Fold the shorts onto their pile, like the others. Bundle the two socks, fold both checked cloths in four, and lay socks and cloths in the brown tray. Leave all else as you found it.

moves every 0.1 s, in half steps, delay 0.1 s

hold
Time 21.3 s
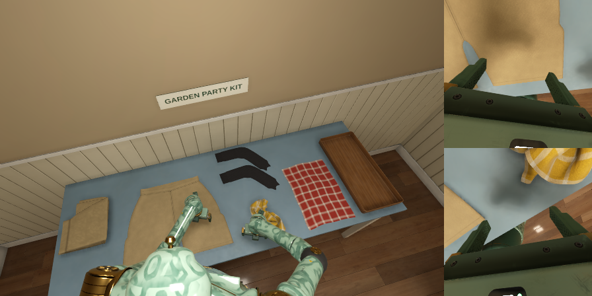C556 R531825325500600500599500487110e575732281 L456812345500600500599500487110e423756280

hold
Le485500508
hold
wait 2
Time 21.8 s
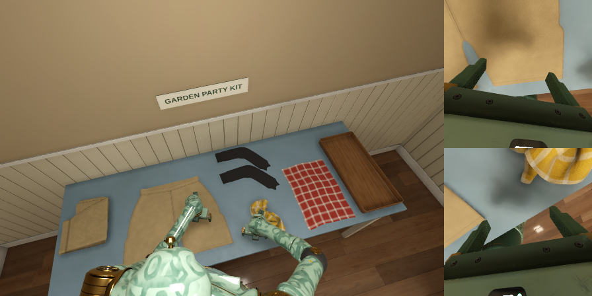C556 R531825325500600500599500487110e575732281 L456812345500600500599500487110e421756281

hold
B500501503
B501503511
R498498499 B501506522
B502509533
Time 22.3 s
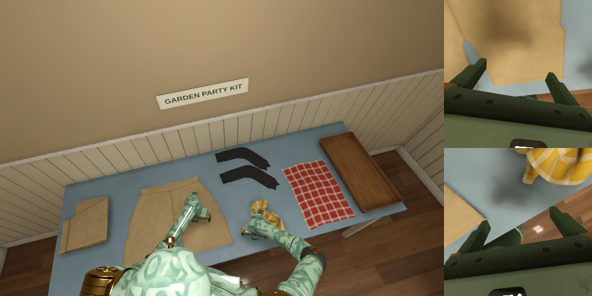C556 R530825326500600500599500488110e574732282 L454812345500600500599500489110e421756281

B502512543
B503515553
B503517562
B503519569
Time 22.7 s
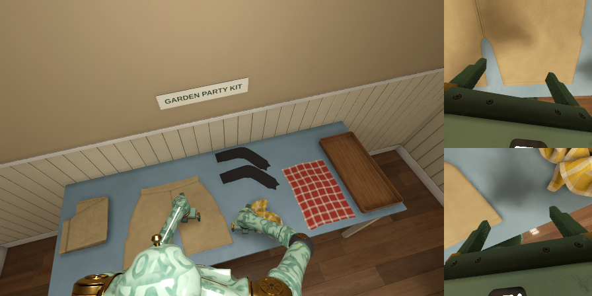C556 R515825333500600500600500500110e564732296 L438812344500600500600500500110e412756276

B503521574
B503522579
B503522582
B503523583
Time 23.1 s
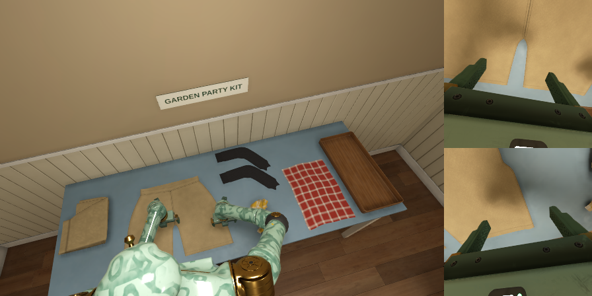C556 R486825343500600500598500521110e543732317 L409812337500600500598500522110e398756265

L501498498 B503523582
B503522580
B503521577
B504520571
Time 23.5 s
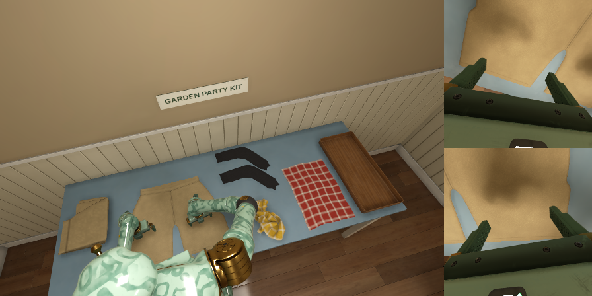C556 R453825346500600500590500544110e514732334 L379812322500600500590500544110e385756250

B503518564
B503516557
B502513548
B502510538
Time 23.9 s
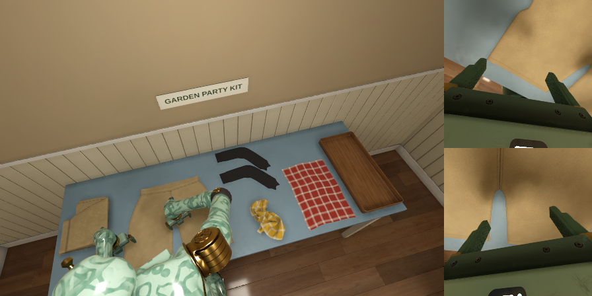C556 R426825343501600500580500560110e488732343 L357812305500600500580500560110e378756236

B501507527
B501505516
hold
hold
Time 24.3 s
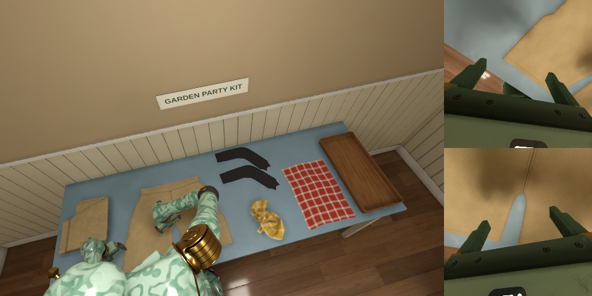C556 R414825340501600500575500567110e476732345 L349812296500600500574500567110e376756229

hold
hold
hold
hold
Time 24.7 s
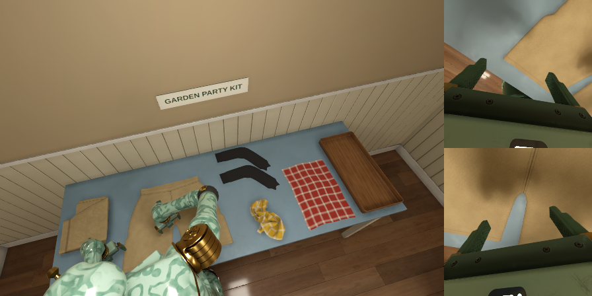C556 R414825340500600500575500567110e476732345 L349812296500600500574500567110e376756229

R500498500 L500498500
Re503504504 Le504510502
Re507510508 Le506520501
Re508516511 Le510530503
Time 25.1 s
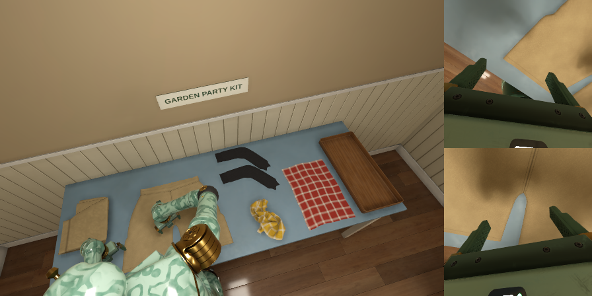C556 R414824340500600500575500567110e476733345 L349812297500600500574500567110e376756229

Re508516511 Le509530505
R501500498e506516510 L501500498e509526505
Re503510506 Le507518504
hold
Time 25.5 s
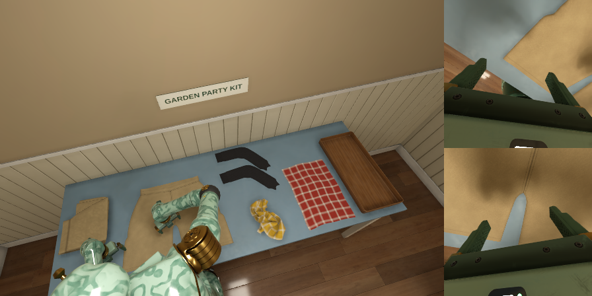C556 R414825340500600500575500567110e478736347 L349812296500600500574500567110e377762230

hold
hold
hold
R493500505504502502500 L499504497500502500500
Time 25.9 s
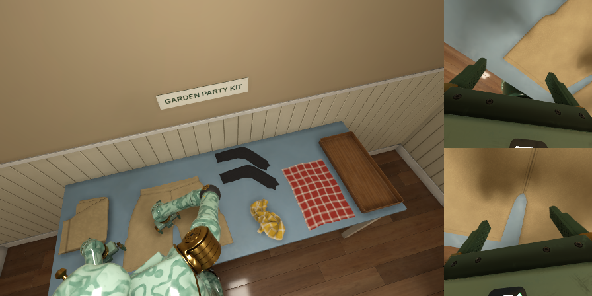C556 R414825340500600500575500567110e478736348 L349812296500600500574500567110e378763230

R483500516507504504491 L500510496500506500491
R469502529510506507500 L499518493500512500500
R456504540515510510483 L500526491500516500483
R442504553520514513500 L499534488500522500500
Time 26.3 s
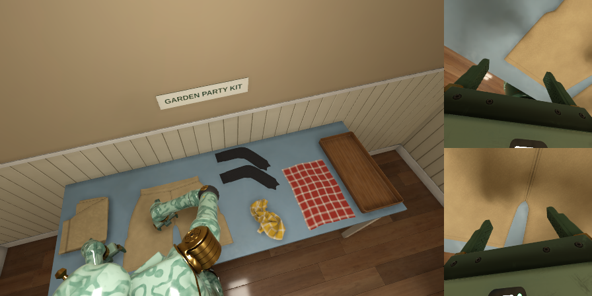C556 R410825344497600505577499564091e476737347 L349815295500600500578500562091e377763229

R433504562523514517490 L500538487500524500490
R431504565525514518500 L500540487500526500500
R431504565526516519490 L502540488500526500490
R428504566526516519500 L500540487500526500500
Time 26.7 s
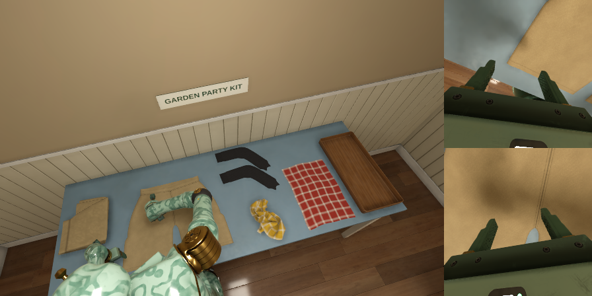C556 R396826357488597522583498556071e469739345 L349823293500600500588500548071e373764225

R429504564525516516493 L500540487500526500493
R437502557524514515500e440504477 L499536488500524500500
R447502549520512513500e445500480 L500528491500520500500
R462500536515508510500 L502520492500514500500
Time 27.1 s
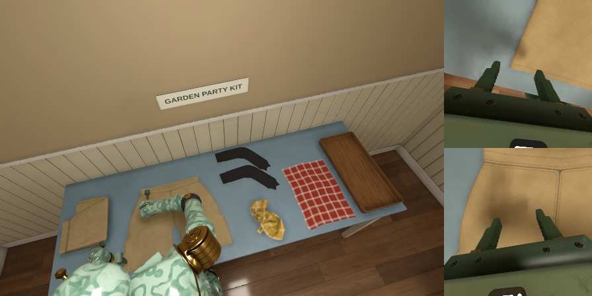C556 R383827369481590539589499546064e457741340 L349831290500600499595501532064e370764222

R476500523510506507500 L501514494501508498500
R487498511
R496500503502500501497 L501500498500502500497
R500498500502500501497 L500498500500500500497
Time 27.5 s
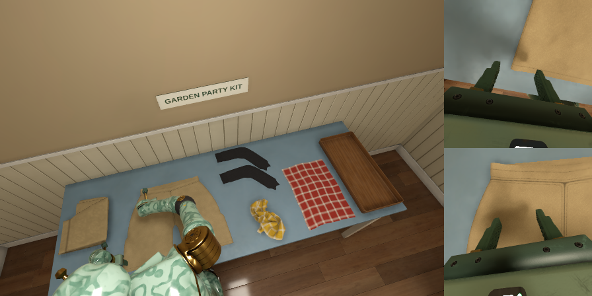C556 R378828374479587545590500543063e450741337 L349833289500600500596500527064e368764221

hold
L500500500
hold
hold
hold
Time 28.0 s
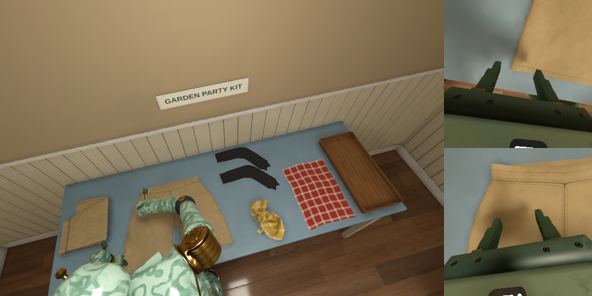C556 R378827374479587545590500543061e450741337 L349833289500600500596500527061e368764221

L502498501e484496496
L502498501502500501500e459490492
Le441482491
L500500500e436476497
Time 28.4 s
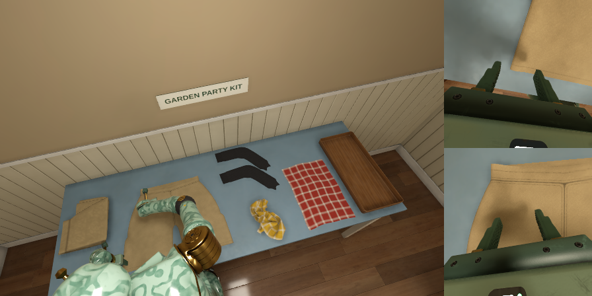C556 R378828374479587545590500543061e450741337 L350833290500600500596500527061e365763221

Le435472503
L502498501e437470507
L502498501500502500500e440466511
Le442464514
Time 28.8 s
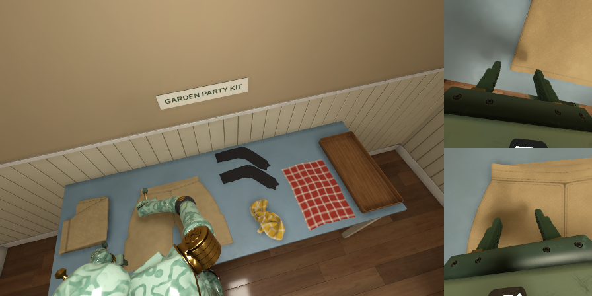C556 R378828374479587545590500543061e450741337 L349833290500600500596500527061e352757221

Le447460519
R500500500 Le452458522
L502498501e456456526
Le462456529
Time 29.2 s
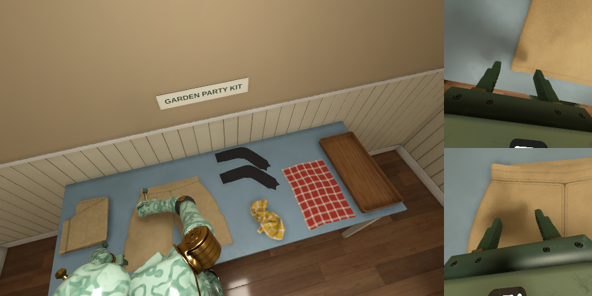C556 R378828374479587545590500543061e450741337 L349833290499600500596501527061e341749225

Le469458529
L501500498
L501500498
hold
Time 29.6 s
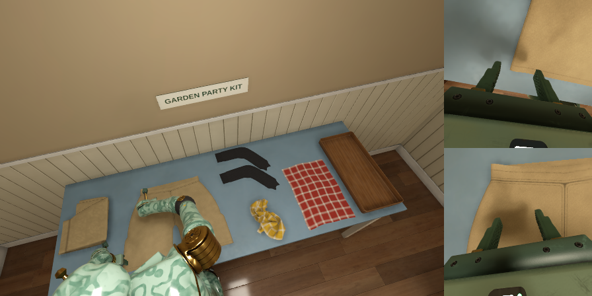C556 R378828374479587545590500543061e450741337 L349834289499600500596501527061e335742230

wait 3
R500498500 L500498500
Re504504505 Le493500501
Re509510509 Le488502501
Re509512512 Le488508498
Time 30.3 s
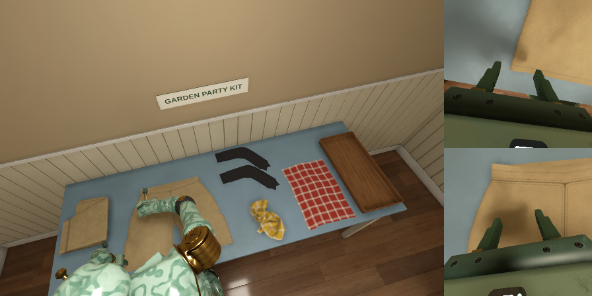C556 R378827374479587545590500543061e450742337 L349833289500600500596501527061e334742230

Re511514513 Le488510496
Re513516514 Le487512495
Re514520517 L500498500e485516494
Re516522517 L500498500e483518493
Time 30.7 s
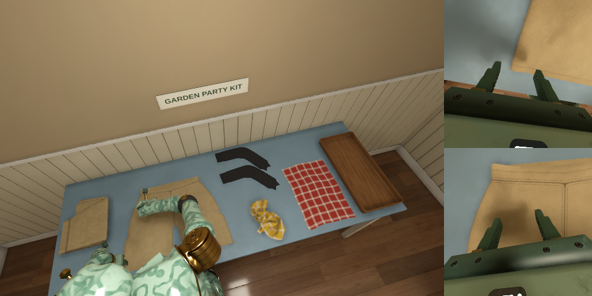C556 R378828374479587545590500543061e453745340 L349833289500600500596501527061e332744229

R500498500e516524517 Le482518495
Re515526519 Le480520494
Re515528519 Le480522496
Re515530519 L500498500e480524496
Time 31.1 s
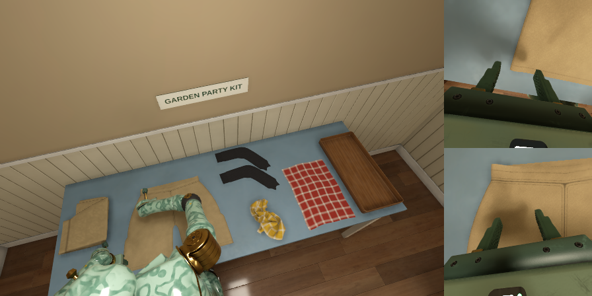C556 R378827374478587545590500543061e456750344 L349833289500600500596500527061e328748228

Re513530518 Le480524496
R502498501e512530520 Le479524498
Re512532520 Le479524498
Re510532519 Le480524499
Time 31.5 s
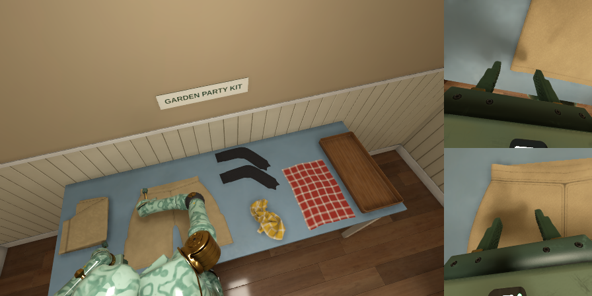C556 R378827374479587545590500543061e459756348 L349833290500600500596500527061e324753228

Re507532517 L498500499e480524499
R500498500e507532517 L498498499500500500500e479522500
Re507532517 Le481524501
Re505532516 L500500500e481524501
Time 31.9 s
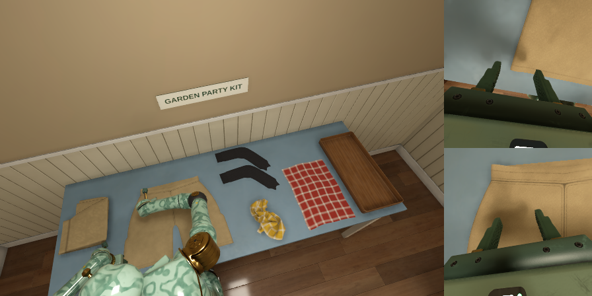C556 R378827374479587545590500543061e461763351 L349833289500600500596500527061e320758228

Re504530518 Le482522504
Re502532517 Le482522504
Re502532517 Le482522504
Re500532516 Le481522506
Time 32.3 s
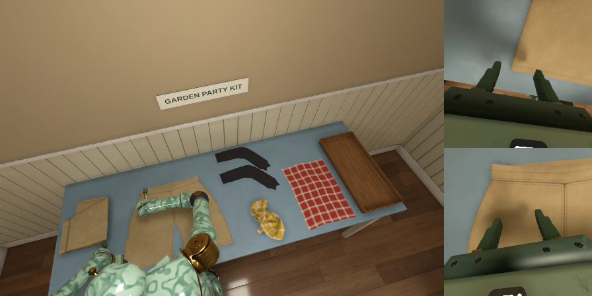C556 R378827374478587545590500543061e462769355 L349833290500600500596500527061e316763228

R501500498e500530516 L500500500e481522506
Re499528515 Le483520507
R500500500e500524513 Le486516506
Re498520512 Le488514505
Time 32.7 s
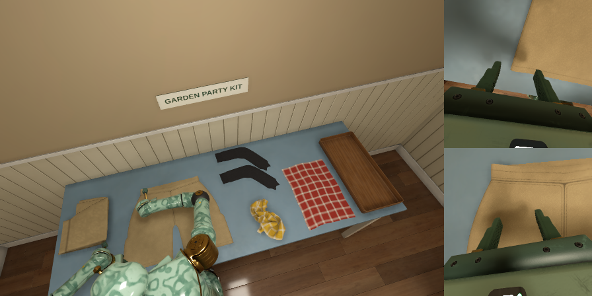C556 R378827374478587545590500543061e462776358 L349833290500600500596500527061e312768229

R500500500e497518510 L501500498e491512504
Re498516508 L501502498e491510504
Le494508503
hold
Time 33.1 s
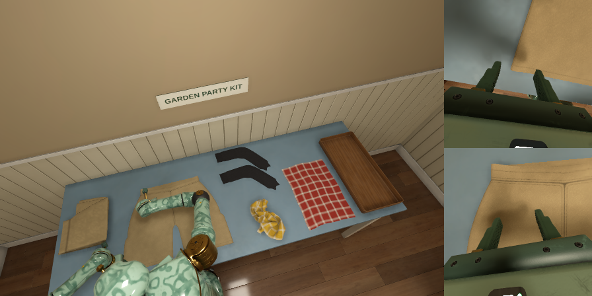C556 R378827374479587545590500543061e462780360 L349833289500600500596500527061e310770230

R501502498
R501502498e499504502 Le497502501
hold
hold
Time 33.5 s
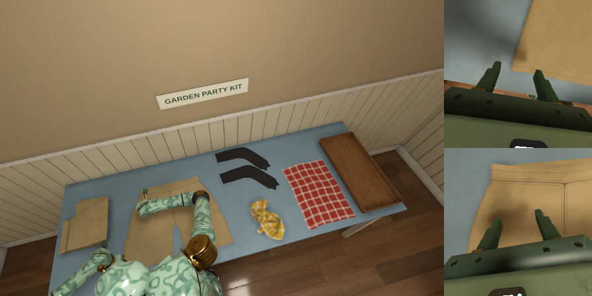C556 R378828374479587545590500543061e461780361 L349833289500600500596500527061e309771231

L500500500
hold
R500500500
R490500510 L503504499
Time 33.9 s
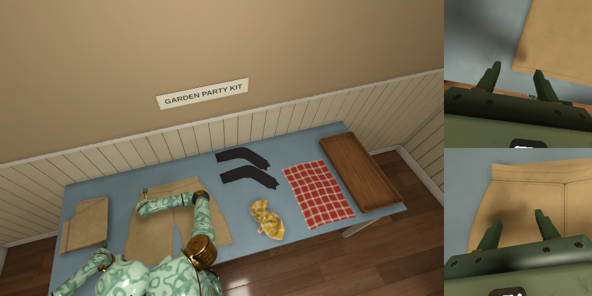C556 R378828374479587545590500543061e461781361 L349833289500600500596500527061e309771231

R479500527 L506506501501500498500
R460504549499502497500 L509512500502502496500
R443506567500504496500 L513518500502502496500
R434512576500504496500 L514524499502502496500
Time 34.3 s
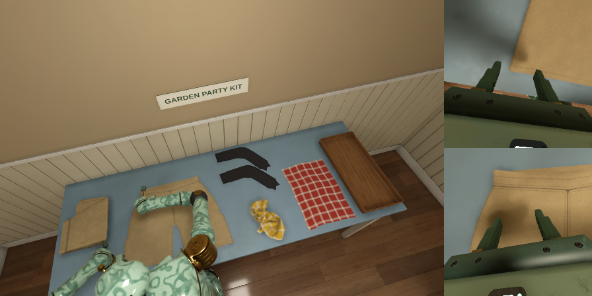C556 R374828379480587545591499542061e457780361 L351835290501600500596499526061e310772231

R437520575500504496500 L514526499501502494500
R446526566500504496500 L510526499
R456532556499504497500 L505528498502502496500
R469542540499502497500 L504528497
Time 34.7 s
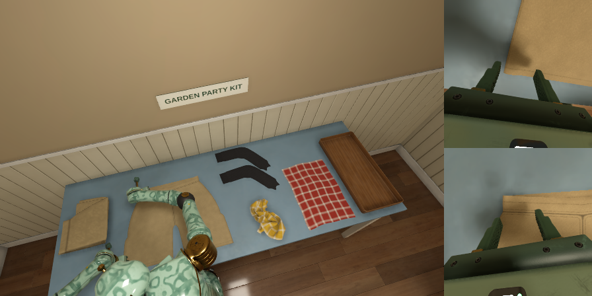C556 R361832395485588545592496539061e441778357 L353840290504600501597496525061e311776230

R479548527501502498500 L502524496
R487546516 L501518498
R494536508 L501512498
R499522502
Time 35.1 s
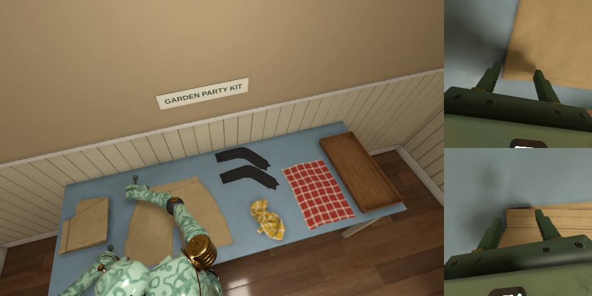C556 R356841401487588545593494537061e429777350 L353845289505600501597495524061e312779229

hold
L500500500
hold
R500500500
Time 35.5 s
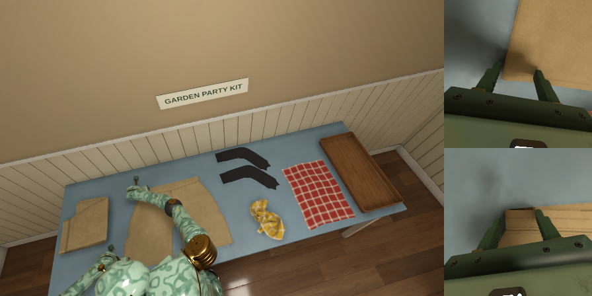C556 R356844402487588545593495537061e428778349 L353846289505600501597495524061e312780229

R500502500
R499502502 L501502498
R499504502 L501506498
R501504503 L501506498
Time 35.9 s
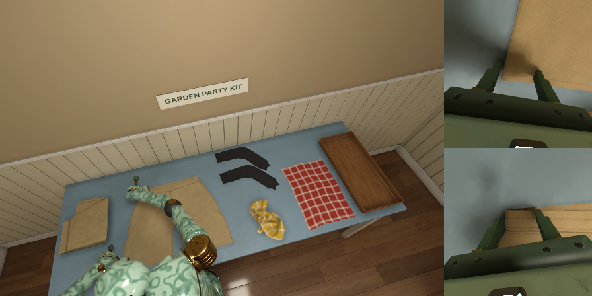C556 R356845402487588545593495538061e427778348 L353846289505600501597495524061e312780229

R501504503 L502504501
R501504503 L502504501
R499504502 L500506500
R499504502 L501506498
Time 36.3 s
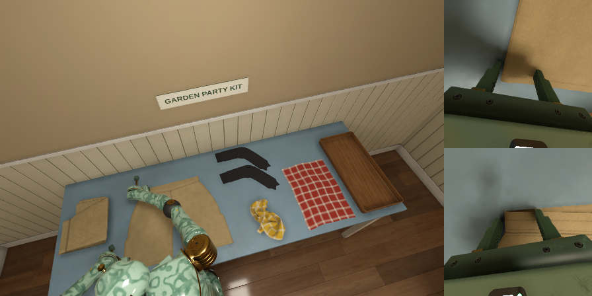C556 R356846403487588545593495537061e426778347 L353848289505600501597495524061e313780229

R499504502 L501506498
R501504503
R501504503 L500506500
R499504502
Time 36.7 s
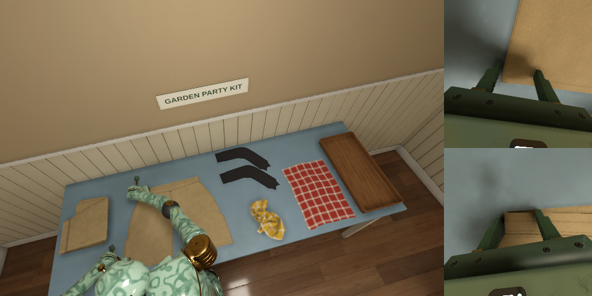C556 R356847403487588545593495537061e424778346 L353848289505600501597495524061e313781229

R497504501
R499506502
L501504498
hold
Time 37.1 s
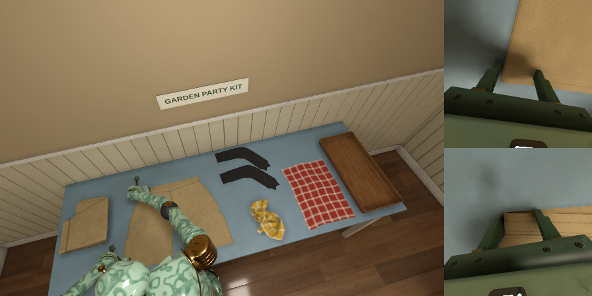C556 R355848403487588545593495538061e423777345 L353848289504600501597496524061e313781229

hold
R501504503500500500494 L502504501499500497494
hold
hold
L503504499
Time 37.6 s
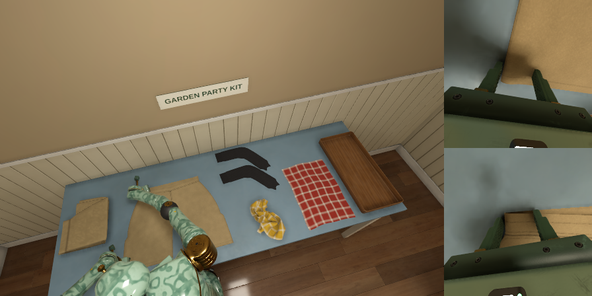C556 R355848403487588545592495538055e423777345 L353848289505600501597495524056e313781229

R500504500500500500490 L503504499501500498490
R499504502500500500490 L503506499501500498490
R500504500500500500503
L504504500
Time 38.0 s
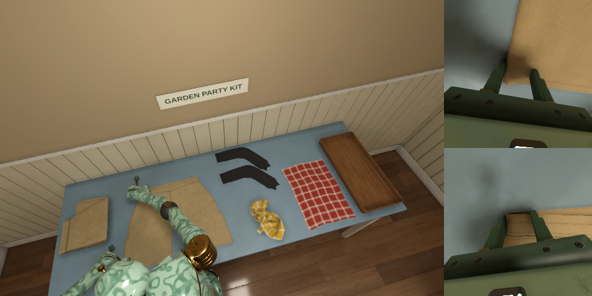C556 R355848404487588545592494538045e423777345 L353848289504600501597495524046e313781229

R502504501500500500490 L504504500501500498494
R502506501499500502490
R500504500499500502503
hold
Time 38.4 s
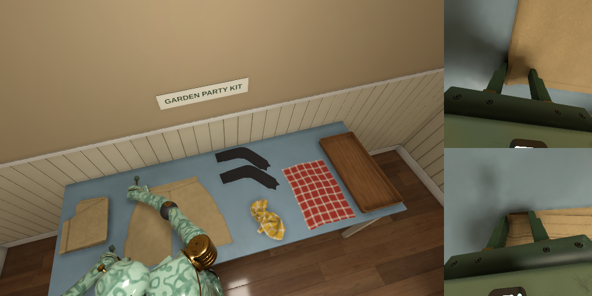C556 R355848404487588545592494538038e423777345 L353848289504600502597495524041e313781229

R501506503500502500490 L502504501498500499492
R502506501500502500490
hold
R500506500499500502503
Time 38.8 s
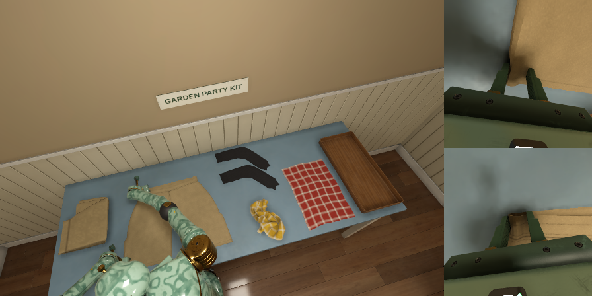C556 R355848404487588545593494537032e422777344 L354848289505600501597495525033e313781229

R500506500499500502494 L500506500500500500493
R502506501499500502490
L498504499
hold
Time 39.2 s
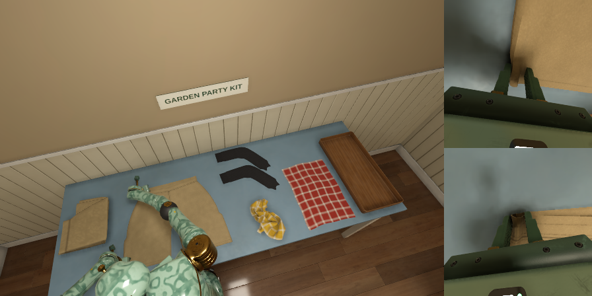C556 R356848404487588546593495537025e422777345 L354848289505600501597495525026e313781229

R500506500498500499494 L498506499500502500493
hold
hold
R499506497
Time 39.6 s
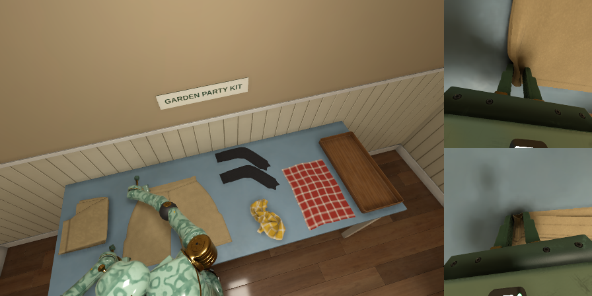C556 R356848404487588545593494537020e422777344 L354848289506600502597494524019e313781229

R499506497499500502492 L498504499499500502493
hold
R500506500 L499506497
hold
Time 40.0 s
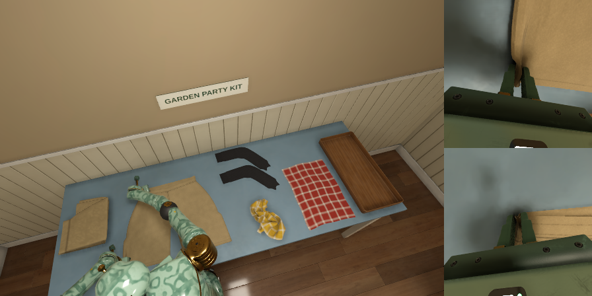C556 R355848404487588545593494537013e422777345 L354848289506600502597494524013e313781229

R500506500499500502494 L499506497500500500493
R500506500500500500494 L498506499500500500493
L499506497
hold
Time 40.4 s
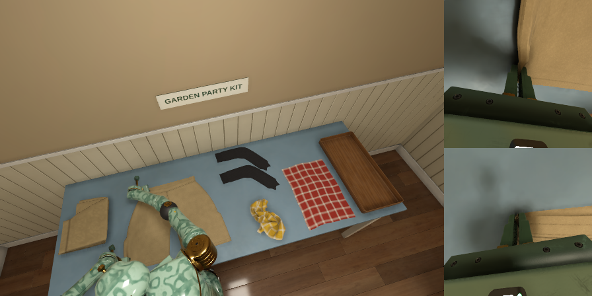C556 R355848404487588546593494537006e422777345 L354848289505600502597494524005e313781229

hold
R501506498499500502490
hold
hold
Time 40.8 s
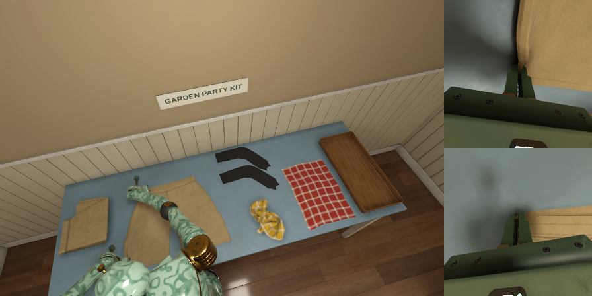C556 R355847404487588546593494537005e422777345 L353848289505600502597494524004e313781228

hold
R502506501
hold
hold
hold
hold
hold
hold
L501504498
hold
L501506498
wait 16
L501504498
hold
L501506498
hold
hold
hold
hold
hold
hold
hold
hold
hold
hold
hold
hold
hold
L501504498
hold
L501506498
hold
hold
R502502501 L501500498
R503500499 L501494498
R503494499 L500482500497500501500
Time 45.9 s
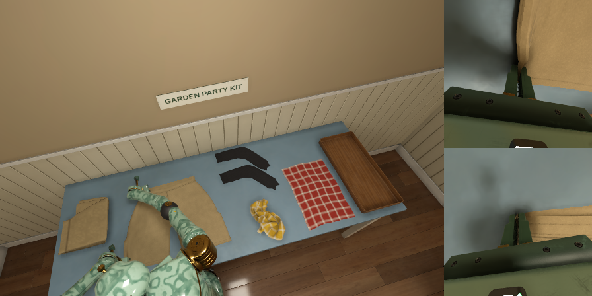C556 R355847404487588545593495537005e423777345 L354848289505600502597494524004e313781229

R504488500 L502468501
R504482500 L505456503
R504480500 L505450503
R503478499 L506444506499498502500
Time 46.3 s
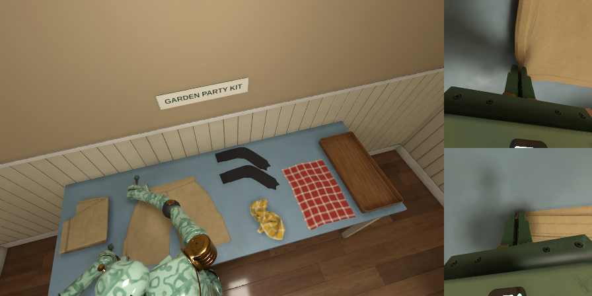C556 R356845404487588545593495537005e426778347 L354842290505600501597495524004e312778230

R504480500 L510444507
R505482498 L516444509498500504500
R504486497 L519446508
R504486497 L522446510498500504500
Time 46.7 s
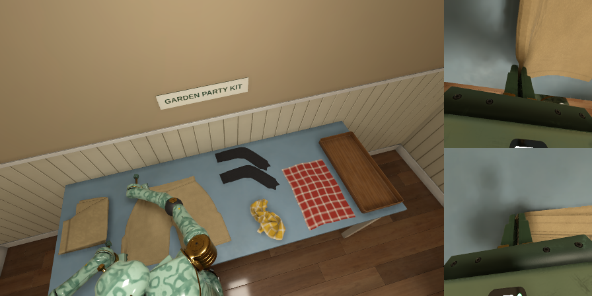C556 R357841403487588545593495537005e429777350 L356831291504600501597496525004e310770234

R503486499 L524446511
R504486500 L527446512498500504500
R504486500 L527448512
R505486498 L527450512499500502500
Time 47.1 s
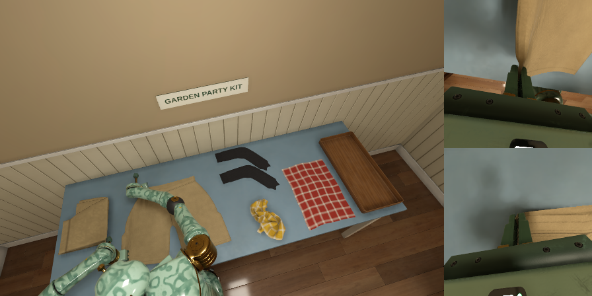C556 R357839403487588545593495537005e430777351 L360821293502600500597498525004e310762242

R505486498501500503500 L530454512499500502500
R505486498502500505500 L532454513e516468538
R505488498502500505500 L532454513
R505488498501502507500 L533456515
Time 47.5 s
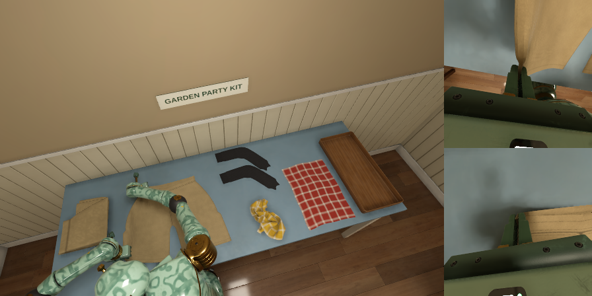C556 R358836403485588546593496537005e434777353 L367810296500600499597500525004e313754250

R505486498502502508500 L535458514
R507486499502502508500 L539460516
R507488499502502505500 L539460516
R504490500502502505500 L534466514
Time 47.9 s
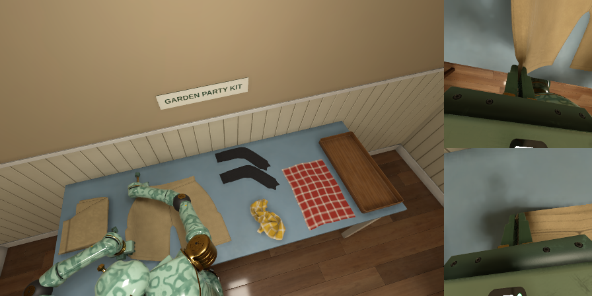C556 R359833403481586547593500536005e438778355 L374801300500600499597500525004e317746257

R503492499502500505500 L527474510
R503494499 L520482506
R501494498501500503500 L513488505
R501496498 L507494504
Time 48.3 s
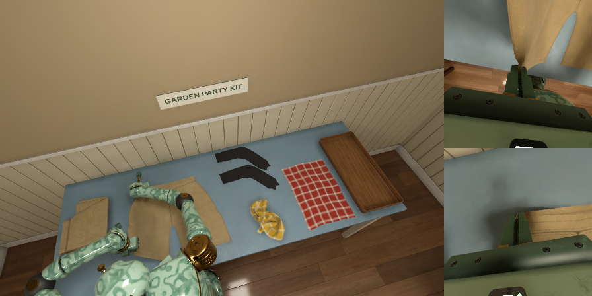C556 R360832403479585548593503536005e441778356 L380795302500600499597500525004e321741262

hold
L501498498
hold
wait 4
B499498500
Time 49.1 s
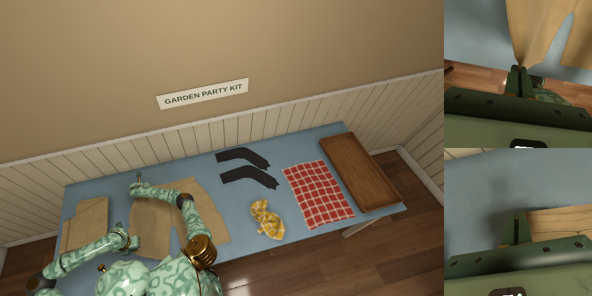C556 R360832403478585548593503536005e441779357 L381795303500600499597500525004e321740263

B497494501
B494488502
B490481504
B487475505
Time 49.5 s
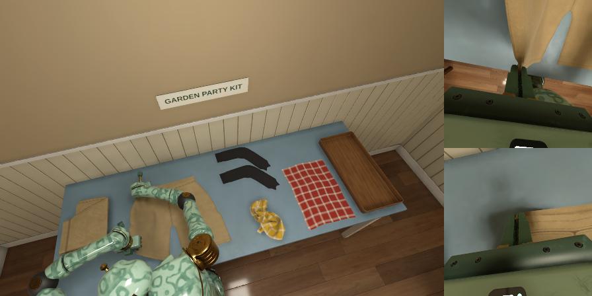C556 R362832403478585548593503536005e444779357 L383795303500600499597500525004e324740263

B484469506
B482465506
B480461507
B479457508
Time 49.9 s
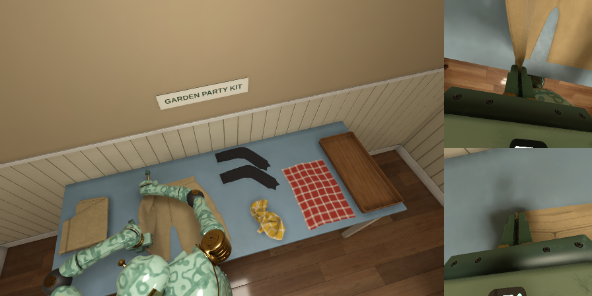C556 R373832406478585548593503537005e455779361 L395795306500600499596500527004e337740265

B477454508
B476453508
B476453508
B476452509
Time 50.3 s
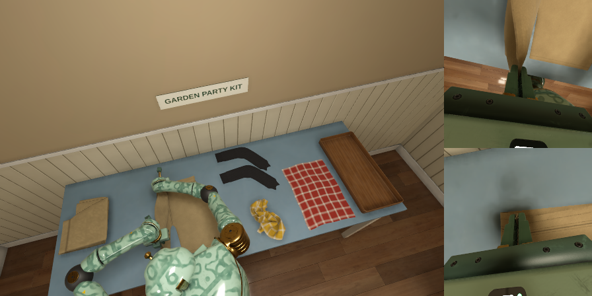C556 R391832410476585547592504540005e472779367 L416795311500600499596500529004e356740268

B477453509
B477456508
B479459507
B481462507
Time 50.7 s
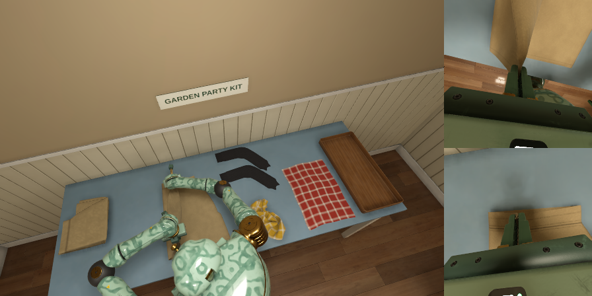C556 R406832414475585547591504542005e490779373 L433795316500600499595500531004e376740272

B483466507
B485471505
B488477504
B492483503
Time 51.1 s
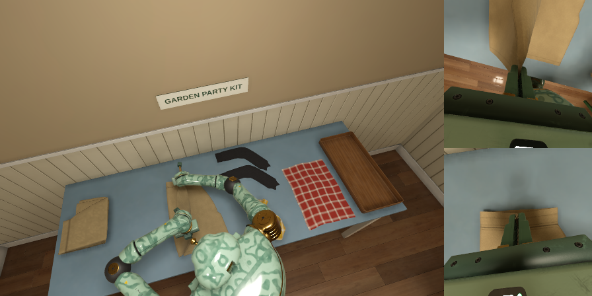C556 R420832418474585546590504543005e503779378 L449795320500600499594500533004e391740275

B495490502
hold
hold
hold
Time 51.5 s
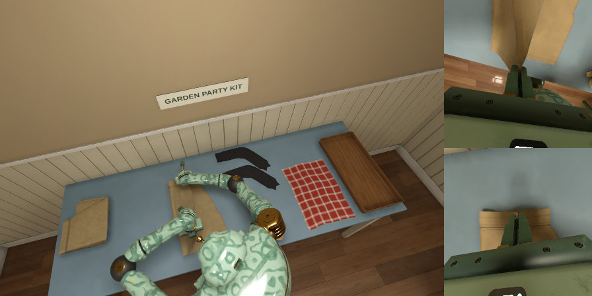C556 R423832419474585546590504544005e508779380 L452795321500600499594500533004e397740276

hold
hold
hold
hold
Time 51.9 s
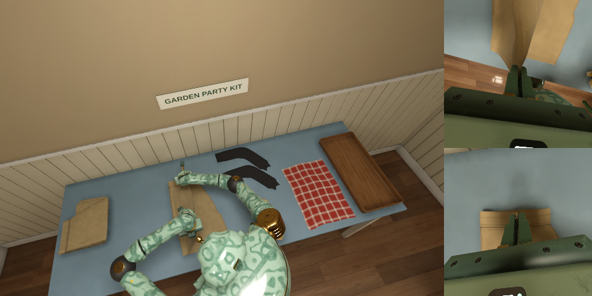C556 R422832419474585546590504544005e507779380 L452795321500600499594500533004e396740276

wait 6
R500500500499500502500 L501500498
R500500500498500504500 L501502498497502501500
R500500500497502505500 L501506498495502502500
R498500499495504509500 L503508499494502503500
R498502499493504512500 L505512498492504502500
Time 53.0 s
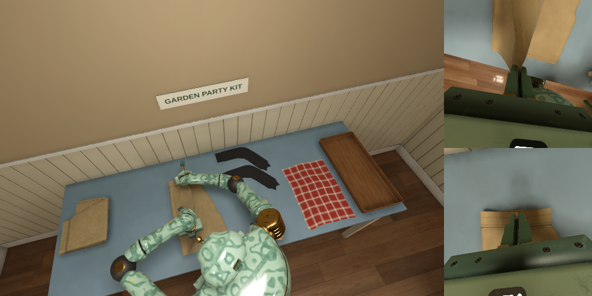C556 R422832419473585545590505544005e508779380 L452795321500600498594501533004e397740277

R497502501492504514500 L505516498491506504500
R497502501492504514500 L507520499488506505500
R497504501492506514500 L510520499488506505500
R499504502491506516500 L512522499489506503500
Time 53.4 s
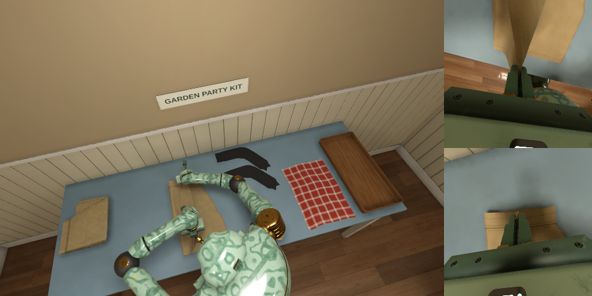C556 R422832419467584542590516540005e510780381 L453799321497599491595506529004e400741280

R499504502491506516500 L513522500489506503500
R499504502491504516500 L513524500489504503500
R499506502492504514500 L515526501491504504500
R501506503493502512500 L516530500491502504500
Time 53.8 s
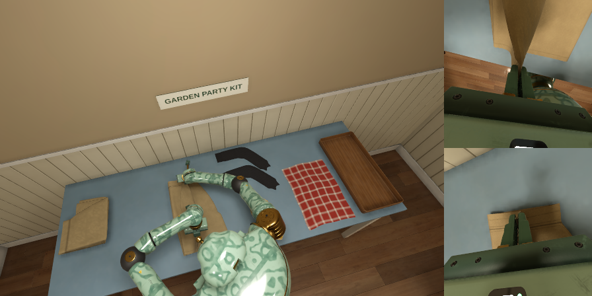C556 R421834420459583538590528535005e514782381 L455804321494598483596510525004e404742285

R501506503494502511500 L521530500492500502500e523524521
R501506503493502510500 L524532502494500503500
R501506503494502508500 L528534504494500503500
R502506501495502509500 L531536505494500503500
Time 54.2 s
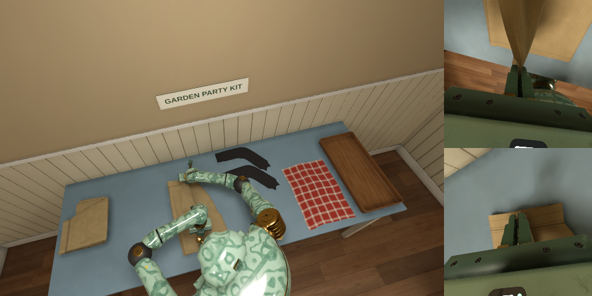C556 R421835420454581535588536532004e516783382 L459810321491597477596514523004e409746290

R504508502494502511500 L534538505495500502500
R503508504494502511500 L534538505495500502500
R503508504493500510500 L532538504495500502500
R503506504494500508500 L532538504495500502500
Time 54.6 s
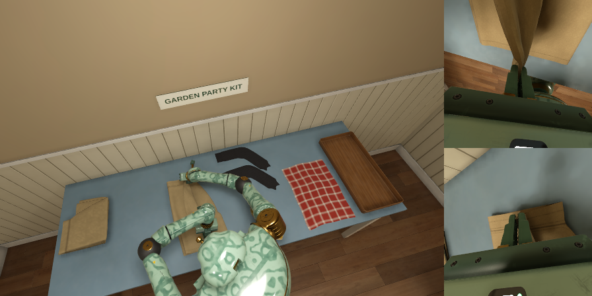C556 R422837421449580532586543529004e518785382 L465818323489595472596517522004e416751295

R503506504495502509500 L532538504495500502500e536534517
R504508502496502507500 L529536504495500502500e534534514
R504508502 L528536504
R504508502498500504500 L528536504
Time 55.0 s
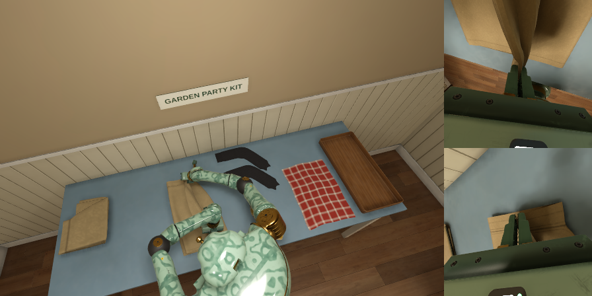C556 R422839422445578530583549526004e520786381 L472827324488594468596520522004e424758299

R502508501 L529536504500500500500
R504508502496500503500 L528536504497500501500
R504506502 L528534504
R505508503498502504500 L528534504
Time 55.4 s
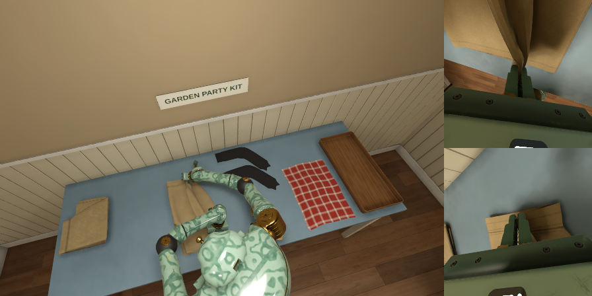C556 R423841422444578528582550526004e521787381 L477834325487593466595521521004e430763300

R505508503 L526534503
R504506502499500502500 L524528502500500500500
R501504503499500502500 L520522501
R501502503 L513516500e517522498
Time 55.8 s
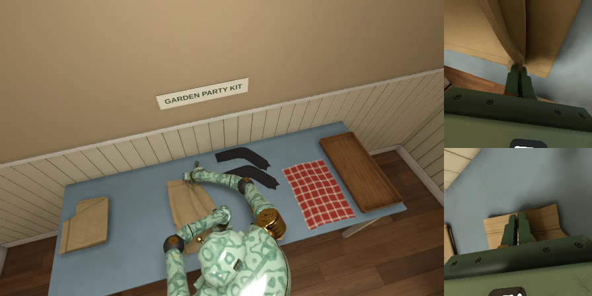C556 R424843423443577528582552525004e521787381 L483841325487593466595521521004e437768301

R500502500499500502500 L509510500500500500500e512524495
hold
hold
R500498500
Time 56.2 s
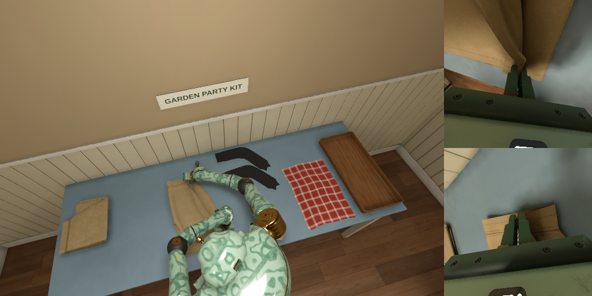C556 R424843423442577527581553525004e521787381 L484844326487593465595522521004e439772301

hold
hold
L500500500498500499500
R500498500501500498510 L500500500498500499503
R500498500501500494503 L503500499499500497500
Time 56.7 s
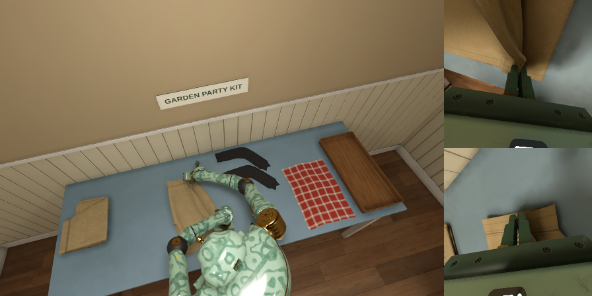C556 R424843423442577527581553525004e522787381 L484844326487593465595521521004e439772301

R500498500502502492505 L503500499502500496506
R500498500503502490500 L501500498503500495500
R503498499504500488511 L501498498503498495505
R503498499504500488500 L503498499501498494500
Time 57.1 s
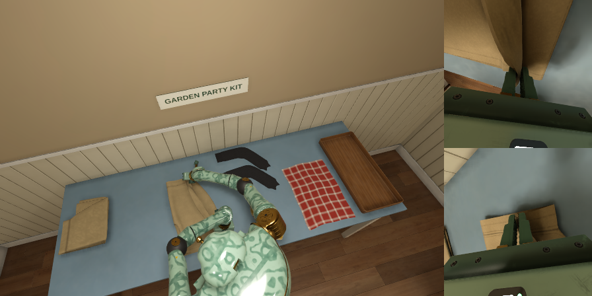C556 R424843423446579529584548525009e520786381 L485844326489593466596519521010e438773300

R504500500504500488505 L504498500501498494506
R504500500505500487500 L506500501501500494500
R504498500505500487506 L506500501503500495505
R504496500503502486500 L506498501503498495500
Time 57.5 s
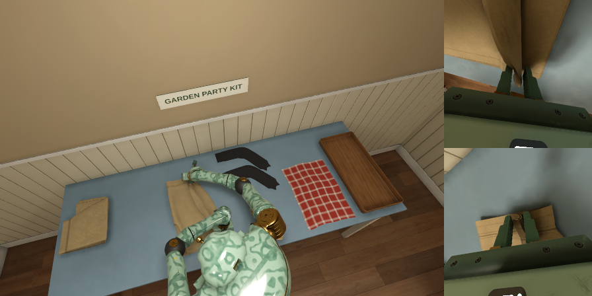C556 R425843423454583531588540526021e517785381 L486844326494594467596514522021e437774299

R507496499503502486505 L508498502502498492506
R507498499505500487500 L508498502502500492500
R509498500504500488506 L509500500503500495505
R508498502504500488500 L509498500503498495500
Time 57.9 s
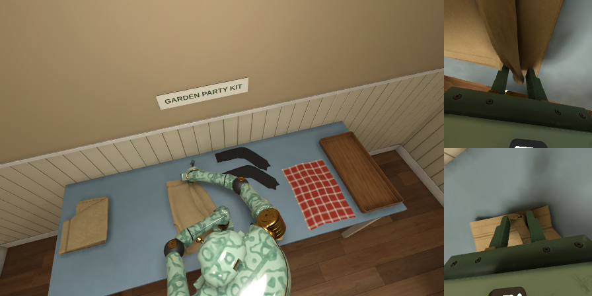C556 R426843423462586534592530527032e514784380 L487844326498595468597509523032e435775298

R509498500503500486505 L509498500501498494505
R509498500503500486500 L508498502501498494500
R509498500505502487500 L510498503504500493500
R511498501505500487500 L512498502505500491500
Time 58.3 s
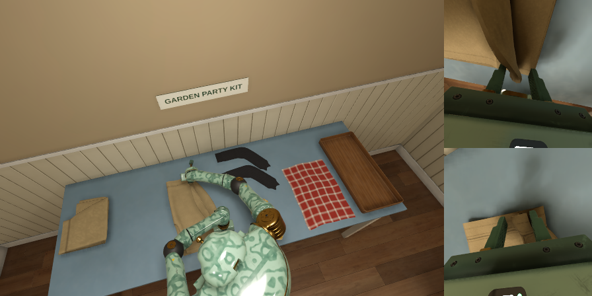C556 R427842424469588535594522527043e511782380 L489844327502595469597506524042e435776298

R511496501505500487500 L513498500504500488500
R514496503505500487500 L515498501504500488500
R519498503505500487503 L517500502506500489503
R520498504505500487500 L519500503507500488500
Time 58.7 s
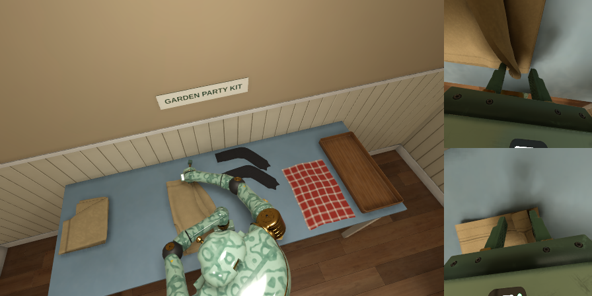C556 R430842424479590539595511528043e509781379 L491843327510596472597497524042e433778296

R520498504504500488500 L519498503505498487500
R520498504504502488500 L521496502505500487500
R525498504505502487500 L521498502506500489500
R525496504504500488500e504492509 L525496504506500489500
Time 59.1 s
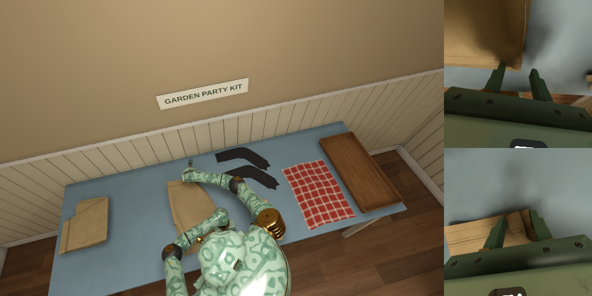C556 R434842425487590542596501528046e509781380 L495843328518595476596488524045e432780294

R527494505503500490503 L527494505504500488504
R533490506502500492500 L531492505502500488500
R537490506501500494503 L535490507502500488500
R537486504501500494500 L533484506505500487500
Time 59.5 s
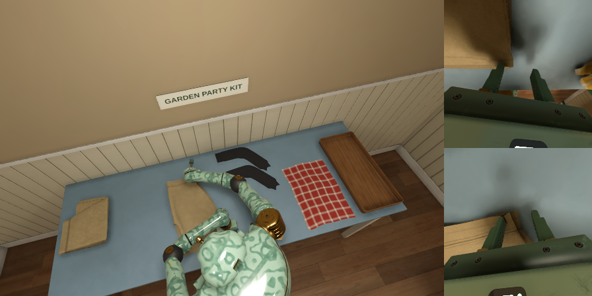C556 R440841426493590544596494528049e512780382 L501842329526594479595479524049e433783294

R533484502500500496503 L527482505504498488504
R527482501 L512480502504498493500
R522480498496500503503 L506480501505500496503
R520476493495500504500 L501478503
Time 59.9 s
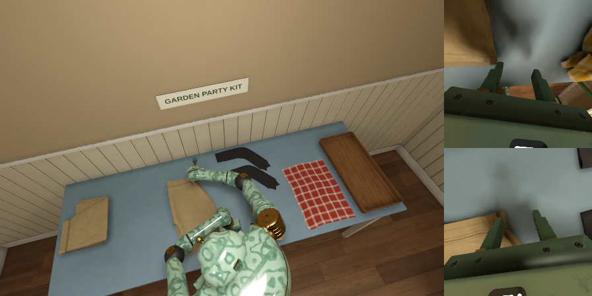C556 R447838427496590544596491528053e518780384 L506839330533593481593472524053e434783293

R520474488496500507503 L499476502503498499504
R517472484496500507500 L496472503504498502500
R516470483494500506500 L496472503e494490503
R511472483495500504500 L496474503504500502500
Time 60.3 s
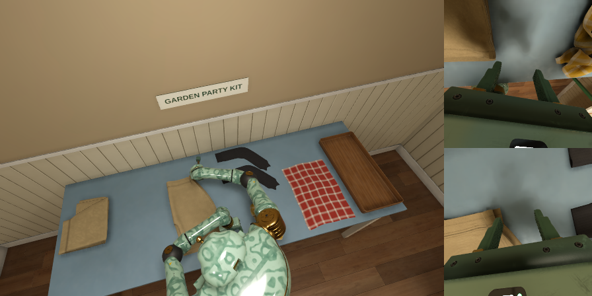C556 R451833425492591542596496528059e526779387 L506834331534593484593470524060e432781294

R509478487498502504503 L496478503
R504484488498502504500 L496484503
R502488492 L499490502500500500503
L500494500
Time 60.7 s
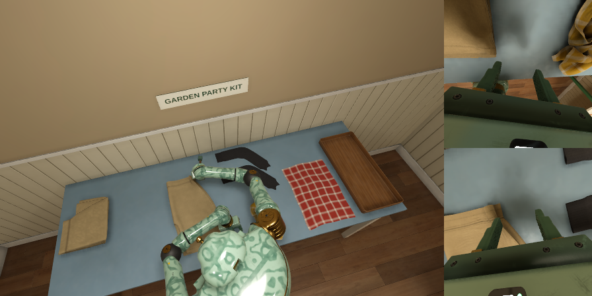C556 R452828422489591540596500527062e530778388 L505830332533593486593471523060e431779295

hold
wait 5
R501498498
R503498499
R503498499
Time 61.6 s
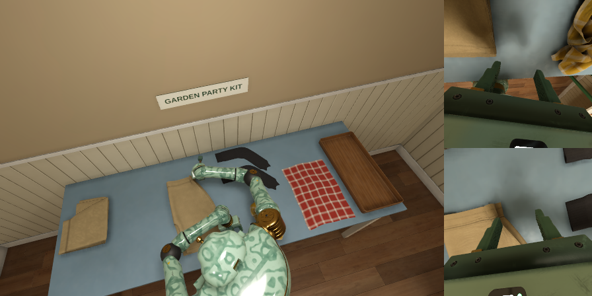C556 R452827422489591539596500527062e530778389 L505829332533593486593471523063e431779295

hold
hold
R502498496498496499500 L496498500502502501500
R505498496498494499500 L486496501504504502500
R506496492497490496500 L473494504506508506500
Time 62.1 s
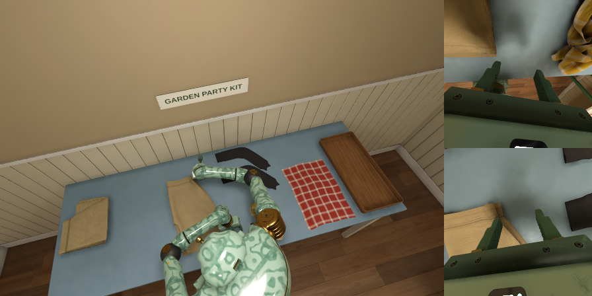C556 R453827422489591539596500528062e530778389 L505829332533593486593471523063e431778295

R508496489498488495503 L460494506508514506500
R512494486497482494500 L451492507510518507500
R516494483496478491500 L439492508510522510503
R517494482494476490500 L435492511512524511500
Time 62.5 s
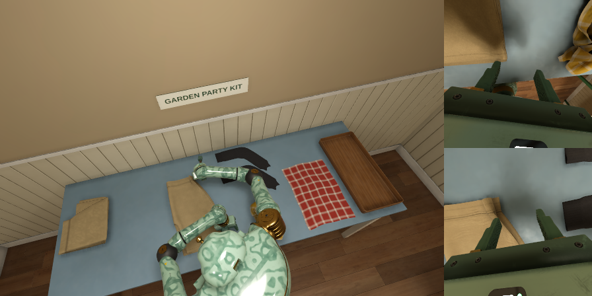C556 R454827420488592537594498535065e533777389 L498828333529595488595473515063e426776294

R515494481494476490500 L433492511514524512500
R514494478494476490500 L434494512514524512500
R514496478494476490503 L434494512513524514500e472494485
R516498479494476490500 L437494512513524514500
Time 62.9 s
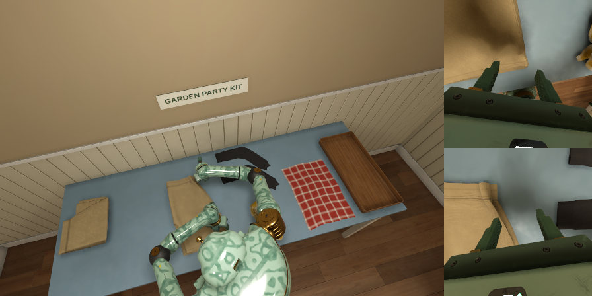C556 R457825416489595530585493553065e535776390 L483826336519598494598481494066e420773291

R517498477494476490503 L437496512514524512503
R513496475494476490500 L439496513512524511500
R511498474494476490500 L440498511512524511505
R511498474496474491500 L441498513513524514500
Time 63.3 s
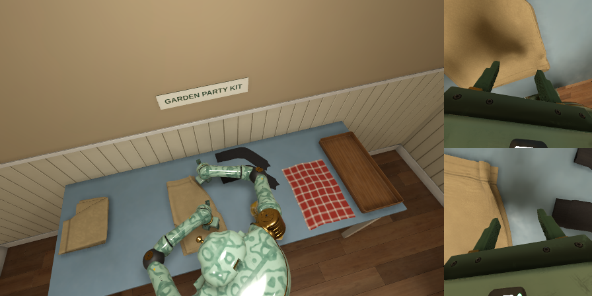C556 R461825411491597525573490567069e538775391 L470825338510600501596491475066e414772287

R511498474496474491500 L443498513514524512506
R512498473494476490500 L445498514514524512500
R510498473494476490503 L445500514512524511500e482510474
R508500472493474492500 L447500515509524509500e485510476
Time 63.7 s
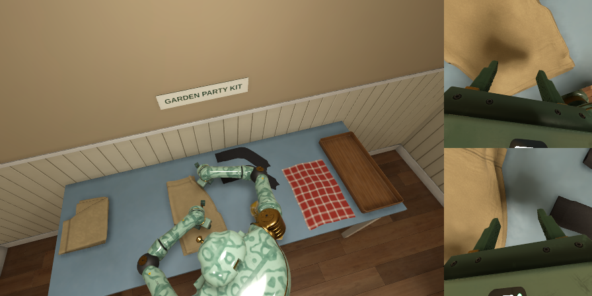C556 R463825406493598520559488580069e539774391 L458825341502600509591502458072e409772283

R507500470495472493500 L448500513505526507500e487508482
R508502468496472495500 L449500514500526504500e489504487
R508502468496472495500 L449502515498526504500
R508502468494472494500 L450502516495526504500
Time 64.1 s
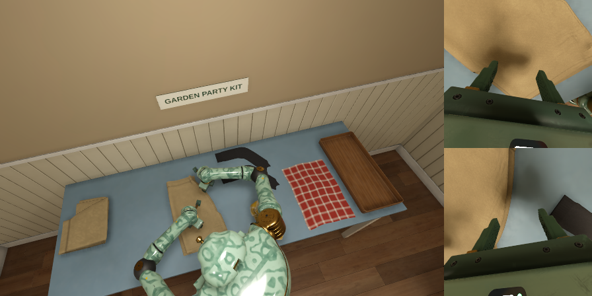C556 R464825400495599515544488589072e540774391 L448825344500599513582508444072e406774279

R509504466494470494500 L450504516495526504500
R507506465495470497500 L452506517496528503500
R508508464495470497500 L452508517496528503500
R508508464496472495500 L455508517496526503500
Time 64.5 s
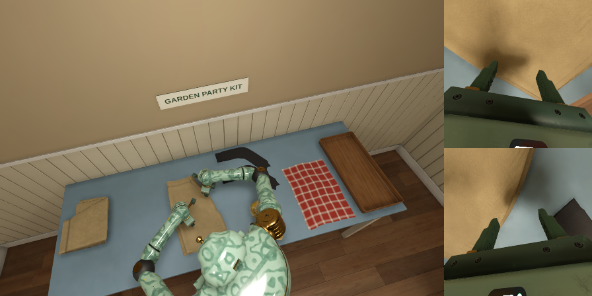C556 R466826393495599510521491597072e541775391 L436826348500599510568507427072e405774278

R508508464496472495500 L457510516496526503500
R506510463496470495500 L457512516496526503500
R506512463493470496500 L457512516497526505500
R508516464493470496500 L460514515497528505500
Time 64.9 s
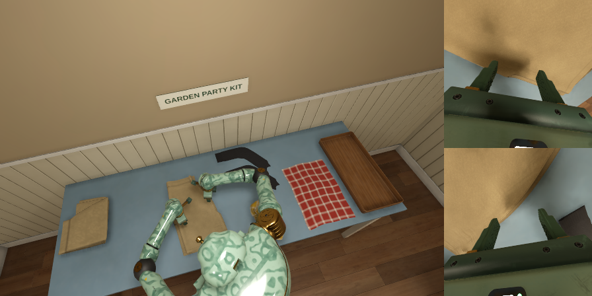C556 R467828385496600506500494600072e541777390 L427828351501600507553506415072e406774279

R507518465496472495500 L463516514496528503500
R506518467496472495500 L464516512496526503500
R505518469496474495500 L467518510498524504500
R504526472496482498500 L476526507499516502500
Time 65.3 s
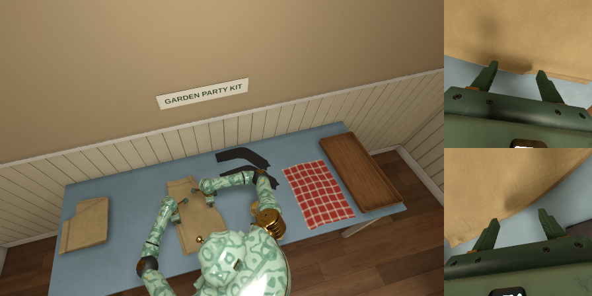C556 R469832378499600501479498598072e541779389 L419832355500600504535504406072e408775281

R502532479 L481532506
R503530486 L486530504
R503522490 L493522501
L497510501
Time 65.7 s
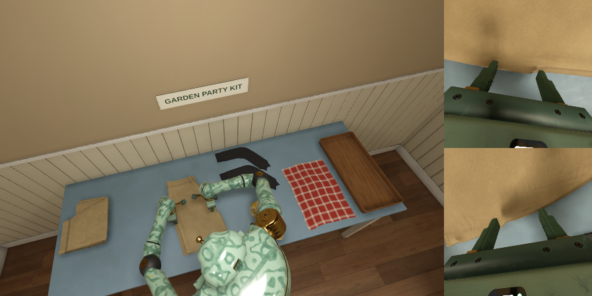C556 R469838374500600500471500596072e541782387 L414838356500600504528504404072e411777282

R501504498 L500502500
hold
hold
R498504499 L504506502499500502500
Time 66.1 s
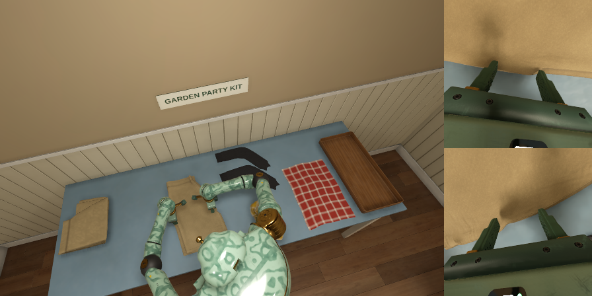C556 R469839373500600500472500596072e541783387 L414839356500600504529504404072e411777282

R496512500 L508512506
R496520500 L509520509
R496524500 L506524506500502500500
R498522499 L504522502
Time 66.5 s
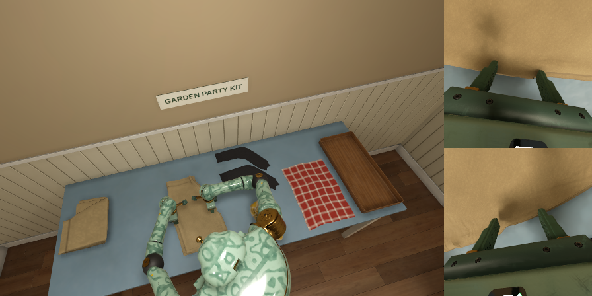C556 R469842373500600500472500596072e540785386 L415841357499600503528504404072e413778284

R500518500 L503518499
R501510498500502500500 L503510499
hold
hold
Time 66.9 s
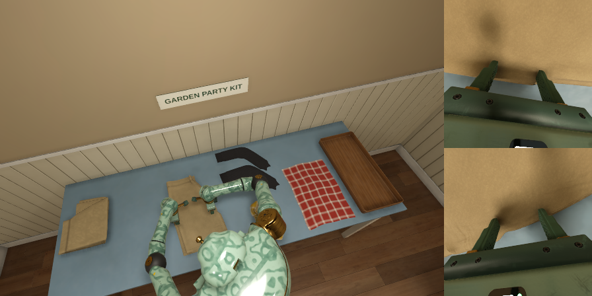C556 R468846373500600500472500596072e540786385 L416846358499600503528504404072e415780285

R500498500
hold
R500502500 L500502500
R500504500 L500504500
R501506498 L500506500
R501506498500500500497 L500506500
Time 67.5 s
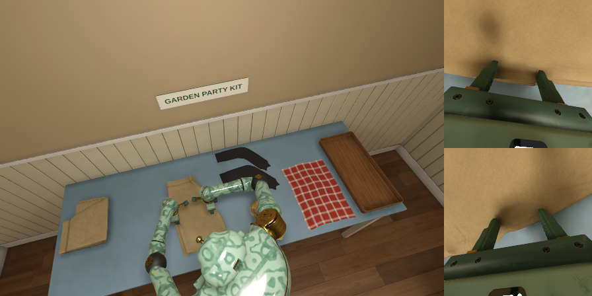C556 R468846373500600500472500596072e540787385 L416846358499600503528504404072e416780285

R501506498500500500509 L501506498
R500506500 L501506498
R500506500 L501508498
R501506498
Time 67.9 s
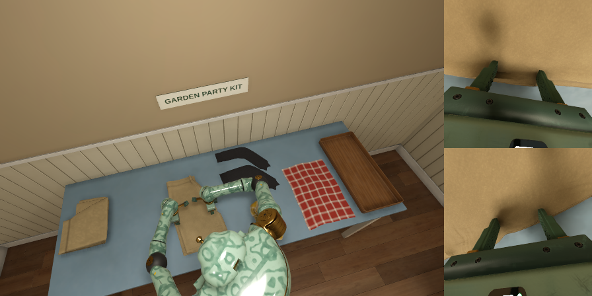C556 R468848373500600500472500596071e540787384 L415847358499600503528504404072e416780285

R501506498
R500506500
hold
L500506500
hold
R500504500501500498492 L500506500500500500490
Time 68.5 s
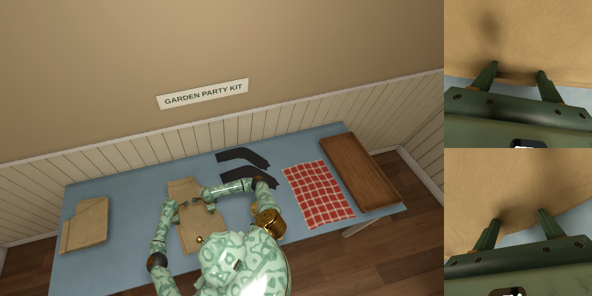C556 R468848373500600500472500596071e540788384 L416847358499600503528503404072e417780285

L500506500500500500490
R500506500
L500506500502500501503
R500506500500500500492 L498506499502500501494
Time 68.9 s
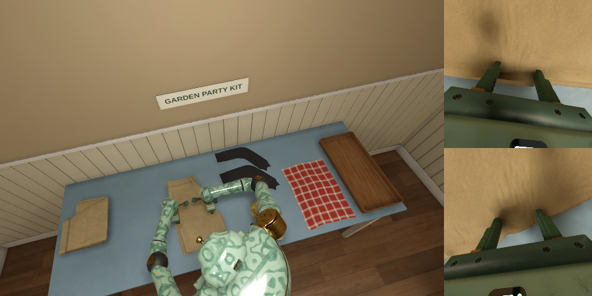C556 R468848373500600500472500596063e539788384 L416847358499600502527503404062e417780286

L498506499502500501490
hold
hold
R500506500500500500493 L500506500500498500494
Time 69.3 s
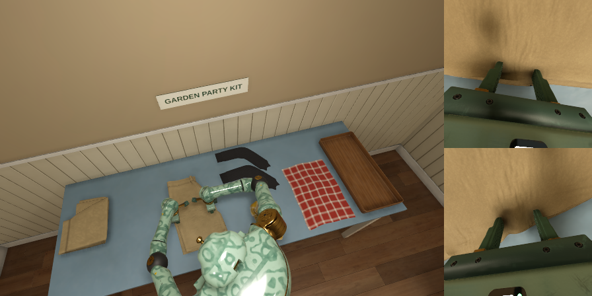C556 R468848373500600500472500596056e539788384 L416847358499600503527503404055e417780285

hold
R502506501500500500492 L500506500502500501491
hold
R502506501500500500492 L498506499501500498493
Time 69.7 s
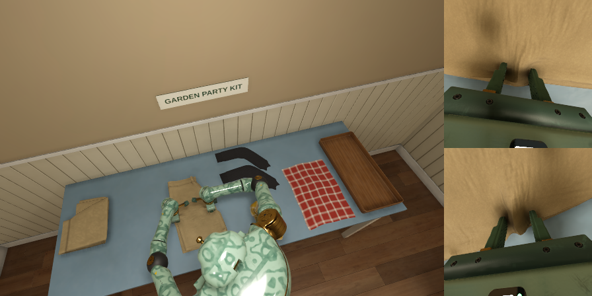C556 R468848373500600500472500596042e539788384 L416847358499600502528503404041e417780285

hold
R502506501501500498492 L499506502500500500492
hold
R503506499500500500492 L498508499502500501493
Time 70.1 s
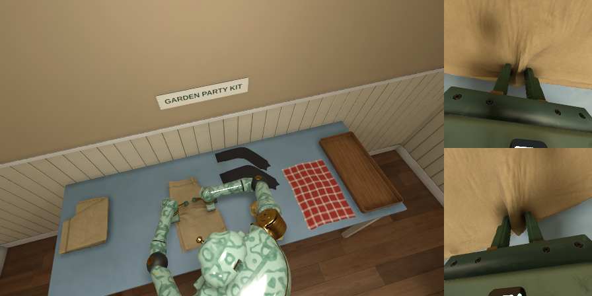C556 R468848373500600500472500596027e540788384 L416847358499600503527503404027e417780285

L498506499
R503506499498500499492 L498506499500498500490
L498506499500498500490
R503506499501500498493 L499508497500500500493
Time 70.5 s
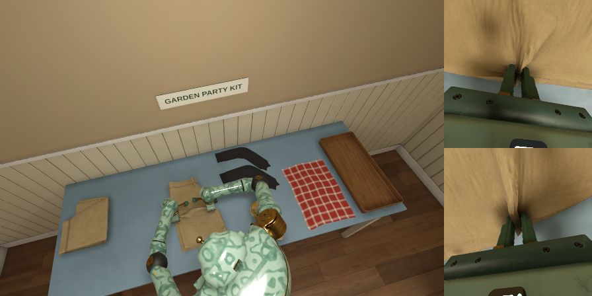C556 R468848373499600500472500596014e540788384 L416847358499600504528504404014e416780285

R503506499501500498493 L499508497499500502493
L498508499
hold
hold
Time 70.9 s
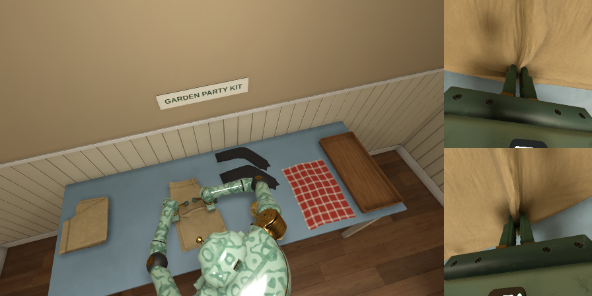C556 R468848373500600500472500596008e540788384 L416847358498600504528504404008e416780285

hold
L498506499
hold
hold
hold
R500506500
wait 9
L496508498
hold
hold
L498506499
hold
hold
hold
L498508499
hold
hold
L496506498
hold
hold
L498508499
hold
hold
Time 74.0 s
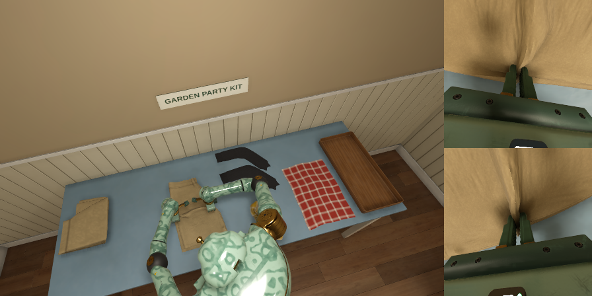C556 R468848373500600500472500596008e539788384 L416847358498600504528504404008e416780285

hold
R502508501
hold
R502506501 L498506499
hold
hold
hold
hold
hold
L496508498
hold
hold
L498506499
hold
L498508499
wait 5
R502502501 L497502496
R500498500 L497496496
R500488500 L498488499
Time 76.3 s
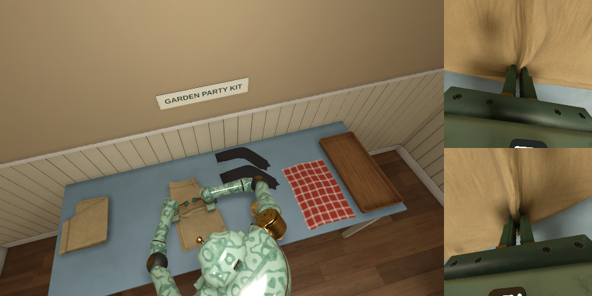C556 R468848373500600500472500596008e540787384 L416847358498600504528504404008e416780285

R501476498 L498478499
R501466498 L501466498
R500460500 L501458498
R499456497 L498456499501500498500
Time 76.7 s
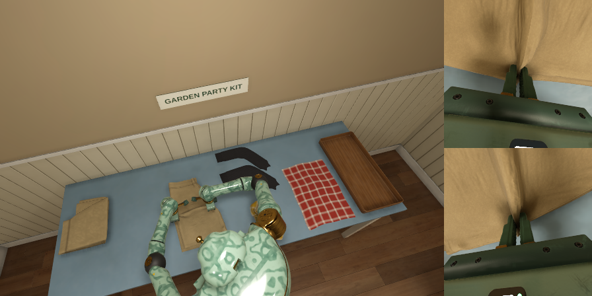C556 R468844373500600500472500596008e539785386 L416843358498600503528504404008e414779284

R499454497 L498454499
R501454498 L501454498498500499500
R500452500 L501452498
R501452498 L501454498
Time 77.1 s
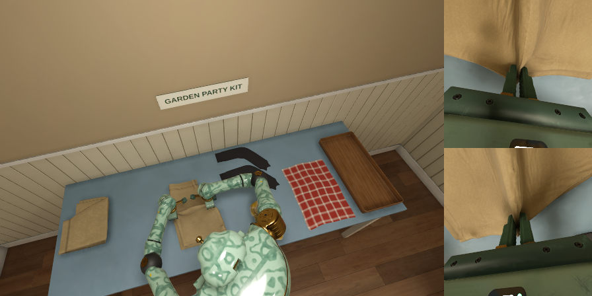C556 R468834373500600500472500596008e539780388 L416833358499600504528504404008e411775284

R499452497 L498454499
R499454497 L499456497
R501454498 L501454498
R501454498 L501454498498500499500
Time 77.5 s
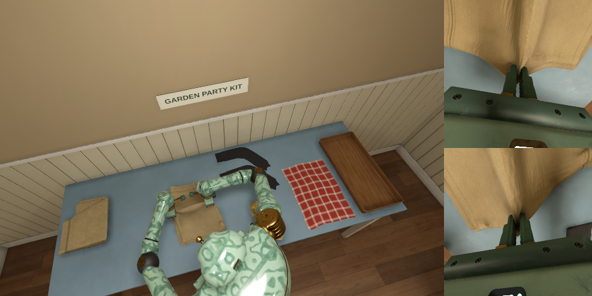C556 R468824373500600500472500596008e538775391 L415824357499600503528503404008e409771284

R501454498 L501452498
R499454497 L500454496498500499500
R499454497 L499454497
R500454496 L499454497498500499500
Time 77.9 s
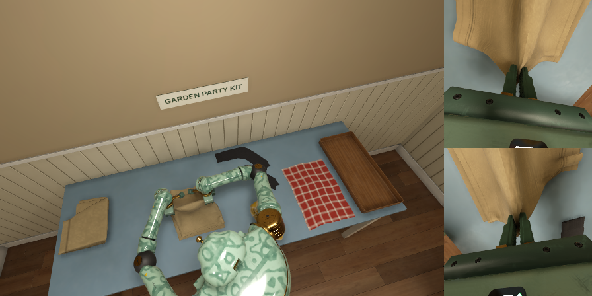C556 R468815372500600500472500596008e537768393 L416814357500600502528502404008e407765285

R502452496e493476505 L501454498
R501452498e493474505 L500454496
R499454497 L500454496498500499500
R500454496 L500454496
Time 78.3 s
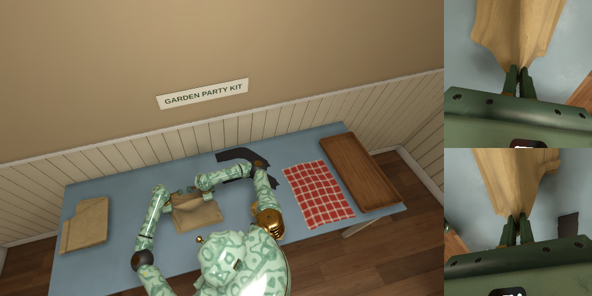C556 R468805372500600500472500596008e535763395 L416805357500600502528502404008e406760285

R502454496 L499454497497500501500
R501454498 L499454497
R499456497 L500456496
R500460496 L500464496498500499500
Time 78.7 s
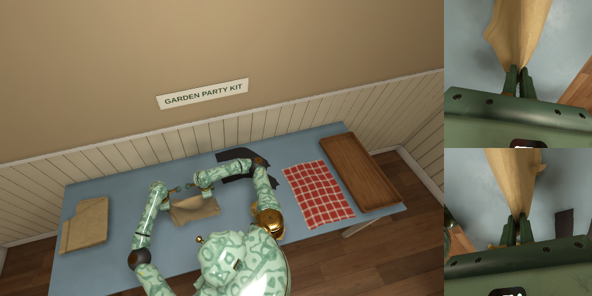C556 R468796372500600500472500596008e534755396 L415795356500600500528500404008e405753286

R502468496 L500470496
R501478498 L501478498
R501486498 L501484498
R501492498
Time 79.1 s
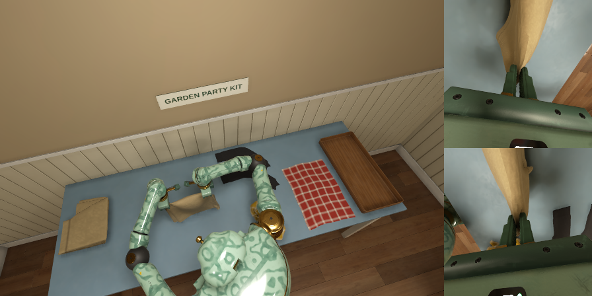C556 R468789371500600500472500596008e534750396 L415789356501600500528500404008e405749286

hold
hold
hold
hold
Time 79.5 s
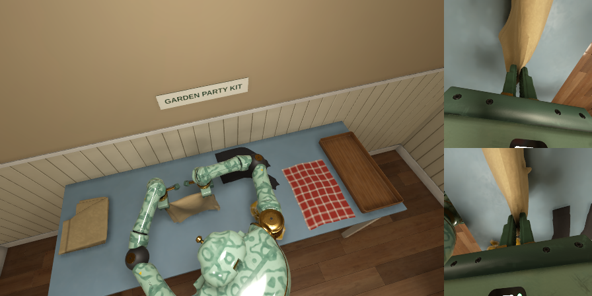C556 R468789371500600500472500596008e533750396 L415788356501600500528500404008e405748286

hold
hold
hold
hold
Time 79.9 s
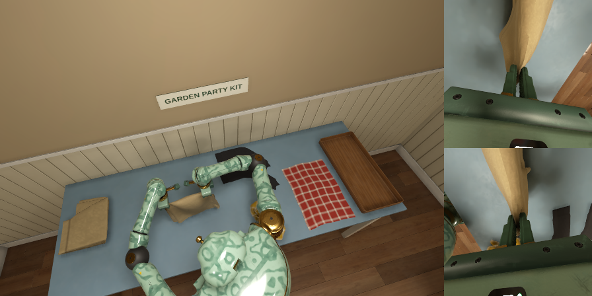C556 R468789371500600500472500596008e533750396 L415789356501600500528500404008e405748286

hold
hold
hold
hold
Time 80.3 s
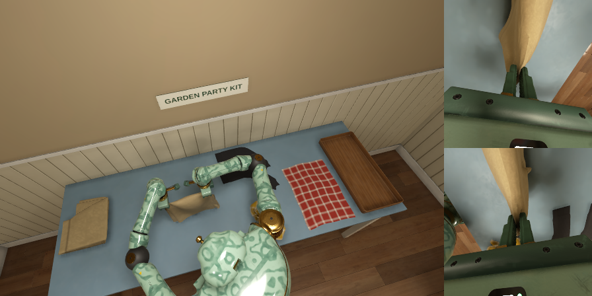C556 R468789371500600500472500596008e533750396 L415789356501600500528500404008e405748286

hold
hold
hold
hold
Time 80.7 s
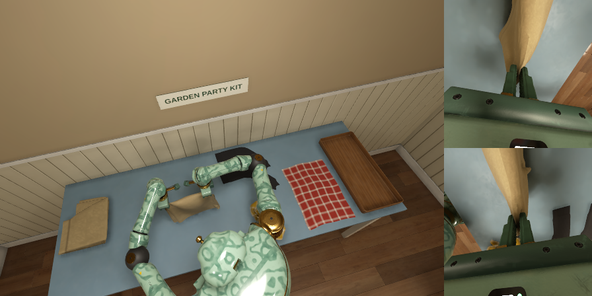C556 R468789371500600500472500596008e533750396 L415789356501600500528500404008e405748286

hold
hold
hold
hold
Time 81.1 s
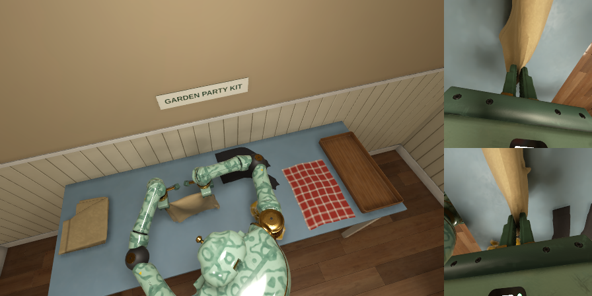C556 R468789371500600500472500596008e533750396 L415789356501600500528500404008e405748286

hold
hold
hold
R499498502500498500500 L501498498500498500500
R497496505501496498500 L499496497502496501500
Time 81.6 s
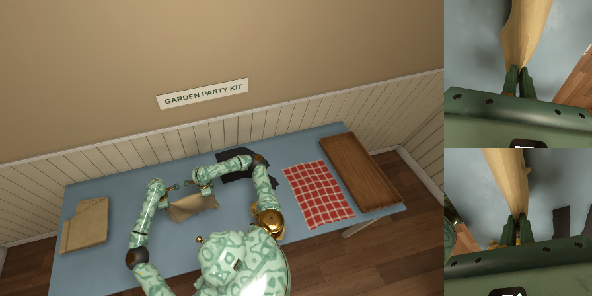C556 R468789371500600500472500596008e533750396 L415789356501600500528500404008e405748286

R495494509503492499500 L499494497502492501500
R492492511504490500500 L498492495502488501500
R488492518506486501500 L499492493504486502500
R485490524506482501500 L498490492505484503500
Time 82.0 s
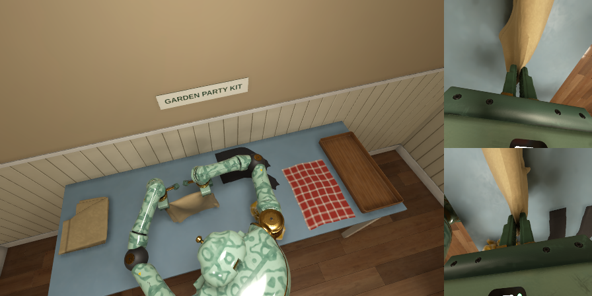C556 R467788373501600501468499595008e532749396 L415788355500600500532500405008e404748285

R482490525507482499500e483506498 L496490491506482501500
R481488524507482499500 L495488493506480501500
R479488523507480499500 L497490494504480502500
R479488523509480500500 L496488491504480502500
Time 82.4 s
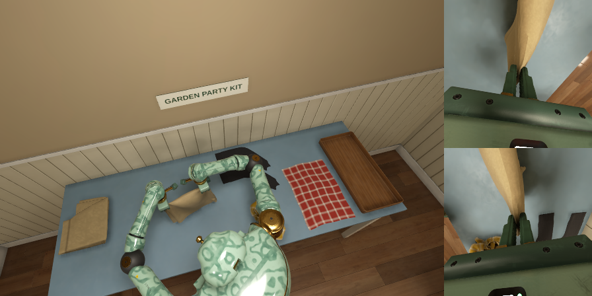C556 R463786378500600506456495590008e529750396 L414786354499600505545505411008e401747282

R479490523508480502500 L498488492505480503500
R477488522508480502500 L498488492505480503500
R475488521508480502500 L496488491505480503500
R474488523508480502500e484494496 L496488491505480503500
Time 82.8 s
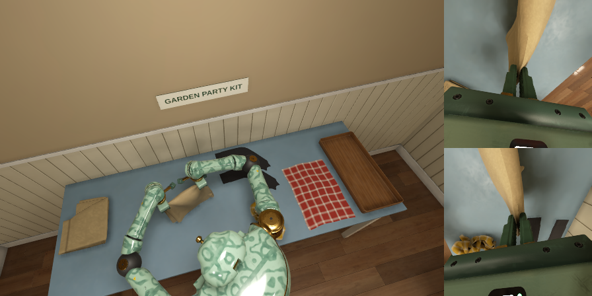C556 R458784383498599511443490582008e526751395 L413784352496600507557509418008e399744280

R473488520508480502500 L496488491504480502500
R472486519508480502500 L496488491504480502500
R470490518507480504500 L498490492505480503500
R470490518507482504500 L498490492505480503500
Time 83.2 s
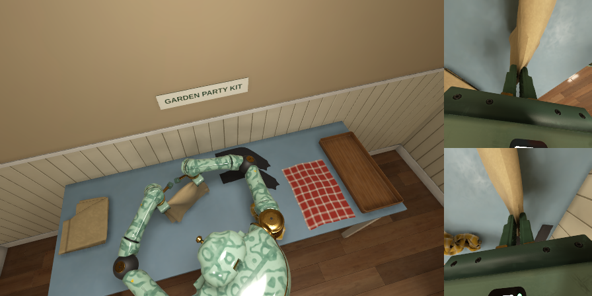C556 R453782387496599515433486573008e522750394 L412782351493599509567511427008e398742278

R470492518507480504500 L498490492504480505500
R469492515507480504500 L496490491504480505500
R467494514507480504500 L496492491503480504500
R466492513509482505500 L496494491503480504500
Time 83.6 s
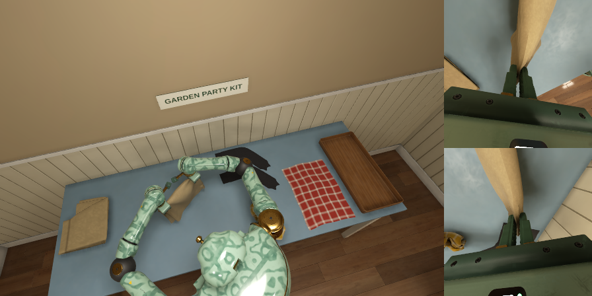C556 R445781392491598518423481561008e517753392 L412781349488599512577516439007e396739276

R466494513507482504500 L498494492504480505500
R465494511507480504500e478506490 L499494490504480505500
R465494511507480504500e481508490 L497494489503480504500
R463494510508480506500e477512488 L496496491503480504500
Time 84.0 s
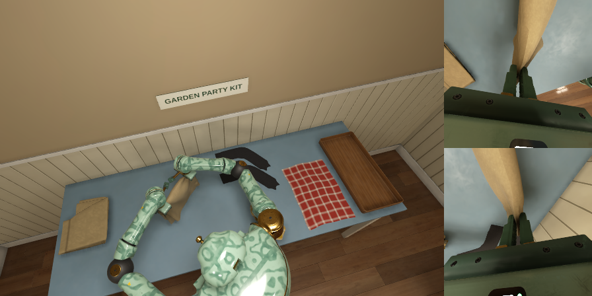C556 R438780394486597521416477549008e512756390 L411780348484598512585520451007e396737274

R462496507506480506500 L498496492504480505500
R463498505506480506500 L498498492504480505500
R461498504506480506500 L498498492503480504500
R461498504506482506500 L496498491502480505500
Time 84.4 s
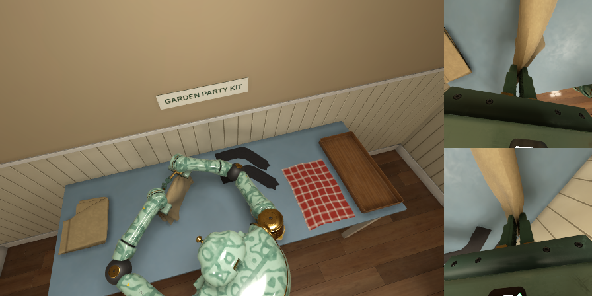C556 R430779396479595522411472536008e507758387 L410779346479597512590524464007e395734273

R460498503505482507500 L496498491502480505500
R459498501507480508500 L498496492502480505500
R460498499507480508500 L499498490502480505500
R460498499505480507500 L499498490503480506500
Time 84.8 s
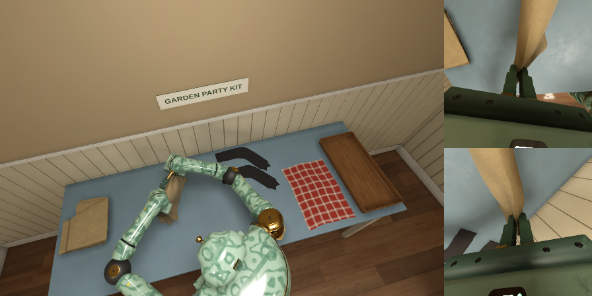C556 R421780397472593522408467522008e501761383 L409779345474596510594527478007e396732273

R459498496505480507500e473512479 L497498489502480505500
R461498493505482507500e476514478 L496498491502480505500
R459498492505482507500 L496498491502480505500
R459496492503482506500 L498496492502480505500
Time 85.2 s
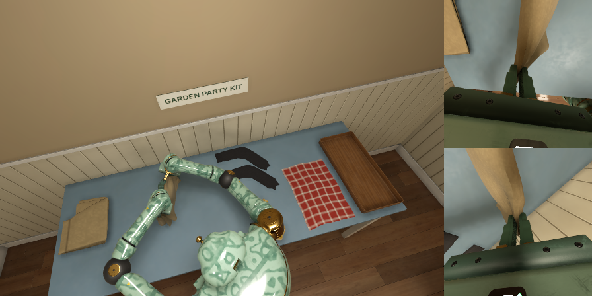C556 R413780397465591521408463508008e496763379 L408779343469595507595531492007e397729273

R459496492502480508500 L498498492500480504500
R459498492504480509500 L496498491502480505500
R459498492504482509500 L496498491502480505500
R459496487503482506500 L499498490500480504500
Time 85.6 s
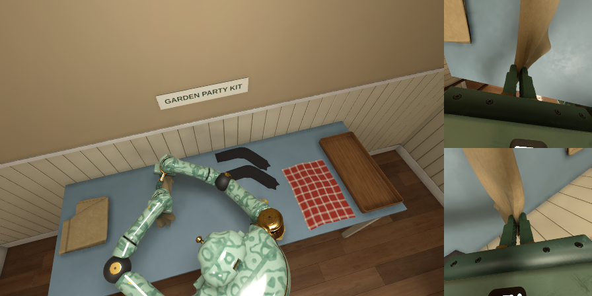C556 R405780395459589517409459496008e492762376 L407779342466594503594534504007e398726274

R457496486502482508500 L499498490499480506500
R458498484502480508500 L498498492499480506500
R461498484502480508500 L498498492499480506500
R460496481502482508500 L496498491499480506500
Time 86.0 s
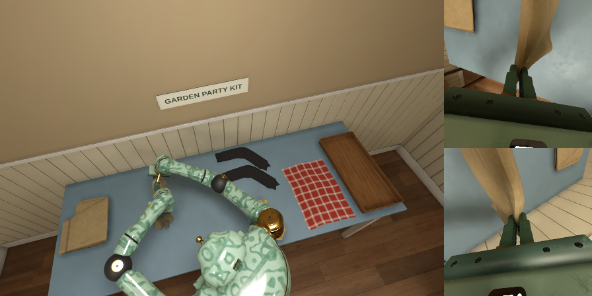C556 R395780393452587512413454482008e487759372 L406779340461592497590538519007e400722275

R460498481500482509500 L497498489499480506500
R463498480500482509500 L497498489500480504500
R469496481501486507500 L499496493500484504500
R476498485502488505500 L498498495500488504500
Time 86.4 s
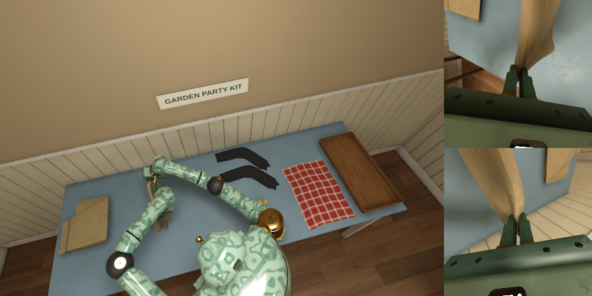C556 R388780389447584506418450472007e483756368 L405779338459591492586542530007e402720277

R483498489503492504500 L500498496501490503500
R489498492501494503500
L501498498499496502500
hold
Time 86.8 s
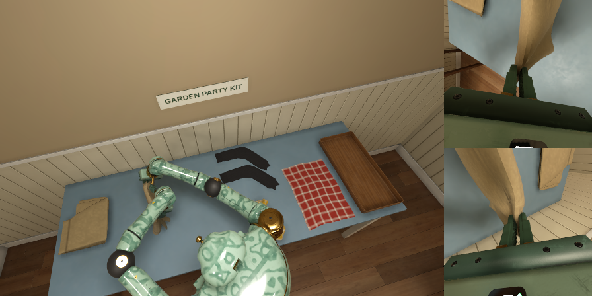C556 R382780386444583502422448465007e480754365 L405779337458590488582543537007e403718278

hold
hold
hold
hold
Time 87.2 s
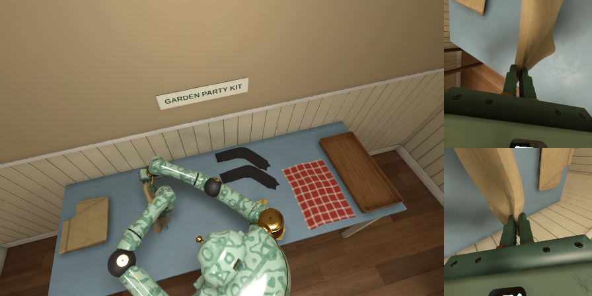C556 R382780386443582501423447465007e480754365 L405779337457589487581544538007e404718278

L504496497
hold
hold
hold
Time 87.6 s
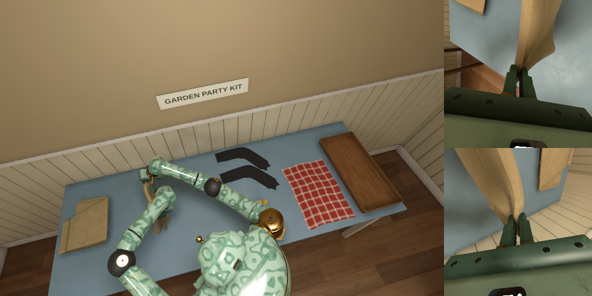C556 R382780386443582501423447465007e480754365 L405779337457589487581544538007e404718278

hold
hold
B501502500
B503506499
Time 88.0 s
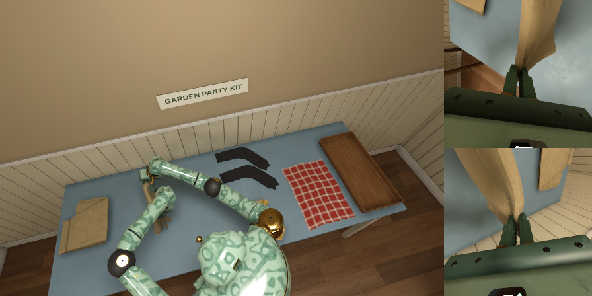C556 R382780386443582501423448465007e480754365 L405779337457590487581544538007e404718278

R498498499502500501500 B505509498
B507512498
B508515498
B509518497
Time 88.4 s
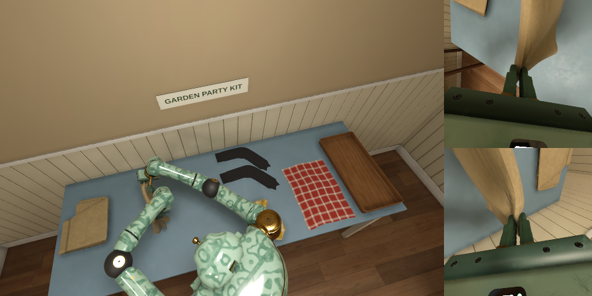C556 R379780386443582502423447465007e477754364 L402779336457589488581544537007e400718277

B511520496
B513523496
R500498500 B514526495
B515529495
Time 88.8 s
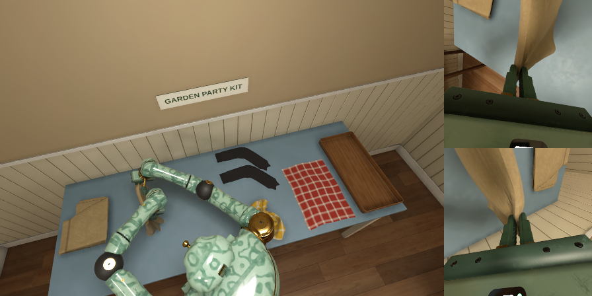C556 R372780384443582503422447466007e469754361 L394779335457589488582544537007e392718275

B516531495
B517533495
B519535494
B520537493
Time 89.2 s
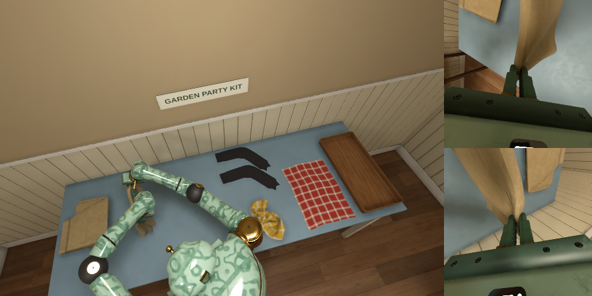C556 R361780382443582503422447467007e457754357 L383779332457589489582544536007e378718272

B521539493
B522540493
B523542493
B523543492
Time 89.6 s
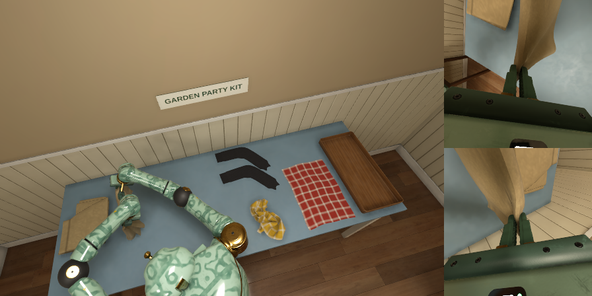C556 R345780379443582505421447468007e442754353 L365779328457589490583544534007e361718269

B524545492
B524546492
B525546492
B525546492
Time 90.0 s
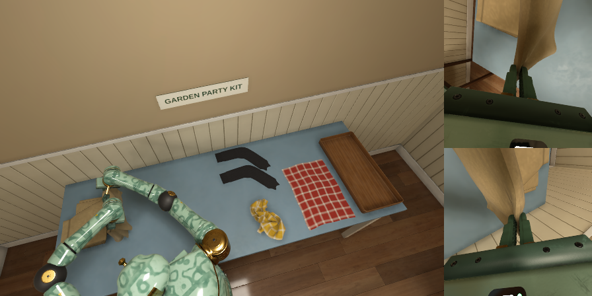C556 R328780376443582506420447470007e424754348 L347779325456589491584544532007e342718266

B525546492
B525547492
B525547492
B525547492
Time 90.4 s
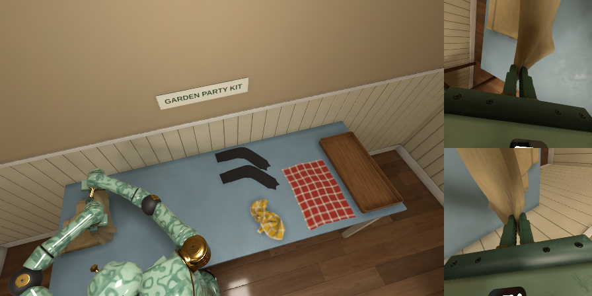C556 R310780373444582507420447472007e405754343 L328779322456590492585544530007e321718263

B525546492
B525546492
B524545492
B523544493
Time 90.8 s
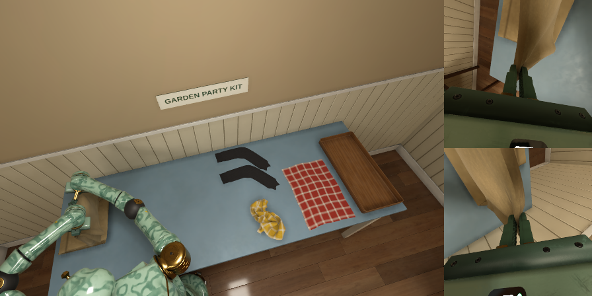C556 R293780371444582508419448474007e386754338 L311779320456590492585544528007e300718261

B522542493
B522541493
B521539493
B520538494
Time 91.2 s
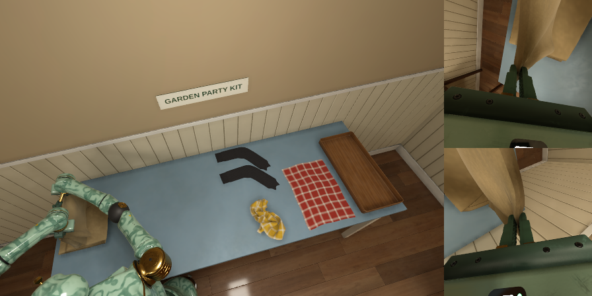C556 R275780369444582510418448476007e369754335 L290779317456590494586544526007e281718259

B519536494
B519534494
B517531494
L503498499500500500500 B516529495
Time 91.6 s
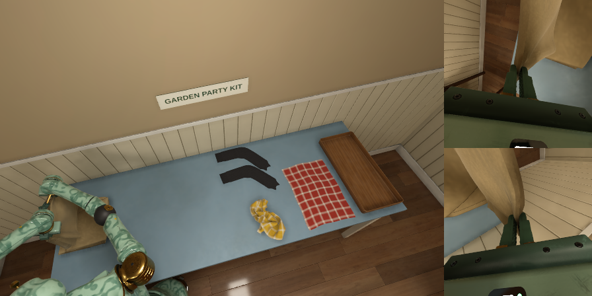C556 R260780368444582511418448477007e354754332 L275779316456590494586544525007e265718258

B514526495
B513524496
B511522496
B510519497
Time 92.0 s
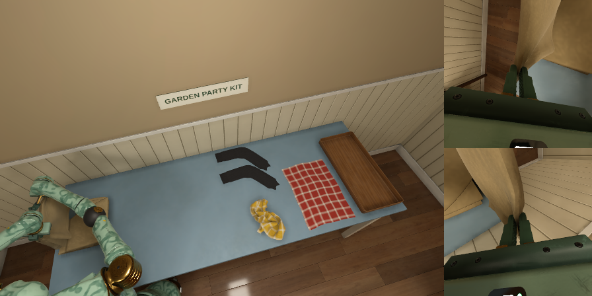C556 R249780367444582511418448478007e342754330 L264779315456590495587544523007e252718257

B508516497
B507513498
B505510498
B504506499
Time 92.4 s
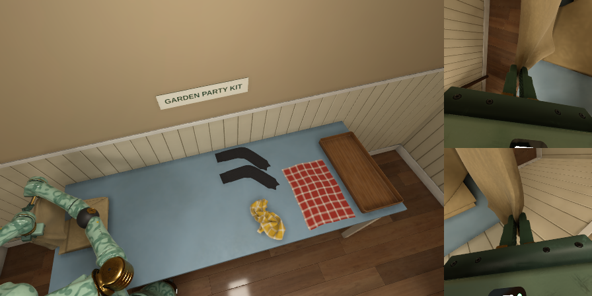C556 R243780367445582512418448479007e336754329 L257779315456590495587544523007e245718256

B502504500
hold
hold
hold
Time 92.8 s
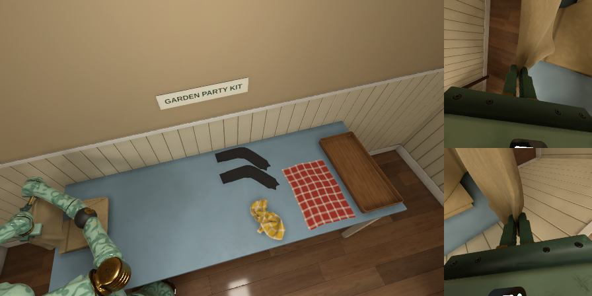C556 R241780367445582512418448479007e333754328 L255779314456590495587544523007e243718256

hold
hold
hold
R501498498 L501498498
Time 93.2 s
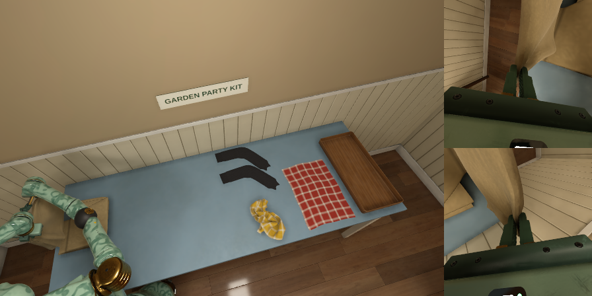C556 R241780367445582512418447479007e334754328 L255779314456590495587544523007e243718256

hold
hold
hold
hold
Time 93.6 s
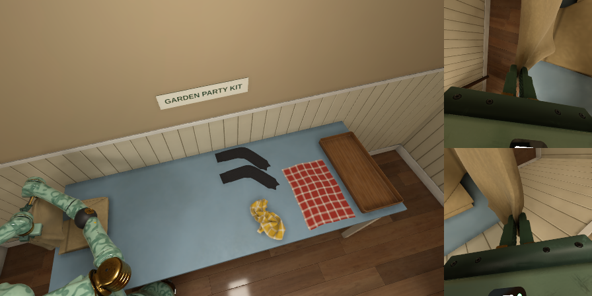C556 R241780367445582512418448479007e334754328 L255779314456590495587544523007e243718256

hold
hold
hold
hold
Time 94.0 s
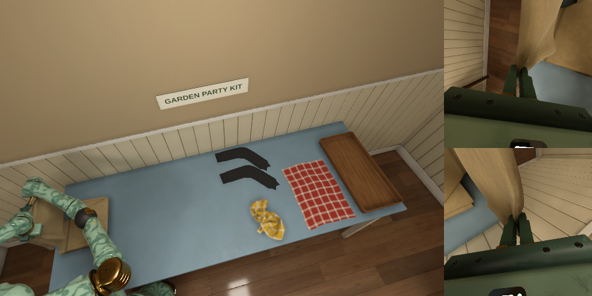C556 R241780367445582512418448479007e334754328 L255779314456590495587544523007e243718256

hold
hold
hold
hold
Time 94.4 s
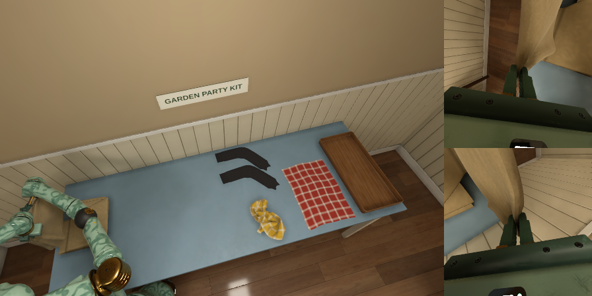C556 R241780367445582512418447479007e334754328 L255779314456590495587544523007e243718256

hold
hold
hold
hold
hold
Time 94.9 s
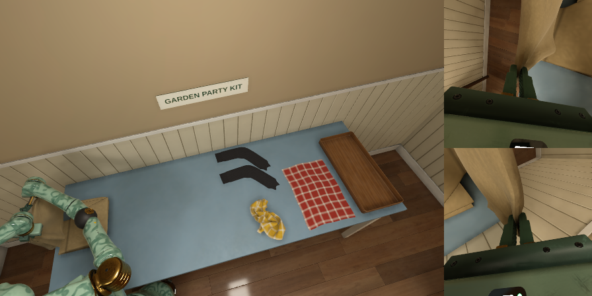C556 R241780367445582512418447479007e334754328 L255779314456590495587544523007e243718256

hold
hold
R503500499500500500500 L504502497
R505504498 L505506498
R508510498498498499500 L508512498499500502500
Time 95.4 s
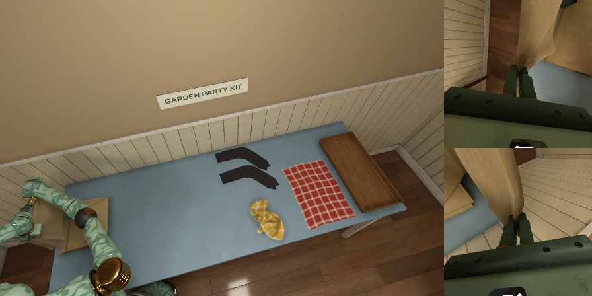C556 R241780367445582512418448479007e334754328 L255779314456590496587544523007e243718256

R512516499496498500500 L511516497498500504500
R514522499496498500500 L515524497497500505500
R519526499496498500500 L520528497
R522528501497498501500 L523530499
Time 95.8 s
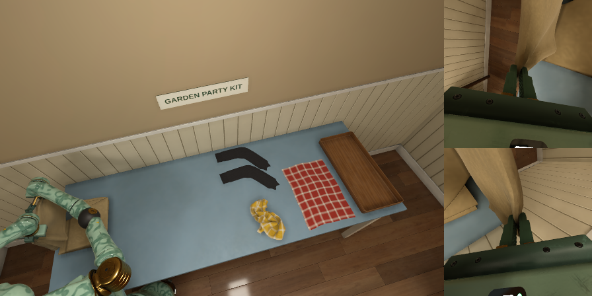C556 R244784366445583509418447479007e335757330 L257784314454588494586547522007e244719258

R526528503 L527528501499500502500
R530526503 L530526503
R532524504 L532524504
R531526505 L530524503
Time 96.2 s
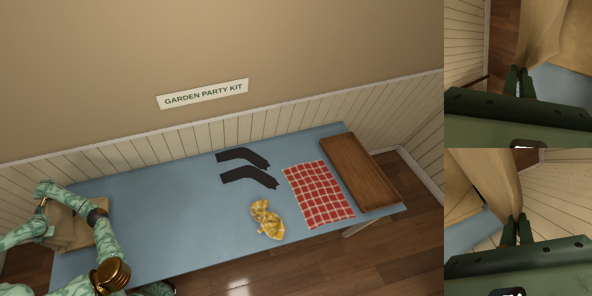C556 R249790367445583508418447479007e341765332 L263790315453588494585548522007e248722262

R527526505 L528526504
R525528504 L526528503
R523530503 L526530503
R521532502 L523532503
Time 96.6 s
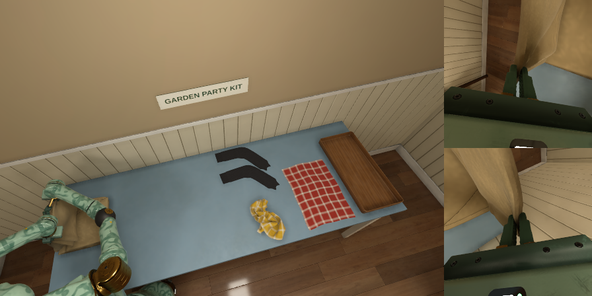C556 R255796368445583508418447479007e347771334 L268796316453588494585548522007e252725265

R520532504 L521532502
R519532503 L520534501499500497500
R516532504 L517532502
R512528502 L513526500
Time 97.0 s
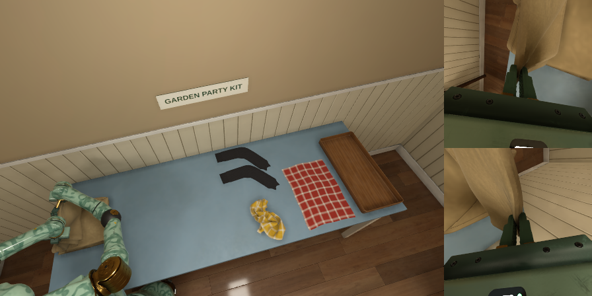C556 R259803369445583508418447479007e351776334 L272803317453588493586547522007e255730268

R511524501 L512522499
R509516500 L509516500
R504510500 L504510500
hold
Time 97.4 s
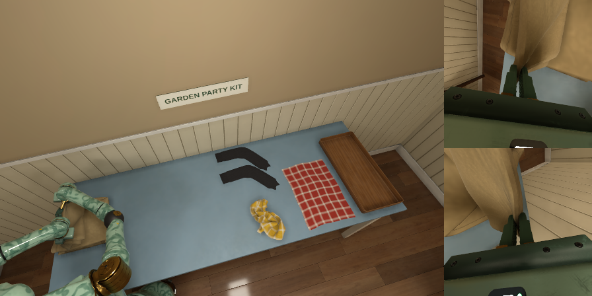C556 R261808369445583507418447479007e354779334 L274808317453588493586547521007e257734270

R500500500 L501500498
hold
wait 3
B499497500
B495489500
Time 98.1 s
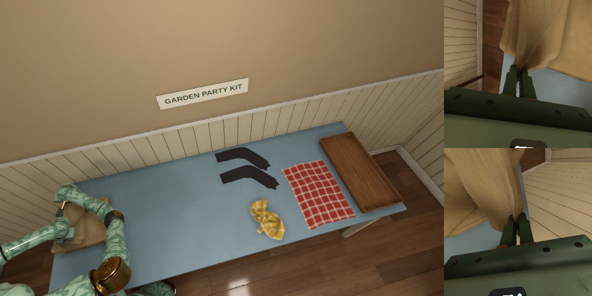C556 R261808370445583507418447479007e354779334 L274808317453588493586547522007e257734270

B491478500
B487469500
B486466500
B487469501
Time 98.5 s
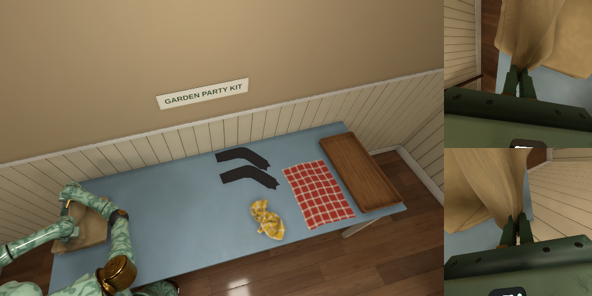C556 R269808371445583508418447479007e362779336 L282808319454588493586547522007e265734272

B491479501
B496490500
hold
hold
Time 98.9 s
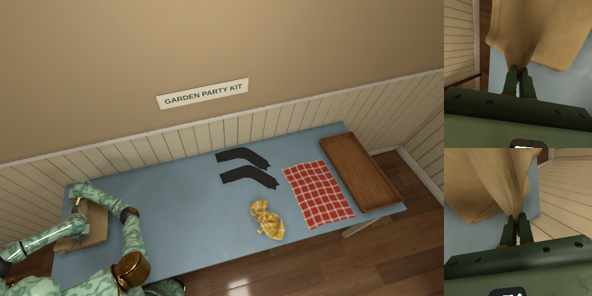C556 R279808374444583507418447479007e372779338 L293808322453588493586547522007e275734274

hold
hold
hold
hold
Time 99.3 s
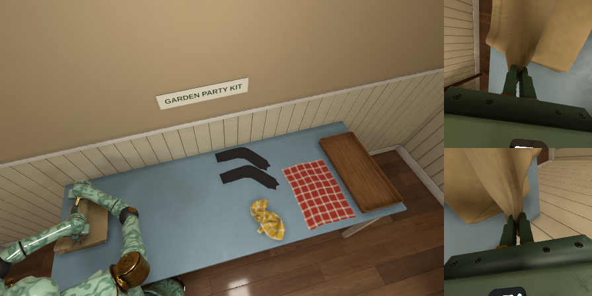C556 R279808374445583507418447479007e372779338 L292808322453588493586547522007e275734274

R503502499 L503502499
R507506499 L507506499499500502500
R511510501499500502500 L511510501
R512516502498498504500 L513516500500500504500
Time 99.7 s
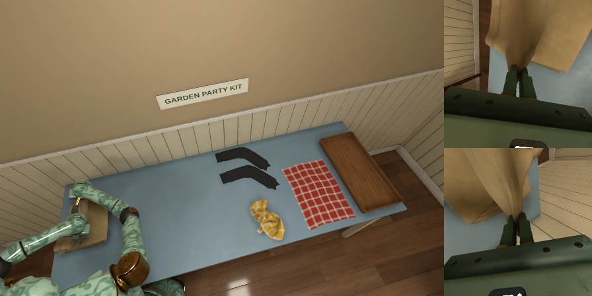C556 R279809374445583507418447479007e372780338 L293809322453588493586547521007e275735275

R517522502497498505500 L518522501500500504500
R520528504 L521528502499500506500
R522530505497500505500 L523530503499500506500
R522532505497500505500 L523532503499500506500
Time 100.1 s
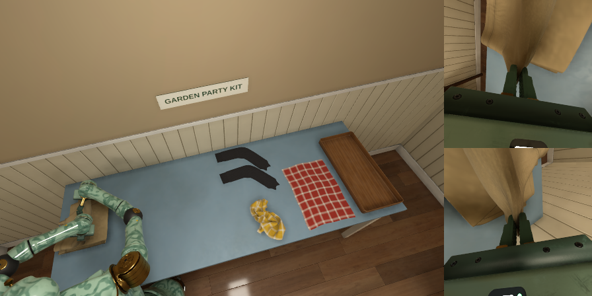C556 R282813374443582506419445479007e376783338 L295813322451587493584549521007e280738277

R520532504497498505500 L521532502499500506500
R520534504497498505500 L521534502499500506500e528542511
R520536504497500505500 L521534502499502506500e520548504
R519534503 L521534502501502507500e520552501
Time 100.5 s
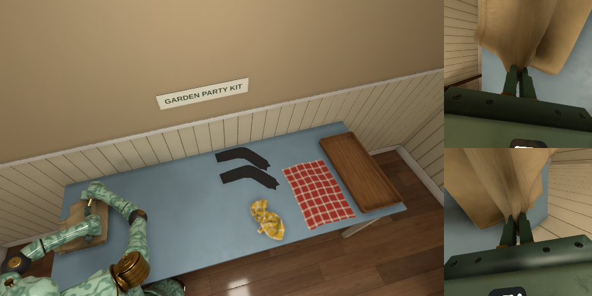C556 R287821376440580503422441480007e381788337 L300821323446584492581554521007e286744279

R519534503500500504500 L520534501501500507500e522552501
R518534505500500504500 L520534501499500506500e523554499
R516536504499500506500 L519534503499500506500e523554494
R514534503 L517534502502502505500e526552498
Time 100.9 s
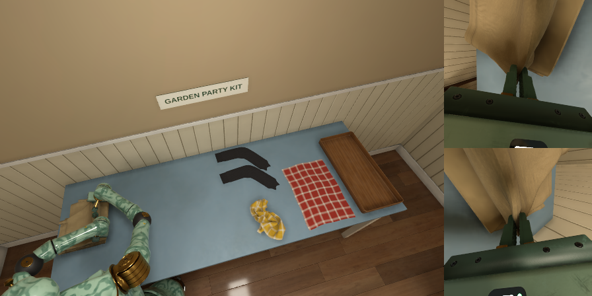C556 R291828377437578502423439481007e385792336 L304828324442581491579558520007e291755280

R512530502500500504500 L513530500502502505500e521544495
R510524503 L512524499500500504500e519534494
R508516502 L509516500
R504510500499502502500 L505510498
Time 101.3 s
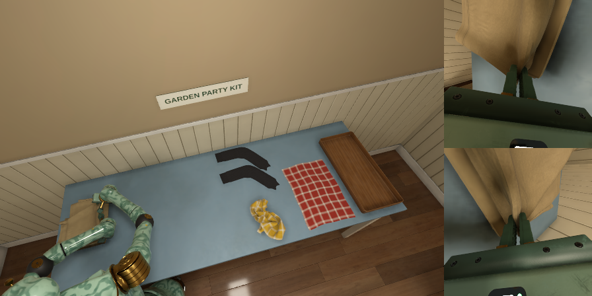C556 R293835377435576502425436481007e388795334 L307835325439579492577561519007e296764279

L503506499
R500502500 L501504498500500500500
hold
hold
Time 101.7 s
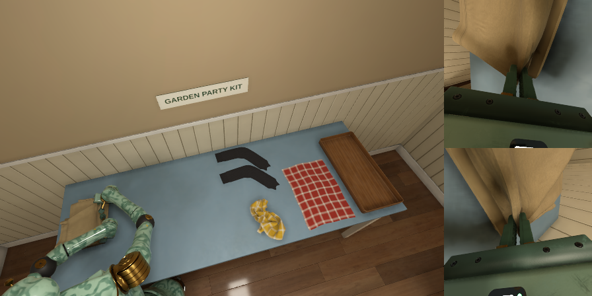C556 R294836377434575502426436482007e388795334 L307836325439578492576562519007e298766279

R496498500 L497498496
R492494498501500498516 L493494496501500498517
R488488498502500496500 L488490496500500496500
R486484497502500496516 L484484496500500496514
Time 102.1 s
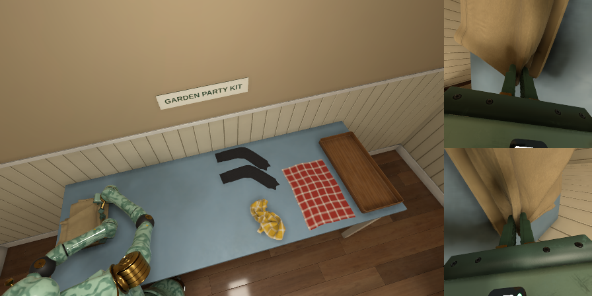C556 R293835377435576502426436482022e388795334 L307836325439579492576561519024e296765279

R488482496502498496500 L488482496501500494500
R497484496503498495500 L496484498501500489500
R507486499 L509488500502500488500
R517488502502500496505 L517490502502500488505
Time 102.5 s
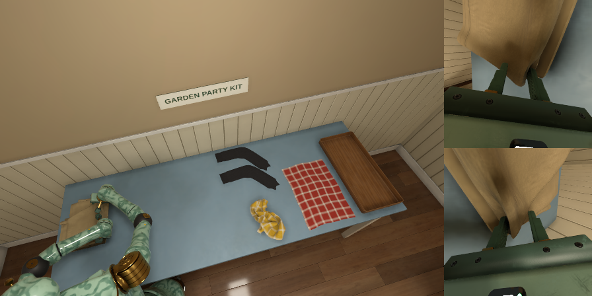C556 R291832377437578502424438480038e386793335 L305832324443582493580557520038e291763278

R525492504 L523490503504500488500
R529492504499500497500 L528492504505500487500
R529492504500502496500 L528492504503500486500
R528490504500502496505 L528490504502500488505
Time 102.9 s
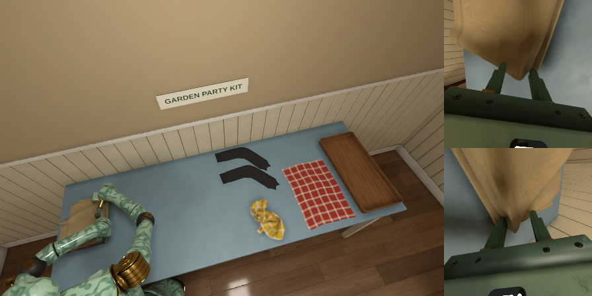C556 R296831378439579503422440480043e389793336 L309831325451587495584549521043e289761278

R526492503500502496500 L528490504502500488500
R528490504500504496500 L528488504503500486503
R528488504500506496500 L526488503503500486500
R529486502500506496505 L527486501505500487500
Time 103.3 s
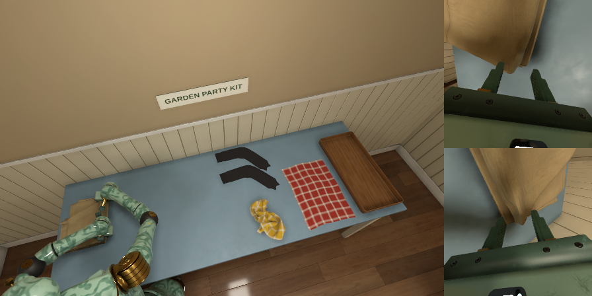C556 R301829379441581504420443481048e394793337 L315829326459591497589541522051e288761278

R529486502501504494500 L530486500504500488500
R531486501501504494500 L527486501502500488505
R530488500500506496500 L527486501503500486500
R531488501498506495504 L525486500503500486500
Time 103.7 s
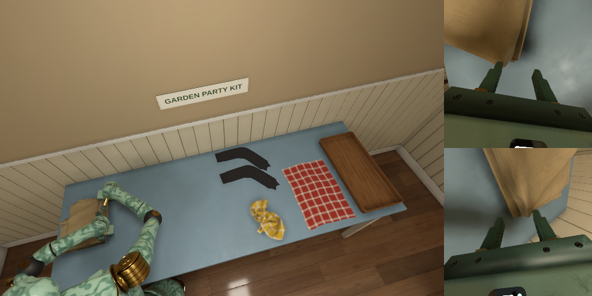C556 R307826379444583507418446484053e399792338 L320826326466594499592533523056e287760278

R530486500498506495500 L524486497502500488500
R530484500498508495500 L522486496501500489500
R530486498498510495500 L521486495503500490500
R530486498498510495500 L521486495503500490503
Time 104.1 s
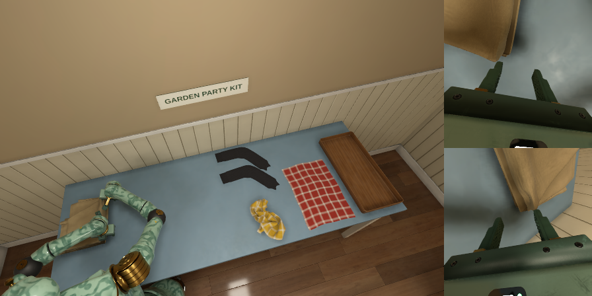C556 R313824379447585509415449488057e404791339 L325824326476597501594524523056e286759278

R531486496498510495500 L522486493504500488500
R531486496498510495503 L522484493504498488504
R531484496498510495500 L520484493503500490500
R531484494497510494500 L519486490501500489500
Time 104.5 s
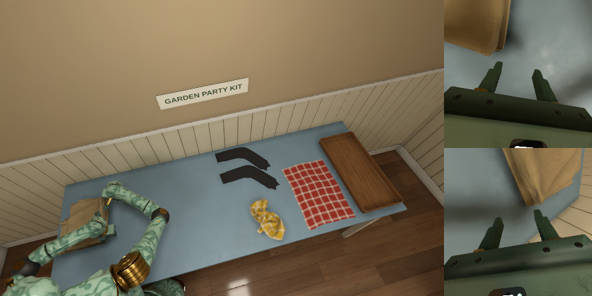C556 R320821379452587512412452496060e409790340 L330820325484599503596515524060e284759277

R531484494497510494500 L520486488501500489500
R531484494498510495500 L517484489503500490500
R532484495498510495500 L517484489503500490500
R532484492498510495503 L517484489503500490503
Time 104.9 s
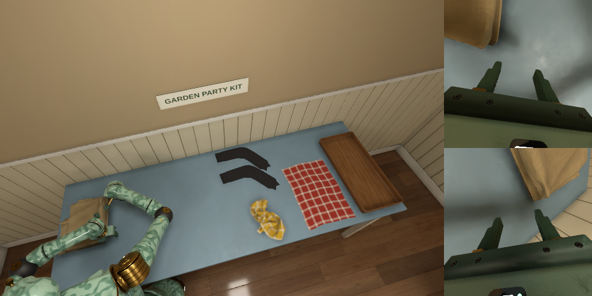C556 R327817378457589514410456503060e414787341 L334817323491599505597507524060e282758277

R526486494498508495500 L515486490502500492500
R521488495498506495500 L510488490501500494500
R515492497497504496500 L506492492500500496500
R511494497 L505494496
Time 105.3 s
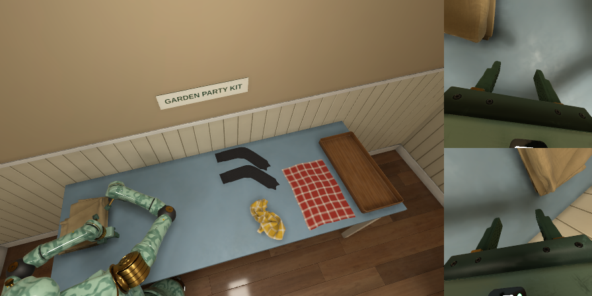C556 R332815377461591515409459509063e418785342 L337814321497600507597501524063e280758276

R505498498500502500500 L504498497
hold
hold
L500498500501500498500
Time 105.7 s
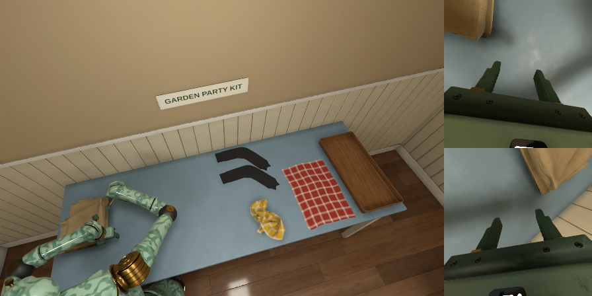C556 R334814377462591516409460511063e419784342 L338814320498600507597501524063e280758276

R501498498
hold
L499500497
hold
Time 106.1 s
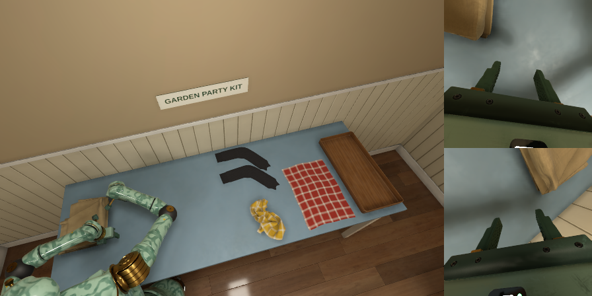C556 R334814377462591516409460511063e420784342 L338814321499600507597500524063e280758276

R498500499
R496498498498502499500
R495498497496506500500
R490498497495508502500
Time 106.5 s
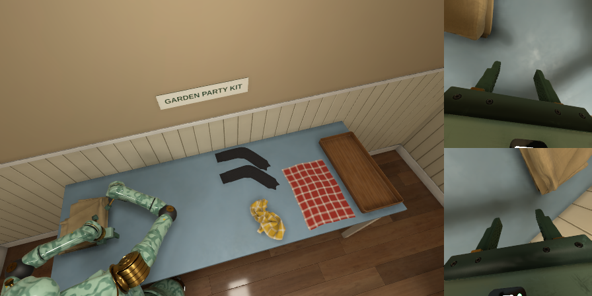C556 R333814377462591515409460512063e419784342 L338814320499600507597500524063e279758276

R484500496494512503500e483508498
R480500496492516502500
R478500495489518503500
R480500496487518502500
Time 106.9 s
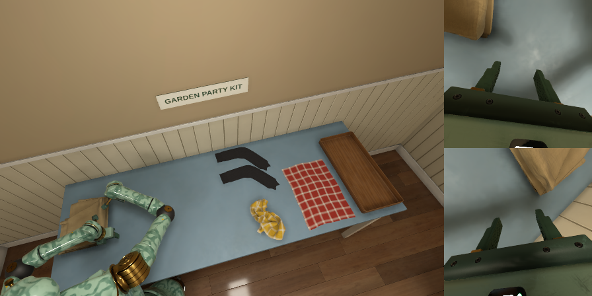C556 R331814376462591514411459519063e416785342 L338814320499600507597500524063e279758276

R478500495487518502500
R478500495489518503500
R476500494489518503500
R477500497489520503500
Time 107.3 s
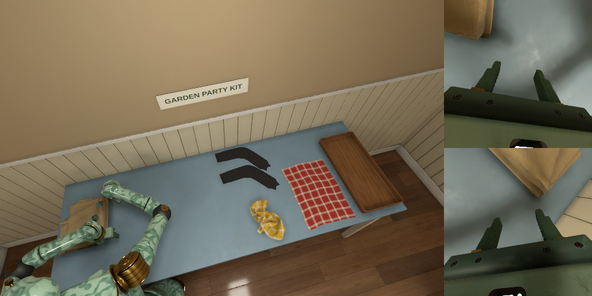C556 R326815375462592511416460536063e411785343 L338814320499600507597500524063e279758276

R477500497488520505500
R477502497488518505500
R477500497489518503500
R476500494489518503500
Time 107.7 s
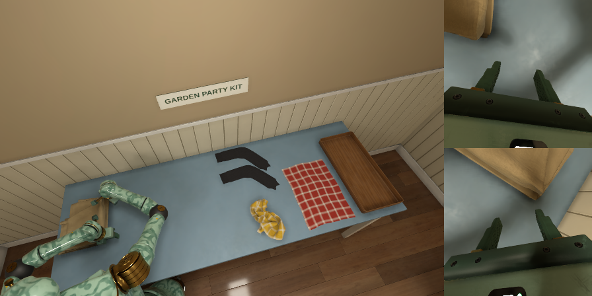C556 R321815375460591509423462551063e407785343 L338814320499600507597500524063e279758276

R476500494489518503500
R475502496487518502500
R475502496487518502500
R477502497489520503500
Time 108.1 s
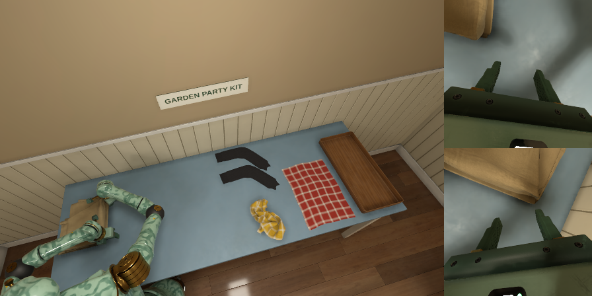C556 R316815374460591506431465564063e402785343 L338814320499600507597500524063e279758276

R477502497489520503500
R477502497489518503500
R473502495487518502500
R475502496487518502500
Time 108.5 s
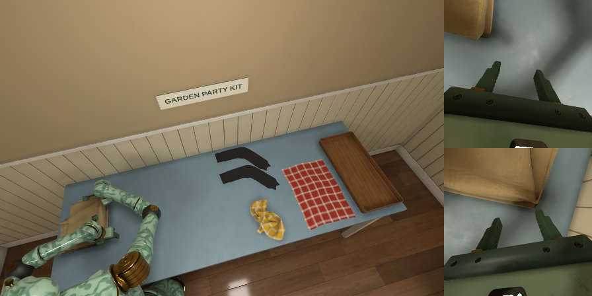C556 R311816373459591504441470575063e397785343 L338814320499600507597500524063e279758276

R472502496487518500500
R472504496485516499500
R471506496486516497500
R471506496488516498500
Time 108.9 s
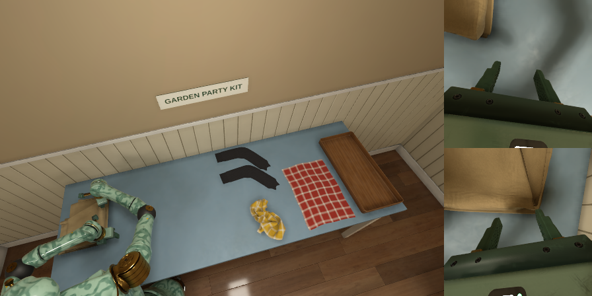C556 R305817373459591500452478585063e391784342 L338814320499600507597500524063e279758276

R470506497488518498500
R471508498485518499500
R474510497485516499497
R477512497485516499500
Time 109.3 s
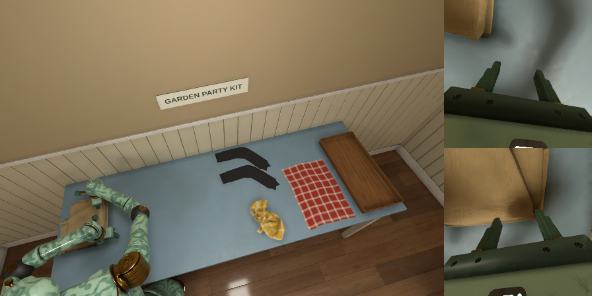C556 R299819372460592496463488592063e383782341 L338814320499600507597500524063e279758276

R480514496488516498500
R483516498488516498500
R488522498491512500500
R492528498
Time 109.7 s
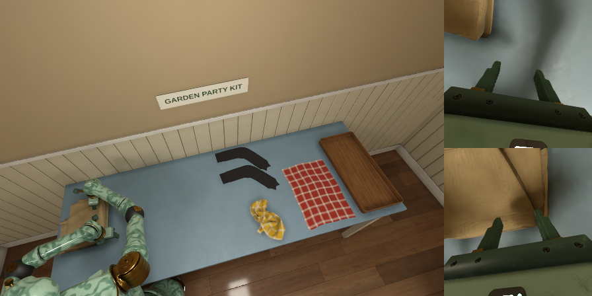C556 R294822372461592491473498596060e377781340 L337814320499600507597500524063e279758276

R496528498
R498522499
R499512497
R501506498
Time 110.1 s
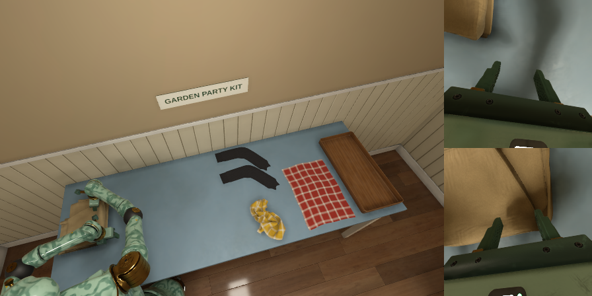C556 R293828372461591490475500597060e376782339 L338814320499600507597500524063e279758276

hold
hold
hold
R500500500
R502506501
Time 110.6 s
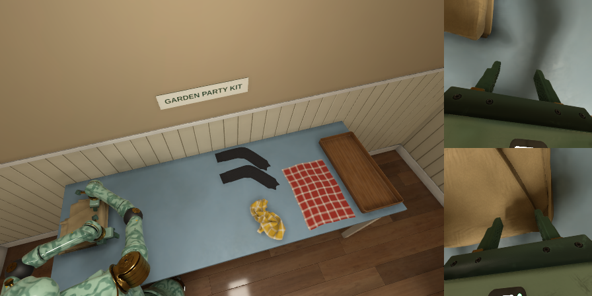C556 R293828372460591490475500597060e376783338 L337814320499600507597500524063e279758276

R503508499
R504510500
R504510502
R504512502
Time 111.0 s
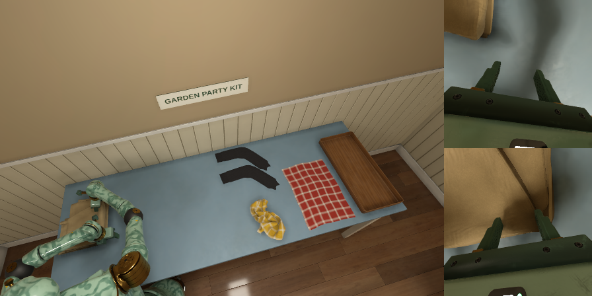C556 R294830372461591490475500597060e376783338 L337814320499600507597500524063e279758276

R503510499
R503510499
R504510500
R504510500
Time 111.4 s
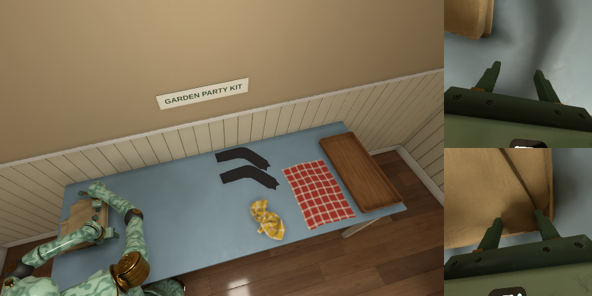C556 R294833372461591490475500597060e376784338 L337814320499600507597500524063e279758276

R504510500
R504510500
R504510500
R504510500
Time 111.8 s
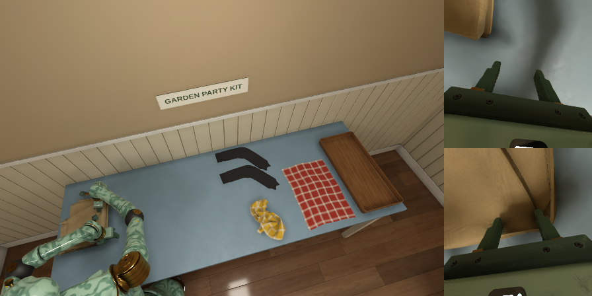C556 R295835372460591490475500597060e377785337 L337814320499600507597500524063e279758276

R504510500
R506512501
R506512501
hold
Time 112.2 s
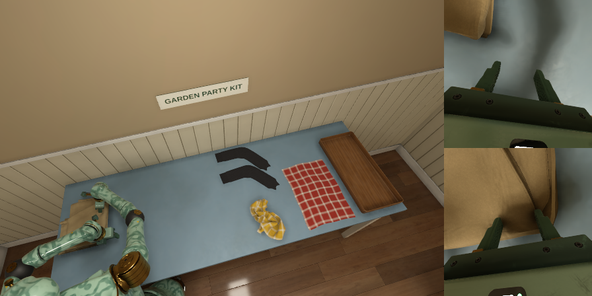C556 R296837373460591490475500597060e377786337 L337814320499600507597500524063e279758276

hold
hold
R502496501
R502488501
R503474499501500498500
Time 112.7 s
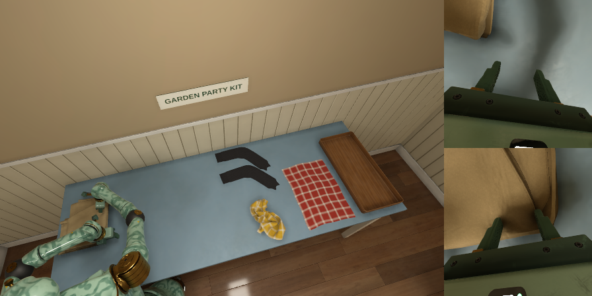C556 R296837373460591490476500597060e378786337 L337814320499600507597500524063e279758276

R501464498
R503456499
R504454500500502500500
R507458499501510498500
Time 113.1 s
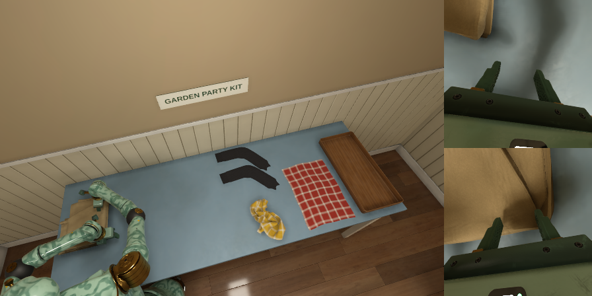C556 R297830373461592491476500597060e379785339 L337814320499600507597500524063e279758276

R513462498503518499500
R521468495504522497500
R526470494504522497500
R531474494504522497500
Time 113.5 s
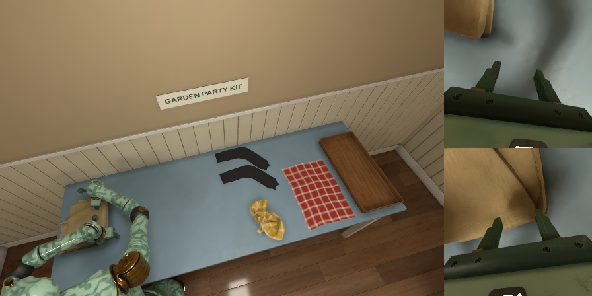C556 R299823372461592496486498599060e383784341 L337814320499600507597500524063e279758276

R533476493504522497500
R533480493504520497500
R533482493504520497500
R532486492503522499500
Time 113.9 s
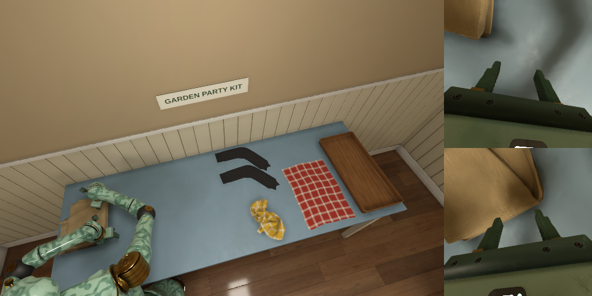C556 R307818371463593506504495600060e391785342 L338814320499600507597500524063e279758276

R530486491501522498500
R527488492498522499500e523506499
R525488491497522501500
R525492491497522501500
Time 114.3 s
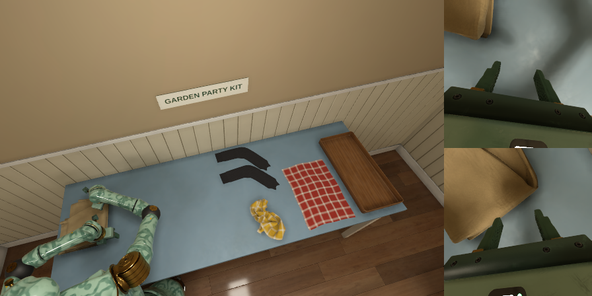C556 R313815369465593513520494598060e397785343 L337814320499600507597500524063e279758276

R525490491500522500500
R526492489500522500500
R526492489497522501500
R526494489497520501500
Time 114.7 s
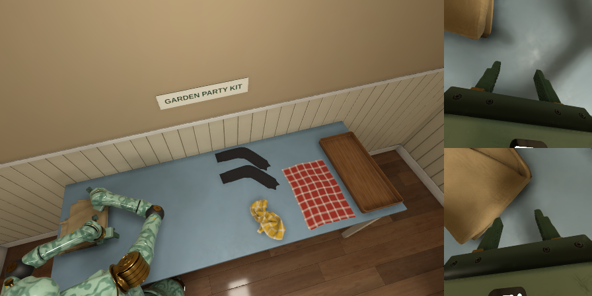C556 R318814367467593518536495593060e402786343 L337814320499600507597500524063e279758276

R525496488498520499500
R519496490498518499500
R515496492500514500500
R511498492499510502500
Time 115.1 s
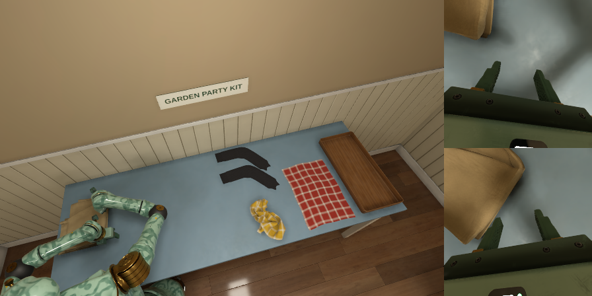C556 R322813366469593521547496588060e407785343 L338814320499600507597500524063e279758276

R509500496500508500500
hold
hold
hold
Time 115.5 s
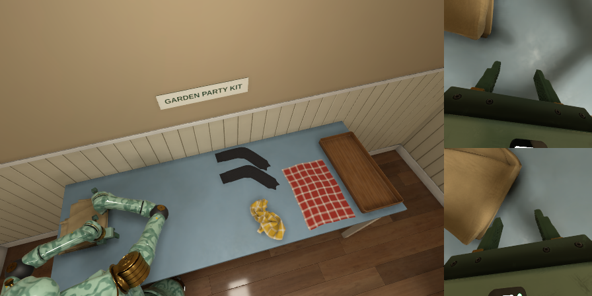C556 R324813365470593522552496585060e408785343 L337814320499600507597500524063e279758276

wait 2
B499498499
B498493497
B496488495
B495483492
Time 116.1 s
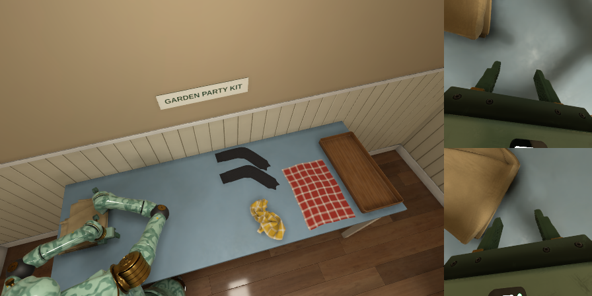C556 R326813365471593523553496585060e409785343 L339814321499600507597499524063e281758277

B493479490
B491474488
B490470486
B488465484
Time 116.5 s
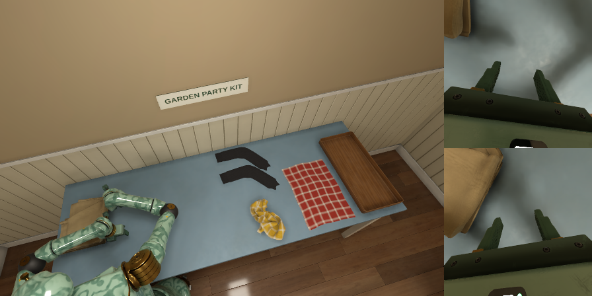C556 R340813370471593523555496583060e421785345 L352814325499600507598499521063e290758282

B487462483
B486459482
B485457480
B484454479
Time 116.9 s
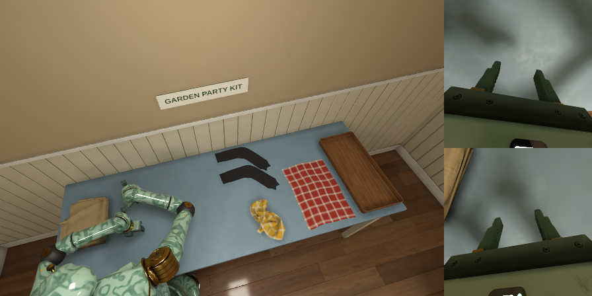C556 R363813376472593525559496580060e442785347 L373814330499600507599500516063e309758290

B484452478
B484451477
B483450477
B482450477
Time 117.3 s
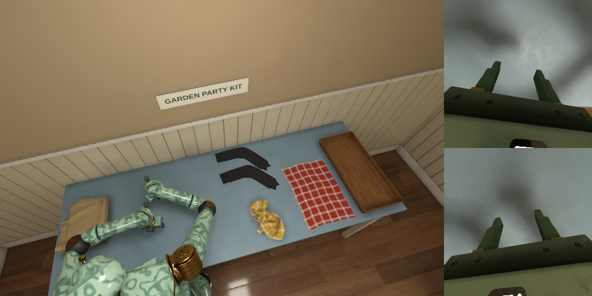C556 R393813382474593527564496576060e470785348 L400814336500600507600500509063e333758300

B483451477
B483451477
B484453478
B484454479
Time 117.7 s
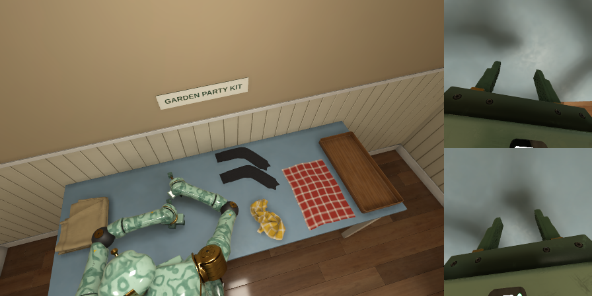C556 R424813386476593528569496572060e498785347 L428814340500600507600500503063e358758308

B485456480
B486459481
B487463483
B488466484
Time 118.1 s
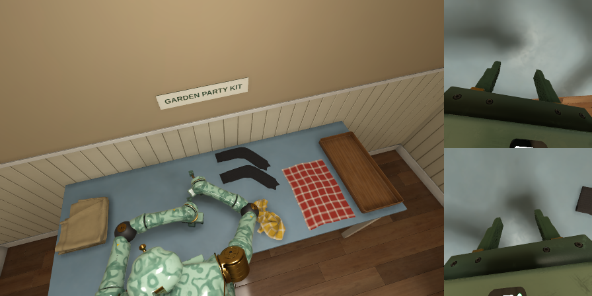C556 R449813388477593529573496568060e524785345 L450814341500600507600500498063e382758314

B490469486
B492474488
B493478490
B494483492
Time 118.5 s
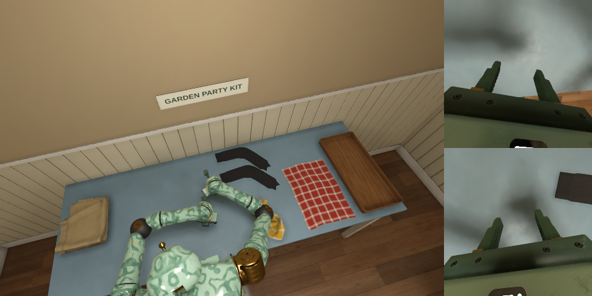C556 R468813388478593530576496565060e542785342 L468814342501600507600500493063e398758317

B496488495
B498493497
hold
B501495497
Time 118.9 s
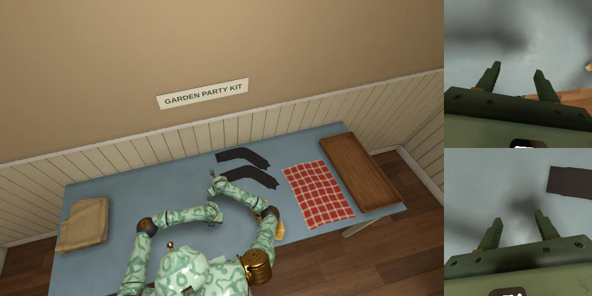C556 R477813388479593531577496564060e549785341 L475814342501600507600500492063e406758319

B502488495
B503479491
R506500501499500502500 L506500501499500502500 B505472488
B506465484
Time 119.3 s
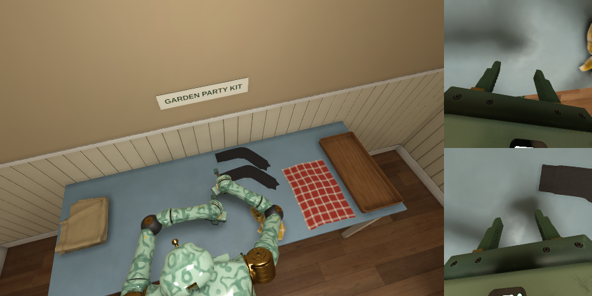C556 R484813391480593531578496562060e554785342 L482814344501600507599500490063e411758321

B507459482
B507453480
B508448478
B508444475
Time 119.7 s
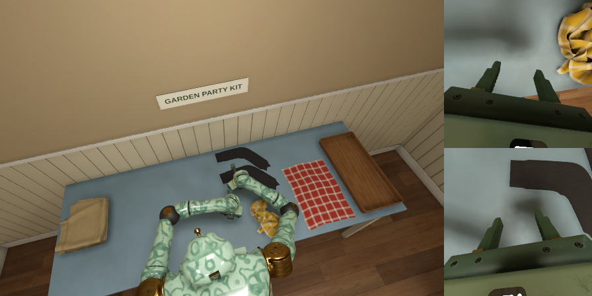C556 R508813398481593532581497558060e574785345 L503814352501600507599500485063e430758332

B509440474
B509438473
B510436472
B510435471
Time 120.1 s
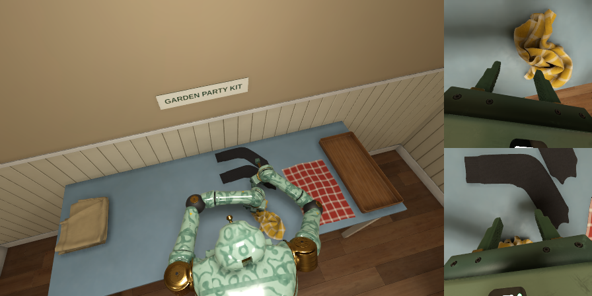C556 R543813406484593533585497552060e604785348 L535814360502600507597500477063e459758345

B510436472
B509437473
B509439474
B509442475
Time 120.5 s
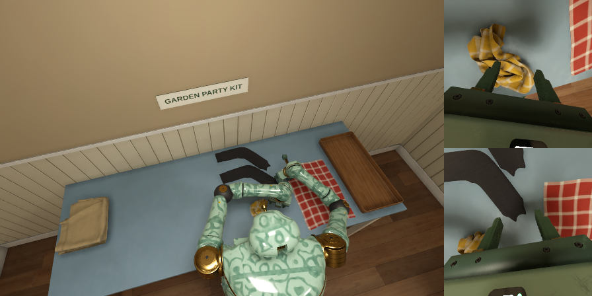C556 R580813411486593534589497545060e636785348 L568814366502600506595500469063e491758358

B508447476
B507451478
B507457481
B506462484
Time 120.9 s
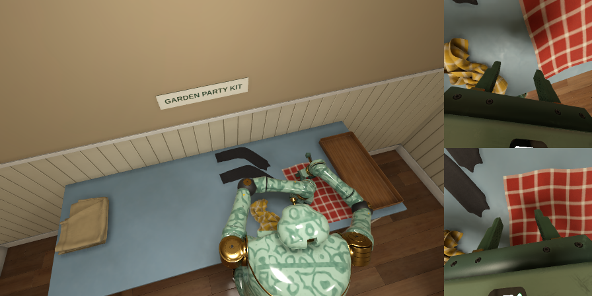C556 R611813413488593535592497539060e664785346 L596814369502600506593500463063e520758366

B505469486
B504476489
B503484493
B502492497
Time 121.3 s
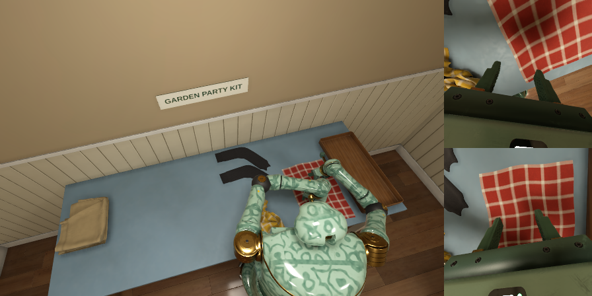C556 R628813413490593536594497535060e680785345 L612814370502600506591500459063e537758370

hold
hold
hold
hold
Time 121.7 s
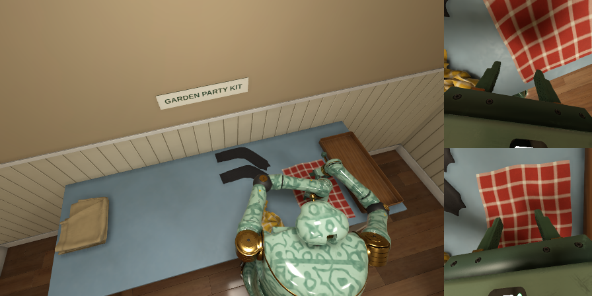C556 R629813413490593536594497535060e682785344 L612814370503600506591500459063e540758371

hold
hold
hold
R500506500e510492503 L501506498e502484505
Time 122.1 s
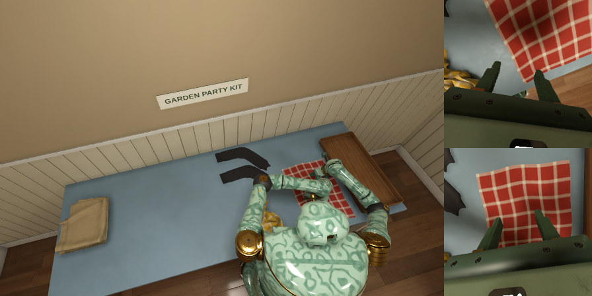C556 R629813413490593536594497535060e682785345 L613814370503600506591500459063e540758371

R500520500e524486511 L501520498e503470511
R500534500e531490514 L498534499e509468514
R500538500e526496514 L498538499e509476512
R500526500e521494511 L498528499e510476507
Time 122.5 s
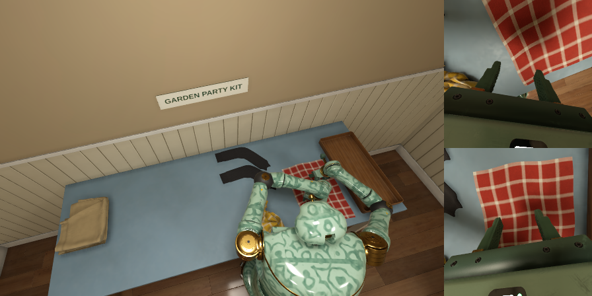C556 R629818414490593536594496535060e686783346 L613819370503600506591500460063e541753373

R499506497e516486509 Le509472500
Re507486504
hold
hold
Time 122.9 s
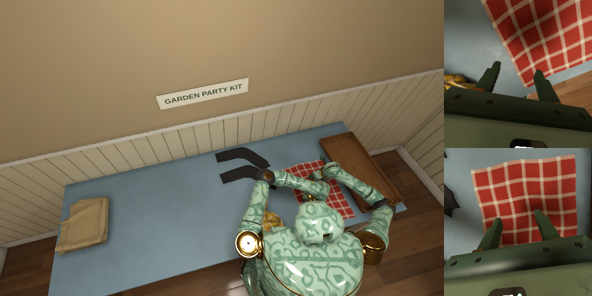C556 R629820413490593536594496535060e689781348 L613821370503600507591500460063e542748373

L500500500
L497498501
R496500500 L492498502
R492500502 L484498505502498501500
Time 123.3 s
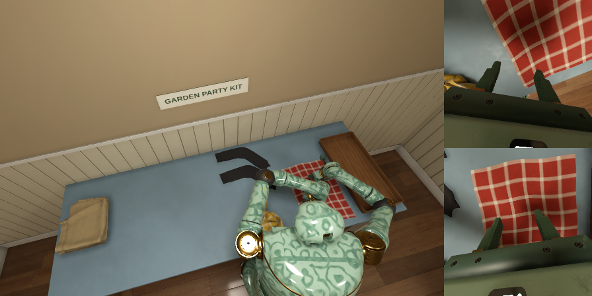C556 R629820413490593536594497535060e689781348 L612821370503600506591500460063e542748373

R486500506502498501500 L471496512503496499500
R480498507504498502497 L459494517504494500497
R473498508504498502500 L444492524504492500497
R467500510504498502500 L435492528506492501500
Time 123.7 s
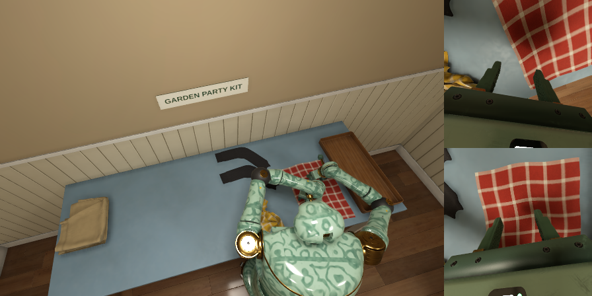C556 R626820415489592537593497536057e688782349 L606821373503600509593501463060e537747375

R466500513504496502500 L429492530507490499500
R465500515504496502500 L428492532507490499500
R466500513505496503500 L427494534507490499500
R464500512504498505497 L426496535506490501500
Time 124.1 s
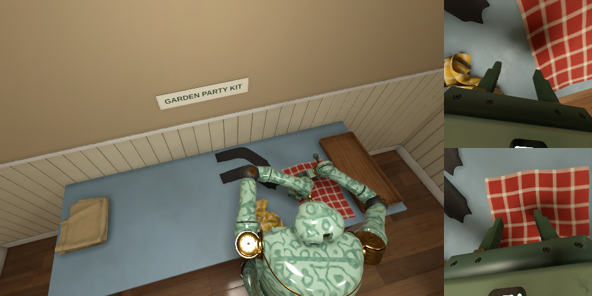C556 R619820418487591539592497538057e683783352 L591819380503599514595502469060e523743377

R466500513503498504500 L427494534506488501500
R466500513504496502500 L429494535507488499497
R466502513505496503500 L431496536507490499500
R466500513505498503500 L431496536506490501500
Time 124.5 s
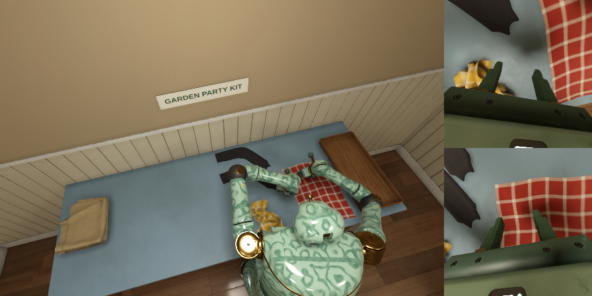C556 R612821421484590541592498540054e678785355 L576818387502598519597502477057e509741376

R467500514504498502500 L432496538506490501500
R466500513504496502497 L433498536507490499500
R466502513505496503500 L432498538509490500500
R466502513505498503500 L432498538509488500497
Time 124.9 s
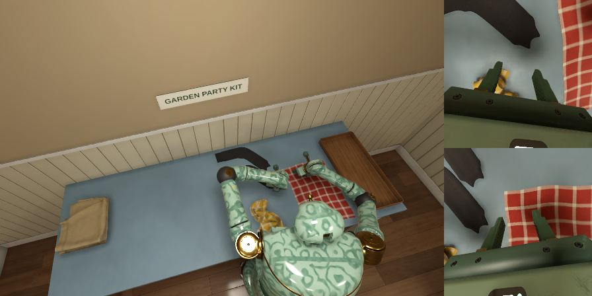C556 R605821424481589543591499542051e673786358 L562818395501597523599503484057e496741374

R466502513504498505500 L432498538506488501500
R467502514504496505497 L434498539506490501500
R466502513 L434498539507490499500
R467502514504498502500 L435498540507490499500
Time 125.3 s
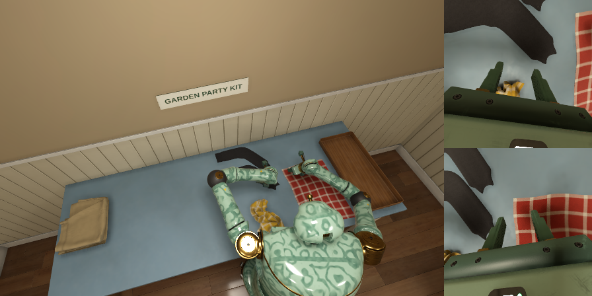C556 R598822427478587545590500544048e667787360 L548817403499596528600504492054e484742370

R466502513505498503500 L435498540507490499500
R468504512505496503500 L437498541509490500500
R468504512504496502500 L437500541509490500500
R466502513504496502500 L436500543509490500500
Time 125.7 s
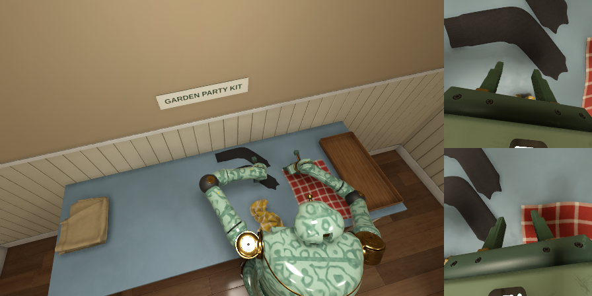C556 R592823430476585547589500545048e662788361 L536817410498595533600503498054e475744365

R463502514505496503500 L433502544509490500500
R464504512505496503500 L432504543512492499500
R464506512505496503500 L431506544512492499500
R464508512505496503500 L430508546512492499500
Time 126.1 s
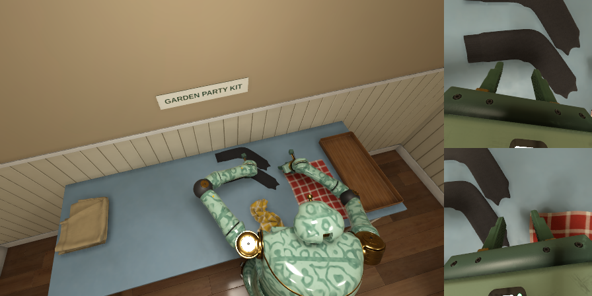C556 R583824433473583548588500548048e656789363 L521818421495592540600502506054e468746360

R464510512504494502500 L431512547512490499500
R464510512504494502500 L431514547512490499500
R464510512505496503500 L433516548512492499500
R464512512505496503500 L433516548512492499500
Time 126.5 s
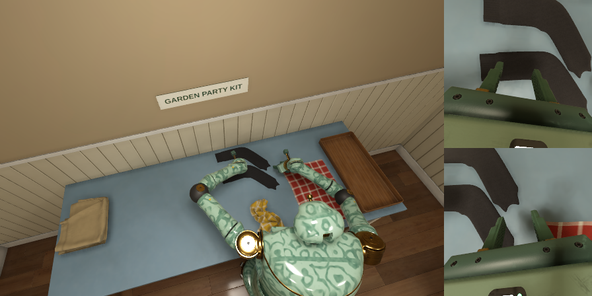C556 R576826436470582550586500552048e649790364 L506821431493588546599501513054e463750356

R466514513504496505500 L438520548512492499500
R467514514505496503500 L440522547512492499500
R470516513504496502500 L445524548512492499500
R470518513504494502500 L449524548512492499500
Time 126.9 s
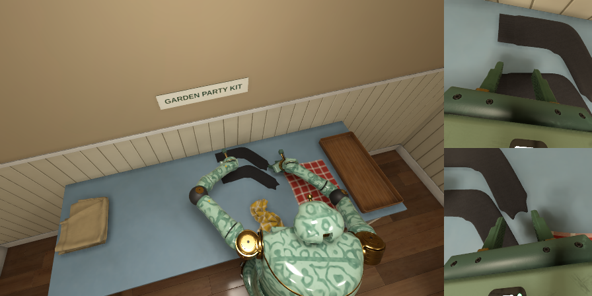C556 R568829439467579551584500554048e643790364 L493826441491585552598500518054e462755355

R474518515505494503500 L454528548512492499500
R476520515505496503500 L461530547512492499500e522518519
R479522514504496502500 L466530546509492500500e527520521
R481524515 L476530541507494499500e529524522
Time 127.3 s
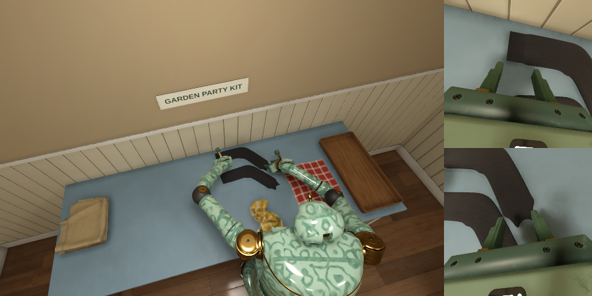C556 R564833442464578552582500557048e637790365 L484831450488581557597498523054e465759357

R486528513502498501500 L482536533
R492528511 L489536526
R496522507 L495528518
R498514504 L499518511
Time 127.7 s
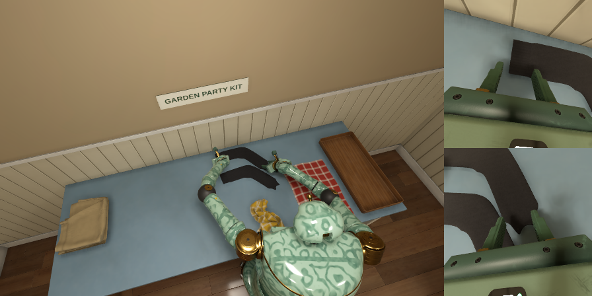C556 R560840445463577552581500558048e631791364 L479839458486579560597497526054e471765361

R497506501 L500508504
hold
hold
hold
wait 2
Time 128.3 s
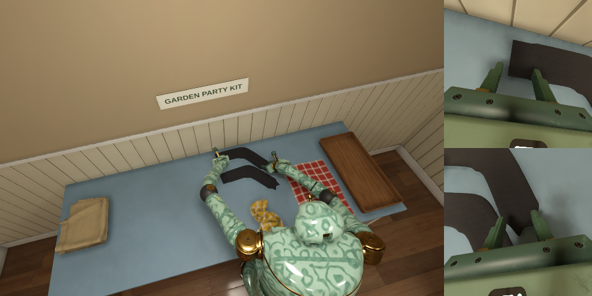C556 R560841446463577552581500558048e629791364 L479841459486579560597497526054e473767362

L499498502
hold
hold
R500500500 L501500498
R500504500 L501504503
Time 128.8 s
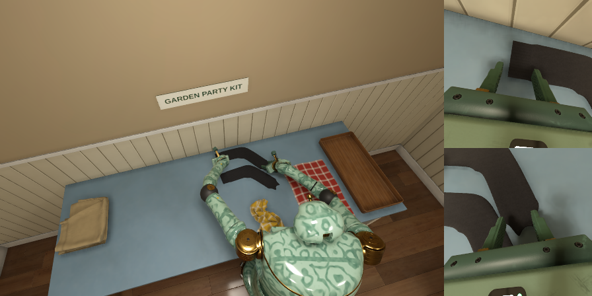C556 R560841446463577552581500558048e629791364 L479840460486579560597497526054e473767363

R498508504 L502510508
R495512504 L501516514
R494514506 L502518517
R495514504 L500516516
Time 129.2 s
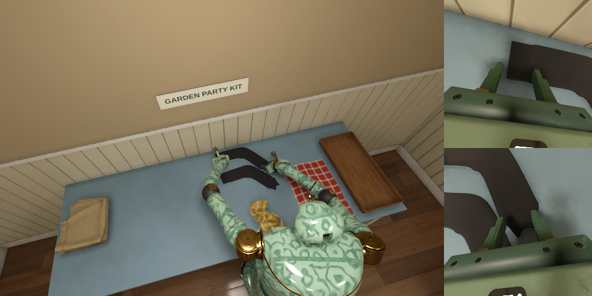C556 R560842446463577552581500558048e627790364 L479842461487579560597497526054e476769364

R498510504501502503500 L501512512502498501500
R497504501 L501506507
R500500500500500500500 L499500502
hold
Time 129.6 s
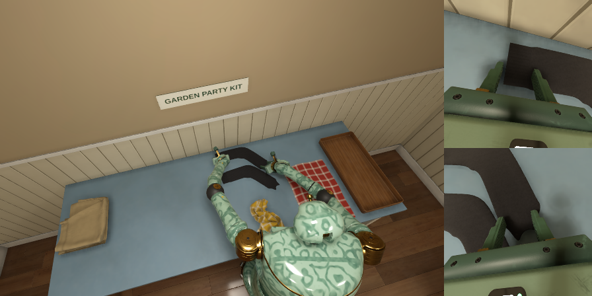C556 R559845447462576553582501557048e625790363 L479845464486579560596497527054e481772366

hold
hold
R498500499 L502500501
R497502501 L501502503
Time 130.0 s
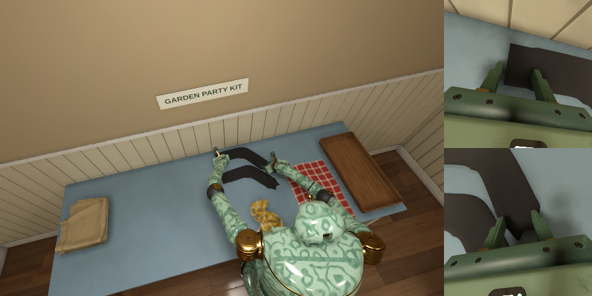C556 R559845448463576553582500558048e625790364 L479845464486579560596497527054e481772366

R499504502
R499502502 L497502501
R497502501 L497504501
R497502501 L499504502
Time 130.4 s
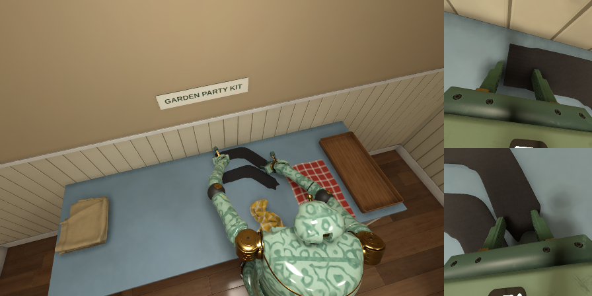C556 R558846448463576553582500558048e623790363 L479846465486578560596497527054e482773366

R499502502 L499504502
R498502504 L499504502498500499500
R498502504500500500497 L500504500
R498504504
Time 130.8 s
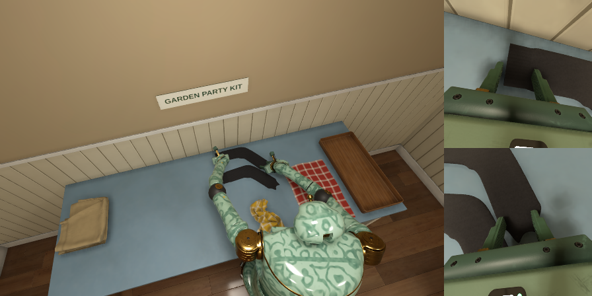C556 R558847448463576553582500558047e622789363 L478846465486579560596496527054e483773367

L500504500
R499504502
R498504504 L503506499
R496504503500500500496 L506506501500500500493
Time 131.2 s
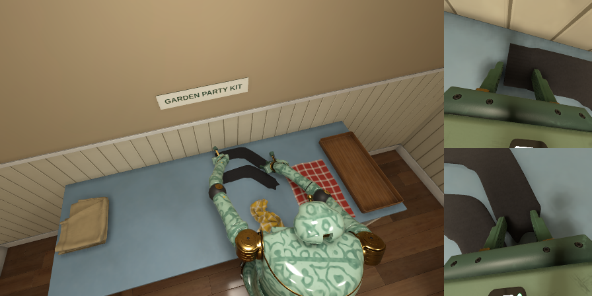C556 R558847449463576553582500558045e620789363 L478846465486579560596496527054e483774367

L508506502
R500504500500500500495 L506506501499500502493
L506506501
R500506500498500499495 L506506501499500502495
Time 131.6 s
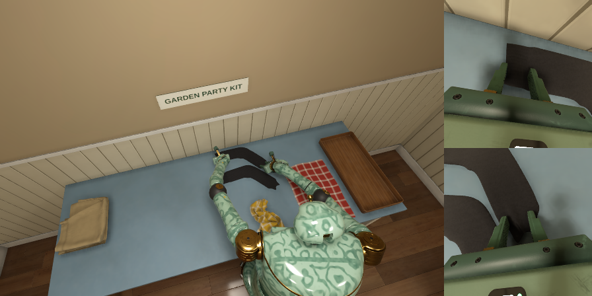C556 R557847449462576553582500558036e619788363 L480846466486578561596496527039e484774367

R499506502 L508506502
R502506501500500500495 L506506501499500502494
R502506501 L506508501
R502506501498500499495 L506508501498500499495
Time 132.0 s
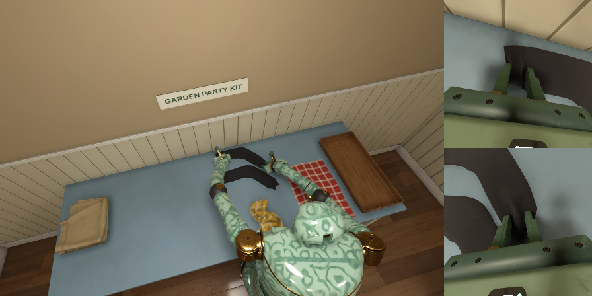C556 R557847449462576553582500558026e619788363 L481846466486578561596496527028e485774367

L508506502
R500508500498500499496 L508508502497500501495
L508508502
R501508498500502500494 L509508500499502502494
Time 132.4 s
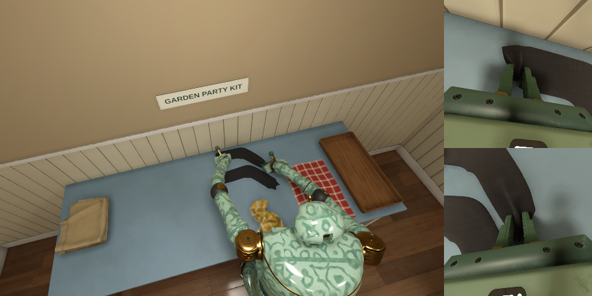C556 R557847450462576553581500558017e618788363 L482846466486579560596496527018e486774368

L511508501
R502508501498500499494 L512508502498500499494
R502508501498500499494 L511508501498500499494
hold
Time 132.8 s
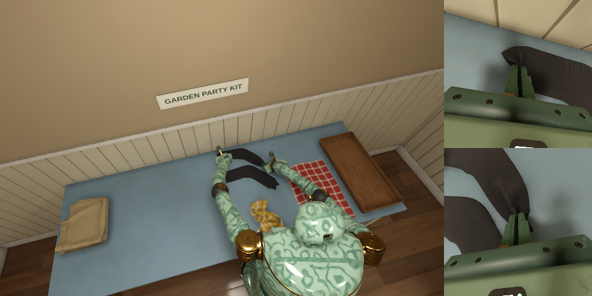C556 R557847450462576553582500558004e618788363 L483846467486578561596497527004e487774368

hold
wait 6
R500510500
hold
R503508499
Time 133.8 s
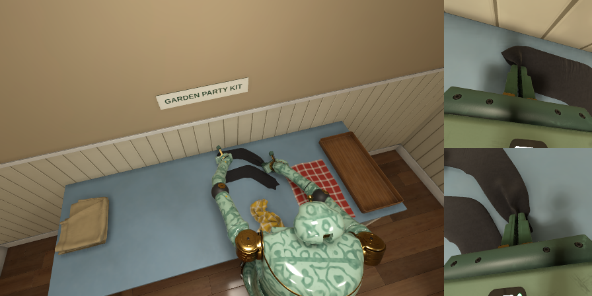C556 R557847450462576553582500558004e618788363 L484846467486578561596497527004e487774368

hold
hold
R500510500
hold
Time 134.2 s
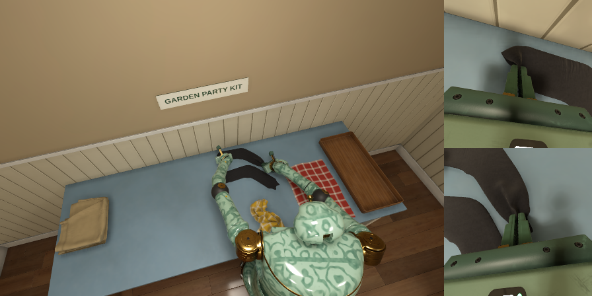C556 R557847450462576553582500558004e618788363 L484846467486578561596497527004e487774368

R503508499
hold
R503510499
hold
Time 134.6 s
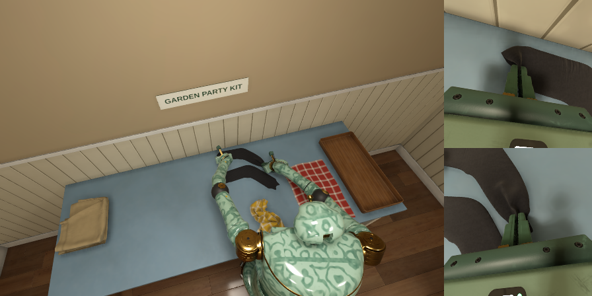C556 R557847450462576553582500558004e618788363 L484846467486578561596497527004e487774368

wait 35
R503506499 L504504500
R503500499 L504498500
R504490497 L504488497
R505478496498500499500 L504476493
R506466492 L506464489
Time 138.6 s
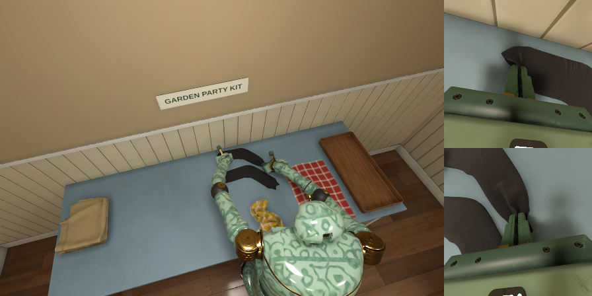C556 R557847450463576553582500557004e619788363 L484845467486579560596497526004e486773368

R507458490 L507458488
R510458490 L508458486
R511460488498498499500 L509458484
R512462486 L510460481498500499500
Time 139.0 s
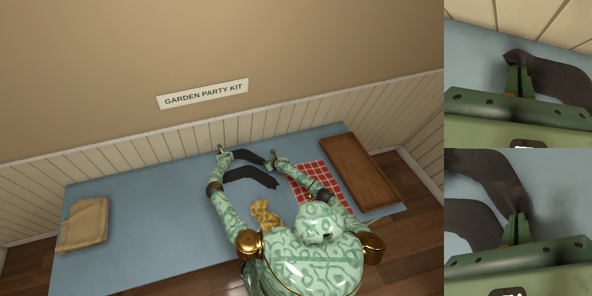C556 R559839448463577552582500557004e626789365 L486838465486579560596497527004e479767366

R512464486499498497500 L511462479
R515466485497498496500 L514464478498498499500
R518464483496498498500 L516464475496498500500e483470493
R522464480496498498500 L520464472496498500500e484468491
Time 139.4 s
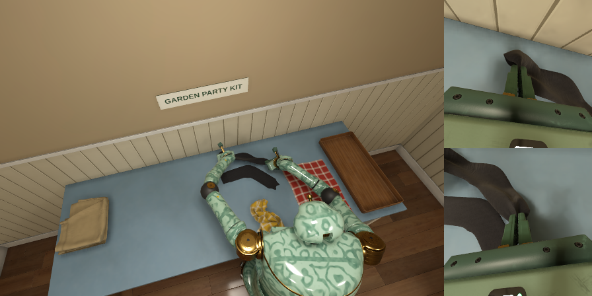C556 R561831445463578551581500559004e632788366 L488830460486579559596496527004e474762364

R523466478496496498500 L522464468496496500500
R524468477496496498500 L522468467496496498500
R524472477496496498500 L521472466496498498500
R522476476496498498500 L519476465496498498500
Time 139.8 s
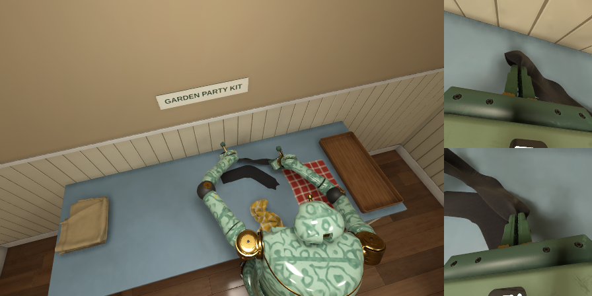C556 R566824441463579548580500560004e639788366 L492823454486581557596497529004e470756362

R520480472496498498500 L518480462496498500500
R516488470497498496500 L515488463496498500500
R510496469 L511496463496498498500
R505508466498498499500e523508494 L505508462
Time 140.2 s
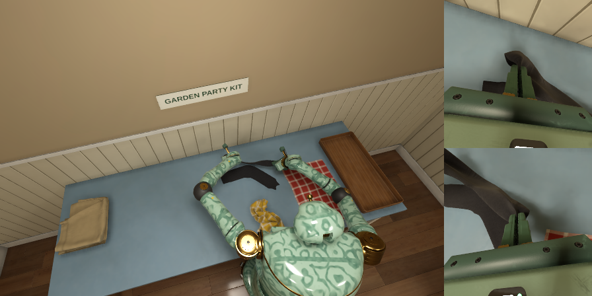C556 R570820436464581546579500561004e646788365 L496819447485583554595497530004e467753359

R500518462 L500516462
R498524461 L497524460
R496528461 L494528460e481504481
R495532463 L493532462
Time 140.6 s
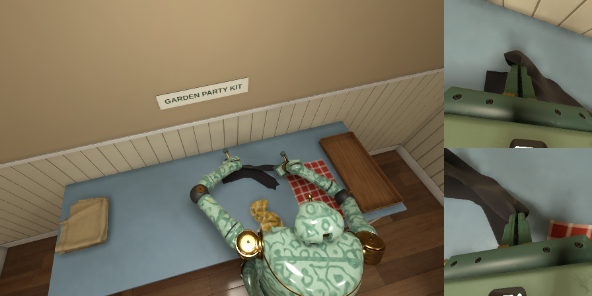C556 R571822429464581545578500562004e650791364 L497821440486583553595496531004e463754355

R495532468 L496530469
R497534471 L497534471
R497532476 L496534473
R497534476 L495536475
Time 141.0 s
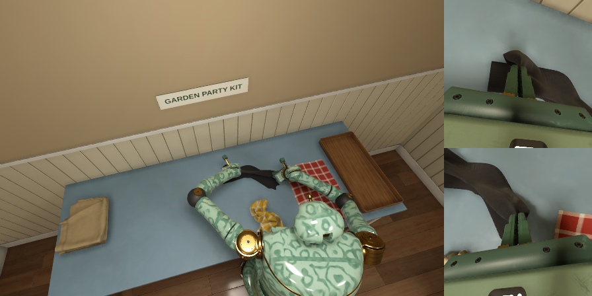C556 R570830422464581545578500562004e651795360 L496828432486583553595497531004e460756352

R497536476 L499536477
R498540478 L498540478
R498540483 L499540481
R499534486 L497534485
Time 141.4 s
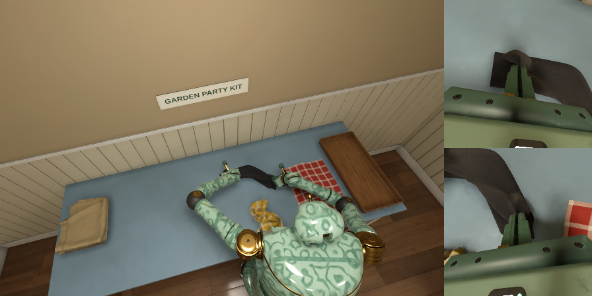C556 R569838417464582545578500562004e652800357 L495837427485583553595497531004e459760351

R498528487 L499528488
R499520493 L499520493
R499514497 L500514496e503502504
R499506497 L499506497e501496503
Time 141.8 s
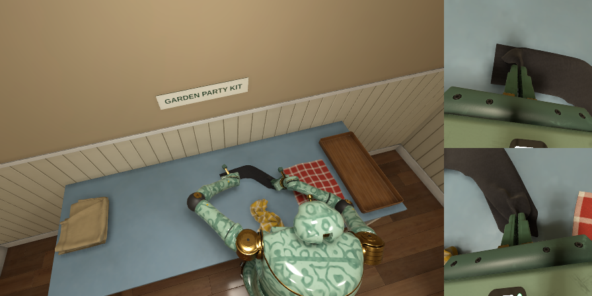C556 R569844415464581545578500562004e652803355 L494843425485583553595497531004e459763350

hold
hold
hold
R500498500500500500506 L494498499500500500508
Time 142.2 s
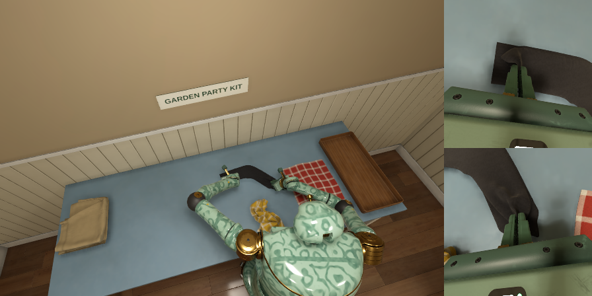C556 R568845414464582545578500562004e652803354 L494844425485583553595497531004e459763351

R500498500500500500531 L488496496500500500538
R498494499502500501500 L480492494
R499490497502500501510 L474490493500500500509
R503482495 L476488494496500498500
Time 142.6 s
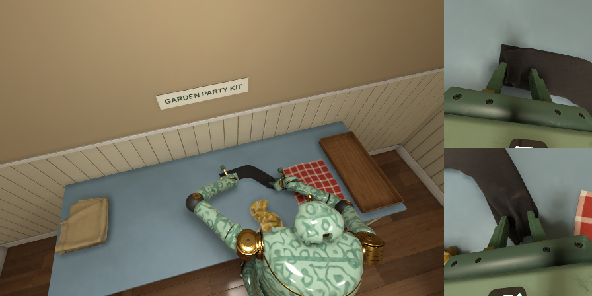C556 R568844414464581546578500562045e652803355 L491843424485583553595497531050e457762349

R506476492500500500505 L482486495491502495500
R511468488 L488484498485504494500
R516464483500500500505 L489484499480504494504
R521462482 L491484500481504492500
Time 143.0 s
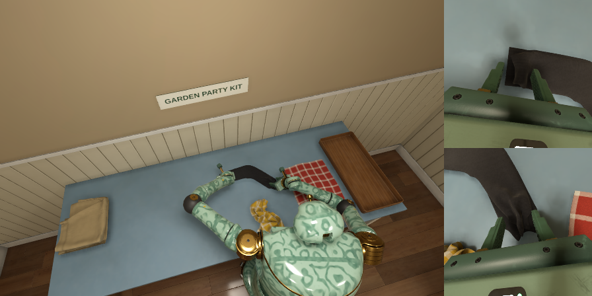C556 R570839413464581546578500562055e654802355 L488840423489588547595496530054e455760347

R522462480 L496490500483504493500
R524466481498502499500 L498494499487502495500
R524472481495504497500 L500498500490502497500
R527474483494506494500 L500498500492502498500
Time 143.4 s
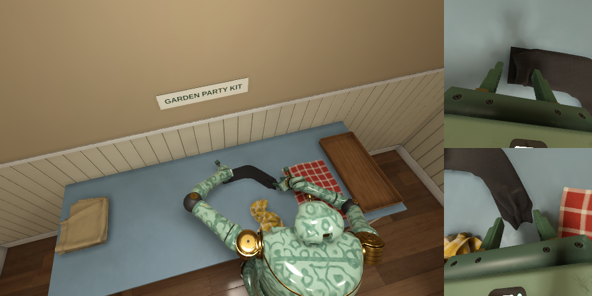C556 R575831409464582546579500561055e659801355 L487838423494593537596494528054e456757347

R529474484492508494503 L499498502495500497500
R532474483491508495500 L500498500495500497500
R535476485491506495500 L500500500
R538478484491506495500 L500500500496502500500
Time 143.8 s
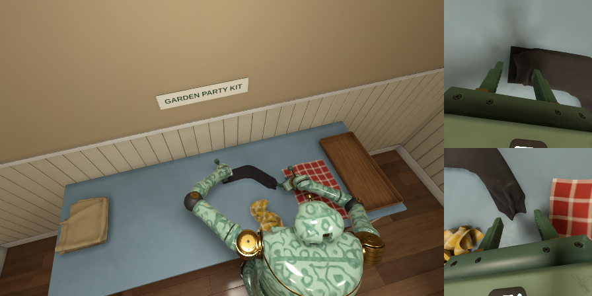C556 R580827406469585543582500558058e662798356 L487838423496594534596494528054e456757348

R540478485491508495500 L500502500494502499500
R543478484493508496500 L500502500495500497500
R546478486494508494503 L500502500495500497500
R549478485492506494500 L500502500495500497500
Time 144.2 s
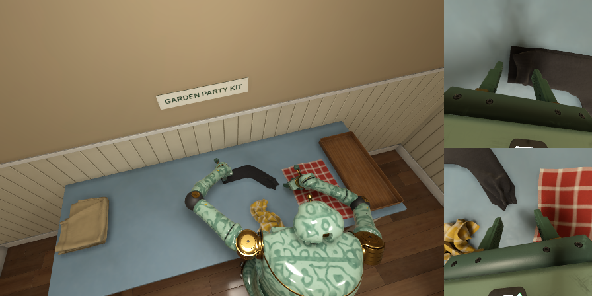C556 R590822402474588540585501553058e668794356 L487839424498595530596494527054e457757349

R551480486491506495500 L502504501494500499500
R553484485491508495500 L502506501494502499500
R556484485492508494500 L502506501496502498500
R558486486492506494500 L500506500496500498500
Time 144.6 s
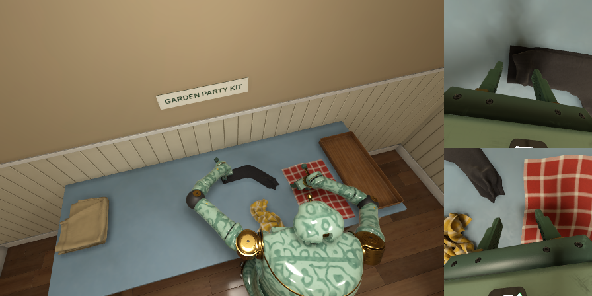C556 R600818399480591536588501548061e676788355 L487840424499597526596494527054e458758351

R557488487493506496500 L500508500496500498500
R551490489493506496500 L502508501495500497500
R541492490495506497500 L503506499
R529494493496504498500 L501504498
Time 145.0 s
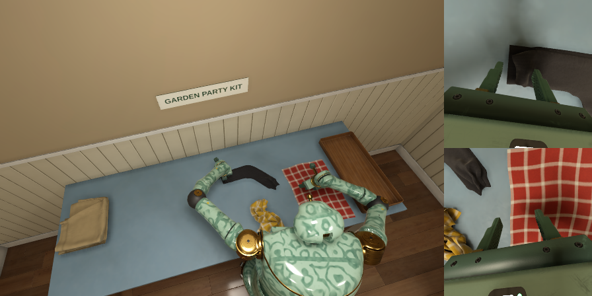C556 R612815397484593532590500544061e684783352 L487842424501597523596493527054e460759352

R519496494496502498500
R508498498 L500500500498502499500
L500500500
R500500500 L500500500499500502500
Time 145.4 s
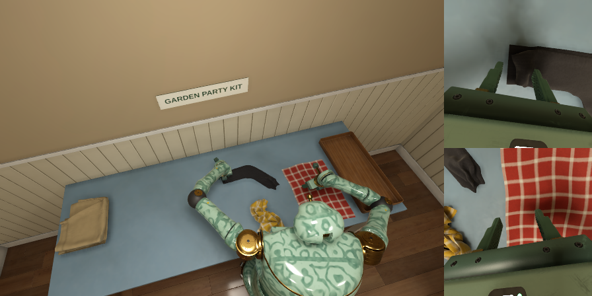C556 R615815396485594531590500543061e687782350 L487842424502598522596492526054e460759352

hold
hold
L501502498500500500503
L503508499500500500505
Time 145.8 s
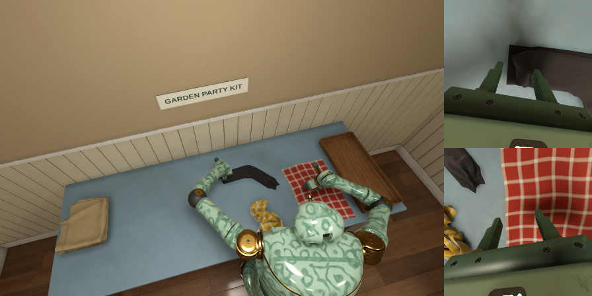C556 R615815396485594531590500543061e687782350 L488842424501598522596493527054e460759353

L506512501
L509514500
L509512500
L506510501
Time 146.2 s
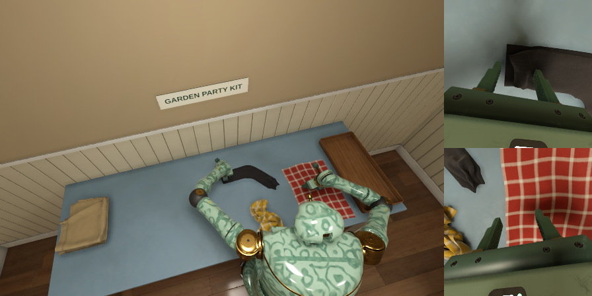C556 R615815396485594530590500543061e687782350 L489845425501598522596493526059e461760354

hold
L501500498501500498503
L499498497500500500503
hold
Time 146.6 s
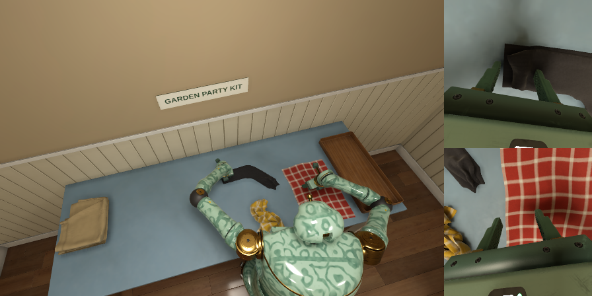C556 R615815396485594530590500543061e687782350 L489846425501598522596493527062e462761354

L500500500
hold
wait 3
L500502500
L500504500
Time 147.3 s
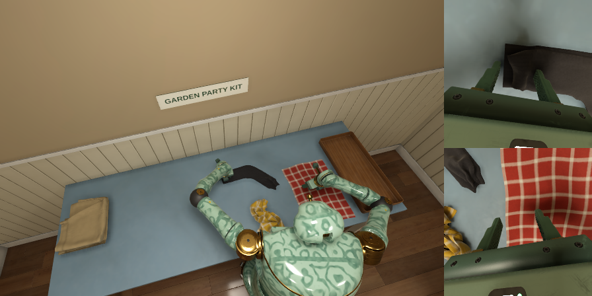C556 R615815396485594531590500543061e687782350 L489846425501598522596493527062e462761354

L500506500
L502506501
L502506501
L500504500
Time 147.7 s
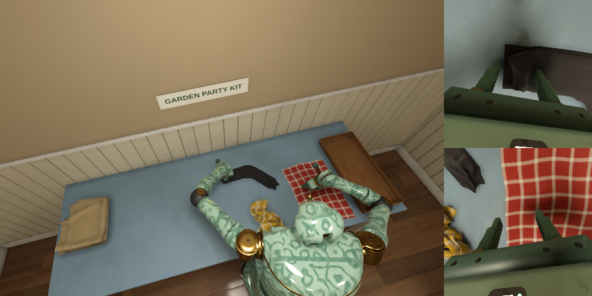C556 R615815396485594531590500543061e687782350 L489847425501598522596493527062e462762355

L500506500
L502506501
L504506502
L506504501501502498492
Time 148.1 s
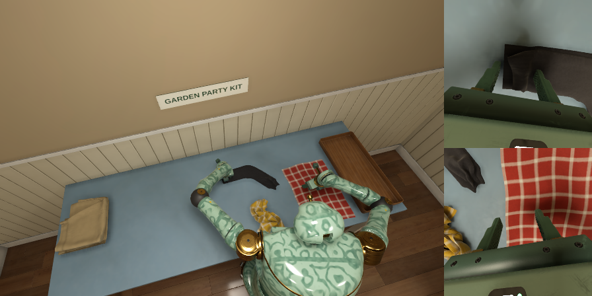C556 R615815396485594531590500543061e687782350 L489847425500598522596494527062e463762355

L508504502
L510504503501500498490
L510504503
L508504502500500500493
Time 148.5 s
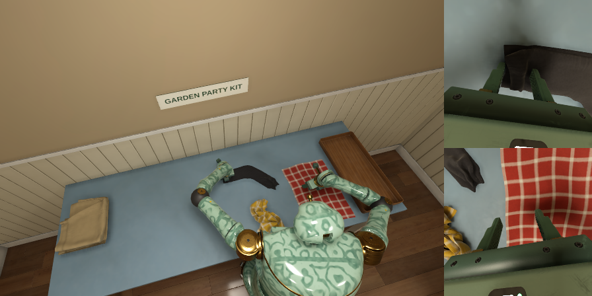C556 R615815396485594531590500543061e687782350 L491847425501598522596493526047e463762355

L508504502
L506504501500500500490
L506504501500500500490
L504506500500500500496
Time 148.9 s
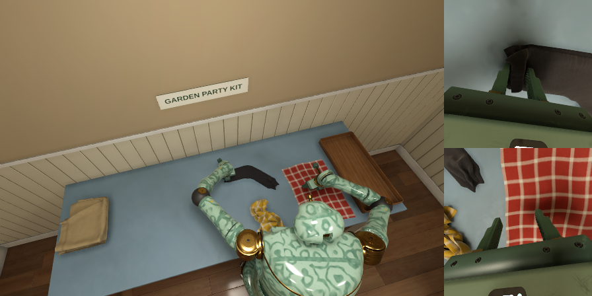C556 R615815396485594531590500543061e687782350 L492847426501598522596493526030e464762356

L506506501
L506506501500500500490
L508506502
L506506501499500502495
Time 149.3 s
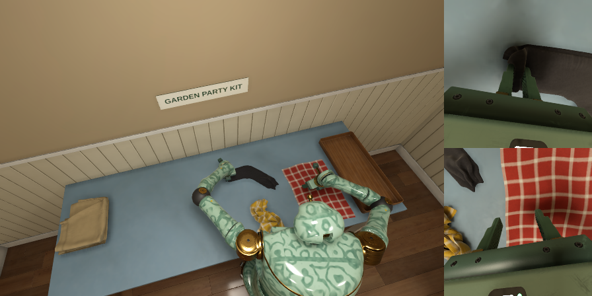C556 R615815396485594531590500543061e687782350 L493847426502597522596492527017e464762356

L511506501
L511506501500500500494
L507506499500500500494
L501506498
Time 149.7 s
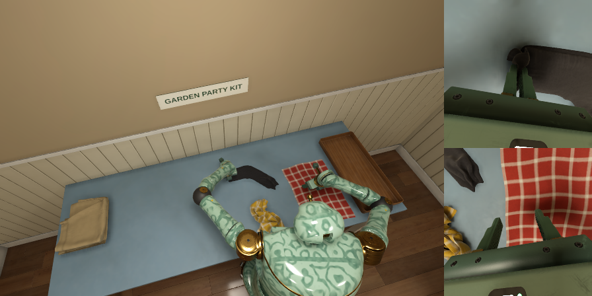C556 R615815396485594531590500543061e687782350 L495847427501597522596493527007e465762357

hold
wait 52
L500498500
L500496500499502502500
L502490501498502504500
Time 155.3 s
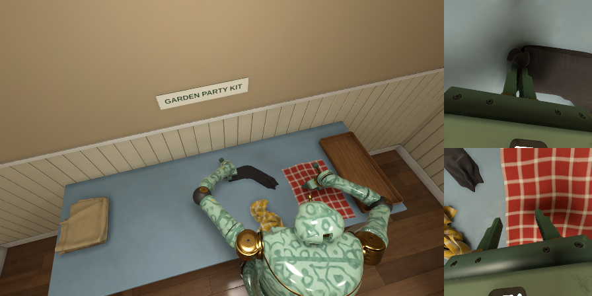C556 R615815396485594531590500543061e687782350 L495847427501597522596493527007e465762357

L504482500498500504500
L506474501499500506500
L508470502498500508500
L512468502497502510500
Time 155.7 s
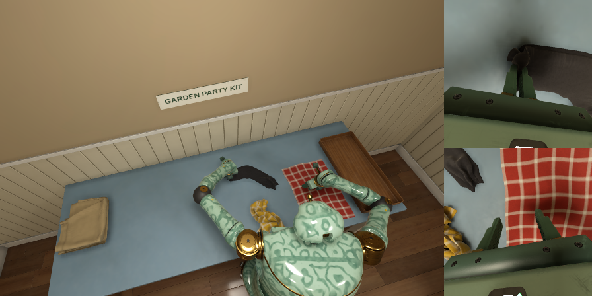C556 R615815396485594531590500543061e687782350 L496844427498598521596496526007e466760358

L516470504497502510500
L519472503499502511500
L520472504499504511500
L525474504498506512500
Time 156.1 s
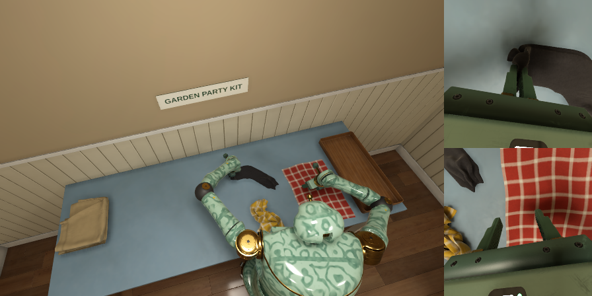C556 R615815396485594531590500543061e687782350 L499838428492598519597503525007e469757361

L528476506498506512500
L531480505498506512500
L531484505498504512500
L529490504500504513500
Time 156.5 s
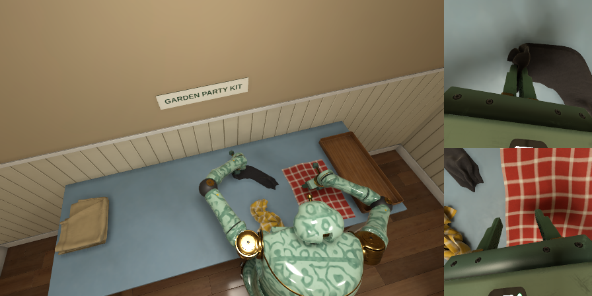C556 R615815396485594531590500543061e687782350 L505833429484597518597512521007e474754365

L527494505500504513500
L525498504500504513500
L526500503498504512500
L526504503498504512500
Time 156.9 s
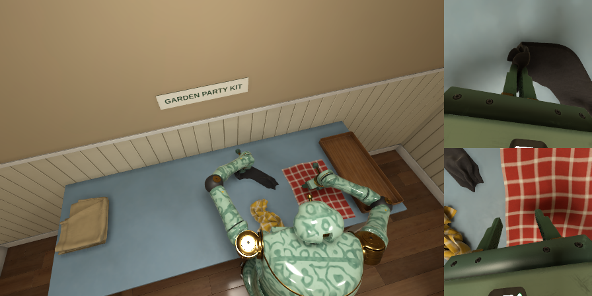C556 R615815396485594531590500543061e687782350 L510831430477596518596520518007e481752369

L525504504500506513500
L525504504500506513500
L526504503500504513500
L526506503500504513500
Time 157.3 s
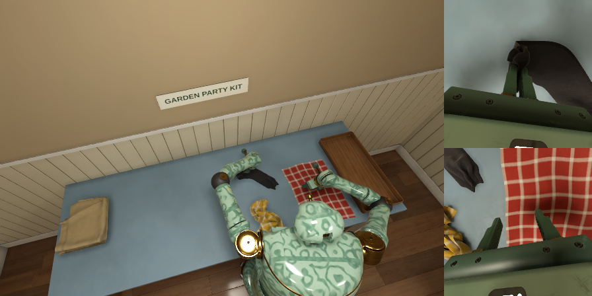C556 R615815396485594531590500543061e687782350 L516832431468593518594530514007e489753372

L525508504501504512500
L523508503499504511500
L523508503498504512500
L524514502500504513500
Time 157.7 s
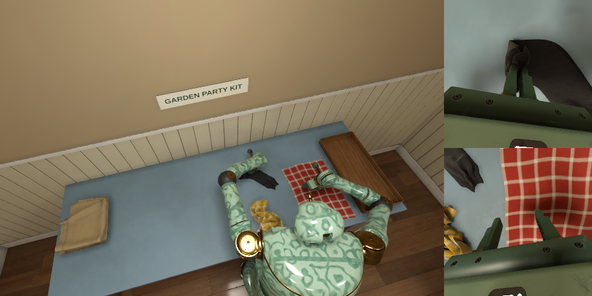C556 R615815396485594531590500543061e687782350 L521834432460590519592538512007e497755375

L524518502501504514500
L522522501501504512500e546514507
L522524501501504512500
L518524501501504510500
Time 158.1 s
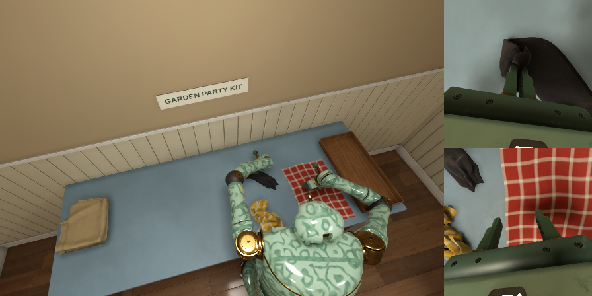C556 R615815396485594531590500543061e687781350 L525838433452586520588547509007e507758377

L514522499500504509500
L509516500
L507510499500500504500
hold
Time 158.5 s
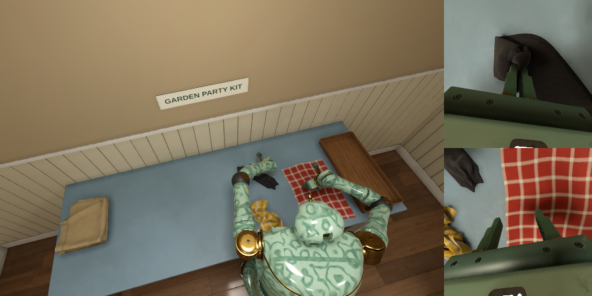C556 R615815396485594530590500543061e687781350 L529843433448583520585552507007e514762377

hold
hold
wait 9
L500498500501500498500
hold
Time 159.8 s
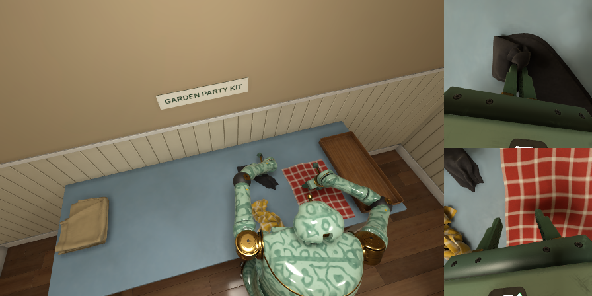C556 R615815396485594530590500543061e687781350 L529843433447582521584553507007e515763377

L500498500501500494500
L501498498500502491504
L503498499501502489500
L504498500502500488506
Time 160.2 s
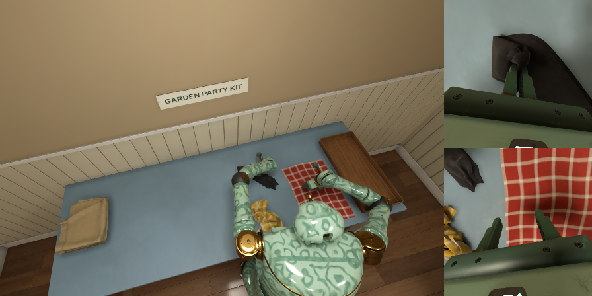C556 R615815396485594530590500543061e687781350 L529843433450584521587550507011e512762377

L504496500500500487500
L506496501501500485506
L506498501501500485500
L507498499503500486506
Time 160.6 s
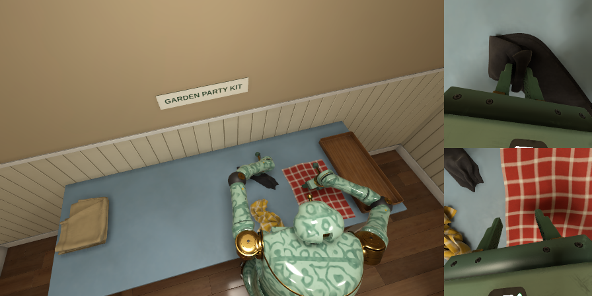C556 R615815396485594530590500543061e687781350 L530842433458588522591541508023e508760377

L507498499502500488500
L509498500500500487505
L509498500501500485500
L509498500501500485503
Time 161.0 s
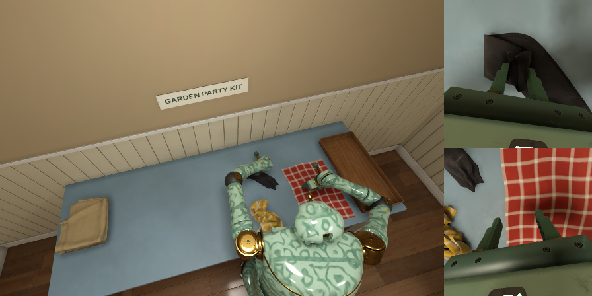C556 R615815396485594531590500543061e687781350 L532842434467592523594532508034e504760376

L509498500501500485500
L512500499500500487500
L512500499500502487500
L512500499501502485500
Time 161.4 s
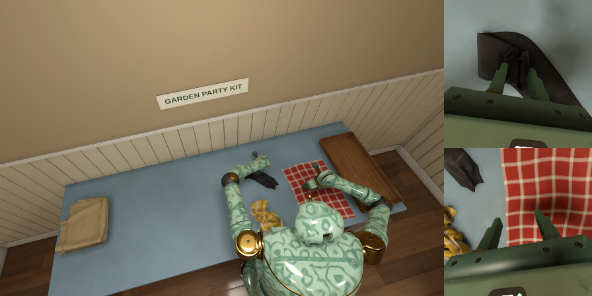C556 R615815396485594531590500543061e687781350 L534842434477594524597522508037e500760375

L513498500501502485500
L515498501500502487503
L517498502500502487500
L518498501501502485500
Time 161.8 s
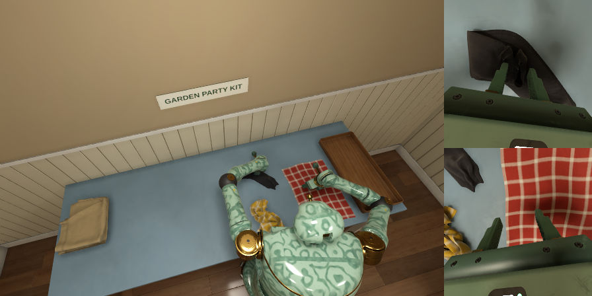C556 R615815396485594531590500543061e687781350 L537842434487596525599512507037e497761374

L519500499501502485500
L521500500501502485500
L523496499500506487500
L523492499501508489503
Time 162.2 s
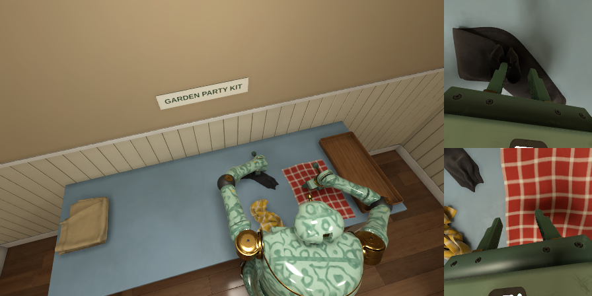C556 R615815396485594531590500543061e687781350 L541842434498597526600501506040e495762374

L527488496499510490500
L530486496499510490500
L530484496499510490500
L529484493498510492504
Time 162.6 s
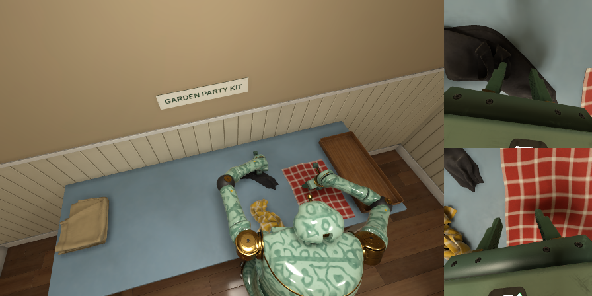C556 R615815396485594531590500543061e687781350 L546840434506597525600494499043e494763373

L527484492497512496500
L525484491499512502500
L526486489497512505500e518484505
L525486488497512505504
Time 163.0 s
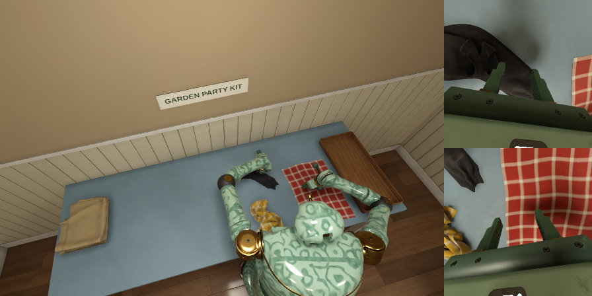C556 R615815396485594530590500543061e687781350 L552837433511597523599491491047e496762374

L523484487497514505500
L522486485497514505500
L523486483496512507500
L524488481496512507505
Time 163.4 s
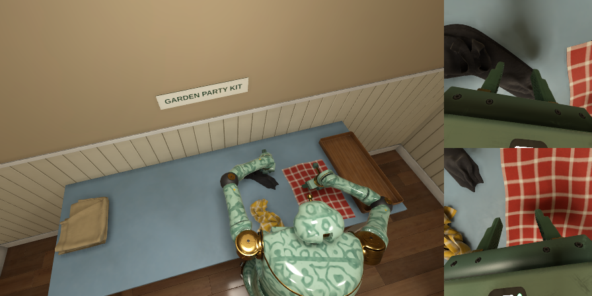C556 R615815396485594530590500543061e687781350 L557834430509597520598494482051e499759375

L522490480497512505500
L520492479497514505500
L520492479497514505500
L519494478497512505503
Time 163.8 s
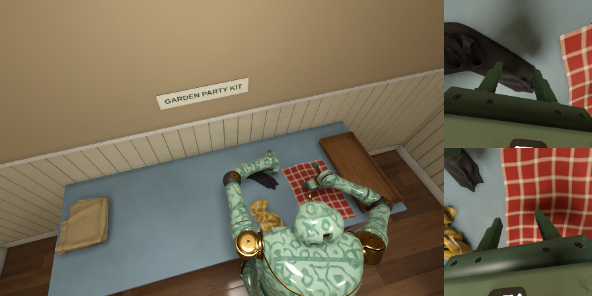C556 R615815396485594530590500543061e687781350 L562832426507598517596498473056e503758376

L518500475497510505500
L518504475497510505500
L516510475499510506500
L516514475499510506500
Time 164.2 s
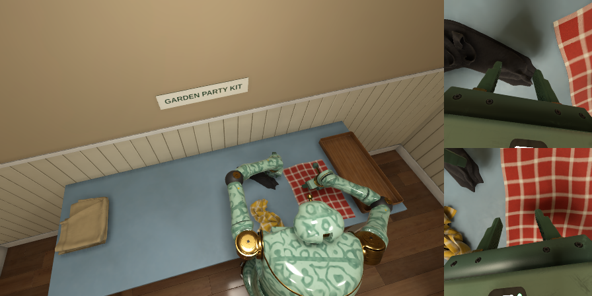C556 R615815396485594530590500543061e687781350 L566832422504599515594501465059e505757377

L515520472499510506500
L515522472497510505500
L511522474497508505500
L509518480500508504500
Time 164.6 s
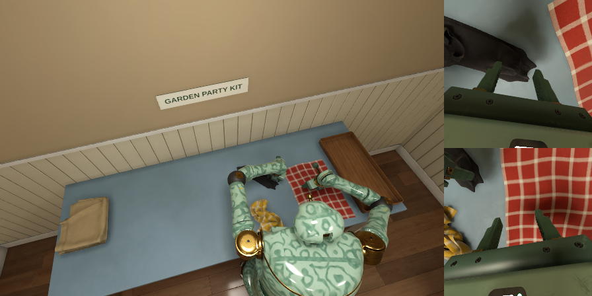C556 R615815396485594530590500543061e687781350 L569836416501599513591505459059e508758377

L506514485
L503508490499502502500
hold
L501500498
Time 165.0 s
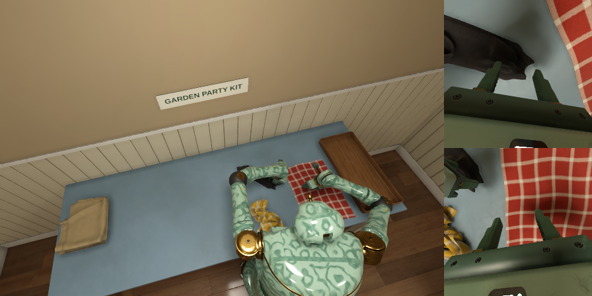C556 R615815396485594531590500543061e687781350 L570839413499599513589507455059e510760377

hold
hold
L498502499
L498508499500500500503
L497514496
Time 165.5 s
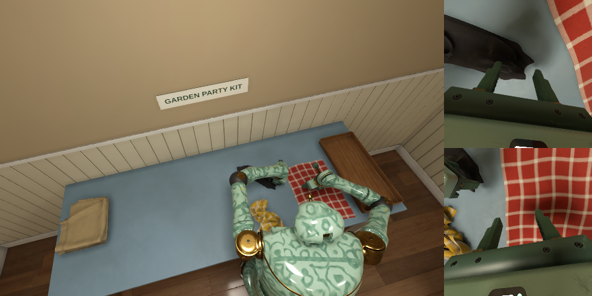C556 R615815396485594531590500543061e687781350 L570840413499599513589507455059e510760377

L496518495
L494520494
L494520494
L495516497
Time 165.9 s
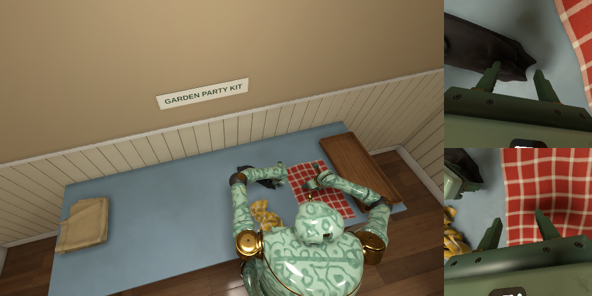C556 R615815396485594530590500543061e687781350 L569844412499599513589507455062e510762377

L496510498
L498506499
hold
hold
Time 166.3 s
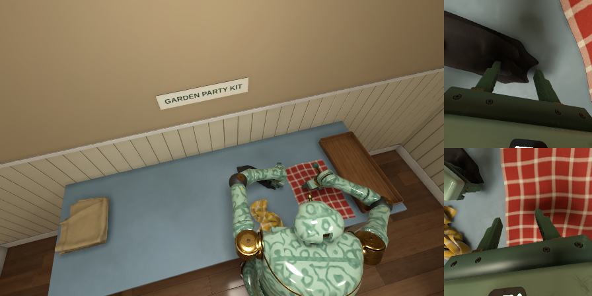C556 R615815396485594531590500543061e687781350 L569846412499599513589507455062e510764376

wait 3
L500502500
L500504500
L500506500
L500506500
L500506500
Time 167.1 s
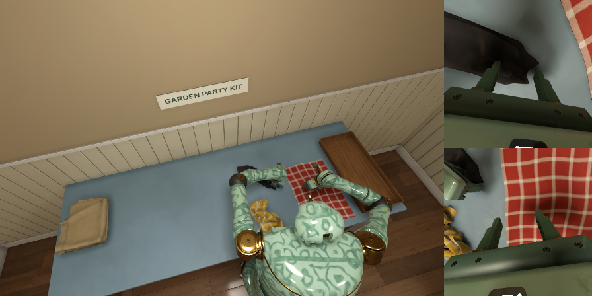C556 R615815396485594531590500543061e687781350 L569847412499599513589507455062e510765376

L500504500
L500506500
L498506499
L496506500500500500494
L494504503
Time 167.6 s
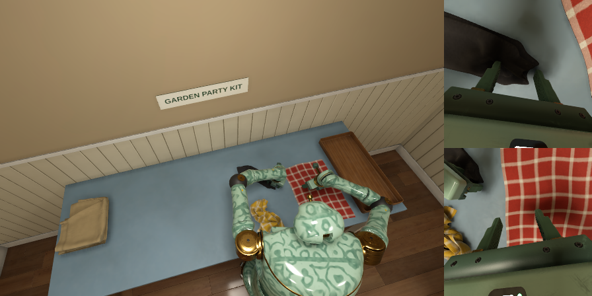C556 R615815396485594531590500543061e687781350 L569848412499599513589506455062e510765376

L491504504501500503492
L491504504
L492504502500500500493
L489504503500500500500
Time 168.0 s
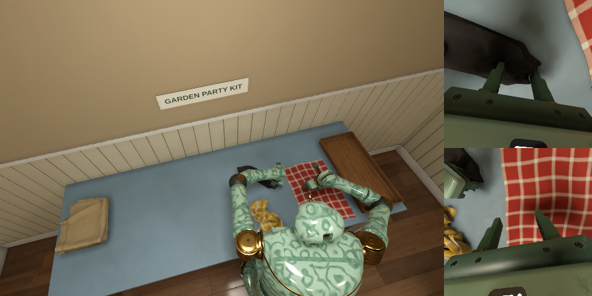C556 R615815396485594531590500543061e687781350 L568848413499599513589507455048e510765376

L492504502500500500490
L492506502499500502490
L495506502500500500496
L492506502
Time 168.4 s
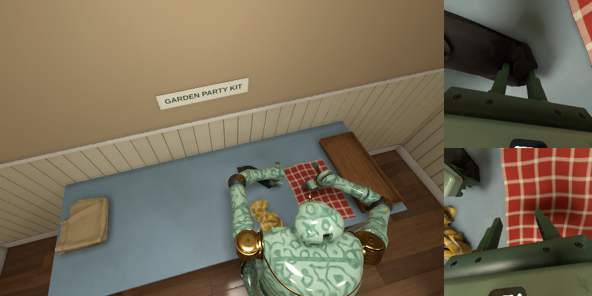C556 R615815396485594531590500543061e687781350 L566848413499599513589507455031e509765376

L492504502500500500493
L492506502
L495506502500500500493
L492504502
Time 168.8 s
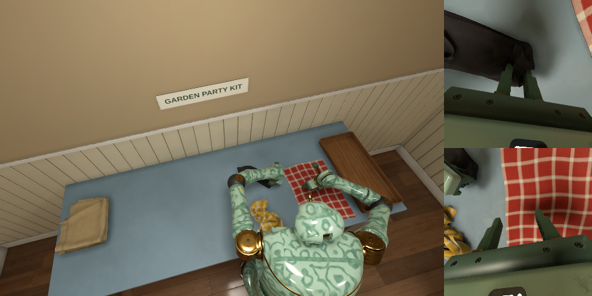C556 R615815396485594531590500543061e687781350 L565848414498599513589507455020e508765376

L489506503498500499493
L489506503498500499493
hold
hold
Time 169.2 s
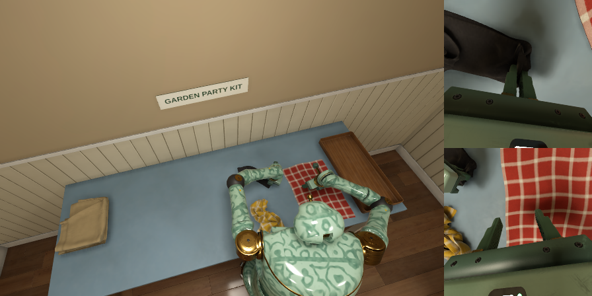C556 R615815396485594531590500543061e687781350 L564847415499599513589507455007e507765376

hold
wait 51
L498498499
L496496500
L495490502498500499500
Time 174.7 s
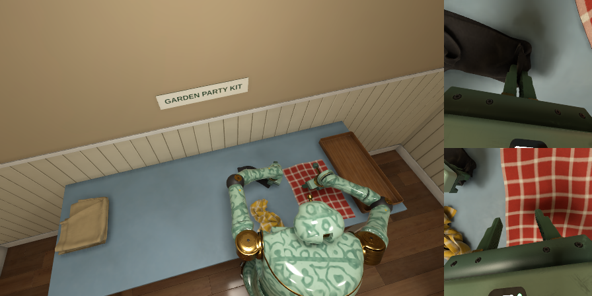C556 R615815396485594531590500543061e687781350 L564847415499599513589507455007e506765376

L497482501499500497500
L496474503500500496500
L494468503498500495500
L489468503
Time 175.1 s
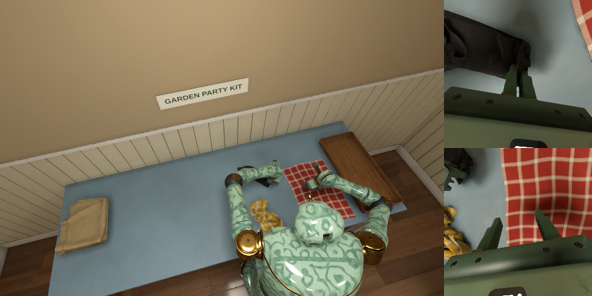C556 R615815396485594531590500543061e687781350 L563843415501599512589504455007e504763376

L489468503498500495500
L487470507497498494500
L486472506498496492500
L482472508498496492500
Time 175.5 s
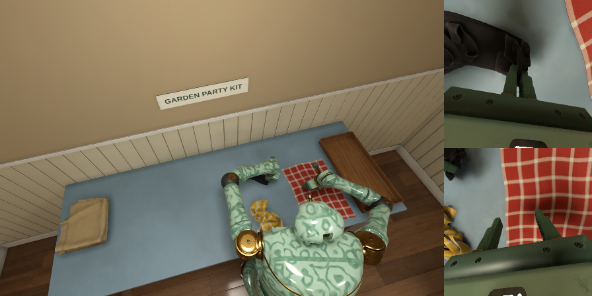C556 R615815396485594531590500543061e687781350 L560837417506599510590500456007e500760375

L479472509497496489500
L475472512497496489500
L474476511499496490500
L471478512499496490500
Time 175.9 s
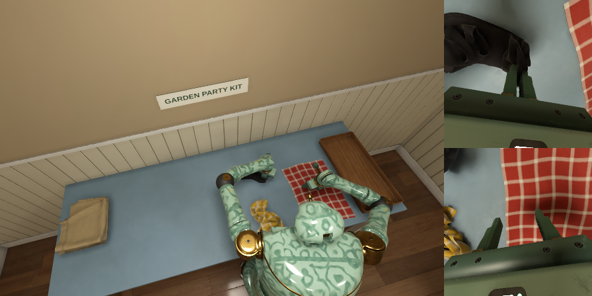C556 R615815396485594531590500543061e687781350 L556831419513599509590492458007e494758374

L471480512497496489500
L470486513497494489500
L473492513497494489500
L473498513497496489500
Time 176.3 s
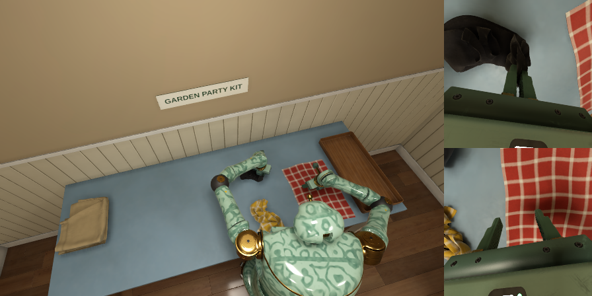C556 R615815396485594531590500543061e687781350 L550828421520598508591485462007e487758371

L471500512497496489500
L471502512498496487500
L471502512498494487500
L473502513498494487500
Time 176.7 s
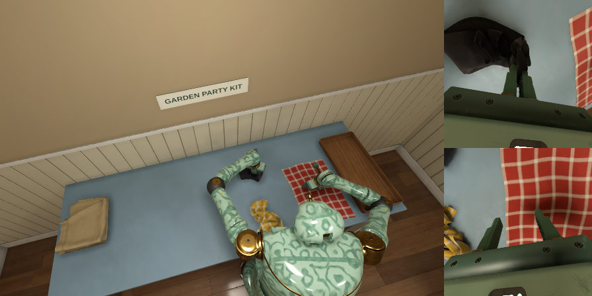C556 R615815396485594531590500543061e687781350 L545828424527596507591477464007e482760369

L470506513499496490500
L470506513498496487500
L471506512498494487500
L472508510498494487500
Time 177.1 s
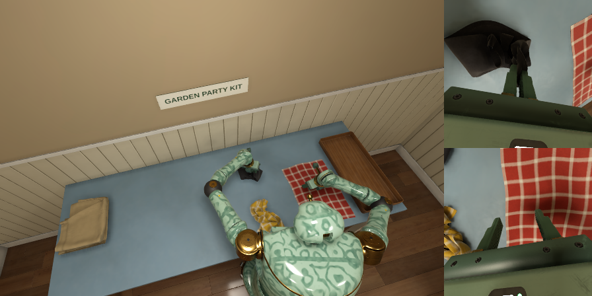C556 R615815396485594531590500543061e687781350 L538829427536593506589468468006e478763366

L474508511499496490500
L475512509499496490500
L475514509499496490500
L474520506499496490500
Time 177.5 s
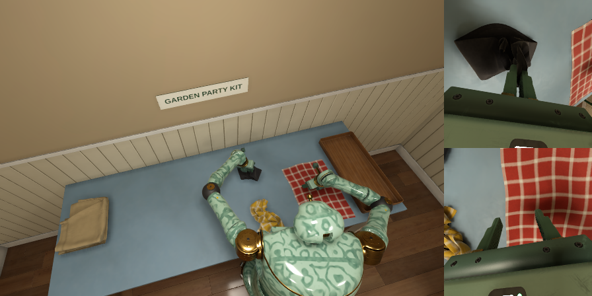C556 R615815396485594531590500543061e687781350 L533831429542591506588462471006e476766364

L476520507499496490500
L481520506499498493500
L486516506498498495500
L490512501499498497500
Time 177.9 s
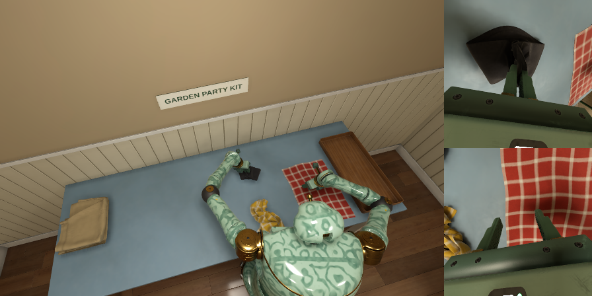C556 R615815396485594531590500543061e687781350 L528835431548588506585455474006e475770363

L493508501499498497500
hold
hold
hold
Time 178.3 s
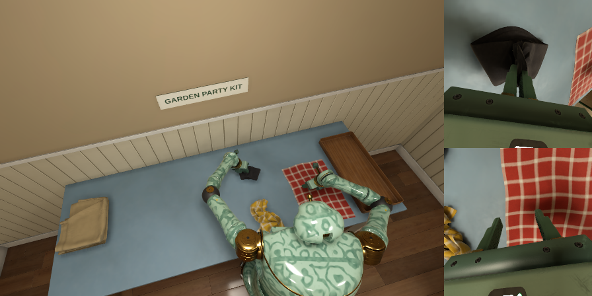C556 R615815396485594531590500543061e687781350 L527837431549587506585454475006e475772363

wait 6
L496502500
L492504502
L489506503501500498500
L487508502
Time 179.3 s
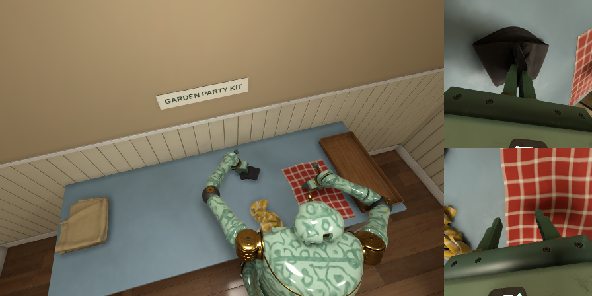C556 R615815396485594531590500543061e687781350 L526837432549587506585454475006e475772363

L487508502
L490506501
hold
hold
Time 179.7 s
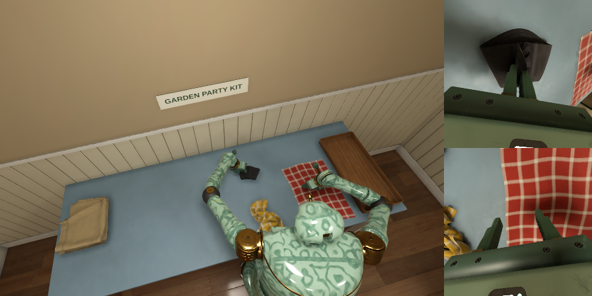C556 R615815396485594531590500543061e687781350 L523839432550586507585453475006e475773362

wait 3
L500498500501500503500
L498498499502500505500
L498498499502500508505
L496498500504500509500
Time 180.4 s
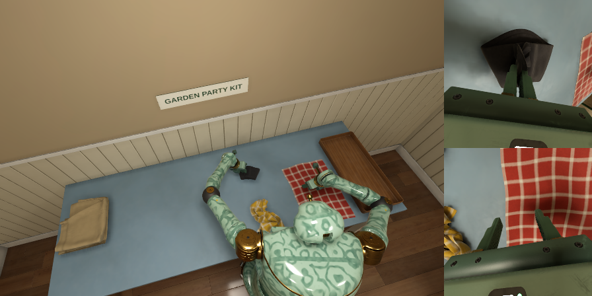C556 R615815396485594530590500543061e687781350 L523839433548587507586455474006e475773362

L495496502505500512506e496482503
L495498502506500514500
L495498502505500516507
L493498501504500514500
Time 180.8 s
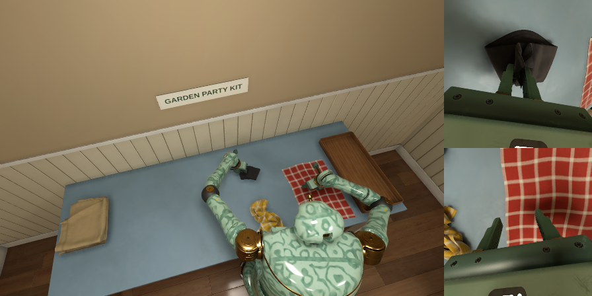C556 R615815396485594531590500543061e687781350 L522839433541591510589463473018e475770363

L490498501504500514506
L489498503504500514500
L489498503505500516500
L490498501506500514500
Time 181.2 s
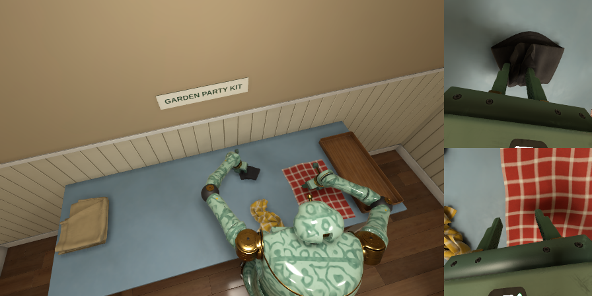C556 R615815396485594530590500543061e687781350 L520839433532594512592472472031e475768363

L489498503506500514503
L485500503506500514500
L486500504506500514500
L484500505506500514500
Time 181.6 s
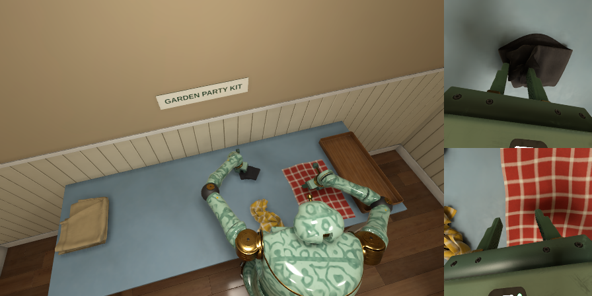C556 R615815396485594531590500543061e687781350 L518839434521596516595484472034e475766364

L481500506506500514500
L479500505506500514500
L479500505504500514504
L478498507507500513500
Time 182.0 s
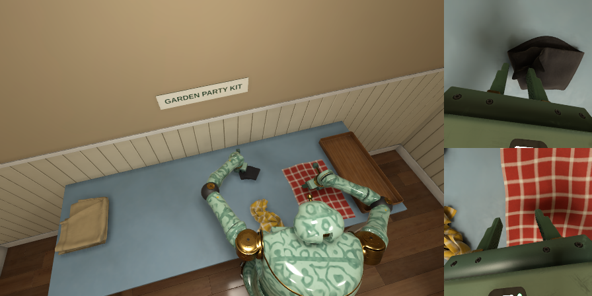C556 R615815396485594531590500543061e687781350 L514839435511597520596495471034e475765364

L477494508507500513504
L473490508509500514500
L473488508509500514500
L476486503508500511500
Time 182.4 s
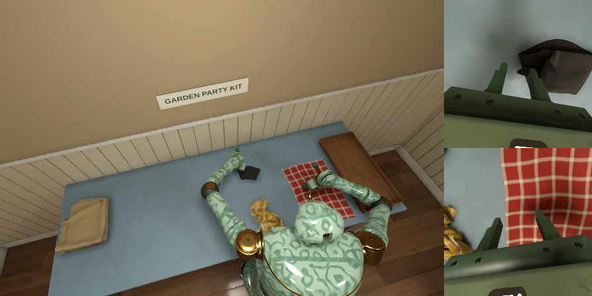C556 R615815396485594530590500543061e687781350 L509838437502597525596506471039e474763364

L480482499506498510505
L483478493
L484472487501496503503e484476491
L488468480500496500500
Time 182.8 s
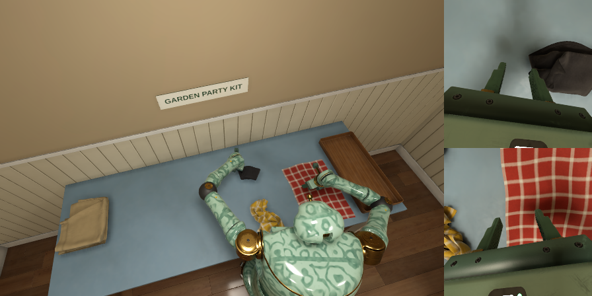C556 R615815396485594530590500543061e687781350 L505836437495596529595513472044e472761363

L490462476500496500504
L492462473500496500500
L495464472500494500503
L497468471501494498500
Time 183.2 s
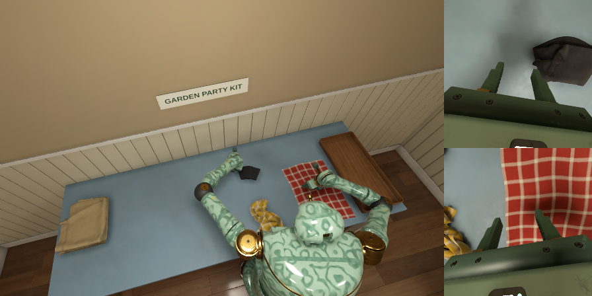C556 R615815396485594530590500543061e687781350 L502828432494595529596514475051e467756359

L502472471501496498500
L504476472499496497500
L506480472496494495500
L509482471496492495500
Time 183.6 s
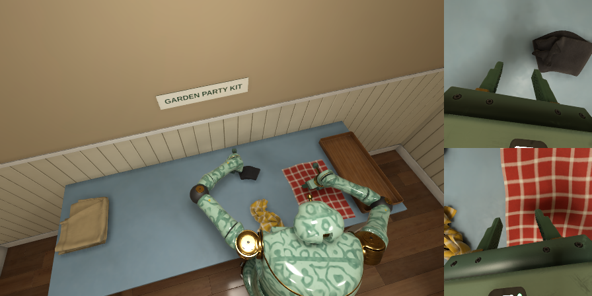C556 R615815396485594530590500543061e687781350 L502823427494595530597513478054e463753356

L510482469496492495503
L511484467497494494500
L512484465495494493504
L513486464495494493500
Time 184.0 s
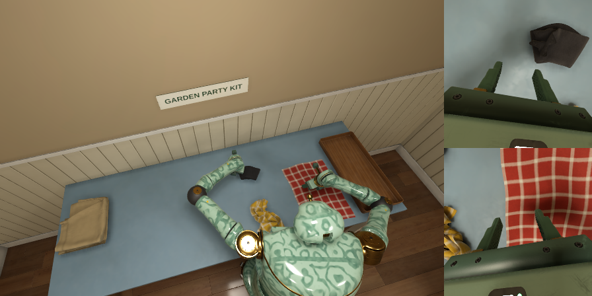C556 R615815396485594530590500543061e687781350 L505819420496596526598508483057e460751353

L514486462495494493500
L515488463496492495500
L515490463496492495500
L515494467496494495500
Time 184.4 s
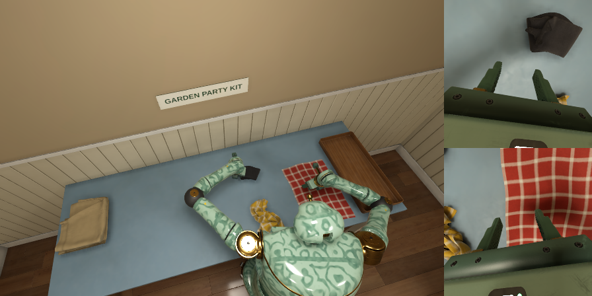C556 R615815396485594530590500543061e687781350 L507816413500597523599503488058e458749350

L512496473497496496500
L510498481499498497500
L507498488499498497500
L504500493
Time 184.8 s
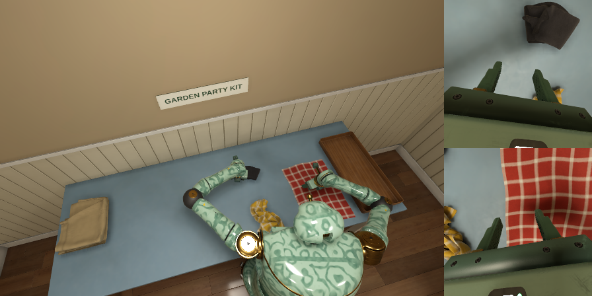C556 R615815396485594530590500543061e687781350 L510815407501598521600500492058e456749349

hold
hold
L500498500
B500500501
B499503510
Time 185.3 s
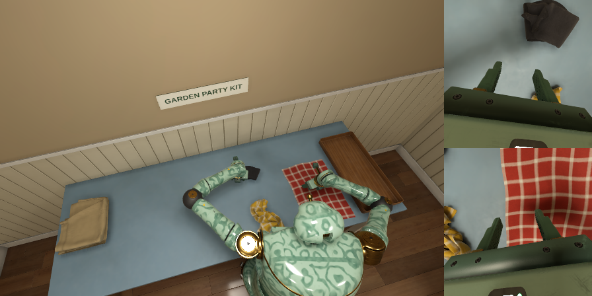C556 R615815396485594531590500543061e687781350 L511815406502598521600500492058e456749348

B498508526
B496514544
B494518558
B493519565
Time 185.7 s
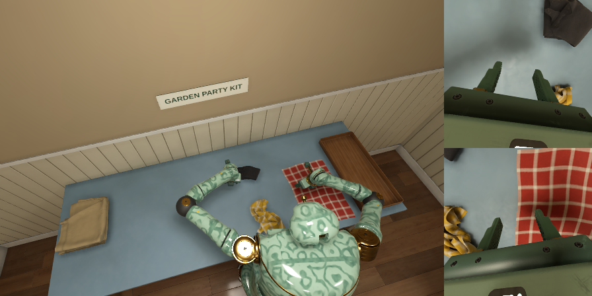C556 R601815398482594529586500551061e679781357 L496815399500598521600500501058e449749340

B493519563
B494517556
B496513543
B498507525
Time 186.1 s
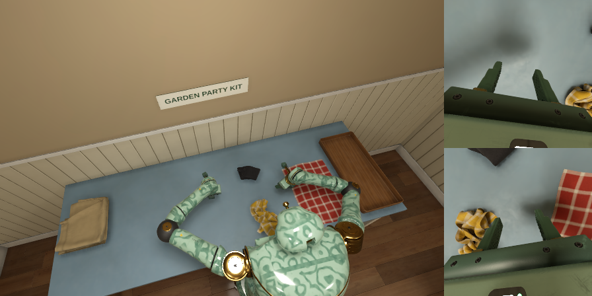C556 R572815397478594526576500565061e656781371 L469815380497598521598499518058e433749313

hold
hold
hold
hold
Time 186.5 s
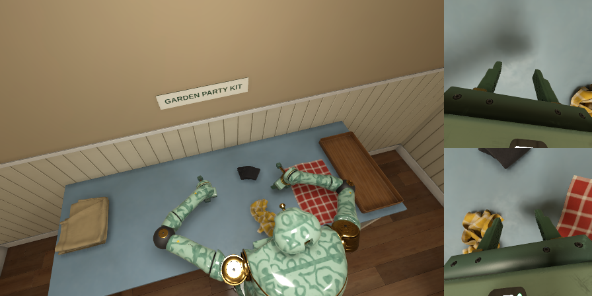C556 R568815397477594525574500567061e650781374 L465815377496598521598500521058e429749306

hold
R501500498498502499500
R502502496496504500497
R502504492492508498500
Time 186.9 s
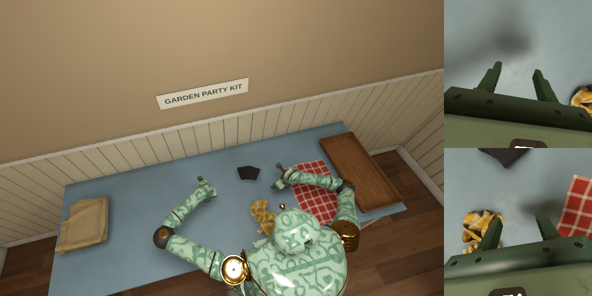C556 R568815397478594525575500567061e650781374 L465815377496598521598500521058e430749306

R501508489488512496496
R499514486486514497500
R496522482481516497496
R497528480481518497500
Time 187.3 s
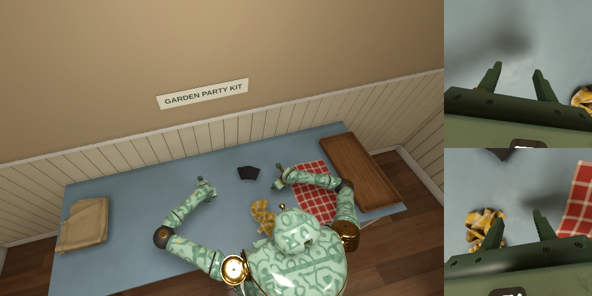C556 R568818395481597518580505559050e648781375 L465815377496598521598500521058e430749306

R495532479480520496496
R494536477480520496500
R492538477482518495500
R487546477486516492500
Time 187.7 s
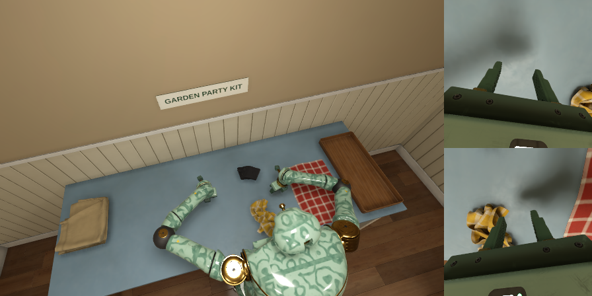C556 R567825390486599506588510546046e645782375 L465815377496598521598500521058e430749306

R482552474490514490500
R481550476492510489500
R482544479495508493500
R486534483496506495500
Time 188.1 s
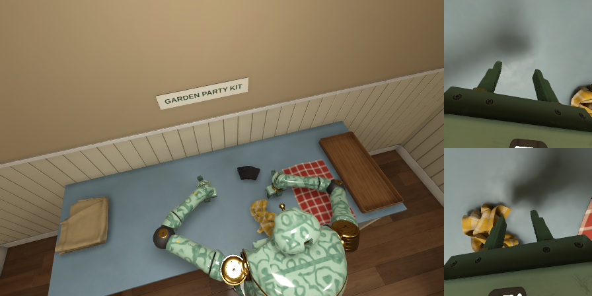C556 R564834386493600500592507538046e639785376 L465815377496598521598500521058e430749306

R491522491497504496500e485518494
R496508495
R499502497
hold
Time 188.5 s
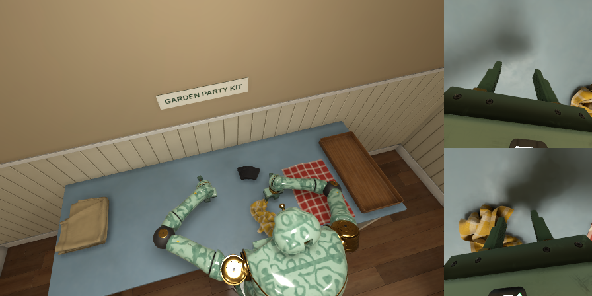C556 R561839384495600498594505535046e636789375 L465815377496598521598500521058e430749306

hold
R500502500500500500497
R499508502500500500495
R499514502
R497518501502500501497
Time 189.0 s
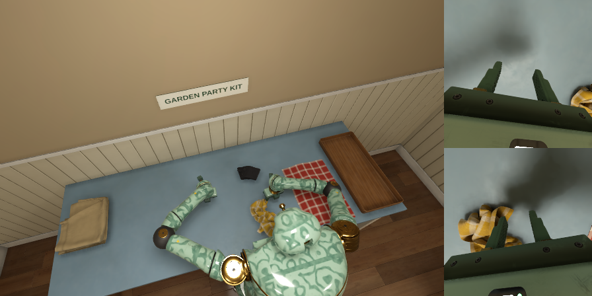C556 R561840384495600498593505535041e635789375 L465815377496598521598500521058e430749306

R496520500
R494522499
R490520497
R487518495
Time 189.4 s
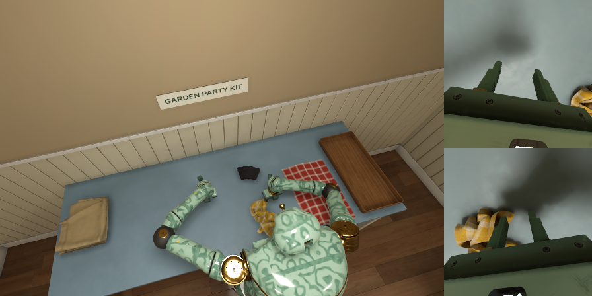C556 R560844384495600498593505535038e635792374 L465815377496598521598500521058e430749306

R483510493
R482504495
R486500497
R490500497
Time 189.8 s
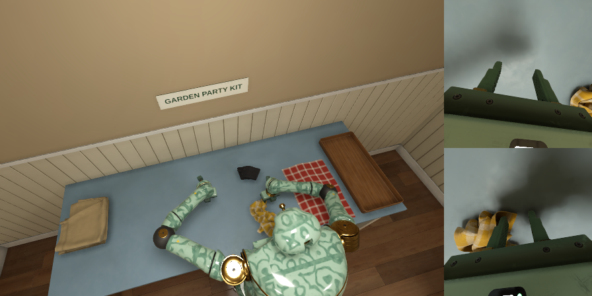C556 R557847383495600498593505535038e631793373 L465815377496598521598500521058e430749306

hold
hold
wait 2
R498502499
R498504499
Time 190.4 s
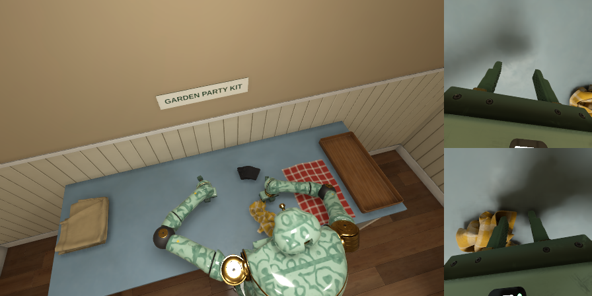C556 R556847383495600499593505535038e630794373 L465815377496598521598500521058e430749306

R501504498
R501504498
R501504498
R500504500
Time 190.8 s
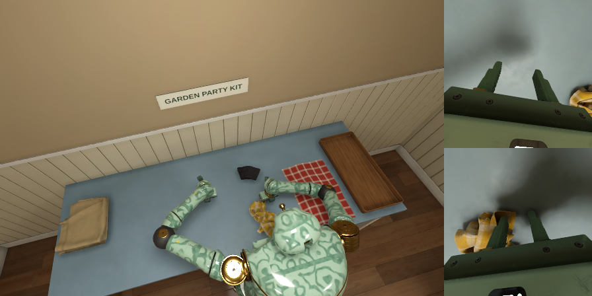C556 R556848383495600499593505535038e630794373 L465815377496598521598500521058e430749306

R500504500
R500504500500500500495
R501504498
hold
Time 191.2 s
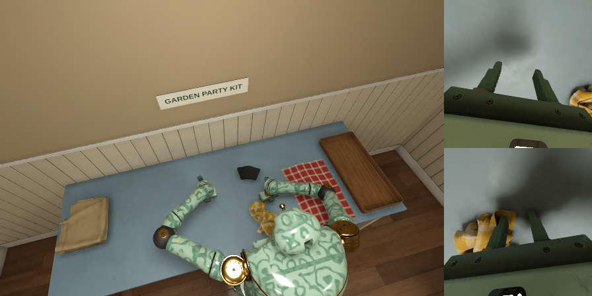C556 R556849383495600499593505535033e630794373 L465815377496598521598500521058e430749306

hold
R499504497500500500495
hold
R499504497499500502495
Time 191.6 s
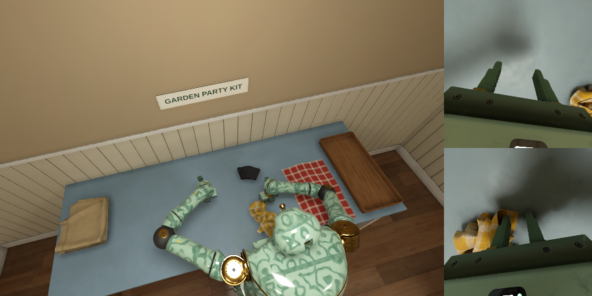C556 R556849383496600499593504535028e630794373 L465815377496598521598500521058e430749306

hold
hold
hold
R498502499500500500494
hold
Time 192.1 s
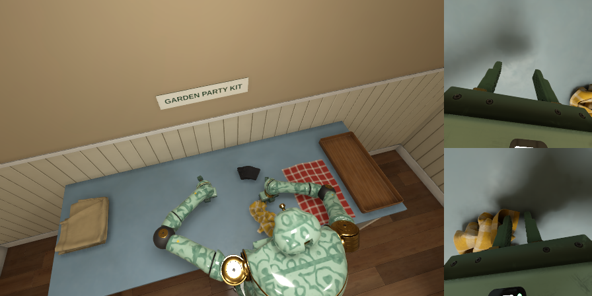C556 R556849383495600499593505535024e630794373 L465815377496598521598500521058e430749306

R500504500
hold
R501504498500500500494
hold
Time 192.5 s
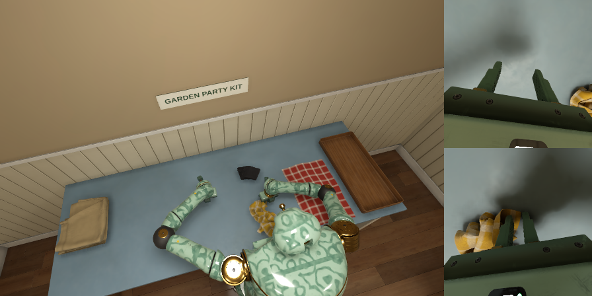C556 R556849383495600499593505535017e630795373 L465815377496598521598500521058e430749306

hold
hold
R503504499500500500494
R503504499500500500494
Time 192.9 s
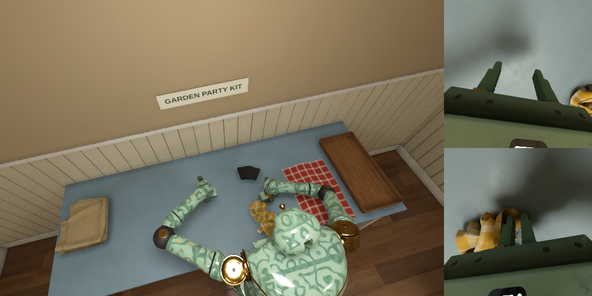C556 R555849383495600498593506535002e630795373 L465815377496598521598500521058e430749306

R503504499500500500495
hold
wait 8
R501496498
R501490498
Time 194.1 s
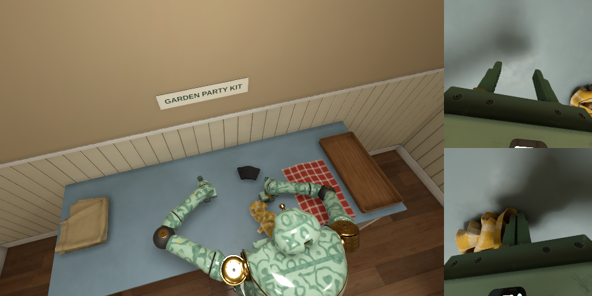C556 R555849383494600499593506535002e630795373 L465815377496598521598500521058e430749306

R499478497499500502500
R499466497498500504500
R497452496497500505500
R495444493497498505500
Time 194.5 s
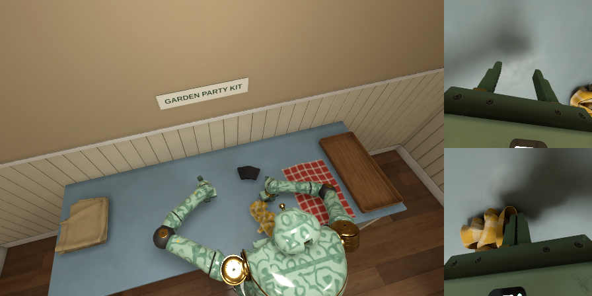C556 R555845382493600498593507535002e631792374 L465815377496598521598500521058e430749306

R495438493496498507500
R495436493496500507500
R496436491495500509500
R496436491496500512500
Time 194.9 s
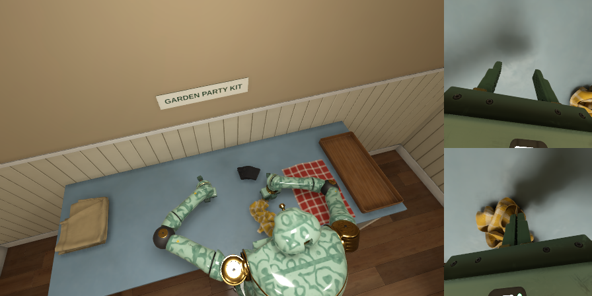C556 R554834381489599496593512536002e632786377 L465815377496598521598500521058e430749306

R496436491494500515500e516482504
R496436491493500517500
R494436490495500518500
R494436490496500516500
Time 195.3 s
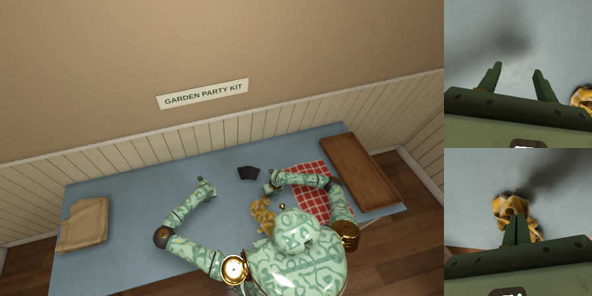C556 R553821380480598493591521535002e635781379 L465815377496598521598500521058e430749306

R495436488496500516500
R497436489495500518500
R497436489495500518500e515486501
R495436488495500518500e511488501
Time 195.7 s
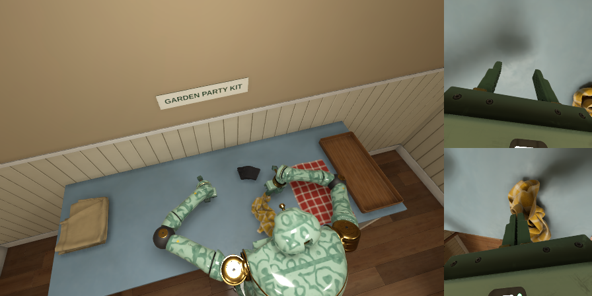C556 R552808378469595490588532534002e639776380 L465815377496598521598500521058e430749306

R494438490495500518500e511486501
R495436493495500518500e511482501
R495436493496500516500e508482502
R493436492496500516500e505484503
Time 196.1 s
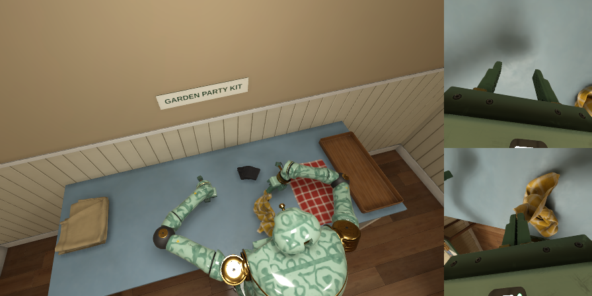C556 R551793376456589487583546532002e642773380 L465815377496598521598500521058e430749306

R492436494495500518500
R493436496495500518500
R493438496496500516500
R491436495498500517500
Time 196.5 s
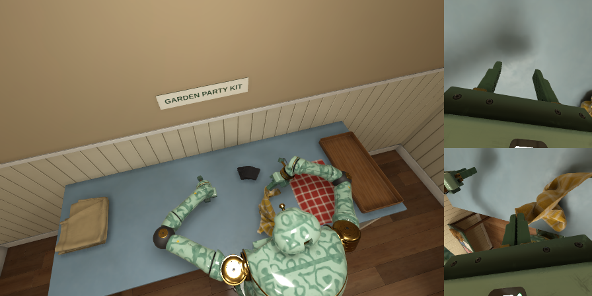C556 R550779375446582484577556531002e643769380 L465815377496598521598500521058e430749306

R491436495498500517500
R492436498498500517500e494488503
R492436498498500517500e491488504
R490436497498502517500e491486504
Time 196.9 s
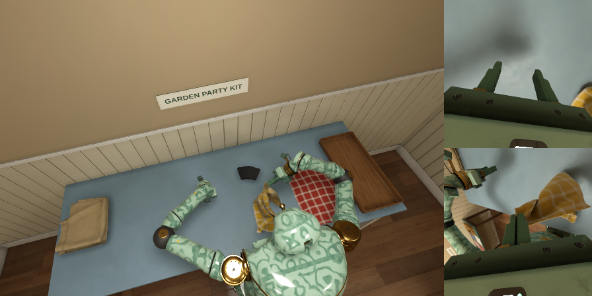C556 R548766374437575483570565530002e643765381 L465815377496598521598500521058e430749306

R489436494498502517500e491484504
R491436495499500515500
R490436497498500517500
R490436497498500517500
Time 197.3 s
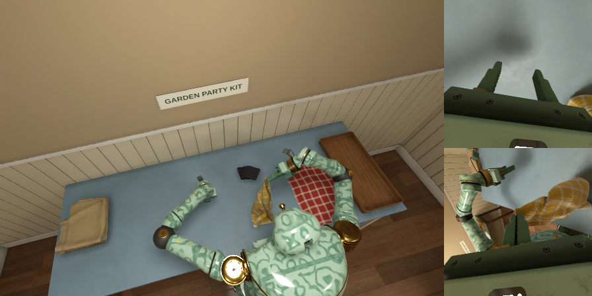C556 R546753374428568483562573528002e641762382 L465815377496598521598500521058e430749306

R490436497498502517500
R490436497498502517500
R490436497498500517500e484488505
R490436497498500517500e481492506
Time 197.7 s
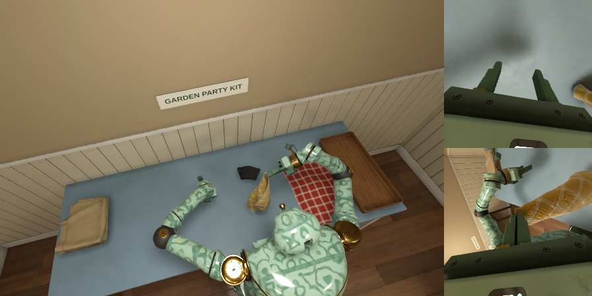C556 R544740373421559483554580526002e639758383 L465815377496598521598500521058e430749306

R489436499498502517500
R488436498499502515500
R489436499500500516500
R490440497499500515500
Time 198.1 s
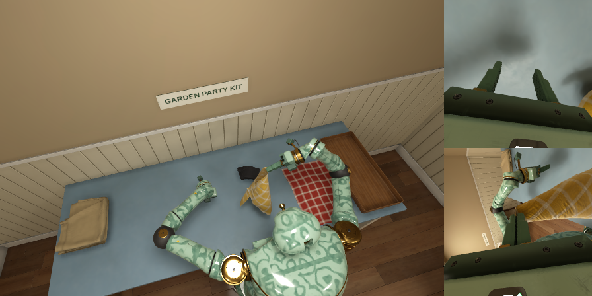C556 R542727373415549482544586525002e635754384 L465815377496598521598500521058e430749306

R492448498499502515500
R494458499498502512500
R494470499500500509500
R496480498499500506500
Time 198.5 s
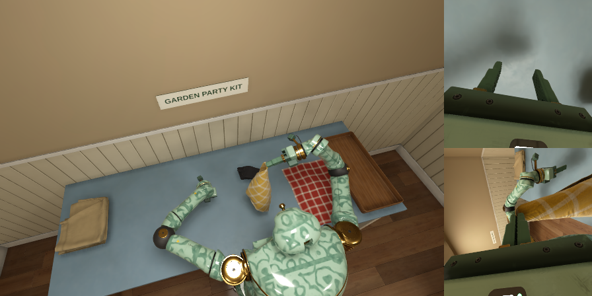C556 R540716373410541483536590524002e633751385 L465815377496598521598500521058e430749306

R498490499
hold
hold
hold
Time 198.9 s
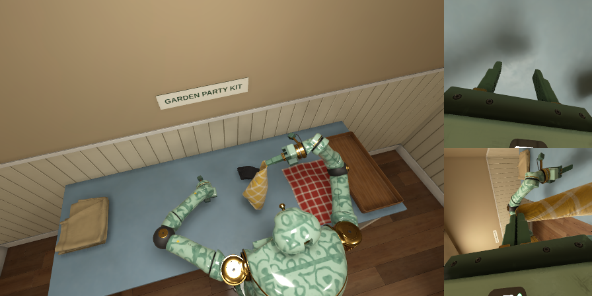C556 R539713373409538482534591524002e632750385 L465815377496598521598500521058e430749306

hold
hold
hold
hold
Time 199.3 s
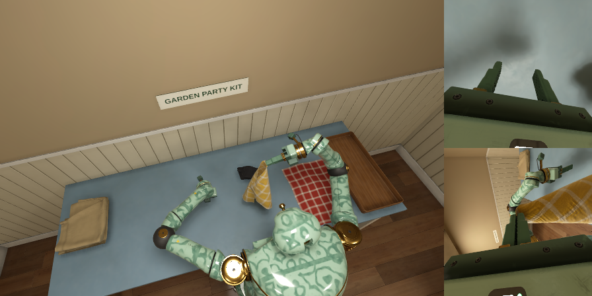C556 R539713373409538482534591524002e632750385 L465815377496598521598500521058e430749306

hold
hold
hold
hold
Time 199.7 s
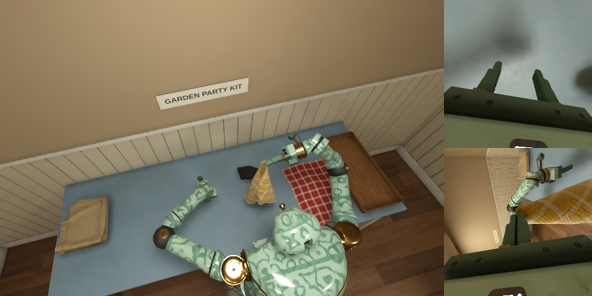C556 R539713373409538482534591524002e632750385 L465815377496598521598500521058e430749306

hold
hold
hold
hold
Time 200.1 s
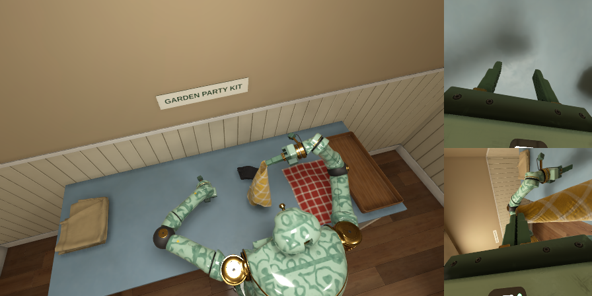C556 R539713373409538482534591524002e632750385 L465815377496598521598500521058e430749306

hold
hold
hold
hold
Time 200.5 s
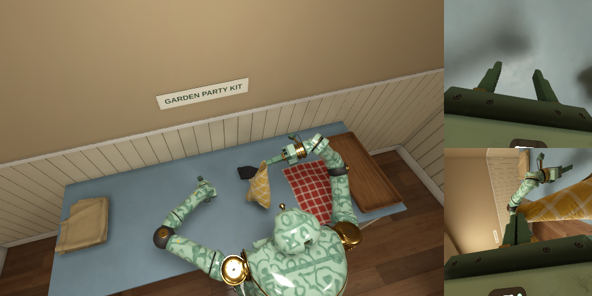C556 R539713373409538482534591524002e632750385 L465815377496598521598500521058e430749306

hold
hold
hold
hold
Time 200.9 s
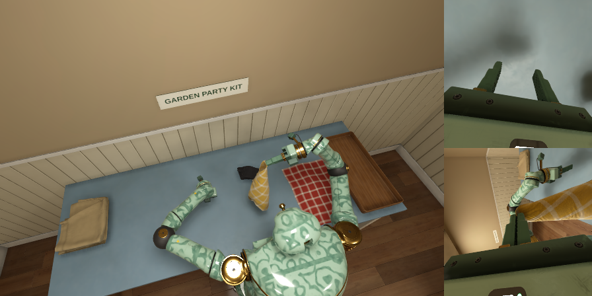C556 R539713373409538482534591524002e632750385 L465815377496598521598500521058e430749306

hold
hold
hold
hold
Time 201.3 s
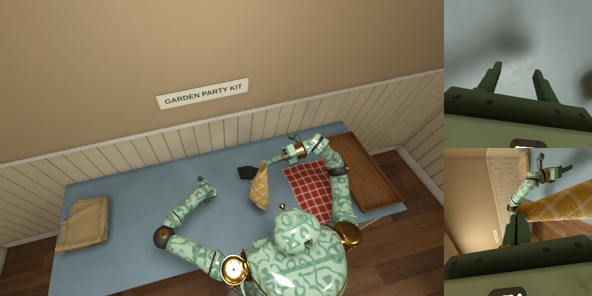C556 R539713373409538482534591524002e632750385 L465815377496598521598500521058e430749306

hold
hold
hold
hold
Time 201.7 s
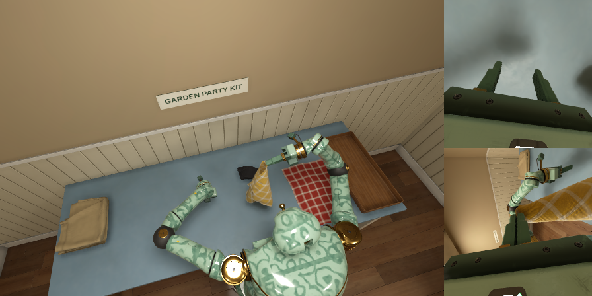C556 R539713373409538482534591524002e632750385 L465815377496598521598500521058e430749306

hold
hold
hold
hold
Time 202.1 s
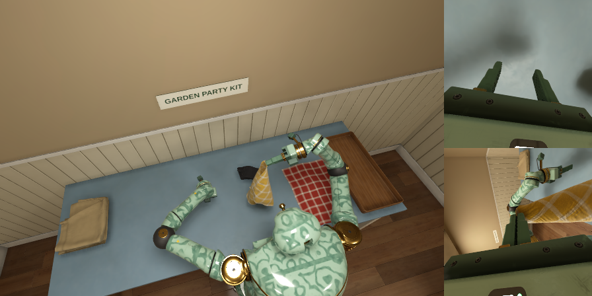C556 R539713373409538482534591524002e632750385 L465815377496598521598500521058e430749306

hold
hold
hold
hold
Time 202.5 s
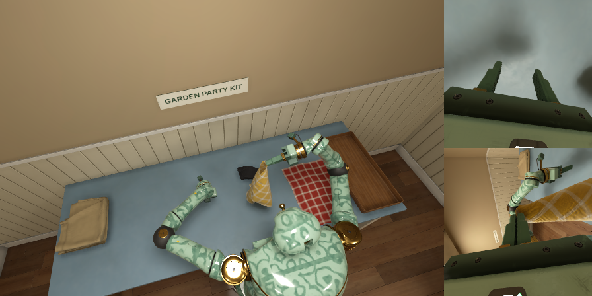C556 R539713373409538482534591524002e632750385 L465815377496598521598500521058e430749306

hold
hold
hold
hold
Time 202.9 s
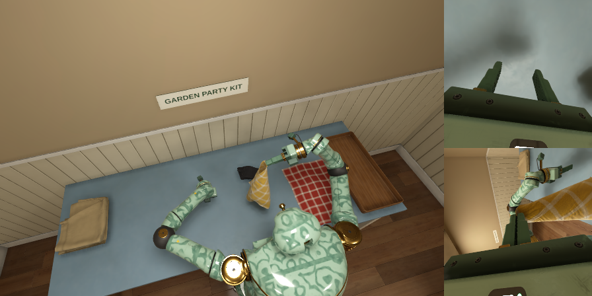C556 R539713373409538482534591524002e632750385 L465815377496598521598500521058e430749306

hold
hold
hold
hold
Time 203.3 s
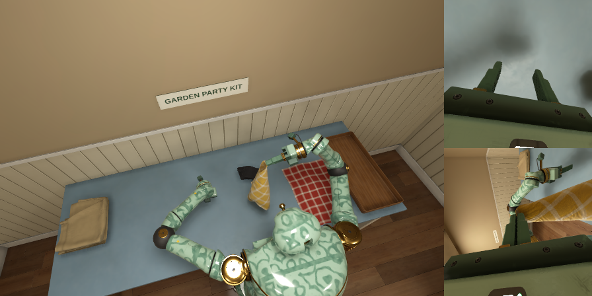C556 R539713373409538482534591524002e632750385 L465815377496598521598500521058e430749306

hold
hold
hold
hold
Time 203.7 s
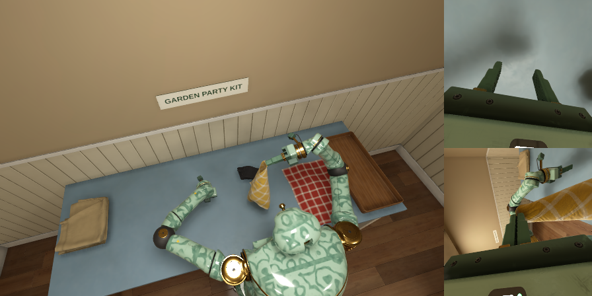C556 R539713373409538482534591524002e632750385 L465815377496598521598500521058e430749306

hold
hold
hold
hold
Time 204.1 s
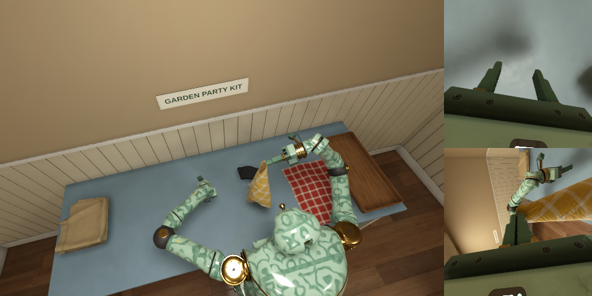C556 R539713373409538482534591524002e632750385 L465815377496598521598500521058e430749306

hold
hold
hold
hold
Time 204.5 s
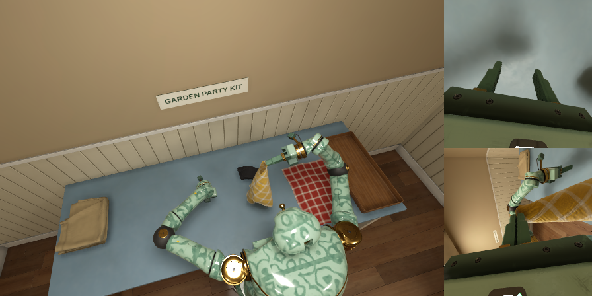C556 R539713373409538482534591524002e632750385 L465815377496598521598500521058e430749306

hold
L501498498501502498500
L502498496504504497503
L504496493506508497500
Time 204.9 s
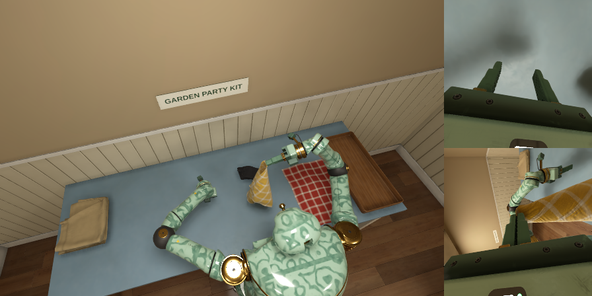C556 R539713373409538482534591524002e632750385 L465815377496598521598499520058e429749306

L506494492507512495500
L506494492508516493500
L507494490511520492500
L507492488514522491500
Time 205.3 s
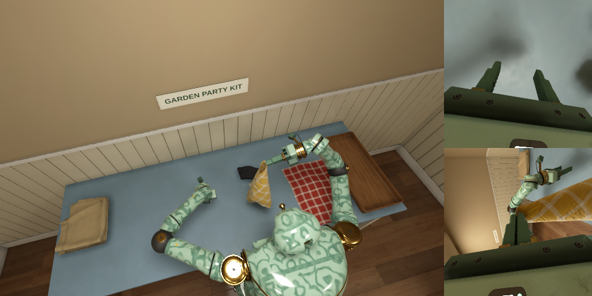C556 R539713373409538482534591524002e632750385 L466814376502597526599495512061e428750302

L508492486514522491500
L509494487513522489500
L510492490513522489500
L510492490512522491500
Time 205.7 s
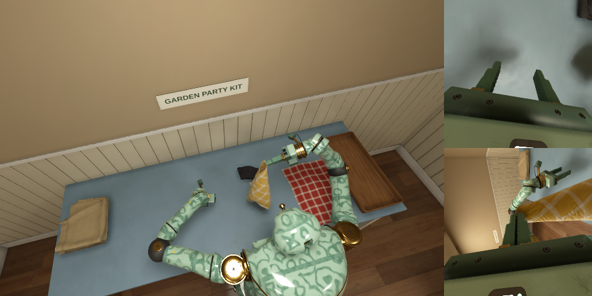C556 R539713373409538482534591524002e632750385 L468813374513593534599488496061e425752293

L511492488514522491500
L509494487515522490500
L508494489513522489500
L510492490512522491500
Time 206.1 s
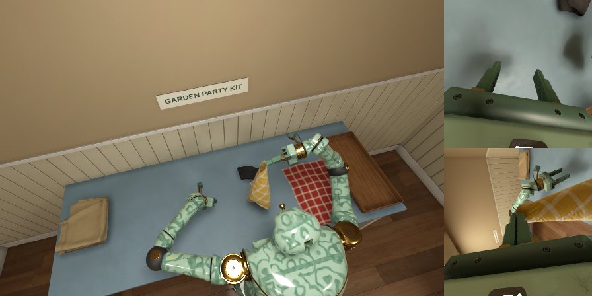C556 R539713373409538482534591524002e632750385 L470812371525588540596483479061e424754286

L512494491512522491500
L511492488513522489500
L510492490515522490503
L510492490514522491500
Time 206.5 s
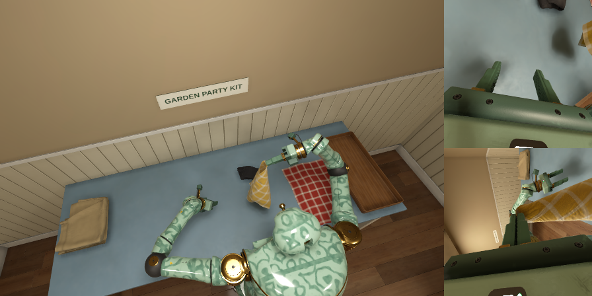C556 R539713373409538482534591524002e632750385 L472810369538582543590478462061e424755280

L512494491512522491500
L512494491513520489500
L512494491516518488500
L511494488517518486500
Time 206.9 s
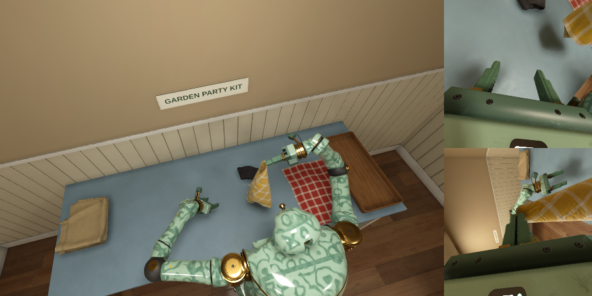C556 R539713373409538482534591524002e632750385 L474809368550575544582477447064e424756276

L513494489517518484500
L514494491517516484500
L512494491517514484503
L512494491517516484500
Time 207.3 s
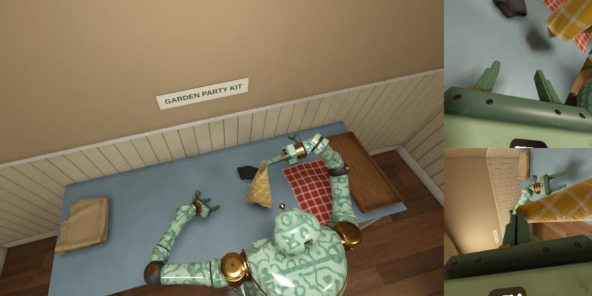C556 R539713373409538482534591524002e632750385 L476808366561565546573476436064e424757273

L512492491519516485500
L514492491519516485500
L514494491517514486500
L513494493514512487500
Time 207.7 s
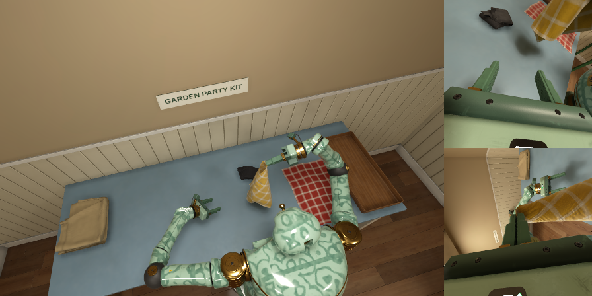C556 R539713373409538482534591524002e632750385 L479806364573550546562479425067e424758272

L510496494512510491500
L509496496509508491500e503526495
L506496497508506493500e506542489
L506498494509508491500e508552489
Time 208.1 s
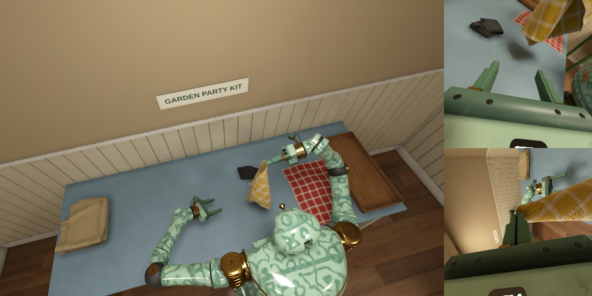C556 R539713373409538482534591524002e632750385 L481805363580540544555481418067e424760272

Re493504501 L508496493513510489500e511556488
L510494494516510488500e515562490
L510494494517510486500e519570490
L511494492517512484503e523574494
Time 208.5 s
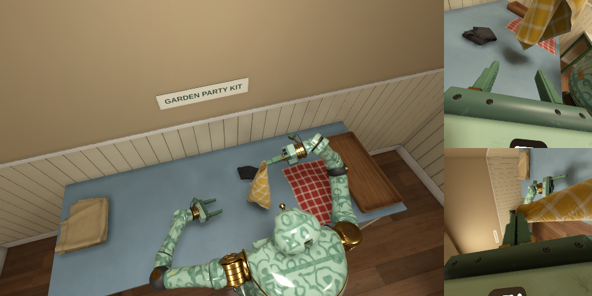C556 R539713373409538482534591524002e631751385 L483805362585531541548485413067e426772270

L513494493517514484500e530576500
L513494493517514484500e534576505
L514494494517514486500e538576509
L514496494517514486500e541572513
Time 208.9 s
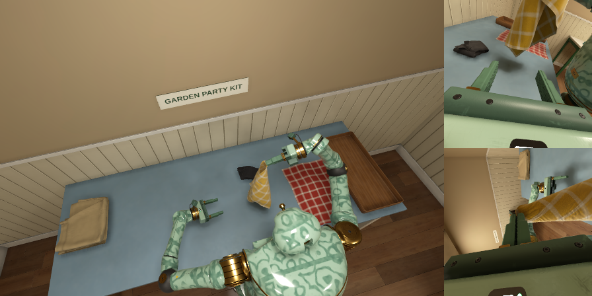C556 R539713373409538482534591524002e631751385 L485803361592517536537491408070e432787269

L512496495515512490500e540562515
L509496496511508492500e534550514
L508496498507506495500e524534511
L505498498505504496500
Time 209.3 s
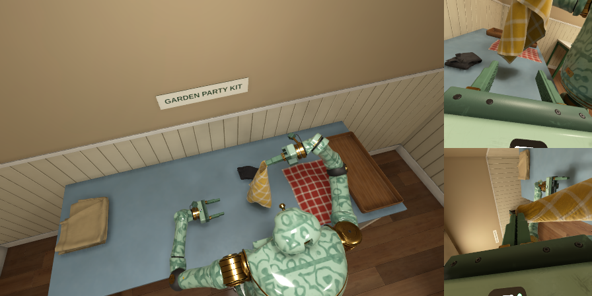C556 R539713373409538482534591524002e631751385 L487803360596506529529499404070e440800271

hold
hold
hold
hold
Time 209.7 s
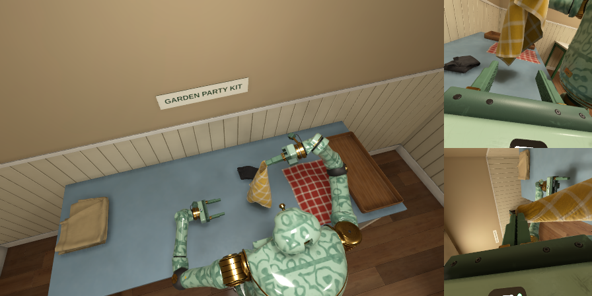C556 R539713373409538482534591524002e631751385 L488803359596504527527500404070e442802272

hold
hold
hold
hold
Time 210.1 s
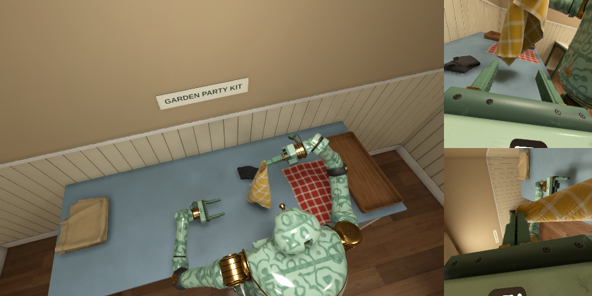C556 R539713373409538482534591524002e631751385 L488803360596504527527500404070e441802272

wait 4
R500498500 L502500501e509510500
R499498502500502500500 L504500502500498500500e513516500
R498498504500506500500 L507500504500494500500e515518497
R499498506500508500500 L511500506500492500500e517518493
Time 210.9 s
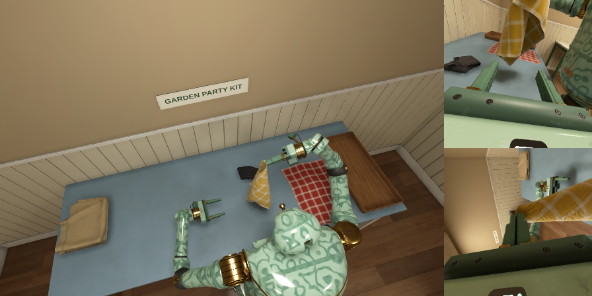C556 R539713374409538483534591523002e631751385 L488803360596504528528500404070e443804272

R498498508502512501500 L511500508500490500500e518518492
R497500510501514503500 L515500510500488500497e516516491
R496500512499514502500 L517504511500488500500e513514489
R495498513500514500500 L517502511500486500500
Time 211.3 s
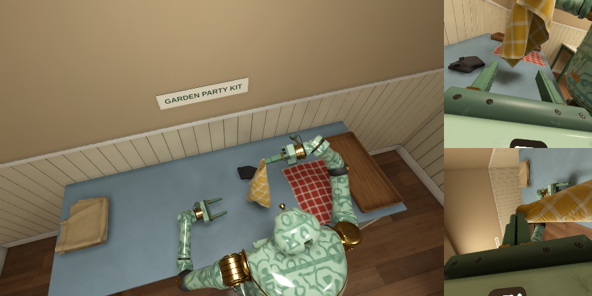C556 R538713376408538491535591521002e632750385 L491803362594504535535500406070e446807271

R495498513500516500500 L516502513500486500500
R496498512500516500500 L517502511500486500500
R497498510500516500500 L517502511500486500500
R496500512500514500500 L517502511500486500500
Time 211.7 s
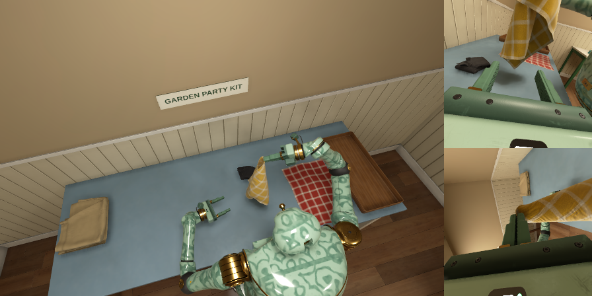C556 R537713378408538501538591516002e633748385 L495804365590504544544500410067e449810269

R495500513500514500500 L516502513500486500500
R495498513499516502500 L516502513500486500500
R496498512499516502500 L517502511500486500500
R496500512500514500500 L517500511500486500497
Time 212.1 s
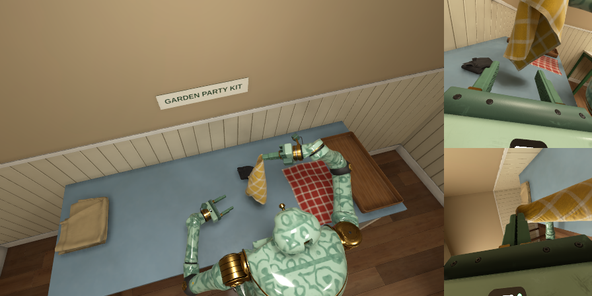C556 R536713381408538511539591512002e634746384 L498804367585504553553500415067e453813267

R496498512500514500500 L517502511500486500500
R495498513500516500500 L517502511500486500500
R496498512500516500500 L517502511500486500500
R496500512500516500500 L517502511500488500500
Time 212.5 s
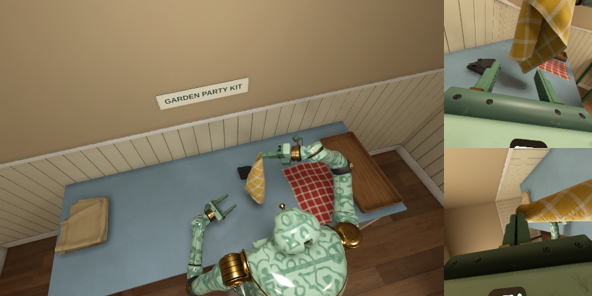C556 R535713384410538521540591508002e634744384 L502805370579504561561500421064e456815265

R496500512500514500500 L517502511500488500500
R496498512502514501500 L516502513500486500497
R496498512500516500500 L516502513500486500500
R496498512500516500500 L517502511502486501500
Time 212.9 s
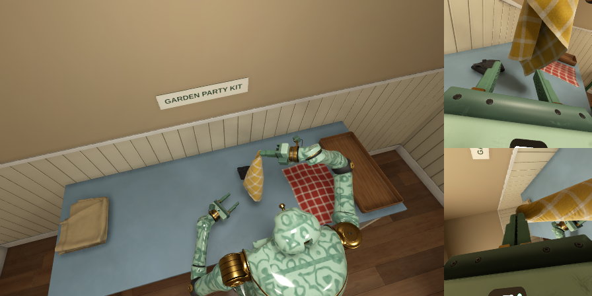C556 R534713387413538530541591504002e634741384 L505806373573504568568500427061e460818264

R496498512500516500500 L517502511500486500500
R495500513500514500500 L517502511500486500500
R494500511500514500500 L517502511500486500500
R496500512500514500500 L515500510500488500500e517508498
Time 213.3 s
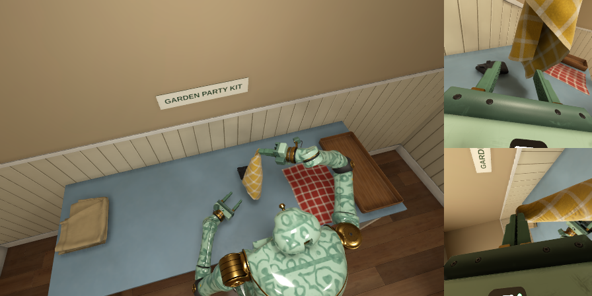C556 R533713390417538540541591499002e633738383 L509806375566504575575500434061e464820264

R497498510500512500500 L513500509500490500500e516506500
R496498507499510502500 L511500508500492500500e516508500
R497500505499508502500 L509500505500494500500e514508499
L505500503500496500500e510506499
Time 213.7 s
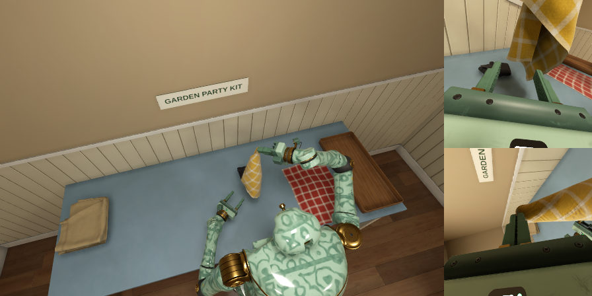C556 R532713392420538546541591495002e631736383 L511807377561503579580500439061e468822264

Le505502498
hold
hold
hold
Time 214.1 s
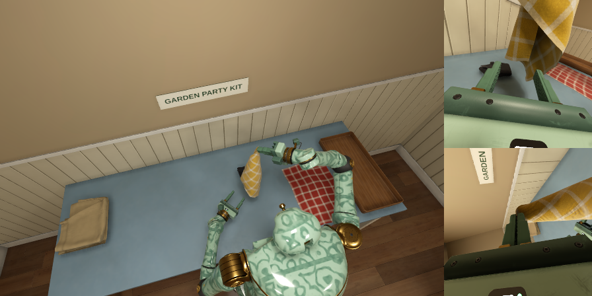C556 R532713392420538547541591495002e631735383 L512807377560503580580500440061e469822264

R500498500
hold
hold
hold
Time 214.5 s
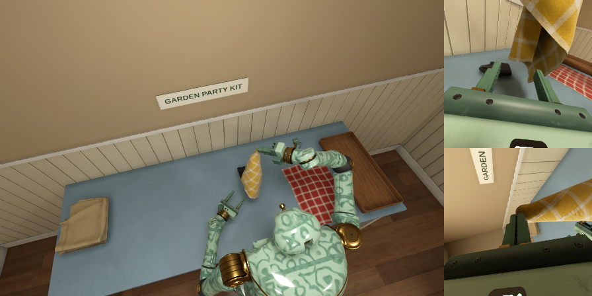C556 R532713392420538547541591495002e631735383 L512807378560504580580500440061e469822264

hold
hold
hold
hold
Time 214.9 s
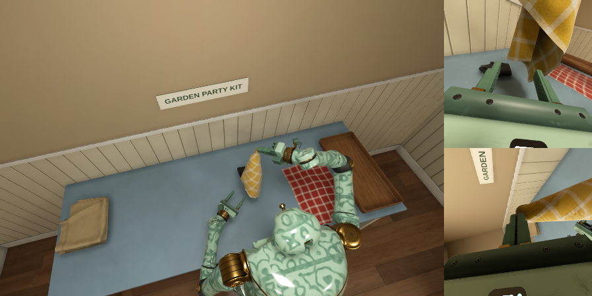C556 R532713392420538547541591495002e631735383 L512807378560504580580500440061e469822264

hold
hold
hold
hold
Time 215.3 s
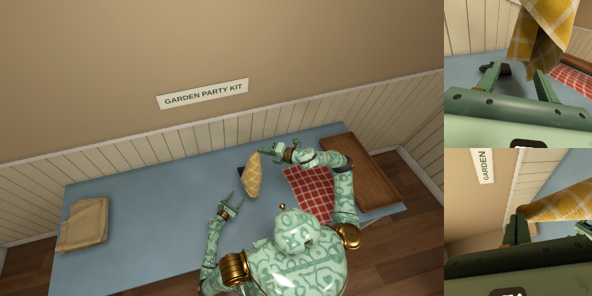C556 R532713392420538547541591495002e631735383 L512807378560504580580500440061e469822264

hold
hold
hold
hold
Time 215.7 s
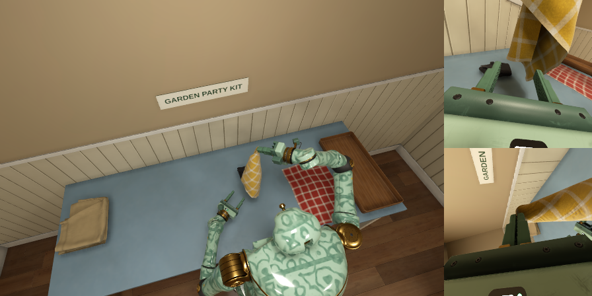C556 R532713392420538547541591495002e631735383 L512807378560504580580500440061e469822264

hold
hold
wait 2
R501496498 L501498498504498502500
R501494498 L504496497504494505500
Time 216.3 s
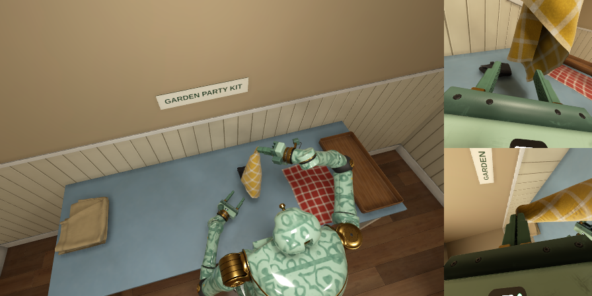C556 R532713392420538547541591495002e631735383 L512807378560503580580500440061e469822264

R501490498 L505492496507492508500
R501484498 L507488495511488513497
R501478498 L508486493516484517500
R501476498e488486498 L510484494518482521500
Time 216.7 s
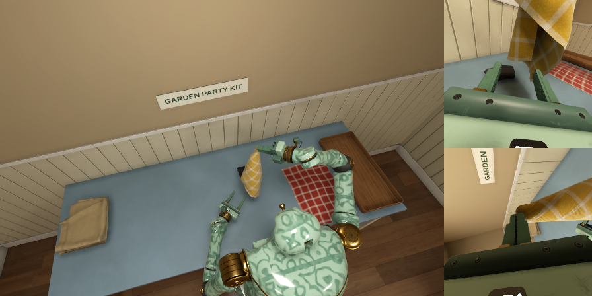C556 R532711392420538547541591495002e631734383 L513805377554502584584510446058e473824262

R501474498 L512482495520480522500
R500474500 L512482495520480522500
R501472498 L512482495520480522500
R501472498 L512480495521478525500
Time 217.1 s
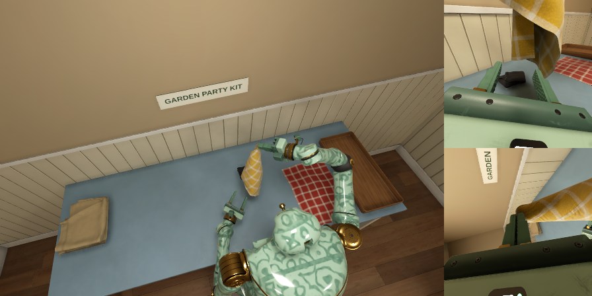C556 R532706392420538547541591495002e629731382 L515802376542497591587530461058e486827258

R501472498 L512480495521478525500
R500472500 L514480496522480523497
R498472499 L513482498520480522500
R499472497 L512482499520480522500
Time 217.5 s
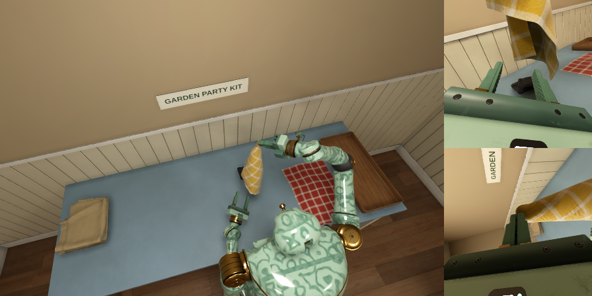C556 R532700392420538547541591495002e628727381 L518798375529488595585550481055e499828254

R501474498 L512480499520480522500
R503474499 L513480500522480523500
R500474500 L513482500522480523500
R500472500 L512482502521480525500
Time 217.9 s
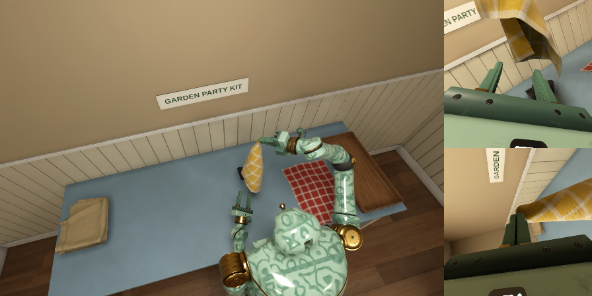C556 R532695392420538547541591495002e627724380 L520794375518479596578563499055e507827253

R499472497 L514482503519480524500
R499472497 L514480503520480522497
R501472498 L514480503522480523497
R500474500 L512482504520482522500
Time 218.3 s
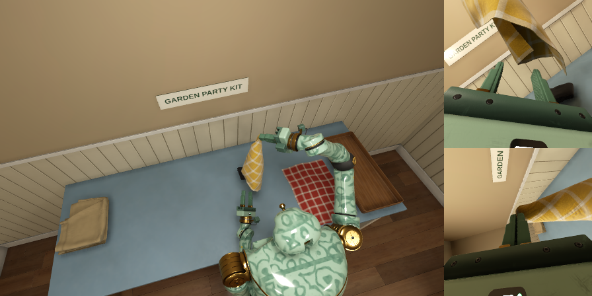C556 R532689392420538547541591495002e625720379 L523790376508466594563574522052e512827254

R500484500 L508488502513488514500
hold
R501498498 L502498501502498501500e491502504
R501488498 L505492503509492509500e492504511
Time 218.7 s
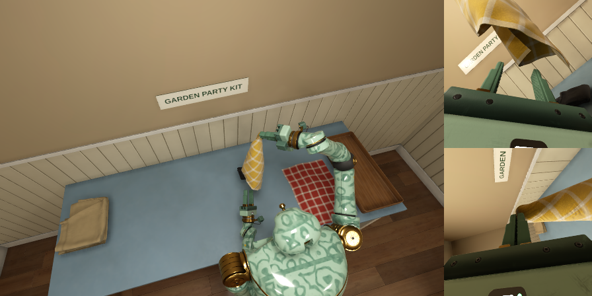C556 R532686392420538547541591495002e624718378 L524788376504459591555577532052e514827256

R501478498 L512486504516484517500e496506520
R499474497 L516480504520482522500
R501472498 L515480506522480523500
R500472500 L514480508521480525500e495508534
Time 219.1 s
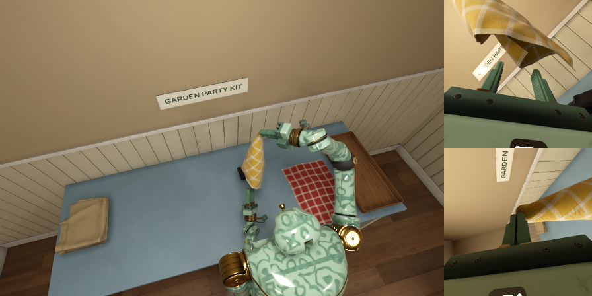C556 R532682392420538547541591495002e623715377 L527786377500449586541579547052e513828260

R500474500 L516482509522480523500e489508537
R501474498 L514482508520480522500e486506538
R501474498 L514482508520482522500e491504538
R501476498 L512484507516484520500e491504534
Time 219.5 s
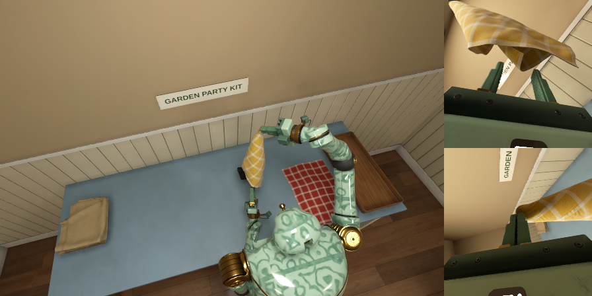C556 R532677392420538547541591495002e621712375 L529782379497437577520575563052e512830267

R499482497 L511488506512486516497e494504528
R498488499 L507492504509490509497e496502520
R500490500 L505494503506494506500e500500513
L504496502503498504500
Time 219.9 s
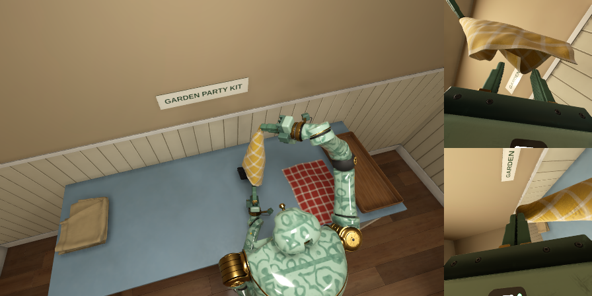C556 R532674392420538547541591495002e620710373 L531780381497430571506571570049e510830273

R501498498
hold
hold
hold
hold
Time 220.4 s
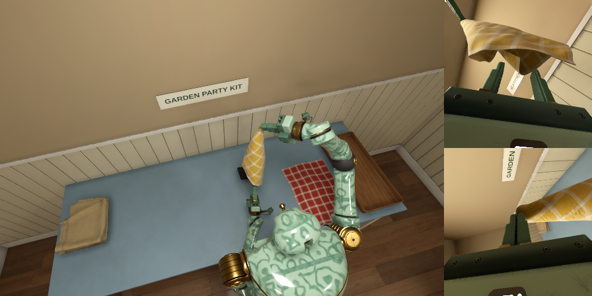C556 R532673392420538547541591495002e620709373 L532779381497429571505571571049e510830274

hold
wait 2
L499498502
L500494504
L499488511
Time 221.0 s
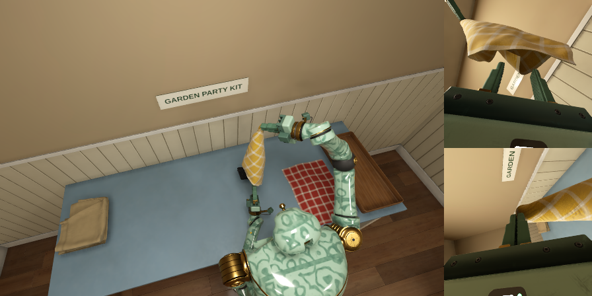C556 R532673392420538547541591495002e620709373 L531779381497429571505571571049e510830274

L499482515
L499478520e494500528
L499476522
L500476525
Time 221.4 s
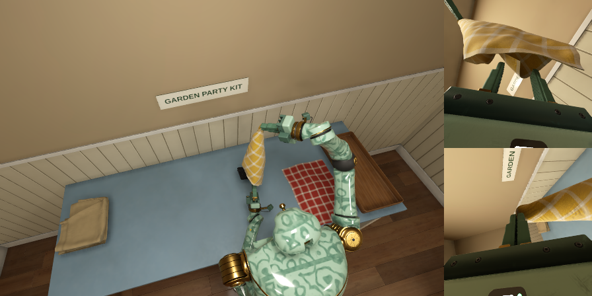C556 R532673392420538547541591495002e620709373 L531776384497429571505570571049e511830278

L499476527500500500497e498498533
L498476524e490498535
L498476524e491498534
L499478522
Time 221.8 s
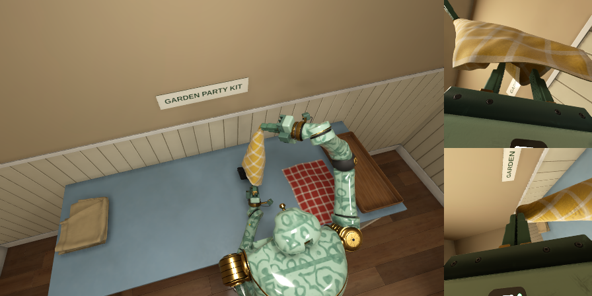C556 R532673392420538547541591495002e620709373 L531771390497429571505570571046e510830285

L499480518
L499486511
L499490506
Le491498509
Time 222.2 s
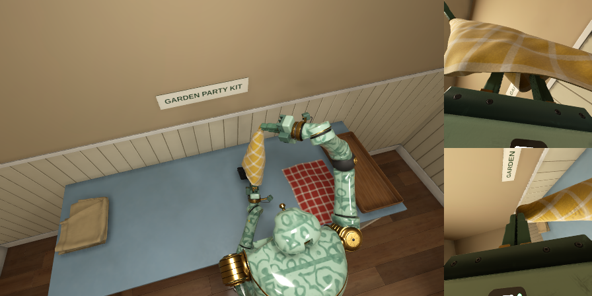C556 R532673392420538547541591495002e620709373 L531767394498429571505570571046e510829290

hold
L500500500
hold
hold
hold
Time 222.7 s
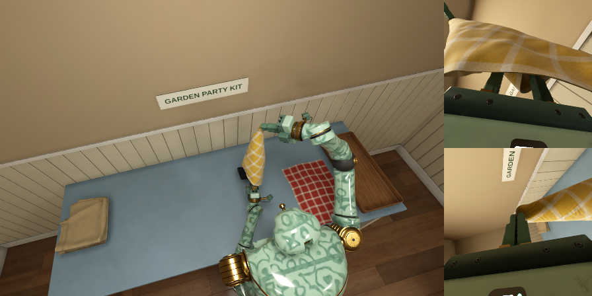C556 R532673392420538547541591495002e620709373 L531767394498429571505571571046e509829291

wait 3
L502498501502502501496
L502496501502502501493
L502494501500500500500
L502494501500500500496
L502494501500500500500
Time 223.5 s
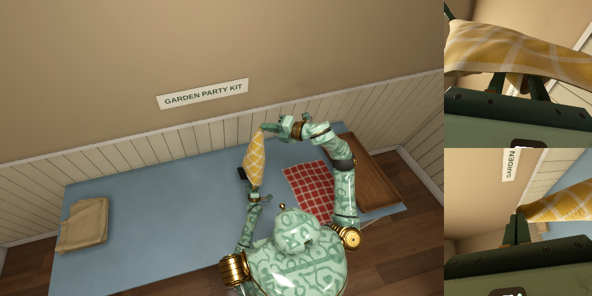C556 R532673392420538547541591495002e620709373 L531766394498429570505570571039e509829291

L502496501500500500493
L500496500
L501496498500500500490
L499494497
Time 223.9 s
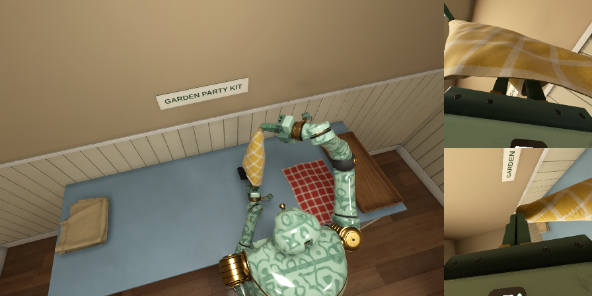C556 R532673392420538547541591495002e620709373 L531766395498429570505570571028e509829292

L500494496500500500491
L500494496500500500491
L500496496500500500495
L499498497
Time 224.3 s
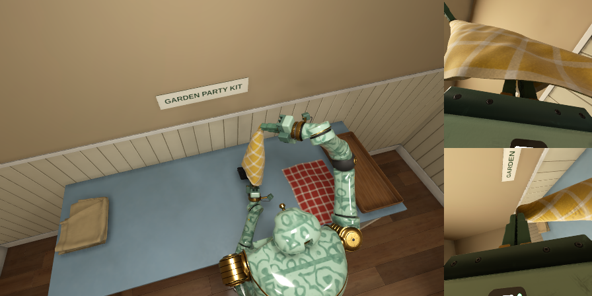C556 R532673392420538547541591495002e620709373 L531765394498429570505570571008e510829292

hold
hold
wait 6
R503498499501500498500 L498498499499502502500
R506498501504496497500 L494496499497504505500
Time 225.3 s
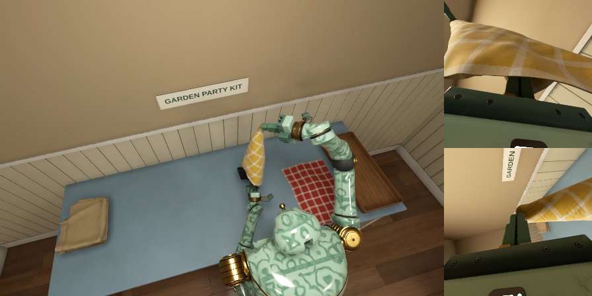C556 R532673392420538547541591495002e620709373 L531765394498429570505570571002e510829291

R512496502506492497500 L488494501497506510500
R518498505506490497500 L483494502494508515500
R521498507510486494500 L478492504491510520500
R525498509511484492500 L471490503488510523500
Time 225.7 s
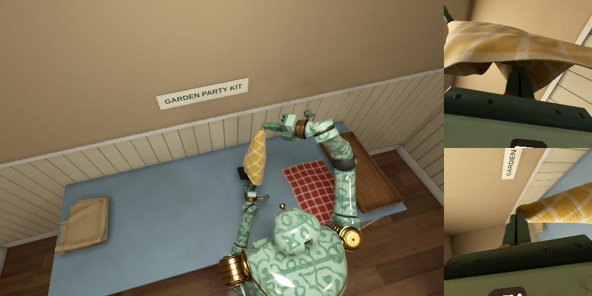C556 R535673393419538544543590502002e621710374 L529764395508432573503573568002e505829291

R528500511514482491500 L469488504485510524500
R531502510514480491500 L469488504482510525500
R532504508515478490500e508524511 L469488504481506524500
R532506508516478491500e508522511 L467490503478504524500e488498505
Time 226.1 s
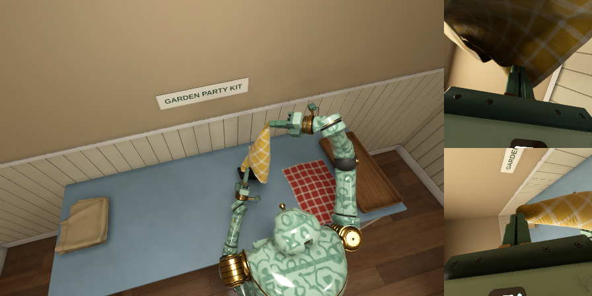C556 R540673395416539538547587515002e624713375 L523761395522441578495579561002e494829291

R532510508516478491500 L465490502476502523500e497498510
R535514510517476489500 L465490502477500522500e495496518
R534518509517474489500 L466490500478496520500
R534522509517476489500 L464492499476494519500
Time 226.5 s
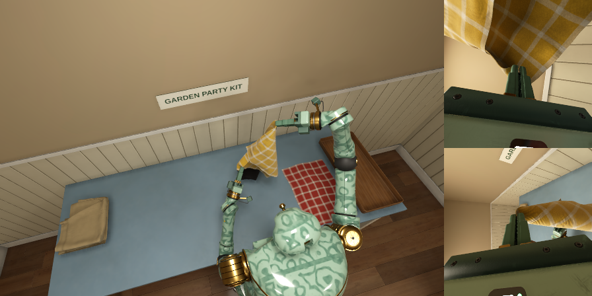C556 R547675397413541528549581533002e626718377 L516759396533459585483586548002e492828294

R533526506517476489500 L465492497477492517500
R532530504517476489500 L467492494479490514500
R532532504517474489500 L470494493480490512500
R532536504517474489500 L470494493479492509500
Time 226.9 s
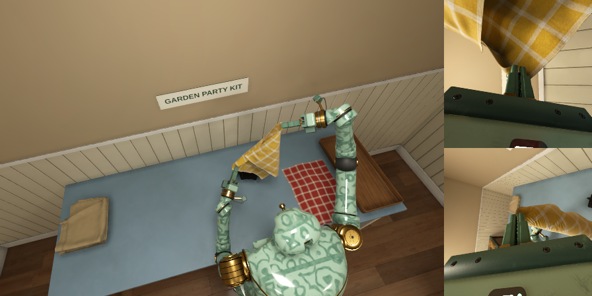C556 R555682398412545517547571553002e629722379 L508757395531478592469589532002e489826299

R530540503517476489500 L472496489478492507500
R529542502517476489500 L473498488478492504500e479484527
R530546500517476489500 L475498484478494504500e475482530
R529550497517474489500 L477498483476494503500e469478533
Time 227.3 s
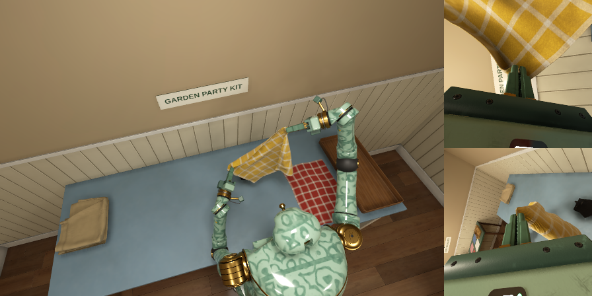C556 R561690399414550507541560569002e633728381 L502757393527494596463592516002e484824304

R527554496518474487500 L476500481474494502500e462474532
R526558494518474487500 L479502480473494499500
R527560492517476489500 L481504476470494497500
R527562492517476489500 L482504474469494495500
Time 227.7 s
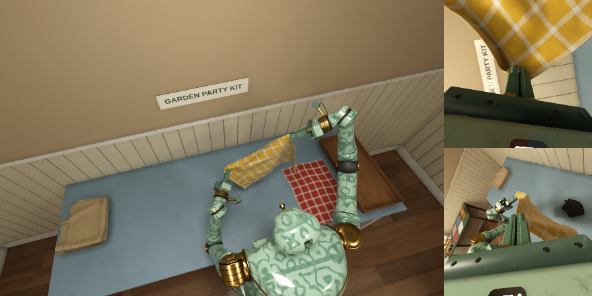C556 R566700399417556500532548581002e637735382 L498757390523510597462592500002e477819310

R524564493517476489500e517542502 L484504475469494495500
R521562491515476490500e512542502 L485506476470494493500
R519560490515478490500 L487506473469494490500
R517560489515480490500 L490506472470494488500
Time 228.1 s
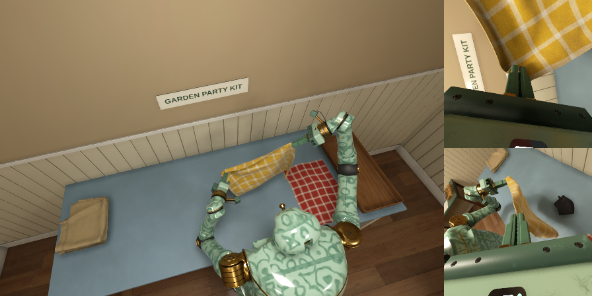C556 R572715397422563492519535592002e641744382 L494758384520532593467591475002e466810316

R515558490514482491500 L492506473471494487500
R513554489511482492500 L491508475471494487500
R512552491511484492500e523526492 L492508477472494485500e441442491
R510550490511484492500e523524492 L494508477472496485500e448444490
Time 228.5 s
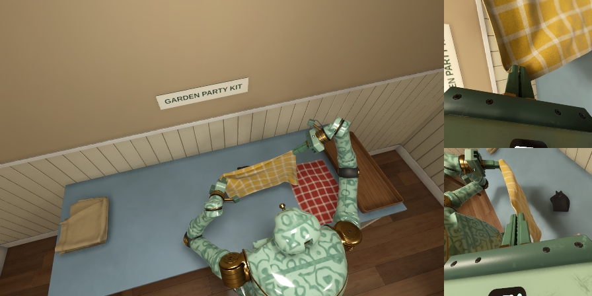C556 R575727395427568489508525596002e645751382 L492760378519549585477586455002e452798316

R510548490510484494500e524522490 L496506478472496485500e452446488
R508546489510486494500e524518490 L493506478470496484500e458446484
R506542489510488494500 L495506479471496482500
R507540490510488494500 L495506479473494483500
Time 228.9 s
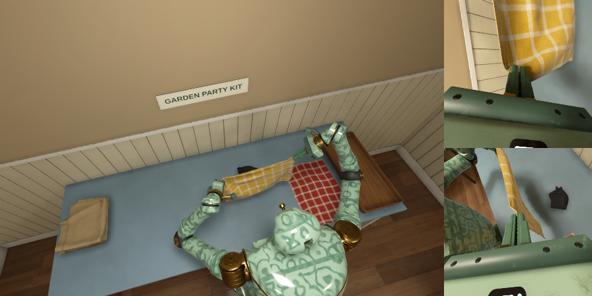C556 R576737393432572487499517598002e650756380 L491762374522564574488577437002e442787314

R505540491507488495500 L497506480473494483500
R505538491507490495500 L496506482473496483500
R505536491507490495500 L498506483474496481500
R505534491507490495500 L498504483474496481500
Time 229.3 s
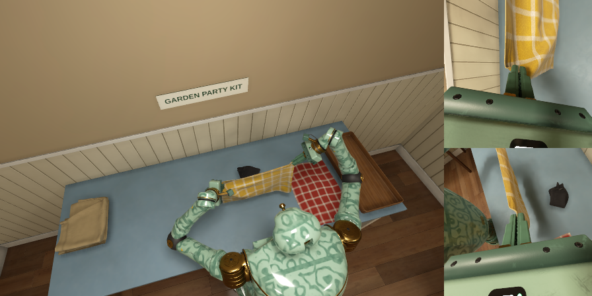C556 R577745391435575486493513599002e651761378 L490763371527573563498566425002e436778310

R502532492506490497500e514512491 L497504485475496482500e489482492
R502530492506490497500 L497504485475494482500e490486493
R502530492506492497500 L499506486474494481500
R502530492506492497500 L497506485473496483500
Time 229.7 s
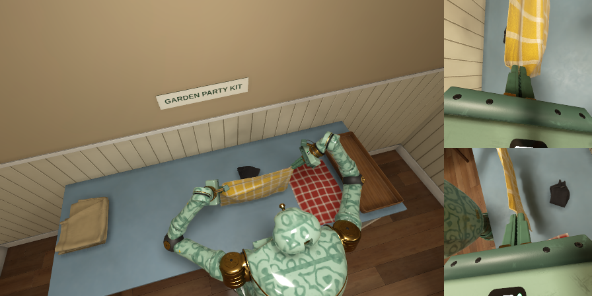C556 R578753389439578485485508599002e654764377 L489764367536579549511548413002e434774308

R502528492506492497500 L497504485474496481500
R502526492505492496500 L499504486474494481500
R502526492505492496500 L498504487474494481500
R502526492506492497500 L498504487475496482500
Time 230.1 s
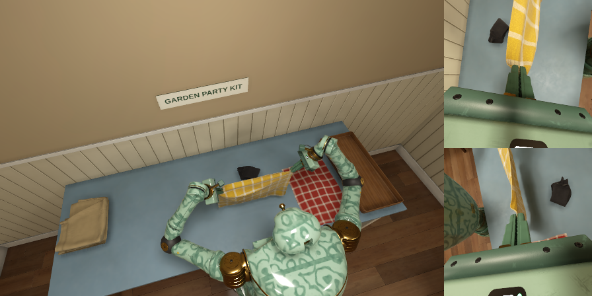C556 R578759388442580485480504598002e654768376 L489765364545582535520529406002e432771306

R499526493506492497500 L498504487475496482500
R499524493504494497500 L498504487475494482500
R499520493504494497500 L499504490479496484500
R500516496504496497500 L500504491483496489500e501504498
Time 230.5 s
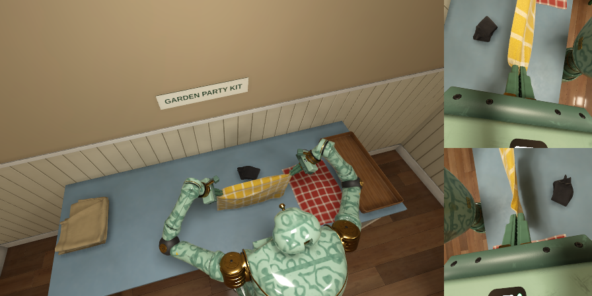C556 R578764387444581485475501597002e655771375 L488766362555580522525509404002e430770304

R502510496 L499502493489498492500
R501506498503498499500 L498500495494498494500
R501502498 L499500497496500498500
hold
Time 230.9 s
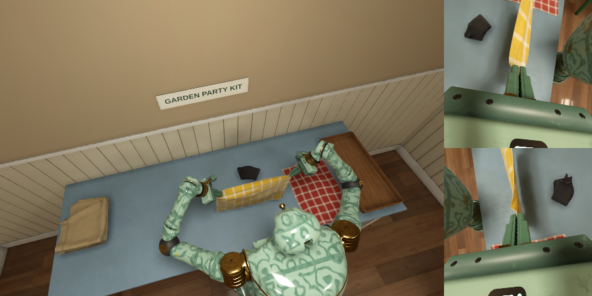C556 R578766386445582485473500596002e655772374 L488766361559579517527501404002e430770303

hold
hold
hold
hold
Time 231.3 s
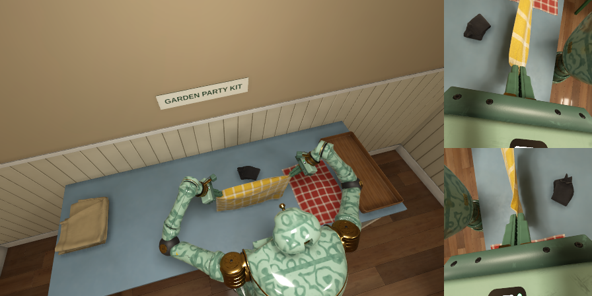C556 R578766386445582485473500596002e655773374 L488766361559579517527500404002e430770303

hold
hold
hold
hold
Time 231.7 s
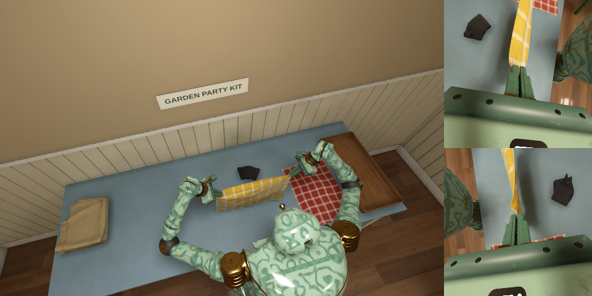C556 R578766386445582485473500596002e655772374 L488766361559579517527500404002e430770303

hold
hold
hold
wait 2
R501500494 L501500494499498497500
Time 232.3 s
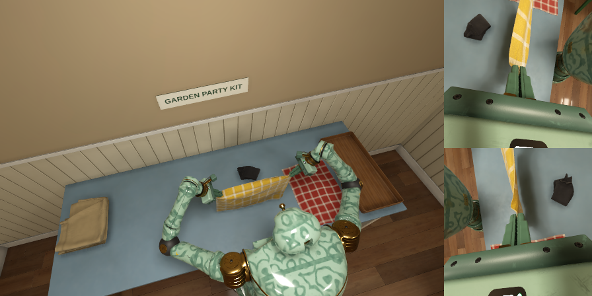C556 R578766386445582485473500596002e655772374 L488766361559579517527500404002e430770303

R503500490 L503500490
R506502485499500502500e503512495 L504502484501500494500
R509504480 L507504479503500490500
R508508472498498504500 L508508472504500488500
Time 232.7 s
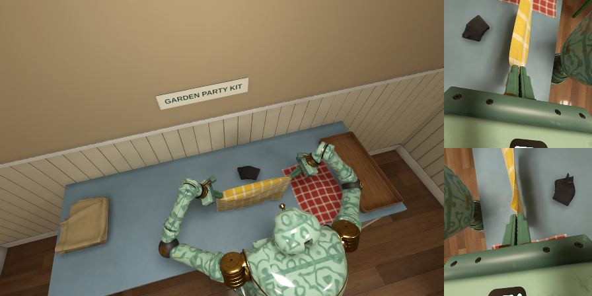C556 R579767384444582485474500596002e655773374 L489767359562577517527500404002e430771301

R510510469498498504500 L508508468505500487500
R513512468498498504500 L507510465504500484500
R512514470498500504500 L508514468504500484500
R511516472498500504500 L507516470504500484500
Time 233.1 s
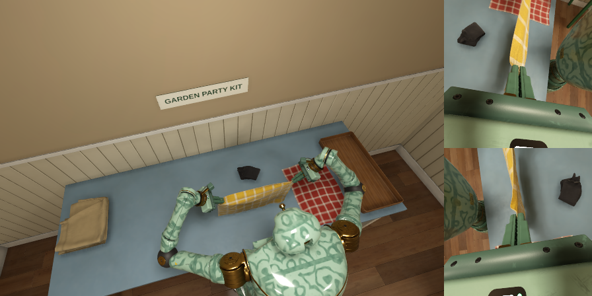C556 R581769378442580484473500596002e659777370 L490769353569569520528500404002e429776292

R510516473498500504500 L505516473504500484500
R510516478498498504500 L506518476504500484500
R509518480500498504500 L505518478504500484500
R508520481500500504500e508530477 L506520480502500483500
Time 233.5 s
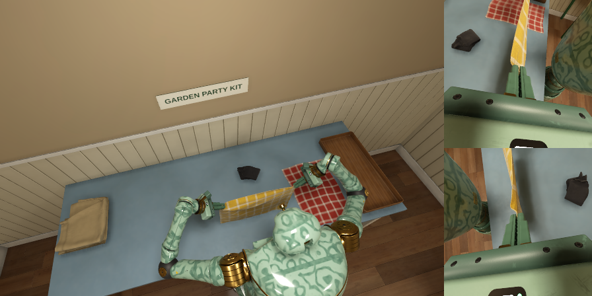C556 R583773373440578483473500596002e662781366 L492773347577560523528500404002e430782282

R508522481498500504500e506532476 L505522482504500484500e525550470
R506524485498500504500 L504524484504500484500e530554473
R506526489 L503526486504500484500
R505526496499500502500 L502528492502502488500
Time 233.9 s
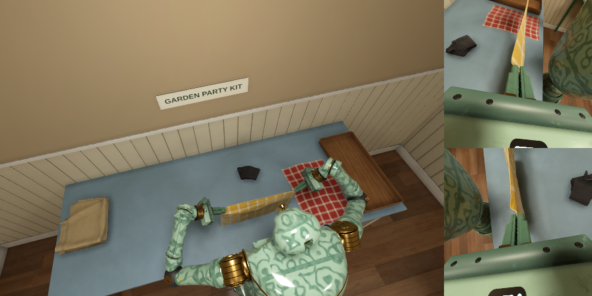C556 R584778370437576482473500596002e664787361 L493777344583550524528500404002e435793275

R502526501499498502500 L500528500503502490500
R498528512 L497528514501500494500
R494530524501500503500 L493530526500500496500
R491530534 L489530533502500496500
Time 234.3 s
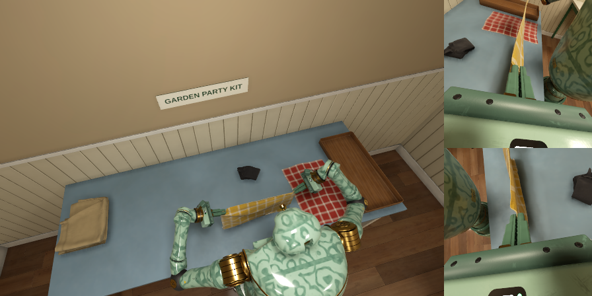C556 R584783370437575481472501596002e664793357 L493783345587544525527500404002e440800272

R489530537e473528499 L490530535502500496500
R489528537 L490530535
R490528535500500500500 L490530535501500498500
R491528534 L492528532
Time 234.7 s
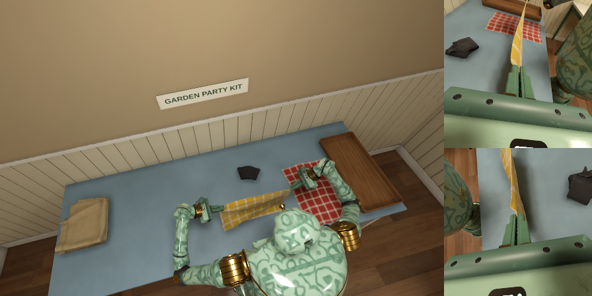C556 R582790379436574481473500596002e659798357 L490790353588541525527500404002e443804276

R492530532 L492528532e515516524
R493528530 L491528529e515514524
R493528530 L491528529
R491528529 L491528529
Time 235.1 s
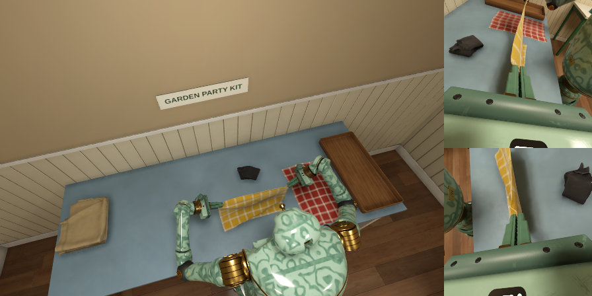C556 R580796385436574481472501596002e655801357 L488796360588540525527500404002e446807281

R491528529 L491528529
R491528529e470520500 L493530530
R492528532 L492528532
R492528532 L493530530
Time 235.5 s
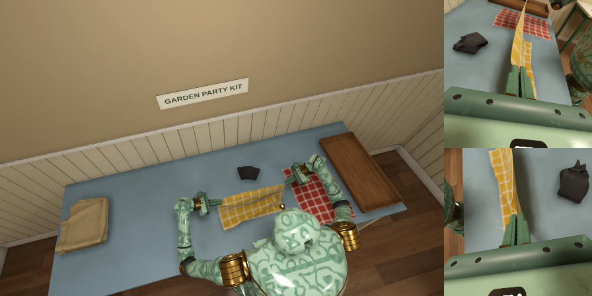C556 R578801391436574481472501596002e650805357 L487801365588540525527500404002e448808286

R493528530 L491528529
R491528529 L491528529497500501500
R491528529 L491528529
R490528531 L491530529
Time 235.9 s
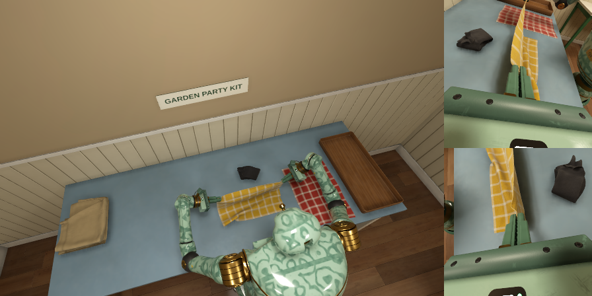C556 R576808398436574481472501596002e644807358 L485808373588541524527499404002e450809291

R491528529 L493528530
R493528530e466512500 L493528530e519506528
R494526528 L492528528
R494522524 L494524524
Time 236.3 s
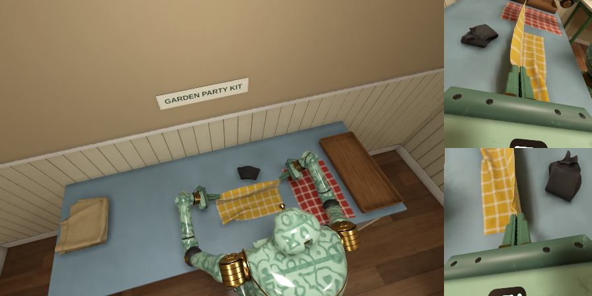C556 R575814404436574481472501596002e638809359 L483814378588541524527499404002e453810297

R494518520 L495518518
R495512513 L496512512
R498508508 L498506508
hold
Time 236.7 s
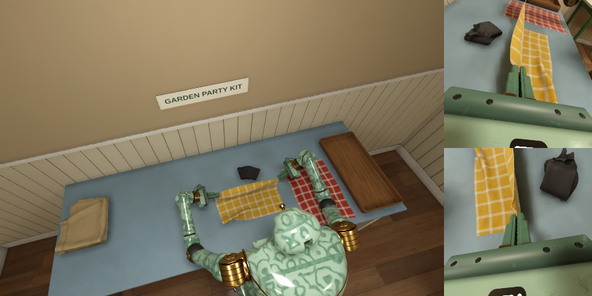C556 R573818408436574481472501596002e634810359 L482818383588541525527499404002e455810301

L500500500
hold
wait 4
R502496496 L502496496
R503492495 L501492494
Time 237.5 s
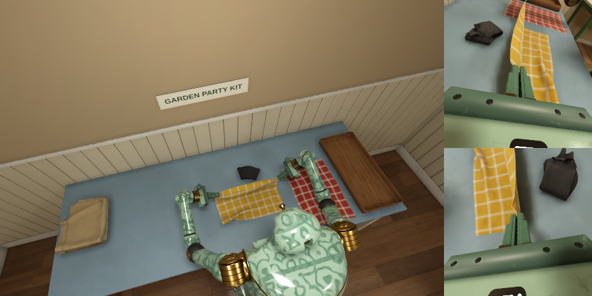C556 R573818409436574481473500596002e633810359 L482818383588541525527499404002e455810301

R504484488 L502484488
R505478482 L504478484
R506470476 L505470478
R508466472499500502500 L506466472503500499500
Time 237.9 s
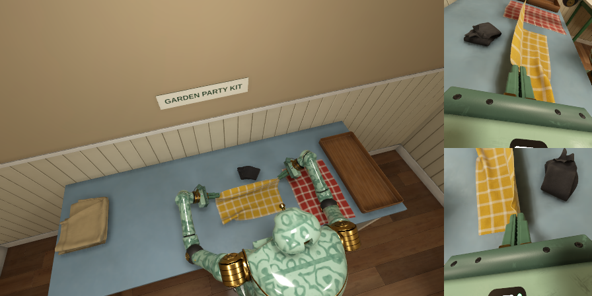C556 R574816407436575482473500596002e636809359 L482816381588541525527499404002e454810299

R509464471e526492498 L507464470
R510462469e524492497 L508462468
R510462469 L510462469
R510462469 L508462468
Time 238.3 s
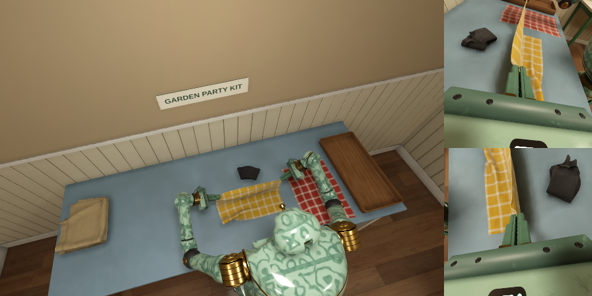C556 R575809402435574482473500596002e641807359 L484809376588541525528501404002e451809294

R508462468 L508464468
R508462468 L507462470e488494480
R510462469 L507462470
R510462469 L508462468
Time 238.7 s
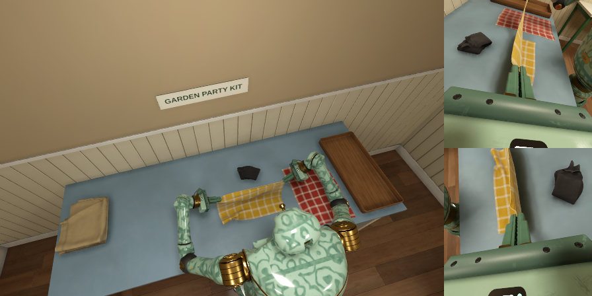C556 R577801394435574482473500596002e648804359 L486801369588541525528500404002e448808289

R510464469 L508462468
R509464466 L508462468
R511462467e520484501 L510464469
R511462467 L508464468
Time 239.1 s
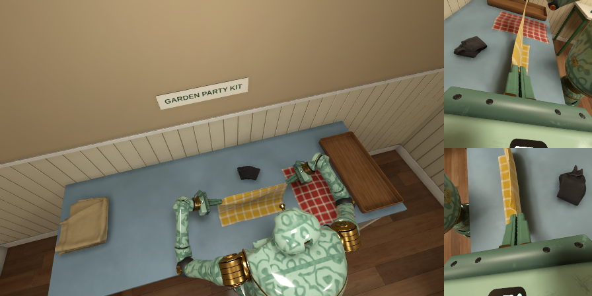C556 R579793388435574482473500596002e654800360 L487793362588541525527500404002e444805284

R508464468 L509464466
R509466466 L509464466
R510466465 L510464465e490490481
R512466465 L510466465
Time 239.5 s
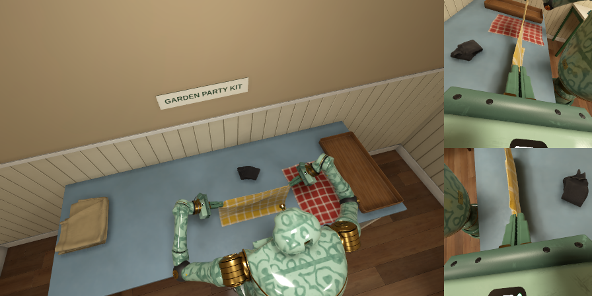C556 R581787382435574482473500596002e658795360 L489787356588541525527500404002e441802280

R510466465 L510466465
R510466465 L508466464500500500500
R511466463 L509466462
R512468461e516480500 L510468460
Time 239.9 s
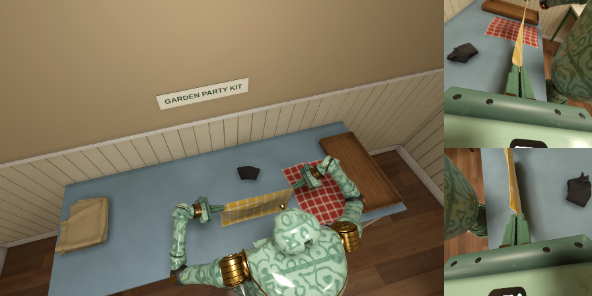C556 R583779374435574482473500596002e663790360 L491779348588541525527500404002e439799276

R512474461 L512474461
R513480459 L512478461
R513484459 L511484458
R511492463 L509492462
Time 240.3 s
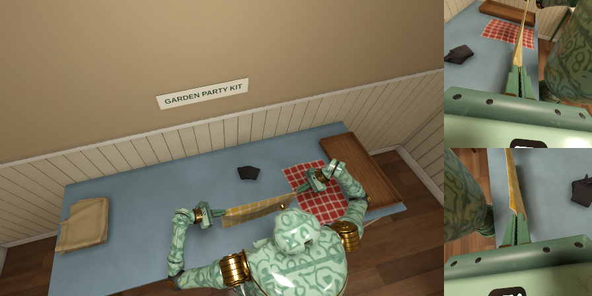C556 R585774367435574482473500596002e667786360 L493774341588541525527500404002e438797270

R503508490 L503508490e510514494
R494522520 L493522521
R489526542500500500500e477526506 L489526542
R487522545e475524509 L488522543
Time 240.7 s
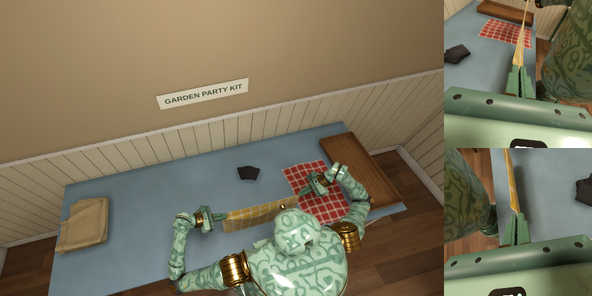C556 R586774362435574481473500596002e668787358 L495774336588541525527500404002e439799268

R488520543e475518509 L487520541
R489518542e477514508 L487520541
R489520542e477516508 L489522542
R489522542 L489522542
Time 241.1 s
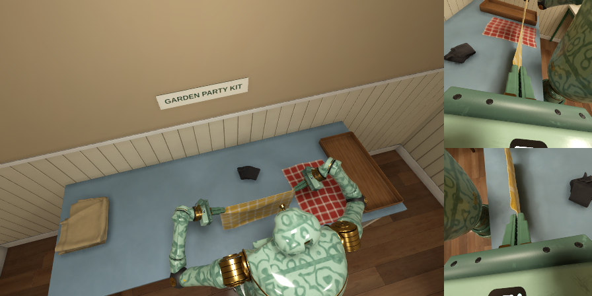C556 R584779373435574481473501596002e663791360 L492779347588540524527500404002e440800275

R489524537 L489524537
R490526535 L490526535
R491530534 L491530534
R491532534 L491532534
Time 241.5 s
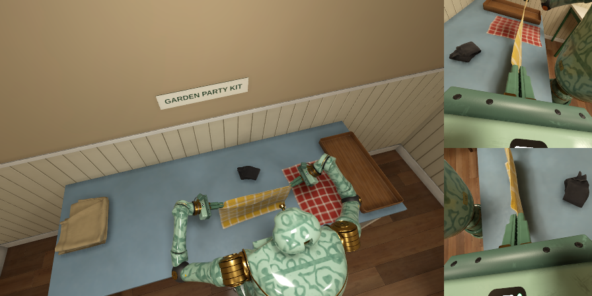C556 R581784381435574481473501596002e658794361 L489784355588540525527500404002e441802280

R492534532e472526496 L490534531
R493534530 L491536529
R490536531 L491536529
R490536531 L492534532
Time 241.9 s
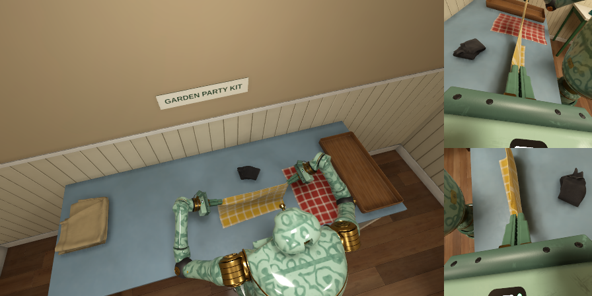C556 R579791388435574481473501596002e653799360 L488792362588540525527500404002e444804284

R492536532 L492534532
R493534530 L490536531e518514526
R493534530 L491536529
R491534529 L491536529
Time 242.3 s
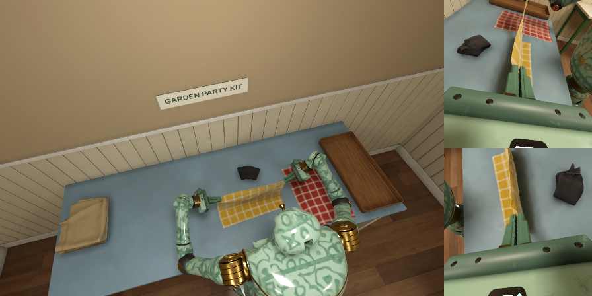C556 R577799394435574481473501596002e648803360 L486799369588540525527500404002e447807289

R491534529 L491534529
R491536529e465518497 L494536528
R493536530 L494536528499500502500
R493536530 L491536529
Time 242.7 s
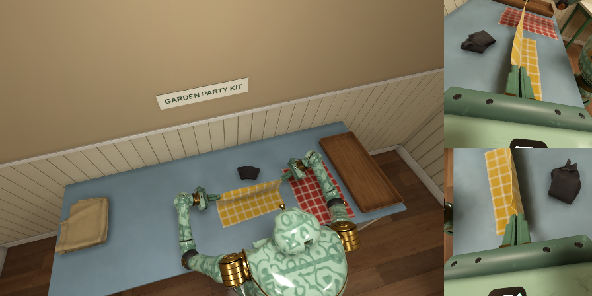C556 R576807401435574481473501596002e642806360 L484807375588540525527500404002e450808294

R494534528 L492536528
R492534528 L493534526500500500500
R492528523 L495528522
R495524518 L494524520
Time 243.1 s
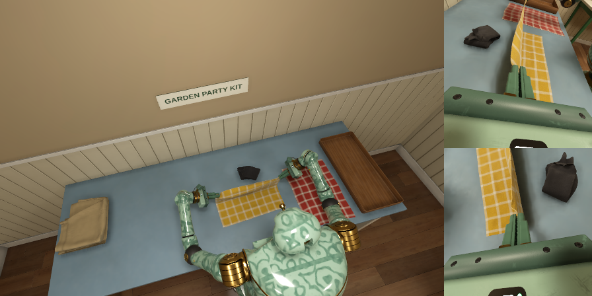C556 R574814407435574481473501596002e636808360 L482814381588540525527500404002e453809299

R496516512 L496518512
R498510508e483506498 L498510508
hold
hold
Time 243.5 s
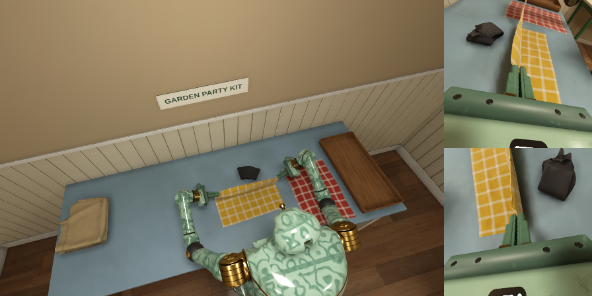C556 R573818410435574482473500596002e632809360 L481818384588540525527500404002e454809302

hold
hold
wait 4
R502498496503500499500 L500500496502502501500
R503500495504498500500 L502500492505502503500
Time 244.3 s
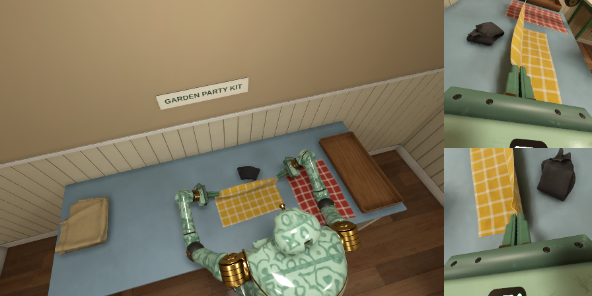C556 R573818410435574482473500596002e632810360 L481818384588540525527500404002e455809302

R503500490507496499500 L503498486508504506500
R502500488510496499500 L505498482510506507500
R504500484513496498500 L506500476513510509500e506510485
R506500480517494498500 L506500472517512511500
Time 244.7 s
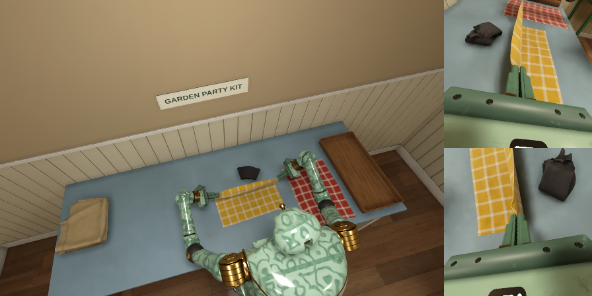C556 R573818409436575484471496596002e632811358 L482818382587542525524506403002e454810300

R508502477517494498500 L509500471518512512500
R506504476517494498500 L509500471518512512500
R505506478517494498500 L507502470518512512500
R504506480519492499500 L506500472520512513500
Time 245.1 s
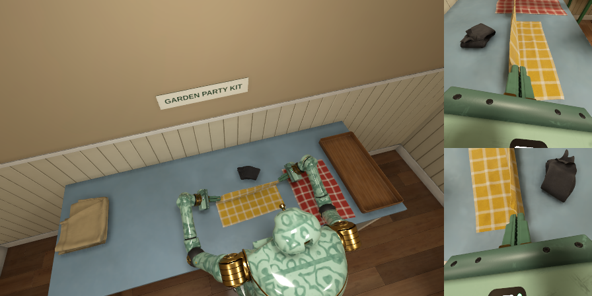C556 R575819404438578491468485593002e634814353 L484819376585547523515520403002e455812296

R505506478519492499500e511516474 L506502472520512513500
R507506479518494496500e514514474 L508502472520514513500
R506508480518494496500e508514472 L507504474518514512500
R506508480519494499500 L507504474518512512500
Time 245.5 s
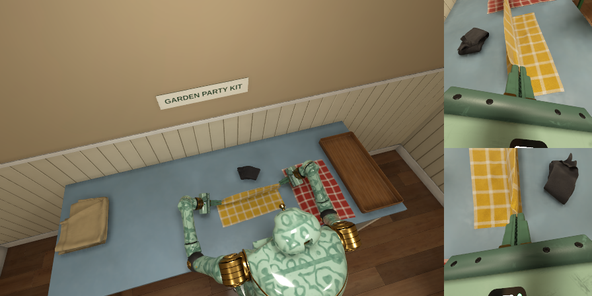C556 R576820400439579498463474589002e635818348 L485819371583551523504535406002e456814291

R504510480519494499500 L507508474518512512500
R506510480517494498500 L506510476520512513500
R506512480518492496500 L506512476520514513500
R506512480518492496500 L506514476520514513500
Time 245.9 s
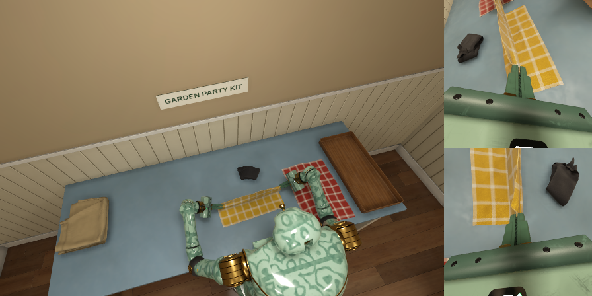C556 R577823396440580506459463583002e634822340 L486821365580556523492547412002e458816287

R505514482518494496500e476522455 L506516476518512512500e522516480
R503516481517494498500 L506516476518512512500e526518482
R505516482519494499500 L507516479520512513500
R506516480519494499500 L507518479519512515500
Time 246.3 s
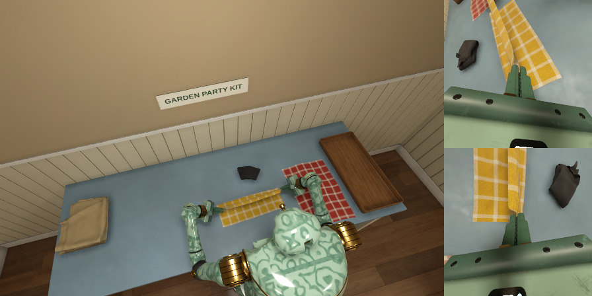C556 R577825393441580513455454577002e630826332 L488824361577559524482557420002e462820282

R506516480518494496500 L507518479517512514500
R505518482518494496500 L505518478518512512500
R504518484517494498500e464512444 L505518478518514512500
R503518481519494499500 L507518479520514513500
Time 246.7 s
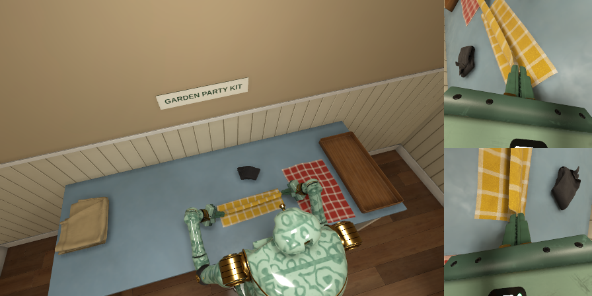C556 R579829388442579522450445567002e625829321 L489828356573563526468566432002e467823278

R503520481520494497500 L506520480520512513500
R505520482518494496500 L506522480519512515500
R507522483518494496500e478500443 L506522480517512514500
R506524485517494498500 L508524481518512512500
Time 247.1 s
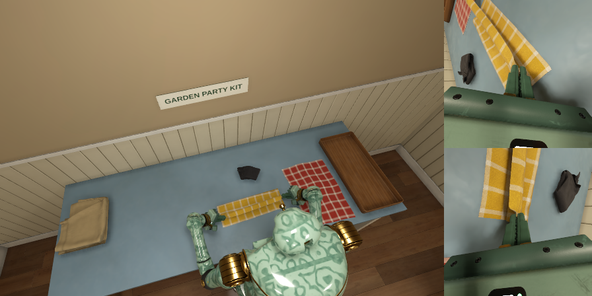C556 R579833385442576529446438557002e618831309 L490833352570566529455571446002e474826273

R504526484519494499500e502496442 L507528479518512512500e555516482
R504528484517494498500e523494444 L507532479518512512500e559514484
R504528484514496499500e520494450 L505530482515510510500e552512487
R502524488512496499500e507494458 L504528484511508508500
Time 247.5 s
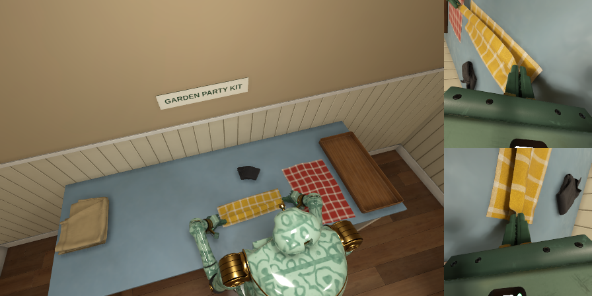C556 R580839382442573536443432546002e618830297 L492838348566567532445573460002e484829269

R502518492510496499500 L504520488508506506500
R502512496507498499500 L502514492506504506500
hold
R499502497
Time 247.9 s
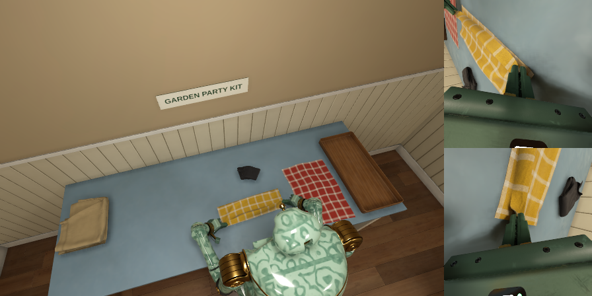C556 R581843380442571540441429540002e619829291 L492843346565568534440573468002e492830268

hold
hold
hold
hold
R501494503498500499500 L498496504498500499500
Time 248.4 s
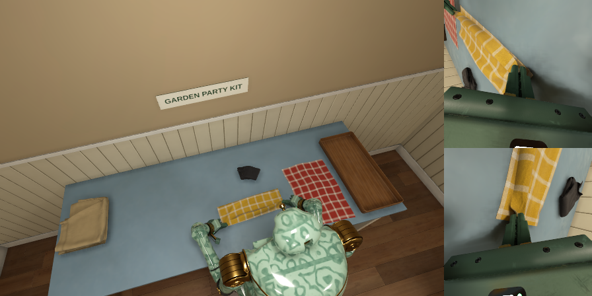C556 R581843380442571540442429540002e619829290 L492843346564569534439573468002e492830268

R499490506497500501500 L498490508496498498500
R496484512495502502500 L497482514494496494500
R496476516490502501500 L495474518492494494500
R496468520488504501500e499508556 L493466526489492492500
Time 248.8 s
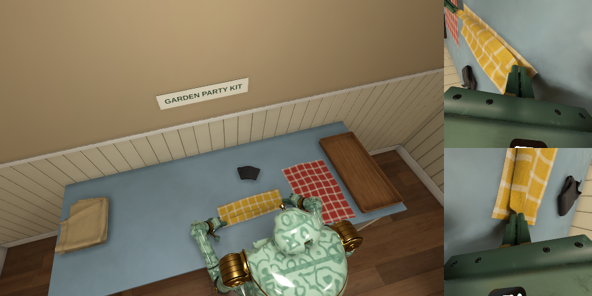C556 R581842381441571539442430542002e620829293 L492841347565568533441573465002e489829269

R494464524486504501500e499506565 L492460532485490490500
R492462528486504501500e502504572 L491460534483490489500
R493464530486504501500e507500576 L491462534484490487500
R493468530485506503500 L491466534484490487500
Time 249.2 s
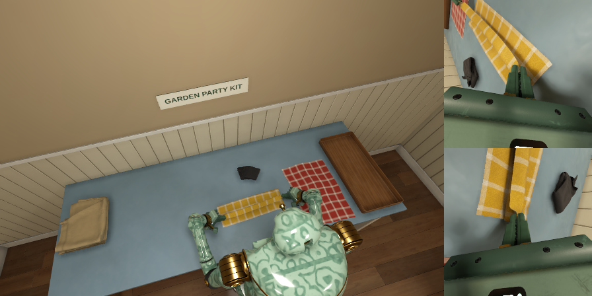C556 R579834387442575533444434551002e620831306 L490833354568567530449572453002e477827274

R492470528483506502500 L491468534483488489500
R493472526483506502500 L490472531483488489500
R495474527483506502500 L491474529483488489500
R493476526485506503500 L492476528484490487500
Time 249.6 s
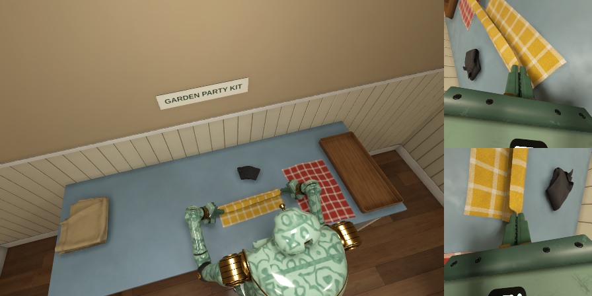C556 R578828392442577526448440561002e623830321 L488827361571565527460569440002e468823282

R493478526485506503500 L491476529484490487500
R493480526485506503500e509482555 L491478529483490489500e480484533
R492482528483506502500e507480554 L491480529482488488500
R493484530483506502500e506478553 L490484531482488488500
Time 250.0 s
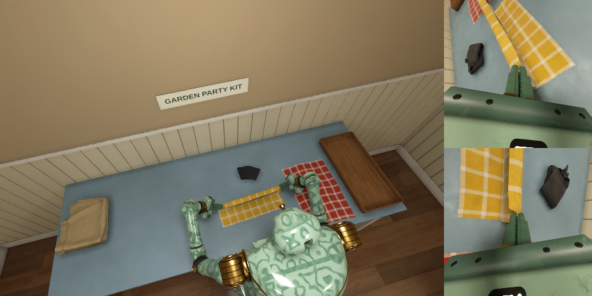C556 R576824398442579520451447569002e626826333 L486822367575562525470564429002e462819288

R491484534486504501500 L489486537483490489500
R487488545490502501500 L487488550489494494500
R486490551 L484490555495496497500
R490494535 L489494537
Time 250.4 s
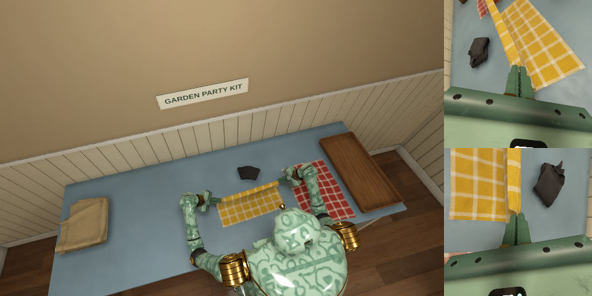C556 R574821406441580513453453575002e627821344 L484819376577559523479558421002e459815297

R498500508e486500501 L497500510
R507508474e500514475 L509508471
R515516451e515524456 L516516445502500501500
R515520451505500498500 L514520444507502504500
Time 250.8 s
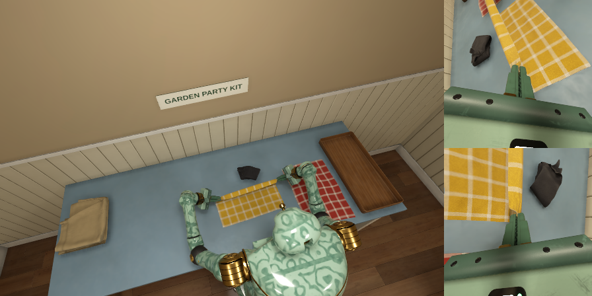C556 R574822406441580514454453575002e624821345 L484821376577559523480558421002e459814299

R511518463510498499500 L511518458513506509500e521524461
R508520472513496498500 L510518469517510511500
R506520476515494497500 L508520472517512511500
R505520478517494498500 L506520476517512511500
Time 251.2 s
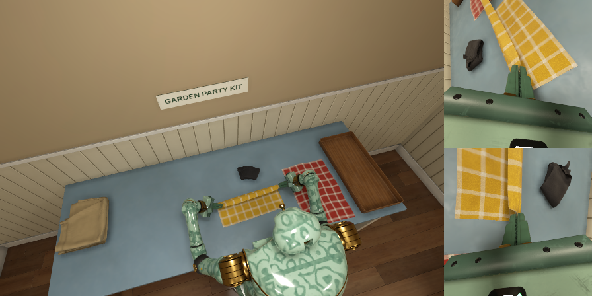C556 R576825399442579518452449571002e625826335 L486824368575561525473563427002e463819290

R504520480515494497500 L505520478517512511500
R504520480515494497500e477514449 L505522478517512511500
R505520482515494497500e477512447 L507522479517510511500
R503520481516494500500e479510446 L507520479517510511500
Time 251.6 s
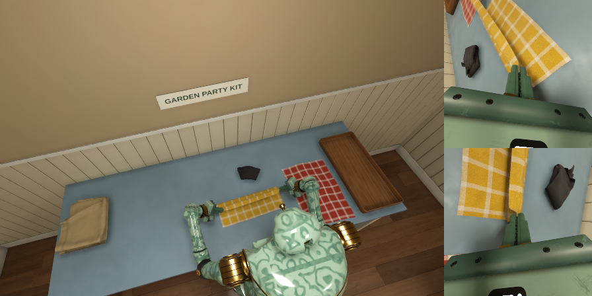C556 R577830395442578524448442563002e621829325 L487829363572564527463569438002e467822285

R505518482516496500500e485508447 L506520480517512511500
R505518482517496498500e489506449 L506520480516512513500
R504518484517494498500e491502450 L506520480517510511500
R502518483517494498500 L504520480517510511500
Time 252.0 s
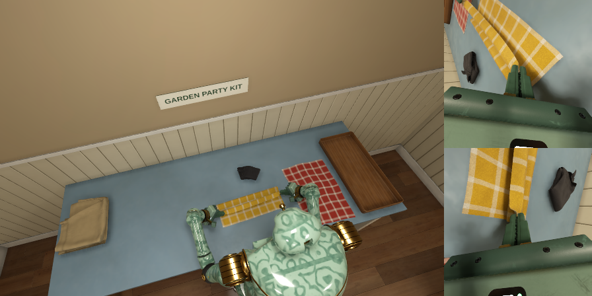C556 R578834391442575532445435552002e618831314 L489833359569566530451572451002e473826280

R504520484515494497500 L505520482517512511500
R505522482515496497500 L505524482517512511500
R507524483514496499500 L505526482517510511500e551514486
R505526482 L506530480510506507500e550512488
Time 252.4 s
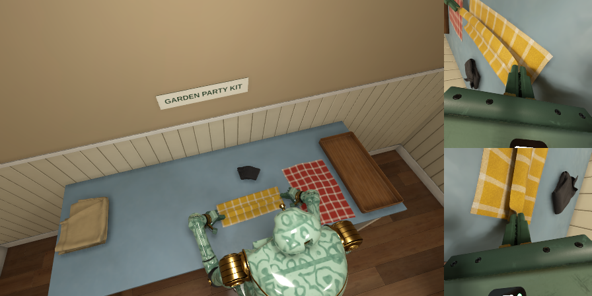C556 R578839388442572538442431543002e617831303 L489838355566568533442574465002e481828276

R504528484504498500500 L507528483
R501524489 L504524488
R502516492e512498486 L502516492
L500510496
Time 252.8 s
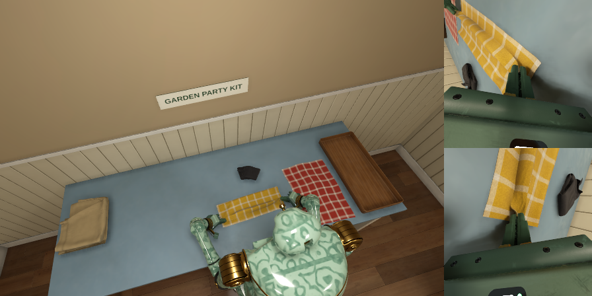C556 R579844385442571540442429540002e618830296 L490844352565568534440573468002e489830274

R501502498
hold
hold
R499496502500500500510 L502496501502500501506
R496494503500500500518 L505494503502500501518
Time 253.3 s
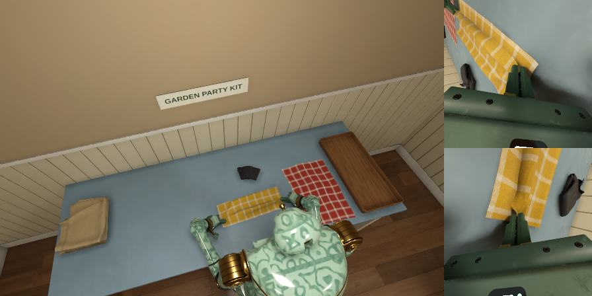C556 R579845385442571540442429540002e619830295 L490845352565568534440573468002e490830274

R493492505 L507490504
R491490504500500500507 L508490502500500500506
R496490498 L505490498
R505494491 L503494490500500500503
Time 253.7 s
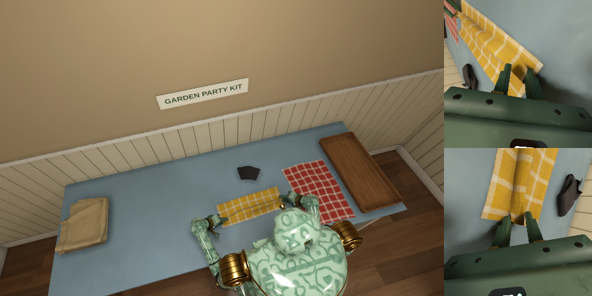C556 R578844385442571540442429540027e618830297 L491843353565568534440573469026e490830274

R511498483 L497496480
R515498476500500500504 L495498472
R517496477 L493498471
R516498479e508496477 L492498473500500500503
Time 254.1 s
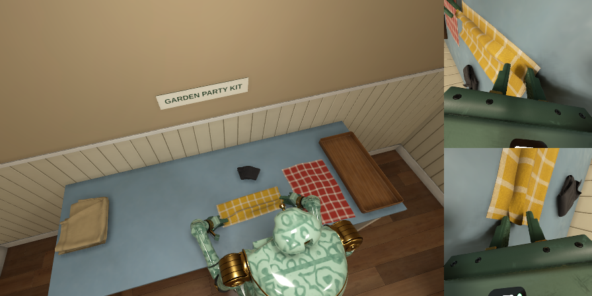C556 R580842383442571540442429540031e620830294 L491842349565568534440573468029e489830270

R515498481e505496478 L491498475
R513496480 L491496475
R514494483 L490494476
R514496483500500500503 L489494478e495496484
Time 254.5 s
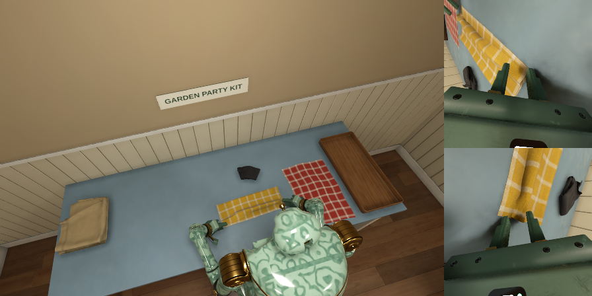C556 R583842378442571540442429540031e622829289 L490842344565568534440573468032e488829265

R510496485 L492496482
R508496489 L492498485500500500503
R506498492 L494498490
L495498493
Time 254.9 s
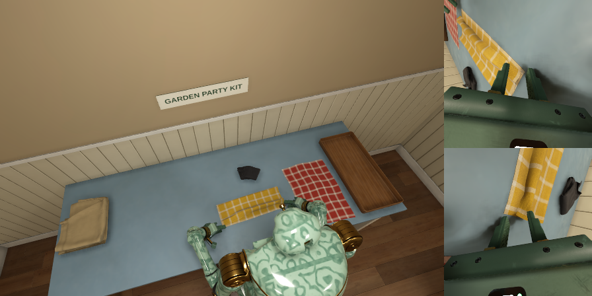C556 R585841375442571540442429540034e624828286 L488841340565568534440573469033e487828262

hold
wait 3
R501498498
hold
hold
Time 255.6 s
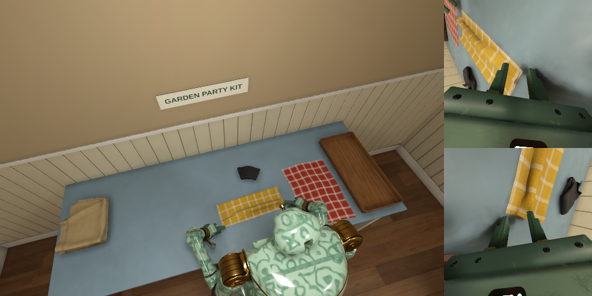C556 R586841375442571540442429540034e625827286 L487841339565568534440573469035e486828261

hold
R500494500501498498500 L498494499497498501500
R500486500500496496504 L496488498495494502503
R498476499499492493500 L495478497493490501500
R496466500499488490504e524508549 L490470497490486501504
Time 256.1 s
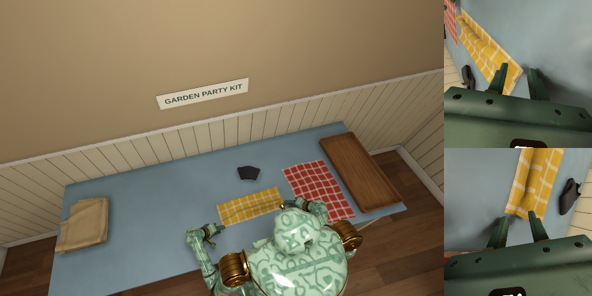C556 R586839375442572539439431539038e626828287 L486839339563569534440572465038e485827260

R493458501497482485500e532510572 L486462497486480504500
R490452501498480483504 L485456499484476505504
R486458501497478480500 L487456500482474504500
R481470501497478480503 L487460500481474506503
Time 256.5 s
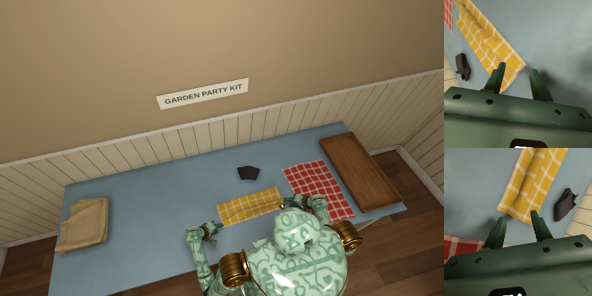C556 R584830375446578531428438531046e632829300 L484831338556575536444566449046e477824258

R474480502496476478500 L487466500481474506500
R467486503496474478504e521482604 L488468501480474503504e444474506
R455490503496474478500e511474610 L489472503480474503500
R443490501498474478504e510460621 L487474507482474504503
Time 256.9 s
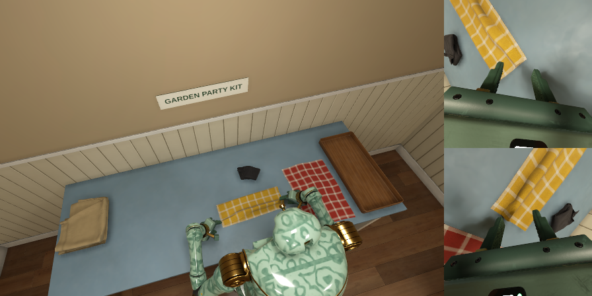C556 R578827375455587520414452519053e640827322 L481824338547582534454555430053e464819258

R434492501498476478500e505446630 L487476507482474504500
R432494500496476478504e481444624 L489478508482474504504
R429494501496476478500e460440612 L492480511480474503500
R426496499495474479503e446438600 L492482511480474503503
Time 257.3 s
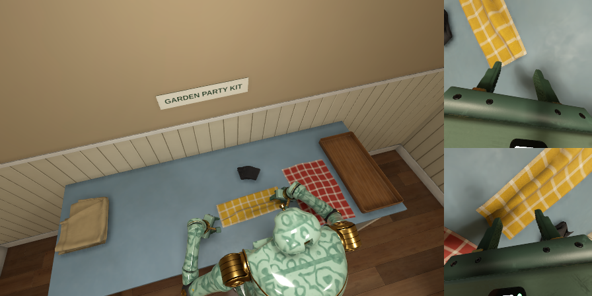C556 R565825376468594512405468504061e639817348 L479820340537588530467543416060e452811261

R426498499497474480500e435442583 L493482510481474506500
R425502496496476482500e426446569 L494484508481474506503
R421508494496478482500e415458548 L493484510482474504500
R417516494496478482505e406466531 L492486511480474503503
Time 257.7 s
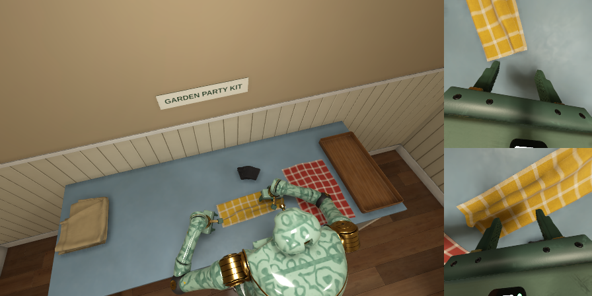C556 R550826376482598505402483488064e627804366 L477817342528593523482529406066e441801268

R420522493497476480500e402478513 L494488511480474503500
R427530492496476482500e408488498 L494488511482474504500
R443538492496480486500e428496491 L496490507484478505500
R458544493499486490500e449500489 L497492505485480503500
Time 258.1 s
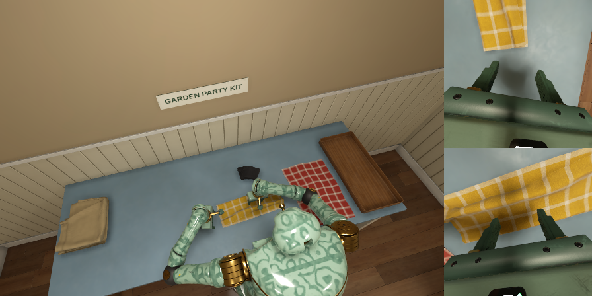C556 R535832376496600501404497473069e608799370 L476814344522597515500515401069e434791276

R471550496500492496500 L500494504490486501500
R480550496 L501496503495492502500
R488542496 L502498501496496500500
R495528497 L500498500497496501500
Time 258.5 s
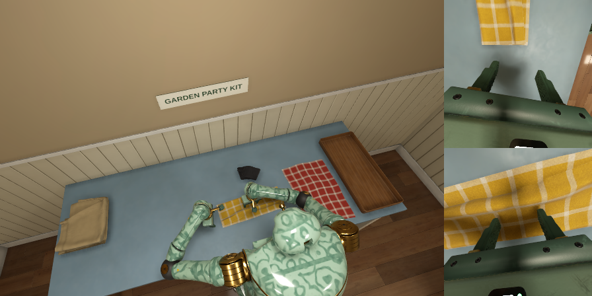C556 R530842375501600501405501468069e600801367 L475813345519598510509508401069e431787281

R498516499 L500498500
hold
R499500497
hold
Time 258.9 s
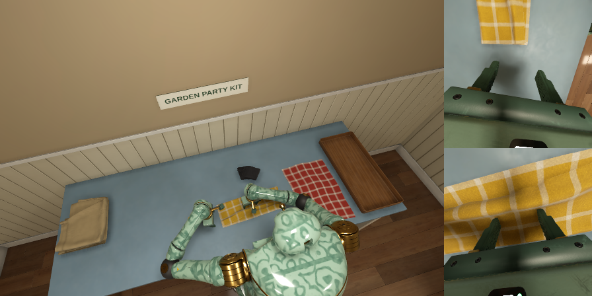C556 R530845375500600501405500468069e600804364 L475813345518598509511507401069e431786282

hold
R501502498
R501504498
R500506500
R500506500
R500506500
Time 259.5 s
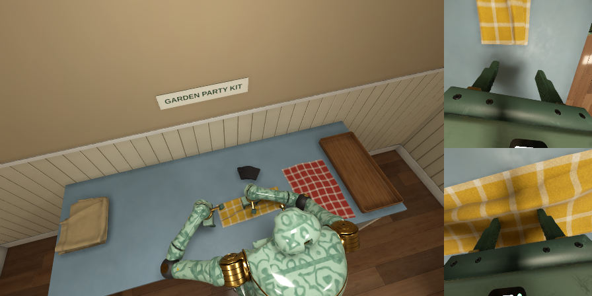C556 R530846375500600501405500468069e600804364 L475813345518598509511507401069e431786282

R500504500
R500504500
R501506498
R501508498
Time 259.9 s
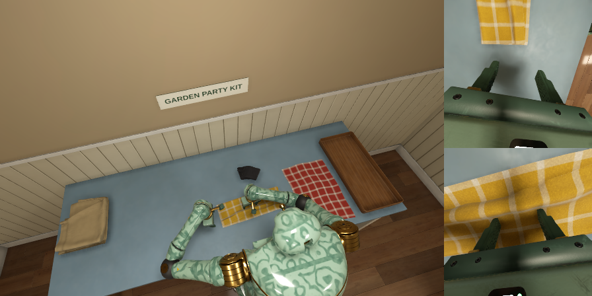C556 R529847375500600501405500468069e600804363 L475813345518598509511507401069e431786282

R501506498
R500506500
R500506500500500500492
R500506500
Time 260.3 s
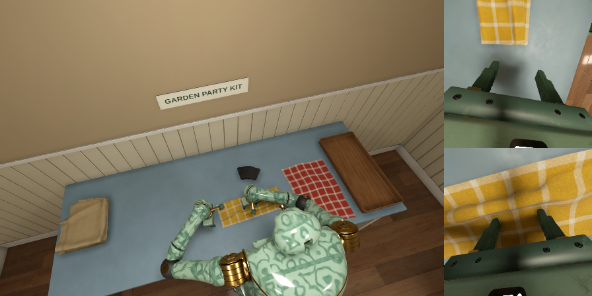C556 R529848375500600501405500468069e600805363 L475813345518598509511507401069e431786282

R503506499
R503506499
R502506501500500500493
hold
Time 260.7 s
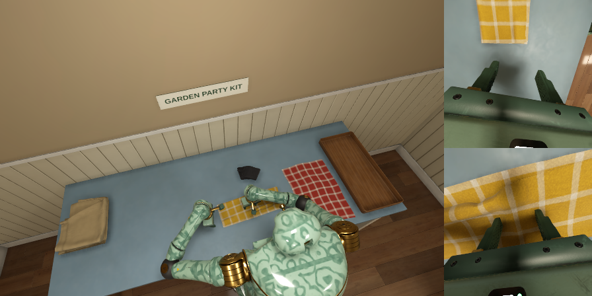C556 R529849375500600501405500468061e600805363 L475813345518598509511507401069e431786282

R503506499500500500493
hold
R503504499500500500492
hold
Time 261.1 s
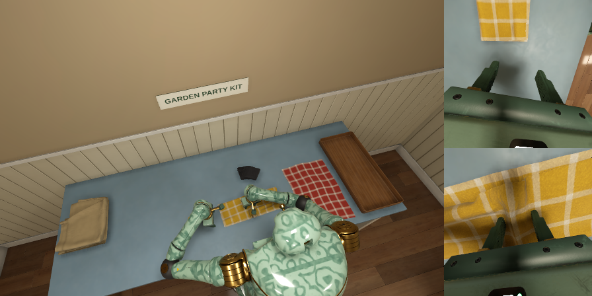C556 R530849375500600501405500468047e600805363 L475813345518598509511507401069e431786282

R502506501500500500493
hold
R503504499498500499492
hold
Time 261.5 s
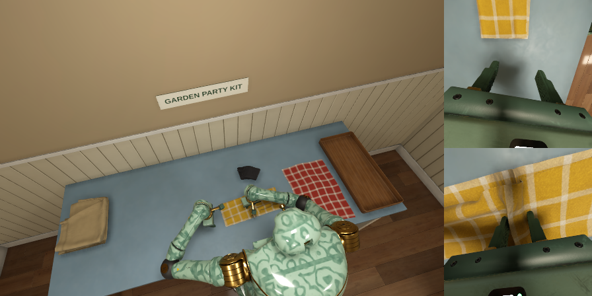C556 R530849375500600501405500468033e600805363 L475813345518598509511507401069e431786282

R503506499500500500493
hold
R503506499500500500493
hold
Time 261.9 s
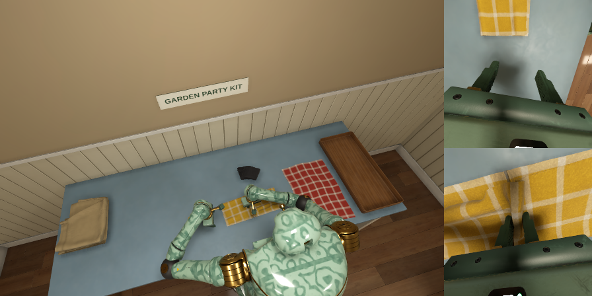C556 R530849375500600501405500468018e600805363 L475813345518598509511507401069e431786282

R503504499500500500493
R503506499500500500493
R502506501500500500495
R502506501500500500495
R503504499500500500495
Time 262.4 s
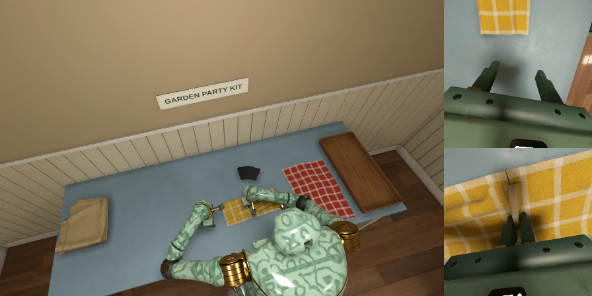C556 R530849375499600501405500467010e601805363 L475813345518598509511507401069e431786282

hold
R502506501
hold
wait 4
R502496501
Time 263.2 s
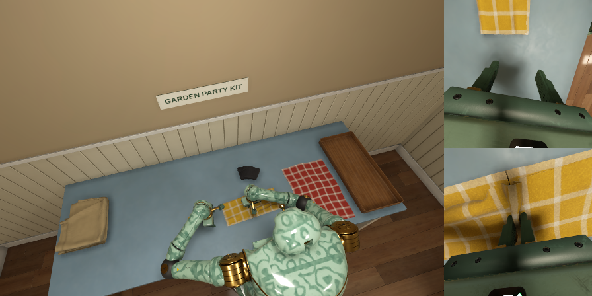C556 R530849375499600500405499467010e601805363 L475813345518598509511507401069e431786282

R503492499
R503484499501502498495
R500470500
R496454498500500500500
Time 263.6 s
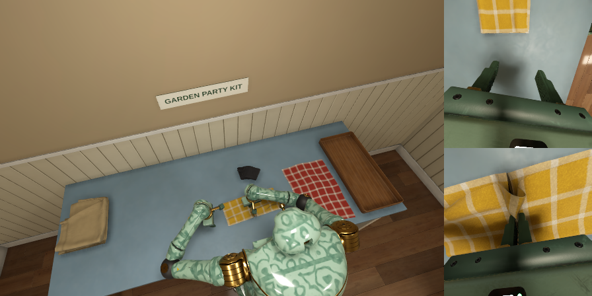C556 R530846375500600501405500468004e601805364 L475813345518598509511507401069e431786282

R496446498
R496440498498500499490
R495438497
R493438496
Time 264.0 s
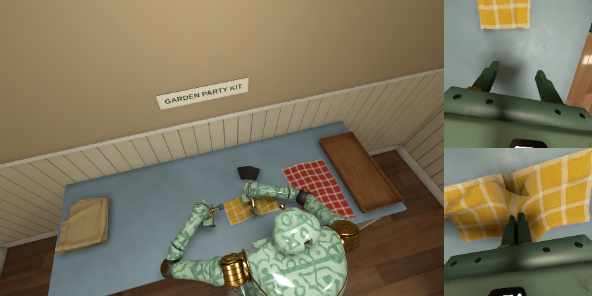C556 R529835375500600500405500468004e600798369 L475813345518598509511507401069e431786282

R493440496
R493442496e487456520
R491440495e485454519
R488440496e483450518
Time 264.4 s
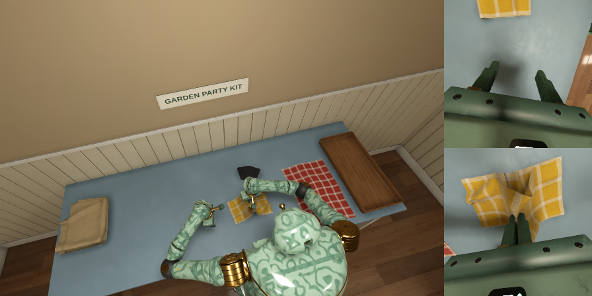C556 R528823374500600500405500468004e598788374 L475813345518598509511507401069e431786282

R488442496e483448518
R487440495e483448516
R485442494e480448512
R484442496e479444509
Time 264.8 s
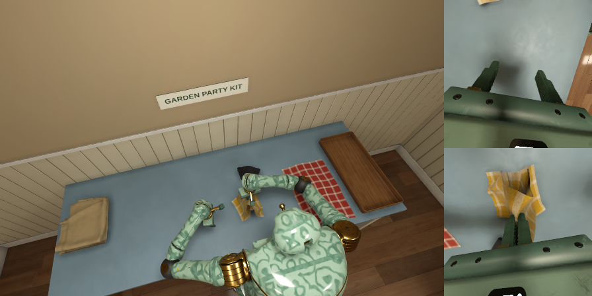C556 R525810374500600500405500468004e594778378 L475813345518598509511507401069e431786282

R485446494e485446508
R485452494e486444506
R487462495
R492472498
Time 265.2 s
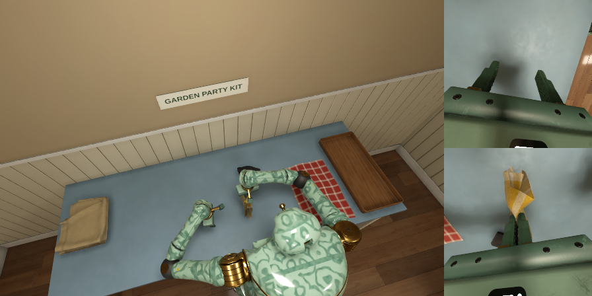C556 R522800373501600500405501468004e591766380 L475813345518598509511507401069e431786282

R496484498
R498492499
hold
hold
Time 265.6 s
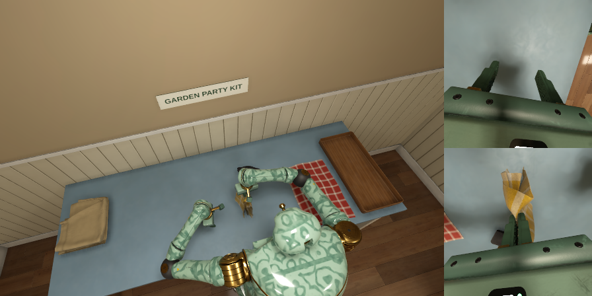C556 R521797373500600500405500468004e590762380 L475813345518598509511507401069e431786282

hold
hold
hold
hold
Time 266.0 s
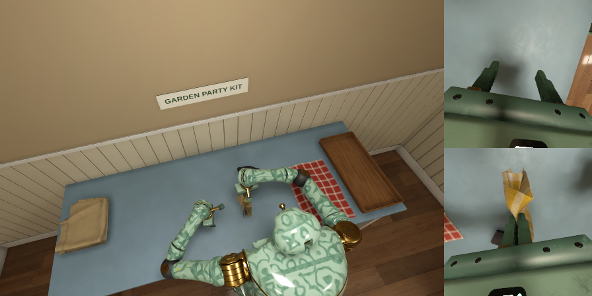C556 R521797373500600500405500468004e590762380 L475813345518598509511507401069e431786282

hold
hold
hold
hold
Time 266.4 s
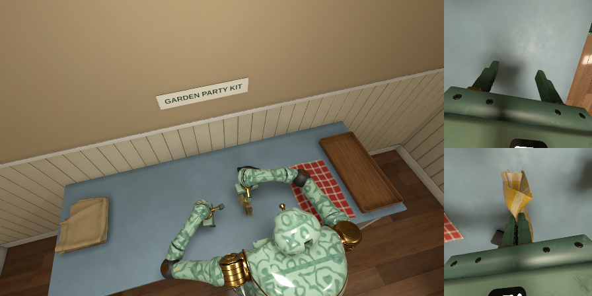C556 R521797373500600500405500468004e590762380 L475813345518598509511507401069e431786282

hold
hold
hold
hold
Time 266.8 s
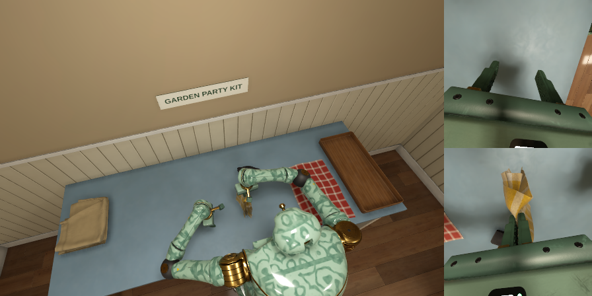C556 R521797373500600500405500468004e590762380 L475813345518598509511507401069e431786282

hold
hold
hold
hold
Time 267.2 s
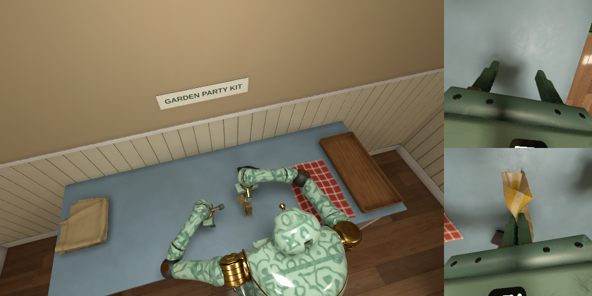C556 R521797373500600500405500468004e590762380 L475813345518598509511507401069e431786282

hold
hold
hold
hold
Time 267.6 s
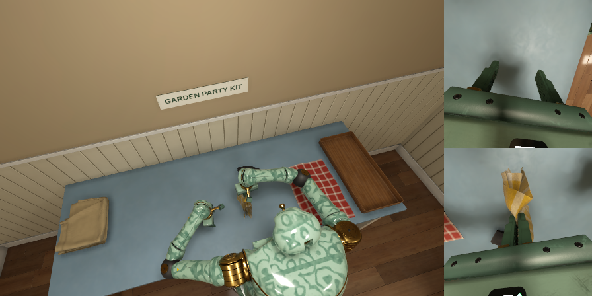C556 R521797373500600500405500468004e590762380 L475813345518598509511507401069e431786282

hold
hold
hold
hold
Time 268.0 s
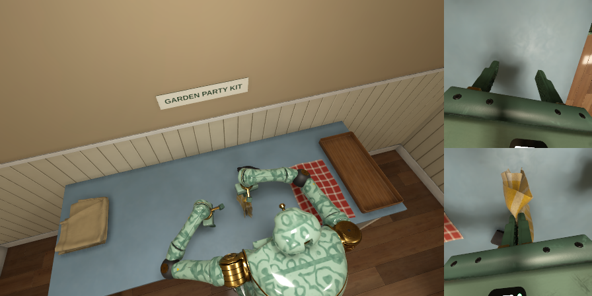C556 R521797373500600500405500468004e590762380 L475813345518598509511507401069e431786282

R504500500
R508504502
R514510503499500502500
R520514506498500504500
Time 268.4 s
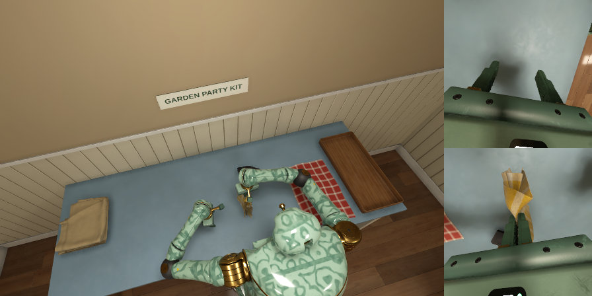C556 R521797373500600500405500468004e590762380 L475813345518598509511507401069e431786282

R527518510497500505500
R533522511497500505500
R537524511499500506500
R537524511498498508500
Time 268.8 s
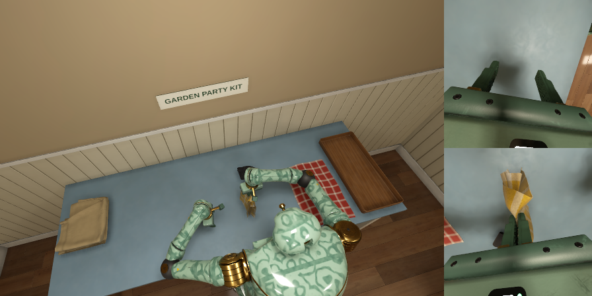C556 R526801375497600499405497468004e597768381 L475813345518598509511507401069e431786282

R539524512497498510500
R539524512497500510500
R537526511496500512500
R535526512496500512500e549556485
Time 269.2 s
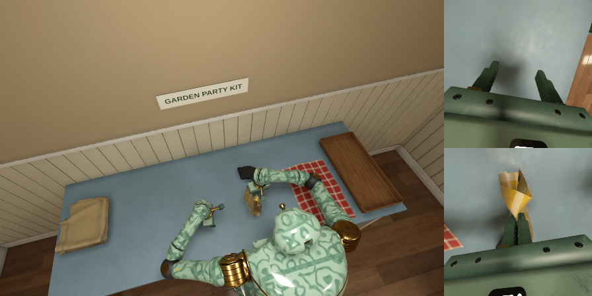C556 R535807377489599497406489468004e608776382 L475813345518598509511507401069e431786282

R535528512495500513500
R535530512494500515500
R535532512494500515500
R533532511494500515500
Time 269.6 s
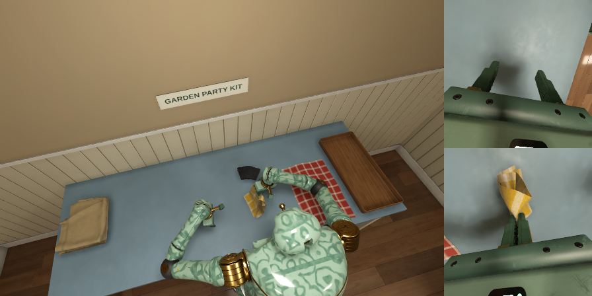C556 R543813380479598493408478469004e618787378 L475813345518598509511507401069e431786282

R531532510494500515500
R531532510496500516500
R533532511495500518500
R533532511495500518500
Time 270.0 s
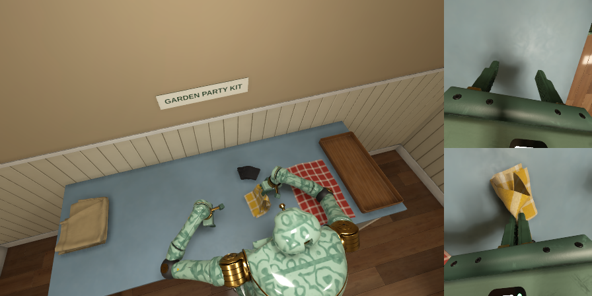C556 R548819382470595490410468469004e628798371 L475813345518598509511507401069e431786282

R533532511493500517500
R532532508494500515500e532542454
R531532510496500516500
R531532510495500518500
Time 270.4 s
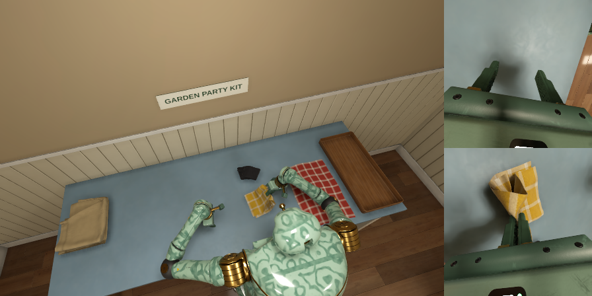C556 R556827384458589485415455471004e636807362 L475813345518598509511507401069e431786282

R533532511495500518500
R534532509493502517500
R533530511494502515500
R533530511494500515500
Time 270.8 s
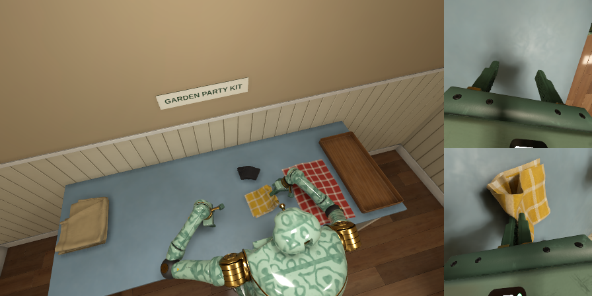C556 R563833387447583482422444474004e641813352 L475813345518598509511507401069e431786282

R535530512495500518500
R535530512495500518500
R533528511496500516500
R531526510495500513500e504512475
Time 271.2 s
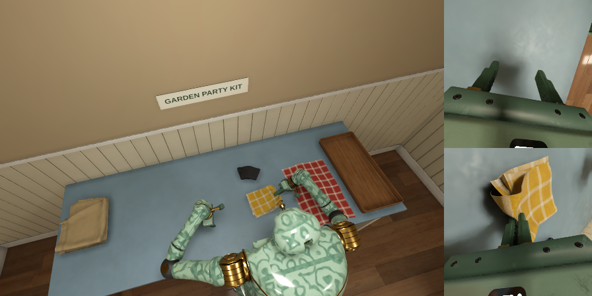C556 R570840389437575479429434476004e645816345 L475813345518598509511507401069e431786282

R528522508496500512500
R522518505497500510500
R516512504
R512508504498500504500
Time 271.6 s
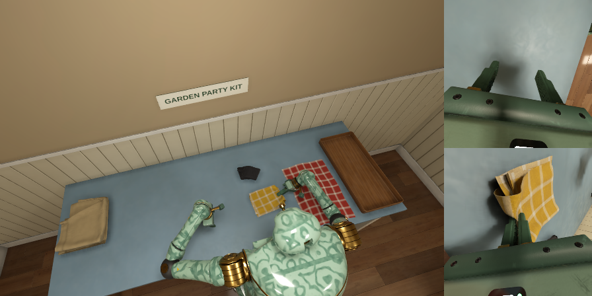C556 R575844391431569477435428478004e646818341 L475813345518598509511507401069e431786282

hold
hold
hold
R496498498500500500510
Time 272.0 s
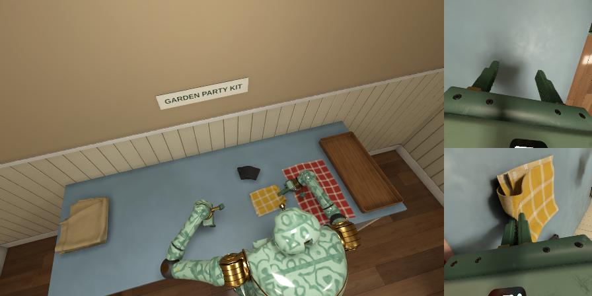C556 R576845391431568477435427478004e647818340 L475813345518598509511507401069e431786282

R495494497500500500520
R491490495
R493488496500498500504
R500490500
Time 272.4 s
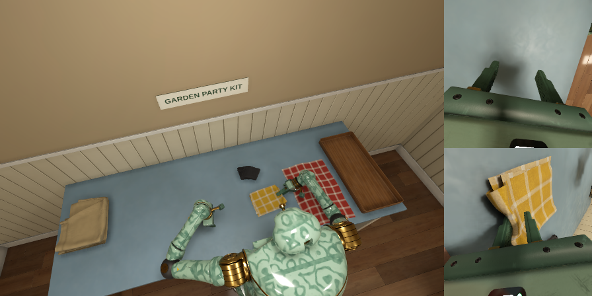C556 R575844391431568477435427478028e646818341 L475813345518598509511507401069e431786282

R512494504
R521498507
R529498509500500500503
R532498508
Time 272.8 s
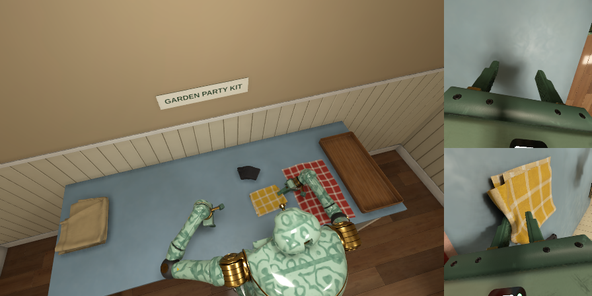C556 R577843392431568476435427478031e648817342 L475813345518598509511507401069e431786282

R528496508
R526496507
R525494509
R521496507
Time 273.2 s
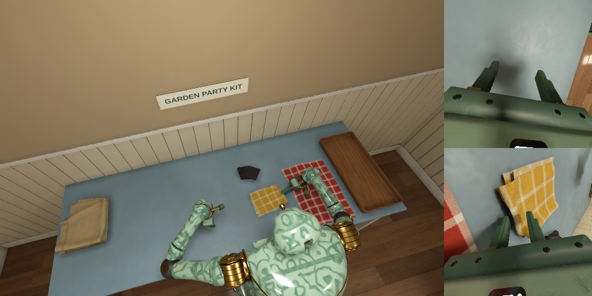C556 R583842394431568476435427478031e651815342 L475813345518598509511507401069e431786282

R518496505
R512496502
R508498502
hold
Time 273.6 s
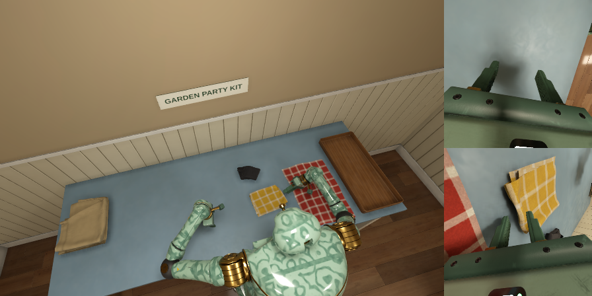C556 R587842395431569476435427478031e653814342 L475813345518598509511507401069e431786282

hold
R501498498
hold
R501498498500502500503 L503498499
R503496499498504499500 L508498502
R504492500497506496500 L515498506
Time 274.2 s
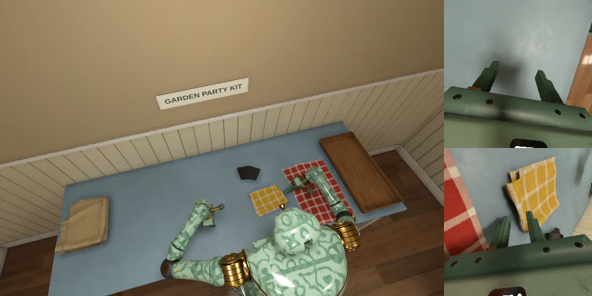C556 R587841395431568476435427478031e654814342 L475813345518598509511507401069e431786282

R506486501497512494500 L529496513499498502500
R509482500496518491504 L541494520498496504500
R512476499493524487500e519492490 L554494527497496505500
R514470499492530485500 L563494531497496505500
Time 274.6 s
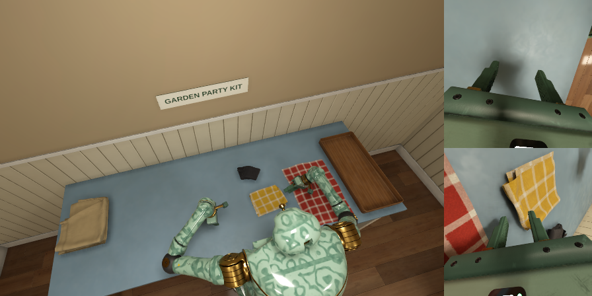C556 R588839395432571480430430485038e657812342 L481813347517598509512507401069e432786289

R516466500491532484500 L567494532498496504500
R514468499491532484505 L567494532498494504500e532500583
R511470497491534484500 L565494531497494505500e536498581
R509472496491534484503 L560494528497496505500e537492574
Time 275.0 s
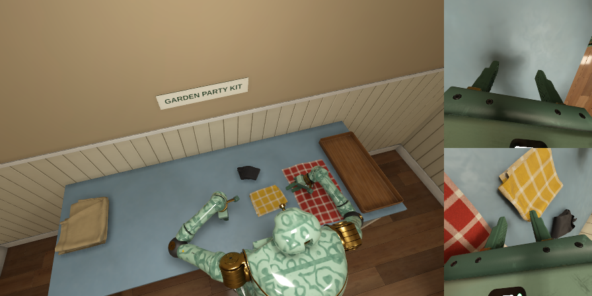C556 R591833395438578490422438506043e662809341 L494812354513599507515505401069e438786306

R507472495491534484500 L556494523497496505500e536490565
R503474495491534484503 L552498521498496504500
R501476494492534482500 L550498520499496502500
R501476494492532482504 L549498519499496502500
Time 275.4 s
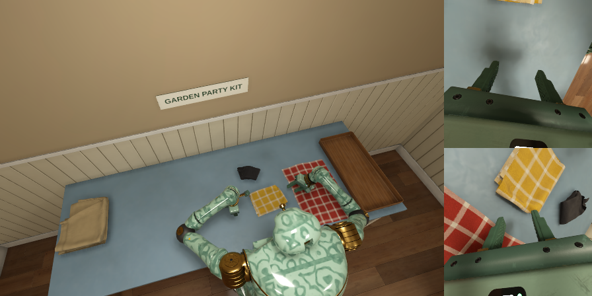C556 R593828394445584499419448527049e667803342 L504811359509599505518503402069e446784320

R501476494489532483500 L549498519499496502500
R502478492489534483503 L547500518499498502500
R502478492491534484500 L545500517499498502500
R502478492491534484503 L543500516498498504500e539496537
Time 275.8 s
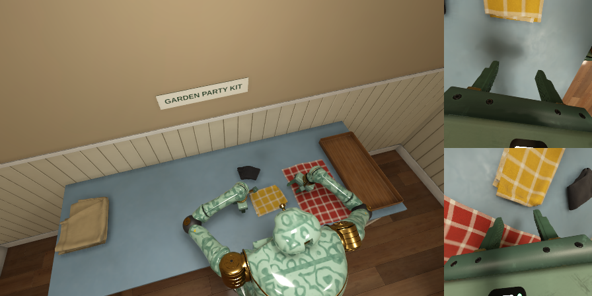C556 R593823393459591505423462552056e669796348 L516811364507600504521502402069e453782330

R499480493489534483500 L542498516498498504500e540498535
R498480492489534483503 L542500516499498502500
R496480491492534482500 L539500516499496502500
R497480489492532482503 L536500513499496502500
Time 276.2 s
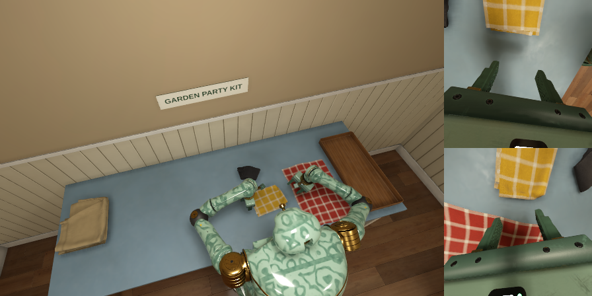C556 R593819392470595507433474569062e668790356 L523812367504600502522501403069e461781337

R495482488489532483500 L535500512499498502500
R494484490489534483503 L533500511499498502500
R492486489491534484500 L529502509498496504500
R492486489491532484500 L526502507
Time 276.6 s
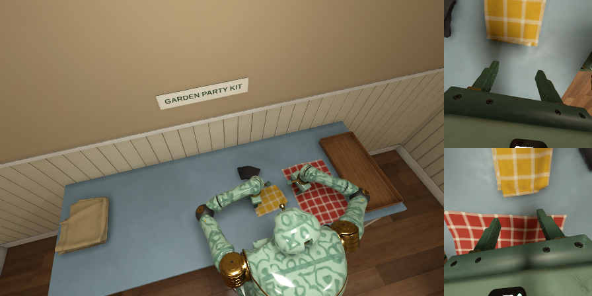C556 R592815389486599505451489586068e665782364 L532812370502600501525501403069e468779342

R492488489491528486500 L520502506499498502500
R493492492494522490500 L516500504
R495494493495516493500 L510500503
R497496494497510494503 L506500501500498500500
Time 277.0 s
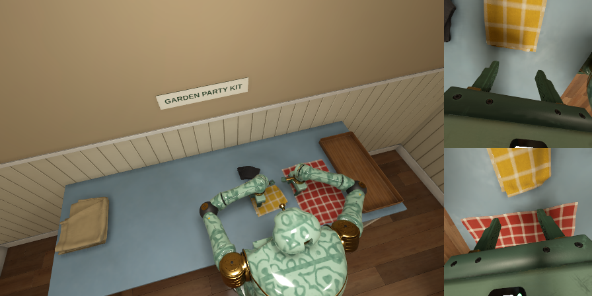C556 R590813388496600502467497594068e660776370 L536812372500600500526500404069e473778345

R497498496 L503500499
hold
hold
hold
hold
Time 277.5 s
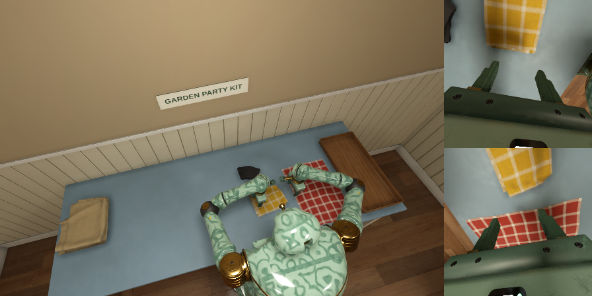C556 R590812387500600500473500596071e659774372 L537812372500600500527500404069e473778345

B500498500
B500492500
B500483500
B500474500
B500466500
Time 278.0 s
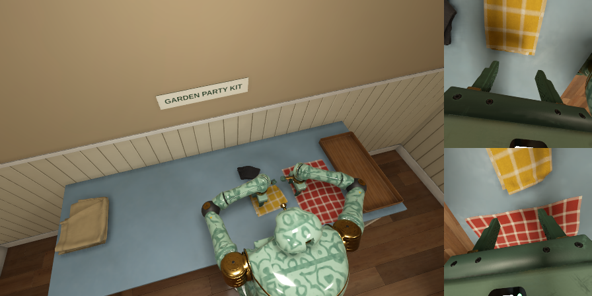C556 R592812388500600500473500596071e662774372 L539812373501600500527500404069e476778346

B500458500
B500453501
B500448501
B501444500
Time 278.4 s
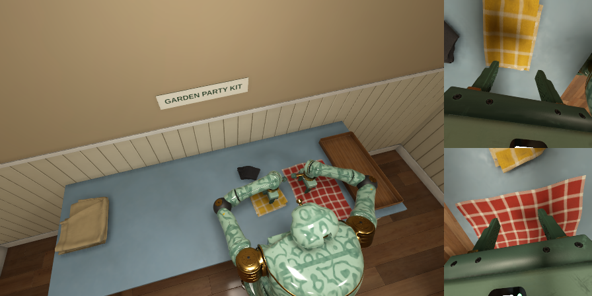C556 R606812391500600500473500596071e678774377 L553813376501600500527500404069e492778350

B501442500
B500441501
B500443501
B500445500
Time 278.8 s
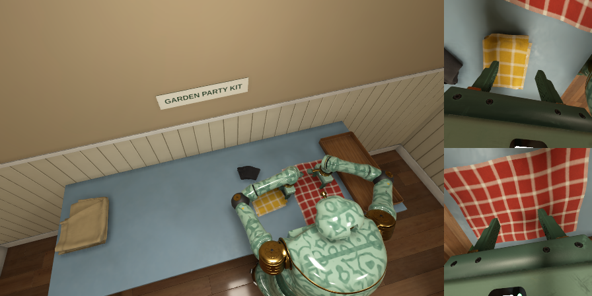C556 R632813399500600500473500596071e700774383 L579813384500600500528500404069e515778356

B500450500
B500455500
B500461500
B500469500
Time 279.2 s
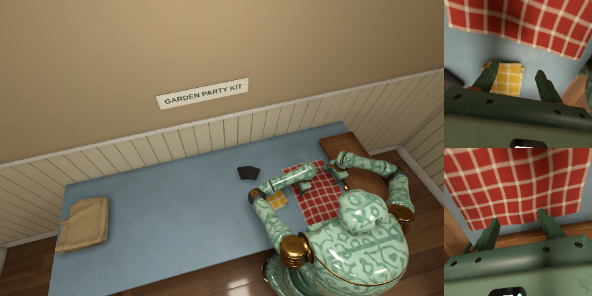C556 R652813404500600500473500596071e721774389 L599813389500600500528500404069e535778362

B500477500
R496498498 B500486500
hold
hold
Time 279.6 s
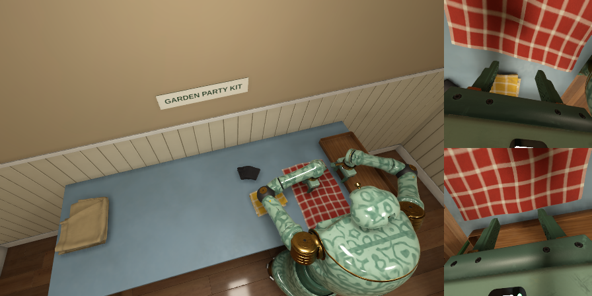C556 R662813407500600500473500596071e731774392 L609812392500600500528500404069e545778364

hold
hold
hold
R501506498 L501506498
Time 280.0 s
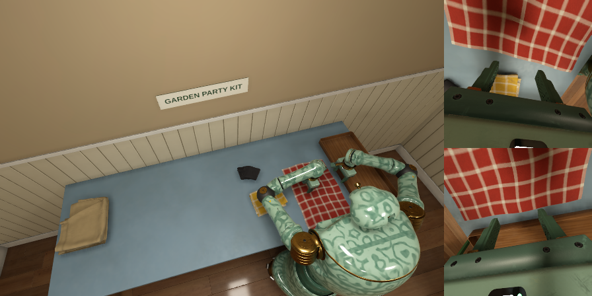C556 R662812407500600500473500596071e731774392 L609812392501600500528500404069e545778364

R501514498500500500497 L501514498
R501528498 L504528500
R503540499500500500497 L506540501500500500497
R504554497500502500500 L507552499500502500500
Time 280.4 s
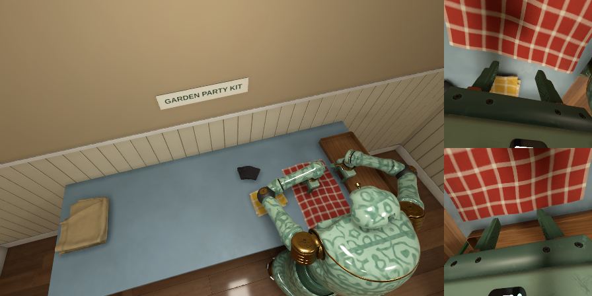C556 R662815407500600500473500596068e731776391 L609816392500600500528500404069e546780364

R504560497 L507558499e516556479
R503562495 L509562500e520560475
R505564496500500500496 L509564500502500501497e521558473
R504564497 L509562500e521552473
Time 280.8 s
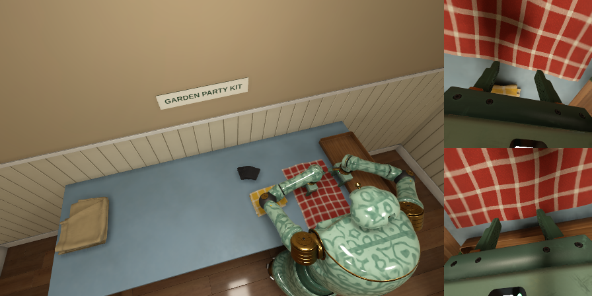C556 R663828406500600500474500596066e731784387 L611828392500600500527499404066e549791360

R504562497502502501500 L507562499500502500500e521550473
R502554496 L507554499e519542474
R504548497 L507546499
R504534497 L504532500
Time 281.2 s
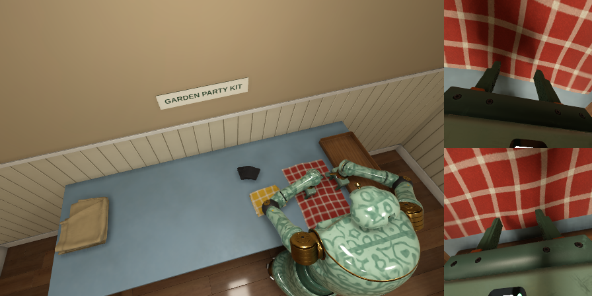C556 R663839406500600500474500597062e732792382 L612839392500600499526499403063e554801354

R501522498500500500497 L503522499502500501497
hold
L500502500
hold
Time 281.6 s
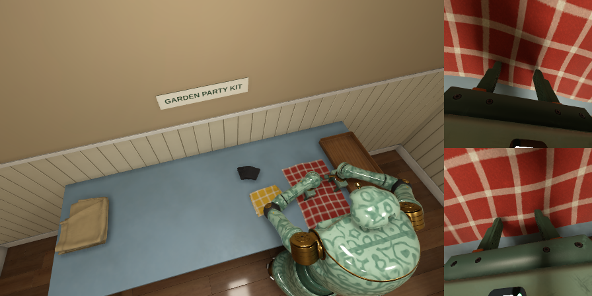C556 R664846406500600500474500597059e731795380 L613846392500600500526500403060e555804352

hold
hold
R501500498
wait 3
R500500500
R500502500 L500502500
R500504500 L500506500
R500504500 L501506498
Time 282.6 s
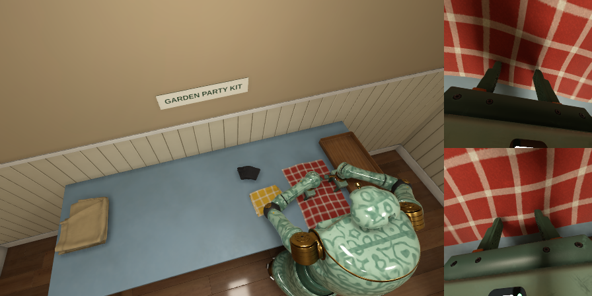C556 R664846406500600500474500597059e732795380 L613846392500600500526500403060e555804352

R499504497 L501506498
R499506497 L501506498
R500506500 L500506500
R500504500 L500504500
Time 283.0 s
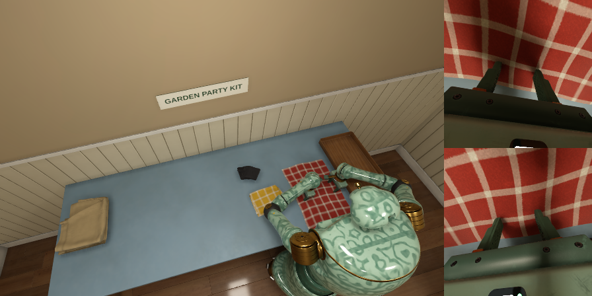C556 R664847405500600500474500597059e731796379 L613847392500600500526500403060e556805351

R500504500 L501504498
R501504498 L499506497
R501504498 L498506499
R500504500 L498506499
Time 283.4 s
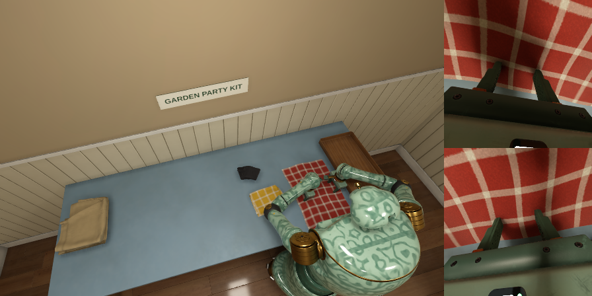C556 R664849405500600500474500597059e731796379 L613849392500600500526500403060e556806351

R500504500500500500494 L500506500500500500494
hold
R500504500500500500492
R500504500500500500490 L497504501
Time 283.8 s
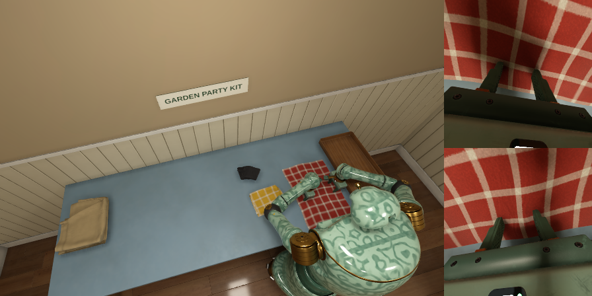C556 R664849405500600500474500597053e731796379 L613849392500600499525499403054e556806351

hold
R500504500501500498510
hold
R500504500500500500500
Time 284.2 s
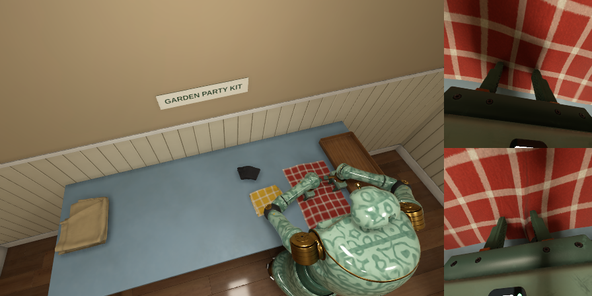C556 R664849405500600500474500597045e731796379 L613849392500600500525499403054e556806351

hold
hold
R500506500
hold
R500504500 L499506502
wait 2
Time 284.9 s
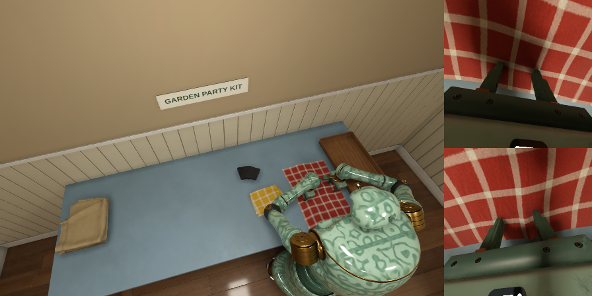C556 R664849405500600500474500597054e731796379 L613849392500600499525499403054e556806351

L497504501
R500506500
hold
R500504500
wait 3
L499506502
R500506500
hold
L497504501
R500504500
hold
hold
L499506502
R500506500
hold
L499504502
R500504500
hold
hold
R500506500
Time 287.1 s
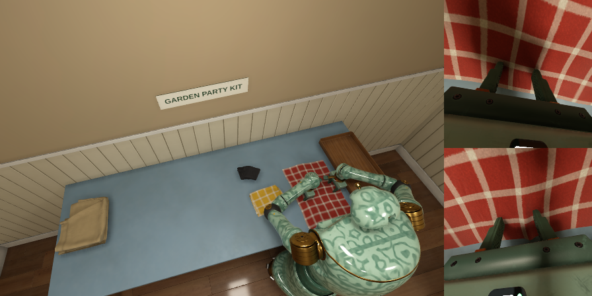C556 R664849405500600500474500597054e731796379 L613849392500600500525499403054e556806351

hold
L498506499
R500504500
hold
hold
L499504502
R500506500
hold
L498506499
R500504500
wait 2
R500506500
R500506500500500500490 L499504502502500501490
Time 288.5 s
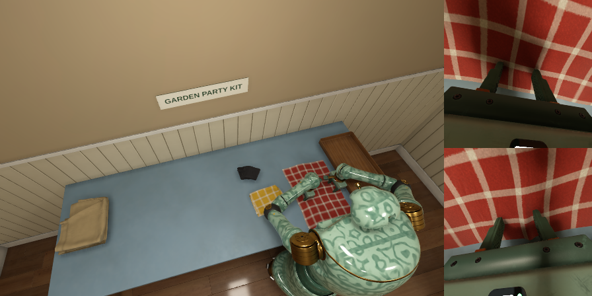C556 R664849405500600500474500597054e731796379 L613849392500600500526500403054e556806351

R500504500500500500490 L499504502502500501490
L497506501502500501503
R500506500500500500503
R500506500500500500495 L498504499500500500490
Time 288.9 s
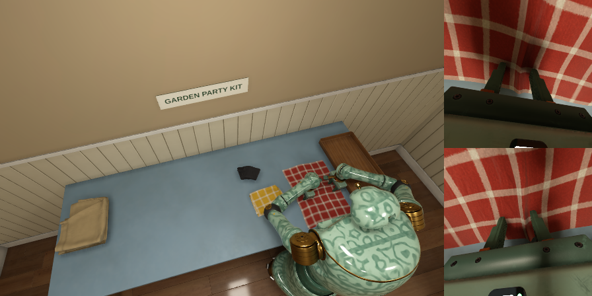C556 R664849405500600500474500597044e731796379 L613849392500600500525500403045e556806351

R501504498 L498504499500500500490
hold
L499506502502500501503
R501506498500500500492 L500506500502500501495
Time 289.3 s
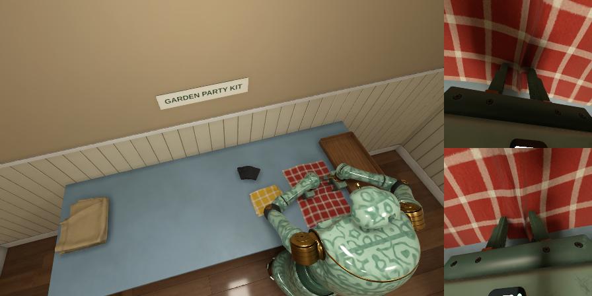C556 R664849405500600500474500597039e731796379 L613849392501600500525499403037e556806351

hold
hold
L499504502
R500504500500500500494 L499504502500500500493
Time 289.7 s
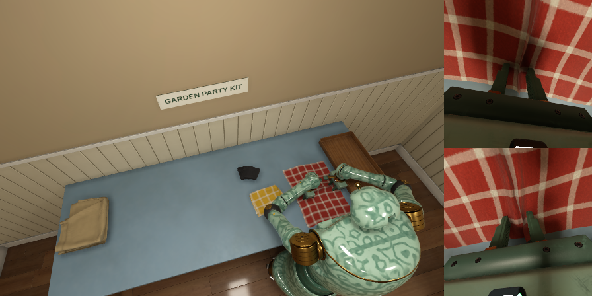C556 R664849405500600500474500597031e731796379 L613849392500600500525500403032e556806351

hold
hold
R500506500
R500506500500500500493 L498506499502500501493
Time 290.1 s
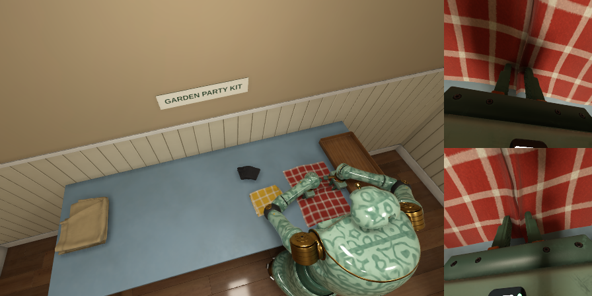C556 R664849405500600500474500597025e731796379 L613849392500600500525499403025e556806351

hold
hold
R500504500
R502504501500500500493 L499504502500500500493
hold
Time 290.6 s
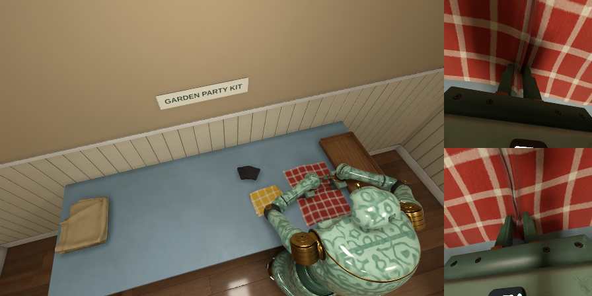C556 R664849405500600500474500597018e731796379 L613849392500600500525500403018e556806351

hold
R500506500 L498506499
R500506500500500500494 L498506499500498500494
R500506500500500500494 L498504499500498500494
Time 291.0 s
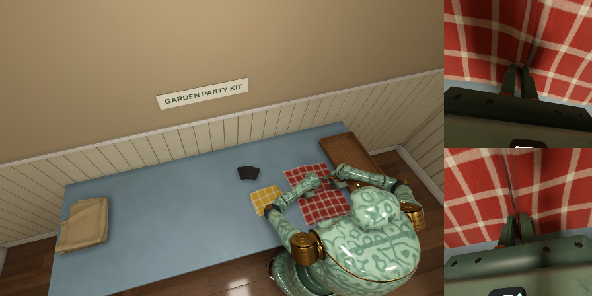C556 R664849405500600500474500597003e731796379 L613849392500600500525500403003e556806351

hold
R503504499 L497506501
hold
hold
R502506501
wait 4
R502504501
hold
L497504501
hold
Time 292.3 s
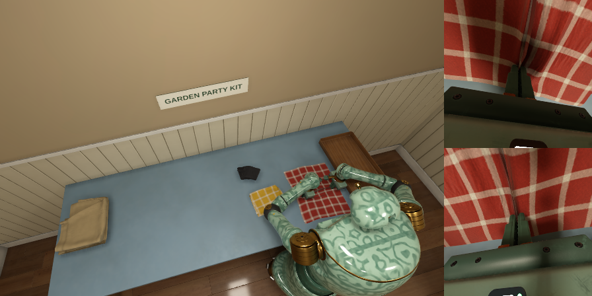C556 R664849405499600500474500597003e731796379 L613849392501600500526500403003e556806351

R502506501
L498506499
hold
R502504501
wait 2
R502506501
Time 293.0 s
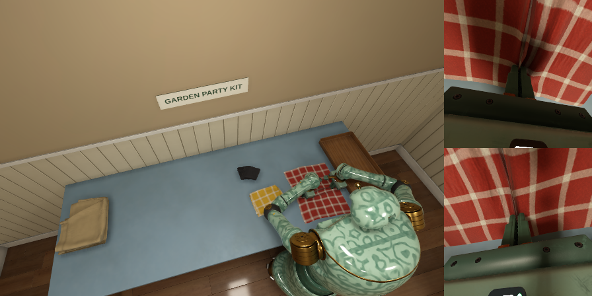C556 R664849405499600500474500597003e731796379 L613849392501600500526500403003e556806351

hold
L497504501
R502504501
L497506501
hold
hold
R502506501
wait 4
R502504501
hold
L498504499
hold
R502506501
L497506501
hold
R502504501
hold
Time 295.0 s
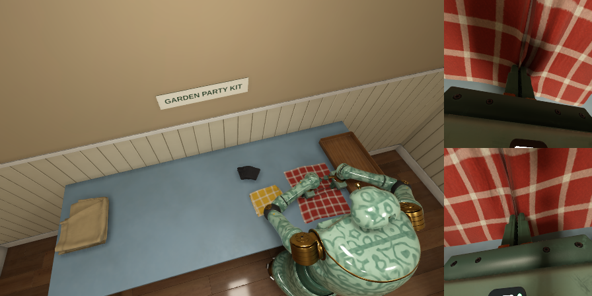C556 R664849405499600500474500597003e731796379 L613849392501600500526500403003e556806351

hold
R502506501
hold
L498504499
hold
R502504501 L497506501
hold
hold
hold
R502506501
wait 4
R502500501501500498500 L497500501
R502494501 L497494501
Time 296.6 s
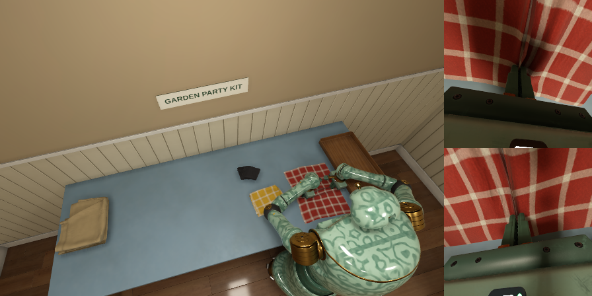C556 R664849405499600500474500597003e731796379 L613849392501600500526500403003e556806351

R500482500 L497482501501502503500
R500468500 L497470501
R500458504 L496460503
R498452508503500499500 L496454507502500501500
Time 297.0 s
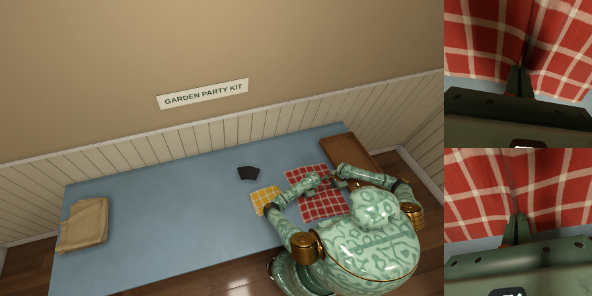C556 R664845406500600500474500597003e731794380 L613845392500600500525501403003e555804352

R496450512507500499500 L496448512507500504500
R494448515511500501500 L496448516512498504500
R494448520512500504500 L495448518512500504500
R492448523513500505500 L493450521512500504500e495472518
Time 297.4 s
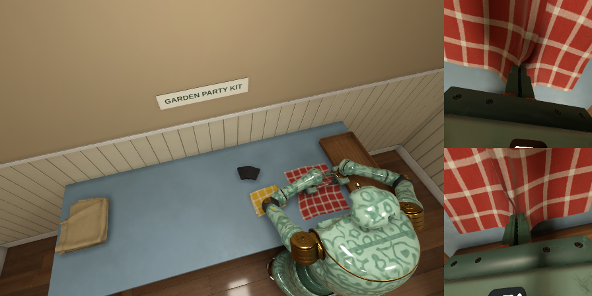C556 R663835408500600505474495597003e732789384 L612835395498600505525506403003e553797357

R493452526512500504500 L493450526512500502500
R492452528512500502500 L492452528512500502500
R491454529512500502500 L492454528510500503500
R489454528510498503500 L492456528510500503500
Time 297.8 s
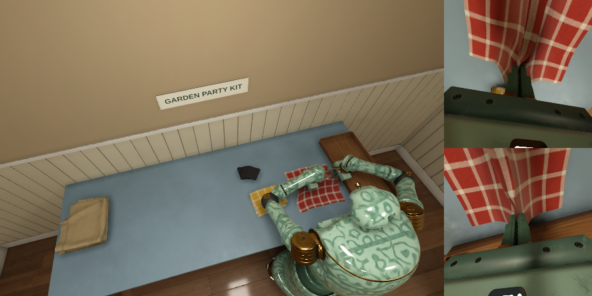C556 R662826413497599512475487596003e731784387 L611826399496599513525513404003e552790361

R490454531510498503500e489488512 L492454532510498503500
R489454533510500503500 L491454534510498503500
R488456535510500503500 L490456535510500503500
R490458535508500502500 L490458535510500503500e506480510
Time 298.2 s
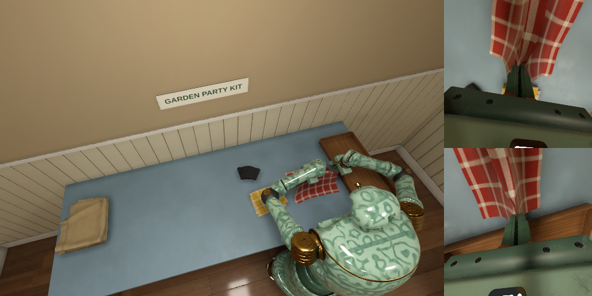C556 R660817419495598520474480594003e729781390 L609816406494598520525521405003e551783364

R489458537510500503500 L489458537510500503500e509484509
R488460539510500503500 L488460539510500503500
R488464539510500503500 L487464541510500503500
R489466542510500503500 L487468541510500503500
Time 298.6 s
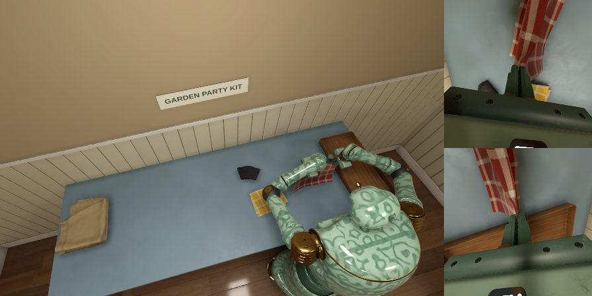C556 R657807428493596527475472593003e726777393 L607807415492596527525528407003e553779367

R489470542510500503500 L489470542510500503500
R489474542510500503500 L490474540508500502500
R486478543508498502500 L488476543508500502500
R485478544508498502500 L487478545508500502500e518502505
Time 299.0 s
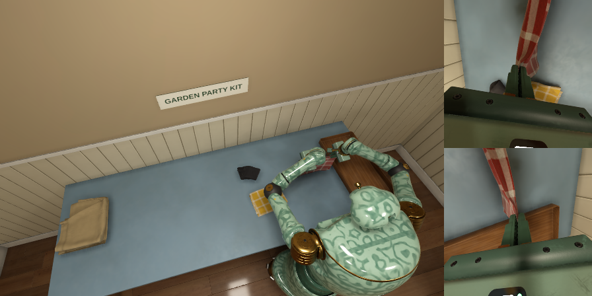C556 R655801437491594533475466591003e722776396 L605801423490594532524534409003e555776368

R486478547508500502500 L486480547510500503500
R486480547510500503500e470506509 L486482547510498503500
R485480549510500503500e468508508 L485480549508498502500
R485484549508500502500 L487482550508500502500
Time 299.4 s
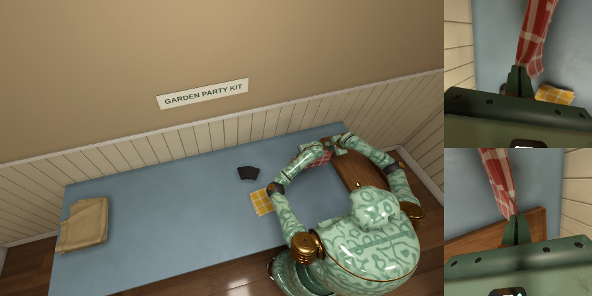C556 R652797446490592537475462589003e717776398 L602797432489592537524539411003e559776369

R486486551508500502500 L486486551508500502500
R487488550509500500500 L487488550508500502500
R488490543508500502500 L488490543508500502500
R490492535506500501500 L491492534508500502500
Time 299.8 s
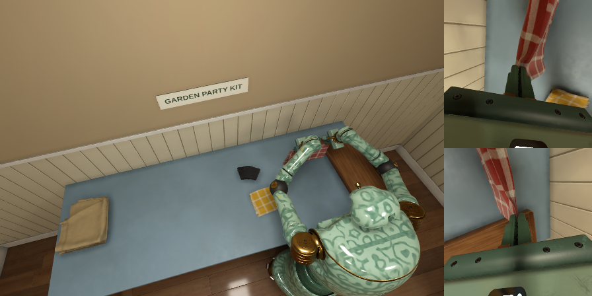C556 R649794458489590542475456587003e710776400 L599794444487590542524544413003e562773371

R491494525506500501500 L494496524
R494496515 L494498515
L498498508
hold
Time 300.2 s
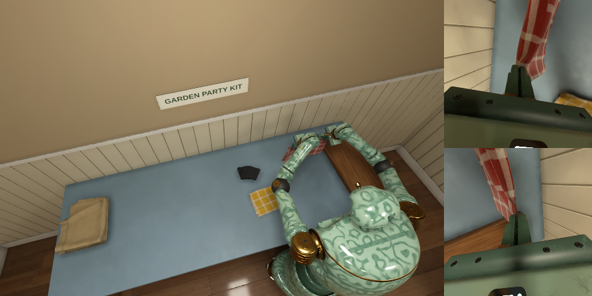C556 R647793464488588545475453585003e706776401 L597793450487589545524546415003e564770372

R501498498 L501498498
hold
hold
hold
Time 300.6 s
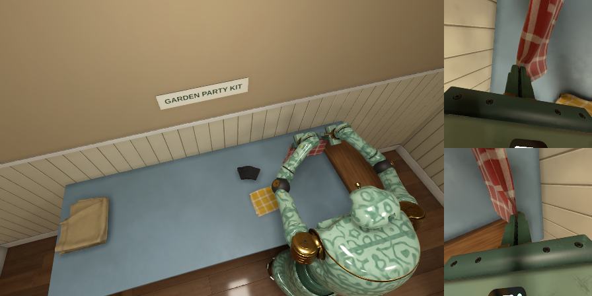C556 R647793464488588545476453585003e706776401 L597793450487588545524547415003e564770372

hold
hold
hold
hold
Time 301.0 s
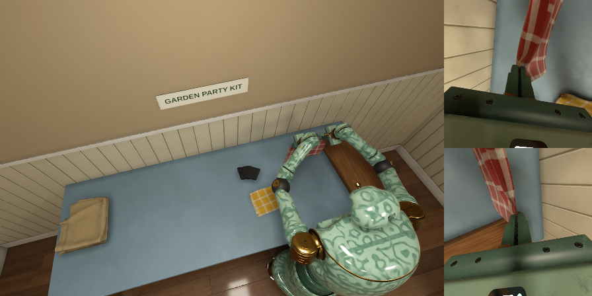C556 R647793464488588545476453585003e706776401 L597793450487588545524547415003e564770372

hold
hold
hold
hold
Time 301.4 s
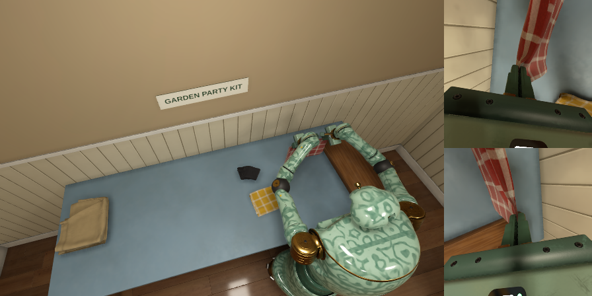C556 R647793464488588545476453585003e706776401 L597793450487588545524547415003e564770372

hold
hold
hold
hold
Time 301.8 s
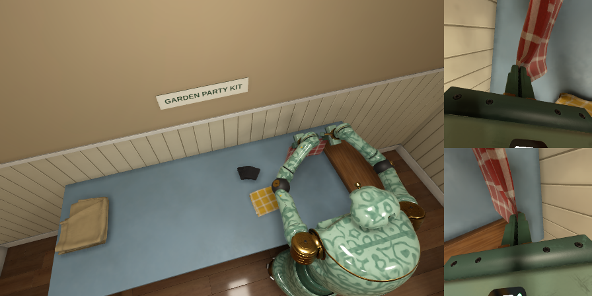C556 R647793464488588545476453585003e706776401 L597793450487588545524547415003e564770372

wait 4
R501502498 L500502496
R501506494 L502506492502500501500
R504512488 L502512488
R507516483502500501500 L501516482
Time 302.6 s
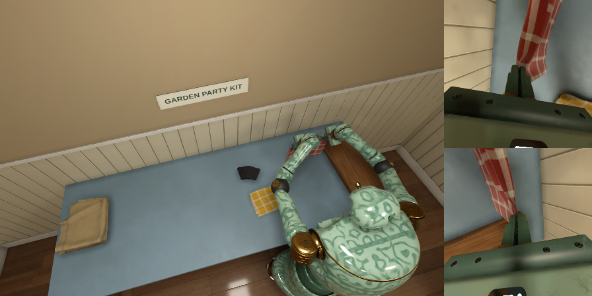C556 R647794463488588545476453585003e707776401 L597794450486588546523548415003e564771371

R508522477 L504522475
R508524472502500501500 L507524470503500499500
R509524466 L507524465
R511522463502500501500 L508520464502500501500
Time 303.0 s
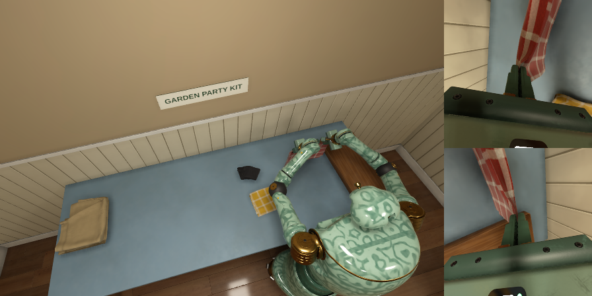C556 R649799458488588547476452584003e711780399 L598799444486587547523549416003e561776370

R512520461 L512518461
R513518459 L511518458502500501500
R511518458502500501500e523518483 L510518460
R511518458 L510518460502500501500
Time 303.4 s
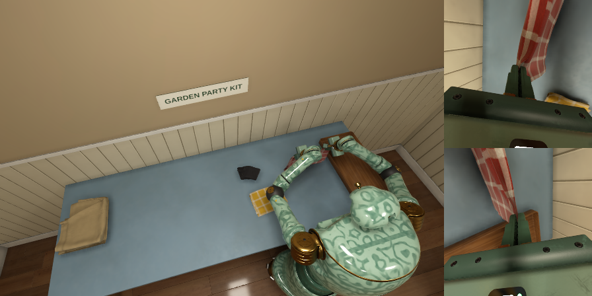C556 R651803450487587547476451584003e717783395 L600803436486587548523550416003e558782367

R510516460502500501500 L512516461502500501500
R512516461504500500500 L513516459503500499500
R511518458 L511516458503500499500
R511518458502500501500 L510518460504500502500
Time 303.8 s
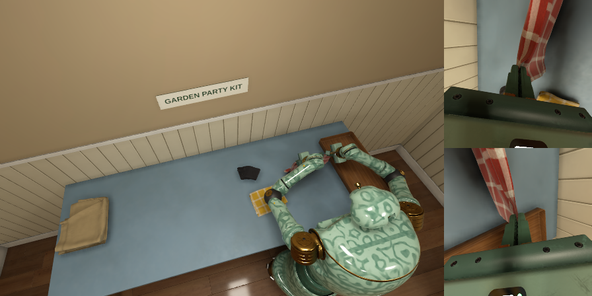C556 R653807442487586550476448582003e723786391 L603807428486586549523551417003e556786364

R511518463504500502500 L512518461504500502500
R511522463505500503500 L512522461504500502500
R511524463 L509524462504500500500e498528483
R509524462504500500500 L508524464504500500500
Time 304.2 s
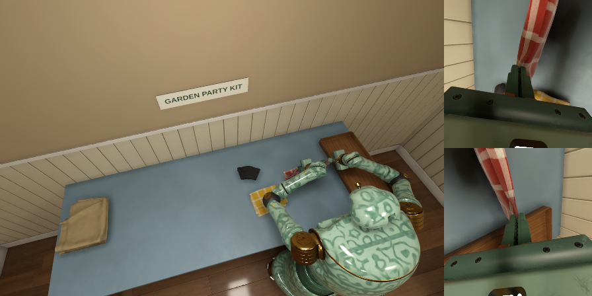C556 R656811434485584552477446581003e728789387 L605811420485584552522554419003e554791362

R510526465504500500500 L509526466504500500500
R509528466504500502500 L511528467504500502500
R508530468504500502500 L510530469504500502500
R507532470504500500500 L507530470504498502500
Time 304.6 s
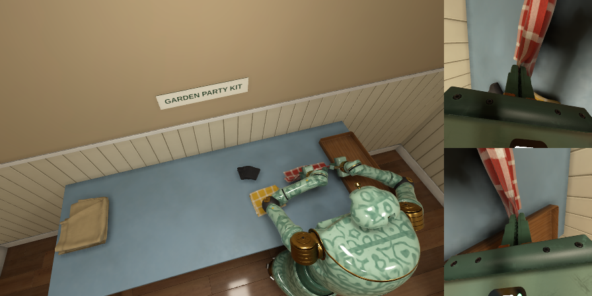C556 R657817427485582555478443579003e733791382 L607817413485582555522557421003e553796358

R507532470504500500500 L507532470504498500500
R509534471505500503500 L509534471504500500500
R509534471505500503500 L508534472504500502500
R508534472 L508534472504500502500
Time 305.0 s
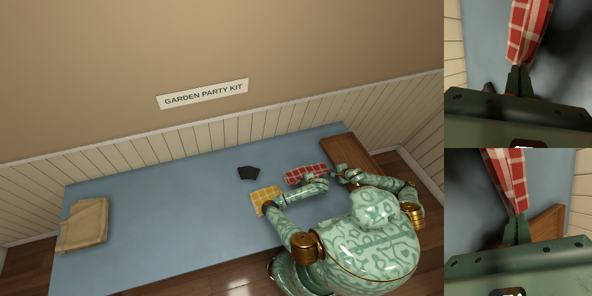C556 R659824421484580558479440577003e737794376 L609824407484581557522559422003e553801354

R508534472504500500500 L508534472504500502500
R507536474506500501500 L507534474504500500500
R507536474 L507534474504500500500
R507536474504500502500 L508536472504500500500
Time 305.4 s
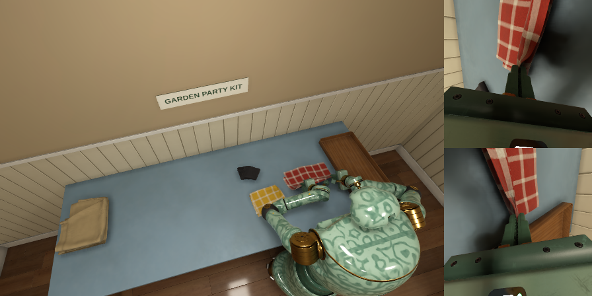C556 R661831415483578560479437575003e740797370 L610831402483579559521562424003e553805350

R507536474504500502500 L507536474504500502500
R508536472505500503500 L507536474504500502500
R508534472 L507534474504500500500
R507532474504500500500 L508532472504500500500
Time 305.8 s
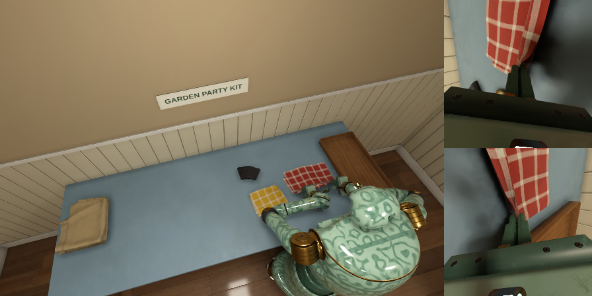C556 R662839410482576563480435573003e743798364 L611839396482577562521564426003e552808347

R507526479 L506526476
R506522480502500501500 L506522480
R505514487 L505514487
R502510492 L502508492502500501500
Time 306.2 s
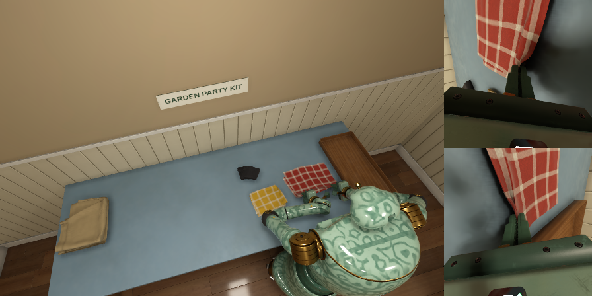C556 R663844406482575564480434572003e745800360 L613844392482576563520565427003e553811344

R500504496 L500504496
hold
hold
hold
R498496504502500501507 L500496504500500500508
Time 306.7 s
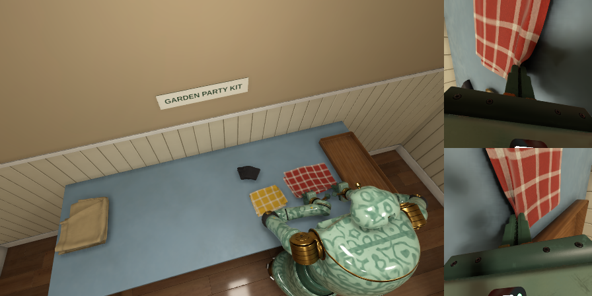C556 R663845405482575564480434572003e745800360 L613845391482575563520566428003e553812343

R498492508503500499521 L498492508500500500522
R498490508501500498500 L498490508498500499500
R499492502496500498500 L498492504495500497500
R501496489490500497500 L503496490493500496500
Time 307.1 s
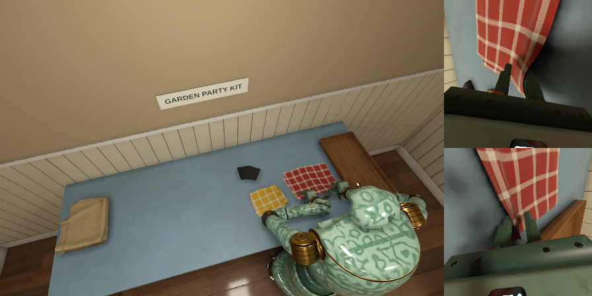C556 R663844406482574565480433571024e745800360 L613844392482576563520566427025e553811344

R506498476487498495500 L505498478490500497500
R509500471484500496500 L507500470486500497500e506508489
R510502469484500496500 L508502468484500496500e507508490
R508502472484500496500 L508500472485500494500
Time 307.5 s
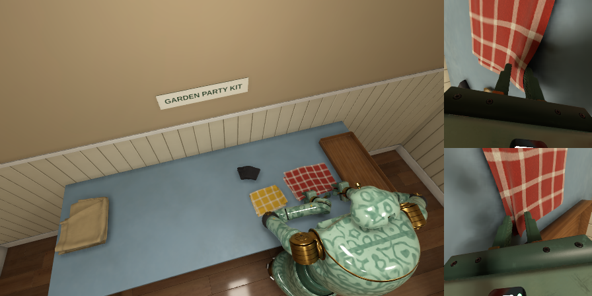C556 R664844402484580558478440577024e745799361 L613844389484580557522559423025e553813342

R508502472484500496500 L508502472484500496500
R507500474484500496500 L507500474484500496500
R507500474483500493503 L507500474484500496503
R507498474483500493500 L507498474484500496500
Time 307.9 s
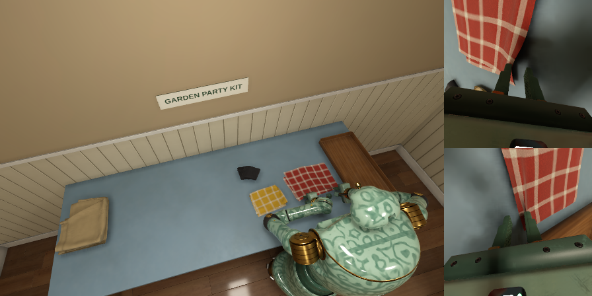C556 R666844397486586550477448582024e745798361 L615844384487586549523551417025e555815340

R507496474482500495500 L507498474484500496500
R507494474484500496500 L507496474482500495500e506502501
R505492478484500496505 L507490479482500495505e501492514
R502486488484502496500 L504484488484500496500e496482525
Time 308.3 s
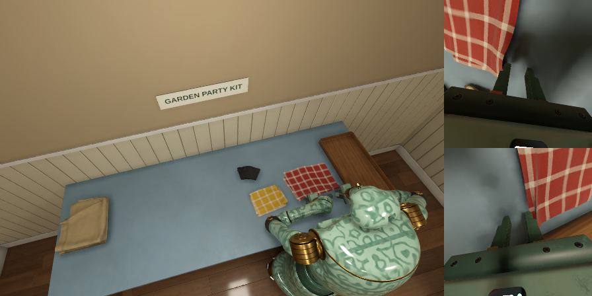C556 R667843391489592538475461588027e745798362 L617844378490592537525538411028e557817338

R500476496484500496507 L499476497486500497506e491472534
R496464503485500494500 L496464503486500497500e481452551
R494454508485500494505 L494456506485500494505e475436564
R493452512488500496500 L494454511487500495500e473428563
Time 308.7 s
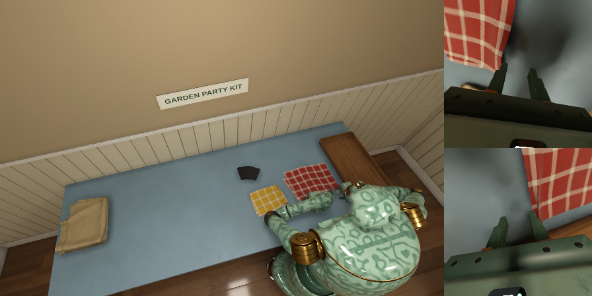C556 R668840390492596528474470592039e743796367 L617840376492596528526529408039e556811345

R495456513490500497504 L495456513490502497504e477430556
R497460514492500498500 L495458513494502499500e483434545
R495462518494500499504 L494460515494500499504e485438537
R493462521 L493462521e486440531
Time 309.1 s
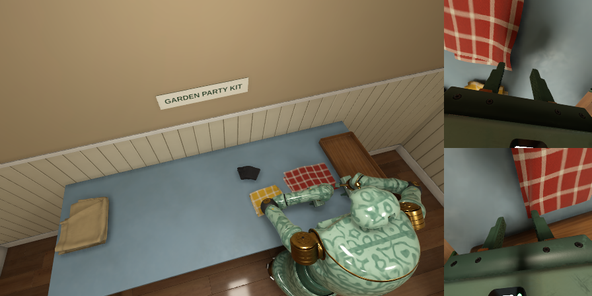C556 R666830393495598520473479594048e740791376 L616829379495598520526521406048e551796357

R492466523498500499500 L493466521e489448526
R493470521 L494472520498500499500e491462518
R495476518498500499503 L495478518498500499503
R498484512 L497484514498500499500
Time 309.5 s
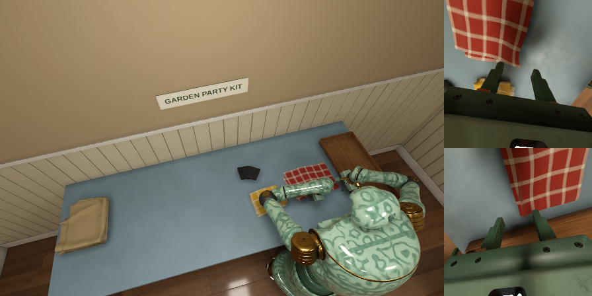C556 R665822397495598518473481594052e737787381 L614822383495598518527518405052e548786362

R498490508 L498488508
hold
hold
L500500500
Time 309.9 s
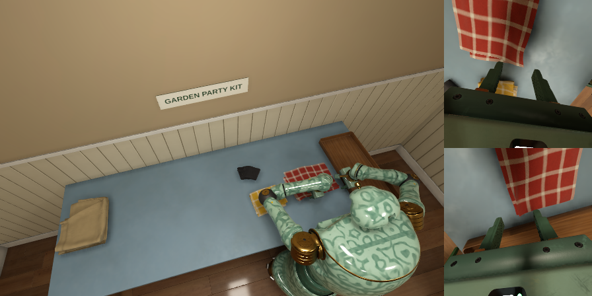C556 R664820400496598517473482595055e736785383 L614820385496598517527517405055e548784363

hold
R500498500
R499498506497500501500 L497500505
R499500515497500501496 L493500512497500501497
R498500529496500498500 L489502526496500500500
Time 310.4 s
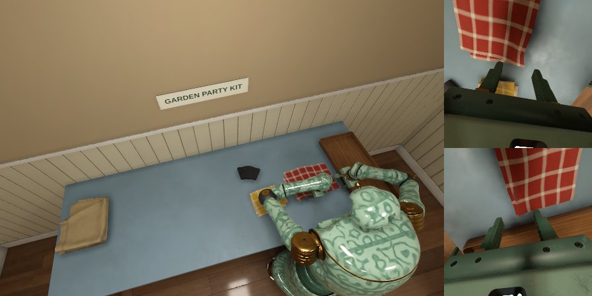C556 R664820401495599516473483595055e736785383 L613820386496598517527517405055e548784363

R499502540496502498496 L485502537494500499500
R498504551494502499500e482510508 L478504549494500499496e502516492
R497506560492502498496 L474506557494500499492
R497510564492500498500 L472512560492500498500
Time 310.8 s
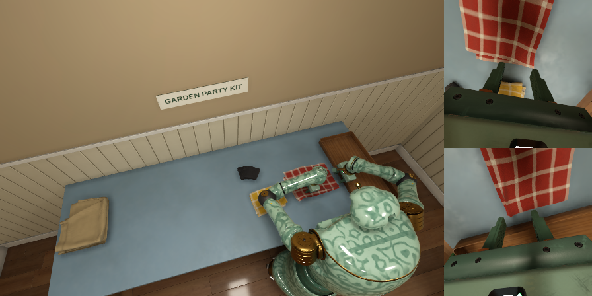C556 R664821410496599512474487596043e734786384 L610821395497599512527512404044e548785362

R499512565492500498496 L472514560492500498496
R498514563492502498500 L473516558492500498500
R497516560492502498496 L475518555492500498495e522516501
R497518557492502498500 L476520553494500499500
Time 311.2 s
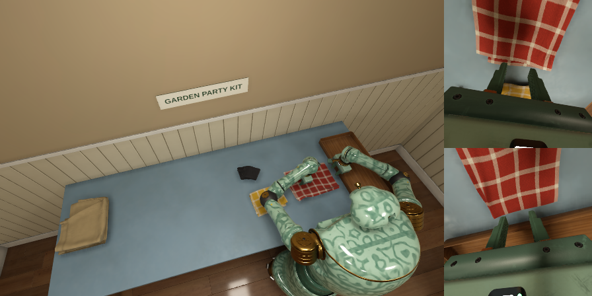C556 R664824423498600506475494597035e728787388 L604824407498600505527505404035e550787362

R497520553494502499496 L477522551494500499497
R498522551495502497500e460514510 L478524549494500499500
R497524548495502497500e457516509 L480526546494500499500
R497532544495500497500 L479532543496500500500
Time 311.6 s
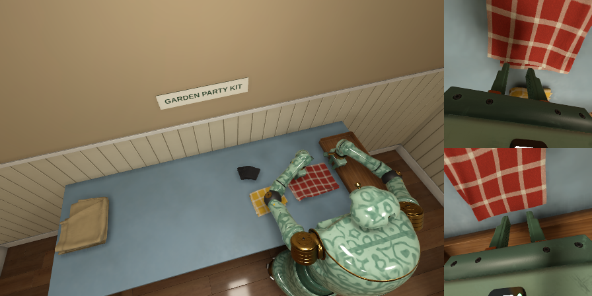C556 R663828434500600500476500597031e720789391 L600829418500600499527499404032e556789363

R498538542496500498500 L481538540496500498500
R498546538498500499500 L480546537498500499500
R497550535498500499497 L484548534498500499497
R496548528 L487546529
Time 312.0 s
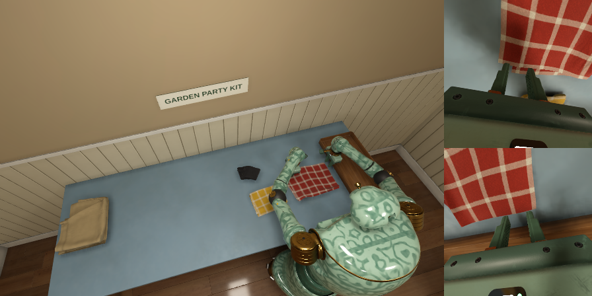C556 R663837443501600496476504597031e711792392 L595837426501600496527496404031e562789364

R498540521500502500500 L488538523500500500500
R499528515500502500500 L492526514
R500518509 L495516509
hold
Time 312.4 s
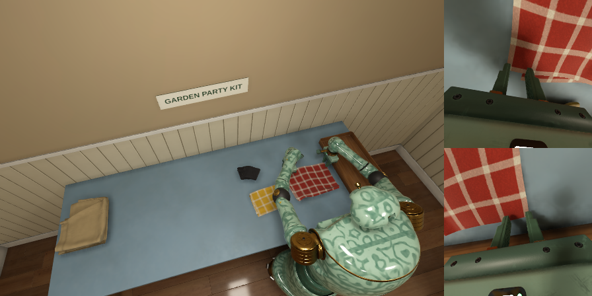C556 R662845447501600494477506597028e705795392 L593845430502600495527494404029e567788366

hold
L500498500500500500500
hold
hold
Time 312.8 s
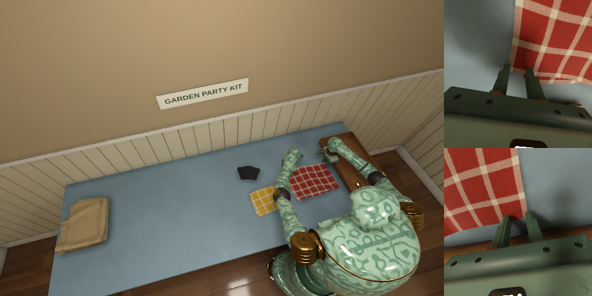C556 R662845447501600495476505597028e705795392 L593845431502600495527495404029e568788366

R499502502 L500502500
R500504504 L501504503
R501506507 L499506506
R502506508 L499506506
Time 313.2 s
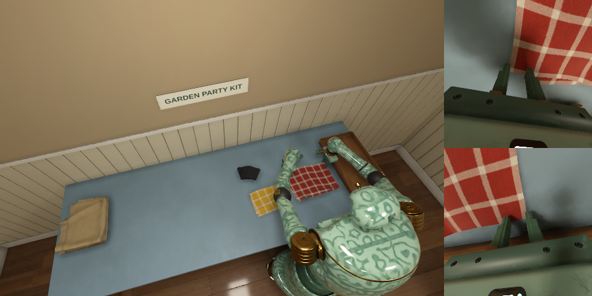C556 R662846448501600495476505597028e704795392 L593846432502600495527495404029e568787366

R502504505 L499504506
R501504503 L500502504
R501502503 L499500502
L500500500
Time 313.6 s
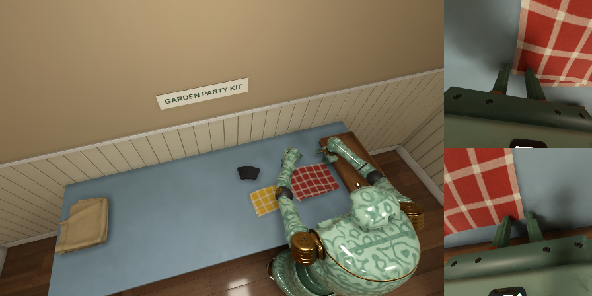C556 R662847449501600495476505597028e703795393 L593847433502600495527495404029e570786367

R500498500501500498500
hold
hold
hold
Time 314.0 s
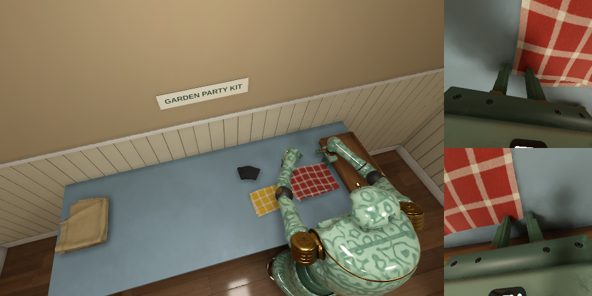C556 R662847449502600495476505597028e703795393 L593847433502600495527495404029e570786367

R499500497 L500502500
R499504497 L500504500
L501504498
R500504500 L499504497
R500504500 L499506497
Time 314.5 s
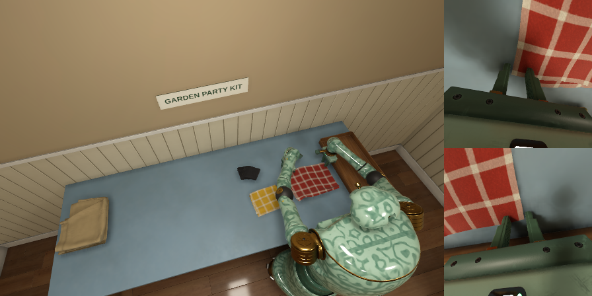C556 R662848449502600495476505597028e703795393 L593848433502600495527495404029e571786367

R501506498 L501506498
R502506496 L502508496
R502506496500500500496 L500506496499500502496
R502506496 L501506494
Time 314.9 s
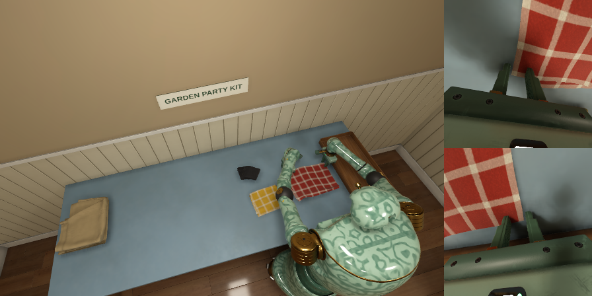C556 R662849449502600495476505597028e703795392 L593848433501600495527495404029e571786367

R503506495500500500496 L501506494500500500495
R503504495 L501506494
R503504495500500500495 L501504494500500500496
R503506495
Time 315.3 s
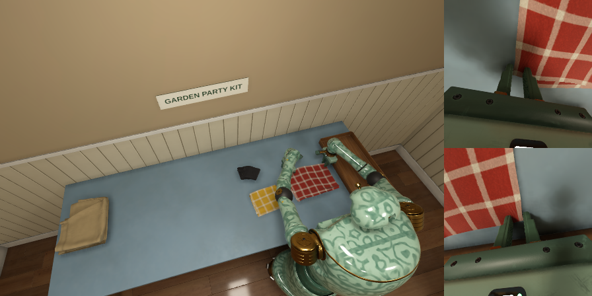C556 R663849448501600495477505597021e703796392 L593848432501600495527495404020e570787366

R504506493500500500496 L501506494500500500496
R504504488 L501506489
R505504487498500499494 L502506488500500500494
R505504491499498497494 L501506489500500500494
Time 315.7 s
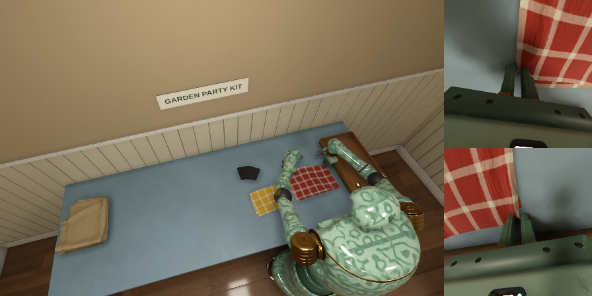C556 R663849447501600495477505597012e705796391 L593848431501600495527495404012e569788366

R502506496501500498495 L500506496500500500495
hold
R504504497
hold
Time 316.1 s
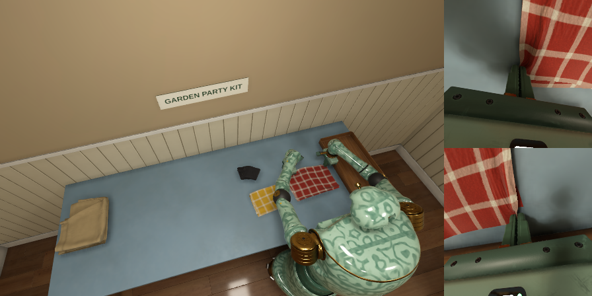C556 R663849446501600496476505597002e706797391 L594848430501600496527495404002e568789365

hold
L499504497
hold
L499506497
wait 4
R501500498 L497500496
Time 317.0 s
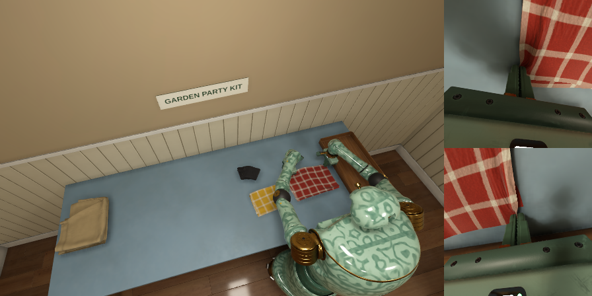C556 R663849446501600495476505597001e706797391 L594848430501600496527495404002e568789365

R502492496 L498492495
R503480495 L499480493
R502466492 L502466492
R502454488500498500500 L502454488
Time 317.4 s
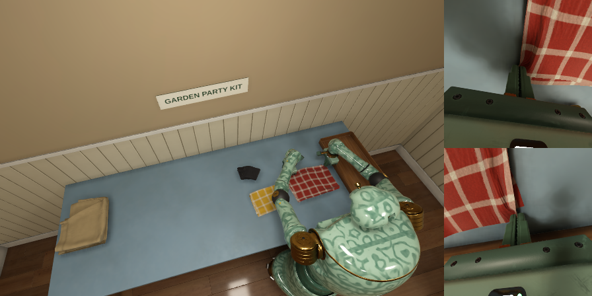C556 R663846445501600495476505597001e707796391 L594846429501600495527495404002e566790364

R503446486 L502446483
R503444481 L504444480
R505444478 L505442478
R505444473500500500500 L505442473
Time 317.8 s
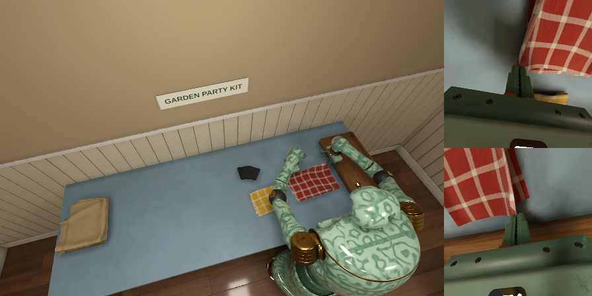C556 R664835442501600496475505597001e711792392 L595835426501600496527496404002e562789364

R506444472 L507442470
R506444467 L507444465500500500500
R507448465500498500500 L508446464
R508450464 L510448460500500500500
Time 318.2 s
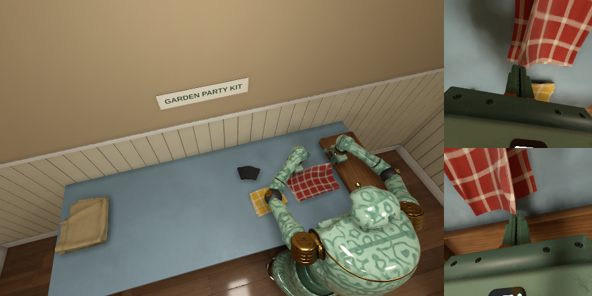C556 R665824436501600496475504597001e718786393 L596823419501600496527496404002e556787364

R509452462500500500500 L511452458500500500500e460458506
R510456460500500500500 L511456458e460450506
R509458457 L510456456500500500500
R511458454500500500500 L512456452
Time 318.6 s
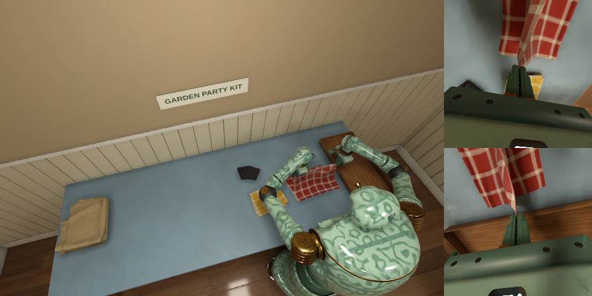C556 R667815429502600497474503597001e725779393 L598813411500600497527497404002e548779365

R510458451502500501500 L514458449500500500500
R511462449e530476491 L512460448
R512466448499498502500 L513464446500500500500
R513474446 L514472444
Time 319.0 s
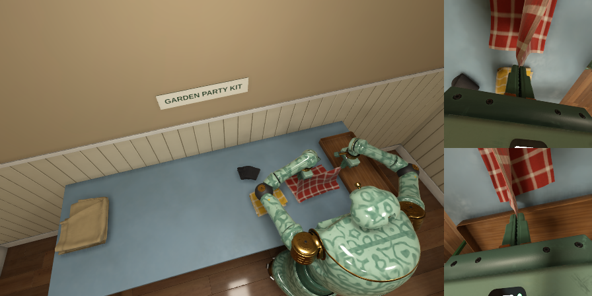C556 R669807419501600499474502597001e732772392 L600805400500600498527498404002e542770365

R514482444500498500500 L516478441500500500500
R513492441 L516488441e490488497
R512496443500500500500 L516494441500500500500
R514500444 L515498442
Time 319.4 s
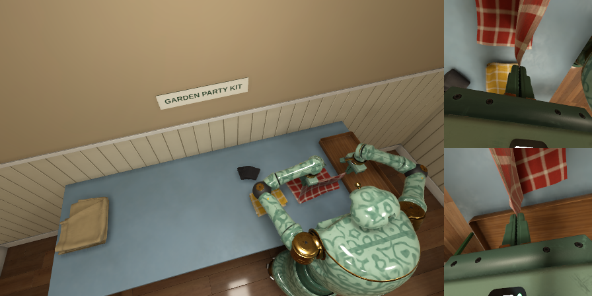C556 R672803409501600499473501596001e738769389 L603801390500600499527499404002e539765365

R514500444500500500500 L515498442500500500500
R513500450 L514498449
R511498458 L511498458
R509498471 L507498470500500500500e502500501
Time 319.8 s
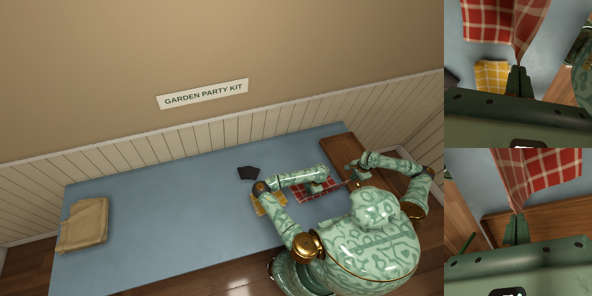C556 R675803396501600500473500596001e743767385 L606801377500600499527499404002e538763365

R505498482 L506498480
R502500492 L503500490
hold
hold
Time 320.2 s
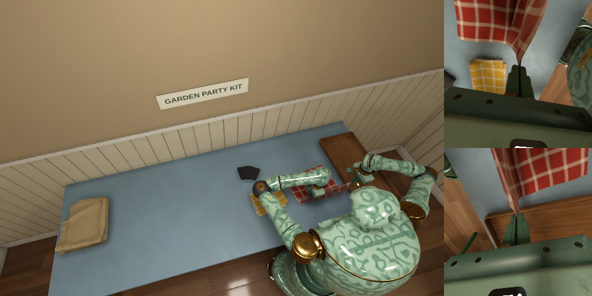C556 R676803393501600499473501596001e745766383 L607801374499600499527499404002e539763365

hold
hold
hold
hold
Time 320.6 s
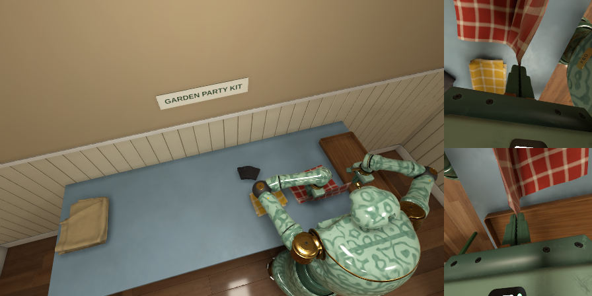C556 R676803393501600499473501596001e745766383 L607801374499600499527499404002e539763365

hold
hold
hold
hold
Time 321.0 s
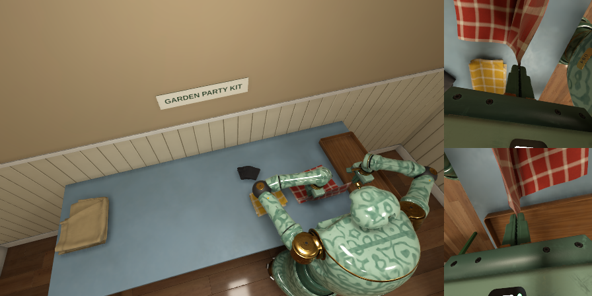C556 R676803393501600499473501596001e745766383 L607801374499600499527499404002e539763365

hold
R499498497 L500496496
R500498496 L502494492498500499500
R500498491 L503492486
R501498489 L504490480496500498500
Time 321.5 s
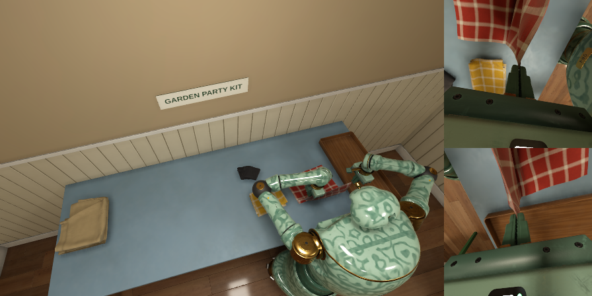C556 R676803393501600499473501596001e745766383 L608801373500600499527499404002e539762365

R499496488497498501500 L504488475495500497500
R499496488 L504486475495500497500
R500498491 L503486477496500498500
R500498491498500499500 L505488478496500498500
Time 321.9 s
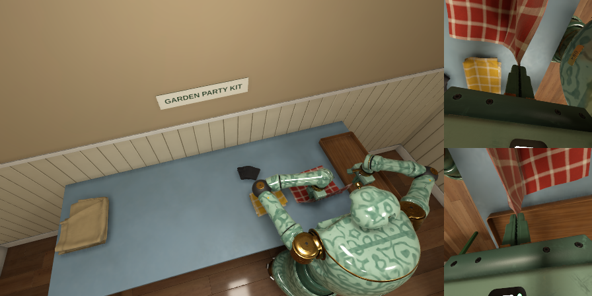C556 R676803391501600498472502596001e745765383 L608798369501600496527496404002e538760365

R500498491 L504490484496500498500
L501494489
L501496494
hold
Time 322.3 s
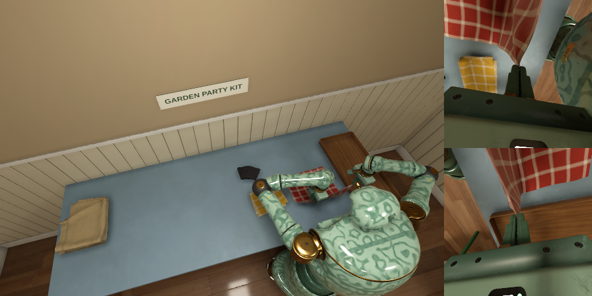C556 R676803389501600497472503596001e745765383 L609796366502600494527494404002e538758365

R501498498
hold
hold
hold
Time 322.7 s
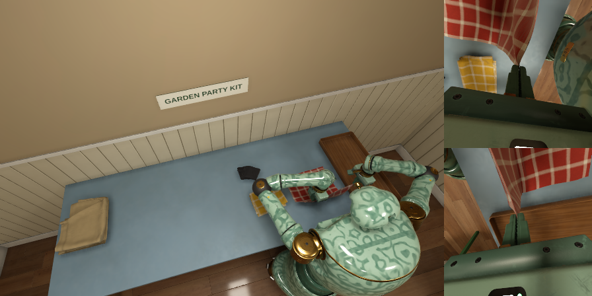C556 R676802389501600497472503596001e745765383 L609796365502600494527493404002e538758365

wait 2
R499500497 L499500497
R500504496 L499506497
R500510491e502514496 L498514499
R502516488 L498526499
R500522487499502502500 L498534499502502501500e500538496
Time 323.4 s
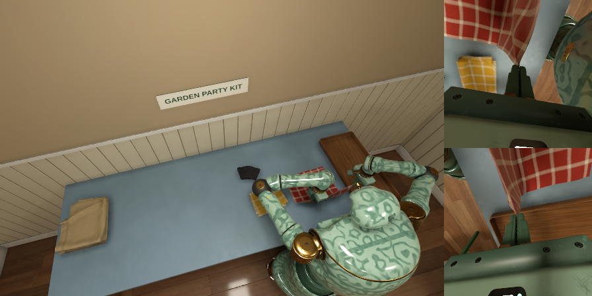C556 R676804389501600497472503596001e745766383 L609798365502600494527493404002e538759365

R499522488 L499534497
R497516494 L497528501502500501500
R494506508 L491518516502500501500
R489500526 L486508534502500501500
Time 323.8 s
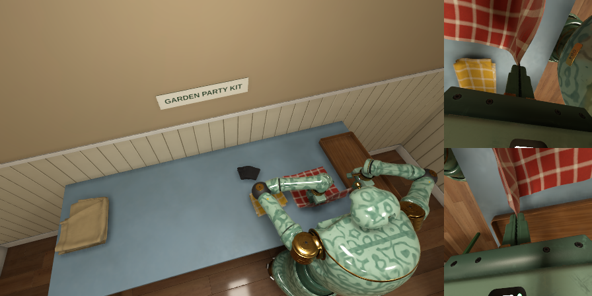C556 R676808386500600497473503596001e746769381 L609804365502600495527494404002e538766364

R485496540 L481502551502500501500
R485494549 L479502561504500502500e494512494
R484496551 L479504559e498516495
R483500548 L482506554e500514496
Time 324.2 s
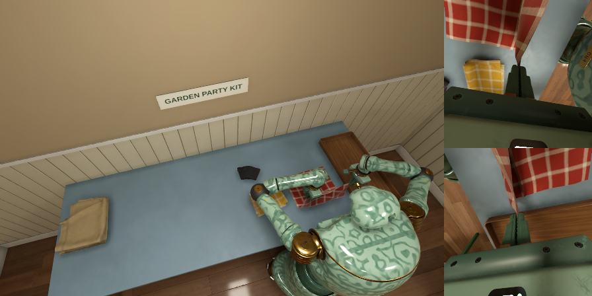C556 R673807394500600496473504596001e742770384 L605806375501600496527495404002e536768363

R484506546500502500500 L483508552e502514496
R484510546 L483510552e505518498
R486514547 L486514551
R486516547 L485518549
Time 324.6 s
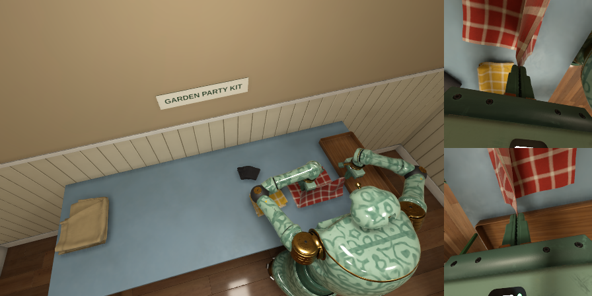C556 R670808403500600496474504596001e737772388 L602807385501600496527496404002e537771362

R485518544 L486518547
R486520543502502501500 L488520543
R487524541e473528508 L487524541
R488526539500502500500e471530507 L487526541
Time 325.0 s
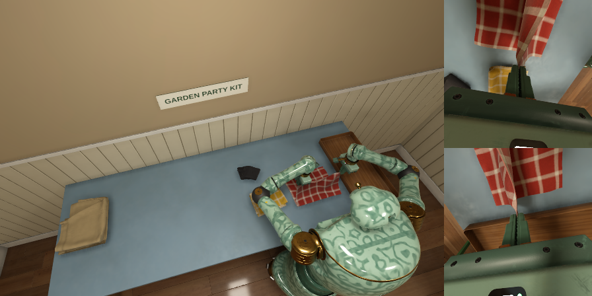C556 R667813414500600496474504597001e732775390 L599812396501600496526496404002e539775362

R487528536 L488530539500500500500
R488532535 L489532537
R489538533501502498500 L489538533500500500500e523536494
R489540533 L489540533e526538494
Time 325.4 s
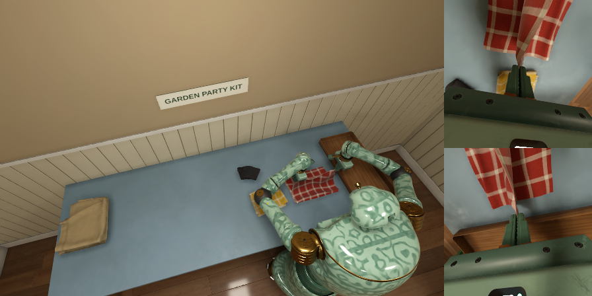C556 R664819422500600495475505597001e727781392 L596818405501600496526495404002e542780362

R489542533 L489542533e525536495
R490542531500500500500 L490544531500498500500e525532495
R489542528 L491544529
R490542527 L492544528500500500500
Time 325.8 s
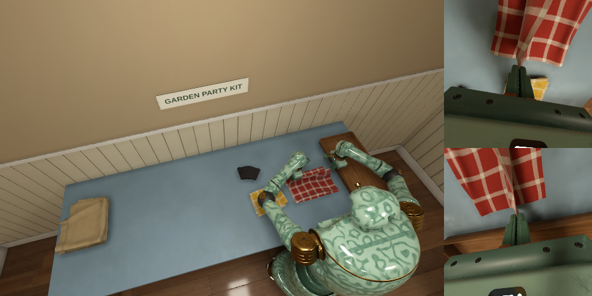C556 R662828429501600495476506597001e720787392 L594827412502600495527495404002e548788361

R493544526 L493544526
R493544526502502501500 L493544526
R492544523 L494544524
R493542521 L495542522
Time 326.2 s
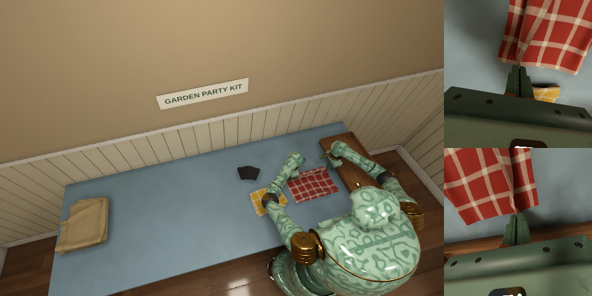C556 R661837434501600494476506597001e714793391 L592836418502600494527494404002e553792360

R496536516 L495538518
R495528513e479518493 L498530512
R498520508 L498522508
R498514504 L500514504
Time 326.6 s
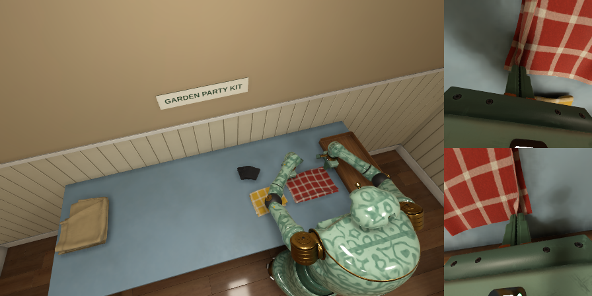C556 R660844438501600495477506597001e710797390 L591844421502600495527494404002e557794360

R499506502
L500500500
hold
hold
hold
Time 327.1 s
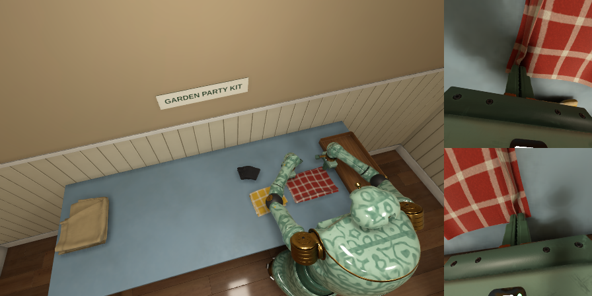C556 R659847439501600495477505597001e708798389 L591846422502600495527495404002e558794360

hold
R499498502500500500510 L499500502499500502510
R499498506500500500517 L497500505499500502517
R496498512500498500500 L497498510
R494498515 L496498516
R493498521 L495498522
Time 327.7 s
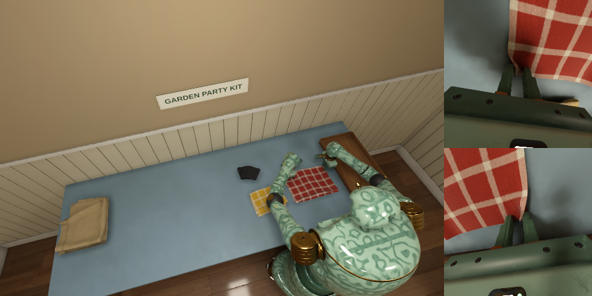C556 R659847440501600495476505597018e707797390 L590847424501600495527494404019e559793361

R493498526501500498503 L493496526500500500503
R492494528504500500500 L492494528504500500500
R492490528508500502503 L492490528510500503500
R495488518512500504500 L495488518512500504500
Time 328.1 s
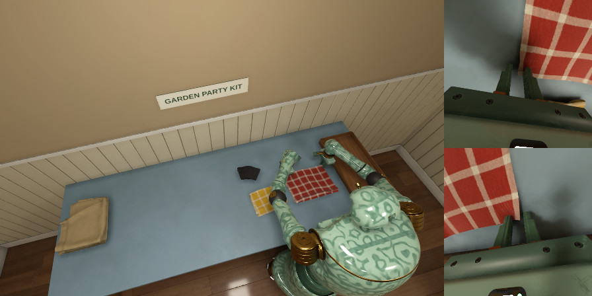C556 R657847445501600496476505597021e703796392 L589846429501600495527495404022e562790364

R496484507512500502503 L498484508512500504506
R498478499512500502500 L497480501512500502500
R496474498512500504500 L496474498511500501500
R499476497510500503500 L496474495510500503500
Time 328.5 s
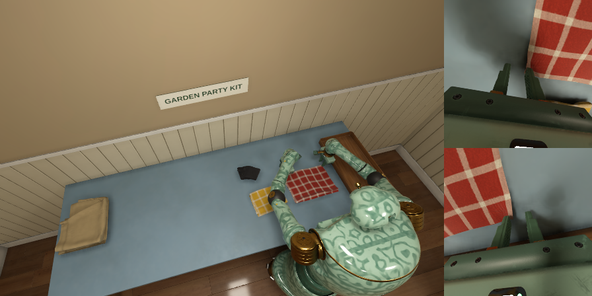C556 R656843448499600504476496597027e704796392 L588843432499600504527504404028e560790363

R497478496506500501500 L497476496508500502500
R499482497504500502500 L497484496
R499486497504500502503 L499488497502500501503
L498492499502500501500
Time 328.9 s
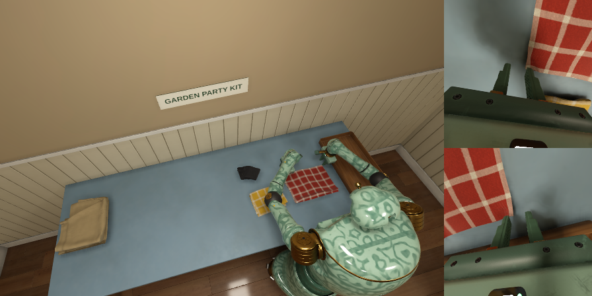C556 R656839447498600509476491597027e707795391 L587839431497600509527509404028e556791362

hold
hold
L501500498
hold
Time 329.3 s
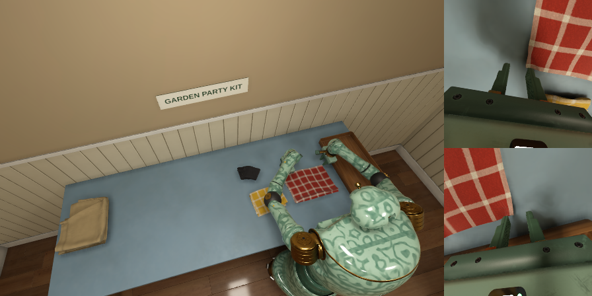C556 R656838447497599510476490597030e708795391 L587838431497599510527510404031e556791362

hold
hold
R499494497500504500500 L498496499500498500500
R500490496500508500503 L496492498502496501503
R501482494500516500500 L491486495503494499500
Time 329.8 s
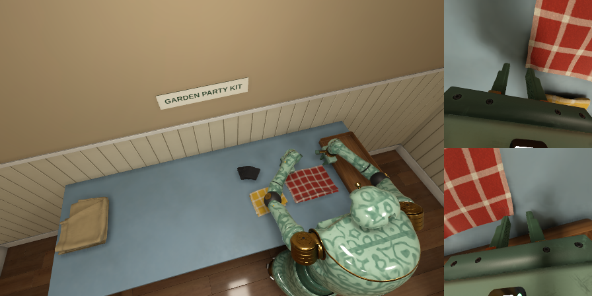C556 R656838447497599510478490597030e708795391 L587837431497599510528510404032e556791362

R499476490497522501505 L488480493503492499505
R499470486497528501500 L484474491504488497500
R498466483497534501504 L480470491505486498504
R497462480497538501500 L474470489505484498500
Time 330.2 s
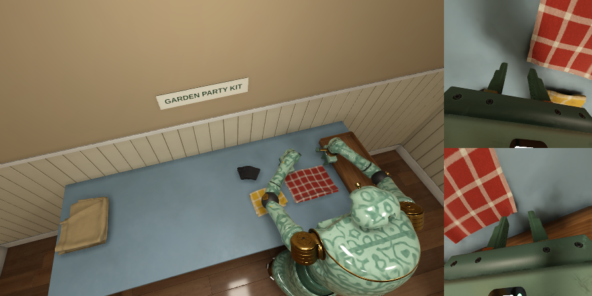C556 R656833445499600509495491599041e709793392 L584833429497599512534513407043e552790361

R493462478496540503504 L470470488504484497505
R493464476496540503500 L469472490504484497500
R493466476497542501503 L469472490505484498505
R493470476497542501500 L465474488504484500500
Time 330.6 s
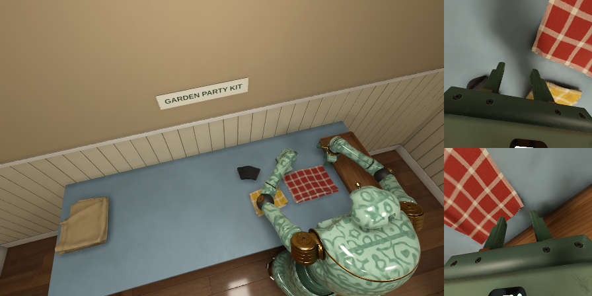C556 R654825440500600508523493597048e711788395 L578827427497599515545515412053e546790359

R491472475496540503504e506480510 L464476487504484500505
R490476472496540503500e505482507 L463478489505482498500
R489478469496540503503 L463480489506480497504
R489478469497540501500 L458482489506478497500
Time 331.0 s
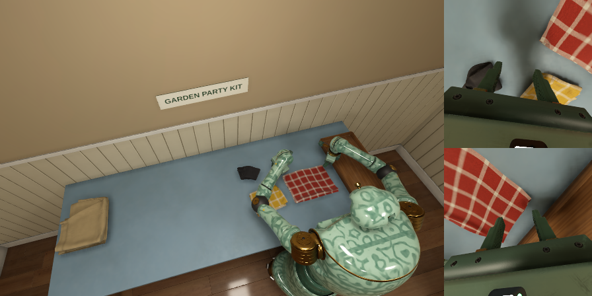C556 R652820435501600506551495586055e712784397 L571822425495598519556518419062e539789356

R488482468497540501503 L455484487505476498505
R483482468496540503500 L452484488505476498500e470500479
R480482465496540503503 L451482490508476498505
R480484462496540503500 L447484489508476498500
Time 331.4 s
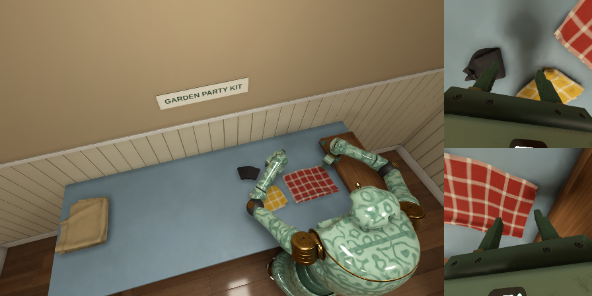C556 R649816429501600504573497568061e714778398 L562819423494597522569521430072e532788352

R478486461496540503503 L442484489508476498504
R478488461496540503500 L443488488506476497500
R478488461497538501500 L445490489505478498503
R480490466497532501500e490488506 L450492491505480498500
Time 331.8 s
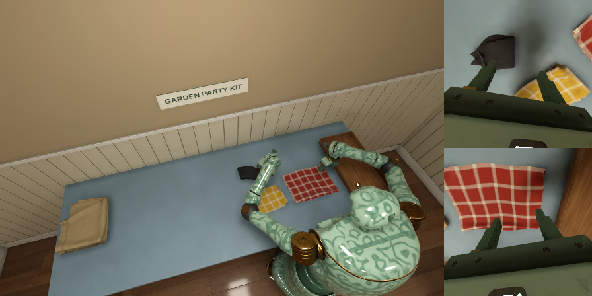C556 R645814421500600502590499544064e713773400 L550816421491596527580523444079e525787346

R482494470497526501500 L458494493505484498500
R488498480497518501500 L472496494504490500500
R493498487499512502503 L482496495503492499500
R497498494499506502500 L492496498
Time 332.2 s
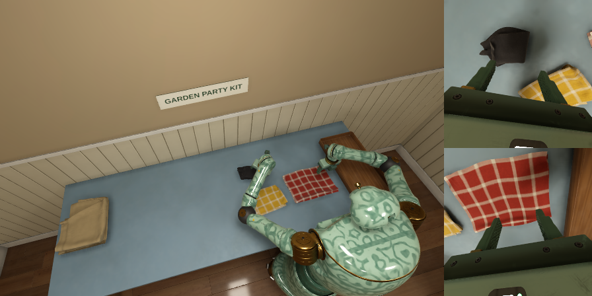C556 R641813416500600500596499529064e711771401 L542815419489595529585524454079e520787342

hold
hold
hold
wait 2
R496506498500500500497
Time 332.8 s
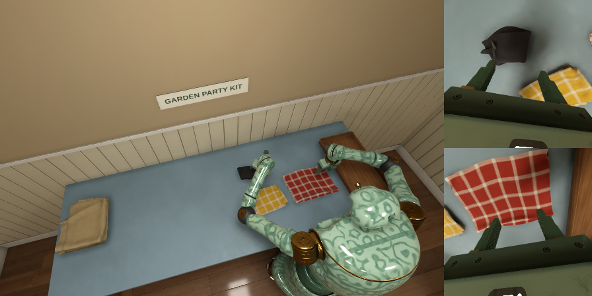C556 R641812415500600500596500527067e711770401 L541815419489595529586523455079e520786341

R488512496500500500495
R480524494500498500500
R472536492500498500495
R469548490500498500500
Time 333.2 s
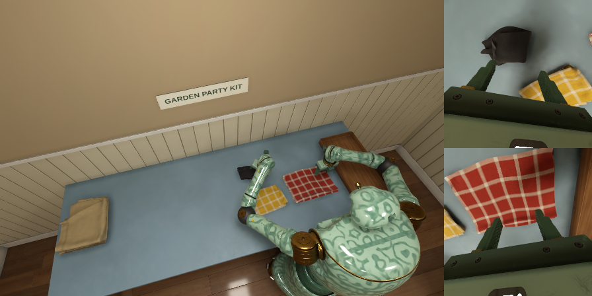C556 R638816415500600500596500528057e709772401 L541815419489595529586523455079e520786341

R469556490500496500497
R474560493e475550487
R482562495e480552482
R488564498
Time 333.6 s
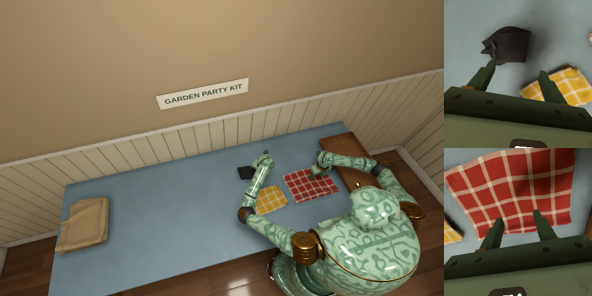C556 R632828413500600499596500529054e703780400 L541815419489595529586523455079e520786341

R492564498
R493558496
R496550498
R498536499
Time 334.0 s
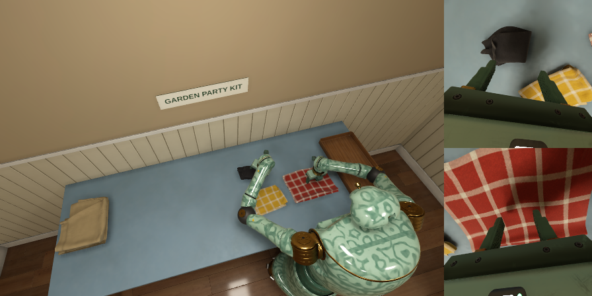C556 R631841413500600500596500530054e701789396 L541815419489595529586523455079e520786341

R500524500
hold
R500502500
hold
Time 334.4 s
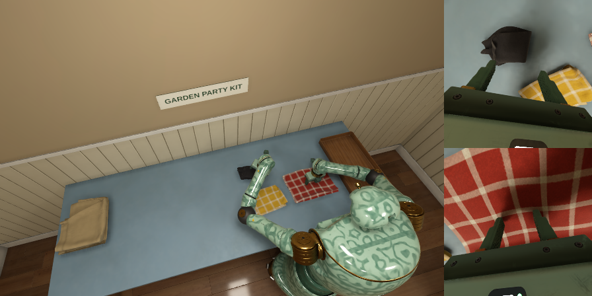C556 R630846413500600500596500530054e700793394 L541815419489595529586523455079e520786341

hold
R498500499
R496504498
R496506498
R498504499
hold
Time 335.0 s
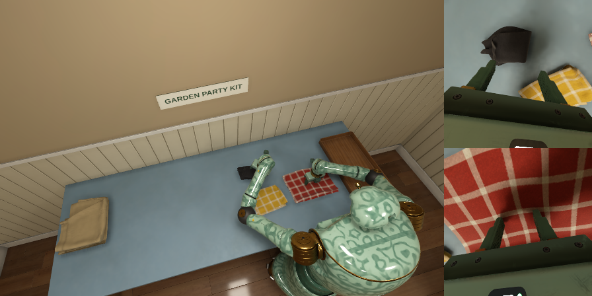C556 R630846413500600500596500529054e700793394 L541815419489595529586523455079e520786341

R499500497500498500500
hold
hold
hold
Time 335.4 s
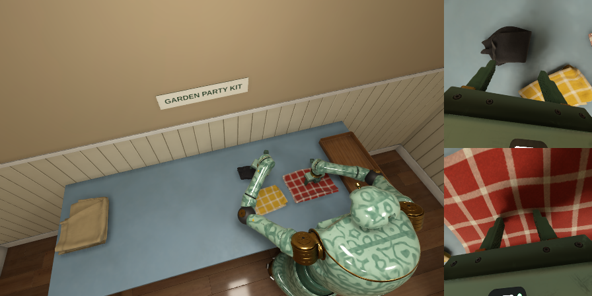C556 R630847413500600500595500530054e700793394 L541815419489595529586523455079e520786341

R502502501
R502504501
R500506500
R499506497
R501506498
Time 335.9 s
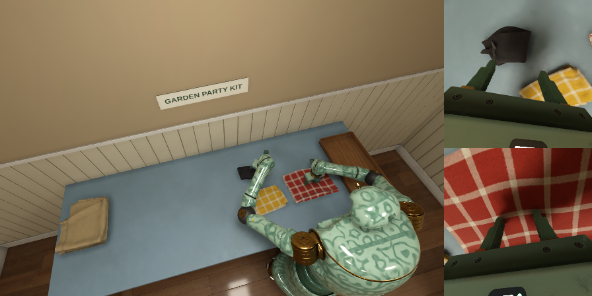C556 R630848413500600500595500530054e700794394 L541815419489595529586523455079e520786341

R500506500
R500506500
R500506500500500500490
R500506500500500500490
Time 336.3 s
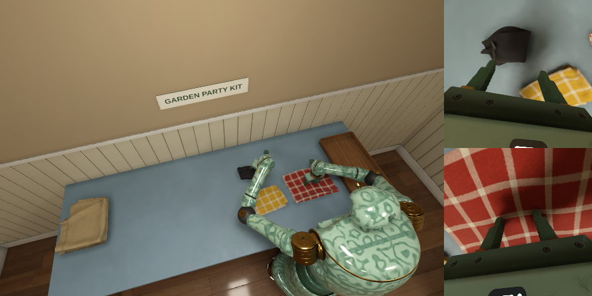C556 R630849413500600500595500530054e699794394 L541815419489595529586523455079e520786341

R500506500500500500490
hold
R501504498 L500500500
hold
R501506498500500500496
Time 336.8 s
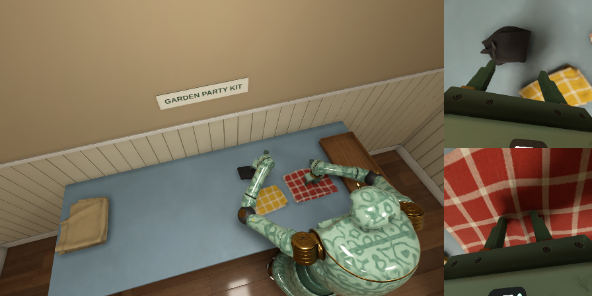C556 R630849413500600500595500530044e699794394 L541815419489595529586523455079e520786341

hold
R501504498500500500493
hold
R502506501500500500495
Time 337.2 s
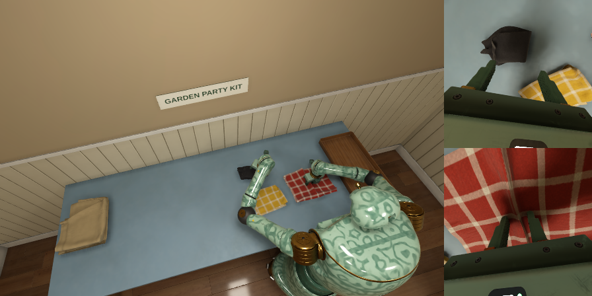C556 R630849413500600500595500530034e699794394 L541815419489595529586523455079e520786341

hold
R503506499500502500493
hold
R501504498500500500495
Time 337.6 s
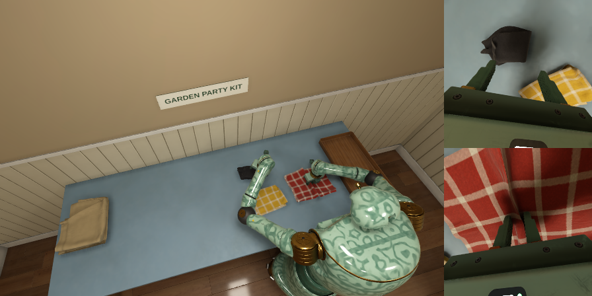C556 R630849413500600500595500530022e700794394 L541815419489595529586523455079e520786341

hold
R501506498498500499493
hold
R501506498500500500494
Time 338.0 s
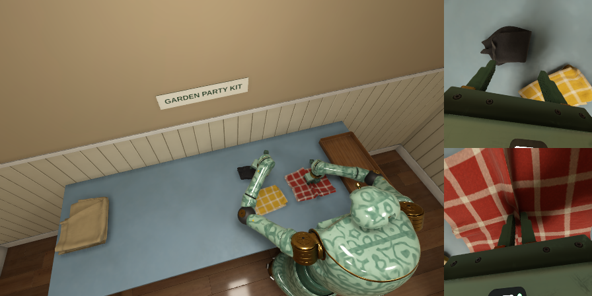C556 R630849413500600500595500530012e700794394 L541815419489595529586523455079e520786341

R501506498500500500494
hold
R501504498
hold
hold
R501506498
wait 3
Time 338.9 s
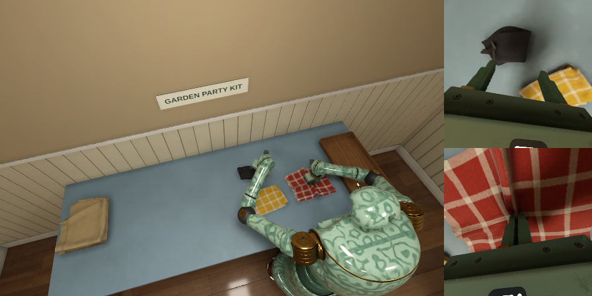C556 R630849413500600500595500530004e700794394 L541815419489595529586523455079e520786341

R501504498
hold
hold
R501506498
hold
hold
hold
R501504498
hold
hold
R501506498
hold
hold
hold
hold
R501504498
hold
hold
R501506498
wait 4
R501504498
hold
hold
R501506498
hold
hold
hold
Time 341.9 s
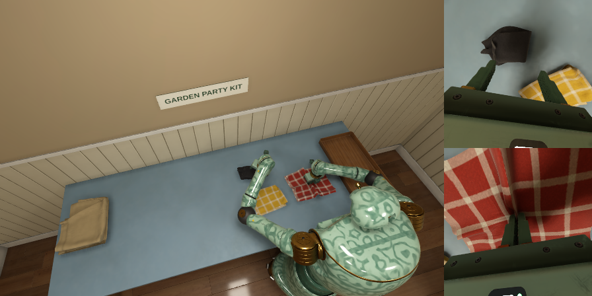C556 R630849413500600500595500530004e700794394 L541815419489595529586523455079e520786341

hold
R501504498
hold
hold
R501506498
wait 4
R501504498
hold
hold
R501506498
hold
hold
hold
R500498500
R501494498
R501482498
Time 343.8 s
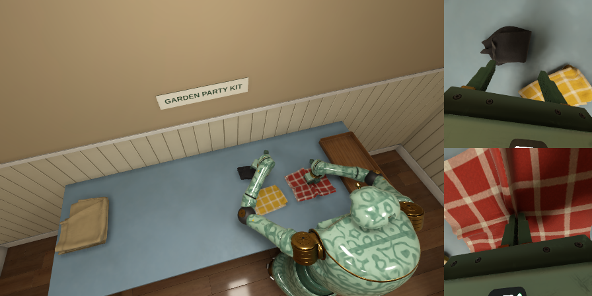C556 R630848413500600500595500530004e700794394 L541815419489595529586523455079e520786341

R501470498
R501458498
R502450501
R502446501
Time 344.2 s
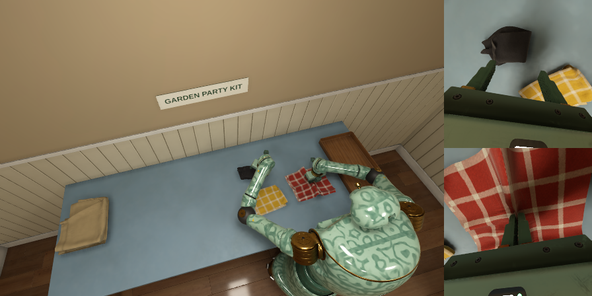C556 R630843413500600500595500530004e700791396 L541815419489595529586523455079e520786341

R502444501
R502442501
R503442504
R504442505
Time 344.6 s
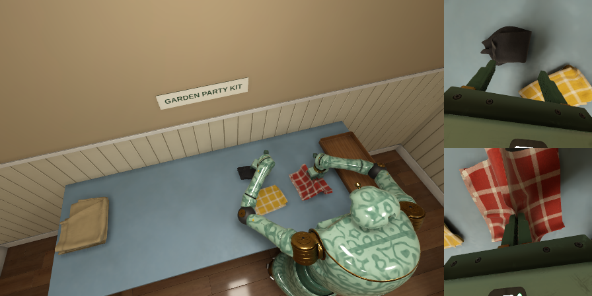C556 R630830413500600500595500530004e701783399 L541815419489595529586523455079e520786341

R505444507e500466513
R505446507e501466512
R507448508501498498500e501466510
R512448511503494499500
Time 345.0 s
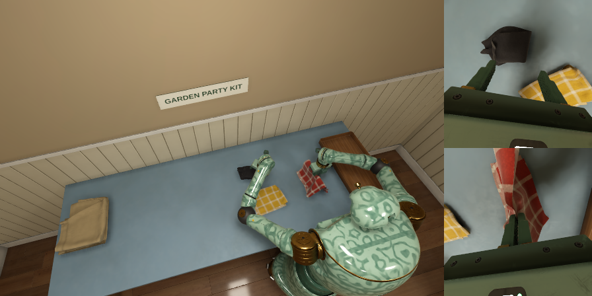C556 R631819415500600500595500530004e702776402 L541815419489595529586523455079e520786341

R517452514504492500500
R523454517506490501500
R526458519506490501500
R526464519506492501500
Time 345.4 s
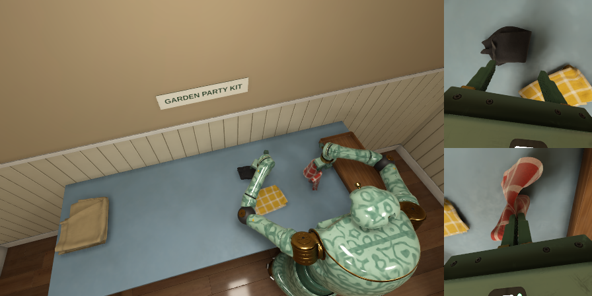C556 R635809418500600504593499536004e704769403 L541815419489595529586523455079e520786341

R522470514504492500500
R517480511502494501500
R510488507
R505494503
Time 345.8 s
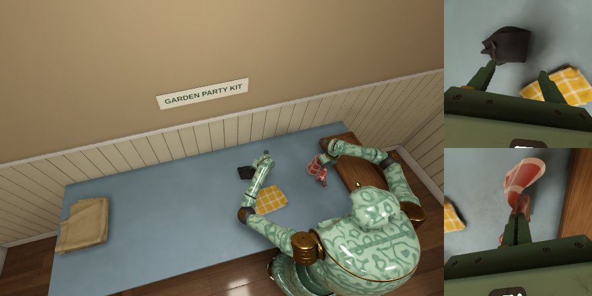C556 R639804421498600506592499540004e709765403 L541815419489595529586523455079e520786341

hold
hold
hold
hold
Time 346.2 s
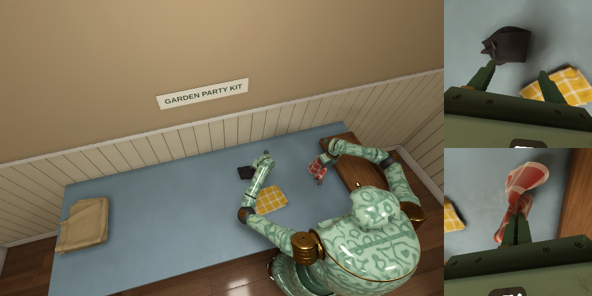C556 R639803421498600506592499540004e709765403 L541815419489595529586523455079e520786341

hold
hold
hold
hold
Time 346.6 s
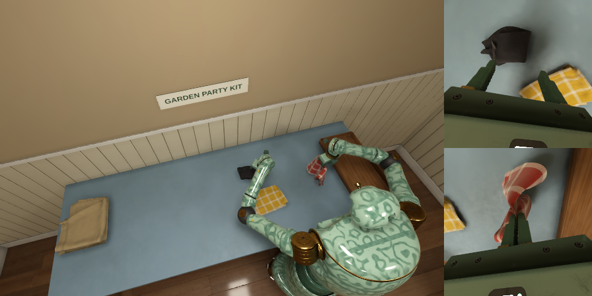C556 R639803421498600506592499540004e709765403 L541815419489595529586523455079e520786341

hold
hold
hold
hold
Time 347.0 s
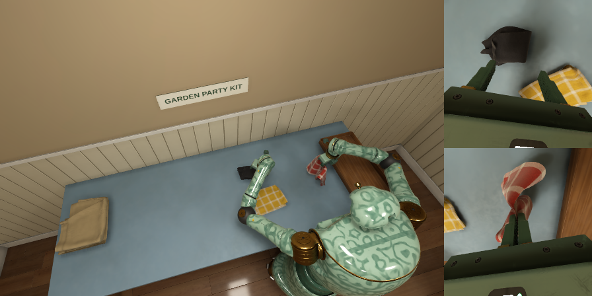C556 R639803421498600506592499540004e709765403 L541815419489595529586523455079e520786341

hold
hold
hold
hold
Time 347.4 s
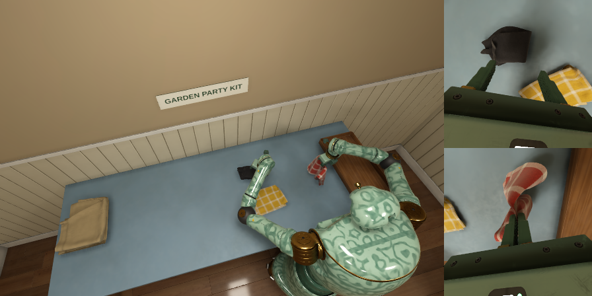C556 R639803421498600506592499540004e709765403 L541815419489595529586523455079e520786341

hold
hold
hold
hold
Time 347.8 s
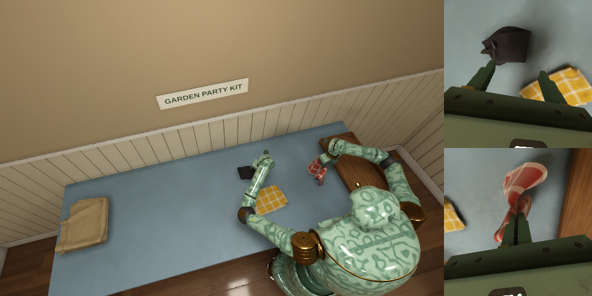C556 R639803421498600506592499540004e709765403 L541815419489595529586523455079e520786341

hold
hold
hold
hold
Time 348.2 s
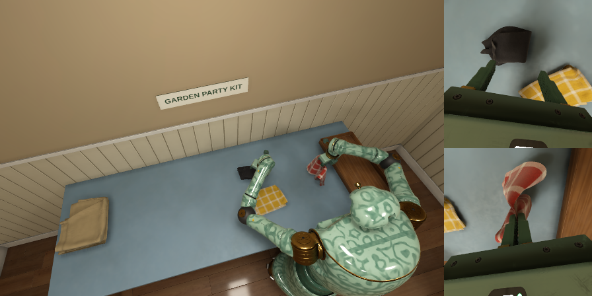C556 R639803421498600506592499540004e709765403 L541815419489595529586523455079e520786341

hold
hold
hold
hold
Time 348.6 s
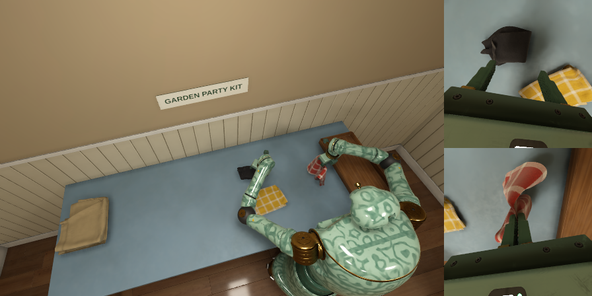C556 R639803421498600506592499540004e709765403 L541815419489595529586523455079e520786341

R504498502502502501500
R509496505502504501500
R515494510502510501500
R519492515503516504500
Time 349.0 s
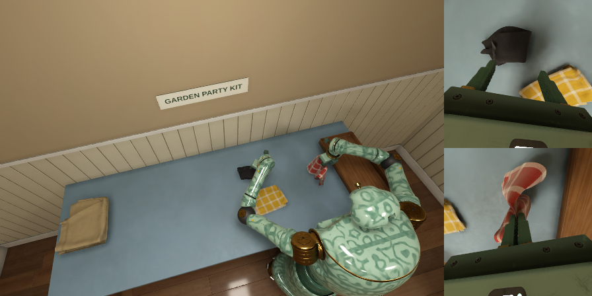C556 R640803422498600507592499538004e710765403 L541815419489595529586523455079e520786341

R526492523503522504500e522504493
R531492526504526505500
R534490530504528505500
R536490531504528505500
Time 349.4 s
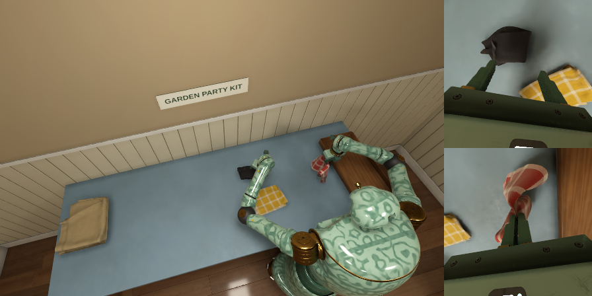C556 R646802427497599510597501522004e714765402 L541815419489595529586523455079e520786341

R536490531503528506500
R536490531503528506500
R536492531504530505500
R535492532504530505500
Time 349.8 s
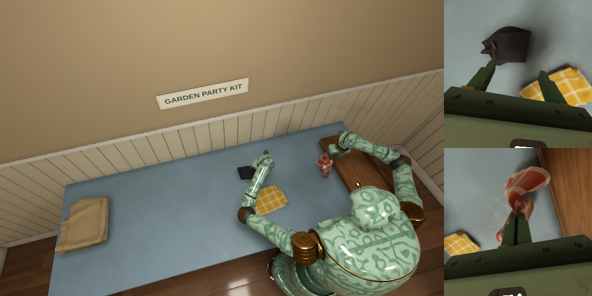C556 R653800434495599513600505502004e720764400 L541815419489595529586523455079e520786341

R535492532504528505500
R535494532503528506500
R535494532504530505500
R535496532504530505500
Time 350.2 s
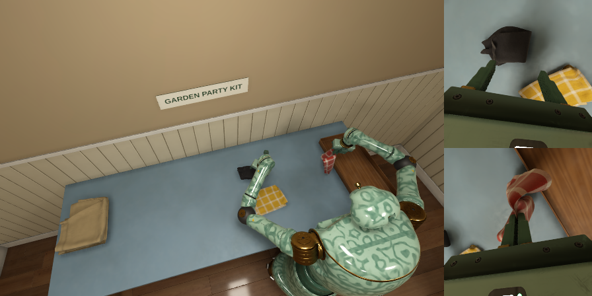C556 R660799440494599516598508484003e725763398 L541815419489595529586523455079e520786341

R534496534506528506500
R534498534505528507500
R534498534504528509500e511508492
R533498536504528509500e511510492
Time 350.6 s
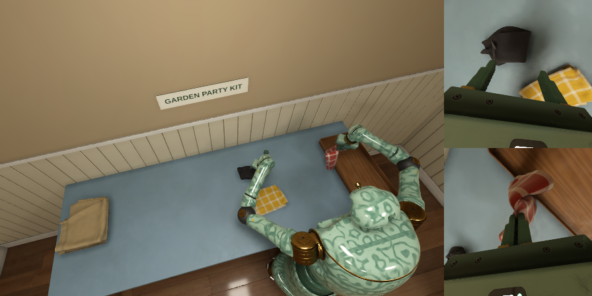C556 R668798448494598521591514462003e728762396 L541815419489595529586523455079e520786341

R532498538504528509500
R534498539504528509500
R531498539506528510500
R533500540506528510500
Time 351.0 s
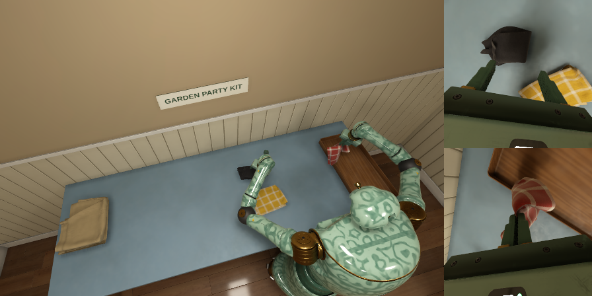C556 R675798456492597525581521445003e730764395 L541815419489595529586523455079e520786341

R531500539503526511500
R531498539503526511500
R531498539506528510500
R532498538506528510500
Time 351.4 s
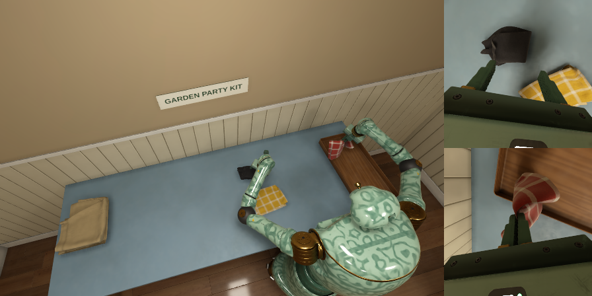C556 R681798464490595529567528431003e731764394 L541815419489595529586523455079e520786341

R535498537506528510500
R536498535504528509500
R537500533504528509500
R536502531506526510500
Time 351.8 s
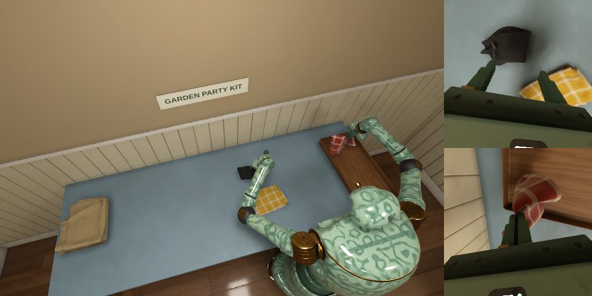C556 R688798472490594534549534420003e731765394 L541815419489595529586523455079e520786341

R538508527505526512500
R540516524505526512500
R537520520503522511500
R528520515504516509500
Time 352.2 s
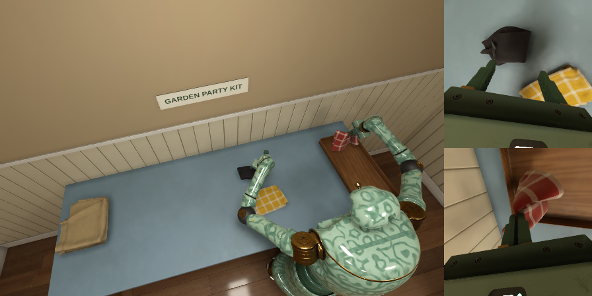C556 R696801478489592539530540414003e732766393 L541815419489595529586523455079e520786341

R519514510503512506500
R512508507503508504500
hold
hold
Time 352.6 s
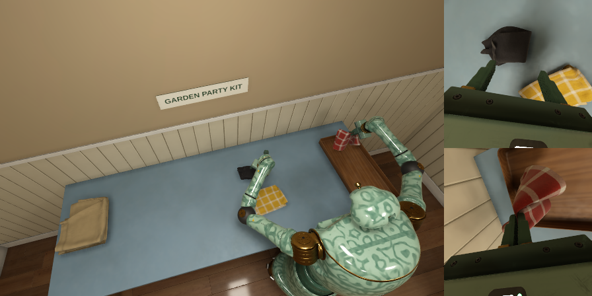C556 R700804480489590541522543412003e734767392 L541815419489595529586523455079e520786341

hold
hold
hold
hold
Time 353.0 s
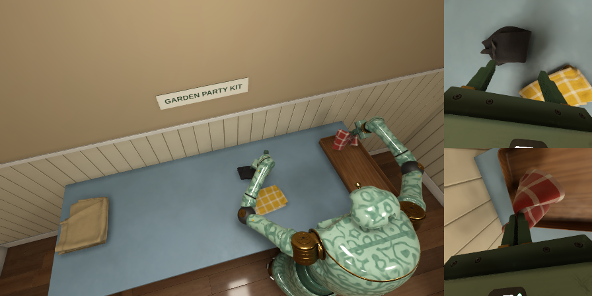C556 R700804480489590541522543412003e734767392 L541815419489595529586523455079e520786341

hold
hold
hold
hold
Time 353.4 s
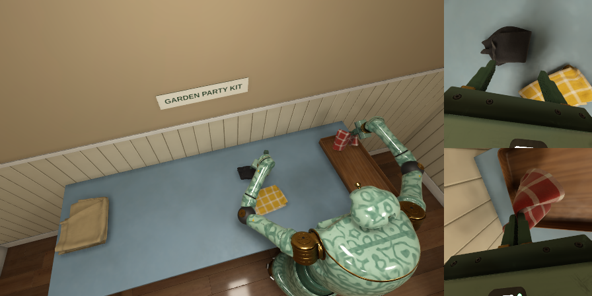C556 R700804480489590541522543412003e734767392 L541815419489595529586523455079e520786341

hold
hold
hold
hold
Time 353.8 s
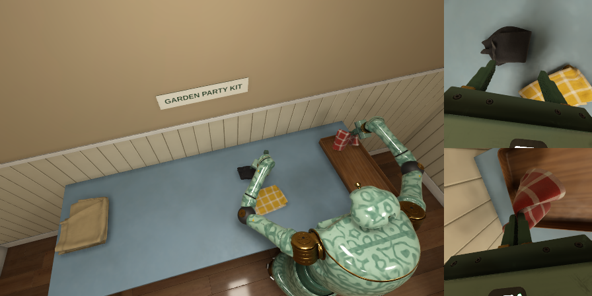C556 R700804480489590541522543412003e734767392 L541815419489595529586523455079e520786341

hold
hold
hold
hold
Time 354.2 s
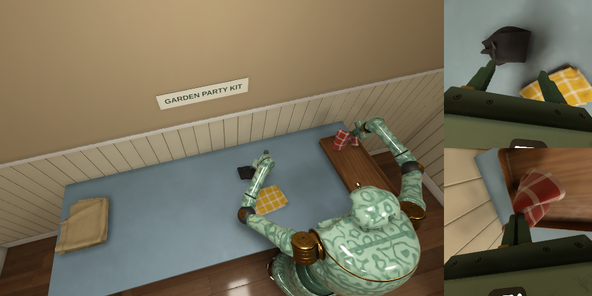C556 R700804480489590541522543412003e734767392 L541815419489595529586523455079e520786341

hold
hold
hold
hold
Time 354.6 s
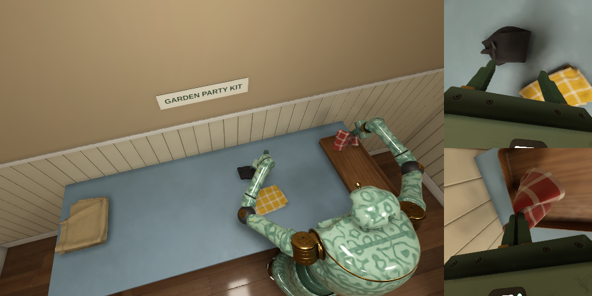C556 R700804480489590541522543412003e734767392 L541815419489595529586523455079e520786341

hold
hold
hold
hold
hold
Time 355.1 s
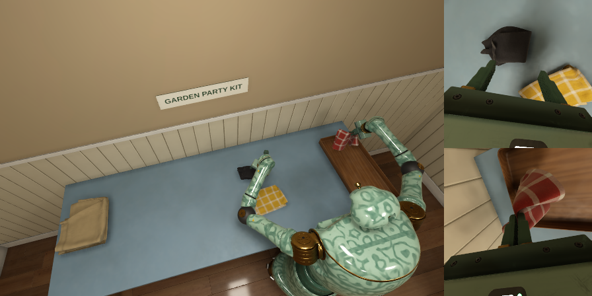C556 R700804480489590541522543412003e734767392 L541815419489595529586523455079e520786341

hold
hold
R502502496
R502506492
R503514486502500501500
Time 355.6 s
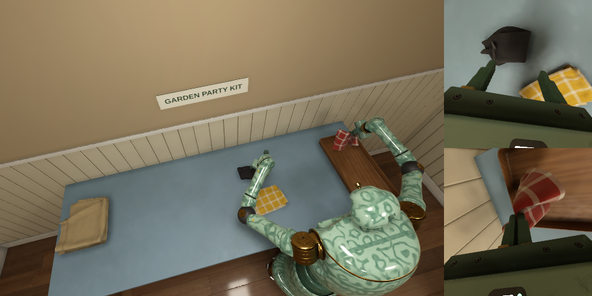C556 R700804480489590541522543412003e734767392 L541815419489595529586523455079e520786341

R504518480
R508524472503502504500
R509528466
R511528463504500502500
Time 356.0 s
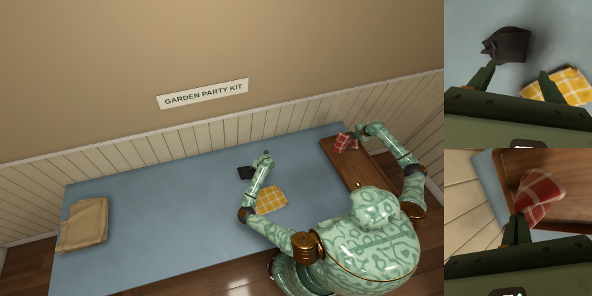C556 R701807477488590542522544413003e738769388 L541815419489595529586523455079e520786341

R509528462504500500500
R510526460505500503500
R510526460505500503500
R511526458504500502500
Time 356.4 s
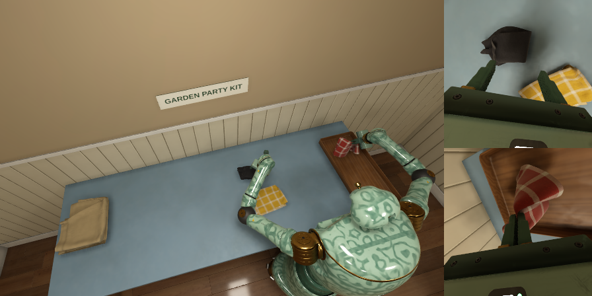C556 R703814468487588545520547414003e746771381 L541815419489595529586523455079e520786341

R509526457504500500500
R509526457506500501500
R511526458505500503500
R510528460505500503500
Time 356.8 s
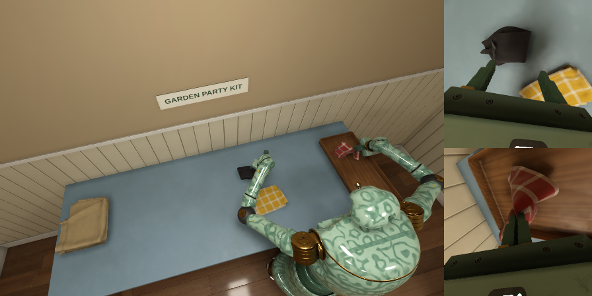C556 R705820460487586549520551416003e753770373 L541815419489595529586523455079e520786341

R510528460505500503500
R510528460506500501500
R510526460506500501500
R510526460506500501500
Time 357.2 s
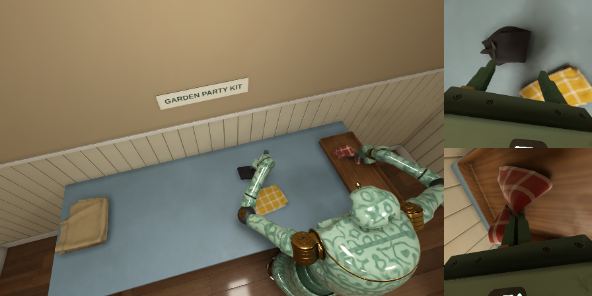C556 R707826452485584553519555418003e758767366 L541815419489595529586523455079e520786341

R510528460505500503500
R510528460505498503500
R509526462505498503500
R507520465505500503500
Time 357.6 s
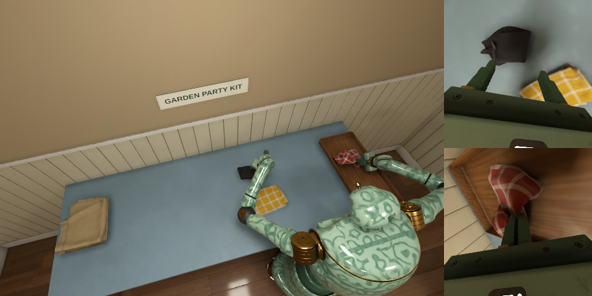C556 R709831443484581556519558421003e762763360 L541815419489595529586523455079e520786341

R506518472504500502500
R505512482504500500500
R504508488
hold
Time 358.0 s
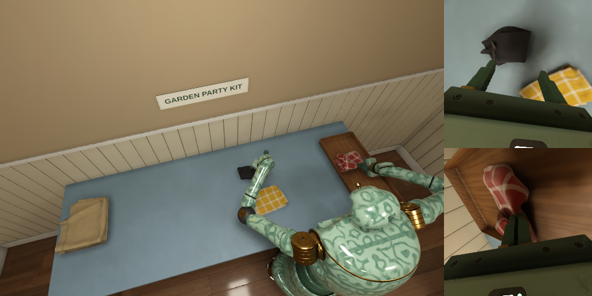C556 R711835438483579559518561423003e763760357 L541815419489595529586523455079e520786341

hold
hold
hold
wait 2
Re501512494
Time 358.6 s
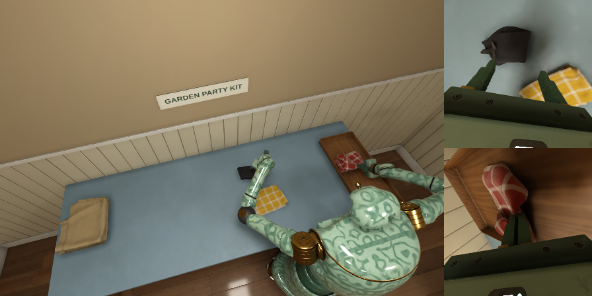C556 R711836437483579559518561423003e763760356 L541815419489595529586523455079e520786341

hold
hold
Re503512490
Re501520489
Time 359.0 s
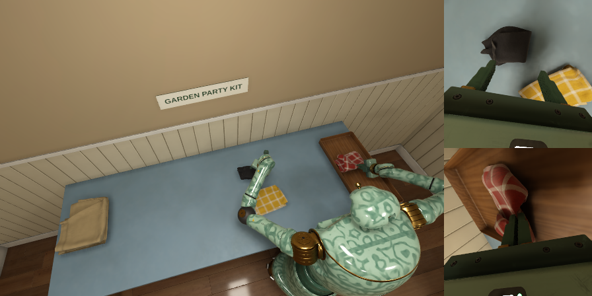C556 R711836437483579559518561423003e764761355 L541815419489595529586523455079e520786341

Re499526488
Re499526488
Re499538481
Re497550476
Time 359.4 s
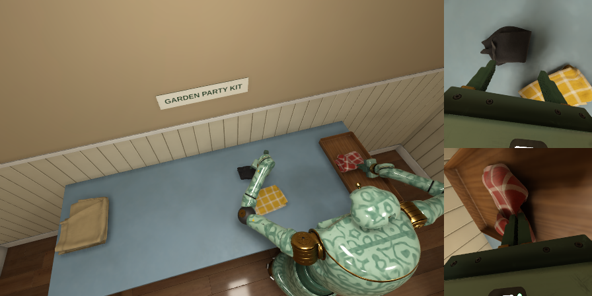C556 R711836437483579559518561423003e764766353 L541815419489595529586523455079e520786341

Re493562471
Re486574467
Re483572468
R500502496
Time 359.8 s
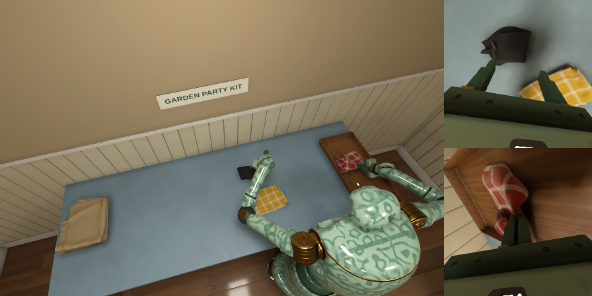C556 R711836437483579559518561423003e762778347 L541815419489595529586523455079e520786341

R501504489
R504506484502500501500
R506510476504500500500
R508514468506500501500
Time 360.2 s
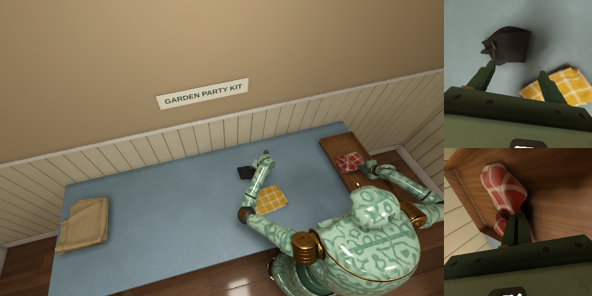C556 R712837435483578560518562424003e761783343 L541815419489595529586523455079e520786341

R509514462
R510514460504502502500
R510512460504502502500
R513510459504500500500
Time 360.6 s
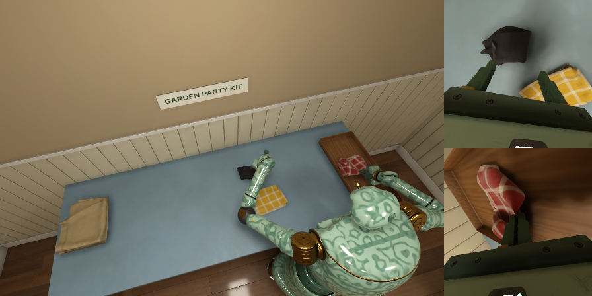C556 R713840427482576562517565426003e762785334 L541815419489595529586523455079e520786341

R511506458
R511506458502500501500
R509506462502500501500e490512447
R508506468
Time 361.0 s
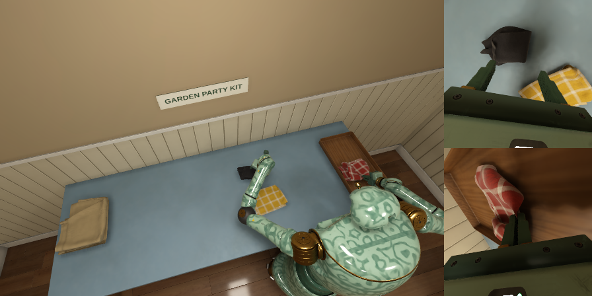C556 R716842418482575564517566427003e761787323 L541815419489595529586523455079e520786341

R505504473
R504502480
R502500488
hold
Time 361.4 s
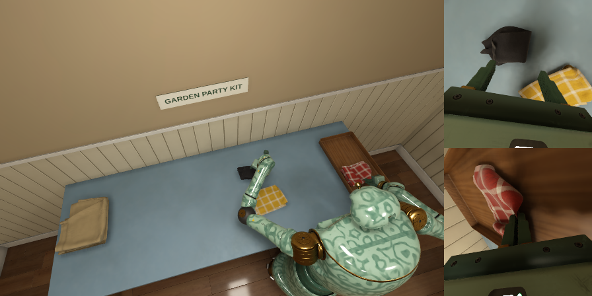C556 R717842413482575564517566427003e760788316 L541815419489595529586523455079e520786341

hold
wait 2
R500496504502500501511
R498494508500500500521
R500496504496500498500
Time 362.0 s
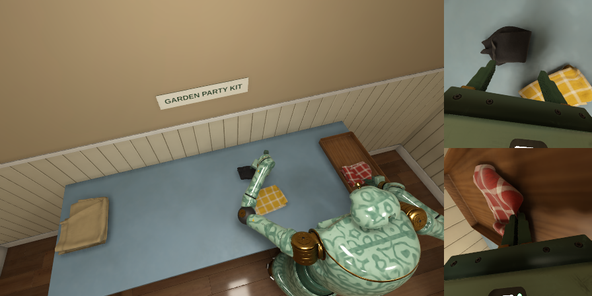C556 R717842413482574564517567427014e760788315 L541815419489595529586523455079e520786341

R501498494494500499500
R506500476488500496500
R510502465484500496500
R512502461482500495500
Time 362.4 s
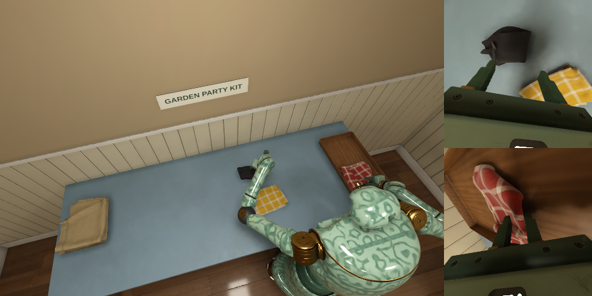C556 R717842412483578561518563424024e761786316 L541815419489595529586523455079e520786341

R510500465482500495500
R510500469480500494500
R508500472480500494503
R507496474480500494500
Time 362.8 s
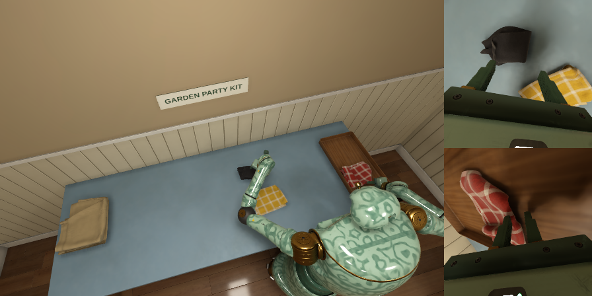C556 R719842405486585550520552417024e763780316 L541815419489595529586523455079e520786341

R507492474482498495500e507482513
R506486480483496493500e506486514
R502482488483496493506e506490523
R495474502486494492500e506492535
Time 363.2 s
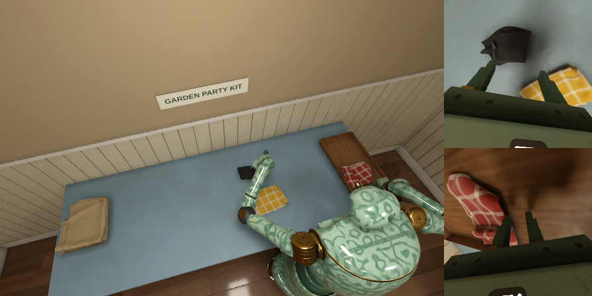C556 R721840400489592538523540411027e765776319 L541815419489595529586523455079e520786341

R489466512488492493505e507492542
R484458521489492494500
R481454524489492494504
R478454524491492495500
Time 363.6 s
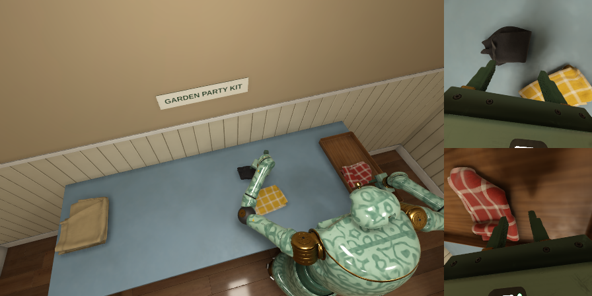C556 R719834402492595529529531409038e766774328 L541815419489595529586523455079e520786341

R477454526491492495504
R476456523491492495500
R477460522493494496503
R477462522492494498500
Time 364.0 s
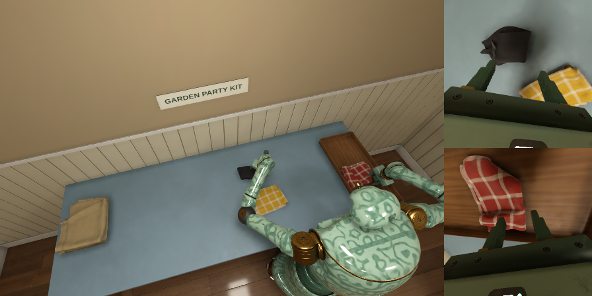C556 R714824407494597522535523409046e767764342 L541815419489595529586523455079e520786341

R477462522492494498504
R474462523493496496500
R473462522495496497503
R473464522494496499500
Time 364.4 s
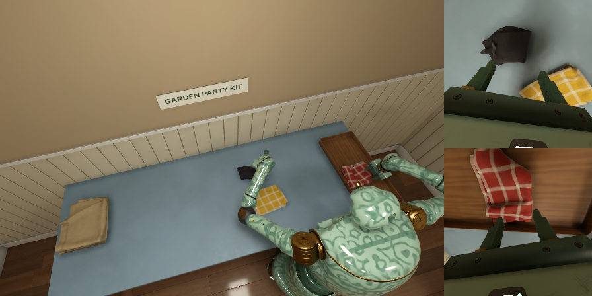C556 R709817412495598517539517410053e765755354 L541815419489595529586523455079e520786341

R473466520492496498503
R477472517495496497500
R479478514496496498500
R486484509
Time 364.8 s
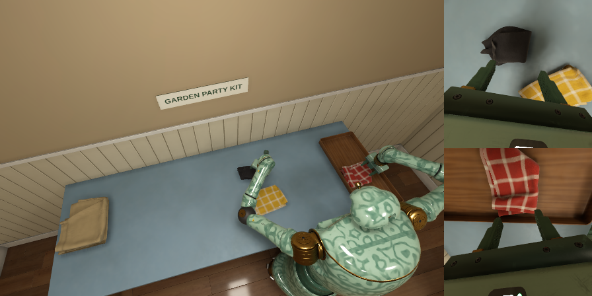C556 R704810416497599512542512410059e760746363 L541815419489595529586523455079e520786341

R493488505498498499500
R496494503
hold
hold
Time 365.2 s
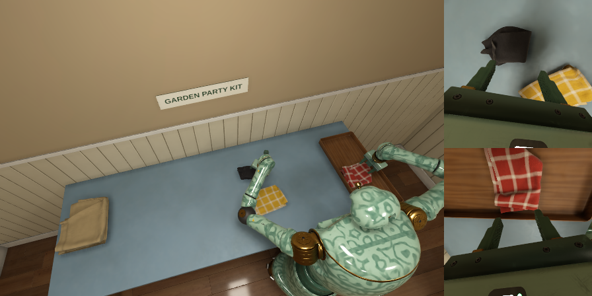C556 R702807418497599511543511410059e758742366 L541815419489595529586523455079e520786341

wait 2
R504500497500498500500
R512500495498494499500
R521500491498490499500
R525502486498484499500
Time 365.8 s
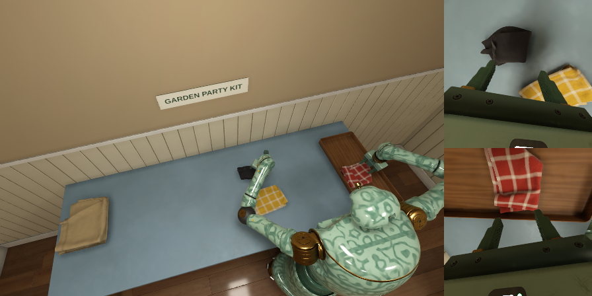C556 R703808417497599510545510411059e759743365 L541815419489595529586523455079e520786341

R530506482497478496500e512518473
R531510480496474498500e513520471
R527512476496470500500
R522518471495462502500
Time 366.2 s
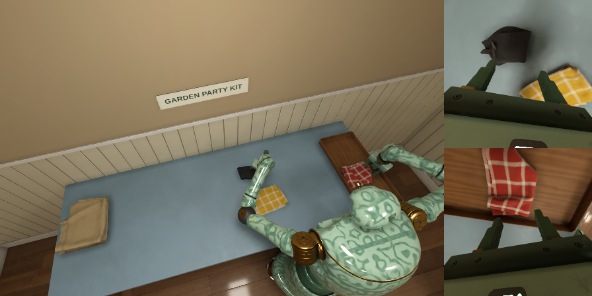C556 R708809414497600508558508419059e762747360 L541815419489595529586523455079e520786341

R513522468495454504500e513546468
R499526468494448506500e509560475 Le499504502
R482528470495442509500e501570485
R460530469497428514500e494576494
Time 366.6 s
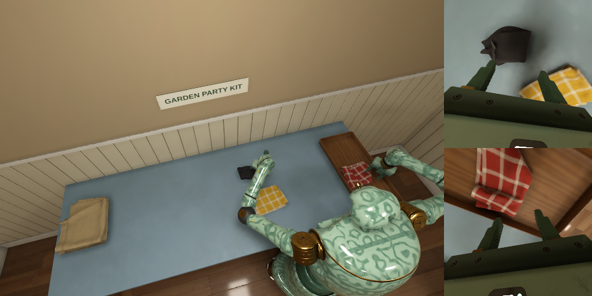C556 R712813408493600503578508438059e765756353 L541815419489595529586523455079e520787341

R444532470499418518500e484582505
R432526475502416517500e475580516
R420520480507412517500e466574529
R410512481511408517500e457566543
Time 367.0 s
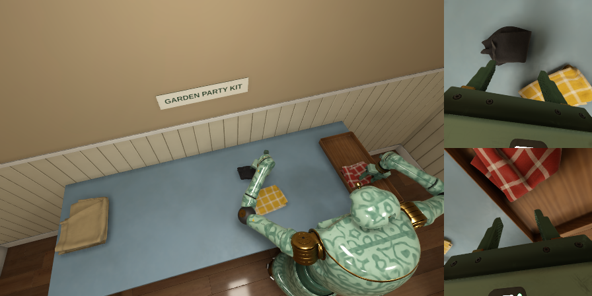C556 R701819403482598495598518488059e762773354 L542815419489595529586523455079e520787341

R407502484514406517500e453558550
R401494485517404516500e446548557
R405488487520404513500e442536562
R409484487522406510500e441524564
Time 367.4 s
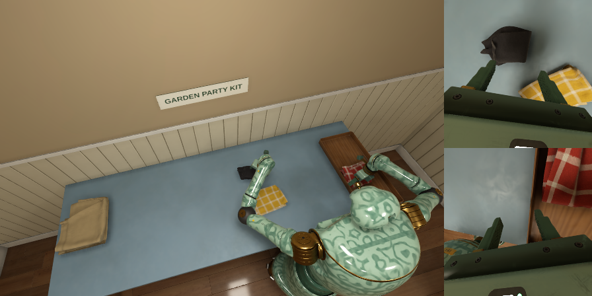C556 R681821399475596489580526554059e752785364 L541815419489595529586523455079e520787341

R418482488523410508500e441514564
R429478489522416505500e444504558
R439478487521424502500e447498553
R447478489522432501500e452490547
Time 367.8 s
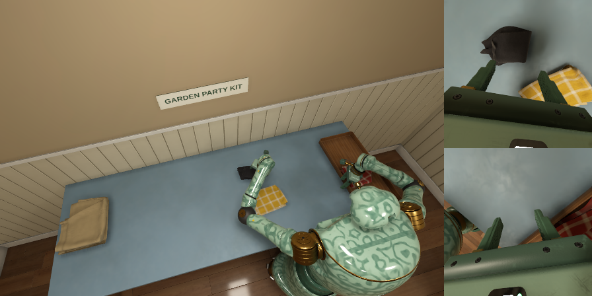C556 R664817397477597489528517594059e740788378 L541815419489595529586523455079e520787341

R457482491519442499500e459488539
R467486494514452499500e467488532
R478490495510464499500e476490523
R486492497507478499500
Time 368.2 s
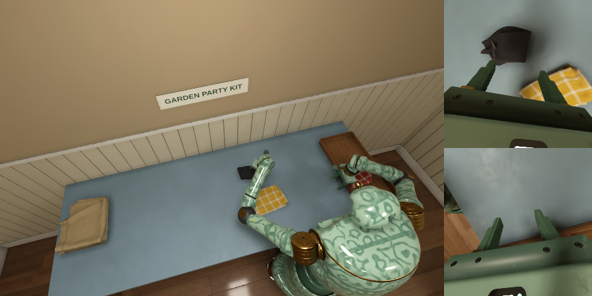C556 R655813395482598493485504599059e731786386 L541815419489595529586523455079e520787341

R492494498504490500500
hold
hold
R501500498500500500500
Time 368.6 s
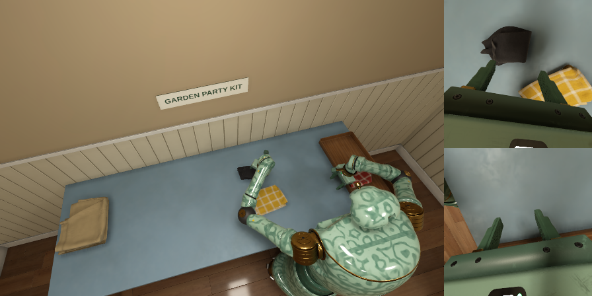C556 R653812395483598495474500597059e728785388 L541815419489595529586523455079e520787341

hold
L504498497500502500500
L512498495500504500500
L525498488498506499497
L539498482496512498500
L554498475496516498496
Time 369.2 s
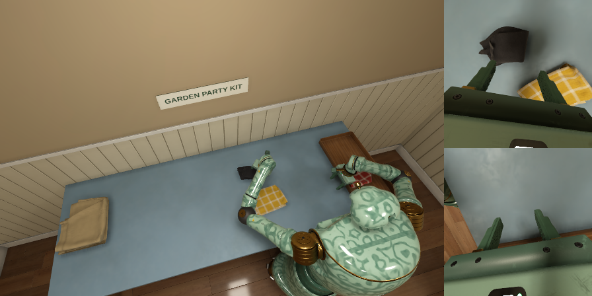C556 R653813395483598495474500597059e728785388 L544815418490595529585523453076e520787341

L571496470495522497500
L582496465493524496495
L585496464493526496500
L589496461493526496496
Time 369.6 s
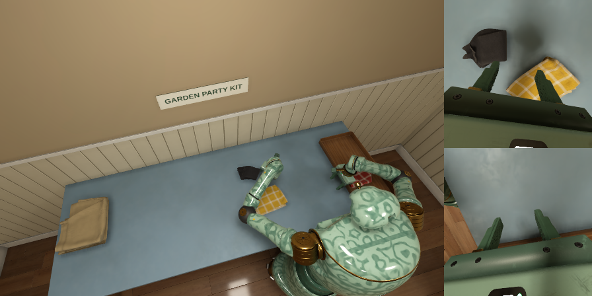C556 R653813395483598495474501597059e728785388 L557814412496596526578520440067e521787343

R500498500 L589496461493526496500
L589496461494528494495
L589496461492528494500e530504525
L589496461491526495495
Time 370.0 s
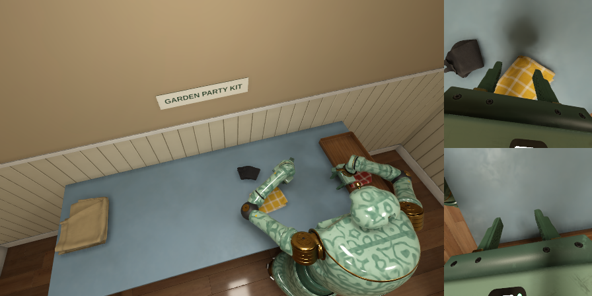C556 R653812395483598495474501597059e728785388 L576814405503598522565515426058e525786347

L589496461493526496500
L588496463493526496496
L589496461494526494500e543504530
L587496461494526494495e548506528
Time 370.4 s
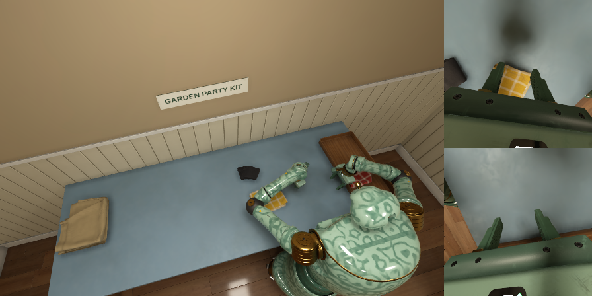C556 R653812395483598495474501597059e728785388 L592813398508598516552510415049e532785353

L584498461493526496500e551504527
L577496466493524496497e549500527
L567498472493520496500e543502521
L551498477496516495500e534504516
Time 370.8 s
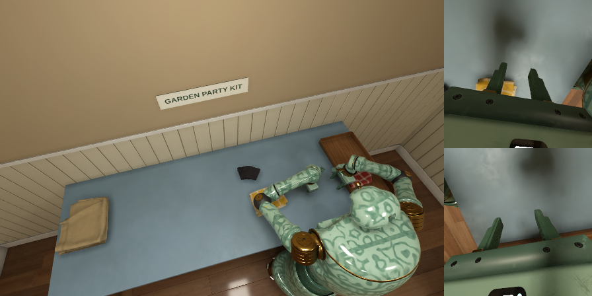C556 R653812395483598495474500597059e728785388 L611813389514599509534503406041e542786359

L534498484499512497500e524504511
L520498488498506499500e515502506
Le506500501
hold
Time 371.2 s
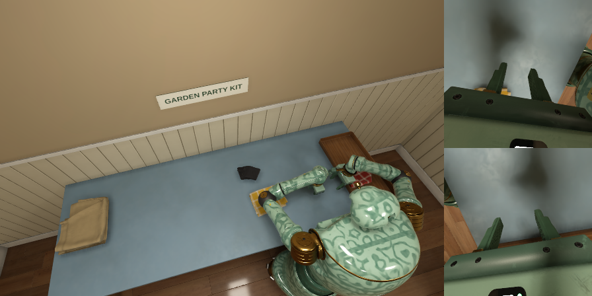C556 R653813395483598495474501597059e728785388 L619813386516599505526501403041e548786362

L500500500
hold
B500498500
B500493500
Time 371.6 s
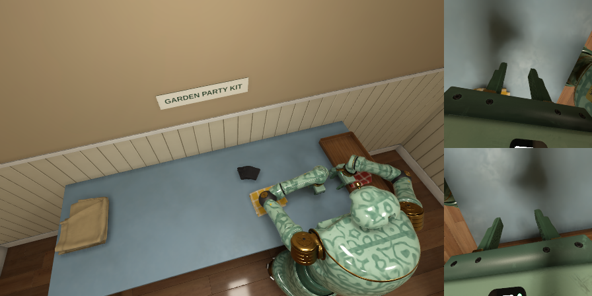C556 R653812395483598495474501597059e728785388 L620813386516599504526500403041e548786362

B500485500
B500476500
R504500500 B500468501
B500460501
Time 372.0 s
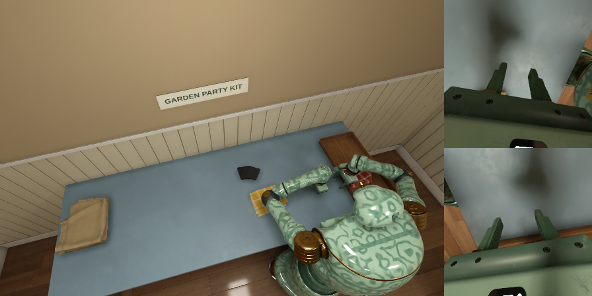C556 R658812396483598495474500597059e734785390 L625813387516599505526500403041e554786363

B500454501
B500449501
B500445501
B500442501
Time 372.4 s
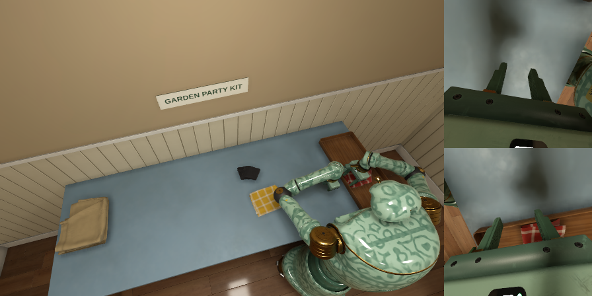C556 R676812401483598495474500597059e751785395 L642813392516599505526500403041e571786368

B500441501
B500442501
B500444501
B500447501
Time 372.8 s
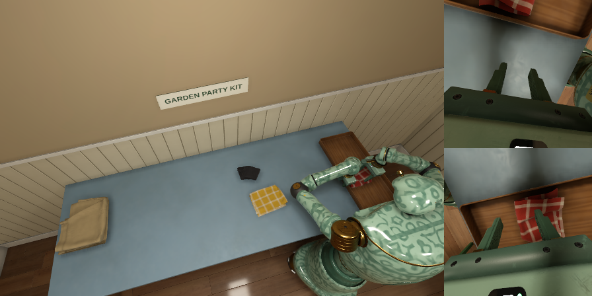C556 R699812408483598495474500596059e774785402 L666813398516599505526500404041e594786374

B500451501
B500456500
B500463500
B500471500
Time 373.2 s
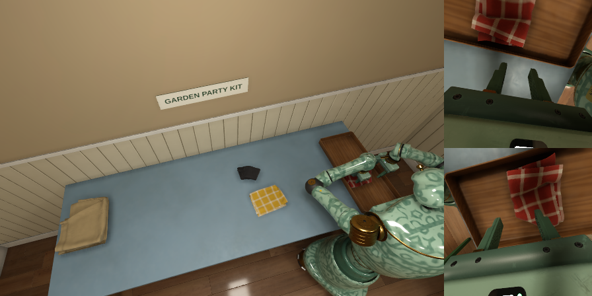C556 R719813414483598495474500596059e794785407 L686813404516599505526500404041e614786379

B500479501
B500487501
hold
hold
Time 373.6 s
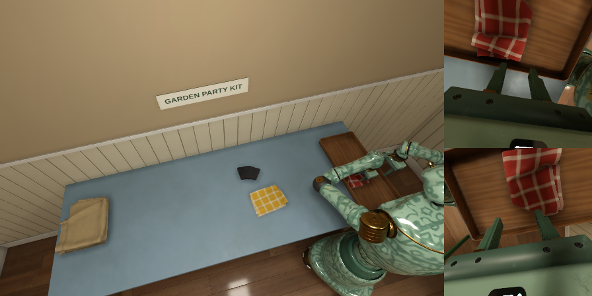C556 R728813416483598495473500596059e803785410 L695813406516599505527500404041e623786382

hold
hold
hold
hold
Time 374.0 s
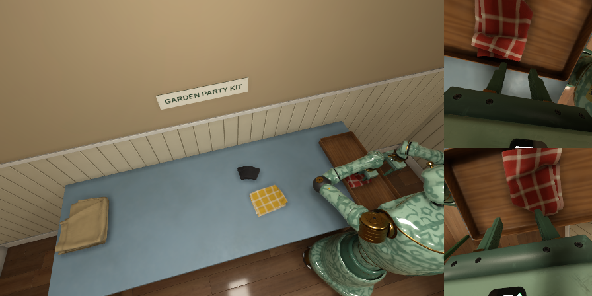C556 R727812416483598495473500596059e803785410 L694813406516599505527500404041e623786382

hold
R497504496 L501504498
R497512496502500501494 L503512499
R494524494 L505522498502500501500
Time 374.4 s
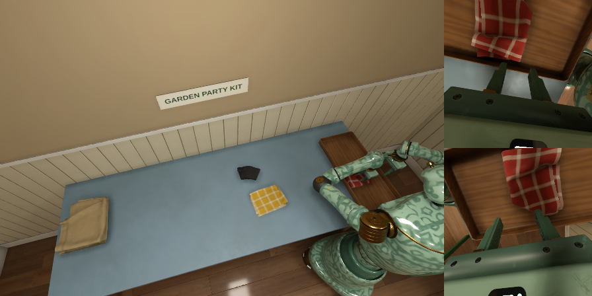C556 R727813416483598495473500596059e803785410 L695813406516599505527500404041e623787382

R490534493503502499488 L507532499504500500497
R485544490504502500500 L510542499504500500500
R483548489505502503493 L510548499504500500500e516548475
R485552490505502503500 L508550498506500501500e516552470
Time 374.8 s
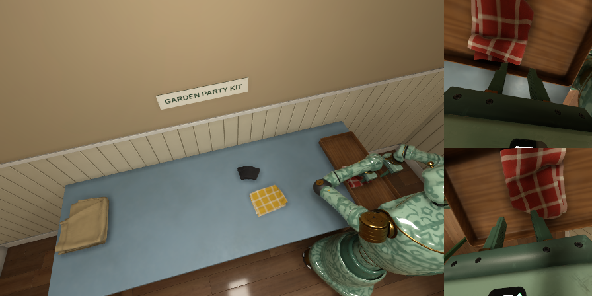C556 R725820415483599497474499597046e802791408 L696820406516599506527502404038e625792379

R487554491504502500500 L508552498
R487554491504500500500e487548466 L508552498504500500500
R488552493e488548464 L507552499504500500500
R489548494504500502500 L505548498
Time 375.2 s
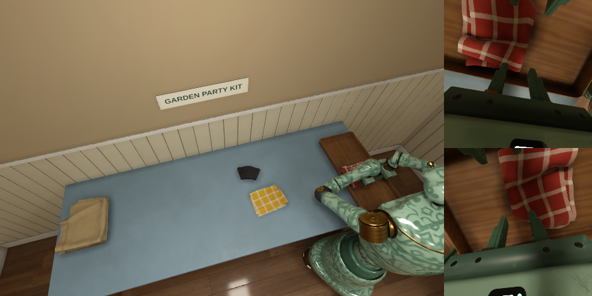C556 R722831413482598500475495597039e800800402 L698831406515598509526505404038e628802373

R491540495 L503542499502500501500
R495528497 L502528501
R496518498 L503518499
L501508498502498501500
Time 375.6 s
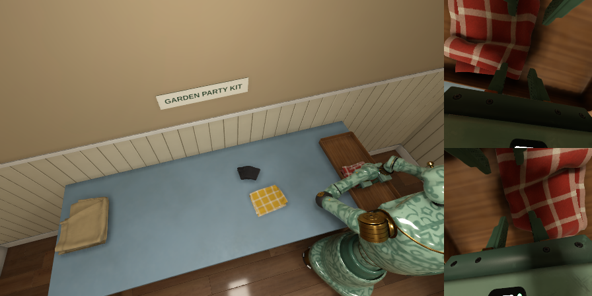C556 R721840412481598501475494597039e798807396 L699840406515598511526506404038e630808368

hold
hold
hold
R501504498 L500502500
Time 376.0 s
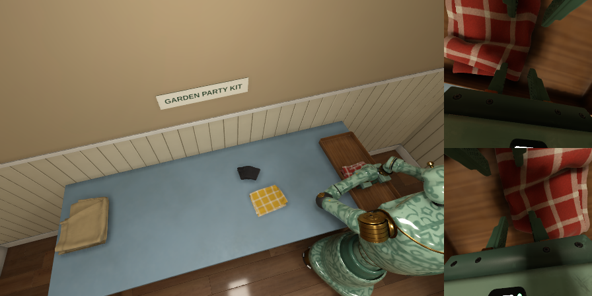C556 R720841412481598501475494597039e798808395 L699841406514598512527507404038e631809367

R501508498 L500508500
R498514499501502498500 L500514500
R498516499 L500516500e505514487
R498514499 L500512500
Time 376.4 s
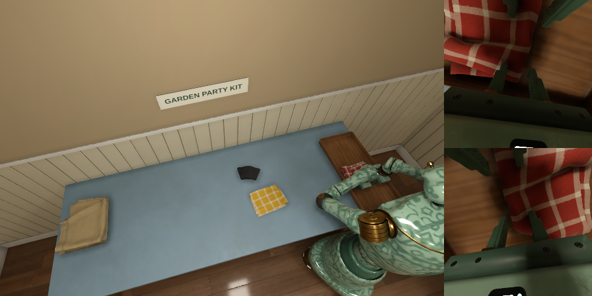C556 R720843412482598502476494597039e798809394 L699843406514598511527507404038e631810367

R500510500502500501500 L501510498501502498500
hold
L500502500500500500500
hold
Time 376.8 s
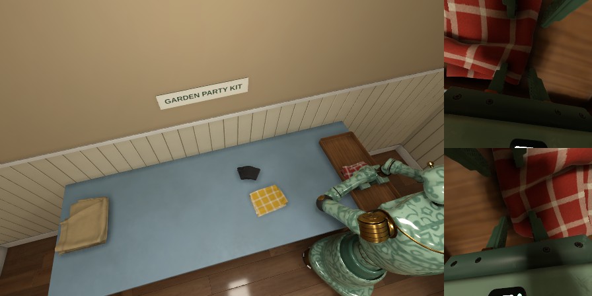C556 R720845412482598503476493597039e798810393 L699845406515598512526507404038e631812365

R501500498
hold
R501502498 L500500500
R500502500 L500502500
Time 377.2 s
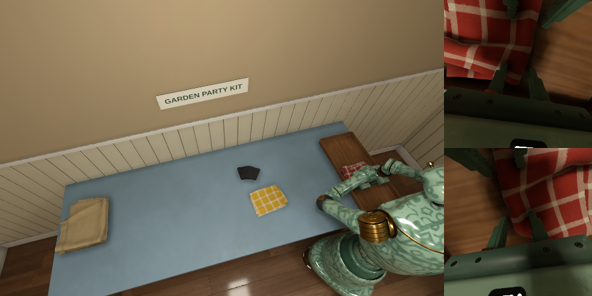C556 R720845412482598503476493597039e798810393 L699845406515598511526507404038e631811365

R500504500 L500504500
R498504499 L500504500
R498504499 L500504500
R498502499 L500504500
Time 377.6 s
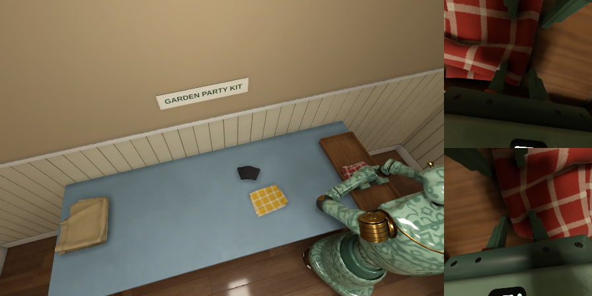C556 R720846412482598503476493597039e798810392 L699846406515598511526507404038e632812365

R499502502 L502506501
R498504504500500500494 L501506503500500500495
R497504505 L500504504
R497504505500500500495 L500502504500500500495
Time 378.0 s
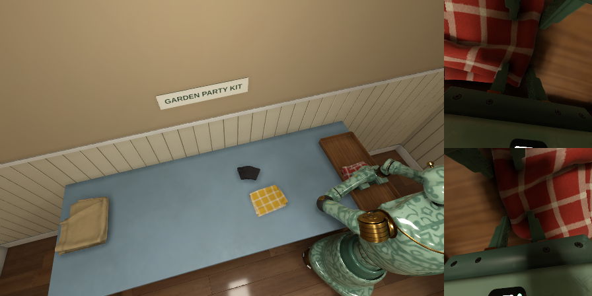C556 R720847412482598503476493597033e797811392 L699847407515598511526507404033e632812364

R498504504 L500502504
R498504504500500500493 L500504504500500500494
R498504504 L499506506
R499502506500500500496 L499506506500500500495
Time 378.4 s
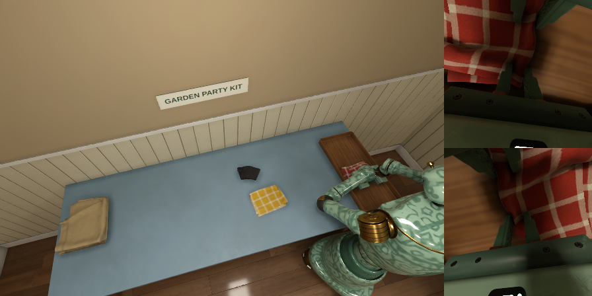C556 R719847413482598503476493597021e797811392 L699847408515598511526507404022e632812364

R499502506 L499504506
R499504506500500500493 L497504505500500500493
R498504508 L495504509
R498504512500500500494 L494504511500500500494
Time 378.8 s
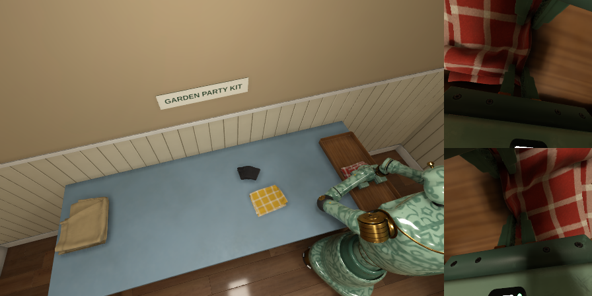C556 R719847414482598503476493597012e796811392 L699847409515598512526507404013e632812365

R497504510498500499494 L497504510500500500494
R500502504
hold
R502504501
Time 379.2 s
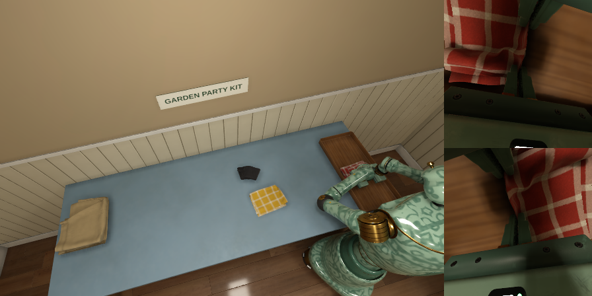C556 R719847416482598502476493597004e795811393 L699847410516598512526508404005e632811365

hold
hold
hold
hold
hold
hold
hold
hold
hold
hold
hold
hold
R502506501
L498506499
R502504501
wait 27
R502506501
hold
R502504501
hold
hold
hold
hold
hold
hold
R501500503 L497500501
R503492504 L496492503
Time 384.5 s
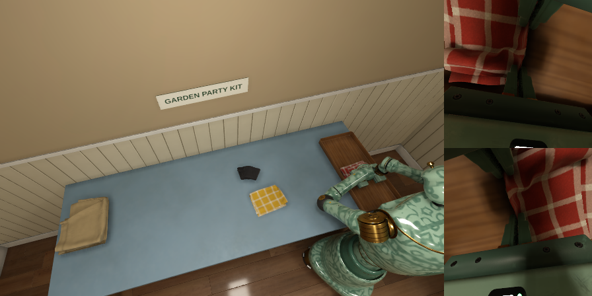C556 R719847416482598502476493597004e795811393 L699847410515598512526508404005e632811365

R502480508 L497482505
R503470511 L495470509499500502500
R504460514 L495460513
R503452520 L495452518499498502495
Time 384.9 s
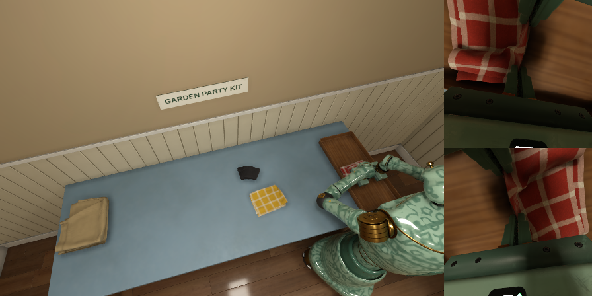C556 R719842417482598502476493597004e796808396 L698843412515598512526507404004e632810367

R502450526 L493450521
R500450530501502498500 L490452527
R498452533502502496500e486468534 L490452531
R498452538503500495500e484468534 L490452535
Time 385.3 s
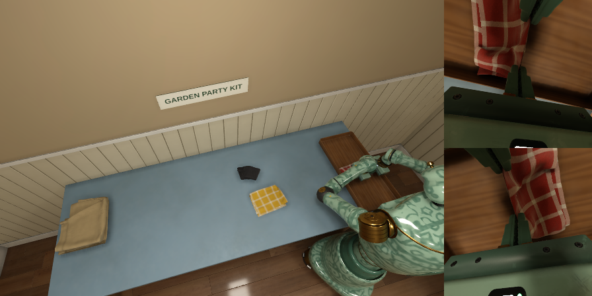C556 R718832423482598502476493597004e795802403 L697833417515598511527507404003e631803374

R496454541 L488454539
R495456543505500496500 L486456543501500503500
R494458545 L485458544
R495460547503502495500 L486462543504500502500e509472521
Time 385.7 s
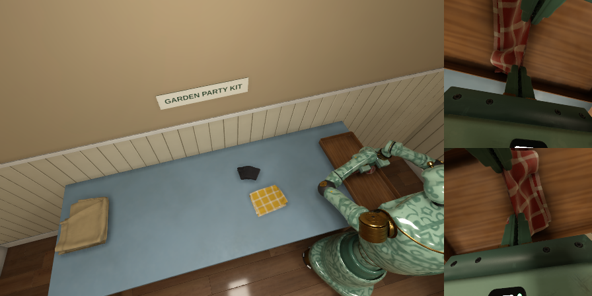C556 R717823431484599504476492597004e791795410 L695823425514598511527507404003e632795379

R495462547505502496500 L485464544e511478517
R495464547507500495500 L484468546505498503500
R494466549509500496500 L483468548507498504500
R495470552509502496500 L483470548507498504500
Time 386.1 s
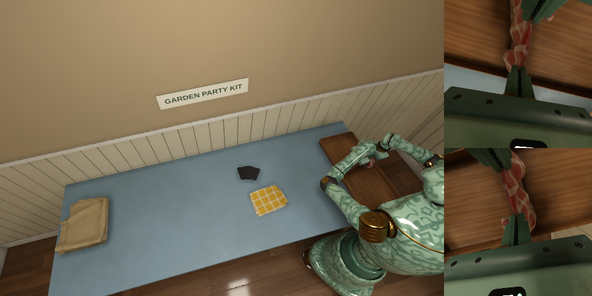C556 R715816440486599507476490596004e787789416 L693816435514598514527510404003e634790383

R495472552509502496500e475484514 L483472548507498504500
R493474551509500496500 L483478548507498504500
R496478546508500498500 L484482543
R498484538506502497500 L486486535504500505500
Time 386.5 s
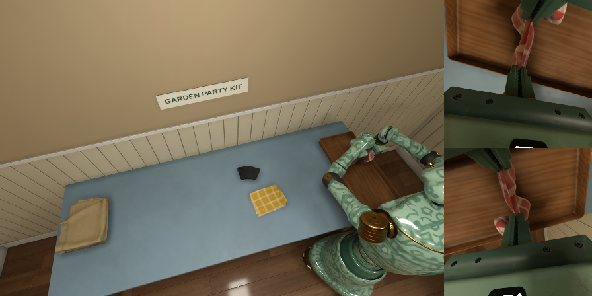C556 R713811449488599511476486596004e782785419 L691811443513598518528514405003e637785386

R500488530505502498500 L489490526504500505500
R500492521 L491492518
R503496511504500497500
R504498505
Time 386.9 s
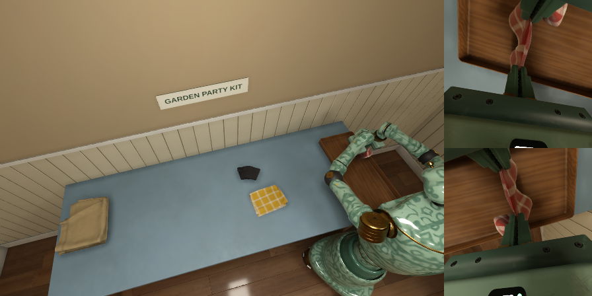C556 R712808455488598514476483596004e779784420 L690809450512597520528516405003e639782388

L494500499502498501500
hold
R506500501501502498500
hold
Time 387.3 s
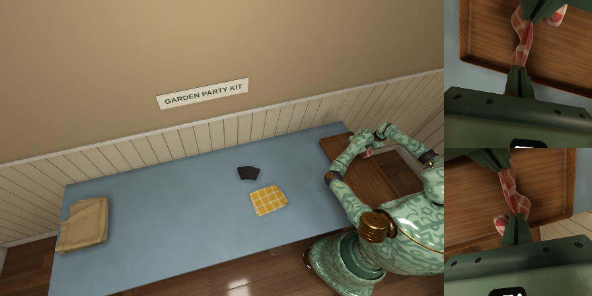C556 R712808455488598515476483596004e779783420 L690809450513597521528517405003e639783388

hold
R505498503
hold
hold
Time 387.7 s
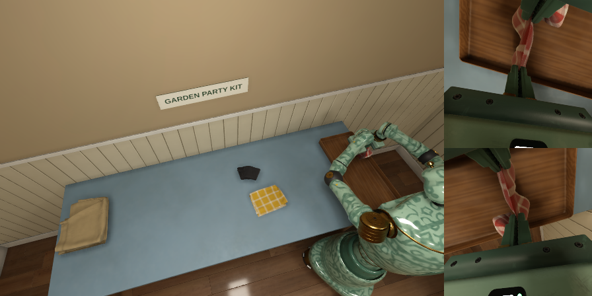C556 R712808455488598515476483596004e779783420 L690809450513597521528517405003e639783388

hold
hold
hold
hold
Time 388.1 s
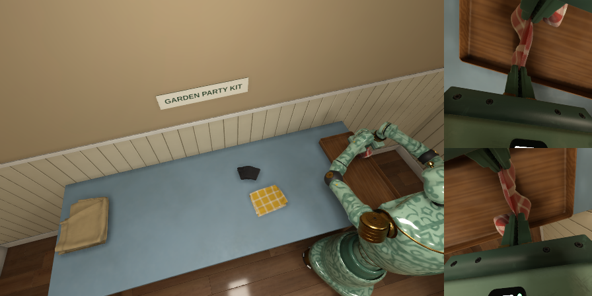C556 R712808455488598515476483596004e779783420 L690809450513597521528517405003e639783388

hold
hold
hold
hold
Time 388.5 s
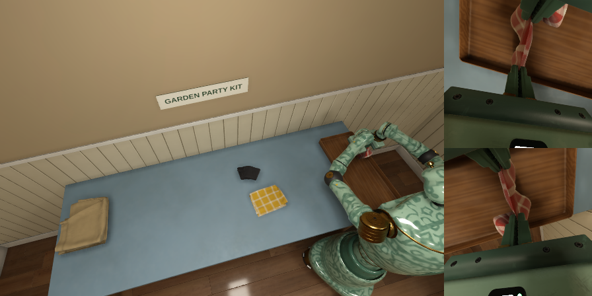C556 R712808455488598515476483596004e779783420 L690809450513597521528517405003e639783388

hold
hold
hold
hold
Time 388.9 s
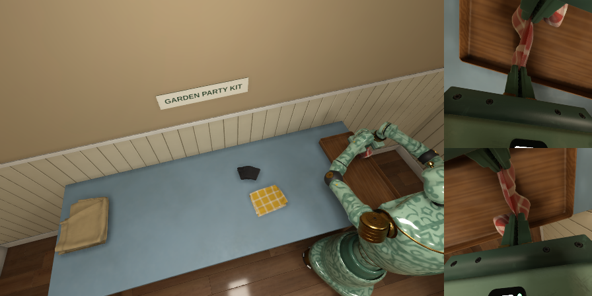C556 R712808455488598515476483596004e779783420 L690809450513597521528517405003e639783388

hold
hold
hold
R506498497 L496498495
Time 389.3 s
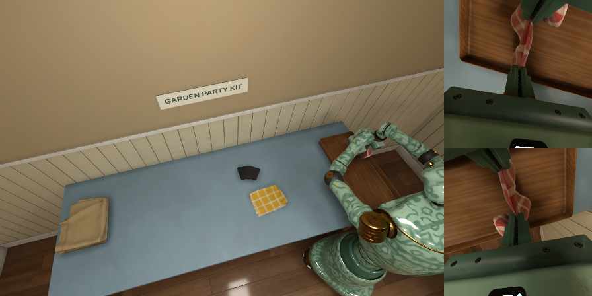C556 R712808455488598515476483596004e779783420 L690809450513597521528517405003e639783388

R507496490 L497496489498500504500
R510492481498500499500 L500492479
R514490474496500498500 L504490472497500501500
R515490463496500498500 L506488463496500500500e490502497
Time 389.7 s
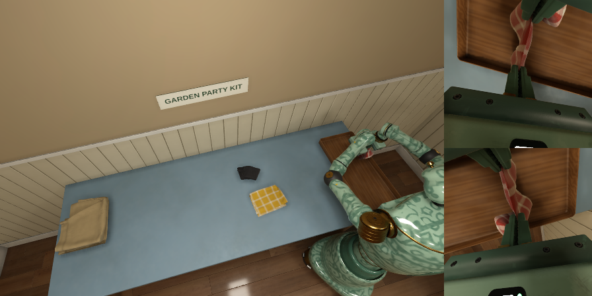C556 R713807453488598514476484596004e780783420 L691808447512597520528516405003e638782388

R516488457494502499500 L508488455495502502500
R518490450494502499500 L510488448495502502500
R519490449494500499500e526488498 L511490447495500502500
R519492449494500499500e525492495 L512492448493500501500
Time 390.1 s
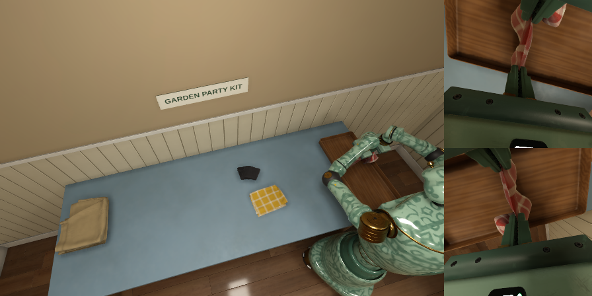C556 R715805443488599510477487596004e785780420 L693806438513598517527513405003e636782387

R519494449491500500500 L512492448493502501500
R518496446 L512494448494502499500
R518498446494500499500 L511498445494502499500
R518500441494500499500 L512500440494502499500
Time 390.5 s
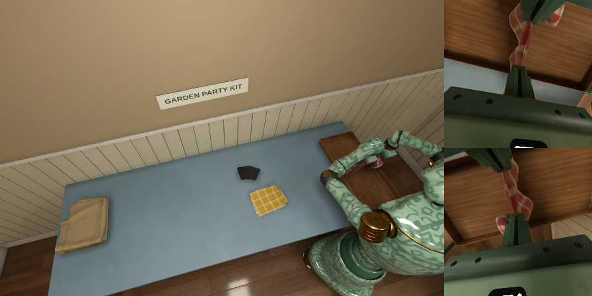C556 R718804433487599506477491597004e791778419 L696805427514598513526509404003e632780387

R518502437492500498500 L513500437e489496499
R520502433 L515502433494500499500e491498500
R520504433495500497500 L515504431494500499500e491498500
R519506435495498497500 L515506433494502499500e494496499
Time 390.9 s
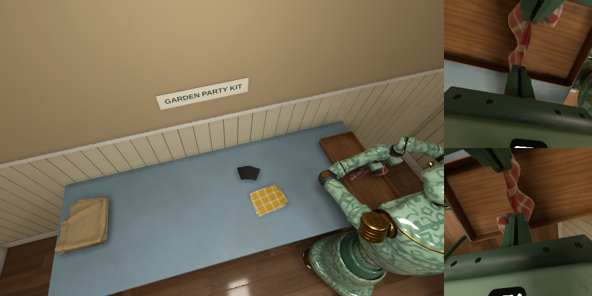C556 R721804422487599502477495597004e796776418 L699805416514598510526506404003e630780387

R517508443495500497500 L512508440494502499500e496498498
R513510455495500497500 L508510455e498502499
R509514471495500497500 L504514471494500499500e499510497
R504526493493498496500 L500526491493500501500e500522491
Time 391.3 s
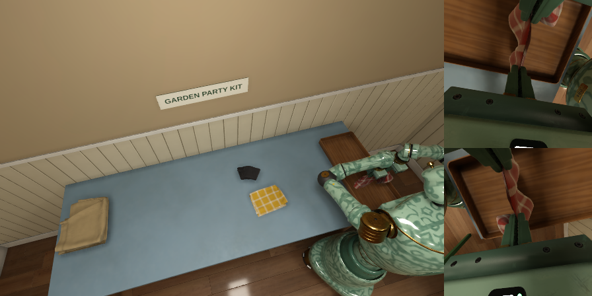C556 R724806409488599498476499597004e798776417 L702807404516599507525503403003e629780387

R499540511493498496500 L495540509493500501500
R497544523495500497500e494540486 L492544523494502499500
R495542531495500497500 L488540530494502499500
R492534541495500497500 L486534538494500499500
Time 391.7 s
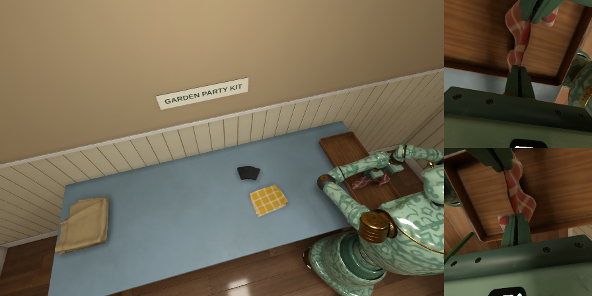C556 R723814412489599494476503597004e798782415 L701814406517599501524497403003e629786384

R491530547495500497500 L485530544496500500500
R492528548496500498500 L484528546496502500500e514524491
R492528548496498498500 L484528546496502500500
R492530545495498497500 L485530544494500499500
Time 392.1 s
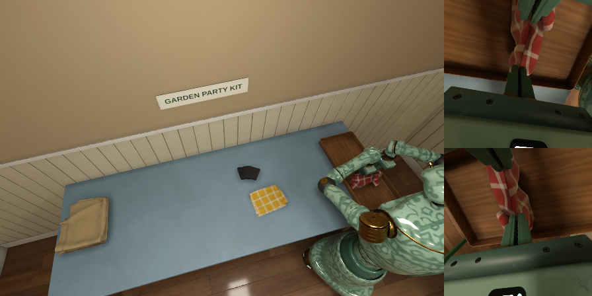C556 R721820421491599490475508597004e795787414 L699821415518598497523493403003e632791382

R492530545495500497500e474520497 L485532544494500499500
R492530544495500497500e472522496 L484534542496500500500
R494532545495500497500 L484532542496502500500
R494534545497500496500 L485532540496502500500
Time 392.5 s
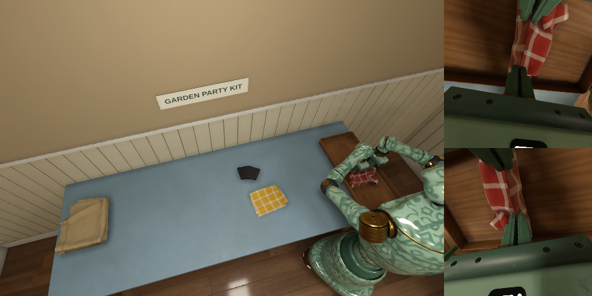C556 R719827430492598484475513596004e789791414 L697827425519598493523488403003e636794381

R492534544497498496500 L484534542493500501500
R493534542495498497500 L485536540495500502500
R495534543495500497500 L485536540496502500500
R495534543495500497500 L484536539496502500500
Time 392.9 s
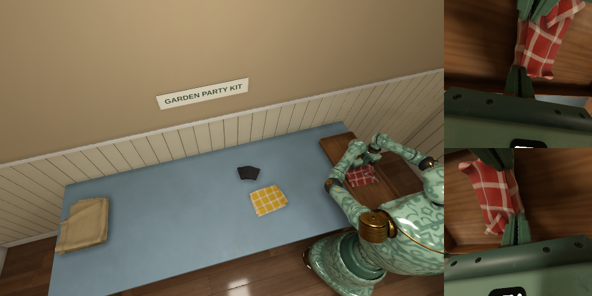C556 R717834439493598480474518595004e783794414 L695834433520597488522484404003e642794382

R493536542496500495500 L484536539493502501500
R493536542496500495500 L484536539493500501500
R496532541495500497500 L485534537493500501500
R496524537 L486526534496502500500
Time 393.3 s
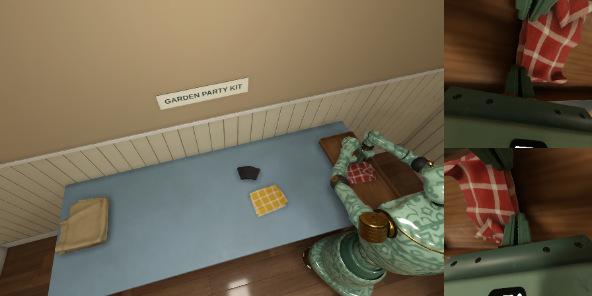C556 R715841447495597475474523594004e774795415 L692841442522596483521478405003e649791385

R497518530499498497500 L488518527
R499510522 L489512521
R502506517e482502499 L489508512
R503504511 L492508507
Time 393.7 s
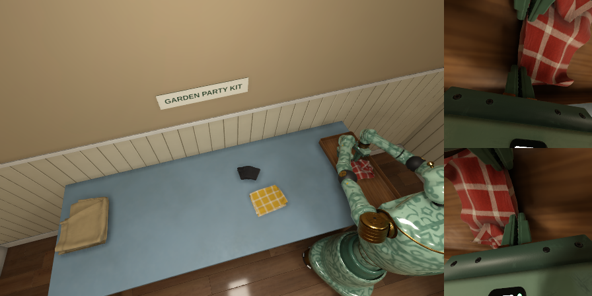C556 R713844452495596473474525593004e767794416 L691844447523596481520476405003e657782388

hold
hold
hold
hold
R504500505503500499500 L491506500501500503510
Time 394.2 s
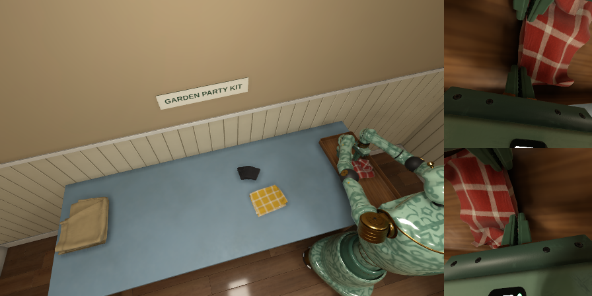C556 R713844453495596474474524593004e766795415 L691844448523596482520477405003e659780389

R503500506504500497514 L492504502503500504515
R500498509504500500500 L496500507507500504500
R496496512508500502516 L498494512512500504500
R495496518512502502500 L495496518514498503500
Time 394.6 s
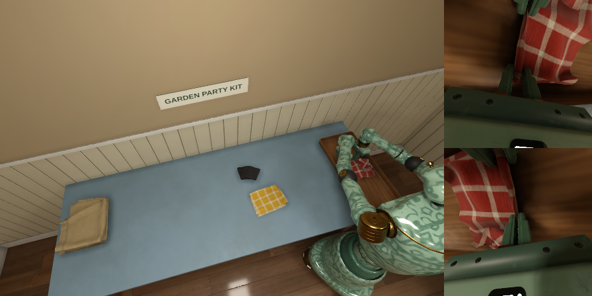C556 R713844455495597476474522594004e766795415 L690844449521597485521480404018e658782389

R492498523514502503500 L492498523516498504500
R492498528514502503500 L492498528518496505500
R491498529514500503500 L493496530518498505503
R493494526515502506500 L493494526518498505500
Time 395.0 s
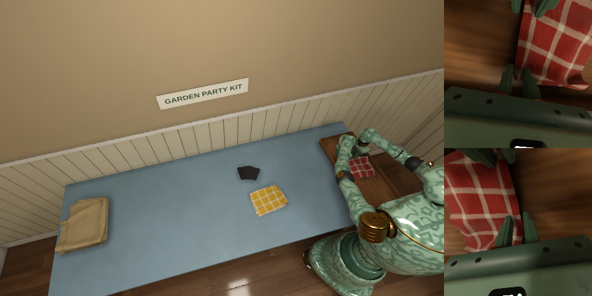C556 R712844460493599485475512596020e765795415 L688844454518598496523492403018e655784388

R492488519515502506500 L494488520518496505500
R497470510516502504500 L493472510516496504500
R498454504516502504500 L493456505514498503500
R500450500512502504500 L492450498510498503500
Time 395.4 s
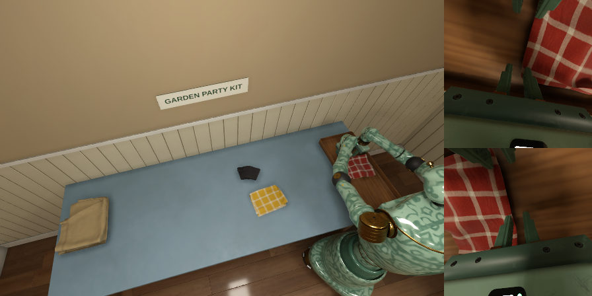C556 R711840464490599497475501597020e767795415 L687840457514599508525504403021e650786387

R500456496508500502500 L492454494506498501500
R502462492 L491456488
R503466486502500501500 L491458484502500501503
R508468481502500501500 L490460476502500501500
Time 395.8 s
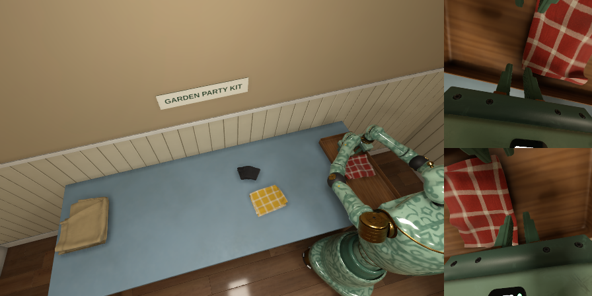C556 R711831463488599502476495597020e771793416 L685831456513598512526509404021e644787387

R509470475502500501500 L490460472
R509472471 L488462467502500501500
R509476471502500501500 L488466464
R510482473e521500495 L490472463
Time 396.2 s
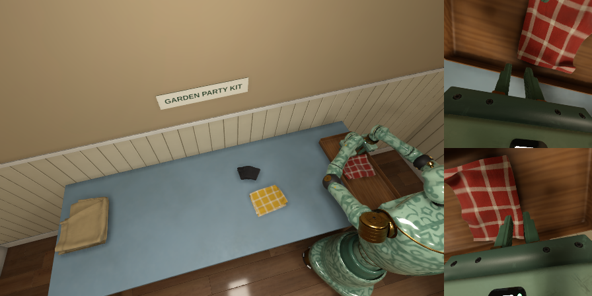C556 R713825458487599503476494597020e776792417 L683823450512598514526511404024e638788385

R509488475 L494478469500500500500
R506492480500500500500 L496484478
R503496486 L497492485
R502498492 L498496492
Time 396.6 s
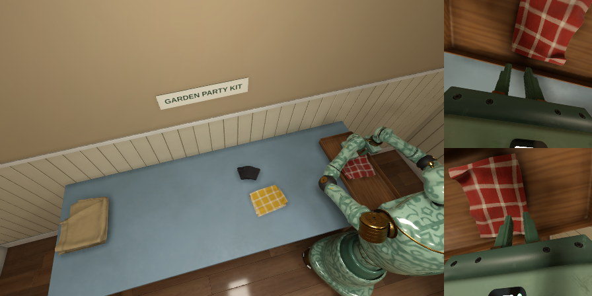C556 R714823453487599505476492597020e780792416 L682819444512598515526511404024e632788384

L499498497500500500500
hold
hold
R504500502 L505500491
R509502505499500497500 L511500483496500503497
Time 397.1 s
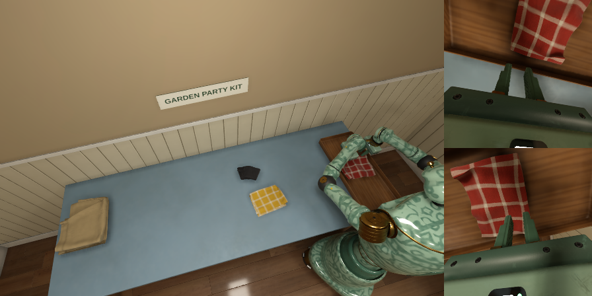C556 R714823453487599504476493597020e780791416 L682818444512598515526511404024e631788384

R517504507499500493500 L520504472494500506500
R522506510500500491496 L526508464494500508497
R527512512500500491500 L532516454492500511500
R529516513500498491500 L534520450489498512500
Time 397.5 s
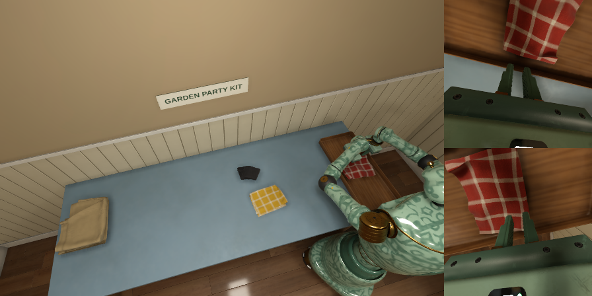C556 R717824454491600504476494597016e781791416 L685819439509599512526509404018e632788384

R527522512499498488500 L531524451489498512500e520502504
R521524511499500488500 L527528453490500510497
R516528509 L525536457
R517530507 L523542462
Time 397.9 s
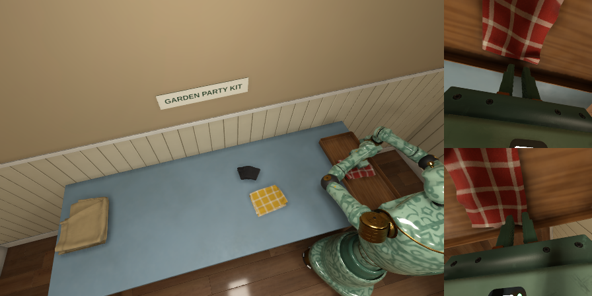C556 R723828457498600503475497597016e782791416 L691825429500600504526504403015e636788385

R513532505 L517544468
R510530503e499524486 L513540475
R504524500 L507532483
R502514501 L506522489
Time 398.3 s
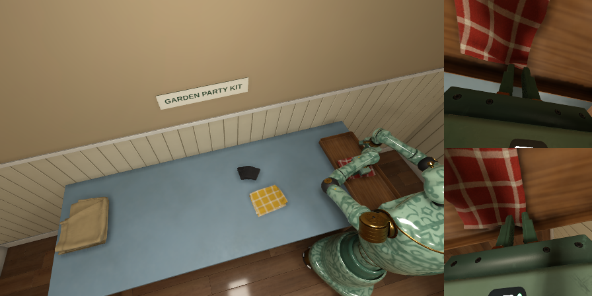C556 R726835458499600503475497597016e782795413 L695834422499600503526504403015e637794382

L503510495
hold
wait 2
R501502498 L498502499
R503506499 L498506499
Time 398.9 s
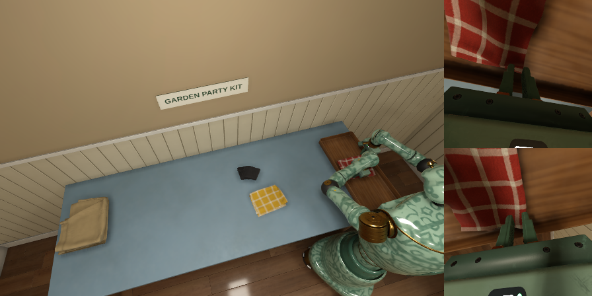C556 R726837459499600503475497597016e782796413 L696837421499600503525503403015e637796380

R503510499 L498510499
R502510501500498500500 L498510499
R500512500 L498510499
R502512501 L498510499
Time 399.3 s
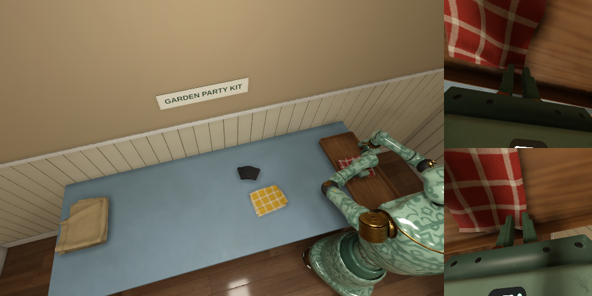C556 R726839459499600503474497597016e782797412 L695839421499600503526503403015e637797380

R503510499 L498512499
R503510499 L498512499
R502510501 L496510498
R502510501 L496510498e504512493
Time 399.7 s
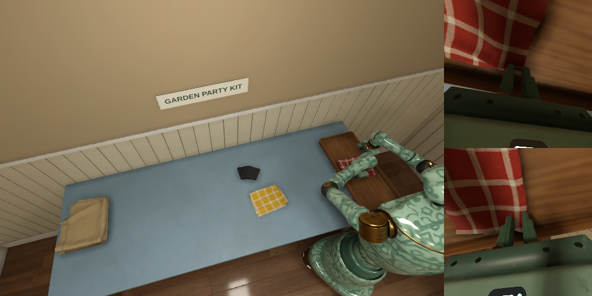C556 R727841459499600503474497597016e782798411 L695841421499600503525503403015e637798379

R502510501 L498510499500500500497
R503510499 L498512499500500500496
R503510499 L498510499
R500512500 L498510499500500500503
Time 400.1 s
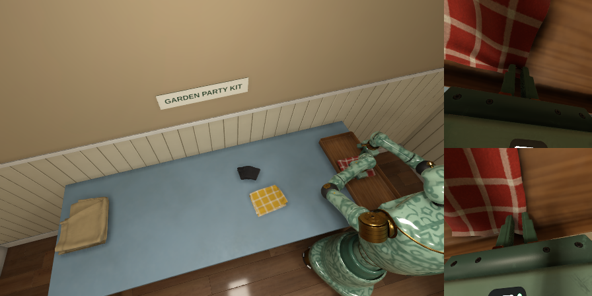C556 R727843459499600503474497597016e782799411 L695843421499600503525503403011e638800377

R500512500 L498510499
R502508501500500500497 L498510499
hold
hold
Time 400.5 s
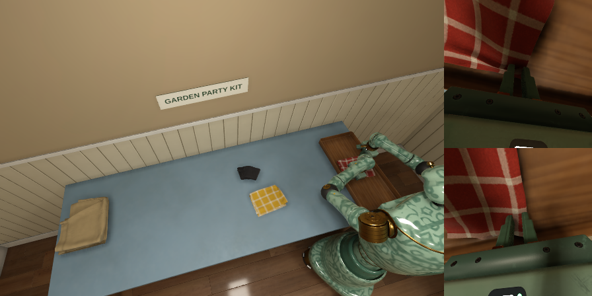C556 R727846459499600503474497597013e781800410 L694846421499600503526503403015e637801376

hold
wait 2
R499492497 L501492498
R499482497 L501484498
R499466497 L499470497
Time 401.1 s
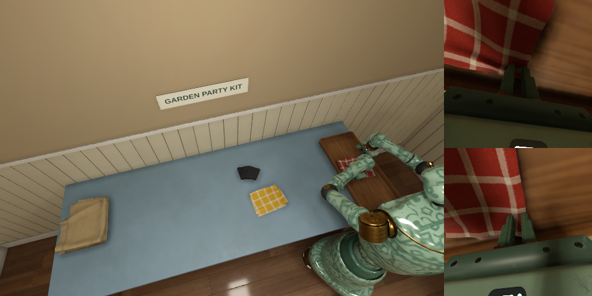C556 R727846459499600503474497597013e781800410 L694846421499600503526503403014e637801376

R499456497500500500503 L499460497502500501503
R498456495 L496452498
R499460490500500500505 L495448497499500502504
R499468477 L488446498
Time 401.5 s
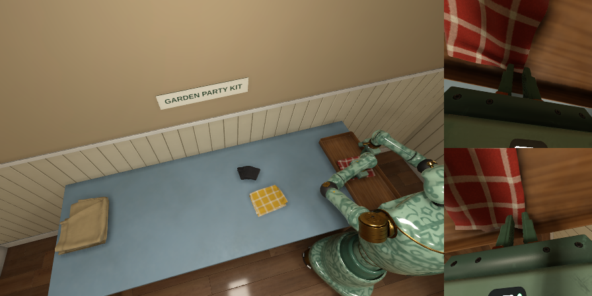C556 R727838459499600503474496597016e783796412 L694838420499600504525504403017e636797379

R499474463500500500505 L482448499500500500505
R499482447e524498493 L476452498e475470509
R499486438500500500503e527500492 L471454498500500500503e474472506
R499490434e527498492 L470460500
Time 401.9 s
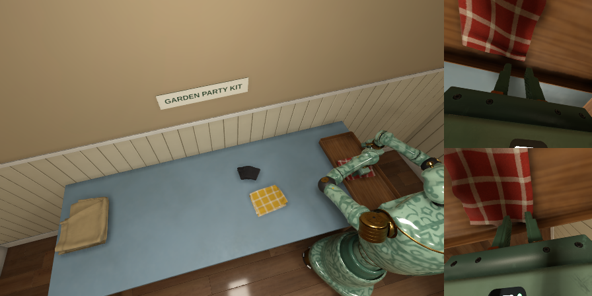C556 R727832452499600504474496597026e787794412 L690827420499600504525504403026e631790383

R501492439e524496493 L472470501
R501496451 L478480502
R500500466 L484486500
R501500482
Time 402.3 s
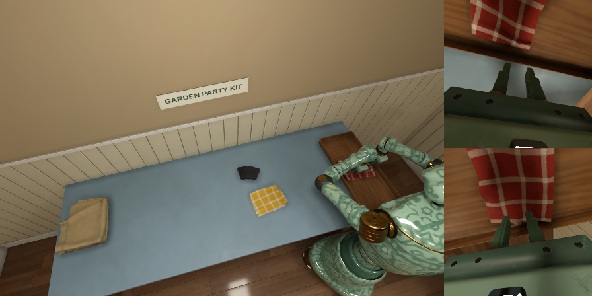C556 R727831440499600504474495597029e792794411 L685821420499600504526504403029e626785383

hold
hold
R500500500
L500498500
R498500504 L501498507
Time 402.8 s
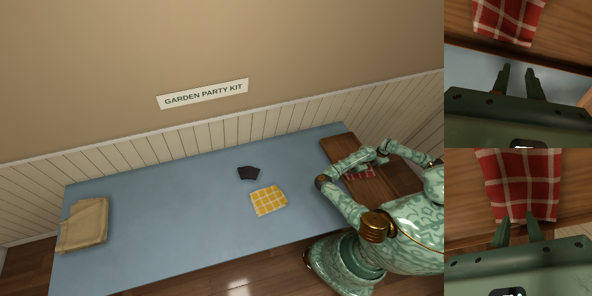C556 R727831438499600504474496597029e793794410 L684820420499600504526504403029e625784383

R497498510497500501503 L503500515498500499503
R497498519497502501500 L507502529
R497500526497502501503 L510506541497500496500
R498500533496502503500 L512510554497500496500
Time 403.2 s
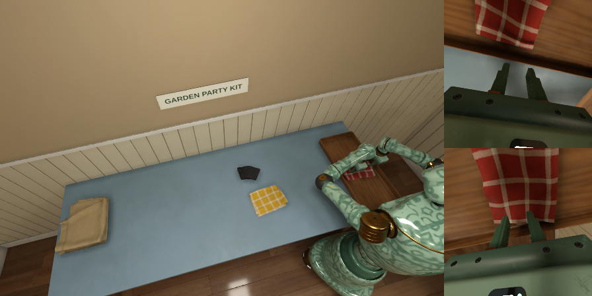C556 R726831439499600503474497597032e792793411 L684820423499600503526503403032e627784384

R497500539494502503500 L513516561497502496503
R496500541495502502500 L514520562498502495500
R496502541495502502504 L513526559497502494500e558512506
R495502538495502502500 L512530554497502494500
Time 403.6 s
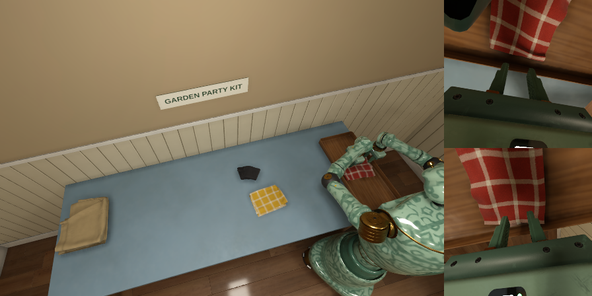C556 R726831448497600498476501597033e788793413 L687823436503600500525499403035e637786386

R495504538495502502500 L512534550497502496500
R495514534495502502500e470508502 L512538545499500497500
R496524532 L512542541498500499503
R497530526498500499500 L510542533498500499500
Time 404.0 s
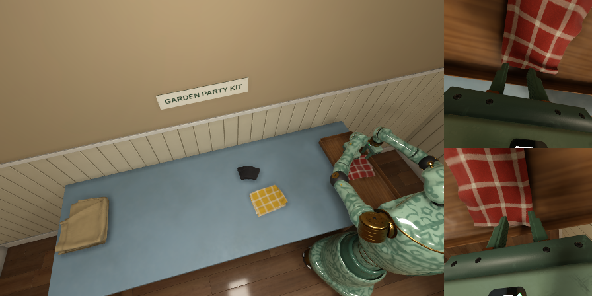C556 R725833456496600494478505597037e782793415 L690830447506600497524495403035e649785388

R499530520498500499500 L507540524498500499500
R498524512498500499500 L505530516
R498516508 L501518510
R498508504 L502508505
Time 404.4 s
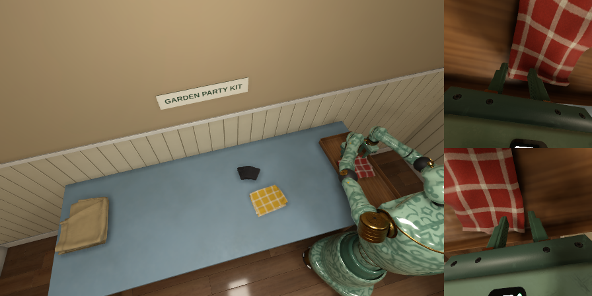C556 R724839460497600491478508597037e777795414 L691839452507600494524493403038e658781389

hold
hold
hold
R503502499 L500504500500502500500
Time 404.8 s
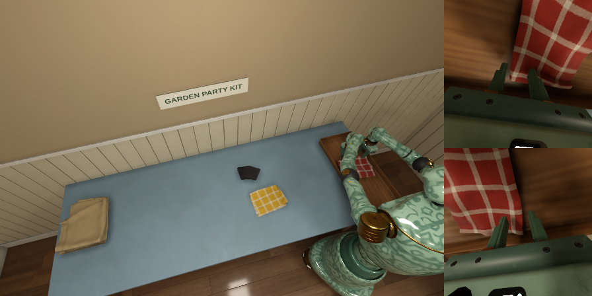C556 R724840461497600492478507597037e776795414 L692840453507600495524494403038e660780389

R504508497 L500510500
R506516497 L500516500
R507520495 L500518500
R507518495 L500516500
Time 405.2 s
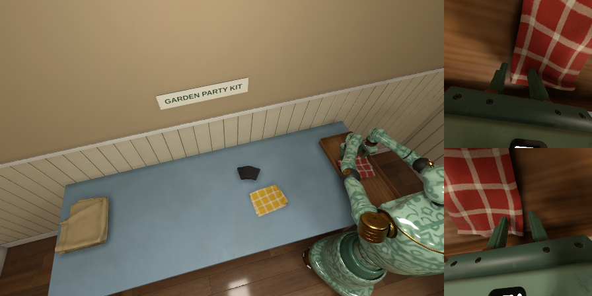C556 R725842461497600492478507597037e777796414 L691842453507600495523493403038e661780389

R506512497 L500512500
hold
R501502498
hold
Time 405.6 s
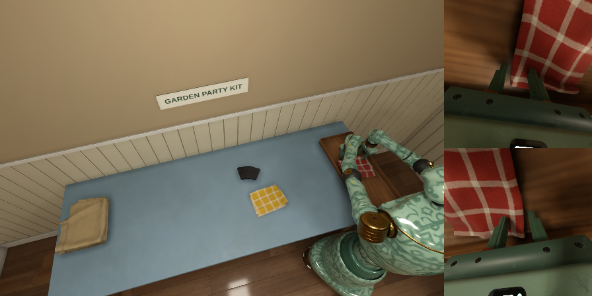C556 R726845460497600492478507597037e777798413 L691845453507600495523493403038e662779389

hold
L501500498
R498500499 L501502498
R498502499 L501504498
R499504497 L500504500
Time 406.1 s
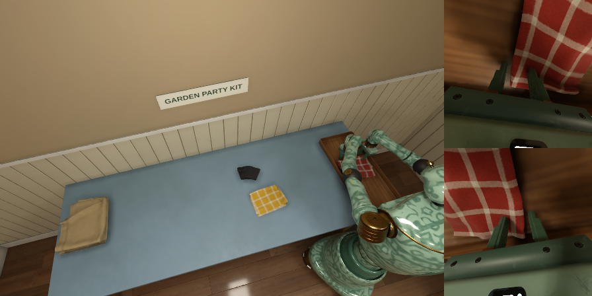C556 R726845460497600492478507597037e777798412 L691845453507600495523493403038e662780389

R501506498 L500504500
R501504498 L501504498
R501504498 L501506498
R500504496 L499506497
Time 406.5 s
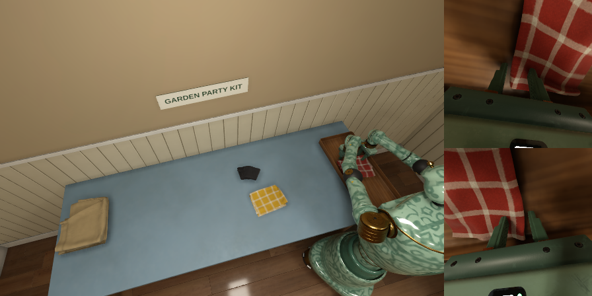C556 R726846460497600492478507597037e777798412 L692846453507600495523493403038e663779389

R500506496501500498495 L500504496500500500494
R501504494 L501504494
R501504494500500500495 L504504493498500499492
R501506494 L504504493
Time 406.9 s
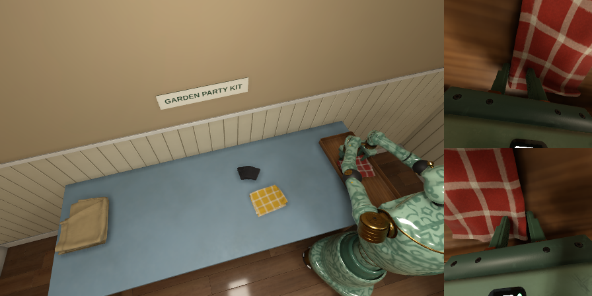C556 R726847459497600492478507597027e777799412 L692847452507600495523493403029e663780388

R503506495500500500494 L503504495500500500492
R501506494 L501504494
R501504494500500500496 L501506494500500500496
R502504492 L501504494
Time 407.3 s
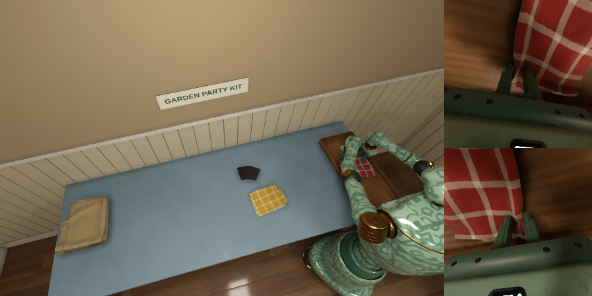C556 R726847458497600492478507597018e778799411 L692847451507600495523493403018e662782388

R504504493500500500493 L499504493500500500494
R503504490 L501506489
R504506488500500500493 L502506488500500500494
R503504490500500500493 L501504489500500500494
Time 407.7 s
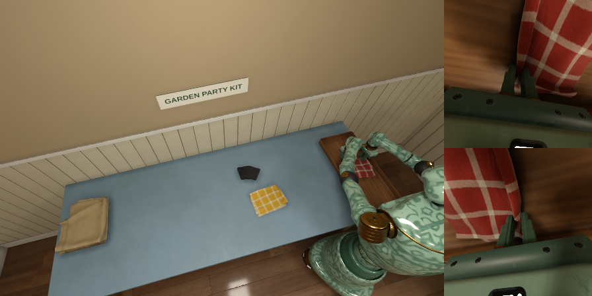C556 R727847457497600492478507597006e779799411 L693847450507600495523493403006e660784387

hold
hold
hold
L499506497497500501490
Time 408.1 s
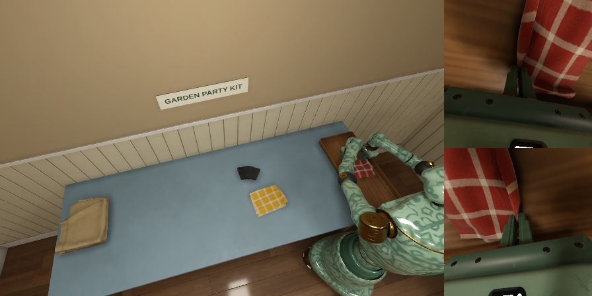C556 R727847456497600492478507597006e780800410 L693847449507600495523494403005e658786387

R501506498
L498506499
R501504498
L498504499
hold
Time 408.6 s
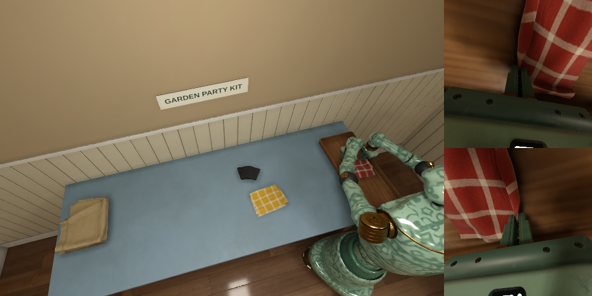C556 R727847456497600492478507597006e780800410 L693847449507600494523493403004e659785387

hold
L498506499
hold
hold
hold
L498504499
hold
hold
L498506499
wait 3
R503506499 L498504499
hold
hold
R501504498 L498506499
hold
hold
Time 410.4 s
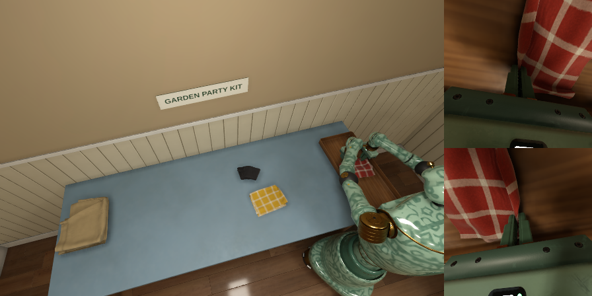C556 R727847456497600492478507597006e780800410 L693847449507600494523493403004e659785387

hold
hold
hold
hold
R503506499
hold
L498504499
hold
R501504498 L498506499
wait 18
R501502498 L496500498503500499500
R501496498 L497494496
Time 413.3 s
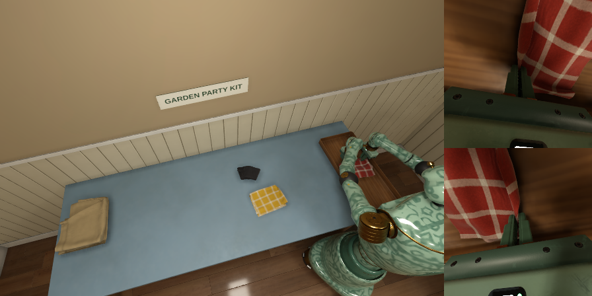C556 R727847456497600492478507597006e780800410 L693847449507600494523493403004e659785387

R499484497502500501500 L496486495504500502500
R497474496505500503500 L496474495505498503500
R497462496508500502500 L495464493508498502500
R497456496508500502500 L494456494508500502500
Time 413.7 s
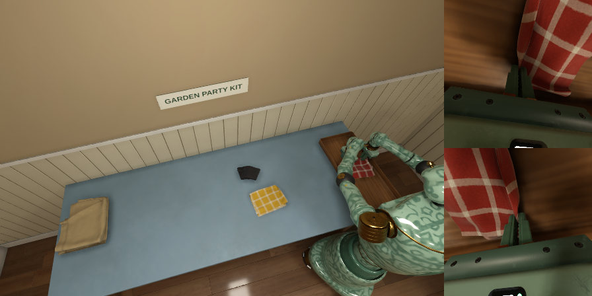C556 R726844456496600494478505597005e782799411 L693844449506600497523496403003e655787386

R495452497510500503500 L493452496510500503500
R495450502512498504500 L493452501512498502500
R494448506512498504500 L494450503512498502500
R493448510513500505500 L492450507514498503500
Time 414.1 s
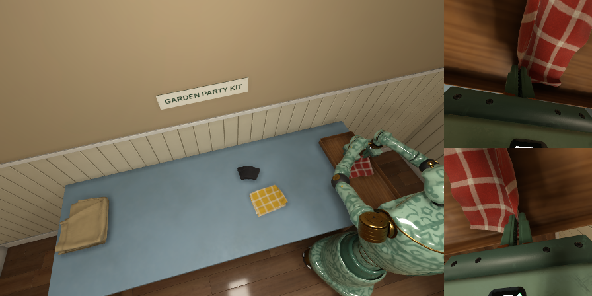C556 R726835455494600501477497597005e785796412 L691834448505600505524504403003e649789386

R492450514513500505500 L492450511514498503500
R491452516513500505500e499490506 L490452515514498503500
R490454519513498505500 L491454518514498503500
R491456520515498506500 L491458518514498503500
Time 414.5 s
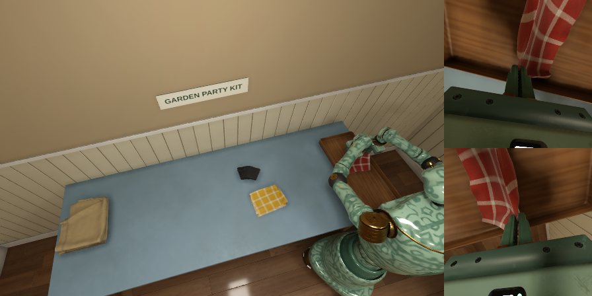C556 R724824458491599511477487597005e786792414 L690824450503599515525514404003e645787387

R492460523515500506500 L490460519516498504500
R491464525518500505500 L489462524518498505500
R488466530518502505500 L488466527518498505500
R488468535518502505500 L487468532518498505500
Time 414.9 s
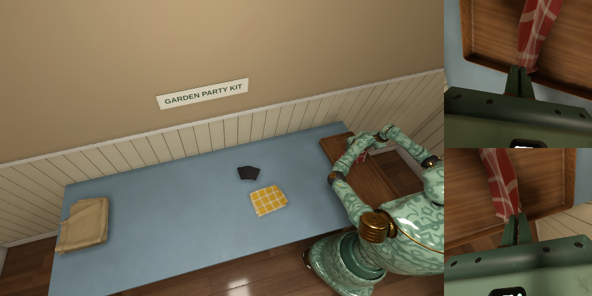C556 R722816463487597521477476594005e785791415 L688816455500597526526525407003e643784388

R486470538518502505500 L487470536520498506500
R488474539518500505495 L486474538520500506500
R490478535516500504500 L488478535516500504500
R491484529512502502500 L489484528512500504500
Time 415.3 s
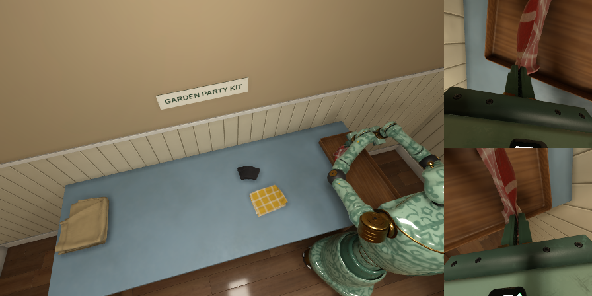C556 R719810471483593533479464591004e783790416 L685810462496592538525538411003e643781389

R493490521508502502500 L493490521510498503500
R497494514506500501500 L495494513
R499496506
hold
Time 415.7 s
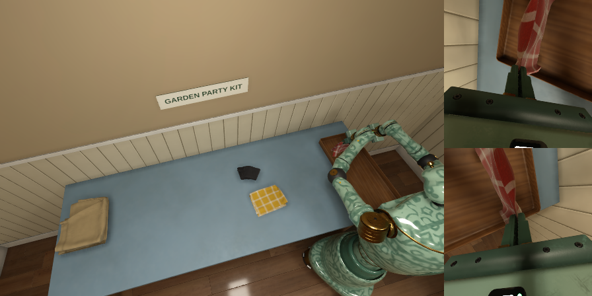C556 R717808476482590539481458588004e781790417 L684807467495590544525544414003e643779390

hold
hold
hold
hold
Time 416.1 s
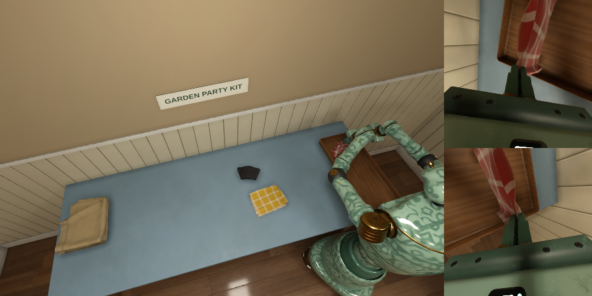C556 R717808476482590540480457588004e780790417 L684807467494590544525544414003e643779390

L498498499
hold
hold
hold
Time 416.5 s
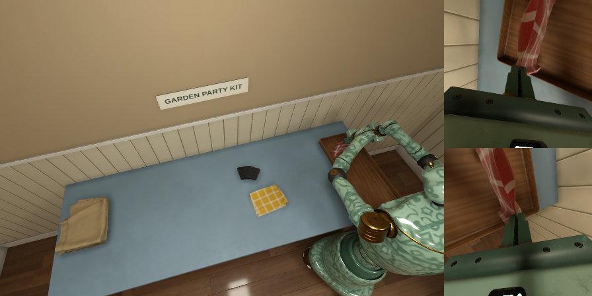C556 R717808476482590540480457588004e780790417 L684807467495590544525544414003e643779390

hold
hold
hold
hold
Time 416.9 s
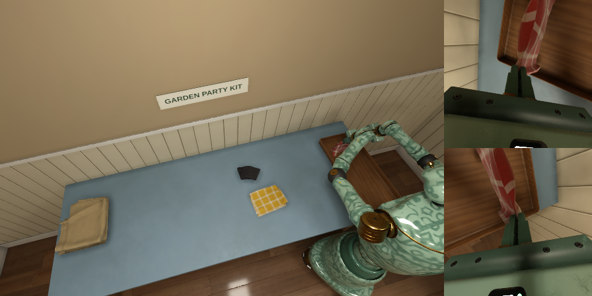C556 R717808476482590540480457588004e780790417 L684807467495590544525544414003e643779390

hold
hold
hold
hold
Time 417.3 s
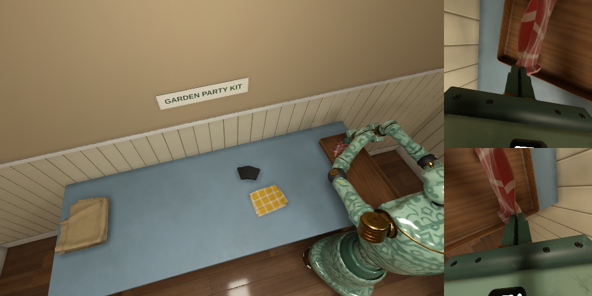C556 R717808476482590540480457588004e780790417 L684807467495590544525544414003e643779390

hold
L500500500
R502502501e497508496 L500502500502500501500
R502506501502500501500 L500508500
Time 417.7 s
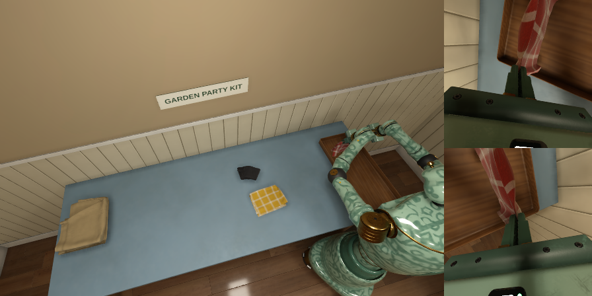C556 R717808476482590540480457588004e780790417 L684807467495590544525544414003e643779390

R502514501 L501514503
R501520503502502501500 L500520504502500501500
R501524503504502502500 L501526503
R500526500 L500528500504500502500
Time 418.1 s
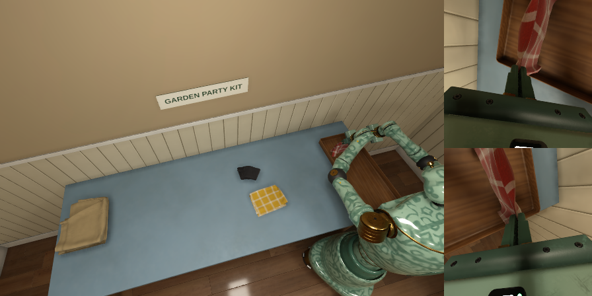C556 R718810476482590540481457588004e780792416 L684810468494589544525544414003e643780389

R503524490504500500500 L503526490
R504522480 L506522480
R507518470504500500500 L506516472502500501500
R510514465 L507514465504500502500
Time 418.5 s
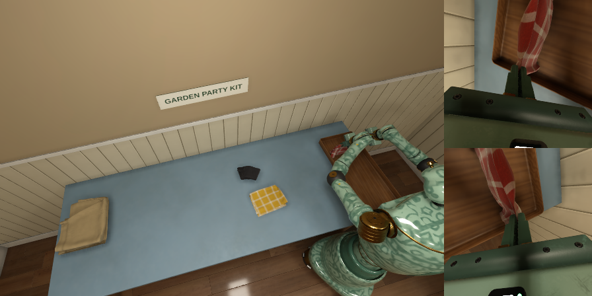C556 R718815476481589543481454587004e782796413 L684815467493589546525546415003e643784388

R511510463502500501500 L509510462
R510506465 L509506462502500501500
R508506464502500501500 L508504464
R508506464 L507504465502498501500
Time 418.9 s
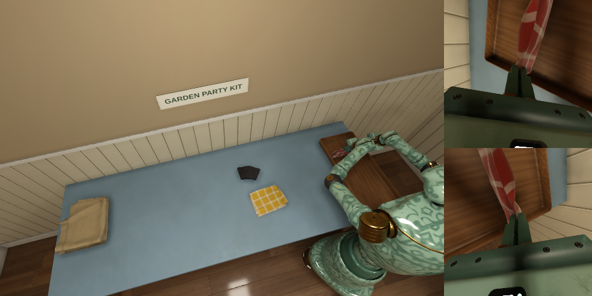C556 R720818468481588544482453586004e787799409 L686818459493588548524548416003e640789385

R510506465502502501500 L508506464
R510506465502502501500 L508508464502500501500
R510508465503500499500 L507508465504500500500
R508512464504500500500e517516477 L507510465
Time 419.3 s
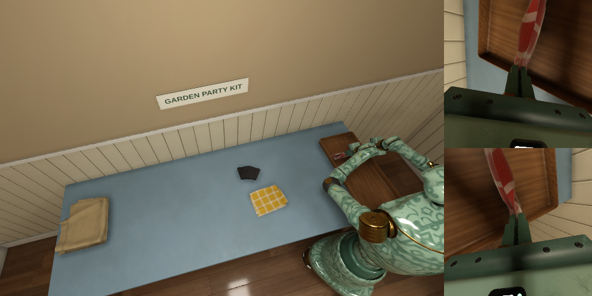C556 R721820461480587545483451586004e792800406 L688820453492587548524549416003e638793382

R509512466e518518475 L509512466504500502500
R511514467504500502500 L509514466504500502500
R508514468 L508514468
R508516468504500500500 L505516469502498501500
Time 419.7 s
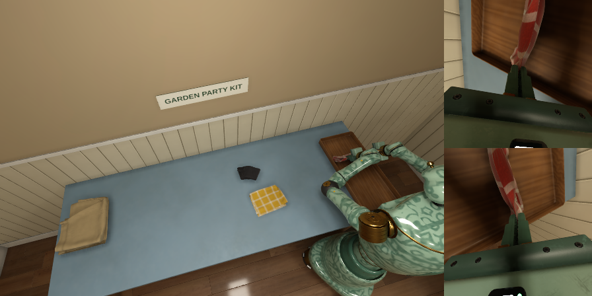C556 R723822453480586548483449584004e796803401 L690822445492585551524552418003e637797379

R507518470 L505518469504498502500
R507520470504500500500 L508520468504500502500
R509520471 L507520470504500502500
R509522471504500502500 L506522472504500502500
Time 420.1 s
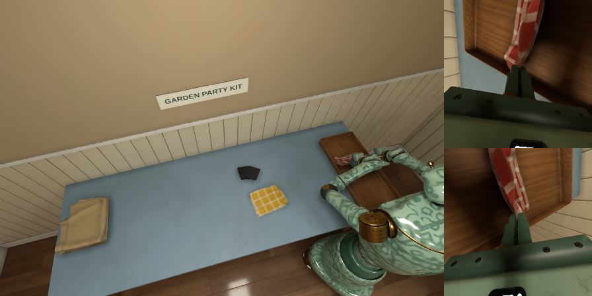C556 R725826447480584550483447583004e799806396 L691826438491584553524553419003e636802376

R508524472504502502500 L506522472504500500500
R506524472504502500500 L506522472504500500500
R508522472504500500500 L507522474504498500500e495512488
R507524474504500500500 L507524474504498502500
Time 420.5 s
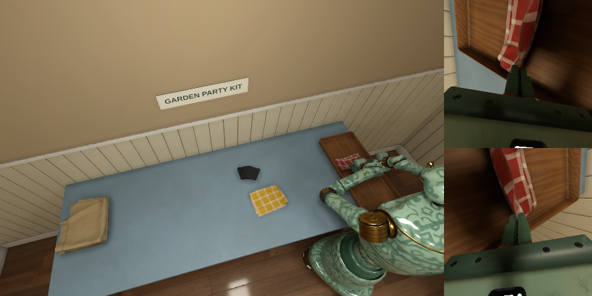C556 R726831441479583552484445582004e803808391 L693831433491583555523556420003e636805372

R507526474504500500500 L507524474505500503500
R505524473505500503500 L505526473
R505524473505500503500 L505526473504500500500
R507526474506500501500 L507524474506500501500
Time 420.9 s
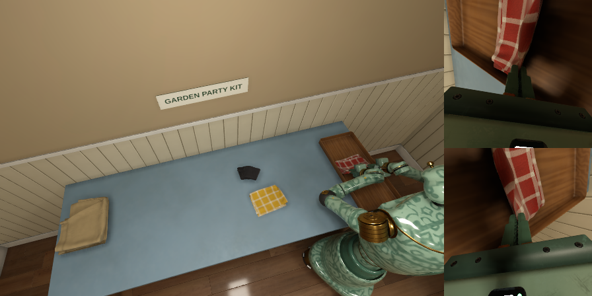C556 R728836436478581555485442580004e807809386 L694837427489581558523558422003e635808370

R507526474 L507524474
R507522474504500500500 L504522475504498502500
R507516479 L505516478504498500500
R506514480502502501500 L504512480
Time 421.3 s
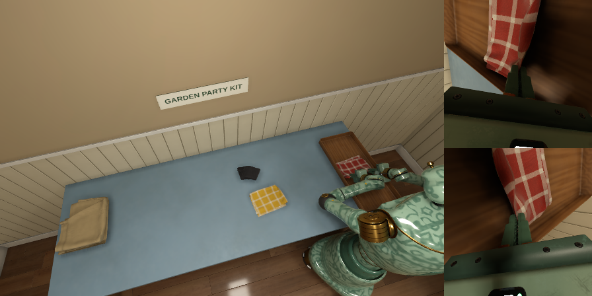C556 R729842431478579557485439578004e810810380 L695842422489579560523561424003e635811366

R503510486 L503508486
R503504490 L500506491
L500502496
R501500498
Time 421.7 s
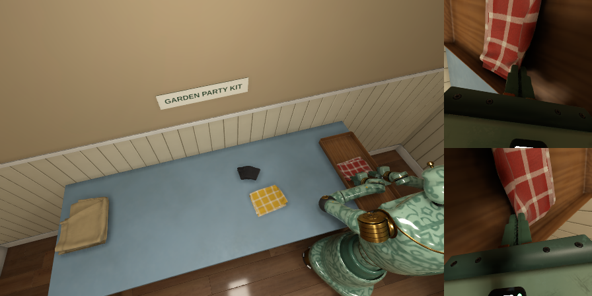C556 R730844427478579558486439578004e811810378 L696844419489578561523562425003e635813364

hold
hold
R500496504500500500510 L498496504499500502510
R498492508500498500519 L498492508499500502519
R499492506498498499500 L497492505498500499500
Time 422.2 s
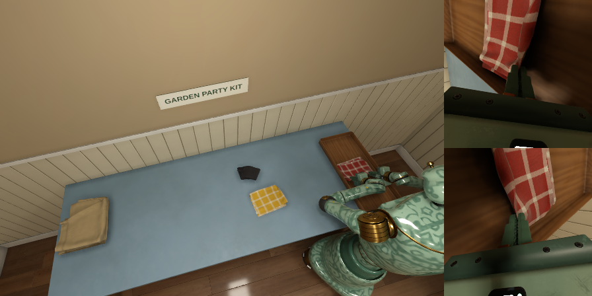C556 R730844427478579558486439578004e811810378 L696844419488578561523562425003e635813364

R501494498495498497500 L501494498495500497500
R505496482490500497500 L505498482488500496500
R508500468486500497500 L509500471484502496500
R510502465482500495500 L510502465482502495500e507508490
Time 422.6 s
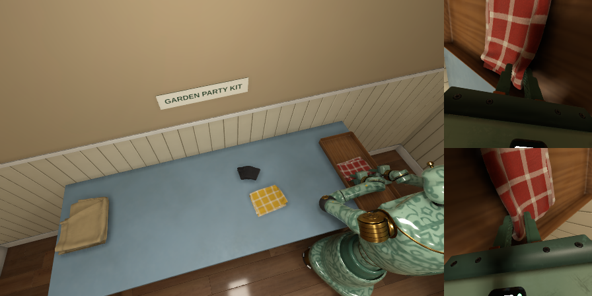C556 R730843427478581555484442580023e811810379 L696843419489581557523558422022e636813364

R510502469482498495500 L509500466482502495503
R509502471482498495500 L507500470482502495500
R509502471480498494503 L508500472482500495500
R507498470480498494500 L508498472482500495500
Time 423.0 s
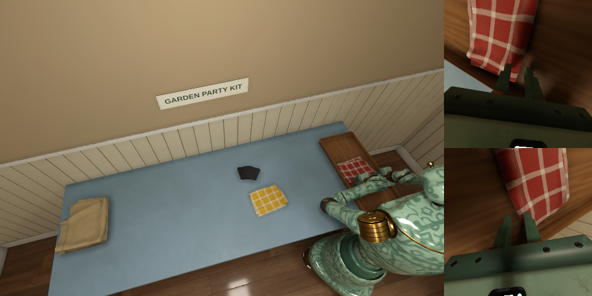C556 R732843420481588544482453586023e811809379 L698843412493588547524547415025e637815362

R506494472482500495500 L508496472482500495500
R505490478483500493500 L505492478482500495500
R505484487483498493505 L504486484484502496506
R501472498487498495500 L497474496486502497500e498482524
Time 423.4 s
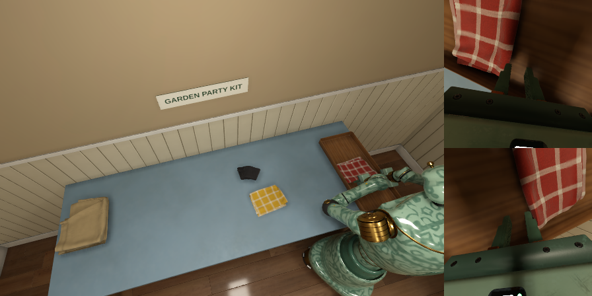C556 R733842415484593532479465592026e810809381 L700842406497594535525535410025e640817360

R496462507488500498505 L494462506488502498504e483462548
R491454516488500498500 L490452515488502496500e471444562
R490450519488498496500 L486450517488500496500e467436562
R489452521490498497500 L485454519490500497500e468434555
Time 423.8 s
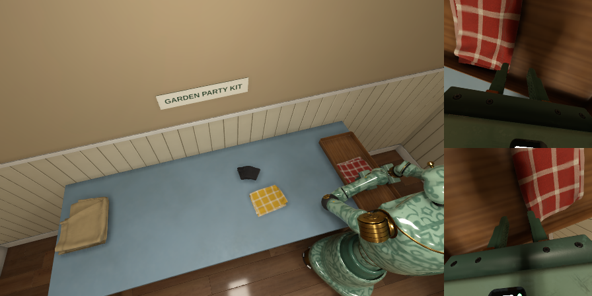C556 R733835416486596523478475594036e807806390 L699835407500597526525525407035e638811368

R490458522492500498504 L487460520492500498504e473438547
R489464526494500499500 L488464523494502499500e476442541
R488466527496500498500 L489464526496502500500e479444534
R486468531496500498500 L486464531496500500500
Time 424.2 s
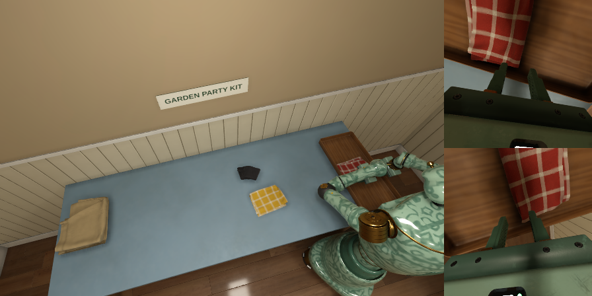C556 R731826421488598517477481595040e804799400 L696826411501598520525519405039e632798378

R486468534496500498504 L485466533496500498504
R486472535496500500500 L484470534496500498500
R485474537496500500500e475486525 L484474534496500498500
R485480533 L486476534496500500500
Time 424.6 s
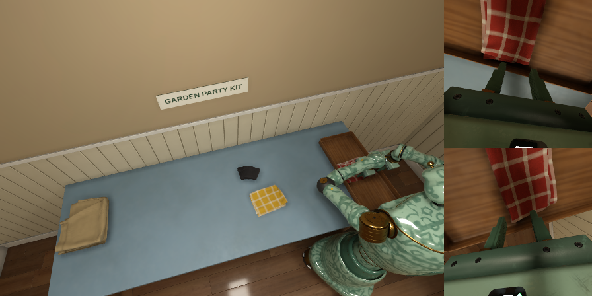C556 R728820428489598514477484596044e800793407 L693819418502598517525516405043e630790382

R489484526498500499500 L490482527
R492488519 L492486519
R495492513 L494492511
R497496505500500500500 L497496505
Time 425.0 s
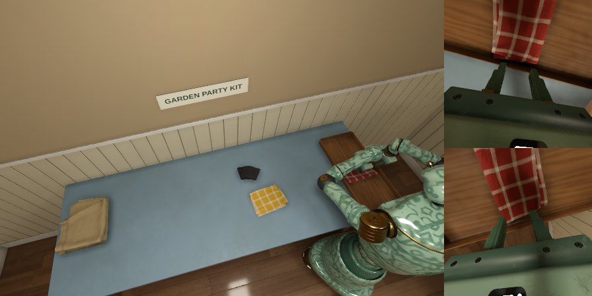C556 R725817434490599512477486596044e795791411 L691815424502599515525514404043e630786384

hold
hold
R500500500
R500500500500498500500 L498500499500500500503
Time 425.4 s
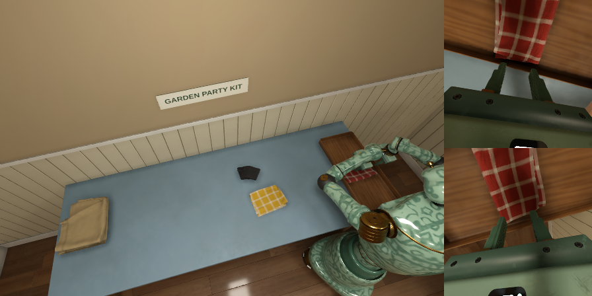C556 R725816435490599512477486596044e795791412 L690815425502599515525514404043e630786384

R496498498500496500500 L493500501500502500500
R491498495500492500500 L483498502500504500500
R483498493500486500500 L469496504500506500500e482506491
R475496491501478498500 L455494508499508502500e473506488
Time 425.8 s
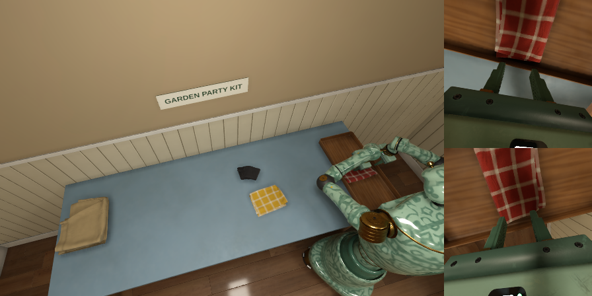C556 R724816434489599512474486595044e794791412 L689815425502599515524514404046e629786384

R465496488501470498500 L440494511499510502500e464504483
R457496486501466498500e468492517 L428494511499512502500e453496482
R454496484501462498500 L424494511499512502500
R452496483502460496500 L421496512499514502503
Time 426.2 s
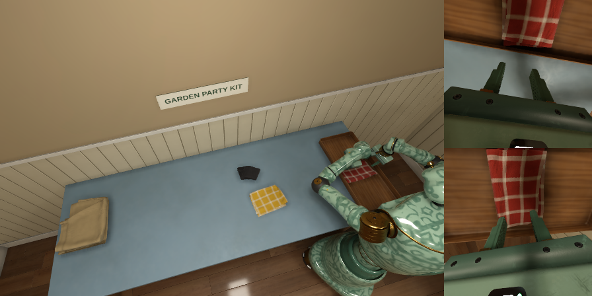C556 R716816432488599510452486587044e789791414 L675814428503599514516514402046e621787381

R451498485502460496500e457494516 L423496513498514504500
R449498484501460498500e456492515 L421498512498514504500
R449498484501460498500e454498509 L424498511499514502500e459492478
R448496483501460498500 L426498510499514502500e460488476
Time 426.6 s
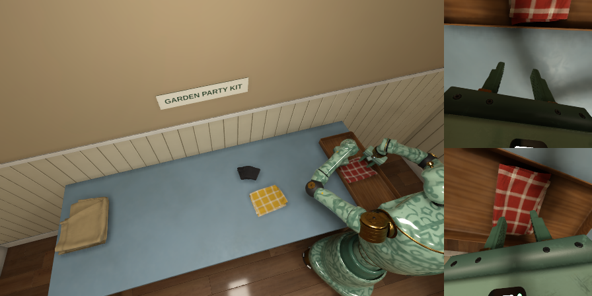C556 R706815429488599507429487569044e780789417 L659813430503599513506513401049e612787376

R446498482501460498500e451494507 L426498510499514502500e468492478
R446498482501462498500e452490508 L427500509498514504500e475502480
R448500483501462498500e448498504 L429502510498512504500
R446500482501460498500 L429500510499510502503
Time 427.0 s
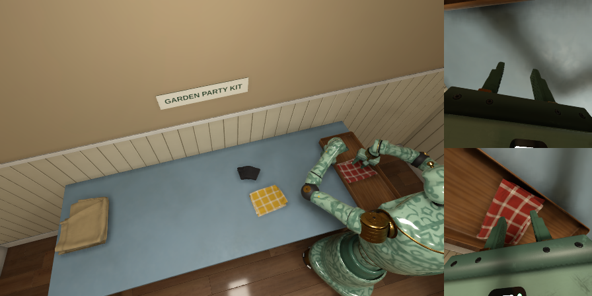C556 R695815426488599504412488546044e769788419 L644813433503599512495512401049e605786371

R444502481501460498500e445496500 L432502509499508502500
R441504482501460498500e444492499 L432504509501508503500
R441504482501462498500e441498491 L433506507501510503500
R441506482501462498500e436506484 L433508507499510502500
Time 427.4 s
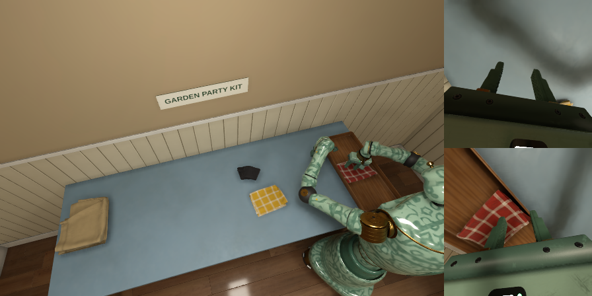C556 R683816422490599501402490519044e758787419 L629814435503599511488512401052e602787368

R440508481503460499500e437506482 L435508506499508502500
R440510481503460499500e440496486 L437510507499508502503
R440508481501462498500 L437510507499510502500
R440508481501464498500 L441510505499510502500
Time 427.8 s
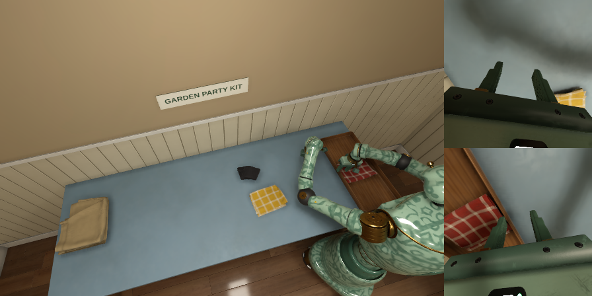C556 R670818419491600499401491491044e745788416 L616815437503599510482511402055e600788365

R448508483503468499500 L451510503501508503500
R457508486503474499500 L461508504
R472504489500482500500 L474506502499504502500
R483502493500488500500 L483502502
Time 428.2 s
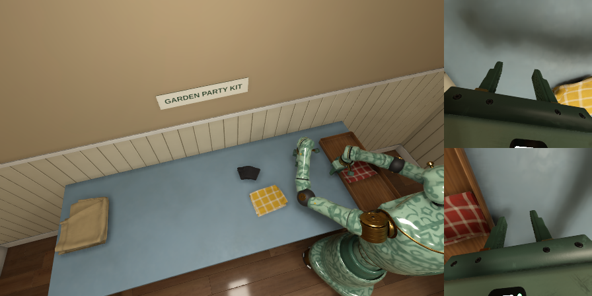C556 R660820416494600498405493469044e733787411 L606818438503599510477510403055e599788364

R492500498 L493500501
R498500499
hold
hold
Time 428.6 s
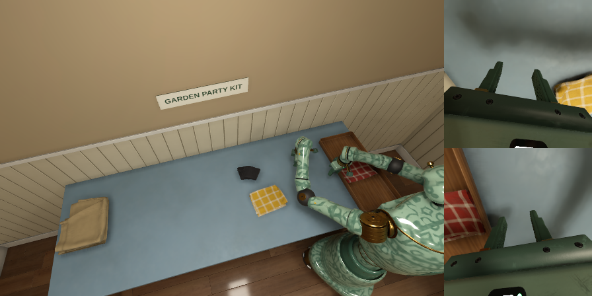C556 R658820415494600497406493466044e730787410 L604818438503600509475510404055e600788365

hold
B500504500
B500512500
B500521500
B500530500
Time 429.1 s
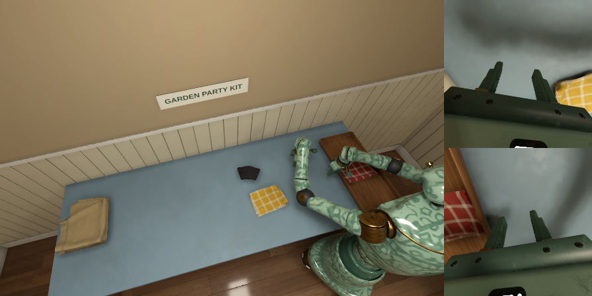C556 R656820415493600497406493466044e729787409 L602818437502600509476510404055e598788364

B500537501
B500544501
B500549500
B500554500
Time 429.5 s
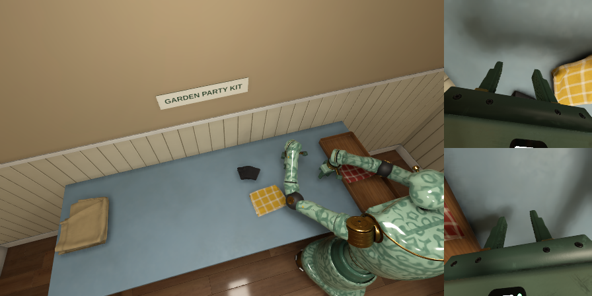C556 R640820410493600497406493466044e714787405 L586818432502600509476510403055e584788360

B500557501
B500558501
B500558500
B500556500
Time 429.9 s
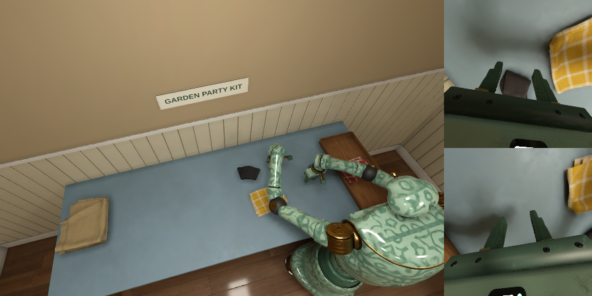C556 R617820403494600498406493466044e692787399 L563818426503600510476510403055e561788353

B500553501
B499549501
B499544501
B500537500
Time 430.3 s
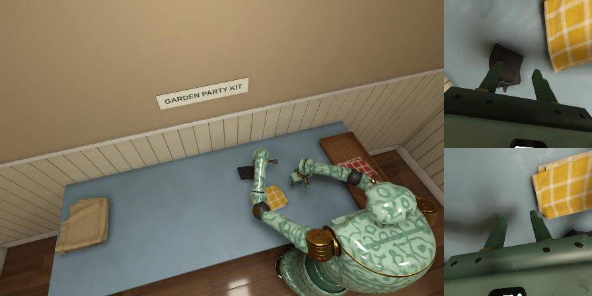C556 R598820398494600497406493466044e670787393 L544818420503600509476510403055e540788347

B500530500
B500521500
L503498499 B500513500
hold
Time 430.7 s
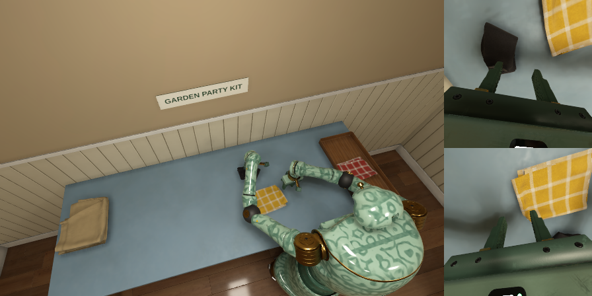C556 R585820394494600498406493466044e658787389 L531818416503600509476510403055e527788343

hold
hold
hold
hold
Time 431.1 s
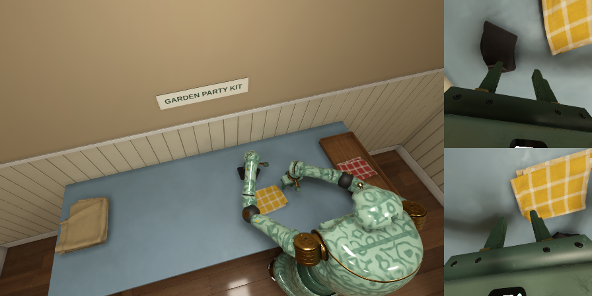C556 R585820394493600498406493466044e657787389 L530818416503600509476510403055e526788343

R498504499 L499506502500498500500
R496510498 L501514507500494500500
R492520498500498500500 L500528513500490500500
R490528497 L499538520500486500500
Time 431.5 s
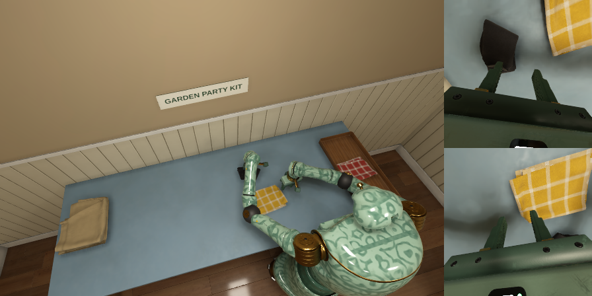C556 R584821394494600497406493466044e656788388 L530820417502600509479510403055e527788343

R488536496500498500500 L498544521502484501500
R490542497500498500500 L498544521502482501500
R490544497500496500500 L499542520502482501500
R493546496 L499538518502484501500
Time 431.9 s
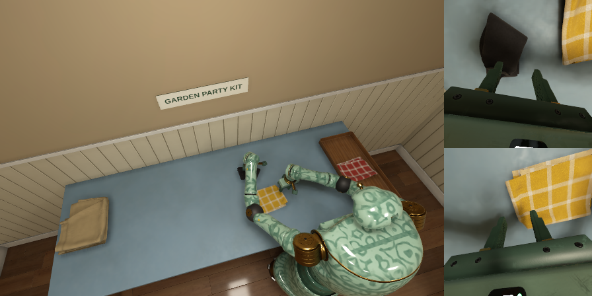C556 R582830393494600497407493464044e655792385 L529829422501600510491510401055e531791345

R495544497 L500532513
R496542498 L501524510
R496532498 L501516507
R498520499 L500508504
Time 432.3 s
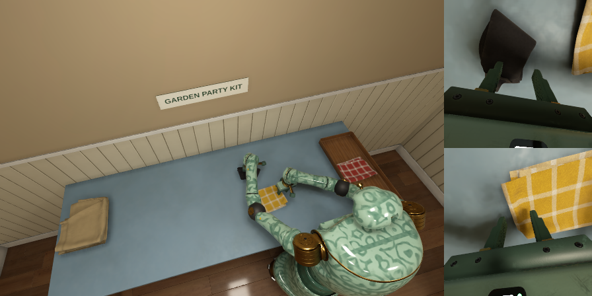C556 R580839393494600497407493463044e654796381 L529836425500599510496510401055e534792347

R500508500 L500504500
hold
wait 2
R501502498 L500500500
R501504498 L502506501
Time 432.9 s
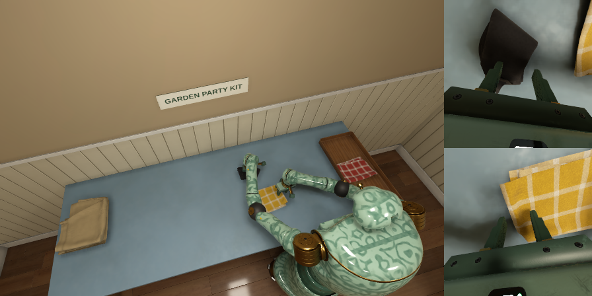C556 R580841393494600497407493463044e654797380 L529837425500599511496511401055e534792348

R500506500 L502510501
R500506500 L502512501
R501506498 L502510501
R501506498502500501500 L502510501
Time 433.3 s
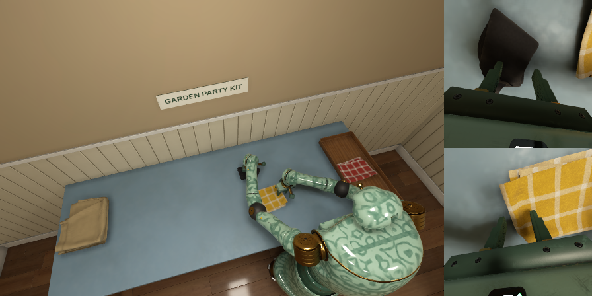C556 R580842393494600497407493463044e654797380 L529839425500599511496511401055e535793348

R500506500 L500510500500498500500
R500506500 L500510500
R500506500 L502510501
R501506498 L502510501
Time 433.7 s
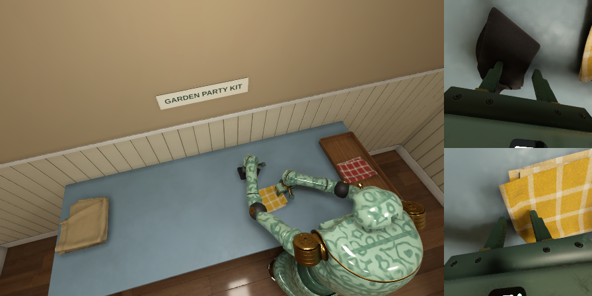C556 R580843393493600498407493463044e654798379 L529841426500599511497511401055e536793348

R501506498 L502510501
R501506498 L500510500
R500506500 L500512500
R500506500 L499510502
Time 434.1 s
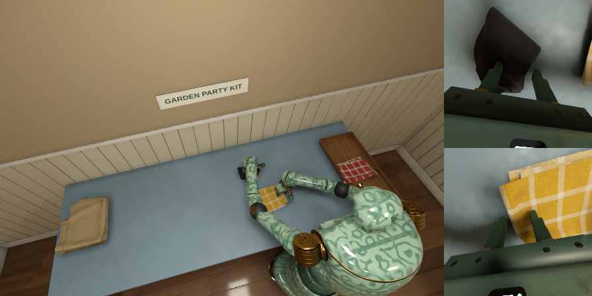C556 R580845393494600498407493463044e654798379 L529844426500599511497511401055e536793348

L500506500
hold
hold
L500500500
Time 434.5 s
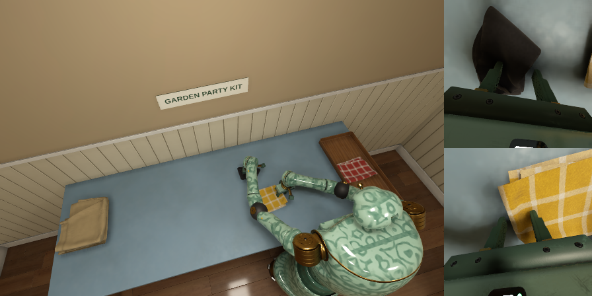C556 R580846393493600498407493463044e654798379 L529845426500599511497511401055e537794348

L500500500498500499500
R500502500 L500502500
R500504500
R501506498 L502504501
R501504498
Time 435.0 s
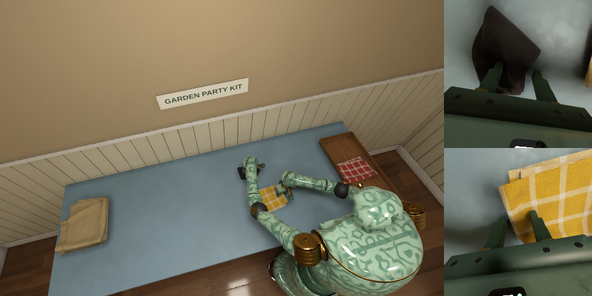C556 R580846393494600498407493463044e654798379 L529845426501599510497510401055e537793349

R500504500 L500504500
R500506500
R498506499 L501504498
R498506499
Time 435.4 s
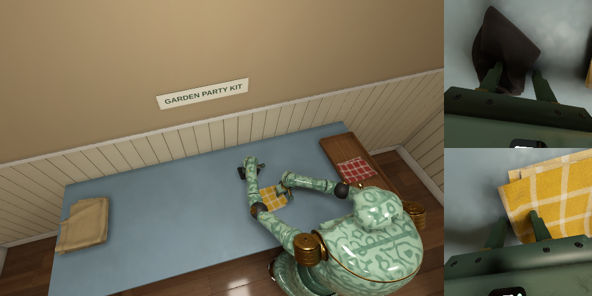C556 R580847393493600498407493463044e654799378 L529845426501599510497510401055e537793349

R498504499 L502506501
R498504499500500500497 L500506504500500500494
R496506498 L502504505
R496506498500500500496 L502504505500500500491
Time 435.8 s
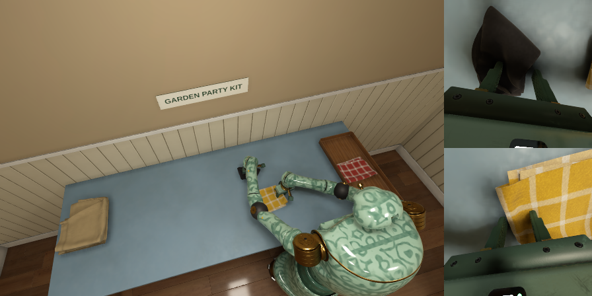C556 R580848393493600498407493463041e654799378 L529846427501599511497511401053e537793349

R495506497 L500504504
R496506498500500500494 L500506504497500501494
R496504498 L502506505
R498504499501500498497 L502506505498500499494
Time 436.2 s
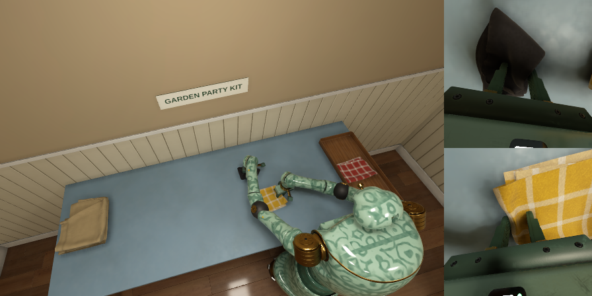C556 R579849392493600498408492463031e653799378 L529846428501599511497511401039e538792350

R496506498 L500506504
R496506498500500500496 L500506504498500499495
R496504498 L502506505
R498504499498500499496 L500506504497500501494
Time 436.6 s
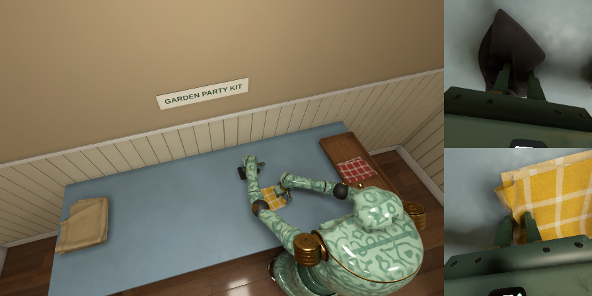C556 R578848392493600498408492463024e652798377 L530845429501599511497511401028e539791352

R496506498 L500506504
R496506498501500498495 L500508504499500502495
R496504498 L500506504
R495504497500500500495 L500506504498500499494
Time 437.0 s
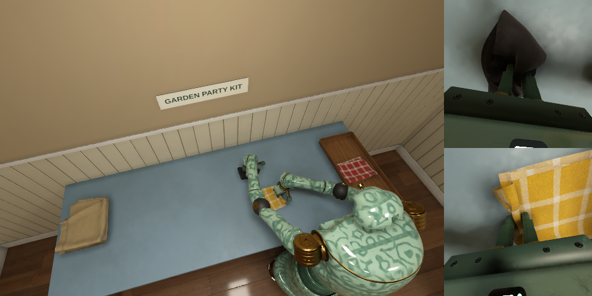C556 R577848392493600498408493463017e652798377 L530845431501599511497511401018e540790353

R493506496 L500508509
R489506494500500500494 L501508512498502499494
R491504495500500500494 L501506510499502502494
L499506502
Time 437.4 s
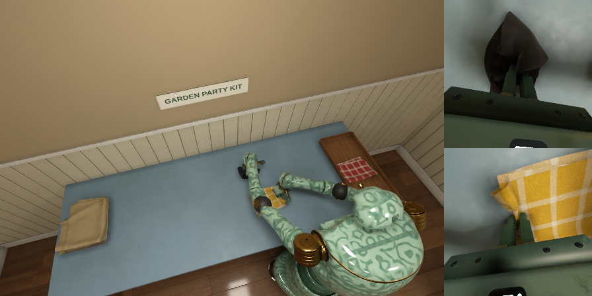C556 R576848391493600498408493463009e650797377 L530845432501599511497511401008e542787356

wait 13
L500508500
hold
hold
hold
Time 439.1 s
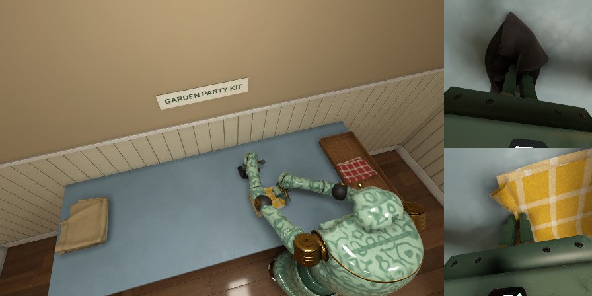C556 R576848391493600498408493463008e650797376 L530845433500599510497510401008e542787356

hold
L500506500
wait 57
R498500499 L499504497
R498496499 L499500497
R498486499 L499492497
R500474500 L501484498
R503466499498500499500 L501476498
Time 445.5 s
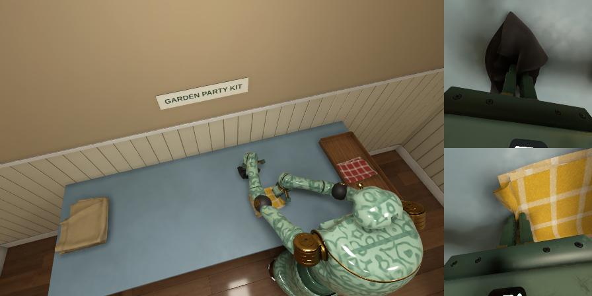C556 R575847391493600498408493463007e650797377 L530844433500599510496510401008e542787356

R501462498 L501470498
R502460496 L500468496
R502460496 L500468496
R502460496 L502468496
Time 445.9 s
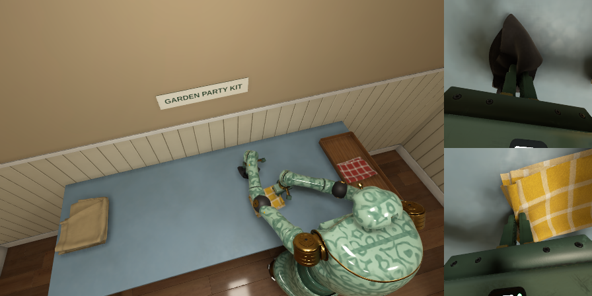C556 R576839390493600497407493463007e650795378 L530839432500599510496510401008e540787355

R501460498 L501468498
R501464498 L501470498
R501470498 L499474497
R501480498 L501482498
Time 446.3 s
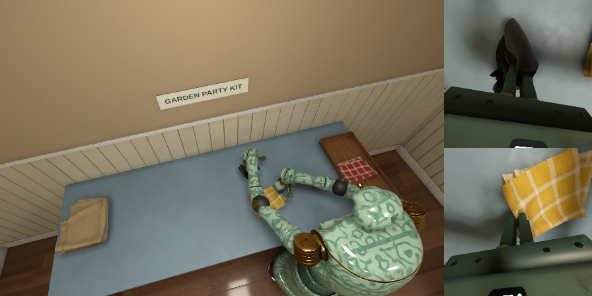C556 R576831390493600497407493463007e649792380 L530832432500599510496510401008e539786355

R501486498 L501488498
R501492498e500488509
Re499490506
hold
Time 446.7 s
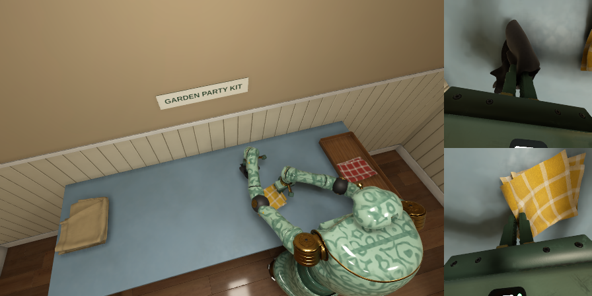C556 R576828390493600497407493463007e649790382 L530830432500599510496510401008e539785355

hold
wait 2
R501494498
R501488498 L501496498
R501480498501502498500 L501494498
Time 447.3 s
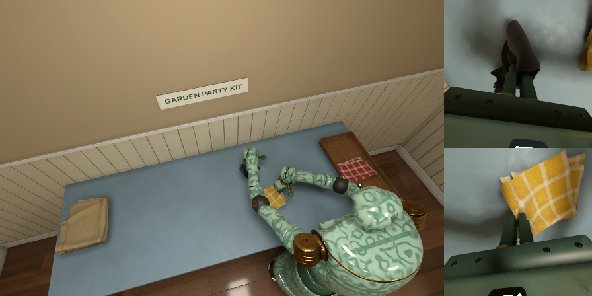C556 R576828390493600497407493463007e649789382 L530830432500600510496510401008e539785355

R503472499e499476515 L500492500
R504462497e505466525 L500490500
R508454498e506464526 L501488498
R511452497498502499500 L501486498
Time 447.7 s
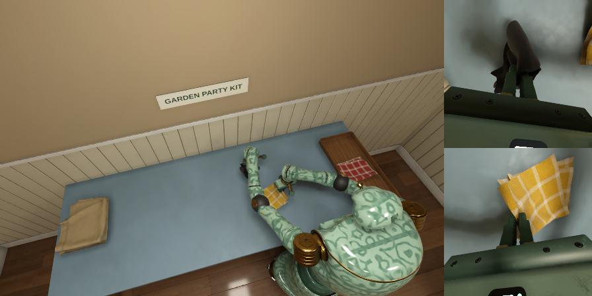C556 R576823390494600498407494464007e649785385 L530829432500599510496510401008e538785355

R511454497 L501486498
R513456498501502498500 L501488498
R513458498501502498500 L501488498
R515460497501502498500 L503486499
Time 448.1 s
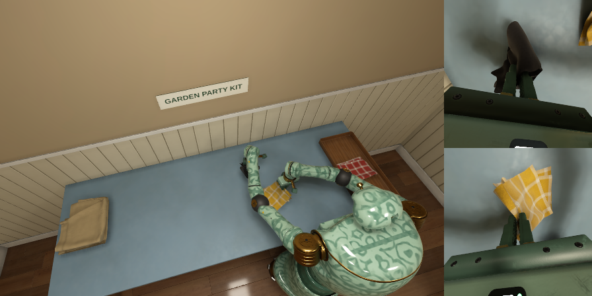C556 R578813389495600498407494465007e651778389 L530826432500600510496510401008e538784355

R516462495 L503486499
R520464497501502498500 L503486499
R522466498 L503486499
R528468499499502497500 L501486498
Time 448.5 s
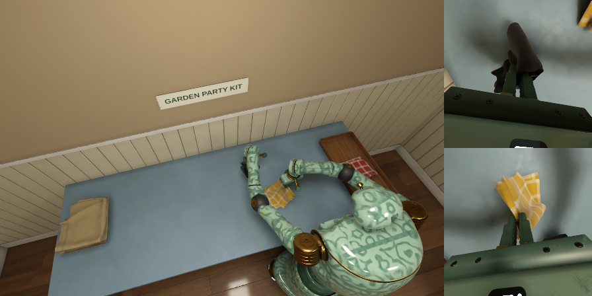C556 R581806389495600498406495466007e653772393 L530824432500600510496510401008e538783356

R532466499 L501486498
R537466499501502498500 L503488499
R539468498501502498500 L503488499
R542472498 L504488497
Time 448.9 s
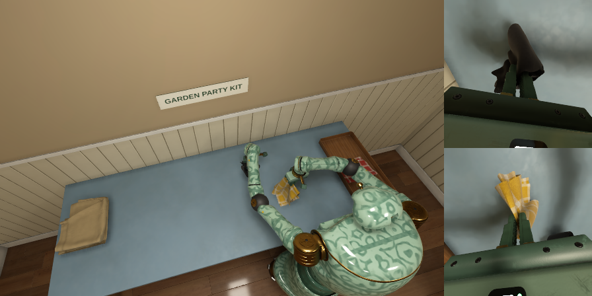C556 R588798389497600499406496467007e658765398 L531821432501599510496510401008e538783356

R544474499499502497500e533478518 L502486496
R546476500 L501486498
R546480500499502497500 L501488498
R544484499 L503488499
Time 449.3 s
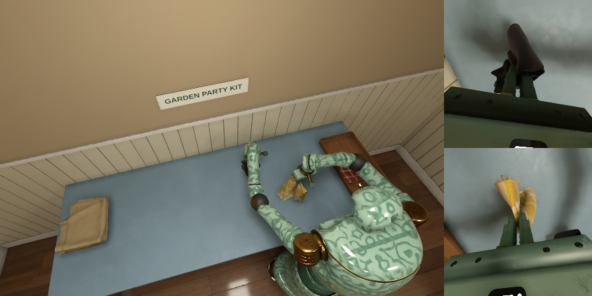C556 R597793389498600499405497468007e666761402 L531819431500599510496510401008e537782356

R542488498501502498500 L504488497503500499500
R543492496 L504486497
R543494496 L502488496500500500500
R543496496499502497500 L503486499
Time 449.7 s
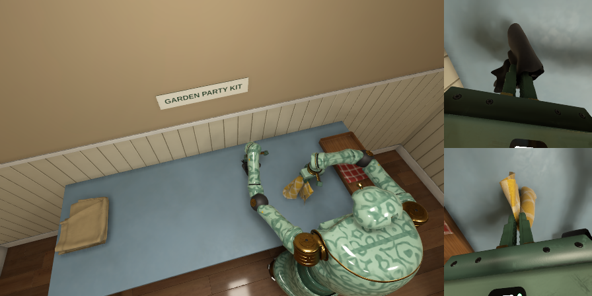C556 R606791389498600500405498470007e674757404 L531816431501599511496511401008e537782356

R543496496 L503488499
R544496494e537500506 L504488497
R544496494 L505488496
R545496492 L505486498
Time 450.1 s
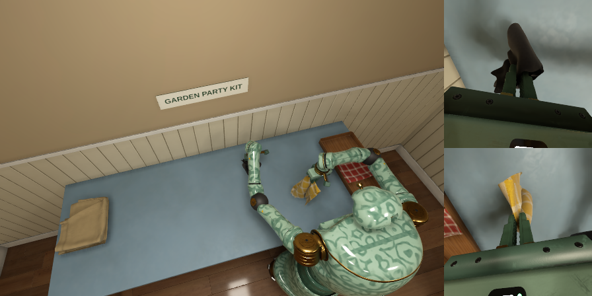C556 R615790388499600499404499471007e682756406 L532814431501599511496511401008e537781356

R544496494501502498500 L505486498
R547496493 L506488497
R547498493 L505490496
R547498493 L505488496
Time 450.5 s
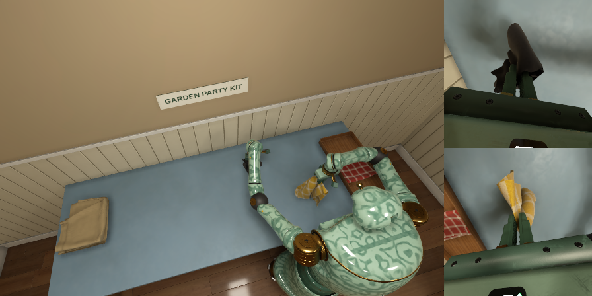C556 R624789387500600500404500471007e691755407 L533812431501599511496511401008e537780356

R545498492498502499500e547482498 L504488497
R539498491 L504490497
R532498492501502498500 L504492497
R522498496 L504494497
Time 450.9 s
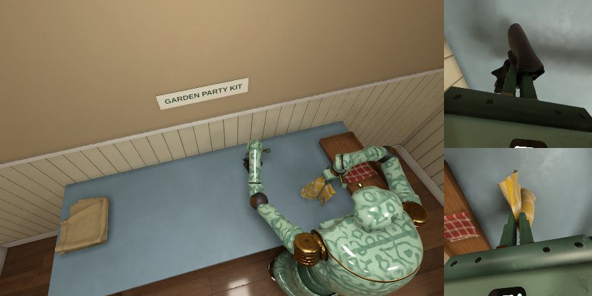C556 R633789385500600499404500472007e700753406 L534810430501599511496511401008e536780356

R514498499
hold
hold
hold
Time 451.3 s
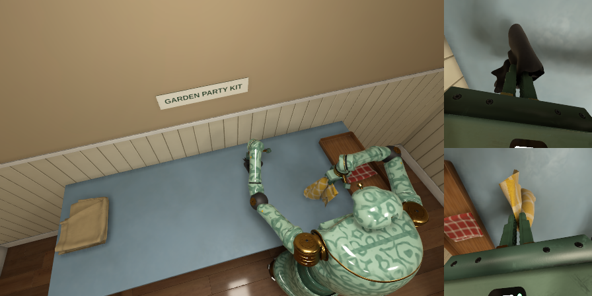C556 R637789385500600500404500473007e703752406 L534809430501599510496511401008e536779356

R501500498
hold
hold
hold
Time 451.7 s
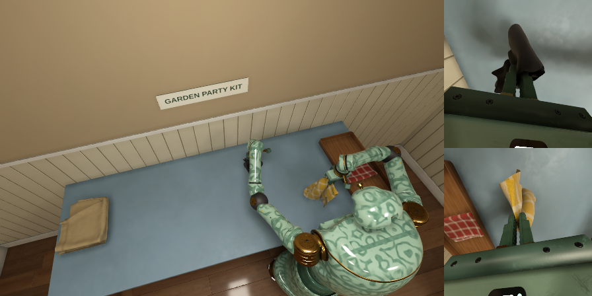C556 R637789385501600500404500473007e703752406 L534809430501599510496510401008e536779356

hold
hold
hold
hold
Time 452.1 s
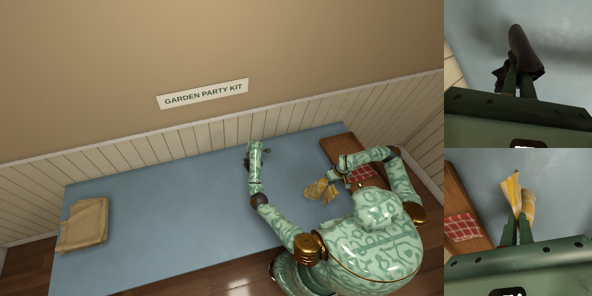C556 R637789385501600500404500473007e703752406 L534809430501599510496510401008e536779356

hold
hold
hold
hold
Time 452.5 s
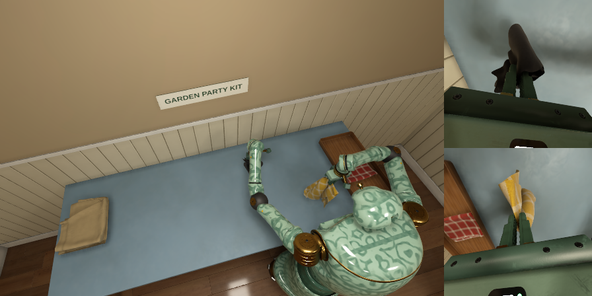C556 R637789385501600500404500473007e703752406 L534809430501599510496510401008e536779356

hold
hold
hold
hold
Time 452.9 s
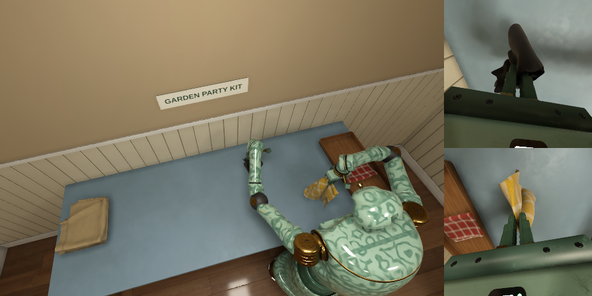C556 R637789385501600500404500473007e703752406 L534809430501599510496510401008e536779356

R505498498
R512498499
R521498500
R530500500499500502500
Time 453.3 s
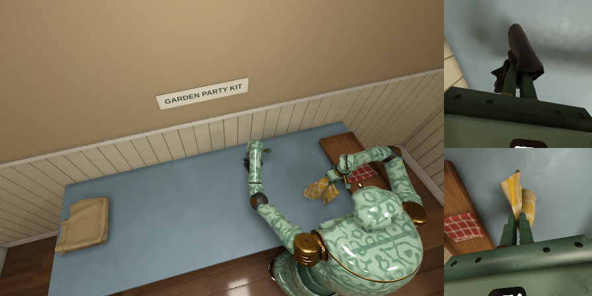C556 R638789385501600500404500473007e704752406 L534809430501599510496510401008e536779356

R538500500
R546500500
R550500500499502502500
R553502499 L501498498
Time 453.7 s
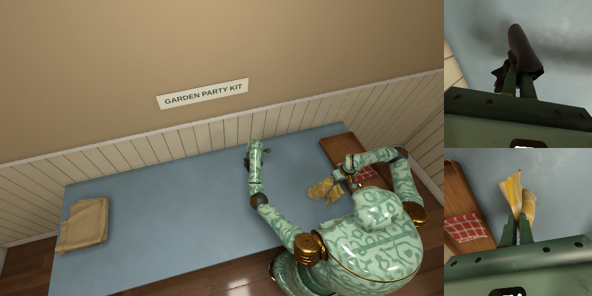C556 R645789385499600500404499473007e713753404 L534809430501599510496510401008e536779356

R553502499
R553502499500500500500
R552502501499500502500e555516473
R552504501
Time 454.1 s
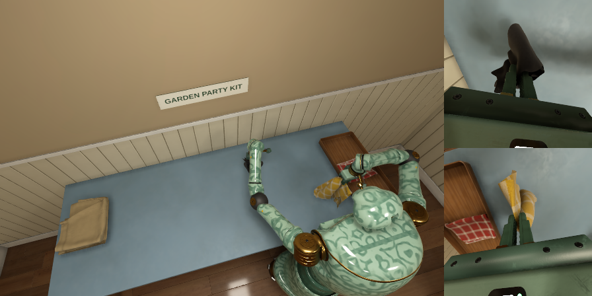C556 R656790385498600499404498474007e725754400 L534809430501599510496510401008e536779356

R552504501499500502500
R552502501
R552502501500502500500
R552504501500502500500
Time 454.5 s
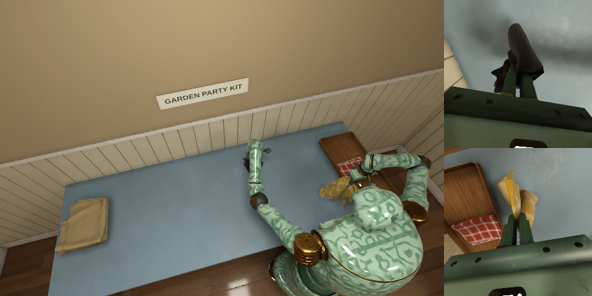C556 R665790385497600499404496474007e737757393 L534809430501599510496510401008e536779356

R552504501501502503500
R555506500
R555506500499500502500
R553506503
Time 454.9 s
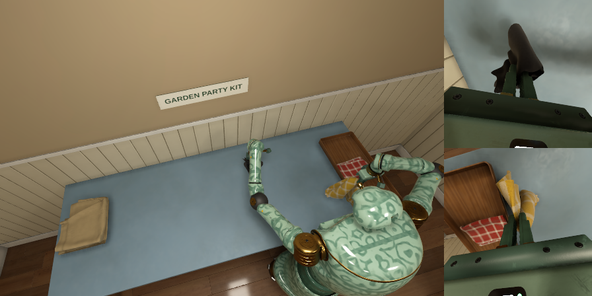C556 R678792386495600499403495475007e750757382 L534809430501599510496510401008e536779356

R550506504499502502500
R551508502499502502500
R549510501
R548512503501500503500
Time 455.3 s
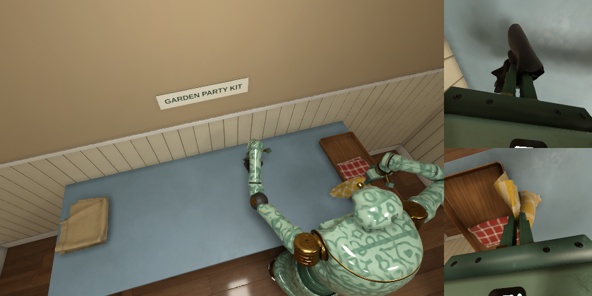C556 R688793386493600498403493476007e760756369 L534809430501599510496510401008e536779356

R547514505499500506500
R546518507497500510500
R544522508497500510500
R543526509499500511500
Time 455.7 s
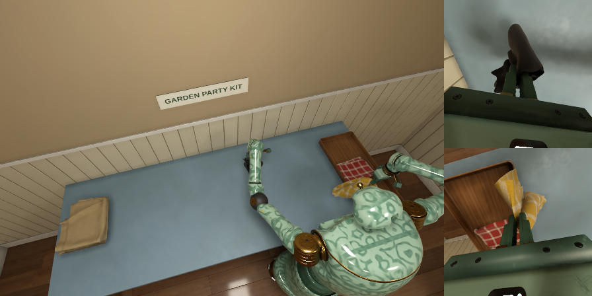C556 R698796387489599497404489476007e767749354 L534809430501599510496510401008e536779356

R543530509499500511500
R543530509499500511500
R541532508497500510500
R541532508497500510500
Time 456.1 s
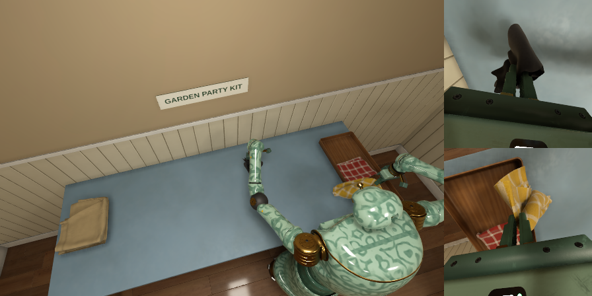C556 R707803389482598495405481476007e769744342 L534809430501599510496511401008e536779356

R539534507499500511500
R538534509499500511500
R536534508498500508500
R534534509498500508500
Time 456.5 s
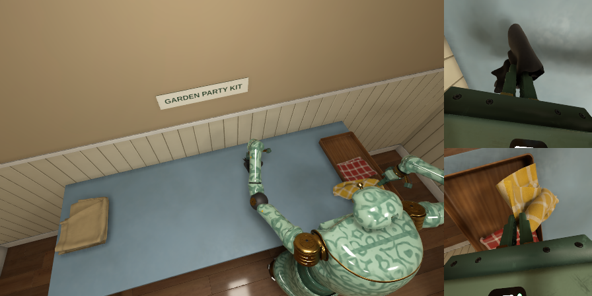C556 R715810391474596493406473477007e770742337 L534809430501599510496511401008e536779356

R534536509497500510500
R534538509499500511500
R532538508499500511500
R528536506498500508500
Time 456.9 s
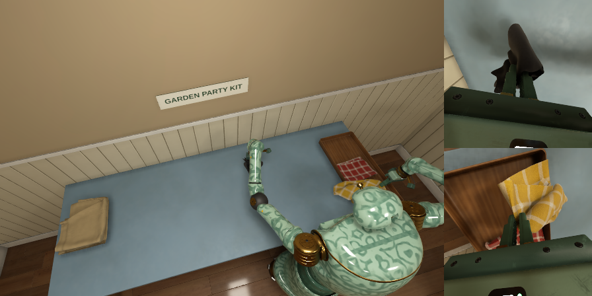C556 R722818393467594491409466478007e770743336 L534809430501599510496511401008e536779356

R524532506498500508500
R520526506499500506500
R514518503500500504500
R509512500
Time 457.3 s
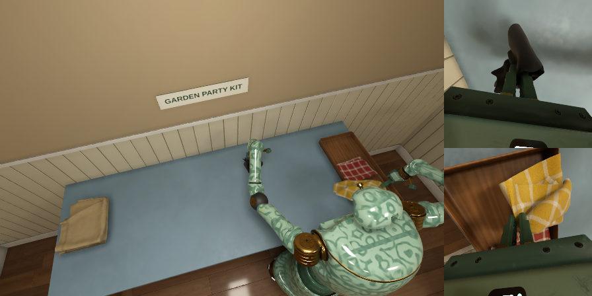C556 R728825395462592490411460478007e770744338 L534809430501599510496510401008e536779356

hold
R500502500
hold
hold
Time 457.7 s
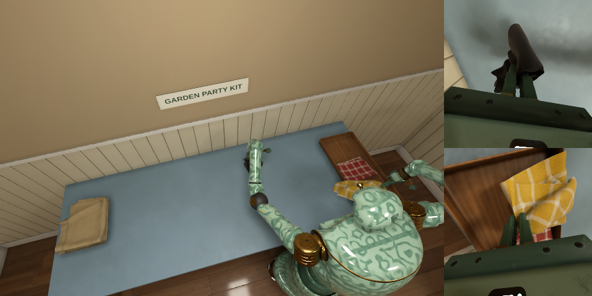C556 R729827395461591490411460478007e770745338 L534809430501599510496510401008e536779356

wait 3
R504500500499500502500
R506500501
R508502502
R511502501501500503500
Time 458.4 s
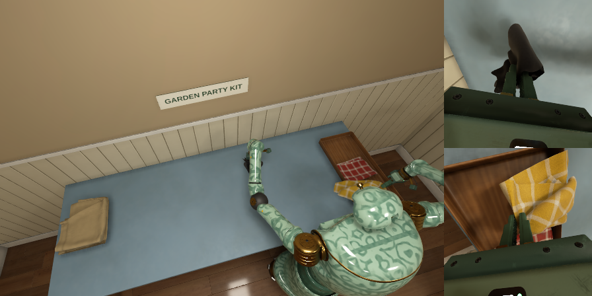C556 R730827395460591490412459478007e770745338 L534809430501599510496510401008e536779356

R511502501
R511502501
R510504503499500502500
R511504501
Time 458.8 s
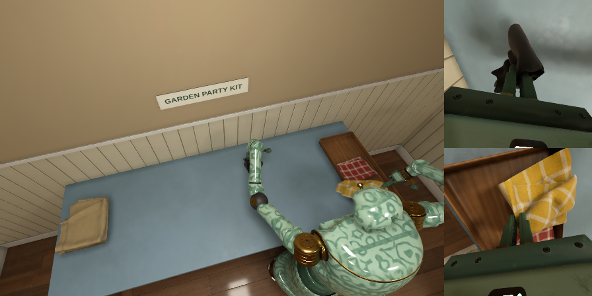C556 R732827396459591490412458478007e770745338 L534809430501599510496510401008e536779356

R511504501499500502500
R511504501
R511504501501500503500
R511504501
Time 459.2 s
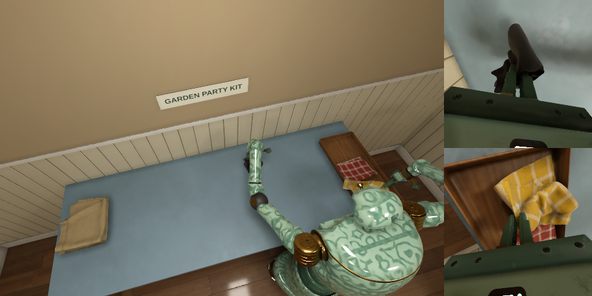C556 R734828396458590489413456478007e770745339 L534809430501599510496510401008e536779356

R508504502499500502500
R508506502499500502500
R510506503
R510506503501500503500e501508498
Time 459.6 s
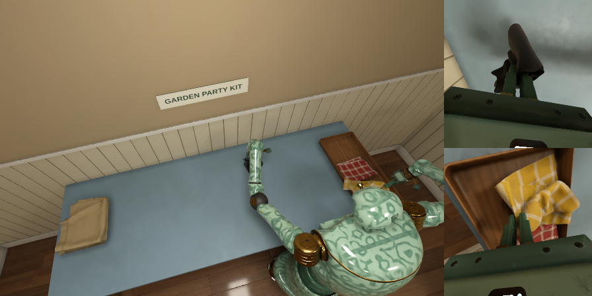C556 R736830397456589489413455479007e770746340 L534809430501599510496510401008e536779356

R509506500e502518496
R509506500499500502500e502520496
R508506502499500502500e501514498
R508506502e501514498
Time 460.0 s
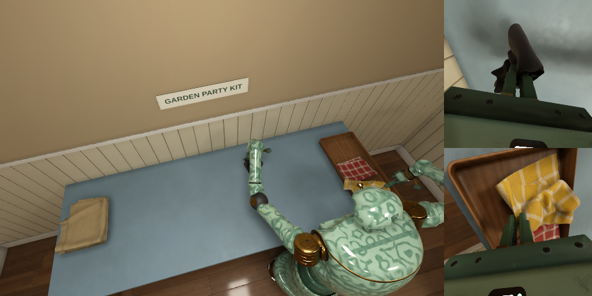C556 R737831397455589489414454479007e770749339 L534809430501599511496511401008e536779356

R508506502499500502500e501514498
R508506502e501514498
R508508502e501514498
R509508500e501514498
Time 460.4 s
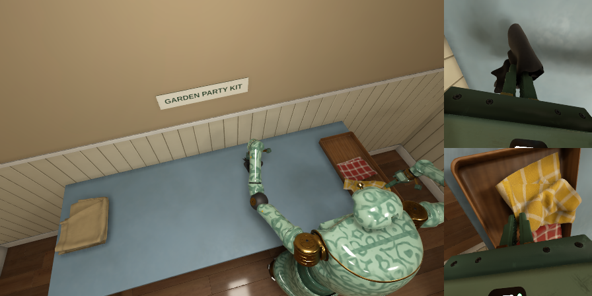C556 R739833398454588489415452479007e770752339 L534809430501599511496511401008e536779356

R508508502e501514498
R508508502e502516501
R506508501499500502500e502514501
R506508501e501514498
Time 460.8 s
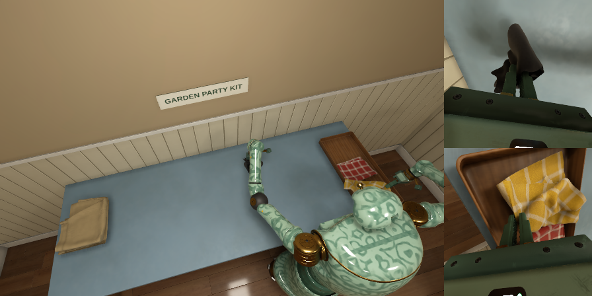C556 R741835398454588488415452479007e770755339 L534809430501599510496510401008e536780356

R504510500e499516497 Le498504499
R504510500e497516496
R506508501502500501500e498514499
R505510498e498514499
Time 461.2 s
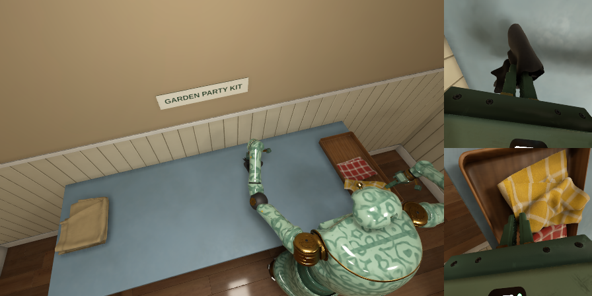C556 R742837399453587488415452479007e770758339 L534809430501599510496511401008e536780356

R503510499e498516499
R500510500499500502500e497518501
R498510499e497520501
R498512499e498514499
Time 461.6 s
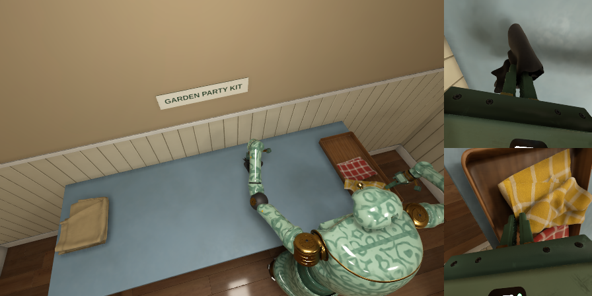C556 R742839399452587488416451479007e770761339 L534809430501599510496510401008e536780356

R501512498e498514499
R501510498e498514499
R500508500501500503500e498512499
R500508500e498510499
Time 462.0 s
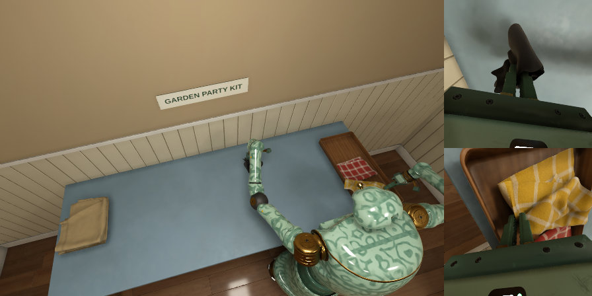C556 R742841399452587488416450479007e769764339 L534809430501599510496510401008e536780356

R500506500e498510499
Re499506502
hold
hold
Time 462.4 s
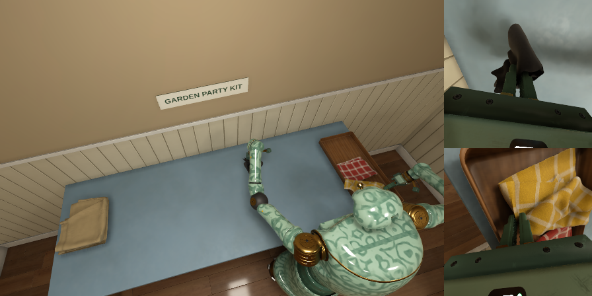C556 R742843399451586488416450479007e769766339 L534809430501599510496511401008e536780356

hold
hold
hold
hold
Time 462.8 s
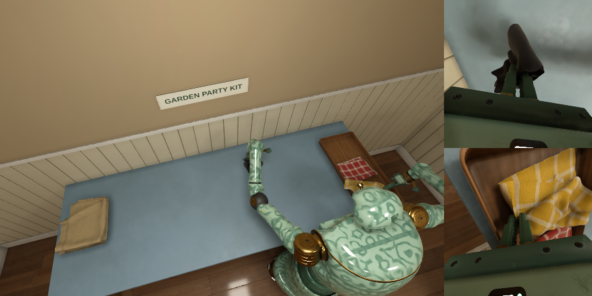C556 R742843399451586488416450479007e769766339 L534809430501599510496510401008e536780356

hold
hold
hold
hold
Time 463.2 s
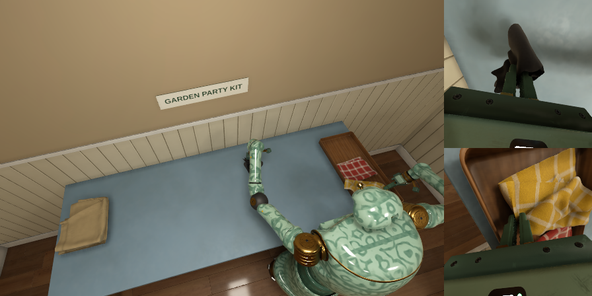C556 R742843399451586488416450479007e769766339 L534809430501599510496510401008e536780356

R498500499500500500511
R493498496
R488492496500500500514
R496480498500502496500
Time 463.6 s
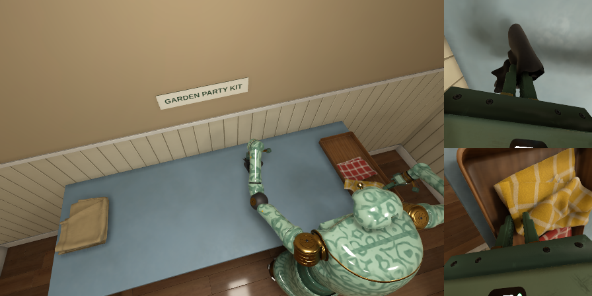C556 R742843399451586488416450479018e769766339 L534809430501599510496510401008e536780356

R509470500499502493500
R520458504499504490500
R524448506499508488504
R516448504499512486500
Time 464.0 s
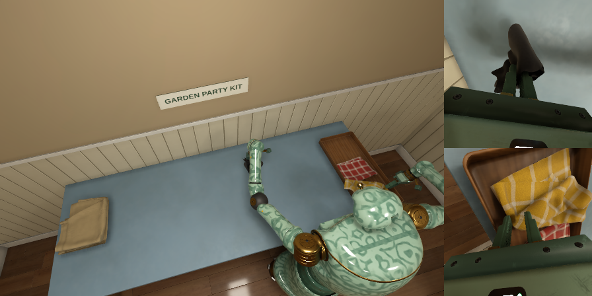C556 R744835399456589489413454482028e770765336 L534809430501599510496510401008e536780356

R504454502495518484500
R495460502495520484500
R490462501495522484505
R487466502495522484500e501496494
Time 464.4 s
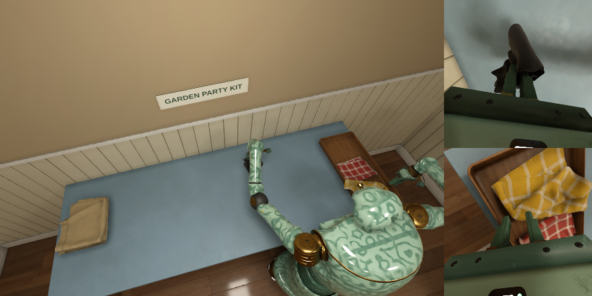C556 R744826400465593492407464494033e770763333 L534809430501599510496510401008e536780356

R486468501494520486500
R486470504495522488500
R486470504497524489503
R487472502496524491500
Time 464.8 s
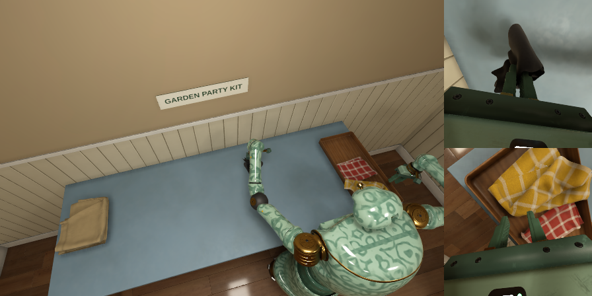C556 R742820401473596494404474511036e770762333 L534809430501599510496510401008e536780356

R488472501495524493500
R487474502497524494500
R486474501497526494504
R485476503497526494500
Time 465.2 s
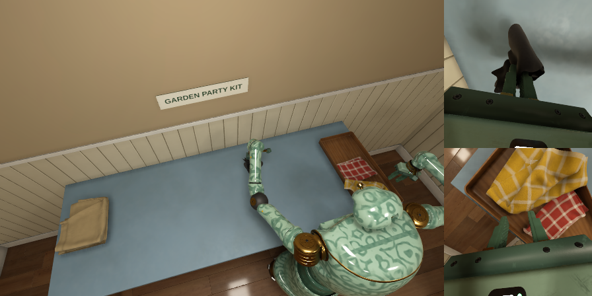C556 R739814401478597495406480528040e771760334 L534809430501599510496510401008e536780356

R485476503495524493500
R483478502495524493500
R483478502497526494503
R483480502497526494500
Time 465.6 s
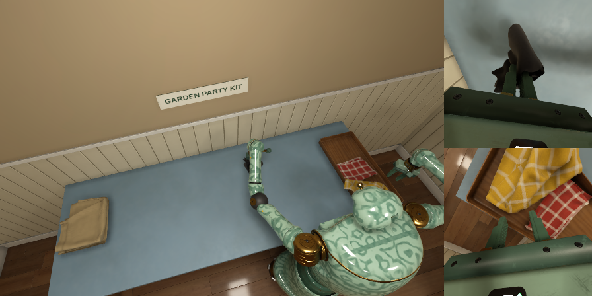C556 R736809402482598496412486546043e771757336 L534809430501599510496510401008e536780356

R485482503496524495500
R487486502496520495500
R488490501497516496500
R491492500497510496500
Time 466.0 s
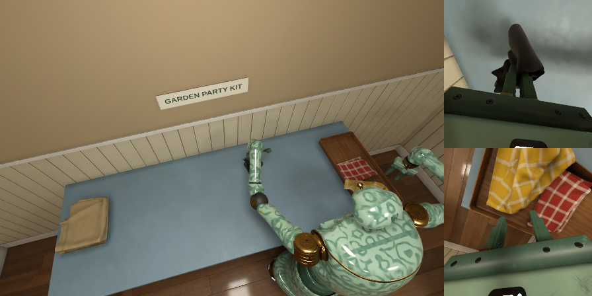C556 R733806403486599496420491560043e770756338 L534809430501599510496510401008e536780356

R496494500499506497500
hold
R498500499500502500500
hold
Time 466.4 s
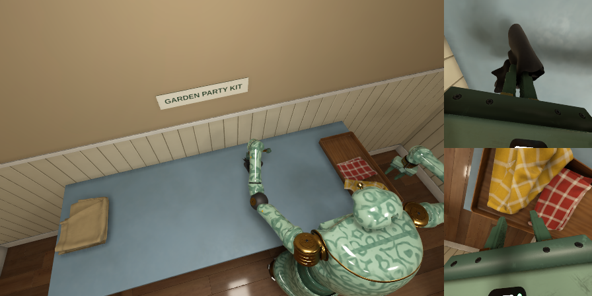C556 R732805403487599496423492563043e770755340 L534809430501599510496510401008e536780356

hold
hold
R497498501500502500500 L506498501502498501500
R491496500500504500500 L513498505
R483496502500506500500 L523496508503498499500
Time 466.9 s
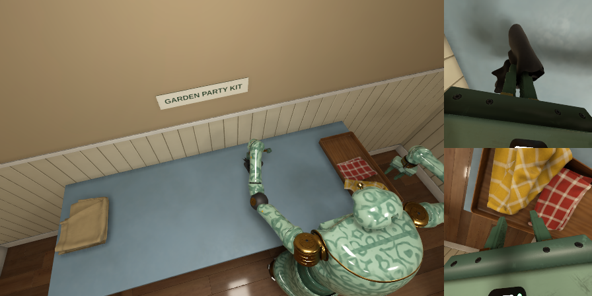C556 R731805403487599496424492564043e770755340 L535809430500599511497511401008e536780356

R476496503498508499500 L535494512503498499500
R466494504497512501500 L546494516504496500500
R461492504497516501500 L556494519506494501500
R457492504498518499500 L561494521507494499500
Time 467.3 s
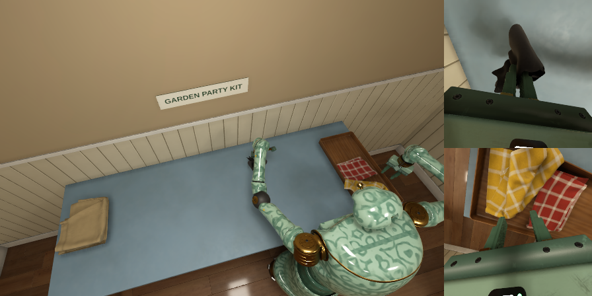C556 R726804404487599496427493568043e770754343 L541808432500599513499513401008e539780358

R455492503498518499500 L561494521507494499500
R453494502498518499500 L561494521507494499500
R455494503497518501500 L561494521508494502500
R454496500497518501500 L564494521508494502500
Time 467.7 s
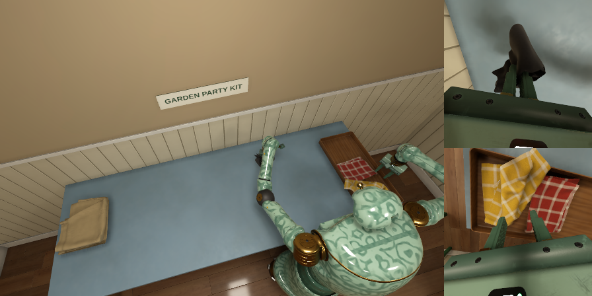C556 R716803405487599496438495578043e768753349 L556807438499598518504518402008e545780361

R455496499497518501500 L563494522506494501500
R454498496497516501500 L563496522507494499500
R454498496497516501500 L561498521507494499500
R453498495499514502500 L562500520507492499500
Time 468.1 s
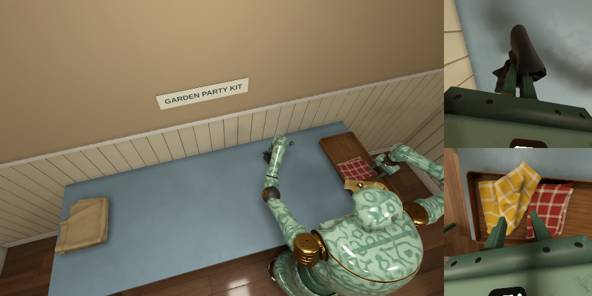C556 R706803405486599496448497586043e766752356 L569807442497597523508523403008e552779364

R453498495499512502500 L564498521507494499500
R453498495497512501500 L563498522506494501500
R453498495497512501500 L561498521508494502500
R452500492499510502500e485492533 L561498521509494500500
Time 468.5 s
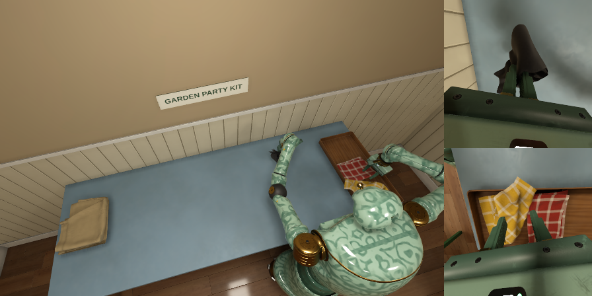C556 R698802404486599496456498590043e763752362 L580807446496597526512526404008e561778367

R453500491498510504500e485488528 L562498520507494499500
R455498492498512504500 L559498521506494501500
R456498492497512501500 L558498520506494501500
R459498492497508501500 L551498516506494501500
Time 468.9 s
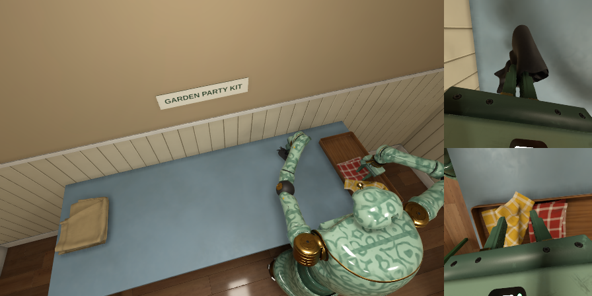C556 R687802402484599495465499594043e760750369 L594807452494595531517531406008e570774370

R468498492499506502500 L541496513507496499500
R479498493499506502500 L529498509
R487498495 L518498505503498499500
R492500498 L510498503
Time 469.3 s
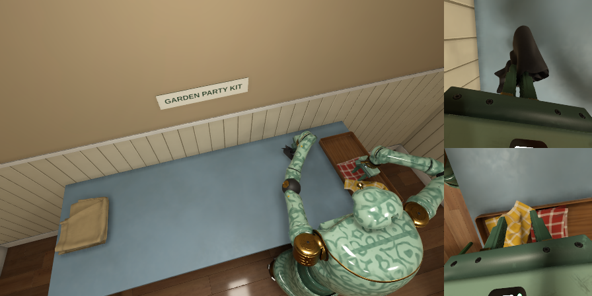C556 R681802401483598495469500595043e756749374 L602807454493594534519534408008e578771371

R496500498
hold
hold
hold
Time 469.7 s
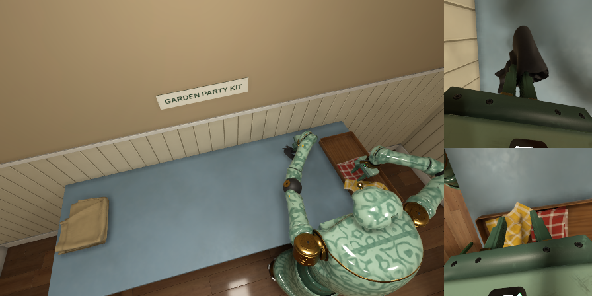C556 R680802401483598495469500595043e756749375 L603807455493594534520534408008e579770371

hold
B500499500
B500498500
B500496500
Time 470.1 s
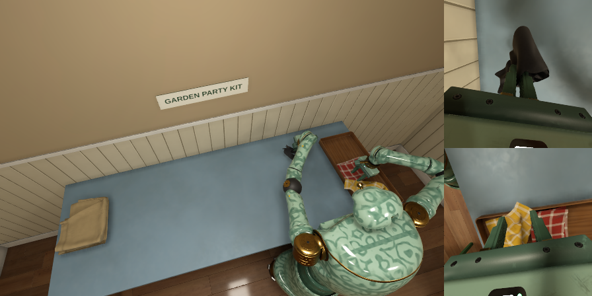C556 R680802401483598495469500595043e756749375 L603807455493594534520534408008e579770371

B500494500
B500493500
B500492500
B500491500
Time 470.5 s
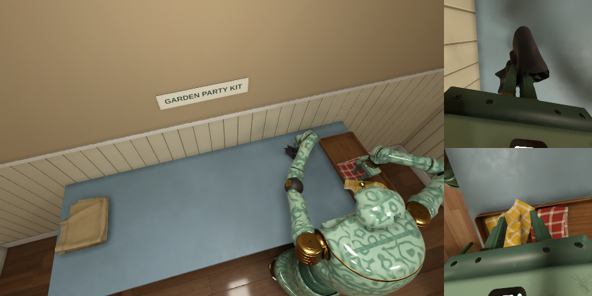C556 R683802402483598495469500595043e758749375 L605807455493594534520534408008e581770372

B500490500
B500489500
B500489499
B500489500
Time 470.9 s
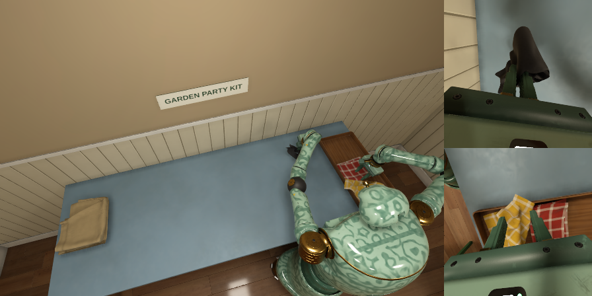C556 R687802403483598495469500595043e762749376 L609807457493594534520534408008e585770373

B500490500
B500490500
B500491499
B500492500
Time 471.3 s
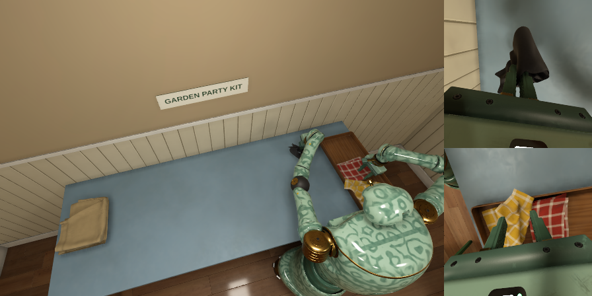C556 R691802404483598495469500595043e766749377 L614807458493594534519534408008e589770374

B500493500
B500494500
B500496500
B500497500
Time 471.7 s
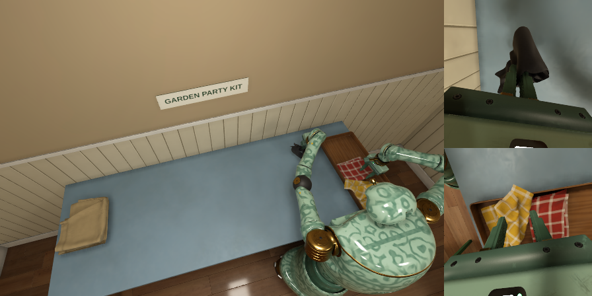C556 R694802405483598495469500595043e769749378 L616807458493594534519534408008e592770375

hold
hold
B500498500
B500496500
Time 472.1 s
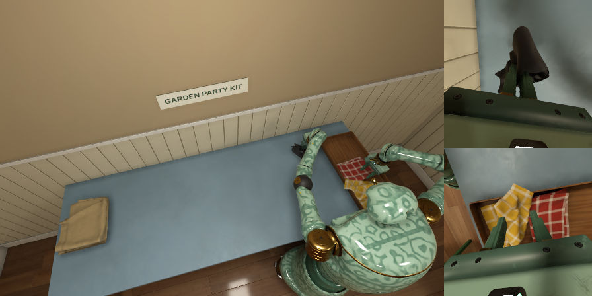C556 R694802405483598495469500595043e770749378 L617807459493594534519534408008e593770375

B500494500
B500493500
B500492500
B500491500
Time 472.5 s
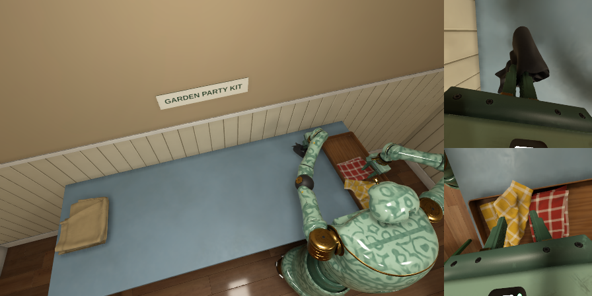C556 R696802406483598495469500595043e772749379 L619807459493594534519534408008e595770376

B500490500
B500489500
B500489500
B500489500
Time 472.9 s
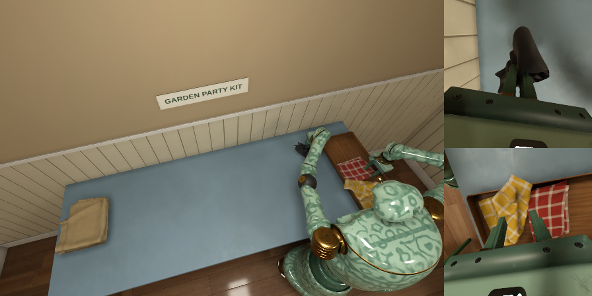C556 R701802407483598495469500595043e776749380 L623807461493594534519534408008e599770377

B500490499
B500490499
B500491500
B500492500
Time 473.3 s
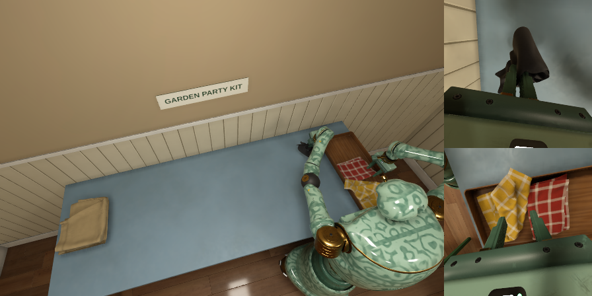C556 R705802408483598495469500595043e780749381 L628807462493594534519534408008e603770378

B500494500
B500495500
hold
B500498500
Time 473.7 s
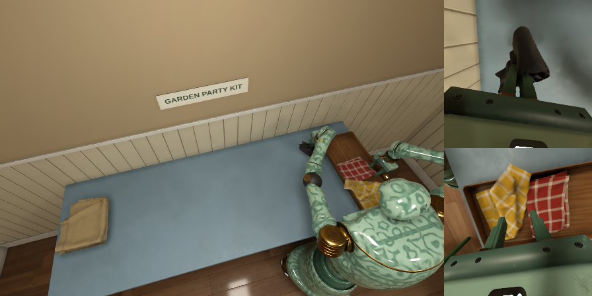C556 R708802409483598495469500595043e783749382 L630807462493594534519534408008e606770379

hold
B500498500
B501497500
B501495500
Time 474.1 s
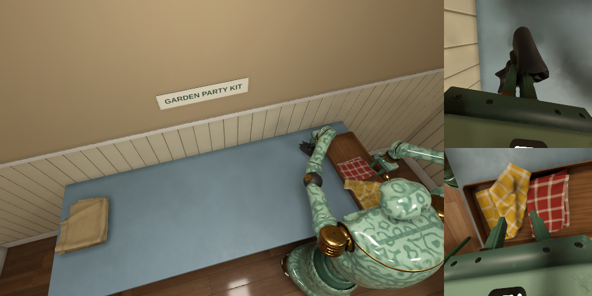C556 R708802409483598495469500595043e784749382 L631807463493594534519534408008e606770379

B500493500
B499492500
B500491500
B500490500
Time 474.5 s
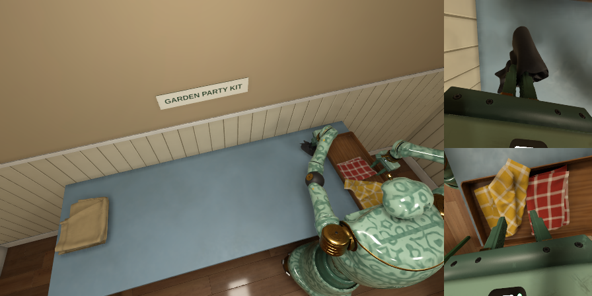C556 R711802410483598495469500595043e786749383 L633807463493594534519534408008e609770380

B500490500
B500490500
B500489499
B500489500
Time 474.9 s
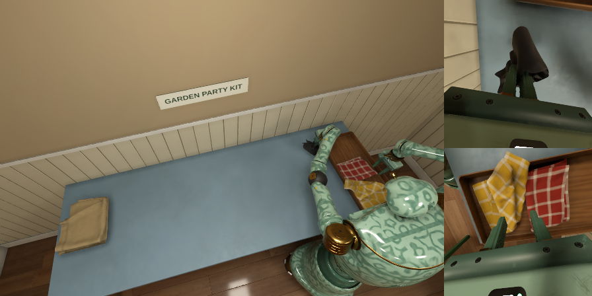C556 R715802411483598495469500595043e790749384 L637807465493594534519534408008e613770381

B500490500
B500491500
B500492500
B500493500
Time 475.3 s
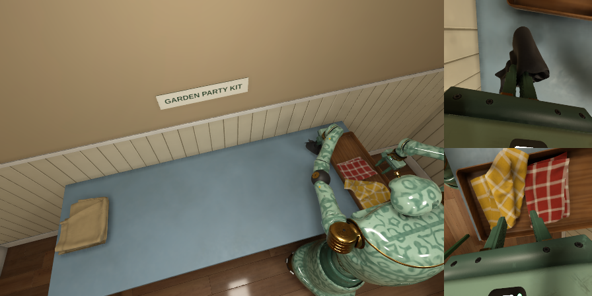C556 R719802412483598495469500595043e794749385 L642807466493594534519534408008e617770382

B500495500
B500496500
hold
hold
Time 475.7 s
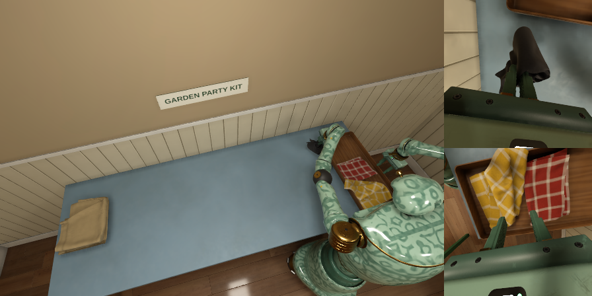C556 R721802413483598495469500595043e796749386 L644807466493594534519534408008e619770383

B500499500
B500497500
B500495500
B500494499
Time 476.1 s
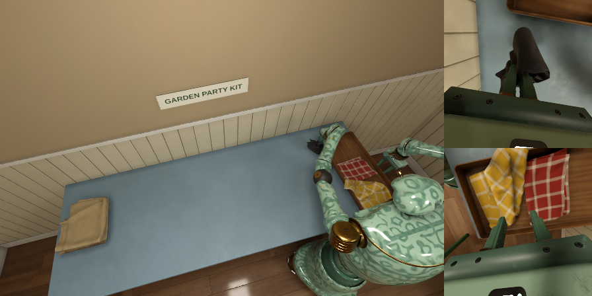C556 R722802413483598495469500595043e797749386 L644807467493594534519534408008e620770383

B500493499
B500491500
B500490500
B500490500
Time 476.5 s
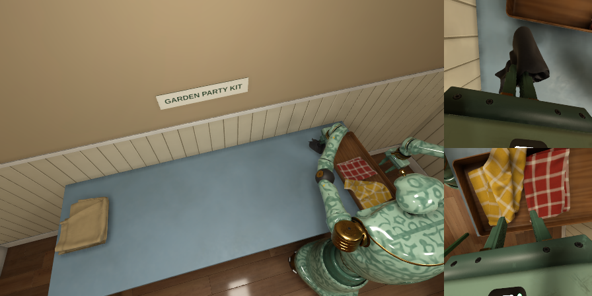C556 R725802414483598495470500595043e800749387 L647807468493594534519534408008e623770384

B500490500
B500489500
B500489500
B500490500
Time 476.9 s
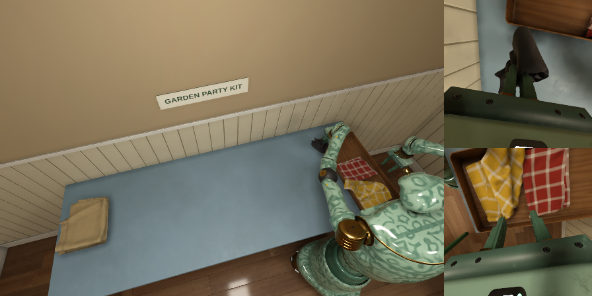C556 R729802415483598495470500595043e804749388 L651807469493594534519534408008e627770385

B500491500
B500491500
B500492500
B500494500
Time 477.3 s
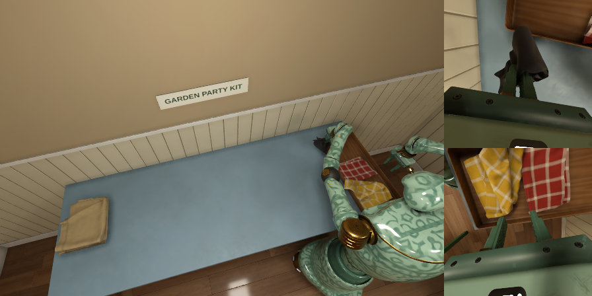C556 R733802416483598495470500595043e808749389 L655807470493594534519534408008e631770386

B500496500
B501497500
hold
hold
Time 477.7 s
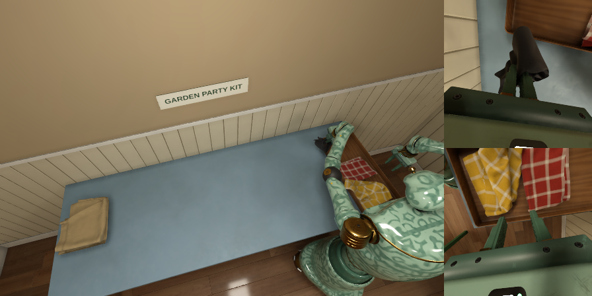C556 R734802416483598495470500595043e810749390 L657807470493594534519534408008e633770387

B499498500
B499496500
B500494500
B501493499
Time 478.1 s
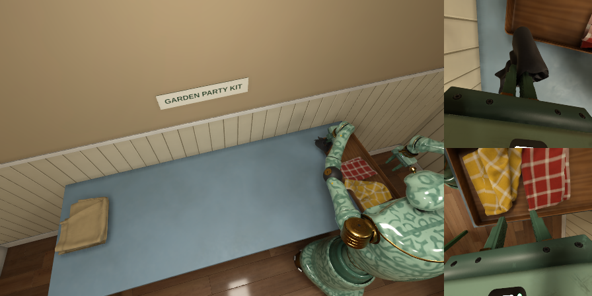C556 R736802417483598495470499595043e811749390 L658807470493594534519535408008e634770387

B500492500
B500492500
B500491500
B500490500
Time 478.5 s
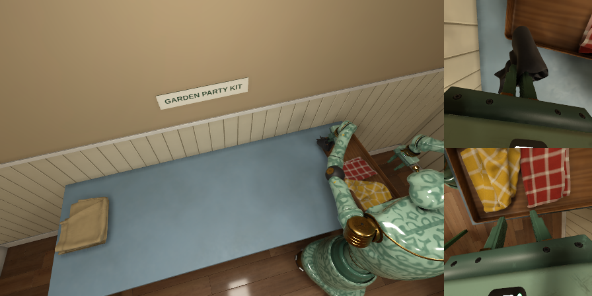C556 R739802418483598495470500595043e814749391 L661807472493594534519534408008e637770388

B500489500
B500489500
B500489499
B500490500
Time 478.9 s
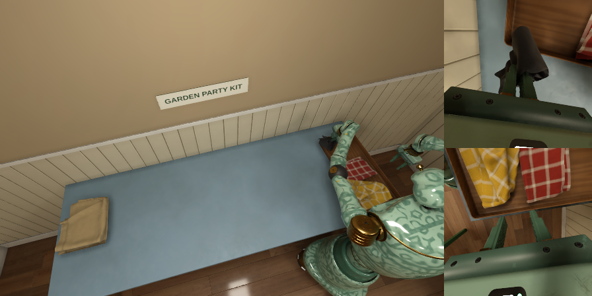C556 R743802419483598495470500595043e818749392 L666807473493594534519534408008e641770389

B500491500
B500492500
B500492500
B500494500
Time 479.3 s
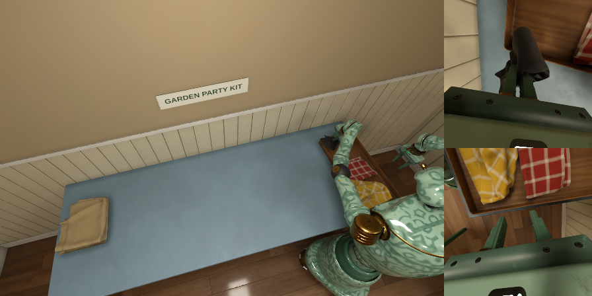C556 R747802420483598495470500595043e822749393 L669807474493594534519534408008e645770390

B500496500
B500497500
hold
B500499500
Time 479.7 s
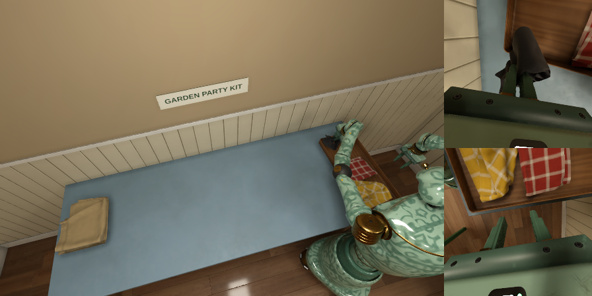C556 R748802420483598495470500595043e824749393 L671807474493594534519534408008e647770391

B500497499
B500495500
B500493500
B500491500
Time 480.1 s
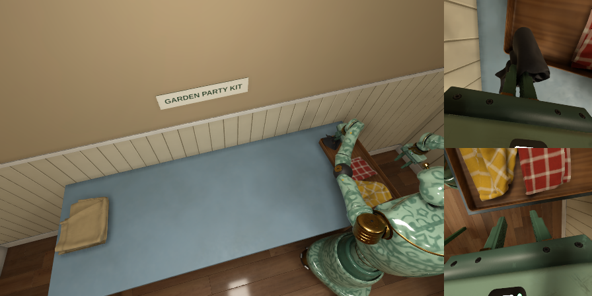C556 R750802421483598495470500595043e825749394 L673807475493594534519534408008e648770391

B500490500
B500490500
B500490500
B500491500
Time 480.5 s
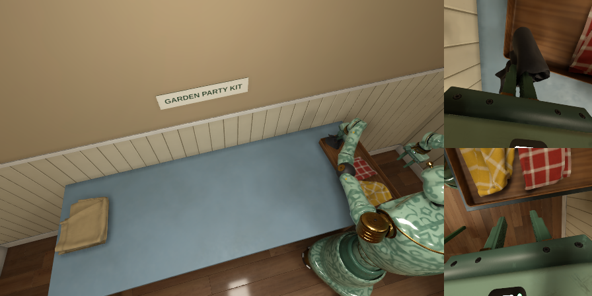C556 R753802422483598495470500595043e829749395 L676807476493594534519534408008e651770392

B500492500
B500494500
B500496500
hold
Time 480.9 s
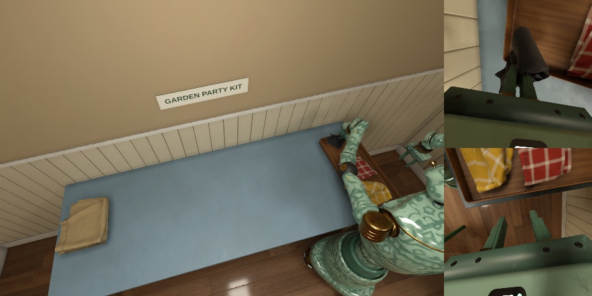C556 R757802423483598495470500595043e832749396 L679807477493594534519534408008e655770393

hold
hold
hold
hold
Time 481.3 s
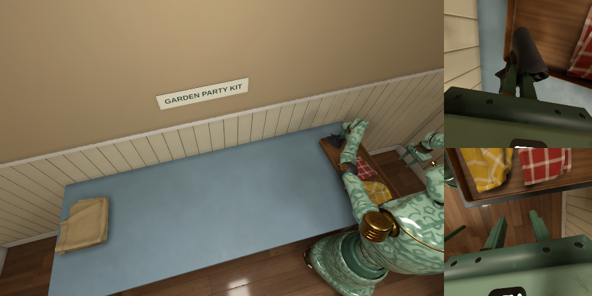C556 R757802423483598495470500595043e832749396 L680807477493594534519534408008e655770393

hold
hold
hold
hold
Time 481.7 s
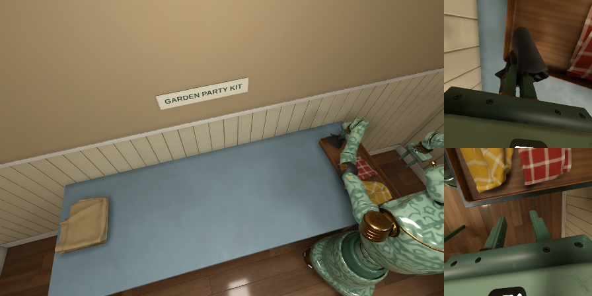C556 R757802423483598495470500595043e832749396 L680807477493594534519534408008e655770393

hold
hold
hold
hold
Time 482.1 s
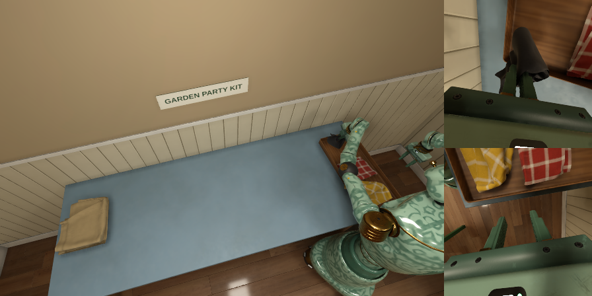C556 R757802423483598495470500595043e832749396 L680807477493594534519534408008e655770393

hold
hold
L502500501
L504502505502500501500
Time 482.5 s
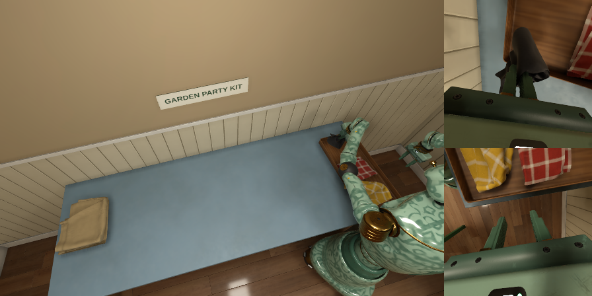C556 R757802423483598495470500595043e832749396 L680807477493594534519534408008e655770393

L509506509504498502500
L514510512505498503500
L519516515506498501500
L520520518508498502500
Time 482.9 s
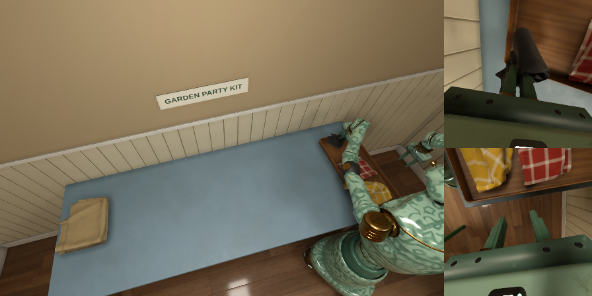C556 R757802423483598495470500595043e832749396 L682809479492593536519537409008e658769394

L520522518510498503500
L519522515510498503500
L518524512508498502500
L515524510508498502500
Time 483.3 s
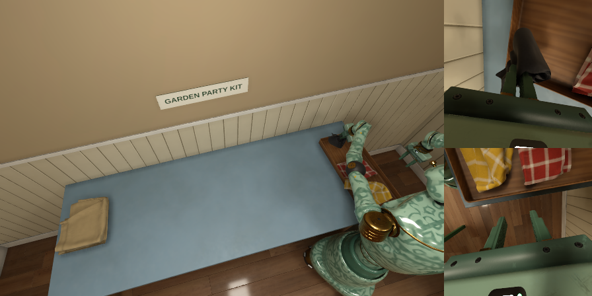C556 R757802423483598495470500595043e832749396 L685813482490591540520542411008e663768393

L512524507508498502500
L512526504508498502500
L512528499506498501500
L509530496506500501500
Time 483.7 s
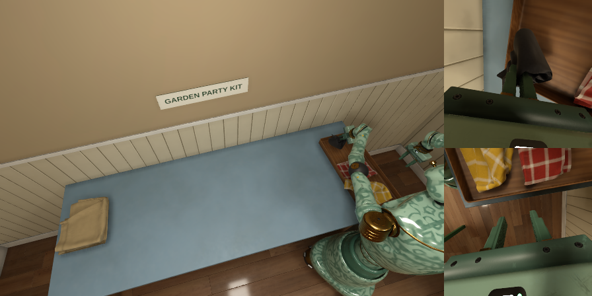C556 R757802423483598495470500595043e832749396 L688819484487588545521547414008e667769392

L507532495
L506534494505500498500
L508532493505500498500
L507532490505500498500
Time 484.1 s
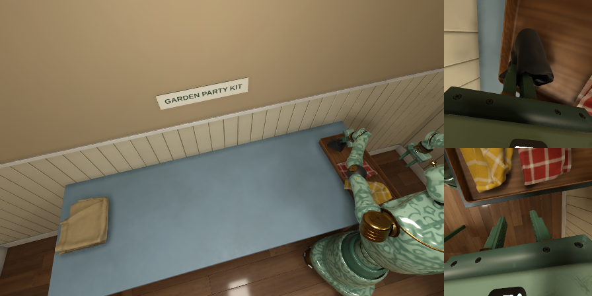C556 R757802423483598495470500595043e832749396 L690826483488587548521550416008e667774391

L506530489
L504530488503500499500
L505530487503502499500
L503528486
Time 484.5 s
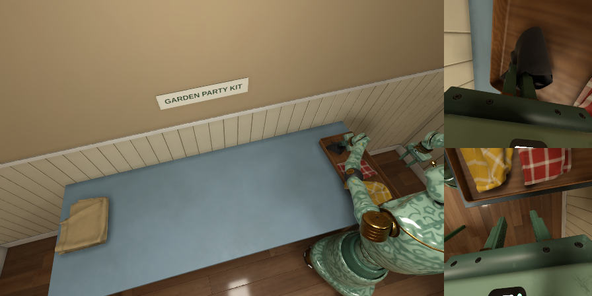C556 R757802423483598495470500595043e832749396 L691832481488586550521551417008e665780389

L504528484503500499500
L507526483
L506522485503500499500
L503518486
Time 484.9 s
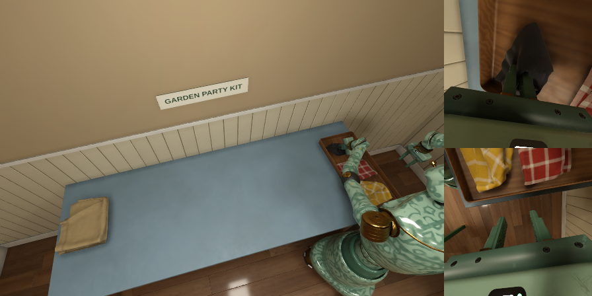C556 R757802423483598495470500595043e832749396 L692839478489585551520553417008e662786387

L503512490501500498500
L501508494
hold
hold
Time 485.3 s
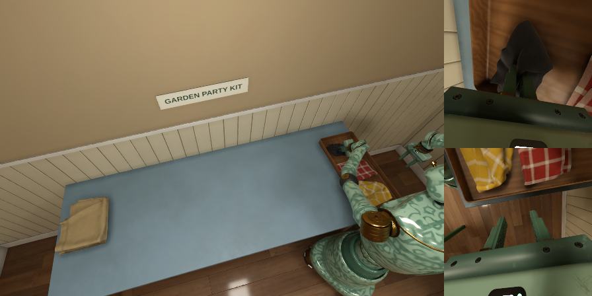C556 R757802423483598495470500595043e832749396 L693842476489585552521553418008e661789386

hold
hold
L501498498
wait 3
L497496505500500500504
L497494510500500500519
L499492506
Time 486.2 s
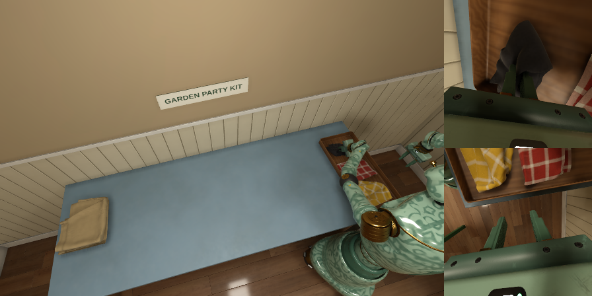C556 R757802423483598495470500595043e832749396 L692841476489585552521553418012e661788386

L501492498499500502500
L507494479
L513496459496498503500
L511496449490498501500e482522491
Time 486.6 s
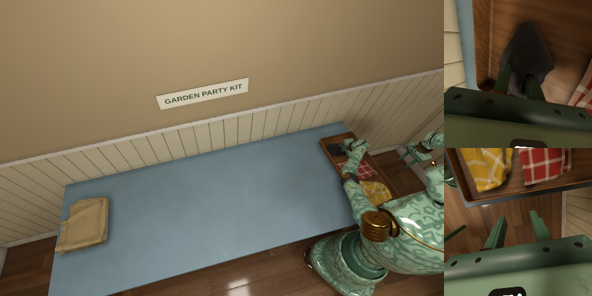C556 R757802423483598495470500595043e832749396 L693840476489585551520552417027e661788386

L510492451485498499503
L509488457481500497500
L506482464481500497500
L500468470481500497500
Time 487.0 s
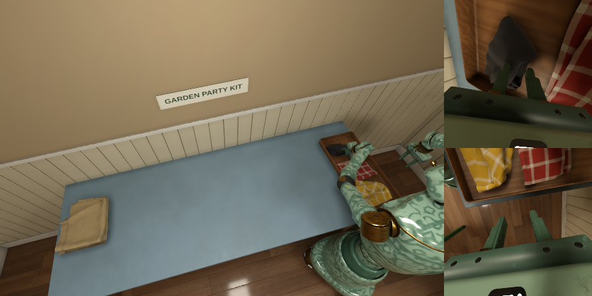C556 R757802423483598495470500595043e832749396 L695839467488589545521546414030e658792384

L495458475481500497500
L494454477484502496500
L496456473487504495503
L496458470491508495500
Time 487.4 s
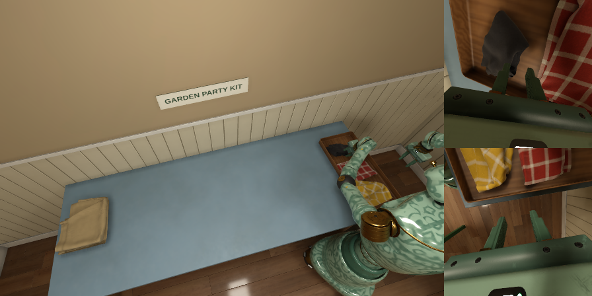C556 R757802423483598495470500595043e832749396 L695831460492594532521533408030e658791385

L496462469494512494504
L498464470494512494500
L498466470493512496500
L499470472493510496500
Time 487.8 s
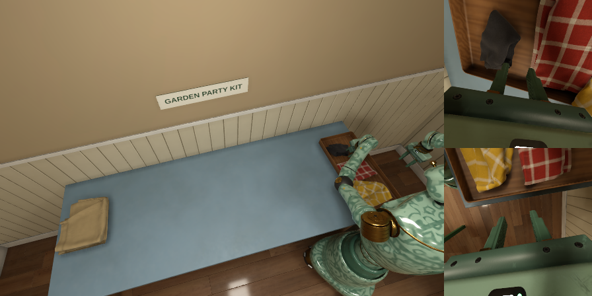C556 R757802423483598495470500595043e832749396 L695824455497596528516528405034e655793384

L499478477495510497500
L500484484496506498500
L501490489498504499500
hold
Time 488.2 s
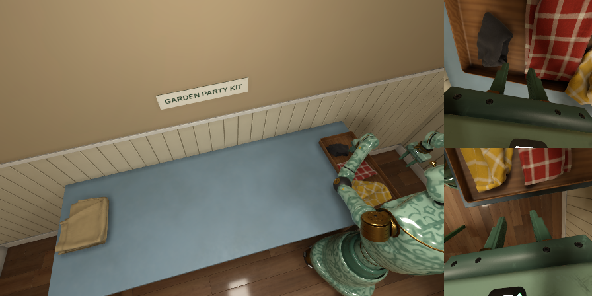C556 R757802423483598495470500595043e832749396 L694818450501597524510524403034e654794384

hold
L501500498
hold
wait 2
L499496493498502499500e487496502
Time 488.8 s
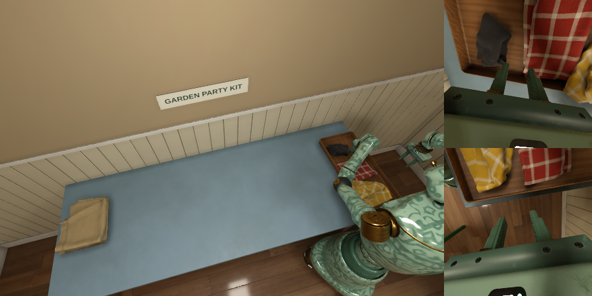C556 R757802423483598495470500595043e832749396 L695818449502597524509524403034e654794384

L500494484497504496500e476494503
L502494471497508496500e468496501
L504492459496512495500
L504492446492516494500e463504494
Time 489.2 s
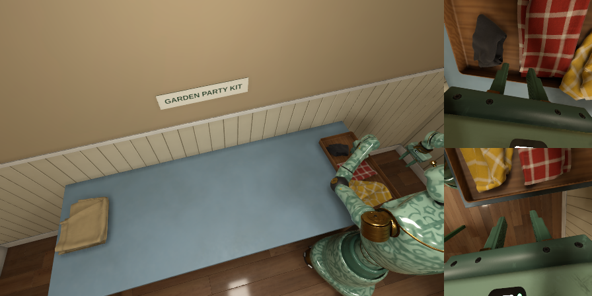C556 R757802423483598495470500595043e832749396 L695817445504597522505522403034e650793384

L506492435490518493500e449496498
L507492429489520492500
L508494425487522491503e451494494
L510496426488522489500e459498492
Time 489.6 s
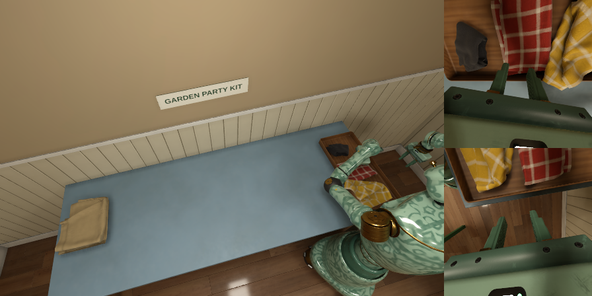C556 R757802423483598495470500595043e832749396 L696815431512598515494516401034e641793383

L510496426490522490500e465502490
L512498427489522492500e474506489
L514500428489520492500e479508489
L515502426489520492500e483512486
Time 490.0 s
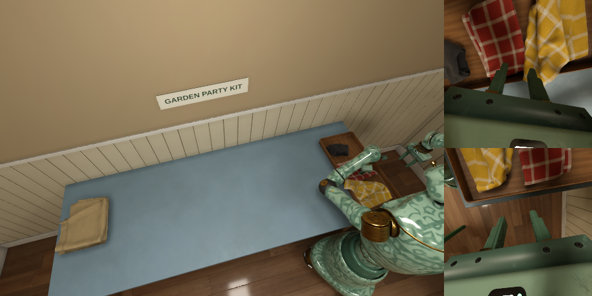C556 R757802423483598495470500595043e832749396 L698815416520598505479509403037e633794381

L514506423490518493500e486516483
L516510424490518493500
L517516425490518493500
L516522427490518493500
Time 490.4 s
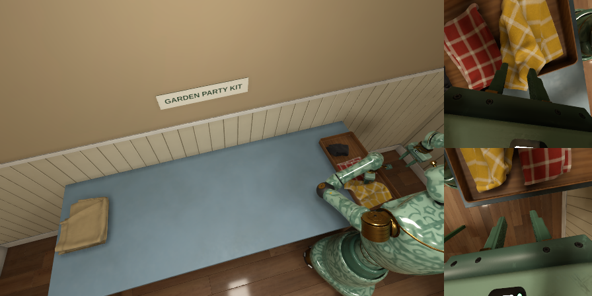C556 R757802423483598495470500595043e832749396 L701817401525597496467505406037e630797378

L516524429490518493500e502538471
L516528432492518494500
L516530436492516494500
L514534444494512494500
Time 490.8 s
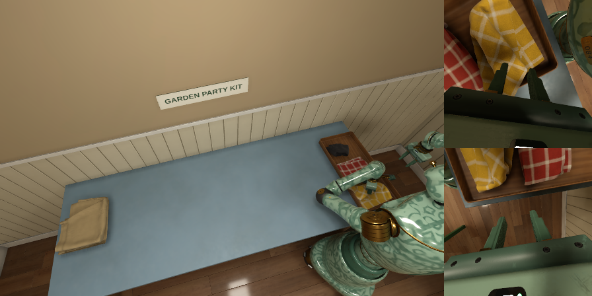C556 R757802423483598495470500595043e832749396 L705822387529595487455501411037e630804372

L514538453
L513540464498502499500e514540457
L511538472e516538458
L508530481
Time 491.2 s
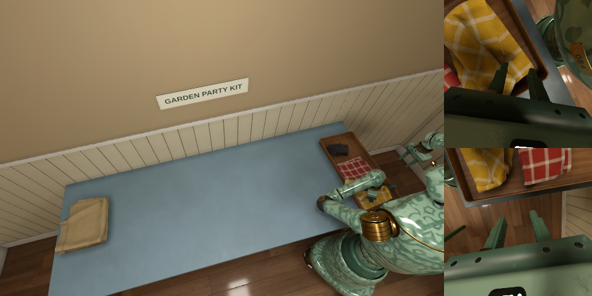C556 R757802423483598495470500595043e832749396 L707830377530594483452500412037e632812364

L504520488
hold
L499502497
hold
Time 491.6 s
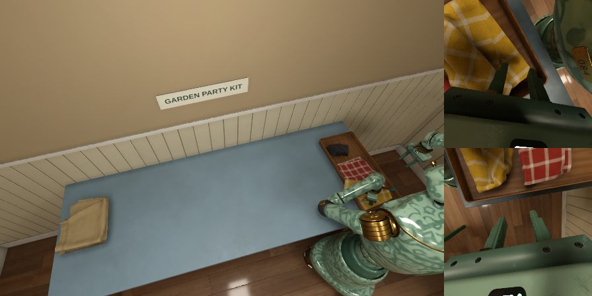C556 R757802423483598495470500595043e832749396 L708834375530594483452500412037e634816359

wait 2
L499504497
L497508496
L496510495
L497508496
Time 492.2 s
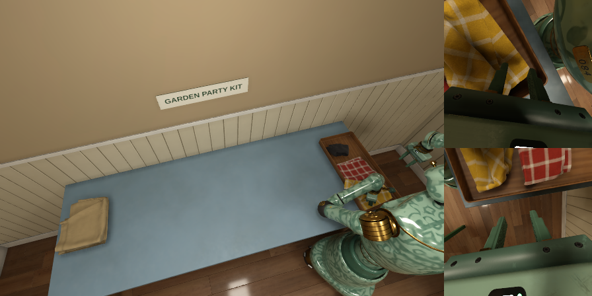C556 R757802423483598495470500595043e832749396 L708835375530594483452500412037e633816358

L497508496
L498510495
L497510494500502500500
L497510496
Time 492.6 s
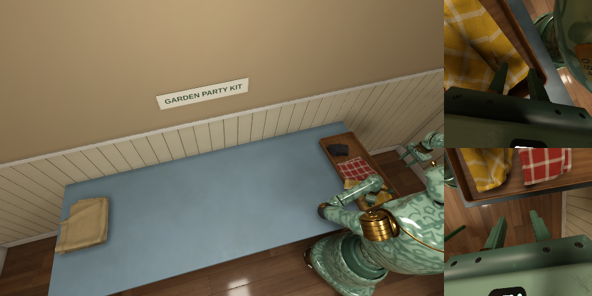C556 R757802423483598495470500595043e832749396 L707837374530594483452500412037e633818356

L498512499
L498512499
L497512496
L499510497
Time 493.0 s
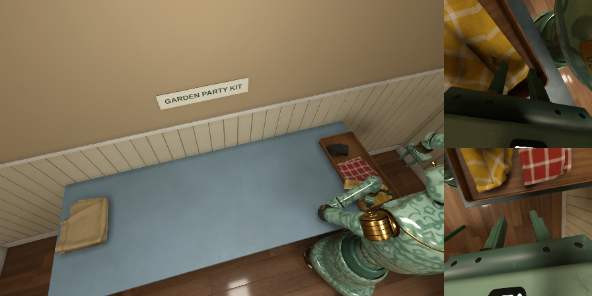C556 R757802423483598495470500595043e832749396 L707840374530594483451500413037e633819353

L498512499e508510481
L498512499e508510481
L499510497
L501510498
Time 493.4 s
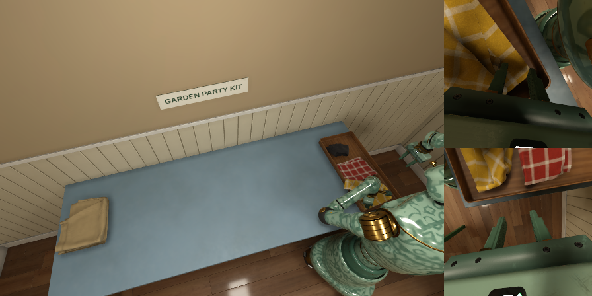C556 R757802423483598495470500595043e832749396 L707842373530594483451500413037e634821350

L500510500
L500510500
L498510499
hold
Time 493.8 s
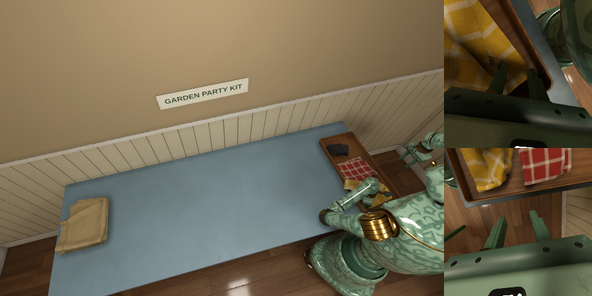C556 R757802423483598495470500595043e832749396 L707844373530594483451500413037e634822348

L501502498
hold
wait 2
L500502500
L501504498
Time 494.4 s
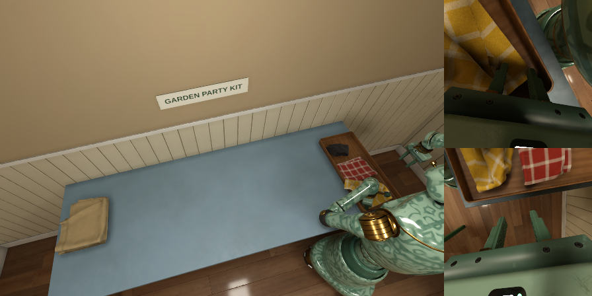C556 R757802423483598495470500595043e832749396 L707845373530594483451500413037e635822347

L501504498
L501504498
L503504499
L503506499
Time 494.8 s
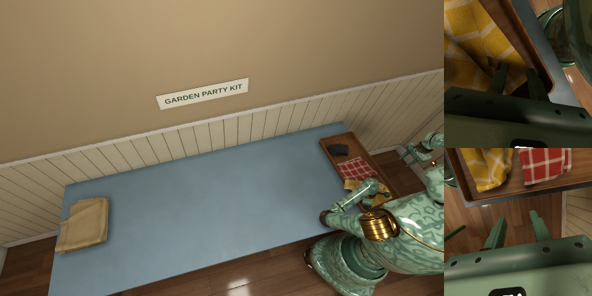C556 R757802423483598495470500595043e832749396 L707846373530594483451500413037e635823347

L502506496
L501504498
L503504499
L504504502500500500494
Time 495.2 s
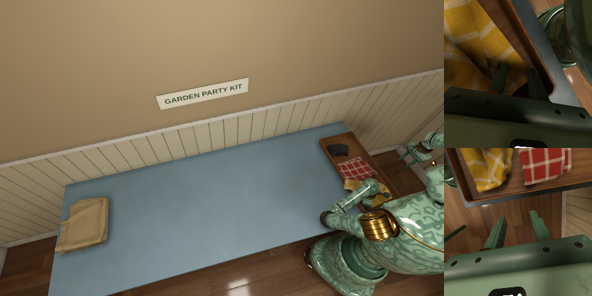C556 R757802423483598495470500595043e832749396 L707847373530594483451500413037e636823346

L504504502
L503504504502500501497
L503504504
L502504505501498498495
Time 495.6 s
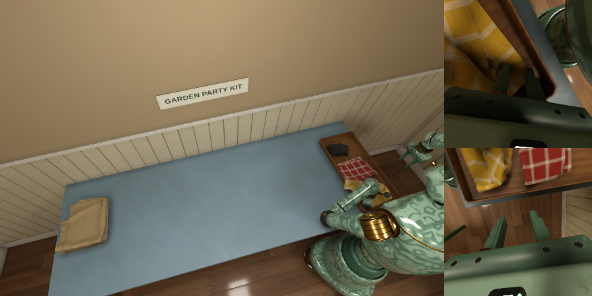C556 R757802423483598495470500595043e832749396 L708847373530594483451500413028e636823346

L502504505
L503504504500500500497
L503506504
L503504504502500501495
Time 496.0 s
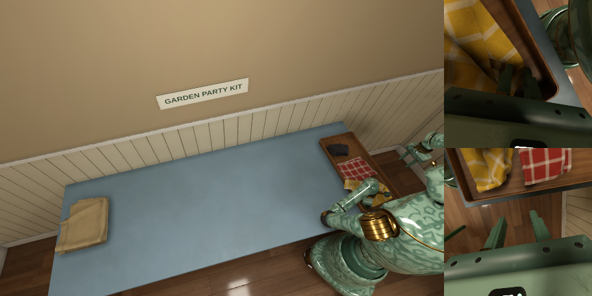C556 R757802423483598495470499595043e832749396 L708847374530594483451500413021e637823347

L500504504
L502504505502500501496
L504504509
L506504510500500500494
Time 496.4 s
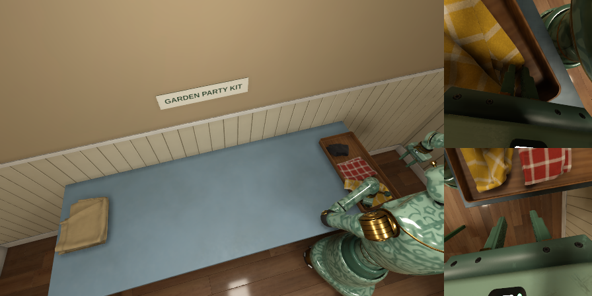C556 R757802423483598495470499595043e832749396 L709847375530594483451500413012e637823348

L503504506500500500494
hold
hold
hold
hold
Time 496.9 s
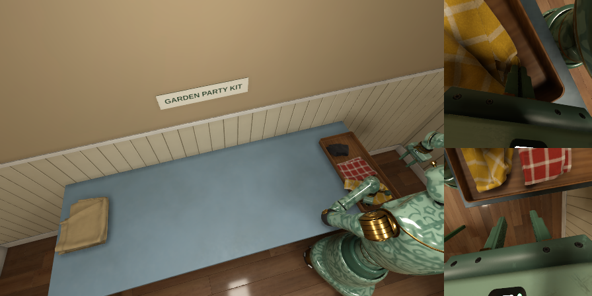C556 R757802423483598495470499595043e832749396 L709847376530594483451500413004e638823349

hold
L500506500
hold
L500504500
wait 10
L500506500
hold
L500504500
hold
hold
hold
hold
hold
hold
hold
hold
hold
L500506500
hold
L500504500
hold
hold
hold
hold
hold
hold
hold
hold
hold
L500506500
hold
L499504502
hold
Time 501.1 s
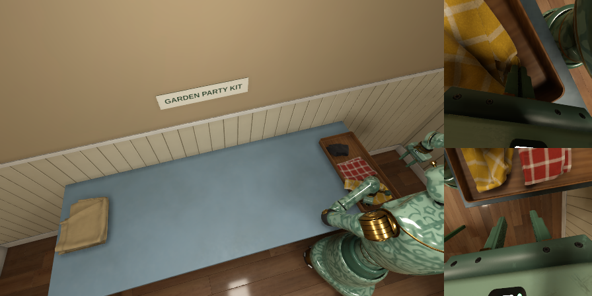C556 R757802423483598495470499595043e832749396 L709847376530594483451500413004e638823349

hold
hold
L500506500
hold
L500504500
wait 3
L498496499
L498492499
L496480500
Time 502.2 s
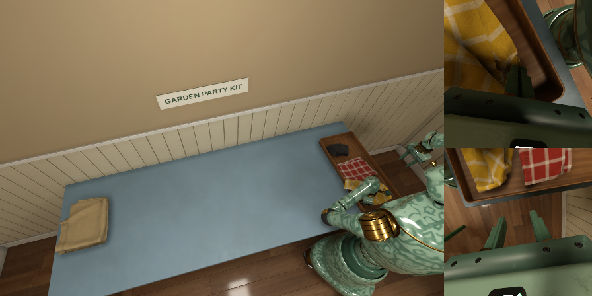C556 R757802423483598495470500595043e832749396 L709847376530594483451500413004e638822349

L494468499501498498500
L491456500
L489450499
L487444500497498494500e476476528
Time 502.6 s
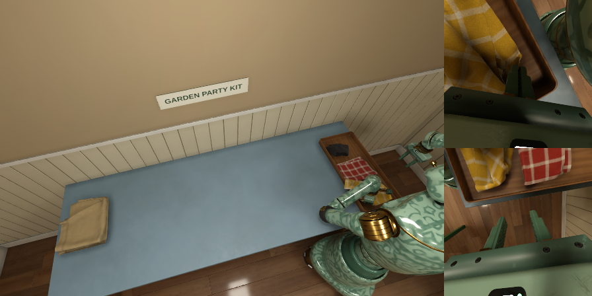C556 R757802423483598495470499595043e832749396 L708841376530594484452501412003e635820353

L486442501494496486500
L484442505493494483500
L482444508493494483500
L482444508492494482500
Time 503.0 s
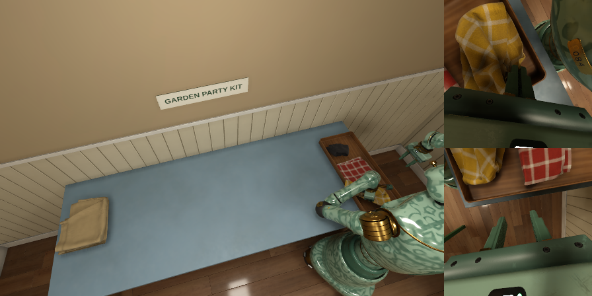C556 R757802423483598495470499595043e832749396 L705829377538591482454502411003e629815358

L482444508492494482500e474488502
L482444508492494482500e478490502
L484444509493494483500
L484442509493492483500
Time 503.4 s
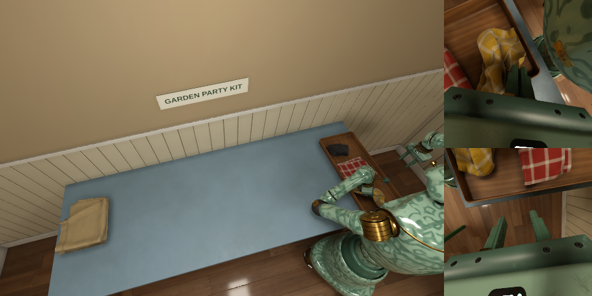C556 R757802423483598495470500595043e832749396 L701817379550584479459502409003e623812359

L484442509495492484500
L486442509495492484500
L486444509495492484500e486488504
L485444510495492484500e489490503
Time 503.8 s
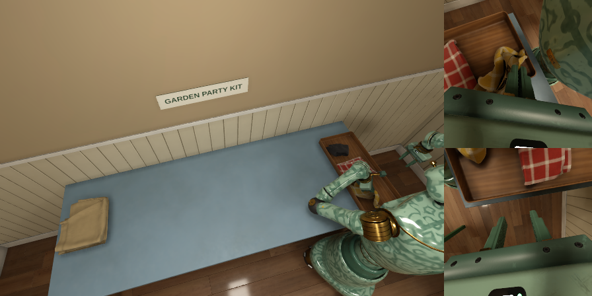C556 R757802423483598495470499595043e832749396 L698805381561577480464503407003e618808361

L485444510495492484500e489488503
L487442511495492484500
L490442510495492484500
L490442510495494484500
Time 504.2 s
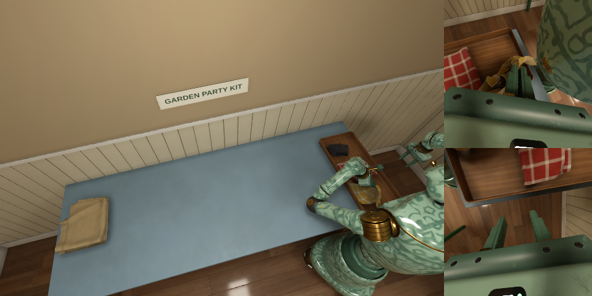C556 R757802423483598495470499595043e832749396 L695793383571568481471504405003e615805361

L492442511495492484500
L493442512495492484500e499490511
L495442513496492486500e502490513
L497442514498490487500e500484516
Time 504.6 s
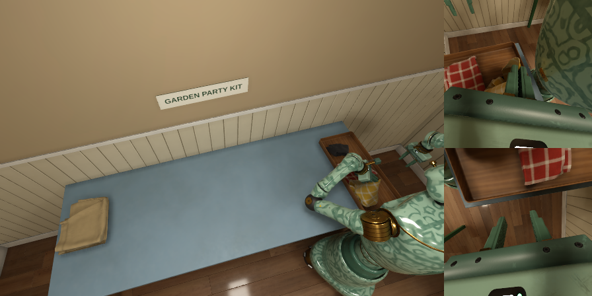C556 R757802423483598495470500595043e832749396 L693781386579559483476504403003e613802363

L498442512499490490500e497480519
L498442512499490490500
L498440512499490490500
L498440512499490490500
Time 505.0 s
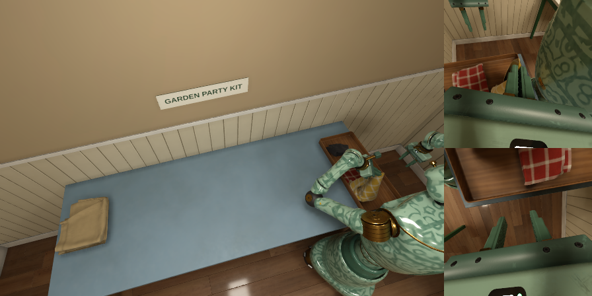C556 R757802423483598495470500595043e832749396 L693769389584553488483504401003e613797367

L500440513499490490500
L500440513499488488500e505478521
L500442513499488488500e507480520
L502442513499490490500e507476520
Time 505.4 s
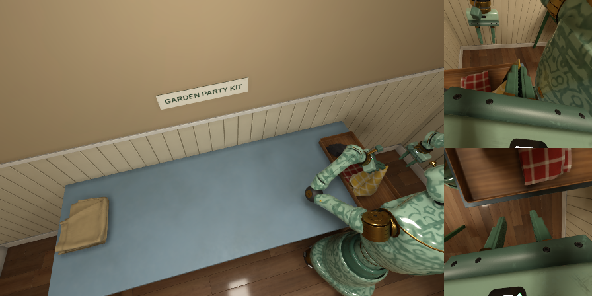C556 R757802423483598495470500595043e832749396 L693757392588547494491504400003e612792372

L501442514499490490500e505472521
L501442514499490490500e503472520
L501442514499490490500e503472520
L503442515499490493500e505468521
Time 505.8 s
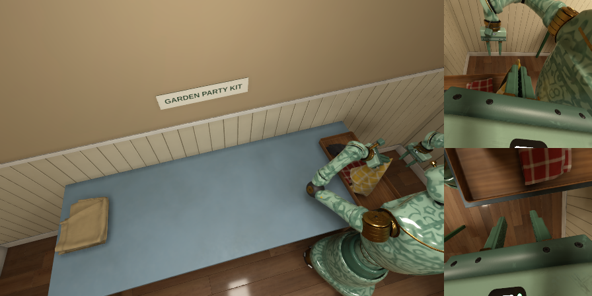C556 R757802423483598495470500595043e832749396 L693746394591541500498503400003e613786376

L505444516499490493500
L507444517500492496500
L508444518500492496500
L512444520500492496500
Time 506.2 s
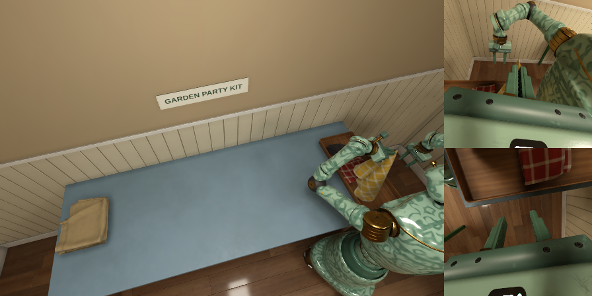C556 R757802423483598495470500595043e832749396 L694733398593537506506502400003e614778381

L516446520500492496500
L518446521500492496500e520460522
L518446521500492496500e523462521
L520448522500492496500e522460519
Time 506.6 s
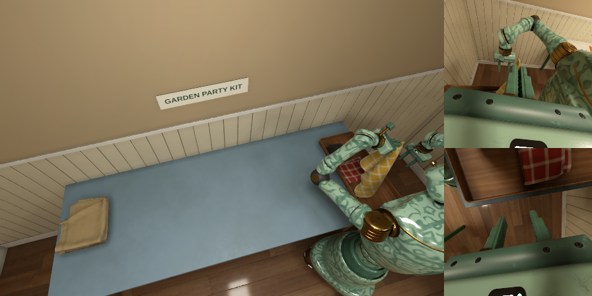C556 R757802423483598495470500595043e832749396 L696723402593534511511502401003e617768385

L521450520500492496500e521460516
L517458518500492496500e518466512
L515466515499494497500e515474510
L509476512499496497500
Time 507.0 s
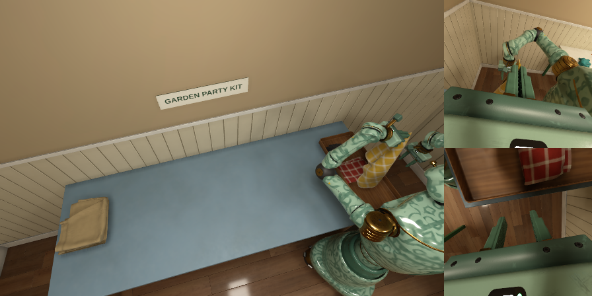C556 R757802423483598495470500595043e832748396 L701712407593532516517501401003e621760389

L506484506
L504490502501498498500
hold
hold
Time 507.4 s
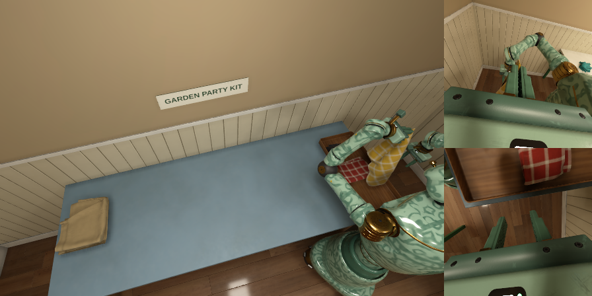C556 R757802423483598495470500595043e832749396 L702708409593531518519500402003e623757390

hold
hold
hold
hold
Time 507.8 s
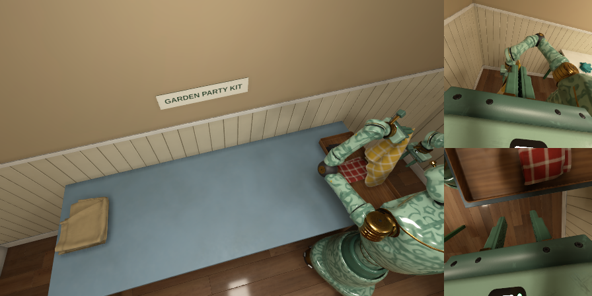C556 R757802423483598495470500595043e832749396 L702708409593530518519501402003e623757390

hold
hold
hold
hold
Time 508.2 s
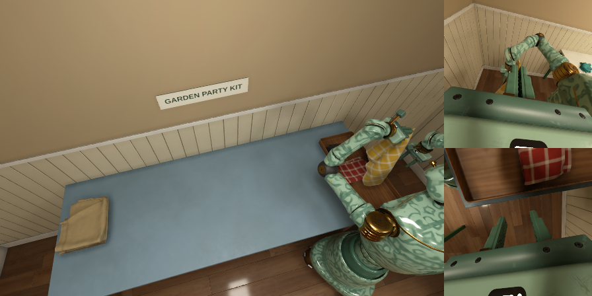C556 R757802423483598495470500595043e832749396 L702708409593530518519501402003e623757390

B500504500
B500512500
B500523500
B499534500
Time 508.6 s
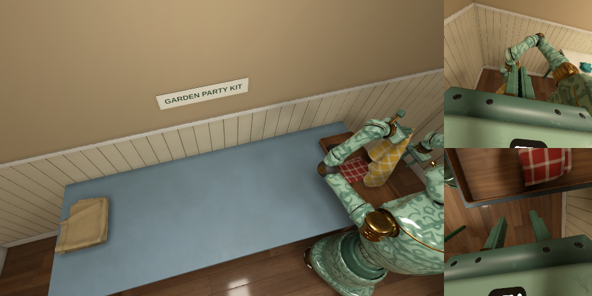C556 R756803422483598495470500595043e830749395 L701708409593531518519501402003e621757389

B499544500
B499551500
B500557500
B500560500
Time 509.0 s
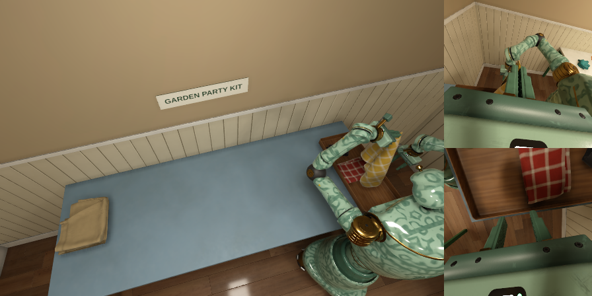C556 R739802417483598495470500595043e814749390 L685708404593531518519501402003e605757384

B499562499
B499563499
B499562500
B499558500
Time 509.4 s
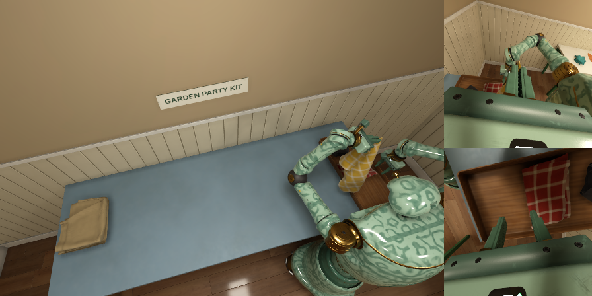C556 R714802410483598495470500595043e790749383 L660708397594530518519501402003e580757377

L500500500 B499552500
B500545500
B500536500
B500526500
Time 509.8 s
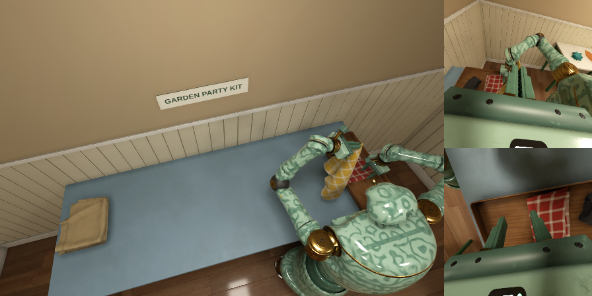C556 R693802404483598495470500595043e769749377 L638708390594530518519501402003e559757371

B499515500
hold
hold
hold
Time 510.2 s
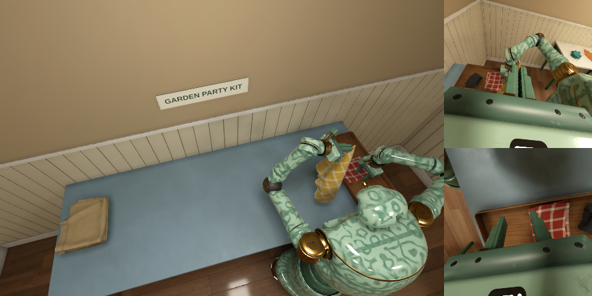C556 R686802401483598495470500595043e761749374 L631708388594530518519501402003e552757369

hold
hold
hold
hold
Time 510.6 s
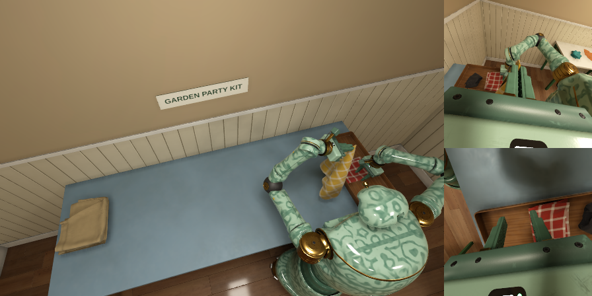C556 R686802402483598495470500595043e762749374 L631708388594530518519501402003e552757369

hold
hold
hold
hold
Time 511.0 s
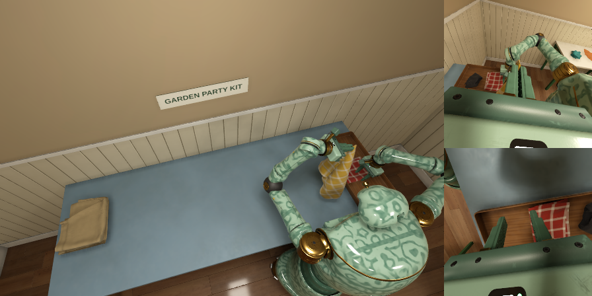C556 R686802402483598495470500595043e762749374 L632708388594530518519501402003e552757369

hold
hold
hold
hold
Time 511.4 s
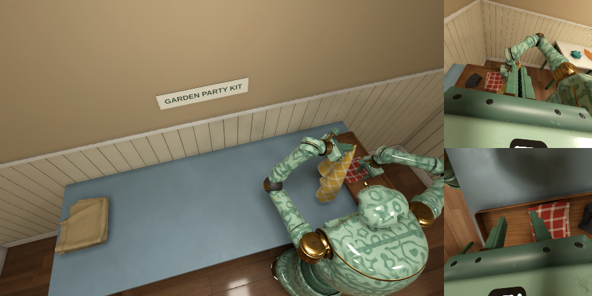C556 R686802402483598495470500595043e762749374 L632708388594530518519501402003e552757369

hold
hold
hold
hold
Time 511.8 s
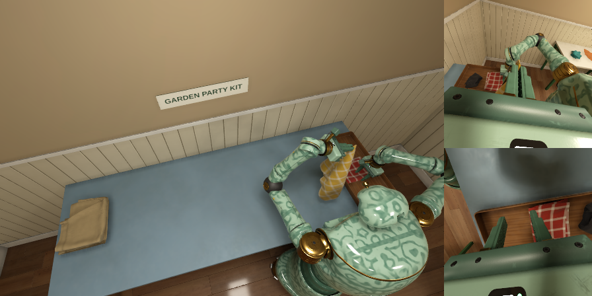C556 R686802402483598495470500595043e762749374 L632708388594530518519501402003e552757369

hold
hold
hold
hold
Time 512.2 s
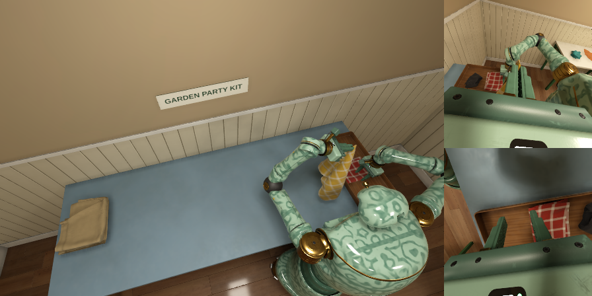C556 R686802402483598495470500595043e762749374 L632708388594530518519501402003e552757369

hold
hold
hold
hold
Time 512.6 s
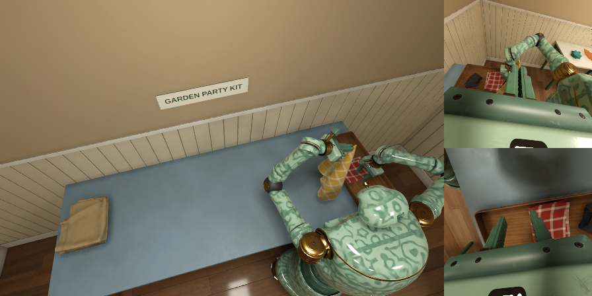C556 R686802402483598495470500595043e762749374 L632708388594530518519501402003e552757369

hold
hold
hold
hold
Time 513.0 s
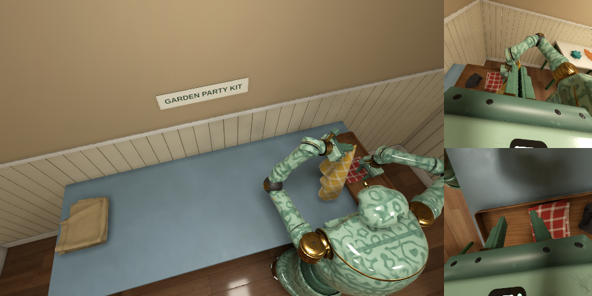C556 R686802402483598495470500595043e762749374 L632708388594530518519501402003e552757369

hold
hold
hold
hold
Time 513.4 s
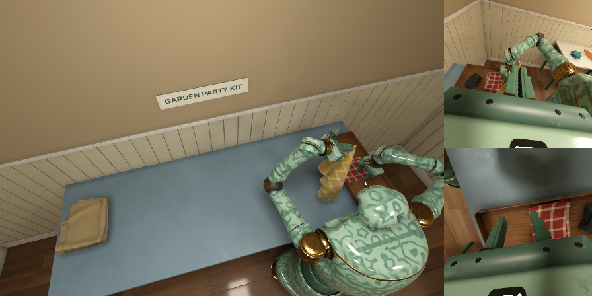C556 R686802402483598495470500595043e762749374 L632708388594530518519501402003e552757369

hold
hold
hold
hold
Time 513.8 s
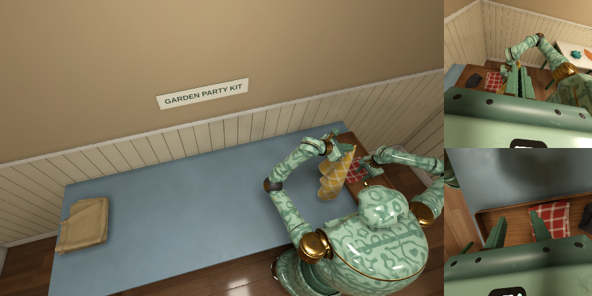C556 R686802402483598495470500595043e762749374 L632708388594530518519501402003e552757369

hold
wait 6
R498500499498500504500 L500500500
R498502499498500508500 L500502500
R497504496498500512500 L501506503499498502500
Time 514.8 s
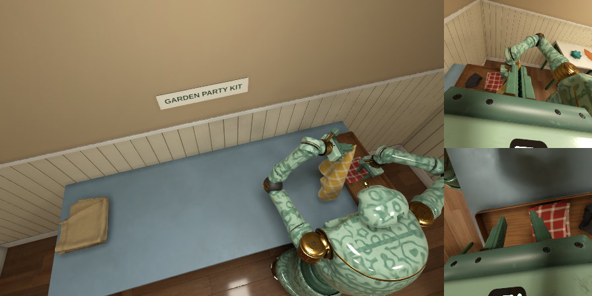C556 R686802402482598495470500595043e762749374 L632708388594530518519501402003e552757369

R496506495495500518500 L502508505
R491510495494500524500 L501510510499496502500
R489514494491500529500 L501514512499496502500
R488514493491500534500 L501514512500496504500
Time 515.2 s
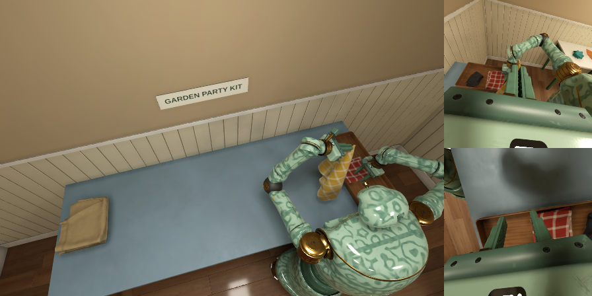C556 R685804401470595492470499595043e765751370 L632710390593532519520500402003e552758369

R486512492491500534500 L498514512500496504500
R484512491491500534500 L497516514499496502500
R484514491490500535497 L497518514499496502500
R483514493490500535500 L496516516498496504500
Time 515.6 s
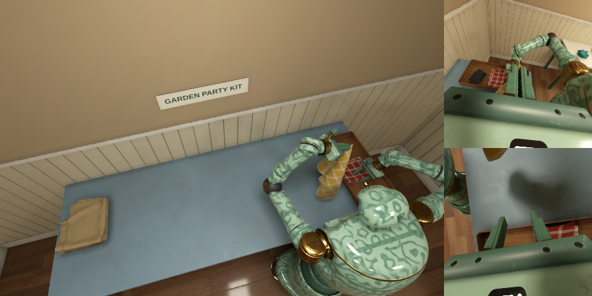C556 R682807399446583485470498595043e768753364 L631714393592534522523500403003e552759368

R482514491491500534500 L496514516
R480514491491500534500 L494514515501496503500
R480514491492500532500 L494516515501496503500
R481510492494500528500 L495514513
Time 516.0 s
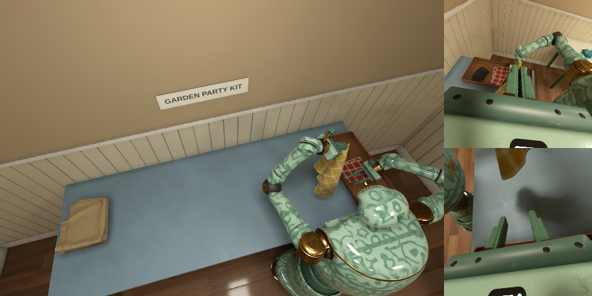C556 R678811398428566480471498596040e769755362 L631717397590536524526500403003e551761368

R485508494495500522500 L496510512499498502500
R489506494496500516500 L498506508
R493504496497500510500 L497504505
L499502502499500502500
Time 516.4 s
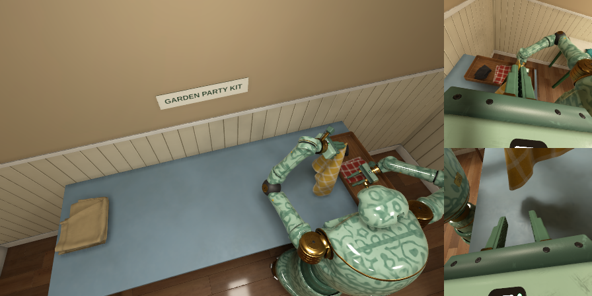C556 R675812397419554477471497596040e769757362 L630719399590537525527500404003e551762368

hold
hold
hold
hold
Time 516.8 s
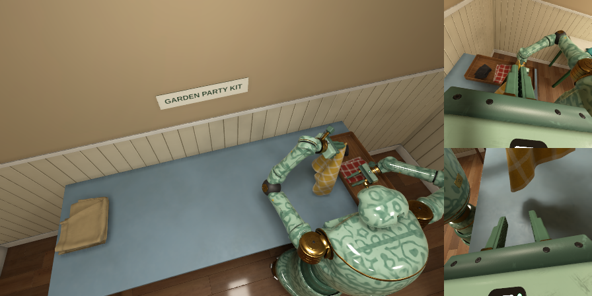C556 R675813397418553477471497596040e769757363 L630719399589538525527500404003e551762368

hold
hold
hold
hold
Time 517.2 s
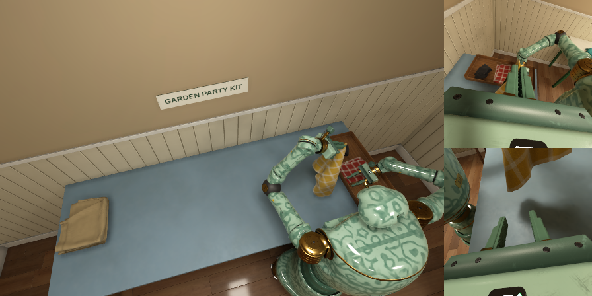C556 R675812397418553477471497596040e769757363 L630719399589538525527500404003e551762368

hold
L496504498
R497500501501500498500 L492510498
R496500503502500496500 L486518497e494520494
R494498503500500496500 L482526495499500502500e491526491
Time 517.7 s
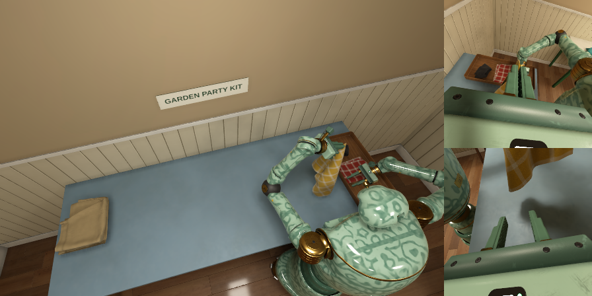C556 R675813397419554477471497596040e768757363 L629720399589538525527500404003e550763367

R493498505501500494500 L477538492500500504500e483530486
R492498507502500492500 L469544490500500504500e475532480
R491500509503500490500 L464548492500500504500e472536476
R490498510504500488500 L461546493497500505500e470532475
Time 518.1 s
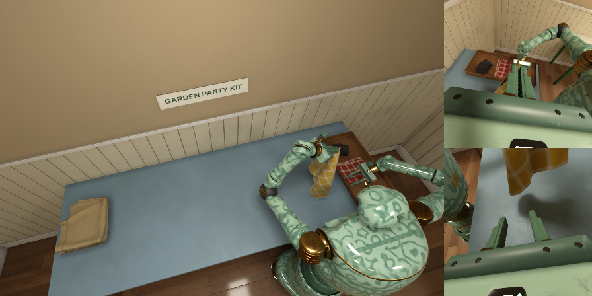C556 R673813398421557478471497596040e768757365 L624728398588540525527500404003e547769364

R487500511504500488500 L460548490497500505500e470532472
R487500511504500488500 L460546490499500506500e470532470
R487502511504500488500 L458544489499500506500
R487502511504500488500 L458544489499500506500
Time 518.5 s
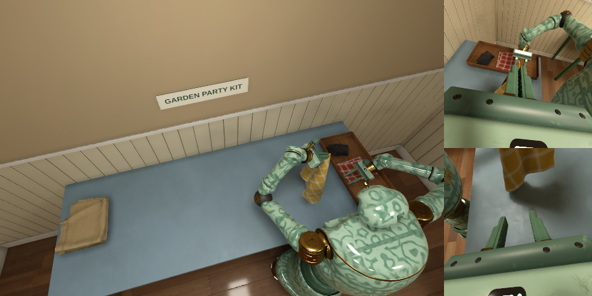C556 R671813401426564479471497596040e766757368 L616738396587543525527500404003e541777359

R484502512504500488500 L457544488497500505500
R483502511504502488500 L457544488497500505500
R483502511504502488500 L457544488497500505500
R482500513504500488500e480490528 L457542486499500506500e479526464
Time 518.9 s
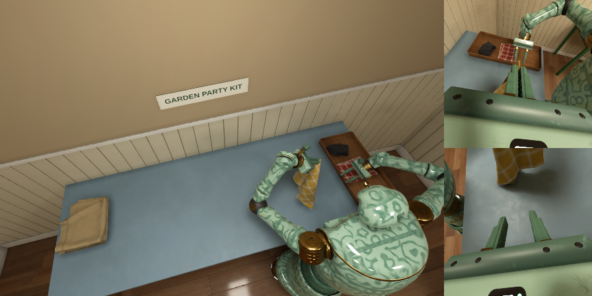C556 R668813403432571481471498596040e763757373 L607747394585546524528500404003e534782351

R480502512502500488500 L457542486499500506500
R477502513502502488500 L455542487499500506500
R475502512502502488500 L455542487499502506500
R475502514504500488500 L456540485498500508500
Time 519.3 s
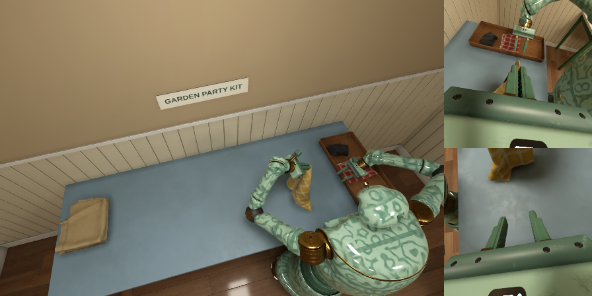C556 R663814406438577483471498596040e758755379 L598756392583550524528500404003e529787343

R473502513504500488500 L456540485496500507500
R473504513502500488500 L455540487497500505500e483516459
R474504511502502488500 L455542487497500505500e487518461
R474504511504502488500 L455542487499500506500
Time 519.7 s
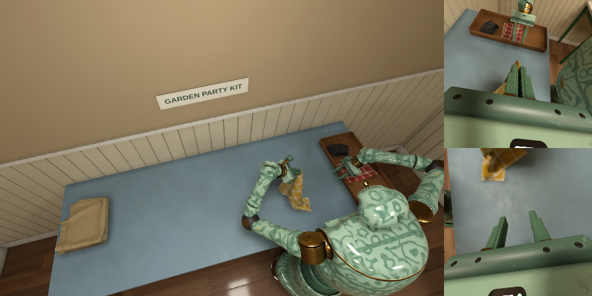C556 R658815409445582484471499596040e752754386 L589764389581554523527500404003e525791334

R473502513504500488500 L456542485499500506500
R473502513504500488500 L456540485499500506500
R473504513504502488500 L456540485498500508500
R473506513504502488500 L455540487498500508500
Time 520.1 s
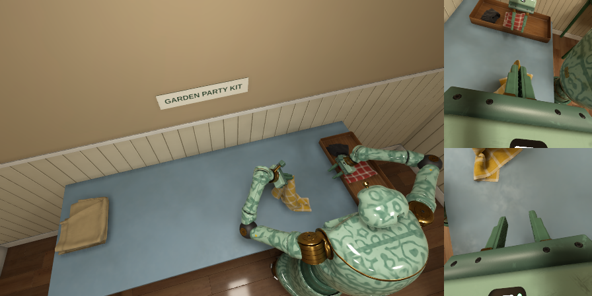C556 R652815412452587486472499596040e744752392 L579773386579557523527500404003e521794325

R471506512502500488500 L456542485497500505500e492510464
R469504511502500488500 L456542485497500505500e496512466
R469504511504502488500 L455542487497500505500
R472506510504502488500 L456540485499500506500
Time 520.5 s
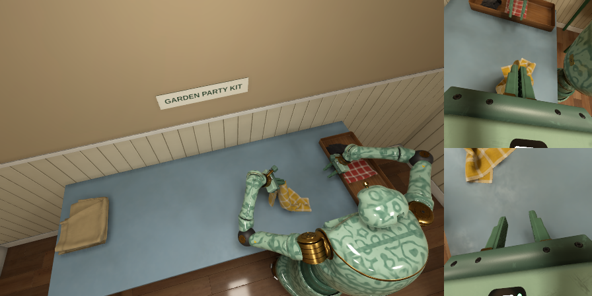C556 R647817414459590488472500596040e735750398 L571781384577560522527500404003e519796317

R472508510504500488500e453484520 L457542486498500508500
R470506509504500488500 L457544486498500508500
R470504509503500490500 L459544487498500508500
R471504507503500490500 L461542488497500510500
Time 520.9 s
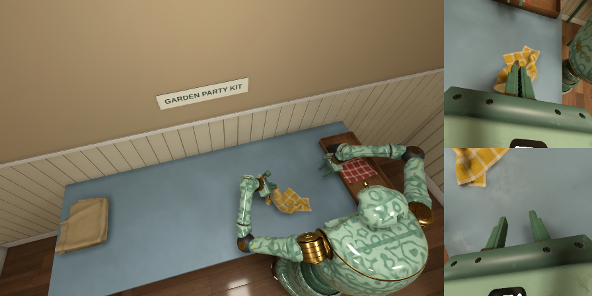C556 R640818417468594491473500596040e725747402 L561791381574564521527500404003e518797310

R474504506502500492500 L467534489
R479504505504500493500 L473528490497500505500e504506488
R486504501503500495500 L481520492497500505500
R492502502 L490512497
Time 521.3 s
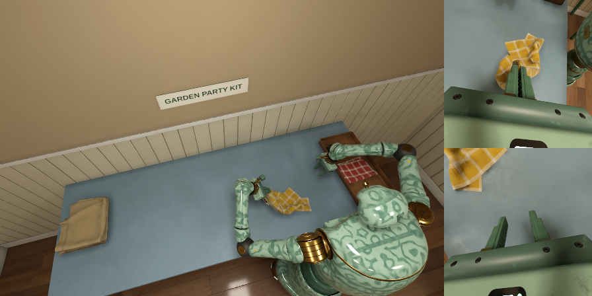C556 R635820418474596492473500596040e717746405 L553798379571568520527500404003e518798305

L496506498
R500500500
hold
hold
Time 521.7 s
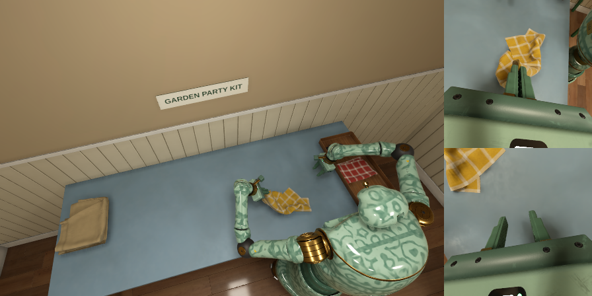C556 R633820418475596493473500596040e715746405 L552800379570569520527500404003e518798305

L500500500
hold
hold
hold
R495500497501498498500
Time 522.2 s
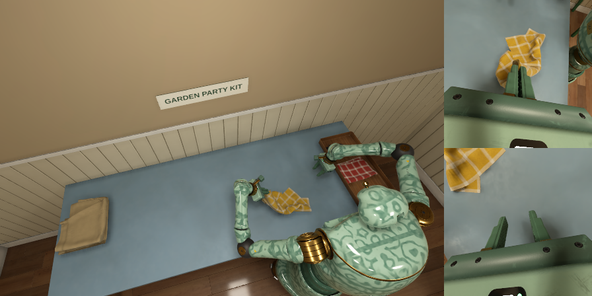C556 R633820418475596493473500596040e715746405 L552800379570569520527500404003e518798305

R488502493502496496500
R478506490501494494500
R470508488501490494500
R459512483502486492500
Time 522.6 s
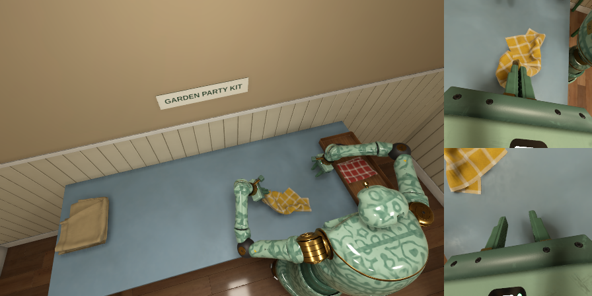C556 R630821417478597493469500595040e711746406 L552800379570569520527500404003e518798305

R452514479503484490500
R446518478504482488500
R446520478504480488500
R447522476504480488500
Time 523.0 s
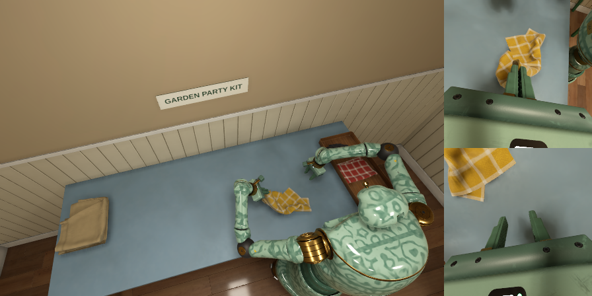C556 R620824413486599492458501591040e698747407 L552800379570569520527500404003e518798305

R449522477504482488500
R446522478504484488500
R444524477503484490500
R445526475505486491500e425516478
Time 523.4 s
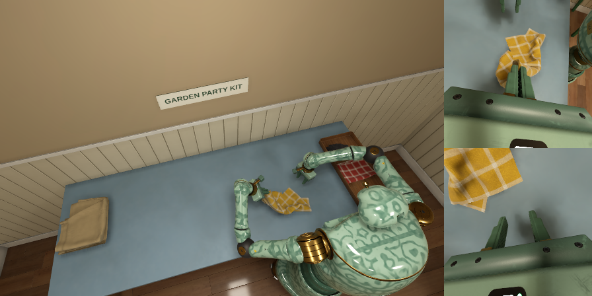C556 R609829409496600493447503585040e681750405 L552800379569569520527500404003e518798305

R447528476504486493500e427518475
R453530477504488493500
R462532482503490495500
R473532488502492496500
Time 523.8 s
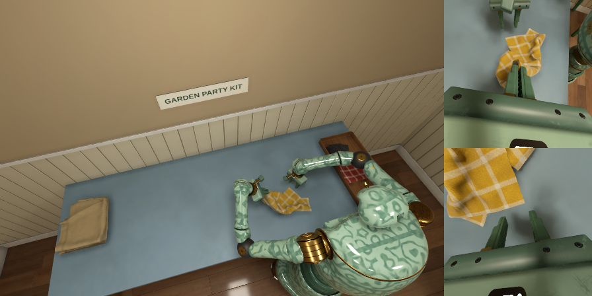C556 R598836404502600495439505579040e666754400 L552800379570569520527500404003e518798305

R483530493
R493526496
R499518497
hold
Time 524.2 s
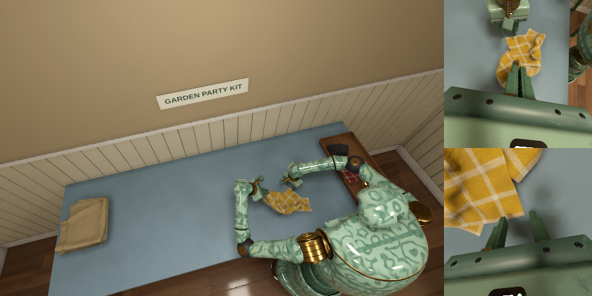C556 R595842403504600496437506577040e660760397 L552800379570569520527500404003e518798305

R500502500
hold
hold
R499506497
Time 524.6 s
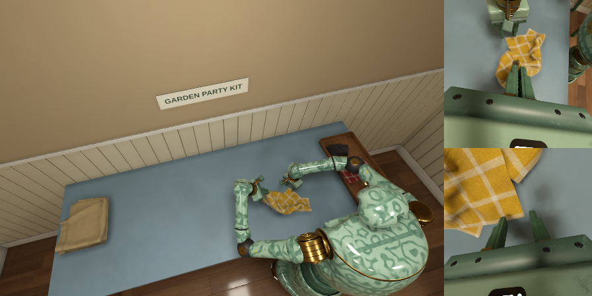C556 R595842403503600496437505578040e660761397 L552800379570569520527500404003e518798305

R499514497
R499520497
R498520499
R498512499
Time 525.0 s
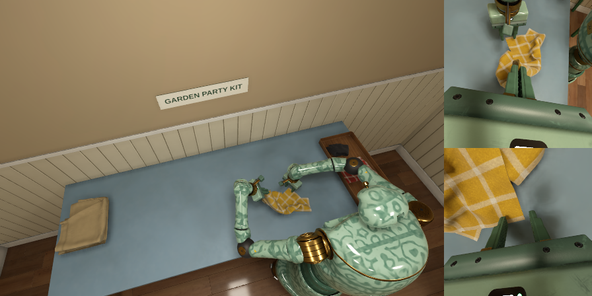C556 R595845402503600496437505578040e660762396 L552800379570569520527500404003e518798305

hold
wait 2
R503502499
R501504498
R501506498
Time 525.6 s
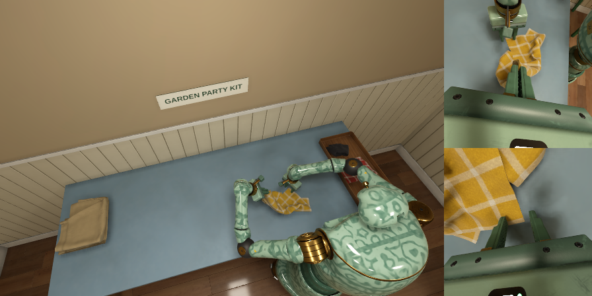C556 R595847402503600496437505578040e659764396 L552800379570569520527500404003e518798305

R500504500
R500504500
R500504500
R501504498
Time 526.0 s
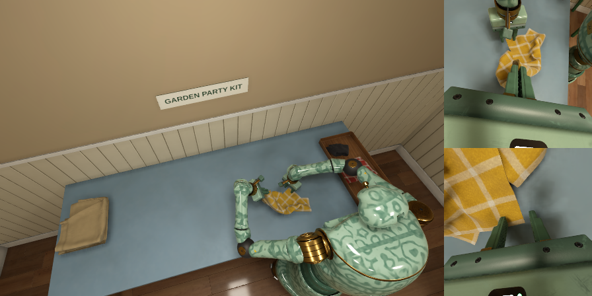C556 R595848402503600496437505578040e659765396 L552800379570569520527500404003e518798305

R504504497500500500496
R505506496
R505506496500500500491
R505506496
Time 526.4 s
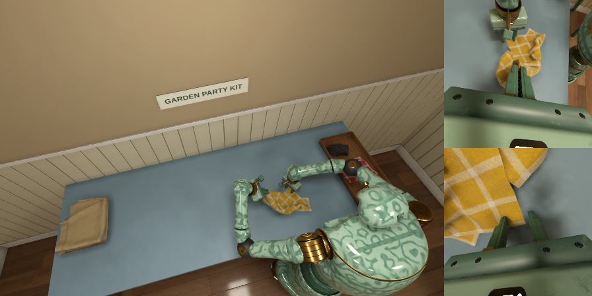C556 R595849402503600496437505578037e659765396 L552800379570569520527500404003e518798305

R506504494499500497496
R506504492
R506504492498500499494 L501498498
R506504492
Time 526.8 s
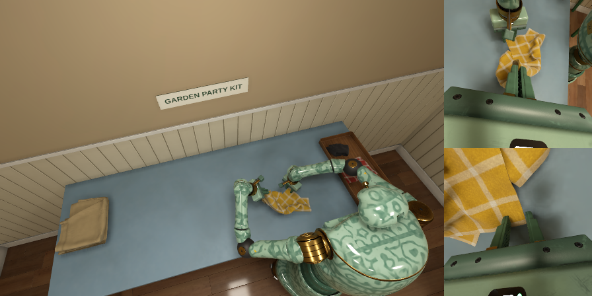C556 R595849402503600497437505578029e659765396 L552800379570569520527500404003e518798305

R506504492498500499497
R506504494
R505504496498500499496
R506504494
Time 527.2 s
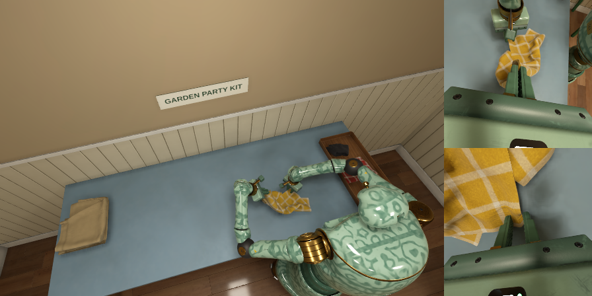C556 R596849401503600496437505578020e660765396 L552800378570569520527500404003e518798305

R506504494500500500496
R506504492
R507504490500500500494
R506504492500500500494
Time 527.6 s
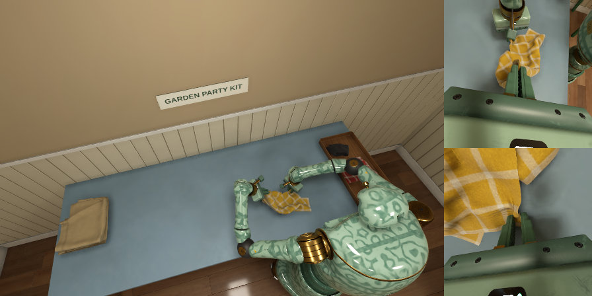C556 R597849400503600496437505578012e661764397 L552800378570569520527500404003e518798305

R505504496500500500495
R502504496
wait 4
R501506498
hold
hold
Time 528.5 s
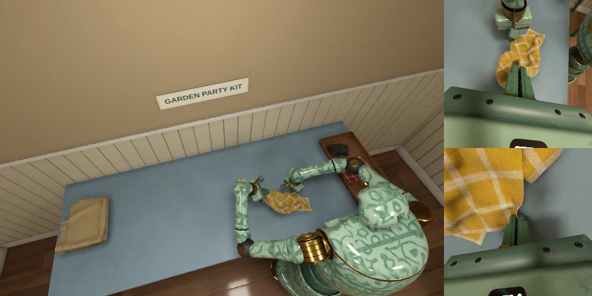C556 R597849399503600496437505578002e662764397 L552800378570569520527500404003e518798305

R501500498
R501492498499502502500 L500498500
R502478496497504505500 L500496500
R504462497496504507500 L501494498
R509450500496506507500 L504492497
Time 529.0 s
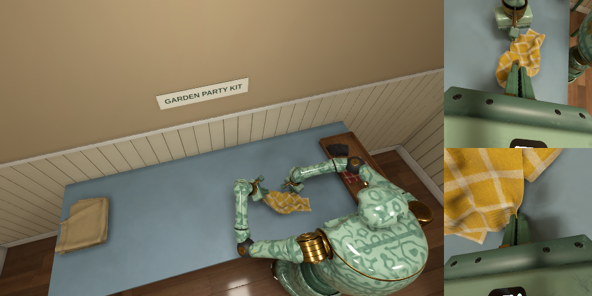C556 R598847399502600495438505578002e663763398 L552800379570569520527500404003e518798305

R512444499496508507500 L504490497501500498500
R513440500497510510500 L501490498
R516440500496510512500 L501488498
R521442500496510512500 L502486496
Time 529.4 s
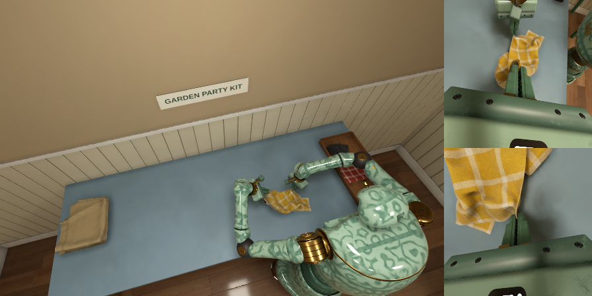C556 R600836399495600493442503582002e670755402 L552798378570568520527500404003e518797305

R525444500497510510500 L502484496
R529446502497510510500 L502482496501500498500
R533446502496508512500e558464511 L502480496
R539450503496508512500 L503480495
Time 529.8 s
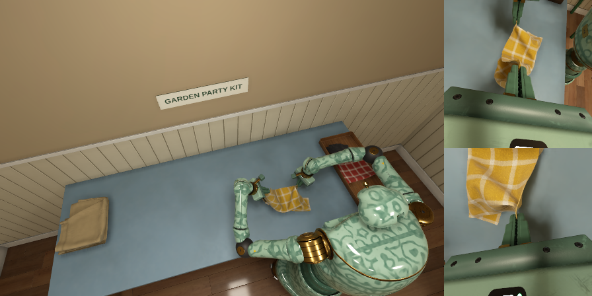C556 R604824399487599492448500586002e681748405 L552795378570568520527500404003e517795305

R543448505497510510500 L503478495
R543450505497510510500 L503478495
R542450502497508510500 L502476496501502498500
R542450502497508510500 L503476495
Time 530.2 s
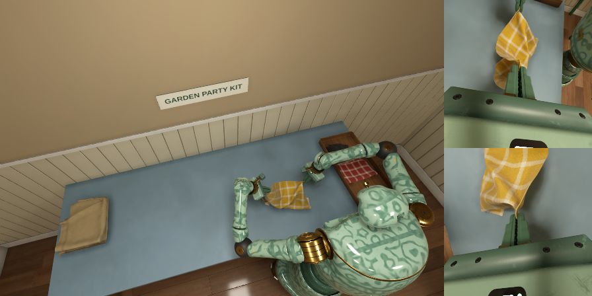C556 R613813400478597491454498589002e695742406 L553791377571568520527500404003e515792304

R540448501497510510500 L501476494
R539448498496510512500 L502476492
R538448498495508509500 L504476493e496492503
R536446497494508508500 L504474493
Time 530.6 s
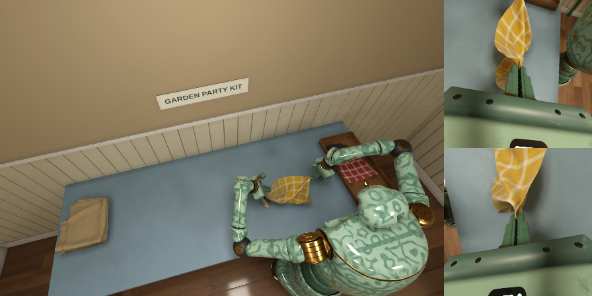C556 R621803400470595491460496592002e709737405 L553786376571567520527500404003e513789304

R536444497494508508500 L504474493
R535446494494508508500 L503472490
R536446492494508508500 L504472488
R535448489494508508500 L504472488
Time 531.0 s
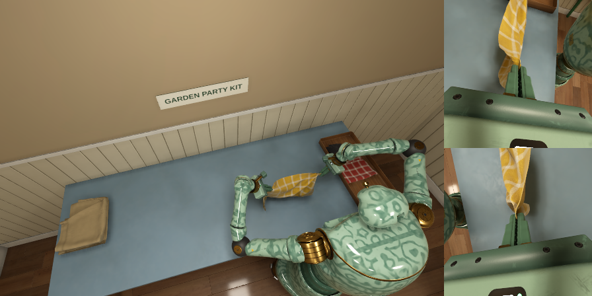C556 R629791400464593489466498594002e721734401 L554781374571567520527500404003e512786305

R533448488494506508500 L505472487
R533448486494506506500 L506472485501500498500
R533450481496506507500e542482473 L505472482
R531454476496504507500 L505474478502500496500
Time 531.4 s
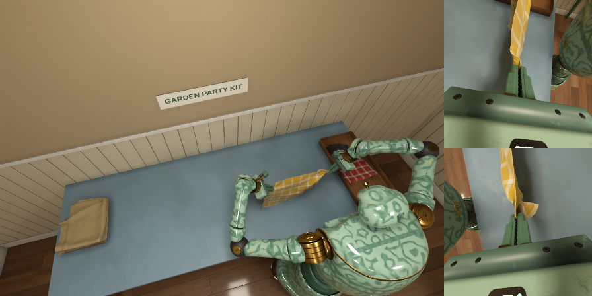C556 R636781397458590487471500596002e731731397 L555775372571567520527500404003e510782303

R529458472496502507500 L507474474
R524462472497500505500 L507478474500500496500
R520472475498500504500 L505482478e493478471
R515480481 L502488483501500498500e491472470
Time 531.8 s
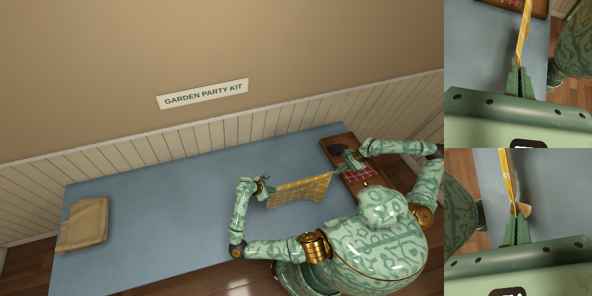C556 R641772392453587486473500596002e739729391 L556770367573565521527500404003e508780300

R511488488499500502500 L501492489e490470472
Le493482483
R503498499 L498498499
R502498501 L496500498
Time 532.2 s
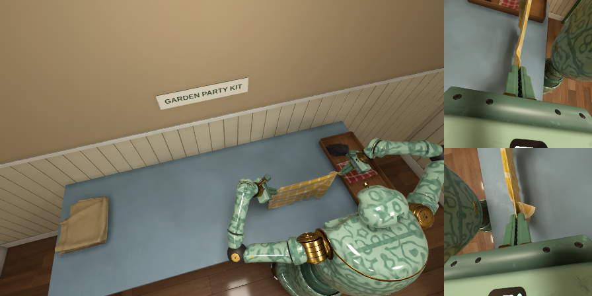C556 R644769389452587486473501596002e742728389 L557768365574564521527500404003e507775295

hold
hold
hold
hold
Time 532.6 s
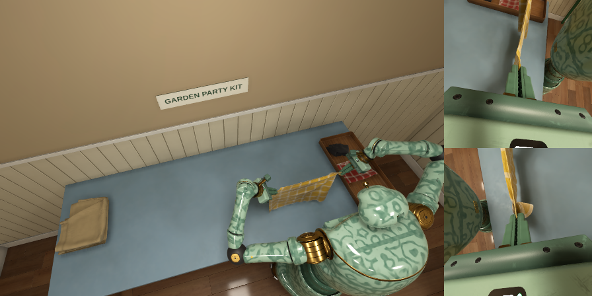C556 R644769389452586486473501596002e742728389 L557768365574564521527500404003e507775295

hold
hold
hold
hold
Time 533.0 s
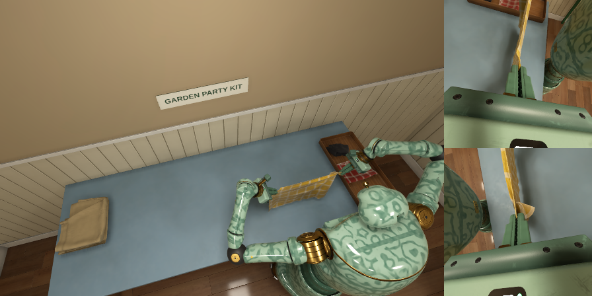C556 R644769389452586486473501596002e742728389 L557768365574564521527500404003e507775295

hold
hold
hold
hold
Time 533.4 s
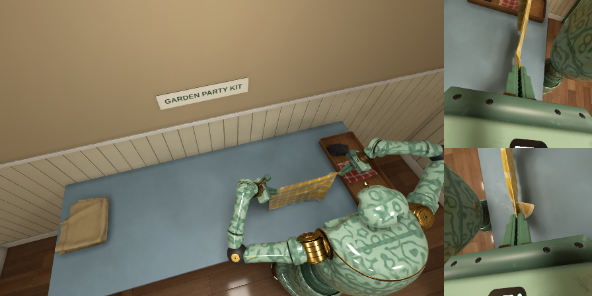C556 R644769389452586486473501596002e742728389 L557768365574564521527500404003e507775295

hold
hold
hold
hold
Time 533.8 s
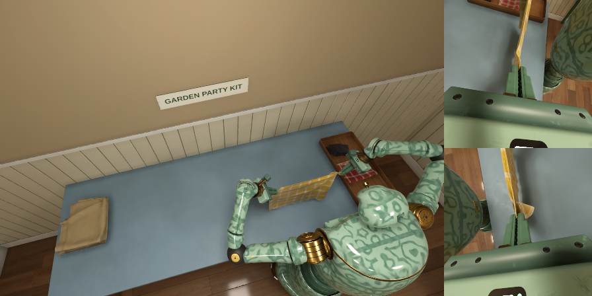C556 R644769389452586486473501596002e742728389 L557768365574564521527500404003e507775295

hold
hold
hold
hold
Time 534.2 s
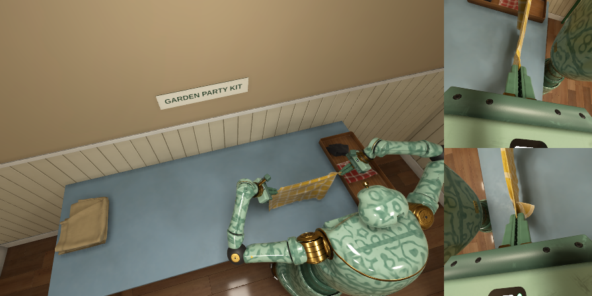C556 R644769389452586486473501596002e742728389 L557768365574564521527500404003e507775295

hold
hold
hold
hold
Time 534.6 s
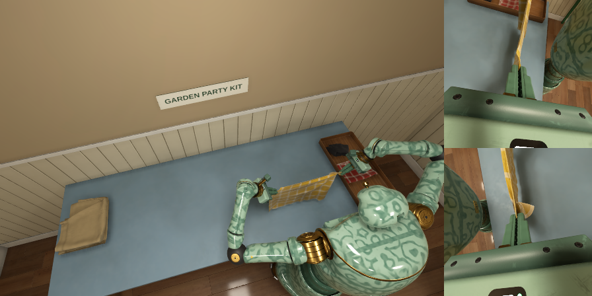C556 R644769389452586486473501596002e742728389 L557768365574564521527500404003e507775295

hold
hold
hold
R501502503502500496500 L498502499
R501502503504502493500 L498504499
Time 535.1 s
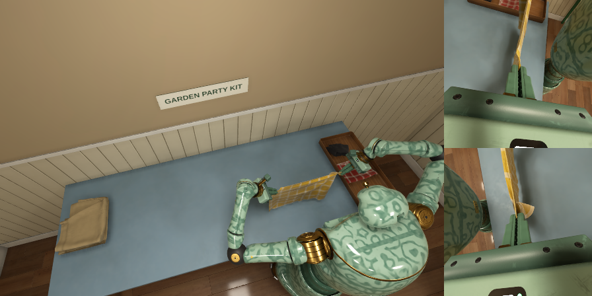C556 R644769389452586486473501596002e742728389 L557768365574564521527500404003e507775295

R499504502505504487500 L496506498499500502500
R500506500505504482500 L496508498498500504500
R500508500506504476500 L497510501
R499508502506506472500 L497512501500500504500
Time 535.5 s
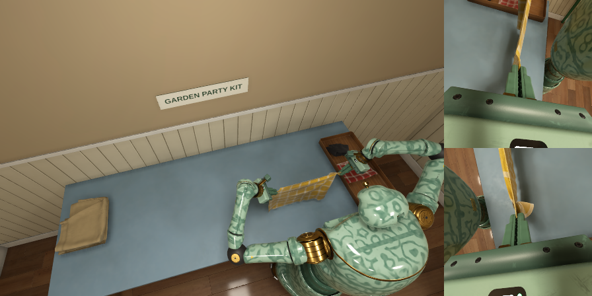C556 R643769389457590488474500597002e738725390 L557769364574565521527500404003e507775294

R497510501507506470500 L498512499499500506500
R496510498509506471500 L498512499
R498508499508506472500 L500512500498500504500
R498508499508506472500 L500512500498500504500
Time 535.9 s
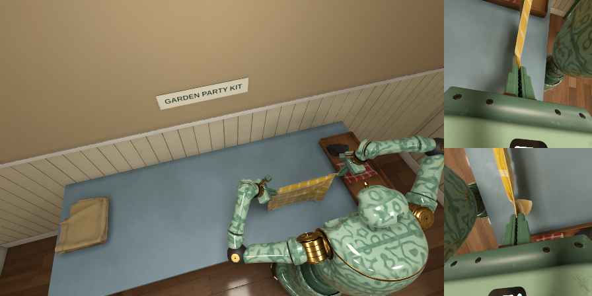C556 R643772389478597494478501598002e728716392 L557772365571567520527500404003e507775294

R498508499507506474500 L500510500500500504500
R498506499505506478500 L500508500500500504500
R498504499504504484500
R501502498503502490500 L500502500
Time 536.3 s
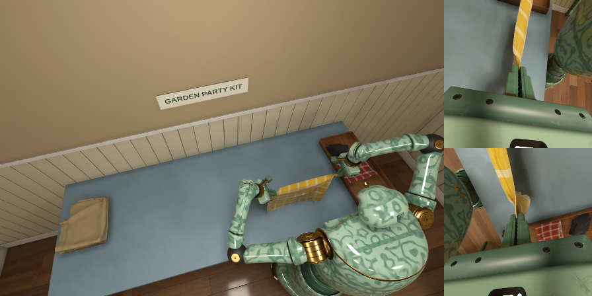C556 R642773389496600499483500598002e717709391 L557774365570569520527500404003e507776294

hold
hold
R500500500
hold
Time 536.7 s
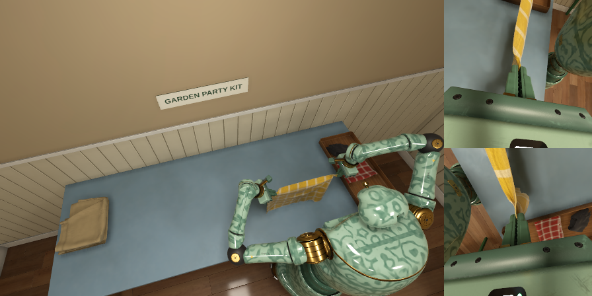C556 R642774389500600501483499599002e714708391 L557774365569569520527500404003e507776294

hold
hold
hold
hold
hold
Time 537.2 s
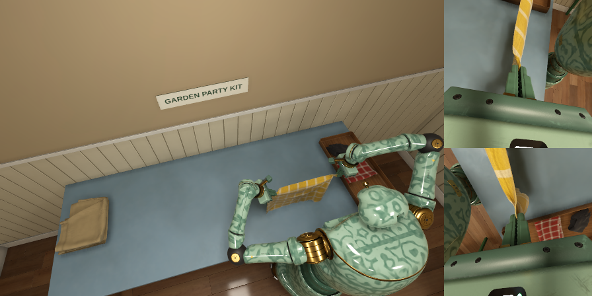C556 R642774389500600501483499599002e714708391 L557774365569569520527500404003e507776294

hold
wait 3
R499502502 L499502502
R500504504 L500504504
R497508510500498500500 L499508511
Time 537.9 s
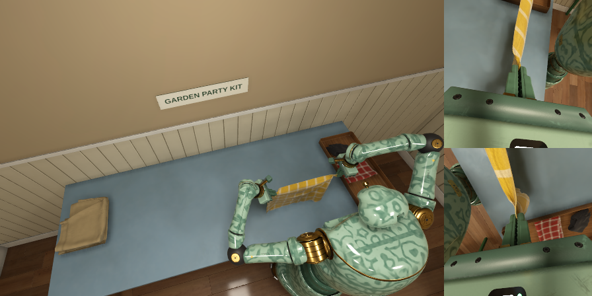C556 R642774389500600500483499599002e714708391 L557775365569569520527500404003e507776295

R496512516 L498512517499500502500
R493514521500498500500 L495514522
R493516526500498500500 L495516527
R491514529 L493514530
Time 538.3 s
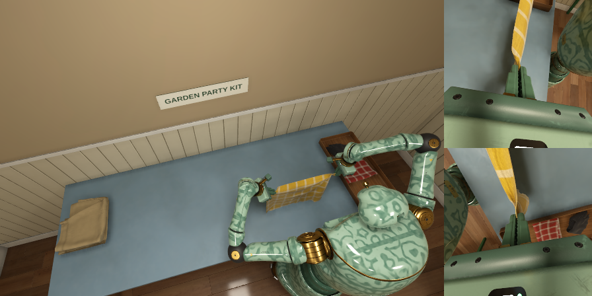C556 R641776392500600500482500598002e713710393 L556777368569570519527500404003e507777297

R490514531500500500500 L491514534500500504500
R491512534 L491512534e508512536
R491510534 L491512534498500504500e508512536
R491510534 L491512534498500504500e508510536
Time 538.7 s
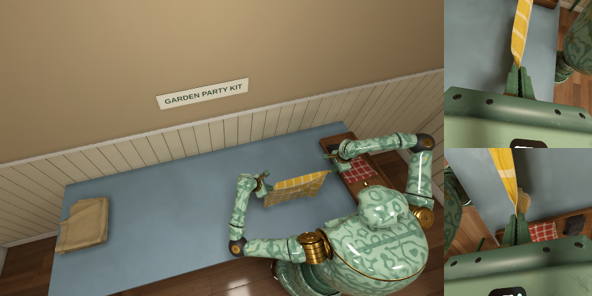C556 R639780399500600500481500598002e711713396 L554780375568571519527500404003e509780304

R491512534 L491512534
R491514534 L491512534500498504500
R491514534 L492514532500498504500
R492516532 L493514530
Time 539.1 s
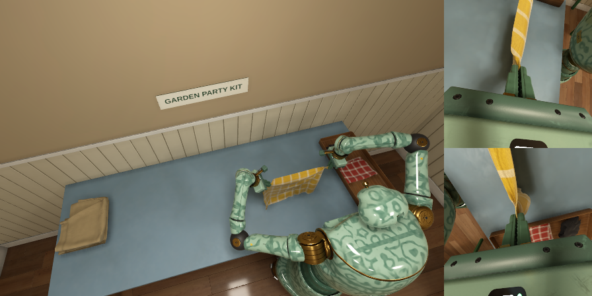C556 R637782406500600500481500598002e708717398 L552783382566573518527499404003e510781311

R491516529e487510507 L491516529501500503500
R493514526 L493514526
R494510520 L494510520500500504500
R498506512 L495506513
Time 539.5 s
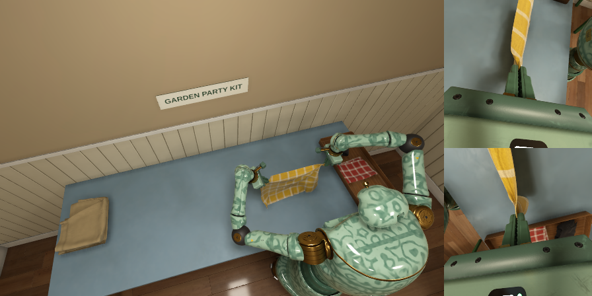C556 R635786413500600500481500598002e706719399 L550786389565574518527500404003e512782316

R498504508 L498504508
L500502504
hold
R500498500
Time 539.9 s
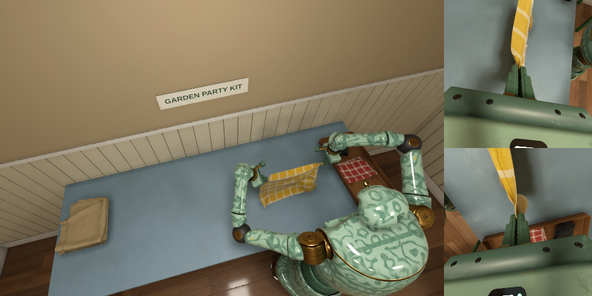C556 R635787415500600500481500598002e705721400 L550787391564575518527500404003e513783319

hold
hold
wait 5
R501502503 L499502502
R499506506 L499506506
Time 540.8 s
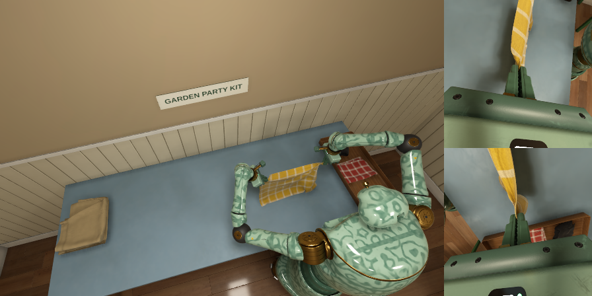C556 R635787415500600500481500598002e705721400 L550787391564575518527500404003e513783319

R497512514500498500500 L497512514
R495516522 L494516520499500502500
R492524528500498500500 L492524528
R492528532500496500500 L492530532498500504500
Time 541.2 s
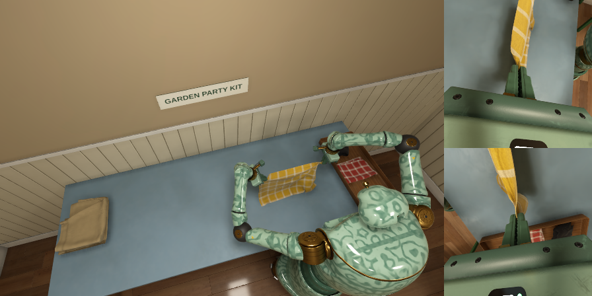C556 R634789418500600500480500598002e704723401 L549790394564575518527500404003e514784321

R491534534 L491534534498500504500
R490534535502498501500 L491534534500500504500e521516532
R491536534 L492536532499500506500e522518530
R490538531 L492538532498500508500
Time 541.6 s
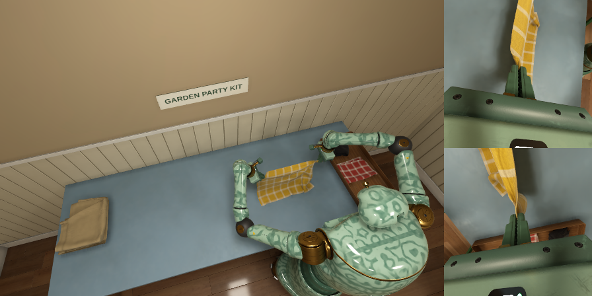C556 R632796425500600499478501598002e700729404 L547796401562576517527500404003e518786327

R490538531 L493540530498498508500
R490538531 L491540529498498508500
R491540529 L492540528498500508500
R494542528 L494540528498500508500
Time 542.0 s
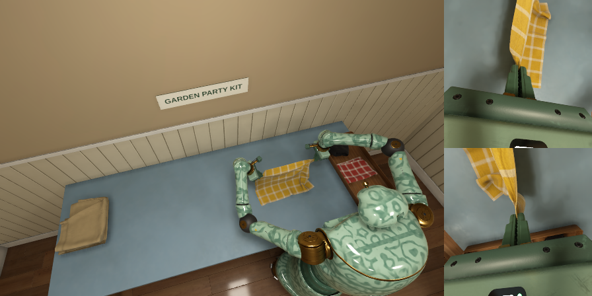C556 R630804432500600500478500598002e696736405 L545805408558580516527499404003e522789332

R494540528 L494540528498500508500
R493538526 L493538526500500509500
R493532521 L493532521501500507500
R493526517 L495526518499500506500
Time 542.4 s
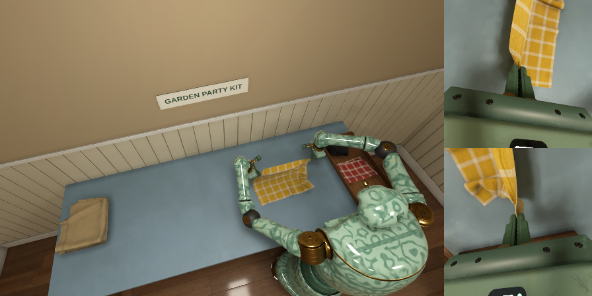C556 R629813438500600500478500598002e692743406 L544814414554583514527499404003e527790338

R496518512 L496518512
R499512506 L499512506
R501504503
hold
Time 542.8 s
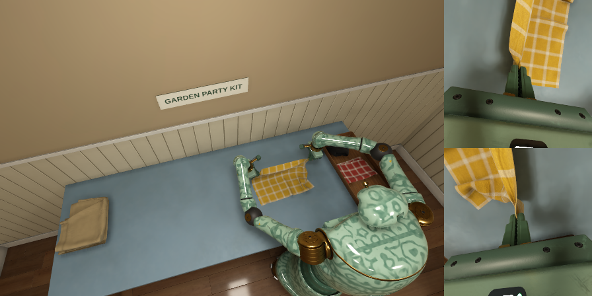C556 R628818441500600500478500598002e690746407 L543818417552584514526499404003e529791341

hold
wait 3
R500498496 L500498496501500503500
R501498494502498501500 L502500492503500504500
R504500488506498501500 L504500488504502505500
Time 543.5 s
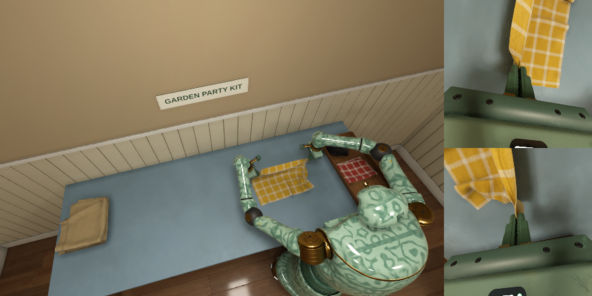C556 R628818441500600500478500598002e690747407 L543818416551585514527500404003e529791340

R506500485510500503500e521482500 L505500482505506503500e500516484
R506500480512500502500 L506498476506508506500
R506500476514498503500 L509500471510508507500
R507502474515498506500 L510502469510508510500
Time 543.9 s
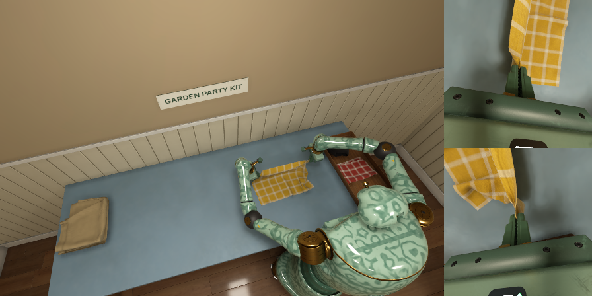C556 R628818438499600506477493597002e693744407 L544818413549586515523504403003e529794337

R508504472515498506500 L510504469509510509500
R509506475516498504500 L509502471509510509500
R508506477516498504500 L506504472510510507500
R506506476516496504500 L506508472510510507500
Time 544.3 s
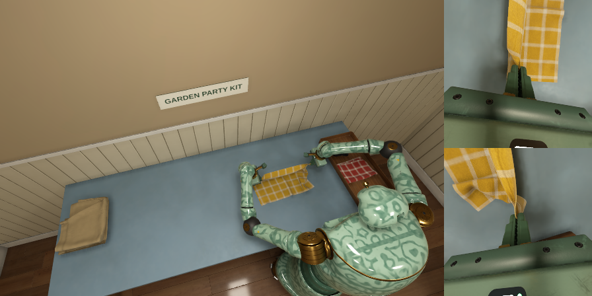C556 R630819433495598517476482595002e699741406 L546819407544588519517513402003e526797329

R507510474515496506500 L508510472509510509500
R508512477515498506500 L507512474510508510500
R507514479516498504500 L507514474510508510500
R505514478516498504500 L507514474510510507500
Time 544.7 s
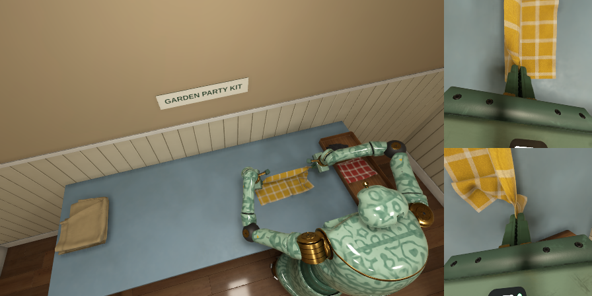C556 R631821428491596528475470592002e703741406 L547821402539589522509521403003e526801323

R506516476516498504500 L507514474509510509500e509522471
R508518477516498504500 L507516474509510509500
R507518479516498504500 L507518474509510509500
R507520479516498504500 L506520476509508509500
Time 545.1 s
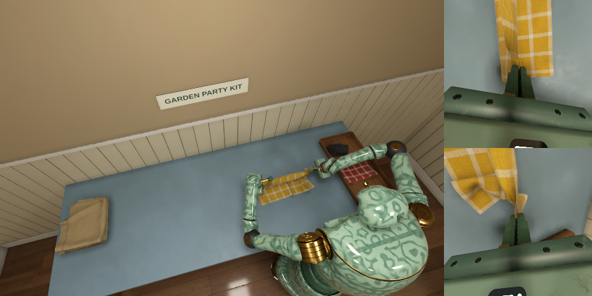C556 R632825423488591539475459588002e704742406 L549825396535590526500528404003e527805316

R507520479516498504500 L506522476509508509500
R507522479516498504500 L507522474510508510500
R507524479516498504500 L507524474510510510500
R507524479516498504500 L506524476509510509500e525528466
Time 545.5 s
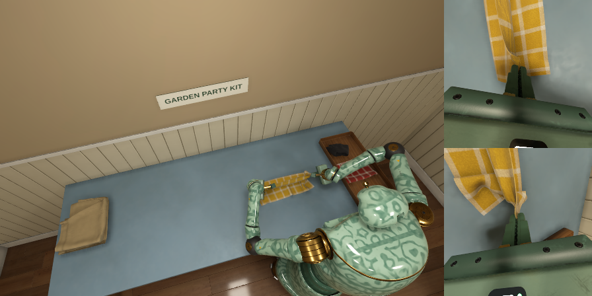C556 R634828419485587547475450583002e704746407 L550829392531590529493533406003e530810309

R508526477516498504500 L506526476509510509495e528526465
R509526475516498504500 L506526476509508509500
R507526474516498504500 L507526474509508509500
R506528480513498505500 L506528480508508506500
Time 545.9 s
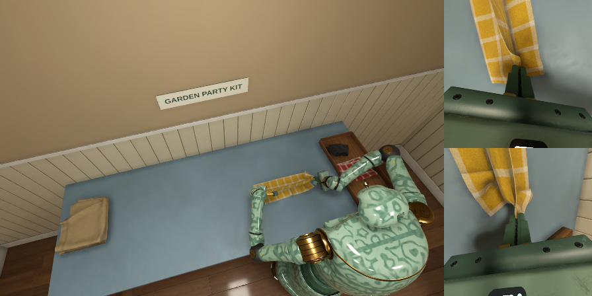C556 R635834414481579558475439576002e702753407 L551835386527590535483540410003e535815301

R503530490510498503500e499546497 L504532488506506506500
R501530498506498501500e506546497 L501530498
R501526503e509538496 L499526502
R501520503 L499520502502500501500
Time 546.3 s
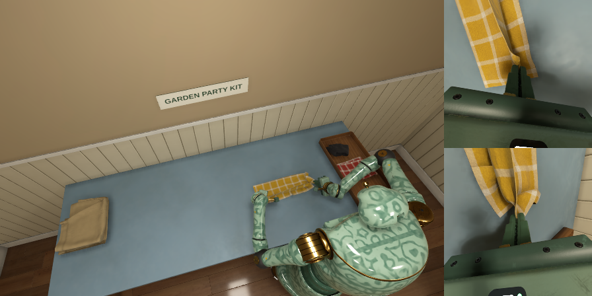C556 R636841412479575563476434571002e702762407 L552841384525589537478543412003e540819296

R499514502 L499514502
hold
hold
hold
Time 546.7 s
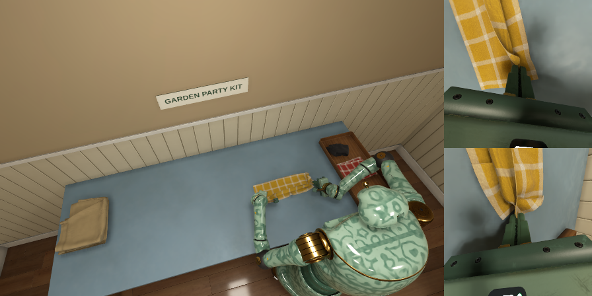C556 R635844412478574563476433570002e702765406 L552844385525589538478543413003e542820295

hold
R500494504500502500510 L503496504500502500510
R498492508500502500523 L504494509500502500522
R499490506497502501500 L501494510497500501500
R500492500496502500500 L501496503
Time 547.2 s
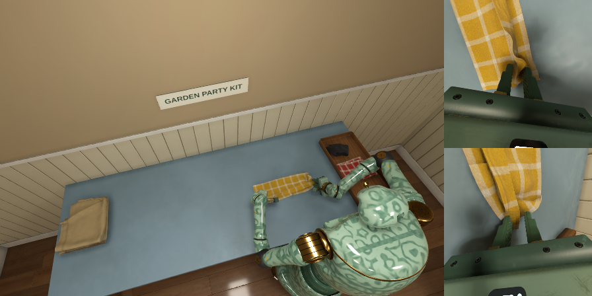C556 R635843413479575563476433571025e702764406 L552844386525589538477543413025e541820297

R503496486490502497500 L498498487496498503500e499498497
R506500472487502495500 L495500472494498506500e498498483
R509500466483502493500 L493500467493496505500
R508502468482500495500 L495500468493494505500
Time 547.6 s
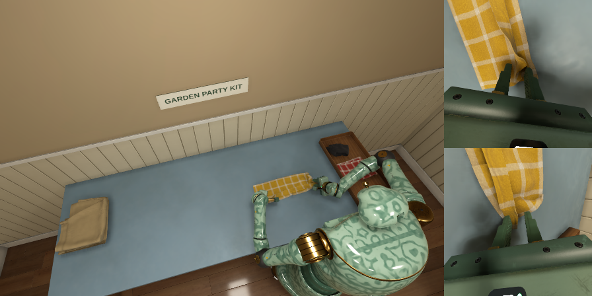C556 R636842411481579559476438575025e702762406 L552843384523591535478540411025e541819296

R509502471482500495500 L495500472491494504500
R509500471482500495500 L495500472490494506503
R509500471481500492500 L495500472490494506500
R509498471481500492503 L496500473491494504500
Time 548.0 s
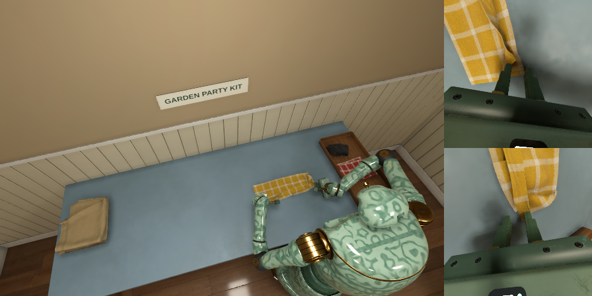C556 R638843404484586548474449582025e703760407 L550844377518594531480534408028e538817292

R507496470482498495500 L495496475492492502500
R508492472482498495504 L495490475490492501500
R507490479483496493500 L493486478490490501500
R504484488483496493505 L490482485490488501507e477482506
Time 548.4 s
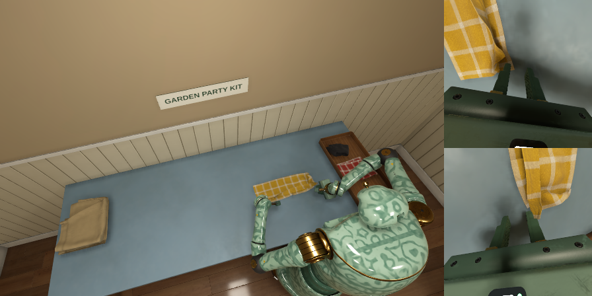C556 R639842398488592536471462588030e704758407 L549843372514596525484527405028e534815290

R502476496485494494500 L487474491489488499500e471478512
R502470501487492495506 L485464494491486495510
R502464501489490494500 L485458494491484495500
R502460501489490494504 L487456495491484495503
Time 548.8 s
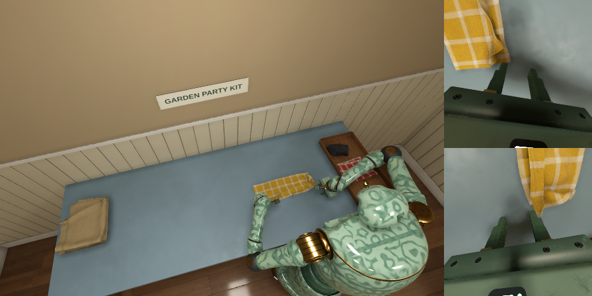C556 R640838397491596527467472590041e706753407 L547839370512597520492521403040e528810292

R500460504489488494500 L491456500490486497500
R495462509491488495505 L495458504490488497503
R491462513491486495500 L497460510493488496500
R486462517492484498504 L500462513493488496500
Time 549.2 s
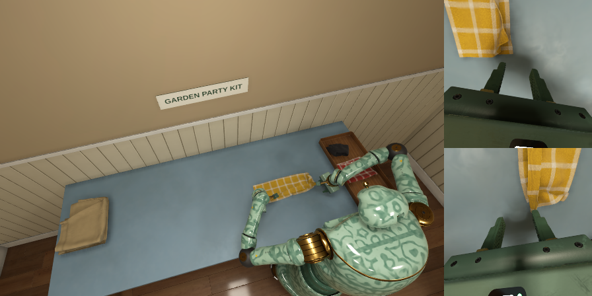C556 R640829398493598518458480588050e707746406 L545829369513598514504514401045e519800296

R481462524492484498500 L499464520493488496500e483472536
R481464526493484496503 L498466524493488496504e488476539
R481468526495488497500 L499470522495490497500e491480534
R481474522496490498500 L499476520496492498500
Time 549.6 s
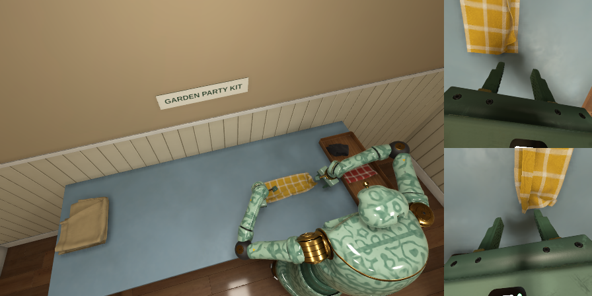C556 R636822403493599511447487584057e707742406 L544821373514598510514508401049e515793303

R487482516498492499500 L501482514496494498500
R493488510498496499500 L501488510
hold
R499496502500500500500
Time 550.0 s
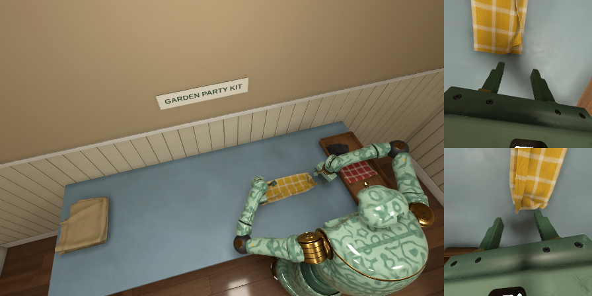C556 R633818406494599509443489581057e706740406 L544818377515599508519506402049e514790308

hold
hold
R504500500499498502500 L502502501501498498500
R510498503 L504506505502498496493
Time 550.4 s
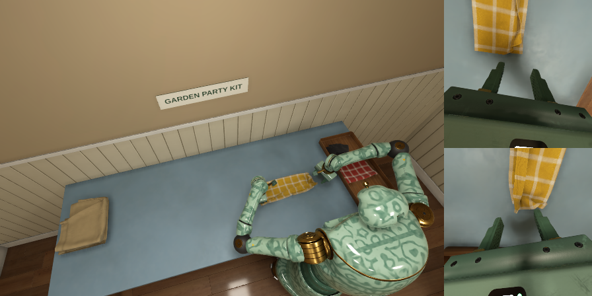C556 R633817407494599509442489581057e705740406 L544817377515599508518506402049e514790308

R519498508499498506500 L507512508506498494500
R525496513498496508500 L509516512506498492485
R535496519497494510500 L514522517508496489500
R541494522496492512503 L516526520511496488490
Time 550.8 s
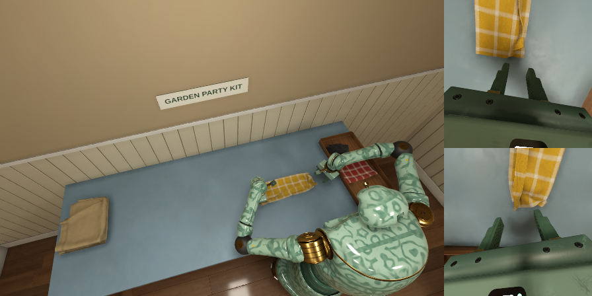C556 R636817408490599507441488580057e711742405 L545820378519598512520508402033e516794308

R545492522495492513500 L516530520512496486500
R545492522495492513500 L518530521512496486492
R547492523495492513500 L519530519510496485500e541550495
R546494520493494512500 L520528518509496487496
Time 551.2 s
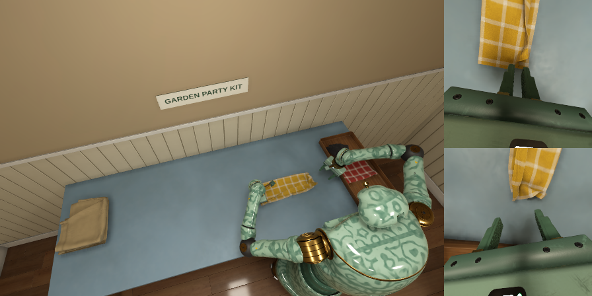C556 R644816412482598504438486577060e726745402 L548825382527595519523512404015e522803306

R547494518489494512500e554512475 L520528518510496490500
R546492520487494511500e545506476 L521528516509496491500
R548492521485494510500 L523528517506496492500
R546494520485494510500 L523526517506498492496
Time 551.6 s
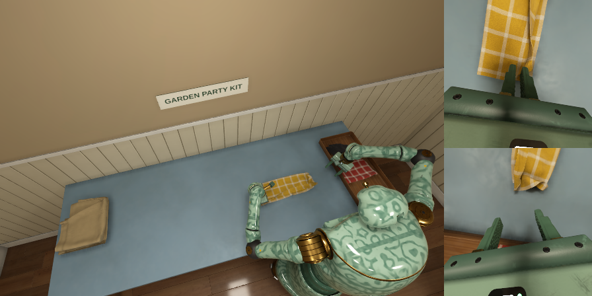C556 R655814417472596495436485575060e738748396 L553832387535590527528517405011e530811305

R547496518484494509500 L522526514506498492500
R545494517484496509500 L522524514506498492495
R538494514486496509500 L518520512506498492500
R530496512490496506500 L516516509506498494500
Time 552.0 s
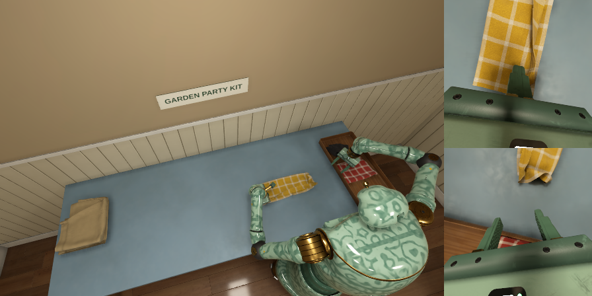C556 R663813421466593485434488574060e744750392 L557837390539587531530519407000e537817305

R520496509494498503500 L512510504
R515498506496498503500 L506506501501498498500e516510500
L504504502e513506500
Le507504499
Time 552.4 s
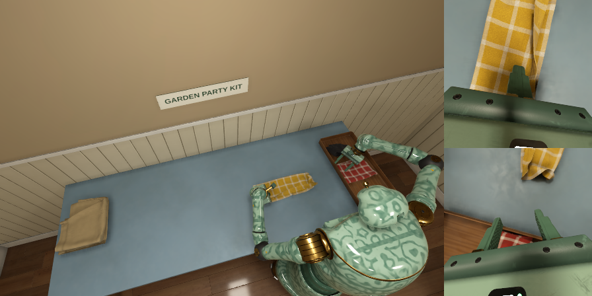C556 R669813423463590478433490573060e746752391 L560840392542584534532521408000e541819305

hold
hold
hold
R501498498 L504500497
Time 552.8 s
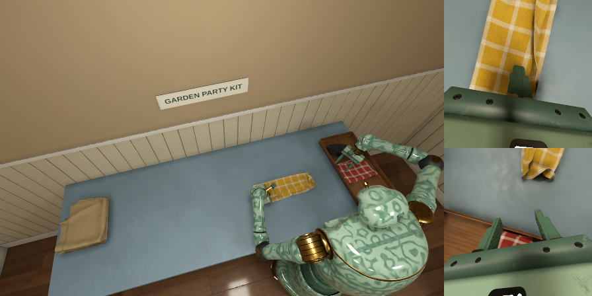C556 R670813424462590478432490573060e746752391 L560840392542584534532521408000e542820305

L508502498
L514506499
L521508500
L528510499503502499500
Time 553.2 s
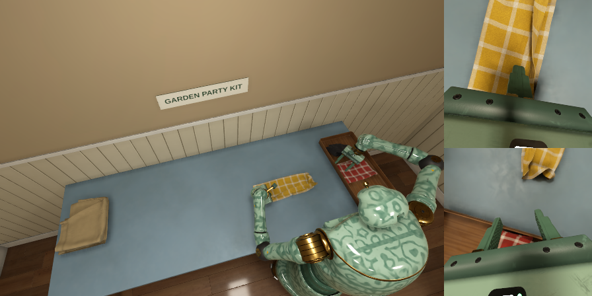C556 R670813423462590478432490573060e746752391 L562841392542584534532521408000e543820305

L534510500
L536508501
L538504500
L540502501e522510505
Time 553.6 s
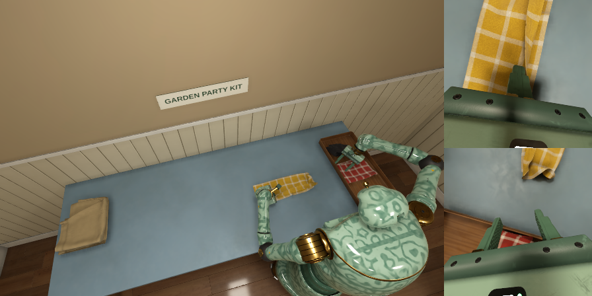C556 R670813423462590478432490573060e746752391 L569843392543584534532522408000e547822305

L540500501e524510506
L541500504e523510508
L539498503e520508509
L540498506
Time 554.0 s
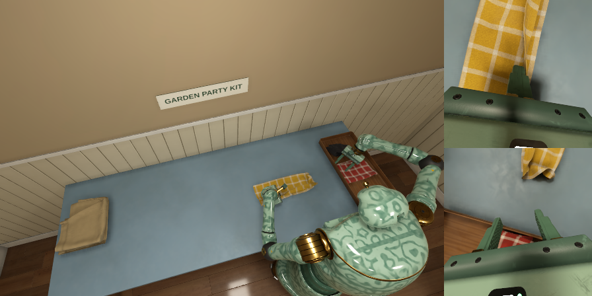C556 R670813423462590478432490573060e746752391 L577844392543584534532522408000e551824306

L539498507
L538498509
L537498511
L540498510
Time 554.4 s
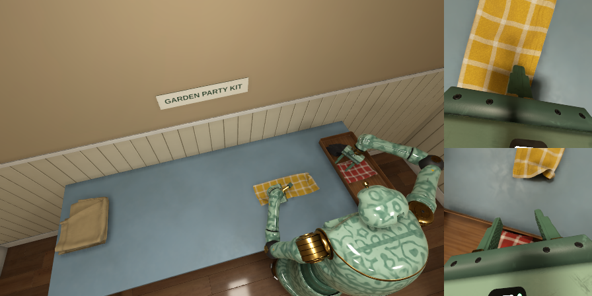C556 R670813423462590478432490573060e746752391 L585844394543584534532522408000e555825308

L538498509e528506515
L538498509
L538500509
L538500509
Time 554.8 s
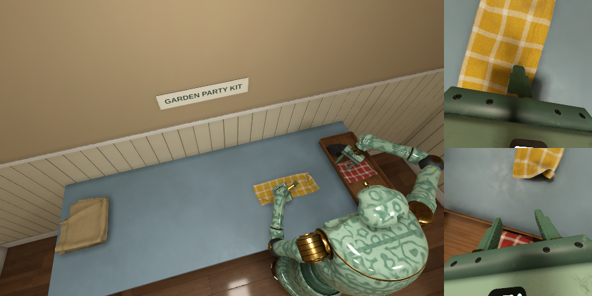C556 R670813423462590478432490573060e746752391 L594844396543584534531522408000e560826311

L535498510
L532496508
L524496506
L518498505
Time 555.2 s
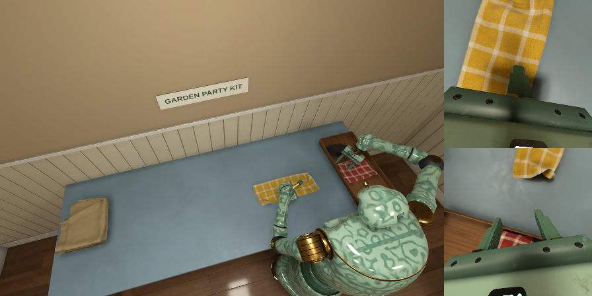C556 R670813423462590478432490573060e746752391 L601844398543584534531522408000e564827314

L512500502
hold
hold
hold
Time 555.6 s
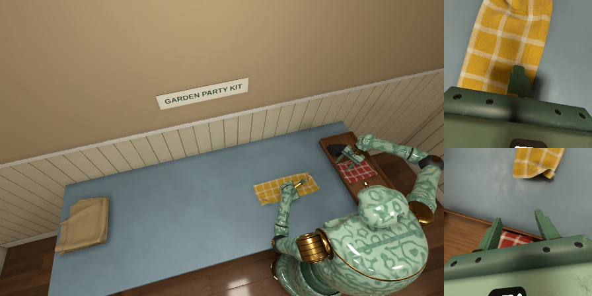C556 R670813423462590478432490573060e746752391 L603844399543584534531522408000e566827315

R496498498498504499500 L498494499
R494498499497508496500 L499488497499500502510
R488496498498514495500 L496480495497500501508e500498509
R482494495497520494500 L495472493497500501511
R474492493496526491500 L491464491497500501500
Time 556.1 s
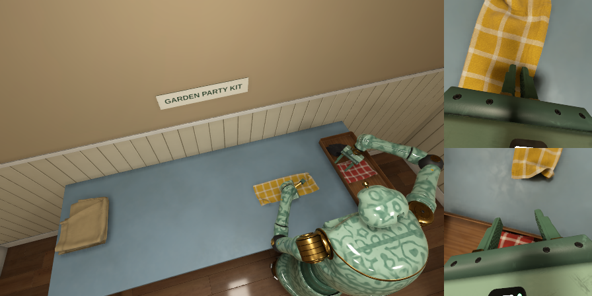C556 R669813423463590478435492576060e745751391 L603842398542584534531521407010e565827316

R468494492495530488500 L489458487495500502506
R464496492495534488500 L485458485
R460498490494536490503 L482460483496500500505
R458498489495536488500e467478519 L475462482494500499500
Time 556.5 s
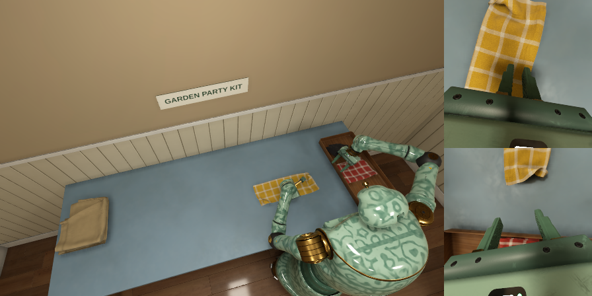C556 R662811422466592483454499589060e742748394 L600834396542585531531519407017e561824319

R456500490495536488500e462474520 L472462480494500499504
R454502489495536488500 L467464478496500500500
R454502489494536490500 L463464476496500500505e448474499
R452502488494536490500 L459464476494500499500e447472497
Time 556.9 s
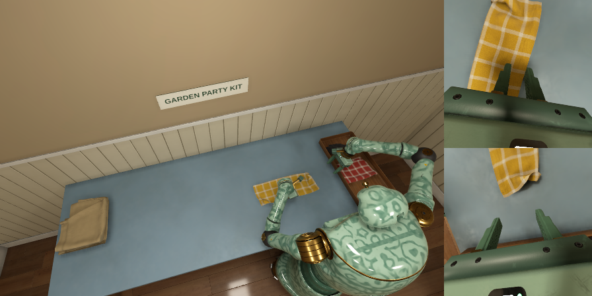C556 R653812420470595488479506597063e734744398 L594826392542586528532515406026e551820321

R450504487495538488503 L455466474494500499504
R448504488495538488500 L451470473496500500500
R448506488495536488500 L450472471496500500505
R448506488494536490500 L450472471494500499500
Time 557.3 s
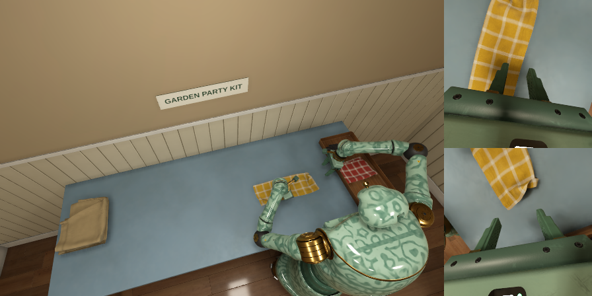C556 R643813418475596491506511599066e723739402 L585819387542587525532512406035e539814319

R448506488494536490500 L449476473494500499504e453470477
R448506488495536488500 L448480474496500500500e462474473
R449508486497536489500 L449484473496500500505e464476469
R448506488498536492500 L449486473496500500500e465474468
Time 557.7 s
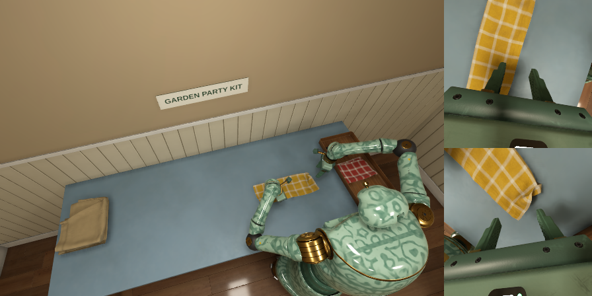C556 R632814415481598493532513594066e709736405 L574814381542588522532508406044e529808314

R448510488498538492503 L451490473496500500504e471478466
R448512488498538492500 L450490475497498501500e474478463
R448514488499538493500 L448492474497496501504e477478463
R448516488499538493500 L446492473e478478461
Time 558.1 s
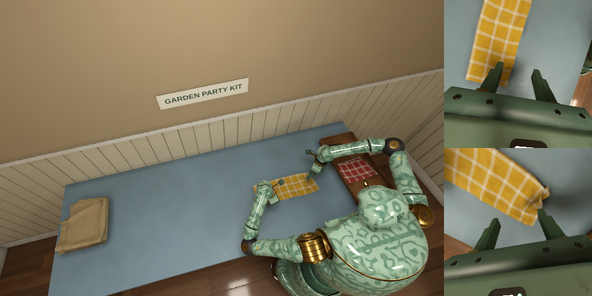C556 R621817413486599495557512581069e694733405 L564811376542588520533506406053e523803307

R448518488499536493500 L446492473497498501505e480480462
R446522487498536495500 L445492475496496503500e483480464
R446522487498538495500 L443494474496496503504
R448522488499538493500e434520483 L443496474
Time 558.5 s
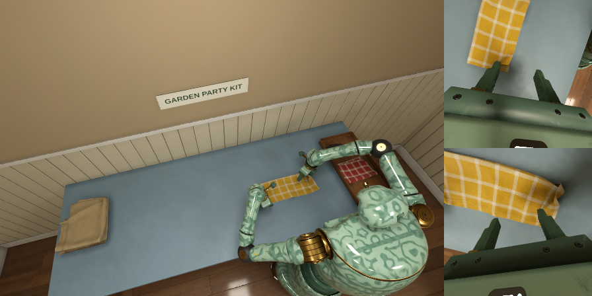C556 R609821411491600497577509563069e679733402 L552809370541589520535505407062e518799299

R448524488499534493500e438534485 L445498475497498501503
R454522489500530496500e452536488 L452498479
R464518492500524496500e463534489 L464498483499498502500
R476512494499518497500e475524491 L474498489499498502500
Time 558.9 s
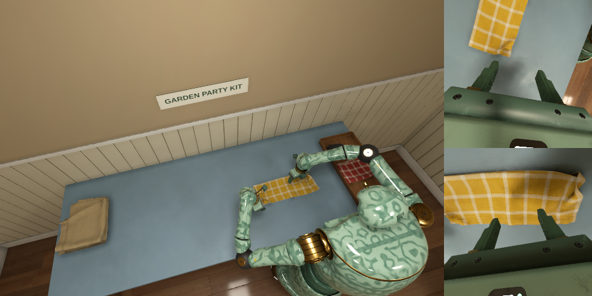C556 R599826408495600498591505542069e666739399 L541809366540589519537503407069e516795292

R484506496500510500500 L482498491
R492502498500504500500 L491500495
hold
hold
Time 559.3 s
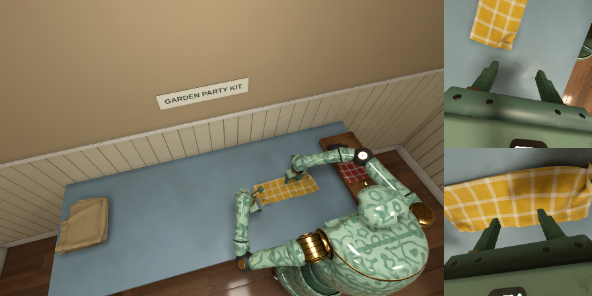C556 R595828407497600498594504533069e662742397 L537809364540590519538503407069e516794289

hold
R498504499502502501500
R493514496503504499500e494518499
R487526495502506496500e484536496
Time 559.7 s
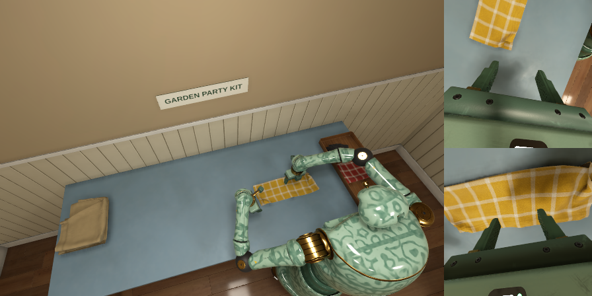C556 R594828407497600499594504533069e661742397 L537809364540590519538503407069e516794290

R482536495502510496500e475542491
R483542493502510496500e474544489
R487546495502508496500e483550489
R493546496501506498500
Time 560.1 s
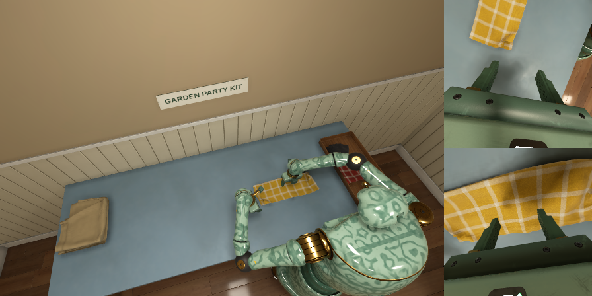C556 R591836406500600500596500527069e657750396 L537809364540590519538503407069e516794290

R496544500
R498534499
R498522499
R500510500
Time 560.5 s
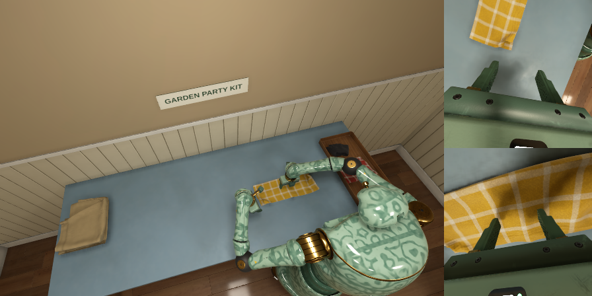C556 R590844406500600500597500525069e655759394 L537809364540590519538503407069e516794290

hold
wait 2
R501500498
R501502498
R500504500
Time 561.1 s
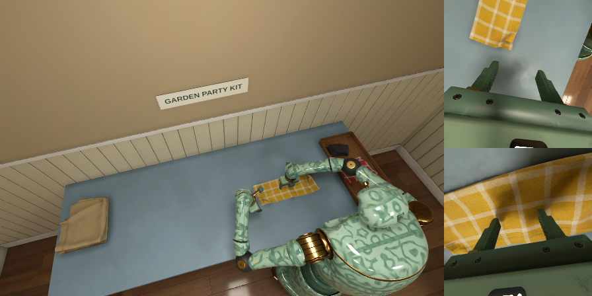C556 R590845406500600500597500525069e655760394 L537809364540590519538503407069e516794290

R500506500
R501506498
R501506498
R500504500
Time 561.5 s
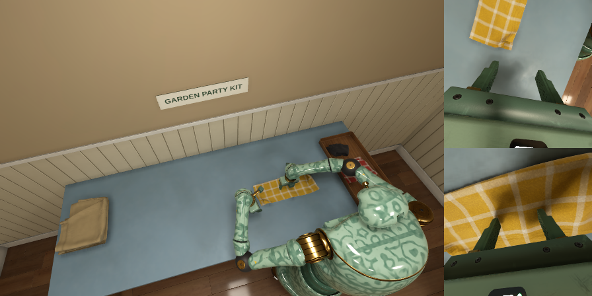C556 R590847406500600500597500525069e654761393 L537809364540590519538503407069e516794290

R500506500
R500506500
R501506498
R501506498
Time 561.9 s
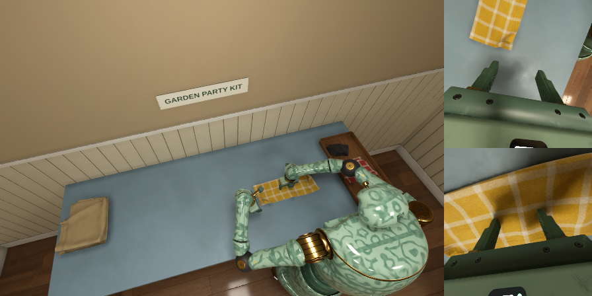C556 R590848406500600500597500525069e654762393 L537809364540590519538503407069e516794290

R500506500
R500506500500500500493
hold
hold
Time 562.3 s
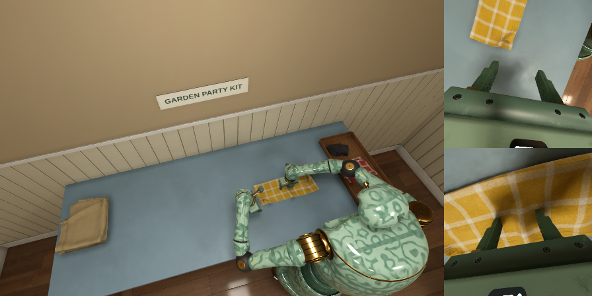C556 R590849406500600500597500525062e654762393 L537809364540590519538503407069e516794290

hold
R501506498500500500493
hold
hold
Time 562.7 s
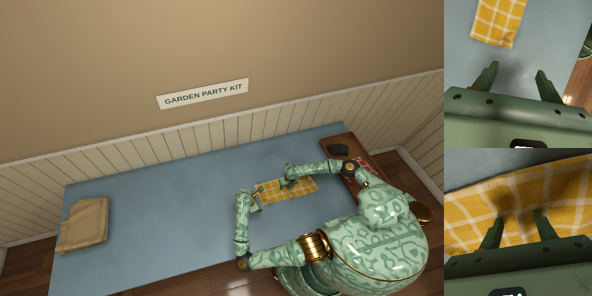C556 R590849406500600500597500525056e654762393 L537809364540590519538503407069e516794290

R503504499
R503504499500500500494
hold
R500506500
hold
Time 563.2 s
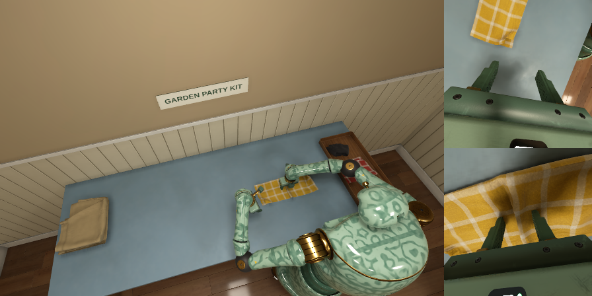C556 R590849406500600500597500525050e654762393 L537809364540590519538503407069e516794290

R500506500500500500493
hold
R501504498
hold
R500506500500500500494
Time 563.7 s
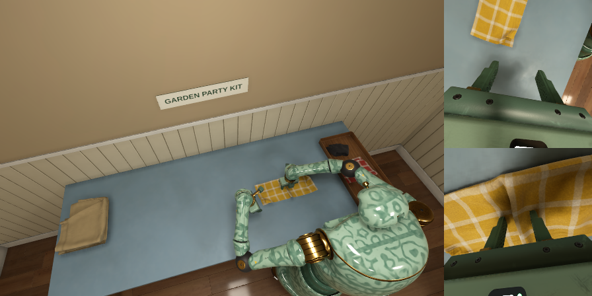C556 R590849406500600500597500525043e654762393 L537809364540590519538503407069e516794290

hold
hold
hold
R501504498500500500492
hold
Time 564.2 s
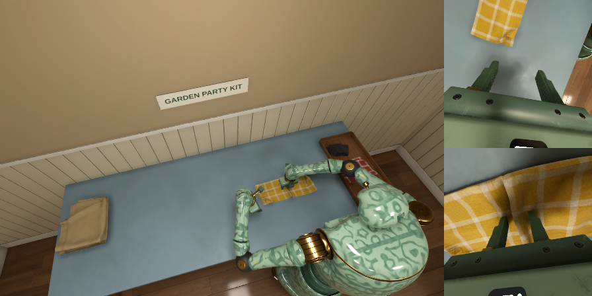C556 R590849406500600500597500525038e654762393 L537809364540590519538503407069e516794290

R503506499
hold
R501506498500500500494
hold
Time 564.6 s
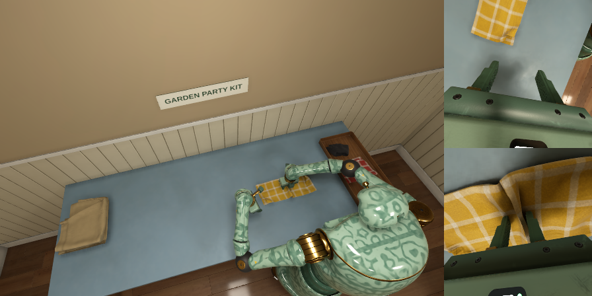C556 R590849406500600500597500525030e654762393 L537809364540590519538503407069e516794290

hold
hold
R501504498500500500493
hold
R502506501
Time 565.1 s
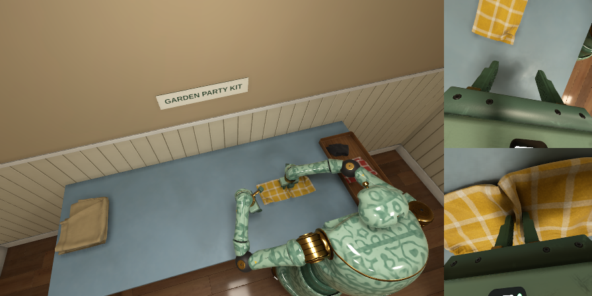C556 R590849406500600501597500525018e654762393 L537809364540590519538503407069e516794290

hold
R503506499500500500493
hold
hold
hold
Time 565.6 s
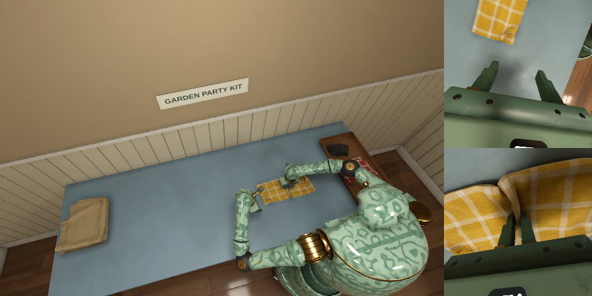C556 R590849406500600501597500525012e654762393 L537809364540590519538503407069e516794290

R500504500500500500494
R500506500500500500494
R501506498
hold
hold
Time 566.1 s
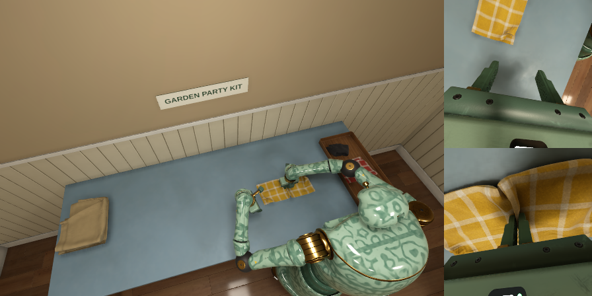C556 R590849406500600501597500525005e654762393 L537809364540590519538503407069e516794290

R501506498500500500490
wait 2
R501504498
hold
R501506498
hold
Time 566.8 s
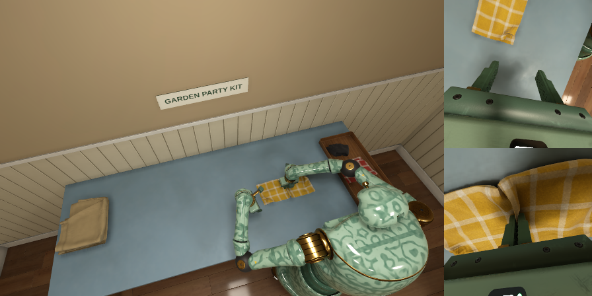C556 R590849406500600501597500525003e654762393 L537809364540590519538503407069e516794290

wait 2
R501498498
R501492498e507504504
R501482498e512502507
R503472499
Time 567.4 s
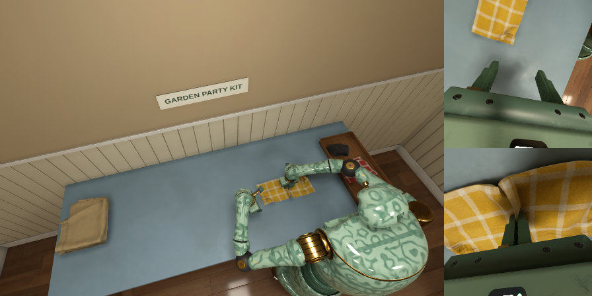C556 R590847406500600501597500525003e655762393 L537809364540590519538503407069e516794290

R502458501498500499500
R501452498
R501448498
R501450498
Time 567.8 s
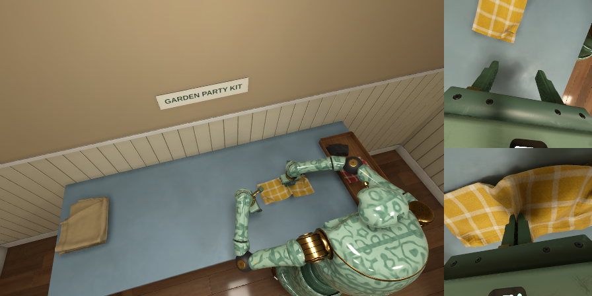C556 R590839406500600500597500525003e657759395 L537809364540590519538503407069e516794290

R503448499
R503450499
R501456498
R501462498
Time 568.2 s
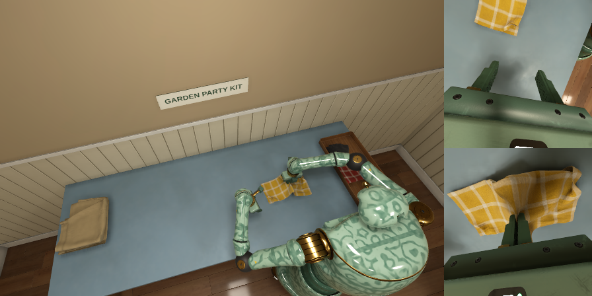C556 R590828406500600500597500525003e658752396 L537809364540590519538503407069e516794290

R502472501
R500482500
R501492498499500502500
hold
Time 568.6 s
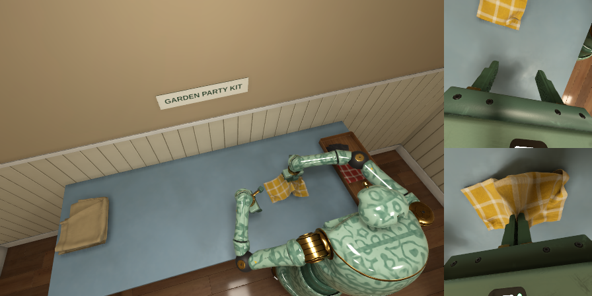C556 R590823406500600500597500525003e659748397 L537809364540590519538503407069e516794290

hold
hold
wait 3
R500494500
R500488500
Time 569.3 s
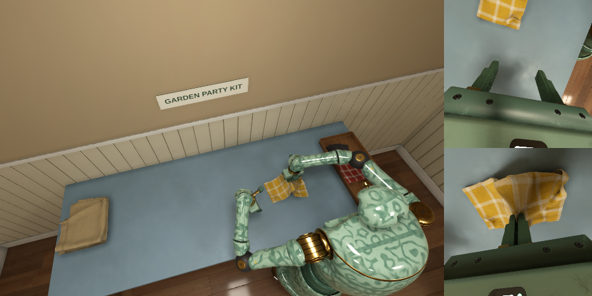C556 R590823406500600500597501525003e660748397 L537809364540590519538503407069e516794290

R501480498
R502474496
R504464497
R504458497501500498500
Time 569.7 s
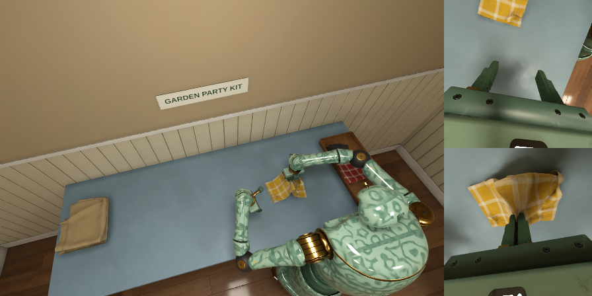C556 R590820406500600500597501525003e660746397 L537809364540590519538503407069e516794290

R505454496
R506456494
R507456495
R510456494
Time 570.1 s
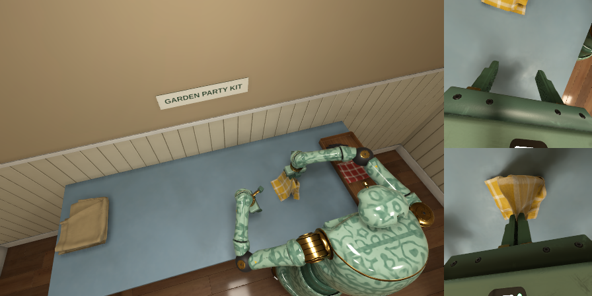C556 R591811405500600500597500525003e662740397 L537809364540590519538503407069e516794290

R511458492
R515458492e514464499
R520460488
R523462487
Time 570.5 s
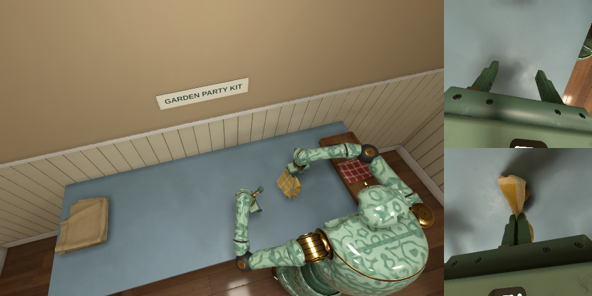C556 R594802404500600500597500525003e664733397 L537809364540590519538503407069e516794290

R522468489
R518474492
R513482493
R508488493
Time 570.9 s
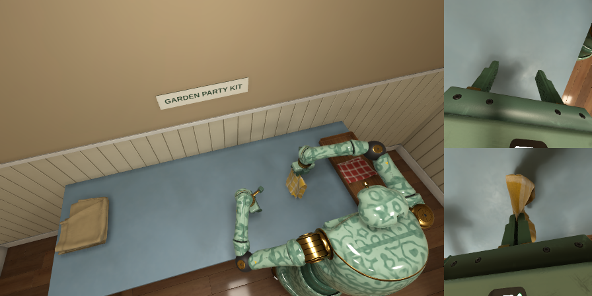C556 R598796402500600500597500525003e669728397 L537809364540590519538503407069e516794290

hold
R503498499
hold
hold
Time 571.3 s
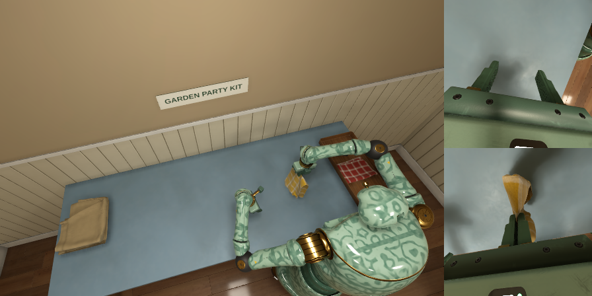C556 R599794401500600500597500525003e670726397 L537809364540590519538503407069e516794290

hold
hold
hold
hold
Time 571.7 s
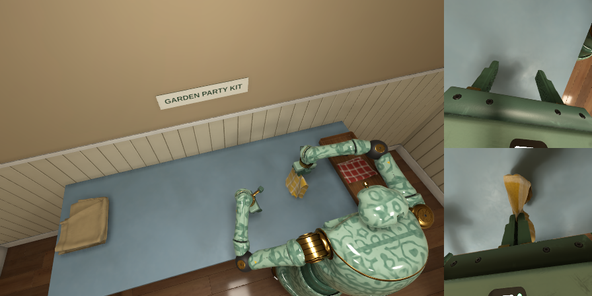C556 R599794401500600500597500525003e670726397 L537809364540590519538503407069e516794290

hold
hold
hold
hold
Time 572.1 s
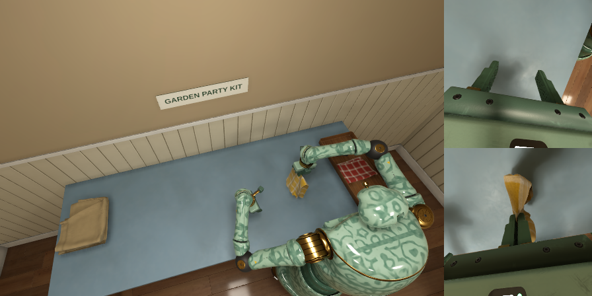C556 R599794401500600500597500525003e670726397 L537809364540590519538503407069e516794290

hold
hold
hold
hold
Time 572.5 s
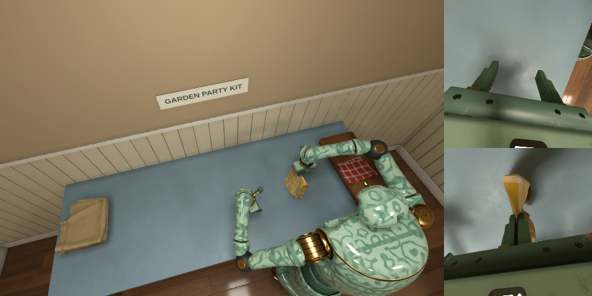C556 R599794401500600500597500525003e670726397 L537809364540590519538503407069e516794290

hold
hold
hold
hold
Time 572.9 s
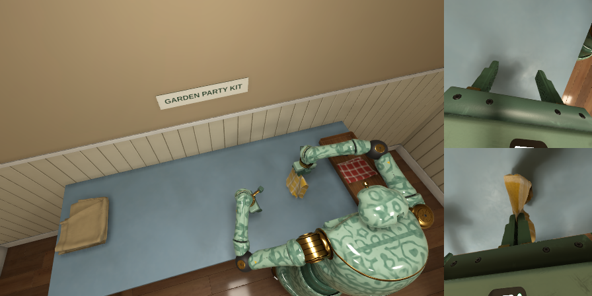C556 R599794401500600500597500525003e670726397 L537809364540590519538503407069e516794290

hold
hold
hold
hold
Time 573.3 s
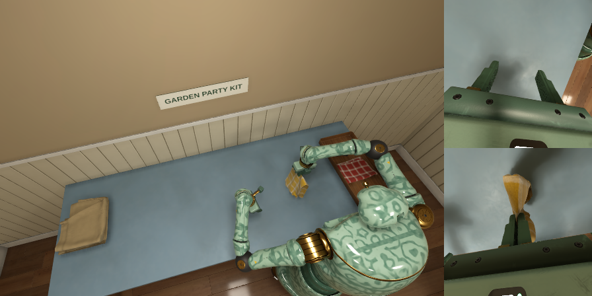C556 R599794401500600500597500525003e670726397 L537809364540590519538503407069e516794290

hold
hold
hold
hold
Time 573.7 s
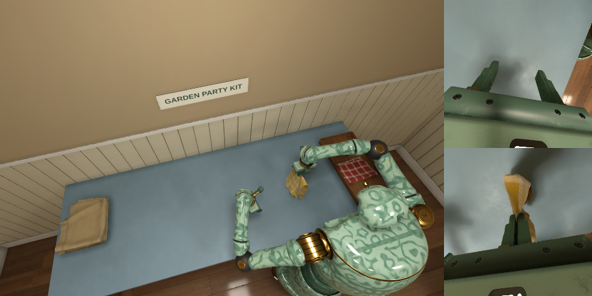C556 R599794401500600500597500525003e670726397 L537809364540590519538503407069e516794290

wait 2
R505498498
R512500495
R523500492
R533502490499500502500
R543502487
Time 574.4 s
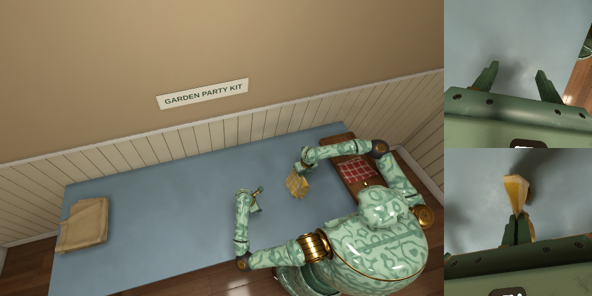C556 R601794400500600500597500525003e672726398 L537809364540590519538503407069e516794290

R551504485497500501500
R556504485497500501500
R559506484
R559506484497500501500
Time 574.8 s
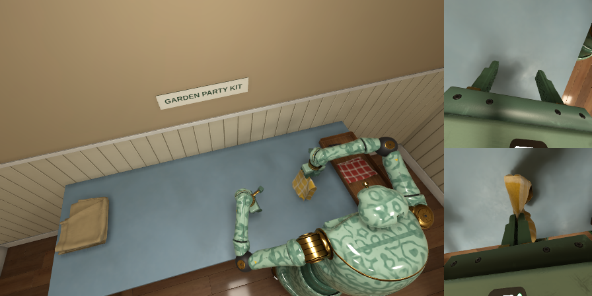C556 R611795397499600499597501525003e682724400 L537809364540590519538503407069e516794290

R558504486497500501500
R558504486497500501500
R558504486497500501500
R558504486
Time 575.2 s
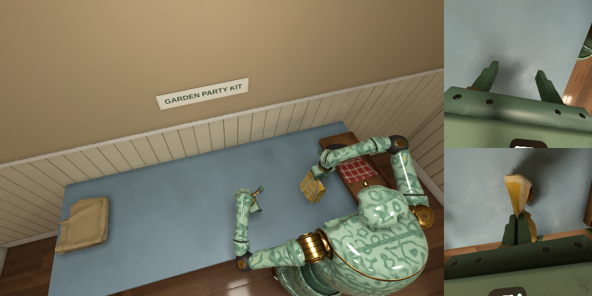C556 R623797394498600498597503525003e694723401 L537809364540590519538503407069e516794290

R558504486497500501500
R559506488496500500500
R559506488496500500500
R559504487
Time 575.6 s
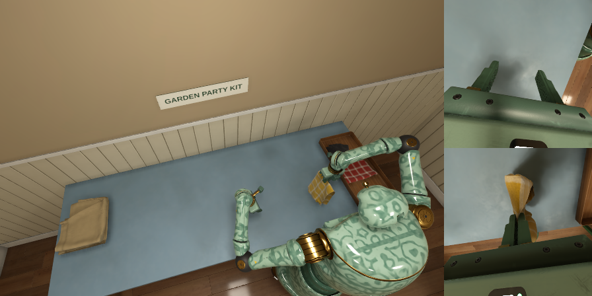C556 R635798392497600496597504525003e706724401 L537809364540590519538503407069e516794290

R559504487497500501500
R559504488
R559506488496500500500
R560506489
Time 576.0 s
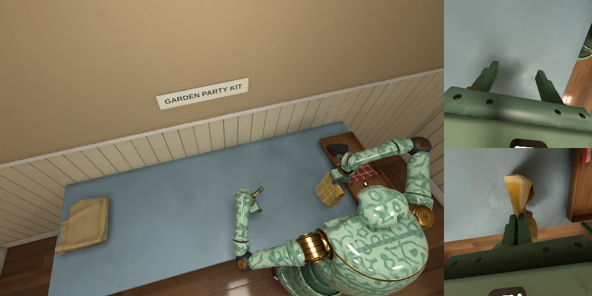C556 R647799389496600494597505525003e719725399 L537809364540590519538503407069e516794290

R560504489496500500500
R559504491
R558506493497500501500
R558506497497500501500
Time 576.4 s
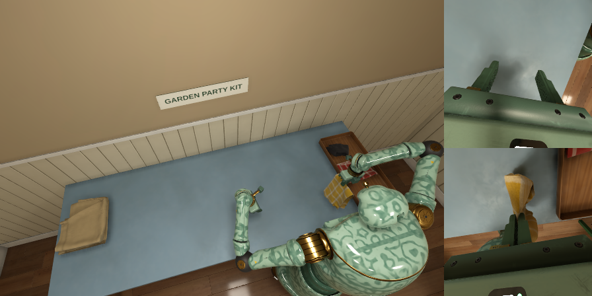C556 R660800387496600491597506525003e732728395 L537809364540590519538503407069e516794290

R560504498496500503500
R560504498498502504500
R560504498498502504500
R559506500499502506500
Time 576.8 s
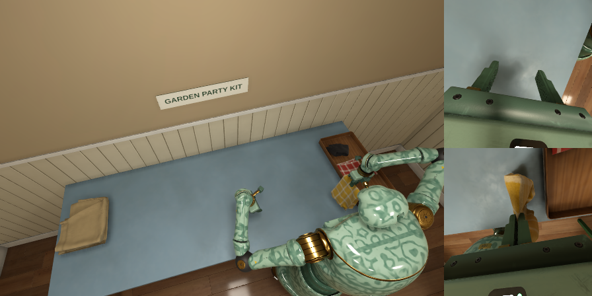C556 R672801387493599490597509524003e747733387 L537809364540590519538503407069e516794290

R560506503499502506500
R562506504497502505500
R559506504497502505500
R556506505499502506500
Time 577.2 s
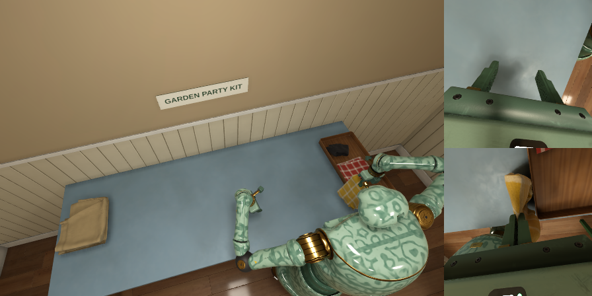C556 R685803387489599489596514523003e761741375 L537809364540590519538503407069e516794290

R557508508499500506500
R557512508500500509500
R555518507501502512500
R554522506500502513500
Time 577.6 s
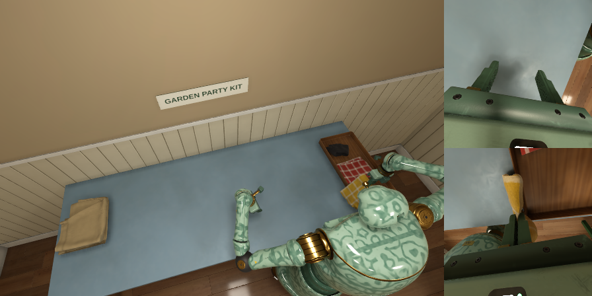C556 R696805388483598488595520522003e770750361 L537809364540590519538503407069e516794290

R553526508500500513500
R552530510501500514500
R551532511501502514500
R549532510500502516500e506534446
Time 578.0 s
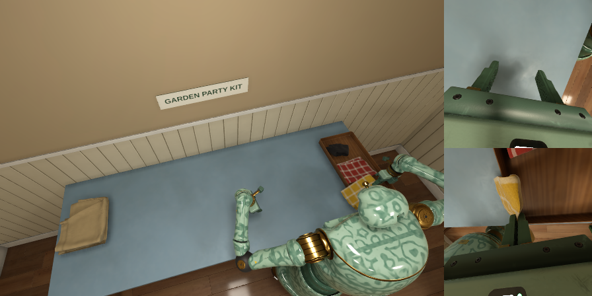C556 R707810390472595488593530522003e774758346 L537809364540590519538503407069e516794290

R549532510500500516500
R546534511499500515500
R544536510499500515500
R543538509499500515500
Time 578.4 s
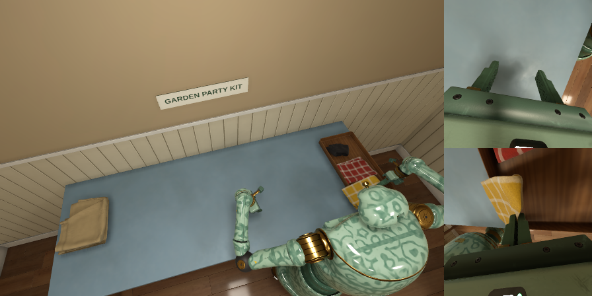C556 R717817392461591488589540521003e775764337 L537809364540590519538503407069e516794290

R540536510500502516500
R534532509500502513500e500498496
R528528508500500509500e502490501
R520520506501500507500e502488505
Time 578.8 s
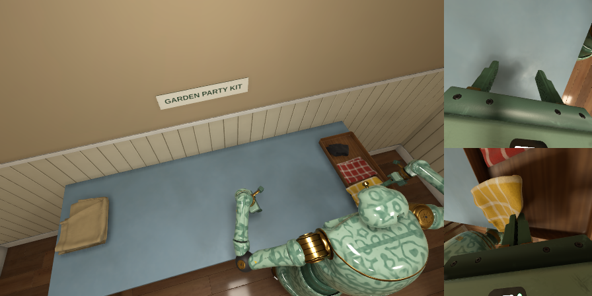C556 R725824394452587488585549520003e775766333 L537809364540590519538503407069e516794290

R512512504e501494503
R504504500e501496498
hold
hold
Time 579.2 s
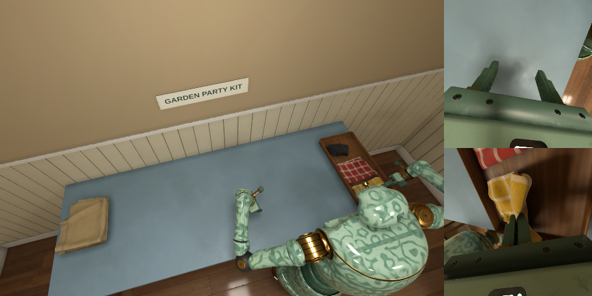C556 R729828395449585488582553520003e775764334 L537809364540590519538503407069e516794290

hold
hold
R502500501499500502500
R504502500
R506504501499500502500
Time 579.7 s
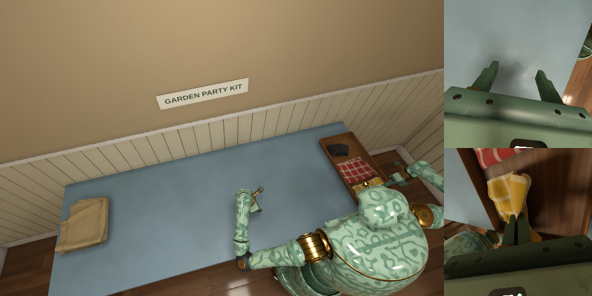C556 R729828395448585488582553520003e775764334 L537809364540590519538503407069e516794290

R506506501498500504500
R508506502
R508506502500500504500
R509506500
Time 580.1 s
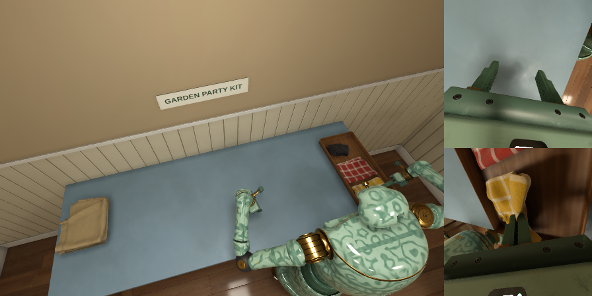C556 R730829396447584487581555520003e775764335 L537809364540590519538503407069e516794290

R509508500501500503500
R506508501499500502500e501492507
R506508501498500504500e501488512
R506508501e501490507
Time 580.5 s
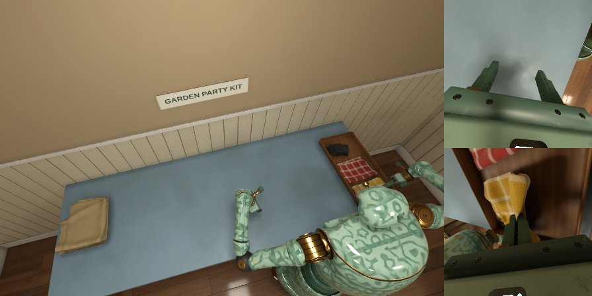C556 R732831396445583487580556520003e775763335 L537809364540590519538503407069e516794290

R508506502500500504500e500494509
R508506502
R508508502498500504500
R506508501
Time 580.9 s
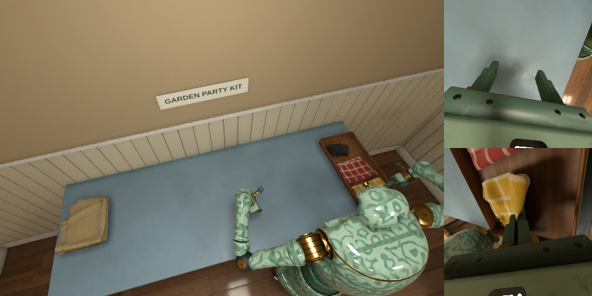C556 R733832396443581486579559519003e775762337 L537809364540590519538503407069e516794290

R506508501500500504500
R506508501e501490507
R506508501498500504500
R506508501
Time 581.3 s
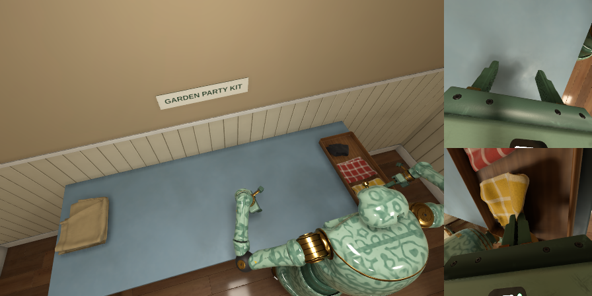C556 R734834397441580486577560519003e775761339 L537809364540590519538503407069e516794290

R508508502499500502500
R506508501500500504500
R506508501
R506508501500500504500
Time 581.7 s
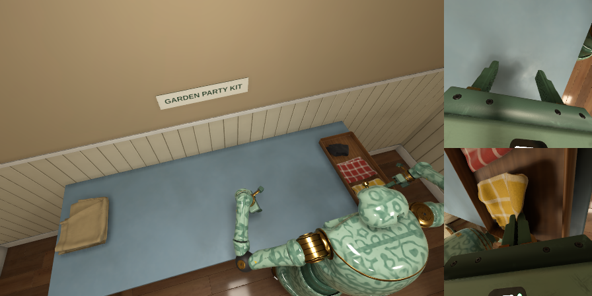C556 R736836397440579485577562518003e775760341 L537809364540590519538503407069e516794290

R506508501e500490513
R506508501498500504500
R504510500498500504500
R504508502500500504500
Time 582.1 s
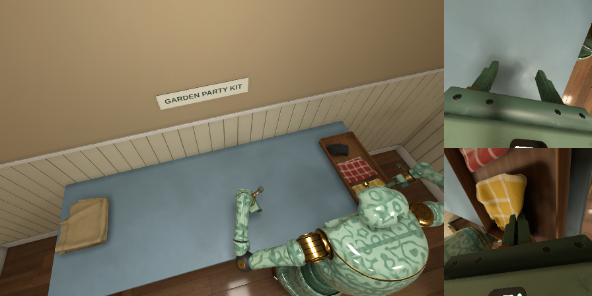C556 R737838397438577484575564518003e775759344 L537809364540590519538503407069e516794290

R504508500500500504500
R504508500
R506510501498500504500
R506510501498500504500
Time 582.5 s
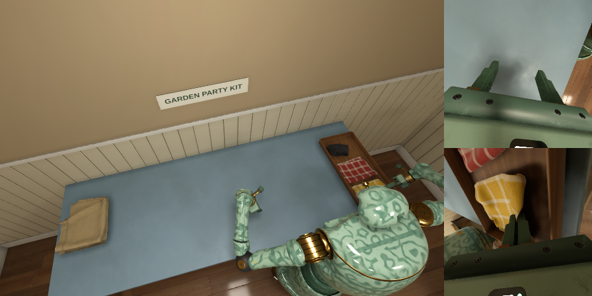C556 R738840398436575484573566518003e774758346 L537809364540590519538503407069e516794290

R504510502
R504508500501500503500
R504506500
R504504502
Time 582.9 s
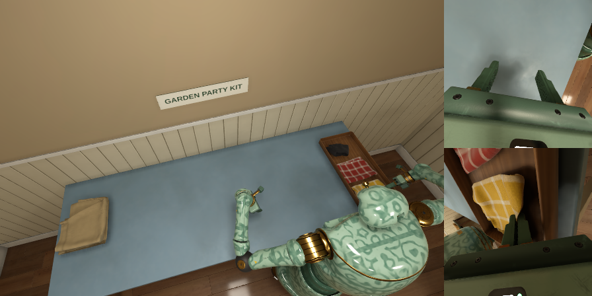C556 R739842398434574484571568517003e774758349 L537809364540590519538503407069e516794290

R500502500499500502500
hold
hold
hold
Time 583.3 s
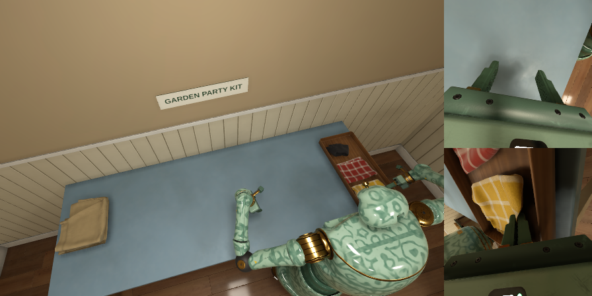C556 R740843398434573483571569517003e773758350 L537809364540590519538503407069e516794290

R498496499
R496494498500500500510
R495494497500500500507
R494494499500500500507
R494494499
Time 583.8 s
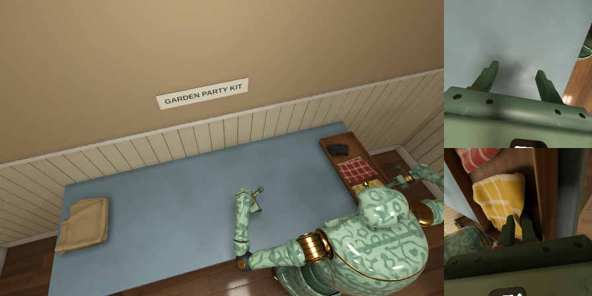C556 R739842398434573483571568517010e774758349 L537809364540590519538503407069e516794290

R496494500e503494499
Re501494503
hold
hold
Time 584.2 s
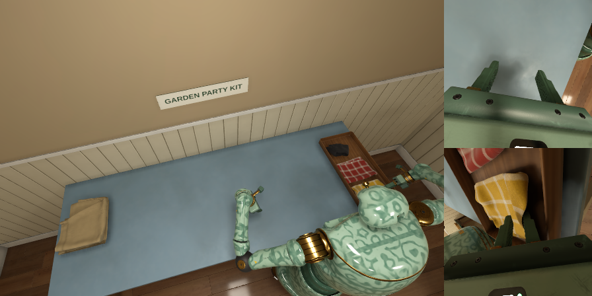C556 R738841398434573484571568517020e774757349 L537809364540590519538503407069e516794290

hold
R503496499
R507492499
R513488500
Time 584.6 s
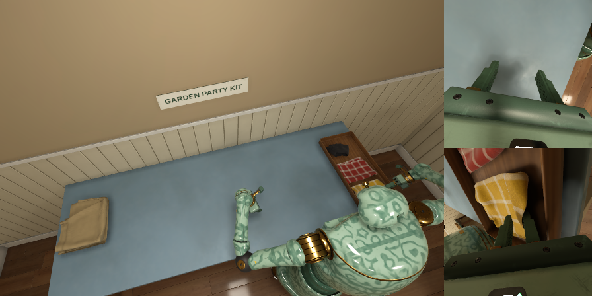C556 R738841398434573483571569517020e774757349 L537809364540590519538503407069e516794290

R519482503
R525474504501500498500
R531470505503500495503
R533466506503500490500
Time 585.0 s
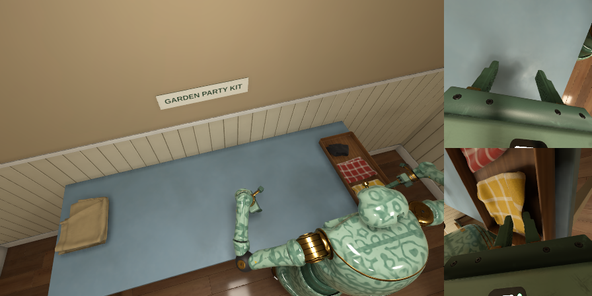C556 R743837398434574484571568518022e774757347 L537809364540590519538503407069e516794290

R530464507502500488503
R520464506503500486500
R512464504504500484504
R505460503505500482500
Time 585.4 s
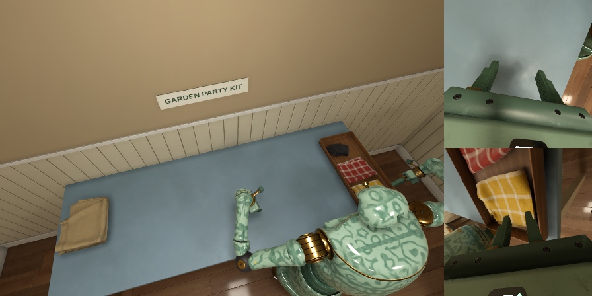C556 R748829400441580486577560519030e775757342 L537809364540590519538503407069e516794290

R503458504505500482504
R502460505505500482500
R500460504503500481505
R498460504502498483500
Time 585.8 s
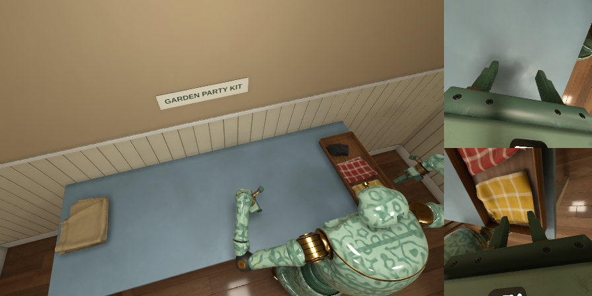C556 R749821401452587489585549521039e776756337 L537809364540590519538503407069e516794290

R494462503502498483505
R485464503502498483500
R474462502501498485506
R468462501501496485500e500502509
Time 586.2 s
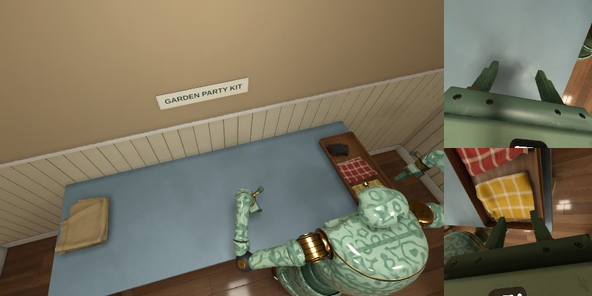C556 R747813402464593490590537523050e776754336 L537809364540590519538503407069e516794290

R462464502501496485505
R458466502502496483500
R456468501501498485504
R457470504501498485500
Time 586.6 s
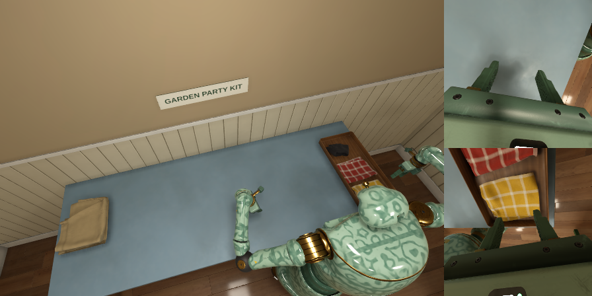C556 R738806402476597491593526525059e776754338 L537809364539590519538503407069e516794290

R460474506500498487504
R460476508500498487500
R459478510499498488504
R458480511499500488500
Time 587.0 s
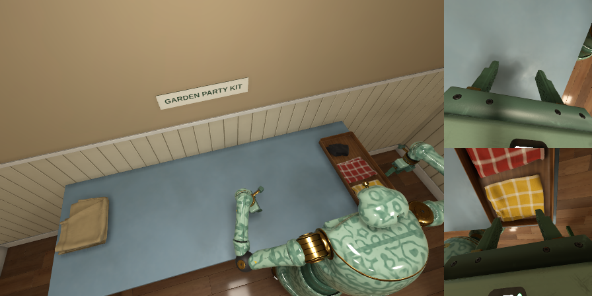C556 R730800404486599491595516526067e775752345 L537809364540590519538503407069e516794290

R459482512499500488500
R464486512500500491500
R472488510499500493503
R480492507
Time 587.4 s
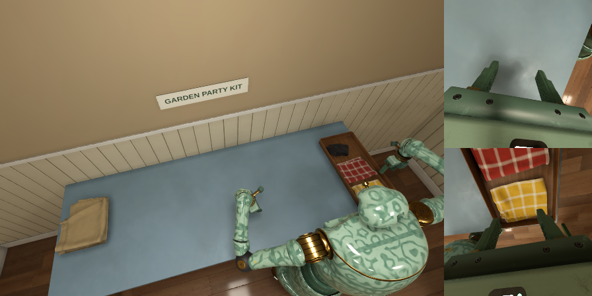C556 R722797406493599491596509526070e772752355 L537809364540590519538503407069e516794290

R486496504499498497500
R495498502501500498500
hold
hold
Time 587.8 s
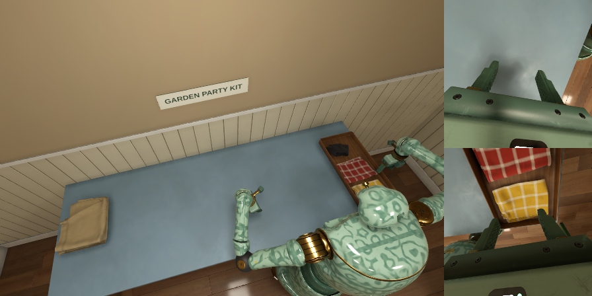C556 R720796407496599491596507527070e770751359 L537809364540590519538503407069e516794290

hold
R496498498500502500500 L500498500500500500503
R492498498500506500503 L500498500500500500504
R486496497500514500500
R481494497501520498504 L501500498500500500504
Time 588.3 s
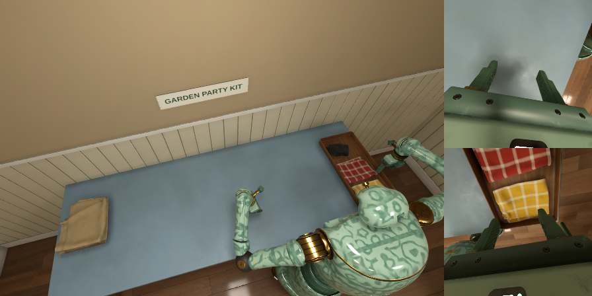C556 R719796407495599491597507525073e770751359 L537809364540590519538503407073e516794290

R475492496501528498500
R469490495501534498504 L498498499500500500505
R467488494501536498500
R465488493502536496505 L500498500500500500504
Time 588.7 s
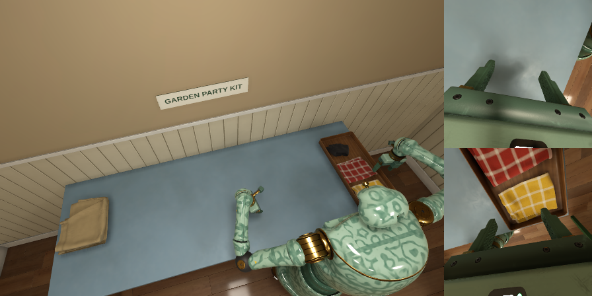C556 R714795406495600492600505506081e769751362 L537809364540590519538503407082e516794290

R465490493502538496500
R465490493501538498504 L501498498500500500504
R465490493501538498500
R465490493501538498504 L500498500500500500504
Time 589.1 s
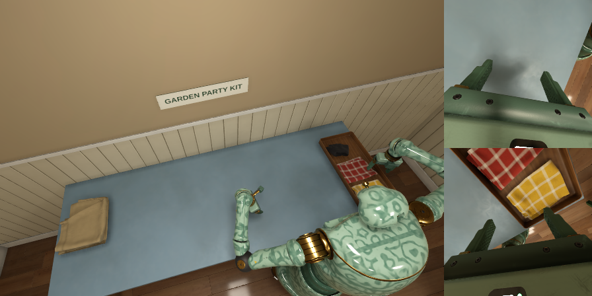C556 R707792405496600495598503479090e767750366 L537808364540590519538503407090e515794290

R465490493501536498500
R464488494501536498504 L500500500500500500504
R464488494501538498500
R465490493501538498504e482482525 L499498497500500500504
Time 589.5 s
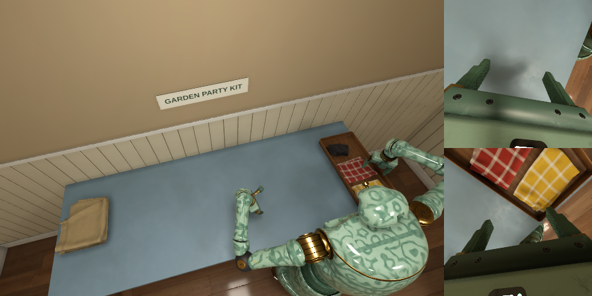C556 R700791404496600496590502457098e764749372 L537808364540590519538503407098e515794290

R467490494502538496500
R467488494504538497504 L500498500500500500505
R467490494503536499500
R467490494501534498503 L500498500
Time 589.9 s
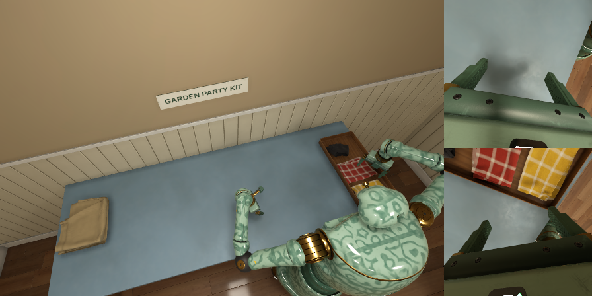C556 R692788403498600499573500431106e760745377 L537808364540590519537503407107e515793290

R472490494501530498500e479468518 Le500500500
R476492494501524498500e483450507 L501498498500500500503
R484494496500518500500e488446498
R490496497500512500500e490460497
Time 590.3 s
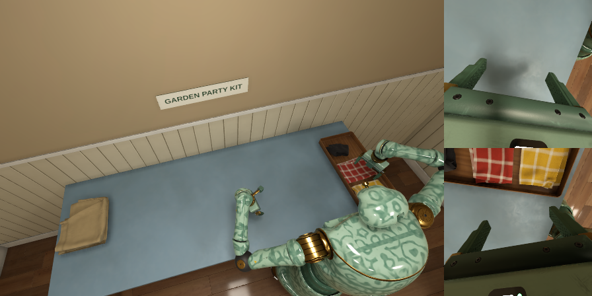C556 R686787402500600500556500417109e755739381 L537808364540590519537503407110e515793290

Re496482498
hold
hold
hold
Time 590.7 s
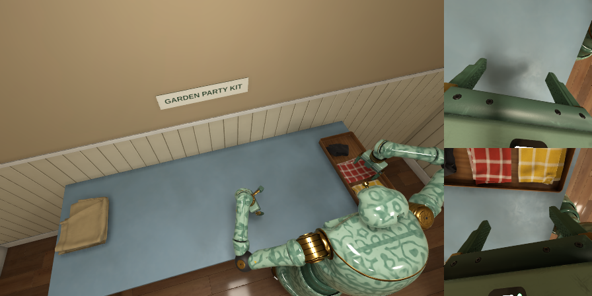C556 R685786402500600500551500414109e754733380 L537808364540590519537503407110e515793290

hold
hold
hold
hold
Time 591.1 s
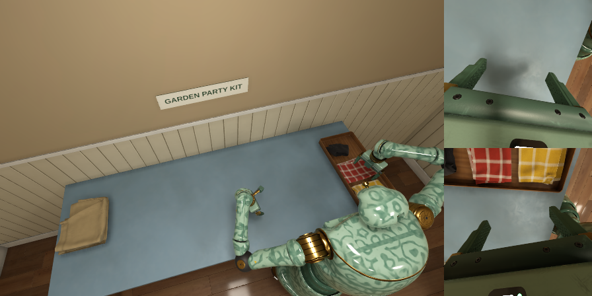C556 R685786402500600500552500414109e754734380 L537808364540590519537503407110e515793290

hold
hold
hold
hold
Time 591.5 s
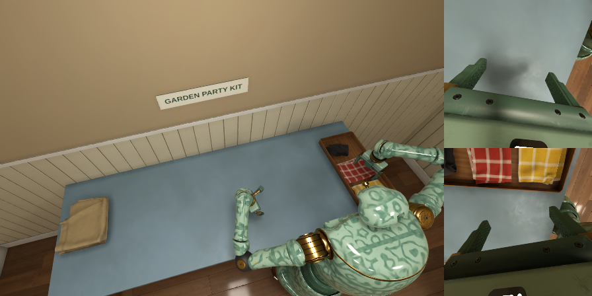C556 R685786402500600500552500414109e754734380 L537808364540590519537503407110e515793290

done
